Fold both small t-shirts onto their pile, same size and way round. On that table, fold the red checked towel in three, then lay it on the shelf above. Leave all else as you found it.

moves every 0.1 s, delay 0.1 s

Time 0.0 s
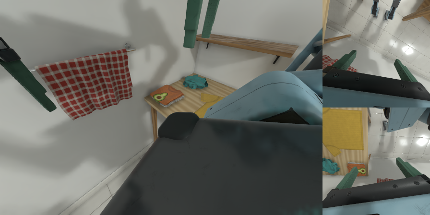C542 R521515322500600500446500416110e593487310 L448530268500600500447499415110e419493199 E442542

hold
E500496
E500487
E500472
E500454
E500436
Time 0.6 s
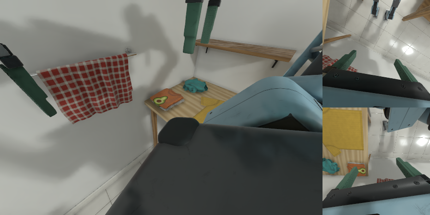C538 R521516322500600500446500416110e593489309 L448531267500600500447499415110e419494198 E442538

E500419
E500402
E500385
E500370
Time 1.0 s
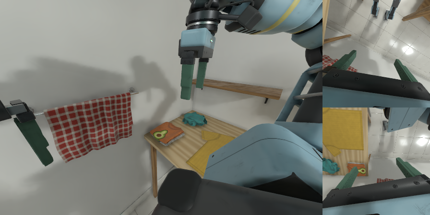C518 R521525320500600500446500416110e593497307 L448539265500600500447499415110e419503197 E442518

E500357
E511356
E567401
E623447
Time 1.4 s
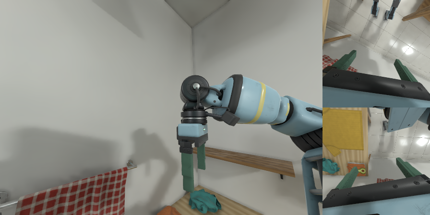C483 R524538323500600500444500417110e595510309 L449553270500600500445499416110e418516202 E444483

E665482
E683495
E691499
E694500
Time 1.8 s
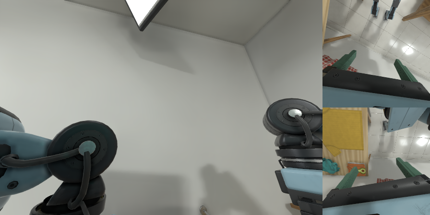C477 R577540289500600500404500471110e623513233 L486555295499600500405499470110e419518262 E483477

E693500
E691500
E687500
E681500
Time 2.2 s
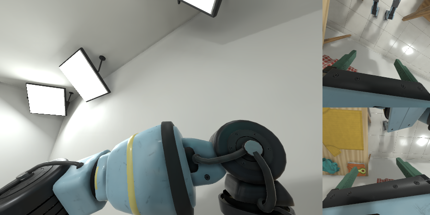C477 R594540211500600500415500552110e582513140 L538555284500600500414499551110e469518312 E531477

E674500
E657508
E603551
E553589
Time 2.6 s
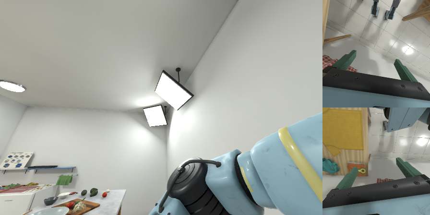C478 R556540153500600500472500596110e499512108 L563555244500600501471499596110e531518312 E574478

E518610
E505608
E501595
E500579
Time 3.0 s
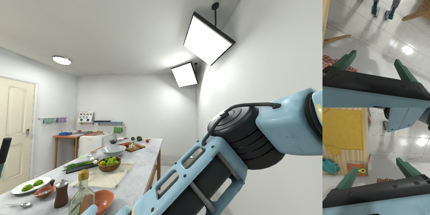C504 R547531143500600500483500599110e486503104 L564545233500600501482499598110e540509303 E580504

E500561
E500543
hold
hold
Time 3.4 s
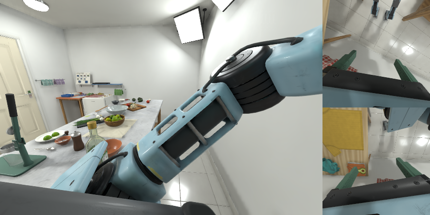C519 R547524142500600500483500599110e486497104 L564539232500600501482499598110e540502303 E580519

hold
hold
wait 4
E500491
E500475
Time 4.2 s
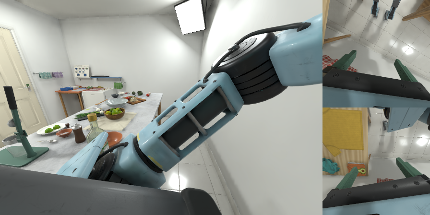C520 R547524142500600500483500599110e486496104 L564539232500600501482499598110e540502303 E580520

E500454
E500431
E500409
E500388
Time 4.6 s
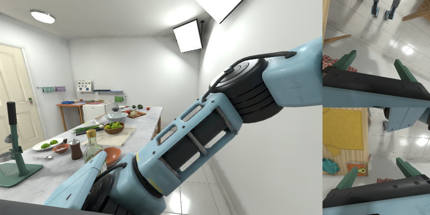C508 R547529143500600500483500599110e486501104 L564544232500600501482499598110e540507303 E580508

E500369
E456397
E401438
E353475
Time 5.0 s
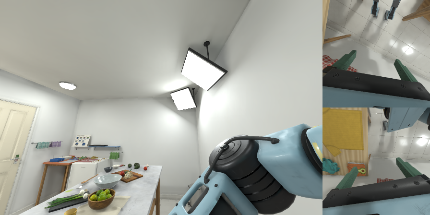C480 R554539151500600500475500597110e496512108 L563554242500600501474499596110e533517311 E575480

E328492
E319498
E316499
E318500
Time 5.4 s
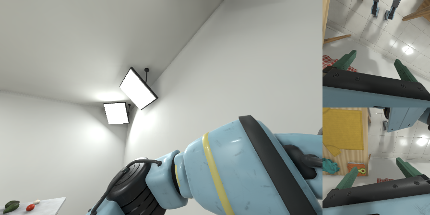C477 R593540208500600500417500555110e579513137 L540555282500600500416499554110e472518313 E533477

E362538
E420585
E467619
E489627
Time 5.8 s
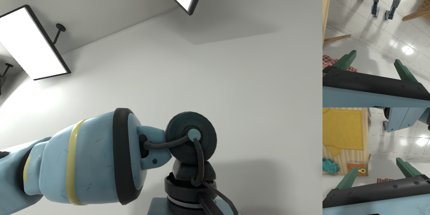C488 R591536259500600500400500502110e617509192 L507551293499600500400499501110e432514283 E501488

E497617
E499598
E500577
E500553
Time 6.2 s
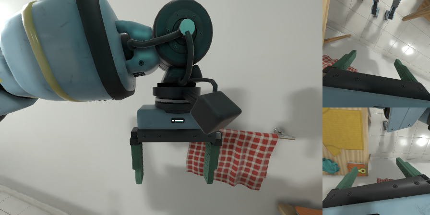C517 R591525258500600500400500500110e618497191 L505540290499600500400499499110e431503279 E500517

E500530
hold
hold
hold
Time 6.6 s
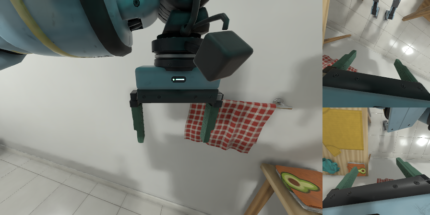C525 R591522258500600500400500500110e618494191 L505537291499600500400499499110e431500279 E500525

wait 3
B501500500
B509498500
B522494500
B536491501
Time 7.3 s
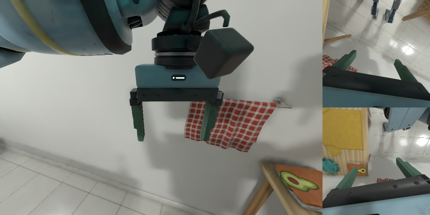C525 R591522258500600501400500500110e619494194 L505536291500600501400500499110e432500282 E500525

B547488501
B554486501
B557486501
B555486501
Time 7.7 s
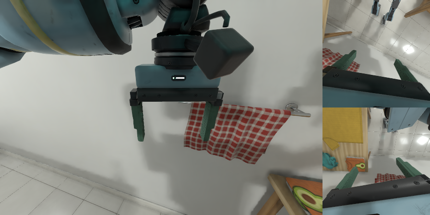C525 R591522258500600500400500500110e619494194 L505537291499600500400499499110e432500282 E500525

B550487501
B541489500
B529493500
B514497500
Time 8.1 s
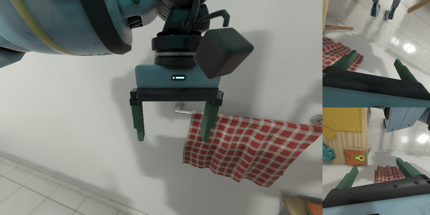C525 R591522258500600500400500500110e618494191 L505537291499600500400499499110e431500279 E500525

B503499499
B499500494
B499500488
B500500482
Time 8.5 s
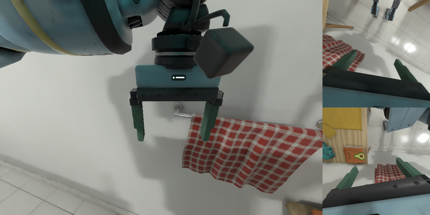C525 R591522258500600500400500500110e618494191 L505536291500600500400500499110e432500280 E500525

B501500476
B501500469
B500500464
B500500459
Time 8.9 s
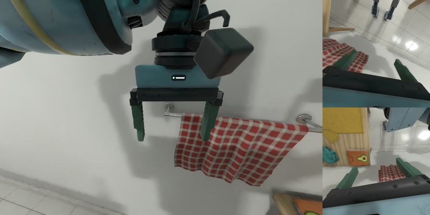C525 R591522258500600500400500500110e618494189 L505536291499600500400499499110e433500280 E500525

B500500453
B500500448
B500500444
B500500439
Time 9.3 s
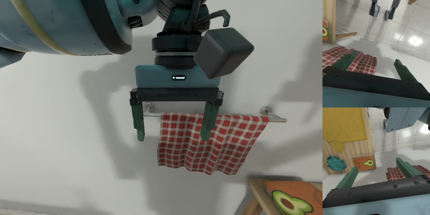C525 R591522258500600500400500500110e618494188 L505536291499600500400499499110e433500281 E500525

B500500435
B500500431
B500500428
B500500425
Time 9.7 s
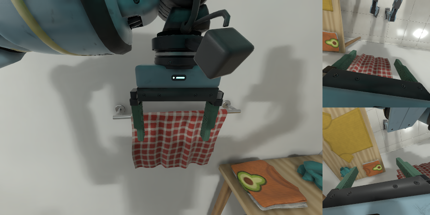C525 R591522258500600500400500500110e618494188 L505536291499600500400499499110e434500281 E500525

B500500422
B500500419
B500500417
B500500416
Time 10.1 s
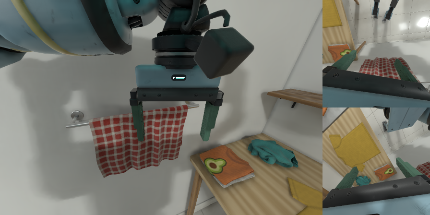C525 R591522258500600500400500500110e618494187 L505536291499600500400499499110e434500281 E500525

B500500415
B500500415
B500500415
B500500415
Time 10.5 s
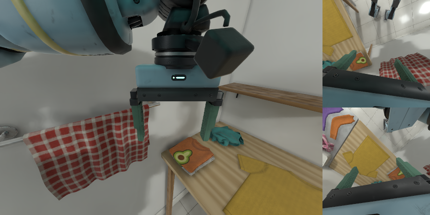C525 R591522258500600500400500500110e618494187 L505536291499600500400499499110e434500281 E500525

B500500415
B500500416
B500500419
B500500420
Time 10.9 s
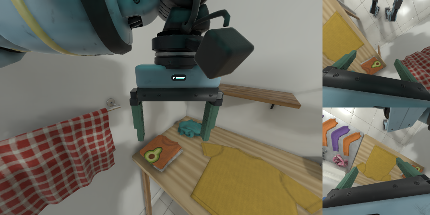C525 R591522258500600500400500500110e618494188 L505536291499600500400499499110e434500281 E500525

B500500423
B500500426
B500500429
B500500432
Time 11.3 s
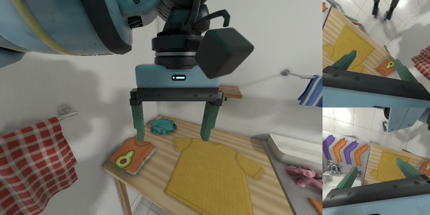C525 R591522258500600500400500500110e618494188 L505536291499600500400499499110e434500281 E500525

B500500437
B500500441
B500500445
B500500450
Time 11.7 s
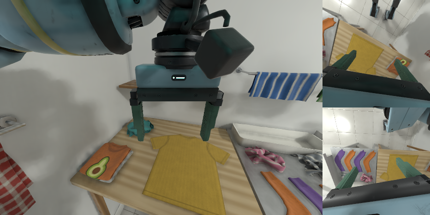C525 R591522258500600500400500500110e618494189 L505536291499600500400499499110e433500281 E500525

B500500456
B500500461
B500500466
B500500472
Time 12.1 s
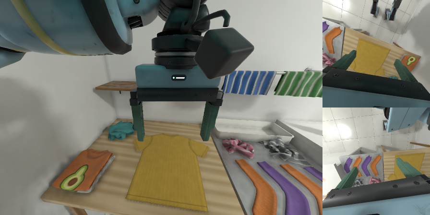C525 R591522258500600500400500500110e618494190 L505536291499600500400499499110e432500280 E500525

B500500478
B500500484
B500500490
hold
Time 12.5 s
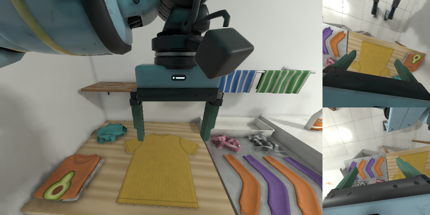C525 R591522258500600500400500500110e618494191 L505536291499600500400499499110e432500280 E500525

hold
hold
hold
L501500499499499499500
L504501498498498498500
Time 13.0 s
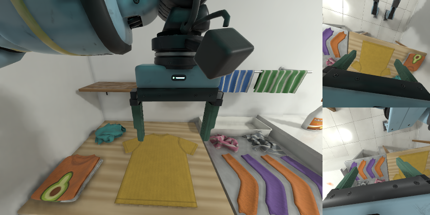C525 R591522258500600500400500500110e618494191 L505536291500600500400500499110e431500279 E500525

L507502496497498496500
L509503494496497495500
L511504493495495494500
L514503491493494492500e497503502
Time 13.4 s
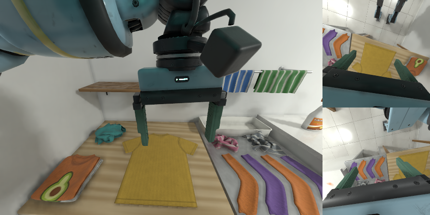C525 R591522258500600500400500500110e618494191 L509538289506600495400505495110e431502281 E500525

L516503489491492490500e496503502
L518502488490491489500e496506504
L520500486488490489500e496509506
L522498485485488488500e496508506
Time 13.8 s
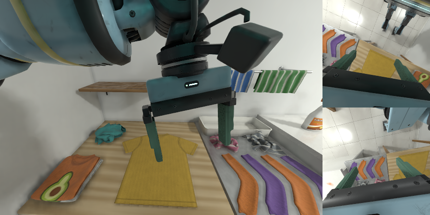C525 R591522258500600500400500500110e618494191 L516539284522596483404518481110e430504282 E500525

L524495484483486488500e495509506
L524492484481485488500e495512507
L525489484479484487500e494511506
L525486485476483487500e494511506
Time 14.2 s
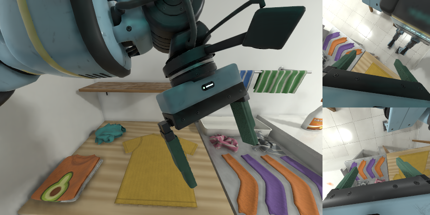C525 R591522258500600500400500500110e618494191 L526536277543584467415526455110e428508285 E500525

L525481488473482488500
L524477491470481489500
L523474495468480490500
L521472500465479491500e492514506
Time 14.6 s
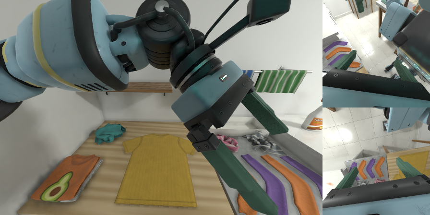C525 R591522258500600500400500500110e618494191 L537527272567557453436513425110e425514288 E500525

L519470505462479491500e492515506
L516470512460480492500e492518507
L513471519457480493500
L510473527455480494500
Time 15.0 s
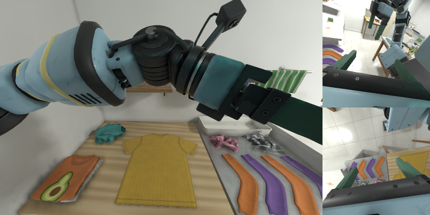C525 R591522258500600500400500500110e618494191 L545515275587520455462470413110e422521291 E500525

L507477534454481495500
L503482540452482495500
L500490544451482495500
L496498548450482496500
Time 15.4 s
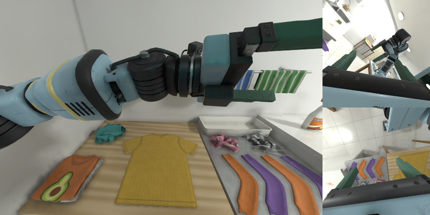C525 R591522258500600500400500500110e618494191 L548506291597489479480419446110e419529293 E500525

L493507551450483496500
L490516552450483495500
L486526551450482496500e494522503
L483535548451482496500e493516501
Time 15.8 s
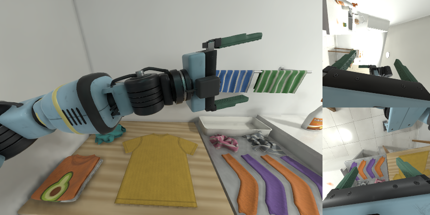C525 R591522258500600500400500500110e618494191 L545510312597482518480403512110e416538294 E500525

L480542543452481496500
L478549537453481496500
L475555531454481497500e493518500
L473560524456480498500e493515499
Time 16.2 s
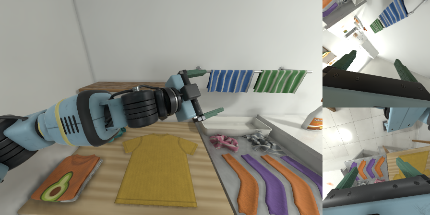C525 R591522258500600500400500500110e618494191 L535530330586503551463434566110e412546294 E500525

L471561515458479499500e494515499
L469561507460479500500e495516499
L468561501462479501500e493515498
L468558495466479502500
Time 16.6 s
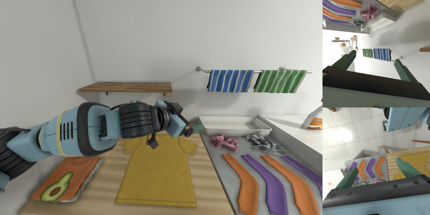C525 R591522258500600500400500500110e618494191 L522556335568538562439482577110e409553293 E500525

L467555489468479504500
L467552484470480505500
L468545481473481506500
L468541478476482507500
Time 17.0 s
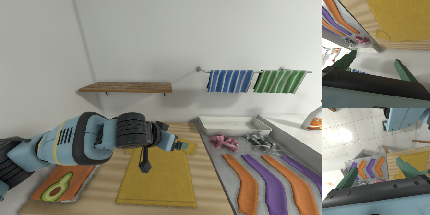C525 R591522258500600500400500500110e618494191 L508579330546569555418511556110e407559292 E500525

L469536477479483507500e495512497
L470531477481484508500e497513498
L472526477483485508500e498510498
L474521478485487508500e498508498
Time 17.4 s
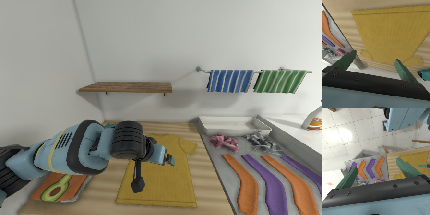C525 R591522258500600500400500500110e618494191 L494594320526588540405514529110e405563291 E500525

L477517479487489508500e498507498
L479515481489490508500e498507498
L482511484491491507500
L484509487492493506500
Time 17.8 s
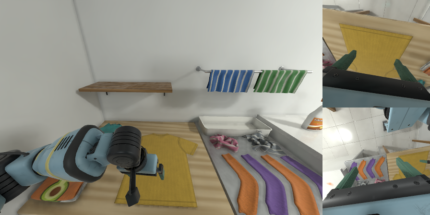C525 R591522258500600500400500500110e618494191 L484602311509596526401507510110e404566290 E500525

L487507489494495505500
L490505491496496504500
L494503494497497503500
L497502497
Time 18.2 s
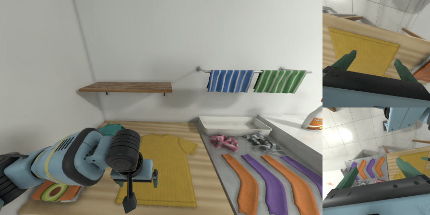C525 R591522258500600500400500500110e618494191 L479604307501598519400501503110e403567290 E500525

hold
L500500500
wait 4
R498501502501501502500
R496502504502502503500
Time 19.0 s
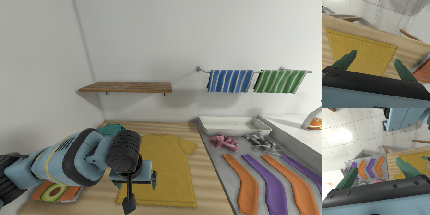C525 R591522258500600500400500501110e618494191 L479605306500598518400500502110e403567290 E500525

R494504505502502504500
R492504506502503506500e502502499
R491504508503504508500e502503498
R489505510504505510500e503504498
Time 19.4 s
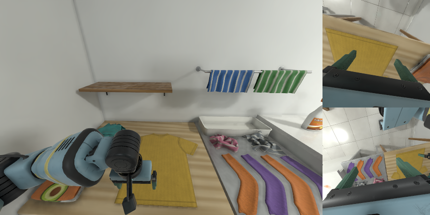C525 R588523261492600504400492505110e619495191 L479605306500598518400500502110e403567290 E500525

R487505511505505511500e504505499
R485504512505506513500e505505499
R483503514505508514500e505506499 Le501504500
R482502516504509516500e505506499
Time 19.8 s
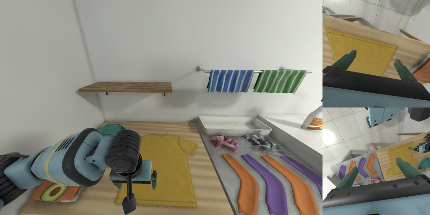C525 R582526266476596512404474512110e621497191 L479604306500598518400500502110e403568290 E500525

R481501517504510518500e506507499
R480498518504512520500e507508498
R480496518504513521500e507509498
R481493520503514522500e507509499
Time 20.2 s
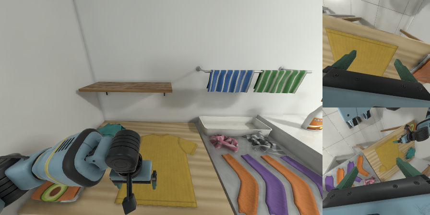C525 R573525273453585523418448525110e623500190 L479604306500598518400500502110e404568290 E500525

R482491522502515524500e508510499
R485488523501516526500e508511499
R488486524500518527500e508511499
R492485525498519529500e508511499
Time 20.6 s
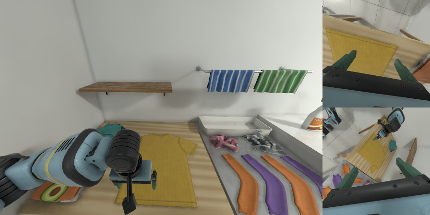C525 R566521283433563538450423539110e626504190 L479604306500598518400500502110e404568290 E500525

R496483526497519530500
R501483527496520530500
R507485527495521531500
R513486528493522532500
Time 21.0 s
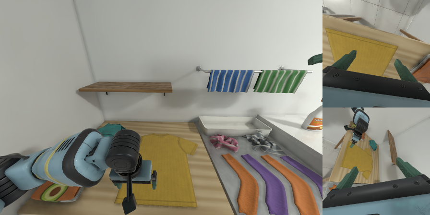C525 R565514294425534557501414552110e630509190 L479604306500598518400500502110e404568290 E500525

R519489528492522533500
R525494528491522533500
R529500527490522533500
R534506525489523533500
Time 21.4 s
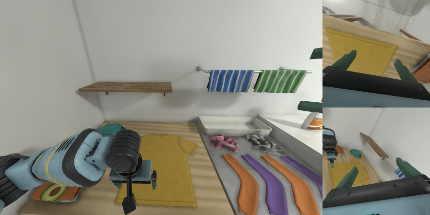C525 R574510307438508578557437552110e633514191 L479604306500598518400500502110e404568290 E500525

R537513522488523533500
R539520519487524532500
R539526517486524532500
R538532513485523532500
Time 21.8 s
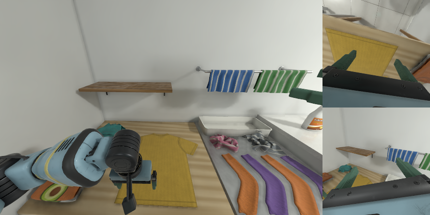C525 R590517316468500595593483532110e636520192 L479604306500598518400500502110e404568290 E500525

R536538510484523534500e509515508
R533543507484523536500e510519512
R527548505483522537500e510519515
R520552502481522538500e510519518
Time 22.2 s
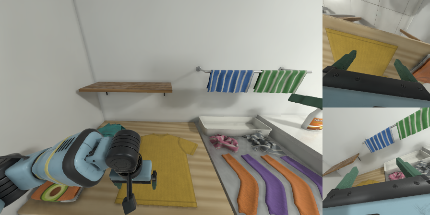C525 R605534320498515599592538497110e640527197 L479604306500598518400500502110e404568290 E500525

R512555498480522538500e510520521
R504557494479521537500e509522522
R498557490479521534500e508522523
R492555485478520530500e507522522
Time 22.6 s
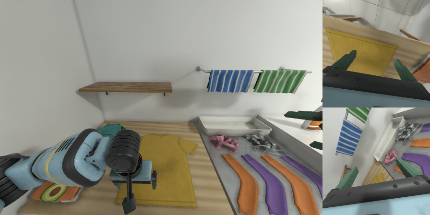C525 R609558318511547588551573455110e644536206 L479604306500598518400500502110e404568290 E500525

R487552480477519527500e505522523
R484547477477518523500
R483542475477517519500
R482537472477515516500
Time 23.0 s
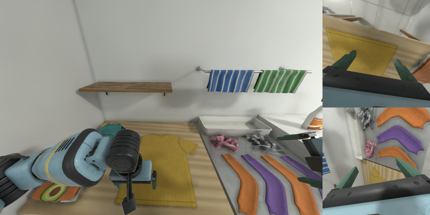C525 R603580309509577563506563423110e646545215 L479604306500598518400500502110e404568290 E500525

R482531471478513513500
R482526471480511510500
R484521472481510508500
R486516474482509506500
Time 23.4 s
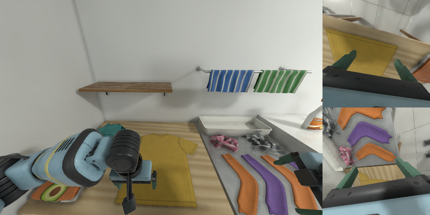C525 R595593296503594535480535409110e646551222 L479604306500598518400500502110e404568290 E500525

R488512476484507504500
R489510479486506503500
R491507481487505502500
R493505484489504501500
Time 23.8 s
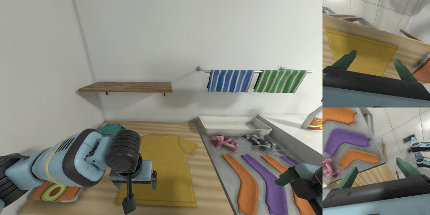C525 R590598286500599512468512406110e645557227 L479604306500598518400500502110e404568290 E500525

R495504487492502500500
R497503490494502500500e499500504
R498501494496501500500
R499500497
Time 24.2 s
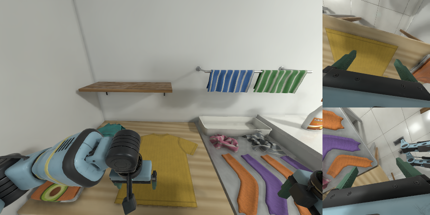C525 R588599281500600501464501407110e645558230 L479604306500598518400500502110e404568290 E500525

R499501499499500500500
hold
hold
hold
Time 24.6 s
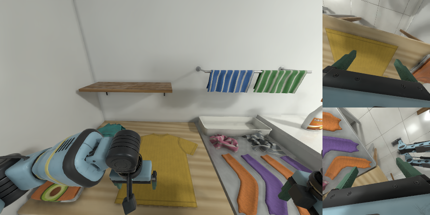C525 R588600281500600500464500407110e645558230 L479605306500598518400500502110e404568290 E500525

B502499501
B512495507
B526490517
B540485527
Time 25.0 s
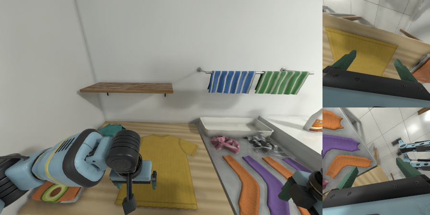C525 R588599281500600501464501407110e645558232 L479604307500598518400500502110e404568291 E500525

B549481533
B552480535
B548481533
B540484528
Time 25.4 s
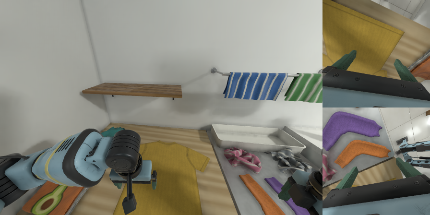C525 R588600281500600500464500407110e644558229 L479605306500598518400500502110e403568289 E500525

B528489520
B513495509
hold
hold
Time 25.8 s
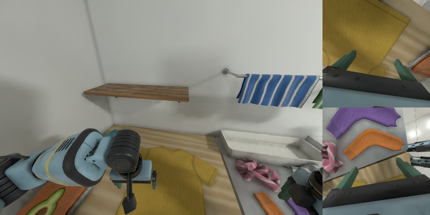C525 R588600281500600499464500407110e644558230 L479605306500598517400500502110e403568289 E500525

hold
hold
hold
hold
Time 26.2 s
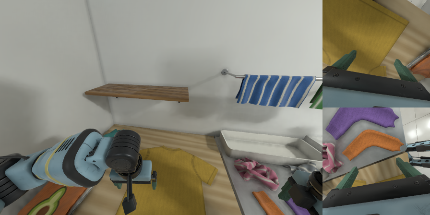C525 R588600281500600500464500407110e644558230 L479605306500598518400500502110e403568289 E500525

hold
hold
L500500500
E500501
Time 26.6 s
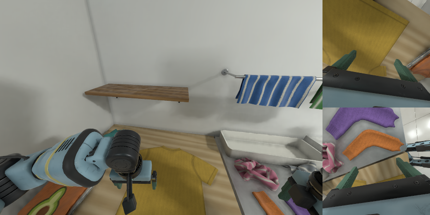C525 R588600281500600500464500407110e645558230 L479605306500598518400500502110e404568290 E500525

L500500500 E498514
E493542
E488573
E484595
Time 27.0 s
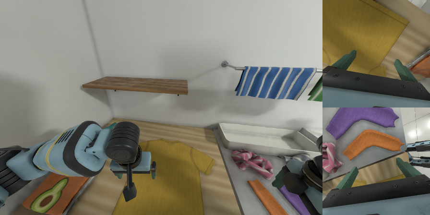C533 R587596283500600500466500406110e644555234 L477601307500598518400500500110e402565288 E499533

E484597
E487578
hold
hold
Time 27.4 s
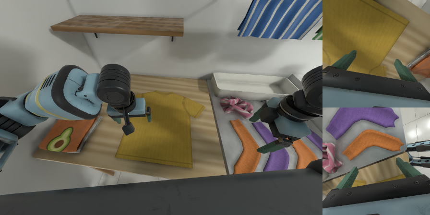C553 R583589292500600500472500404110e644547246 L472594309499598518400500494110e399557286 E495554

hold
hold
hold
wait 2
R497503506501504500460 L506502497500500500460e503494503
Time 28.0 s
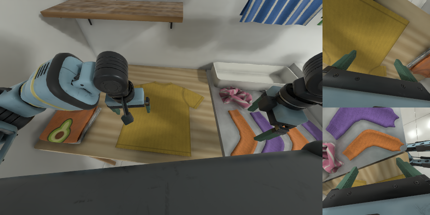C555 R583588293500600500472500404110e644547247 L472593309499598518400500493110e399557286 E495555

R495506512501508501460 L511505494499501500460e506490505
R494507516501510501460 L514506493498502500460e510494506
R493508517502510501460 L515506493498501500460
R492508518502511502469 L517507491499501500472
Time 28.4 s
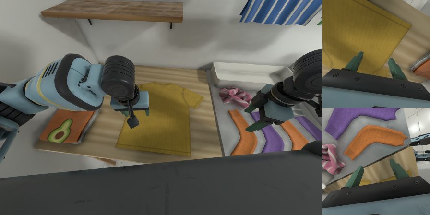C555 R581591299499600502460502409061e641552253 L477596306499599516400499495058e402555288 E495555

R492508519502512502500 L518507491499501500500
R492509520503513501500 L519508490498502500500e515498507
R492510521503513501500 L519508490e513492507
R492510522503514502500 L519508490498502499500e516496506
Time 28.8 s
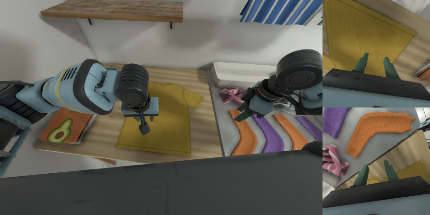C555 R577595308498600506443503418044e638558259 L485599302499599514400499497045e409554292 E495555

R491510523502514502500 L520508489e518501506
R491511523502515502500 L521509488498502500500
R491511524503515502500 L522508489498502500500
R490511524503515502500 L522509489498502500500
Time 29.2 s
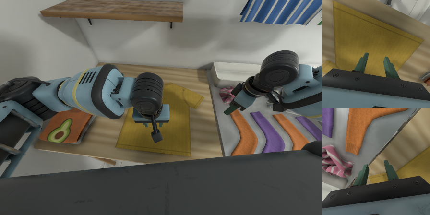C555 R573600318496599510426504433044e633563265 L495602297499599511400499500045e418555294 E495555

R490511524503515501500 L522510488498502500500
R490510525503515501500 L522510488498501500500
R490510525503515502500 L522509488498501500500
R491511524503516502500 L522509488498502499500
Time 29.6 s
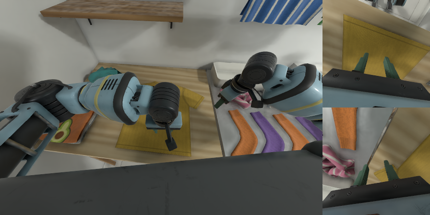C555 R569604329497599515413504452044e627569271 L504607292499600508400499502045e428559295 E495555

R491511523503515502500 L522509489498502499500
R491511523503515502500 L521509489498502500500
R492510523503514501500 L520508489498502500500
R492510522503514501500 L520508489498502500500
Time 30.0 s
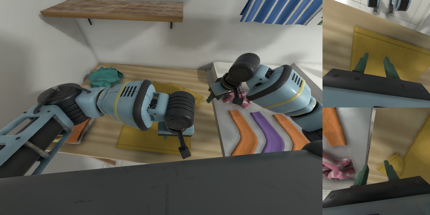C555 R565609339498598519404504473044e620573277 L513610287500600505400499505045e437562295 E495555

R492509521503514502500 L519508490
R492509520503513502500 L518508490498501500500
R492509520503512501500 L518507491498501499500
R493508519502511501500 L517507491499502499500
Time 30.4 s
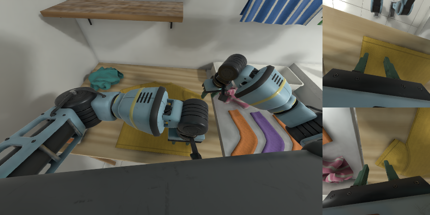C555 R562613348500597523400502493044e614577281 L521614283500600502400500507045e445565294 E495555

R494507517502510501500 L515507492499502500500
R494507515502510501500 L514506492e515500498
R494506514502509501500 L513505493499501500500
R497503508501505501500 L508503496
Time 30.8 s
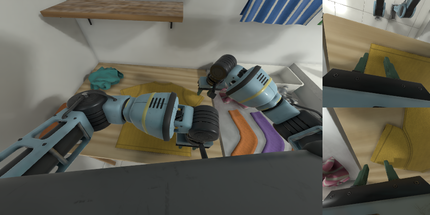C555 R559616355502597525400500508044e608579285 L528617279500600501400500509045e452565293 E495555

R499501503
R500501500
Re502497500
hold
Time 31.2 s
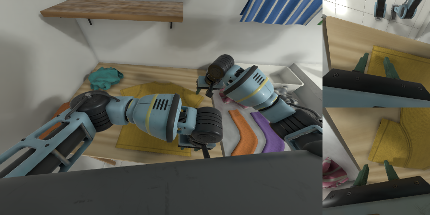C555 R559617355502597525400500509044e608579285 L528617279500600500400500509045e452566293 E495555

R500499500
hold
R500503498 L500503500
R499506496 L500507500
R499508495 L499509499
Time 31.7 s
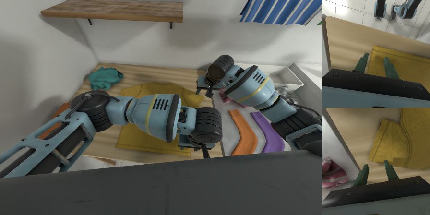C555 R559618355502597525400500509044e608579284 L528618279500600500400500509045e452566292 E495555

R499508495 L499508499
R499508494 L500508499
R500507495 L500508499
R500505497
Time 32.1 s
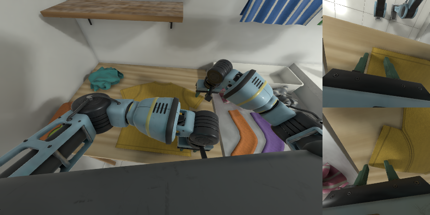C555 R558621352502597525400500509044e609581283 L528622278500600500400500509045e452568292 E495555

hold
hold
hold
R500501500 L500502500
R500502500 L500503500
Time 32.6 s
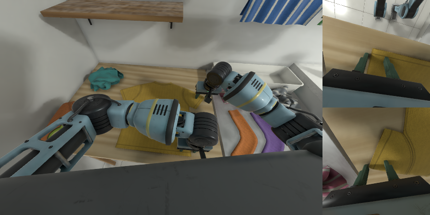C555 R558622352502597525400500509044e609581282 L528622278500600500400500510045e452569292 E495555

R500502500
R500501500
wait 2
R500502500 L500502500
R500503500 L500504500
R500503500
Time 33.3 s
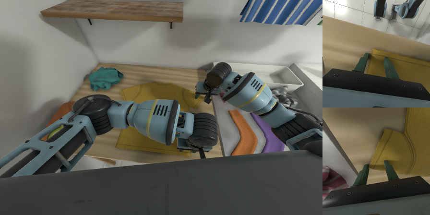C555 R558623352502597526400500509044e609581282 L528623279500600501400500509045e452569292 E495555

hold
hold
R498503500500500500490 L498503501499500499490
R497503500 L497503501
hold
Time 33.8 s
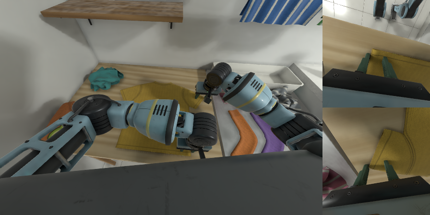C555 R558623352502597526400499509044e609582282 L527623279500600500400500510035e451569292 E495555

hold
hold
hold
hold
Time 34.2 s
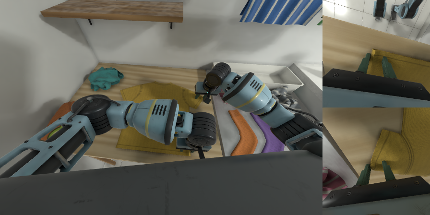C555 R557623352502597526400499509034e609582282 L528623279500600500400500510035e451569292 E495555

hold
R499503500500500499490 L497503501500499500490
R497503501 L496503501
L497503500500500500500
L499503500
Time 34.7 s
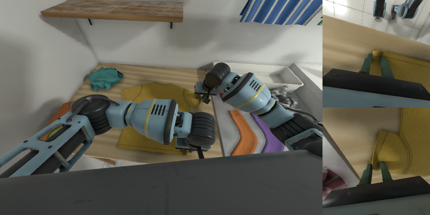C555 R557622352502596526400500509024e608582283 L527623279500600500400500509025e450569292 E495555

hold
hold
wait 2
R498503500499500500490 L497503500500500500490
R497503500 L496503500
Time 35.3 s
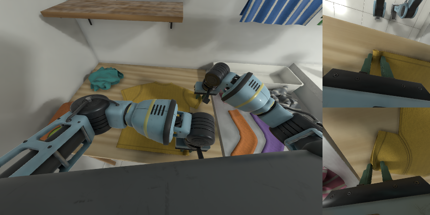C555 R556622352502597526400500509024e608582283 L526623279500600500400500509016e450569292 E495555

R497503500
hold
L499503501
hold
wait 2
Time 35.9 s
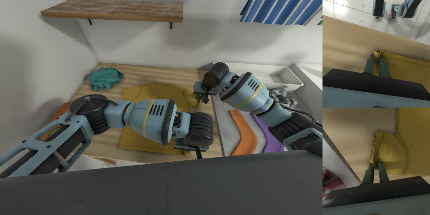C555 R556622352502597526400500509014e607582283 L526623279500600500400500509014e449569292 E495555

hold
R498503500500500500486 L497502501500500500486
R497502501 L496502501
hold
R499503500
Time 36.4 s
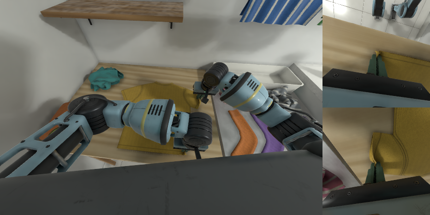C555 R555622353502597526400499509003e607582284 L525623279500600500400500509003e449569292 E495555

hold
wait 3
R499496500499500499500 L499500500499500499500
R498490500 L499498500499500498500
R497486501500500499500 L499496500500500498500
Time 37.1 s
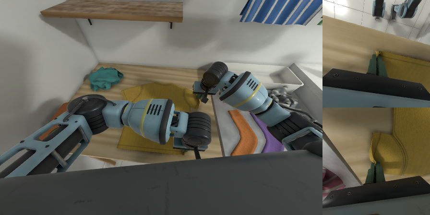C555 R554620352503597526400500509003e606581284 L525623279502600500400502509003e447569292 E495555

R497485500500500499500 L499494500500500498500
R496484500500500498500 L499494500500500497500
R495484501 L499494500500500497500
R494485501500500498500 L499494500500500497500
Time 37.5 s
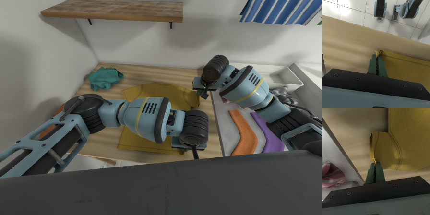C555 R553614353505597526400502509003e604579287 L524620279506600500401506510003e445569293 E495555

R494484501 L498494500499500497500
R493485500499500498500 L498495500499500497500
R492485501 L498495500500499497500
R490485501500500498500 L497494501500499497500
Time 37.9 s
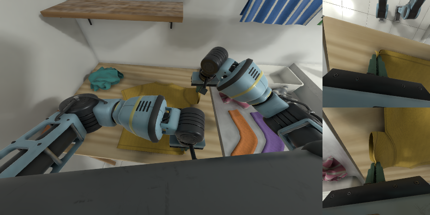C555 R550607353507597525401505509003e601576290 L523618279510599499401510509003e442569293 E495555

R489484501500500498500e491490510 L497494500499500497500
R487484501500500498500e492485511 L496494500499500497500
R486484501500500498500e492481512 L495494500500500496500
R484485501500500498500e491480512 L495495501500500496500
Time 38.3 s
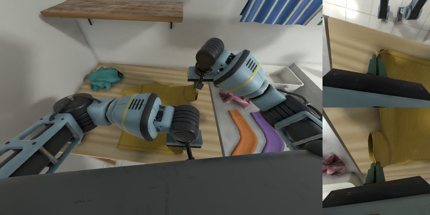C555 R544600353510596525401508510003e597571295 L522615279515599499402515509003e437569293 E495555

R482487502499500498500e489481512 L495496501500500496500
R482489502499500498500e487481512 L494496500499500496500
R481490502e487481511 L494496500499500496500
R480491502500499498500e486481511 L494496501500500496500
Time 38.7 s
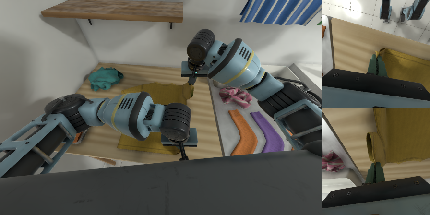C555 R536595354513596525401511509003e592562300 L519613279521598498403521509003e432570292 E495555

R479492502e484481510 L493497501500500496500
R478493501500500498500e482482510 L493497501499500496500
R477493502500500498500e480482509 L493497501499500495500
R477497502500500497500e478490507 L492499500500500495500
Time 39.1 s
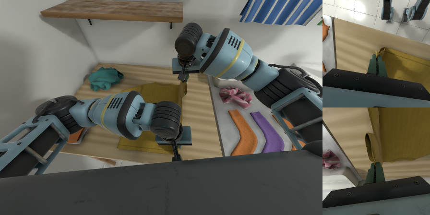C555 R527592355516596524401514509003e584554305 L516612280527596497404527509003e425571291 E495555

R477497502500500498500e476493506 L492498501500500495500
R478502502500500498500 L492500501499500496500
R478502503500500498500 L493501501500500496500
R477504502500500497500 L493502500500500496500
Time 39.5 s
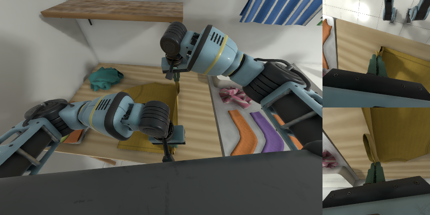C555 R517592356519595524402517509003e574553307 L513612280533594497406534509003e418572289 E495555

R477505502 L492501500500500496500
R478506502500500498500 L493501500499500495500
R480508502500500498500 L494502501499500495500
R481509501500500498500 L494503501500500496500
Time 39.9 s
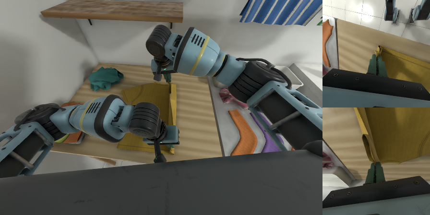C555 R507595357522595524403520509003e563553307 L510612280540592496409540508003e412574286 E495555

R482511501500500498500 L494503501500500496500e486501495
R483512502500500498500 L495504501499500496500
R483513502500499498500 L495504501499500496500
R485514501500499498500 L495504500500500496500
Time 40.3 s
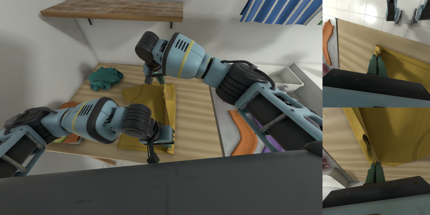C555 R500599358525594524403523509003e553554307 L508614280545589495411545508003e406575283 E495555

R487516501500500498500 L496505500500500496500
R489515501500500498500 L497505500500500496500
R491515501500500498500 L497505500500500496500
R492515501500500498500 L498504500500500497500
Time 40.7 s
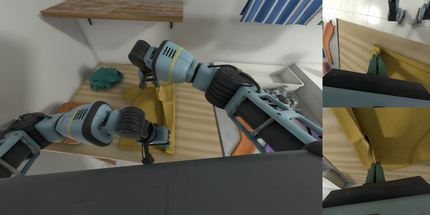C555 R495606358528593523404526509003e546556305 L506616280550587496414550508003e402577280 E495555

R493515500500500498500e486502496 L498504501499500497500
R494515500e488502497 L498505501499500497500
R494515501500500499500 L498505500500500497500
R495516500500500498500 L499505500500500497500
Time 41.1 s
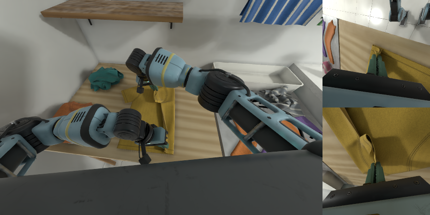C555 R492613358530593523405528509003e540558303 L505618281553584495416554508003e399579277 E495555

R496514500 L499504500500500497500
R497515500500500499500 L499504500500500497500
R498513501500500499500 L500504500500500497500
R498508500
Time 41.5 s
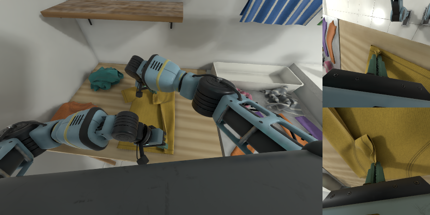C555 R491619358532592523405530509003e536560301 L505620281557582495418557508003e397581275 E495555

hold
hold
hold
hold
R500500500500500499529 L500500500500500500529
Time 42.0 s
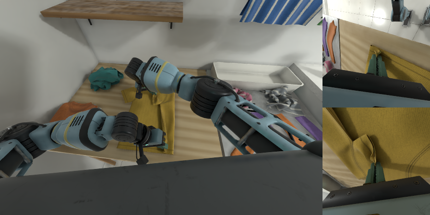C555 R490620358532592523405530509003e535561301 L505620281557582495418557508003e397581275 E495555

hold
hold
hold
hold
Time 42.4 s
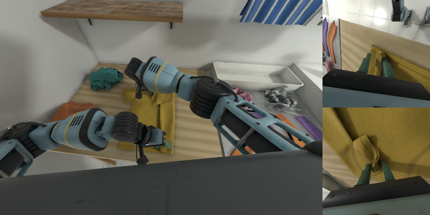C555 R490620358532592523405531509032e535561301 L505619281557582495419558508032e397581275 E495555

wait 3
R494500501500500503500 L493502501500500503500
R487500502500500505500 L486502501500500505500
R483500502500500507500 L483501501500499507500
R482499501501500508500 L483500501501500508500
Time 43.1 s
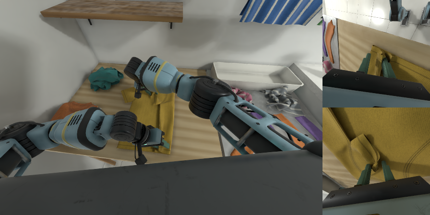C555 R487620359528593523404526509032e533560300 L501620281554584495416554508032e395579275 E495555

R486499501501500508500 L485498502501500508500
R489498501501500508500 L488496502501500509500
R494496502502500508500 L491495501501500511500
R497493503502500508500 L494493501501500513500
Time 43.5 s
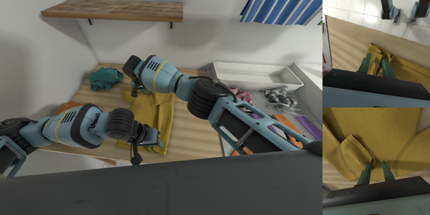C555 R481619359516596525402515509032e535561301 L495618282542591497410542509032e396575278 E495555

R499490504502500508500 L496491503501500513500
R499488504502500507500 L497489504500500513500
R499487503502500506500 L497489503500500512500
R499488503502499505500 L498489503501500509500
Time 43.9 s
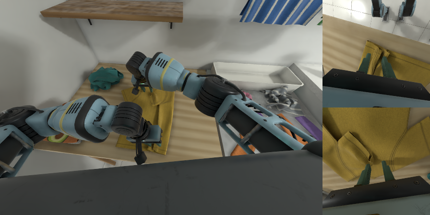C555 R480615361506596528401503510032e542561303 L493614283524597498403524509032e404569285 E495555

R499493502 L499494502501500505500
Re501495502 L500498501500500502500
Le501496502
hold
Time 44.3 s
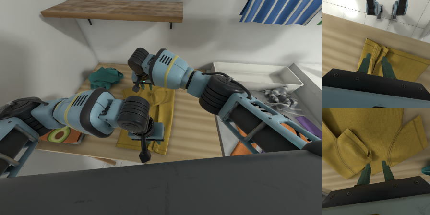C555 R480612361502596529400500509032e544560304 L493612284517598498402517509032e407566287 E495555

hold
R510501501500501500503 L503501501500500501503
R520502501 L506502502500500503500
R527503502499500500500 L510503503500500504500
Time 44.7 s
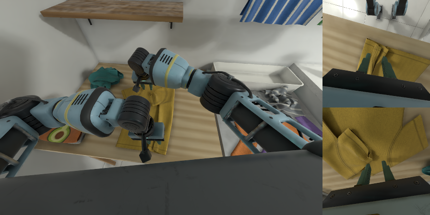C555 R483612362503596529400500510035e548561305 L494612284516599498402516509035e409565289 E495555

R529503502 L511503504501500504500
R531503502499500500500 L510503504501500504500
R533503502499500500500 L511503504500500504500
R534504502 L512503505500500504500
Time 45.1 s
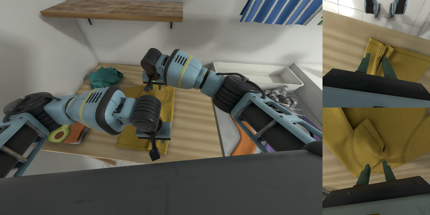C555 R496613362503596528400500509035e561563305 L498614286510600499401510509035e417565291 E495555

R534504502499500500500 L512503505501500504500
R532503502498500500500e528500498 L511503504501500504500
R530503502e526498498 L510503503500500504500
R527502502 L509503503500500504500
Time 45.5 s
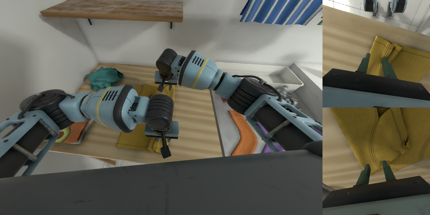C555 R510615363502596526400500509035e573564304 L503615287504600500400504509035e425564293 E495555

R522502501 L507502503500500503500
R513501501 L504501502
L501500501
hold
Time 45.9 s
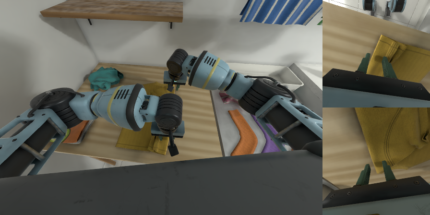C555 R518616364502596526400500509035e578564304 L506616288500600500400500509035e428564294 E495555

hold
R500505500 L501505500
R500509500 L501510500
R500511500 L500512500
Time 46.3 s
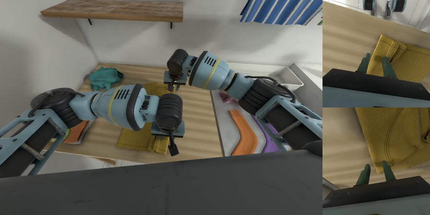C555 R518617364503597526400500509035e578565303 L506617289500600500400500509035e429565294 E495555

R500510500 L500512500
R500511500 L500512500
R501510500 L500510500
R501506500 L500506500
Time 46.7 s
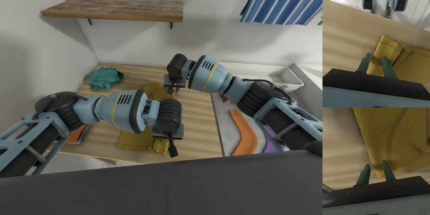C555 R518622364503597526400500509035e578567303 L506622289500600500400500509035e428568293 E495555

hold
hold
R499502500499500500490 L499502500500500500490
R498502500 L497502500
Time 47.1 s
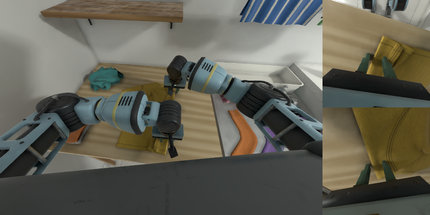C555 R518622364502596526400500509035e578568303 L506623289500600500400500509035e429568293 E495555

R498502500
hold
hold
hold
hold
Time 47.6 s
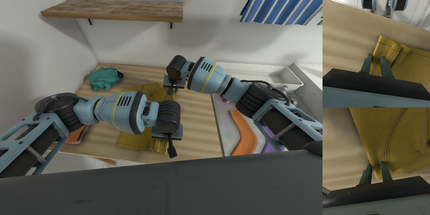C555 R517622364502597526400500509025e577568303 L505623289500600500400500509025e428568293 E495555

R499502500500500500490 L498502500500500500490
R498502501 L497502501
L498502501500500500497
R500502500
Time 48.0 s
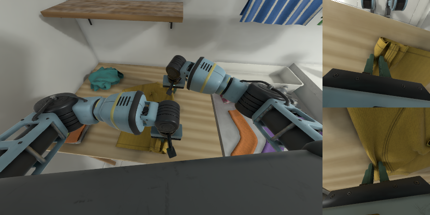C555 R516622364502597526400499509015e577568303 L505623289500600500400500509014e427568293 E495555

hold
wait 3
R499502501500500499492 L498502500500500500493
R498501501500500499492 L497502501500500500493
L497502501
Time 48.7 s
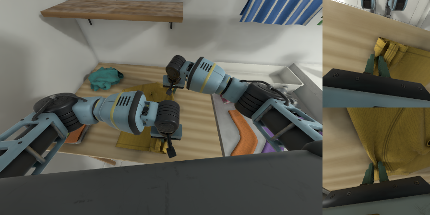C555 R516622364502597526400500509006e576568303 L504623289500600500400500509005e427568293 E495555

R500502500
L499502500
hold
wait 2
R501499500 L504498499
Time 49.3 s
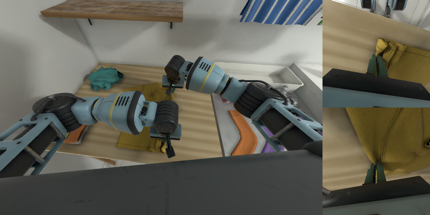C555 R516622364503597526400500509006e576568303 L504623289500600500400500509005e427568293 E495555

R502496500 L509495499
R504494501 L513493499500500500495
R506494501 L516492498e515494503
R508494500 L517493498e517494503
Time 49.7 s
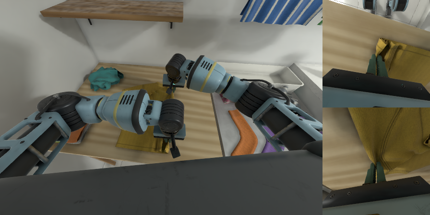C555 R517620364503597526400500509005e577567303 L509620288500600500400500509003e432567293 E495555

R509495499 L518495498e518496502
R511497499 L520496498
R514496499 L520496498
R518497498 L520497498
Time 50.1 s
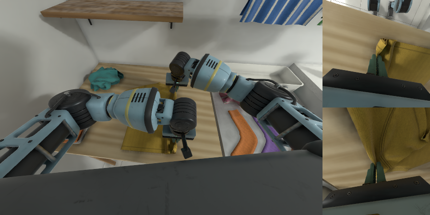C555 R522618364503597526400500509005e582566302 L517618287500600500400500509003e440565294 E495555

R519497498 L520497498
R520499498 L520498498
R520499498e518496495 L518499498
R519500498 L516500498
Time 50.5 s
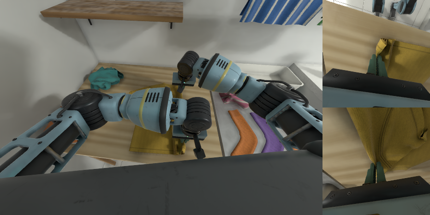C555 R531617363503597526400500509005e590566300 L526617287500600500400500509003e449565293 E495555

R517499499 L514500498
R510500499 L508500499
hold
hold
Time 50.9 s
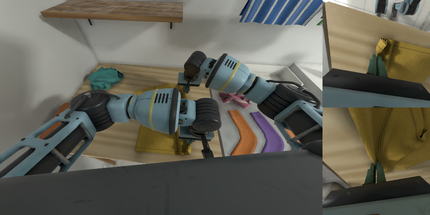C555 R535617362503597526400500509005e593565299 L529617286500600500400500509003e452565293 E495555

L500500500
hold
hold
R497496500 L496495500
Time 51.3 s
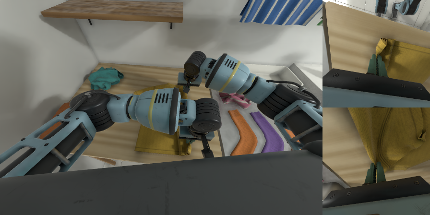C555 R535617362503597526400500509005e593565299 L530617286500600500400500509003e453565293 E495555

R493490501 L492490501
R490487501501500499500 L490487501500500499500
R489487501 L489487501
R488486501501500499500 L488486501499500499500
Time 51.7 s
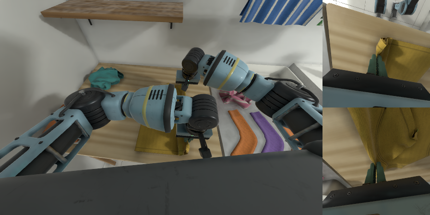C555 R532612363503596527400501509005e591563301 L526612287501600501400501509003e448563294 E495555

R488485501501500499500 L487485501
R487485501501500499500 L486485502500500499500
R485485502501500499500 L485485501
R484485502501500499500 L484485501500500499500e483491503
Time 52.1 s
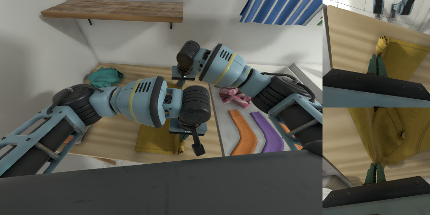C555 R526606363505596528400502510005e585560303 L520606287503600500400503509003e442561295 E495555

R484485501501500498500 L483485501
R484485501 L483485502499500499500
R482486501501500499500 L482486502
R482486502502500499500 L481487502500500499500
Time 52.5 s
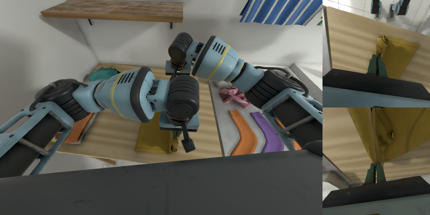C555 R518599364507595529401504510005e578557305 L512599288504600499400504509003e434558296 E495555

R482486502502499498500 L482486501
R482487502e482488505 L482487501500500499500
R482488502501500499500 L482488502500500499500
R483489502501500499500 L482489502500500499500e478486499
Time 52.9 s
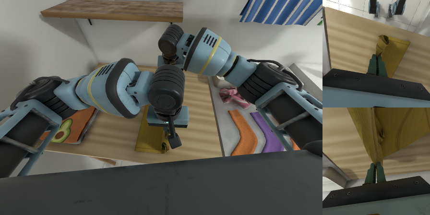C555 R511593365509595531401506509005e571552307 L504593288506600500401506509003e426556295 E495555

R483489502501500499500 L483490501500500499500e478479499
R483491501501500499500 L484491501499500499500e479485498
R484492501501500499500 L484492501499500499500
R486492501501500499500 L485492501
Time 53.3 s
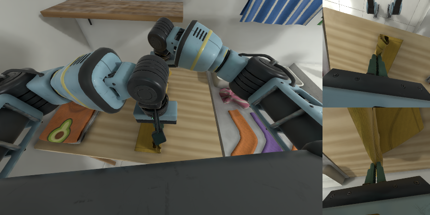C555 R503589365510594532401508509005e563549308 L497589289508600499401508509003e417549294 E495555

R488493501501500499500 L487493501500501499500
R492496501 L493496501
L498499500500500500500
hold
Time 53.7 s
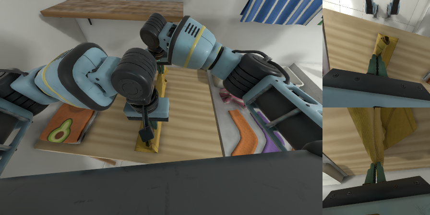C555 R500587365511594533401509509005e559548308 L493587289509600499401509509003e413549293 E495555

hold
hold
hold
hold
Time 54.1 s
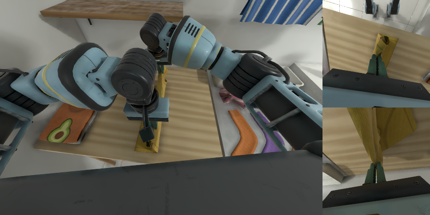C555 R500587365511594533401508509005e559548308 L493587289509600499401509509003e413549294 E495555

hold
hold
hold
hold
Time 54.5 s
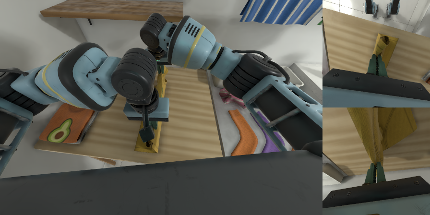C555 R500587365511594533401508509005e559548308 L493587289509600499401509509003e413549293 E495555

R501500500
R503500500 L501500500 B500500502
R504500500500501500500 L502500500500501500500 B500499504
R504500500 L502500500 B500499506
R506500500500501500500 L503500500500501500500 B500498507
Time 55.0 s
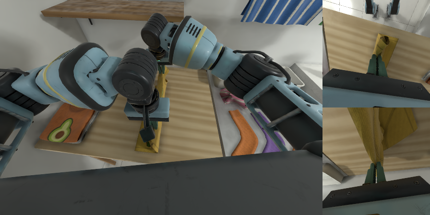C555 R501587365511594533401508510005e560548308 L494587289509600499401509510003e414549293 E495555

R507500499500502500500 L503500500500502500500 B500498508
R509500499500502500500 L504500500500502500500 B500498509
R510500500500502500500 L504500500500502500500 B501498511
R511500499500503500500 L504500500500503500500 B501497512
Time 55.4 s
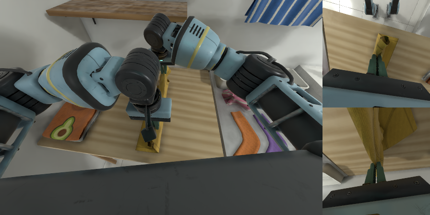C555 R505587365512594533401508512005e563549308 L495587289509600499401509512003e415549294 E495555

R512500499500503500500 L505500500500503500500 B501497513
R513500499500503500500 L506500500500503500500 B500497514
R513500498500503500500 L505500499500503500500 B500497515
R514500498500503499500 L505500499500503500500 B500497516
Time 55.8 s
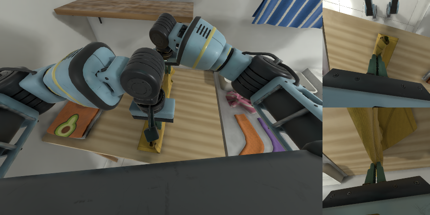C555 R510587365513594532402508517005e568550308 L498587289508600499402508517003e417549294 E495555

R515500498500503499500 L506500500500503500500 B501496516
R515501498500503500500e513498499 L506500500500503500500 B501496517
R515501498500503500500 L507500499500503500500 B501496517
R516499498500504500500 L507500499500504500500 B501496518
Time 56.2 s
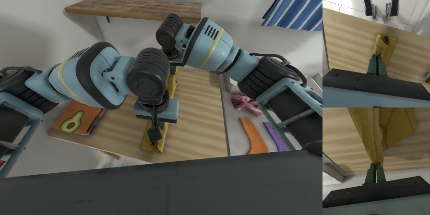C555 R516588364515594532403509521005e573550308 L500587289508600498403508521003e420548295 E495555

R515500496499504500500 L506500499500504500500 B501496518
R516500497500504500500 L506500499500503500500 B500496518
R515500497500503500500 L507500499500503500500 B500496517
R515500496500503500500 L507500499500504499500 B501497517
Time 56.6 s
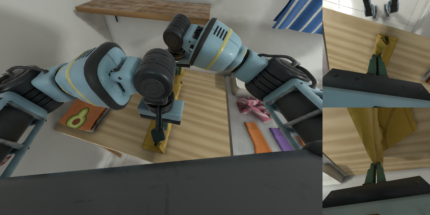C555 R523588362517594531404509527005e579551307 L503588289508600498404508526003e423548295 E495555

R514500496500503500500 L506500499500504499500 B501497517
R513500497500503500500 L505500499500503500500 B501497516
R513500497500503500500 L505500499500503500500 B500496515
R513500496500503500500 L506499498500503500500 B500496514
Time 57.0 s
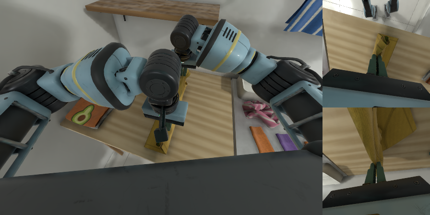C555 R529587361518594530405509531005e584551305 L506588288508600498406509532003e426549296 E495555

R512500496500503500500 L505500498500502500500 B500497514
R511500497500503500500 L504500499500502500500 B501498513
R509500497 L503500500500502500500 B501498512
R509500498500502500500 L504500499500502500500 B501498510
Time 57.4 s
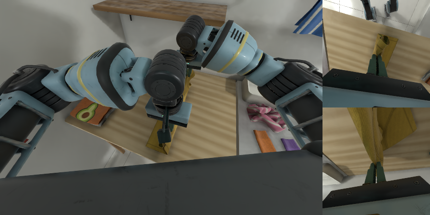C555 R534587359520594529407509535005e588552304 L508588288508600497407509535003e428548296 E495555

R508500498500502500500 L504500499500502500500 B500498509
R506500498 L503500499500502500500 B500498508
R505500498500501500500 L501500499 B500498506
R504500499 L501500499500501500500 B500499504
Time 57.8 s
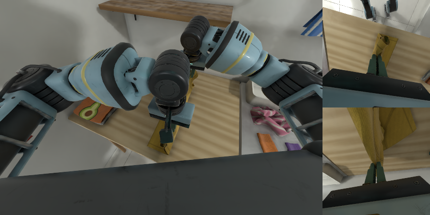C555 R537588358520594529408508537005e590552303 L509588287508600497408509538003e429548297 E495555

R503500499500501500500 B500499503
hold
hold
hold
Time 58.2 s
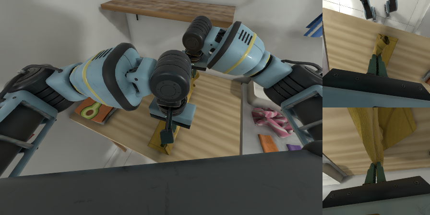C555 R538587358520594529408508538005e591553303 L509588287508600497408509538003e429548297 E495555

hold
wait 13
R499500500 L499500500
R495501502 L495501502
R491503504501500499500 L491503504
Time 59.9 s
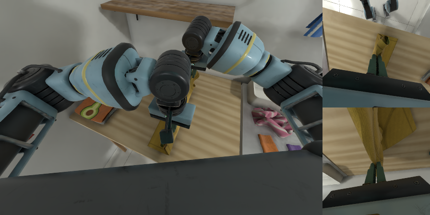C555 R537588358520594529408508538005e590553303 L508588288508600497408509538003e428549297 E495555

R488504505 L488504505500500499500
R487505506501500498500 L487505506
R487505506 L487505506499500499500
R487506506501500498500 L486506506
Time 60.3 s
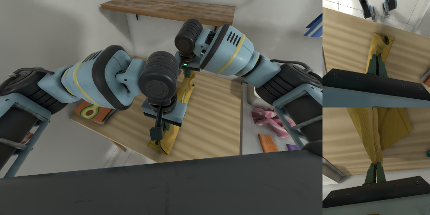C555 R532590361523593530408510538005e584553305 L503590290509600497408510538003e422551296 E495555

R486506506 L485506506
R484507506502499499500 L485507506500500499500
R484508506502499498500 L485508506
R485509506502500498500 L485509507499500499500
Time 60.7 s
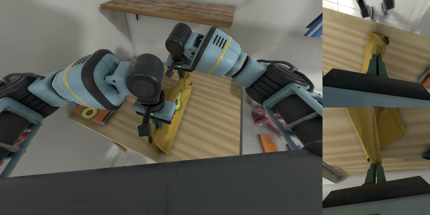C555 R525593363525592532408512538005e577554306 L497593293511599496408511538003e415553294 E495555

R485509507502500498500 L484509507499500499500
R485509507 L484509507
R485510506501500498500 L485510506500500499500
R485511506501500498500 L486511506
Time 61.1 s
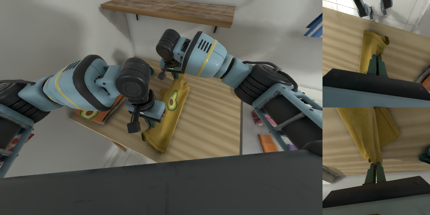C555 R519597366527590533409513538005e569555307 L490597296512599495408513538003e407556290 E495555

R485511506502499498500 L485511506500500498500
R486511506502499498500 L486511506500500498500
R487512505501500498500 L486512506500500498500
R487513505501500498500 L487513506500500498500
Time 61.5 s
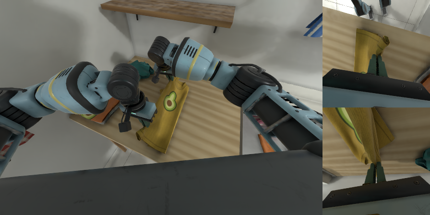C555 R513602369530589535409516538005e560557307 L484602298515599495409515538003e401559287 E495555

R487513505502499498500 L487513505501500498500
R488513505502499498500 L488513505
R489513505501500498500 L489513504500500498500
R489514505501500498500 L489514505500499498500
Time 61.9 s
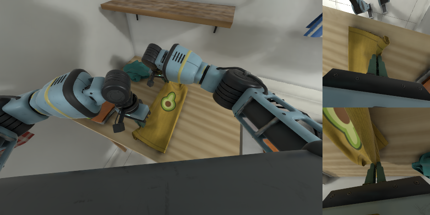C555 R507608371533587537409518538005e552558306 L478608300517598496409518538003e395562283 E495555

R489513504 L489513505
R491513503501499498500 L490513503501500499500e490502492
R492512504501499498495 L492512503501500498500
R492512504501500499500 L492512503
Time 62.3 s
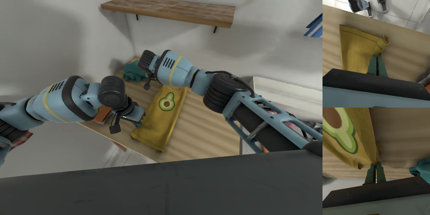C555 R503614373535586538409520537004e544560304 L474614302520598497410519538003e390564279 E495555

R492512503501500499500 L492512503500500499500
R494510502 L494510503500500499500
R496506501501500499500 L497506501
L499502500
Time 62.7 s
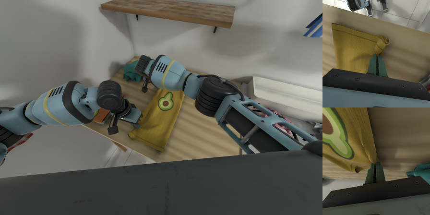C555 R501618374536585539410521538004e539562302 L472618303521598497410521538003e388566277 E495555

hold
hold
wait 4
R500500501500500500518 L500500500500500500519
hold
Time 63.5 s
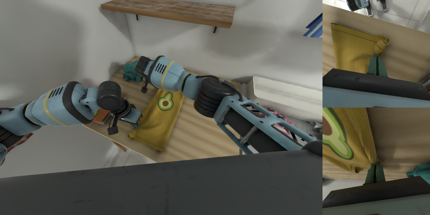C555 R501618374536585539410520538010e538562302 L472618303521598497410521538008e388566277 E495555

R500500500
hold
hold
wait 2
R497499501501500502500 L496499502502500504500
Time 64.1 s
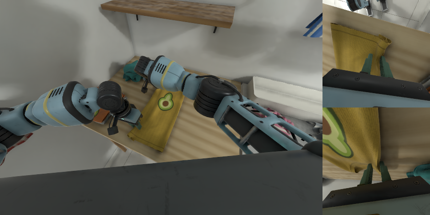C555 R501618374536585539410521538022e539562302 L472618303521598497410521538022e388566277 E495555

R494498502502500504500 L493498503503500508500
R492498503502500506500 L492498504504500510500
R492499504502500507500e507497502 L491499504505500511500
R492500504503500507500 L491500503505500511500
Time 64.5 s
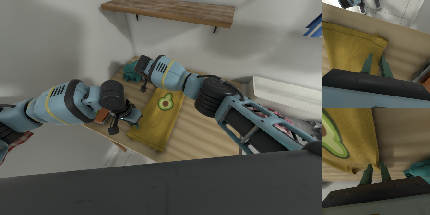C555 R497617375529586542408512538022e540561302 L468617305507600503408506539022e391563279 E495555

R493500503503500507500 L491501504504500511500
R494504502503500507500 L492506503503500509500
R495506502502500506500 L494510503503500507500
R497504501501500503500 L497507501502500504500
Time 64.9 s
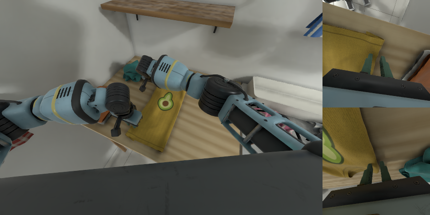C555 R495618376521587545408502539022e543562303 L465619306494599508408491538022e393563281 E495555

R499499500501500501500 L499500501501500503500
R500495499 L500496501501500502500
R500492499 L501493501
R499490498 L500490501500500501500
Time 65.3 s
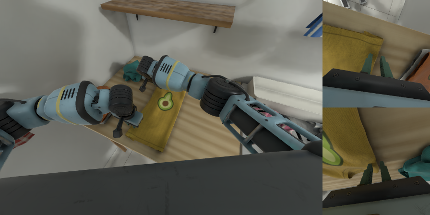C555 R495617376520587546408500539022e544562303 L465618307491599510408488538022e395562282 E495555

R499488498 L500488501500500501500
R499487498 L501487501
R499488498 L501487501501500501500
R500493499 L500492501
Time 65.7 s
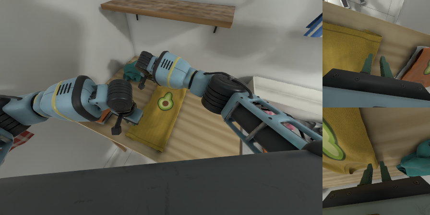C555 R494611375520587546408500539022e546560304 L465613307489599510409486538022e395559284 E495555

Le501495502
L500500500
hold
R501499499500499500528 L501499500500499500528
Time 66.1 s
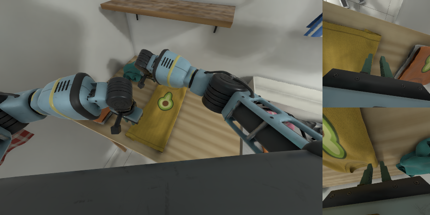C555 R494611375520587546408500539022e546560304 L465612307489599510409486538022e395558284 E495555

R506499494499496500500 L500499500500496499500
R513498489498492500500 L500498501500493499500
R517498486498490500500 L501498501500491499500
R517498485498489500500 L502498501500491498500
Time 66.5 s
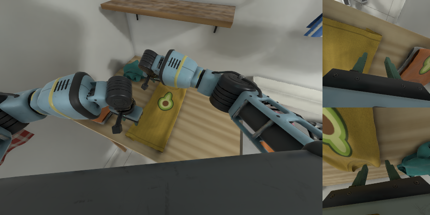C555 R499610371515587546404501529050e557561306 L465611307489599510405487529050e396558284 E495555

R517498484497488499500e535499501 L501498501500490498500
R518498483497488499500 L501498501500489498500
R518498482497488499500 L502498502500489498500
R518499481497487499500 L502499503500488499500
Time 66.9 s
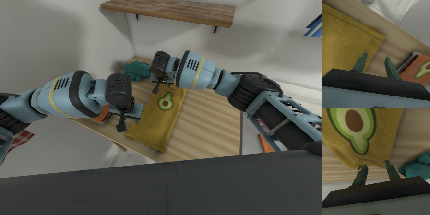C555 R506609363508589545401503511050e572561305 L466610308491599508401490514050e396559284 E495555

R518498482497486499500 L502498504500487499500
R518499482496485499500 L502498504500487498500
R516499482496485499500 L503499505500487497500
R515499481496485499500 L503500506501486498500
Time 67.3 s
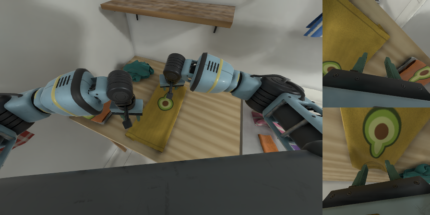C555 R514608355499591541401504489050e585561303 L467610310493600506400493494050e397560284 E495555

R514500481496485499500 L503499507501486498500
R513500482497484499500e524495492 L504499507500486498500
R510500483497484499500e521494493 L505500507500486498500
R509500484496484499500 L505500507500486498500
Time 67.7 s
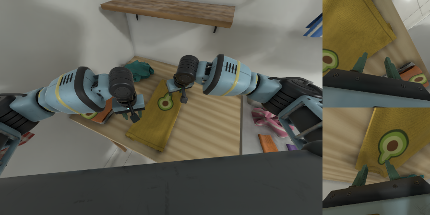C555 R519608347492593536406505465050e596560299 L469610313494600506404496473050e399561285 E495555

R506501484496484499500 L504500508500486497500
R504500485496484499500 L504500509501485497500
R501500486497485500500 L505501509500485498500e506500503
R499501488499486501500 L506501510500484499500e508499505
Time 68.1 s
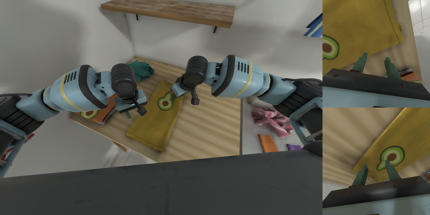C555 R521608341485595528417503444050e602559297 L471610317497600505412499452050e401562286 E495555

R499502488500486502500 L507501513500484499500
R499503488500486502500 L508502514499485499500
R498503489500487501500 L510502515499485499500
R497505489500488501500 L510503517499485499500
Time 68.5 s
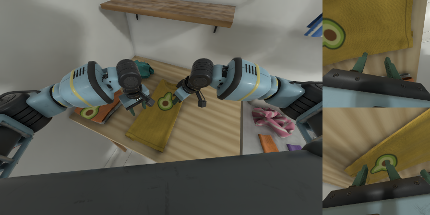C555 R521609335477594524431502428050e605560295 L474610322497600503426500433050e406563288 E495555

R498505489501488502500 L511504518500486498500
R498505490501488502500 L511504518500486498500
R498505490500489501500e505499497 L511504518499487499500
R497505491500489501500 L511504518499487499500
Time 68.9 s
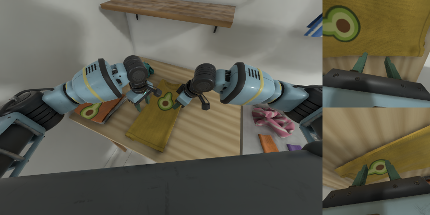C555 R520611331471594520445501417050e608561293 L479612330499600501442500419050e413564291 E495555

R497505492500490502500 L511504517500488499500
R497506491500490502500 L511505517500489499500
R497505492500491501500 L510504516500490499500
R497504493500492501500 L509503514500490499500
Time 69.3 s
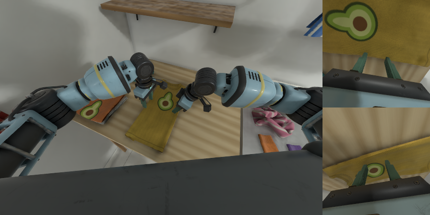C555 R518614327466593516458500409050e609562291 L484614338500600500457500410050e421564293 E495555

R498503496 L505502509500494500500
hold
R500500500500500500500
hold
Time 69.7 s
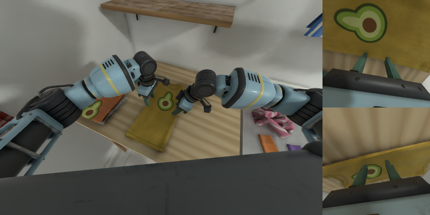C555 R518614326465593514461500408050e609562291 L485614340500600500462500408050e424564293 E495555

R500500500 L500501500
R500503500 L500504500
R500507500 L500507500
R500509500 L500510500
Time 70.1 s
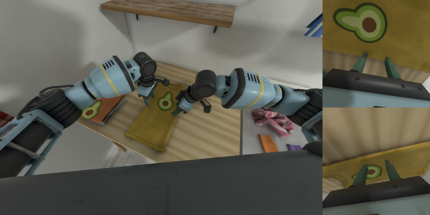C555 R518616326465593514461500408050e609563291 L485616340500600500462500408050e424565293 E495555

R499509500 L500511500
R499510501 L500511500
R500510501 L500510500e500501499
R500509500 L500510500
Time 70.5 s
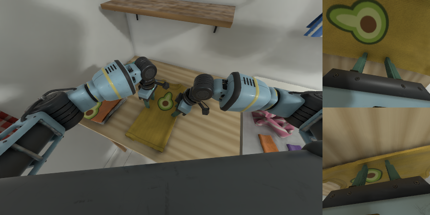C555 R518620326465593514461500408050e609565291 L485621340500600500461500408050e424567292 E495555

R500507500 L500508500
R500505500
L500502500
hold
hold
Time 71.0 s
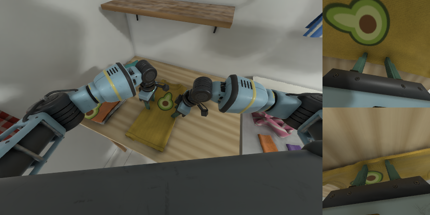C555 R517622327465593515461500408050e608566291 L485623340500600500461500408050e424568292 E495555

R501502500500500499490 L500502500500500500490
hold
L500502500500500500497
hold
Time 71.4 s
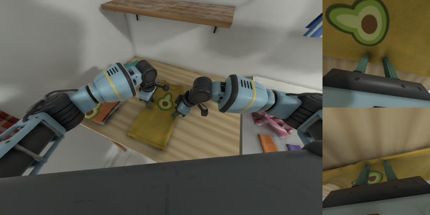C555 R518622327466593515461500408040e608566291 L485623340500600500461500408038e424568292 E495555

hold
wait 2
R500502500500500500490 L499502500500500500490
L499502500500500500490
hold
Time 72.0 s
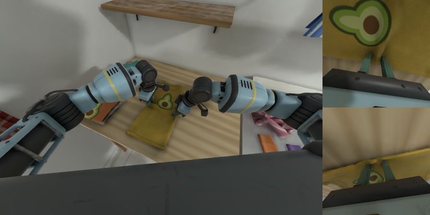C555 R517622327465593515461500408030e608566291 L485623340500600501461500408028e424568292 E495555

hold
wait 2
R501501500499500500490 L500501500499500500490
L500501500499500500490
hold
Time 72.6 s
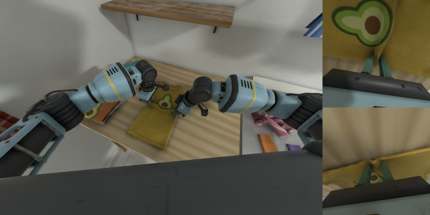C555 R518622327465593515461500408020e609566291 L485622340500600500461500408019e424568292 E495555

hold
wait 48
R500502499500500500490 L500502500500500500491
R500501499500500500490
R500501500500500499490
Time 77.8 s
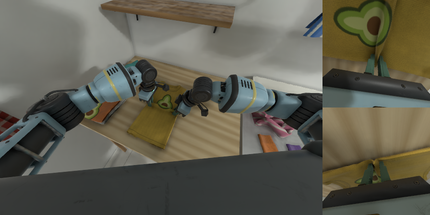C555 R517622326465592515461500408011e609566291 L485622340500600500461500408010e424568292 E495555

L499502500500499500503
R500501500499500500504
L500502500500500500500
R500501500500500500500
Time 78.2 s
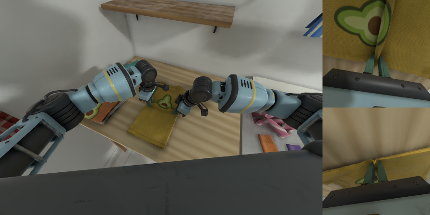C555 R517622326465593514461500408013e608566291 L485623340500600500462500408013e424568292 E495555

hold
hold
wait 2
R500501500500500500493 L500501500500500500493
R500501500500500500493 L500501500500500500493
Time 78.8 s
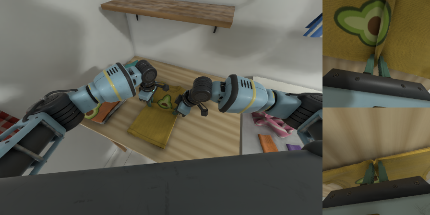C555 R517622326466593515461500408011e608566291 L485623340500600500461500408011e424568292 E495555

hold
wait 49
R501496500 L500496500
R501490500501500500500 L500490500501500500500
R500486501 L500486501
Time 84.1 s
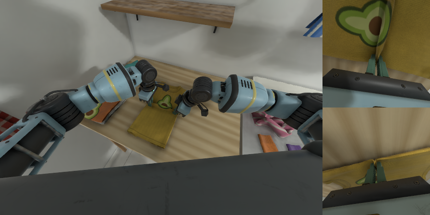C555 R518621326466593515461500408006e609565290 L485621340500600500461500408007e424567292 E495555

R500484501502500500500 L500485500501500500500
R500484500 L500483500502500500500
R500484500502500500500 L500482500
R500482500 L500482500502500500500
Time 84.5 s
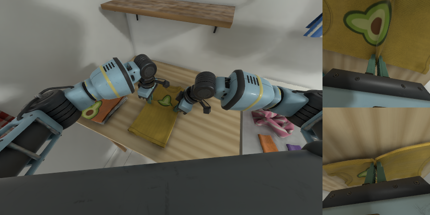C555 R518614326466592517461503408006e610563291 L485614340500600503461503408007e423564293 E495555

R500481500502500500500e502489502 L500482500
R500481500502500501500e502488502 L500481500502500500500
R500481500502500501500 L500480500
R500480500502500500500 L500480500502500499500e496488502
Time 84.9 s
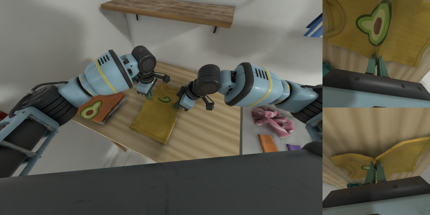C555 R518606326465591520461505408006e611558292 L485606340500600506461505408007e422561294 E495555

R500479500502500500500 L500479500502500499500
R499479499502500500500 L499479500502500500500
R499479499502500500500 L500478500502500500500
R500478500503500500500 L500478500502500500500
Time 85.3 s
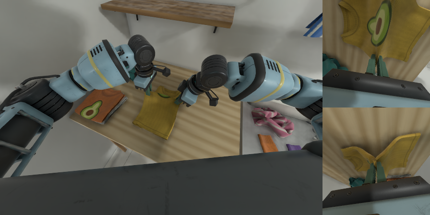C555 R518597326465591523461508408006e611554292 L485597340501600509461508408007e420556294 E495555

R500478500503499500500 L500478500503500500500
R499478500504499500500 L500477500505499500500
R499477501506500499500 L499477501506499499500
R499478501507500499500 L499478501506500499500
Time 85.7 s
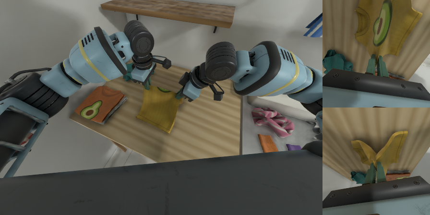C555 R517587326465589528462514409006e611550293 L485587340501599515462514408007e419551295 E495555

R498478501506499499500 L498478501506500500500
R497478501506499500500 L497478501507499500500
R497478501506500500500 L497478502507499499500e492487499
R497479501506500499500 L497480501506500499500
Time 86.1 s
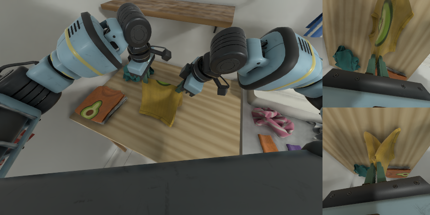C555 R517577327465586536463523410006e610546294 L484578341502597524463523410007e416547295 E495555

R497479502507499499500e496487503 L497480501506500499500
R497481502506499499500e498486502 L497481501506499499500
R497482501505500500500e497489502 L497480501506499500500
R497482501505500500500 L497481501505500500500
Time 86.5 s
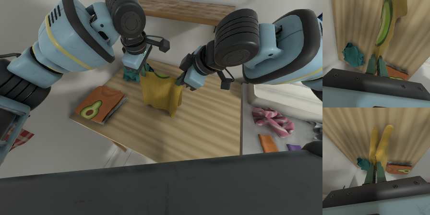C555 R515568328466583544464531412006e608540295 L483569341503594533464532412007e414542294 E495555

R497483501506499499500 L497483501505500500500
R496483501505499499500 L497483502505499499500
R496484500505500500500 L496485501505499499500
R497485501505500500500 L496486501504500500500
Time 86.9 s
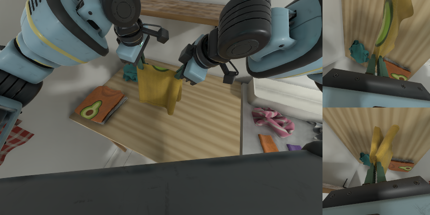C555 R514561328466580550465538415006e607537296 L481561342503592540465538415007e412540294 E495555

R498487501504500499500 L497487501504500500500
R499492501 L499492500
hold
hold
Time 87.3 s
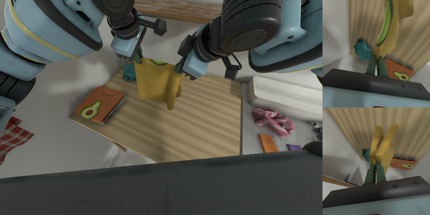C555 R513556328467578553465542416006e605535297 L480557342503590544465542416007e412538293 E495555

hold
hold
hold
hold
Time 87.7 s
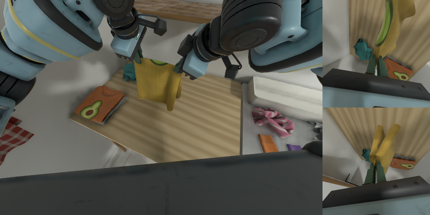C555 R513556328467578553465542416006e605535297 L480557342503590544465542416007e412538293 E495555

hold
hold
hold
hold
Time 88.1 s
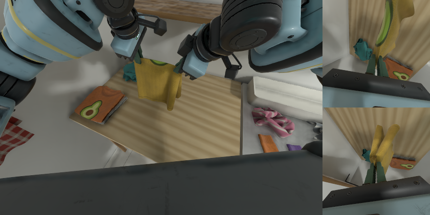C555 R513556328467578553465542416006e605535297 L480557342503590544465542416007e412538293 E495555

hold
hold
hold
hold
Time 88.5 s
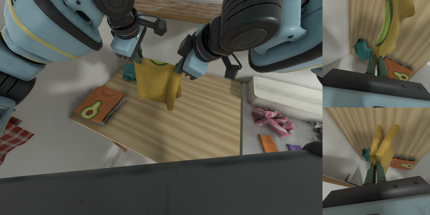C555 R513556328467578553465542416006e605535297 L480557342503590544465542416007e412538293 E495555

hold
B498500506
B492499521
B484497539
B480496550
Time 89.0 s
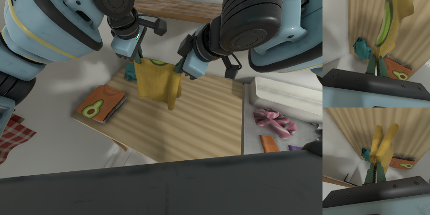C555 R513557328467578553465542416006e604535297 L480557342503590543465542416007e410538290 E495555

B479496551
B483497541
B490498524
hold
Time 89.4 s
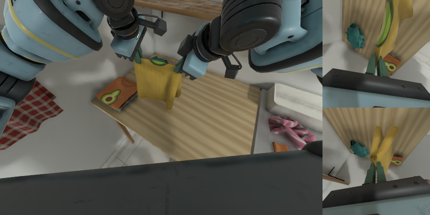C555 R513556328467578553465542417006e605535297 L480557342503590544465542416007e412538293 E495555

hold
hold
hold
L500499499
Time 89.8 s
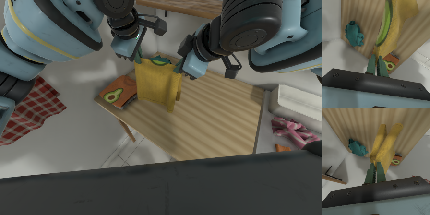C555 R513556328467578553465542416006e605535296 L480557342503590544465542416007e412538293 E495555

hold
hold
hold
hold
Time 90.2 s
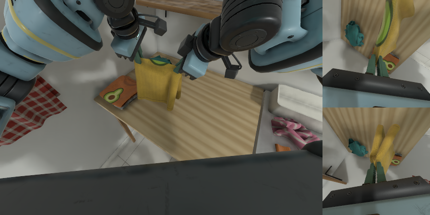C555 R513556328467578553465542416006e605535297 L480557342503590544465542416007e412538293 E495555

hold
hold
hold
hold
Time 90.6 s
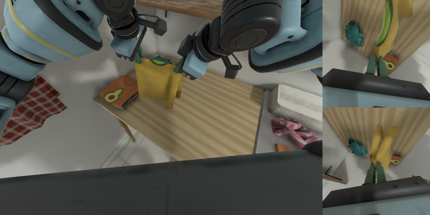C555 R513556328467578553465542416006e605535297 L480557342503590544465542416007e412538293 E495555

hold
hold
hold
hold
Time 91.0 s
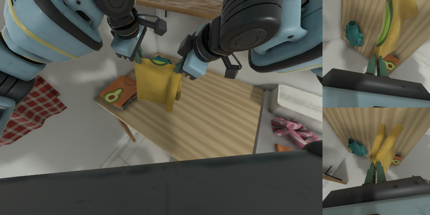C555 R513556328467578553465542416006e605535297 L480557342503590544465542416007e412538293 E495555

hold
hold
hold
hold
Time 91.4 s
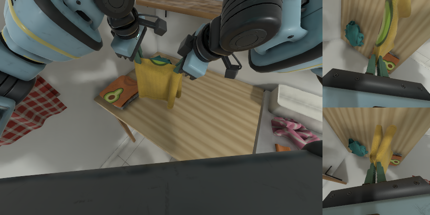C555 R513556328467578553465542416006e605535297 L480557342503590544465542416007e412538293 E495555

hold
hold
hold
hold
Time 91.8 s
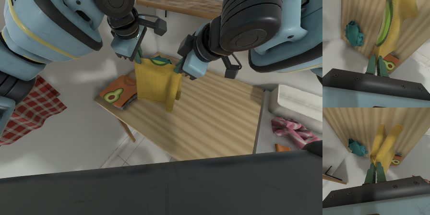C555 R513556328467578553465542416006e605535297 L480557342503590544465542416007e412538293 E495555

hold
hold
hold
hold
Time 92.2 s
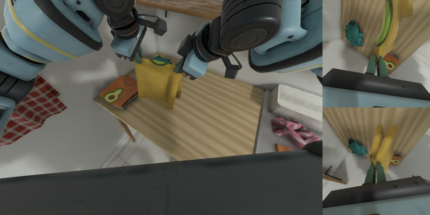C555 R513556328467578553465542416006e605535297 L480557342503590544465542416007e412538293 E495555

hold
hold
hold
hold
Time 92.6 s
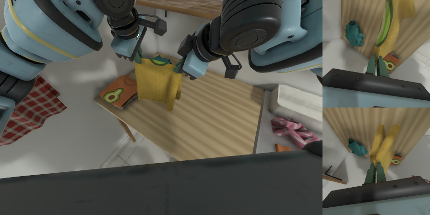C555 R513556328467578553465542416006e605535297 L480557342503590544465542416007e412538293 E495555

hold
hold
hold
hold
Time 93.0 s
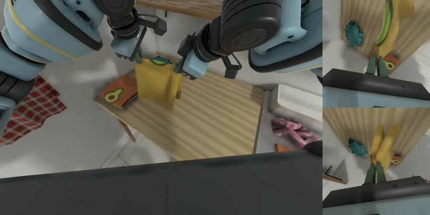C555 R513556328467578553465542416006e605535297 L480557342503590544465542416007e412538293 E495555

hold
hold
hold
hold
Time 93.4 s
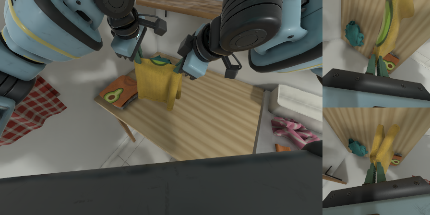C555 R513556328467578553465542416006e605535297 L480557342503590544465542416007e412538293 E495555

hold
hold
hold
hold
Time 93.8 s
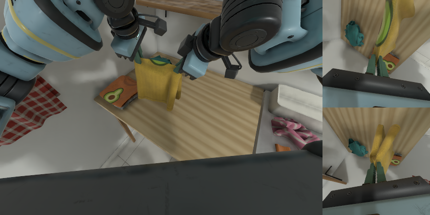C555 R513556328467578553465542416006e605535297 L480557342503590544465542416007e412538293 E495555

R496500505 L497500505501500500500
R493500510501501500500 L493500511
R490501513501501499500 L490501515501501500500
R490501514501502499500 L490501516502501500500
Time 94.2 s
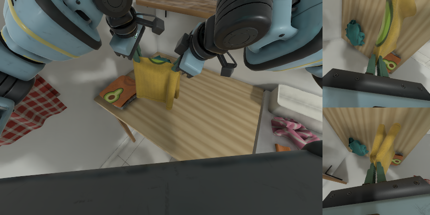C555 R510557332468578554464543417006e602535298 L478557346503589545464543417007e411538293 E495555

R489500514502502499500 L490500516502501500500
R489500514 L489500517502501500500
R488500516502501499500 L488500518503501500500
R488501517502502499500 L488500519
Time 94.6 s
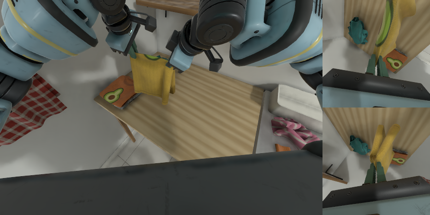C555 R505557338470577557463545419006e596535301 L473557353504588547463545419007e409539292 E495555

R487500518502502499500 L488500519502501500500
R487500518502502500500 L488500520503501500500
R486500518502502500500 L487501521503501500500
R486500518502502499500 L486501521503501500500e497499499
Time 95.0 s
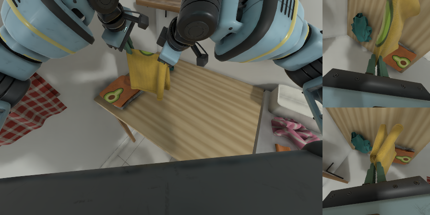C555 R500557346473576559461548421006e589535304 L468557362505586550461548421007e408540292 E495555

R486500519502502499500 L486500521503501500500e497497499
R486500519502502499500 L486500522503501500500
R486501519502502499500 L487501522502501500500
R486500520502502499500e483496503 L487500522503502500500
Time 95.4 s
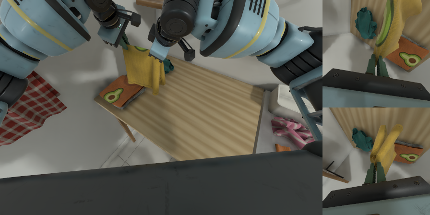C555 R493557355476575562459550424006e580534306 L462558371506585553460550423007e408539292 E495555

R486500519502502499500 L487500521
R486500519503502499500 L486501521503501500500
R486500518 L487501521503501500500
R486500518502502500490 L487500520503501500500
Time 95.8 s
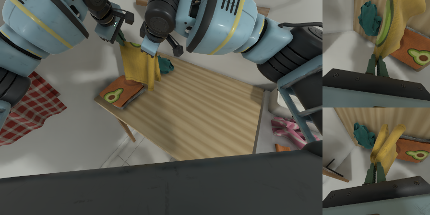C555 R487558363478573565458553426006e572533307 L456558381507583556458553426007e409539292 E495555

R487500517502502500500 L488499519503501500500
R488500517502502499500 L488500519502501500500
R488500516502502499500 L489500519502501500500
R488500515 L490500518503501500500
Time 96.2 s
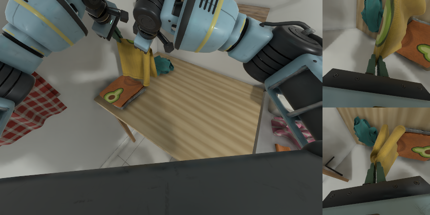C555 R482558370481572567457555429005e563533308 L451558389508581558457555428007e412539293 E495555

R490500515502501499500 L490501516
R490500514502501499500 L490501515502501500500
R491500512502502500500 L491500514502501500500
R492500511 L493500512502501500500
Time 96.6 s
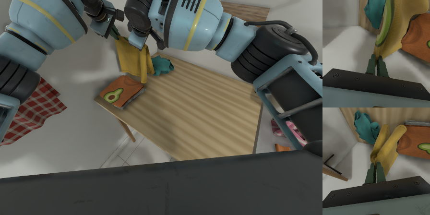C555 R477558377483571569456557431005e556533307 L447558396509580560456557430007e415538294 E495555

R495500506501501500500 L496500507
L498500503
R500499500
hold
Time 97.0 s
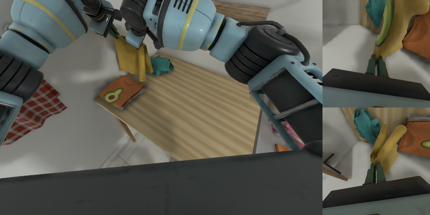C555 R476558378484570569455557431005e553533307 L446558398509579560456558431007e417537295 E495555

hold
hold
hold
hold
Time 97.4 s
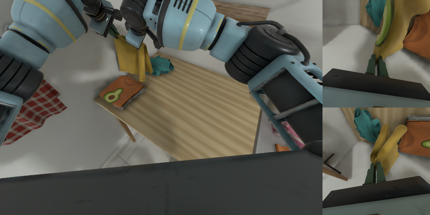C555 R476558378484570569455557431005e553533307 L446558398509579561456558431007e416537295 E495555

hold
hold
hold
hold
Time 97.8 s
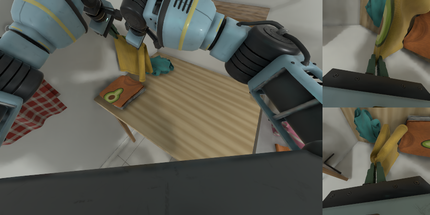C555 R476558378484570569455557431005e553533307 L446558398509579561456558431007e416537295 E495555

hold
hold
hold
hold
hold
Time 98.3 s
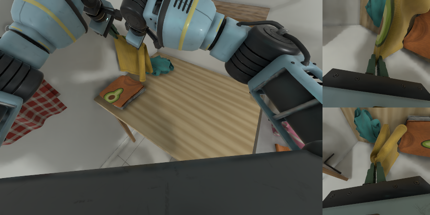C555 R476558378484570569455557431005e553533307 L446558398509579561456558431007e416537295 E495555

hold
hold
Le503506501
Le506511502
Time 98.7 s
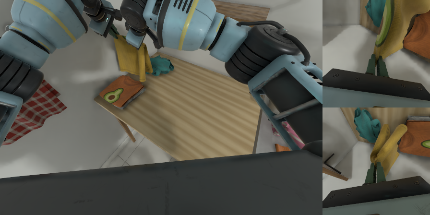C555 R476558378484570569455557431005e553533307 L446558398509579561456558431007e417538295 E495555

Le507513502
Le508512502
Le510512502
Le510511502
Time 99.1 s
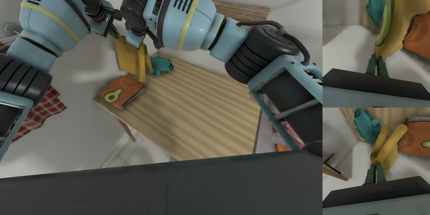C555 R476558378484570569455557431005e553533307 L446558398509579560456558431007e421544296 E495555

Le511511502
Le511510502
L500500500e512509502
Le512509501
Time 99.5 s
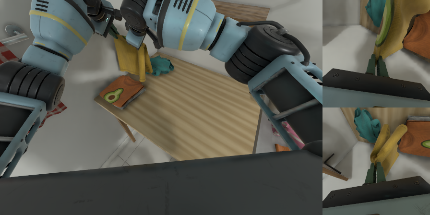C555 R476558378484570569455557431005e553533307 L446558398509579560456558431007e425548296 E495555

L500500500e513507502
Le513507501
hold
hold
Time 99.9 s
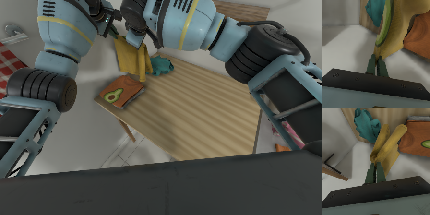C555 R476558378484570569455557431005e553533307 L446558398509579560456558431007e430550297 E495555

hold
hold
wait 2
R501504497501500499500 L500504497
R501509494 L500509495501500500500
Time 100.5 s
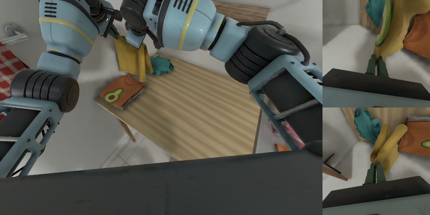C555 R476558378484570569455557431005e554533307 L446558398509579561456558431007e430551297 E495555

R500512493501500499500e505503501 L500512493
R500512493501500499500 L500512492501500499500
R499512492502500499500 L499513492502500499500
R499512491 L498513492
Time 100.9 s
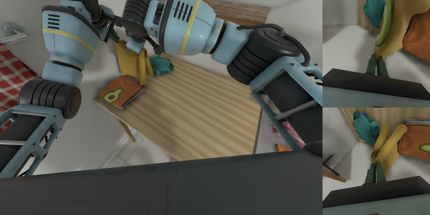C555 R476563375484569570456559432005e556535308 L446563394510578562456559432007e427560295 E495555

R497514491501500499500 L496514492501500499500
R495514492501500499500 L495514492501500499500
R493514491502500499500 L494514491502500499500
R494514490502500499500 L493514490
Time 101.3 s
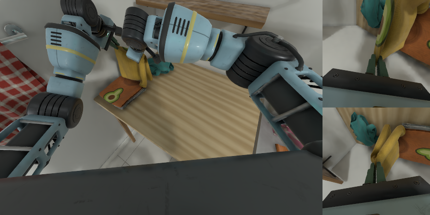C555 R474569371485568572457561433005e555538308 L444569391510577563457561434007e424569291 E495555

R494515490501500499500 L493514490502500500500
R493514490501500499500 L494514490502500499500
R493514490502500499500 L493515490
R492514489502500499500 L492514490501499499500
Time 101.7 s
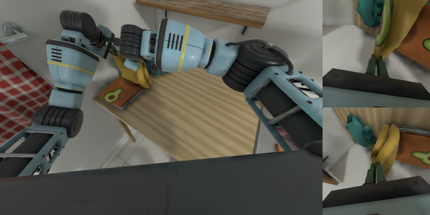C555 R471575367486567573458563435005e554541308 L441575386511575565458563435007e420578287 E495555

R492513489501500499500e493503499 L492513490502499500500
R492512489501500499500 L492513490502500500500
R492511489502500499500 L492512490501500499500
R492512490 L492511490501500499500
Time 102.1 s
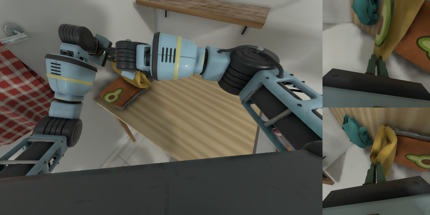C555 R468581362487565574459565436005e551544307 L438581382511573567458565436007e417585282 E495555

R493510491501500499500 L492509491
R493509491501500499500 L493510491502500500500
R493508491501500499500 L493509492
R494507492501501499500 L493507493501500499500
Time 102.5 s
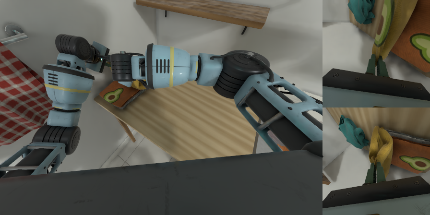C555 R465585358487564576459566437005e548546307 L435586378512572569459566438007e414590277 E495555

R496504496 L496503496
R499502499 L499502498
hold
hold
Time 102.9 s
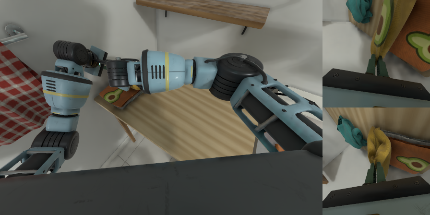C555 R463587356489564576459567438005e546547306 L433587376513571569459567438007e414592276 E495555

hold
hold
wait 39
R498503498501499500500 L498503498501499500500
R496507495502499499500 L495507495502499500500
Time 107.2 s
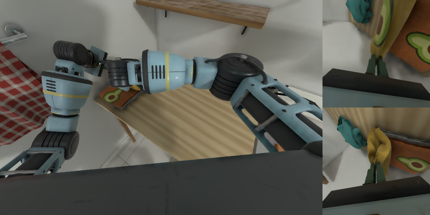C555 R463587356488564576459567438005e546547306 L433587376512571569460567438007e413592275 E495555

R494509493502500499500 L493509494502500499500
R493509492503500499500 L493509493502500499500
R494510492 L493509492502499499500
R493510492502499499500 L493511492503499499500
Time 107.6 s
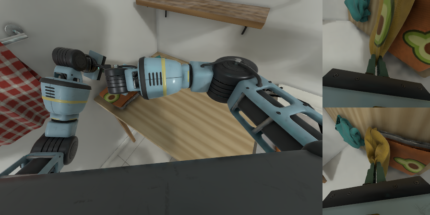C555 R461591353489561578461570440005e544550305 L431591373513569571461569439007e411597270 E495555

R492510491503499499500 L493511492503500499500
R492512490503500498500 L492511490503500499500
R492512490503500498500e489503496 L491511490503499499500
R492511490503500499500 L491512490503499499500
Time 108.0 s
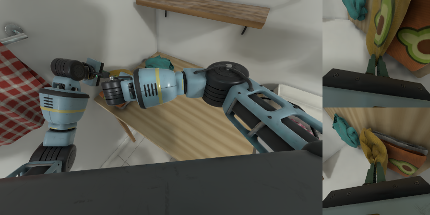C555 R457595349489559580463572442005e539552304 L427596369513566574462572442007e409602263 E495555

R492511489503499499500 L492511489503499499500
R492512488503499498500 L492511489503499499500
R492511489503499498500 L491511489503500499500
R491510489503500499500 L491511489503500498500
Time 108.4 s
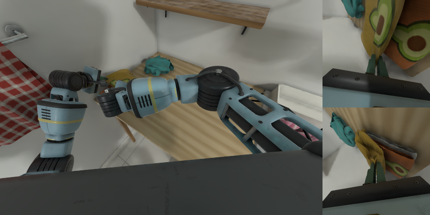C555 R454600345489555583465576445005e535555302 L424601364513563577464575445007e407607256 E495555

R492510489504500499500 L492510489504499498500
R492510488504499498500 L492510489504499499500
R493508489504499498500 L492509489504499499500
R492507489503499499500 L492508490503499499500
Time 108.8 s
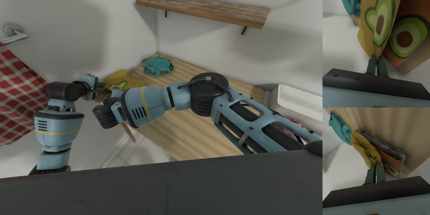C555 R450605340490551585467579449005e530558299 L420605360514558580466579449007e406611247 E495555

R493508490503499499500 L493507490503499499500
R493507490503499499500 L493507491503499499500
R494506492503499499500 L494506491503499499500
R495505493503499499500 L495505492503499499500
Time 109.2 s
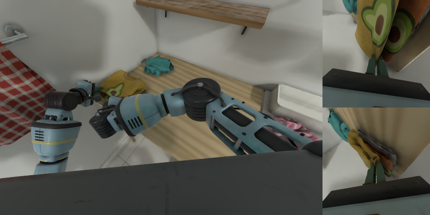C555 R447608336489547587468582452005e526560297 L417608355514554583468582452007e405613240 E495555

R497503495 L496503496
L499501499
hold
hold
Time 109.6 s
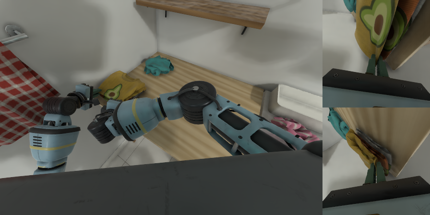C555 R446609334489546588469583453005e525561296 L416609354514552584469583453007e405614238 E495555

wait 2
R500500500500500499519 L500500500500500500517
hold
R500500500500500500500
hold
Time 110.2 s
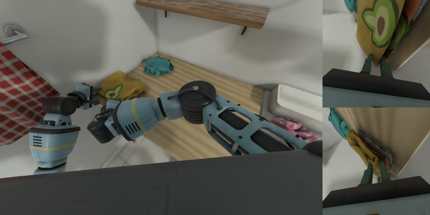C555 R446608334489545588470583454023e525561296 L416609354514552584469583453024e405614238 E495555

hold
hold
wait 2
L500501501
hold
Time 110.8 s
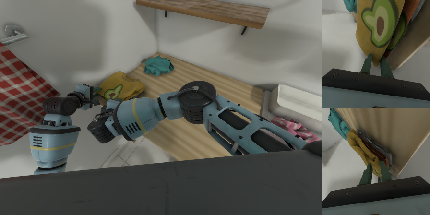C555 R446609334489545588470583453023e525561296 L416609354514552584469583453024e405614238 E495555

hold
hold
R499498493 L498498495
R499496487 L496495489
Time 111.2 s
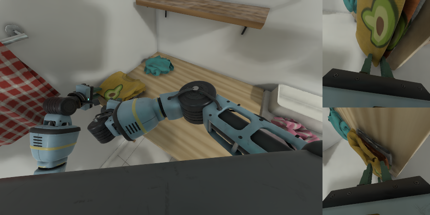C555 R446608333489546588470583453024e525561296 L416609353514553584469583453024e404614237 E495555

R499493484e500506499 L495492484
R500492484e501506499 L496490484
R503492486 L498491486
R506491487500501500500 L500489489
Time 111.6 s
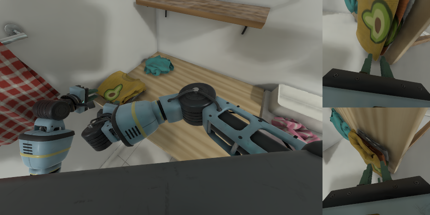C555 R446605326489546588470583453024e525562296 L414605346514552584469583453024e402614233 E495555

R509491489497503501500 L503490491498502502500
R511490491493505503500 L506489493497504504500
R513490492492506504500 L508488495497505505500
R514490492491506504500 L508488496497505505500
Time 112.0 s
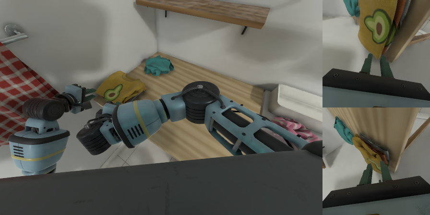C555 R451601322492552585464578449024e528562298 L416600343515556582463580452024e399612234 E495555

R515490492491506504500 L508487495497505506500
R516490492491507503500 L508487495497505506500
R517490493491507503500 L507487495497505505500
R517489493492506504500e511498505 L507487495496505505500
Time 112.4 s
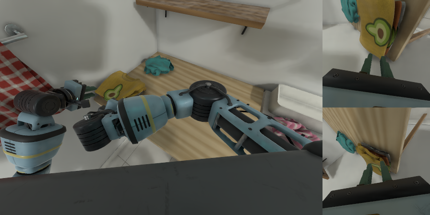C555 R458596318497563577454568442024e533562300 L420595341516561578453574452024e396609239 E495555

R517489495492506504500e512492507 L508488495496504505500
R517489496492506503500e511487507 L508488495497504505500
R517490497493506503500e511485507 L507488495497504505500
R516489497493505503500e513483508 L506488496498504504500
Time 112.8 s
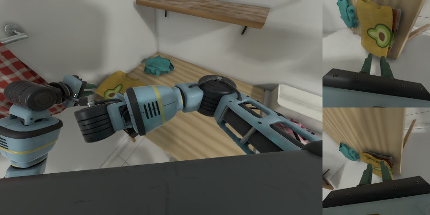C555 R465592316499571570446558440024e538558303 L423589339515566574444568452024e393605244 E495555

R516491498493505502500e513484507 L506491496498504504500
R515492499494504502500e513484506 L505491496498503503500
R509495500e509489504 L503494498
L501499499499501501500
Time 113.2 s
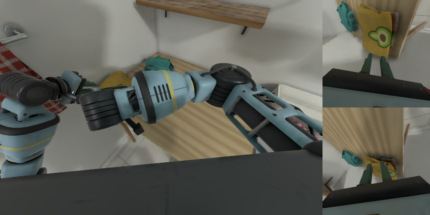C555 R471588316501577564441552438024e544551305 L425586337516568572440564453024e392602248 E495555

hold
hold
B500500499
B501502492
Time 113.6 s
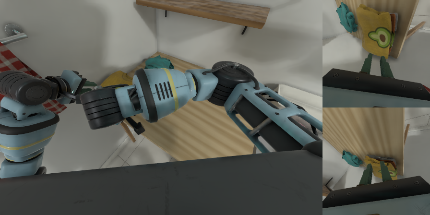C555 R471588316501577564441552438024e544551305 L425586337516568571439563453024e392602248 E495555

B504504479
B506507464
B508509450
B510511440
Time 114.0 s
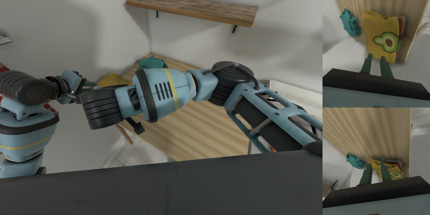C555 R471588316501577564441552438024e544551305 L425586337516568571439563453024e392602248 E495555

B512513433
B512514429
B512513428
B511512432
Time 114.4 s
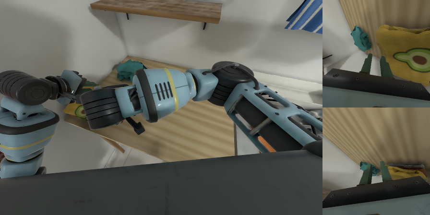C555 R471588316501577564441552438024e544551305 L425586337516568571439563452024e392602248 E495555

B510511439
B509510448
B507508461
B504505475
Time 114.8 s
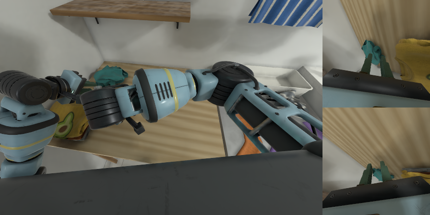C555 R471588316501577564441552438024e544551305 L425586337516569571439563452024e392602248 E495555

hold
R501499499
hold
hold
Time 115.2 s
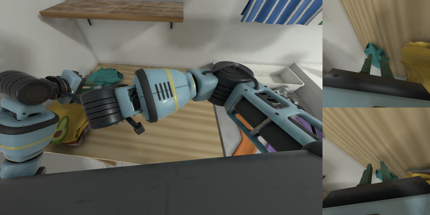C555 R471588316501577564441552438024e544551305 L425586337516568571439563453024e392602248 E495555

hold
hold
hold
R509500499498503502526e507495502 L500500502499501502526
R519499499497505503500e517489505 L499499504498503504500
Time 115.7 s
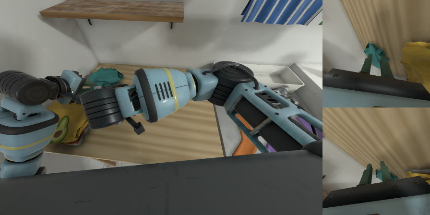C555 R471588316501577564441552438025e545551306 L425586337516569571439563453024e392601249 E495555

R525499499496507504500e523487506 L498499505497504506500
R526500498495508505500e525486505 L499499505496504506500
R527499498495508505500e527483504 L499499506496504506500
R529499498495509505500e531479504 L498499506496504507500
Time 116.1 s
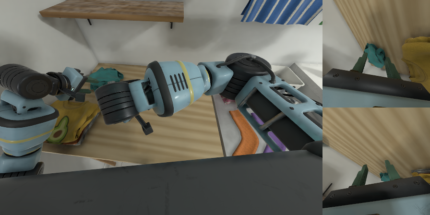C555 R482588315502581559431544442050e556544308 L424585339514573567431555453050e390597253 E495555

R531499498495509506500e532477502 L498500506496505507500
R533499498494510506500e535478500 L498499506496505507500
R534498497494510506500e536488498 L498498507496505508500
R535499497493510506500e539499496 L498498507495505509500
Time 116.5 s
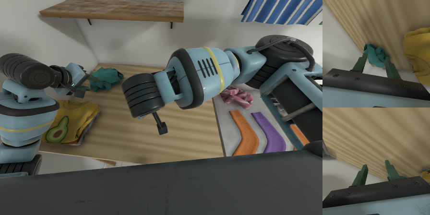C555 R496587314502585552420533450050e571536308 L423585342510578561422545456050e390592259 E495555

R535499498493510506500e539503494 L498498507495505508500
R535499498494511506500 L498498507495505508500
R534499497494511506500 L498499507495505508500
R534498498494510507500 L498498507496505508500
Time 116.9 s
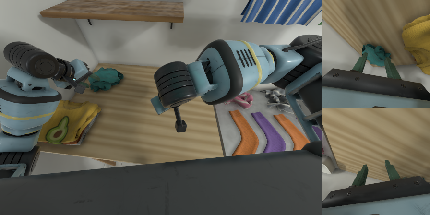C555 R511587313501590543410520461050e588538304 L422584345504584555414531459050e390587264 E495555

R534499498494510506500 L497499507496505508500
R533499498494510506500 L498499507496505508500
R531498498495509506500 L498498507496505507500
R529499498495509505500 L498498506496505507500e497485509
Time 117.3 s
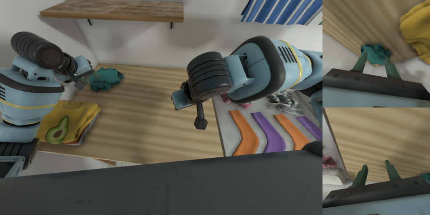C555 R526586312498594535404508474050e605541297 L421584348498587549408518465050e390582269 E495555

R527499498495508505500 L498498506496504507500e495483508
R526499498495508505500 L497498505496504506500e497485507
R524498498496507504500 L498499505497504505500e500489507
R521499499496506503500 L499499504497503505500
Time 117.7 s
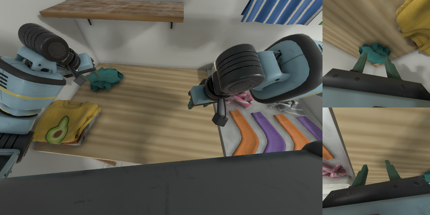C555 R537586311495596529401499486050e618542288 L420583351492589544405507470050e389576272 E495555

R512500500498504502500 L499499502
hold
R500500500500500500500 L499501500
hold
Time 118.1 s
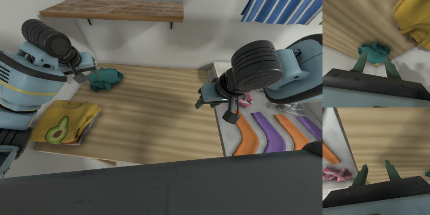C555 R542585311494596527401496490050e621542285 L420583351490590543404503472050e390575273 E495555

R500500500
hold
hold
L501499500
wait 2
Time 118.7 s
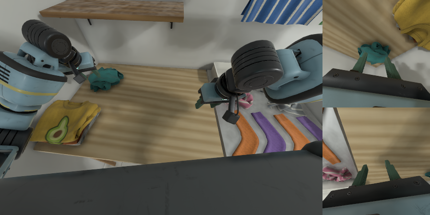C555 R542585311494596527401496490050e621542285 L420583351490590543404503472050e390575273 E495555

hold
L505503496499496499485e498498500
L510505492498492498500e498495500
L512506490497490497500e498494501
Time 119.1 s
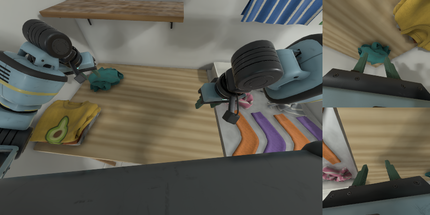C555 R542585311494596527401496490050e621542285 L422583350489590542405503468035e389574274 E495555

L513507489497490497500e499495502
L513509488497489497500e499497502
L513508488497488496500e500496502
L513509487496487496500e500496502
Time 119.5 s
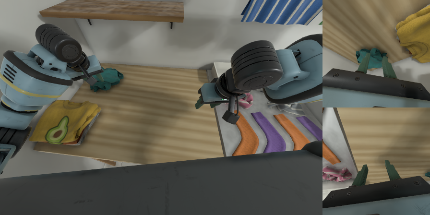C555 R542585311494596527401496490050e621542285 L427587345487592536412506453035e389572274 E495555

L513510487496486496500e500496502
L512512486496486495500e500498501
L510512486496486495500e499499499
L507513485496486496500e497498499
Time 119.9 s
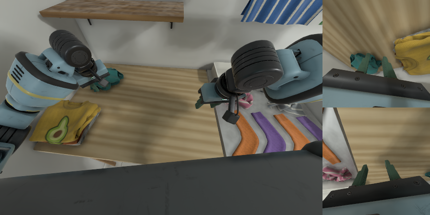C555 R542585311494596527401496490050e621542285 L432591339487595528424508435035e389571275 E495555

L506513485496485496500e496498498
L504514485496485496500e495498497
L502513486497485496500e494497496
L500515486497485497500e493497496
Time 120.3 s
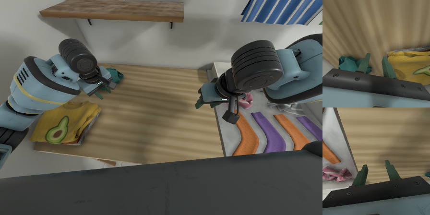C555 R542585311494596527401496490050e621542285 L435597333487597520441508420035e387570274 E495555

L498515486497485499500e494496496
L498515487497485500500e495496497
L498514487497485500500e495495497
L498515487497486500500e494496497
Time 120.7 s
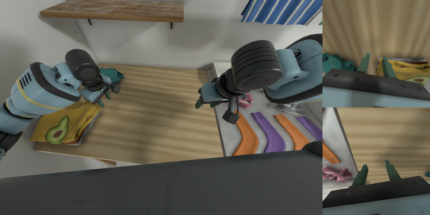C555 R542586311494596527401496490050e621542285 L434604327484598512461505408035e384568272 E495555

L497514488498487499500e494495497
L497514489498488499500e494495496
L497513490498489500500e495494497
L497513490498489500500e496498497
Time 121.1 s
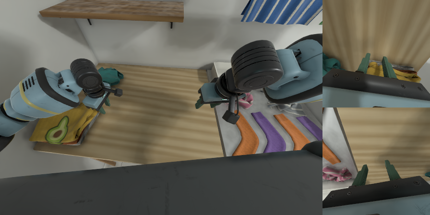C555 R542585311494596527401496490050e621542285 L433610322483598506480502402035e382566271 E495555

L496512491498490500500
L498507495
hold
L500500500
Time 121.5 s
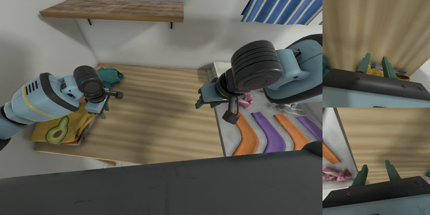C555 R542585311494596527401496490050e621542285 L432614319483598502491500400035e381567270 E495555

hold
L500500500500500500490
L497503503500500502500
L494506505500500505500
L492507506501500507500
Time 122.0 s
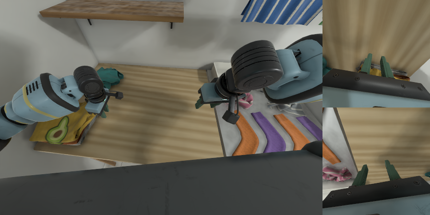C555 R542585311494596527401496490050e621542285 L431615320480598502491500400025e382567270 E495555

L491506507501500508500
L489504505501500509500e503493506
L488501503501500510500e501487507
L486499502501500510500e501489505
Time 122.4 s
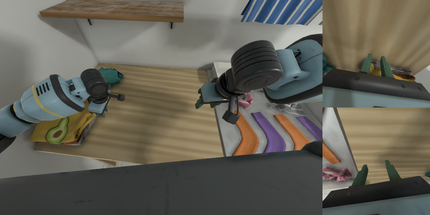C555 R542585311494596527401496490050e621542285 L426617322468595503491500400025e383564273 E495555

L486498501501500510500e501490504
L486497501501500510500e501489504
L486496501500500509500e500489504
L487495502500500508500e500490504
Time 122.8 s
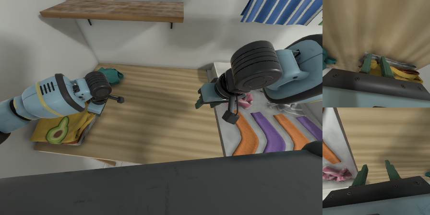C555 R542586311494596527401496490050e621542285 L420616323454589504491500400025e383560274 E495555

L488495501501500507500e500491503
L493497500
L497499500
hold
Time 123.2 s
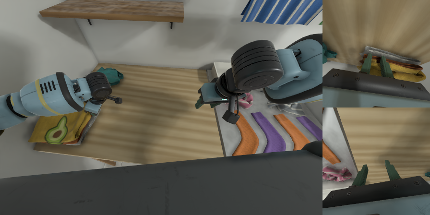C555 R542585311494596527401496490050e621542285 L416614323448585505491500400025e383558275 E495555

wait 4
L499501500
hold
hold
hold
L508498500500501499525e503494504
L516495500500502497500e505488507
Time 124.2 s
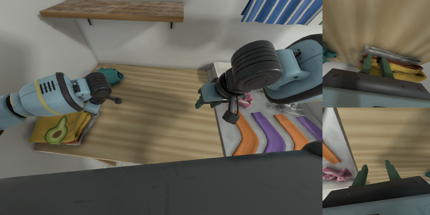C555 R542585311494596527401496490050e621542285 L417614323448585505490500400033e383557275 E495555

L520491501500503495500e505490507
L519491501500504494500e503495504
L515491503500505494500e501496502
L510489505499506494500
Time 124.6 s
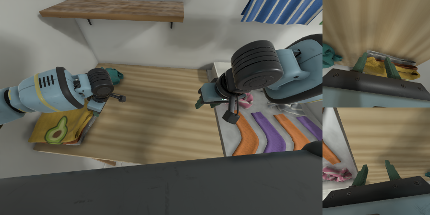C555 R542585311494596527401496490050e621542285 L425610324456589508484501401050e385553277 E495555

L505487508498509496500
L501484511498512498500
L498483514498514498500
L495481517498515498500
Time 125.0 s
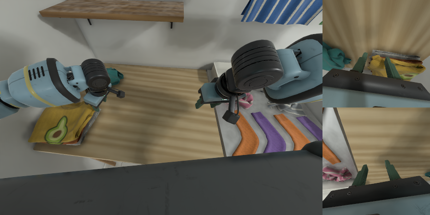C555 R542585311494596527401496490050e621542285 L426604328462591512468499405050e384550277 E495555

L493481520498515498500
L493483521498516498500
L493486522498516498500
L492490522498516498500
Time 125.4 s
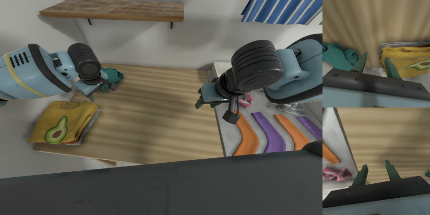C555 R542585311494596527401496490050e621542285 L423597337468593518447498416050e383546276 E495555

L491495521498516500500e500492500
L490499519498516502500
L490500519498516502500
L489501519498515502500
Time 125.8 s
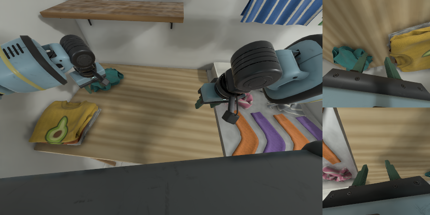C555 R542586311494596527401496490050e621542285 L419596346472594521428494431050e383544277 E495555

L487501519498515502500
L486503518498514502500
L487504517499514502500
L487505517499513502500
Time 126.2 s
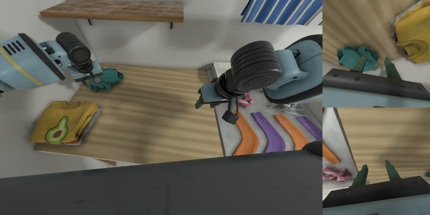C555 R542586311494596527401496490050e621542285 L413597354474593524415490448050e383544277 E495555

L487505516499512502500
L487506515499511502500
L487507514499511502500
L489507512499509501500
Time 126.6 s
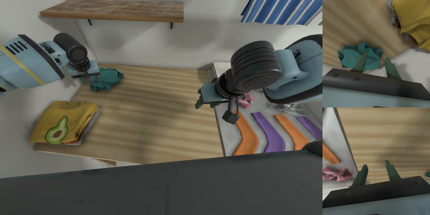C555 R542586311494596527401496490050e621542285 L407599361476593527408486464050e384545278 E495555

L494505507499505501500
hold
hold
hold
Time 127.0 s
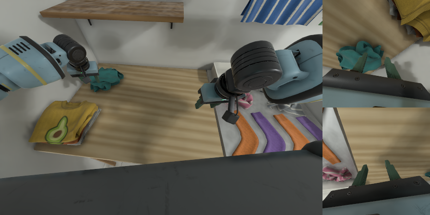C555 R542586311494596527401496490050e621542285 L406601363476593527406485469050e385546279 E495555

hold
hold
Le500505500
Le500513499
Le501518499
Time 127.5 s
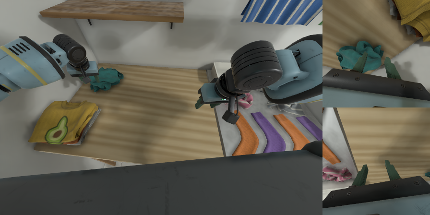C555 R542585311494596527401496490050e621542285 L406600363476593527406485469050e385548278 E495555

Le502518499
L500500500e503518499
Le504519499
Le505519499
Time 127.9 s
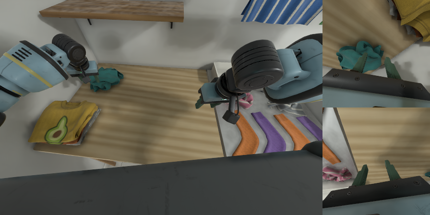C555 R542585311494596527401496490050e621542285 L406600363476593527406485469050e386556278 E495555

L499501500e506518499
Le507518500
Le507518500
hold
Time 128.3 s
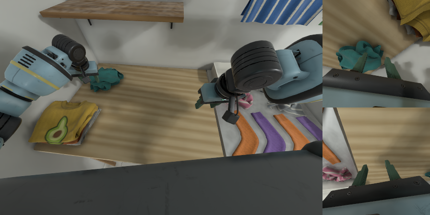C555 R542585311494596527401496490050e621542285 L406600362476593527406485469050e389564278 E495555

hold
hold
hold
L497505501499504498488
L495510502499508497500
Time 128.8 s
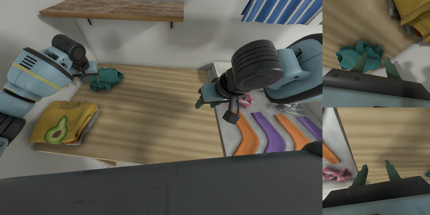C555 R542585311494596527401496490050e621542285 L406600363477593527406486469050e389564278 E495555

L493514502499510496500
L493516503499511496500
L492517503498512495500
L492518503498512495500
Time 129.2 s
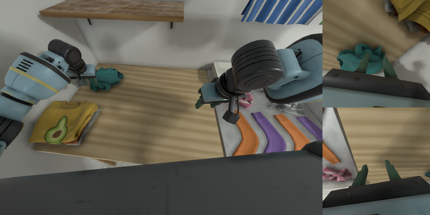C555 R542585310494596527401496490050e621542285 L403607364487595528402491485038e387566275 E495555

L492517503499512495500
L493516502499512496500
L494514502499510496500
L495512502499508497500
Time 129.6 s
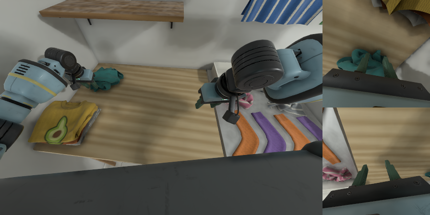C555 R542585310494596527401496490050e621542285 L400614365498596527400497503038e387568274 E495555

L497507501499505498500
hold
hold
hold
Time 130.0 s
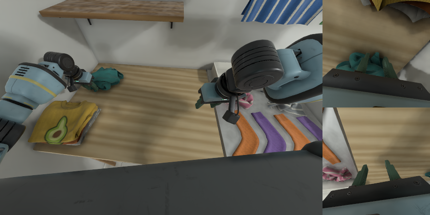C555 R542585311494596527401496490050e621542285 L399616365503597526400500509038e387568275 E495555

hold
L500504501
L500508501
L500510501
L500509501
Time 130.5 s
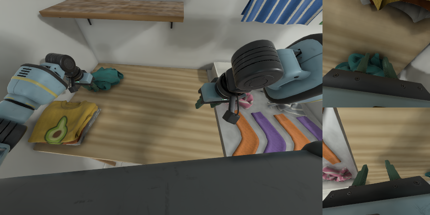C555 R542585310494596527401496490050e621542285 L399619366502597526400500509038e388569275 E495555

L500509501
L501509501
L501505501
hold
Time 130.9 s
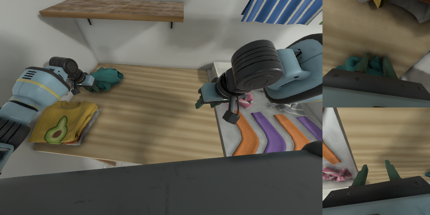C555 R542585310494596527401496490050e621542285 L399622366502597525400500509038e389571275 E495555

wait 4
L500499500
hold
hold
hold
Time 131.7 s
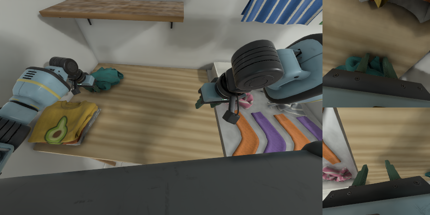C555 R542585310494596527401496490050e621542285 L399622366502597526400500509038e389570275 E495555

L500500501500500500486
hold
L500500500
hold
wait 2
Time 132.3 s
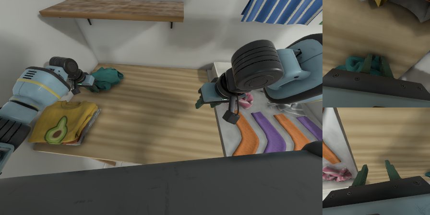C555 R542585310494596527401496490050e621542285 L399622366502597526400500509024e389570275 E495555

L500500500500500500490
L500500500500500500490
L500500500500500500497
hold
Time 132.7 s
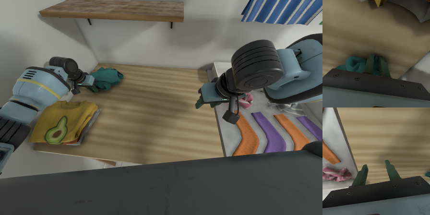C555 R542585310494596527401496490050e621542285 L399622366502597526400500509011e389570275 E495555

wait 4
L500500500500500500495
L500500500500500500495
hold
hold
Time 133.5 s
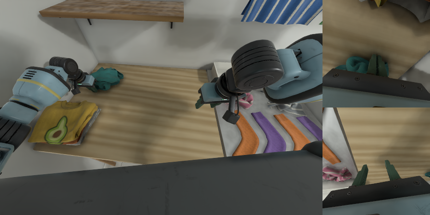C555 R542585310494596527401496490050e621542285 L399622366502597526400500509003e389570275 E495555

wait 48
L501494499501500500500
L501488498
L502484498501500500500
L503483498502500500500
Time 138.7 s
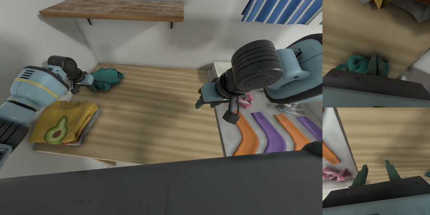C555 R542585311494596527401496490050e621542285 L399619366502596527400500509003e388569274 E495555

L504483498
L505483497502500500500
L506482498
L506482498502500499500
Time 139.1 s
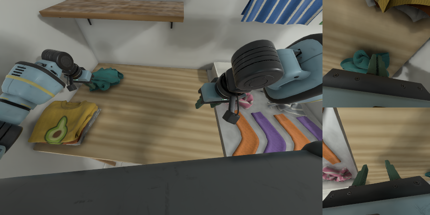C555 R542585310494596527401496490050e621542285 L401611364502595530400500509003e385568273 E495555

L508482498502500499500
L508483497502500500500
L510483498503500500500
L512483498
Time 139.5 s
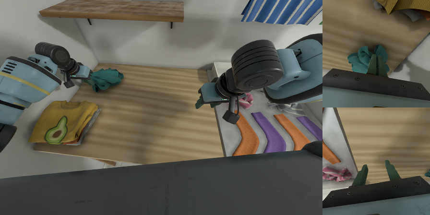C555 R542585310494596527401496490050e621542285 L404603364503594533400500509003e384567272 E495555

L513483498502500500500
L515484498503501499500
L515485497503501499500
L515486497502500500500
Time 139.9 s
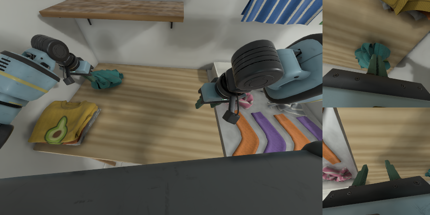C555 R542585310494596527401496490050e621542285 L410596363504593536400500509003e383566272 E495555

L516487498502500500500e501495502
L517489499502500500500
L516489499502500500500
L516491498502500500500
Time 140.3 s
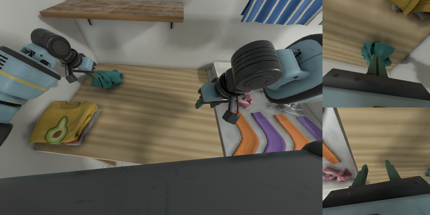C555 R542586311494596527401496490050e621542285 L417591362503592539400500509003e384565274 E495555

L515491498502500499500
L513493499
L508496499501500500500
hold
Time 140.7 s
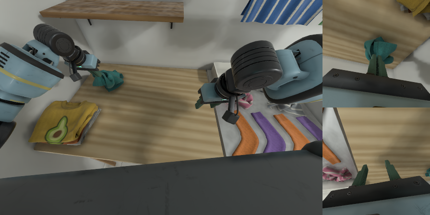C555 R542586311494596527401496490050e621542285 L423588361504591542400500509003e386564275 E495555

hold
hold
hold
hold
L506492499502500500500
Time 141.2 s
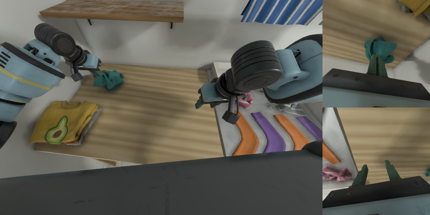C555 R542586311494596527401496490050e621542285 L423588361504591542400500509003e385565275 E495555

L513484498504500500500
L517478498505500499500
L518478497505500499500
L518477497506500500500
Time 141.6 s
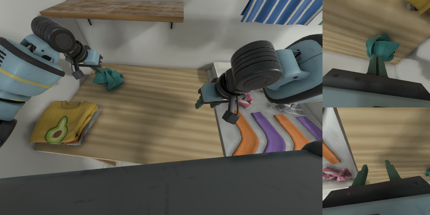C555 R542586311494596527401496490050e621542285 L430580360505588548400500509003e386563276 E495555

L519475497506500500500
L519473497507500499500
L520473496507500499500
L521471496507500499500e505489507
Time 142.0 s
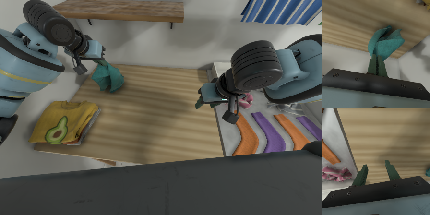C555 R542586311494596527401496490050e621542285 L438568358505582557400500509003e389561279 E495555

L520469496507500499500
L519469496507500500500
L520468495507500499500
L520466495508500498500
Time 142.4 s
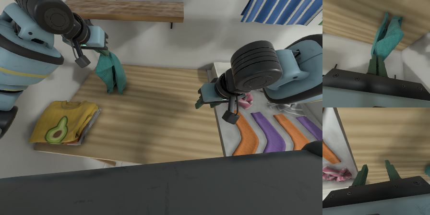C555 R542586311494596527401496490050e621542285 L447555357506576565400500509003e392556282 E495555

L519465496508500498500
L519464496508500497500
L518463495508499496500
L518463495508499497500
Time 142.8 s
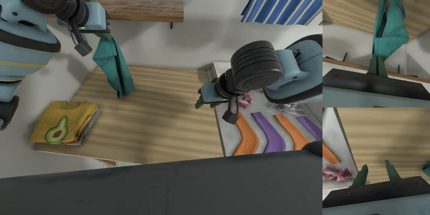C555 R542586311494596527401496490050e621542285 L455539355509567574400504508003e396550286 E495555

L518463495508499497500
L517463495508499497500e511480507
L517463495507500497500
L516463495507500497500
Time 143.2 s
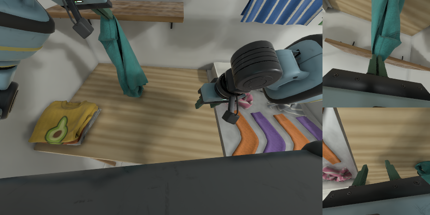C555 R542586311494596527401496490050e621542285 L463523352511558581401507508003e402542289 E495555

L515464495508499496500
L514464495508499496500
L514464495507500497500
L513465495507500497500
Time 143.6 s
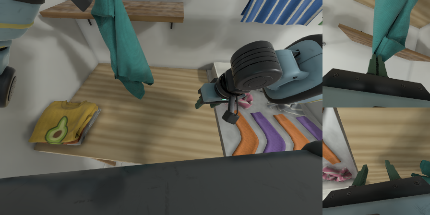C555 R542586311494596527401496490050e621542285 L469507350513548587401512508003e408535292 E495555

L511466495507499497500
L510468495506499498500
L510469495506500498500e510479500
L509470496506500497500
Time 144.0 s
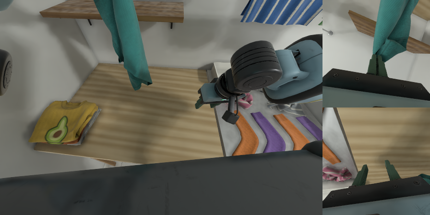C555 R542586311494596527401496490050e621542285 L474493348513539591401514508003e412526292 E495555

L508471496506500497500
L507473496506500498500
L506477497505499498500
L504486498
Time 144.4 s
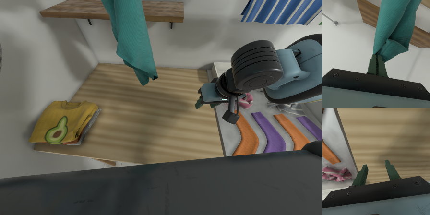C555 R542585311494596527401496490050e621542285 L477481346514531594402517509003e416520292 E495555

L501495499501500500500
hold
hold
hold
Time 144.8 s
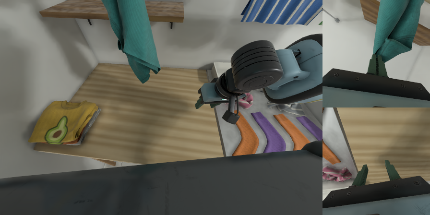C555 R542585311494596527401496490050e621542285 L477480346514530594402517509003e416520292 E495555

hold
hold
hold
hold
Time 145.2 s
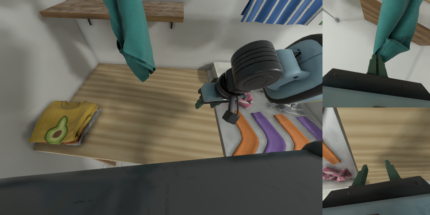C555 R542585311494596527401496490050e621542285 L477480346514530594402517509003e416520292 E495555

hold
hold
hold
hold
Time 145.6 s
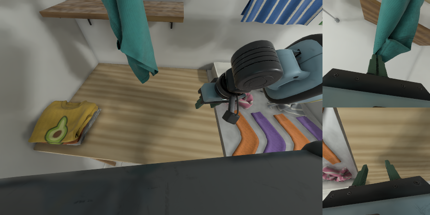C555 R542585311494596527401496490050e621542285 L477480346514530594402517509003e416520292 E495555

hold
hold
hold
hold
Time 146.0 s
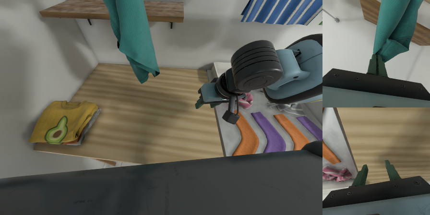C555 R542585311494596527401496490050e621542285 L477480346514530594402517509003e416520292 E495555

hold
hold
hold
hold
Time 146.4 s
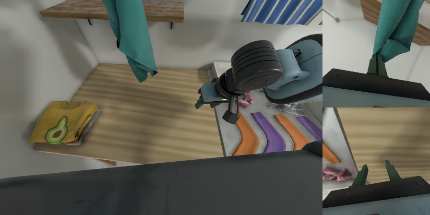C555 R542585311494596527401496490050e621542285 L477480346514530594402517509003e416520292 E495555

hold
hold
hold
hold
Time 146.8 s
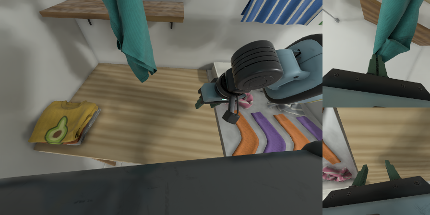C555 R542585311494596527401496490050e621542285 L477480346514530594402517509003e416520292 E495555

hold
hold
hold
hold
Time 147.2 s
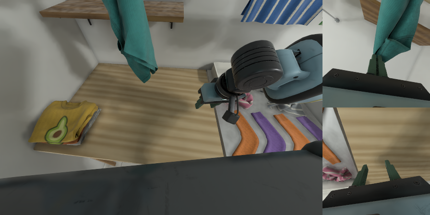C555 R542585311494596527401496490050e621542285 L477480346514530594402517509003e416520292 E495555

hold
hold
E501492
E505468
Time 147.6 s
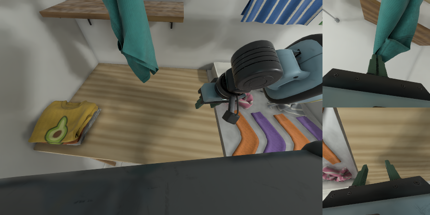C554 R542586310494596527401496490050e621542285 L477480346514530594402517509003e416520292 E495555

E510436
E515410
E517401
E515414
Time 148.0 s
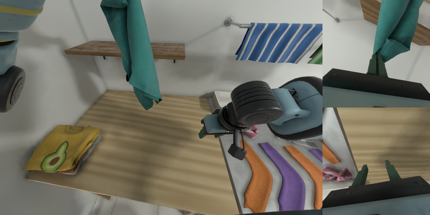C536 R546592305495596527400496495050e624549275 L483487344519530593403517514003e420526292 E498536

E509444
hold
hold
hold
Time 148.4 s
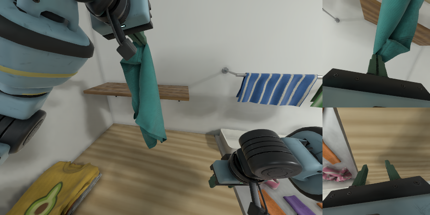C525 R548597302496596527400496498050e625553270 L487491343522530593403517517003e422531294 E500525

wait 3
E500502
E497519
E491547
E485576
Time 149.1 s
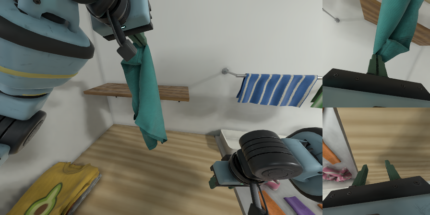C527 R548596302496596527400496498050e625552271 L486490343521530593403517517003e421530293 E500527

E482588
E484579
E490551
hold
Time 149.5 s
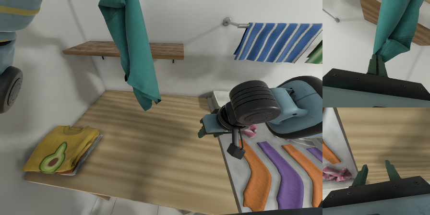C547 R542588308494596527400496491050e622545282 L478483345515530594402517510003e417522291 E496547

hold
hold
hold
hold
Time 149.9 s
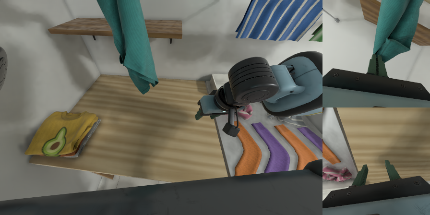C550 R542587309494596527401496490050e621543284 L477482345514530594402517509003e416521291 E495550

hold
hold
hold
hold
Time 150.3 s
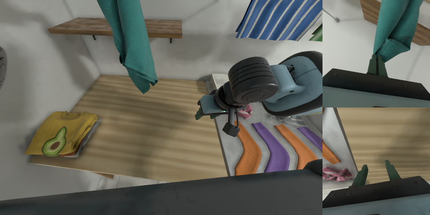C550 R542587309494596527401496490050e621543284 L477482345514530594402517509003e416521291 E495550

R508500497 L505501499500503500500
R515500494499501500500 L509502498500507500500
R519500493 L512502497500509500500
R520500492499501500500e519497480 L512502497500509500500
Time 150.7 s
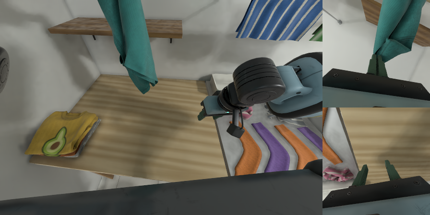C550 R546587308494596526401496491050e626544279 L480482344520530593403517515003e416523291 E495550

R520500492499501501500e518497478 L513502497500509500500
R521500492499502501500e517499477 L513503497500510500500
R521500492e517499476 L514504496500511500500
R522500492499501500500 L515504496500511500500
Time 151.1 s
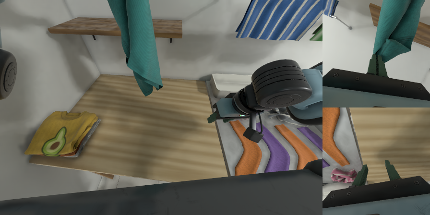C550 R555587304493597525400495493050e633542269 L485483343533531589406517529003e417526292 E495550

R522500492499501500500 L516504496500511499500
R522500492499502500500 L517505496500512499500
R522499492499502500500 L517505496501512500500
R521499492499502500500 L517506496501512500500
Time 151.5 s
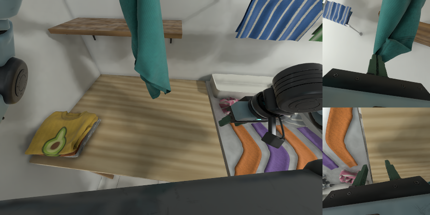C550 R564587301494597524400495495050e640542258 L492486341548530582412518545003e418530293 E495550

R521500493499502501500 L518507495500513500500
R520500494 L519506495500513500500
R519500494499501500500 L519506496500513500500
R517500494498502500500 L520507496500514500500
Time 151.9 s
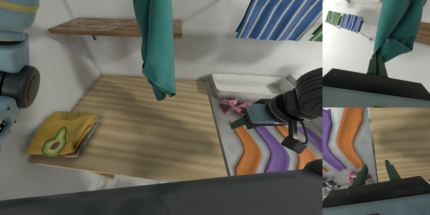C550 R573587298493597523400494497050e644542246 L500488339563530572423517561003e420534294 E495550

R516500495 L520508496500514500500
R514500495499502501500 L520508495500513500500e507508502
R513500495 L520508495500514500500e507507502
R512500495500502500500 L520509495500514501500
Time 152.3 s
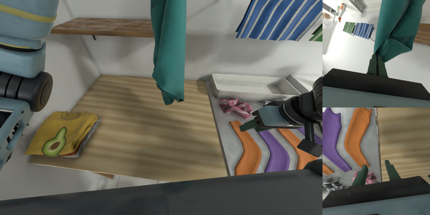C550 R580587295493597521400493500050e646541237 L509492337576531557436517575003e424538295 E495550

R511500496 L520509496500513501500
R510500496499502500500 L521509495501513501500
R510500496 L520510496501513501500
R510500497499501500500 L520511496500513501500
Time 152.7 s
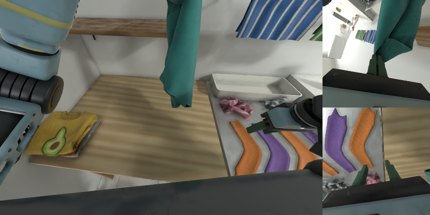C550 R585587293493598521400493503050e647541231 L518496335586532541453516587003e429541296 E495550

R509500498499501500500 L519511495500513501500
R508500498499502501500 L520511495500513501500
R508500497 L519511496500512501500
R507501497500501500500 L519511496500512501500
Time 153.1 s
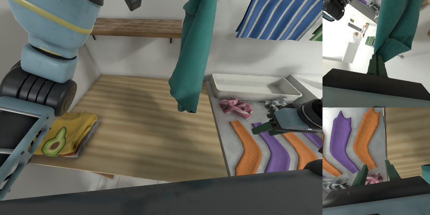C550 R588587292493598520400492505050e647540227 L527500333591533523470515594003e436543296 E495550

R506500498500501500500 L518511495501511501500
R505500499499501500500 L517511496501511501500
R504500499499501500500 L517511496500510501500
R503500499499501500500 L517511496500510501500
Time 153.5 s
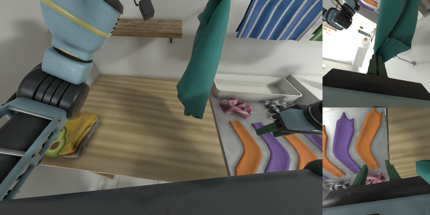C550 R591587292493598519401492506050e647540225 L534505331593535508486514598003e443544296 E495550

R503500499 L515510496500509502500
R502500499500501500500 L514510497500509501500
R501500500500502501500 L514509497500509501500
R501500500 L512509497500507501500
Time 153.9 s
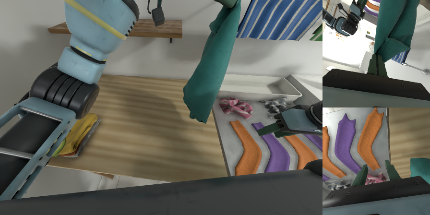C550 R592587291493598518401492508050e647540224 L541510330593536495500514599003e449543296 E495550

L507504498500504500500
L502502499
hold
hold
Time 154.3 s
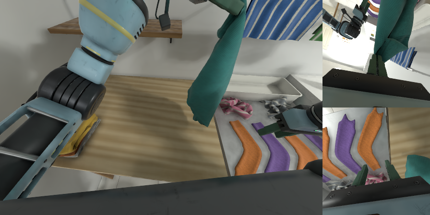C550 R592587291493598518401491509050e647540223 L544512329592537490505514599003e451543295 E495550

hold
hold
hold
hold
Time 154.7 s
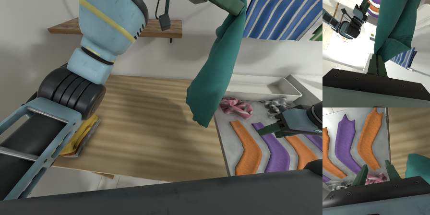C550 R592587291493598518401491509050e647540223 L544512329592537490505514599003e451543295 E495550

hold
hold
hold
hold
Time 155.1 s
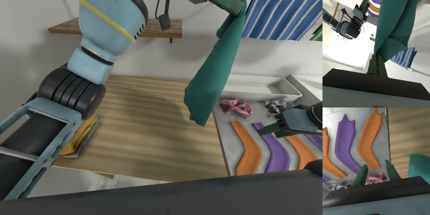C550 R592587291493598518401491509050e647540223 L544512329592537490505514599003e451543295 E495550

hold
hold
hold
hold
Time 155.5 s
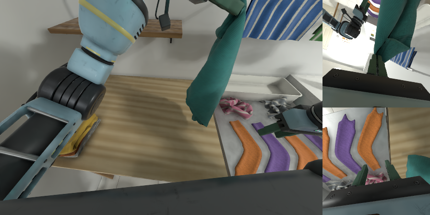C550 R592587291493598518401491509050e647540223 L544512329592537490505514599003e451543295 E495550

hold
hold
hold
hold
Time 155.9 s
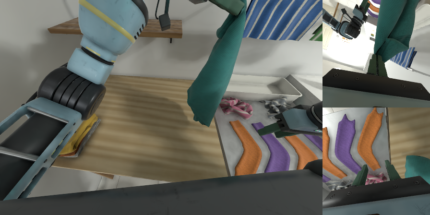C550 R592587291493598518401491509050e647540223 L544512329592537490505514599003e451543295 E495550

hold
hold
hold
hold
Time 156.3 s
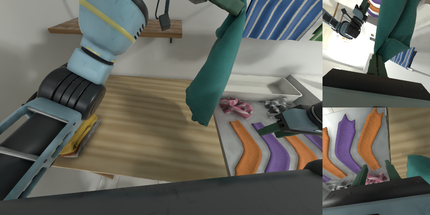C550 R592587291493598518401491509050e647540223 L544512329592537490505514599003e451543295 E495550

hold
hold
hold
hold
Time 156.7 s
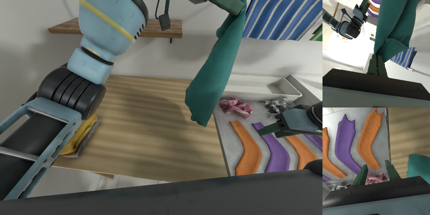C550 R592587291493598518401491509050e647540223 L544512329592537490505514599003e451543295 E495550

hold
hold
hold
hold
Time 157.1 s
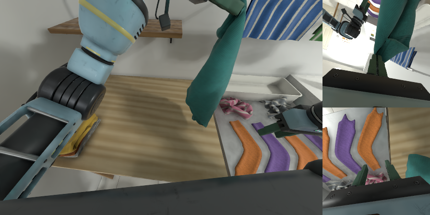C550 R592587291493598518401491509050e647540223 L544512329592537490505514599003e451543295 E495550

L495507501501501502500
L489514501501501503500
L486517502501500503500
L486518502501500504500
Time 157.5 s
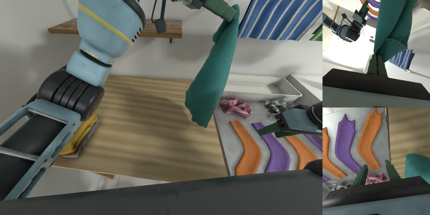C550 R592587291493598518401491509050e647540223 L540516329591540490505513599003e448546296 E495550

L485519501501501504500
L484520501501501504500
L483520502501501504500
L483521501502501505500
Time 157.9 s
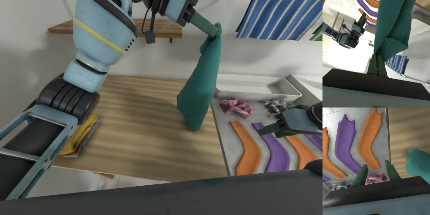C550 R592587291493598518401491509050e647540223 L533525330588546490506512599003e443551296 E495550

L482522501502500505500
L482523502501500505500
L481523502501501505500e483509498
L480523502502501505500
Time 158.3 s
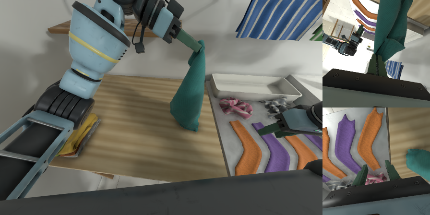C550 R592587291493598518401491509050e647540223 L525535331585552490505510599003e436556295 E495550

L479524502502500505500
L479526502501500505500
L479525502501500506500
L478526501502501506500
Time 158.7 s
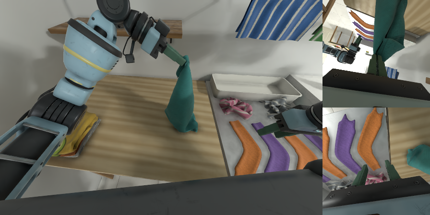C550 R592587291493598518401491509050e647540223 L516546332580559492505508600003e429562294 E495550

L478526501502501506500
L478527502502500506500
L477527502502500506500
L476527502501501506500
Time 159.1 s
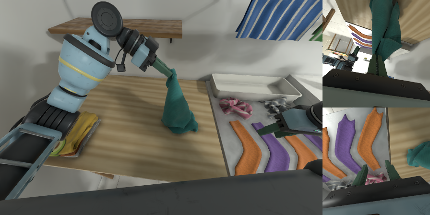C550 R592587291493598518401491509050e647540223 L506558332575566493505505600003e422567291 E495550

L476527502502501506500
L476527502502500506500
L476527502502500506500
L476526502502500506500
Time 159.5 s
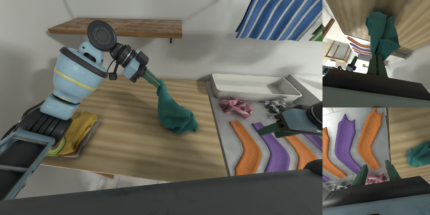C550 R592587291493598518401491509050e647540223 L496569333569573495505502600003e414571288 E495550

L476526502501500506500
L475526502501501506500
L475526503502501506500
L476525503502500506500
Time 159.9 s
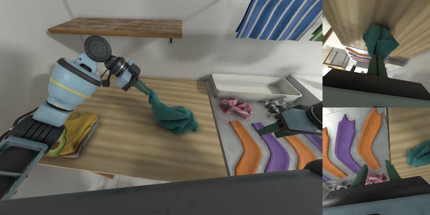C550 R592587291493598518401491509050e647540223 L485581334562578496506500600003e408575284 E495550

L476524502501500506500
L475523502500500507500
L475523502500500507500
L475523502500500506500
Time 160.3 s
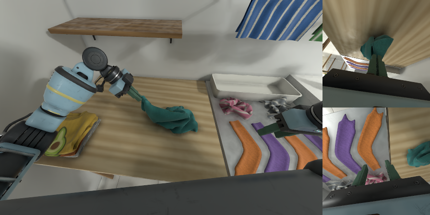C550 R592587291493598518401491509050e647540223 L474591335554584497506500600003e402577280 E495550

L476522502500500506500e487500492
L477521502500500506500
L477520502501500506500
L478520501501500506500
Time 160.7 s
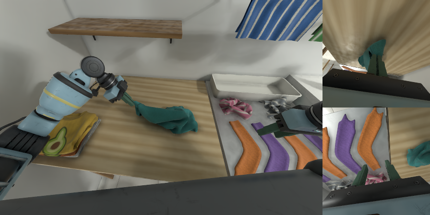C550 R592587291493598518401491509050e647540223 L464601336547588497506500600003e397577277 E495550

L478518502500500506500
L478518502500500506500
L479517502500500505500
L480516502501500505500
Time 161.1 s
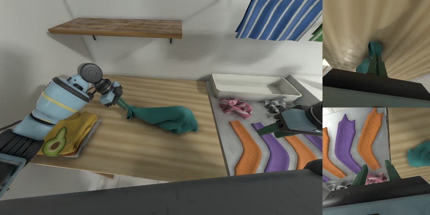C550 R592587291493598518401491509050e647540223 L454609337539592497506500600003e394578275 E495550

L481515502501500505500
L482515501500499505500
L483514501500500504500
L484513502500500504500
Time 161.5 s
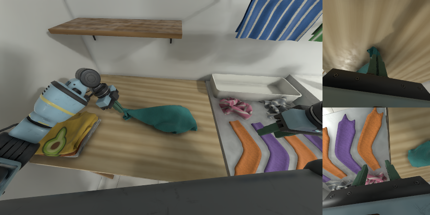C550 R592587291493598518401491509050e647540223 L447615338533594498506500600003e392579273 E495550

L490507501
L497502500
hold
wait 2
R492502502499500499530
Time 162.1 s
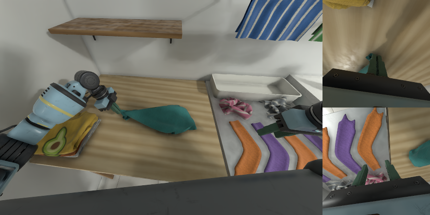C550 R592587291493598518401491509050e647540223 L444617338531595498505500600003e391579272 E495550

R484503505
R479504507
R478505507499500499500
R477505507
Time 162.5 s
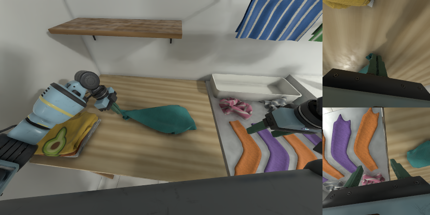C550 R585589293494598517401492509080e646541235 L444617338531595498505500600003e391579272 E495550

R475505508499500499500
R473506508498500499500
R472506509
R471506509499500499500e485502540
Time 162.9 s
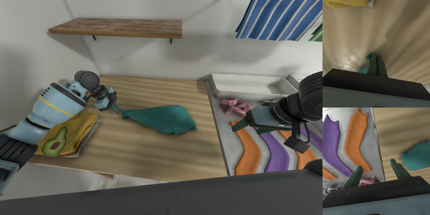C550 R574591297496599515401494509080e642544252 L444617338531595498505500600003e391579272 E495550

R471506509499500499500e483501539
R470506509499500499500e480502539
R470506509498500499500
R470506510
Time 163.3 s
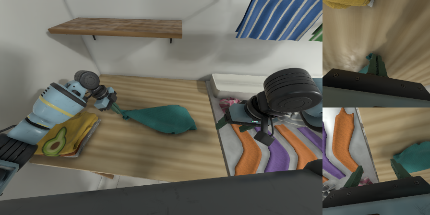C550 R561593301497599513401496509080e634544269 L444617338531595498505500600003e391579272 E495550

R470506509499499500500
R471506509499499499500
R472506509499500499500
R473506508499500499500
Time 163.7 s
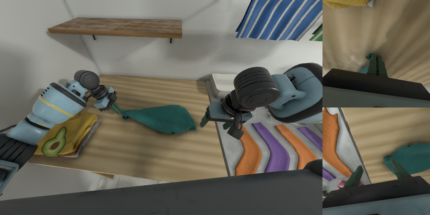C550 R549596305499599511400498509080e623547282 L444617338531595498505500600003e391579272 E495550

R475505508499500499500
R476505507499500499500
R478505507
R480504506499500500500e480500514
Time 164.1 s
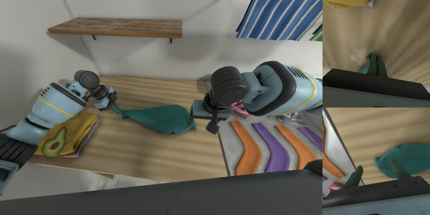C550 R538598308500600510400500509080e612549291 L444617338531595498505500600003e391579272 E495550

R482503505499500500500e484499511
R489502503
hold
hold
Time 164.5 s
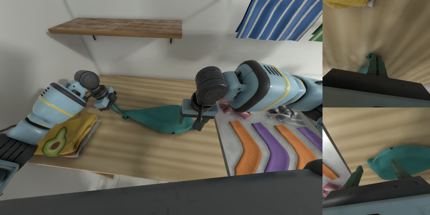C550 R532600310501600509400500509080e608549294 L444617338531595498505500600003e391579272 E495550

hold
R501501501500496500460 L499498500500499500537
R501503502500491499460 L498497501
R502504502499489499460 L498496501500498500500
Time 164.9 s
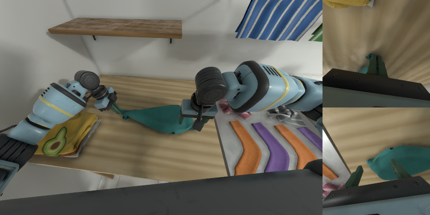C550 R532600310500600509400500505070e608549294 L444617338531595498504500600017e391579272 E495550

R503504502499489500473 L499496500500498500500
R503504502500489500500 L498495500500498499500
R503504501500488500500 L498495500500497499500
R502504501499487499500 L498495500500497500500
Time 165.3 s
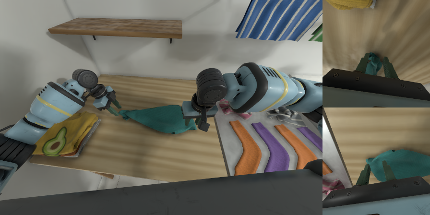C550 R533602311500600508401501488035e609550293 L443615338532595499501500600040e390578272 E495550

R503505502499486499500 L498495500500497500500
R503505502500485500500 L497494500500497500500
R503505502500485500500 L497494500500497500500
R503506502499485499500 L497494500500497499500
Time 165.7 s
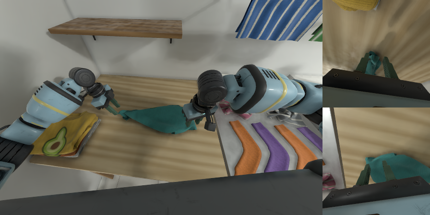C550 R534604312499600507406501467035e611551292 L442612338531595501497500600040e389577271 E495550

R503506502499484499500e502498499 L497494500500497499500
R503506502499484499500 L498494501500497500500
R504505502500484499500 L498493501500497500500
R504506502500484500500 L498494500500497500500
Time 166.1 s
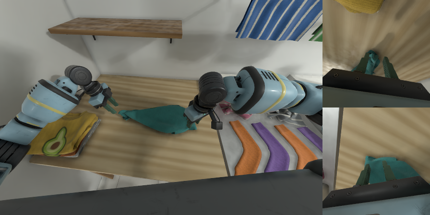C550 R536607313499600505416502445035e611551292 L441609338532595502492500600040e388576271 E495550

R504506502499484500500 L497494500500497500500
R504506502499484499500 L497494500500497499500
R504506502499484499500 L497494500500497499500
R503506502499484499500 L497494500500496500500
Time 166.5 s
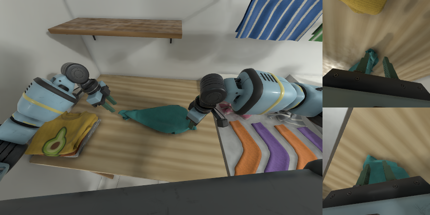C550 R537609314499600504433502426035e612552291 L440607338533594504487500599040e387576270 E495550

R503506502500484499500 L498493500500496500500
R503505502500484500500 L498494500500497500500
R504505503499485500500 L497495500500497499500
R504505503499486499500e501498500 L497494501500497499500
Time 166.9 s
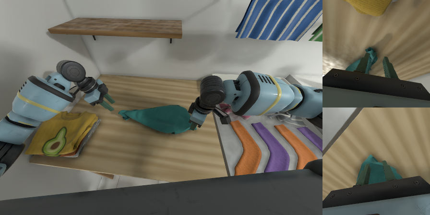C550 R539612315499600502452501412035e613552290 L439604338532594506482500598040e386575270 E495550

R503505502500486499500e501497500 L498495500500498500500
R503505501500487500500 L498495500500498500500
R503504502500488500500 L498494500500497500500
R503504502499488499500 L498495500500497500500
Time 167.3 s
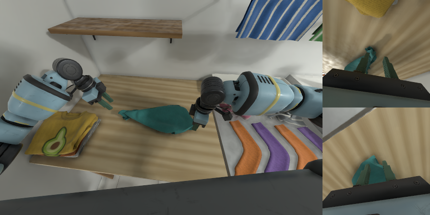C550 R540614315499600501471501404035e614552290 L438602339533594507478500598040e385574270 E495550

R502504502499488499500 L498496501500498500500
R502504501500489500500 L498496501500498499500
R502504501500491500500 L498496500
R501502500500495500500 L499498499500499500500
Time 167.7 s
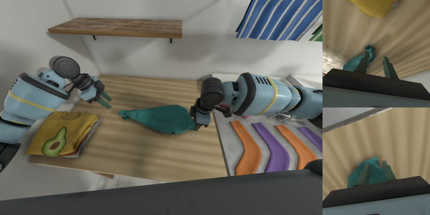C550 R541615316500600500488500401035e614553289 L437600339533594508475500597040e385574269 E495550

hold
R500500500
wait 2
R500504500
R501508501
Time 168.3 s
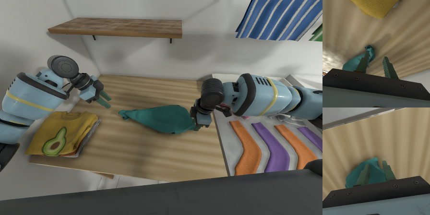C550 R541616316500600500491500400035e614553290 L437599339533594508474500597040e385574269 E495550

R501510501
R500511501
R500512501
R500512501
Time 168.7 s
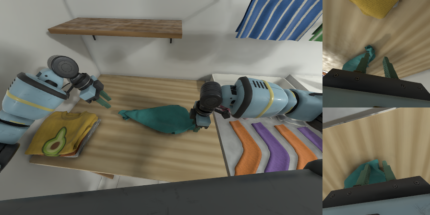C550 R542621317500600500491500400035e613555289 L437599339533594508474500597040e385574269 E495550

R500510501
R501508501
R501505501
hold
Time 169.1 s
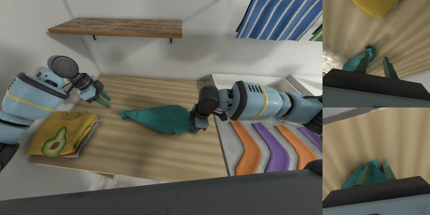C550 R542624317500600500491500400035e613557289 L437599339533594508474500597040e385574269 E495550

L500500501
hold
R500502500499500499490
R501502501
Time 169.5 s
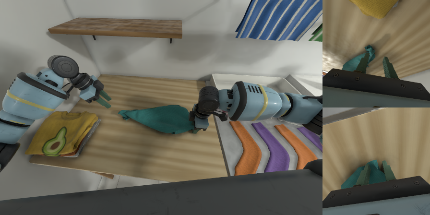C550 R542624317500600500491500400027e613557290 L437599339533594508474500597040e385574270 E495550

R501502502 L500500500
R501502502500500500500
hold
hold
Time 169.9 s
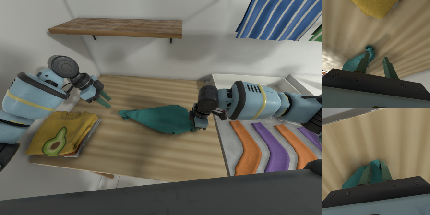C550 R542624318500600500491500400025e613557290 L437599339533594508474500597040e385574270 E495550

R501501501500500500490
R501501502
hold
R500501501499500500497
hold
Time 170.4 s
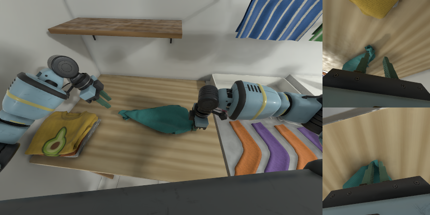C550 R542624318500600500491500400013e613557290 L437599339533594508474500597040e385574269 E495550

hold
hold
hold
R500501501500500500494
R500501503500500500494
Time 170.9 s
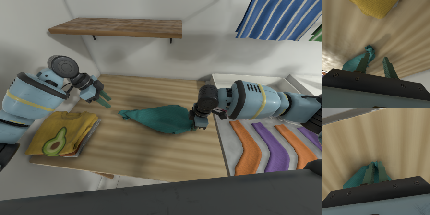C550 R542624319500600500491500400006e612557290 L437599339533594508474500597040e385574269 E495550

R500501502500500500495
hold
hold
hold
R499492501501500501500
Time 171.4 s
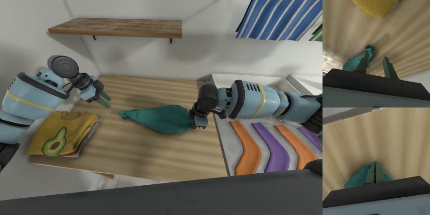C550 R542624319500600500491500400002e612557290 L437599339533594508474500597040e385574269 E495550

R498482501e503489500
R498476501502500502500e503486500
R497475502502500502500
R497474502502500502500
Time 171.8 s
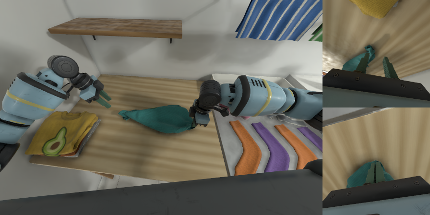C550 R541617320498600503491502400002e614552290 L437599339533594508474500597040e385574269 E495550

R496472503502500502500
R496472502502500502500
R496471503502500502500
R496469503502500502500
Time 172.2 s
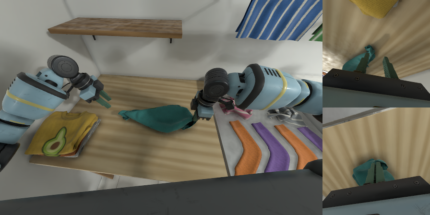C550 R540605321495600506491505401002e614547290 L437599339533594508474500597040e385574269 E495550

R496468504503500502500
R496467505504499502500e500483500
R495466505506499502500
R495466506507499502500
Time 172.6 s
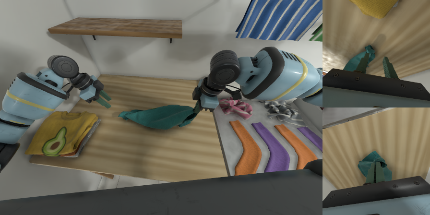C550 R538591323492599511491510401002e614541290 L437599339533594509474500597040e385574269 E495550

R495466507508499502500
R494464509509499502500
R494463509509499502500
R494463509509499502500
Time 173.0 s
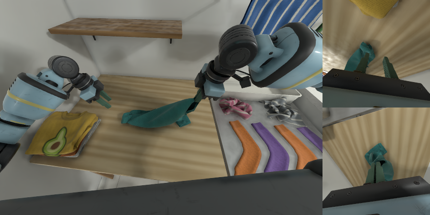C550 R535575326488597523492522403002e614535290 L437600339533594508474500597040e385574269 E495550

R493463510509499502500e497482500
R494463511509499502500
R494462511509499503500
R494462511510499503500
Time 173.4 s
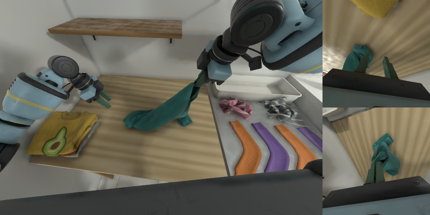C550 R533559331485592535493535407002e612528290 L437600339533594508474500597040e385574269 E495550

R495463511510499502500
R495463511509499502500
R495462511509499502500e496483498
R496463510509499502500
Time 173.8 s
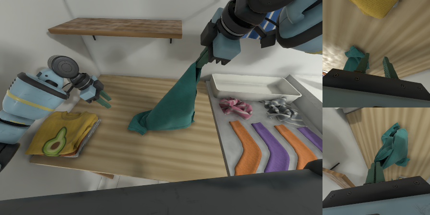C550 R530543335481586547493547412002e610522290 L437599339533594508474500597040e385574269 E495550

R497464510510499502500
R497465510511500501500
R498464509511500500500
R498465508511500499500
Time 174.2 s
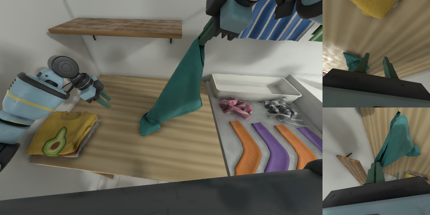C550 R529527340479578559493559420002e608516289 L437600339533594508474500597040e385574269 E495550

R498466509511500499500
R498467509511500499500
R499468508510500499500e494486497
R499470507510500499500e495486496
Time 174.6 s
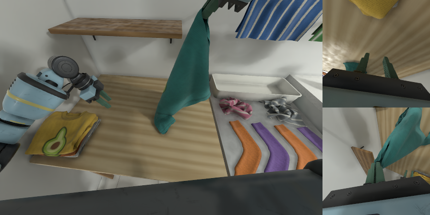C550 R528512343480568571494571430002e605511289 L437600339533594508474500597040e385574269 E495550

R499471507510501500500e497489496
R499472507509500500500
R500473507509500499500
R499476506508500499500
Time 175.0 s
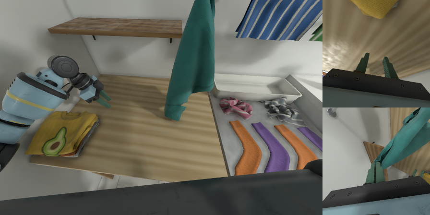C550 R528499346481558579495580440002e603506287 L437599339533594508474500597040e385573269 E495550

R500478505507500500500
R500486503505500500500
hold
hold
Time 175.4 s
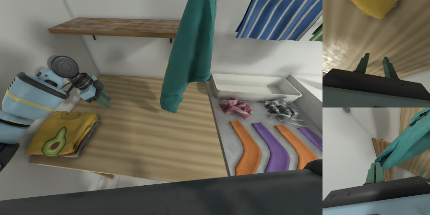C550 R528492348481551584495585447002e602504287 L437599339533594508474500597040e385573269 E495550

hold
hold
hold
hold
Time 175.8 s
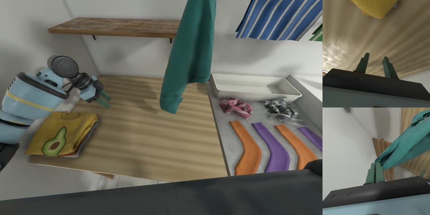C550 R528492348481551584495585447002e602504287 L437599339533594508474500597040e385574269 E495550

hold
hold
hold
hold
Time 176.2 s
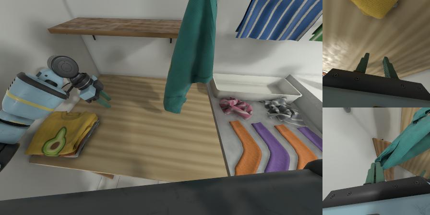C550 R528492348481551584495585447002e602504287 L437599339533594508474500597040e385574269 E495550

hold
hold
hold
hold
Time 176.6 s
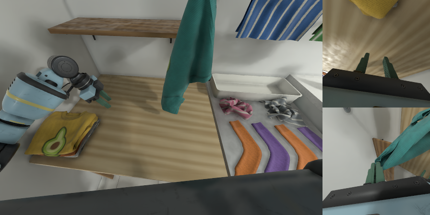C550 R528492348481551584495585447002e602504287 L437599339533594508474500597040e385574269 E495550

hold
hold
hold
hold
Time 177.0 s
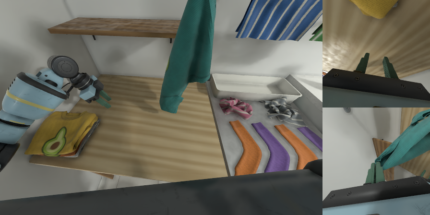C550 R528492348481551584495585447002e602504287 L437599339533594508474500597040e385574269 E495550

hold
hold
hold
R502500499500497500500 L503499500501500498530
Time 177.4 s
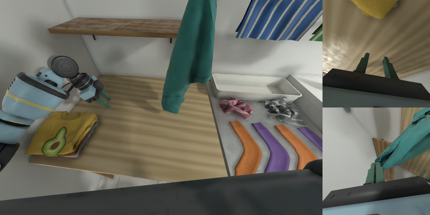C550 R528492348481551584495585447002e602504287 L437599339533594508474500597040e385574269 E495550

R503500499500493500500 L507498499501500497500
R505500499500491500500 L509497499501500496500
R505500498500490500500 L510496499501501495500
R504500497501490500500 L509496499501501495500
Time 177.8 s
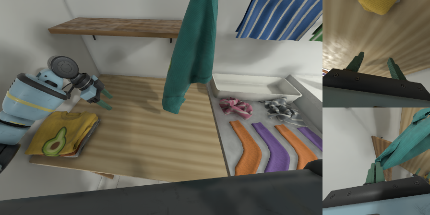C550 R529492348473551581501585447002e606508286 L439598338538592510475500597070e385575269 E495550

R504501498501489500500 L510496499501500495500
R505500498500489500500 L511496499501500495500
R505500497500488500500 L512496499502501495500e499501498
R504500497500488500500 L512495499502501494500
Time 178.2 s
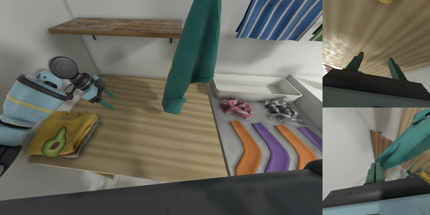C550 R531492347460551576509585448002e611512285 L444596338544589511475500597070e385576268 E495550

R504501497500488500500 L512494499501500494500
R504501497500487500500e510509496 L512494499501500494500
R504501497500486501500e509508496 L513494499502501493500
R504500496500486501500 L514494499502501493500
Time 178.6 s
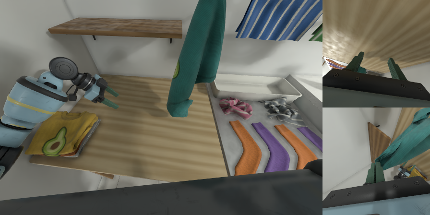C550 R533493345446551567519585450002e615516283 L449594337552584513476500597070e386578268 E495550

R504500496501486500500 L514493498501501494500
R504500496501486500500 L514493499502501493500
R503501496500486500500 L514493499502501493500
R501501496500486500500 L514493499501500493500
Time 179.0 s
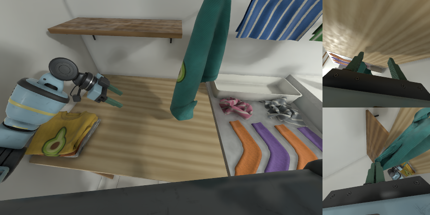C550 R534493344433551554529585456002e617520284 L455591337561578514477500597070e387580268 E495550

R501501496500486500500 L514492499501500493500
R501501495500486500500 L514492499502501494500
R501501495500486500500 L515492499502501494500
R502501496500486500500 L514492498501501494500
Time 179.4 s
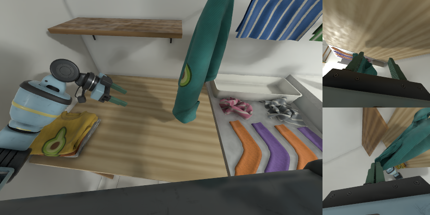C550 R535493342423551539537585463002e616523286 L462587336568572515478500598070e389582268 E495550

R502501496500486500500 L514492499501501494500
R501501495500486500500 L514491499501501495500
R501501495500486500500e494500505 L514491499501501495500
R501500495500487499500 L513490499501501494500
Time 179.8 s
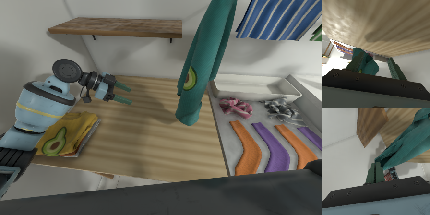C550 R536494340417551522544585471002e613524288 L468584336574566515480500598070e392583269 E495550

R501500495500488499500 L513491499501501494500
R501502496500488500500 L513493498501501495500
R501500496500488500500 L512491499501501495500
R501501496500489500500 L512491499501501495500
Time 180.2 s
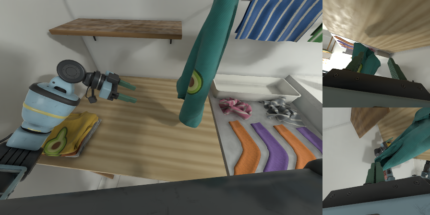C550 R536495338414551506549585480002e609525291 L474581336579559515481500598070e394585270 E495550

R501501496500489500500 L511492499501501496500
R500500496500490500500 L511492499501500496500
R500500497500491500500 L510492499501500496500
R500500496501491500500 L509493499501501496500
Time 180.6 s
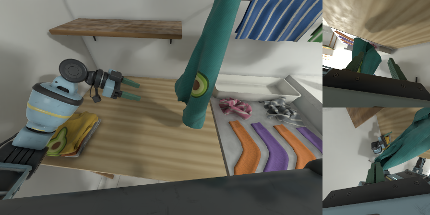C550 R536495336414551492552585488002e605524294 L478577335583553515482500598070e396587271 E495550

R500501497501492500500 L508493499501501497500
R500501498500495500500 L505496500
L502499500500500499500
L500500500
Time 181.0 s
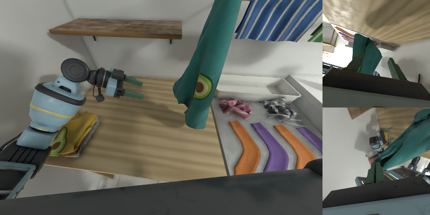C550 R537496335415551484553585493002e603524295 L481575335585551515483500599070e398587271 E495550

hold
hold
hold
hold
hold
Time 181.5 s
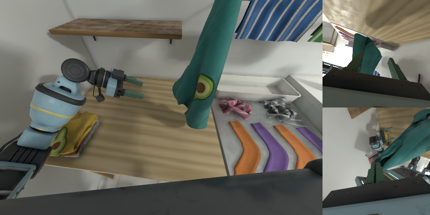C550 R536496335415551484553585493002e603524295 L481575335585550515483500599070e398587271 E495550

hold
hold
hold
hold
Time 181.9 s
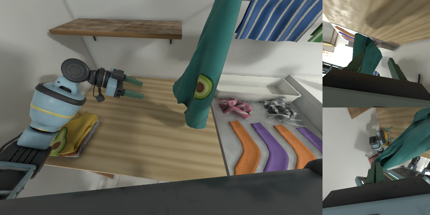C550 R536496335415551485553585493002e603524295 L481575335585550515483500599070e398587271 E495550

hold
hold
hold
hold
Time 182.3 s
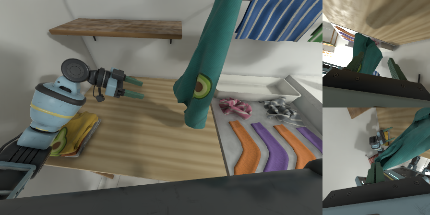C550 R536496335415551485553585493002e603524295 L481575335585550515483500599070e398587271 E495550

hold
hold
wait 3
R499500501500504499500 L500500499500499500500
R499500502499508499500 L500500498500498500500
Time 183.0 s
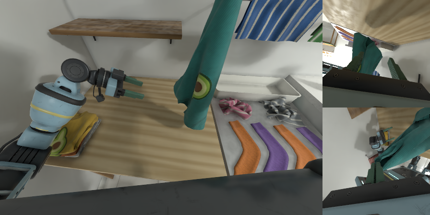C550 R536496336415552486553584492002e603524295 L481575335585550515483500598070e398587271 E495550

R500500502499509499500e510499494 L500500497500497500500
R500500502499510499500 L500500496500497500500
R499500502500511499500 L499500496500497499500
R499500502500511499500 L499499496501497499500
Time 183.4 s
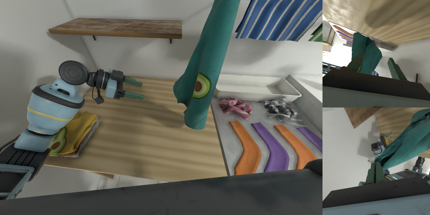C550 R536495336415553499552584483002e608524292 L481575333585550519478500598070e396588269 E495550

R499501503499511498500 L500500496500497500500
R499500503498512498500 L500500496500497500500
R500500503499512498500 L500501497500496500500
R500501503499513499500 L500500496500496499500
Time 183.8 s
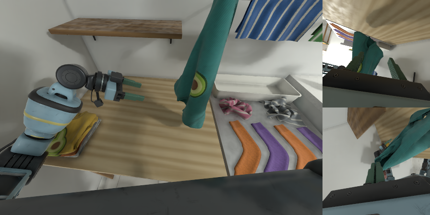C550 R536496338418555513551582473002e611523290 L481575332584549524473500596070e395589267 E495550

R500501503499513499500e509495492 L500500496500496499500
R500501503499513498500 L499500496500496500500
R500500503499514498500 L500500496500497500500
R500500503499514498500 L500499496501497500500
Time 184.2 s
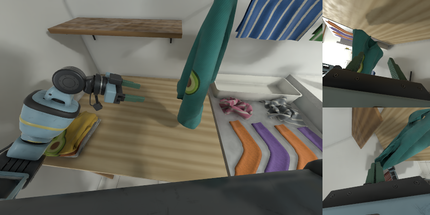C550 R536495339423557528546580462002e614521286 L481574330583549528468500595070e393590265 E495550

R500501503498514498500 L500501496500496500500
R500501503498515498500 L499501496500495499500
R501502503499515498500 L499500496500496499500
R501501503499515498500 L500499496500496500500
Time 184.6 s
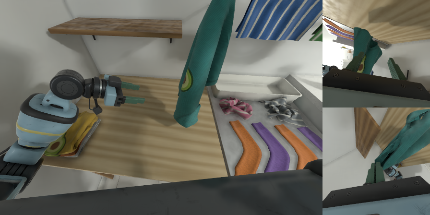C550 R536496340433560543538578451002e616518284 L481574328581548534462500592070e392591263 E495550

R502501503498516498500 L500500496500496500500
R501501503498516498500 L500501495500496499500
R501502503499516498500e499487495 L499500496500495499500
R501501502499516498500 L499499496501495500500
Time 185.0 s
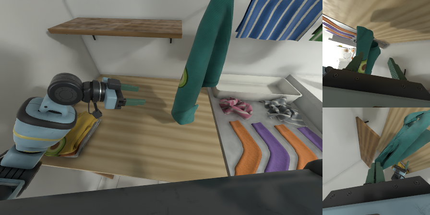C550 R536497342447563556528576441002e615514283 L481574326579547539455500590070e391592261 E495550

R503501502499516498500 L500500496501495500500
R502502502498516498500 L500501496500496500500
R501502503498516499500 L500500496500497499500
R501501502498517500500 L500500496500497499500
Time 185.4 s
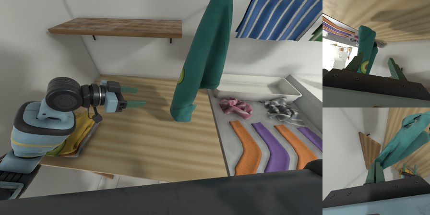C550 R537497343463565566514574434002e613510282 L480574324577547544450500587070e390593259 E495550

R502501502497517501500 L501500496500497500500
R502501502497516501500 L501500496500497500500
R502502502498516501500 L502501496500497499500
R502502501498517501500 L502501496
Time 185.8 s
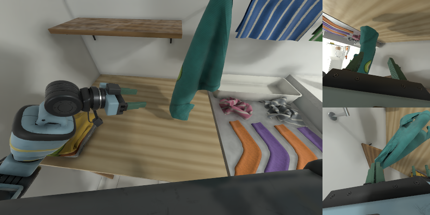C550 R538498343479567571496572431002e609506283 L481574323575546548446500584070e391595258 E495550

R502501501498517502500 L502500496501498500500
R502501501497516502500 L502500495501497500500
R502502501497516501500 L502501496500497500500
R502502501498516501500e488490501 L503501496500497500500
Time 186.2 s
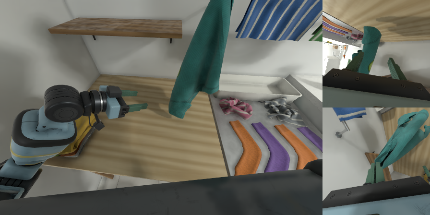C550 R539498344496570572477569431002e603502285 L482575321573546551443500582070e391596257 E495550

R502503501498516501500 L503501496500498499500
R502502501498516501500 L503501496500498499500
R502502501498515501500 L503501496501497500500
R502502501498515501500 L503501496501497500500
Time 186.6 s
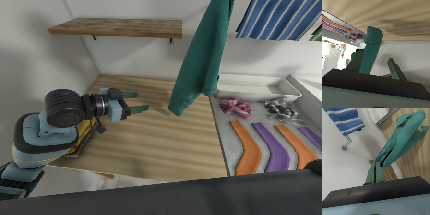C550 R540499344511572569460567437002e598498285 L483575319571545554440500580070e392598256 E495550

R502502501498515501500 L503501496500498500500
R501502500498515502500 L504501497500498499500
R502502500498515502500 L504501497500498499500
R502502500498515501500e486493501 L504501497500497500500
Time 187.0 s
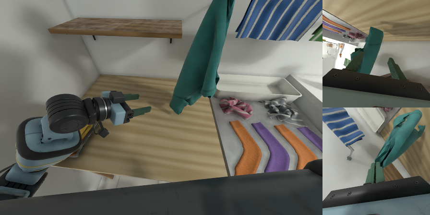C550 R541500345524574562445564446002e591496287 L485575318570544557437500578070e394599256 E495550

R501502500498514501500 L503501497
R501502500498513501500e488490497 L503501496500498500500
R501503500498513501500e488487494 L504502497501498499500
R501501500499513501500e488487493 L504501497501498499500
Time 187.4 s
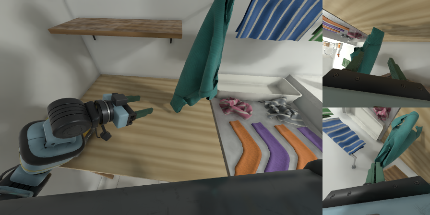C550 R541502345536576554434561456002e586492286 L486576316568543559434500575070e396601255 E495550

R501502500498512501500e488488494 L504501497500498500500
R501502500498512501500e488489494 L503500498500498500500
R501502500499512501500e488490494 L503501498500498500500
R501502500499511501500e488492495 L504502497500498500500
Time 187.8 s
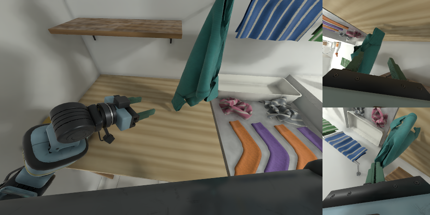C550 R542503345544578545426560468002e580487284 L488576315566543561432500573070e398603255 E495550

R501501499498510501500e488492496 L504501498
R501501499498510501500e487493496 L503501498500498499500
R500501500499510501500e487494496 L503501498
R500502500499509501500e488495497 L503501498500499500500
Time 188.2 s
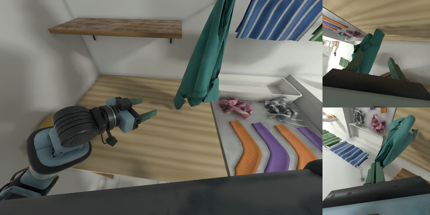C550 R542503344549580536421558478002e575484282 L489577314565542563430501572070e400604255 E495550

R500500499500506501500
L501500499
hold
hold
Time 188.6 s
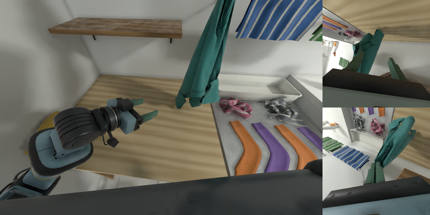C550 R542503344550580533420557482002e573483281 L490577314565542563430500571070e401604255 E495550

hold
hold
hold
hold
hold
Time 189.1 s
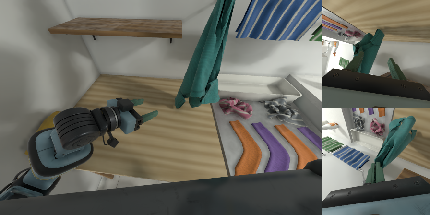C550 R542503344550580533420557482002e573483281 L490577314565542563430500571070e401604255 E495550

hold
hold
hold
hold
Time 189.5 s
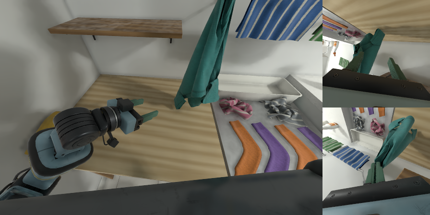C550 R542503344550580533420557482002e573483281 L490577314565542563430500571070e401604255 E495550

hold
hold
hold
hold
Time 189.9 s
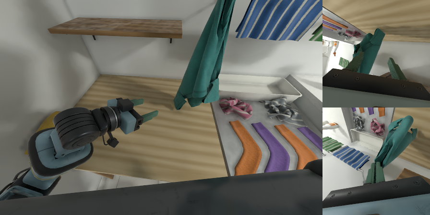C550 R542503344550580533420557482002e573483281 L490577314565542563430500571070e401604255 E495550

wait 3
L507499500502497499490
L514498500503495498500
L519498500503495498500
L520498500504495498500
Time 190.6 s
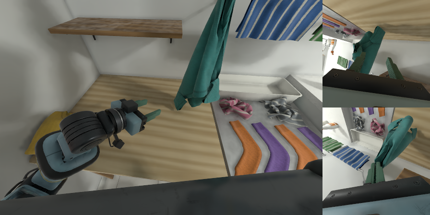C550 R542503344550580533420557482002e573483281 L495576314562539568426500567060e408607256 E495550

L522497500504494498500
L523497499504493497500
L525497499505493497500
L526497499505492497500
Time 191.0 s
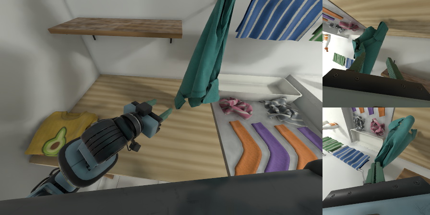C550 R542503344550580533420557482002e573483281 L505575314556532576420498560060e421612256 E495550

L526496499505492497500e533506499
L526496499505493497500
L525496500505493497500
L525497499504493497500
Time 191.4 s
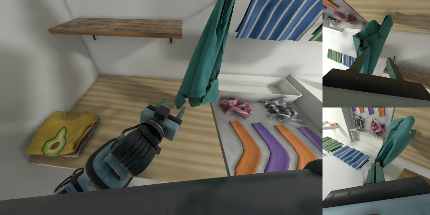C550 R542503344550580533420557482002e573483281 L516573313548523584413498550060e436615255 E495550

L525497499504493497500
L524497499505493497500
L522497499505493497500
L520497499504494498500
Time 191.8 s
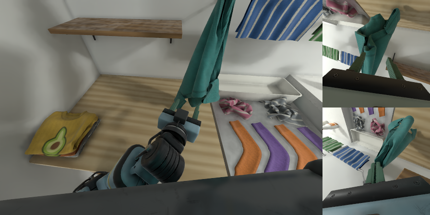C550 R542503344550580533420557482002e573483281 L526572313540515590409499540060e449616252 E495550

L518497498503495498500e520498498
L516498498503496498500e516497499
L509499499
L503499500501499499500
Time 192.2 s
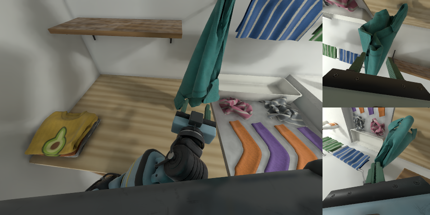C550 R542503344550580533420557482002e573483281 L533571312535511593406500535060e455615251 E495550

hold
hold
hold
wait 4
Le495496510
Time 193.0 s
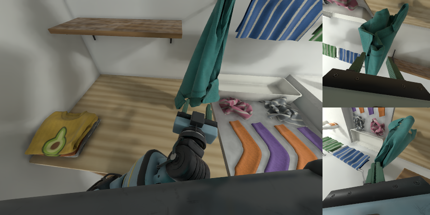C550 R542503344550580533420557482002e573483281 L533570312534510593406500535060e456615251 E495550

Le488489524
Le485483531
Le486480532
Le487479531
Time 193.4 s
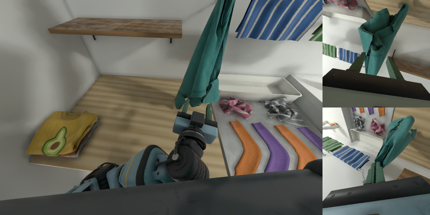C550 R542503344550580533420557482002e573483281 L533571312534510593406500534060e450609263 E495550

Le489477530
Le490475528
L500499500e491473527
Le492471525
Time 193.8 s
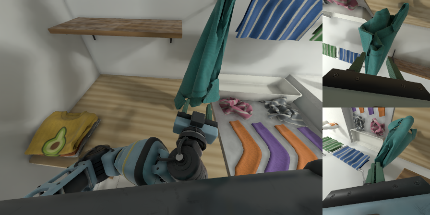C550 R542503344550580533420557482002e573483281 L533571312534510593406500534060e445598275 E495550

Le494470524
L501499501e495469522
Le497477515
L500500500
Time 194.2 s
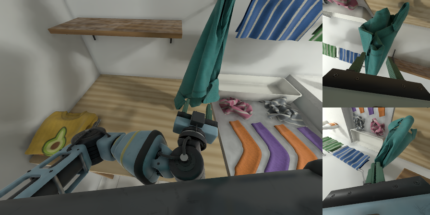C550 R542503344550580533420557482002e573483281 L533571313534510593406500535060e443586284 E495550

hold
hold
hold
L500499501500500500493
L502498503500498500500
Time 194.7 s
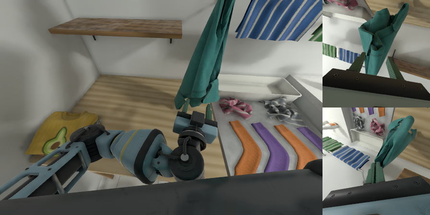C550 R542504344550580533420557482002e573483281 L533571313534510593406500535060e443586284 E495550

L503496506500496500500
L505495507500495500500
L505495509500494500500
L504496510500493500500
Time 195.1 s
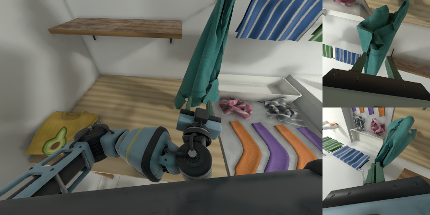C550 R542503344550580533420557482002e573483281 L535569316527510596404500527053e448585284 E495550

L504497511500494500500
L503498512500495500500e509494502
L502499512500496500500
L502500512
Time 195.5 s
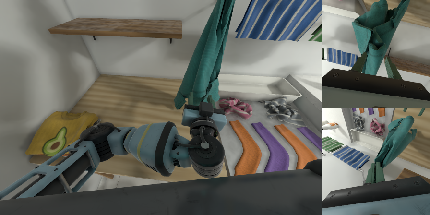C550 R542503344550580533420557482002e573483281 L536568321519510598402500520053e453583284 E495550

L502500512
L502501512
L502501512
L502501511
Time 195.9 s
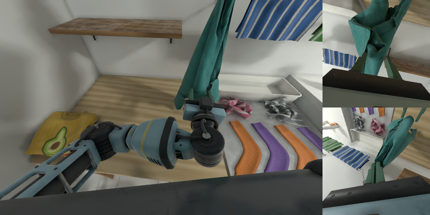C550 R542503344550580533420557482002e573483281 L537568326519510598402500519053e453583285 E495550

L501502509
L500501505
hold
hold
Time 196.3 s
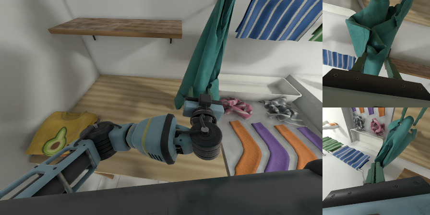C550 R542503344550580533420557482002e573483281 L537569329519510598402500519053e452583285 E495550

hold
hold
hold
L500500500500500500479
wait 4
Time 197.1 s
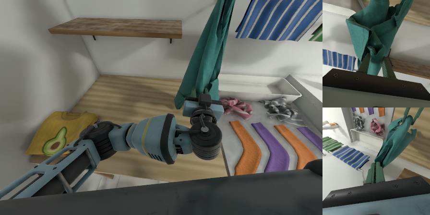C550 R542503344550580533420557482002e573483281 L537569329519510598402500519032e452583285 E495550

hold
hold
hold
hold
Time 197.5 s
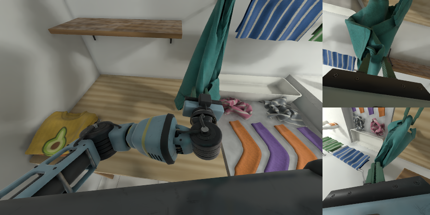C550 R542503344550580533420557482002e573483281 L537569329519510598402500519032e452583285 E495550

L501500500500500500483
hold
L500500501
L500500501500500500497
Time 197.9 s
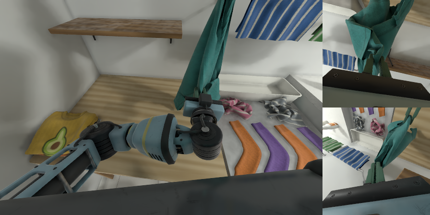C550 R542503344550580533420557482002e573483281 L537569329519510598402500520015e452582285 E495550

L500500500500500500492
L500500500
L500500500500500500510
hold
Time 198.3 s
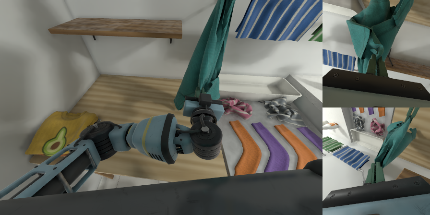C550 R542503344550580533420557482002e573483281 L537569329519510598402500520010e452583285 E495550

hold
hold
hold
hold
hold
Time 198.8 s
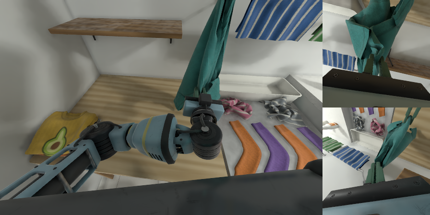C550 R542503344550580533420557482002e573483281 L537569329519510598402500519015e452583285 E495550

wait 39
L500500500500500500492
L500500500500500500492
L500500500500500500494
hold
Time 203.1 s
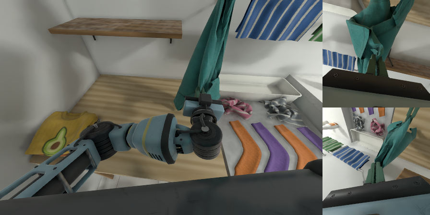C550 R542503344550580533420557482002e573483281 L537569329519510598402500519006e452583285 E495550

hold
hold
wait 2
L500500500500500500490
hold
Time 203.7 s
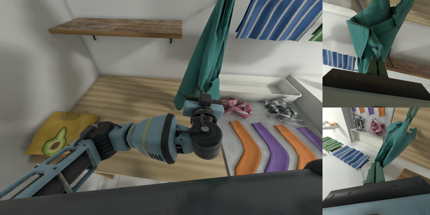C550 R542503344550580533420557482002e573483281 L537569329520510598402500520004e452583285 E495550

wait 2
L495499499499501500500e494497503
L490497497499502500500
L486496497499503501500
L485496496499503501500
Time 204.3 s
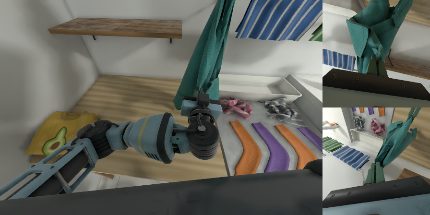C550 R542503344550580533420557482002e573483281 L535568328522511597402500522004e448582286 E495550

L484495496498503500500
L483495495498504500500
L483495495498504500500e478498502
L483495496499504500500e478496502
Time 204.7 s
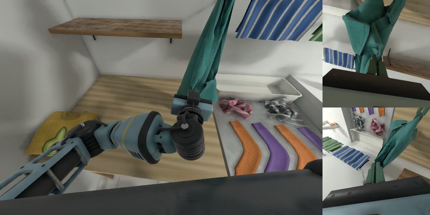C550 R542503344550580533420557482002e573483281 L527566326527514595404500528004e439582287 E495550

L483495496499504501500
L484496496498503501500
L486496496498503500500
L489497497499503500500
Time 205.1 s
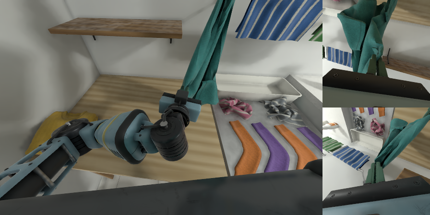C550 R542503344550580533420557482002e573483281 L520564325532517593405500533004e430581287 E495550

L494498498
hold
hold
hold
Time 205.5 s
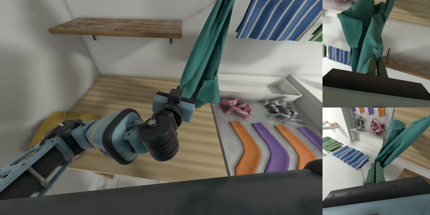C550 R542503344550580533420557482002e573483281 L518563324534517592406500535004e428581286 E495550

hold
hold
hold
hold
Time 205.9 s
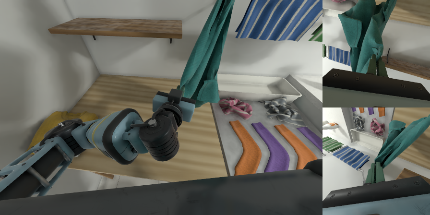C550 R542503344550580533420557482002e573483281 L518563324534517592406500535004e428581286 E495550

hold
hold
hold
hold
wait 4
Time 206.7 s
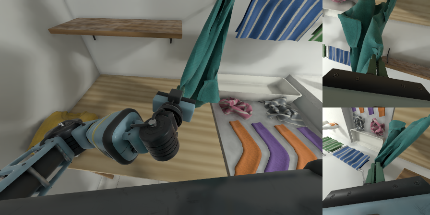C550 R542503344550580533420557482002e573483281 L518563324534517592406500535004e428581286 E495550

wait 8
R500500500500497499500 L494498501500500504500
R500500500500493499500 L489495502500501508500
R500499500501492499500 L486492503501501510500
R500500500501491499500 L485491503501501511500e486482506
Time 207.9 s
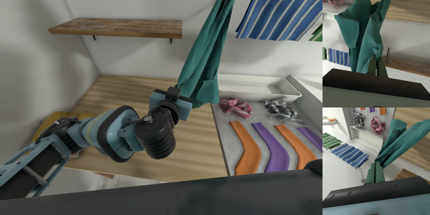C550 R542503344548579537422558476002e576483281 L514561325533520592407491535004e425578288 E495550

R500500500501491498500 L485491503501501512500e486480506
R500500499501490498500 L484490504501502512500e486480505
R500500499501489498500 L484489504500502513500e486480504
R500500498501489498500 L483488504500501514500e486479504
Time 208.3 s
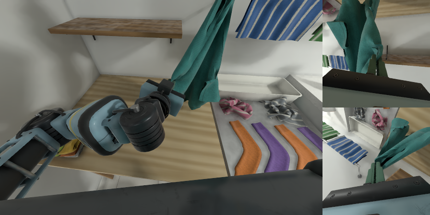C550 R542503344544577545429561465002e581483279 L507557326531525592411474538004e419569290 E495550

R500500498502488499500 L483486504501501514500e486477503
R500502498501488498500 L483486505501502514500e486477502
R500501498501488498500 L483484505501502515500e486475502
R499501498501487498500 L482484505501502516500
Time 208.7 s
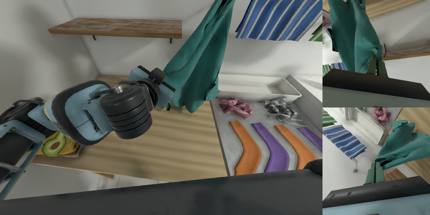C550 R542504343537575554438564454002e587483278 L500551328528530591420455539004e413559291 E495550

R500501497501487498500 L482483505501501516500
R500502497501487498500 L483482506501502515500
R500501497502487498500e517510502 L484482506501503515500
R500501497503487498500 L484481506501504515500
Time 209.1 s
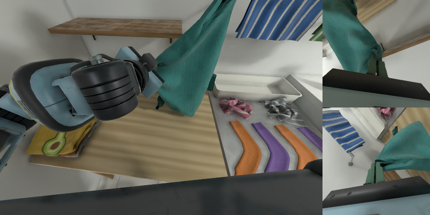C550 R542504342528573562450566445002e594486277 L492543331523534591434437540004e407549290 E495550

R500502497503487497500e517513502 L485480506500505515500
R499502496504487497500e516515504 L486480506499507515500
R500502496504488498500e516513502 L487479506498508514500
R500501496504488498500e516513501 L487478506498508513500
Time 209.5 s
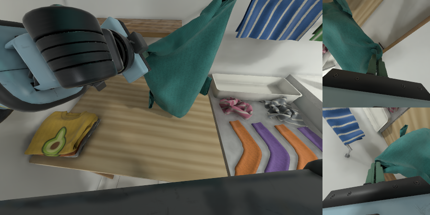C550 R542505340518568571463571440002e602492278 L486534333524540588453425547004e401539287 E495550

R500502495504488498500e514515503 L487479505498508512500
R500503495504489498500 L488478506499508512500
R500503495504489498500 L489477506499507512500
R499503495504489498500e514513499 L490478505499507512500
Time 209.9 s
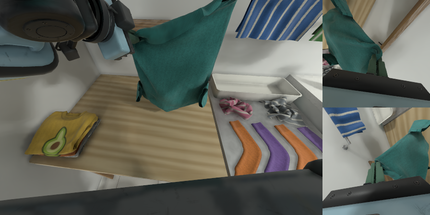C550 R542506338507564577476576439002e608497278 L481525336526547585474419553004e396531284 E495550

R500502495504490498500e511516503 L490479505499507512500
R500503495503490498500 L490479506499506511500
R499503495503491498500 L491480506498505510500
R500502495503491498500 L492481505499505510500
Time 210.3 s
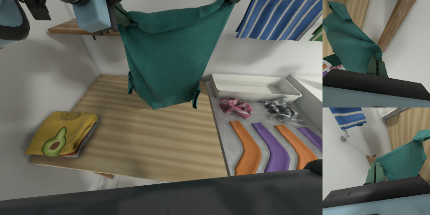C550 R542507336497559580487580441002e614503277 L477516339525553581492418556004e396523282 E495550

R500502495503492498500 L493481504499505509500
R500503496503493499500 L494483504499505508500
R500502497502496499500 L496490503
hold
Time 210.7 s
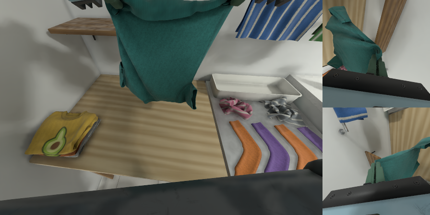C550 R541508334490556582494582443002e617506276 L474509340525557579505418557004e397519282 E495550

hold
hold
hold
L500500500500500501500
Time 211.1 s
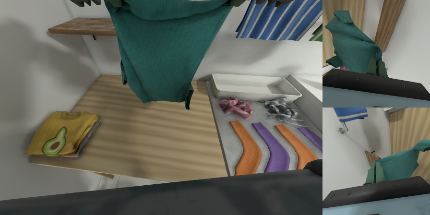C550 R541508334490556582495582443002e617506276 L474509340525557579505418557004e397519282 E495550

hold
hold
hold
hold
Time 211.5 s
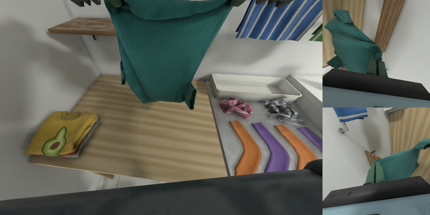C550 R541508334490556582495582443002e617506276 L474509340524557579505418557004e397519282 E495550

hold
hold
hold
hold
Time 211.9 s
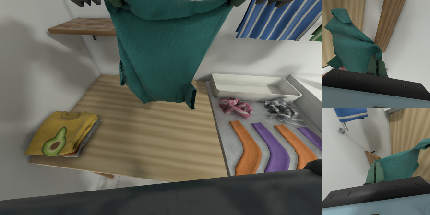C550 R541508334490556582495582443002e617506276 L474509340524557579505418557004e397519282 E495550

hold
hold
hold
hold
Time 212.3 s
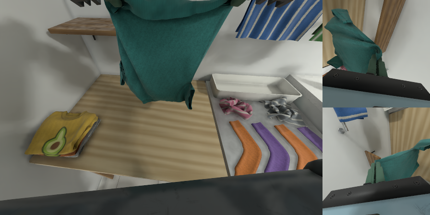C550 R541508334490556582495582443002e617506276 L474509340524557579505418557004e397519282 E495550

hold
hold
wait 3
R501500501497501499500 L498506500497499501500e501496499
R501500501493502498500 L497513500494498503500
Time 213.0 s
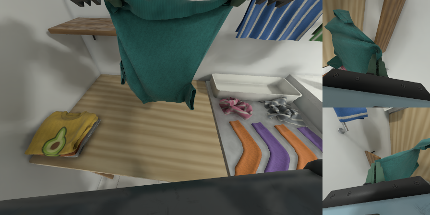C550 R542508334491558581495581442002e617506276 L474510340523558578505419559004e397518281 E495550

R501500500492503498500 L496516500493497504500
R502500500492503498500 L496516501492497503500
R502500500492503498500 L496515500492497503500
R502500500493503498500 L496514500493497503500
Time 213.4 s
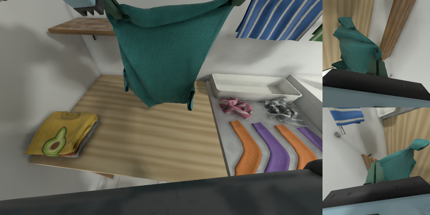C550 R542508334496568574494573432002e613503278 L473517340517567572506427568004e398518282 E495550

R501500499496502499500 L497509500496498503500
hold
R501499500
hold
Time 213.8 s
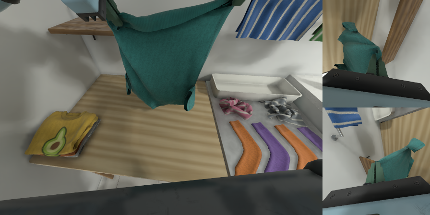C550 R542508334497570571493571430002e612502278 L472519340515570570507429570004e399518283 E495550

hold
hold
hold
hold
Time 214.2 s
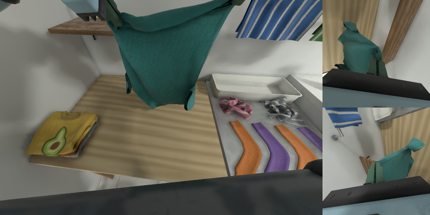C550 R542508334497570571493571430002e612502278 L472519340515570570507429570004e399518283 E495550

hold
hold
hold
hold
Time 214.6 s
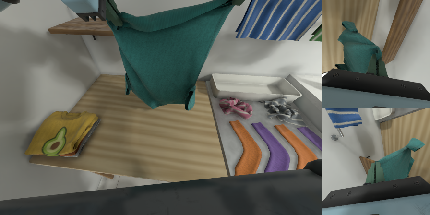C550 R542508334497570571493571430002e612502278 L472519340515570570507429570004e399518283 E495550

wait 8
B498500500
B490499499
B476497498
L500498496500500500500 B462495498
B451494497
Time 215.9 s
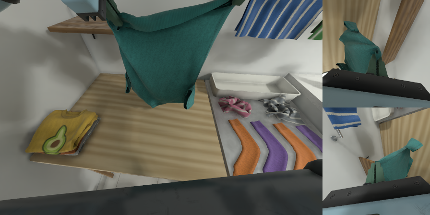C550 R542509334497571571493570429002e613502274 L472520340515571569507430571004e400518279 E495550

B443494496
B441494495
B443494496
B449494496
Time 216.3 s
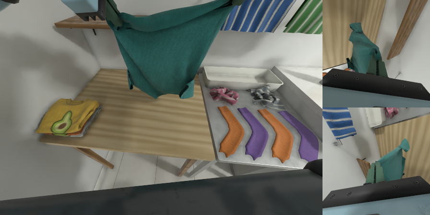C550 R542508334497570571493571430002e613502275 L472519340515570569506429570004e400519280 E495550

B459495497
B472496498
R500502504499500499500 B486498499
hold
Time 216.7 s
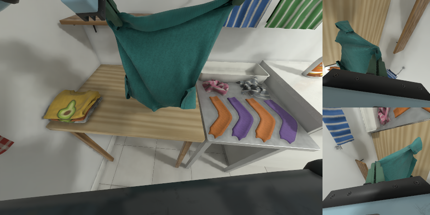C550 R542508334497570572493571430002e612502279 L472519340515570570506429570004e399519284 E495550

hold
hold
hold
hold
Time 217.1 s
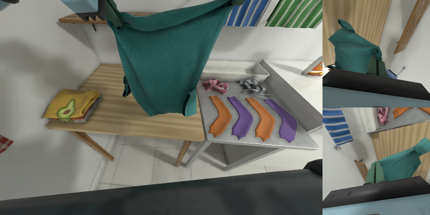C550 R542508334498571571494571429002e612502278 L472519340515570569506429570004e399518282 E495550

R500499499
hold
hold
hold
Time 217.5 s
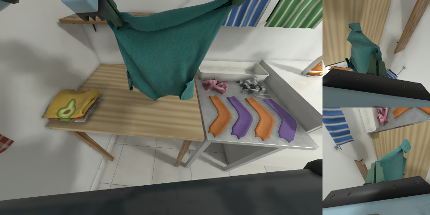C550 R542508334498570571494571430002e612502278 L472519340515570569506429570004e399518283 E495550

hold
R500500500 L500500500
hold
hold
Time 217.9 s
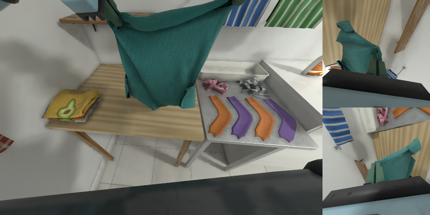C550 R542508334498570571494571430002e612502278 L472519340515570569506429570004e399518283 E495550

hold
hold
hold
hold
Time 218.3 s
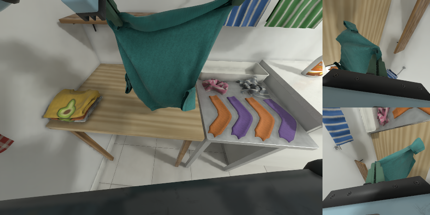C550 R542508334498570571494571430002e612502278 L472519340515570569506429570004e399518283 E495550

hold
hold
hold
hold
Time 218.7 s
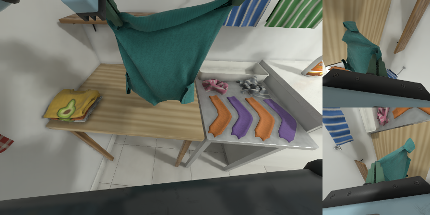C550 R542508334498570571494571430002e612502278 L472519340515570569506429570004e399518283 E495550

hold
hold
hold
hold
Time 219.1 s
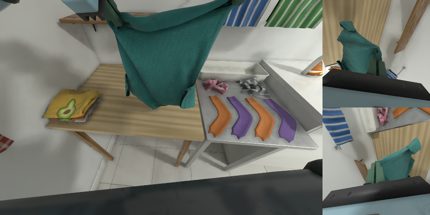C550 R542508334498570571494571430002e612502278 L472519340515570569506429570004e399518283 E495550

hold
hold
hold
hold
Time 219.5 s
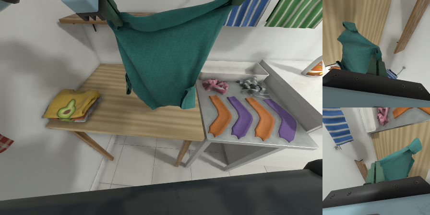C550 R542508334498570571494571430002e612502278 L472519340515570569506429570004e399518283 E495550

hold
hold
hold
hold
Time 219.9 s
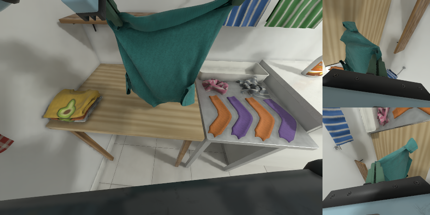C550 R542508334498570571494571430002e612502278 L472519340515570569506429570004e399518283 E495550

hold
hold
hold
hold
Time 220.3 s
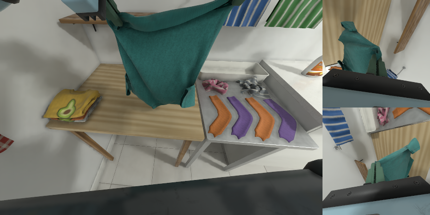C550 R542508334498570571494571430002e612502278 L472519340515570569506429570004e399518283 E495550

hold
hold
hold
hold
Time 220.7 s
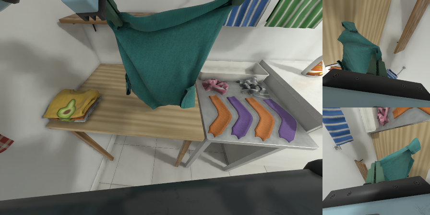C550 R542508334498570571494571430002e612502278 L472519340515570569506429570004e399518283 E495550

hold
hold
hold
hold
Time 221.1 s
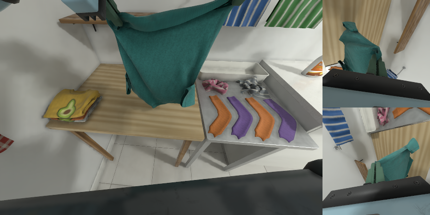C550 R542508334498570571494571430002e612502278 L472519340515570569506429570004e399518283 E495550

hold
hold
hold
hold
hold
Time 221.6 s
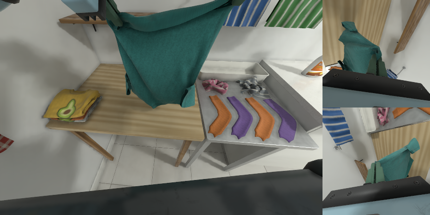C550 R542508334498570571494571430002e612502278 L472519340515570569506429570004e399518283 E495550

hold
hold
R500502498496500501500 L499501497496500501500
R499505496492499501500 L498503495492500501500
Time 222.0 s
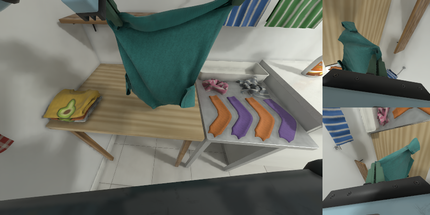C550 R542508334497571571494570429002e611502279 L472519340515571569506430571004e400518283 E495550

R499506494490499502500 L498503493490499501500
R498507492489499502500 L497504492489499501500
R498507491488499502500 L497504490488500501500
R497508489487498502500 L496505488487500501500e502492498
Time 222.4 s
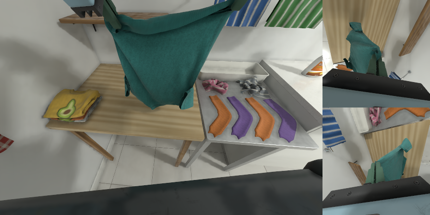C550 R541511331494581559493558419002e610503280 L471521337514581557507441581004e402517284 E495550

R496508488487498503500 L495505486487499502500e500485494
R496508486487498503500 L495505485486499502500e499485493
R495508484486499503500 L495506484485499501500e499488494
R495508483485499503500 L494507482485499501500e499488494
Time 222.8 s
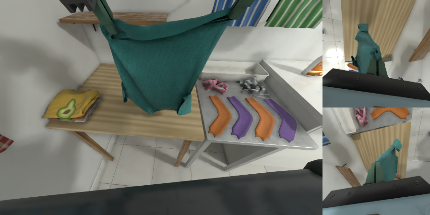C550 R540515326489590542493542409002e609503281 L469523331512591540507459591004e401511281 E495550

R494509482484498503500 L493507481485500502500e498488493
R494509480485498502500 L493507479485500502500e497488492
R493508476487499501500 L492507475487499501500e492488489
R491508472489500501500 L491507471489499501500e487488485
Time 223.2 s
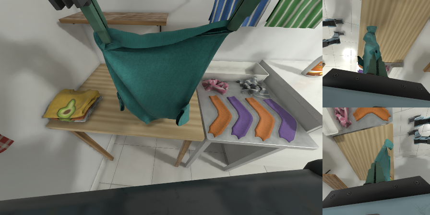C550 R537519318484597521494520402002e608504283 L466526322510598519507480598003e399506277 E495550

R490508467489500501500 L489508467489500501500e485494487
R490509466489500501500 L489509466489501501500e486501491
R491509470489500500500 L490510470489501501500
R492511476490500500500 L492512476490500501500
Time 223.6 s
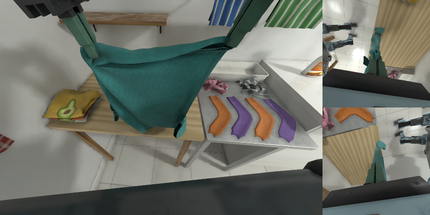C550 R533522304483598506493505400002e608505284 L462530308509600504507495600003e393506273 E495550

R495513484 L495513484
R497516491 L497516491
R499518494501500500500e507505498 L499519494501500500500
R499521495502500500500e508505497 L498521496502500500500
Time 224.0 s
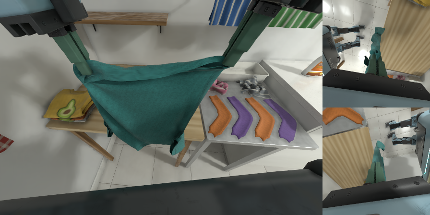C550 R530528298483599499493498400002e609507284 L460536302508600498507502600003e390509272 E495550

R499523496502500500500 L498523496502500500500
R499524497502500500500 L499524496502500500500
R499525498502500500500 L499525498502500500500
R500526498502500499500 L499526498502500500500e492508497
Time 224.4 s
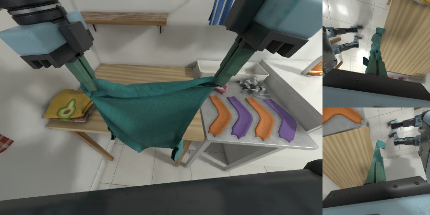C550 R530538296483598503493502400002e612511284 L460546300509600501507498600003e386514272 E495550

R500526499502500499500 L499526498
R500525499 L499524499502500500500
R500524499501500500500 L499525500
R501522500501500500500 L500522500501500500500
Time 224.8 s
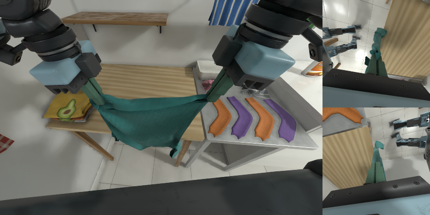C550 R530550295483598505494504400002e614516285 L459557300509600504507495600003e383519271 E495550

R501513500 L500513500
R500504500
hold
hold
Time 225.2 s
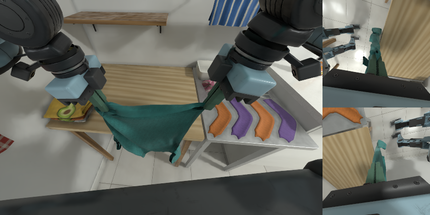C550 R530555295483598506494505400002e614517285 L459562300509599505507495600003e382521271 E495550

hold
hold
L500500500
hold
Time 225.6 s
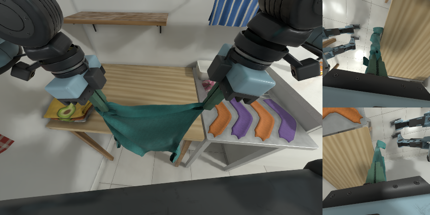C550 R530555295483598506494505400002e614517285 L459562300509599505507495600003e382521271 E495550

hold
hold
hold
hold
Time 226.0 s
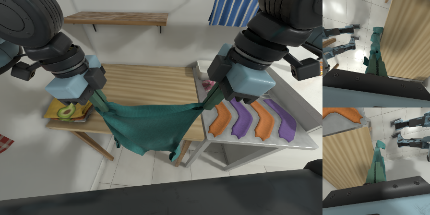C550 R530555295483598506494505400002e614517285 L459562300509599505507495600003e382521271 E495550

hold
hold
hold
hold
hold
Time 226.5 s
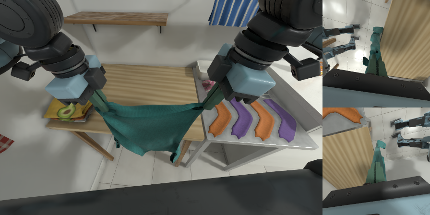C550 R530555295483598506494505400002e614517285 L459562300509599505507495600003e382521271 E495550

hold
hold
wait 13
R500507500e501500499 L500507501
R500514501e502504500 L499514501
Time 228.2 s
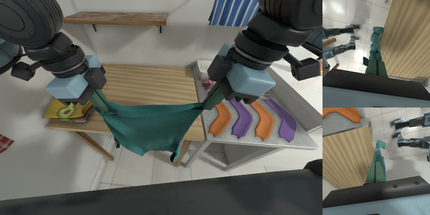C550 R530555295483598506494505400002e614517285 L459562300509599505507495600003e382521272 E495550

R501517501499500500500e504509501 L499517501499500501500
R501517502e502508501 L500517502
R501519502499500500500 L500518503499500500500
R501520503 L499519503498500500500
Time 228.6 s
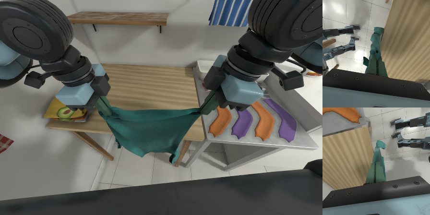C550 R530562296483598505494504400002e615521285 L459570301509600504507496600003e382525272 E495550

R500519504499500500500 L499518503
R501520505498500500500 L500519504
R501520506 L500519505499500500500e501505502
R501520506499500500500 L500519506498500500500e502507503
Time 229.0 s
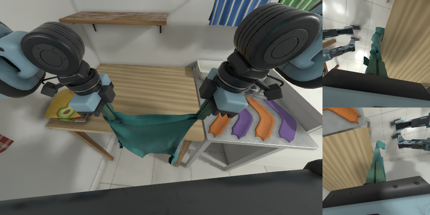C550 R530571298483598503494502400002e616526286 L459578302509600502507497600003e382528274 E495550

R501520506498500499500 L500518507e503508504
R500520507 L500519507499500501500
R501522509500500500500 L500520508
R501521511 L500519510501500500500
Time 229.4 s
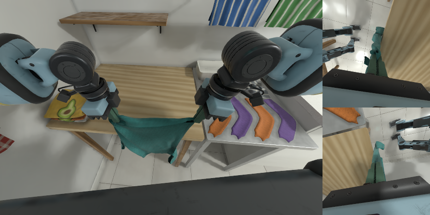C550 R530580301483599501494500400002e616531288 L459587305508600500507500600003e384533276 E495550

R502521513501501500500 L500519512
R501521515502500499500 L500518513502499500500
R502520518502500499500 L500518515
R502520519502500500500e498506502 L500518516502500500500
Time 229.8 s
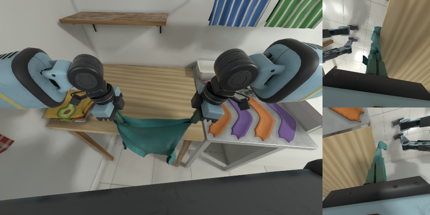C550 R530590307483599503494502400002e615536289 L460595311509600502506498600003e385537277 E495550

R502519520 L500517517
R502516522502500500500 L501514518502500500500
R502514522 L501512519
R502513522502501500500 L500511519502500500500e508502506
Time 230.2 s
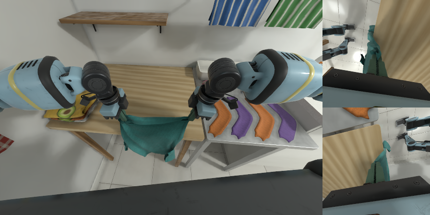C550 R531597316483598505494504400002e614539290 L460602318509600504506495600003e388541280 E495550

R502511522503501500500 L500509519503500500500
R502510522503500499500 L501507519503500500500
R502509522503500499500 L501507520503500500500
R502509523504500500500 L501507521503500500500
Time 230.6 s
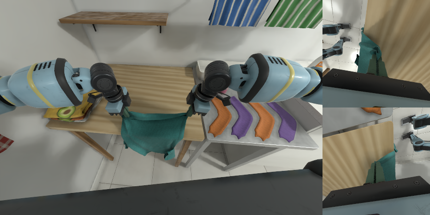C550 R532602325484598509494508400002e612541292 L461605326509599507507492599003e391542282 E495550

R502508523504500500500 L501506521503500500500
R502508522503500500500 L501506521503500500500
R501507523503500500500e494500504 L500505521503500500500
R501506523503500499500 L501505520503500500500
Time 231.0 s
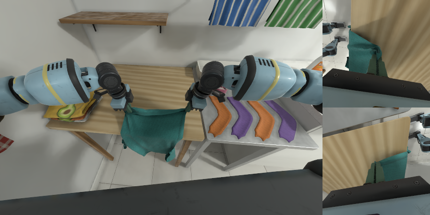C550 R532606335483598513494512401002e610543293 L461608336510599511507488599003e394544284 E495550

R502505522503500499500 L501504521503500500500
R502505521503500500500 L501504521503500500500
R502503522503500500500 L501502520503500500500
R502503521 L501502519503499500500
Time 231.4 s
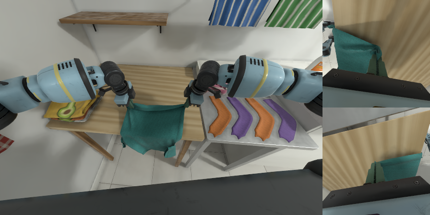C550 R533609344484597517494516402002e607544295 L462610345510598515507484598003e398546286 E495550

R502502520502501500500 L501502519503500500500e509499505
R502502519503501500500 L500502519
R502501519503500499500 L500500518502500501500
R501500517502500499500 L500500516502499500500
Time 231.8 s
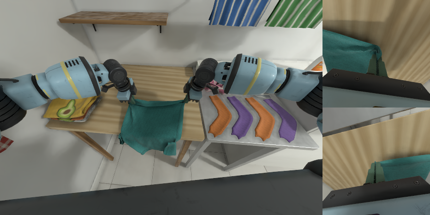C550 R534609353484597520493519402002e604545297 L462611353510598518507481598003e403546289 E495550

R501500510 L500500509502500500500
R501500503501500500500 L500500503
R500499500
hold
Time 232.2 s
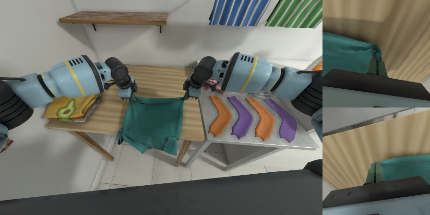C550 R534609356484596522494521402002e603546297 L462611356510597520507479598003e404546289 E495550

hold
hold
hold
hold
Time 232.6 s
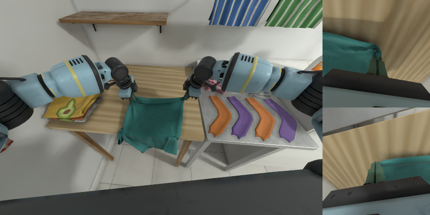C550 R534609356484596522494521402002e603546297 L462611356510597520507479598003e404546289 E495550

hold
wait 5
B504500500
B514501500
B528503500
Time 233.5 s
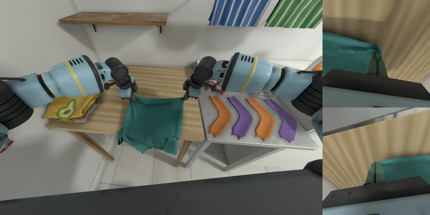C550 R533609357484596522494521402002e602546299 L462610356510597521507479597003e404547290 E495550

B542504500
B552504500
B558505500
B559505500
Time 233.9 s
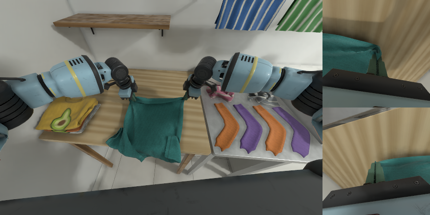C550 R534609356484596522494521402002e602546297 L462611356510597520507479598003e404546289 E495550

B556505500
B548504501
B537503501
B524502500
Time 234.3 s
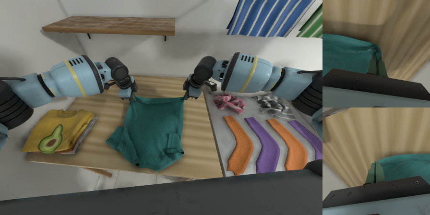C550 R534610356484596521494520402002e603545296 L462611356510597520507479598003e404546288 E495550

B510501499
hold
hold
hold
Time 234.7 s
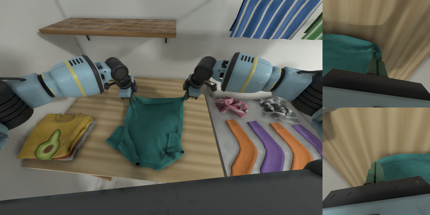C550 R534609356484596522494521402002e603546298 L462610356510597520507479597003e404546290 E495550

hold
hold
hold
hold
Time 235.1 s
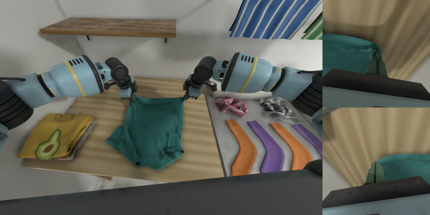C550 R534609356484596522494521402002e603546297 L462611356510597520507479598003e404546289 E495550

hold
hold
R500504502499500499500 L499504503499500501500
R500507505498500497500 L499507505498500501500
R501511507497501496500 L499509507497499502500
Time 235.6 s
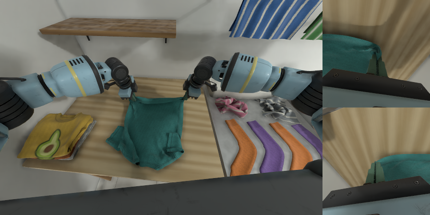C550 R533610357485597521494520402002e601546298 L462612357509598519507480598003e406547290 E495550

R501512507496501496500 L498510509497499502500
R501513507496501496500 L498511509497500502500
R501513507496501495500 L498511508496500503500
R501513506495501494500 L499511506495499504500
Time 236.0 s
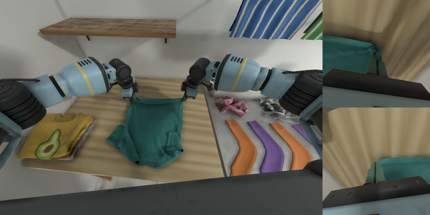C550 R534615360491598515494514401002e594548301 L462616360507599514507485599003e413550292 E495550

R501513505494501494500 L499511505495499504500
R500512505495500495500 L498510505495500504500
R500510503496500496500 L498508503496500504500
R501505502497500497500 L499505501
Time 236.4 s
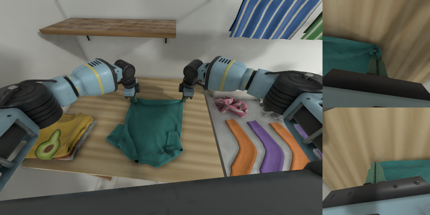C550 R534621362498600507494507400002e586551304 L461620362502600507507493600003e421552294 E495550

L499502500499500501500
R500500500
hold
hold
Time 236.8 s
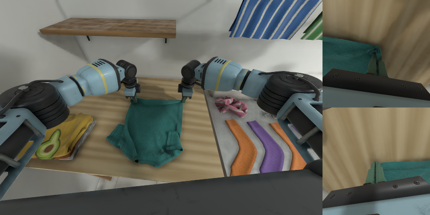C550 R534622362500600505494505400002e585551304 L461621363500600505507495600003e422552294 E495550

R501501503500500500520 L499501503500500500521
R501502505 L499502506
hold
hold
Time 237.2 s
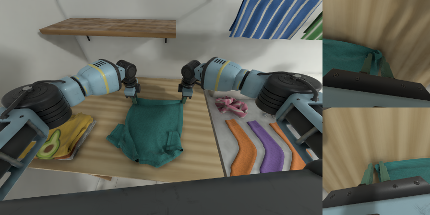C550 R534622364500600505494505400022e584551304 L461622364500600505507495600024e424553294 E495550

hold
hold
hold
hold
R500500504502500500500 L500500508503500500500
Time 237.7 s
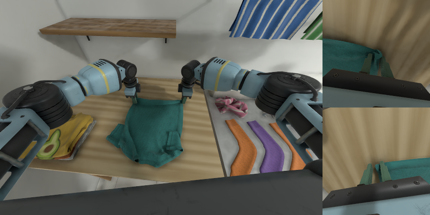C550 R534622364500600505494505400022e584551304 L461621364500600505507495600024e424553295 E495550

R500501509504500500500 L500501515506500500500
R501502512504500500500 L500502517508500499500
R501501513505500500500 L500501519509500499500
R501498516506500499500 L499498520511500499500
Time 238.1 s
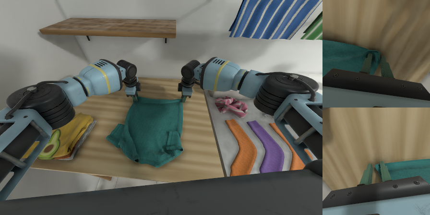C550 R534623368500599511494511401022e583552304 L461622371501599516507484599024e426554295 E495550

R501495517507500499500e495494502 L500495520512500500500
R501490513507500500500 L498491514510499500500
R501485508506501500500 L498486508508500499500e487489499
R501483504504501500500 L497483504505500499500
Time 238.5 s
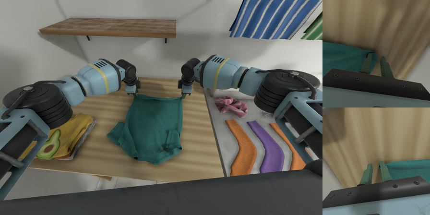C550 R535619374501598521494521402022e583549304 L460618377502595530506470595024e422552294 E495550

R501482500502500500500 L497482501502500500500
R502481499502499500500 L498483499501500500500
R502480498502500500500 L498481498501500500500
R502481497 L498481497501500500500
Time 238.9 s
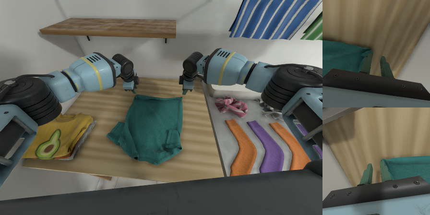C550 R535611374501597524494524403022e586545304 L459610377502594533506467594024e418547294 E495550

R501481496501500499500 L498481496
R501482495 L498483495
R501484495501500500500 L498485496501500500500
R501490497 L499491498
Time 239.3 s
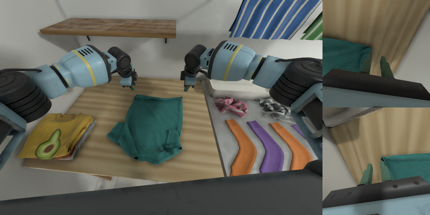C550 R536603372502597526494526404022e589541303 L458603376502594534506466594024e414543293 E495550

hold
L500500500
L500500500
R499500499500500500540 L500500499500499500540
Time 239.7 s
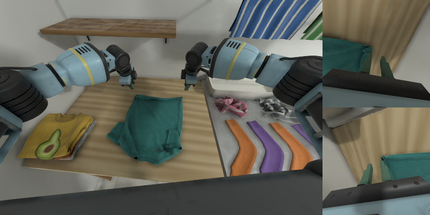C550 R536602372502597526494526404022e589541303 L458602375502594534506466594024e414543293 E495550

R496500496499500501540 L502500498500496498540
R493501493499500502540 L504500496499493497540
R491501491498499503540 L505500495499491497540
R490501491498499503500 L505500494499489497538e499496499
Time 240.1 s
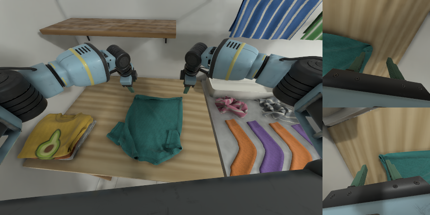C550 R533602369499597524494524403068e590541303 L460602374502594534496466594076e414543293 E495550

R489501490498499504500e501498500 L505501494499488496500
R488501489498499504500 L505501494499488496500
R489501490498500504500 L505501494499488496500
R488503489497500504500 L506502493499487495500
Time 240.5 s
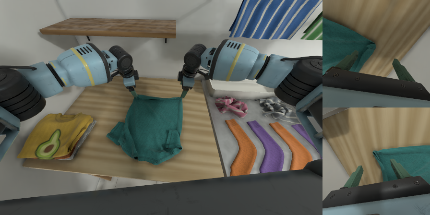C550 R528603365493597521493521402079e590541303 L462602371502594533477468592100e414542293 E495550

R488502489497499504500 L506502493499486495500
R488502488497499504500 L506502493499486495500
R488503488497499504500 L507502493499486495500
R488504489497499505500 L507502493499485495500
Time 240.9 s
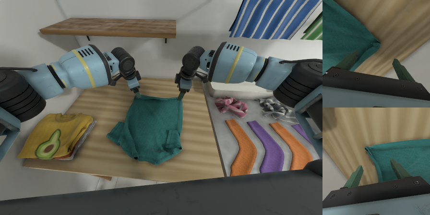C550 R523604359487598517493516402079e591543303 L465603368502595532456472585100e413543293 E495550

R488504490497499505500 L507503494499485495500
R489504489497500505500 L507503494499485495500
R488504489497499505500 L507503494499485495500e501499500
R489504490497499505500 L507504493499485495500e501499500
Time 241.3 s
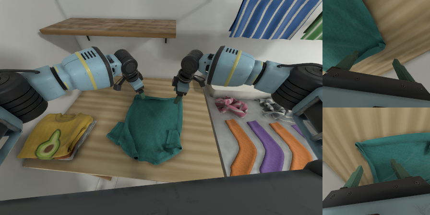C550 R518605355480597512493511401079e591545302 L468604365502595532435477573100e414544293 E495550

R490504491497499504500 L507504494499485495500e501501500
R490505492497500504500 L507504494499484495500
R490506492497500503500 L507506494498484495500
R491507492498500502500 L506507495498485495500
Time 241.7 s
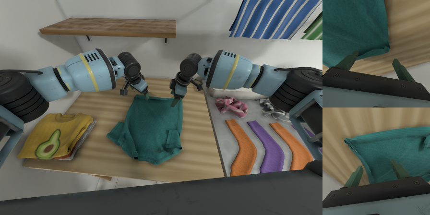C550 R514607351474596508493506400079e591548302 L471606363501595530418484555100e415545293 E495550

R492509493499500502500 L506509495498486496500
R493510493499500502500 L506510495498486496500
R493510494498499501500 L506511496498486496500
R493511494498499501500 L505512496498487496500
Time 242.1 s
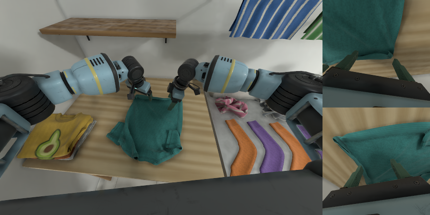C550 R510611348472596506494504400079e590550302 L473611361501596528407491537100e416548293 E495550

R494512495498500501500e497504500 L505513496498487497500
R495512495e498503500 L505514496498488497500
R496511496499500501500e498505500 L505513497499489497500
R496512496499500501500e498507500 L504512497499489497500
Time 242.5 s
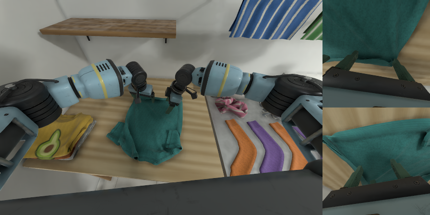C550 R508617346471596503494502400079e588553303 L476616359501597526402496519100e418551294 E495550

R496510497499500501500 L504511498499490497500
R496509497499500501500 L504511498499491497500
R498505499 L503506499499495498500
hold
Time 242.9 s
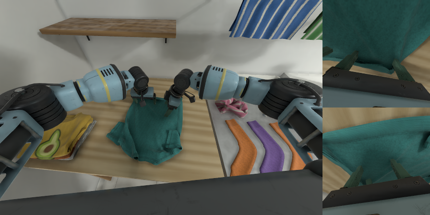C550 R507620345469595502494500400079e588555302 L477620358502597524400500507100e420554294 E495550

R500500500 L500500500500500500500
hold
R500501500
R500504500
R500507500
R500508500
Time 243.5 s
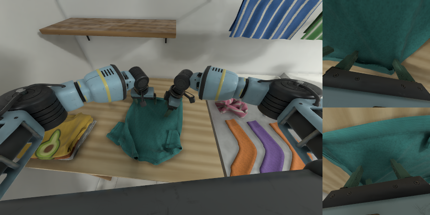C550 R507621345469595502494500400079e587556302 L477620358502597524400500507100e420554294 E495550

R500508500
hold
hold
R500502500
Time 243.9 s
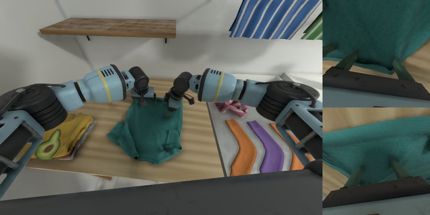C550 R507624345469595502494500400079e587557302 L477620358502597524400500507100e420554294 E495550

hold
L500501500
L500503502
L500506505
L501506506
L501505507
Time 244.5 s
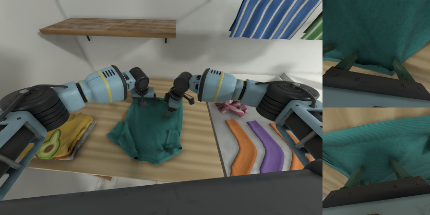C550 R507624345469595502494500400079e587557302 L477622360502597524400500507100e422555294 E495550

L500503509501500500500
L500501510502500500500e506497501
L501500511503500500500
L500499512503500500500
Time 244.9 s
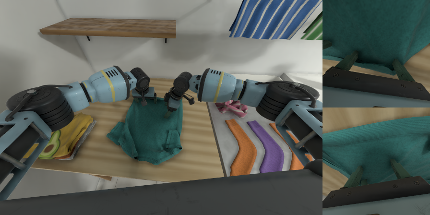C550 R507624345469595502494500400079e587557302 L478623364502596527400500507100e425555294 E495550

L500500512503500500500
L501499513503500500500
L501500514503500500500
L501500515503500499500
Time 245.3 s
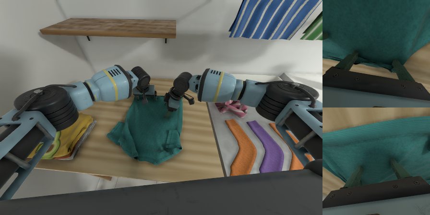C550 R507624345469595502494500400079e587557302 L478623370502595531400499507100e428556295 E495550

L501500514504500499500
L500500514504499500500
L501500516504500500500
L502499517505500500500
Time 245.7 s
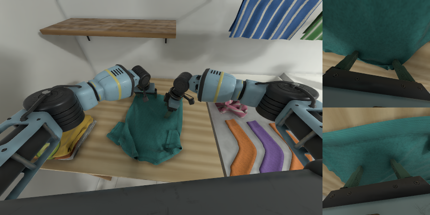C550 R507624345469595502494500400079e587557302 L478623376502593536400500507100e433557295 E495550

L501499517505500500500
L501499517505500500500
L501500516505500500500
L501499514505500500500
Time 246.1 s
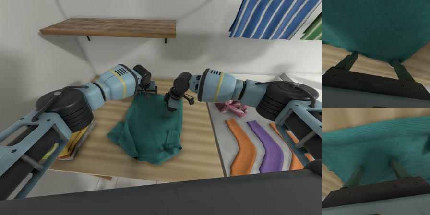C550 R507624345469595502494500400079e587557302 L479623383502591542400500507100e438558295 E495550

L500499511504500500500
L500499508503500499500
L500497505502500499500
L500495503
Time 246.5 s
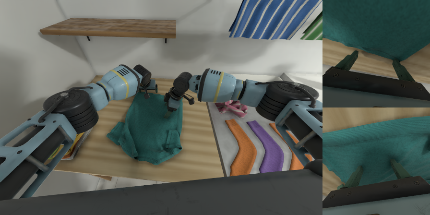C550 R507624345469595502494500400079e587557302 L479622387503589546400500507100e441558295 E495550

L500492503
L500490502
L500488501
L499488501
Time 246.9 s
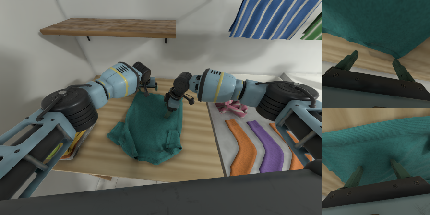C550 R507624345469595502494500400079e587557302 L479618388503588547400500507100e440556295 E495550

L499489501
L499490501
L499493501
hold
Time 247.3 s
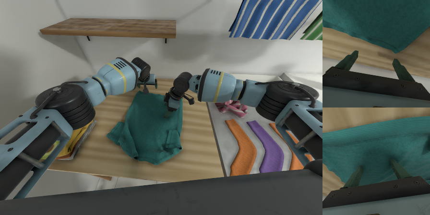C550 R507624345469595502494500400079e587557302 L478613388503588547400500507100e439554296 E495550

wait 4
L501501500
hold
L500501500
hold
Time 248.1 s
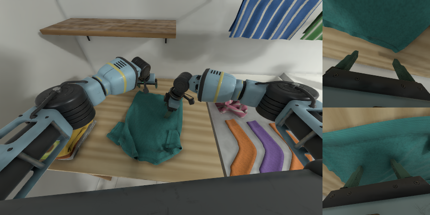C550 R507624345469595502494500400079e587557302 L479613388503588547400500507100e439554296 E495550

hold
R500494500
R500488500
R500490500
hold
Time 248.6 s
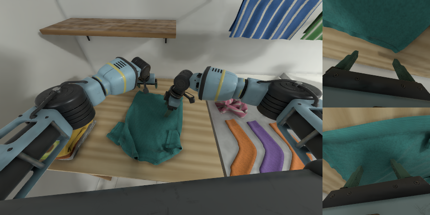C550 R507620345469595502494500400079e588555302 L479613388503588547400500507100e439554296 E495550

hold
hold
R501496498499503500461 L496497492500497500460e484493501
R502492496499507499500 L491494483500494500460
R502489494499508498500 L487493478499493500460
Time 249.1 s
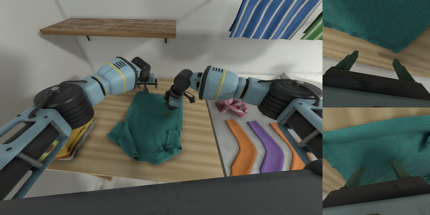C550 R507619344470595502490499400069e588554302 L477612385502588547400500504090e433552296 E495550

R502489493498508498500 L487493477499492500460
R503490494498509498500 L488493477499492500500
R503490494498510498500e503489500 L488493477499492500500
R502489492498510498500 L487493475498491500500
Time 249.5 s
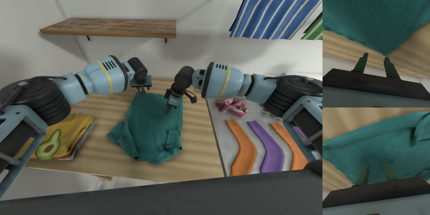C550 R508615341473596504477498403040e590551302 L472609376496589546400500492043e420548294 E495550

R502489491498510498500 L486493474498491500500
R502490491498510498500 L486493474499490500500e479490495
R502490491498511498500 L487494474499490499500
R502491490498512497500 L487495473498490499500
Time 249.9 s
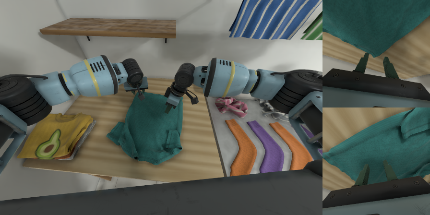C550 R509610338477597506462496408040e592547302 L466606364490589544403500478043e411545292 E495550

R501492490498512497500 L487495473498489500500
R501496489497512497500 L488497473498489500500
R501498488497512498500 L489499474498489500500
R500499488498513498500 L489500475499490500500e487496494
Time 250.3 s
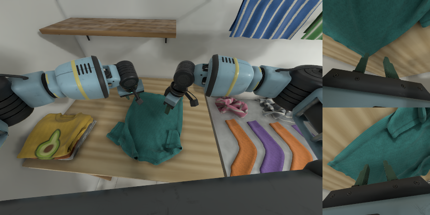C550 R510607333482598506445495416040e591545302 L460604353484590540407500462043e404544289 E495550

R500499488499515499500 L490500475500492500500e488495494
R499500487500516499500 L489500474500492501500
R500501487500516499500 L489501474500492501500
R500501487499516500500e501496500 L490502475500493500500
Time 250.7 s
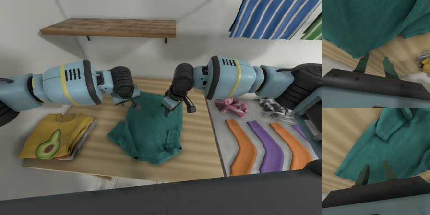C550 R509607328485598509428496431040e591544302 L456605341479590538413500450043e398543286 E495550

R500500487499516500500 L491501476500493500500
R499500485499516499500 L491501476499492501500
R499501485499516499500 L491501477499492501500
R499501486499516499500 L491502477500492500500e492499495
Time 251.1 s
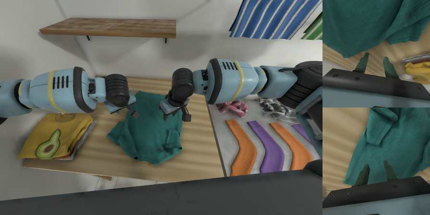C550 R509607322489599512413496451040e591543302 L452605331474590535419500441043e394544284 E495550

R499502485500516500500 L492503478500492500500
R500501485500515500500 L492503478500493501500
R500502485499515499500 L493503479500493500500
R499502485499514499500 L493504481500493500500
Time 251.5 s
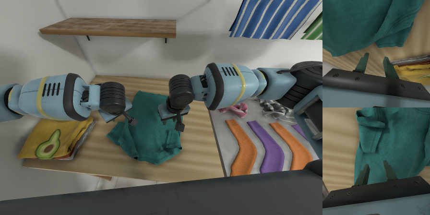C550 R509607315492599514404496472040e590543303 L448606321470590532426500432043e391544282 E495550

R499502485499514499500 L494505482500493500500
R499502486500514500500 L495505483500493501500
R499503486500513500500e494499502 L495505484500494501500
R499503486499512499500 L496505484500494500500e498501498
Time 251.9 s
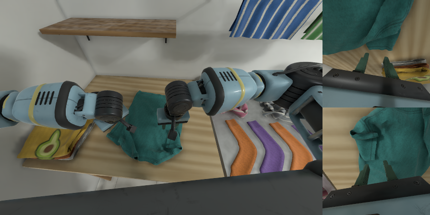C550 R509608309496599515400497493040e587544304 L446608313466589530434500425043e389546281 E495550

R499503486499512499500 L496506485500494500500
R499503487500512500500 L497505487500495501500
R499504488499511500500 L497507487500495501500
R499502489499510500500 L498505489500495500500
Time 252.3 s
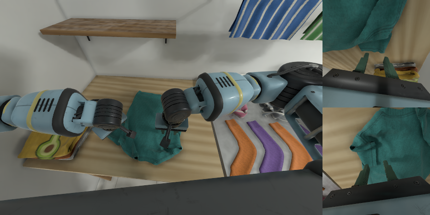C550 R508610303499599514401497512040e585545304 L444611307463589527440500420043e389548280 E495550

R499502490500509499500 L498505490500496500500
R499502493 L499504494500497500500
R500501497500501500500 L499502498500499500500
hold
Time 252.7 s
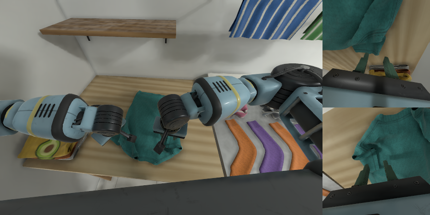C550 R508611300501599514402498521040e583546305 L443612304462589525445500417043e389550280 E495550

hold
R500507499499500500500 L498506502
R501514499498500500500 L496512503
R501517498497500500500 L495514504
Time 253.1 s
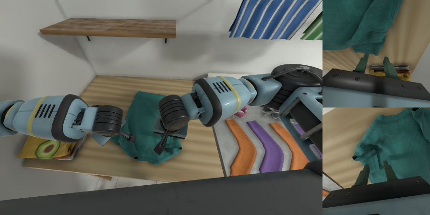C550 R508613299501599513402498522040e583548305 L442614304462589525445500417043e388551279 E495550

R502516498 L495514504
R502516498498500500500 L495514503
R501514499498500500500 L496513503
R501509499 L498508502
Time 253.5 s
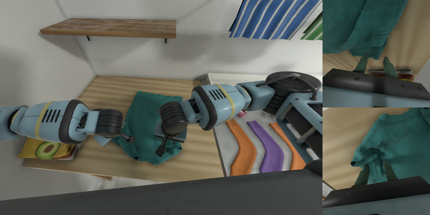C550 R509620299501600510402499522040e584552304 L440620306462589525445500417043e387554278 E495550

hold
R500500500 L500500500
hold
L500501500
R500503500 L500503500e500498501
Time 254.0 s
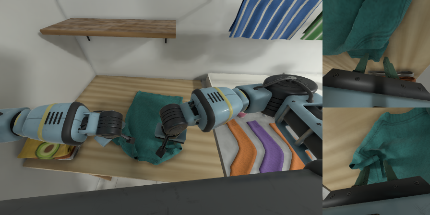C550 R509621298501600509402499522040e584553304 L440622306462589525444500417043e387554278 E495550

R500506500 L500506500
R500505500
hold
hold
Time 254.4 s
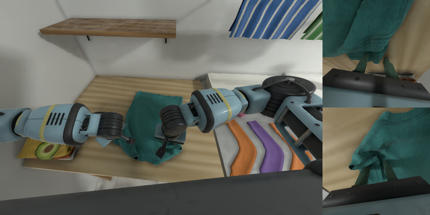C550 R509623298501600509402499522040e584554304 L440623306462589525444500417043e387554278 E495550

L500501500
hold
L500502500
L500503500
hold
L500503500
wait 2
R501500500499500500486 L501503501499500500484
L501503502
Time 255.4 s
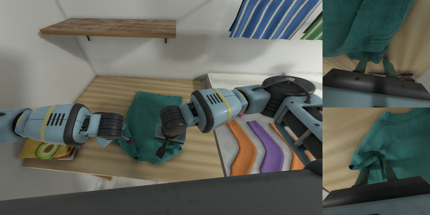C550 R509623298501600509402499522040e584554304 L440623306462589526445501417041e388555279 E495550

hold
hold
hold
L499503500499500500497
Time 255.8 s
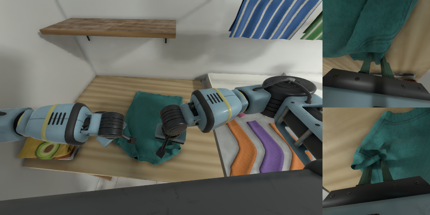C550 R509623298501600508402499522026e584554304 L441623307462589526444501417026e388555279 E495550

L499503500499500500496
hold
L499503499499500500503
R500500501500500500490 L499503499499500500490
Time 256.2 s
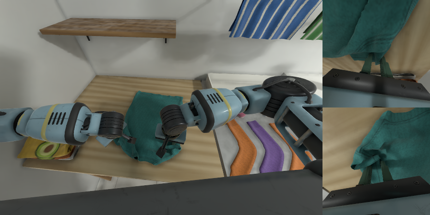C550 R509623298501600508402499522026e584554304 L441623307463589526444500417025e388554279 E495550

R500500501500500500490 L500503501
R501500500500500500490 L500503502
R501501500500500500495 L500503501
hold
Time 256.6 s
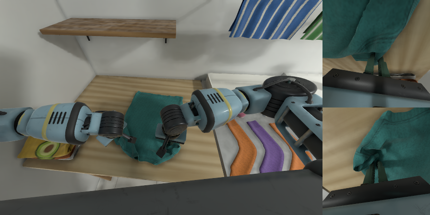C550 R509623298501600508402499522011e584554304 L441623307463589525444500417012e388555279 E495550

hold
R500500500
hold
L500503500500500500500
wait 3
R500500501500500500494 L500503502500500500494
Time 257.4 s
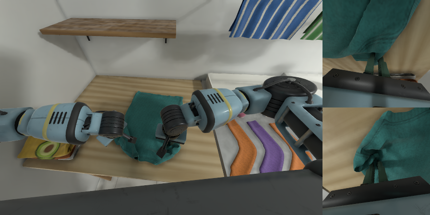C550 R509623298501600508402499522011e584554304 L441623307462589525445500417012e388555279 E495550

R501500501500500500494 L501503503500500500494
R501500500500500500494
L500503500
hold
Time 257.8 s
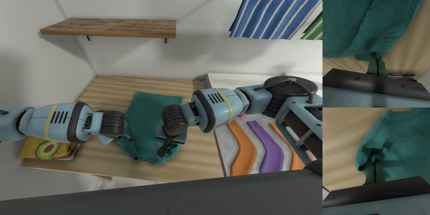C550 R510623298501600509402499522003e585554304 L441623308462589526445501417004e389555279 E495550

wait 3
R501494500500498500500 L499500500
R503487500500496500500 L499497501
R506484500500495500500e506485500 L499494501
R508484499500494499500e507486499 L498493501
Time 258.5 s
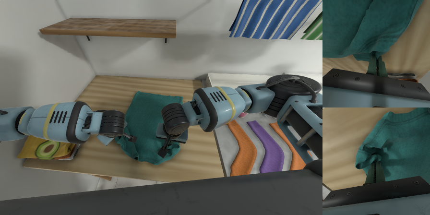C550 R511619298501600509402499518003e586550303 L441622308462589525445500417004e388554279 E495550

R510487499500493499500e509490498 L497493500
R512491499500492498500 L497493501500501500500
R515493498500491497500 L497495500
R517493498499491497500 L497494501500501500500
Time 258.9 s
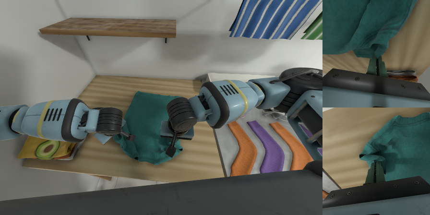C550 R515614297502600509400501507003e591546302 L440619308462589526444500417004e387552278 E495550

R519496498499491497500 L497496500500502500500
R520497498500492497500 L497496500
R519498498500493498500 L496497500500501500500
R517499499499494498500 L496498500
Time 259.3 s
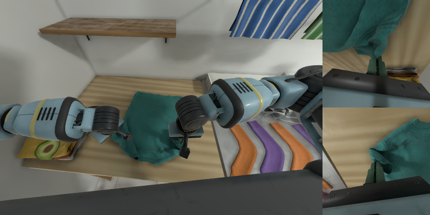C550 R524612296505600509400505494003e598544300 L438617308463589527442500418004e385551277 E495550

R510500499499496498500
hold
R500500500
hold
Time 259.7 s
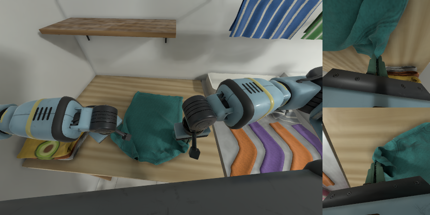C550 R527612296506599508401507489003e600544299 L438617308463589527442500419004e384551276 E495550

hold
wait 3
R505501500500497500500 L500500500500501501500
R510502500500495499500 L499501501
R513503500500494498500e508496496 L499501501500501501500e501496501
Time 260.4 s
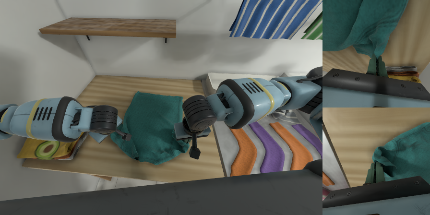C550 R529612296506599508401507487003e602544298 L438617308463589527441500419004e385551276 E495550

R514504501499493497500 L499501500501502501500
R515504501499492497500 L499500501501502501500
R516505500499492497500 L499501501501502501500
R517505501499492497500 L499501501
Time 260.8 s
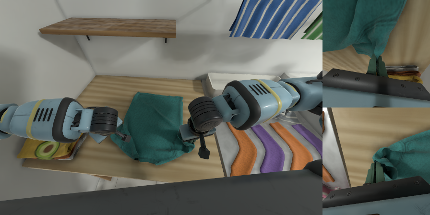C550 R535613296509599508404511476003e606543295 L437617309462588529439500420004e385550277 E495550

R516506501499492497500 L499501501501502501500
R515506501499492497500 L499502501
R514506502499493497500 L499502501501502501500
R512506502499494497500 L499502502
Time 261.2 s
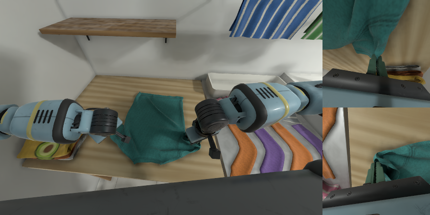C550 R542616297513599508408515464003e610544293 L437618309462587531437500422004e385550277 E495550

R510505501499495498500 L500502501500501501500
R506503501500497499500 L500501501
hold
hold
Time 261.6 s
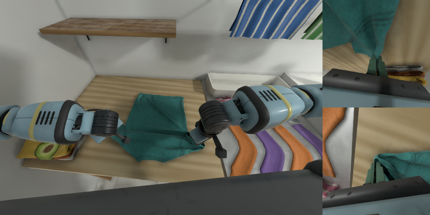C550 R545618298514599508410516459003e612544291 L437618310461587532436500423004e385550277 E495550

hold
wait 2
R500504500499500503500 L501503499500500499500
R500507501498500506500 L501506499499500499500
R501509501498500507500 L502508498498500498500
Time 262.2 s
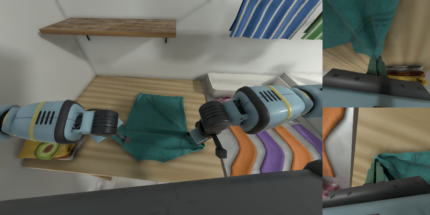C550 R545619298511599507410513459003e614545290 L437619309462587531436500423004e385551277 E495550

R500508501499500506500 L503507499
R500505500499500504500 L501505499
hold
hold
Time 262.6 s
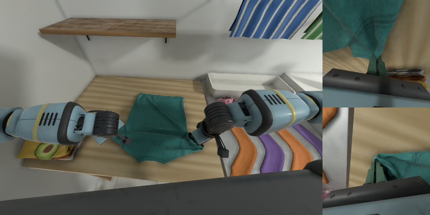C550 R545621298504600505409506459003e617547287 L437622309463588530436500423004e385552276 E495550

hold
hold
R502502501500500500519
R503502502
R503502501e501497499
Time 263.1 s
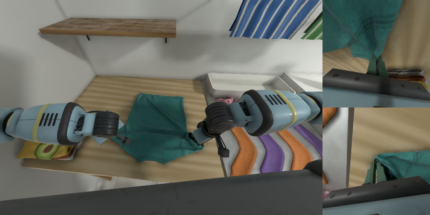C550 R546622298504600505409506459020e618547287 L437622309463588530436500423004e385552276 E495550

hold
L500500500
hold
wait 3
R505500503
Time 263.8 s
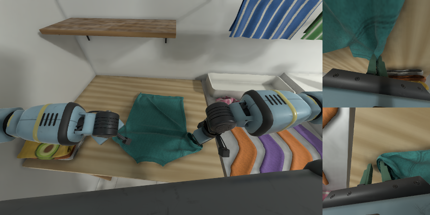C550 R546622298504600505409506459022e618546287 L437622309463588530436500423004e385552277 E495550

R511500505
R513500505 L500501500
R512499505500501500500
R510495505501502500500
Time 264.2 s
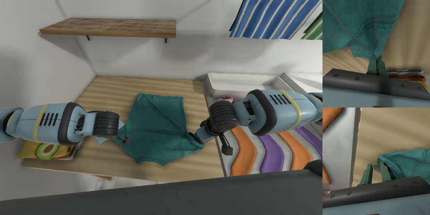C550 R550622300504600505409506459022e622546283 L437622309463588530436500423004e385553277 E495550

R508491505502502500500 L500500500
R505488503501502500500
R503487502501502500500
R501492501
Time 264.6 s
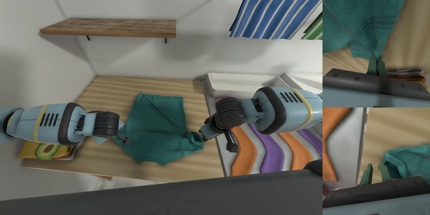C550 R553618302504600506408506462022e624544281 L437622309463588530436500423004e385553277 E495550

hold
R500500500
hold
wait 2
R499490503501502500500 L498500498500500500520
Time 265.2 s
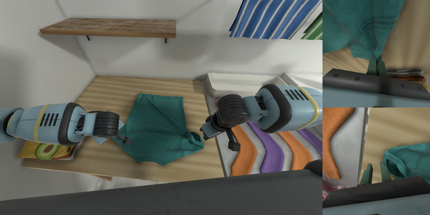C550 R553617302504600507408506462022e624544281 L437622309463588530436500423004e385553277 E495550

R499482506502503500500 L497500497
R499486504501502500500
R500496501500501500500 L499501499
hold
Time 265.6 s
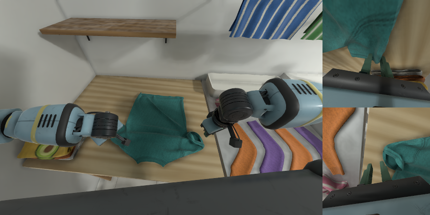C550 R553612304504600509407507465022e624542281 L437622308463588530436500423024e384553276 E495550

L500500500
hold
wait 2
R498494506501501501500 L497500495
R495488512501502502500 L494499490
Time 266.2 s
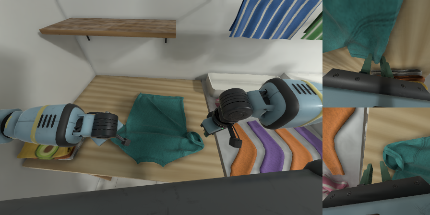C550 R553611304504600509406507466022e624541281 L436622307463588530436500423024e383553275 E495550

R493486515501503503500e497491503 L494499489
R492488517502503503500 L497498491499501499500
R492489520502503501500 L500492494
R490489522502504501500 L503485496500501500500
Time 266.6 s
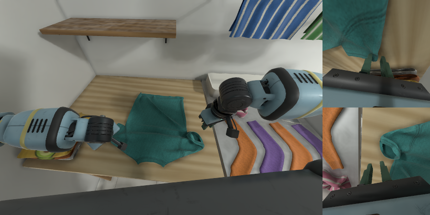C550 R550606312501599511405504470022e622538283 L435620304465589530436500423024e381552273 E495550

R489490525502504501500 L507480497500502500500e502486504
R489492526502504500500 L509477497499502499500
R489494527502504500500 L510477498499502499500
R489497527502504501500 L510480499499503499500
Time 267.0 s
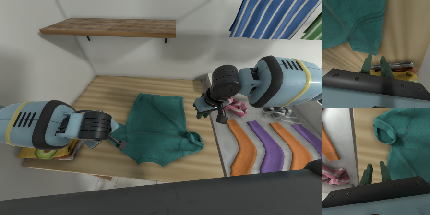C550 R545602323501599514403504476022e616537288 L438611302466589530434500425024e382547275 E495550

R490500527502504501500e485498511 L512483500499505499500
R491500527502504500500e485498511 L513485500499506499500
R491499527502504500500e486500510 L514487501498506499500
R491500526502504501500e486500509 L514489501498506499500
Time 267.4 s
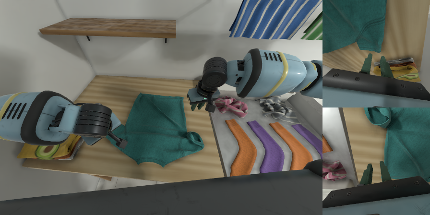C550 R541602335501599516402504483022e609537293 L444604302470590531428500431024e384543277 E495550

R492500525502504501500 L514489502499505499500
R494501523502503500500 L514491501499505499500
R495500521502503500500 L513493502499504499500
R495499518502503501500 L511495502499504499500
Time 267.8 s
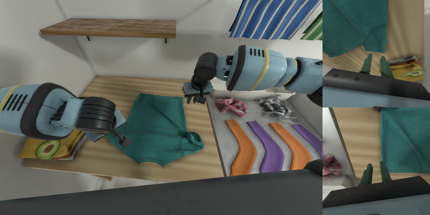C550 R538602345502598518401504488022e603538297 L450601303474591532423500436024e388541279 E495550

R497500510 L507497501
R499500503
hold
hold
R499501503500501500514 L510501500500502498518
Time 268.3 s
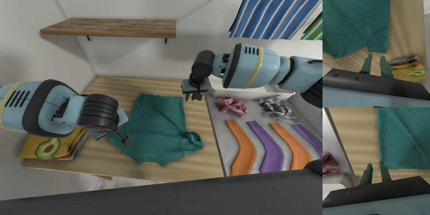C550 R537602348501598519401503489022e602538298 L451600303475591532421500438024e389541280 E495550

R499502505 L521501499499505497500
R499503506500501500500 L527501498499507496500
R499504507 L529501498499507495500e516500510
R498504507501502500500 L531501499499508495500
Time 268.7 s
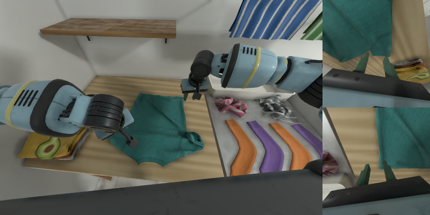C550 R537603350501598519400503491036e600539298 L460600303482593532417503444042e394542284 E495550

R498504507501502501500 L533501499500508495500
R498504507500502501500 L535501498500508495500
R499505508500502500500 L536502497499509494500
R498505508501502500500 L537502498499510494500
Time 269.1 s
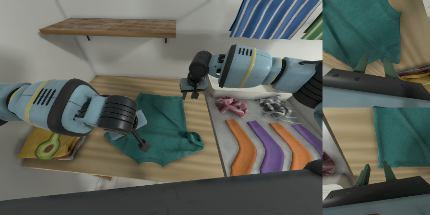C550 R536605353501598519400502494036e598540299 L475600302492594533411509455042e403544289 E495550

R498505508501502500500 L538503498499510494500e521504509
R498505508501502501500 L539503497499510493500e522503508
R498506508500502501500 L540502497499510494500
R498506508500502500500 L540503497499509495500
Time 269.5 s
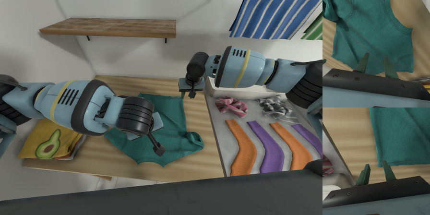C550 R535607357501598521400502497036e596542301 L492602301506595532407517468042e413546293 E495550

R498506508501502500500e493500503 L539504497499509496500
R498507507501502500500 L538504497499509498500
R498506507501502501500 L538504497500508499500
R498506507501502501500 L538506497500508499500e533503504
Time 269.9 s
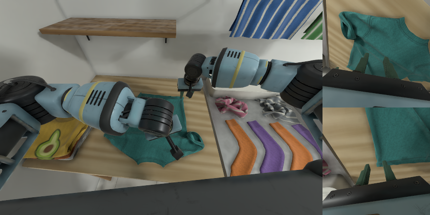C550 R534610360502598521400502500036e593542302 L509603299514595529404520480042e427549295 E495550

R498507507500502500500 L537508496500508500500e532502503
R498507506500502500500 L535508496500507500500e531504501
R499507506 L533508496499507500500e528505500
R499505506501502501500 L532507497499507499500
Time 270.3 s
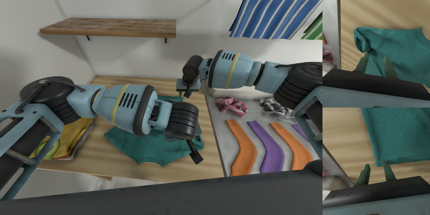C550 R533613363502598521400501503036e590544303 L525607298517595527402520491042e441550296 E495550

R498506505 L531508497500507499500
R498505506 L529507497500506499500
R498506505500501500500 L527508496500506500500
R499506504501502500500 L525507497500505500500
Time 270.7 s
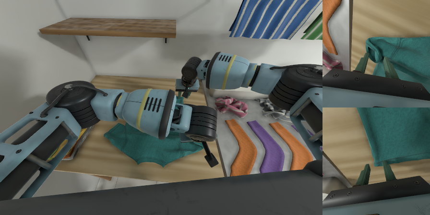C550 R532615365501598522400500504036e588546303 L538610296520595524402521501042e452553295 E495550

R499505503 L522506498500505500500
R499502502500501500500 L513504498
hold
R500500500
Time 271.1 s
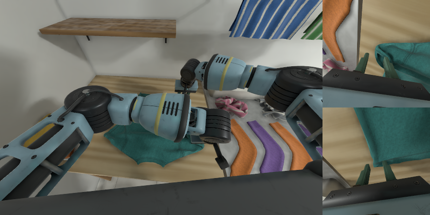C550 R532617366502597522400500507036e587547303 L545612295521595523402520506042e457554293 E495550

hold
hold
hold
R501505501 L499508499e499501500
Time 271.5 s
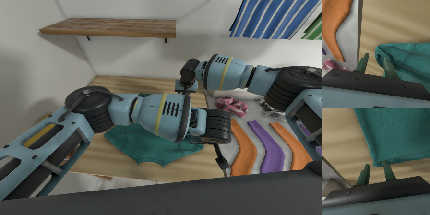C550 R532617366502597522400500507036e587547303 L545612295521595523402520506042e457554293 E495550

R501510502 L499516497e499505499
R502512502 L499520496
R502510501 L499519496
R501507500 L499512498
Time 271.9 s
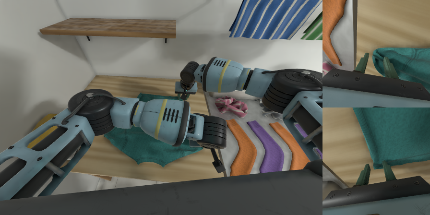C550 R533621367502597522400500507036e587549303 L545620294521595523402520506042e457558293 E495550

hold
L500500500
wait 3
R500504501 L500504500
R500508501 L500508500
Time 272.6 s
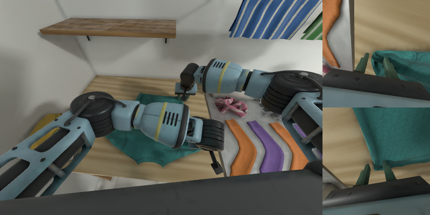C550 R533623367502597522400500507036e586550304 L545621294521595523402520506042e457559293 E495550

R500507500 L500506500
hold
L500503500
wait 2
R500502500
R500503500
hold
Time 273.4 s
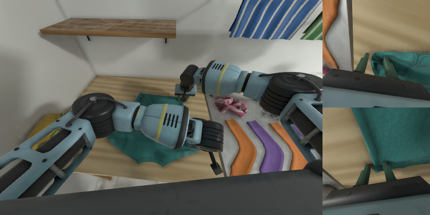C550 R533624367501597523400500507036e586551304 L545622294521595523402520506042e457560293 E495550

hold
R498503500500500500489 L498503500500500499483
R497503500 L496504501
R497503500 L496504501
hold
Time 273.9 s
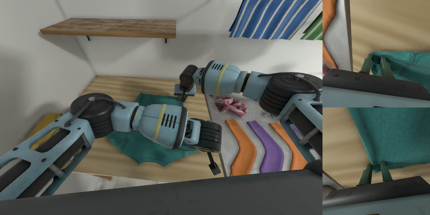C550 R532624367501597523400499507025e586551304 L544623294522595523402521507025e456560293 E495550

hold
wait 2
R498503500500500499490 L497503501499500500490
R496503500500500499490 L495504501499500500490
R497503500500500499490 L496504501500500500490
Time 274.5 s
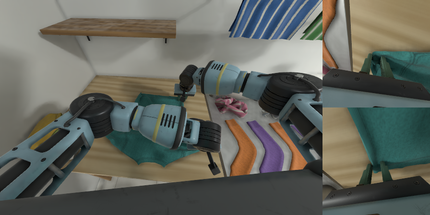C550 R531624367501597523400500507015e585551304 L543623294522595523402521507016e455560293 E495550

R499503500499500500496 L499503501500500500496
hold
hold
hold
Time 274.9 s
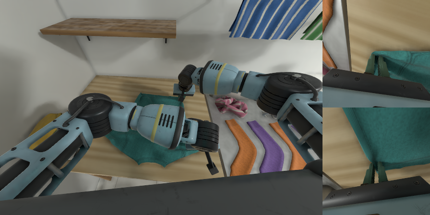C550 R531624367501597522400500507011e585551304 L542623294522595523402521507011e455560293 E495550

hold
R499503500500500500495 L498503501500500500495
R497503500500500500495 L496504501500500500495
hold
hold
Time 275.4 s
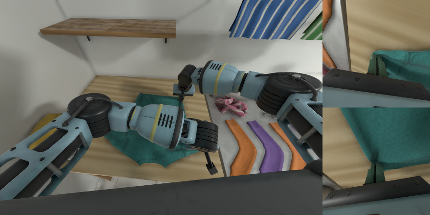C550 R530624367501597522400500507004e584551304 L542623294522595523402521507003e454560293 E495550

hold
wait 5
R499500501 L497497501
R499498501 L497490501499500502500
R499495501 L497484501e500486503
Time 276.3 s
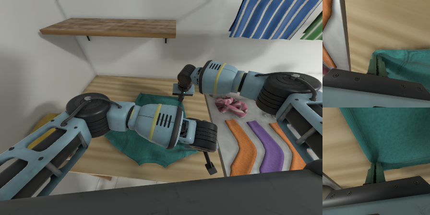C550 R530624367501598522400500507003e584551304 L541621294521595522402520507003e453559293 E495550

R499492500 L497482500500500502500
R499492500 L495482500
R498493500 L494482500500500502500
R497493500 L493482501499500502500
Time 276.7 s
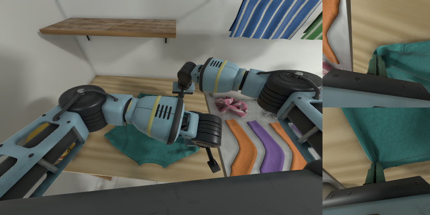C550 R529620367501597522400500507003e584549304 L539613294519596523402518507003e452553294 E495550

R497493500e498493501 L491482501499500502500
R496493500 L488482501500500502500
R495493500 L485482501500500502500
R494494500 L482483502499500502500
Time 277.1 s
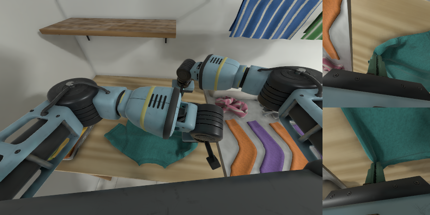C550 R527617367501597522400500507003e583547305 L534605295516596522401515507003e449549295 E495550

R493495501 L480486501499500503500
R492495501 L479488501499500503500
R492495500 L477490502e481490501
R491496500 L475492502499500502500
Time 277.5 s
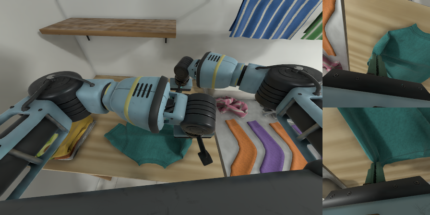C550 R524615368501597522400500507003e580546305 L524600295513597521401512506003e441545296 E495550

R490498500 L474494501499500503500
R491500500 L474497501500500503500
R492500501 L474500502500500503500
R491501501 L474504502499500503500
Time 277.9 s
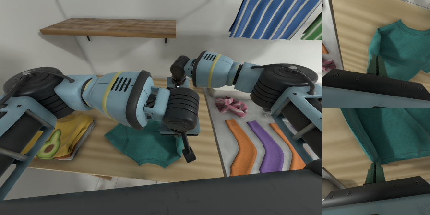C550 R520614368501597522400500507003e577547306 L513598296509597520401508506003e432543296 E495550

R491502501 L474507502499500503500
R491503501 L476509502499500503500
R492503500 L478510502499500503500e482500498
R493504500 L479512501500500503500
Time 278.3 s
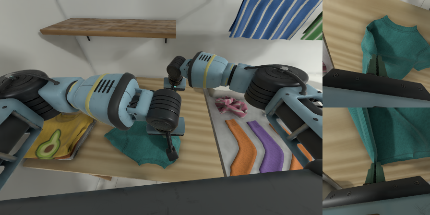C550 R516615368501597522400500507003e573547306 L503602297505598519400504506003e423544295 E495550

R494505500 L481515501500500502500
R495505501 L484517501499500502500
R496506501 L487518501499500503500
R497505500 L490517501
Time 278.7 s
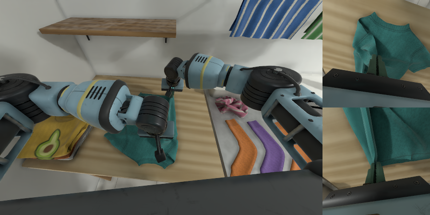C550 R514617368501597522400500507003e571549306 L495608297501598518400500506003e418547294 E495550

R498505500 L492517500500500502500
R498506500 L493517500500500502500
R498506500 L494517500499500502500
R499506500 L495517501
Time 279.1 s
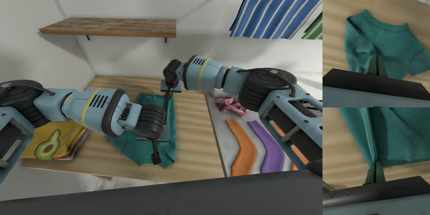C550 R513619368501597522400500507003e570550306 L492616297499598518400498507003e416551293 E495550

R499505500e497499500 L497515501500500501500
L499509500
R500500500 L500503500
hold
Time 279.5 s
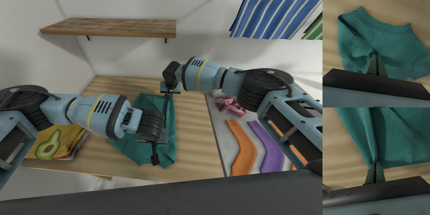C550 R513621368501597522400500507003e569550306 L491620298498598518400497507003e416553293 E495550

hold
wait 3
R499500501 L496500500
R498501501 L492500500
R497501501 L491501500
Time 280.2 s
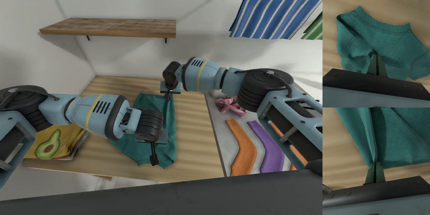C550 R513621368501597522400500507003e568550307 L490620298498598518400497507003e414553292 E495550

R498500502 L491501499
R498500502 L491501499
R497501501 L492500500e494496498
L495500500
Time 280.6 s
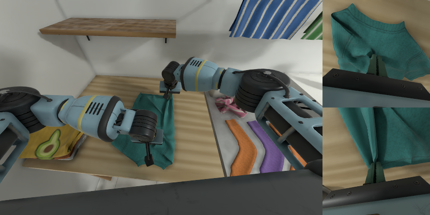C550 R512621369501597522400500507003e567551307 L486621297498598518400497507003e411553291 E495550

hold
hold
hold
hold
R498501500500500500518 L498501501500500499519
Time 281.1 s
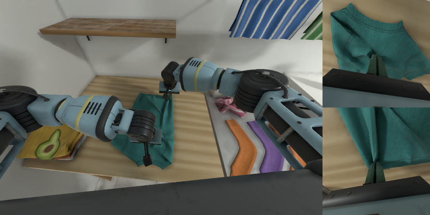C550 R511621369501597522400500507003e567551307 L486621297498598518400497507003e411552291 E495550

R497502500 L496502501500500497500
R497501500
L499500500500500499500
hold
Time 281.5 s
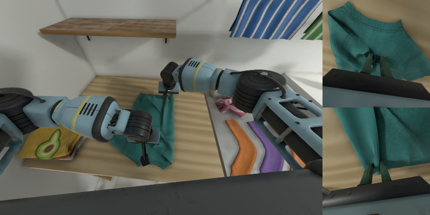C550 R510622369501597522400500507021e566551307 L485621298501598518400500507022e408553290 E495550

hold
hold
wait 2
R494501501 L494501500
R488502501 L487502501
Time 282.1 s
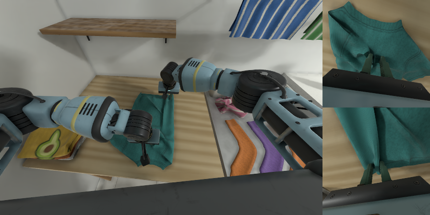C550 R510622369501597522400500507021e565551307 L484621298501598518400500507022e407553290 E495550

R485502500 L484502502
R485500500 L484500503
R486496500 L487494504
R488492500 L488488506
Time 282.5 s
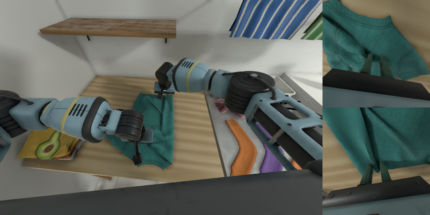C550 R503622370501597522400500507021e558552306 L477621299501598518400500507022e401552287 E495550

R492487499 L490485508
R497485497 L493484510
R499485495500500501500 L495484512501500500500e494488498
R500485493 L495485513e495488498
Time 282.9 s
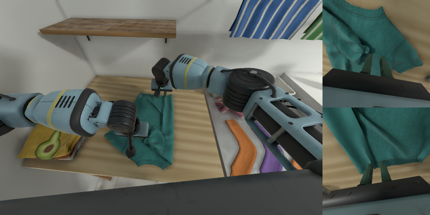C550 R501616368501597522400499507021e559549307 L474614303501598518400500507022e397548286 E495550

R502485491500500501500 L496486514501500500500e497489499
R502484490 L497487515501500500500
R503485489500500501500 L498488515501500500500
R504485489e514488500 L499489515501500500500
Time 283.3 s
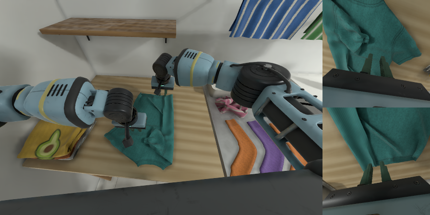C550 R502609364499597523400498507021e565545307 L472608309501598519400500507022e396543285 E495550

R505487489500500501500e514489500 L499490515
R505489490e513492499 L500491513501500500500
R503494493e508495499 L500495507
R501498498
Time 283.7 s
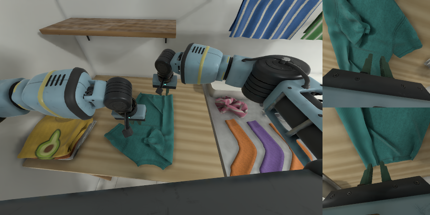C550 R504604360498597523400497507021e570541307 L472605315501598521400500507022e397542286 E495550

L500501500
hold
R501499498500499500520 L499500502500500500516
R505499490 L492499507501499500500
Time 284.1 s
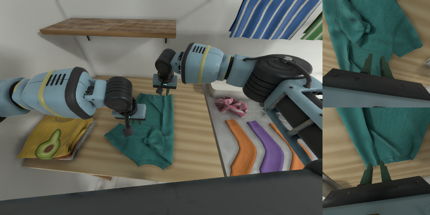C550 R504604360498597523400497506023e570541307 L472605315501598521400500507028e397542285 E495550

R509498481501498500500 L484497513
R510497475501497499500 L481496517501499499500
R510497473501497499500 L480496518500498499500
R509498472501497499500 L480497519500498500500
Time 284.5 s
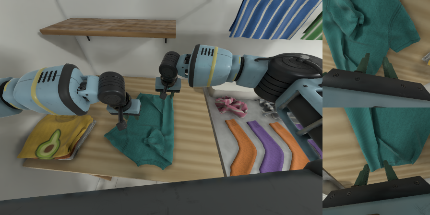C550 R508603350498597525400497502041e579540306 L464603322502598521400501505038e392542282 E495550

R507498471501497499500e517492496 L481498521501499500500
R505498470500497499500 L482498523501499500500
R504498469500497499500 L483498523501498499500
R502499468501497499500 L487499524501498499500e500498500
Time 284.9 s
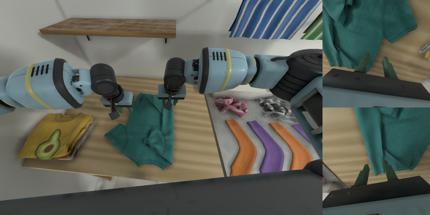C550 R511602337498597526400499498041e586537304 L457602331502597522400501502038e389542280 E495550

R500499468501496499500 L490500525501498500500e504497503
R499499467501496499500 L495500526502498500500
R496499466502496499500 L499500528502498499500
R490500463503496500500e492497502 L502502531501498499500
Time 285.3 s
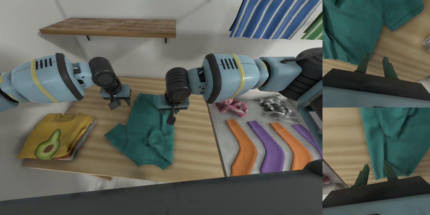C550 R510602322498596529400500492041e587536303 L454602343502597524400502500038e392541282 E495550

R485500461503495500500e485496503 L503504534500497500500
R480501461503495500500e476498505 L505506535501497500500
R475501462503495501500e470499506 L506506536502498499500
R473502467503495500500 L505510530501498499500
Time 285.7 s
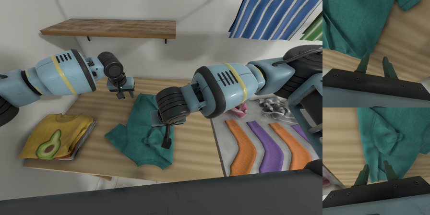C550 R501602305495594533401500485041e578536306 L456605358502597525400503496038e402544288 E495550

R471499476503495500500 L505506526501498500500
R471500485502495501500 L505507517501498500500
R472501494502496501500 L505506510501498500500
R471502499502497501500 L504505505
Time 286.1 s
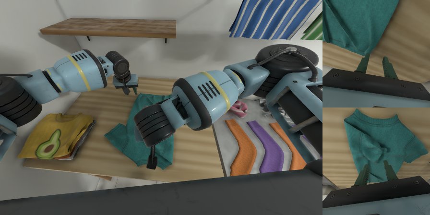C550 R489602298492593537402500478041e564536307 L458608366501597525400503493038e410546291 E495550

R470502501501497500500e472500499 L505504503
R469503501501497500500e472500498 L504504503500500501500
R468504502501497501500e472503497 L505504502
R467505502501497501500 L505504502500500501500
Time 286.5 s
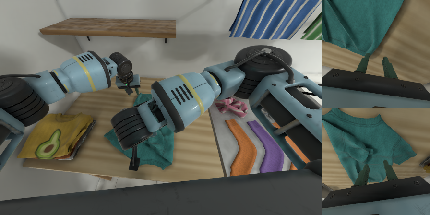C550 R476603299490592538403500474041e551537306 L460609367500597525400502493038e413547292 E495550

R467505502501497501500 L505504501
R466504502501497501500 L505503501500499501500
R467505502501497501500 L505503501
R468506502501497500500 L505503501
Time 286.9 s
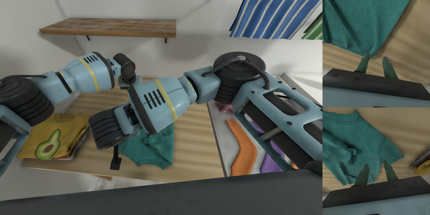C550 R461605300488591539405500470041e539540303 L462611367499597525400501492038e416548293 E495550

R469506502501498500500e472503490 L504503500500500501500
R470505502501498501500 L504503500
R473504501501498501500 L504502500
R484503501
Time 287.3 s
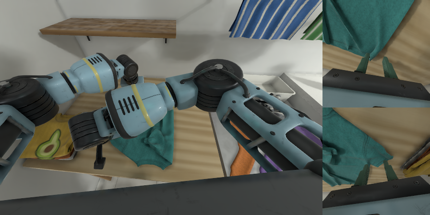C550 R448608301486591539406500467041e528542299 L464612368498597525400500492038e418549294 E495550

hold
hold
hold
hold
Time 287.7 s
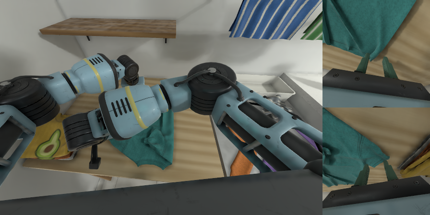C550 R447608301486591539406500467041e527543299 L464612368498597525400500492038e418549294 E495550

hold
B500504497
B501511491
B501519484
B502525479
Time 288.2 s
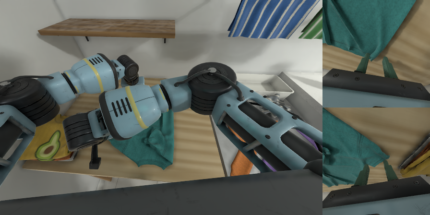C550 R446608301486591539406500467041e527543299 L464612368498597525400500492038e417549294 E495550

B503530476
B503532475
B503532474
B502529476
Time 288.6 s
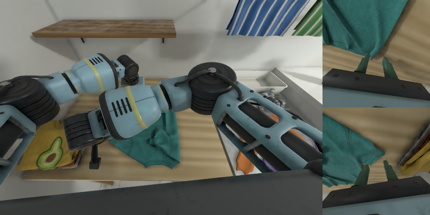C550 R447608301486591539406500467041e528543299 L464612368498597525400500492038e418549294 E495550

B502525479
B502519484
B501512490
R501500500
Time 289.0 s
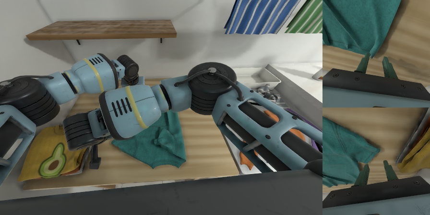C550 R447608301486591539406500467041e528543299 L465612368498597525400500492038e418549294 E495550

hold
hold
R500500500
hold
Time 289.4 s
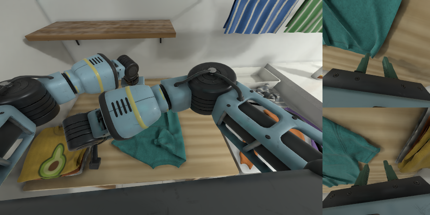C550 R447608301486591540406500467041e527543299 L464612368498597525400500492038e417549294 E495550

hold
hold
R500501500
R499505500 L500504500
R499511500e501514500 L500508500
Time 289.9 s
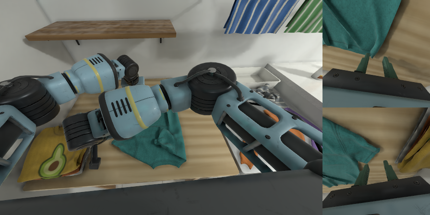C550 R446609301486591540406500467041e527543299 L464612368498597525400500492038e418549294 E495550

R499515500e502521500 L501512500
R499516500e500518499 L501512501
R499517500 L501512500
R498517500 L501512500
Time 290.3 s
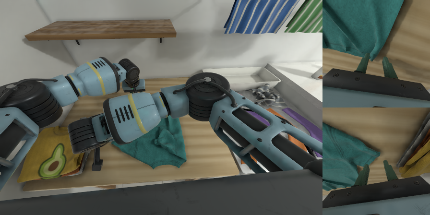C550 R446615301486591539406500467041e527550298 L465617368498597525400500492038e419552294 E495550

R498515499500499500500 L501512500501499500500
R499512500 L500510500
R500507500 L500505500
R500502500
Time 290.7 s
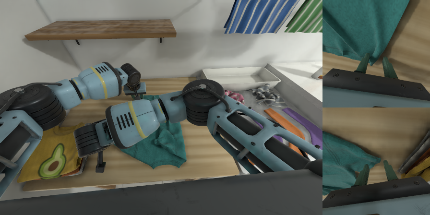C550 R446621301486591539406500466041e526554297 L465622368498596526400500491038e419554293 E495550

hold
hold
R500503500 L500502500
R500505500 L500505500
R500506500 L500506500
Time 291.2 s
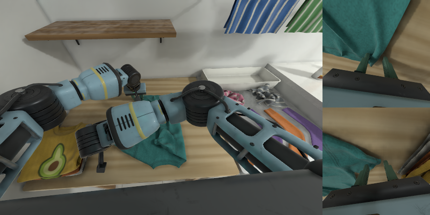C550 R445622301486591539406500466041e526554297 L465622368498596526400500491038e419554293 E495550

R500506500 L500505500
R500504500 L500503500
hold
R500503500500500500500
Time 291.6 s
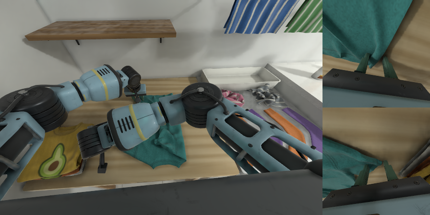C550 R445623301486591540406500466041e526555297 L465624368498596526400500491038e420555294 E495550

hold
R500502500500500500483 L500502500499500501487
R503502501 L502502500
R505502502 L504502501
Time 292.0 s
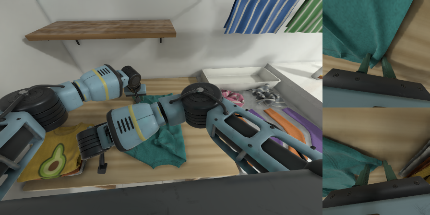C550 R446623301486590540406501466025e526555297 L465624368498597526400500491025e420555294 E495550

L503502501500500500500
L501502500
hold
hold
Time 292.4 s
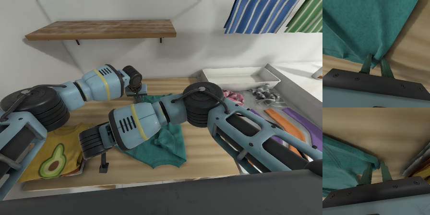C550 R446623301486590540406500466024e527555298 L466623368498597526400500491025e421555294 E495550

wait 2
R504503502499500500490 L502502500500500500490
R506503502499500500490 L504502500500500500490
R504502502500500500490 L504502500500500500490
L500502500500500500496
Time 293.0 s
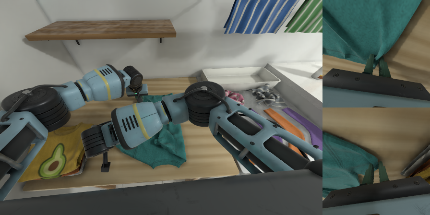C550 R448623301485591540406500466012e528555298 L467623368498596526400500491015e421555294 E495550

L500502500
hold
hold
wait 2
R503503501499500500494 L501502501499500501494
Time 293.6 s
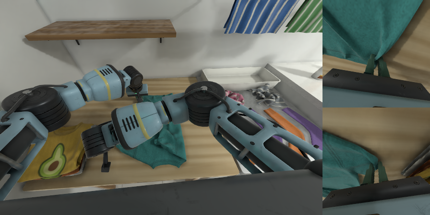C550 R448623301486590540406500466012e528555298 L467623368498596526400501491011e422555294 E495550

R505503502499500500494 L503502501499500501494
R504502502 L503502500
R502502501
hold
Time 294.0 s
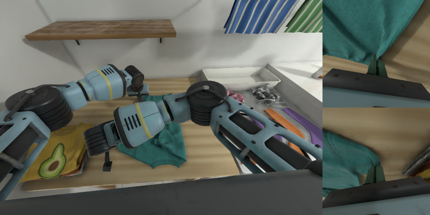C550 R449623302485591539406500466004e530555299 L468623368497597526400500491003e423555294 E495550

hold
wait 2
R502495501500501500500e500494501 L500501500
R502488501499502499500e501490501 L501499500
R503483500499502499500e502488502 L501497500
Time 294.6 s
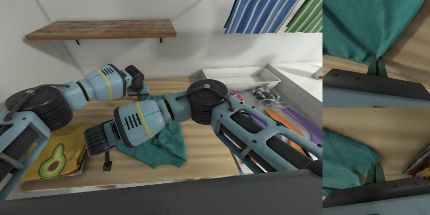C550 R450621302486591539406500467004e530553299 L468623368497597526400500491003e423555294 E495550

R504481500499503500500 L501496500
R505481500499503500500 L500495500
R506480501499503499500 L501494500
R507481500498503499500 L501496500
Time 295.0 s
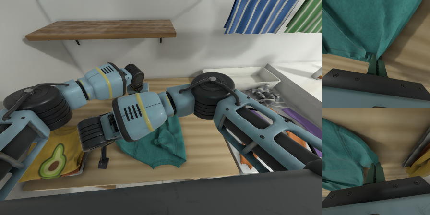C550 R452612302488592539404500471004e532549300 L469621368497597526400500491003e423554294 E495550

R508481500498503500500 L501496500
R510480501499503500500 L501496500
R512480501499503499500 L502496500
R515481501498504499500 L502496500
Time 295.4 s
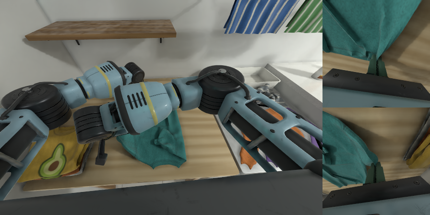C550 R456604302491592537403500475004e535545302 L469620368497597526400500491003e423553294 E495550

R517481501498504500500e515487505 L503496500
R520483502498504500500 L504496501
R522484502498504499500 L504496501
R523487502498504499500 L504497500
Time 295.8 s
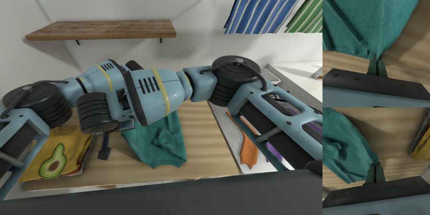C550 R465596303493594535402500481004e543540304 L471618368497597526400500491003e424553295 E495550

R524488502498504499500 L504497500
R526490502498504499500 L505497501
R527492502498504500500 L505498501
R528496502498505500500e525496503 L505499500
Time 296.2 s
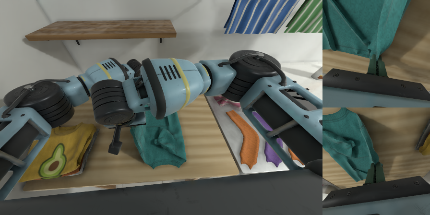C550 R476591304495594533401500487004e553538306 L473617368497597526400500491003e426552295 E495550

R528499502498505499500 L504500500
R528502502497505499500 L504500501
R528505502497504500500 L504501501
R527506502498504500500 L505501500
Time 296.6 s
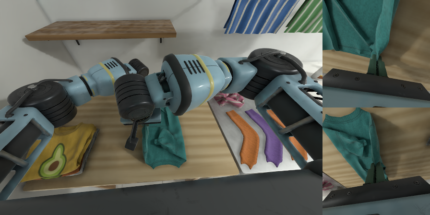C550 R488592305498596529400500494004e564539307 L475617369497597526400500491003e428552295 E495550

R525507502498505499500 L505501500
R524510502498505499500 L504501500
R522513502498504500500 L503503500
R521516502498504500500e520507497 L503503501e503498500
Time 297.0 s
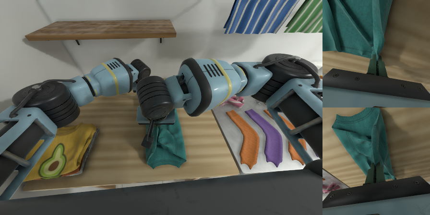C550 R498596306500596527400500501004e574542306 L476617369497597526400500491003e430553295 E495550

R519517501498504500500e517507497 L503503501
R515517501498504500500e513509497 L503503501
R512518501498504500500e511510498 L502504499
R510518501498504500500 L501504500
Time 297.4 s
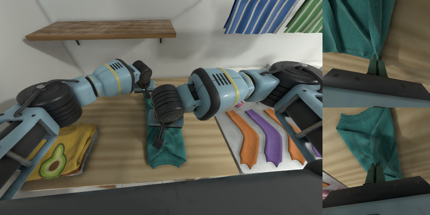C550 R505604306501597524400500507004e581545305 L478619369497597526400500491003e431553295 E495550

R509518501499503500500 L501503500
R507518501499503500500 L501502500
R506519500498503500500 L501503500
R504518500499503500500 L500504501
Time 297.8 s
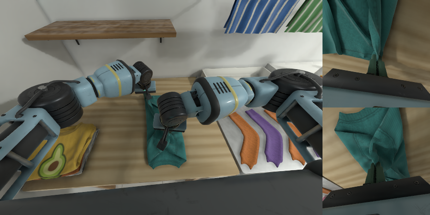C550 R509612306502598521401500512004e583550304 L478620369497597526400500491003e432553295 E495550

R503516500499502500500 L500503500
R502510500 L500502500
R501503500500501500500
R500500500
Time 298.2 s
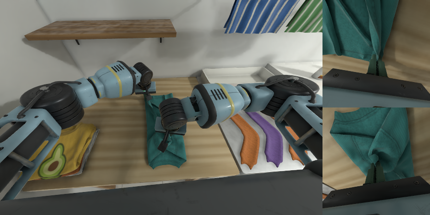C550 R510616306503598521401500514004e584553304 L478621369497597526400500491003e432554295 E495550

hold
hold
R497501499499500500500 L501500500
R494502498 L502500500
R492503498498500501500 L502501500
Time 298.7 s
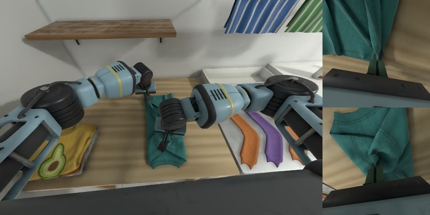C550 R509616306503598520401500514004e583554304 L478620369497597526400500491003e432554295 E495550

R492503498 L502501500
R493503497498500500500 L503501500
R494502497 L503500500
R496501499
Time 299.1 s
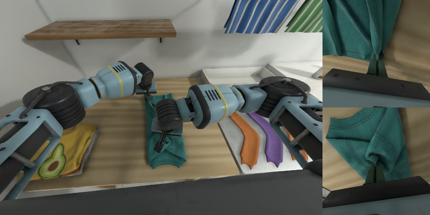C550 R505618305503598517401500514004e580555304 L479621369497597526400500491003e433554295 E495550

hold
hold
hold
R504501501 L501501500
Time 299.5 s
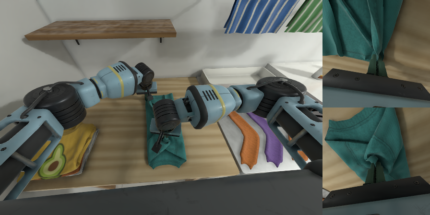C550 R505618305503598517401500514004e580555304 L480621369497597526400500491003e433554295 E495550

R507502501e508496499
R509502501 L502501500
R508501502 L502500501
R505502501
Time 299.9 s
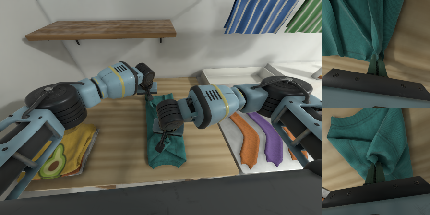C550 R508618305503598518401500514004e583554304 L480621369497597526400500491003e434554295 E495550

hold
R500500500
hold
R500500500500500500518 L500501500500500500519
R502502500 L502501500
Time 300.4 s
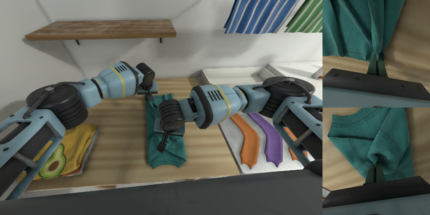C550 R508619305503598517401500514005e583554304 L480621369497597526400500491003e434554295 E495550

R503503500 L504502500
R503502501
hold
R500500500
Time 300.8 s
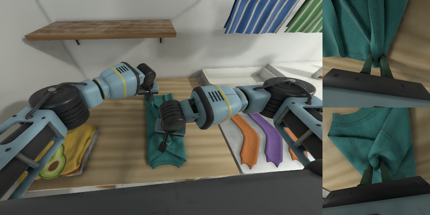C550 R509619306503598517401500514022e584555303 L481622369497597526400500491022e435555295 E495550

hold
hold
hold
R507501500 L507501501501500500500
R514501500 L514501501
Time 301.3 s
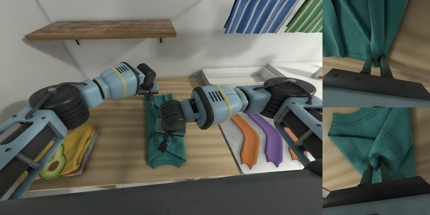C550 R511620306503598517401500514022e586555303 L482622369497596526400500491022e437555295 E495550

R517501500 L518501501501500500500
R517499499500499500500 L516499501
R515493498500497500500 L513494500501500500500
R514485499500495500500 L511488499
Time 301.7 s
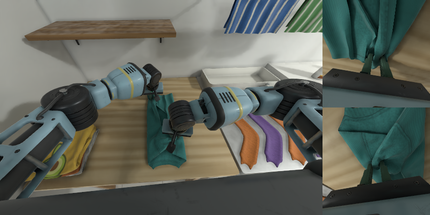C550 R517619305502598517401500512022e593554301 L489621369497596527400500491022e443555295 E495550

R514482499500494500500 L507484498
R515483498500493500500 L503484495
R516484498500492500500 L499484493499500500500e489488501
R516485498499492500500 L498483491e487487501
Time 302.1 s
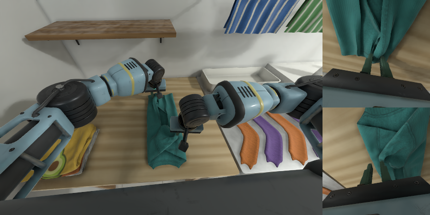C550 R524611304500598518400500501022e601549298 L491614368497596527400500491022e441551296 E495550

R515485498500492500500 L497483488e484488501
R515486498500492500500 L496483486
R515488498500493499500 L494484485499500500500
R515489498500494499500 L493484485
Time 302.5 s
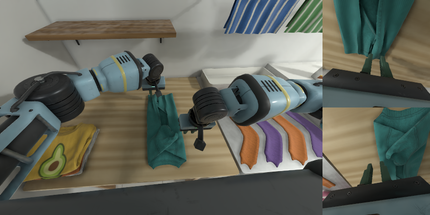C550 R531605304498598517401500490022e609545294 L489607362497596527400500491022e433546296 E495550

R514490499500494500500e516491489 L491486485
R511492499500495500500e513491491 L491488486
R506496499 L494492492
R502499500 L498498497
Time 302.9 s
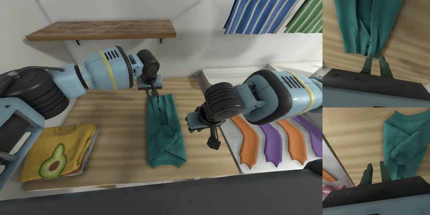C550 R535602303497598517401500483022e614543290 L486602357497596527400500491022e426543296 E495550

hold
hold
R500500498499496500522 L499500494499504500522
R500501495499492500500 L497500487498509500500
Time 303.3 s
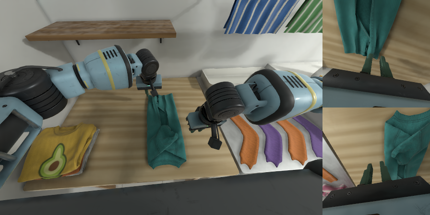C550 R535602303497599517402500481029e614542290 L486602356498597526400500493030e425543295 E495550

R500502494499490500500 L496501483498511501500
R500502494499490500500 L496501482499511501500
R500502493499490500500 L496501481499512501500
R499502493499489499500 L496501480498512501500e484497496
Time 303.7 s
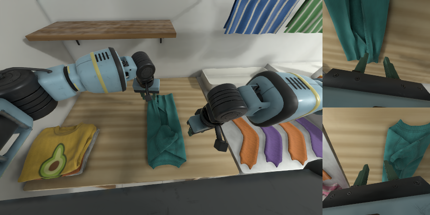C550 R535603300494599515406500466044e616543289 L484602348501597524401498511044e418543294 E495550

R499502493499488499500 L496501479497513501500e485496496
R499502493499487500500 L496501478498514501500
R500503493499487500500 L497501476498514501500
R499504492498487499500 L497501475498515501500
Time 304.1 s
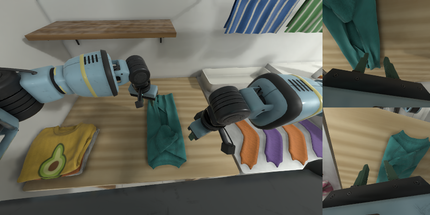C550 R535604297493599512414500449044e616543288 L482602338504598521405498531044e411542292 E495550

R499504492498487499500 L498502474497515501500
R499504492499486500500 L498502474497515501500
R499504491499486500500e501498499 L499502473498516501500
R499504491498486499500 L500502472498516501500
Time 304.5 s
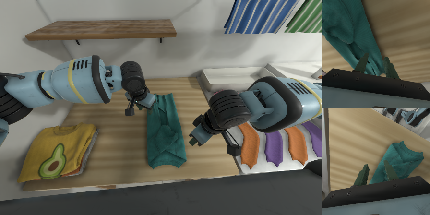C550 R535606293491599508426499432044e616544288 L481603326507598516415498552044e406543290 E495550

R498504492498485499500 L501503471497516502500
R498505492499485500500 L502504471497516502500e495499498
R498504492499485501500 L503504471498517501500e495498498
R497504492499484501500 L503504471499517500500
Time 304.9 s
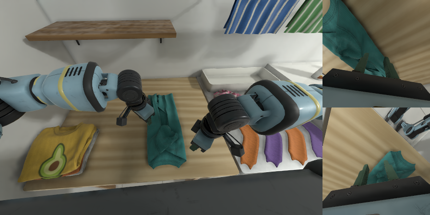C550 R534607290490599504444498417044e616545288 L482605314508599511430498572044e403542289 E495550

R495505492499484501500 L503505471500516500500
R494505493499484501500 L503506472500515500500
R494506493499484501500 L503507472499515500500
R494506493499485501500 L504507472499515499500
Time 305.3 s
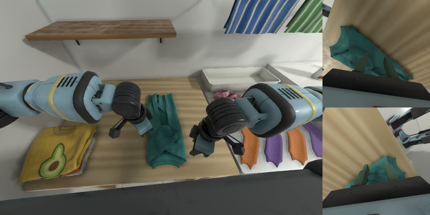C550 R532610287488599499466495406044e615546289 L483607301511599508449498586044e401544288 E495550

R493506493500486501500 L504508473499515499500
R493505493500486501500 L504508474499514500500e502502501
R493505493499487501500e493500505 L505508475500514500500
R493506494499487501500 L505508475500513500500
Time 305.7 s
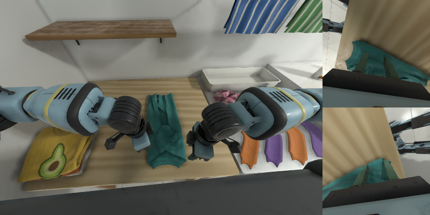C550 R529612283487599496486494401044e612548291 L485610290513599505469499595044e401546288 E495550

R493505495499488501500 L505508476499512500500
R493505494499489501500 L505508478499512500500
R493505495500490501500 L505507480500511500500
R494504496500490501500 L504506482500509500500
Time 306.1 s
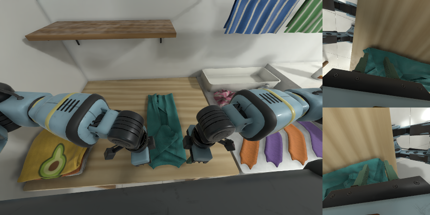C550 R525614281487599493503493400044e609549293 L487614280514599502487500599044e404548289 E495550

R497502497 L502504489500505500500
R499501499
R500500500500500500500
hold
R500501500 L500501500
R499507499502500500500 L501506499
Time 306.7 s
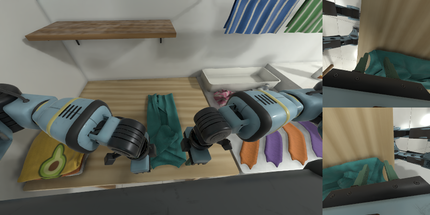C550 R525615280487599492509493401044e608550294 L488615277514599502491500600044e405549289 E495550

R499513498504500500500 L501513498
R499515497504500501500 L500516497
R498514498504500501500 L500514497
R499509498 L500508498
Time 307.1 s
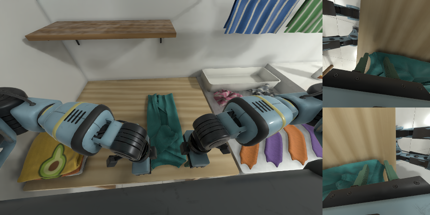C550 R524620280486599497509498400044e607554294 L488620276514599501491500600044e406554289 E495550

R500503499501500500500 L500503500
hold
hold
R500503501 L500502500
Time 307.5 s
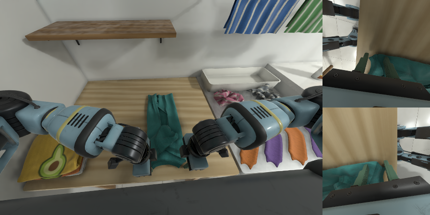C550 R524622279486599498509500400044e607554294 L488622276514599502491500600044e406554289 E495550

R500505500 L500505500
R500506500 L500506500
R500506500 L500506500
hold
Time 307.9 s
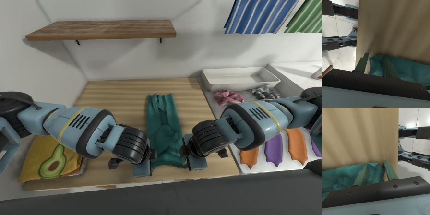C550 R524624280486599499509500400044e606556294 L488624276514599502491500600044e406556289 E495550

hold
R500503500
hold
R500503500500500500483 L500502501499500500483
R500503502 L500502503
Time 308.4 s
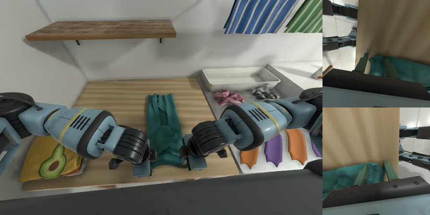C550 R524624280486599499509501400044e606556294 L488624276514599502491499600044e406556289 E495550

R500502504 L499502505
R500502502
L499502502500500500500
L500502501
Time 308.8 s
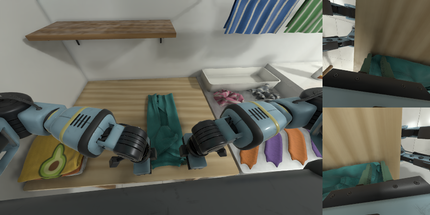C550 R524624281486599500509501400026e606556294 L488624277514599502491500600027e405555289 E495550

hold
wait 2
R500503503499500500490e499497501 L499502503500500500490
R500503506499500500490 L499502505500500500490
R500503504499500499490 L499502505500500500490
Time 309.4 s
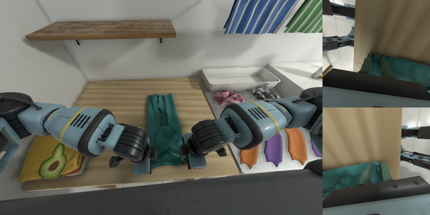C550 R524624282486599499509501400017e606554294 L488624278514599502491499600018e405555289 E495550

L500502502499500500494
Le501497501
hold
hold
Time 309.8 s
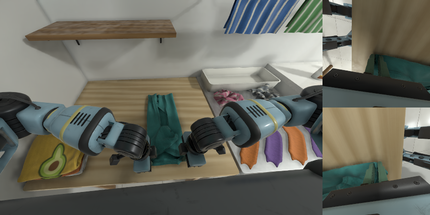C550 R524624282486599499509500400011e606554295 L488624279514599501491500600011e405554289 E495550

hold
R500503502500500500494 L500502502500500500494
R500503505500500500494 L499502505500500500494
hold
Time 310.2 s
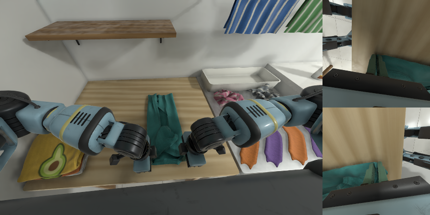C550 R524624283486599499509501400004e606554295 L488624279514599501491500600004e405554289 E495550

hold
hold
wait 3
R500494503 L500494503
R500485505 L500485505
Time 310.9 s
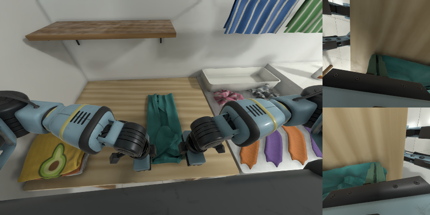C550 R524623283486599499509500400004e606553295 L488623280514599501491500600004e404553289 E495550

R499480506 L500479506
R499478507 L499478506501500500500
R499477508 L499477508
R499476510501500500500 L499476510
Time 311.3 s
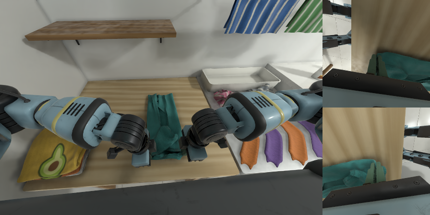C550 R523614286486599499509500400004e607548295 L487615282514599502491499600004e403548289 E495550

R499477511 L499477512
R499477512 L499477513501500501500
R499477514e500483500 L499477514
R499477516501500500500 L499477515
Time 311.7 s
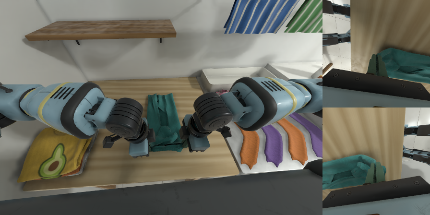C550 R523604291486599500509501400004e607541295 L487604288514599503491498600004e403541288 E495550

R498477520 L499477519e499484499
R498478522 L498478523501500500500e497484498
R498479525501500501500 L498480525
R498481527 L498481526501500500500
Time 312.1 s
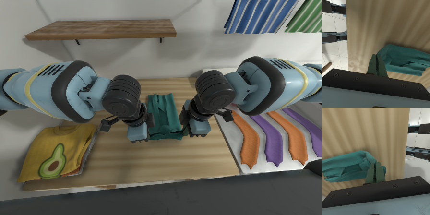C550 R522594300486599501509502400004e607536295 L486594297514599504491497600004e402535288 E495550

R498484528501500500500 L498484527
R498486528 L497486529501500500500
R498489529501500500500 L497488530
R497490530 L498489530501500500500
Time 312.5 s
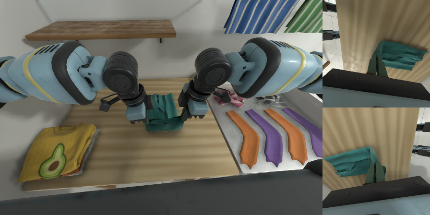C550 R521588312486599502509503400004e605534296 L485588309514599505491496600004e403533288 E495550

R498492530501500500500e491494504 L498492530501500500500
R498494530 L497494529501500500500
R498497529502500500500 L497497528502500500500
R498499527 L498500528e507499503
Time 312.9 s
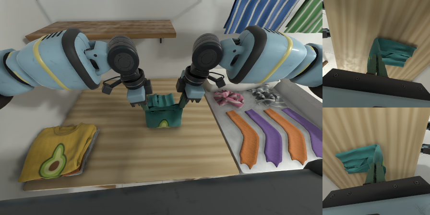C550 R520585325486599503509504400004e600533298 L484584322514599506491495599004e406533289 E495550

R498501526 L498501527e509500504
R498502525 L498502525e508500503
R498503524501500500500 L498503524501500500500
R498504522 L498504523
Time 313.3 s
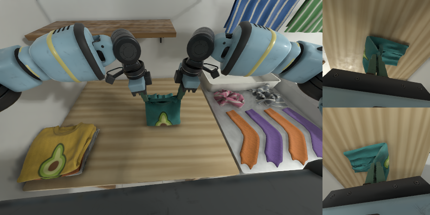C550 R519585336486599504509505401004e596534300 L484585333514599507491494599004e410533291 E495550

R499506521501501500500 L498506521501500500500
R499505519 L499505518
R499503511501500500500 L499503511
hold
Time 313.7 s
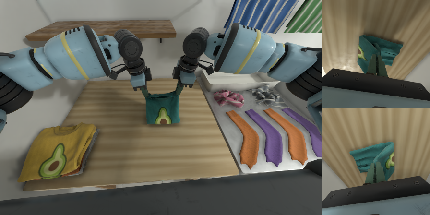C550 R519587345486599505508506401004e592536302 L483587342514599508491494599004e413535292 E495550

hold
hold
hold
hold
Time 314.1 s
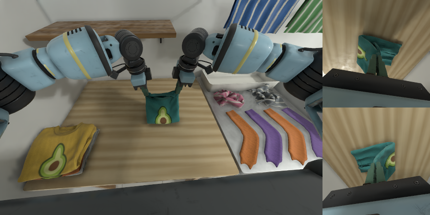C550 R519587345486599505509507401004e592536302 L483587342514599508491493599004e413535292 E495550

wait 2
R500503507 L499503506
R499506514 L499506513501500500500
R498509517501500500500 L499509517
R498509517e491502503 L498509518
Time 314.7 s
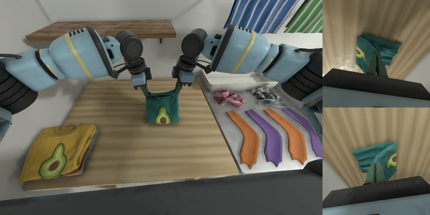C550 R518589349486599505509507401004e590537303 L483589345514599509491493599004e415537293 E495550

R499510517e489502504 L499511518
R499511518 L499512518501500500500
R499515518501500501500 L498514517
R499515518 L498515517
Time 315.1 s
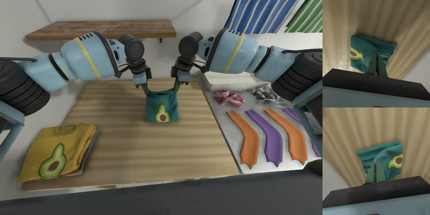C550 R518593356486599506509507401004e585539304 L482593353514599509492492599004e420540294 E495550

R499517516501500500500 L499517516501500501500
R499517515 L499517515
R499519513501500500500 L499518514501500500500
R499519513 L499520512
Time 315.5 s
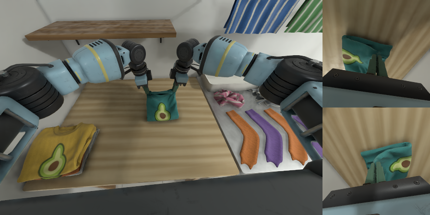C550 R517601363485599507509508401004e580544305 L481601360513599510492491599004e425544295 E495550

R499520511501500500500 L499520511501500500500e510508501
R500519510 L499520510e511507501
R500519509 L499519509
R499519508501500500500 L499519508501500500500
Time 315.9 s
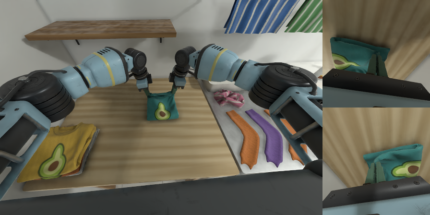C550 R517610368485599508509509401004e575548306 L481609365513599510492491599004e430548296 E495550

R499518506 L499518506
R499515504501500500500 L500516504
R500509502 L500509502
hold
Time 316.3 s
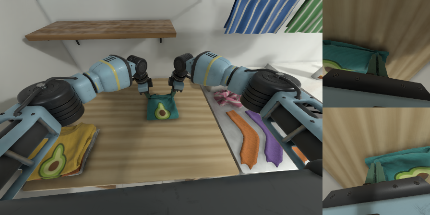C550 R517617370485599509509510401004e573552306 L481617367513598511492490599004e433552296 E495550

hold
hold
R500502503 L499502503
R500504505500500501500 L499505504501500499500
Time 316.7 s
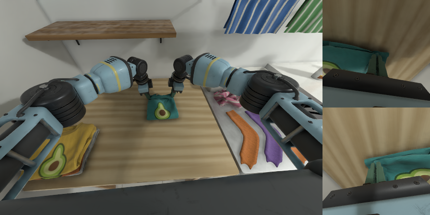C550 R517617371485598509509510401004e573552306 L481617368513598511492490599004e434553296 E495550

R500505505 L500506504
R500505504500500501500 L499505505
L500503503500500499500
hold
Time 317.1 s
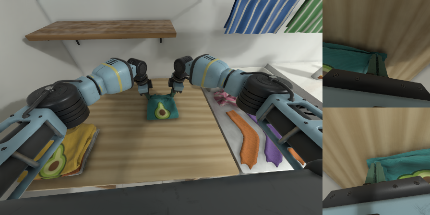C550 R517619372484598509509510401004e571554306 L481619369515598512492489599004e436554296 E495550

hold
hold
R499501503501500500518 L501501502501500500518
R498502504502500500500 L502501504
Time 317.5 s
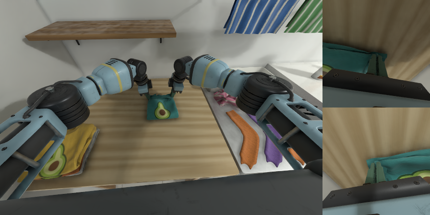C550 R517619373484598509509511401011e571554306 L481619370515598513492489599013e436554296 E495550

L502501503501500501500
R499500501
hold
hold
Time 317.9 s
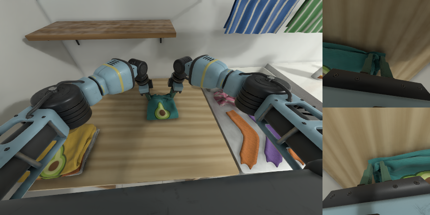C550 R516619374484598510509512401022e570554306 L481619370514598513492488599022e437554296 E495550

hold
hold
R496501505504500502500 L502501506504500499500
R492502510508500503500e502499500 L505501512508500498500
R491502514509500503500 L505502515509500498500
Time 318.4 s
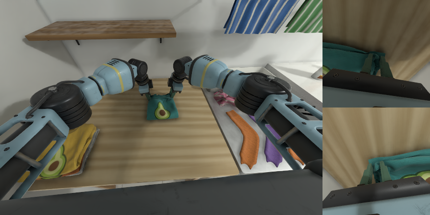C550 R515620375482597514509516402022e570554306 L482620372515597517492484598022e436555296 E495550

R492500517509500503500 L504502518510501498500
R493502519510499503500 L503502520511501499500
R494501519510499503500 L501500520511500500500
R497494516509500502500 L500494516509500500500
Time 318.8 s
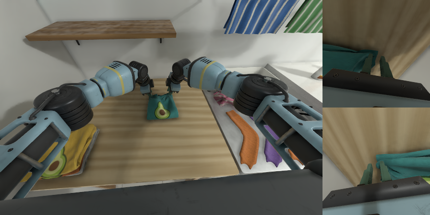C550 R511620382477593527509530405022e569556306 L483620380517593532492469595022e438556295 E495550

R501486512508500501500 L498487511508500500500
R503482506506500500500 L497482505
R503482500 L496482500502499501500
R504483496501501499500 L497482496e487485501
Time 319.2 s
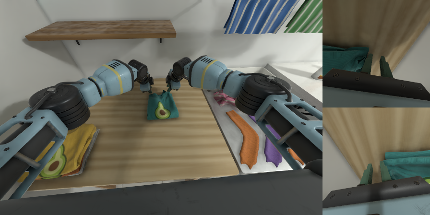C550 R512615386476590537509539408022e572553306 L483615384517590540492461592022e434553296 E495550

R505484494 L497484493500500501500
R504485490e515487499 L498485490500500501500
R504486488500500499500 L498486487
R505487486 L499487485501500501500
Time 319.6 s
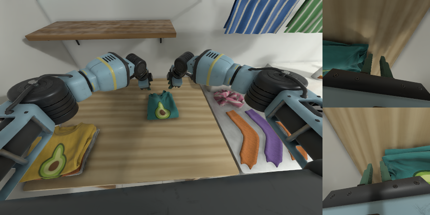C550 R513608383478590538508540409022e578547306 L481608380515590541492460591022e427547295 E495550

R505489484500501499500 L499488484
R505490483 L499490483500500501500
R504491484 L499491483
R502495490 L499495489
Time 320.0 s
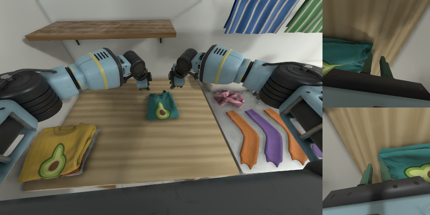C550 R516603376479590538508540409022e585544304 L481603373514590542492459591022e419543294 E495550

R501499496
hold
hold
L501500500
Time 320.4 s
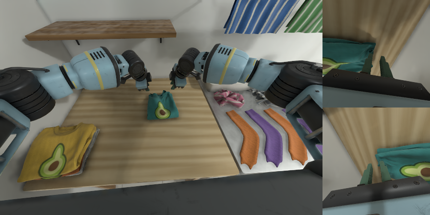C550 R516602374479590538508540409022e586544304 L481602371514590542492459591022e418543294 E495550

hold
hold
L501499500
hold
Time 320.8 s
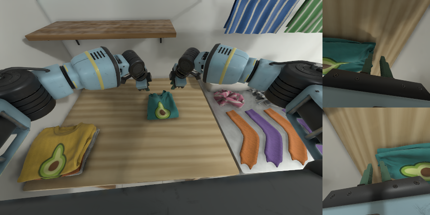C550 R516602374479590538508540409022e586544304 L481602371514590541492459591022e419543294 E495550

hold
hold
R500501499499500500540 L500501498499496499510
R500501499498499501540 L500501495498492498500
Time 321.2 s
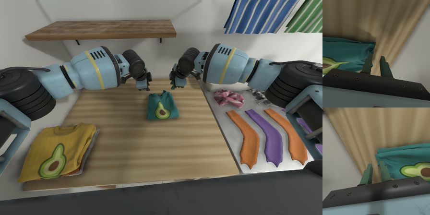C550 R516602374479590537508540409024e586544304 L481602371514590541490460591030e419543294 E495550

R499501498498499501540 L501500493498490497500
R500501498497500501540 L501500493498490497500
R499501497497500501527 L501500493497489497500e501496500
R499501498497499502500 L501500493497489497500e502495501
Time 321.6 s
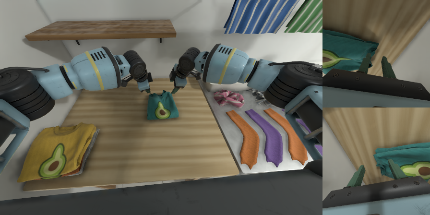C550 R516603373477591534508536407080e586545304 L481602368511591540474464590032e418543294 E495550

R500501498497499502500 L502500493497488497500
R500503497496499502500 L502502492496488496500
R499502497496499502500 L503500493497487496500
R499503497496500501500 L502501493497487496500
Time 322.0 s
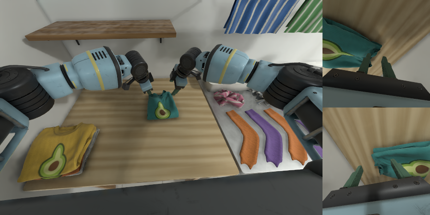C550 R516603372474592528508531405080e586546304 L482602365509592538456470585032e419542294 E495550

R500502497496500502500 L503501492496486496500
R499502496496499502500 L502501492496486496500
R500503496496499502500 L503501492496486496500
R499504496496499502500 L503501493496486496500
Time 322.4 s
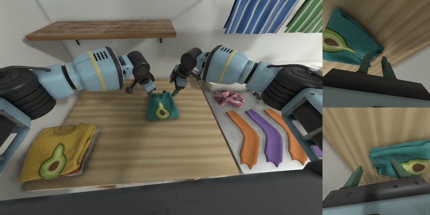C550 R515605370471593522508526404080e586547304 L483602361507594534437477575032e419543294 E495550

R500504497496499502500 L504502494497485496500
R499503497496499502500 L504502494497485496500e504498501
R499503496496500502500 L504502494497485496500
R498503496496500502500 L504501494498484497500
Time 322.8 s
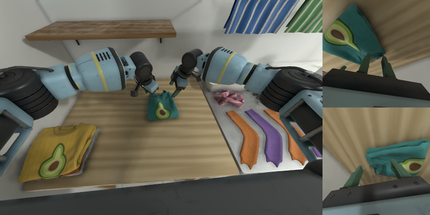C550 R515606369468593516508520402080e585549304 L485603359505595532421485559032e421542295 E495550

R498504496496500502500 L505503494498484497500
R497504495496499502500 L506503495498484497500
R497504495496499502500 L506504495498484497500
R497503496496500502500 L507505495498485497500
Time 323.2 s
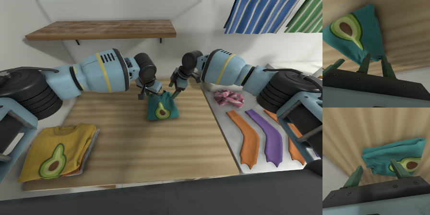C550 R514608367466593510509514401080e584550304 L487604356502595530408490538032e424544295 E495550

R497504496496500502500 L506506496498485497500
R497505496497500502500 L505506496498485497500
R497505496497500502500 L505507496498486497500
R497505497497500502500 L505507497498486497500e507501501
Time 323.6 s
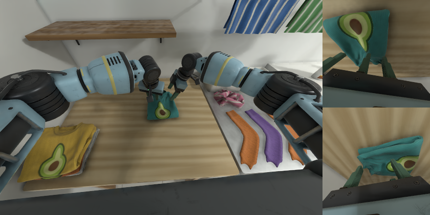C550 R513609365463593506508509401080e584552304 L490607354500596527402495517032e427546296 E495550

R497506497497499502500e497501501 L504508498498486498500
R497507497497499502500 L503508498499487498500
R498506498497500502500 L502508498499488498500
R498507499497500502500 L501508499499489498500
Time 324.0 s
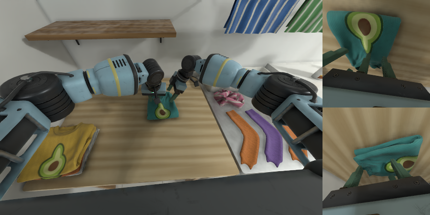C550 R511612364460592501509505401080e582553304 L491610353498597525400499497032e429547296 E495550

R498510499497500501500 L500512500499493498500
R499513499497500501500 L499515500
R499515500498500501500 L499518500500500500500
R499515501498500501500 L499518500
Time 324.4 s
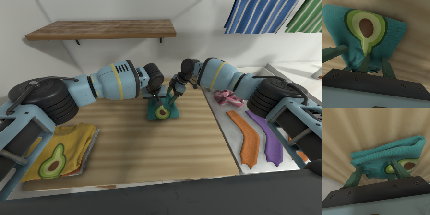C550 R511617364458591497509501400080e580557304 L491616353498597524400500491032e430551296 E495550

R499509501 L499512500
R500503500
hold
hold
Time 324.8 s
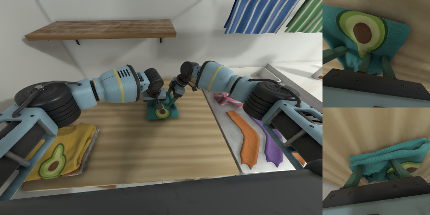C550 R511620364458591496509500400080e579558304 L491619353498597524400500491032e430553295 E495550

hold
hold
hold
L499501500
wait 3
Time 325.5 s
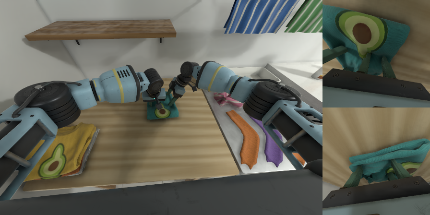C550 R511620364458591496509500400080e579558304 L491620353498597524400500491032e430553295 E495550

hold
R500505500 L500505500
R500509500 L500508500
R500508500 L500507500
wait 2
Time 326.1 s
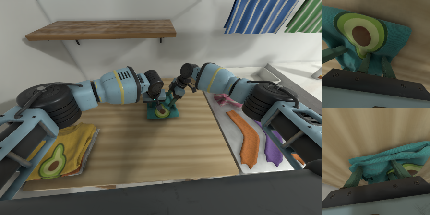C550 R511622364458591496509500400080e578560304 L491621353498597524400500491032e430554295 E495550

hold
hold
R500503500
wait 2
R502503500 L498503500
R504503500 L497503500
R505503500 L496503500
R506503501 L495503500
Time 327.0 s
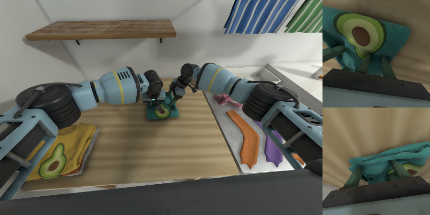C550 R511622364457590496509500400080e579560304 L490621353498597524400500491032e429554295 E495550

R507503501 L494503500
R507503501 L494503500
hold
hold
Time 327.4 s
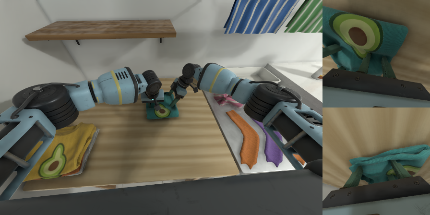C550 R513622364457590496509500400080e580560304 L489621353499597525400501491032e428554295 E495550

hold
hold
hold
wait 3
L498498502500500501500
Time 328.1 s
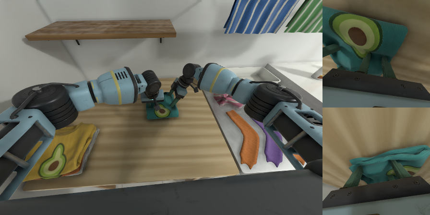C550 R513622364457590496509500400080e580560304 L489621353499597525400501491032e428554295 E495550

L499493504501500501500e502492501
L500493507502500501500
L500495509502500501500
L499499511502500501500
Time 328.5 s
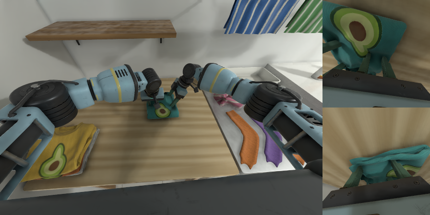C550 R514622364457590496509500400080e580560304 L488619356498596526400500491032e429552296 E495550

L498500514503500500500
L498502516503500500500
L498502518504500500500
L498502519504500500500
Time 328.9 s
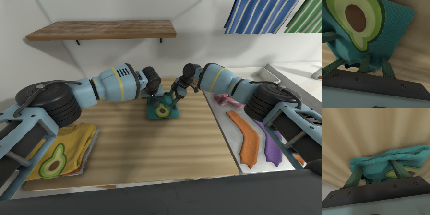C550 R514622364457590496509500400080e580560304 L488619362497595531400500491032e432553296 E495550

L498502519504500501500
L497502519505500501500
L497503519505500500500
L496504519505500500500
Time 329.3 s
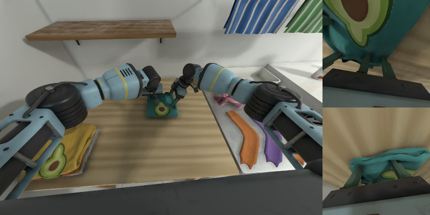C550 R514622364457590496509500400080e580560304 L486620370497593537400500491032e435554296 E495550

L497503519505500501500
L497503519504500501500
L497502520504500500500
L497502520504500500500
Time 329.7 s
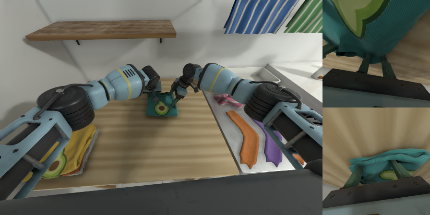C550 R514622364457590497509500400080e580560304 L485621379497590543400500492032e440556295 E495550

L497502519504500501500
L498500512503500501500
L500497506502500500500
L500493503
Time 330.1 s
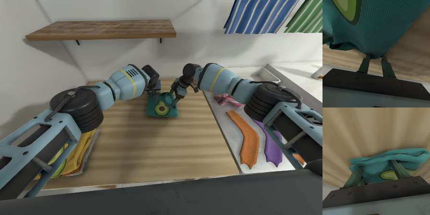C550 R514622364457590496509500400080e580560304 L484621384496589546400500492032e445557295 E495550

L500489501
L500486500e494489502
L500486500e495489502
L500491500e498493501
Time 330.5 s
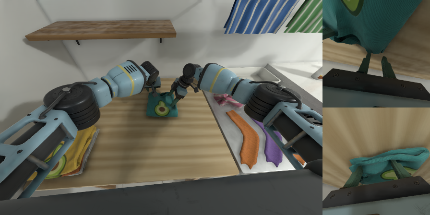C550 R514622364457590496509500400080e580560304 L484615384496588547400500492032e443553296 E495550

hold
hold
hold
R503494499501500499500 L498492494500498499500
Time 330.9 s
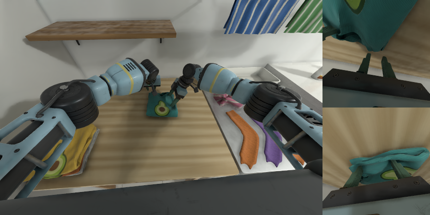C550 R514622364457590496509500400080e580560304 L484615384496588547400500492032e443553296 E495550

R504484498502500498500 L495484487499497498500
R505477496502500498500 L492480481497496498500
R505475495503500499500e516484499 L493482476496496498500
R507476493504500499500e520484497 L493483473496494497500
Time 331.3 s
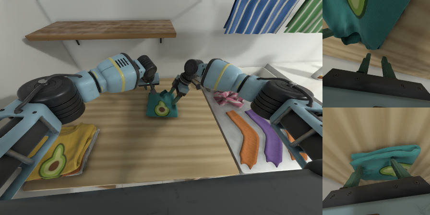C550 R516613363460591500509504400080e586555303 L482607376496590544401503486032e432547296 E495550

R507478491505500499500e521486495 L493484470496492496500
R508480488505500499500e522488494 L494486468495491496500
R508483486504500499500e521489493 L495489468495491496500
R508487486504500499500 L496493470495492496500
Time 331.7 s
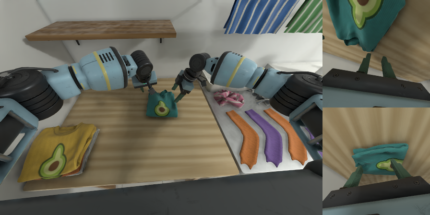C550 R519605358461592507508511401080e596549300 L479601363496592538404507474032e420543295 E495550

R506490488503500499500 L497494475496494497500
R504495493 L499498485497496498500
hold
hold
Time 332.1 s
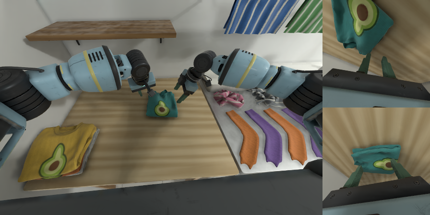C550 R521602355462592509508514401080e600548299 L478599356497594534406509467032e416542294 E495550

hold
R500501497500500501468 L499501496500496500516
R500502494500500502500 L498502491499492500500
R500502493500500502500 L498503489499490499500e498498500
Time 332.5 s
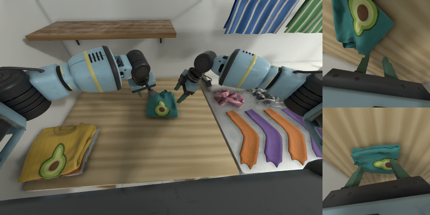C550 R521603354461591509508513401062e601548298 L478600354495594533408509462048e416543293 E495550

R500502494500501502500 L498503490499489499500e499498500
R500502494500501502500 L498503490499488499500e500500500
R500502493500501502500 L499503489499487498500e500501500
R500503492500501502500 L499505488498486498500
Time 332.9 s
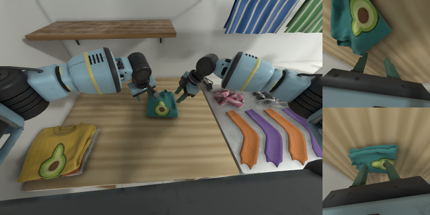C550 R521603351458590510507514401048e604549296 L477601350492595531417510446048e415542293 E495550

R500503492500501503500 L499504488498486499500
R499504491500501503500 L500504489499486499500
R499504491500501503500 L500505489499485499500
R500504491 L500506489498484498500
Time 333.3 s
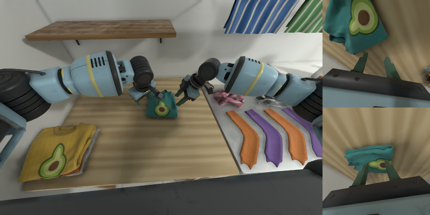C550 R521605347455588511504514401048e607551294 L477603345487595527431511429048e416544293 E495550

R500504491499501502500 L500506490498484498500
R499505491499501503500 L500505492500485499500
R499505491500501503500 L501505493501485500500e505501501
R498505491500501502500 L502506493500484500500e507501502
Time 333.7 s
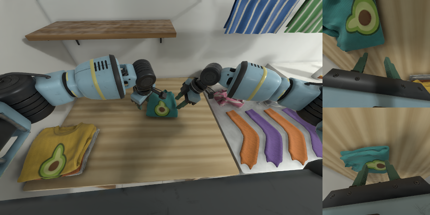C550 R520607343452587511502514401048e610552292 L477605341483596523450512414048e417546294 E495550

R498505492500501502500 L503506493500484500500
R498506492500501502500e504501497 L504507494501485500500
R498504492500501502500 L504506495501486500500
R497505492500500502500 L504507495500486500500
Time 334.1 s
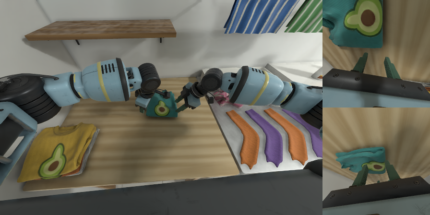C550 R519609339449585512500514401048e612553291 L478608338478596519471512405048e421547295 E495550

R497506493500501502500 L505507495500487499500
R497505494500501502500 L505505497501488499500
R497505494 L505505497501489500500
R498505494500501502500 L505505498501489500500
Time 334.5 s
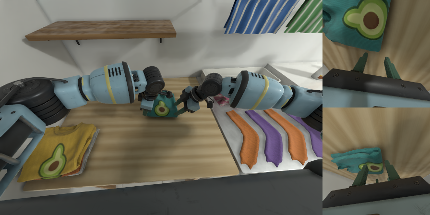C550 R518611336447584512499514401048e613555290 L481611336476596516489513401048e424550295 E495550

R498504495 L504505498500490500500
R498502497
L501501500500499500500
hold
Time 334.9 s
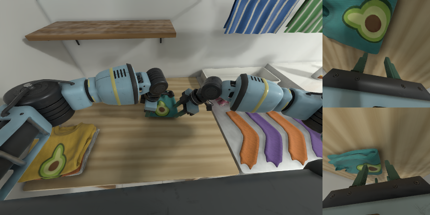C550 R517612335446583513498514401048e613556289 L482612336474596514498514401048e426551295 E495550

hold
R501505501499500500500 L500506502
R501511503 L500512503499500500500
R500514504498500500500 L500514504498500500500
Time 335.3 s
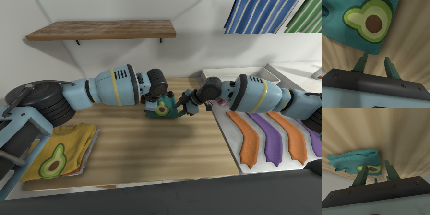C550 R518614336446583512498513401048e613557290 L482615337474596513498513401048e427553295 E495550

R500513504 L500513504498500500500
R500512504499500500500 L500513504
R500511503499500500500 L500513504499500500500e505503500
R500507502499500500500
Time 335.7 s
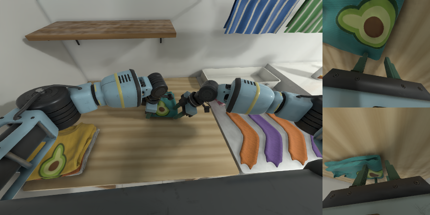C550 R517620337446583510498511401048e611560290 L482620339474596511498511401048e429555295 E495550

R500503500 L500502501
hold
hold
hold
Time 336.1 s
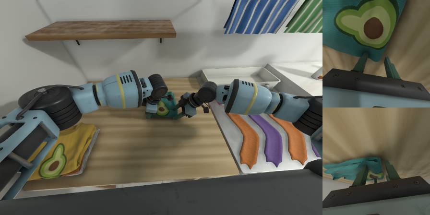C550 R517620337446584510498511401048e611560290 L482621339474596511498511401048e430555295 E495550

R500502501 L500502500
R500505501 L500505500
R500506500 L500507500
R500506500 L500506500
L500504500
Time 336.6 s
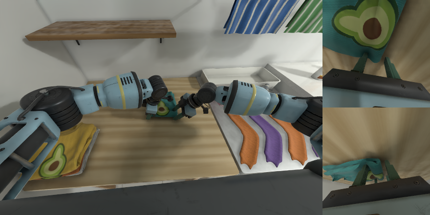C550 R517622337446583510498511401048e610561290 L482623339474596511498511401048e430556295 E495550

hold
hold
R501502500
R500503500
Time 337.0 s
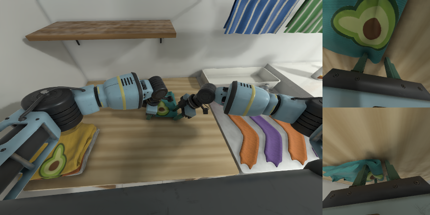C550 R517623337446583510498511401048e610561290 L482623339474596511498511401048e430556295 E495550

hold
hold
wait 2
R501503501499500500482 L499503501499500500482
R501503502 L499503503
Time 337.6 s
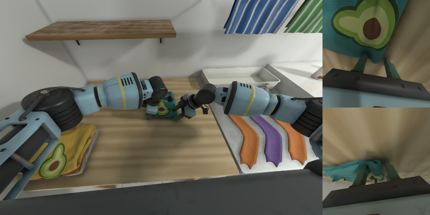C550 R517623338446583510498511401047e610561290 L482623339474596511498511401047e430556295 E495550

hold
R500504500499500499497
hold
hold
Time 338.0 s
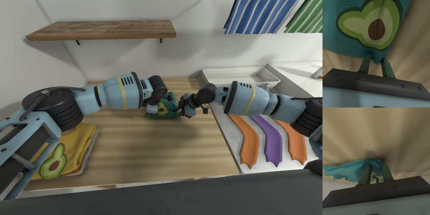C550 R517623339446583510498511401028e610561291 L482623340475596511499511401030e430556295 E495550

hold
hold
R500504501499500500490 L500504501499500500490
R500504502499500500490 L500504502499500500490
R500505501499500499495 L500504502499500500490
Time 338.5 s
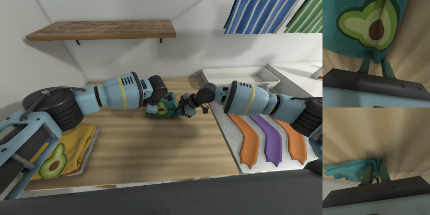C550 R517623339445583511498511401019e610562291 L482623341475596511499511401021e431556295 E495550

L500504500499500501492
hold
L499505500
hold
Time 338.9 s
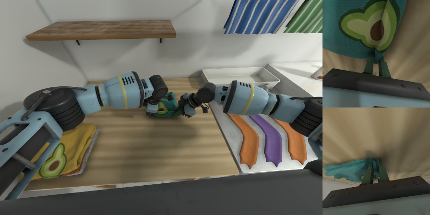C550 R517623339446583511498511401015e610561291 L482623341474596511499511401015e431556295 E495550

hold
R501506501499500500492 L499505501499501500493
R501506502499500500492 L499506502499501500493
R501506501499500499495 L500506501499500500500
R501506501499500499495
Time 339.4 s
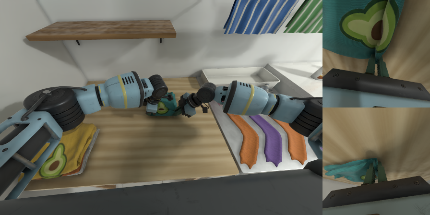C550 R517623340445583511498511401009e610562291 L482623341474596511498511401008e432556296 E495550

L499506501
hold
hold
hold
R501499502500500499500 L499498502500500500500
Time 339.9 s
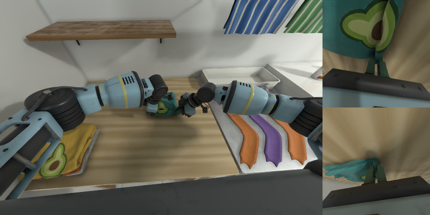C550 R517622340445583510498511401008e610562291 L482623341474596511498511401008e432556296 E495550

R501492504501500499500e500491503 L499491503501501500500
R500485505502501499500 L499485504502501500500
R499480505502501499500 L499480504503501500500
R499478504503501500500 L500478503503500500500
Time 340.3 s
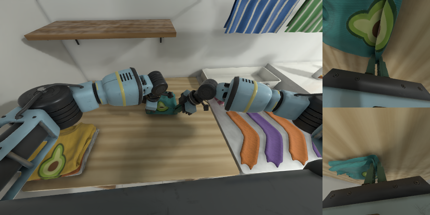C550 R517616341446583513497513401007e610557291 L482616342475596514497514401008e430553295 E495550

R499478503503501500500 L500478503503501500500e497485501
R500477503503501500500 L500477504503501500500
R500475503503501500500 L500476504502501500500
R499476502503501500500 L500475504502501500500
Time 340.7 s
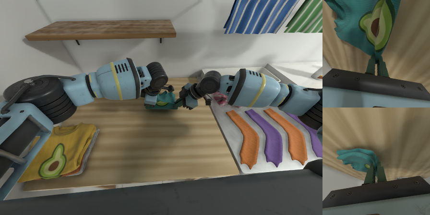C550 R517607342446583517496518402007e611553291 L482607344475595518496518402008e429547296 E495550

R499474502503501500500 L499474504503501500500
R499473501503503500500 L499473504504503500500
R499472501504505499500 L499473504504505499500e495483500
R498472499504505499500 L499472504504505499500
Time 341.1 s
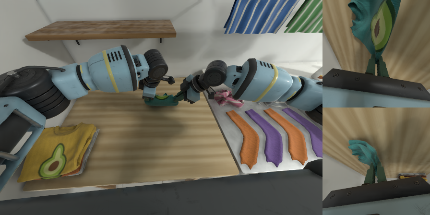C550 R517595343448582524492523403007e612548291 L482595346476594524492523403008e426541296 E495550

R497471498504505500500e501483500 L498471504504505500500
R497471498504506500500 L497471504503506500500
R496471497504506499500 L497471504503506499500
R494472497504506499500 L496472504504506499500
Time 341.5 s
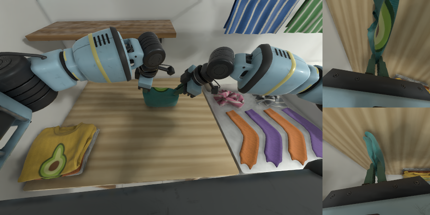C550 R515582342451581533484529406007e612542291 L480582348479593531484528405008e423535295 E495550

R494472496503506499500 L495472504504506500500
R494473495503506499500 L495473505504505500500
R494474496504506499500 L495474505504505499500e492484496
R493476496504507499500 L495475504504508499500
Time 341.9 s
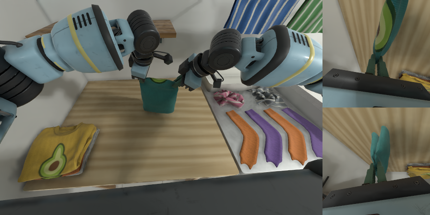C550 R513570340455579541476534409007e610536293 L478570350483591538476534409008e419529293 E495550

R492477496504509499500 L495477504504509498500
R491478495504510498500e486481506 L495478505504509498500
R490479495504510498500e485481506 L494479505504509498500
R489481494504509498500e483481507 L494480504504509498500
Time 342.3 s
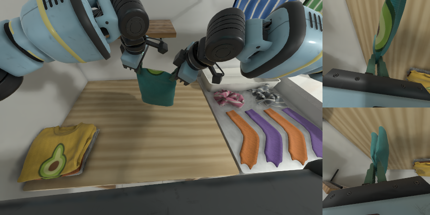C550 R509560338463577552465540415007e604528295 L476560351491589545465540415008e414525291 E495550

R489482494504508499500 L493482504504509499500
R489483494503508499500 L494484504503508499500
R489484494503508499500 L493484504503507499500
R489486495503507498500 L494485503503507499500
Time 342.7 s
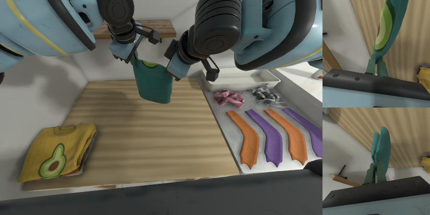C550 R504553336471575559456544422007e596521297 L473553353499587550456544422008e409523289 E495550

R490488495503506498500 L494487503503506499500
R494492497502504499500 L497493502502504499500
L499498501
hold
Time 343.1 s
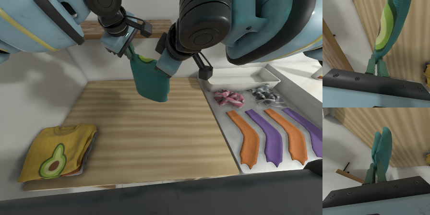C550 R502549334476574563452547426007e592518298 L472549354503585552452547426008e406523287 E495550

hold
hold
hold
hold
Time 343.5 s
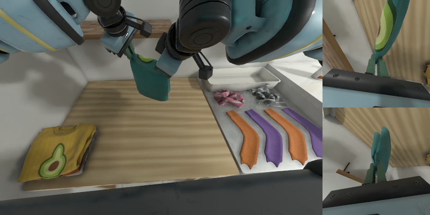C550 R502549335476574563452547426007e592518298 L472549354503585552452547426008e406523287 E495550

hold
hold
hold
hold
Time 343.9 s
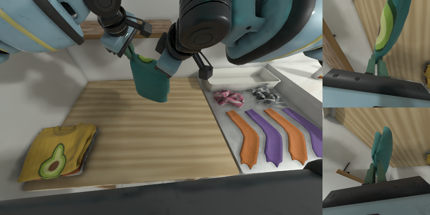C550 R502549335476574563452547426007e592518298 L472549354503585552452547426008e406523287 E495550

hold
hold
hold
B499497503
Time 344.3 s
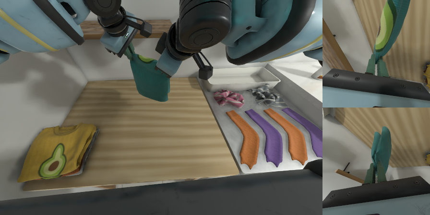C550 R502549335476574563452547426007e592518298 L472549354503585552452547426008e406523287 E495550

B498491509
B496484517
B495477524
L502499499 B494472529
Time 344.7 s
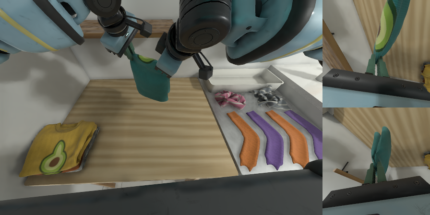C550 R502550335476574563452547426007e592518298 L472549354503585552452547426008e406523287 E495550

B493468533
B492467534
B493469533
B494472530
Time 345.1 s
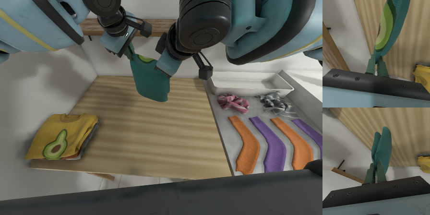C550 R502549335476574563452547426007e591518298 L472549354503585552452547426008e405523288 E495550

R499500500 B495477525
B496483518
B497490510
B499497506
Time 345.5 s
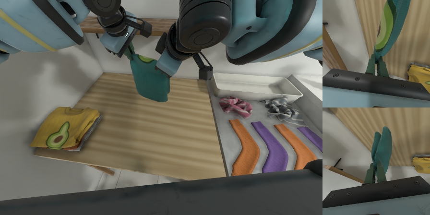C550 R502549334476574563452547426007e591518298 L472549354503585552452547426008e405523287 E495550

R498500500500500500500 B499499512
B498496527
B497492543
B496489555
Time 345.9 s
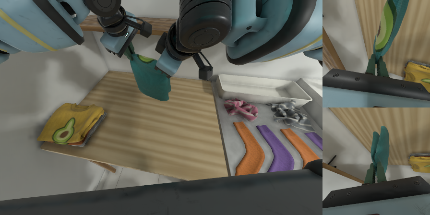C550 R502549334476574563452547426007e592518298 L472549354503585552452547426008e406523287 E495550

B496488564
B496487569
B495487571
B495488569
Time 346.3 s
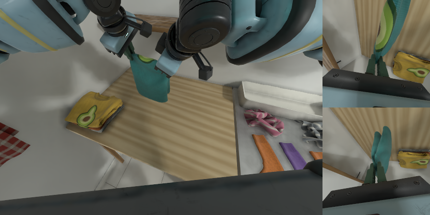C550 R502550334476574563452547426007e592518298 L472549354503585552452547426008e406523287 E495550

B496489563
B496490555
B497492543
B498495528
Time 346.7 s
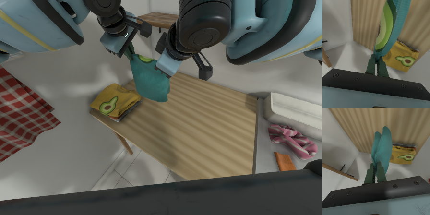C550 R502549334476574563452547426007e591518298 L472549354503585552452547426008e406523287 E495550

B499498513
hold
hold
hold
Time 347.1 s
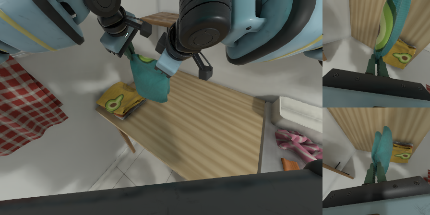C550 R502549334476574563452547426007e592518298 L472549354503585552452547426008e406523287 E495550

hold
hold
hold
hold
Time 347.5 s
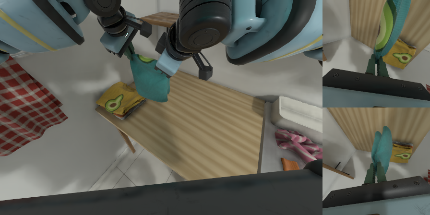C550 R502549334476574563452547426007e591518298 L472549354503585552452547426008e406523287 E495550

hold
hold
hold
hold
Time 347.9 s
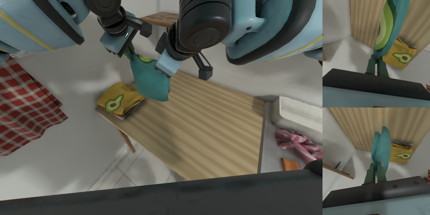C550 R502549334476574563452547426007e591518298 L472549354503585552452547426008e406523287 E495550

hold
hold
hold
hold
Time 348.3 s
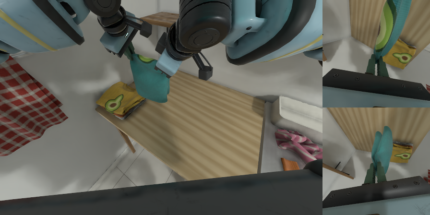C550 R502549334476574563452547426007e591518298 L472549354503585552452547426008e406523287 E495550

hold
hold
hold
Le500505502
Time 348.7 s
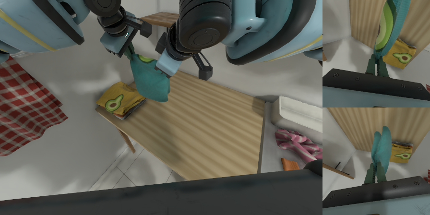C550 R502549334476574563452547426007e591518298 L472549354503585552452547426008e406523287 E495550

Re501501500 Le503517505
Le506527508
Le508527508
Le509527507
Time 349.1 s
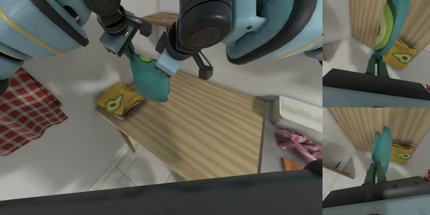C550 R502549334476574563452547426007e591518298 L472549354503585552452547426008e408532290 E495550

L500501500e510526506
Le511524505
L500501500e514525505
Le516525505
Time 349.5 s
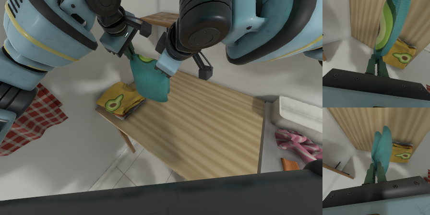C550 R502549334476574563452547426007e591518298 L472549354503585552452547426008e413543293 E495550

Le514521503
L499501500
hold
hold
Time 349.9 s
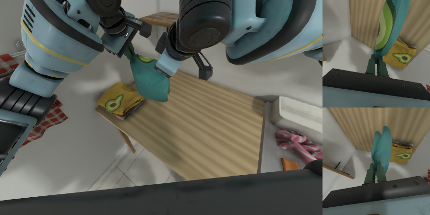C550 R501550334476574563452547426007e591518298 L472549354503585552452547426008e416549293 E495550

hold
hold
hold
hold
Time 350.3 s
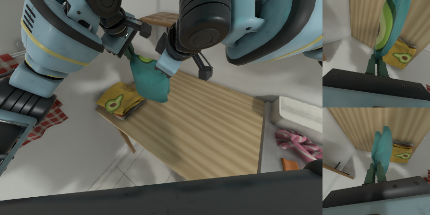C550 R502550334476574563452547426007e591518298 L472549354503585553452547426008e416549293 E495550

hold
R496500506 L497500506e497495500
R492500512501500499500 L493500513e494491499
R490500516 L490500517501500500500e493492498
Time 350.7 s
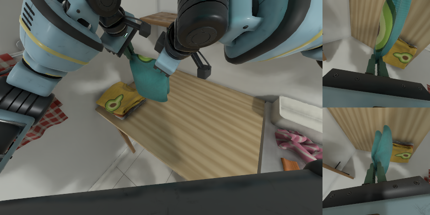C550 R500549337476574563452548426007e589518299 L470549356503585552452547426008e415547293 E495550

R489500517 L489499517
R488501518501500500500 L488501518501500499500
R487501519 L487501520502500499500
R487501519501500499500 L486501520
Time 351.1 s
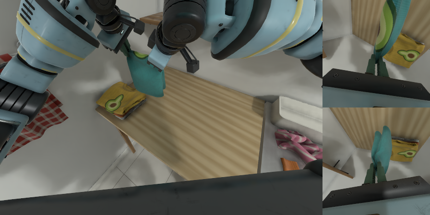C550 R495550345477573564452548427007e584519301 L465550365504584554452549427008e414545293 E495550

R486501520502500499500 L486501520501500500500
R486501521502500499500 L486501521502500499500
R486501521 L486502521
R485502521502500499500 L484503521502499500500
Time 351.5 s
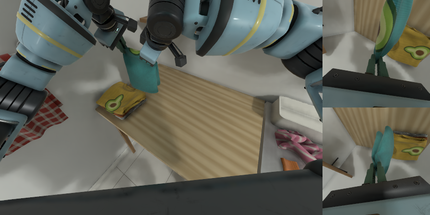C550 R489550354478573565452550428007e576520303 L459551374504583555452550428008e414545293 E495550

R485503521e481499502 L485502521502499500500
R485503521502499499500 L485503520502499499500
R486503520502498499500 L485505518502499499500
R487506518502498499500 L485506517502498500500
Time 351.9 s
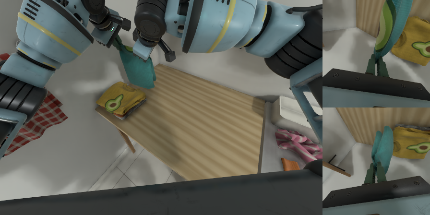C550 R482552363479571567454553429007e567521304 L453552382504582558454553429008e414544293 E495550

R487507518502499499500 L486508517502498500500
R488507517502499499500 L487507516502498499500
R488507515 L487508514502499499500
R489507513502499499500 L489507512502499500500
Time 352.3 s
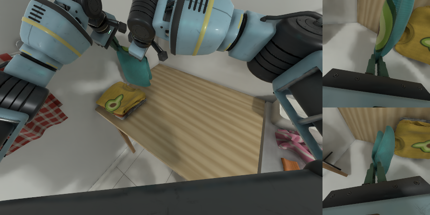C550 R477555370479570568455555429007e560524305 L447555389504580560456555429008e415544293 E495550

R491506512 L490506511502499500500
R495504507 L494503506
L498501502
hold
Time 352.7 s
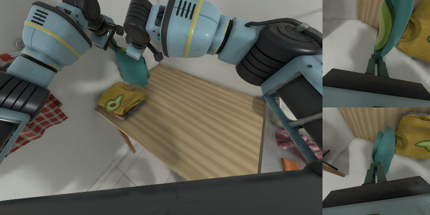C550 R474557374479570568456556430007e556525305 L444557392503579561456556430008e415545293 E495550

hold
hold
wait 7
R500500499 L499500499
R497501495501499499500 L496500495501500499500
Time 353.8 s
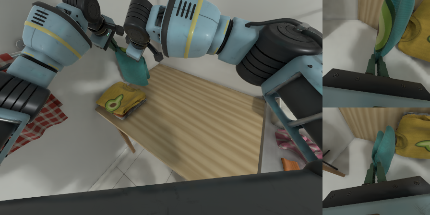C550 R474557374479570569456556430007e557525305 L444557392503579561456556430008e415545293 E495550

R493501491502499498500 L493501491502500498500
R490502487503500498500 L491503488503500498500
R490503486504500498500 L490504487503500498500
R490505486503500498500 L490505486503499498500
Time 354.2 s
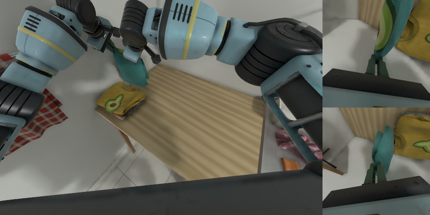C550 R471558369480568571458559431007e555525305 L441558388505577564457559432008e407550290 E495550

R490506486503500498500e494496498 L490506485503499498500
R489509485503499498500 L489508485503500499500
R489509484503499498500 L488509484503500498500
R489511484503500497500 L489510484503500498500
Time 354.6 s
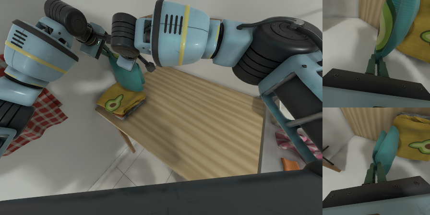C550 R467561363481565574460563434007e552525304 L436561381506574567459563434008e398557285 E495550

R489512484503500497500 L489512484503500498500
R489512485503500498500 L489513485503499498500
R490513485503499498500 L489512485503499498500
R490513485503499498500 L490512486503499499500
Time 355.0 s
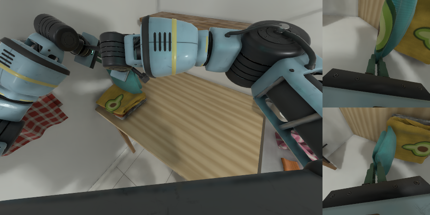C550 R462566356483562577462567437007e547526304 L432566374508570571462568437008e390564277 E495550

R491513486503500498500 L491514486503500499500
R491514488503500498500 L491514487503500498500e484509482
R492514489503500498500 L491513488503499499500
R493513489503500498500 L492513489503499499500
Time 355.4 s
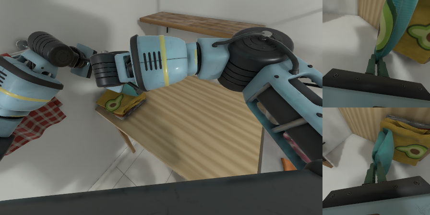C550 R458572351484559579464571440007e543529303 L427572369509567574464571440008e383569270 E495550

R494513489502500498500 L493513490502500499500
R494512491502499499500 L494512491502500499500
R494510493502499499500 L495511493502499499500
R497506496 L497507496
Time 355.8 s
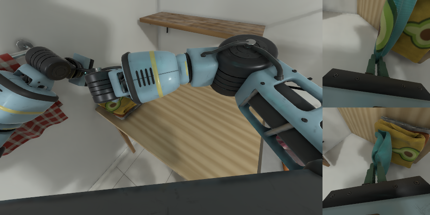C550 R455577346484557581465574442007e539532303 L425577364509564576465574442008e379573263 E495550

hold
hold
hold
hold
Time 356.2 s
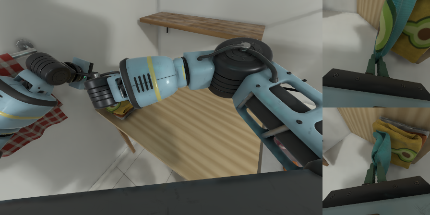C550 R455578346484556581466574442007e539532303 L424578364509564577466574442008e378573263 E495550

hold
hold
hold
hold
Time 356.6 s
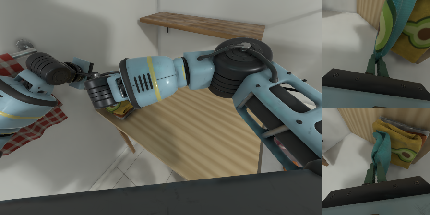C550 R455578346484556581466574442007e539532303 L424578364509564577466574442008e379573263 E495550

hold
hold
hold
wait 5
R498505497501500499500 L498504497501500499500
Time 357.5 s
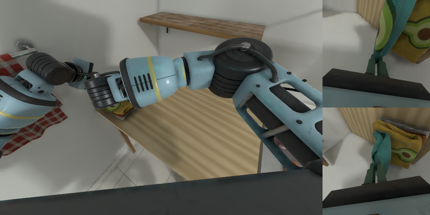C550 R455578346484556581466574442007e539532303 L424578364509564577466574442008e379573263 E495550

R496509494502500499500e493502498 L496508494
R494511492502500498500e490503497 L494512493502500499500
R495511493502500498500e490504497 L494512493
R495515492502500499500e489507497 L494514492502500499500
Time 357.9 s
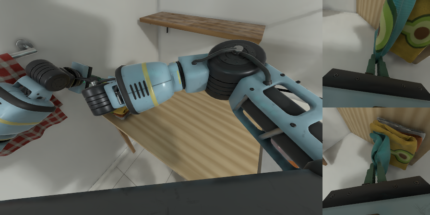C550 R452583343486555582467576444007e535534302 L422583361510562578467576444008e376575258 E495550

R495516492503500499500 L494515492503500499500
R494516492503500498500 L494516492503500499500
R494516493502500498500 L495516493502500498500
R496517494503500498500 L495517493502500498500
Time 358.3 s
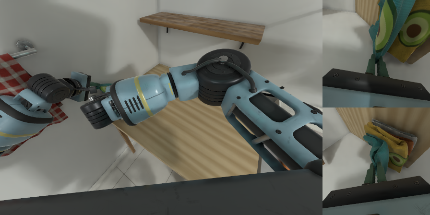C550 R450590340487552584469579447007e531538300 L420590357511559580469579447008e373578251 E495550

R497518494 L496518494503500499500
R496518494502500499500e493516497 L496518495503500499500
R496517495503500498500e494521497 L497517495502500499500
R498516496e494520497 L497516496502500499500
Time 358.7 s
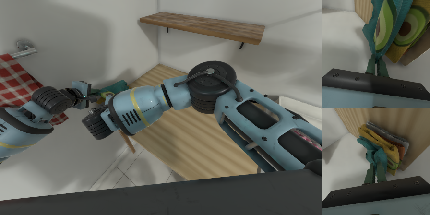C550 R448597337488549586470581450007e528545299 L418597355512556582470581450008e371581245 E495550

R498516496502500499500e496518497 L498516497502500499500
R498514497502500499500e497518497 L498514497502500499500
R499513498502500499500e499516498 L498513497501500499500
R500507499e499509499 L499507499
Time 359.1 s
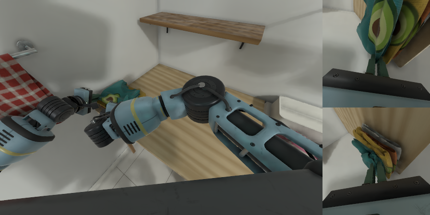C550 R448603336488547587471583452007e526552298 L417603353513553584471583452008e371584241 E495550

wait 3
R500500500
hold
R500498500 L500498500
R500492500499500500500 L500492500499500500500e498493503
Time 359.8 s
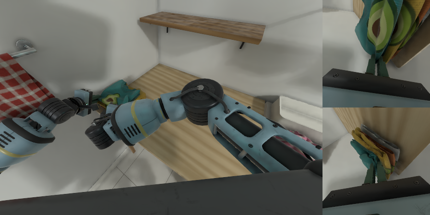C550 R448604335488547588471583452007e526553298 L417604353513553583471583452008e371584241 E495550

R500486500 L500486500499500501500e497490505
R500483500498500501500 L500483500498500501500
R500483499498500501500 L500483500497500501500
R500480500498500501500 L499480500498500502500
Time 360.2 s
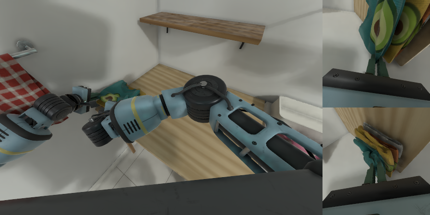C550 R448598335488549586470581450007e528549299 L417598353513556582471581450008e370580244 E495550

R500480500498500501500 L500480500498500502500
R502478503498500502500 L502479502497500501500
R504478505497500502500 L504479505497500501500
R506478508497500501500 L506478508497500502500
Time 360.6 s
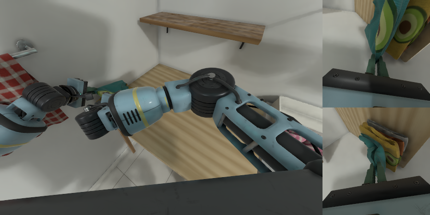C550 R448589336486552585468579447007e531545301 L418589354512559580469579447008e371577249 E495550

R507478510497500501500e510484504 L508478510497500502500
R508478511498500502500 L508478511497500502500
R509478512498500502500 L509478512497500501500
R510480513497500502500 L510479513497500501500
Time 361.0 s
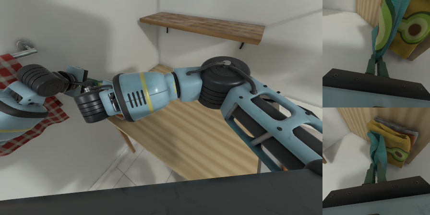C550 R451580340485555582466575444007e536539302 L421580359510563577466575443008e375573258 E495550

R510480514497499502500 L510480513497500502500
R511482514497499501500 L510480514497500502500
R511482515497499502500 L511481515497499501500
R512483517497500502500 L512482516497499501500e516484524
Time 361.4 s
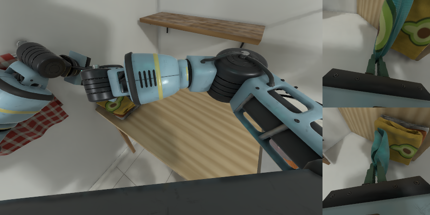C550 R456571346483558579465572440007e543536304 L425571365508567574465572440008e382569269 E495550

R513485518497500502500 L512483516497500502500
R513486517497499502500 L512484516497500502500
R513487517497499502500 L512486516497500501500
R513490517497499501500 L512489516497499501500
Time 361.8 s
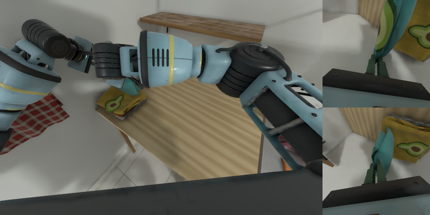C550 R461564354481562576463568436007e550533305 L431563372506570571463568436008e390562278 E495550

R512492517498499501500e511493501 L511490516497499501500
R512492517498499501500e511495501 L511491516498499501500
R511493516498499501500e510498501 L511491515498499501500
R511495515498500501500 L511493515498500501500
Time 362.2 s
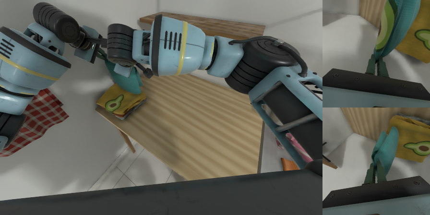C550 R466561361479564574463565433007e554532306 L436559378504573568463564433008e398556285 E495550

R511495515498500502500 L510493515499500501500
R510496514 L510495514499499501500
R509497512498499501500 L509496511499499501500
R505499506 L505498506499500501500
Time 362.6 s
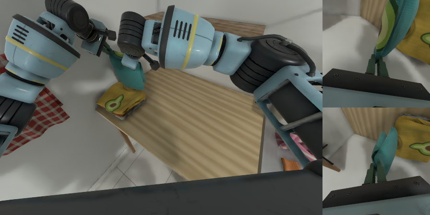C550 R471559368477565572462562432007e557532306 L440556385503575566463562431008e406551289 E495550

hold
R499500500
L499500500
hold
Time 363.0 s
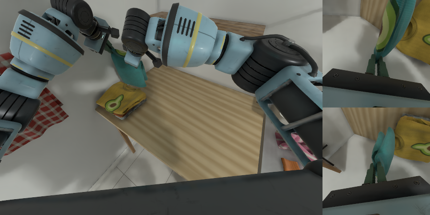C550 R472559369477566571462561431007e558532306 L441556386502575566462561431008e406551290 E495550

hold
hold
hold
hold
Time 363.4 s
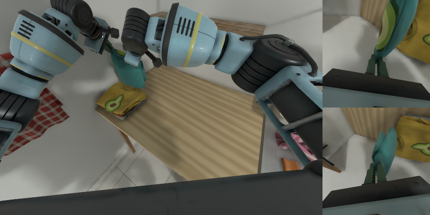C550 R472559369477566571462561431007e558532306 L441556386502575566462561431008e406551290 E495550

hold
hold
hold
hold
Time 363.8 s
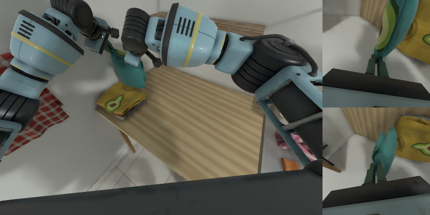C550 R472559369477566571462561431007e558532306 L441556386502575566462561431008e406551290 E495550

hold
hold
hold
hold
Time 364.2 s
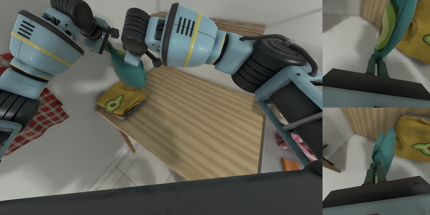C550 R472559369477566571462561431007e558532306 L441556386502575566462561431008e406551290 E495550

hold
hold
hold
hold
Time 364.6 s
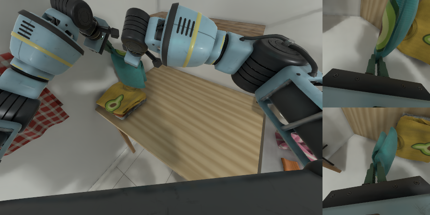C550 R472559369477566571462561431007e558532306 L441556386502575566462561431008e406551290 E495550

hold
hold
hold
hold
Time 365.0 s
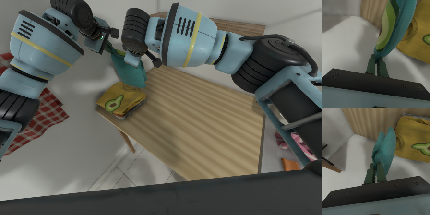C550 R472559369477566571462561431007e558532306 L441556386502575566462561431008e406551290 E495550

hold
hold
hold
R500501500 L500501500
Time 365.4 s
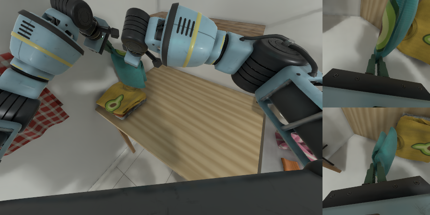C550 R472559369477566571462561431007e558532306 L441556386502575566462561431008e406551290 E495550

R500507499 L500504500
R499513499 L499509499
R499515499501500499500 L498511498501500499500
R498515498 L498511498
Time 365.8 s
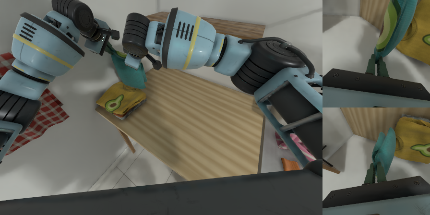C550 R471562369477566572462562431007e558534306 L440559385503575566462562431008e405553289 E495550

R497514496 L497511497501500499500
R496513494501500499500 L496511495
R494511492502500499500 L494511492502500499500
R492510489502500499500 L492510490503500499500
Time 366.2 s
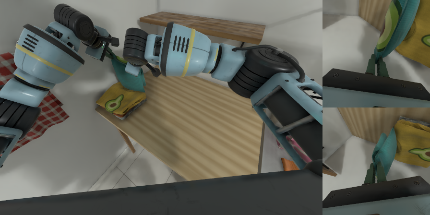C550 R470568367478565573463564432007e556537306 L439564384504574567463563432008e401558286 E495550

R490509486502501499500 L489510487502500499500e480511486
R488508484502501498500e490499498 L488510485502500499500
R488509484502500498500 L488510484503500499500
R488509484503500498500 L489512484503501498500
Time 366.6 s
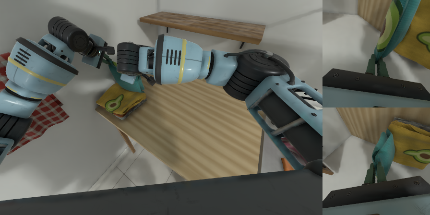C550 R465572361479562575464567435007e552538306 L435568378505571570464567435008e393564280 E495550

R490513484502501498500 L490514485502501498500
R489511485503500499500 L490513486503500499500
R490512485503500498500 L490514486503500499500
R490513485503500498500 L490514486503500499500
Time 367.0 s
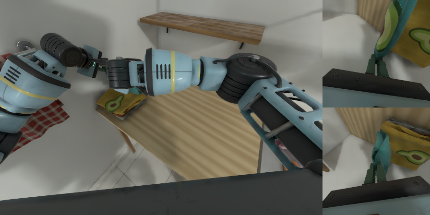C550 R461577354481559578465570438007e547541305 L430574371507568573465570438008e386570272 E495550

R491514486503500498500 L490514486503500499500
R491515486502500498500 L491516486503500499500
R491514487502501498500 L491516488503500499500
R491515488503501498500e485505496 L491516489503500498500
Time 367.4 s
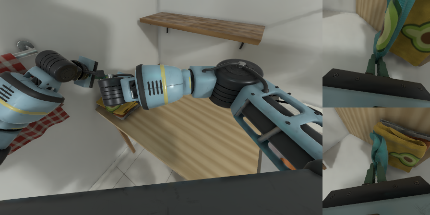C550 R457583348483557580467573441007e542544304 L426581365508564576466574441008e380574263 E495550

R492515488503501498500 L492516489503500498500
R492514488503500498500 L493517489502500499500
R492515489503500498500 L493517490502501499500
R493515491503501498500 L493517491503501498500
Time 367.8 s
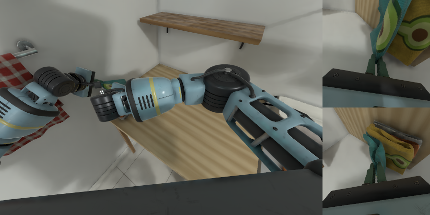C550 R453590343485554583468577445007e536547302 L423588361510561579468577444008e375578255 E495550

R494515491503501498500 L493517492503500498500e491504483
R495514492503500499500 L495516492503500498500
R495514492503500499500 L496515493503501499500
R496513494502500498500 L495515494502500499500
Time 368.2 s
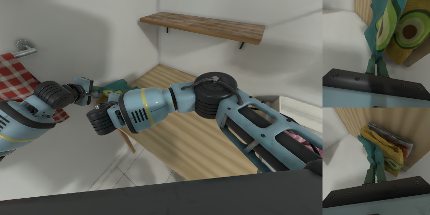C550 R450596339487550585469580448007e532551300 L420595357512557581470580448008e372580248 E495550

R496513494502500498500 L496515495502500499500
R497512495502500499500e492504496 L497514495502500499500
R497512495502500499500 L497514495502500499500
R498510496502500499500 L497512496502500499500
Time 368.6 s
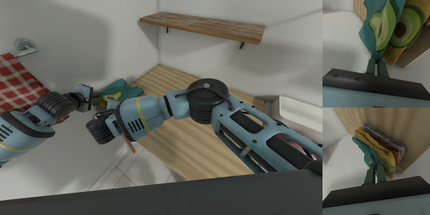C550 R449601337488548587471582451007e529554299 L418601355513555583471582451008e371582243 E495550

R499507498 L498507498
R500502500501500499500
R500500500
hold
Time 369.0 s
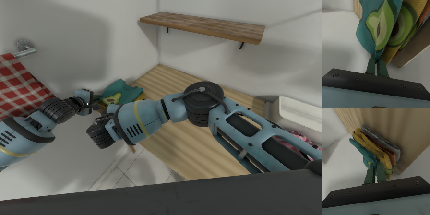C550 R448604336488547588471583452007e528555298 L418604354513553584471583452008e371583242 E495550

hold
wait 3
R500501500500500500517 L500502500500500500516
R500503500 L500503500
hold
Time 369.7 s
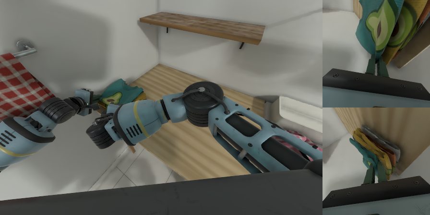C550 R448604336488547588471583452023e528555298 L418604354513553583471583452019e371583242 E495550

hold
hold
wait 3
R500497494 L498497494
R499494487 L496494488
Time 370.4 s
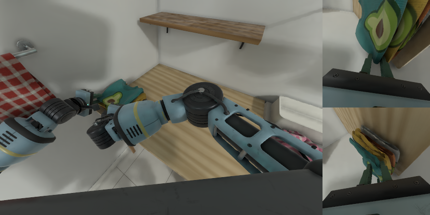C550 R448604335489547588472583452024e528555298 L418604353513553583471583452024e370583241 E495550

R500492483 L496491484
R501492482 L497490483
R504491484 L499489485
R506490486 L502489487e492489493
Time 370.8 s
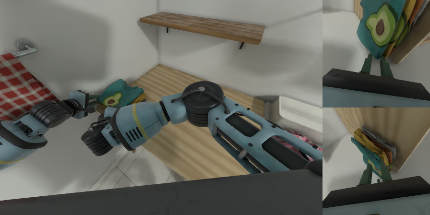C550 R449601328488547588472583452024e527554298 L416601347513553584471583452024e367579236 E495550

R510488488 L505488488
R512488488e508490505 L507488489
R513488489 L509488489
R513488489 L510488489
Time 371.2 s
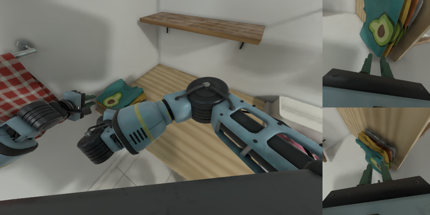C550 R453596322488547588472583452024e530551300 L418595341513553584471583452024e365576234 E495550

R514488490 L511488490
R514490490 L511489490
R513491491 L511491491
R511491492 L510492493
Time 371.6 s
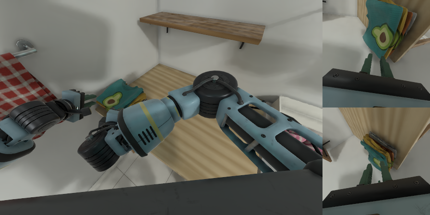C550 R459591318488547588471583452024e534548302 L423590337513553583471583452024e365576235 E495550

R507495496 L506495496
R502499499 L502498499
R500500500
hold
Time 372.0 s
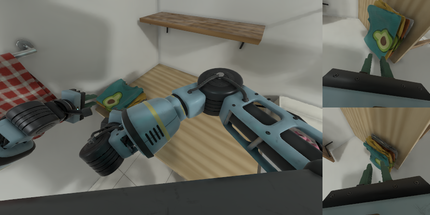C550 R461589316488547588471583452024e535548302 L425588335513553583471583452024e365576236 E495550

R502499501500500500521 L501499500500501501521
R509494504500499499500 L505496498501503506500
R517489507500498498500 L508493496502506513500
R521487508501497498500e523486507 L510492495503508516500
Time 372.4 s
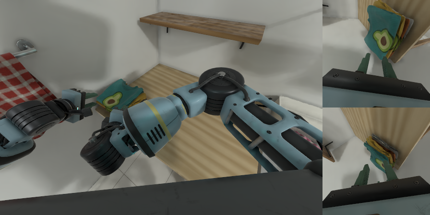C550 R464587317488547587473583452045e540546304 L427587335513553584465581454045e365576237 E495550

R522488508501497498500e524485506 L510491495503508516500
R521488508500498498500e523487505 L509492496502508516500
R520488508500498498500 L509492496502508516500
R519489508501497498500 L509492496502508516500
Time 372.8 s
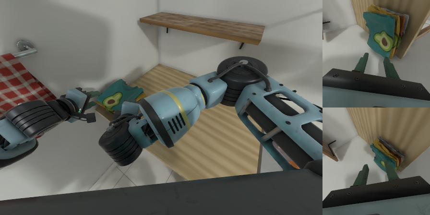C550 R473582321486547587477584451045e550540306 L431584333510553584440571463045e366574241 E495550

R519489508501497498500 L509491496503507517500
R519491508500498498500 L509492496503507517500
R519491508500498498500 L508493496502508516500
R518491507501498498500 L508492496502508516500e501492509
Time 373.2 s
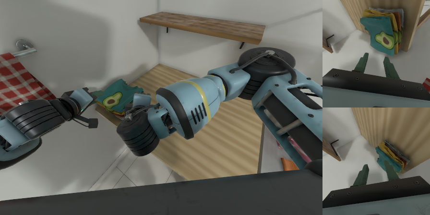C550 R482577324484546587482585451045e561536307 L434580331507551586421555474045e367573245 E495550

R517492507501498498500 L508493496502508516500
R517492507500498498500 L508493496501508516500
R517493507500498498500e523491498 L509493496500508516500
R517493507500498498500e522491497 L508492496500507516500
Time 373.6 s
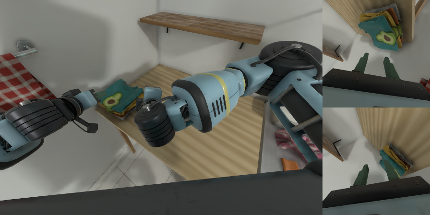C550 R489574327483546587486586451045e571533306 L438577329505550586407534485045e369570250 E495550

R516493506500498499500e521491496 L508492496501507516500
R516492506501498499500 L508492496501508517500
R516493506501498498500 L508493496501508517500
R516494506500498498500 L508494496500508516500
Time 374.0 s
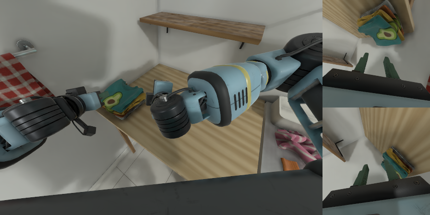C550 R496571330481546587489587452045e580530304 L441573327502550586401510497045e371568255 E495550

R515494506500498499500 L507493496500508516500
R514494506500498499500 L506493497501508516500
R514495506501498498500 L506494497501507516500
R513496505 L506495498501507516500e504490510
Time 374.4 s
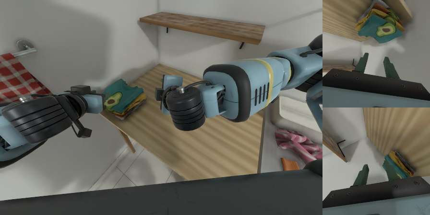C550 R503568333479546586493587451045e589528302 L444571326501550587402485509045e373565260 E495550

R512497504500498499500 L505496498501508516500
R512498505500498498500 L503497498500508516500
R511499505500498498500 L502498498500508517500
R510499504500498499500 L502498499500507517500
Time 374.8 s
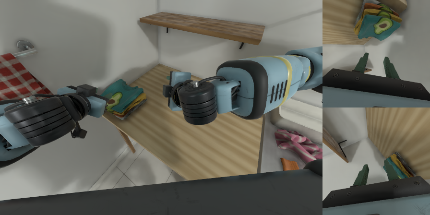C550 R508567335478546586497588452045e596528299 L446569325499549587410462520045e373561263 E495550

R510500504501498499500 L502498500499507516500
R510500504501498498500 L502498500499507516500
R509500503 L501498499499507517500
R509499503500498498500e511495494 L501499499499507517500
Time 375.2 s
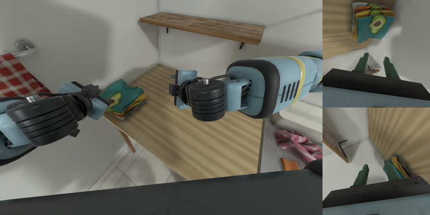C550 R512567337477546586500588452045e601528296 L447568325496548587425441530045e375558265 E495550

R509499504 L501499499499507516500e502489505
R508500504501498499500 L501499499499508516500
R508499503501498499500 L501498500499508516500
R508501502500498498500 L501500500499507516500
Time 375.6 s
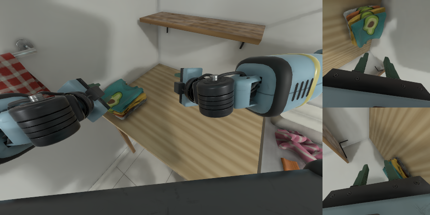C550 R516567338475546585503588453045e606527294 L447568324494548587446425538045e375554267 E495550

R507500503500498498500 L501499500499507517500
R506500503500498498500 L500499499499507517500
R506500503500498498500 L500499499499507516500
R506500502501498499500 L500499500499508516500
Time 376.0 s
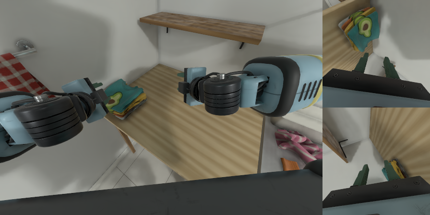C550 R519567339474547584507588453045e610527291 L447567324491548588471415543045e376551268 E495550

R505500501501498499500 L500500500499507515500
R503500501 L500500500500504510500e501492502
hold
hold
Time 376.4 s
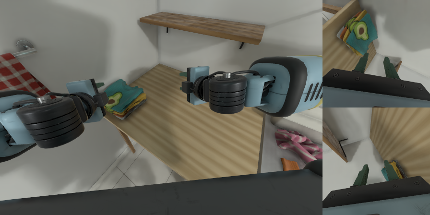C550 R521567340473546584509588454045e612527290 L448567324490546588491411545045e376548269 E495550

hold
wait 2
E512497
E537490
E571482
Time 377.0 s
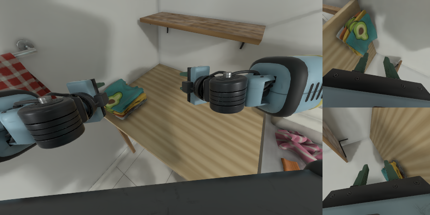C550 R523567339475546585508588454045e613527287 L450567325492546588491411546045e377548272 E496550

E603474
E627468
E639465
E638466
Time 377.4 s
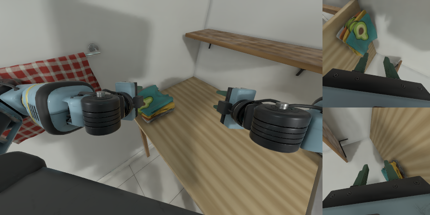C543 R568569317513546588488588455045e627529232 L495569336530546583512411545045e407550319 E522543

E624469
E597476
E561485
hold
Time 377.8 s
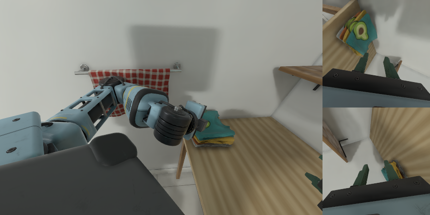C536 R602572271555546570467588467045e612532168 L548572323567546557532411534045e463553352 E551536

hold
hold
hold
hold
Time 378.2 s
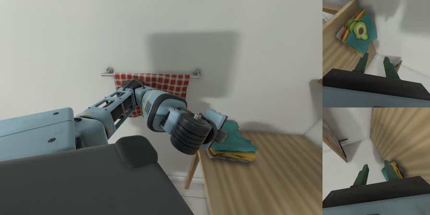C535 R605572264559546566465588469045e608533161 L555572320571546553534411531045e471553354 E555535

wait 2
B495499508
B487497524
B479496538
L497498498500500500500 B477495542
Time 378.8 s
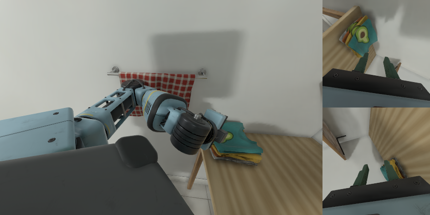C535 R605573264559547566465588469045e607532160 L554573320571547553535412531045e471553353 E555535

R498499499 B481496533
B491498516
B499500509
B502502516
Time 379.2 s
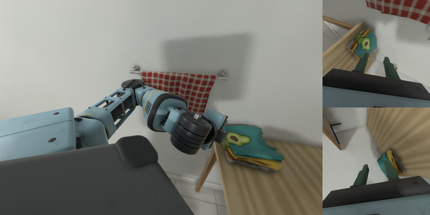C535 R605572264559546566465588469045e608533161 L555572320571547553535412531045e471553354 E555535

B501503530
B500503543
B500503554
B500504563
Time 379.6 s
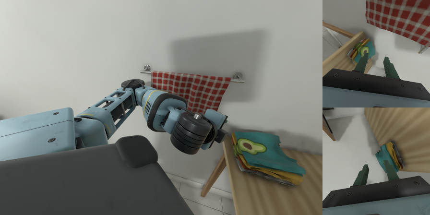C535 R605572264559546566465588469045e608533161 L555572320571547553535412531045e472553354 E555535

B500504570
B500504574
B500505575
B500505575
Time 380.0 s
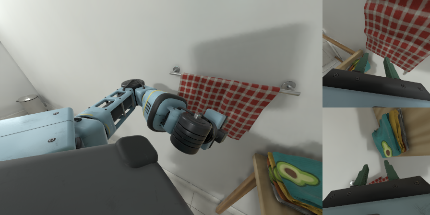C535 R605572264559547566465588469045e608533161 L555572320571547553535412532045e471553354 E555535

B500505572
B500504566
L500500500 B500504559
B500503550
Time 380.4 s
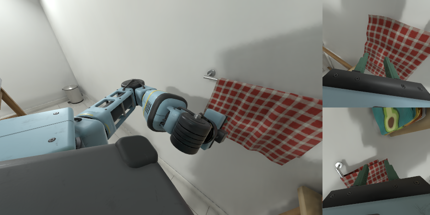C535 R605572264559547566465588469045e608532161 L555572320571547553535412532045e471553354 E555535

B501502539
B501501526
B500501514
hold
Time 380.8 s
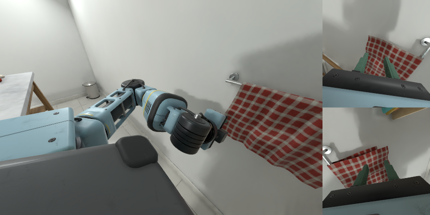C535 R605573264559547566465588469045e607532161 L555573320571547553535412532045e471553354 E555535

hold
hold
hold
hold
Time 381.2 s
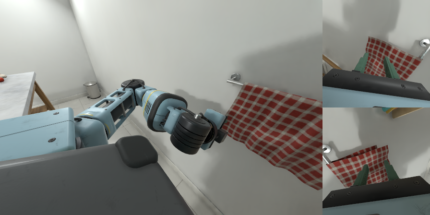C535 R605572264559546566465588469045e607533161 L555572320571547553535412532045e471553354 E555535

hold
E498500
E481502
E452506
E417510
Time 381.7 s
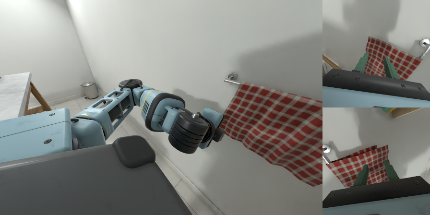C535 R602572272554546570467588467045e612532169 L548572323567547558532412534045e462553351 E551536

E388514
E369517
E364517
E375516
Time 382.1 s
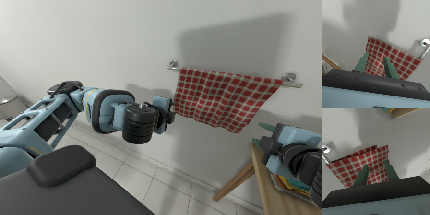C539 R567571317513546588488588455045e626531232 L494571335530547583511412545045e406552317 E521539

E399513
E434508
hold
hold
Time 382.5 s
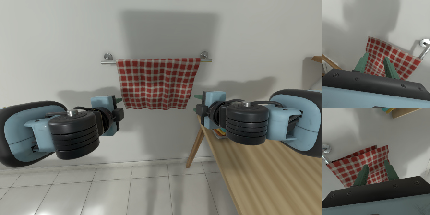C542 R532570335481546587505588454045e617530277 L457570327499547588495412547045e381551279 E501542

hold
hold
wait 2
R499507502503501500491 L499506502503500500491
R499514505505501500500 L498513505505500501500
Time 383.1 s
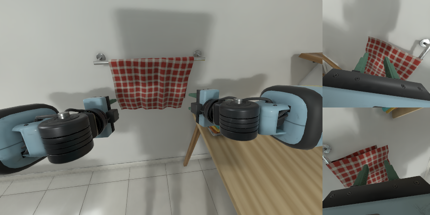C542 R530570336480546587505589454045e616531279 L456570327498546589494411546045e380552278 E500542

R498518507506502500500 L497518507506500502500
R499518508507503500500 L498518509507499501500
R498520509508502500500 L498518510508499501500
R498521510509502500500 L497519510509500502500
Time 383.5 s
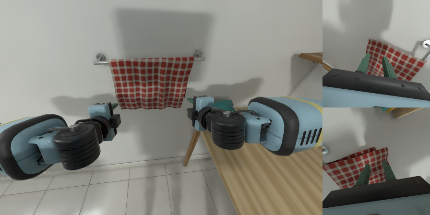C542 R529578339483537591504593463036e613539283 L455577330496537593495407537036e380558276 E500542

R498521511510503501500e487521510 L496520511510500502500
R497521511510503501500 L496520512510500501500
R497521512509502500500 L497520513509500501500
R498521513509502500500 L497519513509499502500e504511500
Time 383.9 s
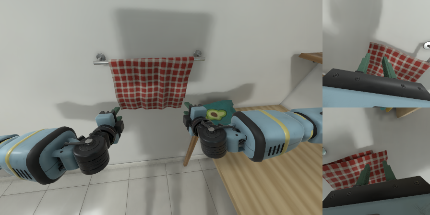C542 R528587344486524596502597476036e608549287 L453586335495523597497403523036e380565274 E500542

R498520513509502500500 L497517513509499502500
R497519514509502501500 L496516513509499501500
R497517513509502501500 L496515513508498501500
R497515513508502500500 L496514513508498501500
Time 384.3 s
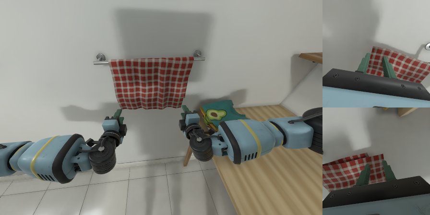C542 R527595350489510599501599490036e602558289 L452594341493510599499401510036e382570275 E500542

R498513513507502500500e488513504 L497511513507499501500
R498511511506501500500e489509504 L497509511506499500500
R499507506 L498506506
L499503501501500500500
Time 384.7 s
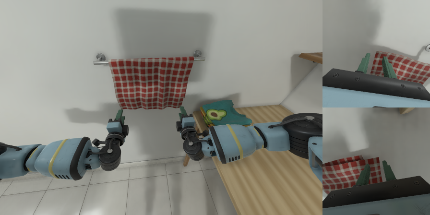C542 R526601355491501600500600500036e598562290 L451598346491500600500400500036e384573275 E500542

L500499500
L500500500
R500500501 L500500501
R500499505 L499500505
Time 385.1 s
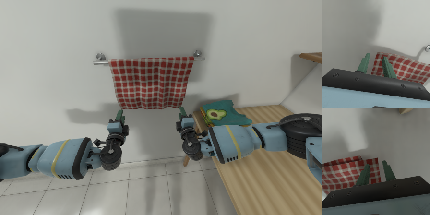C542 R526601355491501600500600499036e598562290 L451598346491500600500400500036e384573275 E500542

R499499510 L499499509
R498499513 L499499512
R498500514 L499500514e503495505
R499500514 L498499515
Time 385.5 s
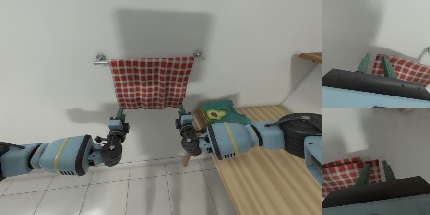C542 R525600360491500600501600500036e596562291 L450598351491500600500400500036e385572276 E500542

R499499515 L498499516
R499499515 L499499517
R498498515500500501500e493497503 L499498517
R499498514e493496503 L498498516
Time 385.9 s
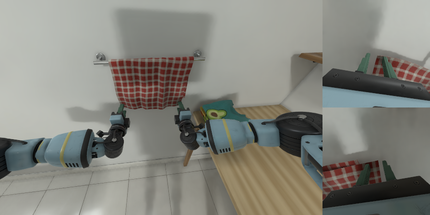C542 R525600367491500600500600500036e594562292 L449598358491500600500400500036e386571278 E500542

R499498514 L498498516
R499499513 L499498515
R499498511 L499496514
R499498509 L498497513
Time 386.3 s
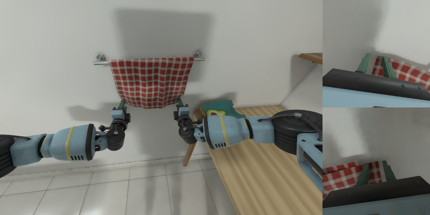C542 R524600372491500600500600500036e592561293 L449597365491500600500400500036e388571279 E500542

R499498508 L498497510
L499498506
R500499502
hold
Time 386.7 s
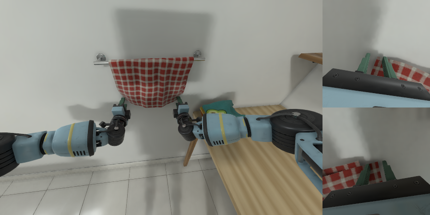C542 R524599375491500600500600500036e591561293 L448596368491500600500400500036e388570280 E500542

hold
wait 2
R500500502 L500500502
R500500504 L500500504
hold
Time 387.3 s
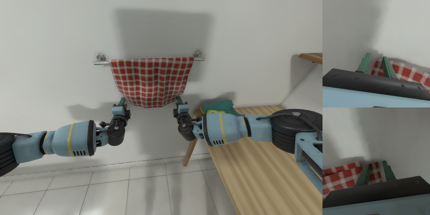C542 R524599375491500600500600500036e591561294 L448596369491500600500400500036e389570280 E500542

L500500501
hold
hold
hold
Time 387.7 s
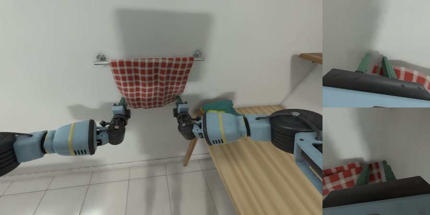C542 R524599376491500600500600500036e591561294 L448596369491500600500400500036e389570280 E500542

R500499502 L500499502
R500499504 L500499504
L500499503
R500500501
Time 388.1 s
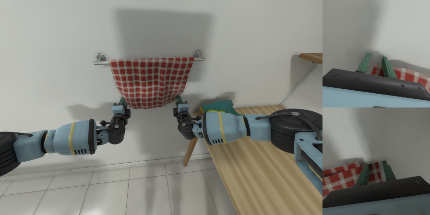C542 R524599377491500600500600500036e590561294 L448596370491500600500400500036e389570281 E500542

hold
hold
hold
R500499503 L500500502
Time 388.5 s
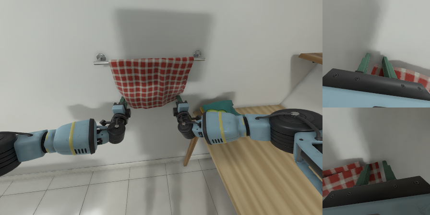C542 R524599377491500600500600500036e590561294 L448595370491500600500400500036e389570281 E500542

R499499504 L499499504
R499499503
L500500501
hold
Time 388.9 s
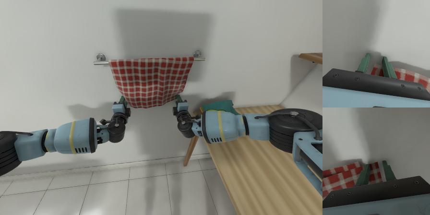C542 R524598378491500600500600500036e590561294 L448595371491500600500400500036e389570281 E500542

hold
hold
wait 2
R500500502 L500499503
R500499504 L500499504
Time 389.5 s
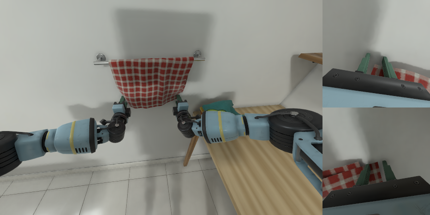C542 R524598378491500600500600500036e590561294 L448595372491500600500400500036e389570281 E500542

L500499503
hold
hold
hold
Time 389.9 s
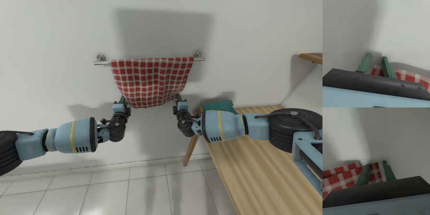C542 R524598379491500600500600500036e590561294 L448595372491500600500400500036e389570281 E500542

R499500503
R499500505
Re497497502
R500500502 Le501497503
hold
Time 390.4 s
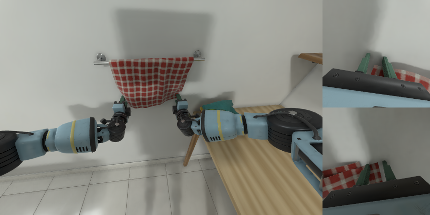C542 R523598380491500600500600500036e589560295 L448595372491500600500400500036e389569282 E500542

hold
hold
hold
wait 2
R501499502500500500486
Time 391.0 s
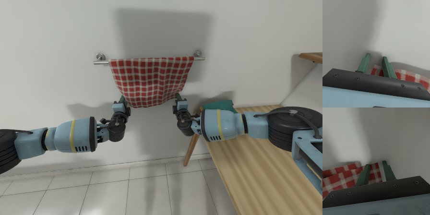C542 R523597380491500600500600500036e589560295 L448595372491500600500400500036e389568282 E500542

R501498502
hold
R500499502
hold
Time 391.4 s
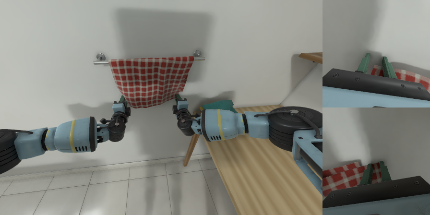C542 R524597380491500600500600500022e589560294 L448595372491500600500400500036e389568282 E500542

hold
hold
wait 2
R500499502500500500489
R500498502
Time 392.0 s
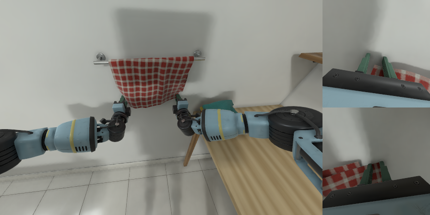C542 R523597380491500600500600500017e589560295 L448595372491500600500400500036e389568282 E500542

hold
R501499502
hold
hold
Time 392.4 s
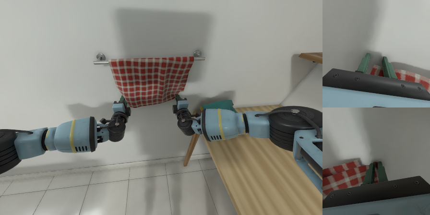C542 R524596380491500600500600500011e589559294 L448595372491500600500400500036e389568282 E500542

hold
hold
hold
R500499502500501500489
R500498503
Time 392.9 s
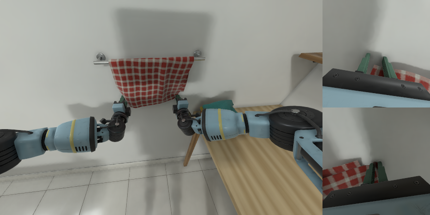C542 R524596380491500600500600500011e589559295 L448595372491500600500400500036e389568282 E500542

hold
R501499503
hold
hold
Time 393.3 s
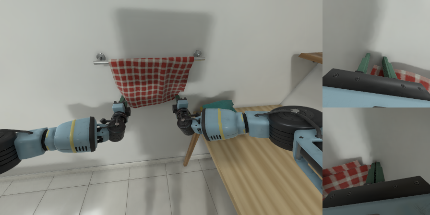C542 R523596380491500600500600500001e589559295 L448595372491500600500400500036e389568282 E500542

hold
hold
hold
L500500495
L501500488
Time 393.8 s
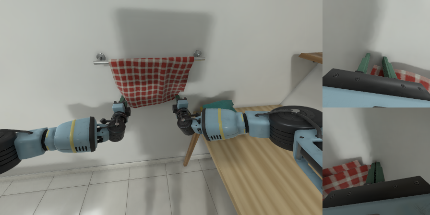C542 R523596380491500600500600500001e589559295 L448595372491500600500400500036e389568281 E500542

L501502482
L502501480
L502501479
L503502478e496501496
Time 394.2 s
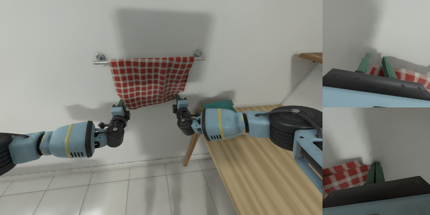C542 R523596380491500600500600500001e589559295 L449595364491500600500400500036e386570279 E500542

L503503478
L504502480
L505503482
L505502486
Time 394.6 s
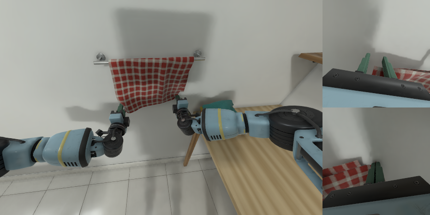C542 R523596380491500600500600500001e589559295 L450596354491500600500400500036e385571277 E500542

L503502492
hold
hold
hold
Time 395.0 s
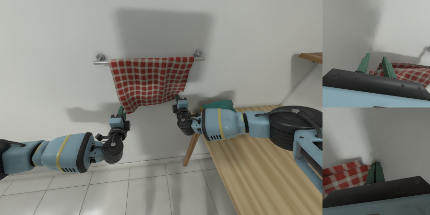C542 R523596380491500600500600500001e589559295 L451596351491500600500400500036e385572277 E500542

hold
hold
L501499501
hold
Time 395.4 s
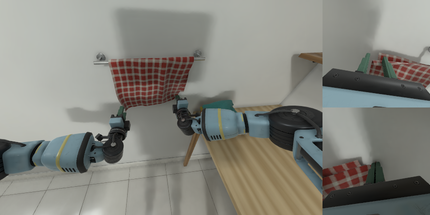C542 R523596380491500600500600500001e589559295 L451596351491500600500400500036e385572277 E500542

L500500501
hold
hold
hold
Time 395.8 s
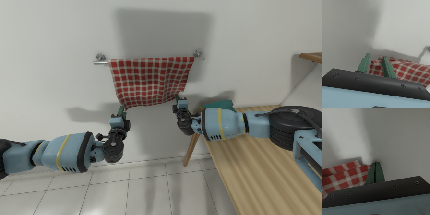C542 R523596380491500600500600500001e589559295 L451596351491500600500400500036e385572277 E500542

hold
hold
hold
hold
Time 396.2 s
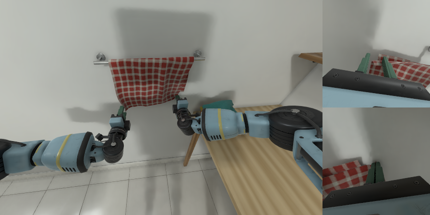C542 R523596380491500600500600500001e589559295 L451596351491500600500400500036e385572277 E500542

hold
hold
hold
hold
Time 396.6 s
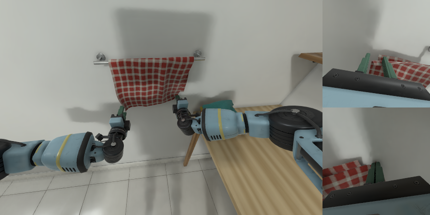C542 R523596380491500600500600500001e589559295 L451596351491500600500400500036e385572277 E500542

hold
hold
hold
hold
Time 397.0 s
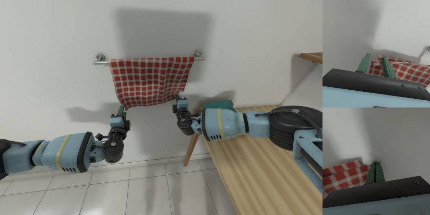C542 R523596380491500600500600500001e589559295 L451596351491500600500400500036e385572277 E500542

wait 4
L500501499500500500509
L499501494
L498501488
L498501485e496499497
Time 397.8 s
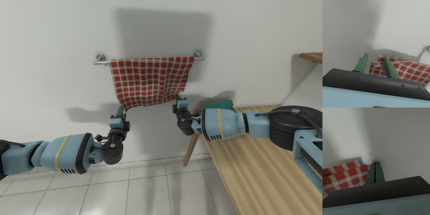C542 R523596380491500600500600500001e589559295 L451596348491500600500400500045e384573276 E500542

L500502485
L503501488
L507502490
L512502494
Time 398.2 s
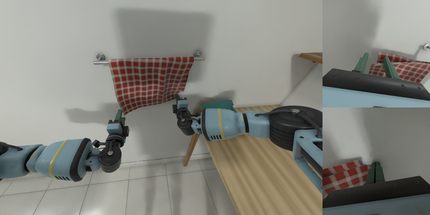C542 R523596380491500600500600500001e589559295 L452597343491500600500400500045e384573276 E500542

L514502497
L510501500
hold
hold
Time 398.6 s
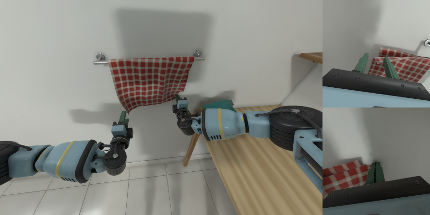C542 R523596380491500600500600500001e589559295 L456597342491500600500400500045e388575277 E500542

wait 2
L500500500
hold
L500500494500500503500
L500499488499500506500
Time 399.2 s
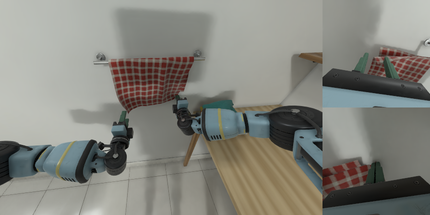C542 R523596380491500600500600500001e589559294 L456597341491499600502400500045e387575277 E500542

L500499484499500507500
L501499485499500508500e501497501
L501499489499500510500
L501498495499500512500
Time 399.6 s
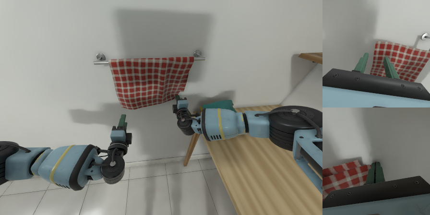C542 R523596380491500600500600500001e589559295 L456596335491500600514401501045e387575277 E500542

L501499499499500514500
L501499500499499515500
L500499500498499516500
L501499500498500517500e503491506
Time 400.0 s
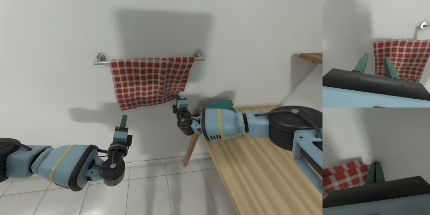C542 R523596380491500600500600500001e589559295 L457596334491500600536407503045e388573279 E500542

L501498500498500517500
L501498500498500517500
L502499500498500518500
L502498500498500518500e505490508
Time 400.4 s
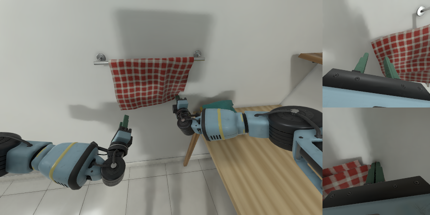C542 R523596380491500600500600500001e589559295 L457595334491500600560420505045e389569282 E500542

L502498500498500518500
L502498500498500519500
L503498500499500519500
L503499501498500518500e503500501
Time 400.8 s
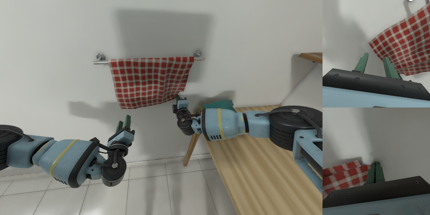C542 R523596380491500600500600500001e589559295 L458594333491500600580440507045e392565284 E500542

L502499501498500518500
L501499501498500518500
L502499501498500517500e503499502
L503500501498500517500e501504500
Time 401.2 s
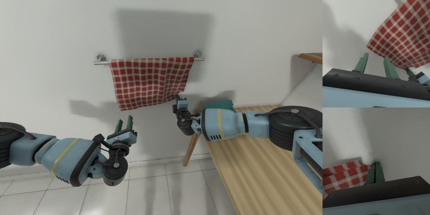C542 R523596380491500600500600500001e589559295 L459593334491500600593464508045e393565285 E500542

L502500500499500517500
L502499500499500516500
L502499501499500515500e502498502
L502500501498500514500e500504499
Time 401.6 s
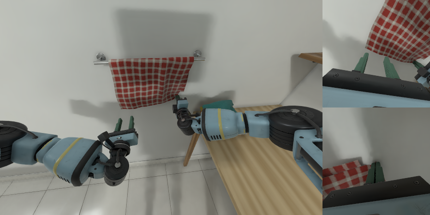C542 R523596380491500600500600500001e589559295 L460593334491500600599488509045e394564286 E500542

L501501503498500511500
L501501505499500507500
L500500510500500504500
L499500515
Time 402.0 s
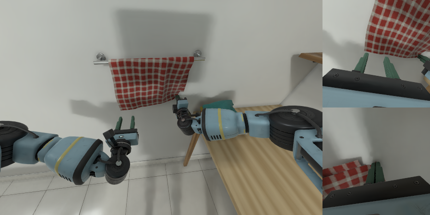C542 R523596380491500600500600500001e589559295 L461593336491500600600500509045e394564286 E500542

L499500512
hold
hold
hold
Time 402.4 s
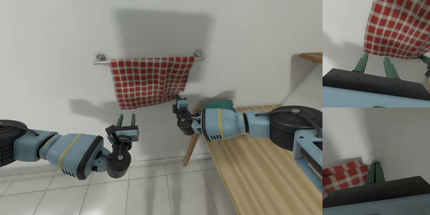C542 R523596380491500600500600500001e589559295 L460593339491500600600500509045e394564286 E500542

hold
hold
hold
L499500501500501500500
L494501500500503500500
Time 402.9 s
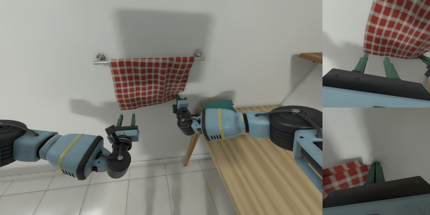C542 R523596380491500600500600500001e589559295 L460593339491500600600500509045e393563286 E500542

L488501499500506500500
L484501500500509500500
L484501500500510500500
L484501500500510500500
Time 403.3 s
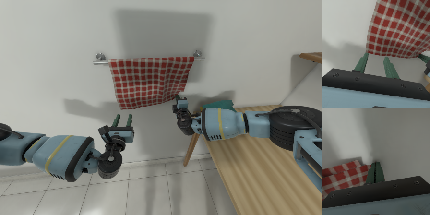C542 R523596380491500600500600500001e589559295 L455593338501500600600500499045e383560279 E500542

L484501501500511500500
L485501502500512500500
L486501502500512500500
L487502503500513500500e476496470
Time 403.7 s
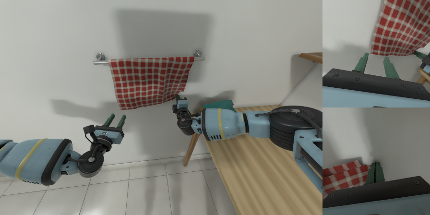C542 R523596380491500600500600500001e589559295 L449594339518500598598500482045e372555269 E500542

L488501504500513500500
L489501506500513500500
L491500510500513500500
L492500516500513500500
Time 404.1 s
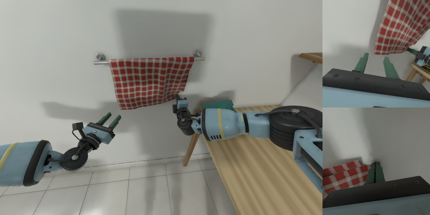C542 R523596380491500600500600500001e589559295 L444594341537500593593500463045e365553259 E500542

L493500520500513500500
L494500519500512500500
L497500516500511500500
L505501512500507500500
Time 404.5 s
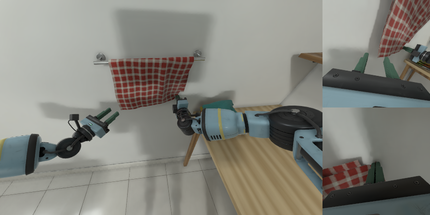C542 R523596380491500600500600500001e589559295 L441594348553499585585500447045e364553258 E500542

L513501509
L517500506
L518500504e509498514
L517501503
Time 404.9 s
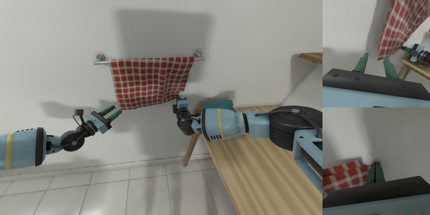C542 R523596380491500600500600500001e589559295 L447594352557499582582500443045e368553263 E500542

L516500503
L514501502
L511500502
L507500501
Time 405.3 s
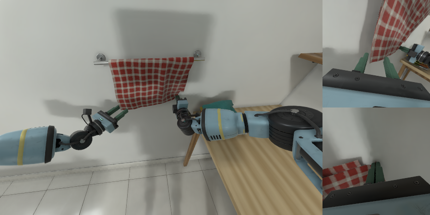C542 R523596380491500600500600500001e589559295 L453594353557499582582500443045e371554267 E500542

hold
hold
hold
hold
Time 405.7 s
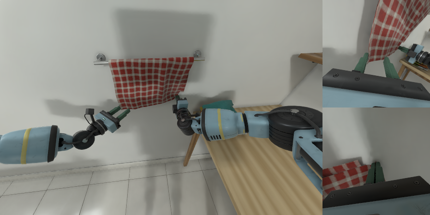C542 R523596380491500600500600500001e589559295 L454594353557499582582500443045e371554268 E500542

hold
hold
hold
hold
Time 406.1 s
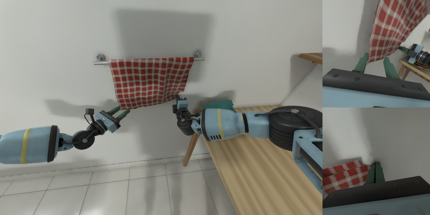C542 R523596380491500600500600500001e589559295 L454594353557499582582500443045e371554268 E500542

hold
hold
hold
L499501504499500500477
L498501507
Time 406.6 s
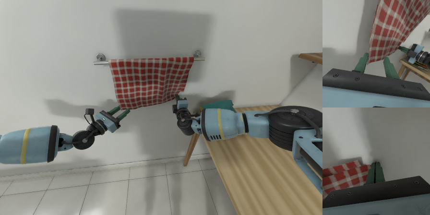C542 R523596380491500600500600500001e589559295 L454594353557500582582500443036e371554268 E500542

L498500506
hold
hold
hold
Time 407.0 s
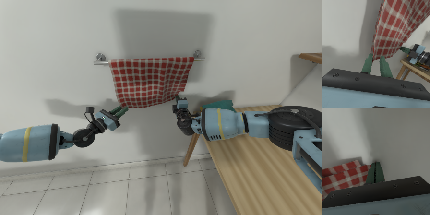C542 R523596380491500600500600500001e589559295 L454594354557500582582500443022e371554268 E500542

hold
hold
L499500503500500500478
L498500506
L498501505
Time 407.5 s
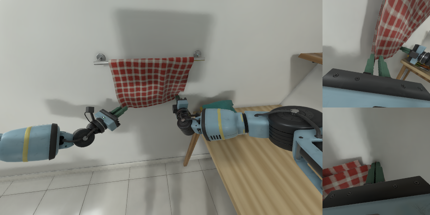C542 R523596380491500600500600500001e589559295 L453594356557500582582500443002e371554268 E500542

hold
hold
L500500501
hold
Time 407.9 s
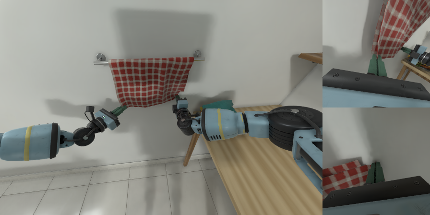C542 R523596380491500600500600500001e589559295 L453594356557500582582500443002e371554268 E500542

hold
hold
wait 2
R503496483500499500500 L500498493496500494500
R505493464e521494493 L501495487492499488500
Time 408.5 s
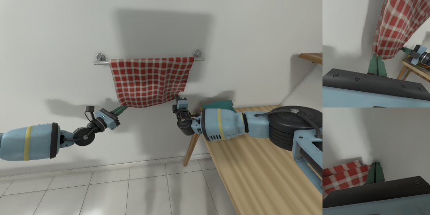C542 R524596379491500600500600500001e591559294 L453594356557500582582498443002e371554267 E500542

R506491456500499500500e523492492 L501492483490499485500
R505490457500498500500e521493492 L501491484490499485500
R505490462500498499500e519495492 L500492486490499485500
R504489467501498499500e516495493 L501491487490499484500
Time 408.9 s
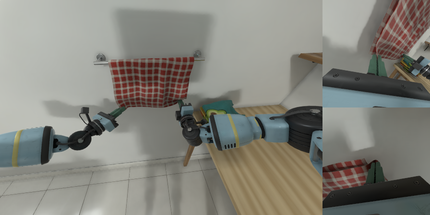C542 R526592361488501599500600499001e600556290 L453591349555500583580472447002e368554263 E500542

R503488474e511494495 L500490489490499484500
R502487481500499500500 L501489490491500485500
R501487487500498500500 L501489491491500485500
R501487490 L501488492491499484500e496497494
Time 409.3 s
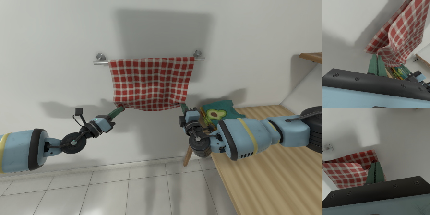C542 R527587351486500599500600500001e605553288 L453587344554500584571447454002e365553259 E500542

R501484491500499500500 L501485493491499484500e496496494
R501483492500499500500 L501484493490500485500e497495494
R501483493500498500500 L501484493490500485500
R501482494 L501482494491499484500
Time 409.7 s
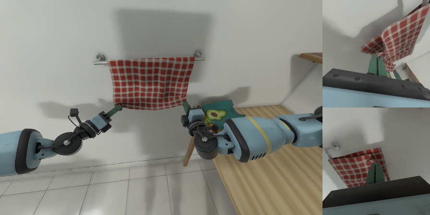C542 R527580347484500599500600500001e608549286 L454580341553500585557426464002e363551256 E500542

R501482494500498500500 L501482494491499484500
R500482495 L501482494491499485500
R501481496501499500500e505486497 L500481495491499485500
R500481496500498500500 L500480495491499484500
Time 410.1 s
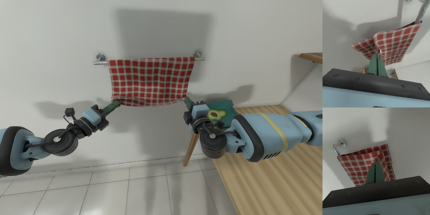C542 R528572344481500598500600500001e611544285 L454572338552499586538411476002e362550253 E500542

R500480496500498500500 L501479496491500484500
R501480497 L501479496491500485500
R501480498500499500500 L501480497491499485500
R500480498500498500500 L500480497491499484500
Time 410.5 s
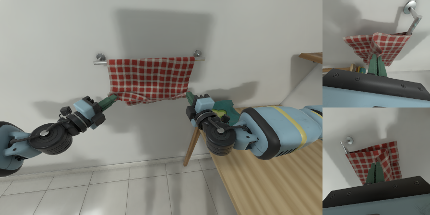C542 R528563343479500598500600500001e613539283 L454563336551499586516402490002e361548251 E500542

R500480498e505486494 L500480498491499484500e499491499
R500480498500498500500e505486494 L500480498491499484500
R500480499e506488494 L500480499491499484500
R501481499500499500500e506488494 L500481499491499484500
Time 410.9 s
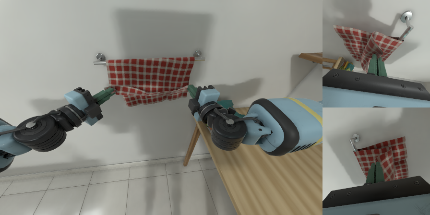C542 R528555342476500597500600500001e616534280 L454555336549499587492400503002e360545251 E500542

R500481499500498500500e504488494 L500481499492499484500
R500479499 L500479499492499484500
R500481499500498500500 L500481499492499484500
R500479500 L500479500492499484500
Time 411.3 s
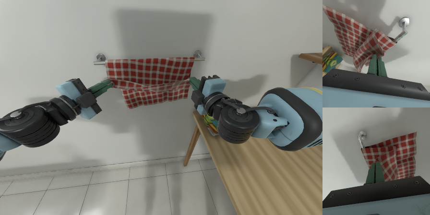C542 R528546342474500597500600500001e617529277 L455546335547499588469406516002e360542250 E500542

R500480500500498500500 L500480500492499484500
R500480499 L500479499492499484500
R500478499500498500500e503486492 L501478499492499484500
R500477499 L500478499492499484500
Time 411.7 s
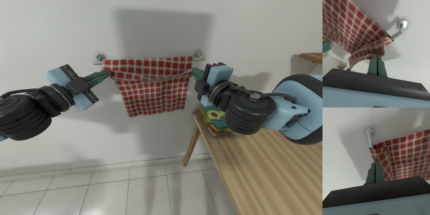C542 R528538341472500596500600500001e619524274 L454537335546499589447419526002e361540251 E500542

R501477499500498500500 L500477499492499484500
R500477499 L500476499492498484500
R500475500500498500500 L501476500492499484500
R500474499e502494495 L500475500492499484500e503487502
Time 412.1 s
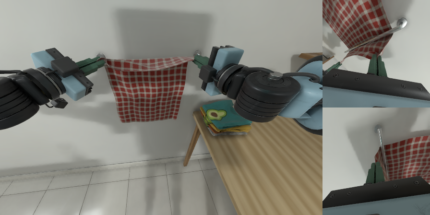C542 R528527341470500595500600500001e620520271 L455527335543499590429438533002e362537252 E500542

R500473499500498500500e502485490 L500473499492499484500
R500472499e501481489 L500472498492499485500
R500470499500498500500e501484489 L500471499494499488500
R500467498e501487491 L500467499496498489500
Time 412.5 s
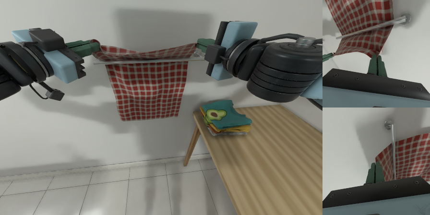C542 R528515341467500594500600500001e621513267 L455515334542500591417460538002e363531253 E500542

R501466499500498500500e501493494 L500466499495498490500
R500463499e500493496 L500463499496499490500
R501462499500498500500e498496499 L500461498496499490500
R500459498e497499503 L500459498496499489500
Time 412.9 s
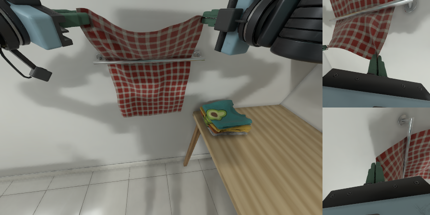C542 R528500341465500594500600500001e620510265 L455500334540500592411476539002e366524256 E500542

R500458498500498500500e495496503 L500458498496499490500
R500457498e493493503 L500457499496499490500
R500455498501498500500e491491503 L500456499496499490500
R500459499e491492504 L500458498496499490500
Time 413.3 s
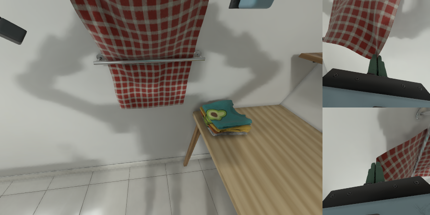C542 R529481340462501593500600500001e618508267 L455481334538500592408492538002e370516258 E500542

R500474499e494496504 L500474499
R500491500500499501500 L500491500499499498500
hold
hold
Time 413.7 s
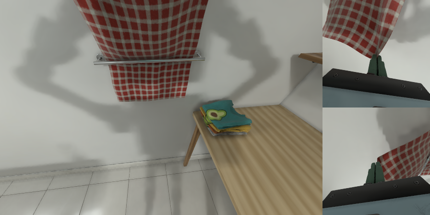C542 R528472340461500592500600500001e616507268 L455472333537500593407500537002e373513259 E500542

hold
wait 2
L500500500
hold
hold
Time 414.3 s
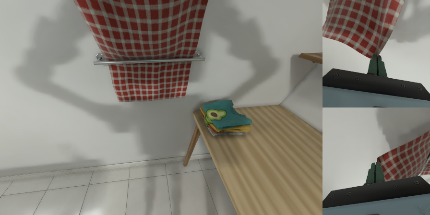C542 R528472340461500592500600500001e616507268 L455472333537500593407500537002e373513259 E500542

R500494499 L500494500
R500486499 L500486500501500500500
R500480499501500500500 L500480499e507496507
R500478499502500500500e492497505 L500478499501500500500e508496509
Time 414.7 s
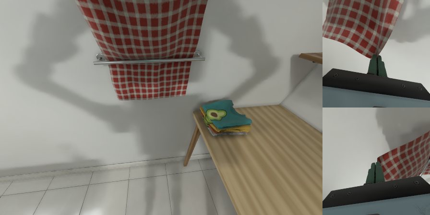C542 R529467340461500592500600500001e614505268 L455467333537499593407499537002e374511260 E500542

R500475499e491497506 L500477499501499499500
R501474500502501500500 L500474499502499499500
R501472498 L500472498502499500500e512492509
R500471497502500500500e488493505 L500471497502500500500
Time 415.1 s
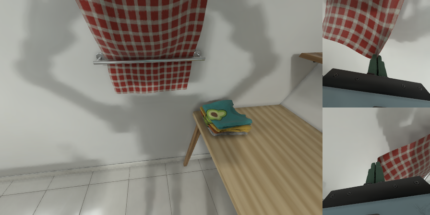C542 R529456339461497592500600503001e610502269 L455456333536497593407499536002e379507263 E500542

R500471498502500500500e487495507 L500471499502499500500
R500471499502500500500 L500469499502499500500e515490509
R500468497502500500500e486490503 L500469497502499500500e517490510
R501469497502500501500e484493506 L500471497502499500500
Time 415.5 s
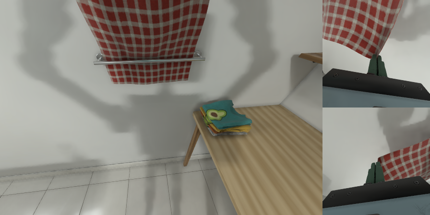C542 R529443338461495592500600505001e604498271 L455443332535495593406497535002e385503267 E500542

R501471498502500501500 L500470496503499500500e516488505
R500470496503500500500e485490501 L500470497e518489507
R500471495503500500500e483491503 L501472497502500499500
R501473497e484491502 L501472496503500499500e516488502
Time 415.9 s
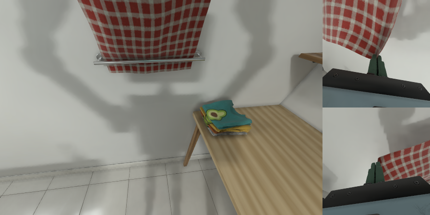C542 R529430337461492592499600508001e597494272 L455430331535493593406496535002e392497268 E500542

R501474497502500500500 L500474496502499500500e518489504
R501475496503500500500 L500476496502499500500e517489502
R501478496e485493501 L501478496
R500480496502500501500e484494502 L500480497502499500500e513490499
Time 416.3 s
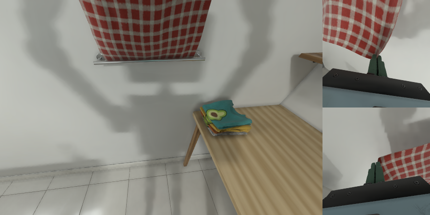C542 R529419335461490591500599511001e591490272 L455419329534490593406495534002e399492269 E500542

R499487498 L500487498e510494501
Le505499502
hold
hold
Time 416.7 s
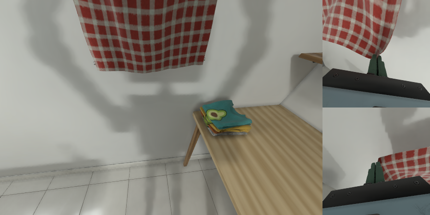C542 R529416335461489591499599512001e588489272 L456416328534489594406495533002e402491269 E500542

hold
hold
hold
L499499499
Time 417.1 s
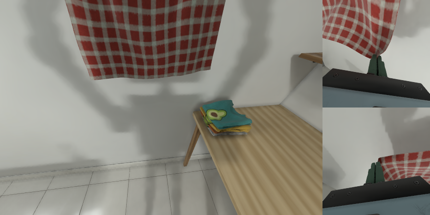C542 R529416335461488591499599512001e588489272 L456416328534489593406495533002e402491269 E500542

hold
hold
hold
hold
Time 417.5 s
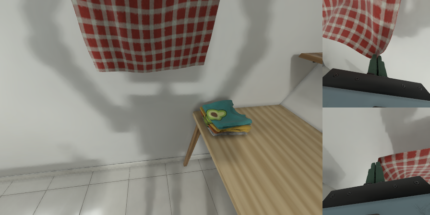C542 R529416335461488591499599512001e588489272 L455416328534489593406495533002e402491269 E500542

hold
hold
hold
hold
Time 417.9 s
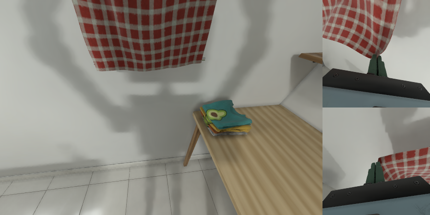C542 R529416335461488591499599512001e588489272 L455416328534489593406495533002e402491269 E500542

hold
hold
hold
hold
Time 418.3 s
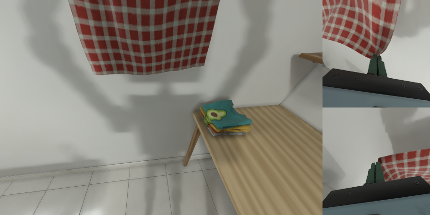C542 R529416335461488591499599512001e588489272 L455416328534489593406495533002e402491269 E500542

hold
hold
hold
hold
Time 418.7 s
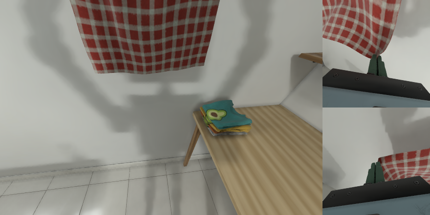C542 R529416335461488591499599512001e588489272 L455416328534489593406495533002e402491269 E500542

hold
hold
hold
hold
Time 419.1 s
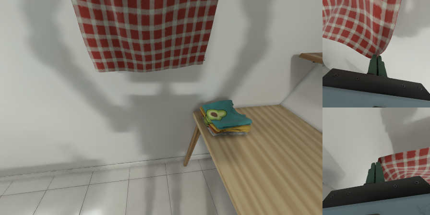C542 R529416335461488591499599512001e588489272 L455416328534489593406495533002e402491269 E500542

hold
hold
hold
hold
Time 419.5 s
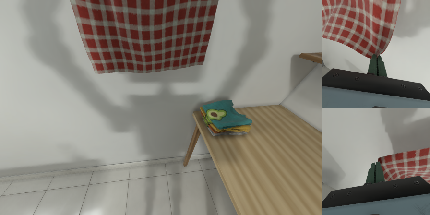C542 R529416335461488591499599512001e588489272 L455416328534489593406495533002e402491269 E500542

hold
hold
hold
hold
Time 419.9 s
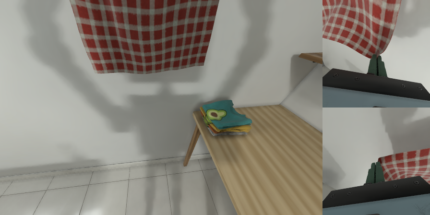C542 R529416335461488591499599512001e588489272 L455416328534489593406495533002e402491269 E500542

hold
B500500497
B501500492
B502501485
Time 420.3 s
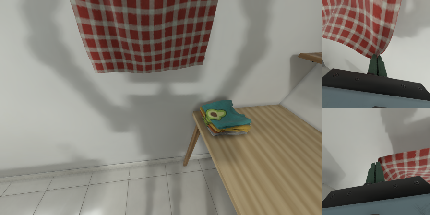C542 R529416335461488591499599512001e588489272 L455416328534489593406495533002e402491269 E500542

B503501477
B504501469
B505501463
B506502457
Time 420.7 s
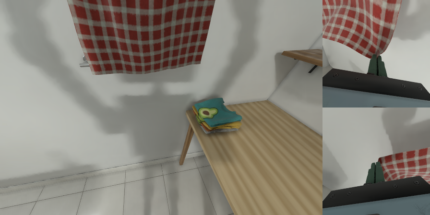C542 R529416335461488591499599512001e588489272 L455416328534489594406495533002e402491269 E500542

B507502450
B507502444
B508502439
B509502434
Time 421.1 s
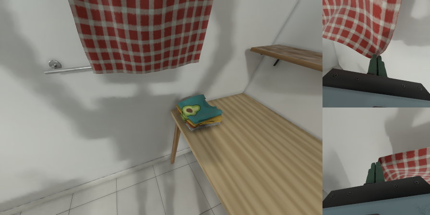C542 R529416335461488591499599512001e589489272 L455416328533489594406495533002e402491269 E500542

B509503430
B509503426
L499500500500501500500 B510503423
L500500499 B511502420
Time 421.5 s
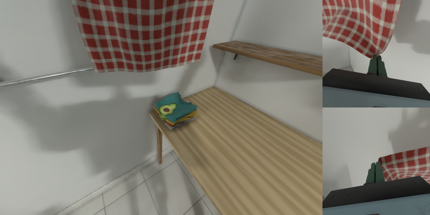C542 R529416335461488591499599512001e589489272 L455416328534489593406495534002e402491269 E500542

B511502418
B511503417
B511503417
B511503416
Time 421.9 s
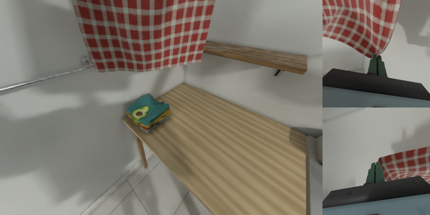C542 R529416335461488591499599512001e588489272 L455416328534489593406495534002e402491269 E500542

B511503417
R501500500 B511503418
B510502421
B510502423
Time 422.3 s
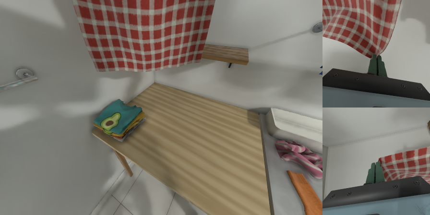C542 R529416335461488591499599512001e589489272 L455416328534489593406495534002e402491269 E500542

B510503426
B509503430
B508502434
B508502439
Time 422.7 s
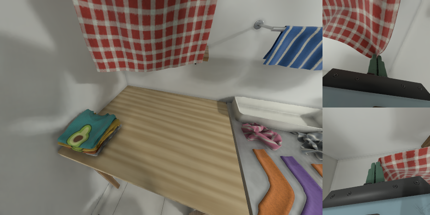C542 R529416335461488591499599512001e589489272 L455416328534489593406495534002e402491269 E500542

B507502445
B506502451
B506502458
B505501464
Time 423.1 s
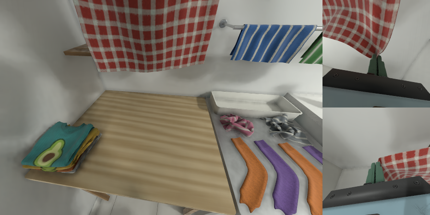C542 R529416335461488591499599512001e588489272 L455416328534489593406495534002e402491269 E500542

B504501470
B503501478
B502501485
B501500492
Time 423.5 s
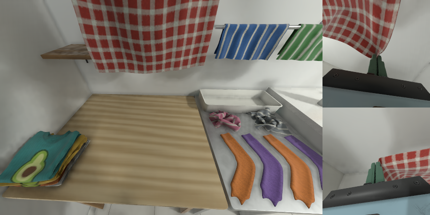C542 R529416335461488591499599512001e588489272 L455416328534489593406495534002e402491269 E500542

hold
hold
hold
hold
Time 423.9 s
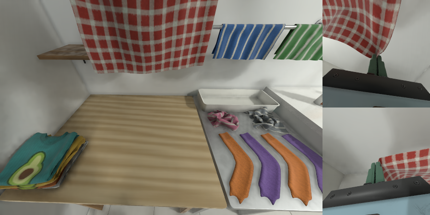C542 R529416335461488591499599512001e588489272 L455416328534489593406495534002e402491269 E500542

hold
hold
hold
hold
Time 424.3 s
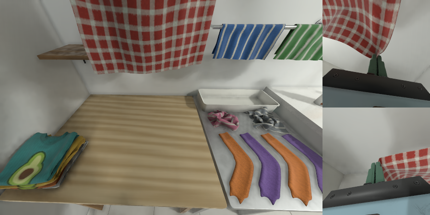C542 R529416335461488591499599512001e588489272 L455416328534489593406495534002e402491269 E500542

hold
hold
hold
hold
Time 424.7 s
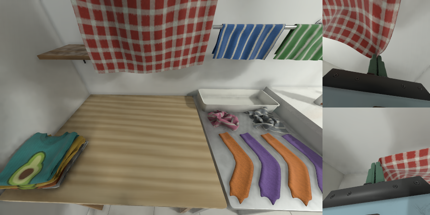C542 R529416335461488591499599512001e588489272 L455416328534489593406495534002e402491269 E500542

hold
hold
hold
hold
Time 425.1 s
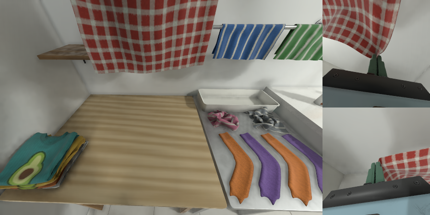C542 R529416335461488591499599512001e588489272 L455416328534489593406495534002e402491269 E500542

hold
hold
hold
hold
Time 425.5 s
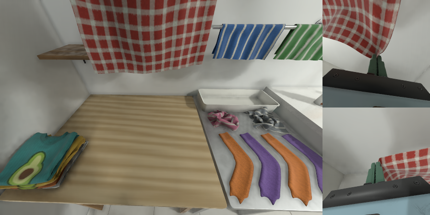C542 R529416335461488591499599512001e588489272 L455416328534489593406495534002e402491269 E500542

R502507503499501500500 L502507505499500500500
R503514506497502500500 L504514511497501500500
R504518508497502500500 L504518515496501500500
R504519508497502500500 L505519515496501500500
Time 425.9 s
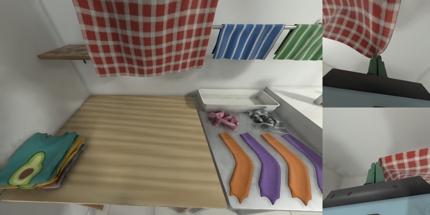C542 R530421337463491592499600509001e590491273 L456421332535492593406496535002e402493271 E500542

R505521508496502500500 L505520514496501500500
R505522508496502500500 L505521515496501500500
R505523509495503499500 L505522516496501500500
R504524510495503499500 L505524517496500500500
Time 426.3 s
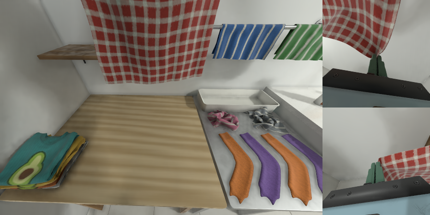C542 R532431340466497594500600503001e594495275 L459430338536498593407498536002e401498275 E500542

R504525511495503500500 L504524517495500500500
R505527511495503500500 L505525517495501500500
R505527511495503500500 L505527517495501500500e496511506
R504528512495503500500 L505528517495501499500e496512506
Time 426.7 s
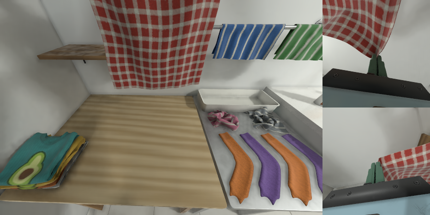C542 R534442345470504595500600496001e597500277 L461441346536504593407501536002e400503278 E500542

R504529512495503500500 L504528517495501499500e497512506
R504530512494503500500e507509502 L504529517494501500500
R504530512494503500500 L504528516494501500500
R503530512495503499500 L504529515494501500500
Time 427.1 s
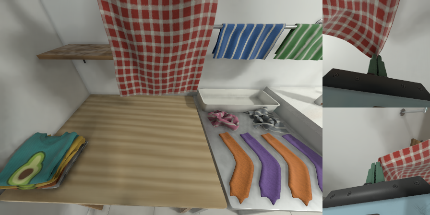C542 R536455350475512596499599487001e600504278 L463453353537512592407504537002e399508281 E500542

R502531513494502500500 L503530515494500501500
R502531513493501500500 L502530515494499501500
R502530512494501500500 L502529515494498500500
R502530512494501500500 L502529514494498500500
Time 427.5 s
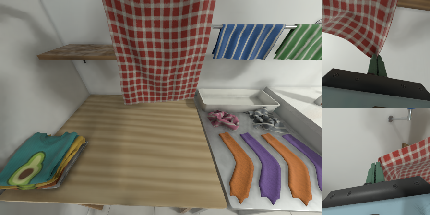C542 R537468356477520595499598479001e602510281 L464466360536520591407507535002e399513284 E500542

R502530512494500500500 L502529513495498501500
R501529512494500500500 L502528512495498501500
R501528512495501500500 L502527512494499501500e500507503
R501527512495501500500 L502526511494499501500e500505502
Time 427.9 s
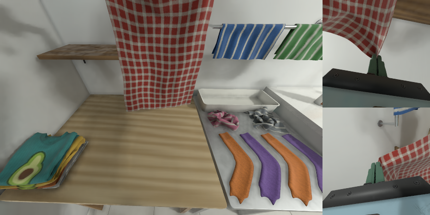C542 R538481361478528593499596471001e603515283 L465479365533528590406508532002e399517286 E500542

R502526511495501500500e503509502 L501525510495498500500
R501526510495500500500e502507502 L501525509496498500500
R501523509495500500500 L500522509496499500500
R501524510495501500500 L500522508495499500500
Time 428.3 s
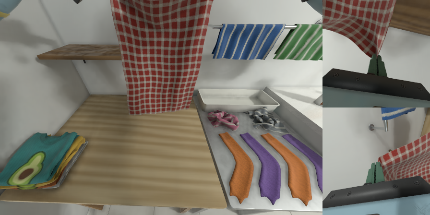C542 R538492365479535591499593464001e604519284 L465490369531535589405510529002e399521287 E500542

R500521509496501500500 L500520507496499501500
R500518508497500500500 L501519506497499501500
R500511505498500500500 L500511504
L500503501499500500500
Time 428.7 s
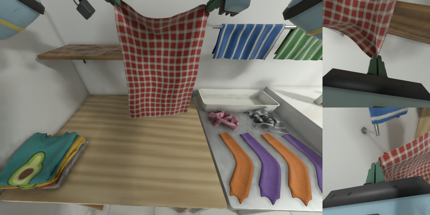C542 R538500369479540589499591459001e603522285 L465497372529539587404510528002e400523288 E500542

R500500499
hold
hold
hold
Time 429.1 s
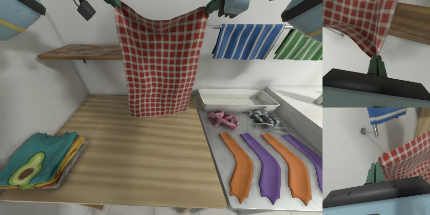C542 R538500369479540589498591459001e603522285 L465497372529539587404510528002e400523288 E500542

hold
hold
hold
hold
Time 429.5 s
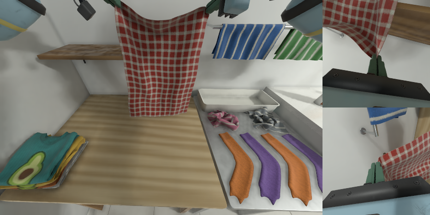C542 R538500369479540589498591459001e603522285 L465497372529539587404510528002e400523288 E500542

hold
hold
hold
hold
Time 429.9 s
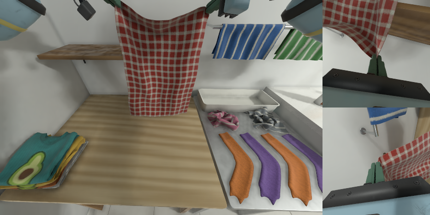C542 R538500369479540589498591459001e603522285 L465497372529539587404510528002e400523288 E500542

hold
hold
hold
hold
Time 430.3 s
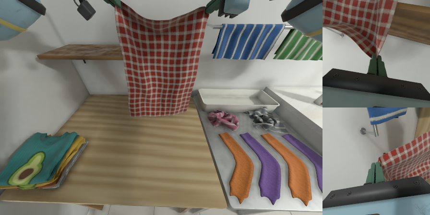C542 R538500369479540589498591459001e603522285 L465497372529539587404510528002e400523288 E500542

hold
R501507495498500500500 L499507495498499500500
R502514490497501500500 L498515490497499500500
R503518487496501500500 L497519487496499500500
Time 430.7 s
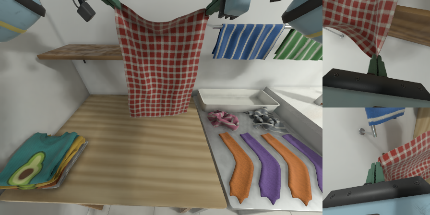C542 R539503367480541589498590457001e605523285 L465500370528541587404511526002e398524288 E500542

R502518486496501500500 L497519486496499501500
R502519485495500500500 L498519485495499501500
R502520484494500500500 L499521484494499501500
R501522482494501500500 L499522483494498501500
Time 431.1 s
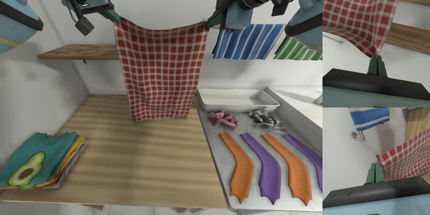C542 R540511360480548586498587451001e609526283 L464509363527547584404511524002e394528286 E500542

R500522481493501500500e508503495 L499523481493498501500e491502496
R500522480492501499500e507500495 L499523480492498502500
R500522478491500499500 L500522479491499502500
R500524477490500500500 L500524478491499502500
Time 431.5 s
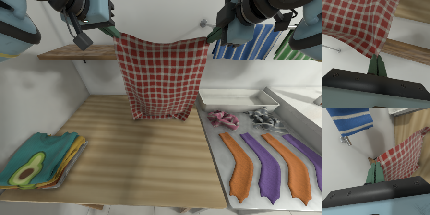C542 R540521351482557580498581442001e612528281 L463519355523557579403511520002e391529285 E500542

R500525477490501500500 L500525476491498502500
R499525475490501499500 L500525475490498502500
R500525474491501499500 L500525475490498502500
R500525474490501500500 L500524474490498502500
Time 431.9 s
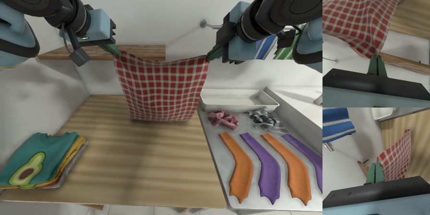C542 R540532340483567572497573431001e615530280 L463530344519568571402511516002e389531284 E500542

R500525474490501500500 L500525474490498502500
R500525474490500499500 L500525474490498502500
R500526474490500499500 L500526474490498502500
R500526474489501499500 L500526474490498502500e498503499
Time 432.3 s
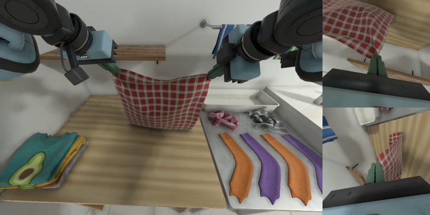C542 R540543329484577562497562422001e617533279 L463540332515578561401510512002e388533283 E500542

R500526474488501499500e504503498 L500526474489498503500e498502499
R500525475488501499500 L500525474488499503500
R500524475488500499500 L500525475488499502500e499501499
R500526475487500499500 L500526476488499502500e497497497
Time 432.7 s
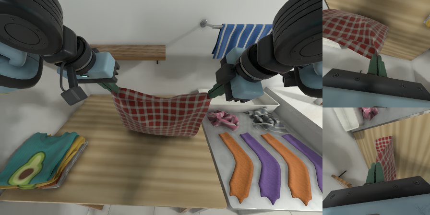C542 R540554318486587548497548412001e618535278 L463552321510587547401507508002e387534283 E500542

R500525476488501499500 L500525476488499502500e499497498
R500524476488501499500 L500524476488499502500
R500522477488500500500 L500523477488500503500
R500522478489500500500 L500523478489500503500e500500500
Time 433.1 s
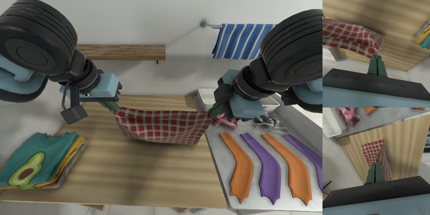C542 R540564307487594532497531405001e619538278 L463562311507595531400505506002e387535283 E500542

R500522479489500499500 L501522479489499502500e498496498
R500521480490500499500 L500520480490499502500
R499519481490500499500 L500520481490499502500
R500519482490501499500 L500520481491500502500
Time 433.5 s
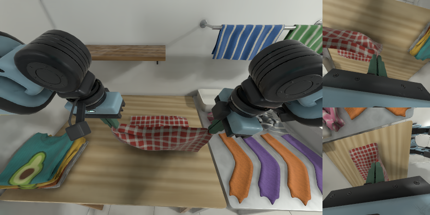C542 R540574299488598517497517401001e619542278 L463572302503599517400502505002e387536283 E500542

R500517483491501499500 L500517483492500502500
R500516484492500499500 L500516484492499501500
R500514485493500500500 L500515486492499501500
R499509491496500500500 L500509491
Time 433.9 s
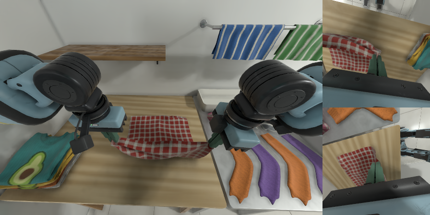C542 R540581292490599505496505400001e619546278 L463579295501600505400501504002e387540284 E500542

R500503497498500500500
R500500500
hold
hold
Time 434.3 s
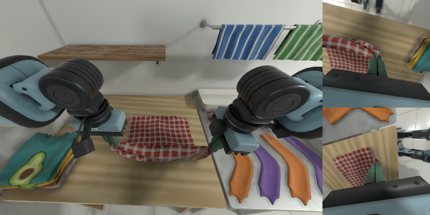C542 R540582291490599504496503400001e619547278 L463580294501600504400500504002e387540284 E500542

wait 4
R500501500 L500501500
R500505500 L499506499
R500511500499499500500 L499512498499499501500
R500514500 L499515498498499500500
R500515500498499500500 L499516498498499500500
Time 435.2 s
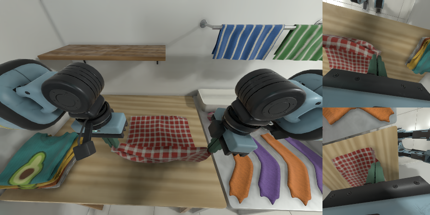C542 R540585291490599503497502400001e620549277 L463583293500600503400500503002e387543284 E500542

R500515500 L498517498
R500516501498500500500 L498517499499499500500
R500516503498499500500 L498517502499499499500
R500516505498499500500 L498517504499499498500e495507496
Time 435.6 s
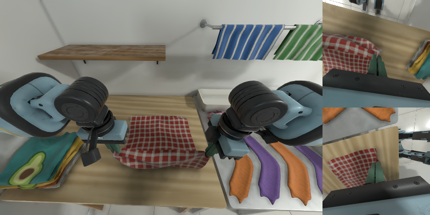C542 R540592291490599500497500400001e620553277 L462590293500600501400500502002e386547283 E500542

R500516509497500500500e499506501 L498517507500499498500
R500517513497500500500 L498516511500499497500
R499516516497499500500 L499516514500499497500
R499516517496499500500 L499517516500499497500
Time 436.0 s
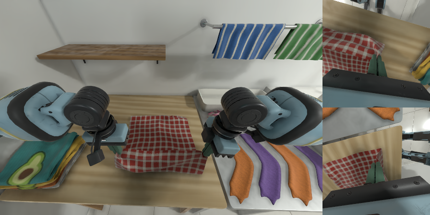C542 R540598295490599496498496400001e619555278 L461597296504600500400504501002e383550281 E500542

R499515517496499500500 L499517516
R500515517497500500500 L499516515500499497500
R500515517497500500500 L499515515501499497500
R499515517496499500500 L499515516501500497500
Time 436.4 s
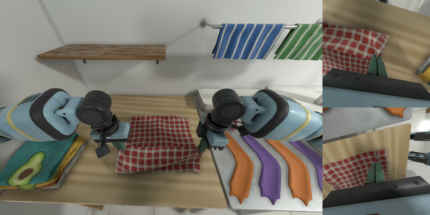C542 R539605303490599490499490401001e616559279 L461604303508600500400508500002e383554280 E500542

R499514517496499499500 L499514517500500498500
R500513517496500499500 L499514517500499498500
R500513516496500499500 L499514516500499497500
R500513516496500499500 L500514514500500497500
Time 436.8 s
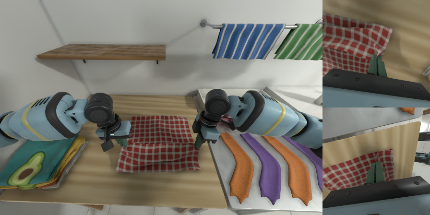C542 R539611310491598483500483401001e611562282 L460611310511599500401511500002e383558279 E500542

R499513515496500500500 L499513514501500498500
R499513513496500500500 L500513513501499498500
R500513512496499499500 L500513511500499498500e501503500
R499513511496499499500 L499513511
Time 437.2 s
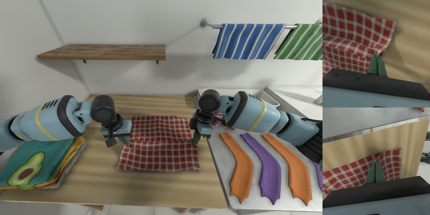C542 R539617316492597477500477403001e606564285 L460617316515599500401515499002e384560280 E500542

R499513510496500499500 L499513510500500499500
R500513509497500499500 L499513508500500498500
R500511509497500500500 L500511508
R500510507497500500500 L500509507
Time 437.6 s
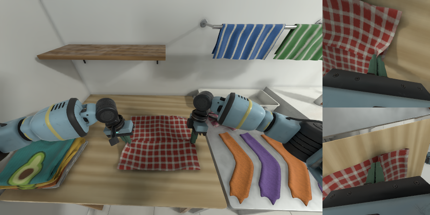C542 R539622321493596471501471404001e601567287 L460622320517599500401517499002e385563280 E500542

R500506504 L500506504
hold
hold
R500500500
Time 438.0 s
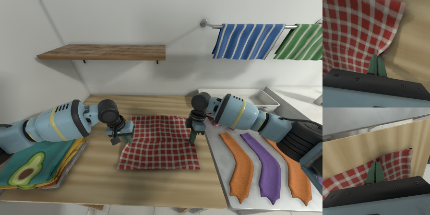C542 R539624322493595469501469405001e600567288 L460625322517599500401517499002e386564280 E500542

hold
R500500501500500500519 L500500500500500499520
R500501502 L498501500
R500501503 L496501500
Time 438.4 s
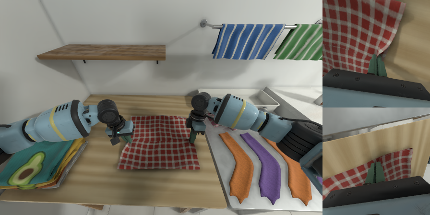C542 R539625323493595469501469405018e600567288 L460625322518598500402518499017e385564280 E500542

hold
hold
hold
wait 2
R500499504503500500500e501495501 L490501500500500504500
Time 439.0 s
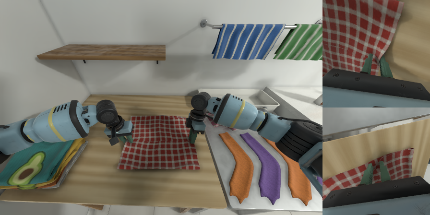C542 R539625323493595469501469405020e599567288 L459625322518598500402518499022e385564279 E500542

R500498509506501500500 L481500501500501508500
R500495511507501500500 L482497502501504507500
R500493510506501500500 L487494504502507504500
R499487511506501500500 L491487505503509502500
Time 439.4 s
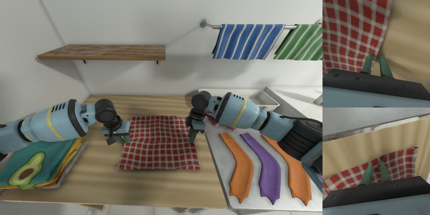C542 R539624327493597477500477403020e600565288 L453624322509600501401509504022e383562279 E500542

R499484510505500500500 L495482506504509500500
R499489506 L498487504502506500500
hold
hold
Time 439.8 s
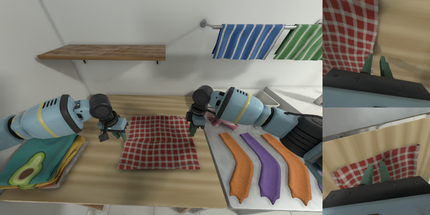C542 R538619330493598482500482402020e600563289 L451619324509600503401508514022e382559279 E500542

L500500500
R500499500501500500518 L500499500500501500516
R500498502 L500497503501504500500
R500498505501500500500 L500496506502507500500
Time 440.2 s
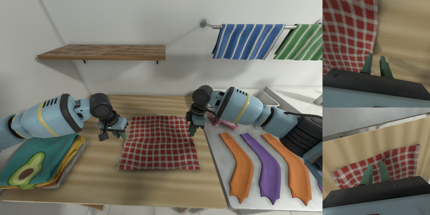C542 R538618330493598483500483401033e601563289 L451618324509600503402508516032e382559279 E500542

R500497507502500500500 L500495508502510501500
R500497507 L500495509502511501500
R500497507502500500500 L501494510502512501500e504493505
R499497508502500500500 L501494510502513501500
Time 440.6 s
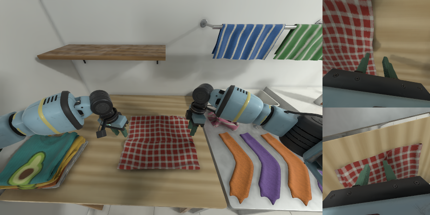C542 R538617333493599485500485401038e600562289 L451616328508600505405507530038e384557280 E500542

R499496509502500501500 L501494511503513501500
R500497510503500501500 L501495512503513501500
R500497510503500500500 L501496513503514501500
R499497511502500500500 L501496513503515501500
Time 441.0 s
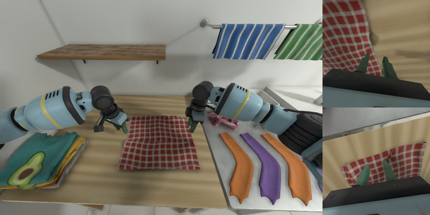C542 R538616337492599489500489401038e599561290 L451614333508599507413504549038e386556282 E500542

R499498511502500500500 L501497514503515501500
R500499512503500500500 L501498515503515501500
R500499512503500501500 L501498515503515501500
R499499513503500501500 L501498515503516501500
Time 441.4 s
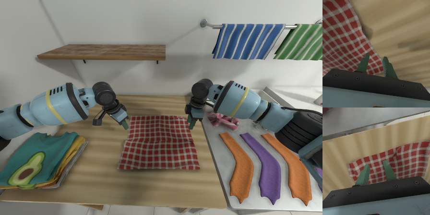C542 R538615342492599492500492400038e597561291 L452613339509599509427500568038e388555284 E500542

R499499513503500500500 L501499516502516501500
R499500513503500500500e495494503 L502500516502516502500
R500501514503500500500e494495503 L502501516502515502500
R500501514 L502502516502515501500
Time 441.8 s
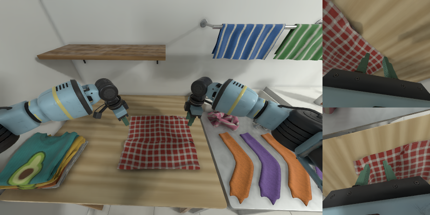C542 R537615348491600497500497400038e594559292 L452612346509599510445496584038e393555287 E500542

R499502513502500500500 L502503516502515501500
R500501514503500500500 L502503516502515501500
R500501514503500500500 L502503516502515501500
R499502513 L502503516502514501500
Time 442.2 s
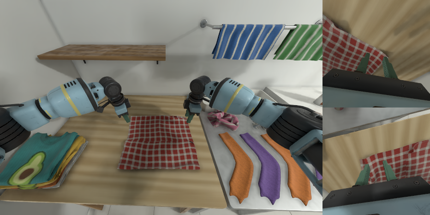C542 R538616354491600500500500400038e590560294 L453614353510599510466494594038e398556290 E500542

R499502513502501500500 L502504515502513501500e512498507
R500502513 L502505515501513501500
R500502512502500500500 L502504514501512501500
R500502512503500500500 L502504513501511501500
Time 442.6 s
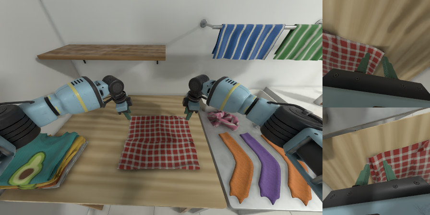C542 R537616359491600502499502400038e586560295 L454615360511599510486492599038e403556292 E500542

R499502512 L502505512502510501500
R500503510 L502505511502509501500
R500502506501500500500 L501503507501505501500
hold
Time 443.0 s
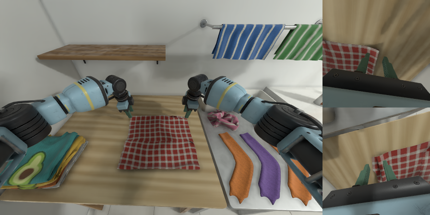C542 R537617364491599505499504400038e583560296 L455617365511599510500490599038e408557294 E500542

hold
hold
R499504504501500499500
R498508509
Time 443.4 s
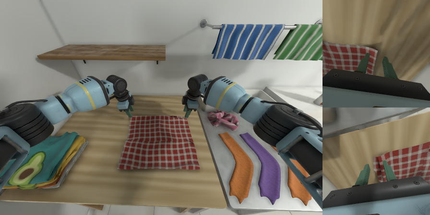C542 R537618364491599506499505400038e583560296 L455617365510599510500490599038e408557294 E500542

R497511511501500498500
R497510510502500498500
R498510510502500498500
R499509510502500499500
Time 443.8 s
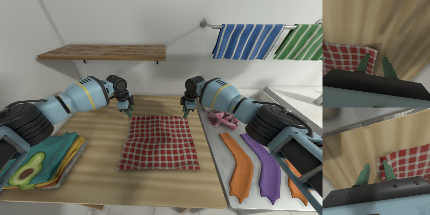C542 R536622369494600508499508400038e576561297 L455617365510599510500490599038e408557294 E500542

R499506506501500499500
hold
hold
hold
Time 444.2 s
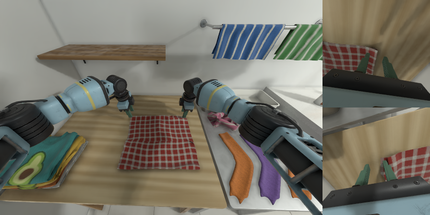C542 R536624371495600508500508400038e573562298 L455617365510599510500490599038e408557294 E500542

R500500501504500500500
R500501501508500500500
R500502500509500500500
R500501500509500500500
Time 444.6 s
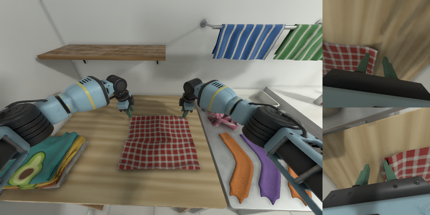C542 R536624371495599516500516401038e579563296 L455617365510599510500490599038e408557294 E500542

hold
hold
hold
R500504499
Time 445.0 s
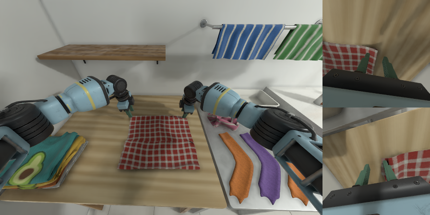C542 R536624371495597522500522403038e582563296 L455617365510599510500490599038e408557294 E500542

R500507499
hold
R500502500
hold
hold
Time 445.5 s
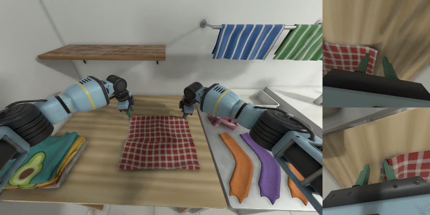C542 R535626371495597522500522402038e582564296 L455617365510599510500489599038e408557294 E500542

R500502503
R501502505501500500500
R501502507
R501502509
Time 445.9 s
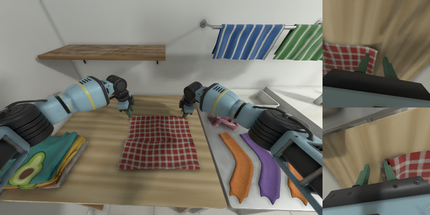C542 R536626373495597523500523403038e580564296 L455617365510599510500489599038e408557294 E500542

R501502510
R501502510
R501502510
R501502510
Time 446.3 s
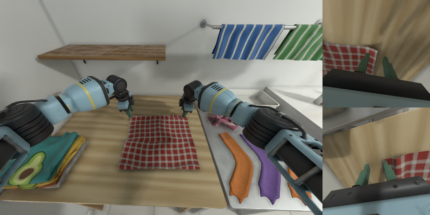C542 R536626376495597522500522403038e576563297 L455617365510599510500489599038e408557294 E500542

R501502509
R501502507
hold
R500502502
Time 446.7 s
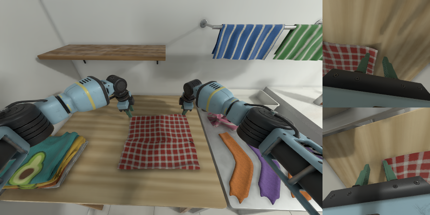C542 R536626379495597522500522403038e572563298 L455617365510599510500489599038e408557294 E500542

hold
hold
R501498501
R501494501
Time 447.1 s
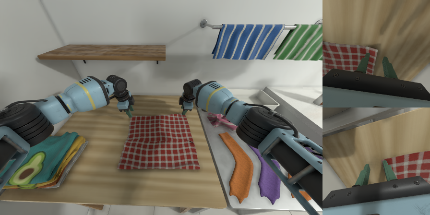C542 R536625379495597522500522403038e572563298 L455617365510599510500490599038e408557294 E500542

hold
R500498500
hold
hold
R500499497497502503500 L500503500497501500500
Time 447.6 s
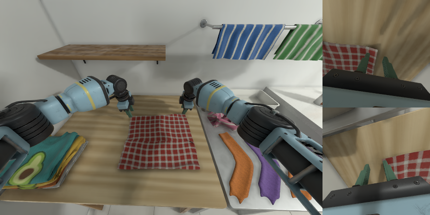C542 R536624379495597523500523403038e572562298 L455617365510599510500490599038e408557294 E500542

R499498493495504506500 L500506499495501500500
R499498491493505508500e506498499 L501509498495500500500
R499500490492505509500e505498500 L500510498495500500500
R498501490492505509500e503502499 L500511499496500500500
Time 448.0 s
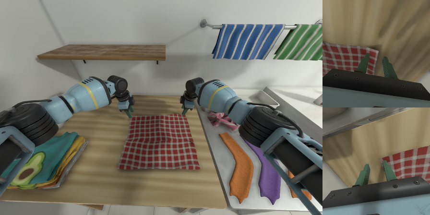C542 R536623376487598515492515401038e574562297 L455620365510599504501496600038e412558295 E500542

R499503490491506509500e501504499 L500511500497500500500
R499504490491505508500 L501509500498500500500
R499504492493504506500 L501508499498500500500
R499502495496502503500 L500504500
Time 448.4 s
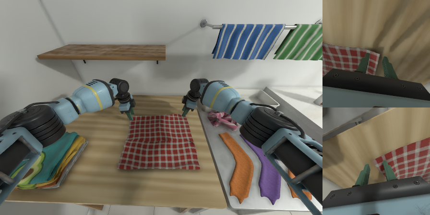C542 R535625372476597505483501401038e575563297 L455624364511599500501500600038e415560296 E500542

L500502500
R499500500
hold
L500501500
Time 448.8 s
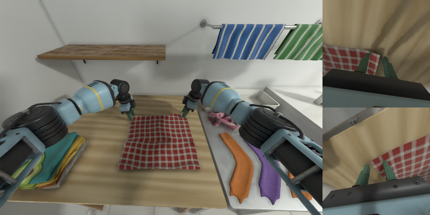C542 R535625371474597503482498402038e574564297 L455625364511599499501501600038e416560296 E500542

R500504500 L500505500
R500507500 L500508500
R500506500 L500506500
hold
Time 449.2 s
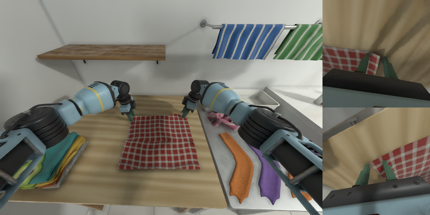C542 R535627371474597503482498402038e574564297 L455627364511599499501501600038e416561296 E500542

L499502500
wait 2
R500502501
R500503501
hold
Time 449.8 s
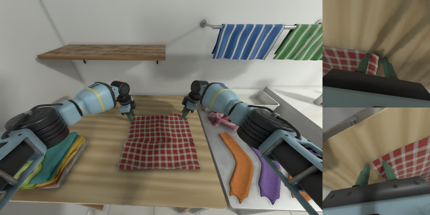C542 R535627371474597503482498402038e573564297 L455627364511599499501501600038e416562296 E500542

hold
R500503498500500500490 L500502498500500500486
R500503497500500500490 L500502497
R500503497500500500490
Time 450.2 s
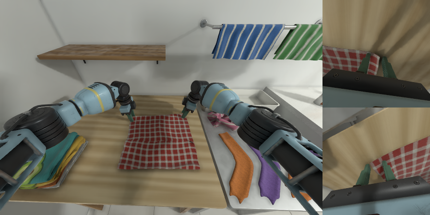C542 R535627371474597502482498402028e574565297 L455627364511599499501501600024e415562296 E500542

R500503499500500500494 L499502500
hold
hold
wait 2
R500503499500500500490 L500502498500500500490
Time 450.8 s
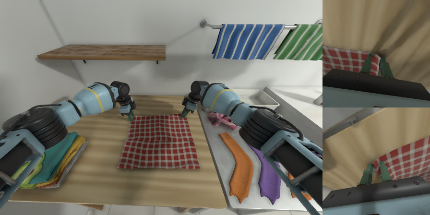C542 R535627370474597502482498402022e575565297 L455627363511599499501501600024e415562296 E500542

R500503497 L500502496500500500490
R501503498500500500497 L499502498500500500495
R500503499500500500494
R500503500500500500503
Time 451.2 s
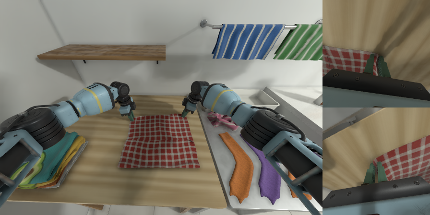C542 R535627369474596502482498402004e577565297 L455627363511599499501501600011e414562295 E500542

hold
hold
hold
hold
R500503498500500500494 L500502498500500500494
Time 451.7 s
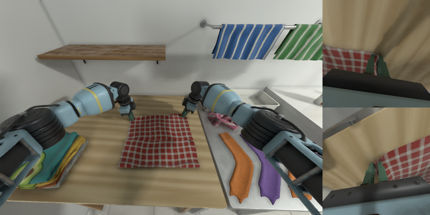C542 R535627370474596503482498402012e577565296 L455627363511599499501501600011e414562295 E500542

R500503496500500500494 L500502496500500500494
R500503497 L500502496500500500495
L500503498
hold
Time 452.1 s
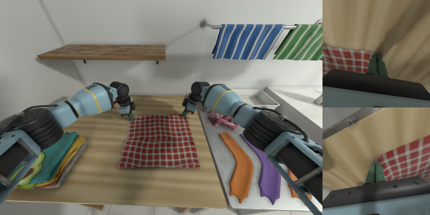C542 R535627369474596503482498402003e578566296 L455627362511599500501500600005e412562295 E500542

hold
L500503500499500500490
hold
hold
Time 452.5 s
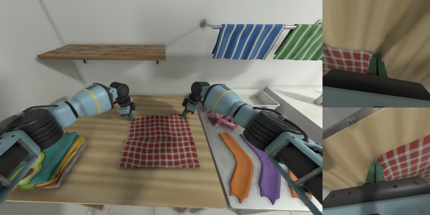C542 R535627369474596503482498402003e578566296 L455627361511599499501501600002e412562295 E500542

R500498499500500499500 L500497499501500500500
R500493498501500499500 L500493499
R500488498 L500490499501500500500
R500486498501499500495 L500489498501500500500
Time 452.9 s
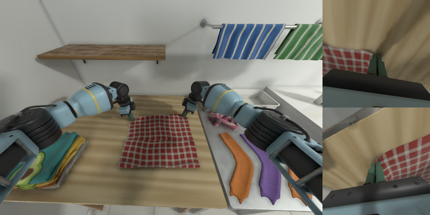C542 R535625368475597504482499402003e581565295 L455625361511599500501500600002e411561294 E500542

R501486497501499499500 L500488498502500500500e492491499
R500486496502499499500 L500489498
R500486496 L500489497501500500500
R500485496501499500500 L500489496502500500500
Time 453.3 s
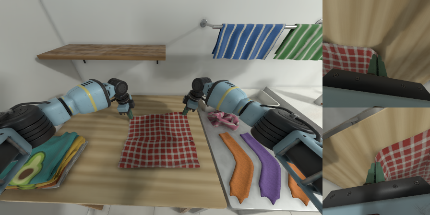C542 R535619366476597506483502401002e585563295 L455620360511599502500498600002e408557294 E500542

R500485495502498499500 L500488496
R500486494 L499488495501500500500
R500486493501499499500 L500488495502500500500
R500485492502499500500 L500488494502500500500
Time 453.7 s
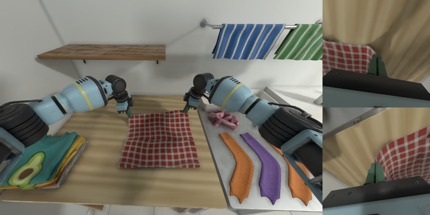C542 R535612364477597507485504401002e589560294 L455615358510599504500496600002e404555293 E500542

R500484491502499500500 L500488493502500500500
R501485490502499499500e513491496 L501488491
R500485488502499499500 L500488491502500500500
R500486487502499499500 L500488490
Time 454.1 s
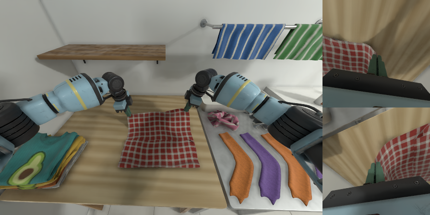C542 R535606360478597511487508401002e595557293 L455610355510599507500493600002e399553291 E500542

R500487486502498499500 L500490489502500500500
R501487486 L500490489502500500500
R501488485502499500500 L500490488502500500500
R500489484502499499500 L500490487502500500500
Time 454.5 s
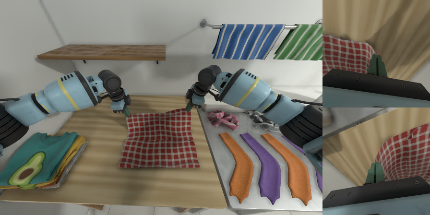C542 R535600354478597513488510401002e600556290 L455605350510599511500489599002e395551289 E500542

R500489482502499499500 L500491486502500500500
R500489482502498499500 L500492486502500500500e490493494
R501491481502498499500 L500494486502500500500
R500493481502499499500 L500495485502500499500
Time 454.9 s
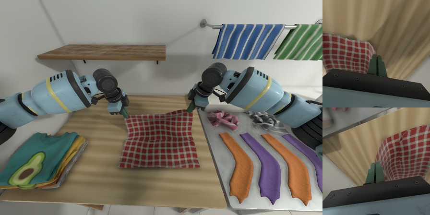C542 R535595347479597516491514401002e605554288 L455601344510598514500486599002e390549286 E500542

R501496481502499500500 L500496484502500500500
R500497480502499500500 L500497484502500500500
R501498480502499499500 L500498484502500500500
R500498479502498499500e511496493 L500499484502500500500
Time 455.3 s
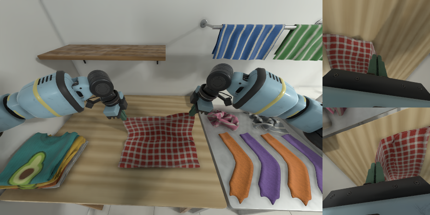C542 R535593338480596519492518402002e610554285 L455600337511598517500483599002e386549283 E500542

R500499479502498499500 L500499484502500500500
R501499480503499499500 L500499484502501500500
R501500480502499499500 L500500484502500500500
R500501480502499499500 L500501485502500500500
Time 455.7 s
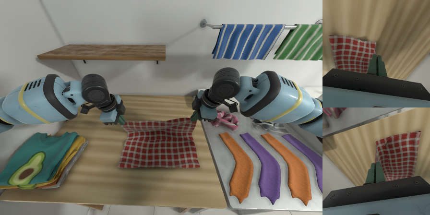C542 R536593329481595523494522403002e614553281 L455599330511597520501479598002e382549280 E500542

R500504481502499499500 L500503485502500500500
R501506481502499500500 L500504485502500500500
R501507482502499500500 L500505485502500500500e495499495
R500508482502498499500 L500506486502500500500
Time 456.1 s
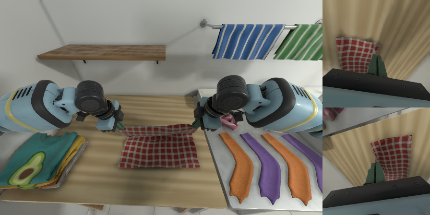C542 R536594320481595525496525403002e618555279 L455600323511597523500476597002e379550277 E500542

R500508483502498499500 L500506487502500500500
R500508485502499499500 L500507488502500500500
R501509486502499499500 L500507489502500500500
R501511486502499499500 L500508489502500500500
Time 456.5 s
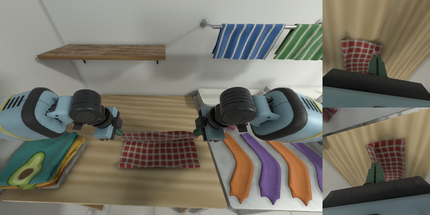C542 R536597313482594528498528404002e620556276 L455603318511596526500473596002e377551275 E500542

R500511487502499500500 L500508490
R500511488502499500500 L500509490502500500500
R501512489502499499500 L500509491
R501512490502499499500e503503496 L500509492502500500500
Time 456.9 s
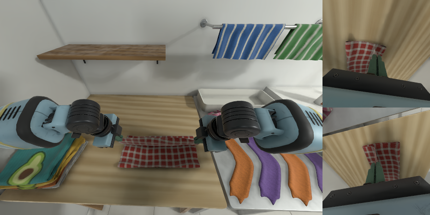C542 R536602308482593531500531405002e621559274 L455607313511595529500471596002e375553273 E500542

R500512490502499499500e503502497 L500509493
R500512491502499500500 L500509493502500500500
R500511492502500500500 L499509494
R500510493502500500500 L500509495502500500500
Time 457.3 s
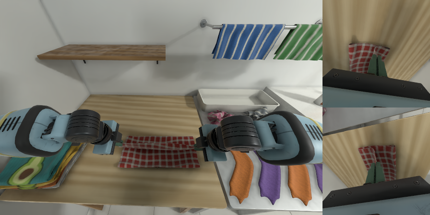C542 R536608304482593533501534406002e622561273 L455611310511594531500468595002e375555272 E500542

R500511494502499499500 L500509496
R501511495 L500508496501500501500
L500505497
R500502499
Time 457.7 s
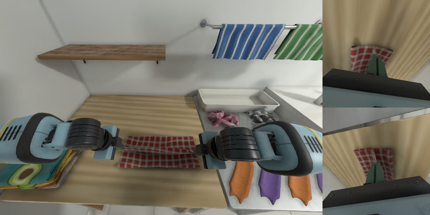C542 R536612301482592535502536407002e623564272 L455614308511594533501467594002e375557271 E500542

hold
hold
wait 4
R501502498 L499501497
R501504495 L499502494
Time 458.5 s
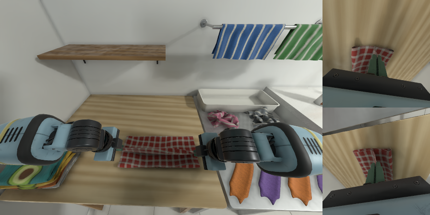C542 R536612301482592535502536407002e623564272 L455615308511594533501467594002e374557271 E500542

R501506493 L499504492
R501507493499500499500 L499504491500499501500
R501508493 L500505491
R500508493499499499500 L500507492499500501500
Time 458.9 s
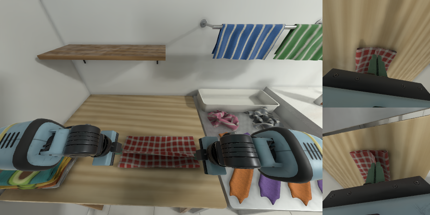C542 R537615298483592534502535406002e623565271 L455616304510594533500467594002e374558270 E500542

R501509494499500499500 L499508493499500501500
R501509495499500499500 L499508494
R500510496499500499500 L500509495499500501500
R500510497 L500509496
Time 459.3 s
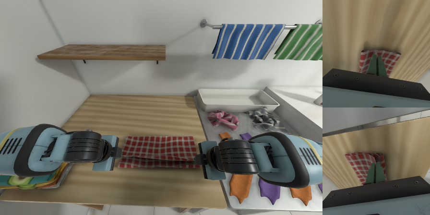C542 R537619296484593533503533406002e622568270 L455620301509595531501468595002e374560270 E500542

R500509498499501499500 L500509497e502502501
R500507499 L500508497500499501500e501500502
R500504499500500499500 L499504499e502500502
hold
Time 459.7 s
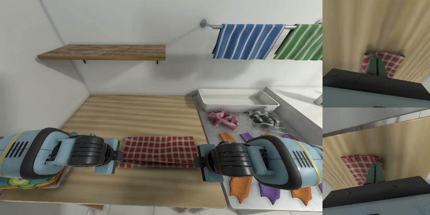C542 R536622295485594532502533406002e622569270 L455623300507595531500469595002e375561271 E500542

L500500500
hold
R501500501500500500524 L500500500500500500524
L500500501
R500500501 L500499502
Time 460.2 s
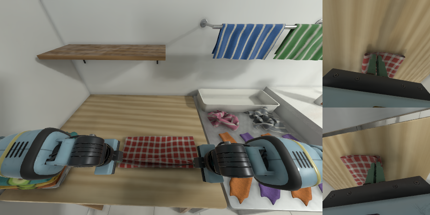C542 R537622295485594532503533406017e622569270 L455623300507595531500469595019e375561271 E500542

hold
hold
hold
hold
R500500501497500500508 L500500500497500500508
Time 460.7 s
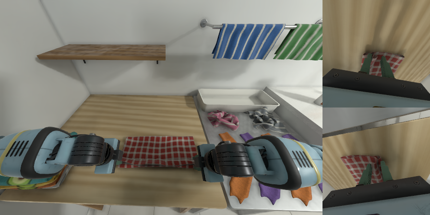C542 R537622295485594532503533406026e622569270 L455623301507595531500469595026e375561271 E500542

R500500502494501499500 L501500500494500501500
R501501502493502499500 L501501501493500501500
R501501502492502499500 L502501501492500501500
R501500501491501498500 L501500500492500501500
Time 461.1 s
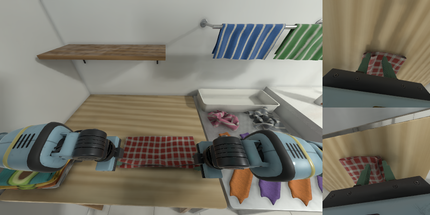C542 R537623296487597523501523403034e621568272 L455623301506598521500479598034e377560273 E500542

R500500501490501498500 L501500500492500500500
R500501500490501499500 L501500499490500500500
R500501500489501499500 L501501499489500500500
R501502500489501499500 L501502498489500500500
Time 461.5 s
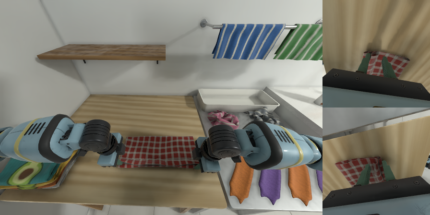C542 R537623296489599508500508400034e618568275 L456623301506600507500493600034e379559275 E500542

R501503500489501499500 L501502498489500500500
R500502499490500499500e495497505 L500502498490500500500
R500501498492500499500 L500502497492500500500
R500501496 L500501494
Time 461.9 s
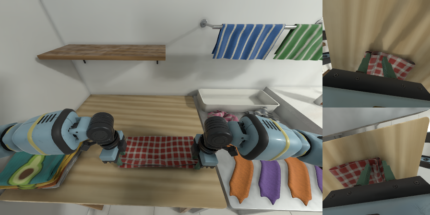C542 R537624296491599493499493400034e616567277 L456624300506600493500507600034e381560277 E500542

R500501494498500500500 L500500492
R501500493 L500499491500500500500
R500499493 L500499491
R500498493 L500499492
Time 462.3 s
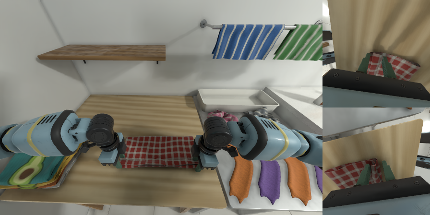C542 R537624293491599491499491400034e616568276 L456624296506599492500508600034e380560276 E500542

R500497494 L500498494
R500497495 L500497495
R500497496 L500496495
hold
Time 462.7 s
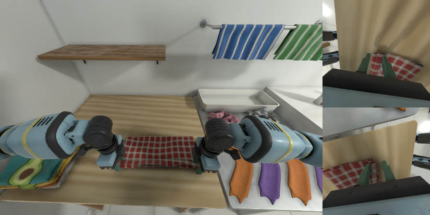C542 R537623291491599491499491400034e617567276 L456623293506599492500508600034e379560276 E500542

hold
R500500500
hold
L500500500500500500518
L501500502502500500500
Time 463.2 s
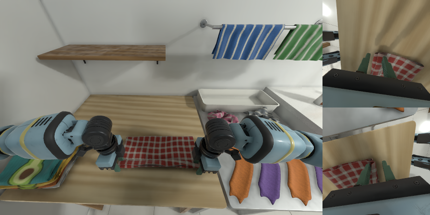C542 R537623291491599491499491400034e617567276 L456623293506599492500508600044e379560275 E500542

L501501503505500500500
L501503503505500500500
L500505501503500500500
L500506500
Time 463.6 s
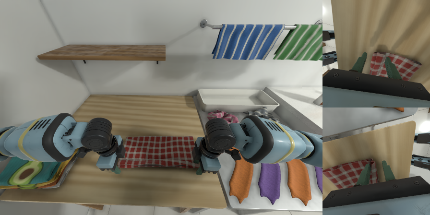C542 R537623291491599491499491400034e617567276 L456624294506600497500503600052e379560275 E500542

L500506500502500500500
L500505500
L500503499501500500500
L500502496
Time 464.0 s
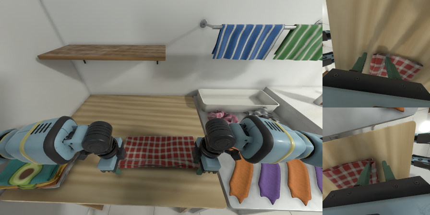C542 R537623291491599491499491400034e617567276 L456626294506600499500501600052e379562275 E500542

L500500493
R501500500501500500500 L499499493
R501500499502500500500 L499498495
R500500498502500500500 L500497495
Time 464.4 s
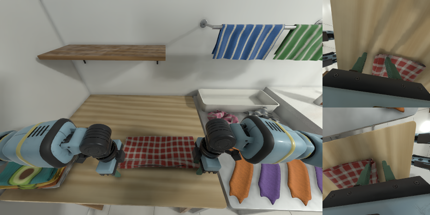C542 R538623291491599493499493400034e618567276 L456626292506600500500500600052e378562274 E500542

R500499497502500500500 L500495496
R500499497 L500495496
R500500498 L500496496
R500500498 L500497496
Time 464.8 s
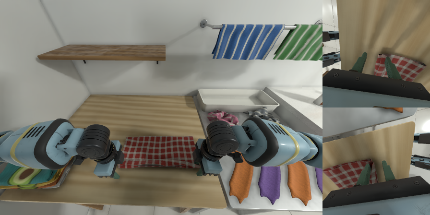C542 R538622289491599495499495400034e618567275 L456624290506600500500500600052e378561274 E500542

R500500498 L500497496e500495501
R500500498 L500498496
R500500498 L500499497
L500499498
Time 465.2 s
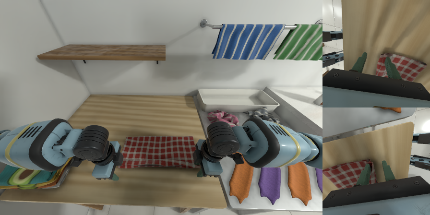C542 R538622288491599495499495400034e618567275 L456623288506600500500500600052e377560274 E500542

hold
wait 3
R500501500
hold
hold
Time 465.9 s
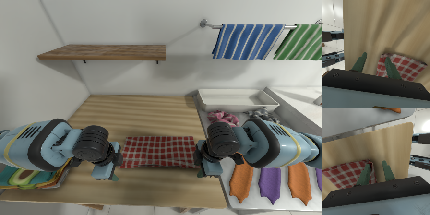C542 R538623288491599495499494400034e618567275 L456623288506600500500500600052e377560274 E500542

hold
R500500501500500500486
R500500503
R500500503
hold
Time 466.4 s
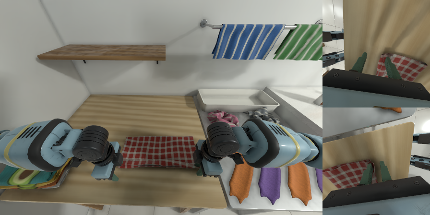C542 R538623289491599495499494400020e618567275 L456623288506600500500500600052e377560274 E500542

hold
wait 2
R500500502500500500489
R500500503
R500500503
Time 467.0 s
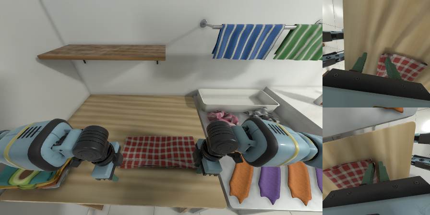C542 R538623290491599495499494400008e618567275 L456623288506600500500500600052e377560274 E500542

hold
R500500500
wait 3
R500500502500500500492
R500500503
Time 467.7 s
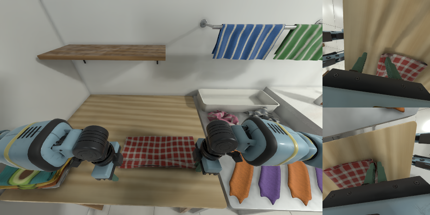C542 R538623290491599495499494400008e618567275 L456623288506600500500500600052e377560274 E500542

R500500503
hold
hold
hold
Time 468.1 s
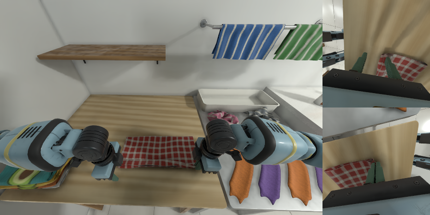C542 R538623291491599495499494400002e618567275 L456623288506600500500500600052e377560274 E500542

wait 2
R500499500502500501500 L504493501500501499488
R500498499503500502500 L508485502500503498500
R500497499504500502500 L511484504500504498500
R500498500504500502500 L513487504500504498500
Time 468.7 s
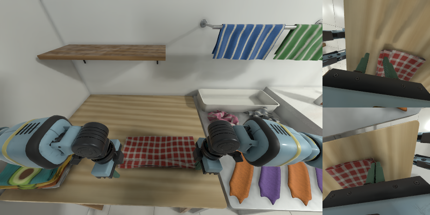C542 R538622291489599498500498400002e619567274 L459618289508600499504500600040e379558276 E500542

R500498500503500502500 L515491505500505498500
R500498500501500502500 L518494506500505497500
R500498500501500502500 L522496507500506497500
R500498500502500502500 L526497507500506498500
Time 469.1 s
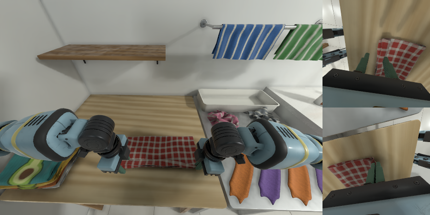C542 R538621291486599501500501400002e621567273 L467615291511599498512500599040e384558280 E500542

R501498500502500502500 L528497508499506498500
R501498500502500502500 L530498508499506497500
R500499500502500502500 L531498507500506497500e524500516
R500499500501500502500 L531499505500506497500e525500515
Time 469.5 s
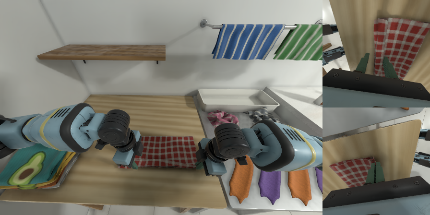C542 R538620291483598504499504400002e622567271 L480614294515599496521501598040e395558288 E500542

R500499500501500502500 L530499504500506497500
R500498500502500502500 L529500503500506497500
R500499500502500502500 L527501503499505497500
R500499501 L527502502499504498500
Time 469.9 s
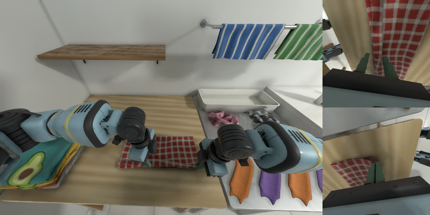C542 R538620291480598506499506400002e624566269 L492614296518598494529500596040e405560293 E500542

R500499501501500501500 L526504502499503498500
R500499501501500501500 L524505502500503498500
R500499500501500501500 L522505501500503498500
R500499500501500501500 L521504500500504498500
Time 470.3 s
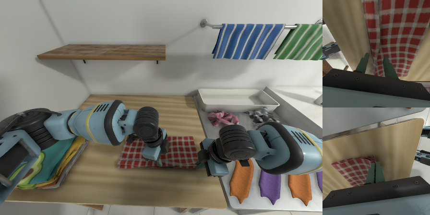C542 R538619291479597507499507400002e624566269 L503616297520598492534500594040e415562295 E500542

R500500500501500501500 L520504500500503498500
R500500500501500501500 L518504500499502498500
L510503500
Le502497501
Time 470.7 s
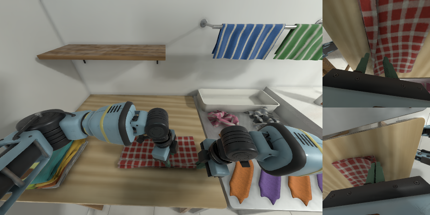C542 R538619291477597508499508400002e625566268 L510617296522597490537501593040e420564296 E500542

L500500500
hold
L500501500
L501504500
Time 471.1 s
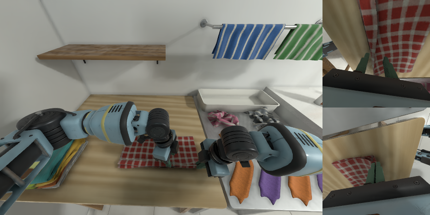C542 R538619291477597508499508400002e625566268 L510617297522597491537500593040e420563297 E500542

L502507499
L502508498501501501500
L502508498
L502507498
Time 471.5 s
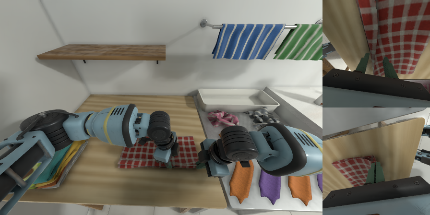C542 R538619291477597508499508400002e625566268 L511620296521597491538500592040e422565297 E500542

L501505497
L501503495
L502502492500500501500
L501501491
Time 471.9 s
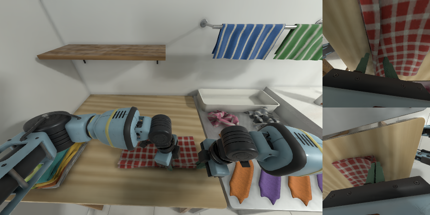C542 R538619291477597508499508400002e625566268 L512622294521597491538500592040e423566296 E500542

L499500490
L496499491501501501500
L494498493501501502500
L492498495501501502500
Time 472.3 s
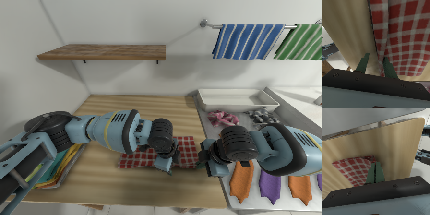C542 R538619291477597508499508400002e625566268 L510622290519598492539500592040e422565296 E500542

L490499498501501503500
L489500499501501504500
L489501499501501504500
L488501499502502503500
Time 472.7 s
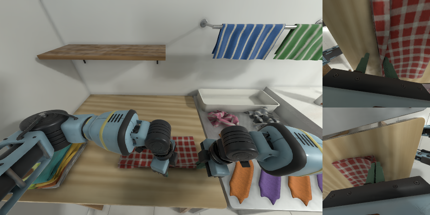C542 R538619291477597508499508400002e625566268 L506622289514599493540500592040e421564296 E500542

L487501499502502503500
L486501500501501504500
L486501500501501504500
L487501500501501503500
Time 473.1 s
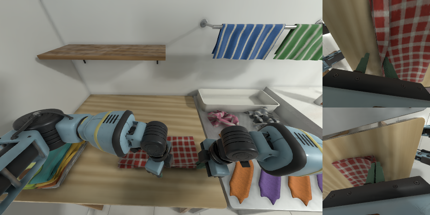C542 R538619291477597508499508400002e625566268 L500622289509599495542500591040e418563296 E500542

L488501500501500502500
L489501500501500502500
L489500500501500502500
L489500500501500502500e492494499
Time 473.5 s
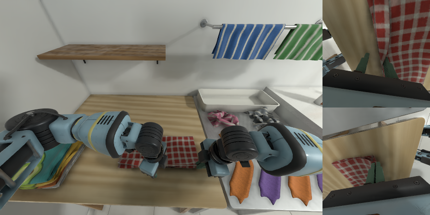C542 R538619291477597508499508400002e625566268 L495622289506600497543500590040e414562295 E500542

L489501500
L489501499501500501500
L489501499501500502500
L490500501
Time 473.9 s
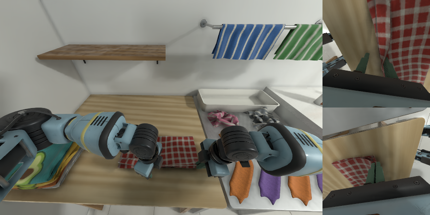C542 R538619291477597508499508400002e625566268 L490623289504600499543500590040e411561295 E500542

L491500501500500501500
L491500500500500502500
L491500500501500502500
L491500500
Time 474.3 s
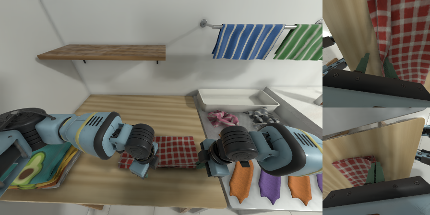C542 R538619291477597508499508400002e625566268 L486623289502600499543500590040e408560294 E500542

L492500500501500501500
L493501500
L494501500500500501500
L496500500
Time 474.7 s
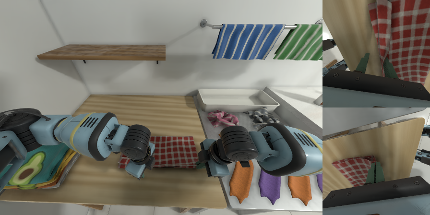C542 R538619291477597508499508400002e625566268 L483623289500600500543500591040e405560293 E500542

hold
hold
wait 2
L497500500
L494500500
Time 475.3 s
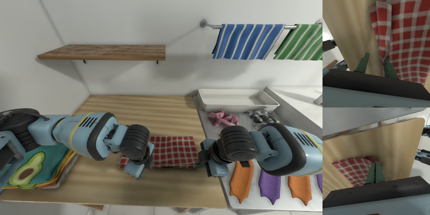C542 R538619291477597508499508400002e625566268 L482623289500600500543500590040e405560293 E500542

L492500501
L492500501
L492500500
L492500500
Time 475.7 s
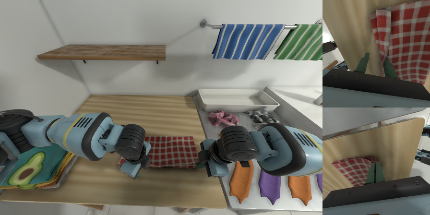C542 R538619291477597508499508400002e625566268 L478623289500600500543500590040e401559291 E500542

L491500500
L491500500
L490501500
L490501500
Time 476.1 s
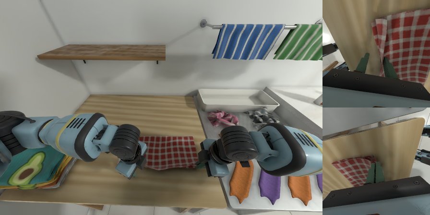C542 R538619291477597508499508400002e625566268 L474623289500600500543500590040e397559289 E500542

L489500500
L489500500
L489500500
L489500500500499500500
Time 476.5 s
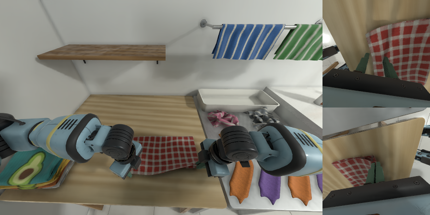C542 R538619291477597508499508400002e625566268 L470623289500600500543500590040e393559286 E500542

L488500500500497500500e489495494
L488500500500496500500
L488499500500495500500
L488499499500495499500
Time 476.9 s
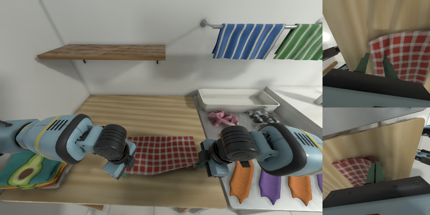C542 R538619291477597508499508400002e625566268 L465623289500600500537500593040e388557283 E500542

L488500499500495499500
L489500499500495500500
L491500500499495500500
L492500500499495499500
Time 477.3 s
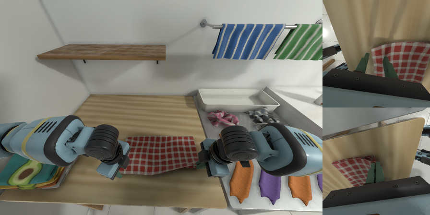C542 R538619291477597508499508400002e625566268 L460623289501600500530500595040e383557280 E500542

L494500499500493499500
L495500499500492499500
L496500499500491499500
L496500499500491499500
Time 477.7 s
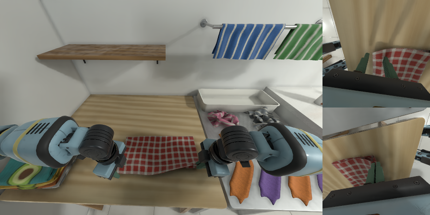C542 R538619291477597508499508400002e625566268 L458623289503600500519500598040e380557277 E500542

L497500499500492499500
L498499500500492499500
L499499500500493499500
L499500499499494499500
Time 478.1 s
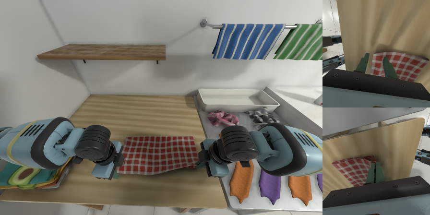C542 R538619291477597508499508400002e625566268 L457622288505600500507500600040e378558275 E500542

hold
L500500500500499500500
hold
hold
L506494502501498499510
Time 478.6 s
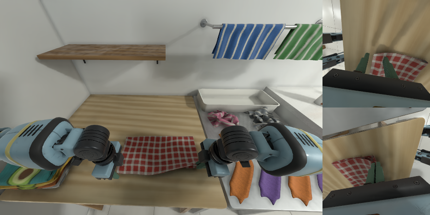C542 R538619291477597508499508400002e625566268 L456622288505600500504500600040e378558275 E500542

L513488503503496499500
L517487504503496499500
L519489504503496499500
L521492503503495498500e516497514
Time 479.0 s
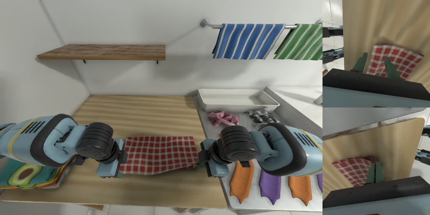C542 R538619291477597508499508400002e625566268 L463617290507600504498496600050e383557279 E500542

L523495501503496498500
L526497500503496498500
L528498501503496498500
L530498501503496497500
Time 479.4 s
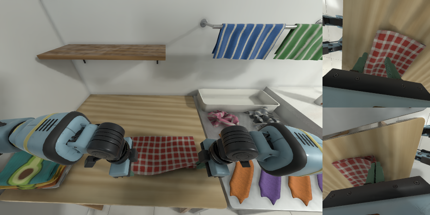C542 R538619291477597508499508400002e625566268 L474616290509599509491491599050e392557286 E500542

L531498501503496497500
L532499501503495497500
L533499501504495497500
L533499501504496498500e532502513
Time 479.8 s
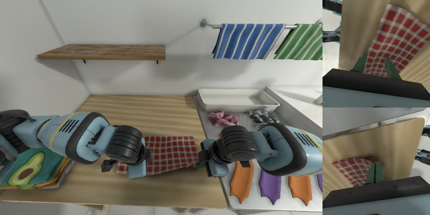C542 R538619291477597508499508400002e625566268 L488615291513598515484487598050e404560292 E500542

L532499501503496498500e532501511
L531500501503496497500e531504508
L531502500503496497500e531505507
L530503500504496498500
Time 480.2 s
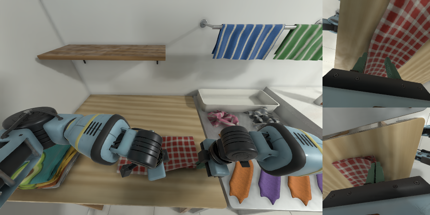C542 R538619291478597508499508400002e625566268 L502616291515597520478483596050e418561297 E500542

L527505500504496498500
L521507500503496498500
L515510501502497499500
L510514501501498499500
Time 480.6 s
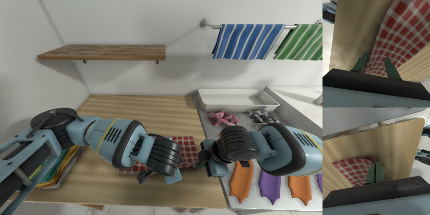C542 R538619291477597508499508400002e625566268 L511619291515595526472479594050e428564298 E500542

L507517501500498499500
L503512501
hold
hold
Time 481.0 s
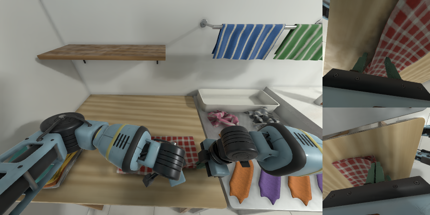C542 R538619291477597508499508400002e625566268 L513623291515595526470479593050e430568297 E500542

hold
L499500504
L498500507500499501500
L497500509500498501500
L496500508
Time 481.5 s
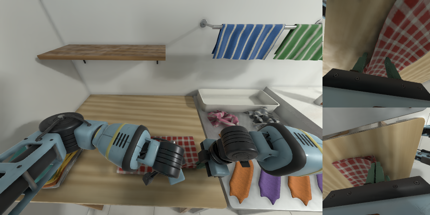C542 R538619291477597508499508400002e625566268 L513623293514595526469479593050e429567297 E500542

L495500507500499501500
L495500506500498501500
L494501504499498501500
L493501502499499502500
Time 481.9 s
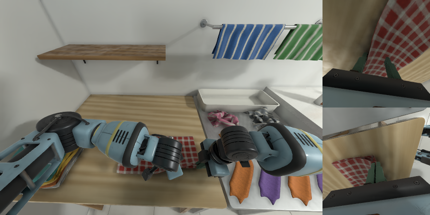C542 R538619291477597508499508400002e625566268 L511623296513596526467479592050e427567297 E500542

L492500501499499502500
L490500500499499503500
L488500500499500503500
L488501500499500503500
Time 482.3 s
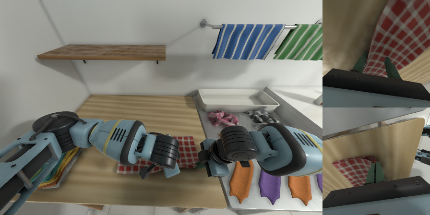C542 R538619291477597508499508400002e625566268 L507624297509596525467479592050e425566297 E500542

L487501500499499503500
L487500500499499503500e492494500
L487500500
L487500500499500502500
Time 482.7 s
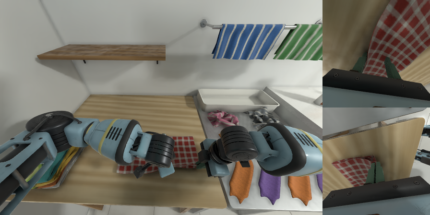C542 R538619291477597508499508400002e625566268 L501624297505597524467479592050e422565297 E500542

L487501500499499503500
L489500500
L489500500499500502500
L488500500
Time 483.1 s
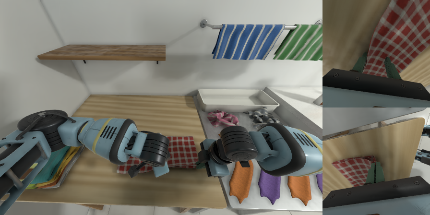C542 R538619291477597508499508400002e625566268 L496624297502597523467479592050e418564296 E500542

L488500500500500501500
L489500500500499501500
L490500500499499502500
L490500500
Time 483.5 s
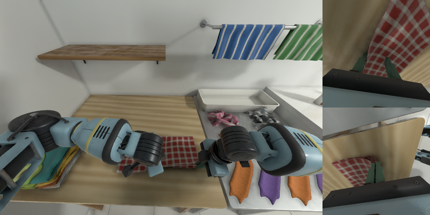C542 R538619291477597508499508400002e625566268 L491624297500598522467479592050e414564295 E500542

L490500500500500501500
L491500500500500501500
L492500500
L492500500499500501500
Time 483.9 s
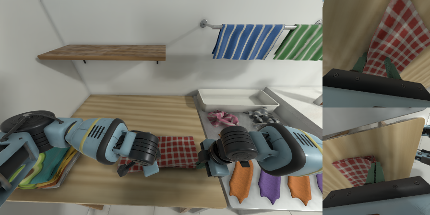C542 R538619291477597508499508400002e625566268 L487624297498598521467479592050e411563294 E500542

L492500500499500502500
L493500500
hold
hold
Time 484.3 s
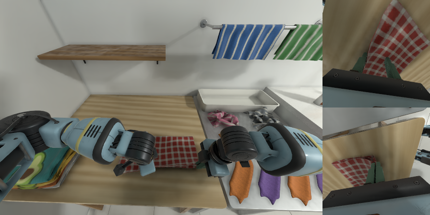C542 R538619291477597508499508400002e625566268 L484624297496598521467479592050e409563294 E500542

hold
hold
L497500500
L494500499
L492500499
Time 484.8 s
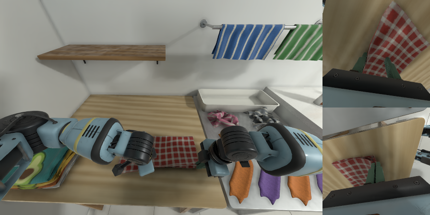C542 R538619291477597508499508400002e625566268 L482624297496598520467479592050e408563293 E500542

L492500499
L492500500500499501500e493496499
L491500500e493495499
L491500500
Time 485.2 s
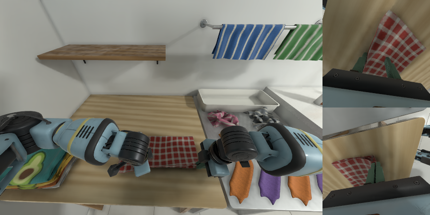C542 R538619291477597508499508400002e625566268 L479624296495598521467479592050e405561292 E500542

L490500499
L490500499
L490500499
L489500500
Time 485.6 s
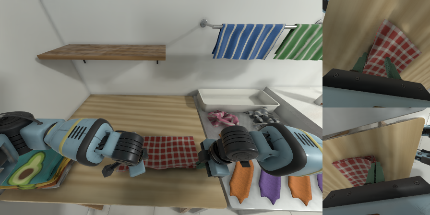C542 R538619291477597508499508400002e625566268 L474624296496598520467479592050e400561290 E500542

L489500500500500501500
L488500500500501501500
L488500499
L488500499500502500500
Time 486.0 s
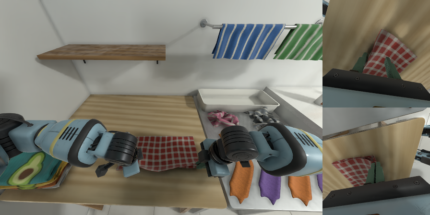C542 R538619291477597508499508400002e625566268 L469624296495598520468479592050e395560288 E500542

L489500500500503500500
L489500500500503499500
L489500499500504499500
L489500499500504500500
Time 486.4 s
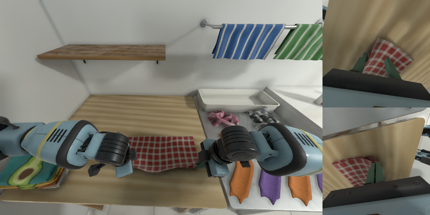C542 R538619291477597508499508400002e625566268 L464624296497598521472479594050e390559284 E500542

L490499500500503500500
L491499500500504499500
L492499500500505499500
L493499501501506500500
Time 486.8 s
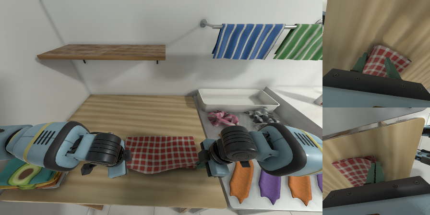C542 R538619291477597508499508400002e625566268 L460623295499598521478480595050e385558281 E500542

L494499501501508499500
L495499501500508499500
L496499501500508499500e494492495
L496499501500508500500e494494495
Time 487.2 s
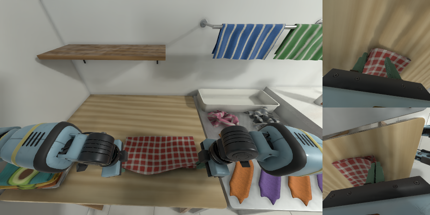C542 R538619291477597508499508400002e625566268 L458623296503598521489479597050e381556278 E500542

L497499500500507500500e494497495
hold
hold
hold
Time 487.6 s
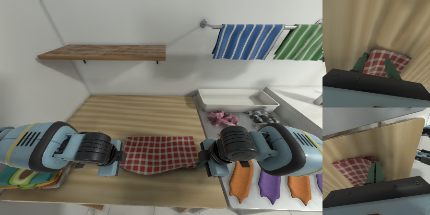C542 R538619291477597508499508400002e625566268 L457623296504598521495479598050e379556277 E500542

L500500498500500500488
L500500495
hold
hold
hold
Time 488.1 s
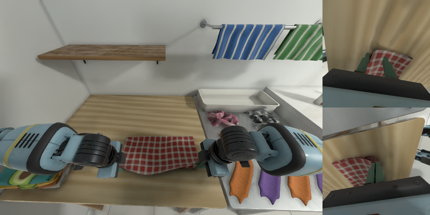C542 R538619291477597508499508400002e625566268 L457623295504598521495479598038e379556276 E500542

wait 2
L499501497500500500487
L499501495
L500500496
L500500498
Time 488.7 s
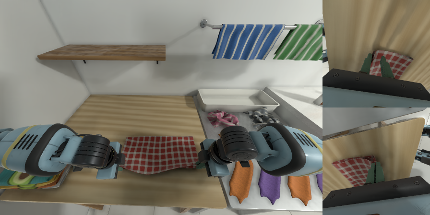C542 R538619291477597508499508400002e625566268 L457623294504598521495479598025e379556276 E500542

hold
hold
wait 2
L500500497500500500487
L500500495
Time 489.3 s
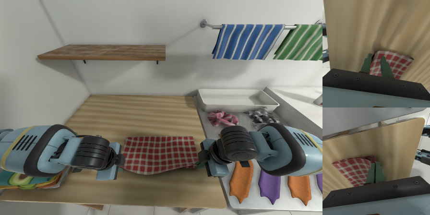C542 R538619291477597508499508400002e625566268 L457623293504598521495479598025e379556276 E500542

L500500496
hold
hold
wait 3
L500501497500500500488
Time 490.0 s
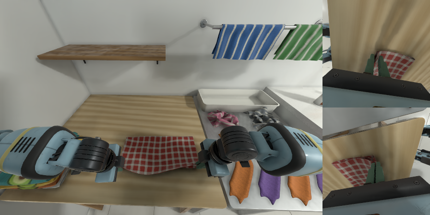C542 R538619291477597508499508400002e625566268 L457623292504598521495479598012e379556276 E500542

L500501495
L499500496
hold
L500500500
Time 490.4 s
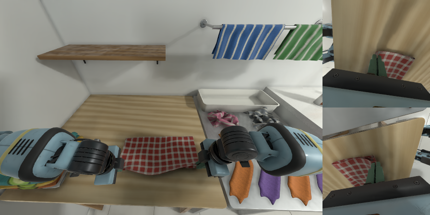C542 R538619291477597508499508400002e625566268 L457623290504598521495479598002e378557275 E500542

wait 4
R500496502501500499500 L500496501500501500500
R500492504502500499500 L499491503500502499500
R500491505503500499500 L499489504500502499500
R500491505502500499500 L499489504500502499500
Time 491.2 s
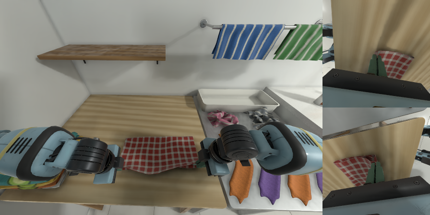C542 R538617292478597510499510401002e625565269 L457621291505598521497479598002e377555275 E500542

R500490507502500498500 L500488505500502499500
R500489508502500498500 L500488506500503499500
R500489508502500499500 L499488508
R500489509502500499500 L499488508
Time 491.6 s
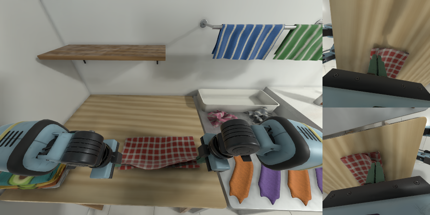C542 R538613295481597513499513401002e624563271 L457616294507598521500479598002e376552274 E500542

R500488510502500499500e497490506 L500488509
R500488511502500499500 L500488510
R500488513 L499488511500501499500
R500488514501501499500 L499488512
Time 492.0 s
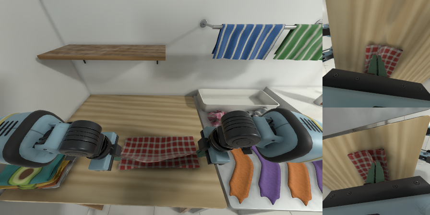C542 R538608300482597515500516401002e622559273 L457610298507598521500479598002e376549274 E500542

R500489514501501498500 L500489513e502491502
R501490514501500498500 L500491513
R501491515502500499500 L500492514
R500493516 L500493515
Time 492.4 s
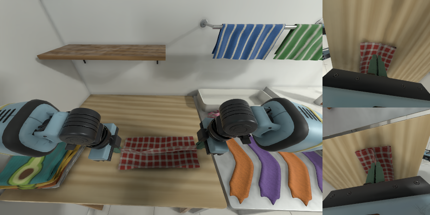C542 R538603306484597517499517401002e620557276 L456606303508598520501479598002e377546275 E500542

R500494517502500499500 L500493517
R500494519 L500493518
R500495519 L500494518
R500496517501500500500 L500495517
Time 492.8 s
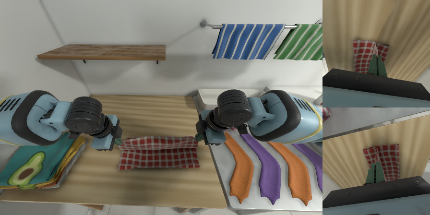C542 R538600314485597519500519402002e618556278 L456603311508598520501479598002e378545276 E500542

R500497514502500500500 L500496515
R500498512502501499500 L500498511501500499500
R500500508502501499500 L500500507
R500502505503500500500 L500503505502500500500
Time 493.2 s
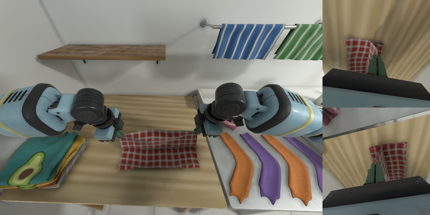C542 R538599320486597520499521402002e616556279 L456602316509597521500479598002e379545277 E500542

R500507503 L501506503
R501510501503500500500 L501509502502500500500
R500508501 L500507501502500500500
hold
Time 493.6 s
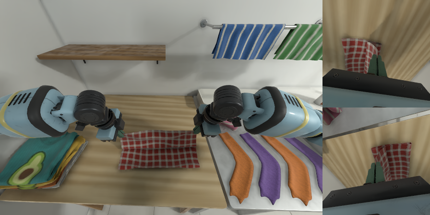C542 R538602320486596524499524403002e617557279 L457604318509597524500476597002e379546277 E500542

hold
hold
hold
hold
hold
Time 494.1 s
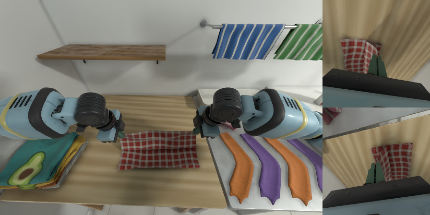C542 R538602321486596524499524403002e617558279 L457605318509597524500476597002e379546277 E500542

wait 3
R500499500
R501496502501500500500 L500497502501500501500
R501493504503500500500 L499493504503500501500e502493501
R501492506504500499500 L499491506504499501500
R501491507505500499500 L499490507504499502500
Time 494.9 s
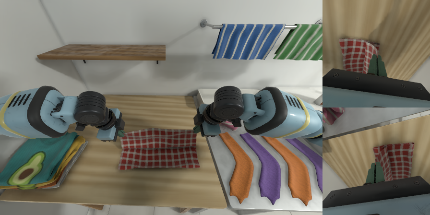C542 R538600322487595528499528404002e617556279 L456602319507596527500472596002e380544278 E500542

R500491508505500499500 L500490508504499502500
R501490508505500500500 L500490508505499502500
R501489509506500500500 L499490509505499502500
R500489510506500499500e501492501 L499489510506500503500
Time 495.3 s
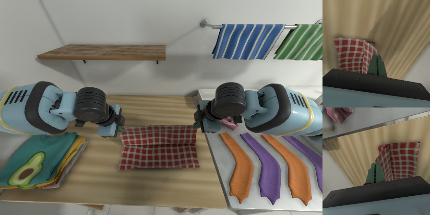C542 R539596326487593535500535406002e617555279 L456598323504594534500466594002e381543279 E500542

R500490511508501498500 L500490511508499504500
R500491511509501498500 L500491511509498504500
R500496507507501499500 L500496507506498503500
R500501503 L499501502
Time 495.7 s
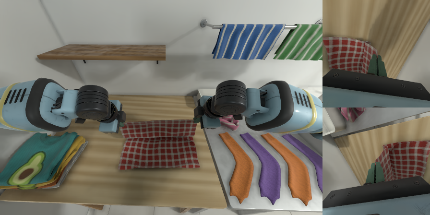C542 R538592330489589545499545411002e617553280 L456595327499590543500456590002e383541280 E500542

R501507500 L500507499
R501511499 L500510499
R500514498 L500513498
R500514497 L500513498
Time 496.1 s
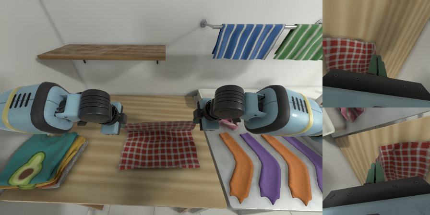C542 R539596330490588545499546411002e617555279 L456599326499590544500456590002e383543280 E500542

R500509498 L499509498
L500503499
hold
hold
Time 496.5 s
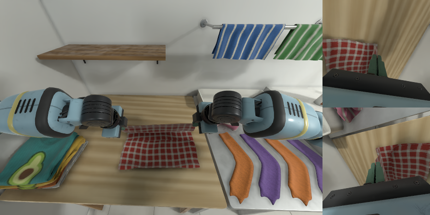C542 R539599329489588545499546411002e617556279 L456601326499590544500456590002e383544280 E500542

hold
hold
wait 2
R500500499
R500501496 L500501496
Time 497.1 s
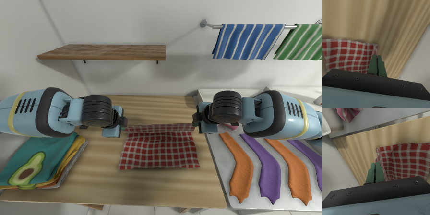C542 R539599329489588545499546411002e617556279 L456601326499590544500456590002e383544280 E500542

R500502492 L499502492
R500503489 L499503490
R500503488 L500504489
R501504488 L500504489e499499499
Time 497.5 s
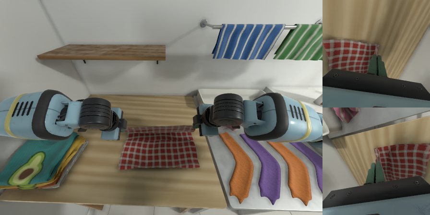C542 R538599326489588545499546411002e618557278 L456602323499590544500456590002e382545280 E500542

R501505488 L500505489e499499499
R500506487 L500506488
R500507487499500499500 L499507488
R500509488 L499507488
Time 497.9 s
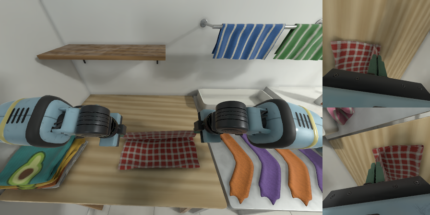C542 R539602320489588545499546411002e619558277 L456604317499590544500456590002e381546279 E500542

R500509489499500500500 L500508489499500500500
R500509490 L500508490
R500509491 L500508491
R500508492 L500508492
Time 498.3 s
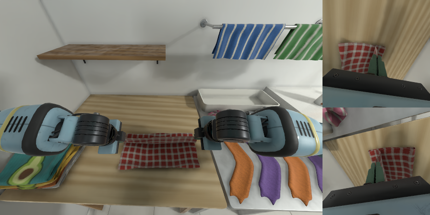C542 R538605315490589544499544410002e620561275 L456607313499590543500457590002e381548278 E500542

R500507493 L500507493
R500505496 L500504496499500501500
hold
R500500500499500500500 L500500500500500500500
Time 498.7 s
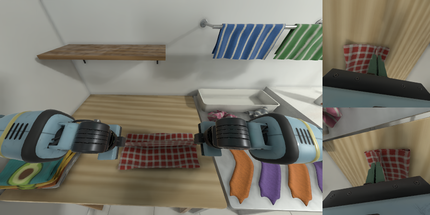C542 R539608313490589544499544410002e620562275 L456610310498591542500458591002e381549279 E500542

L500500500
hold
hold
R500502498 L500502498
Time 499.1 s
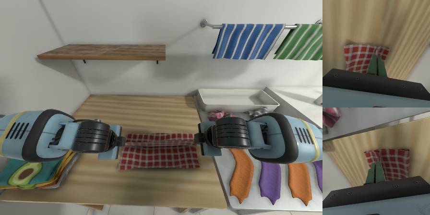C542 R539608313490590543499543410002e620562275 L456610310498591542500458591002e381549279 E500542

R500504495 L500503495
R501505493 L500504494499500500500
R501505493499500500500 L500504494
R500505492e501499499 L500505493499500500500
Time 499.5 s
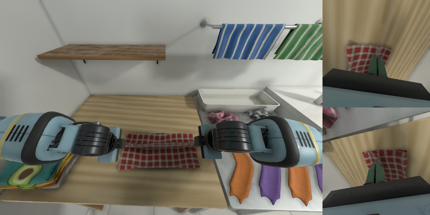C542 R539610310490590543499543410002e621563274 L456611308498591541500459591002e381550278 E500542

R500506492499500500500 L499505493
R500506492499500500500 L499506492499500500500
R500507491 L500506491
R500507491499500499500 L500506492499500500500
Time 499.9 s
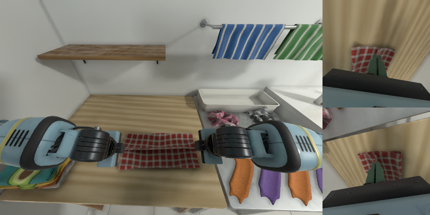C542 R539613307489590541499542409002e621564273 L456614304499592540500460592002e380551278 E500542

R500507491 L500506492499500500500
R500507491498500500500 L500506492498500500500
R500507490 L500506491
R500507490499501499500 L500507491499501499500
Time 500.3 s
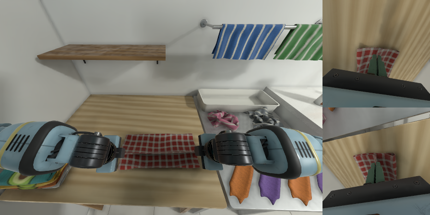C542 R538616303490591539500539408002e621565273 L456616301499593538500462593002e380553278 E500542

R500507491499501499500 L500507492499501499500
R500507492498500499500 L499506493498500499500
R500507493498500499500 L500506494
R500507494 L500506495499500500500e501500501
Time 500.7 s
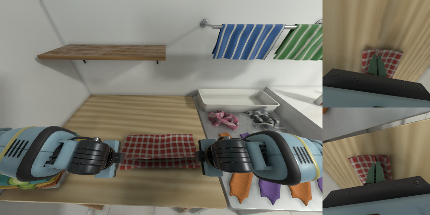C542 R538619299491592537499537407002e620567273 L456619298500593536500464593002e380555277 E500542

R500507495499500499500 L500506496
R500507496 L501506497499500500500
R499507497499501499500 L501506497
L500503499499500500500
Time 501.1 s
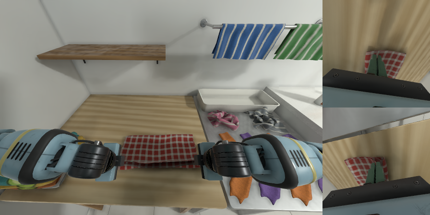C542 R538622297493593536499536407002e619569273 L456622296500594535500465594002e380556277 E500542

R500501499
hold
hold
hold
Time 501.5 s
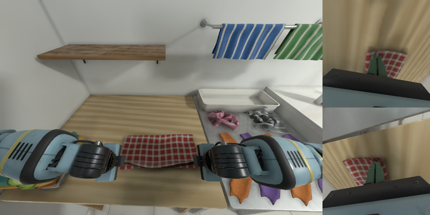C542 R538622297493593536499536407002e619569273 L456622296500594534500466594002e380556277 E500542

hold
R500497499497500500540 L500498498497500500540
R500495497494500500540 L500495496494500500540
R499493496492500500540 L501492496493501499538
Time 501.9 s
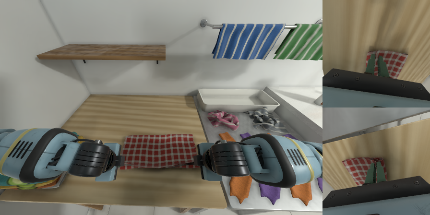C542 R538621296493595532499532405020e619568273 L456621295500595530500470595024e380555277 E500542

R498491496491500501528 L502491496492501498500
R496488497491499501500 L504489497492500497500
R495488498491499501500 L505488497491501497500
R495488498491500501500e495490507 L505488497491501497500
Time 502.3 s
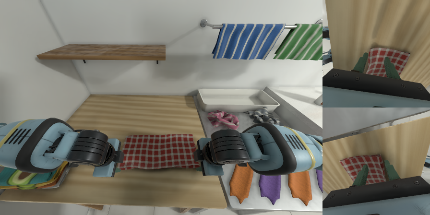C542 R537616295492598519500519402048e618565276 L458616294504598518500482598048e379551277 E500542

R495489498491500501500 L505489498492500498500
R495490499492500500500 L504490499493500498500
R495490501493500500500 L505490501493500498500
R495491502494500500500 L504491501494500498500
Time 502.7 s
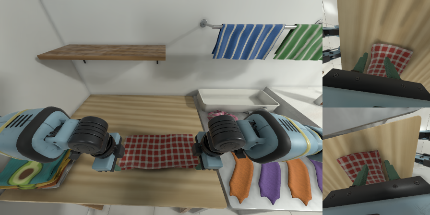C542 R535612295491599507499507400048e616562279 L460612293507600507500493600048e380549277 E500542

R496493502495500500500 L504493501495501498500
R498496501497500500500 L502496500497500499500
L501499500
hold
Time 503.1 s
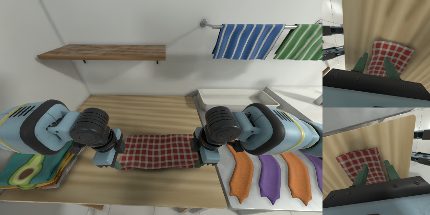C542 R534610295491600502499502400048e614562280 L461610294509600502500498600048e380548278 E500542

hold
R500506500500500502496 L500506500500500502496
R499511500501500503500 L500511500501500503500
R500515500501500504500 L501515500501500504500
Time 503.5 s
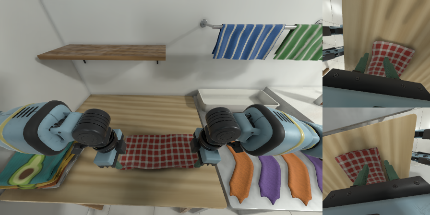C542 R534612295489599502499502400044e615563279 L461612294506600502500498600044e381550279 E500542

R500517501501500504500 L501517500501500505500e511503509
R499518501502500505500 L500518500501500506500
R499517500502500505500 L500517501502500505500
R500515500501500504500 L500515500502500504500
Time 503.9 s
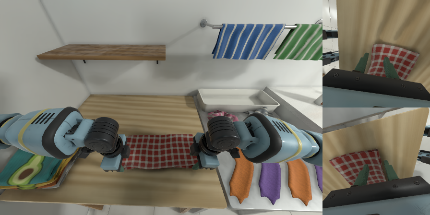C542 R533620295482598504499504400044e618567275 L461620294499600504500496600044e386552282 E500542

R499512501501500503500 L500513499501500504500
R499507500501500502500 L500508500
hold
hold
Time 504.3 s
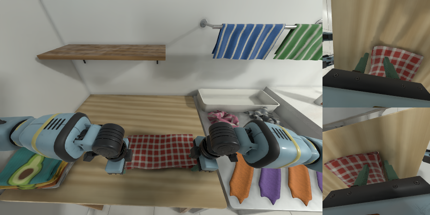C542 R533623295479598506499505400044e619569273 L461623294495600505501495600044e388554284 E500542

R500500500
R500501500
R500504500 L500504500
R500508500 L500508500
R500509500 L500509500
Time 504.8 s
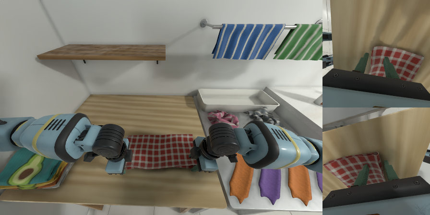C542 R533625295479598505499505400044e619570273 L461625294495600505501495600044e388555284 E500542

R500508501 L500508500
R500505500 L500505500
hold
hold
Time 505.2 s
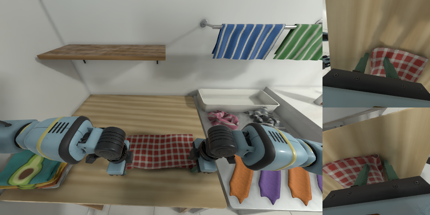C542 R533627295479598506499506400044e619571273 L461627294495600505501495600044e388556284 E500542

hold
L500502500
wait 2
R500501502499500500489 L500502502500500500489
R500501503 L500502504
R500502502
hold
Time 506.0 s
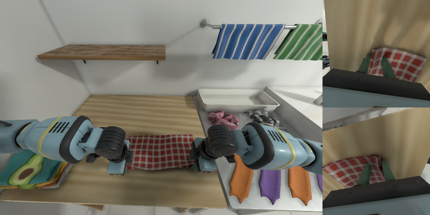C542 R533627296479598505499505400033e619571273 L461627294495600505501495600032e388556284 E500542

hold
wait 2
R500502502500500500490 L500502502500500501490
R500502504 L500502504
hold
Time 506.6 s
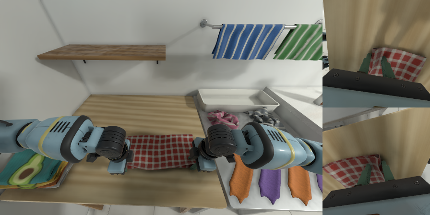C542 R533627297479598506499506400023e619571273 L461627295495600506501494600022e389556284 E500542

R500502501499500500497
hold
hold
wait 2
R500502502500500500490 L500502503500499500490
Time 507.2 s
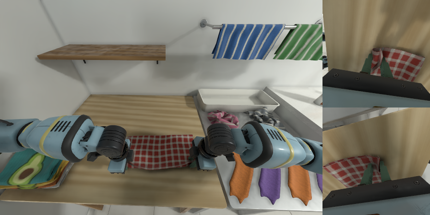C542 R533626297479598505499505400020e619571273 L461627295495600506501494600022e389556284 E500542

R501502503 L500502504
L500502502499500500495
hold
R500502501
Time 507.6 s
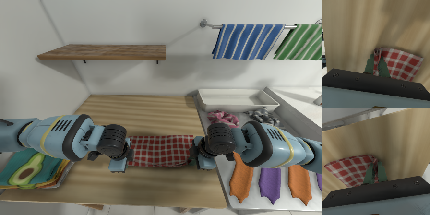C542 R533626298479598506499506400010e619571273 L461627296495600505500495600013e389556285 E500542

L499503501
hold
hold
hold
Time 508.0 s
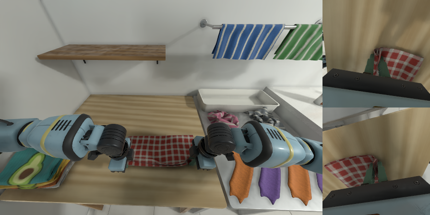C542 R533626298479598505499505400010e619571273 L461627296495600505500495600013e389556284 E500542

R500502503500500500495 L499502502500500500490
R500502504500500500495 L499502504
L500503504500500500494
R501502502
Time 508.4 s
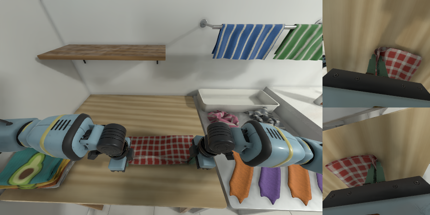C542 R533626299479598506499506400004e618571273 L461627297495600506501494600004e389556285 E500542

hold
L498503501
L498503501499500501490
hold
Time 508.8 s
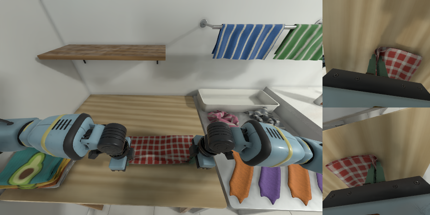C542 R533626299478597505499505400004e618571273 L461627297495600506501494600005e389556285 E500542

hold
hold
hold
R501497502503500499500 L498498501503499500500
R501492503506500499500e503494500 L498493502506499500500
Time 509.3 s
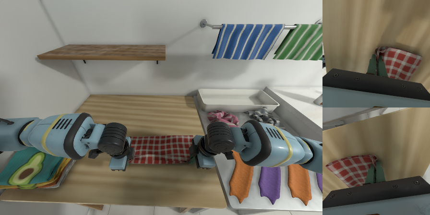C542 R533626299478597506499506400004e618571273 L461626297495600506501494600004e389555285 E500542

R501488503507500499500e504492500 L497489503507500501500
R501486502508500500500e504492499 L498486503507500501500
R501485503508500500500 L499484503508500500500
R501484504509500499500 L499484503509500500500
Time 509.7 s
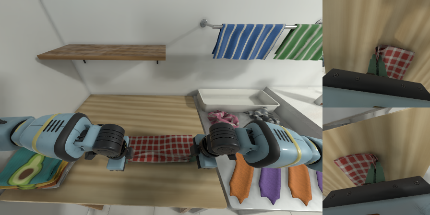C542 R533621300479596517500517401003e620568273 L461621298495599516501484599003e388552284 E500542

R501483504509500499500 L499483504510500500500
R502483505509500500500 L499482506510500500500
R502482508510500500500 L499481508510500501500e500488501
R501481510510501499500 L499481509510500501500e501487501
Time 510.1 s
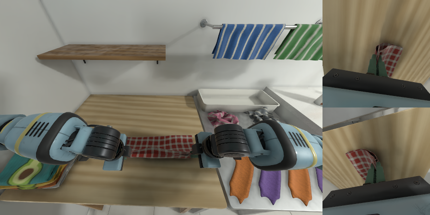C542 R533613302479593530500530405003e621565273 L461614300496595530501470595003e387549284 E500542

R502481511510501499500 L499481511510499500500
R501480512510500500500 L499481512510499500500
R502481513510500500500 L499481513510500501500
R502482514509500499500 L499482514509500501500
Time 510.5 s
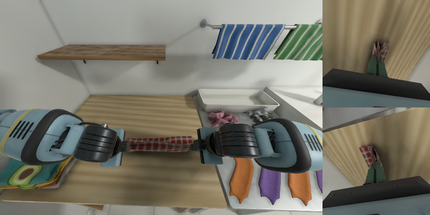C542 R533605307479588543499544410003e622563273 L461605305495590544500456590003e387545284 E500542

R502483515509500499500 L499483515509500500500
R501483516509501500500 L499483516509500500500
R501483516509501500500 L499483516509500501500
R502483516508500499500 L499483516508500501500
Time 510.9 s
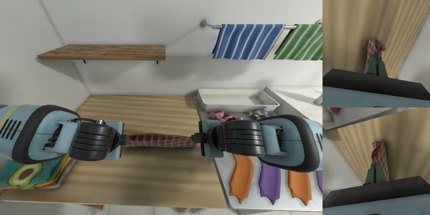C542 R533598313479581555499556417003e621560274 L461598312496583555500445583003e387542283 E500542

R502484515507500499500 L499483516508500500500
R501484515507501499500 L498484515507499500500
R500484514507501500500 L497485514506499500500e498491498
R500485513506500500500 L497485514506500501500
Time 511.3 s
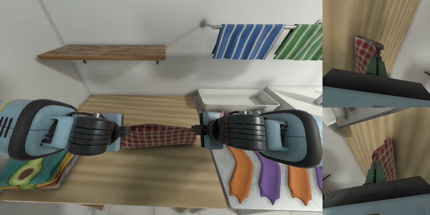C542 R533591319479575563499564423003e621558275 L461591318496577564500436577003e386539283 E500542

R501485512505500499500 L498485513506500501500
R501486511505501499500 L498486512505499500500
R500487511505501500500e498493503 L497487511505499500500
R500488510505500500500 L497488511505500500500
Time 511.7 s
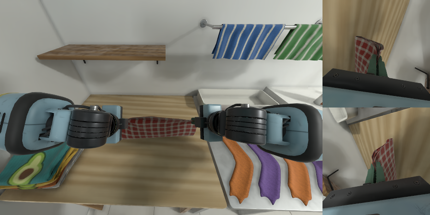C542 R533584324479570569499570429003e620556276 L460585323496571570500430572003e386537282 E500542

R500488509504500499500 L497488510505500500500
R500490508504501499500 L498489509504499501500
R501494506 L498494506502499501500
hold
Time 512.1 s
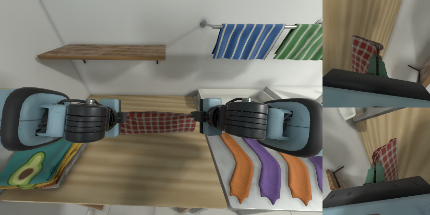C542 R532580328479565573500574433003e620555277 L460580327495567574500426567003e385535282 E500542

hold
R501500500
hold
hold
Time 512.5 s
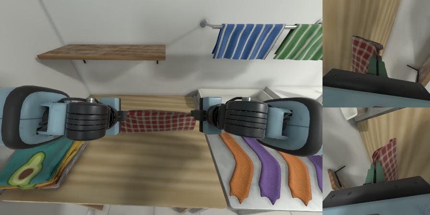C542 R532579328479565573500574433003e619555277 L460580327495567574500426567003e385535282 E500542

hold
hold
hold
hold
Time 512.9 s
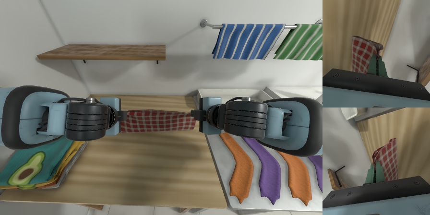C542 R532579328479565573500574433003e619555277 L460580327495567574500426567003e385535282 E500542

hold
hold
hold
R502499502 L499499501
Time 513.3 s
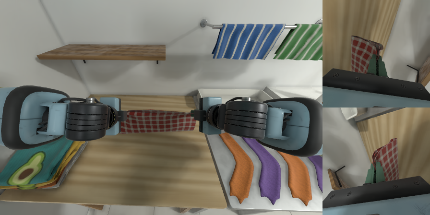C542 R532579328479565573500574433003e619555277 L460580327495567574500426567003e385535282 E500542

R502495506501500500500 L499495505501500500500
R501490511502500500500 L499490511503500500500
R501487513503501500500 L498487514504500500500
R501485514504501499500 L498485514504499500500
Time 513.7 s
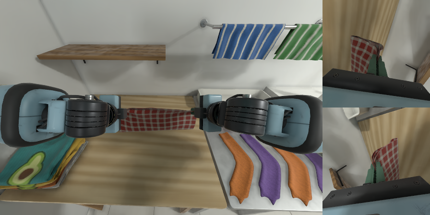C542 R532576331479564574500576435003e619553277 L460577330496565576500424565003e385534281 E500542

R501484514504500499500 L498484514504499500500
R501483515504500500500 L498482515504500501500e502490499
R501482515504501500500 L498481516504500501500
R501481515504501500500 L498481516504499500500
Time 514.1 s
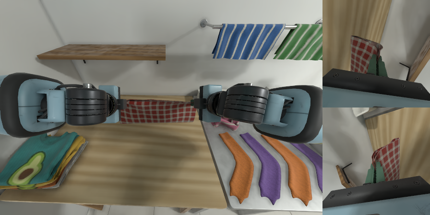C542 R532569337479559578500580439003e618551279 L459569336496561579501421561003e385531281 E500542

R501479515504501499500 L498480515505499500500
R501479515505501499500e497489503 L498479515505500500500
R501477514505500500500 L498477515505500500500
R501476514505500500500 L498476515505500501500
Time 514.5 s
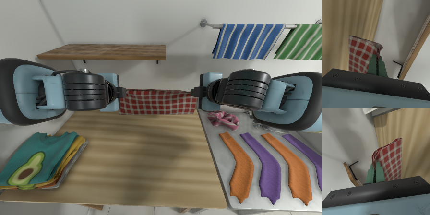C542 R532561343479554582500584445003e617547280 L459561343496555583500417555003e386528281 E500542

R501476513505501500500 L498476514505499501500
R501474513505501500500 L498475514505499500500
R501473513505500500500 L498473513505500500500
R501473513505500499500 L498472513506500500500e502490498
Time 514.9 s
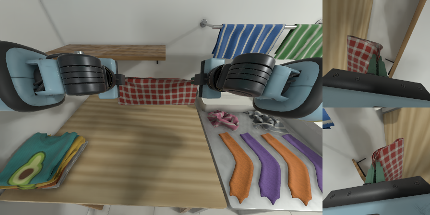C542 R532550349479548585499587451003e615544282 L459551349496549587500413549003e387525280 E500542

R501472512505501499500 L498471512506499500500e502489498
R501471512506501500500 L498471512505499500500e502489498
R501470511506501500500 L498470511505500500500
R501470510505501500500 L497470511506500500500
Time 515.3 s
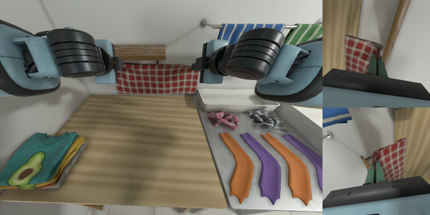C542 R531538354479541589500591458003e612539283 L459538354496542590500409543003e388521280 E500542

R500469509505500500500 L497470510506499500500
R500469509506500500500e496486501 L497469509506499500500
R501468508507501500500 L498468507506499501500
R501468506507501500500 L498468506506500501500
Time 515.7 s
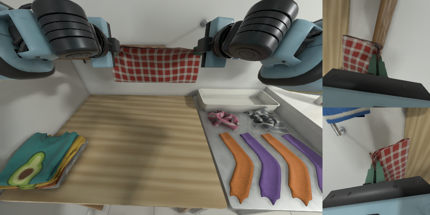C542 R531525357479534592500594465003e610534284 L458525358496535594500406535003e389517279 E500542

R501468506506501500500 L497468506507500500500e503489497
R500469506506501500500 L497470506507499500500
R500471507506501500500 L497471507506499500500
R500474509506500499500 L497473510506500500500
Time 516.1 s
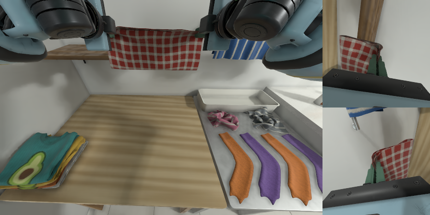C542 R530512360479525594499597474003e608530285 L458512360495526596500403526003e391514279 E500542

R500474513505500500500 L496475514505500500500
R499476518505501500500 L495477517505499500500
R499481520505501500500 L495481520505499500500
R499487522504501500500 L494486522505500500500
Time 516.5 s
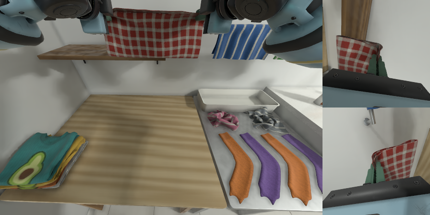C542 R529502366479518596500598481003e603527287 L457502366495519598500402519003e393512280 E500542

R498493522503501500500 L494493522e504501503
R498497522502501500500 L494497521502499500500e505500503
R498500521502500500500 L494499521502499500500
R499500521 L495500521
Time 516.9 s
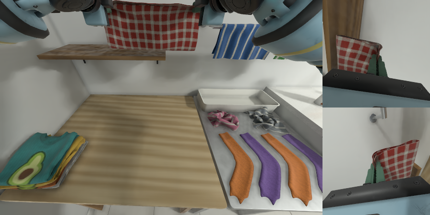C542 R528498375479515597500599485003e599527289 L455499375496515599500401515003e395513281 E500542

R499500521501501500500 L495501521502500500500
R499500521502501500500e490498505 L494500521
R498501520 L493500521501499500500
R499500519 L494501519501499500500
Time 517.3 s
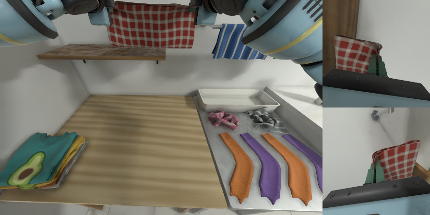C542 R526499384479512597500599487003e594527291 L454499384496513599500401513003e398514284 E500542

R500501512 L496501512
hold
hold
hold
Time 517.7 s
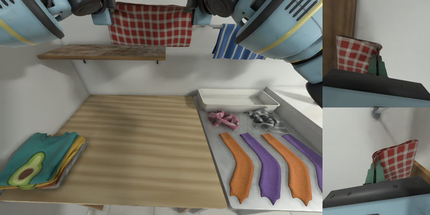C542 R525499387479512597500599487003e592527292 L453499388496512599500401512003e399515285 E500542

hold
R502500502
hold
hold
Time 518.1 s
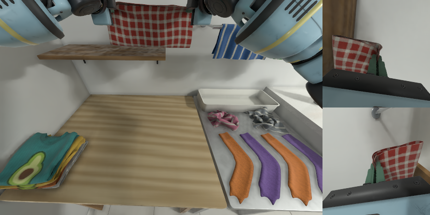C542 R525499388479512597500599487003e592527292 L453499388496512599500401512003e399515285 E500542

hold
hold
hold
hold
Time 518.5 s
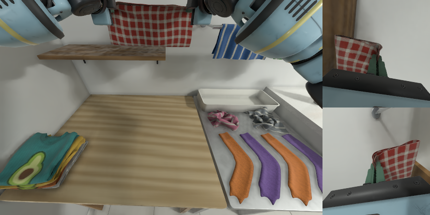C542 R525499388479512597500599487003e592527292 L453499388496512599500401512003e399515285 E500542

hold
hold
hold
hold
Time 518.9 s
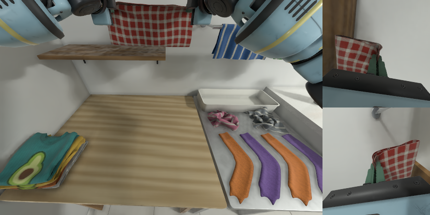C542 R525499388479512597500599487003e592527292 L453499388496512599500401512003e399515285 E500542

hold
hold
hold
hold
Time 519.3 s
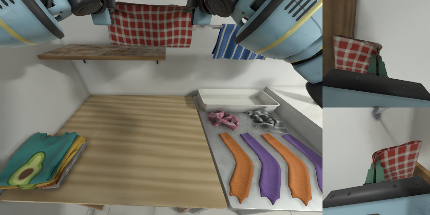C542 R525499388479512597500599487003e592527292 L453499388496512599500401512003e399515285 E500542

hold
hold
B500501501
B501506503
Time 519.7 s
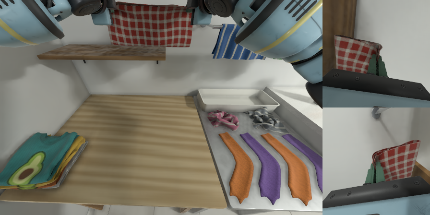C542 R525499388479512597500599487003e592527292 L453499388496512599500401512003e399515285 E500542

B503514505
B505522508
B507528511
B507529511
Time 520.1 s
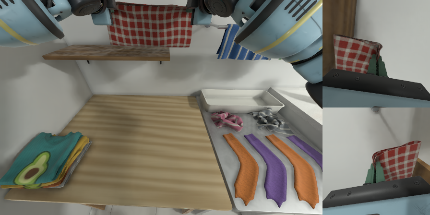C542 R525499388479512597500599488003e589527293 L453499388496512599500401512003e397515285 E500542

B506526510
B504520508
B503512505
hold
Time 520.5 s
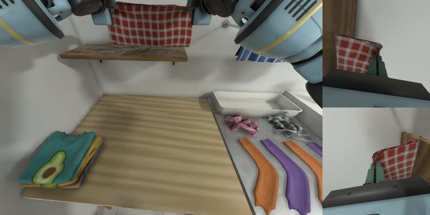C542 R525499388479512597500599487003e592527292 L453499388496512599500401512003e400515285 E500542

hold
hold
R503500500
hold
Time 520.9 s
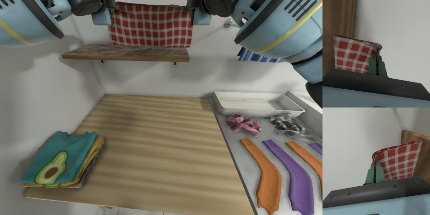C542 R525499388479512597500599488003e591527292 L453499388496512599500401512003e399515285 E500542

hold
hold
hold
hold
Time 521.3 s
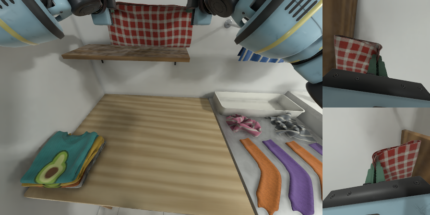C542 R525499387479512597500599487003e592527292 L453499388496512599500401512003e399515285 E500542

hold
R500500500500500500500 L500500500500500500500
hold
hold
hold
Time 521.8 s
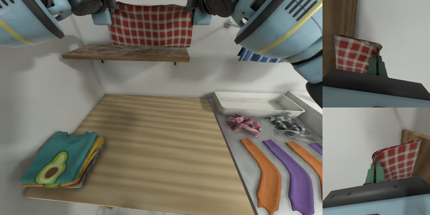C542 R525499387478512597500599488003e592527292 L453499388496512599500401513003e400515285 E500542

hold
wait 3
R498500503 L496500504
R496500506501501500500 L493500507501500500500
R494500507 L492501509
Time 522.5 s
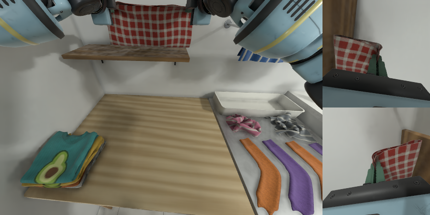C542 R524499389479512597500599488003e590527293 L452499389496512599500401512003e399515285 E500542

R494500508501502500500 L492501510501501500500
R495500508 L492501510501501500500
R495500509501501500500 L491502511502500500500
R494501510501501500500 L491502512502500500500
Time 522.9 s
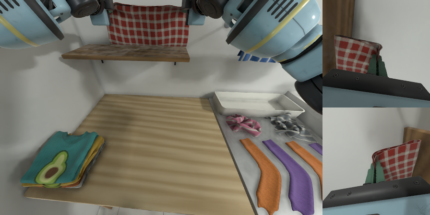C542 R521499392480511597500599489003e586527294 L449499393498511599500401511003e399517286 E500542

R495501510501502500500 L491502513
R495501511502502500500 L491501513501501500500
R495501511502502500500 L492502513
R496501512501502500500 L492502514502500500500
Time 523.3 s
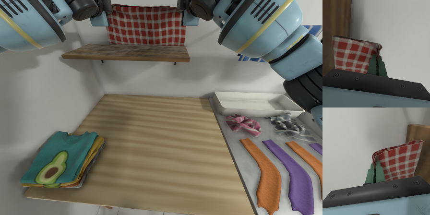C542 R518499397482509598500600491003e580527296 L446500399499509600500400509003e401519287 E500542

R497501513501502500500 L492502515502500500500
R497501513502502500500 L493502516502501500500
R497501513 L493503516
R497501514501501500500 L492503516
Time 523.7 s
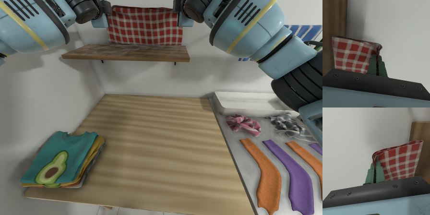C542 R516500402483507598499600493003e574527297 L444501405500507600501400507003e403520289 E500542

R497501515502501500500 L493502517501499500500
R498501515 L493502518502499499500
R498502515501501499500 L494503518
R499502515501501500500 L494504517502499500500
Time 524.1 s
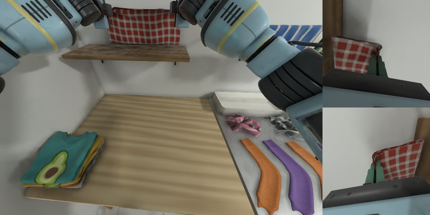C542 R514500408484505599500600495003e567526297 L442502413501505600500400505003e409522292 E500542

R500502514502501500500 L495504515
R501503512 L496505514
R502505510 L497506513501500500500
R503508508 L498510510
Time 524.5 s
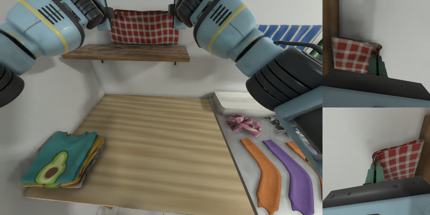C542 R514502414484504599500600496003e560526298 L442504419501504600500400504003e415523294 E500542

R503510506 L498513508500499500500
R503512503498501500500 L498513503498499500500e501502500
R503512498497501500500 L497513498496499500500e494498497
R502509494495501500500 L496510494495499500500e491498497
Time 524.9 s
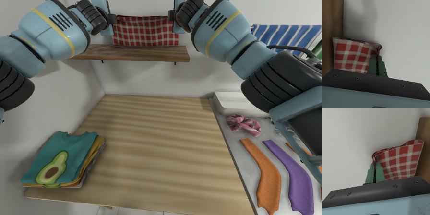C542 R514507415484506599500600494003e561528298 L442509420500506600500400506003e416524294 E500542

R502507492494501500500 L497507492494499500500
R502502490494500501500 L497503490494499500500
R502503490494500500500 L497503489495500500500
R502502493 L497502493497500500500
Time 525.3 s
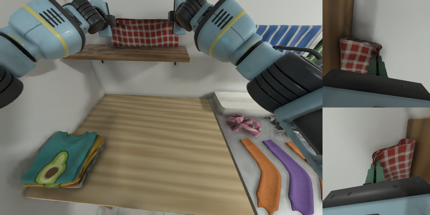C542 R513509411484514598499599485003e564528298 L442512416501514599501401514003e411523293 E500542

R502501498499501500500
hold
hold
R502500500
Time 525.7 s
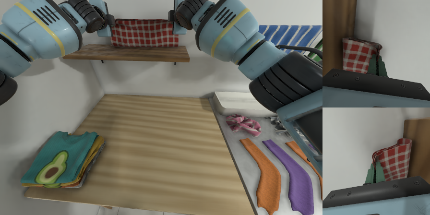C542 R513509410484515598499599485003e565528298 L441512415501515599501401515003e411523293 E500542

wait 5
L498501500
R502502496498501500500 L498502497498499500500
R502504492496501500500 L497504493496499500500
R502505491495500500500 L497504491495500501500
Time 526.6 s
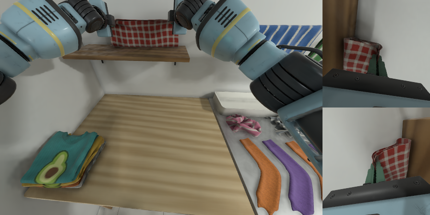C542 R513510408484518597499598482003e566528298 L441512414500518598500402518003e409523292 E500542

R502505490494500500500 L497504490494500501500
R502506490494501500500 L497505490494499500500
R502506489494501500500e509496498 L497506490494499500500
R501508489493500500500 L497508489493499500500
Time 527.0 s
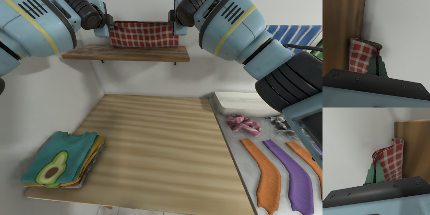C542 R513512404484526595499596474003e569528298 L441514410500526597501403526003e406521291 E500542

R501508489493500500500 L497508488493500501500
R502509488493501501500 L497508488493500501500
R502511488493501501500 L498509488493499500500
R501512489492501500500 L498510489492499500500
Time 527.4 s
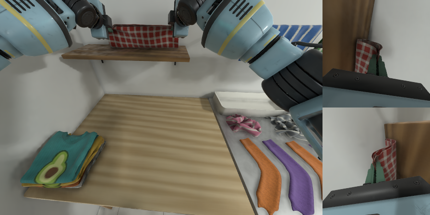C542 R513516399483535592498593464003e572527297 L441518404500535593502407535003e403521289 E500542

R501512489492501500500 L497510489492500501500e495496496
R501511488492500500500 L497510488492500501500e495495496
R501512488492500500500 L497511488492499500500e496496497
R501512489493500500500 L498511489492499500500
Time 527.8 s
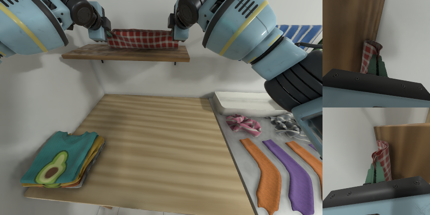C542 R513521394483545588498589454003e573528297 L440522399500546589502411546003e401519288 E500542

R501513489493501500500 L498512490492500501500
R501513490492501500500 L498511490493500501500
R501512490493500500500 L498510490493499500500
R501512491493500500500 L498510491493499500500
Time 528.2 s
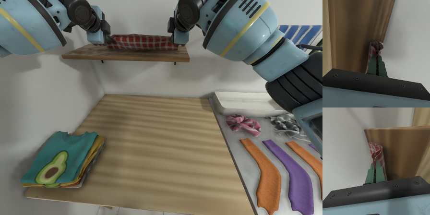C542 R513526389483553583497584445003e575529297 L440527395499555584503416555003e400519287 E500542

R501511492494501500500 L498510492494500501500
R501511492494501500500 L498510492495500501500
R501510493495500500500 L497509492495500500500
R501509494495500500500 L498509493495499500500
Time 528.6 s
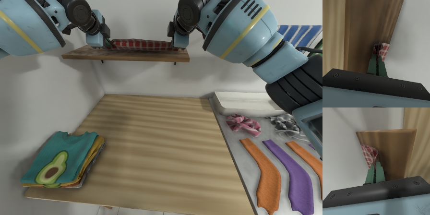C542 R512531386483560578497579439003e575530297 L440531391499561579504421561003e399520286 E500542

R501508494496500500500 L498508495496499500500
R502506497 L499505497497500500500
R502503499499501500500
hold
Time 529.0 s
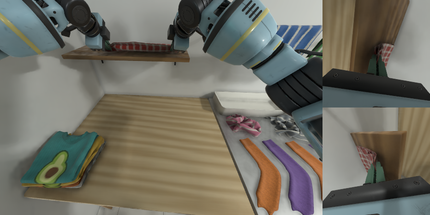C542 R512533385483562576497577436003e576531298 L440533390500564577503423564003e398520286 E500542

hold
hold
R501500499 L498500498
R501500497 L498500497
L498500497
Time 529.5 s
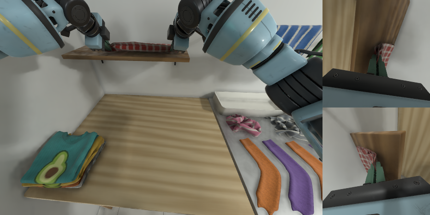C542 R512533384483563576496577436003e576531297 L440533389500564577503423564003e398520286 E500542

hold
hold
hold
R502500500500500500523 L499500501500499501523
hold
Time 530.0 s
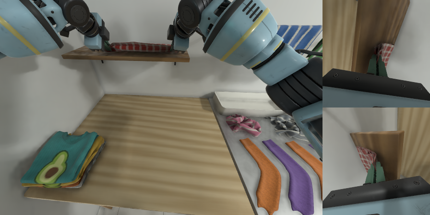C542 R512533384483562576496577436007e576531297 L440533389499564577503423564008e398520286 E500542

L499499500
hold
hold
R499499500
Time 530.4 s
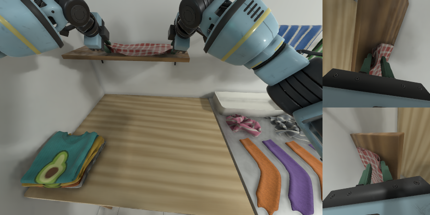C542 R513533384483563576496577436026e576531297 L439533389498564577503423564026e398520286 E500542

hold
hold
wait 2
R500500496498500500500 L500500496498500500500
R500500492497500500500 L500499492497500500500
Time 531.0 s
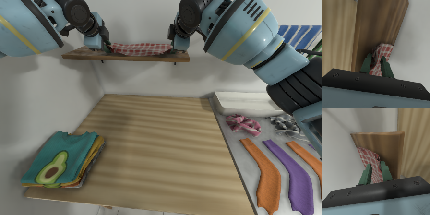C542 R513533383483563575496576435026e576530297 L439533388498565576503424565026e398519286 E500542

R499498490497500500500 L500498490497500500500
R499498489496500500500 L500498489497500500500
R499497489495500500500 L499498489496500500500
R499497488495500500500 L499498488495500500500
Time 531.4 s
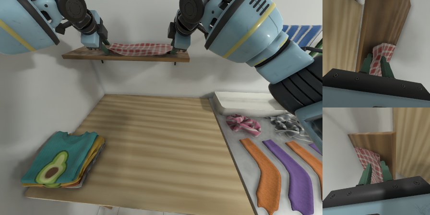C542 R512532379483568572496572431026e576529297 L439532384498569573503427569026e396518285 E500542

R499496487495500500500 L500496487494500500500
R500495487494500500500 L500494487494501500500e501491497
R500494488494500500500 L500494488494501500500
R499494489494500500500 L499494489494500500500
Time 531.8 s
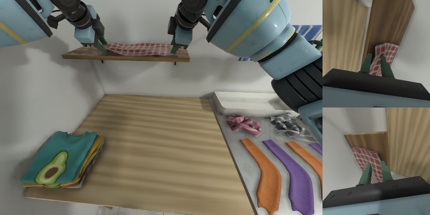C542 R512529373483573566496566425026e576527297 L439530378499575567504433575026e396515283 E500542

R499493490495500500500 L500493490495500501500
R500492491496500501500e500491497 L500492491496500501500
R500492492497500501500 L500492492497500500500
R500492493497500500500 L500491493497500500500
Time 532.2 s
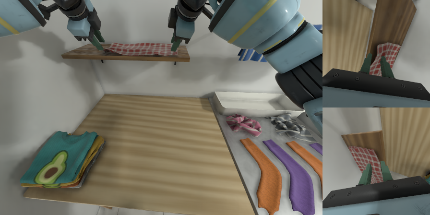C542 R512526369482577561496561421026e575523296 L439526374498579562504438579026e397513282 E500542

R499492494497500500500 L499491495497500500500
R499493496498500500500 L499493496497500500500
hold
hold
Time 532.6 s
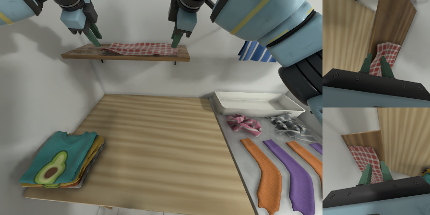C542 R512523367482579559496559419026e574520295 L439523372498581559504441581026e399511282 E500542

L500500500
R500500500
L500500501
L500500507
L501501514499500500500
L502501518
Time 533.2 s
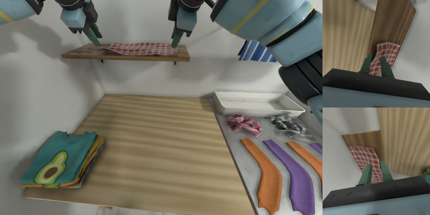C542 R512523367482579559496559420026e574521295 L439523374498581559504441581026e402511284 E500542

L502501519499500500500
L502502518499500500500
L502502517499500499500
L501502515499500499500
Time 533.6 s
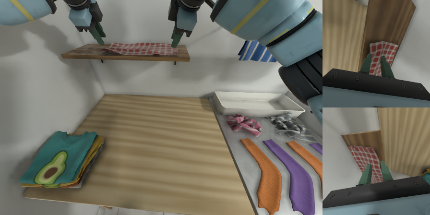C542 R512523367482579559496559420026e574521295 L439524382498582557504443582026e411511288 E500542

L501503512498500500500
L501504508
L501505505499500500500
L499509502
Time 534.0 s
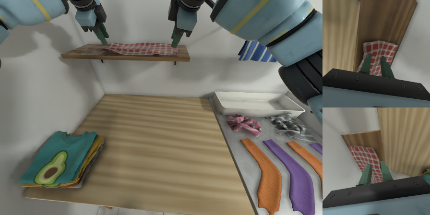C542 R512523367482579559496559420026e574520295 L440525387499584555504445584026e417512290 E500542

L499513500e489503498
L499515500
L500514499
R500501500499500500500 L500513497
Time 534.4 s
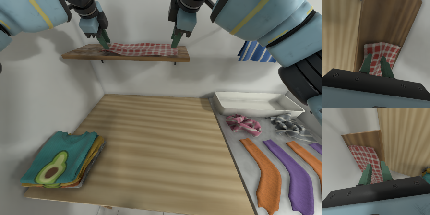C542 R512523367482579559496559420026e574521295 L440531387499584555504445584026e413514290 E500542

L500509495
L500505496
hold
hold
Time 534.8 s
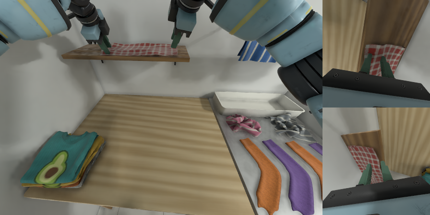C542 R512523367482579558496559419026e573521295 L440534386499584555504445584026e410515290 E500542

hold
hold
L500496499
L500490498
L500485496
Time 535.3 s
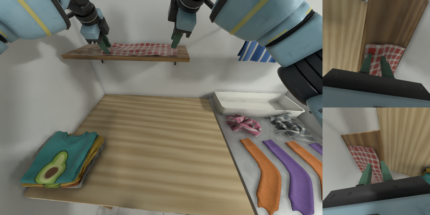C542 R512524367482579558496559419026e573521295 L440532385499584555504445584026e410514289 E500542

L500484494
L500484491
L500485489
L499487487
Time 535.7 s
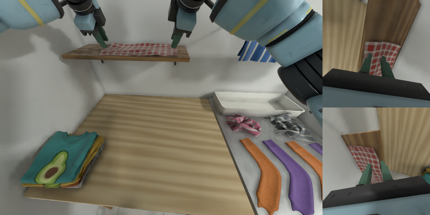C542 R512523367482579558496559419026e573521295 L440525381499584555504445584026e410511288 E500542

L499489486
L499491486
L499493487
L499496492
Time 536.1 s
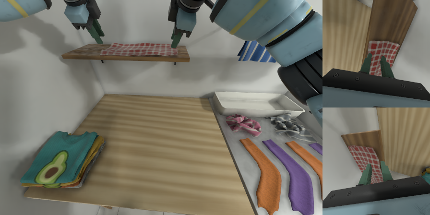C542 R512523367482579558496559419026e573521295 L439521376499584555504445584026e405510285 E500542

hold
hold
hold
hold
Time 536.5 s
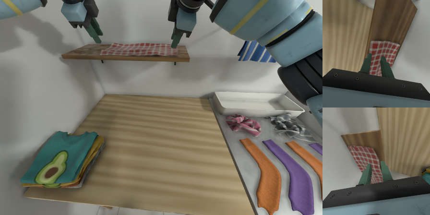C542 R512524367482579558496559419026e573521295 L439521375499584555504446584026e405510285 E500542

R505499494500500500540 L505499494500501500540
R511498488500500500540 L511499487499501500540
R515498484499500500540 L514498483499500500540e496494495
R516498483499500500540 L515497482499500500540
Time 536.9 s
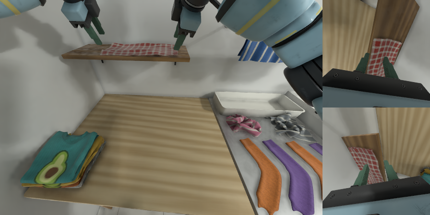C542 R516523363482579558496558419058e579521295 L443521370499584554504446584055e404508284 E500542

R516498481499500500540 L516497480499500500540
R516498480498500500538 L517497479499500500540
R517497479 L518497478499500500526
R518497479498500500500 L519497477498500500500
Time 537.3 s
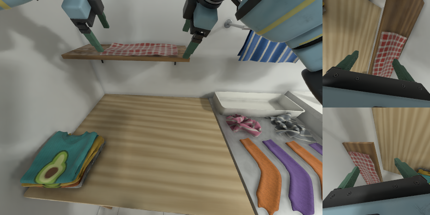C542 R523522354482580557496557418110e587523293 L450519361499585553504447585110e402506282 E500542

R519497479 L519497478
R518498480 L518498479498500500500
R517498481498500500500 L517498480e503492497
R515498482e518494490 L516497481
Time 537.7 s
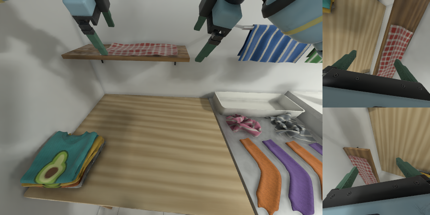C542 R530521345482581556495556417110e596524290 L458518352499586551504449586110e403504281 E500542

R513498483e520490487 L515498483499500500500
R511498486 L512499485
R507498492499500500500 L507498491499500500500
hold
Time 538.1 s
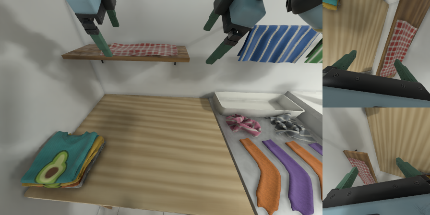C542 R535520340482582555495555417110e602521286 L463517346499586551504450586110e404502280 E500542

hold
hold
hold
hold
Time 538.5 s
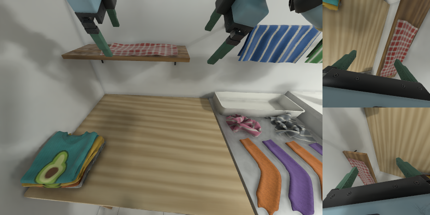C542 R535520340482582554495554416110e602521286 L463517346499587550504450586110e404502280 E500542

hold
hold
hold
hold
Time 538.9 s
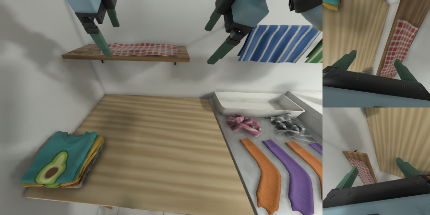C542 R535520340482582554495554416110e602521286 L463517346499587550504450586110e404502280 E500542

hold
hold
hold
hold
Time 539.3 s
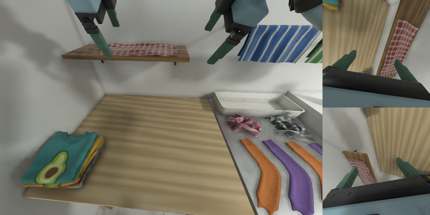C542 R535520340482582554495554416110e602521286 L463517346499587550504450586110e404502280 E500542

done
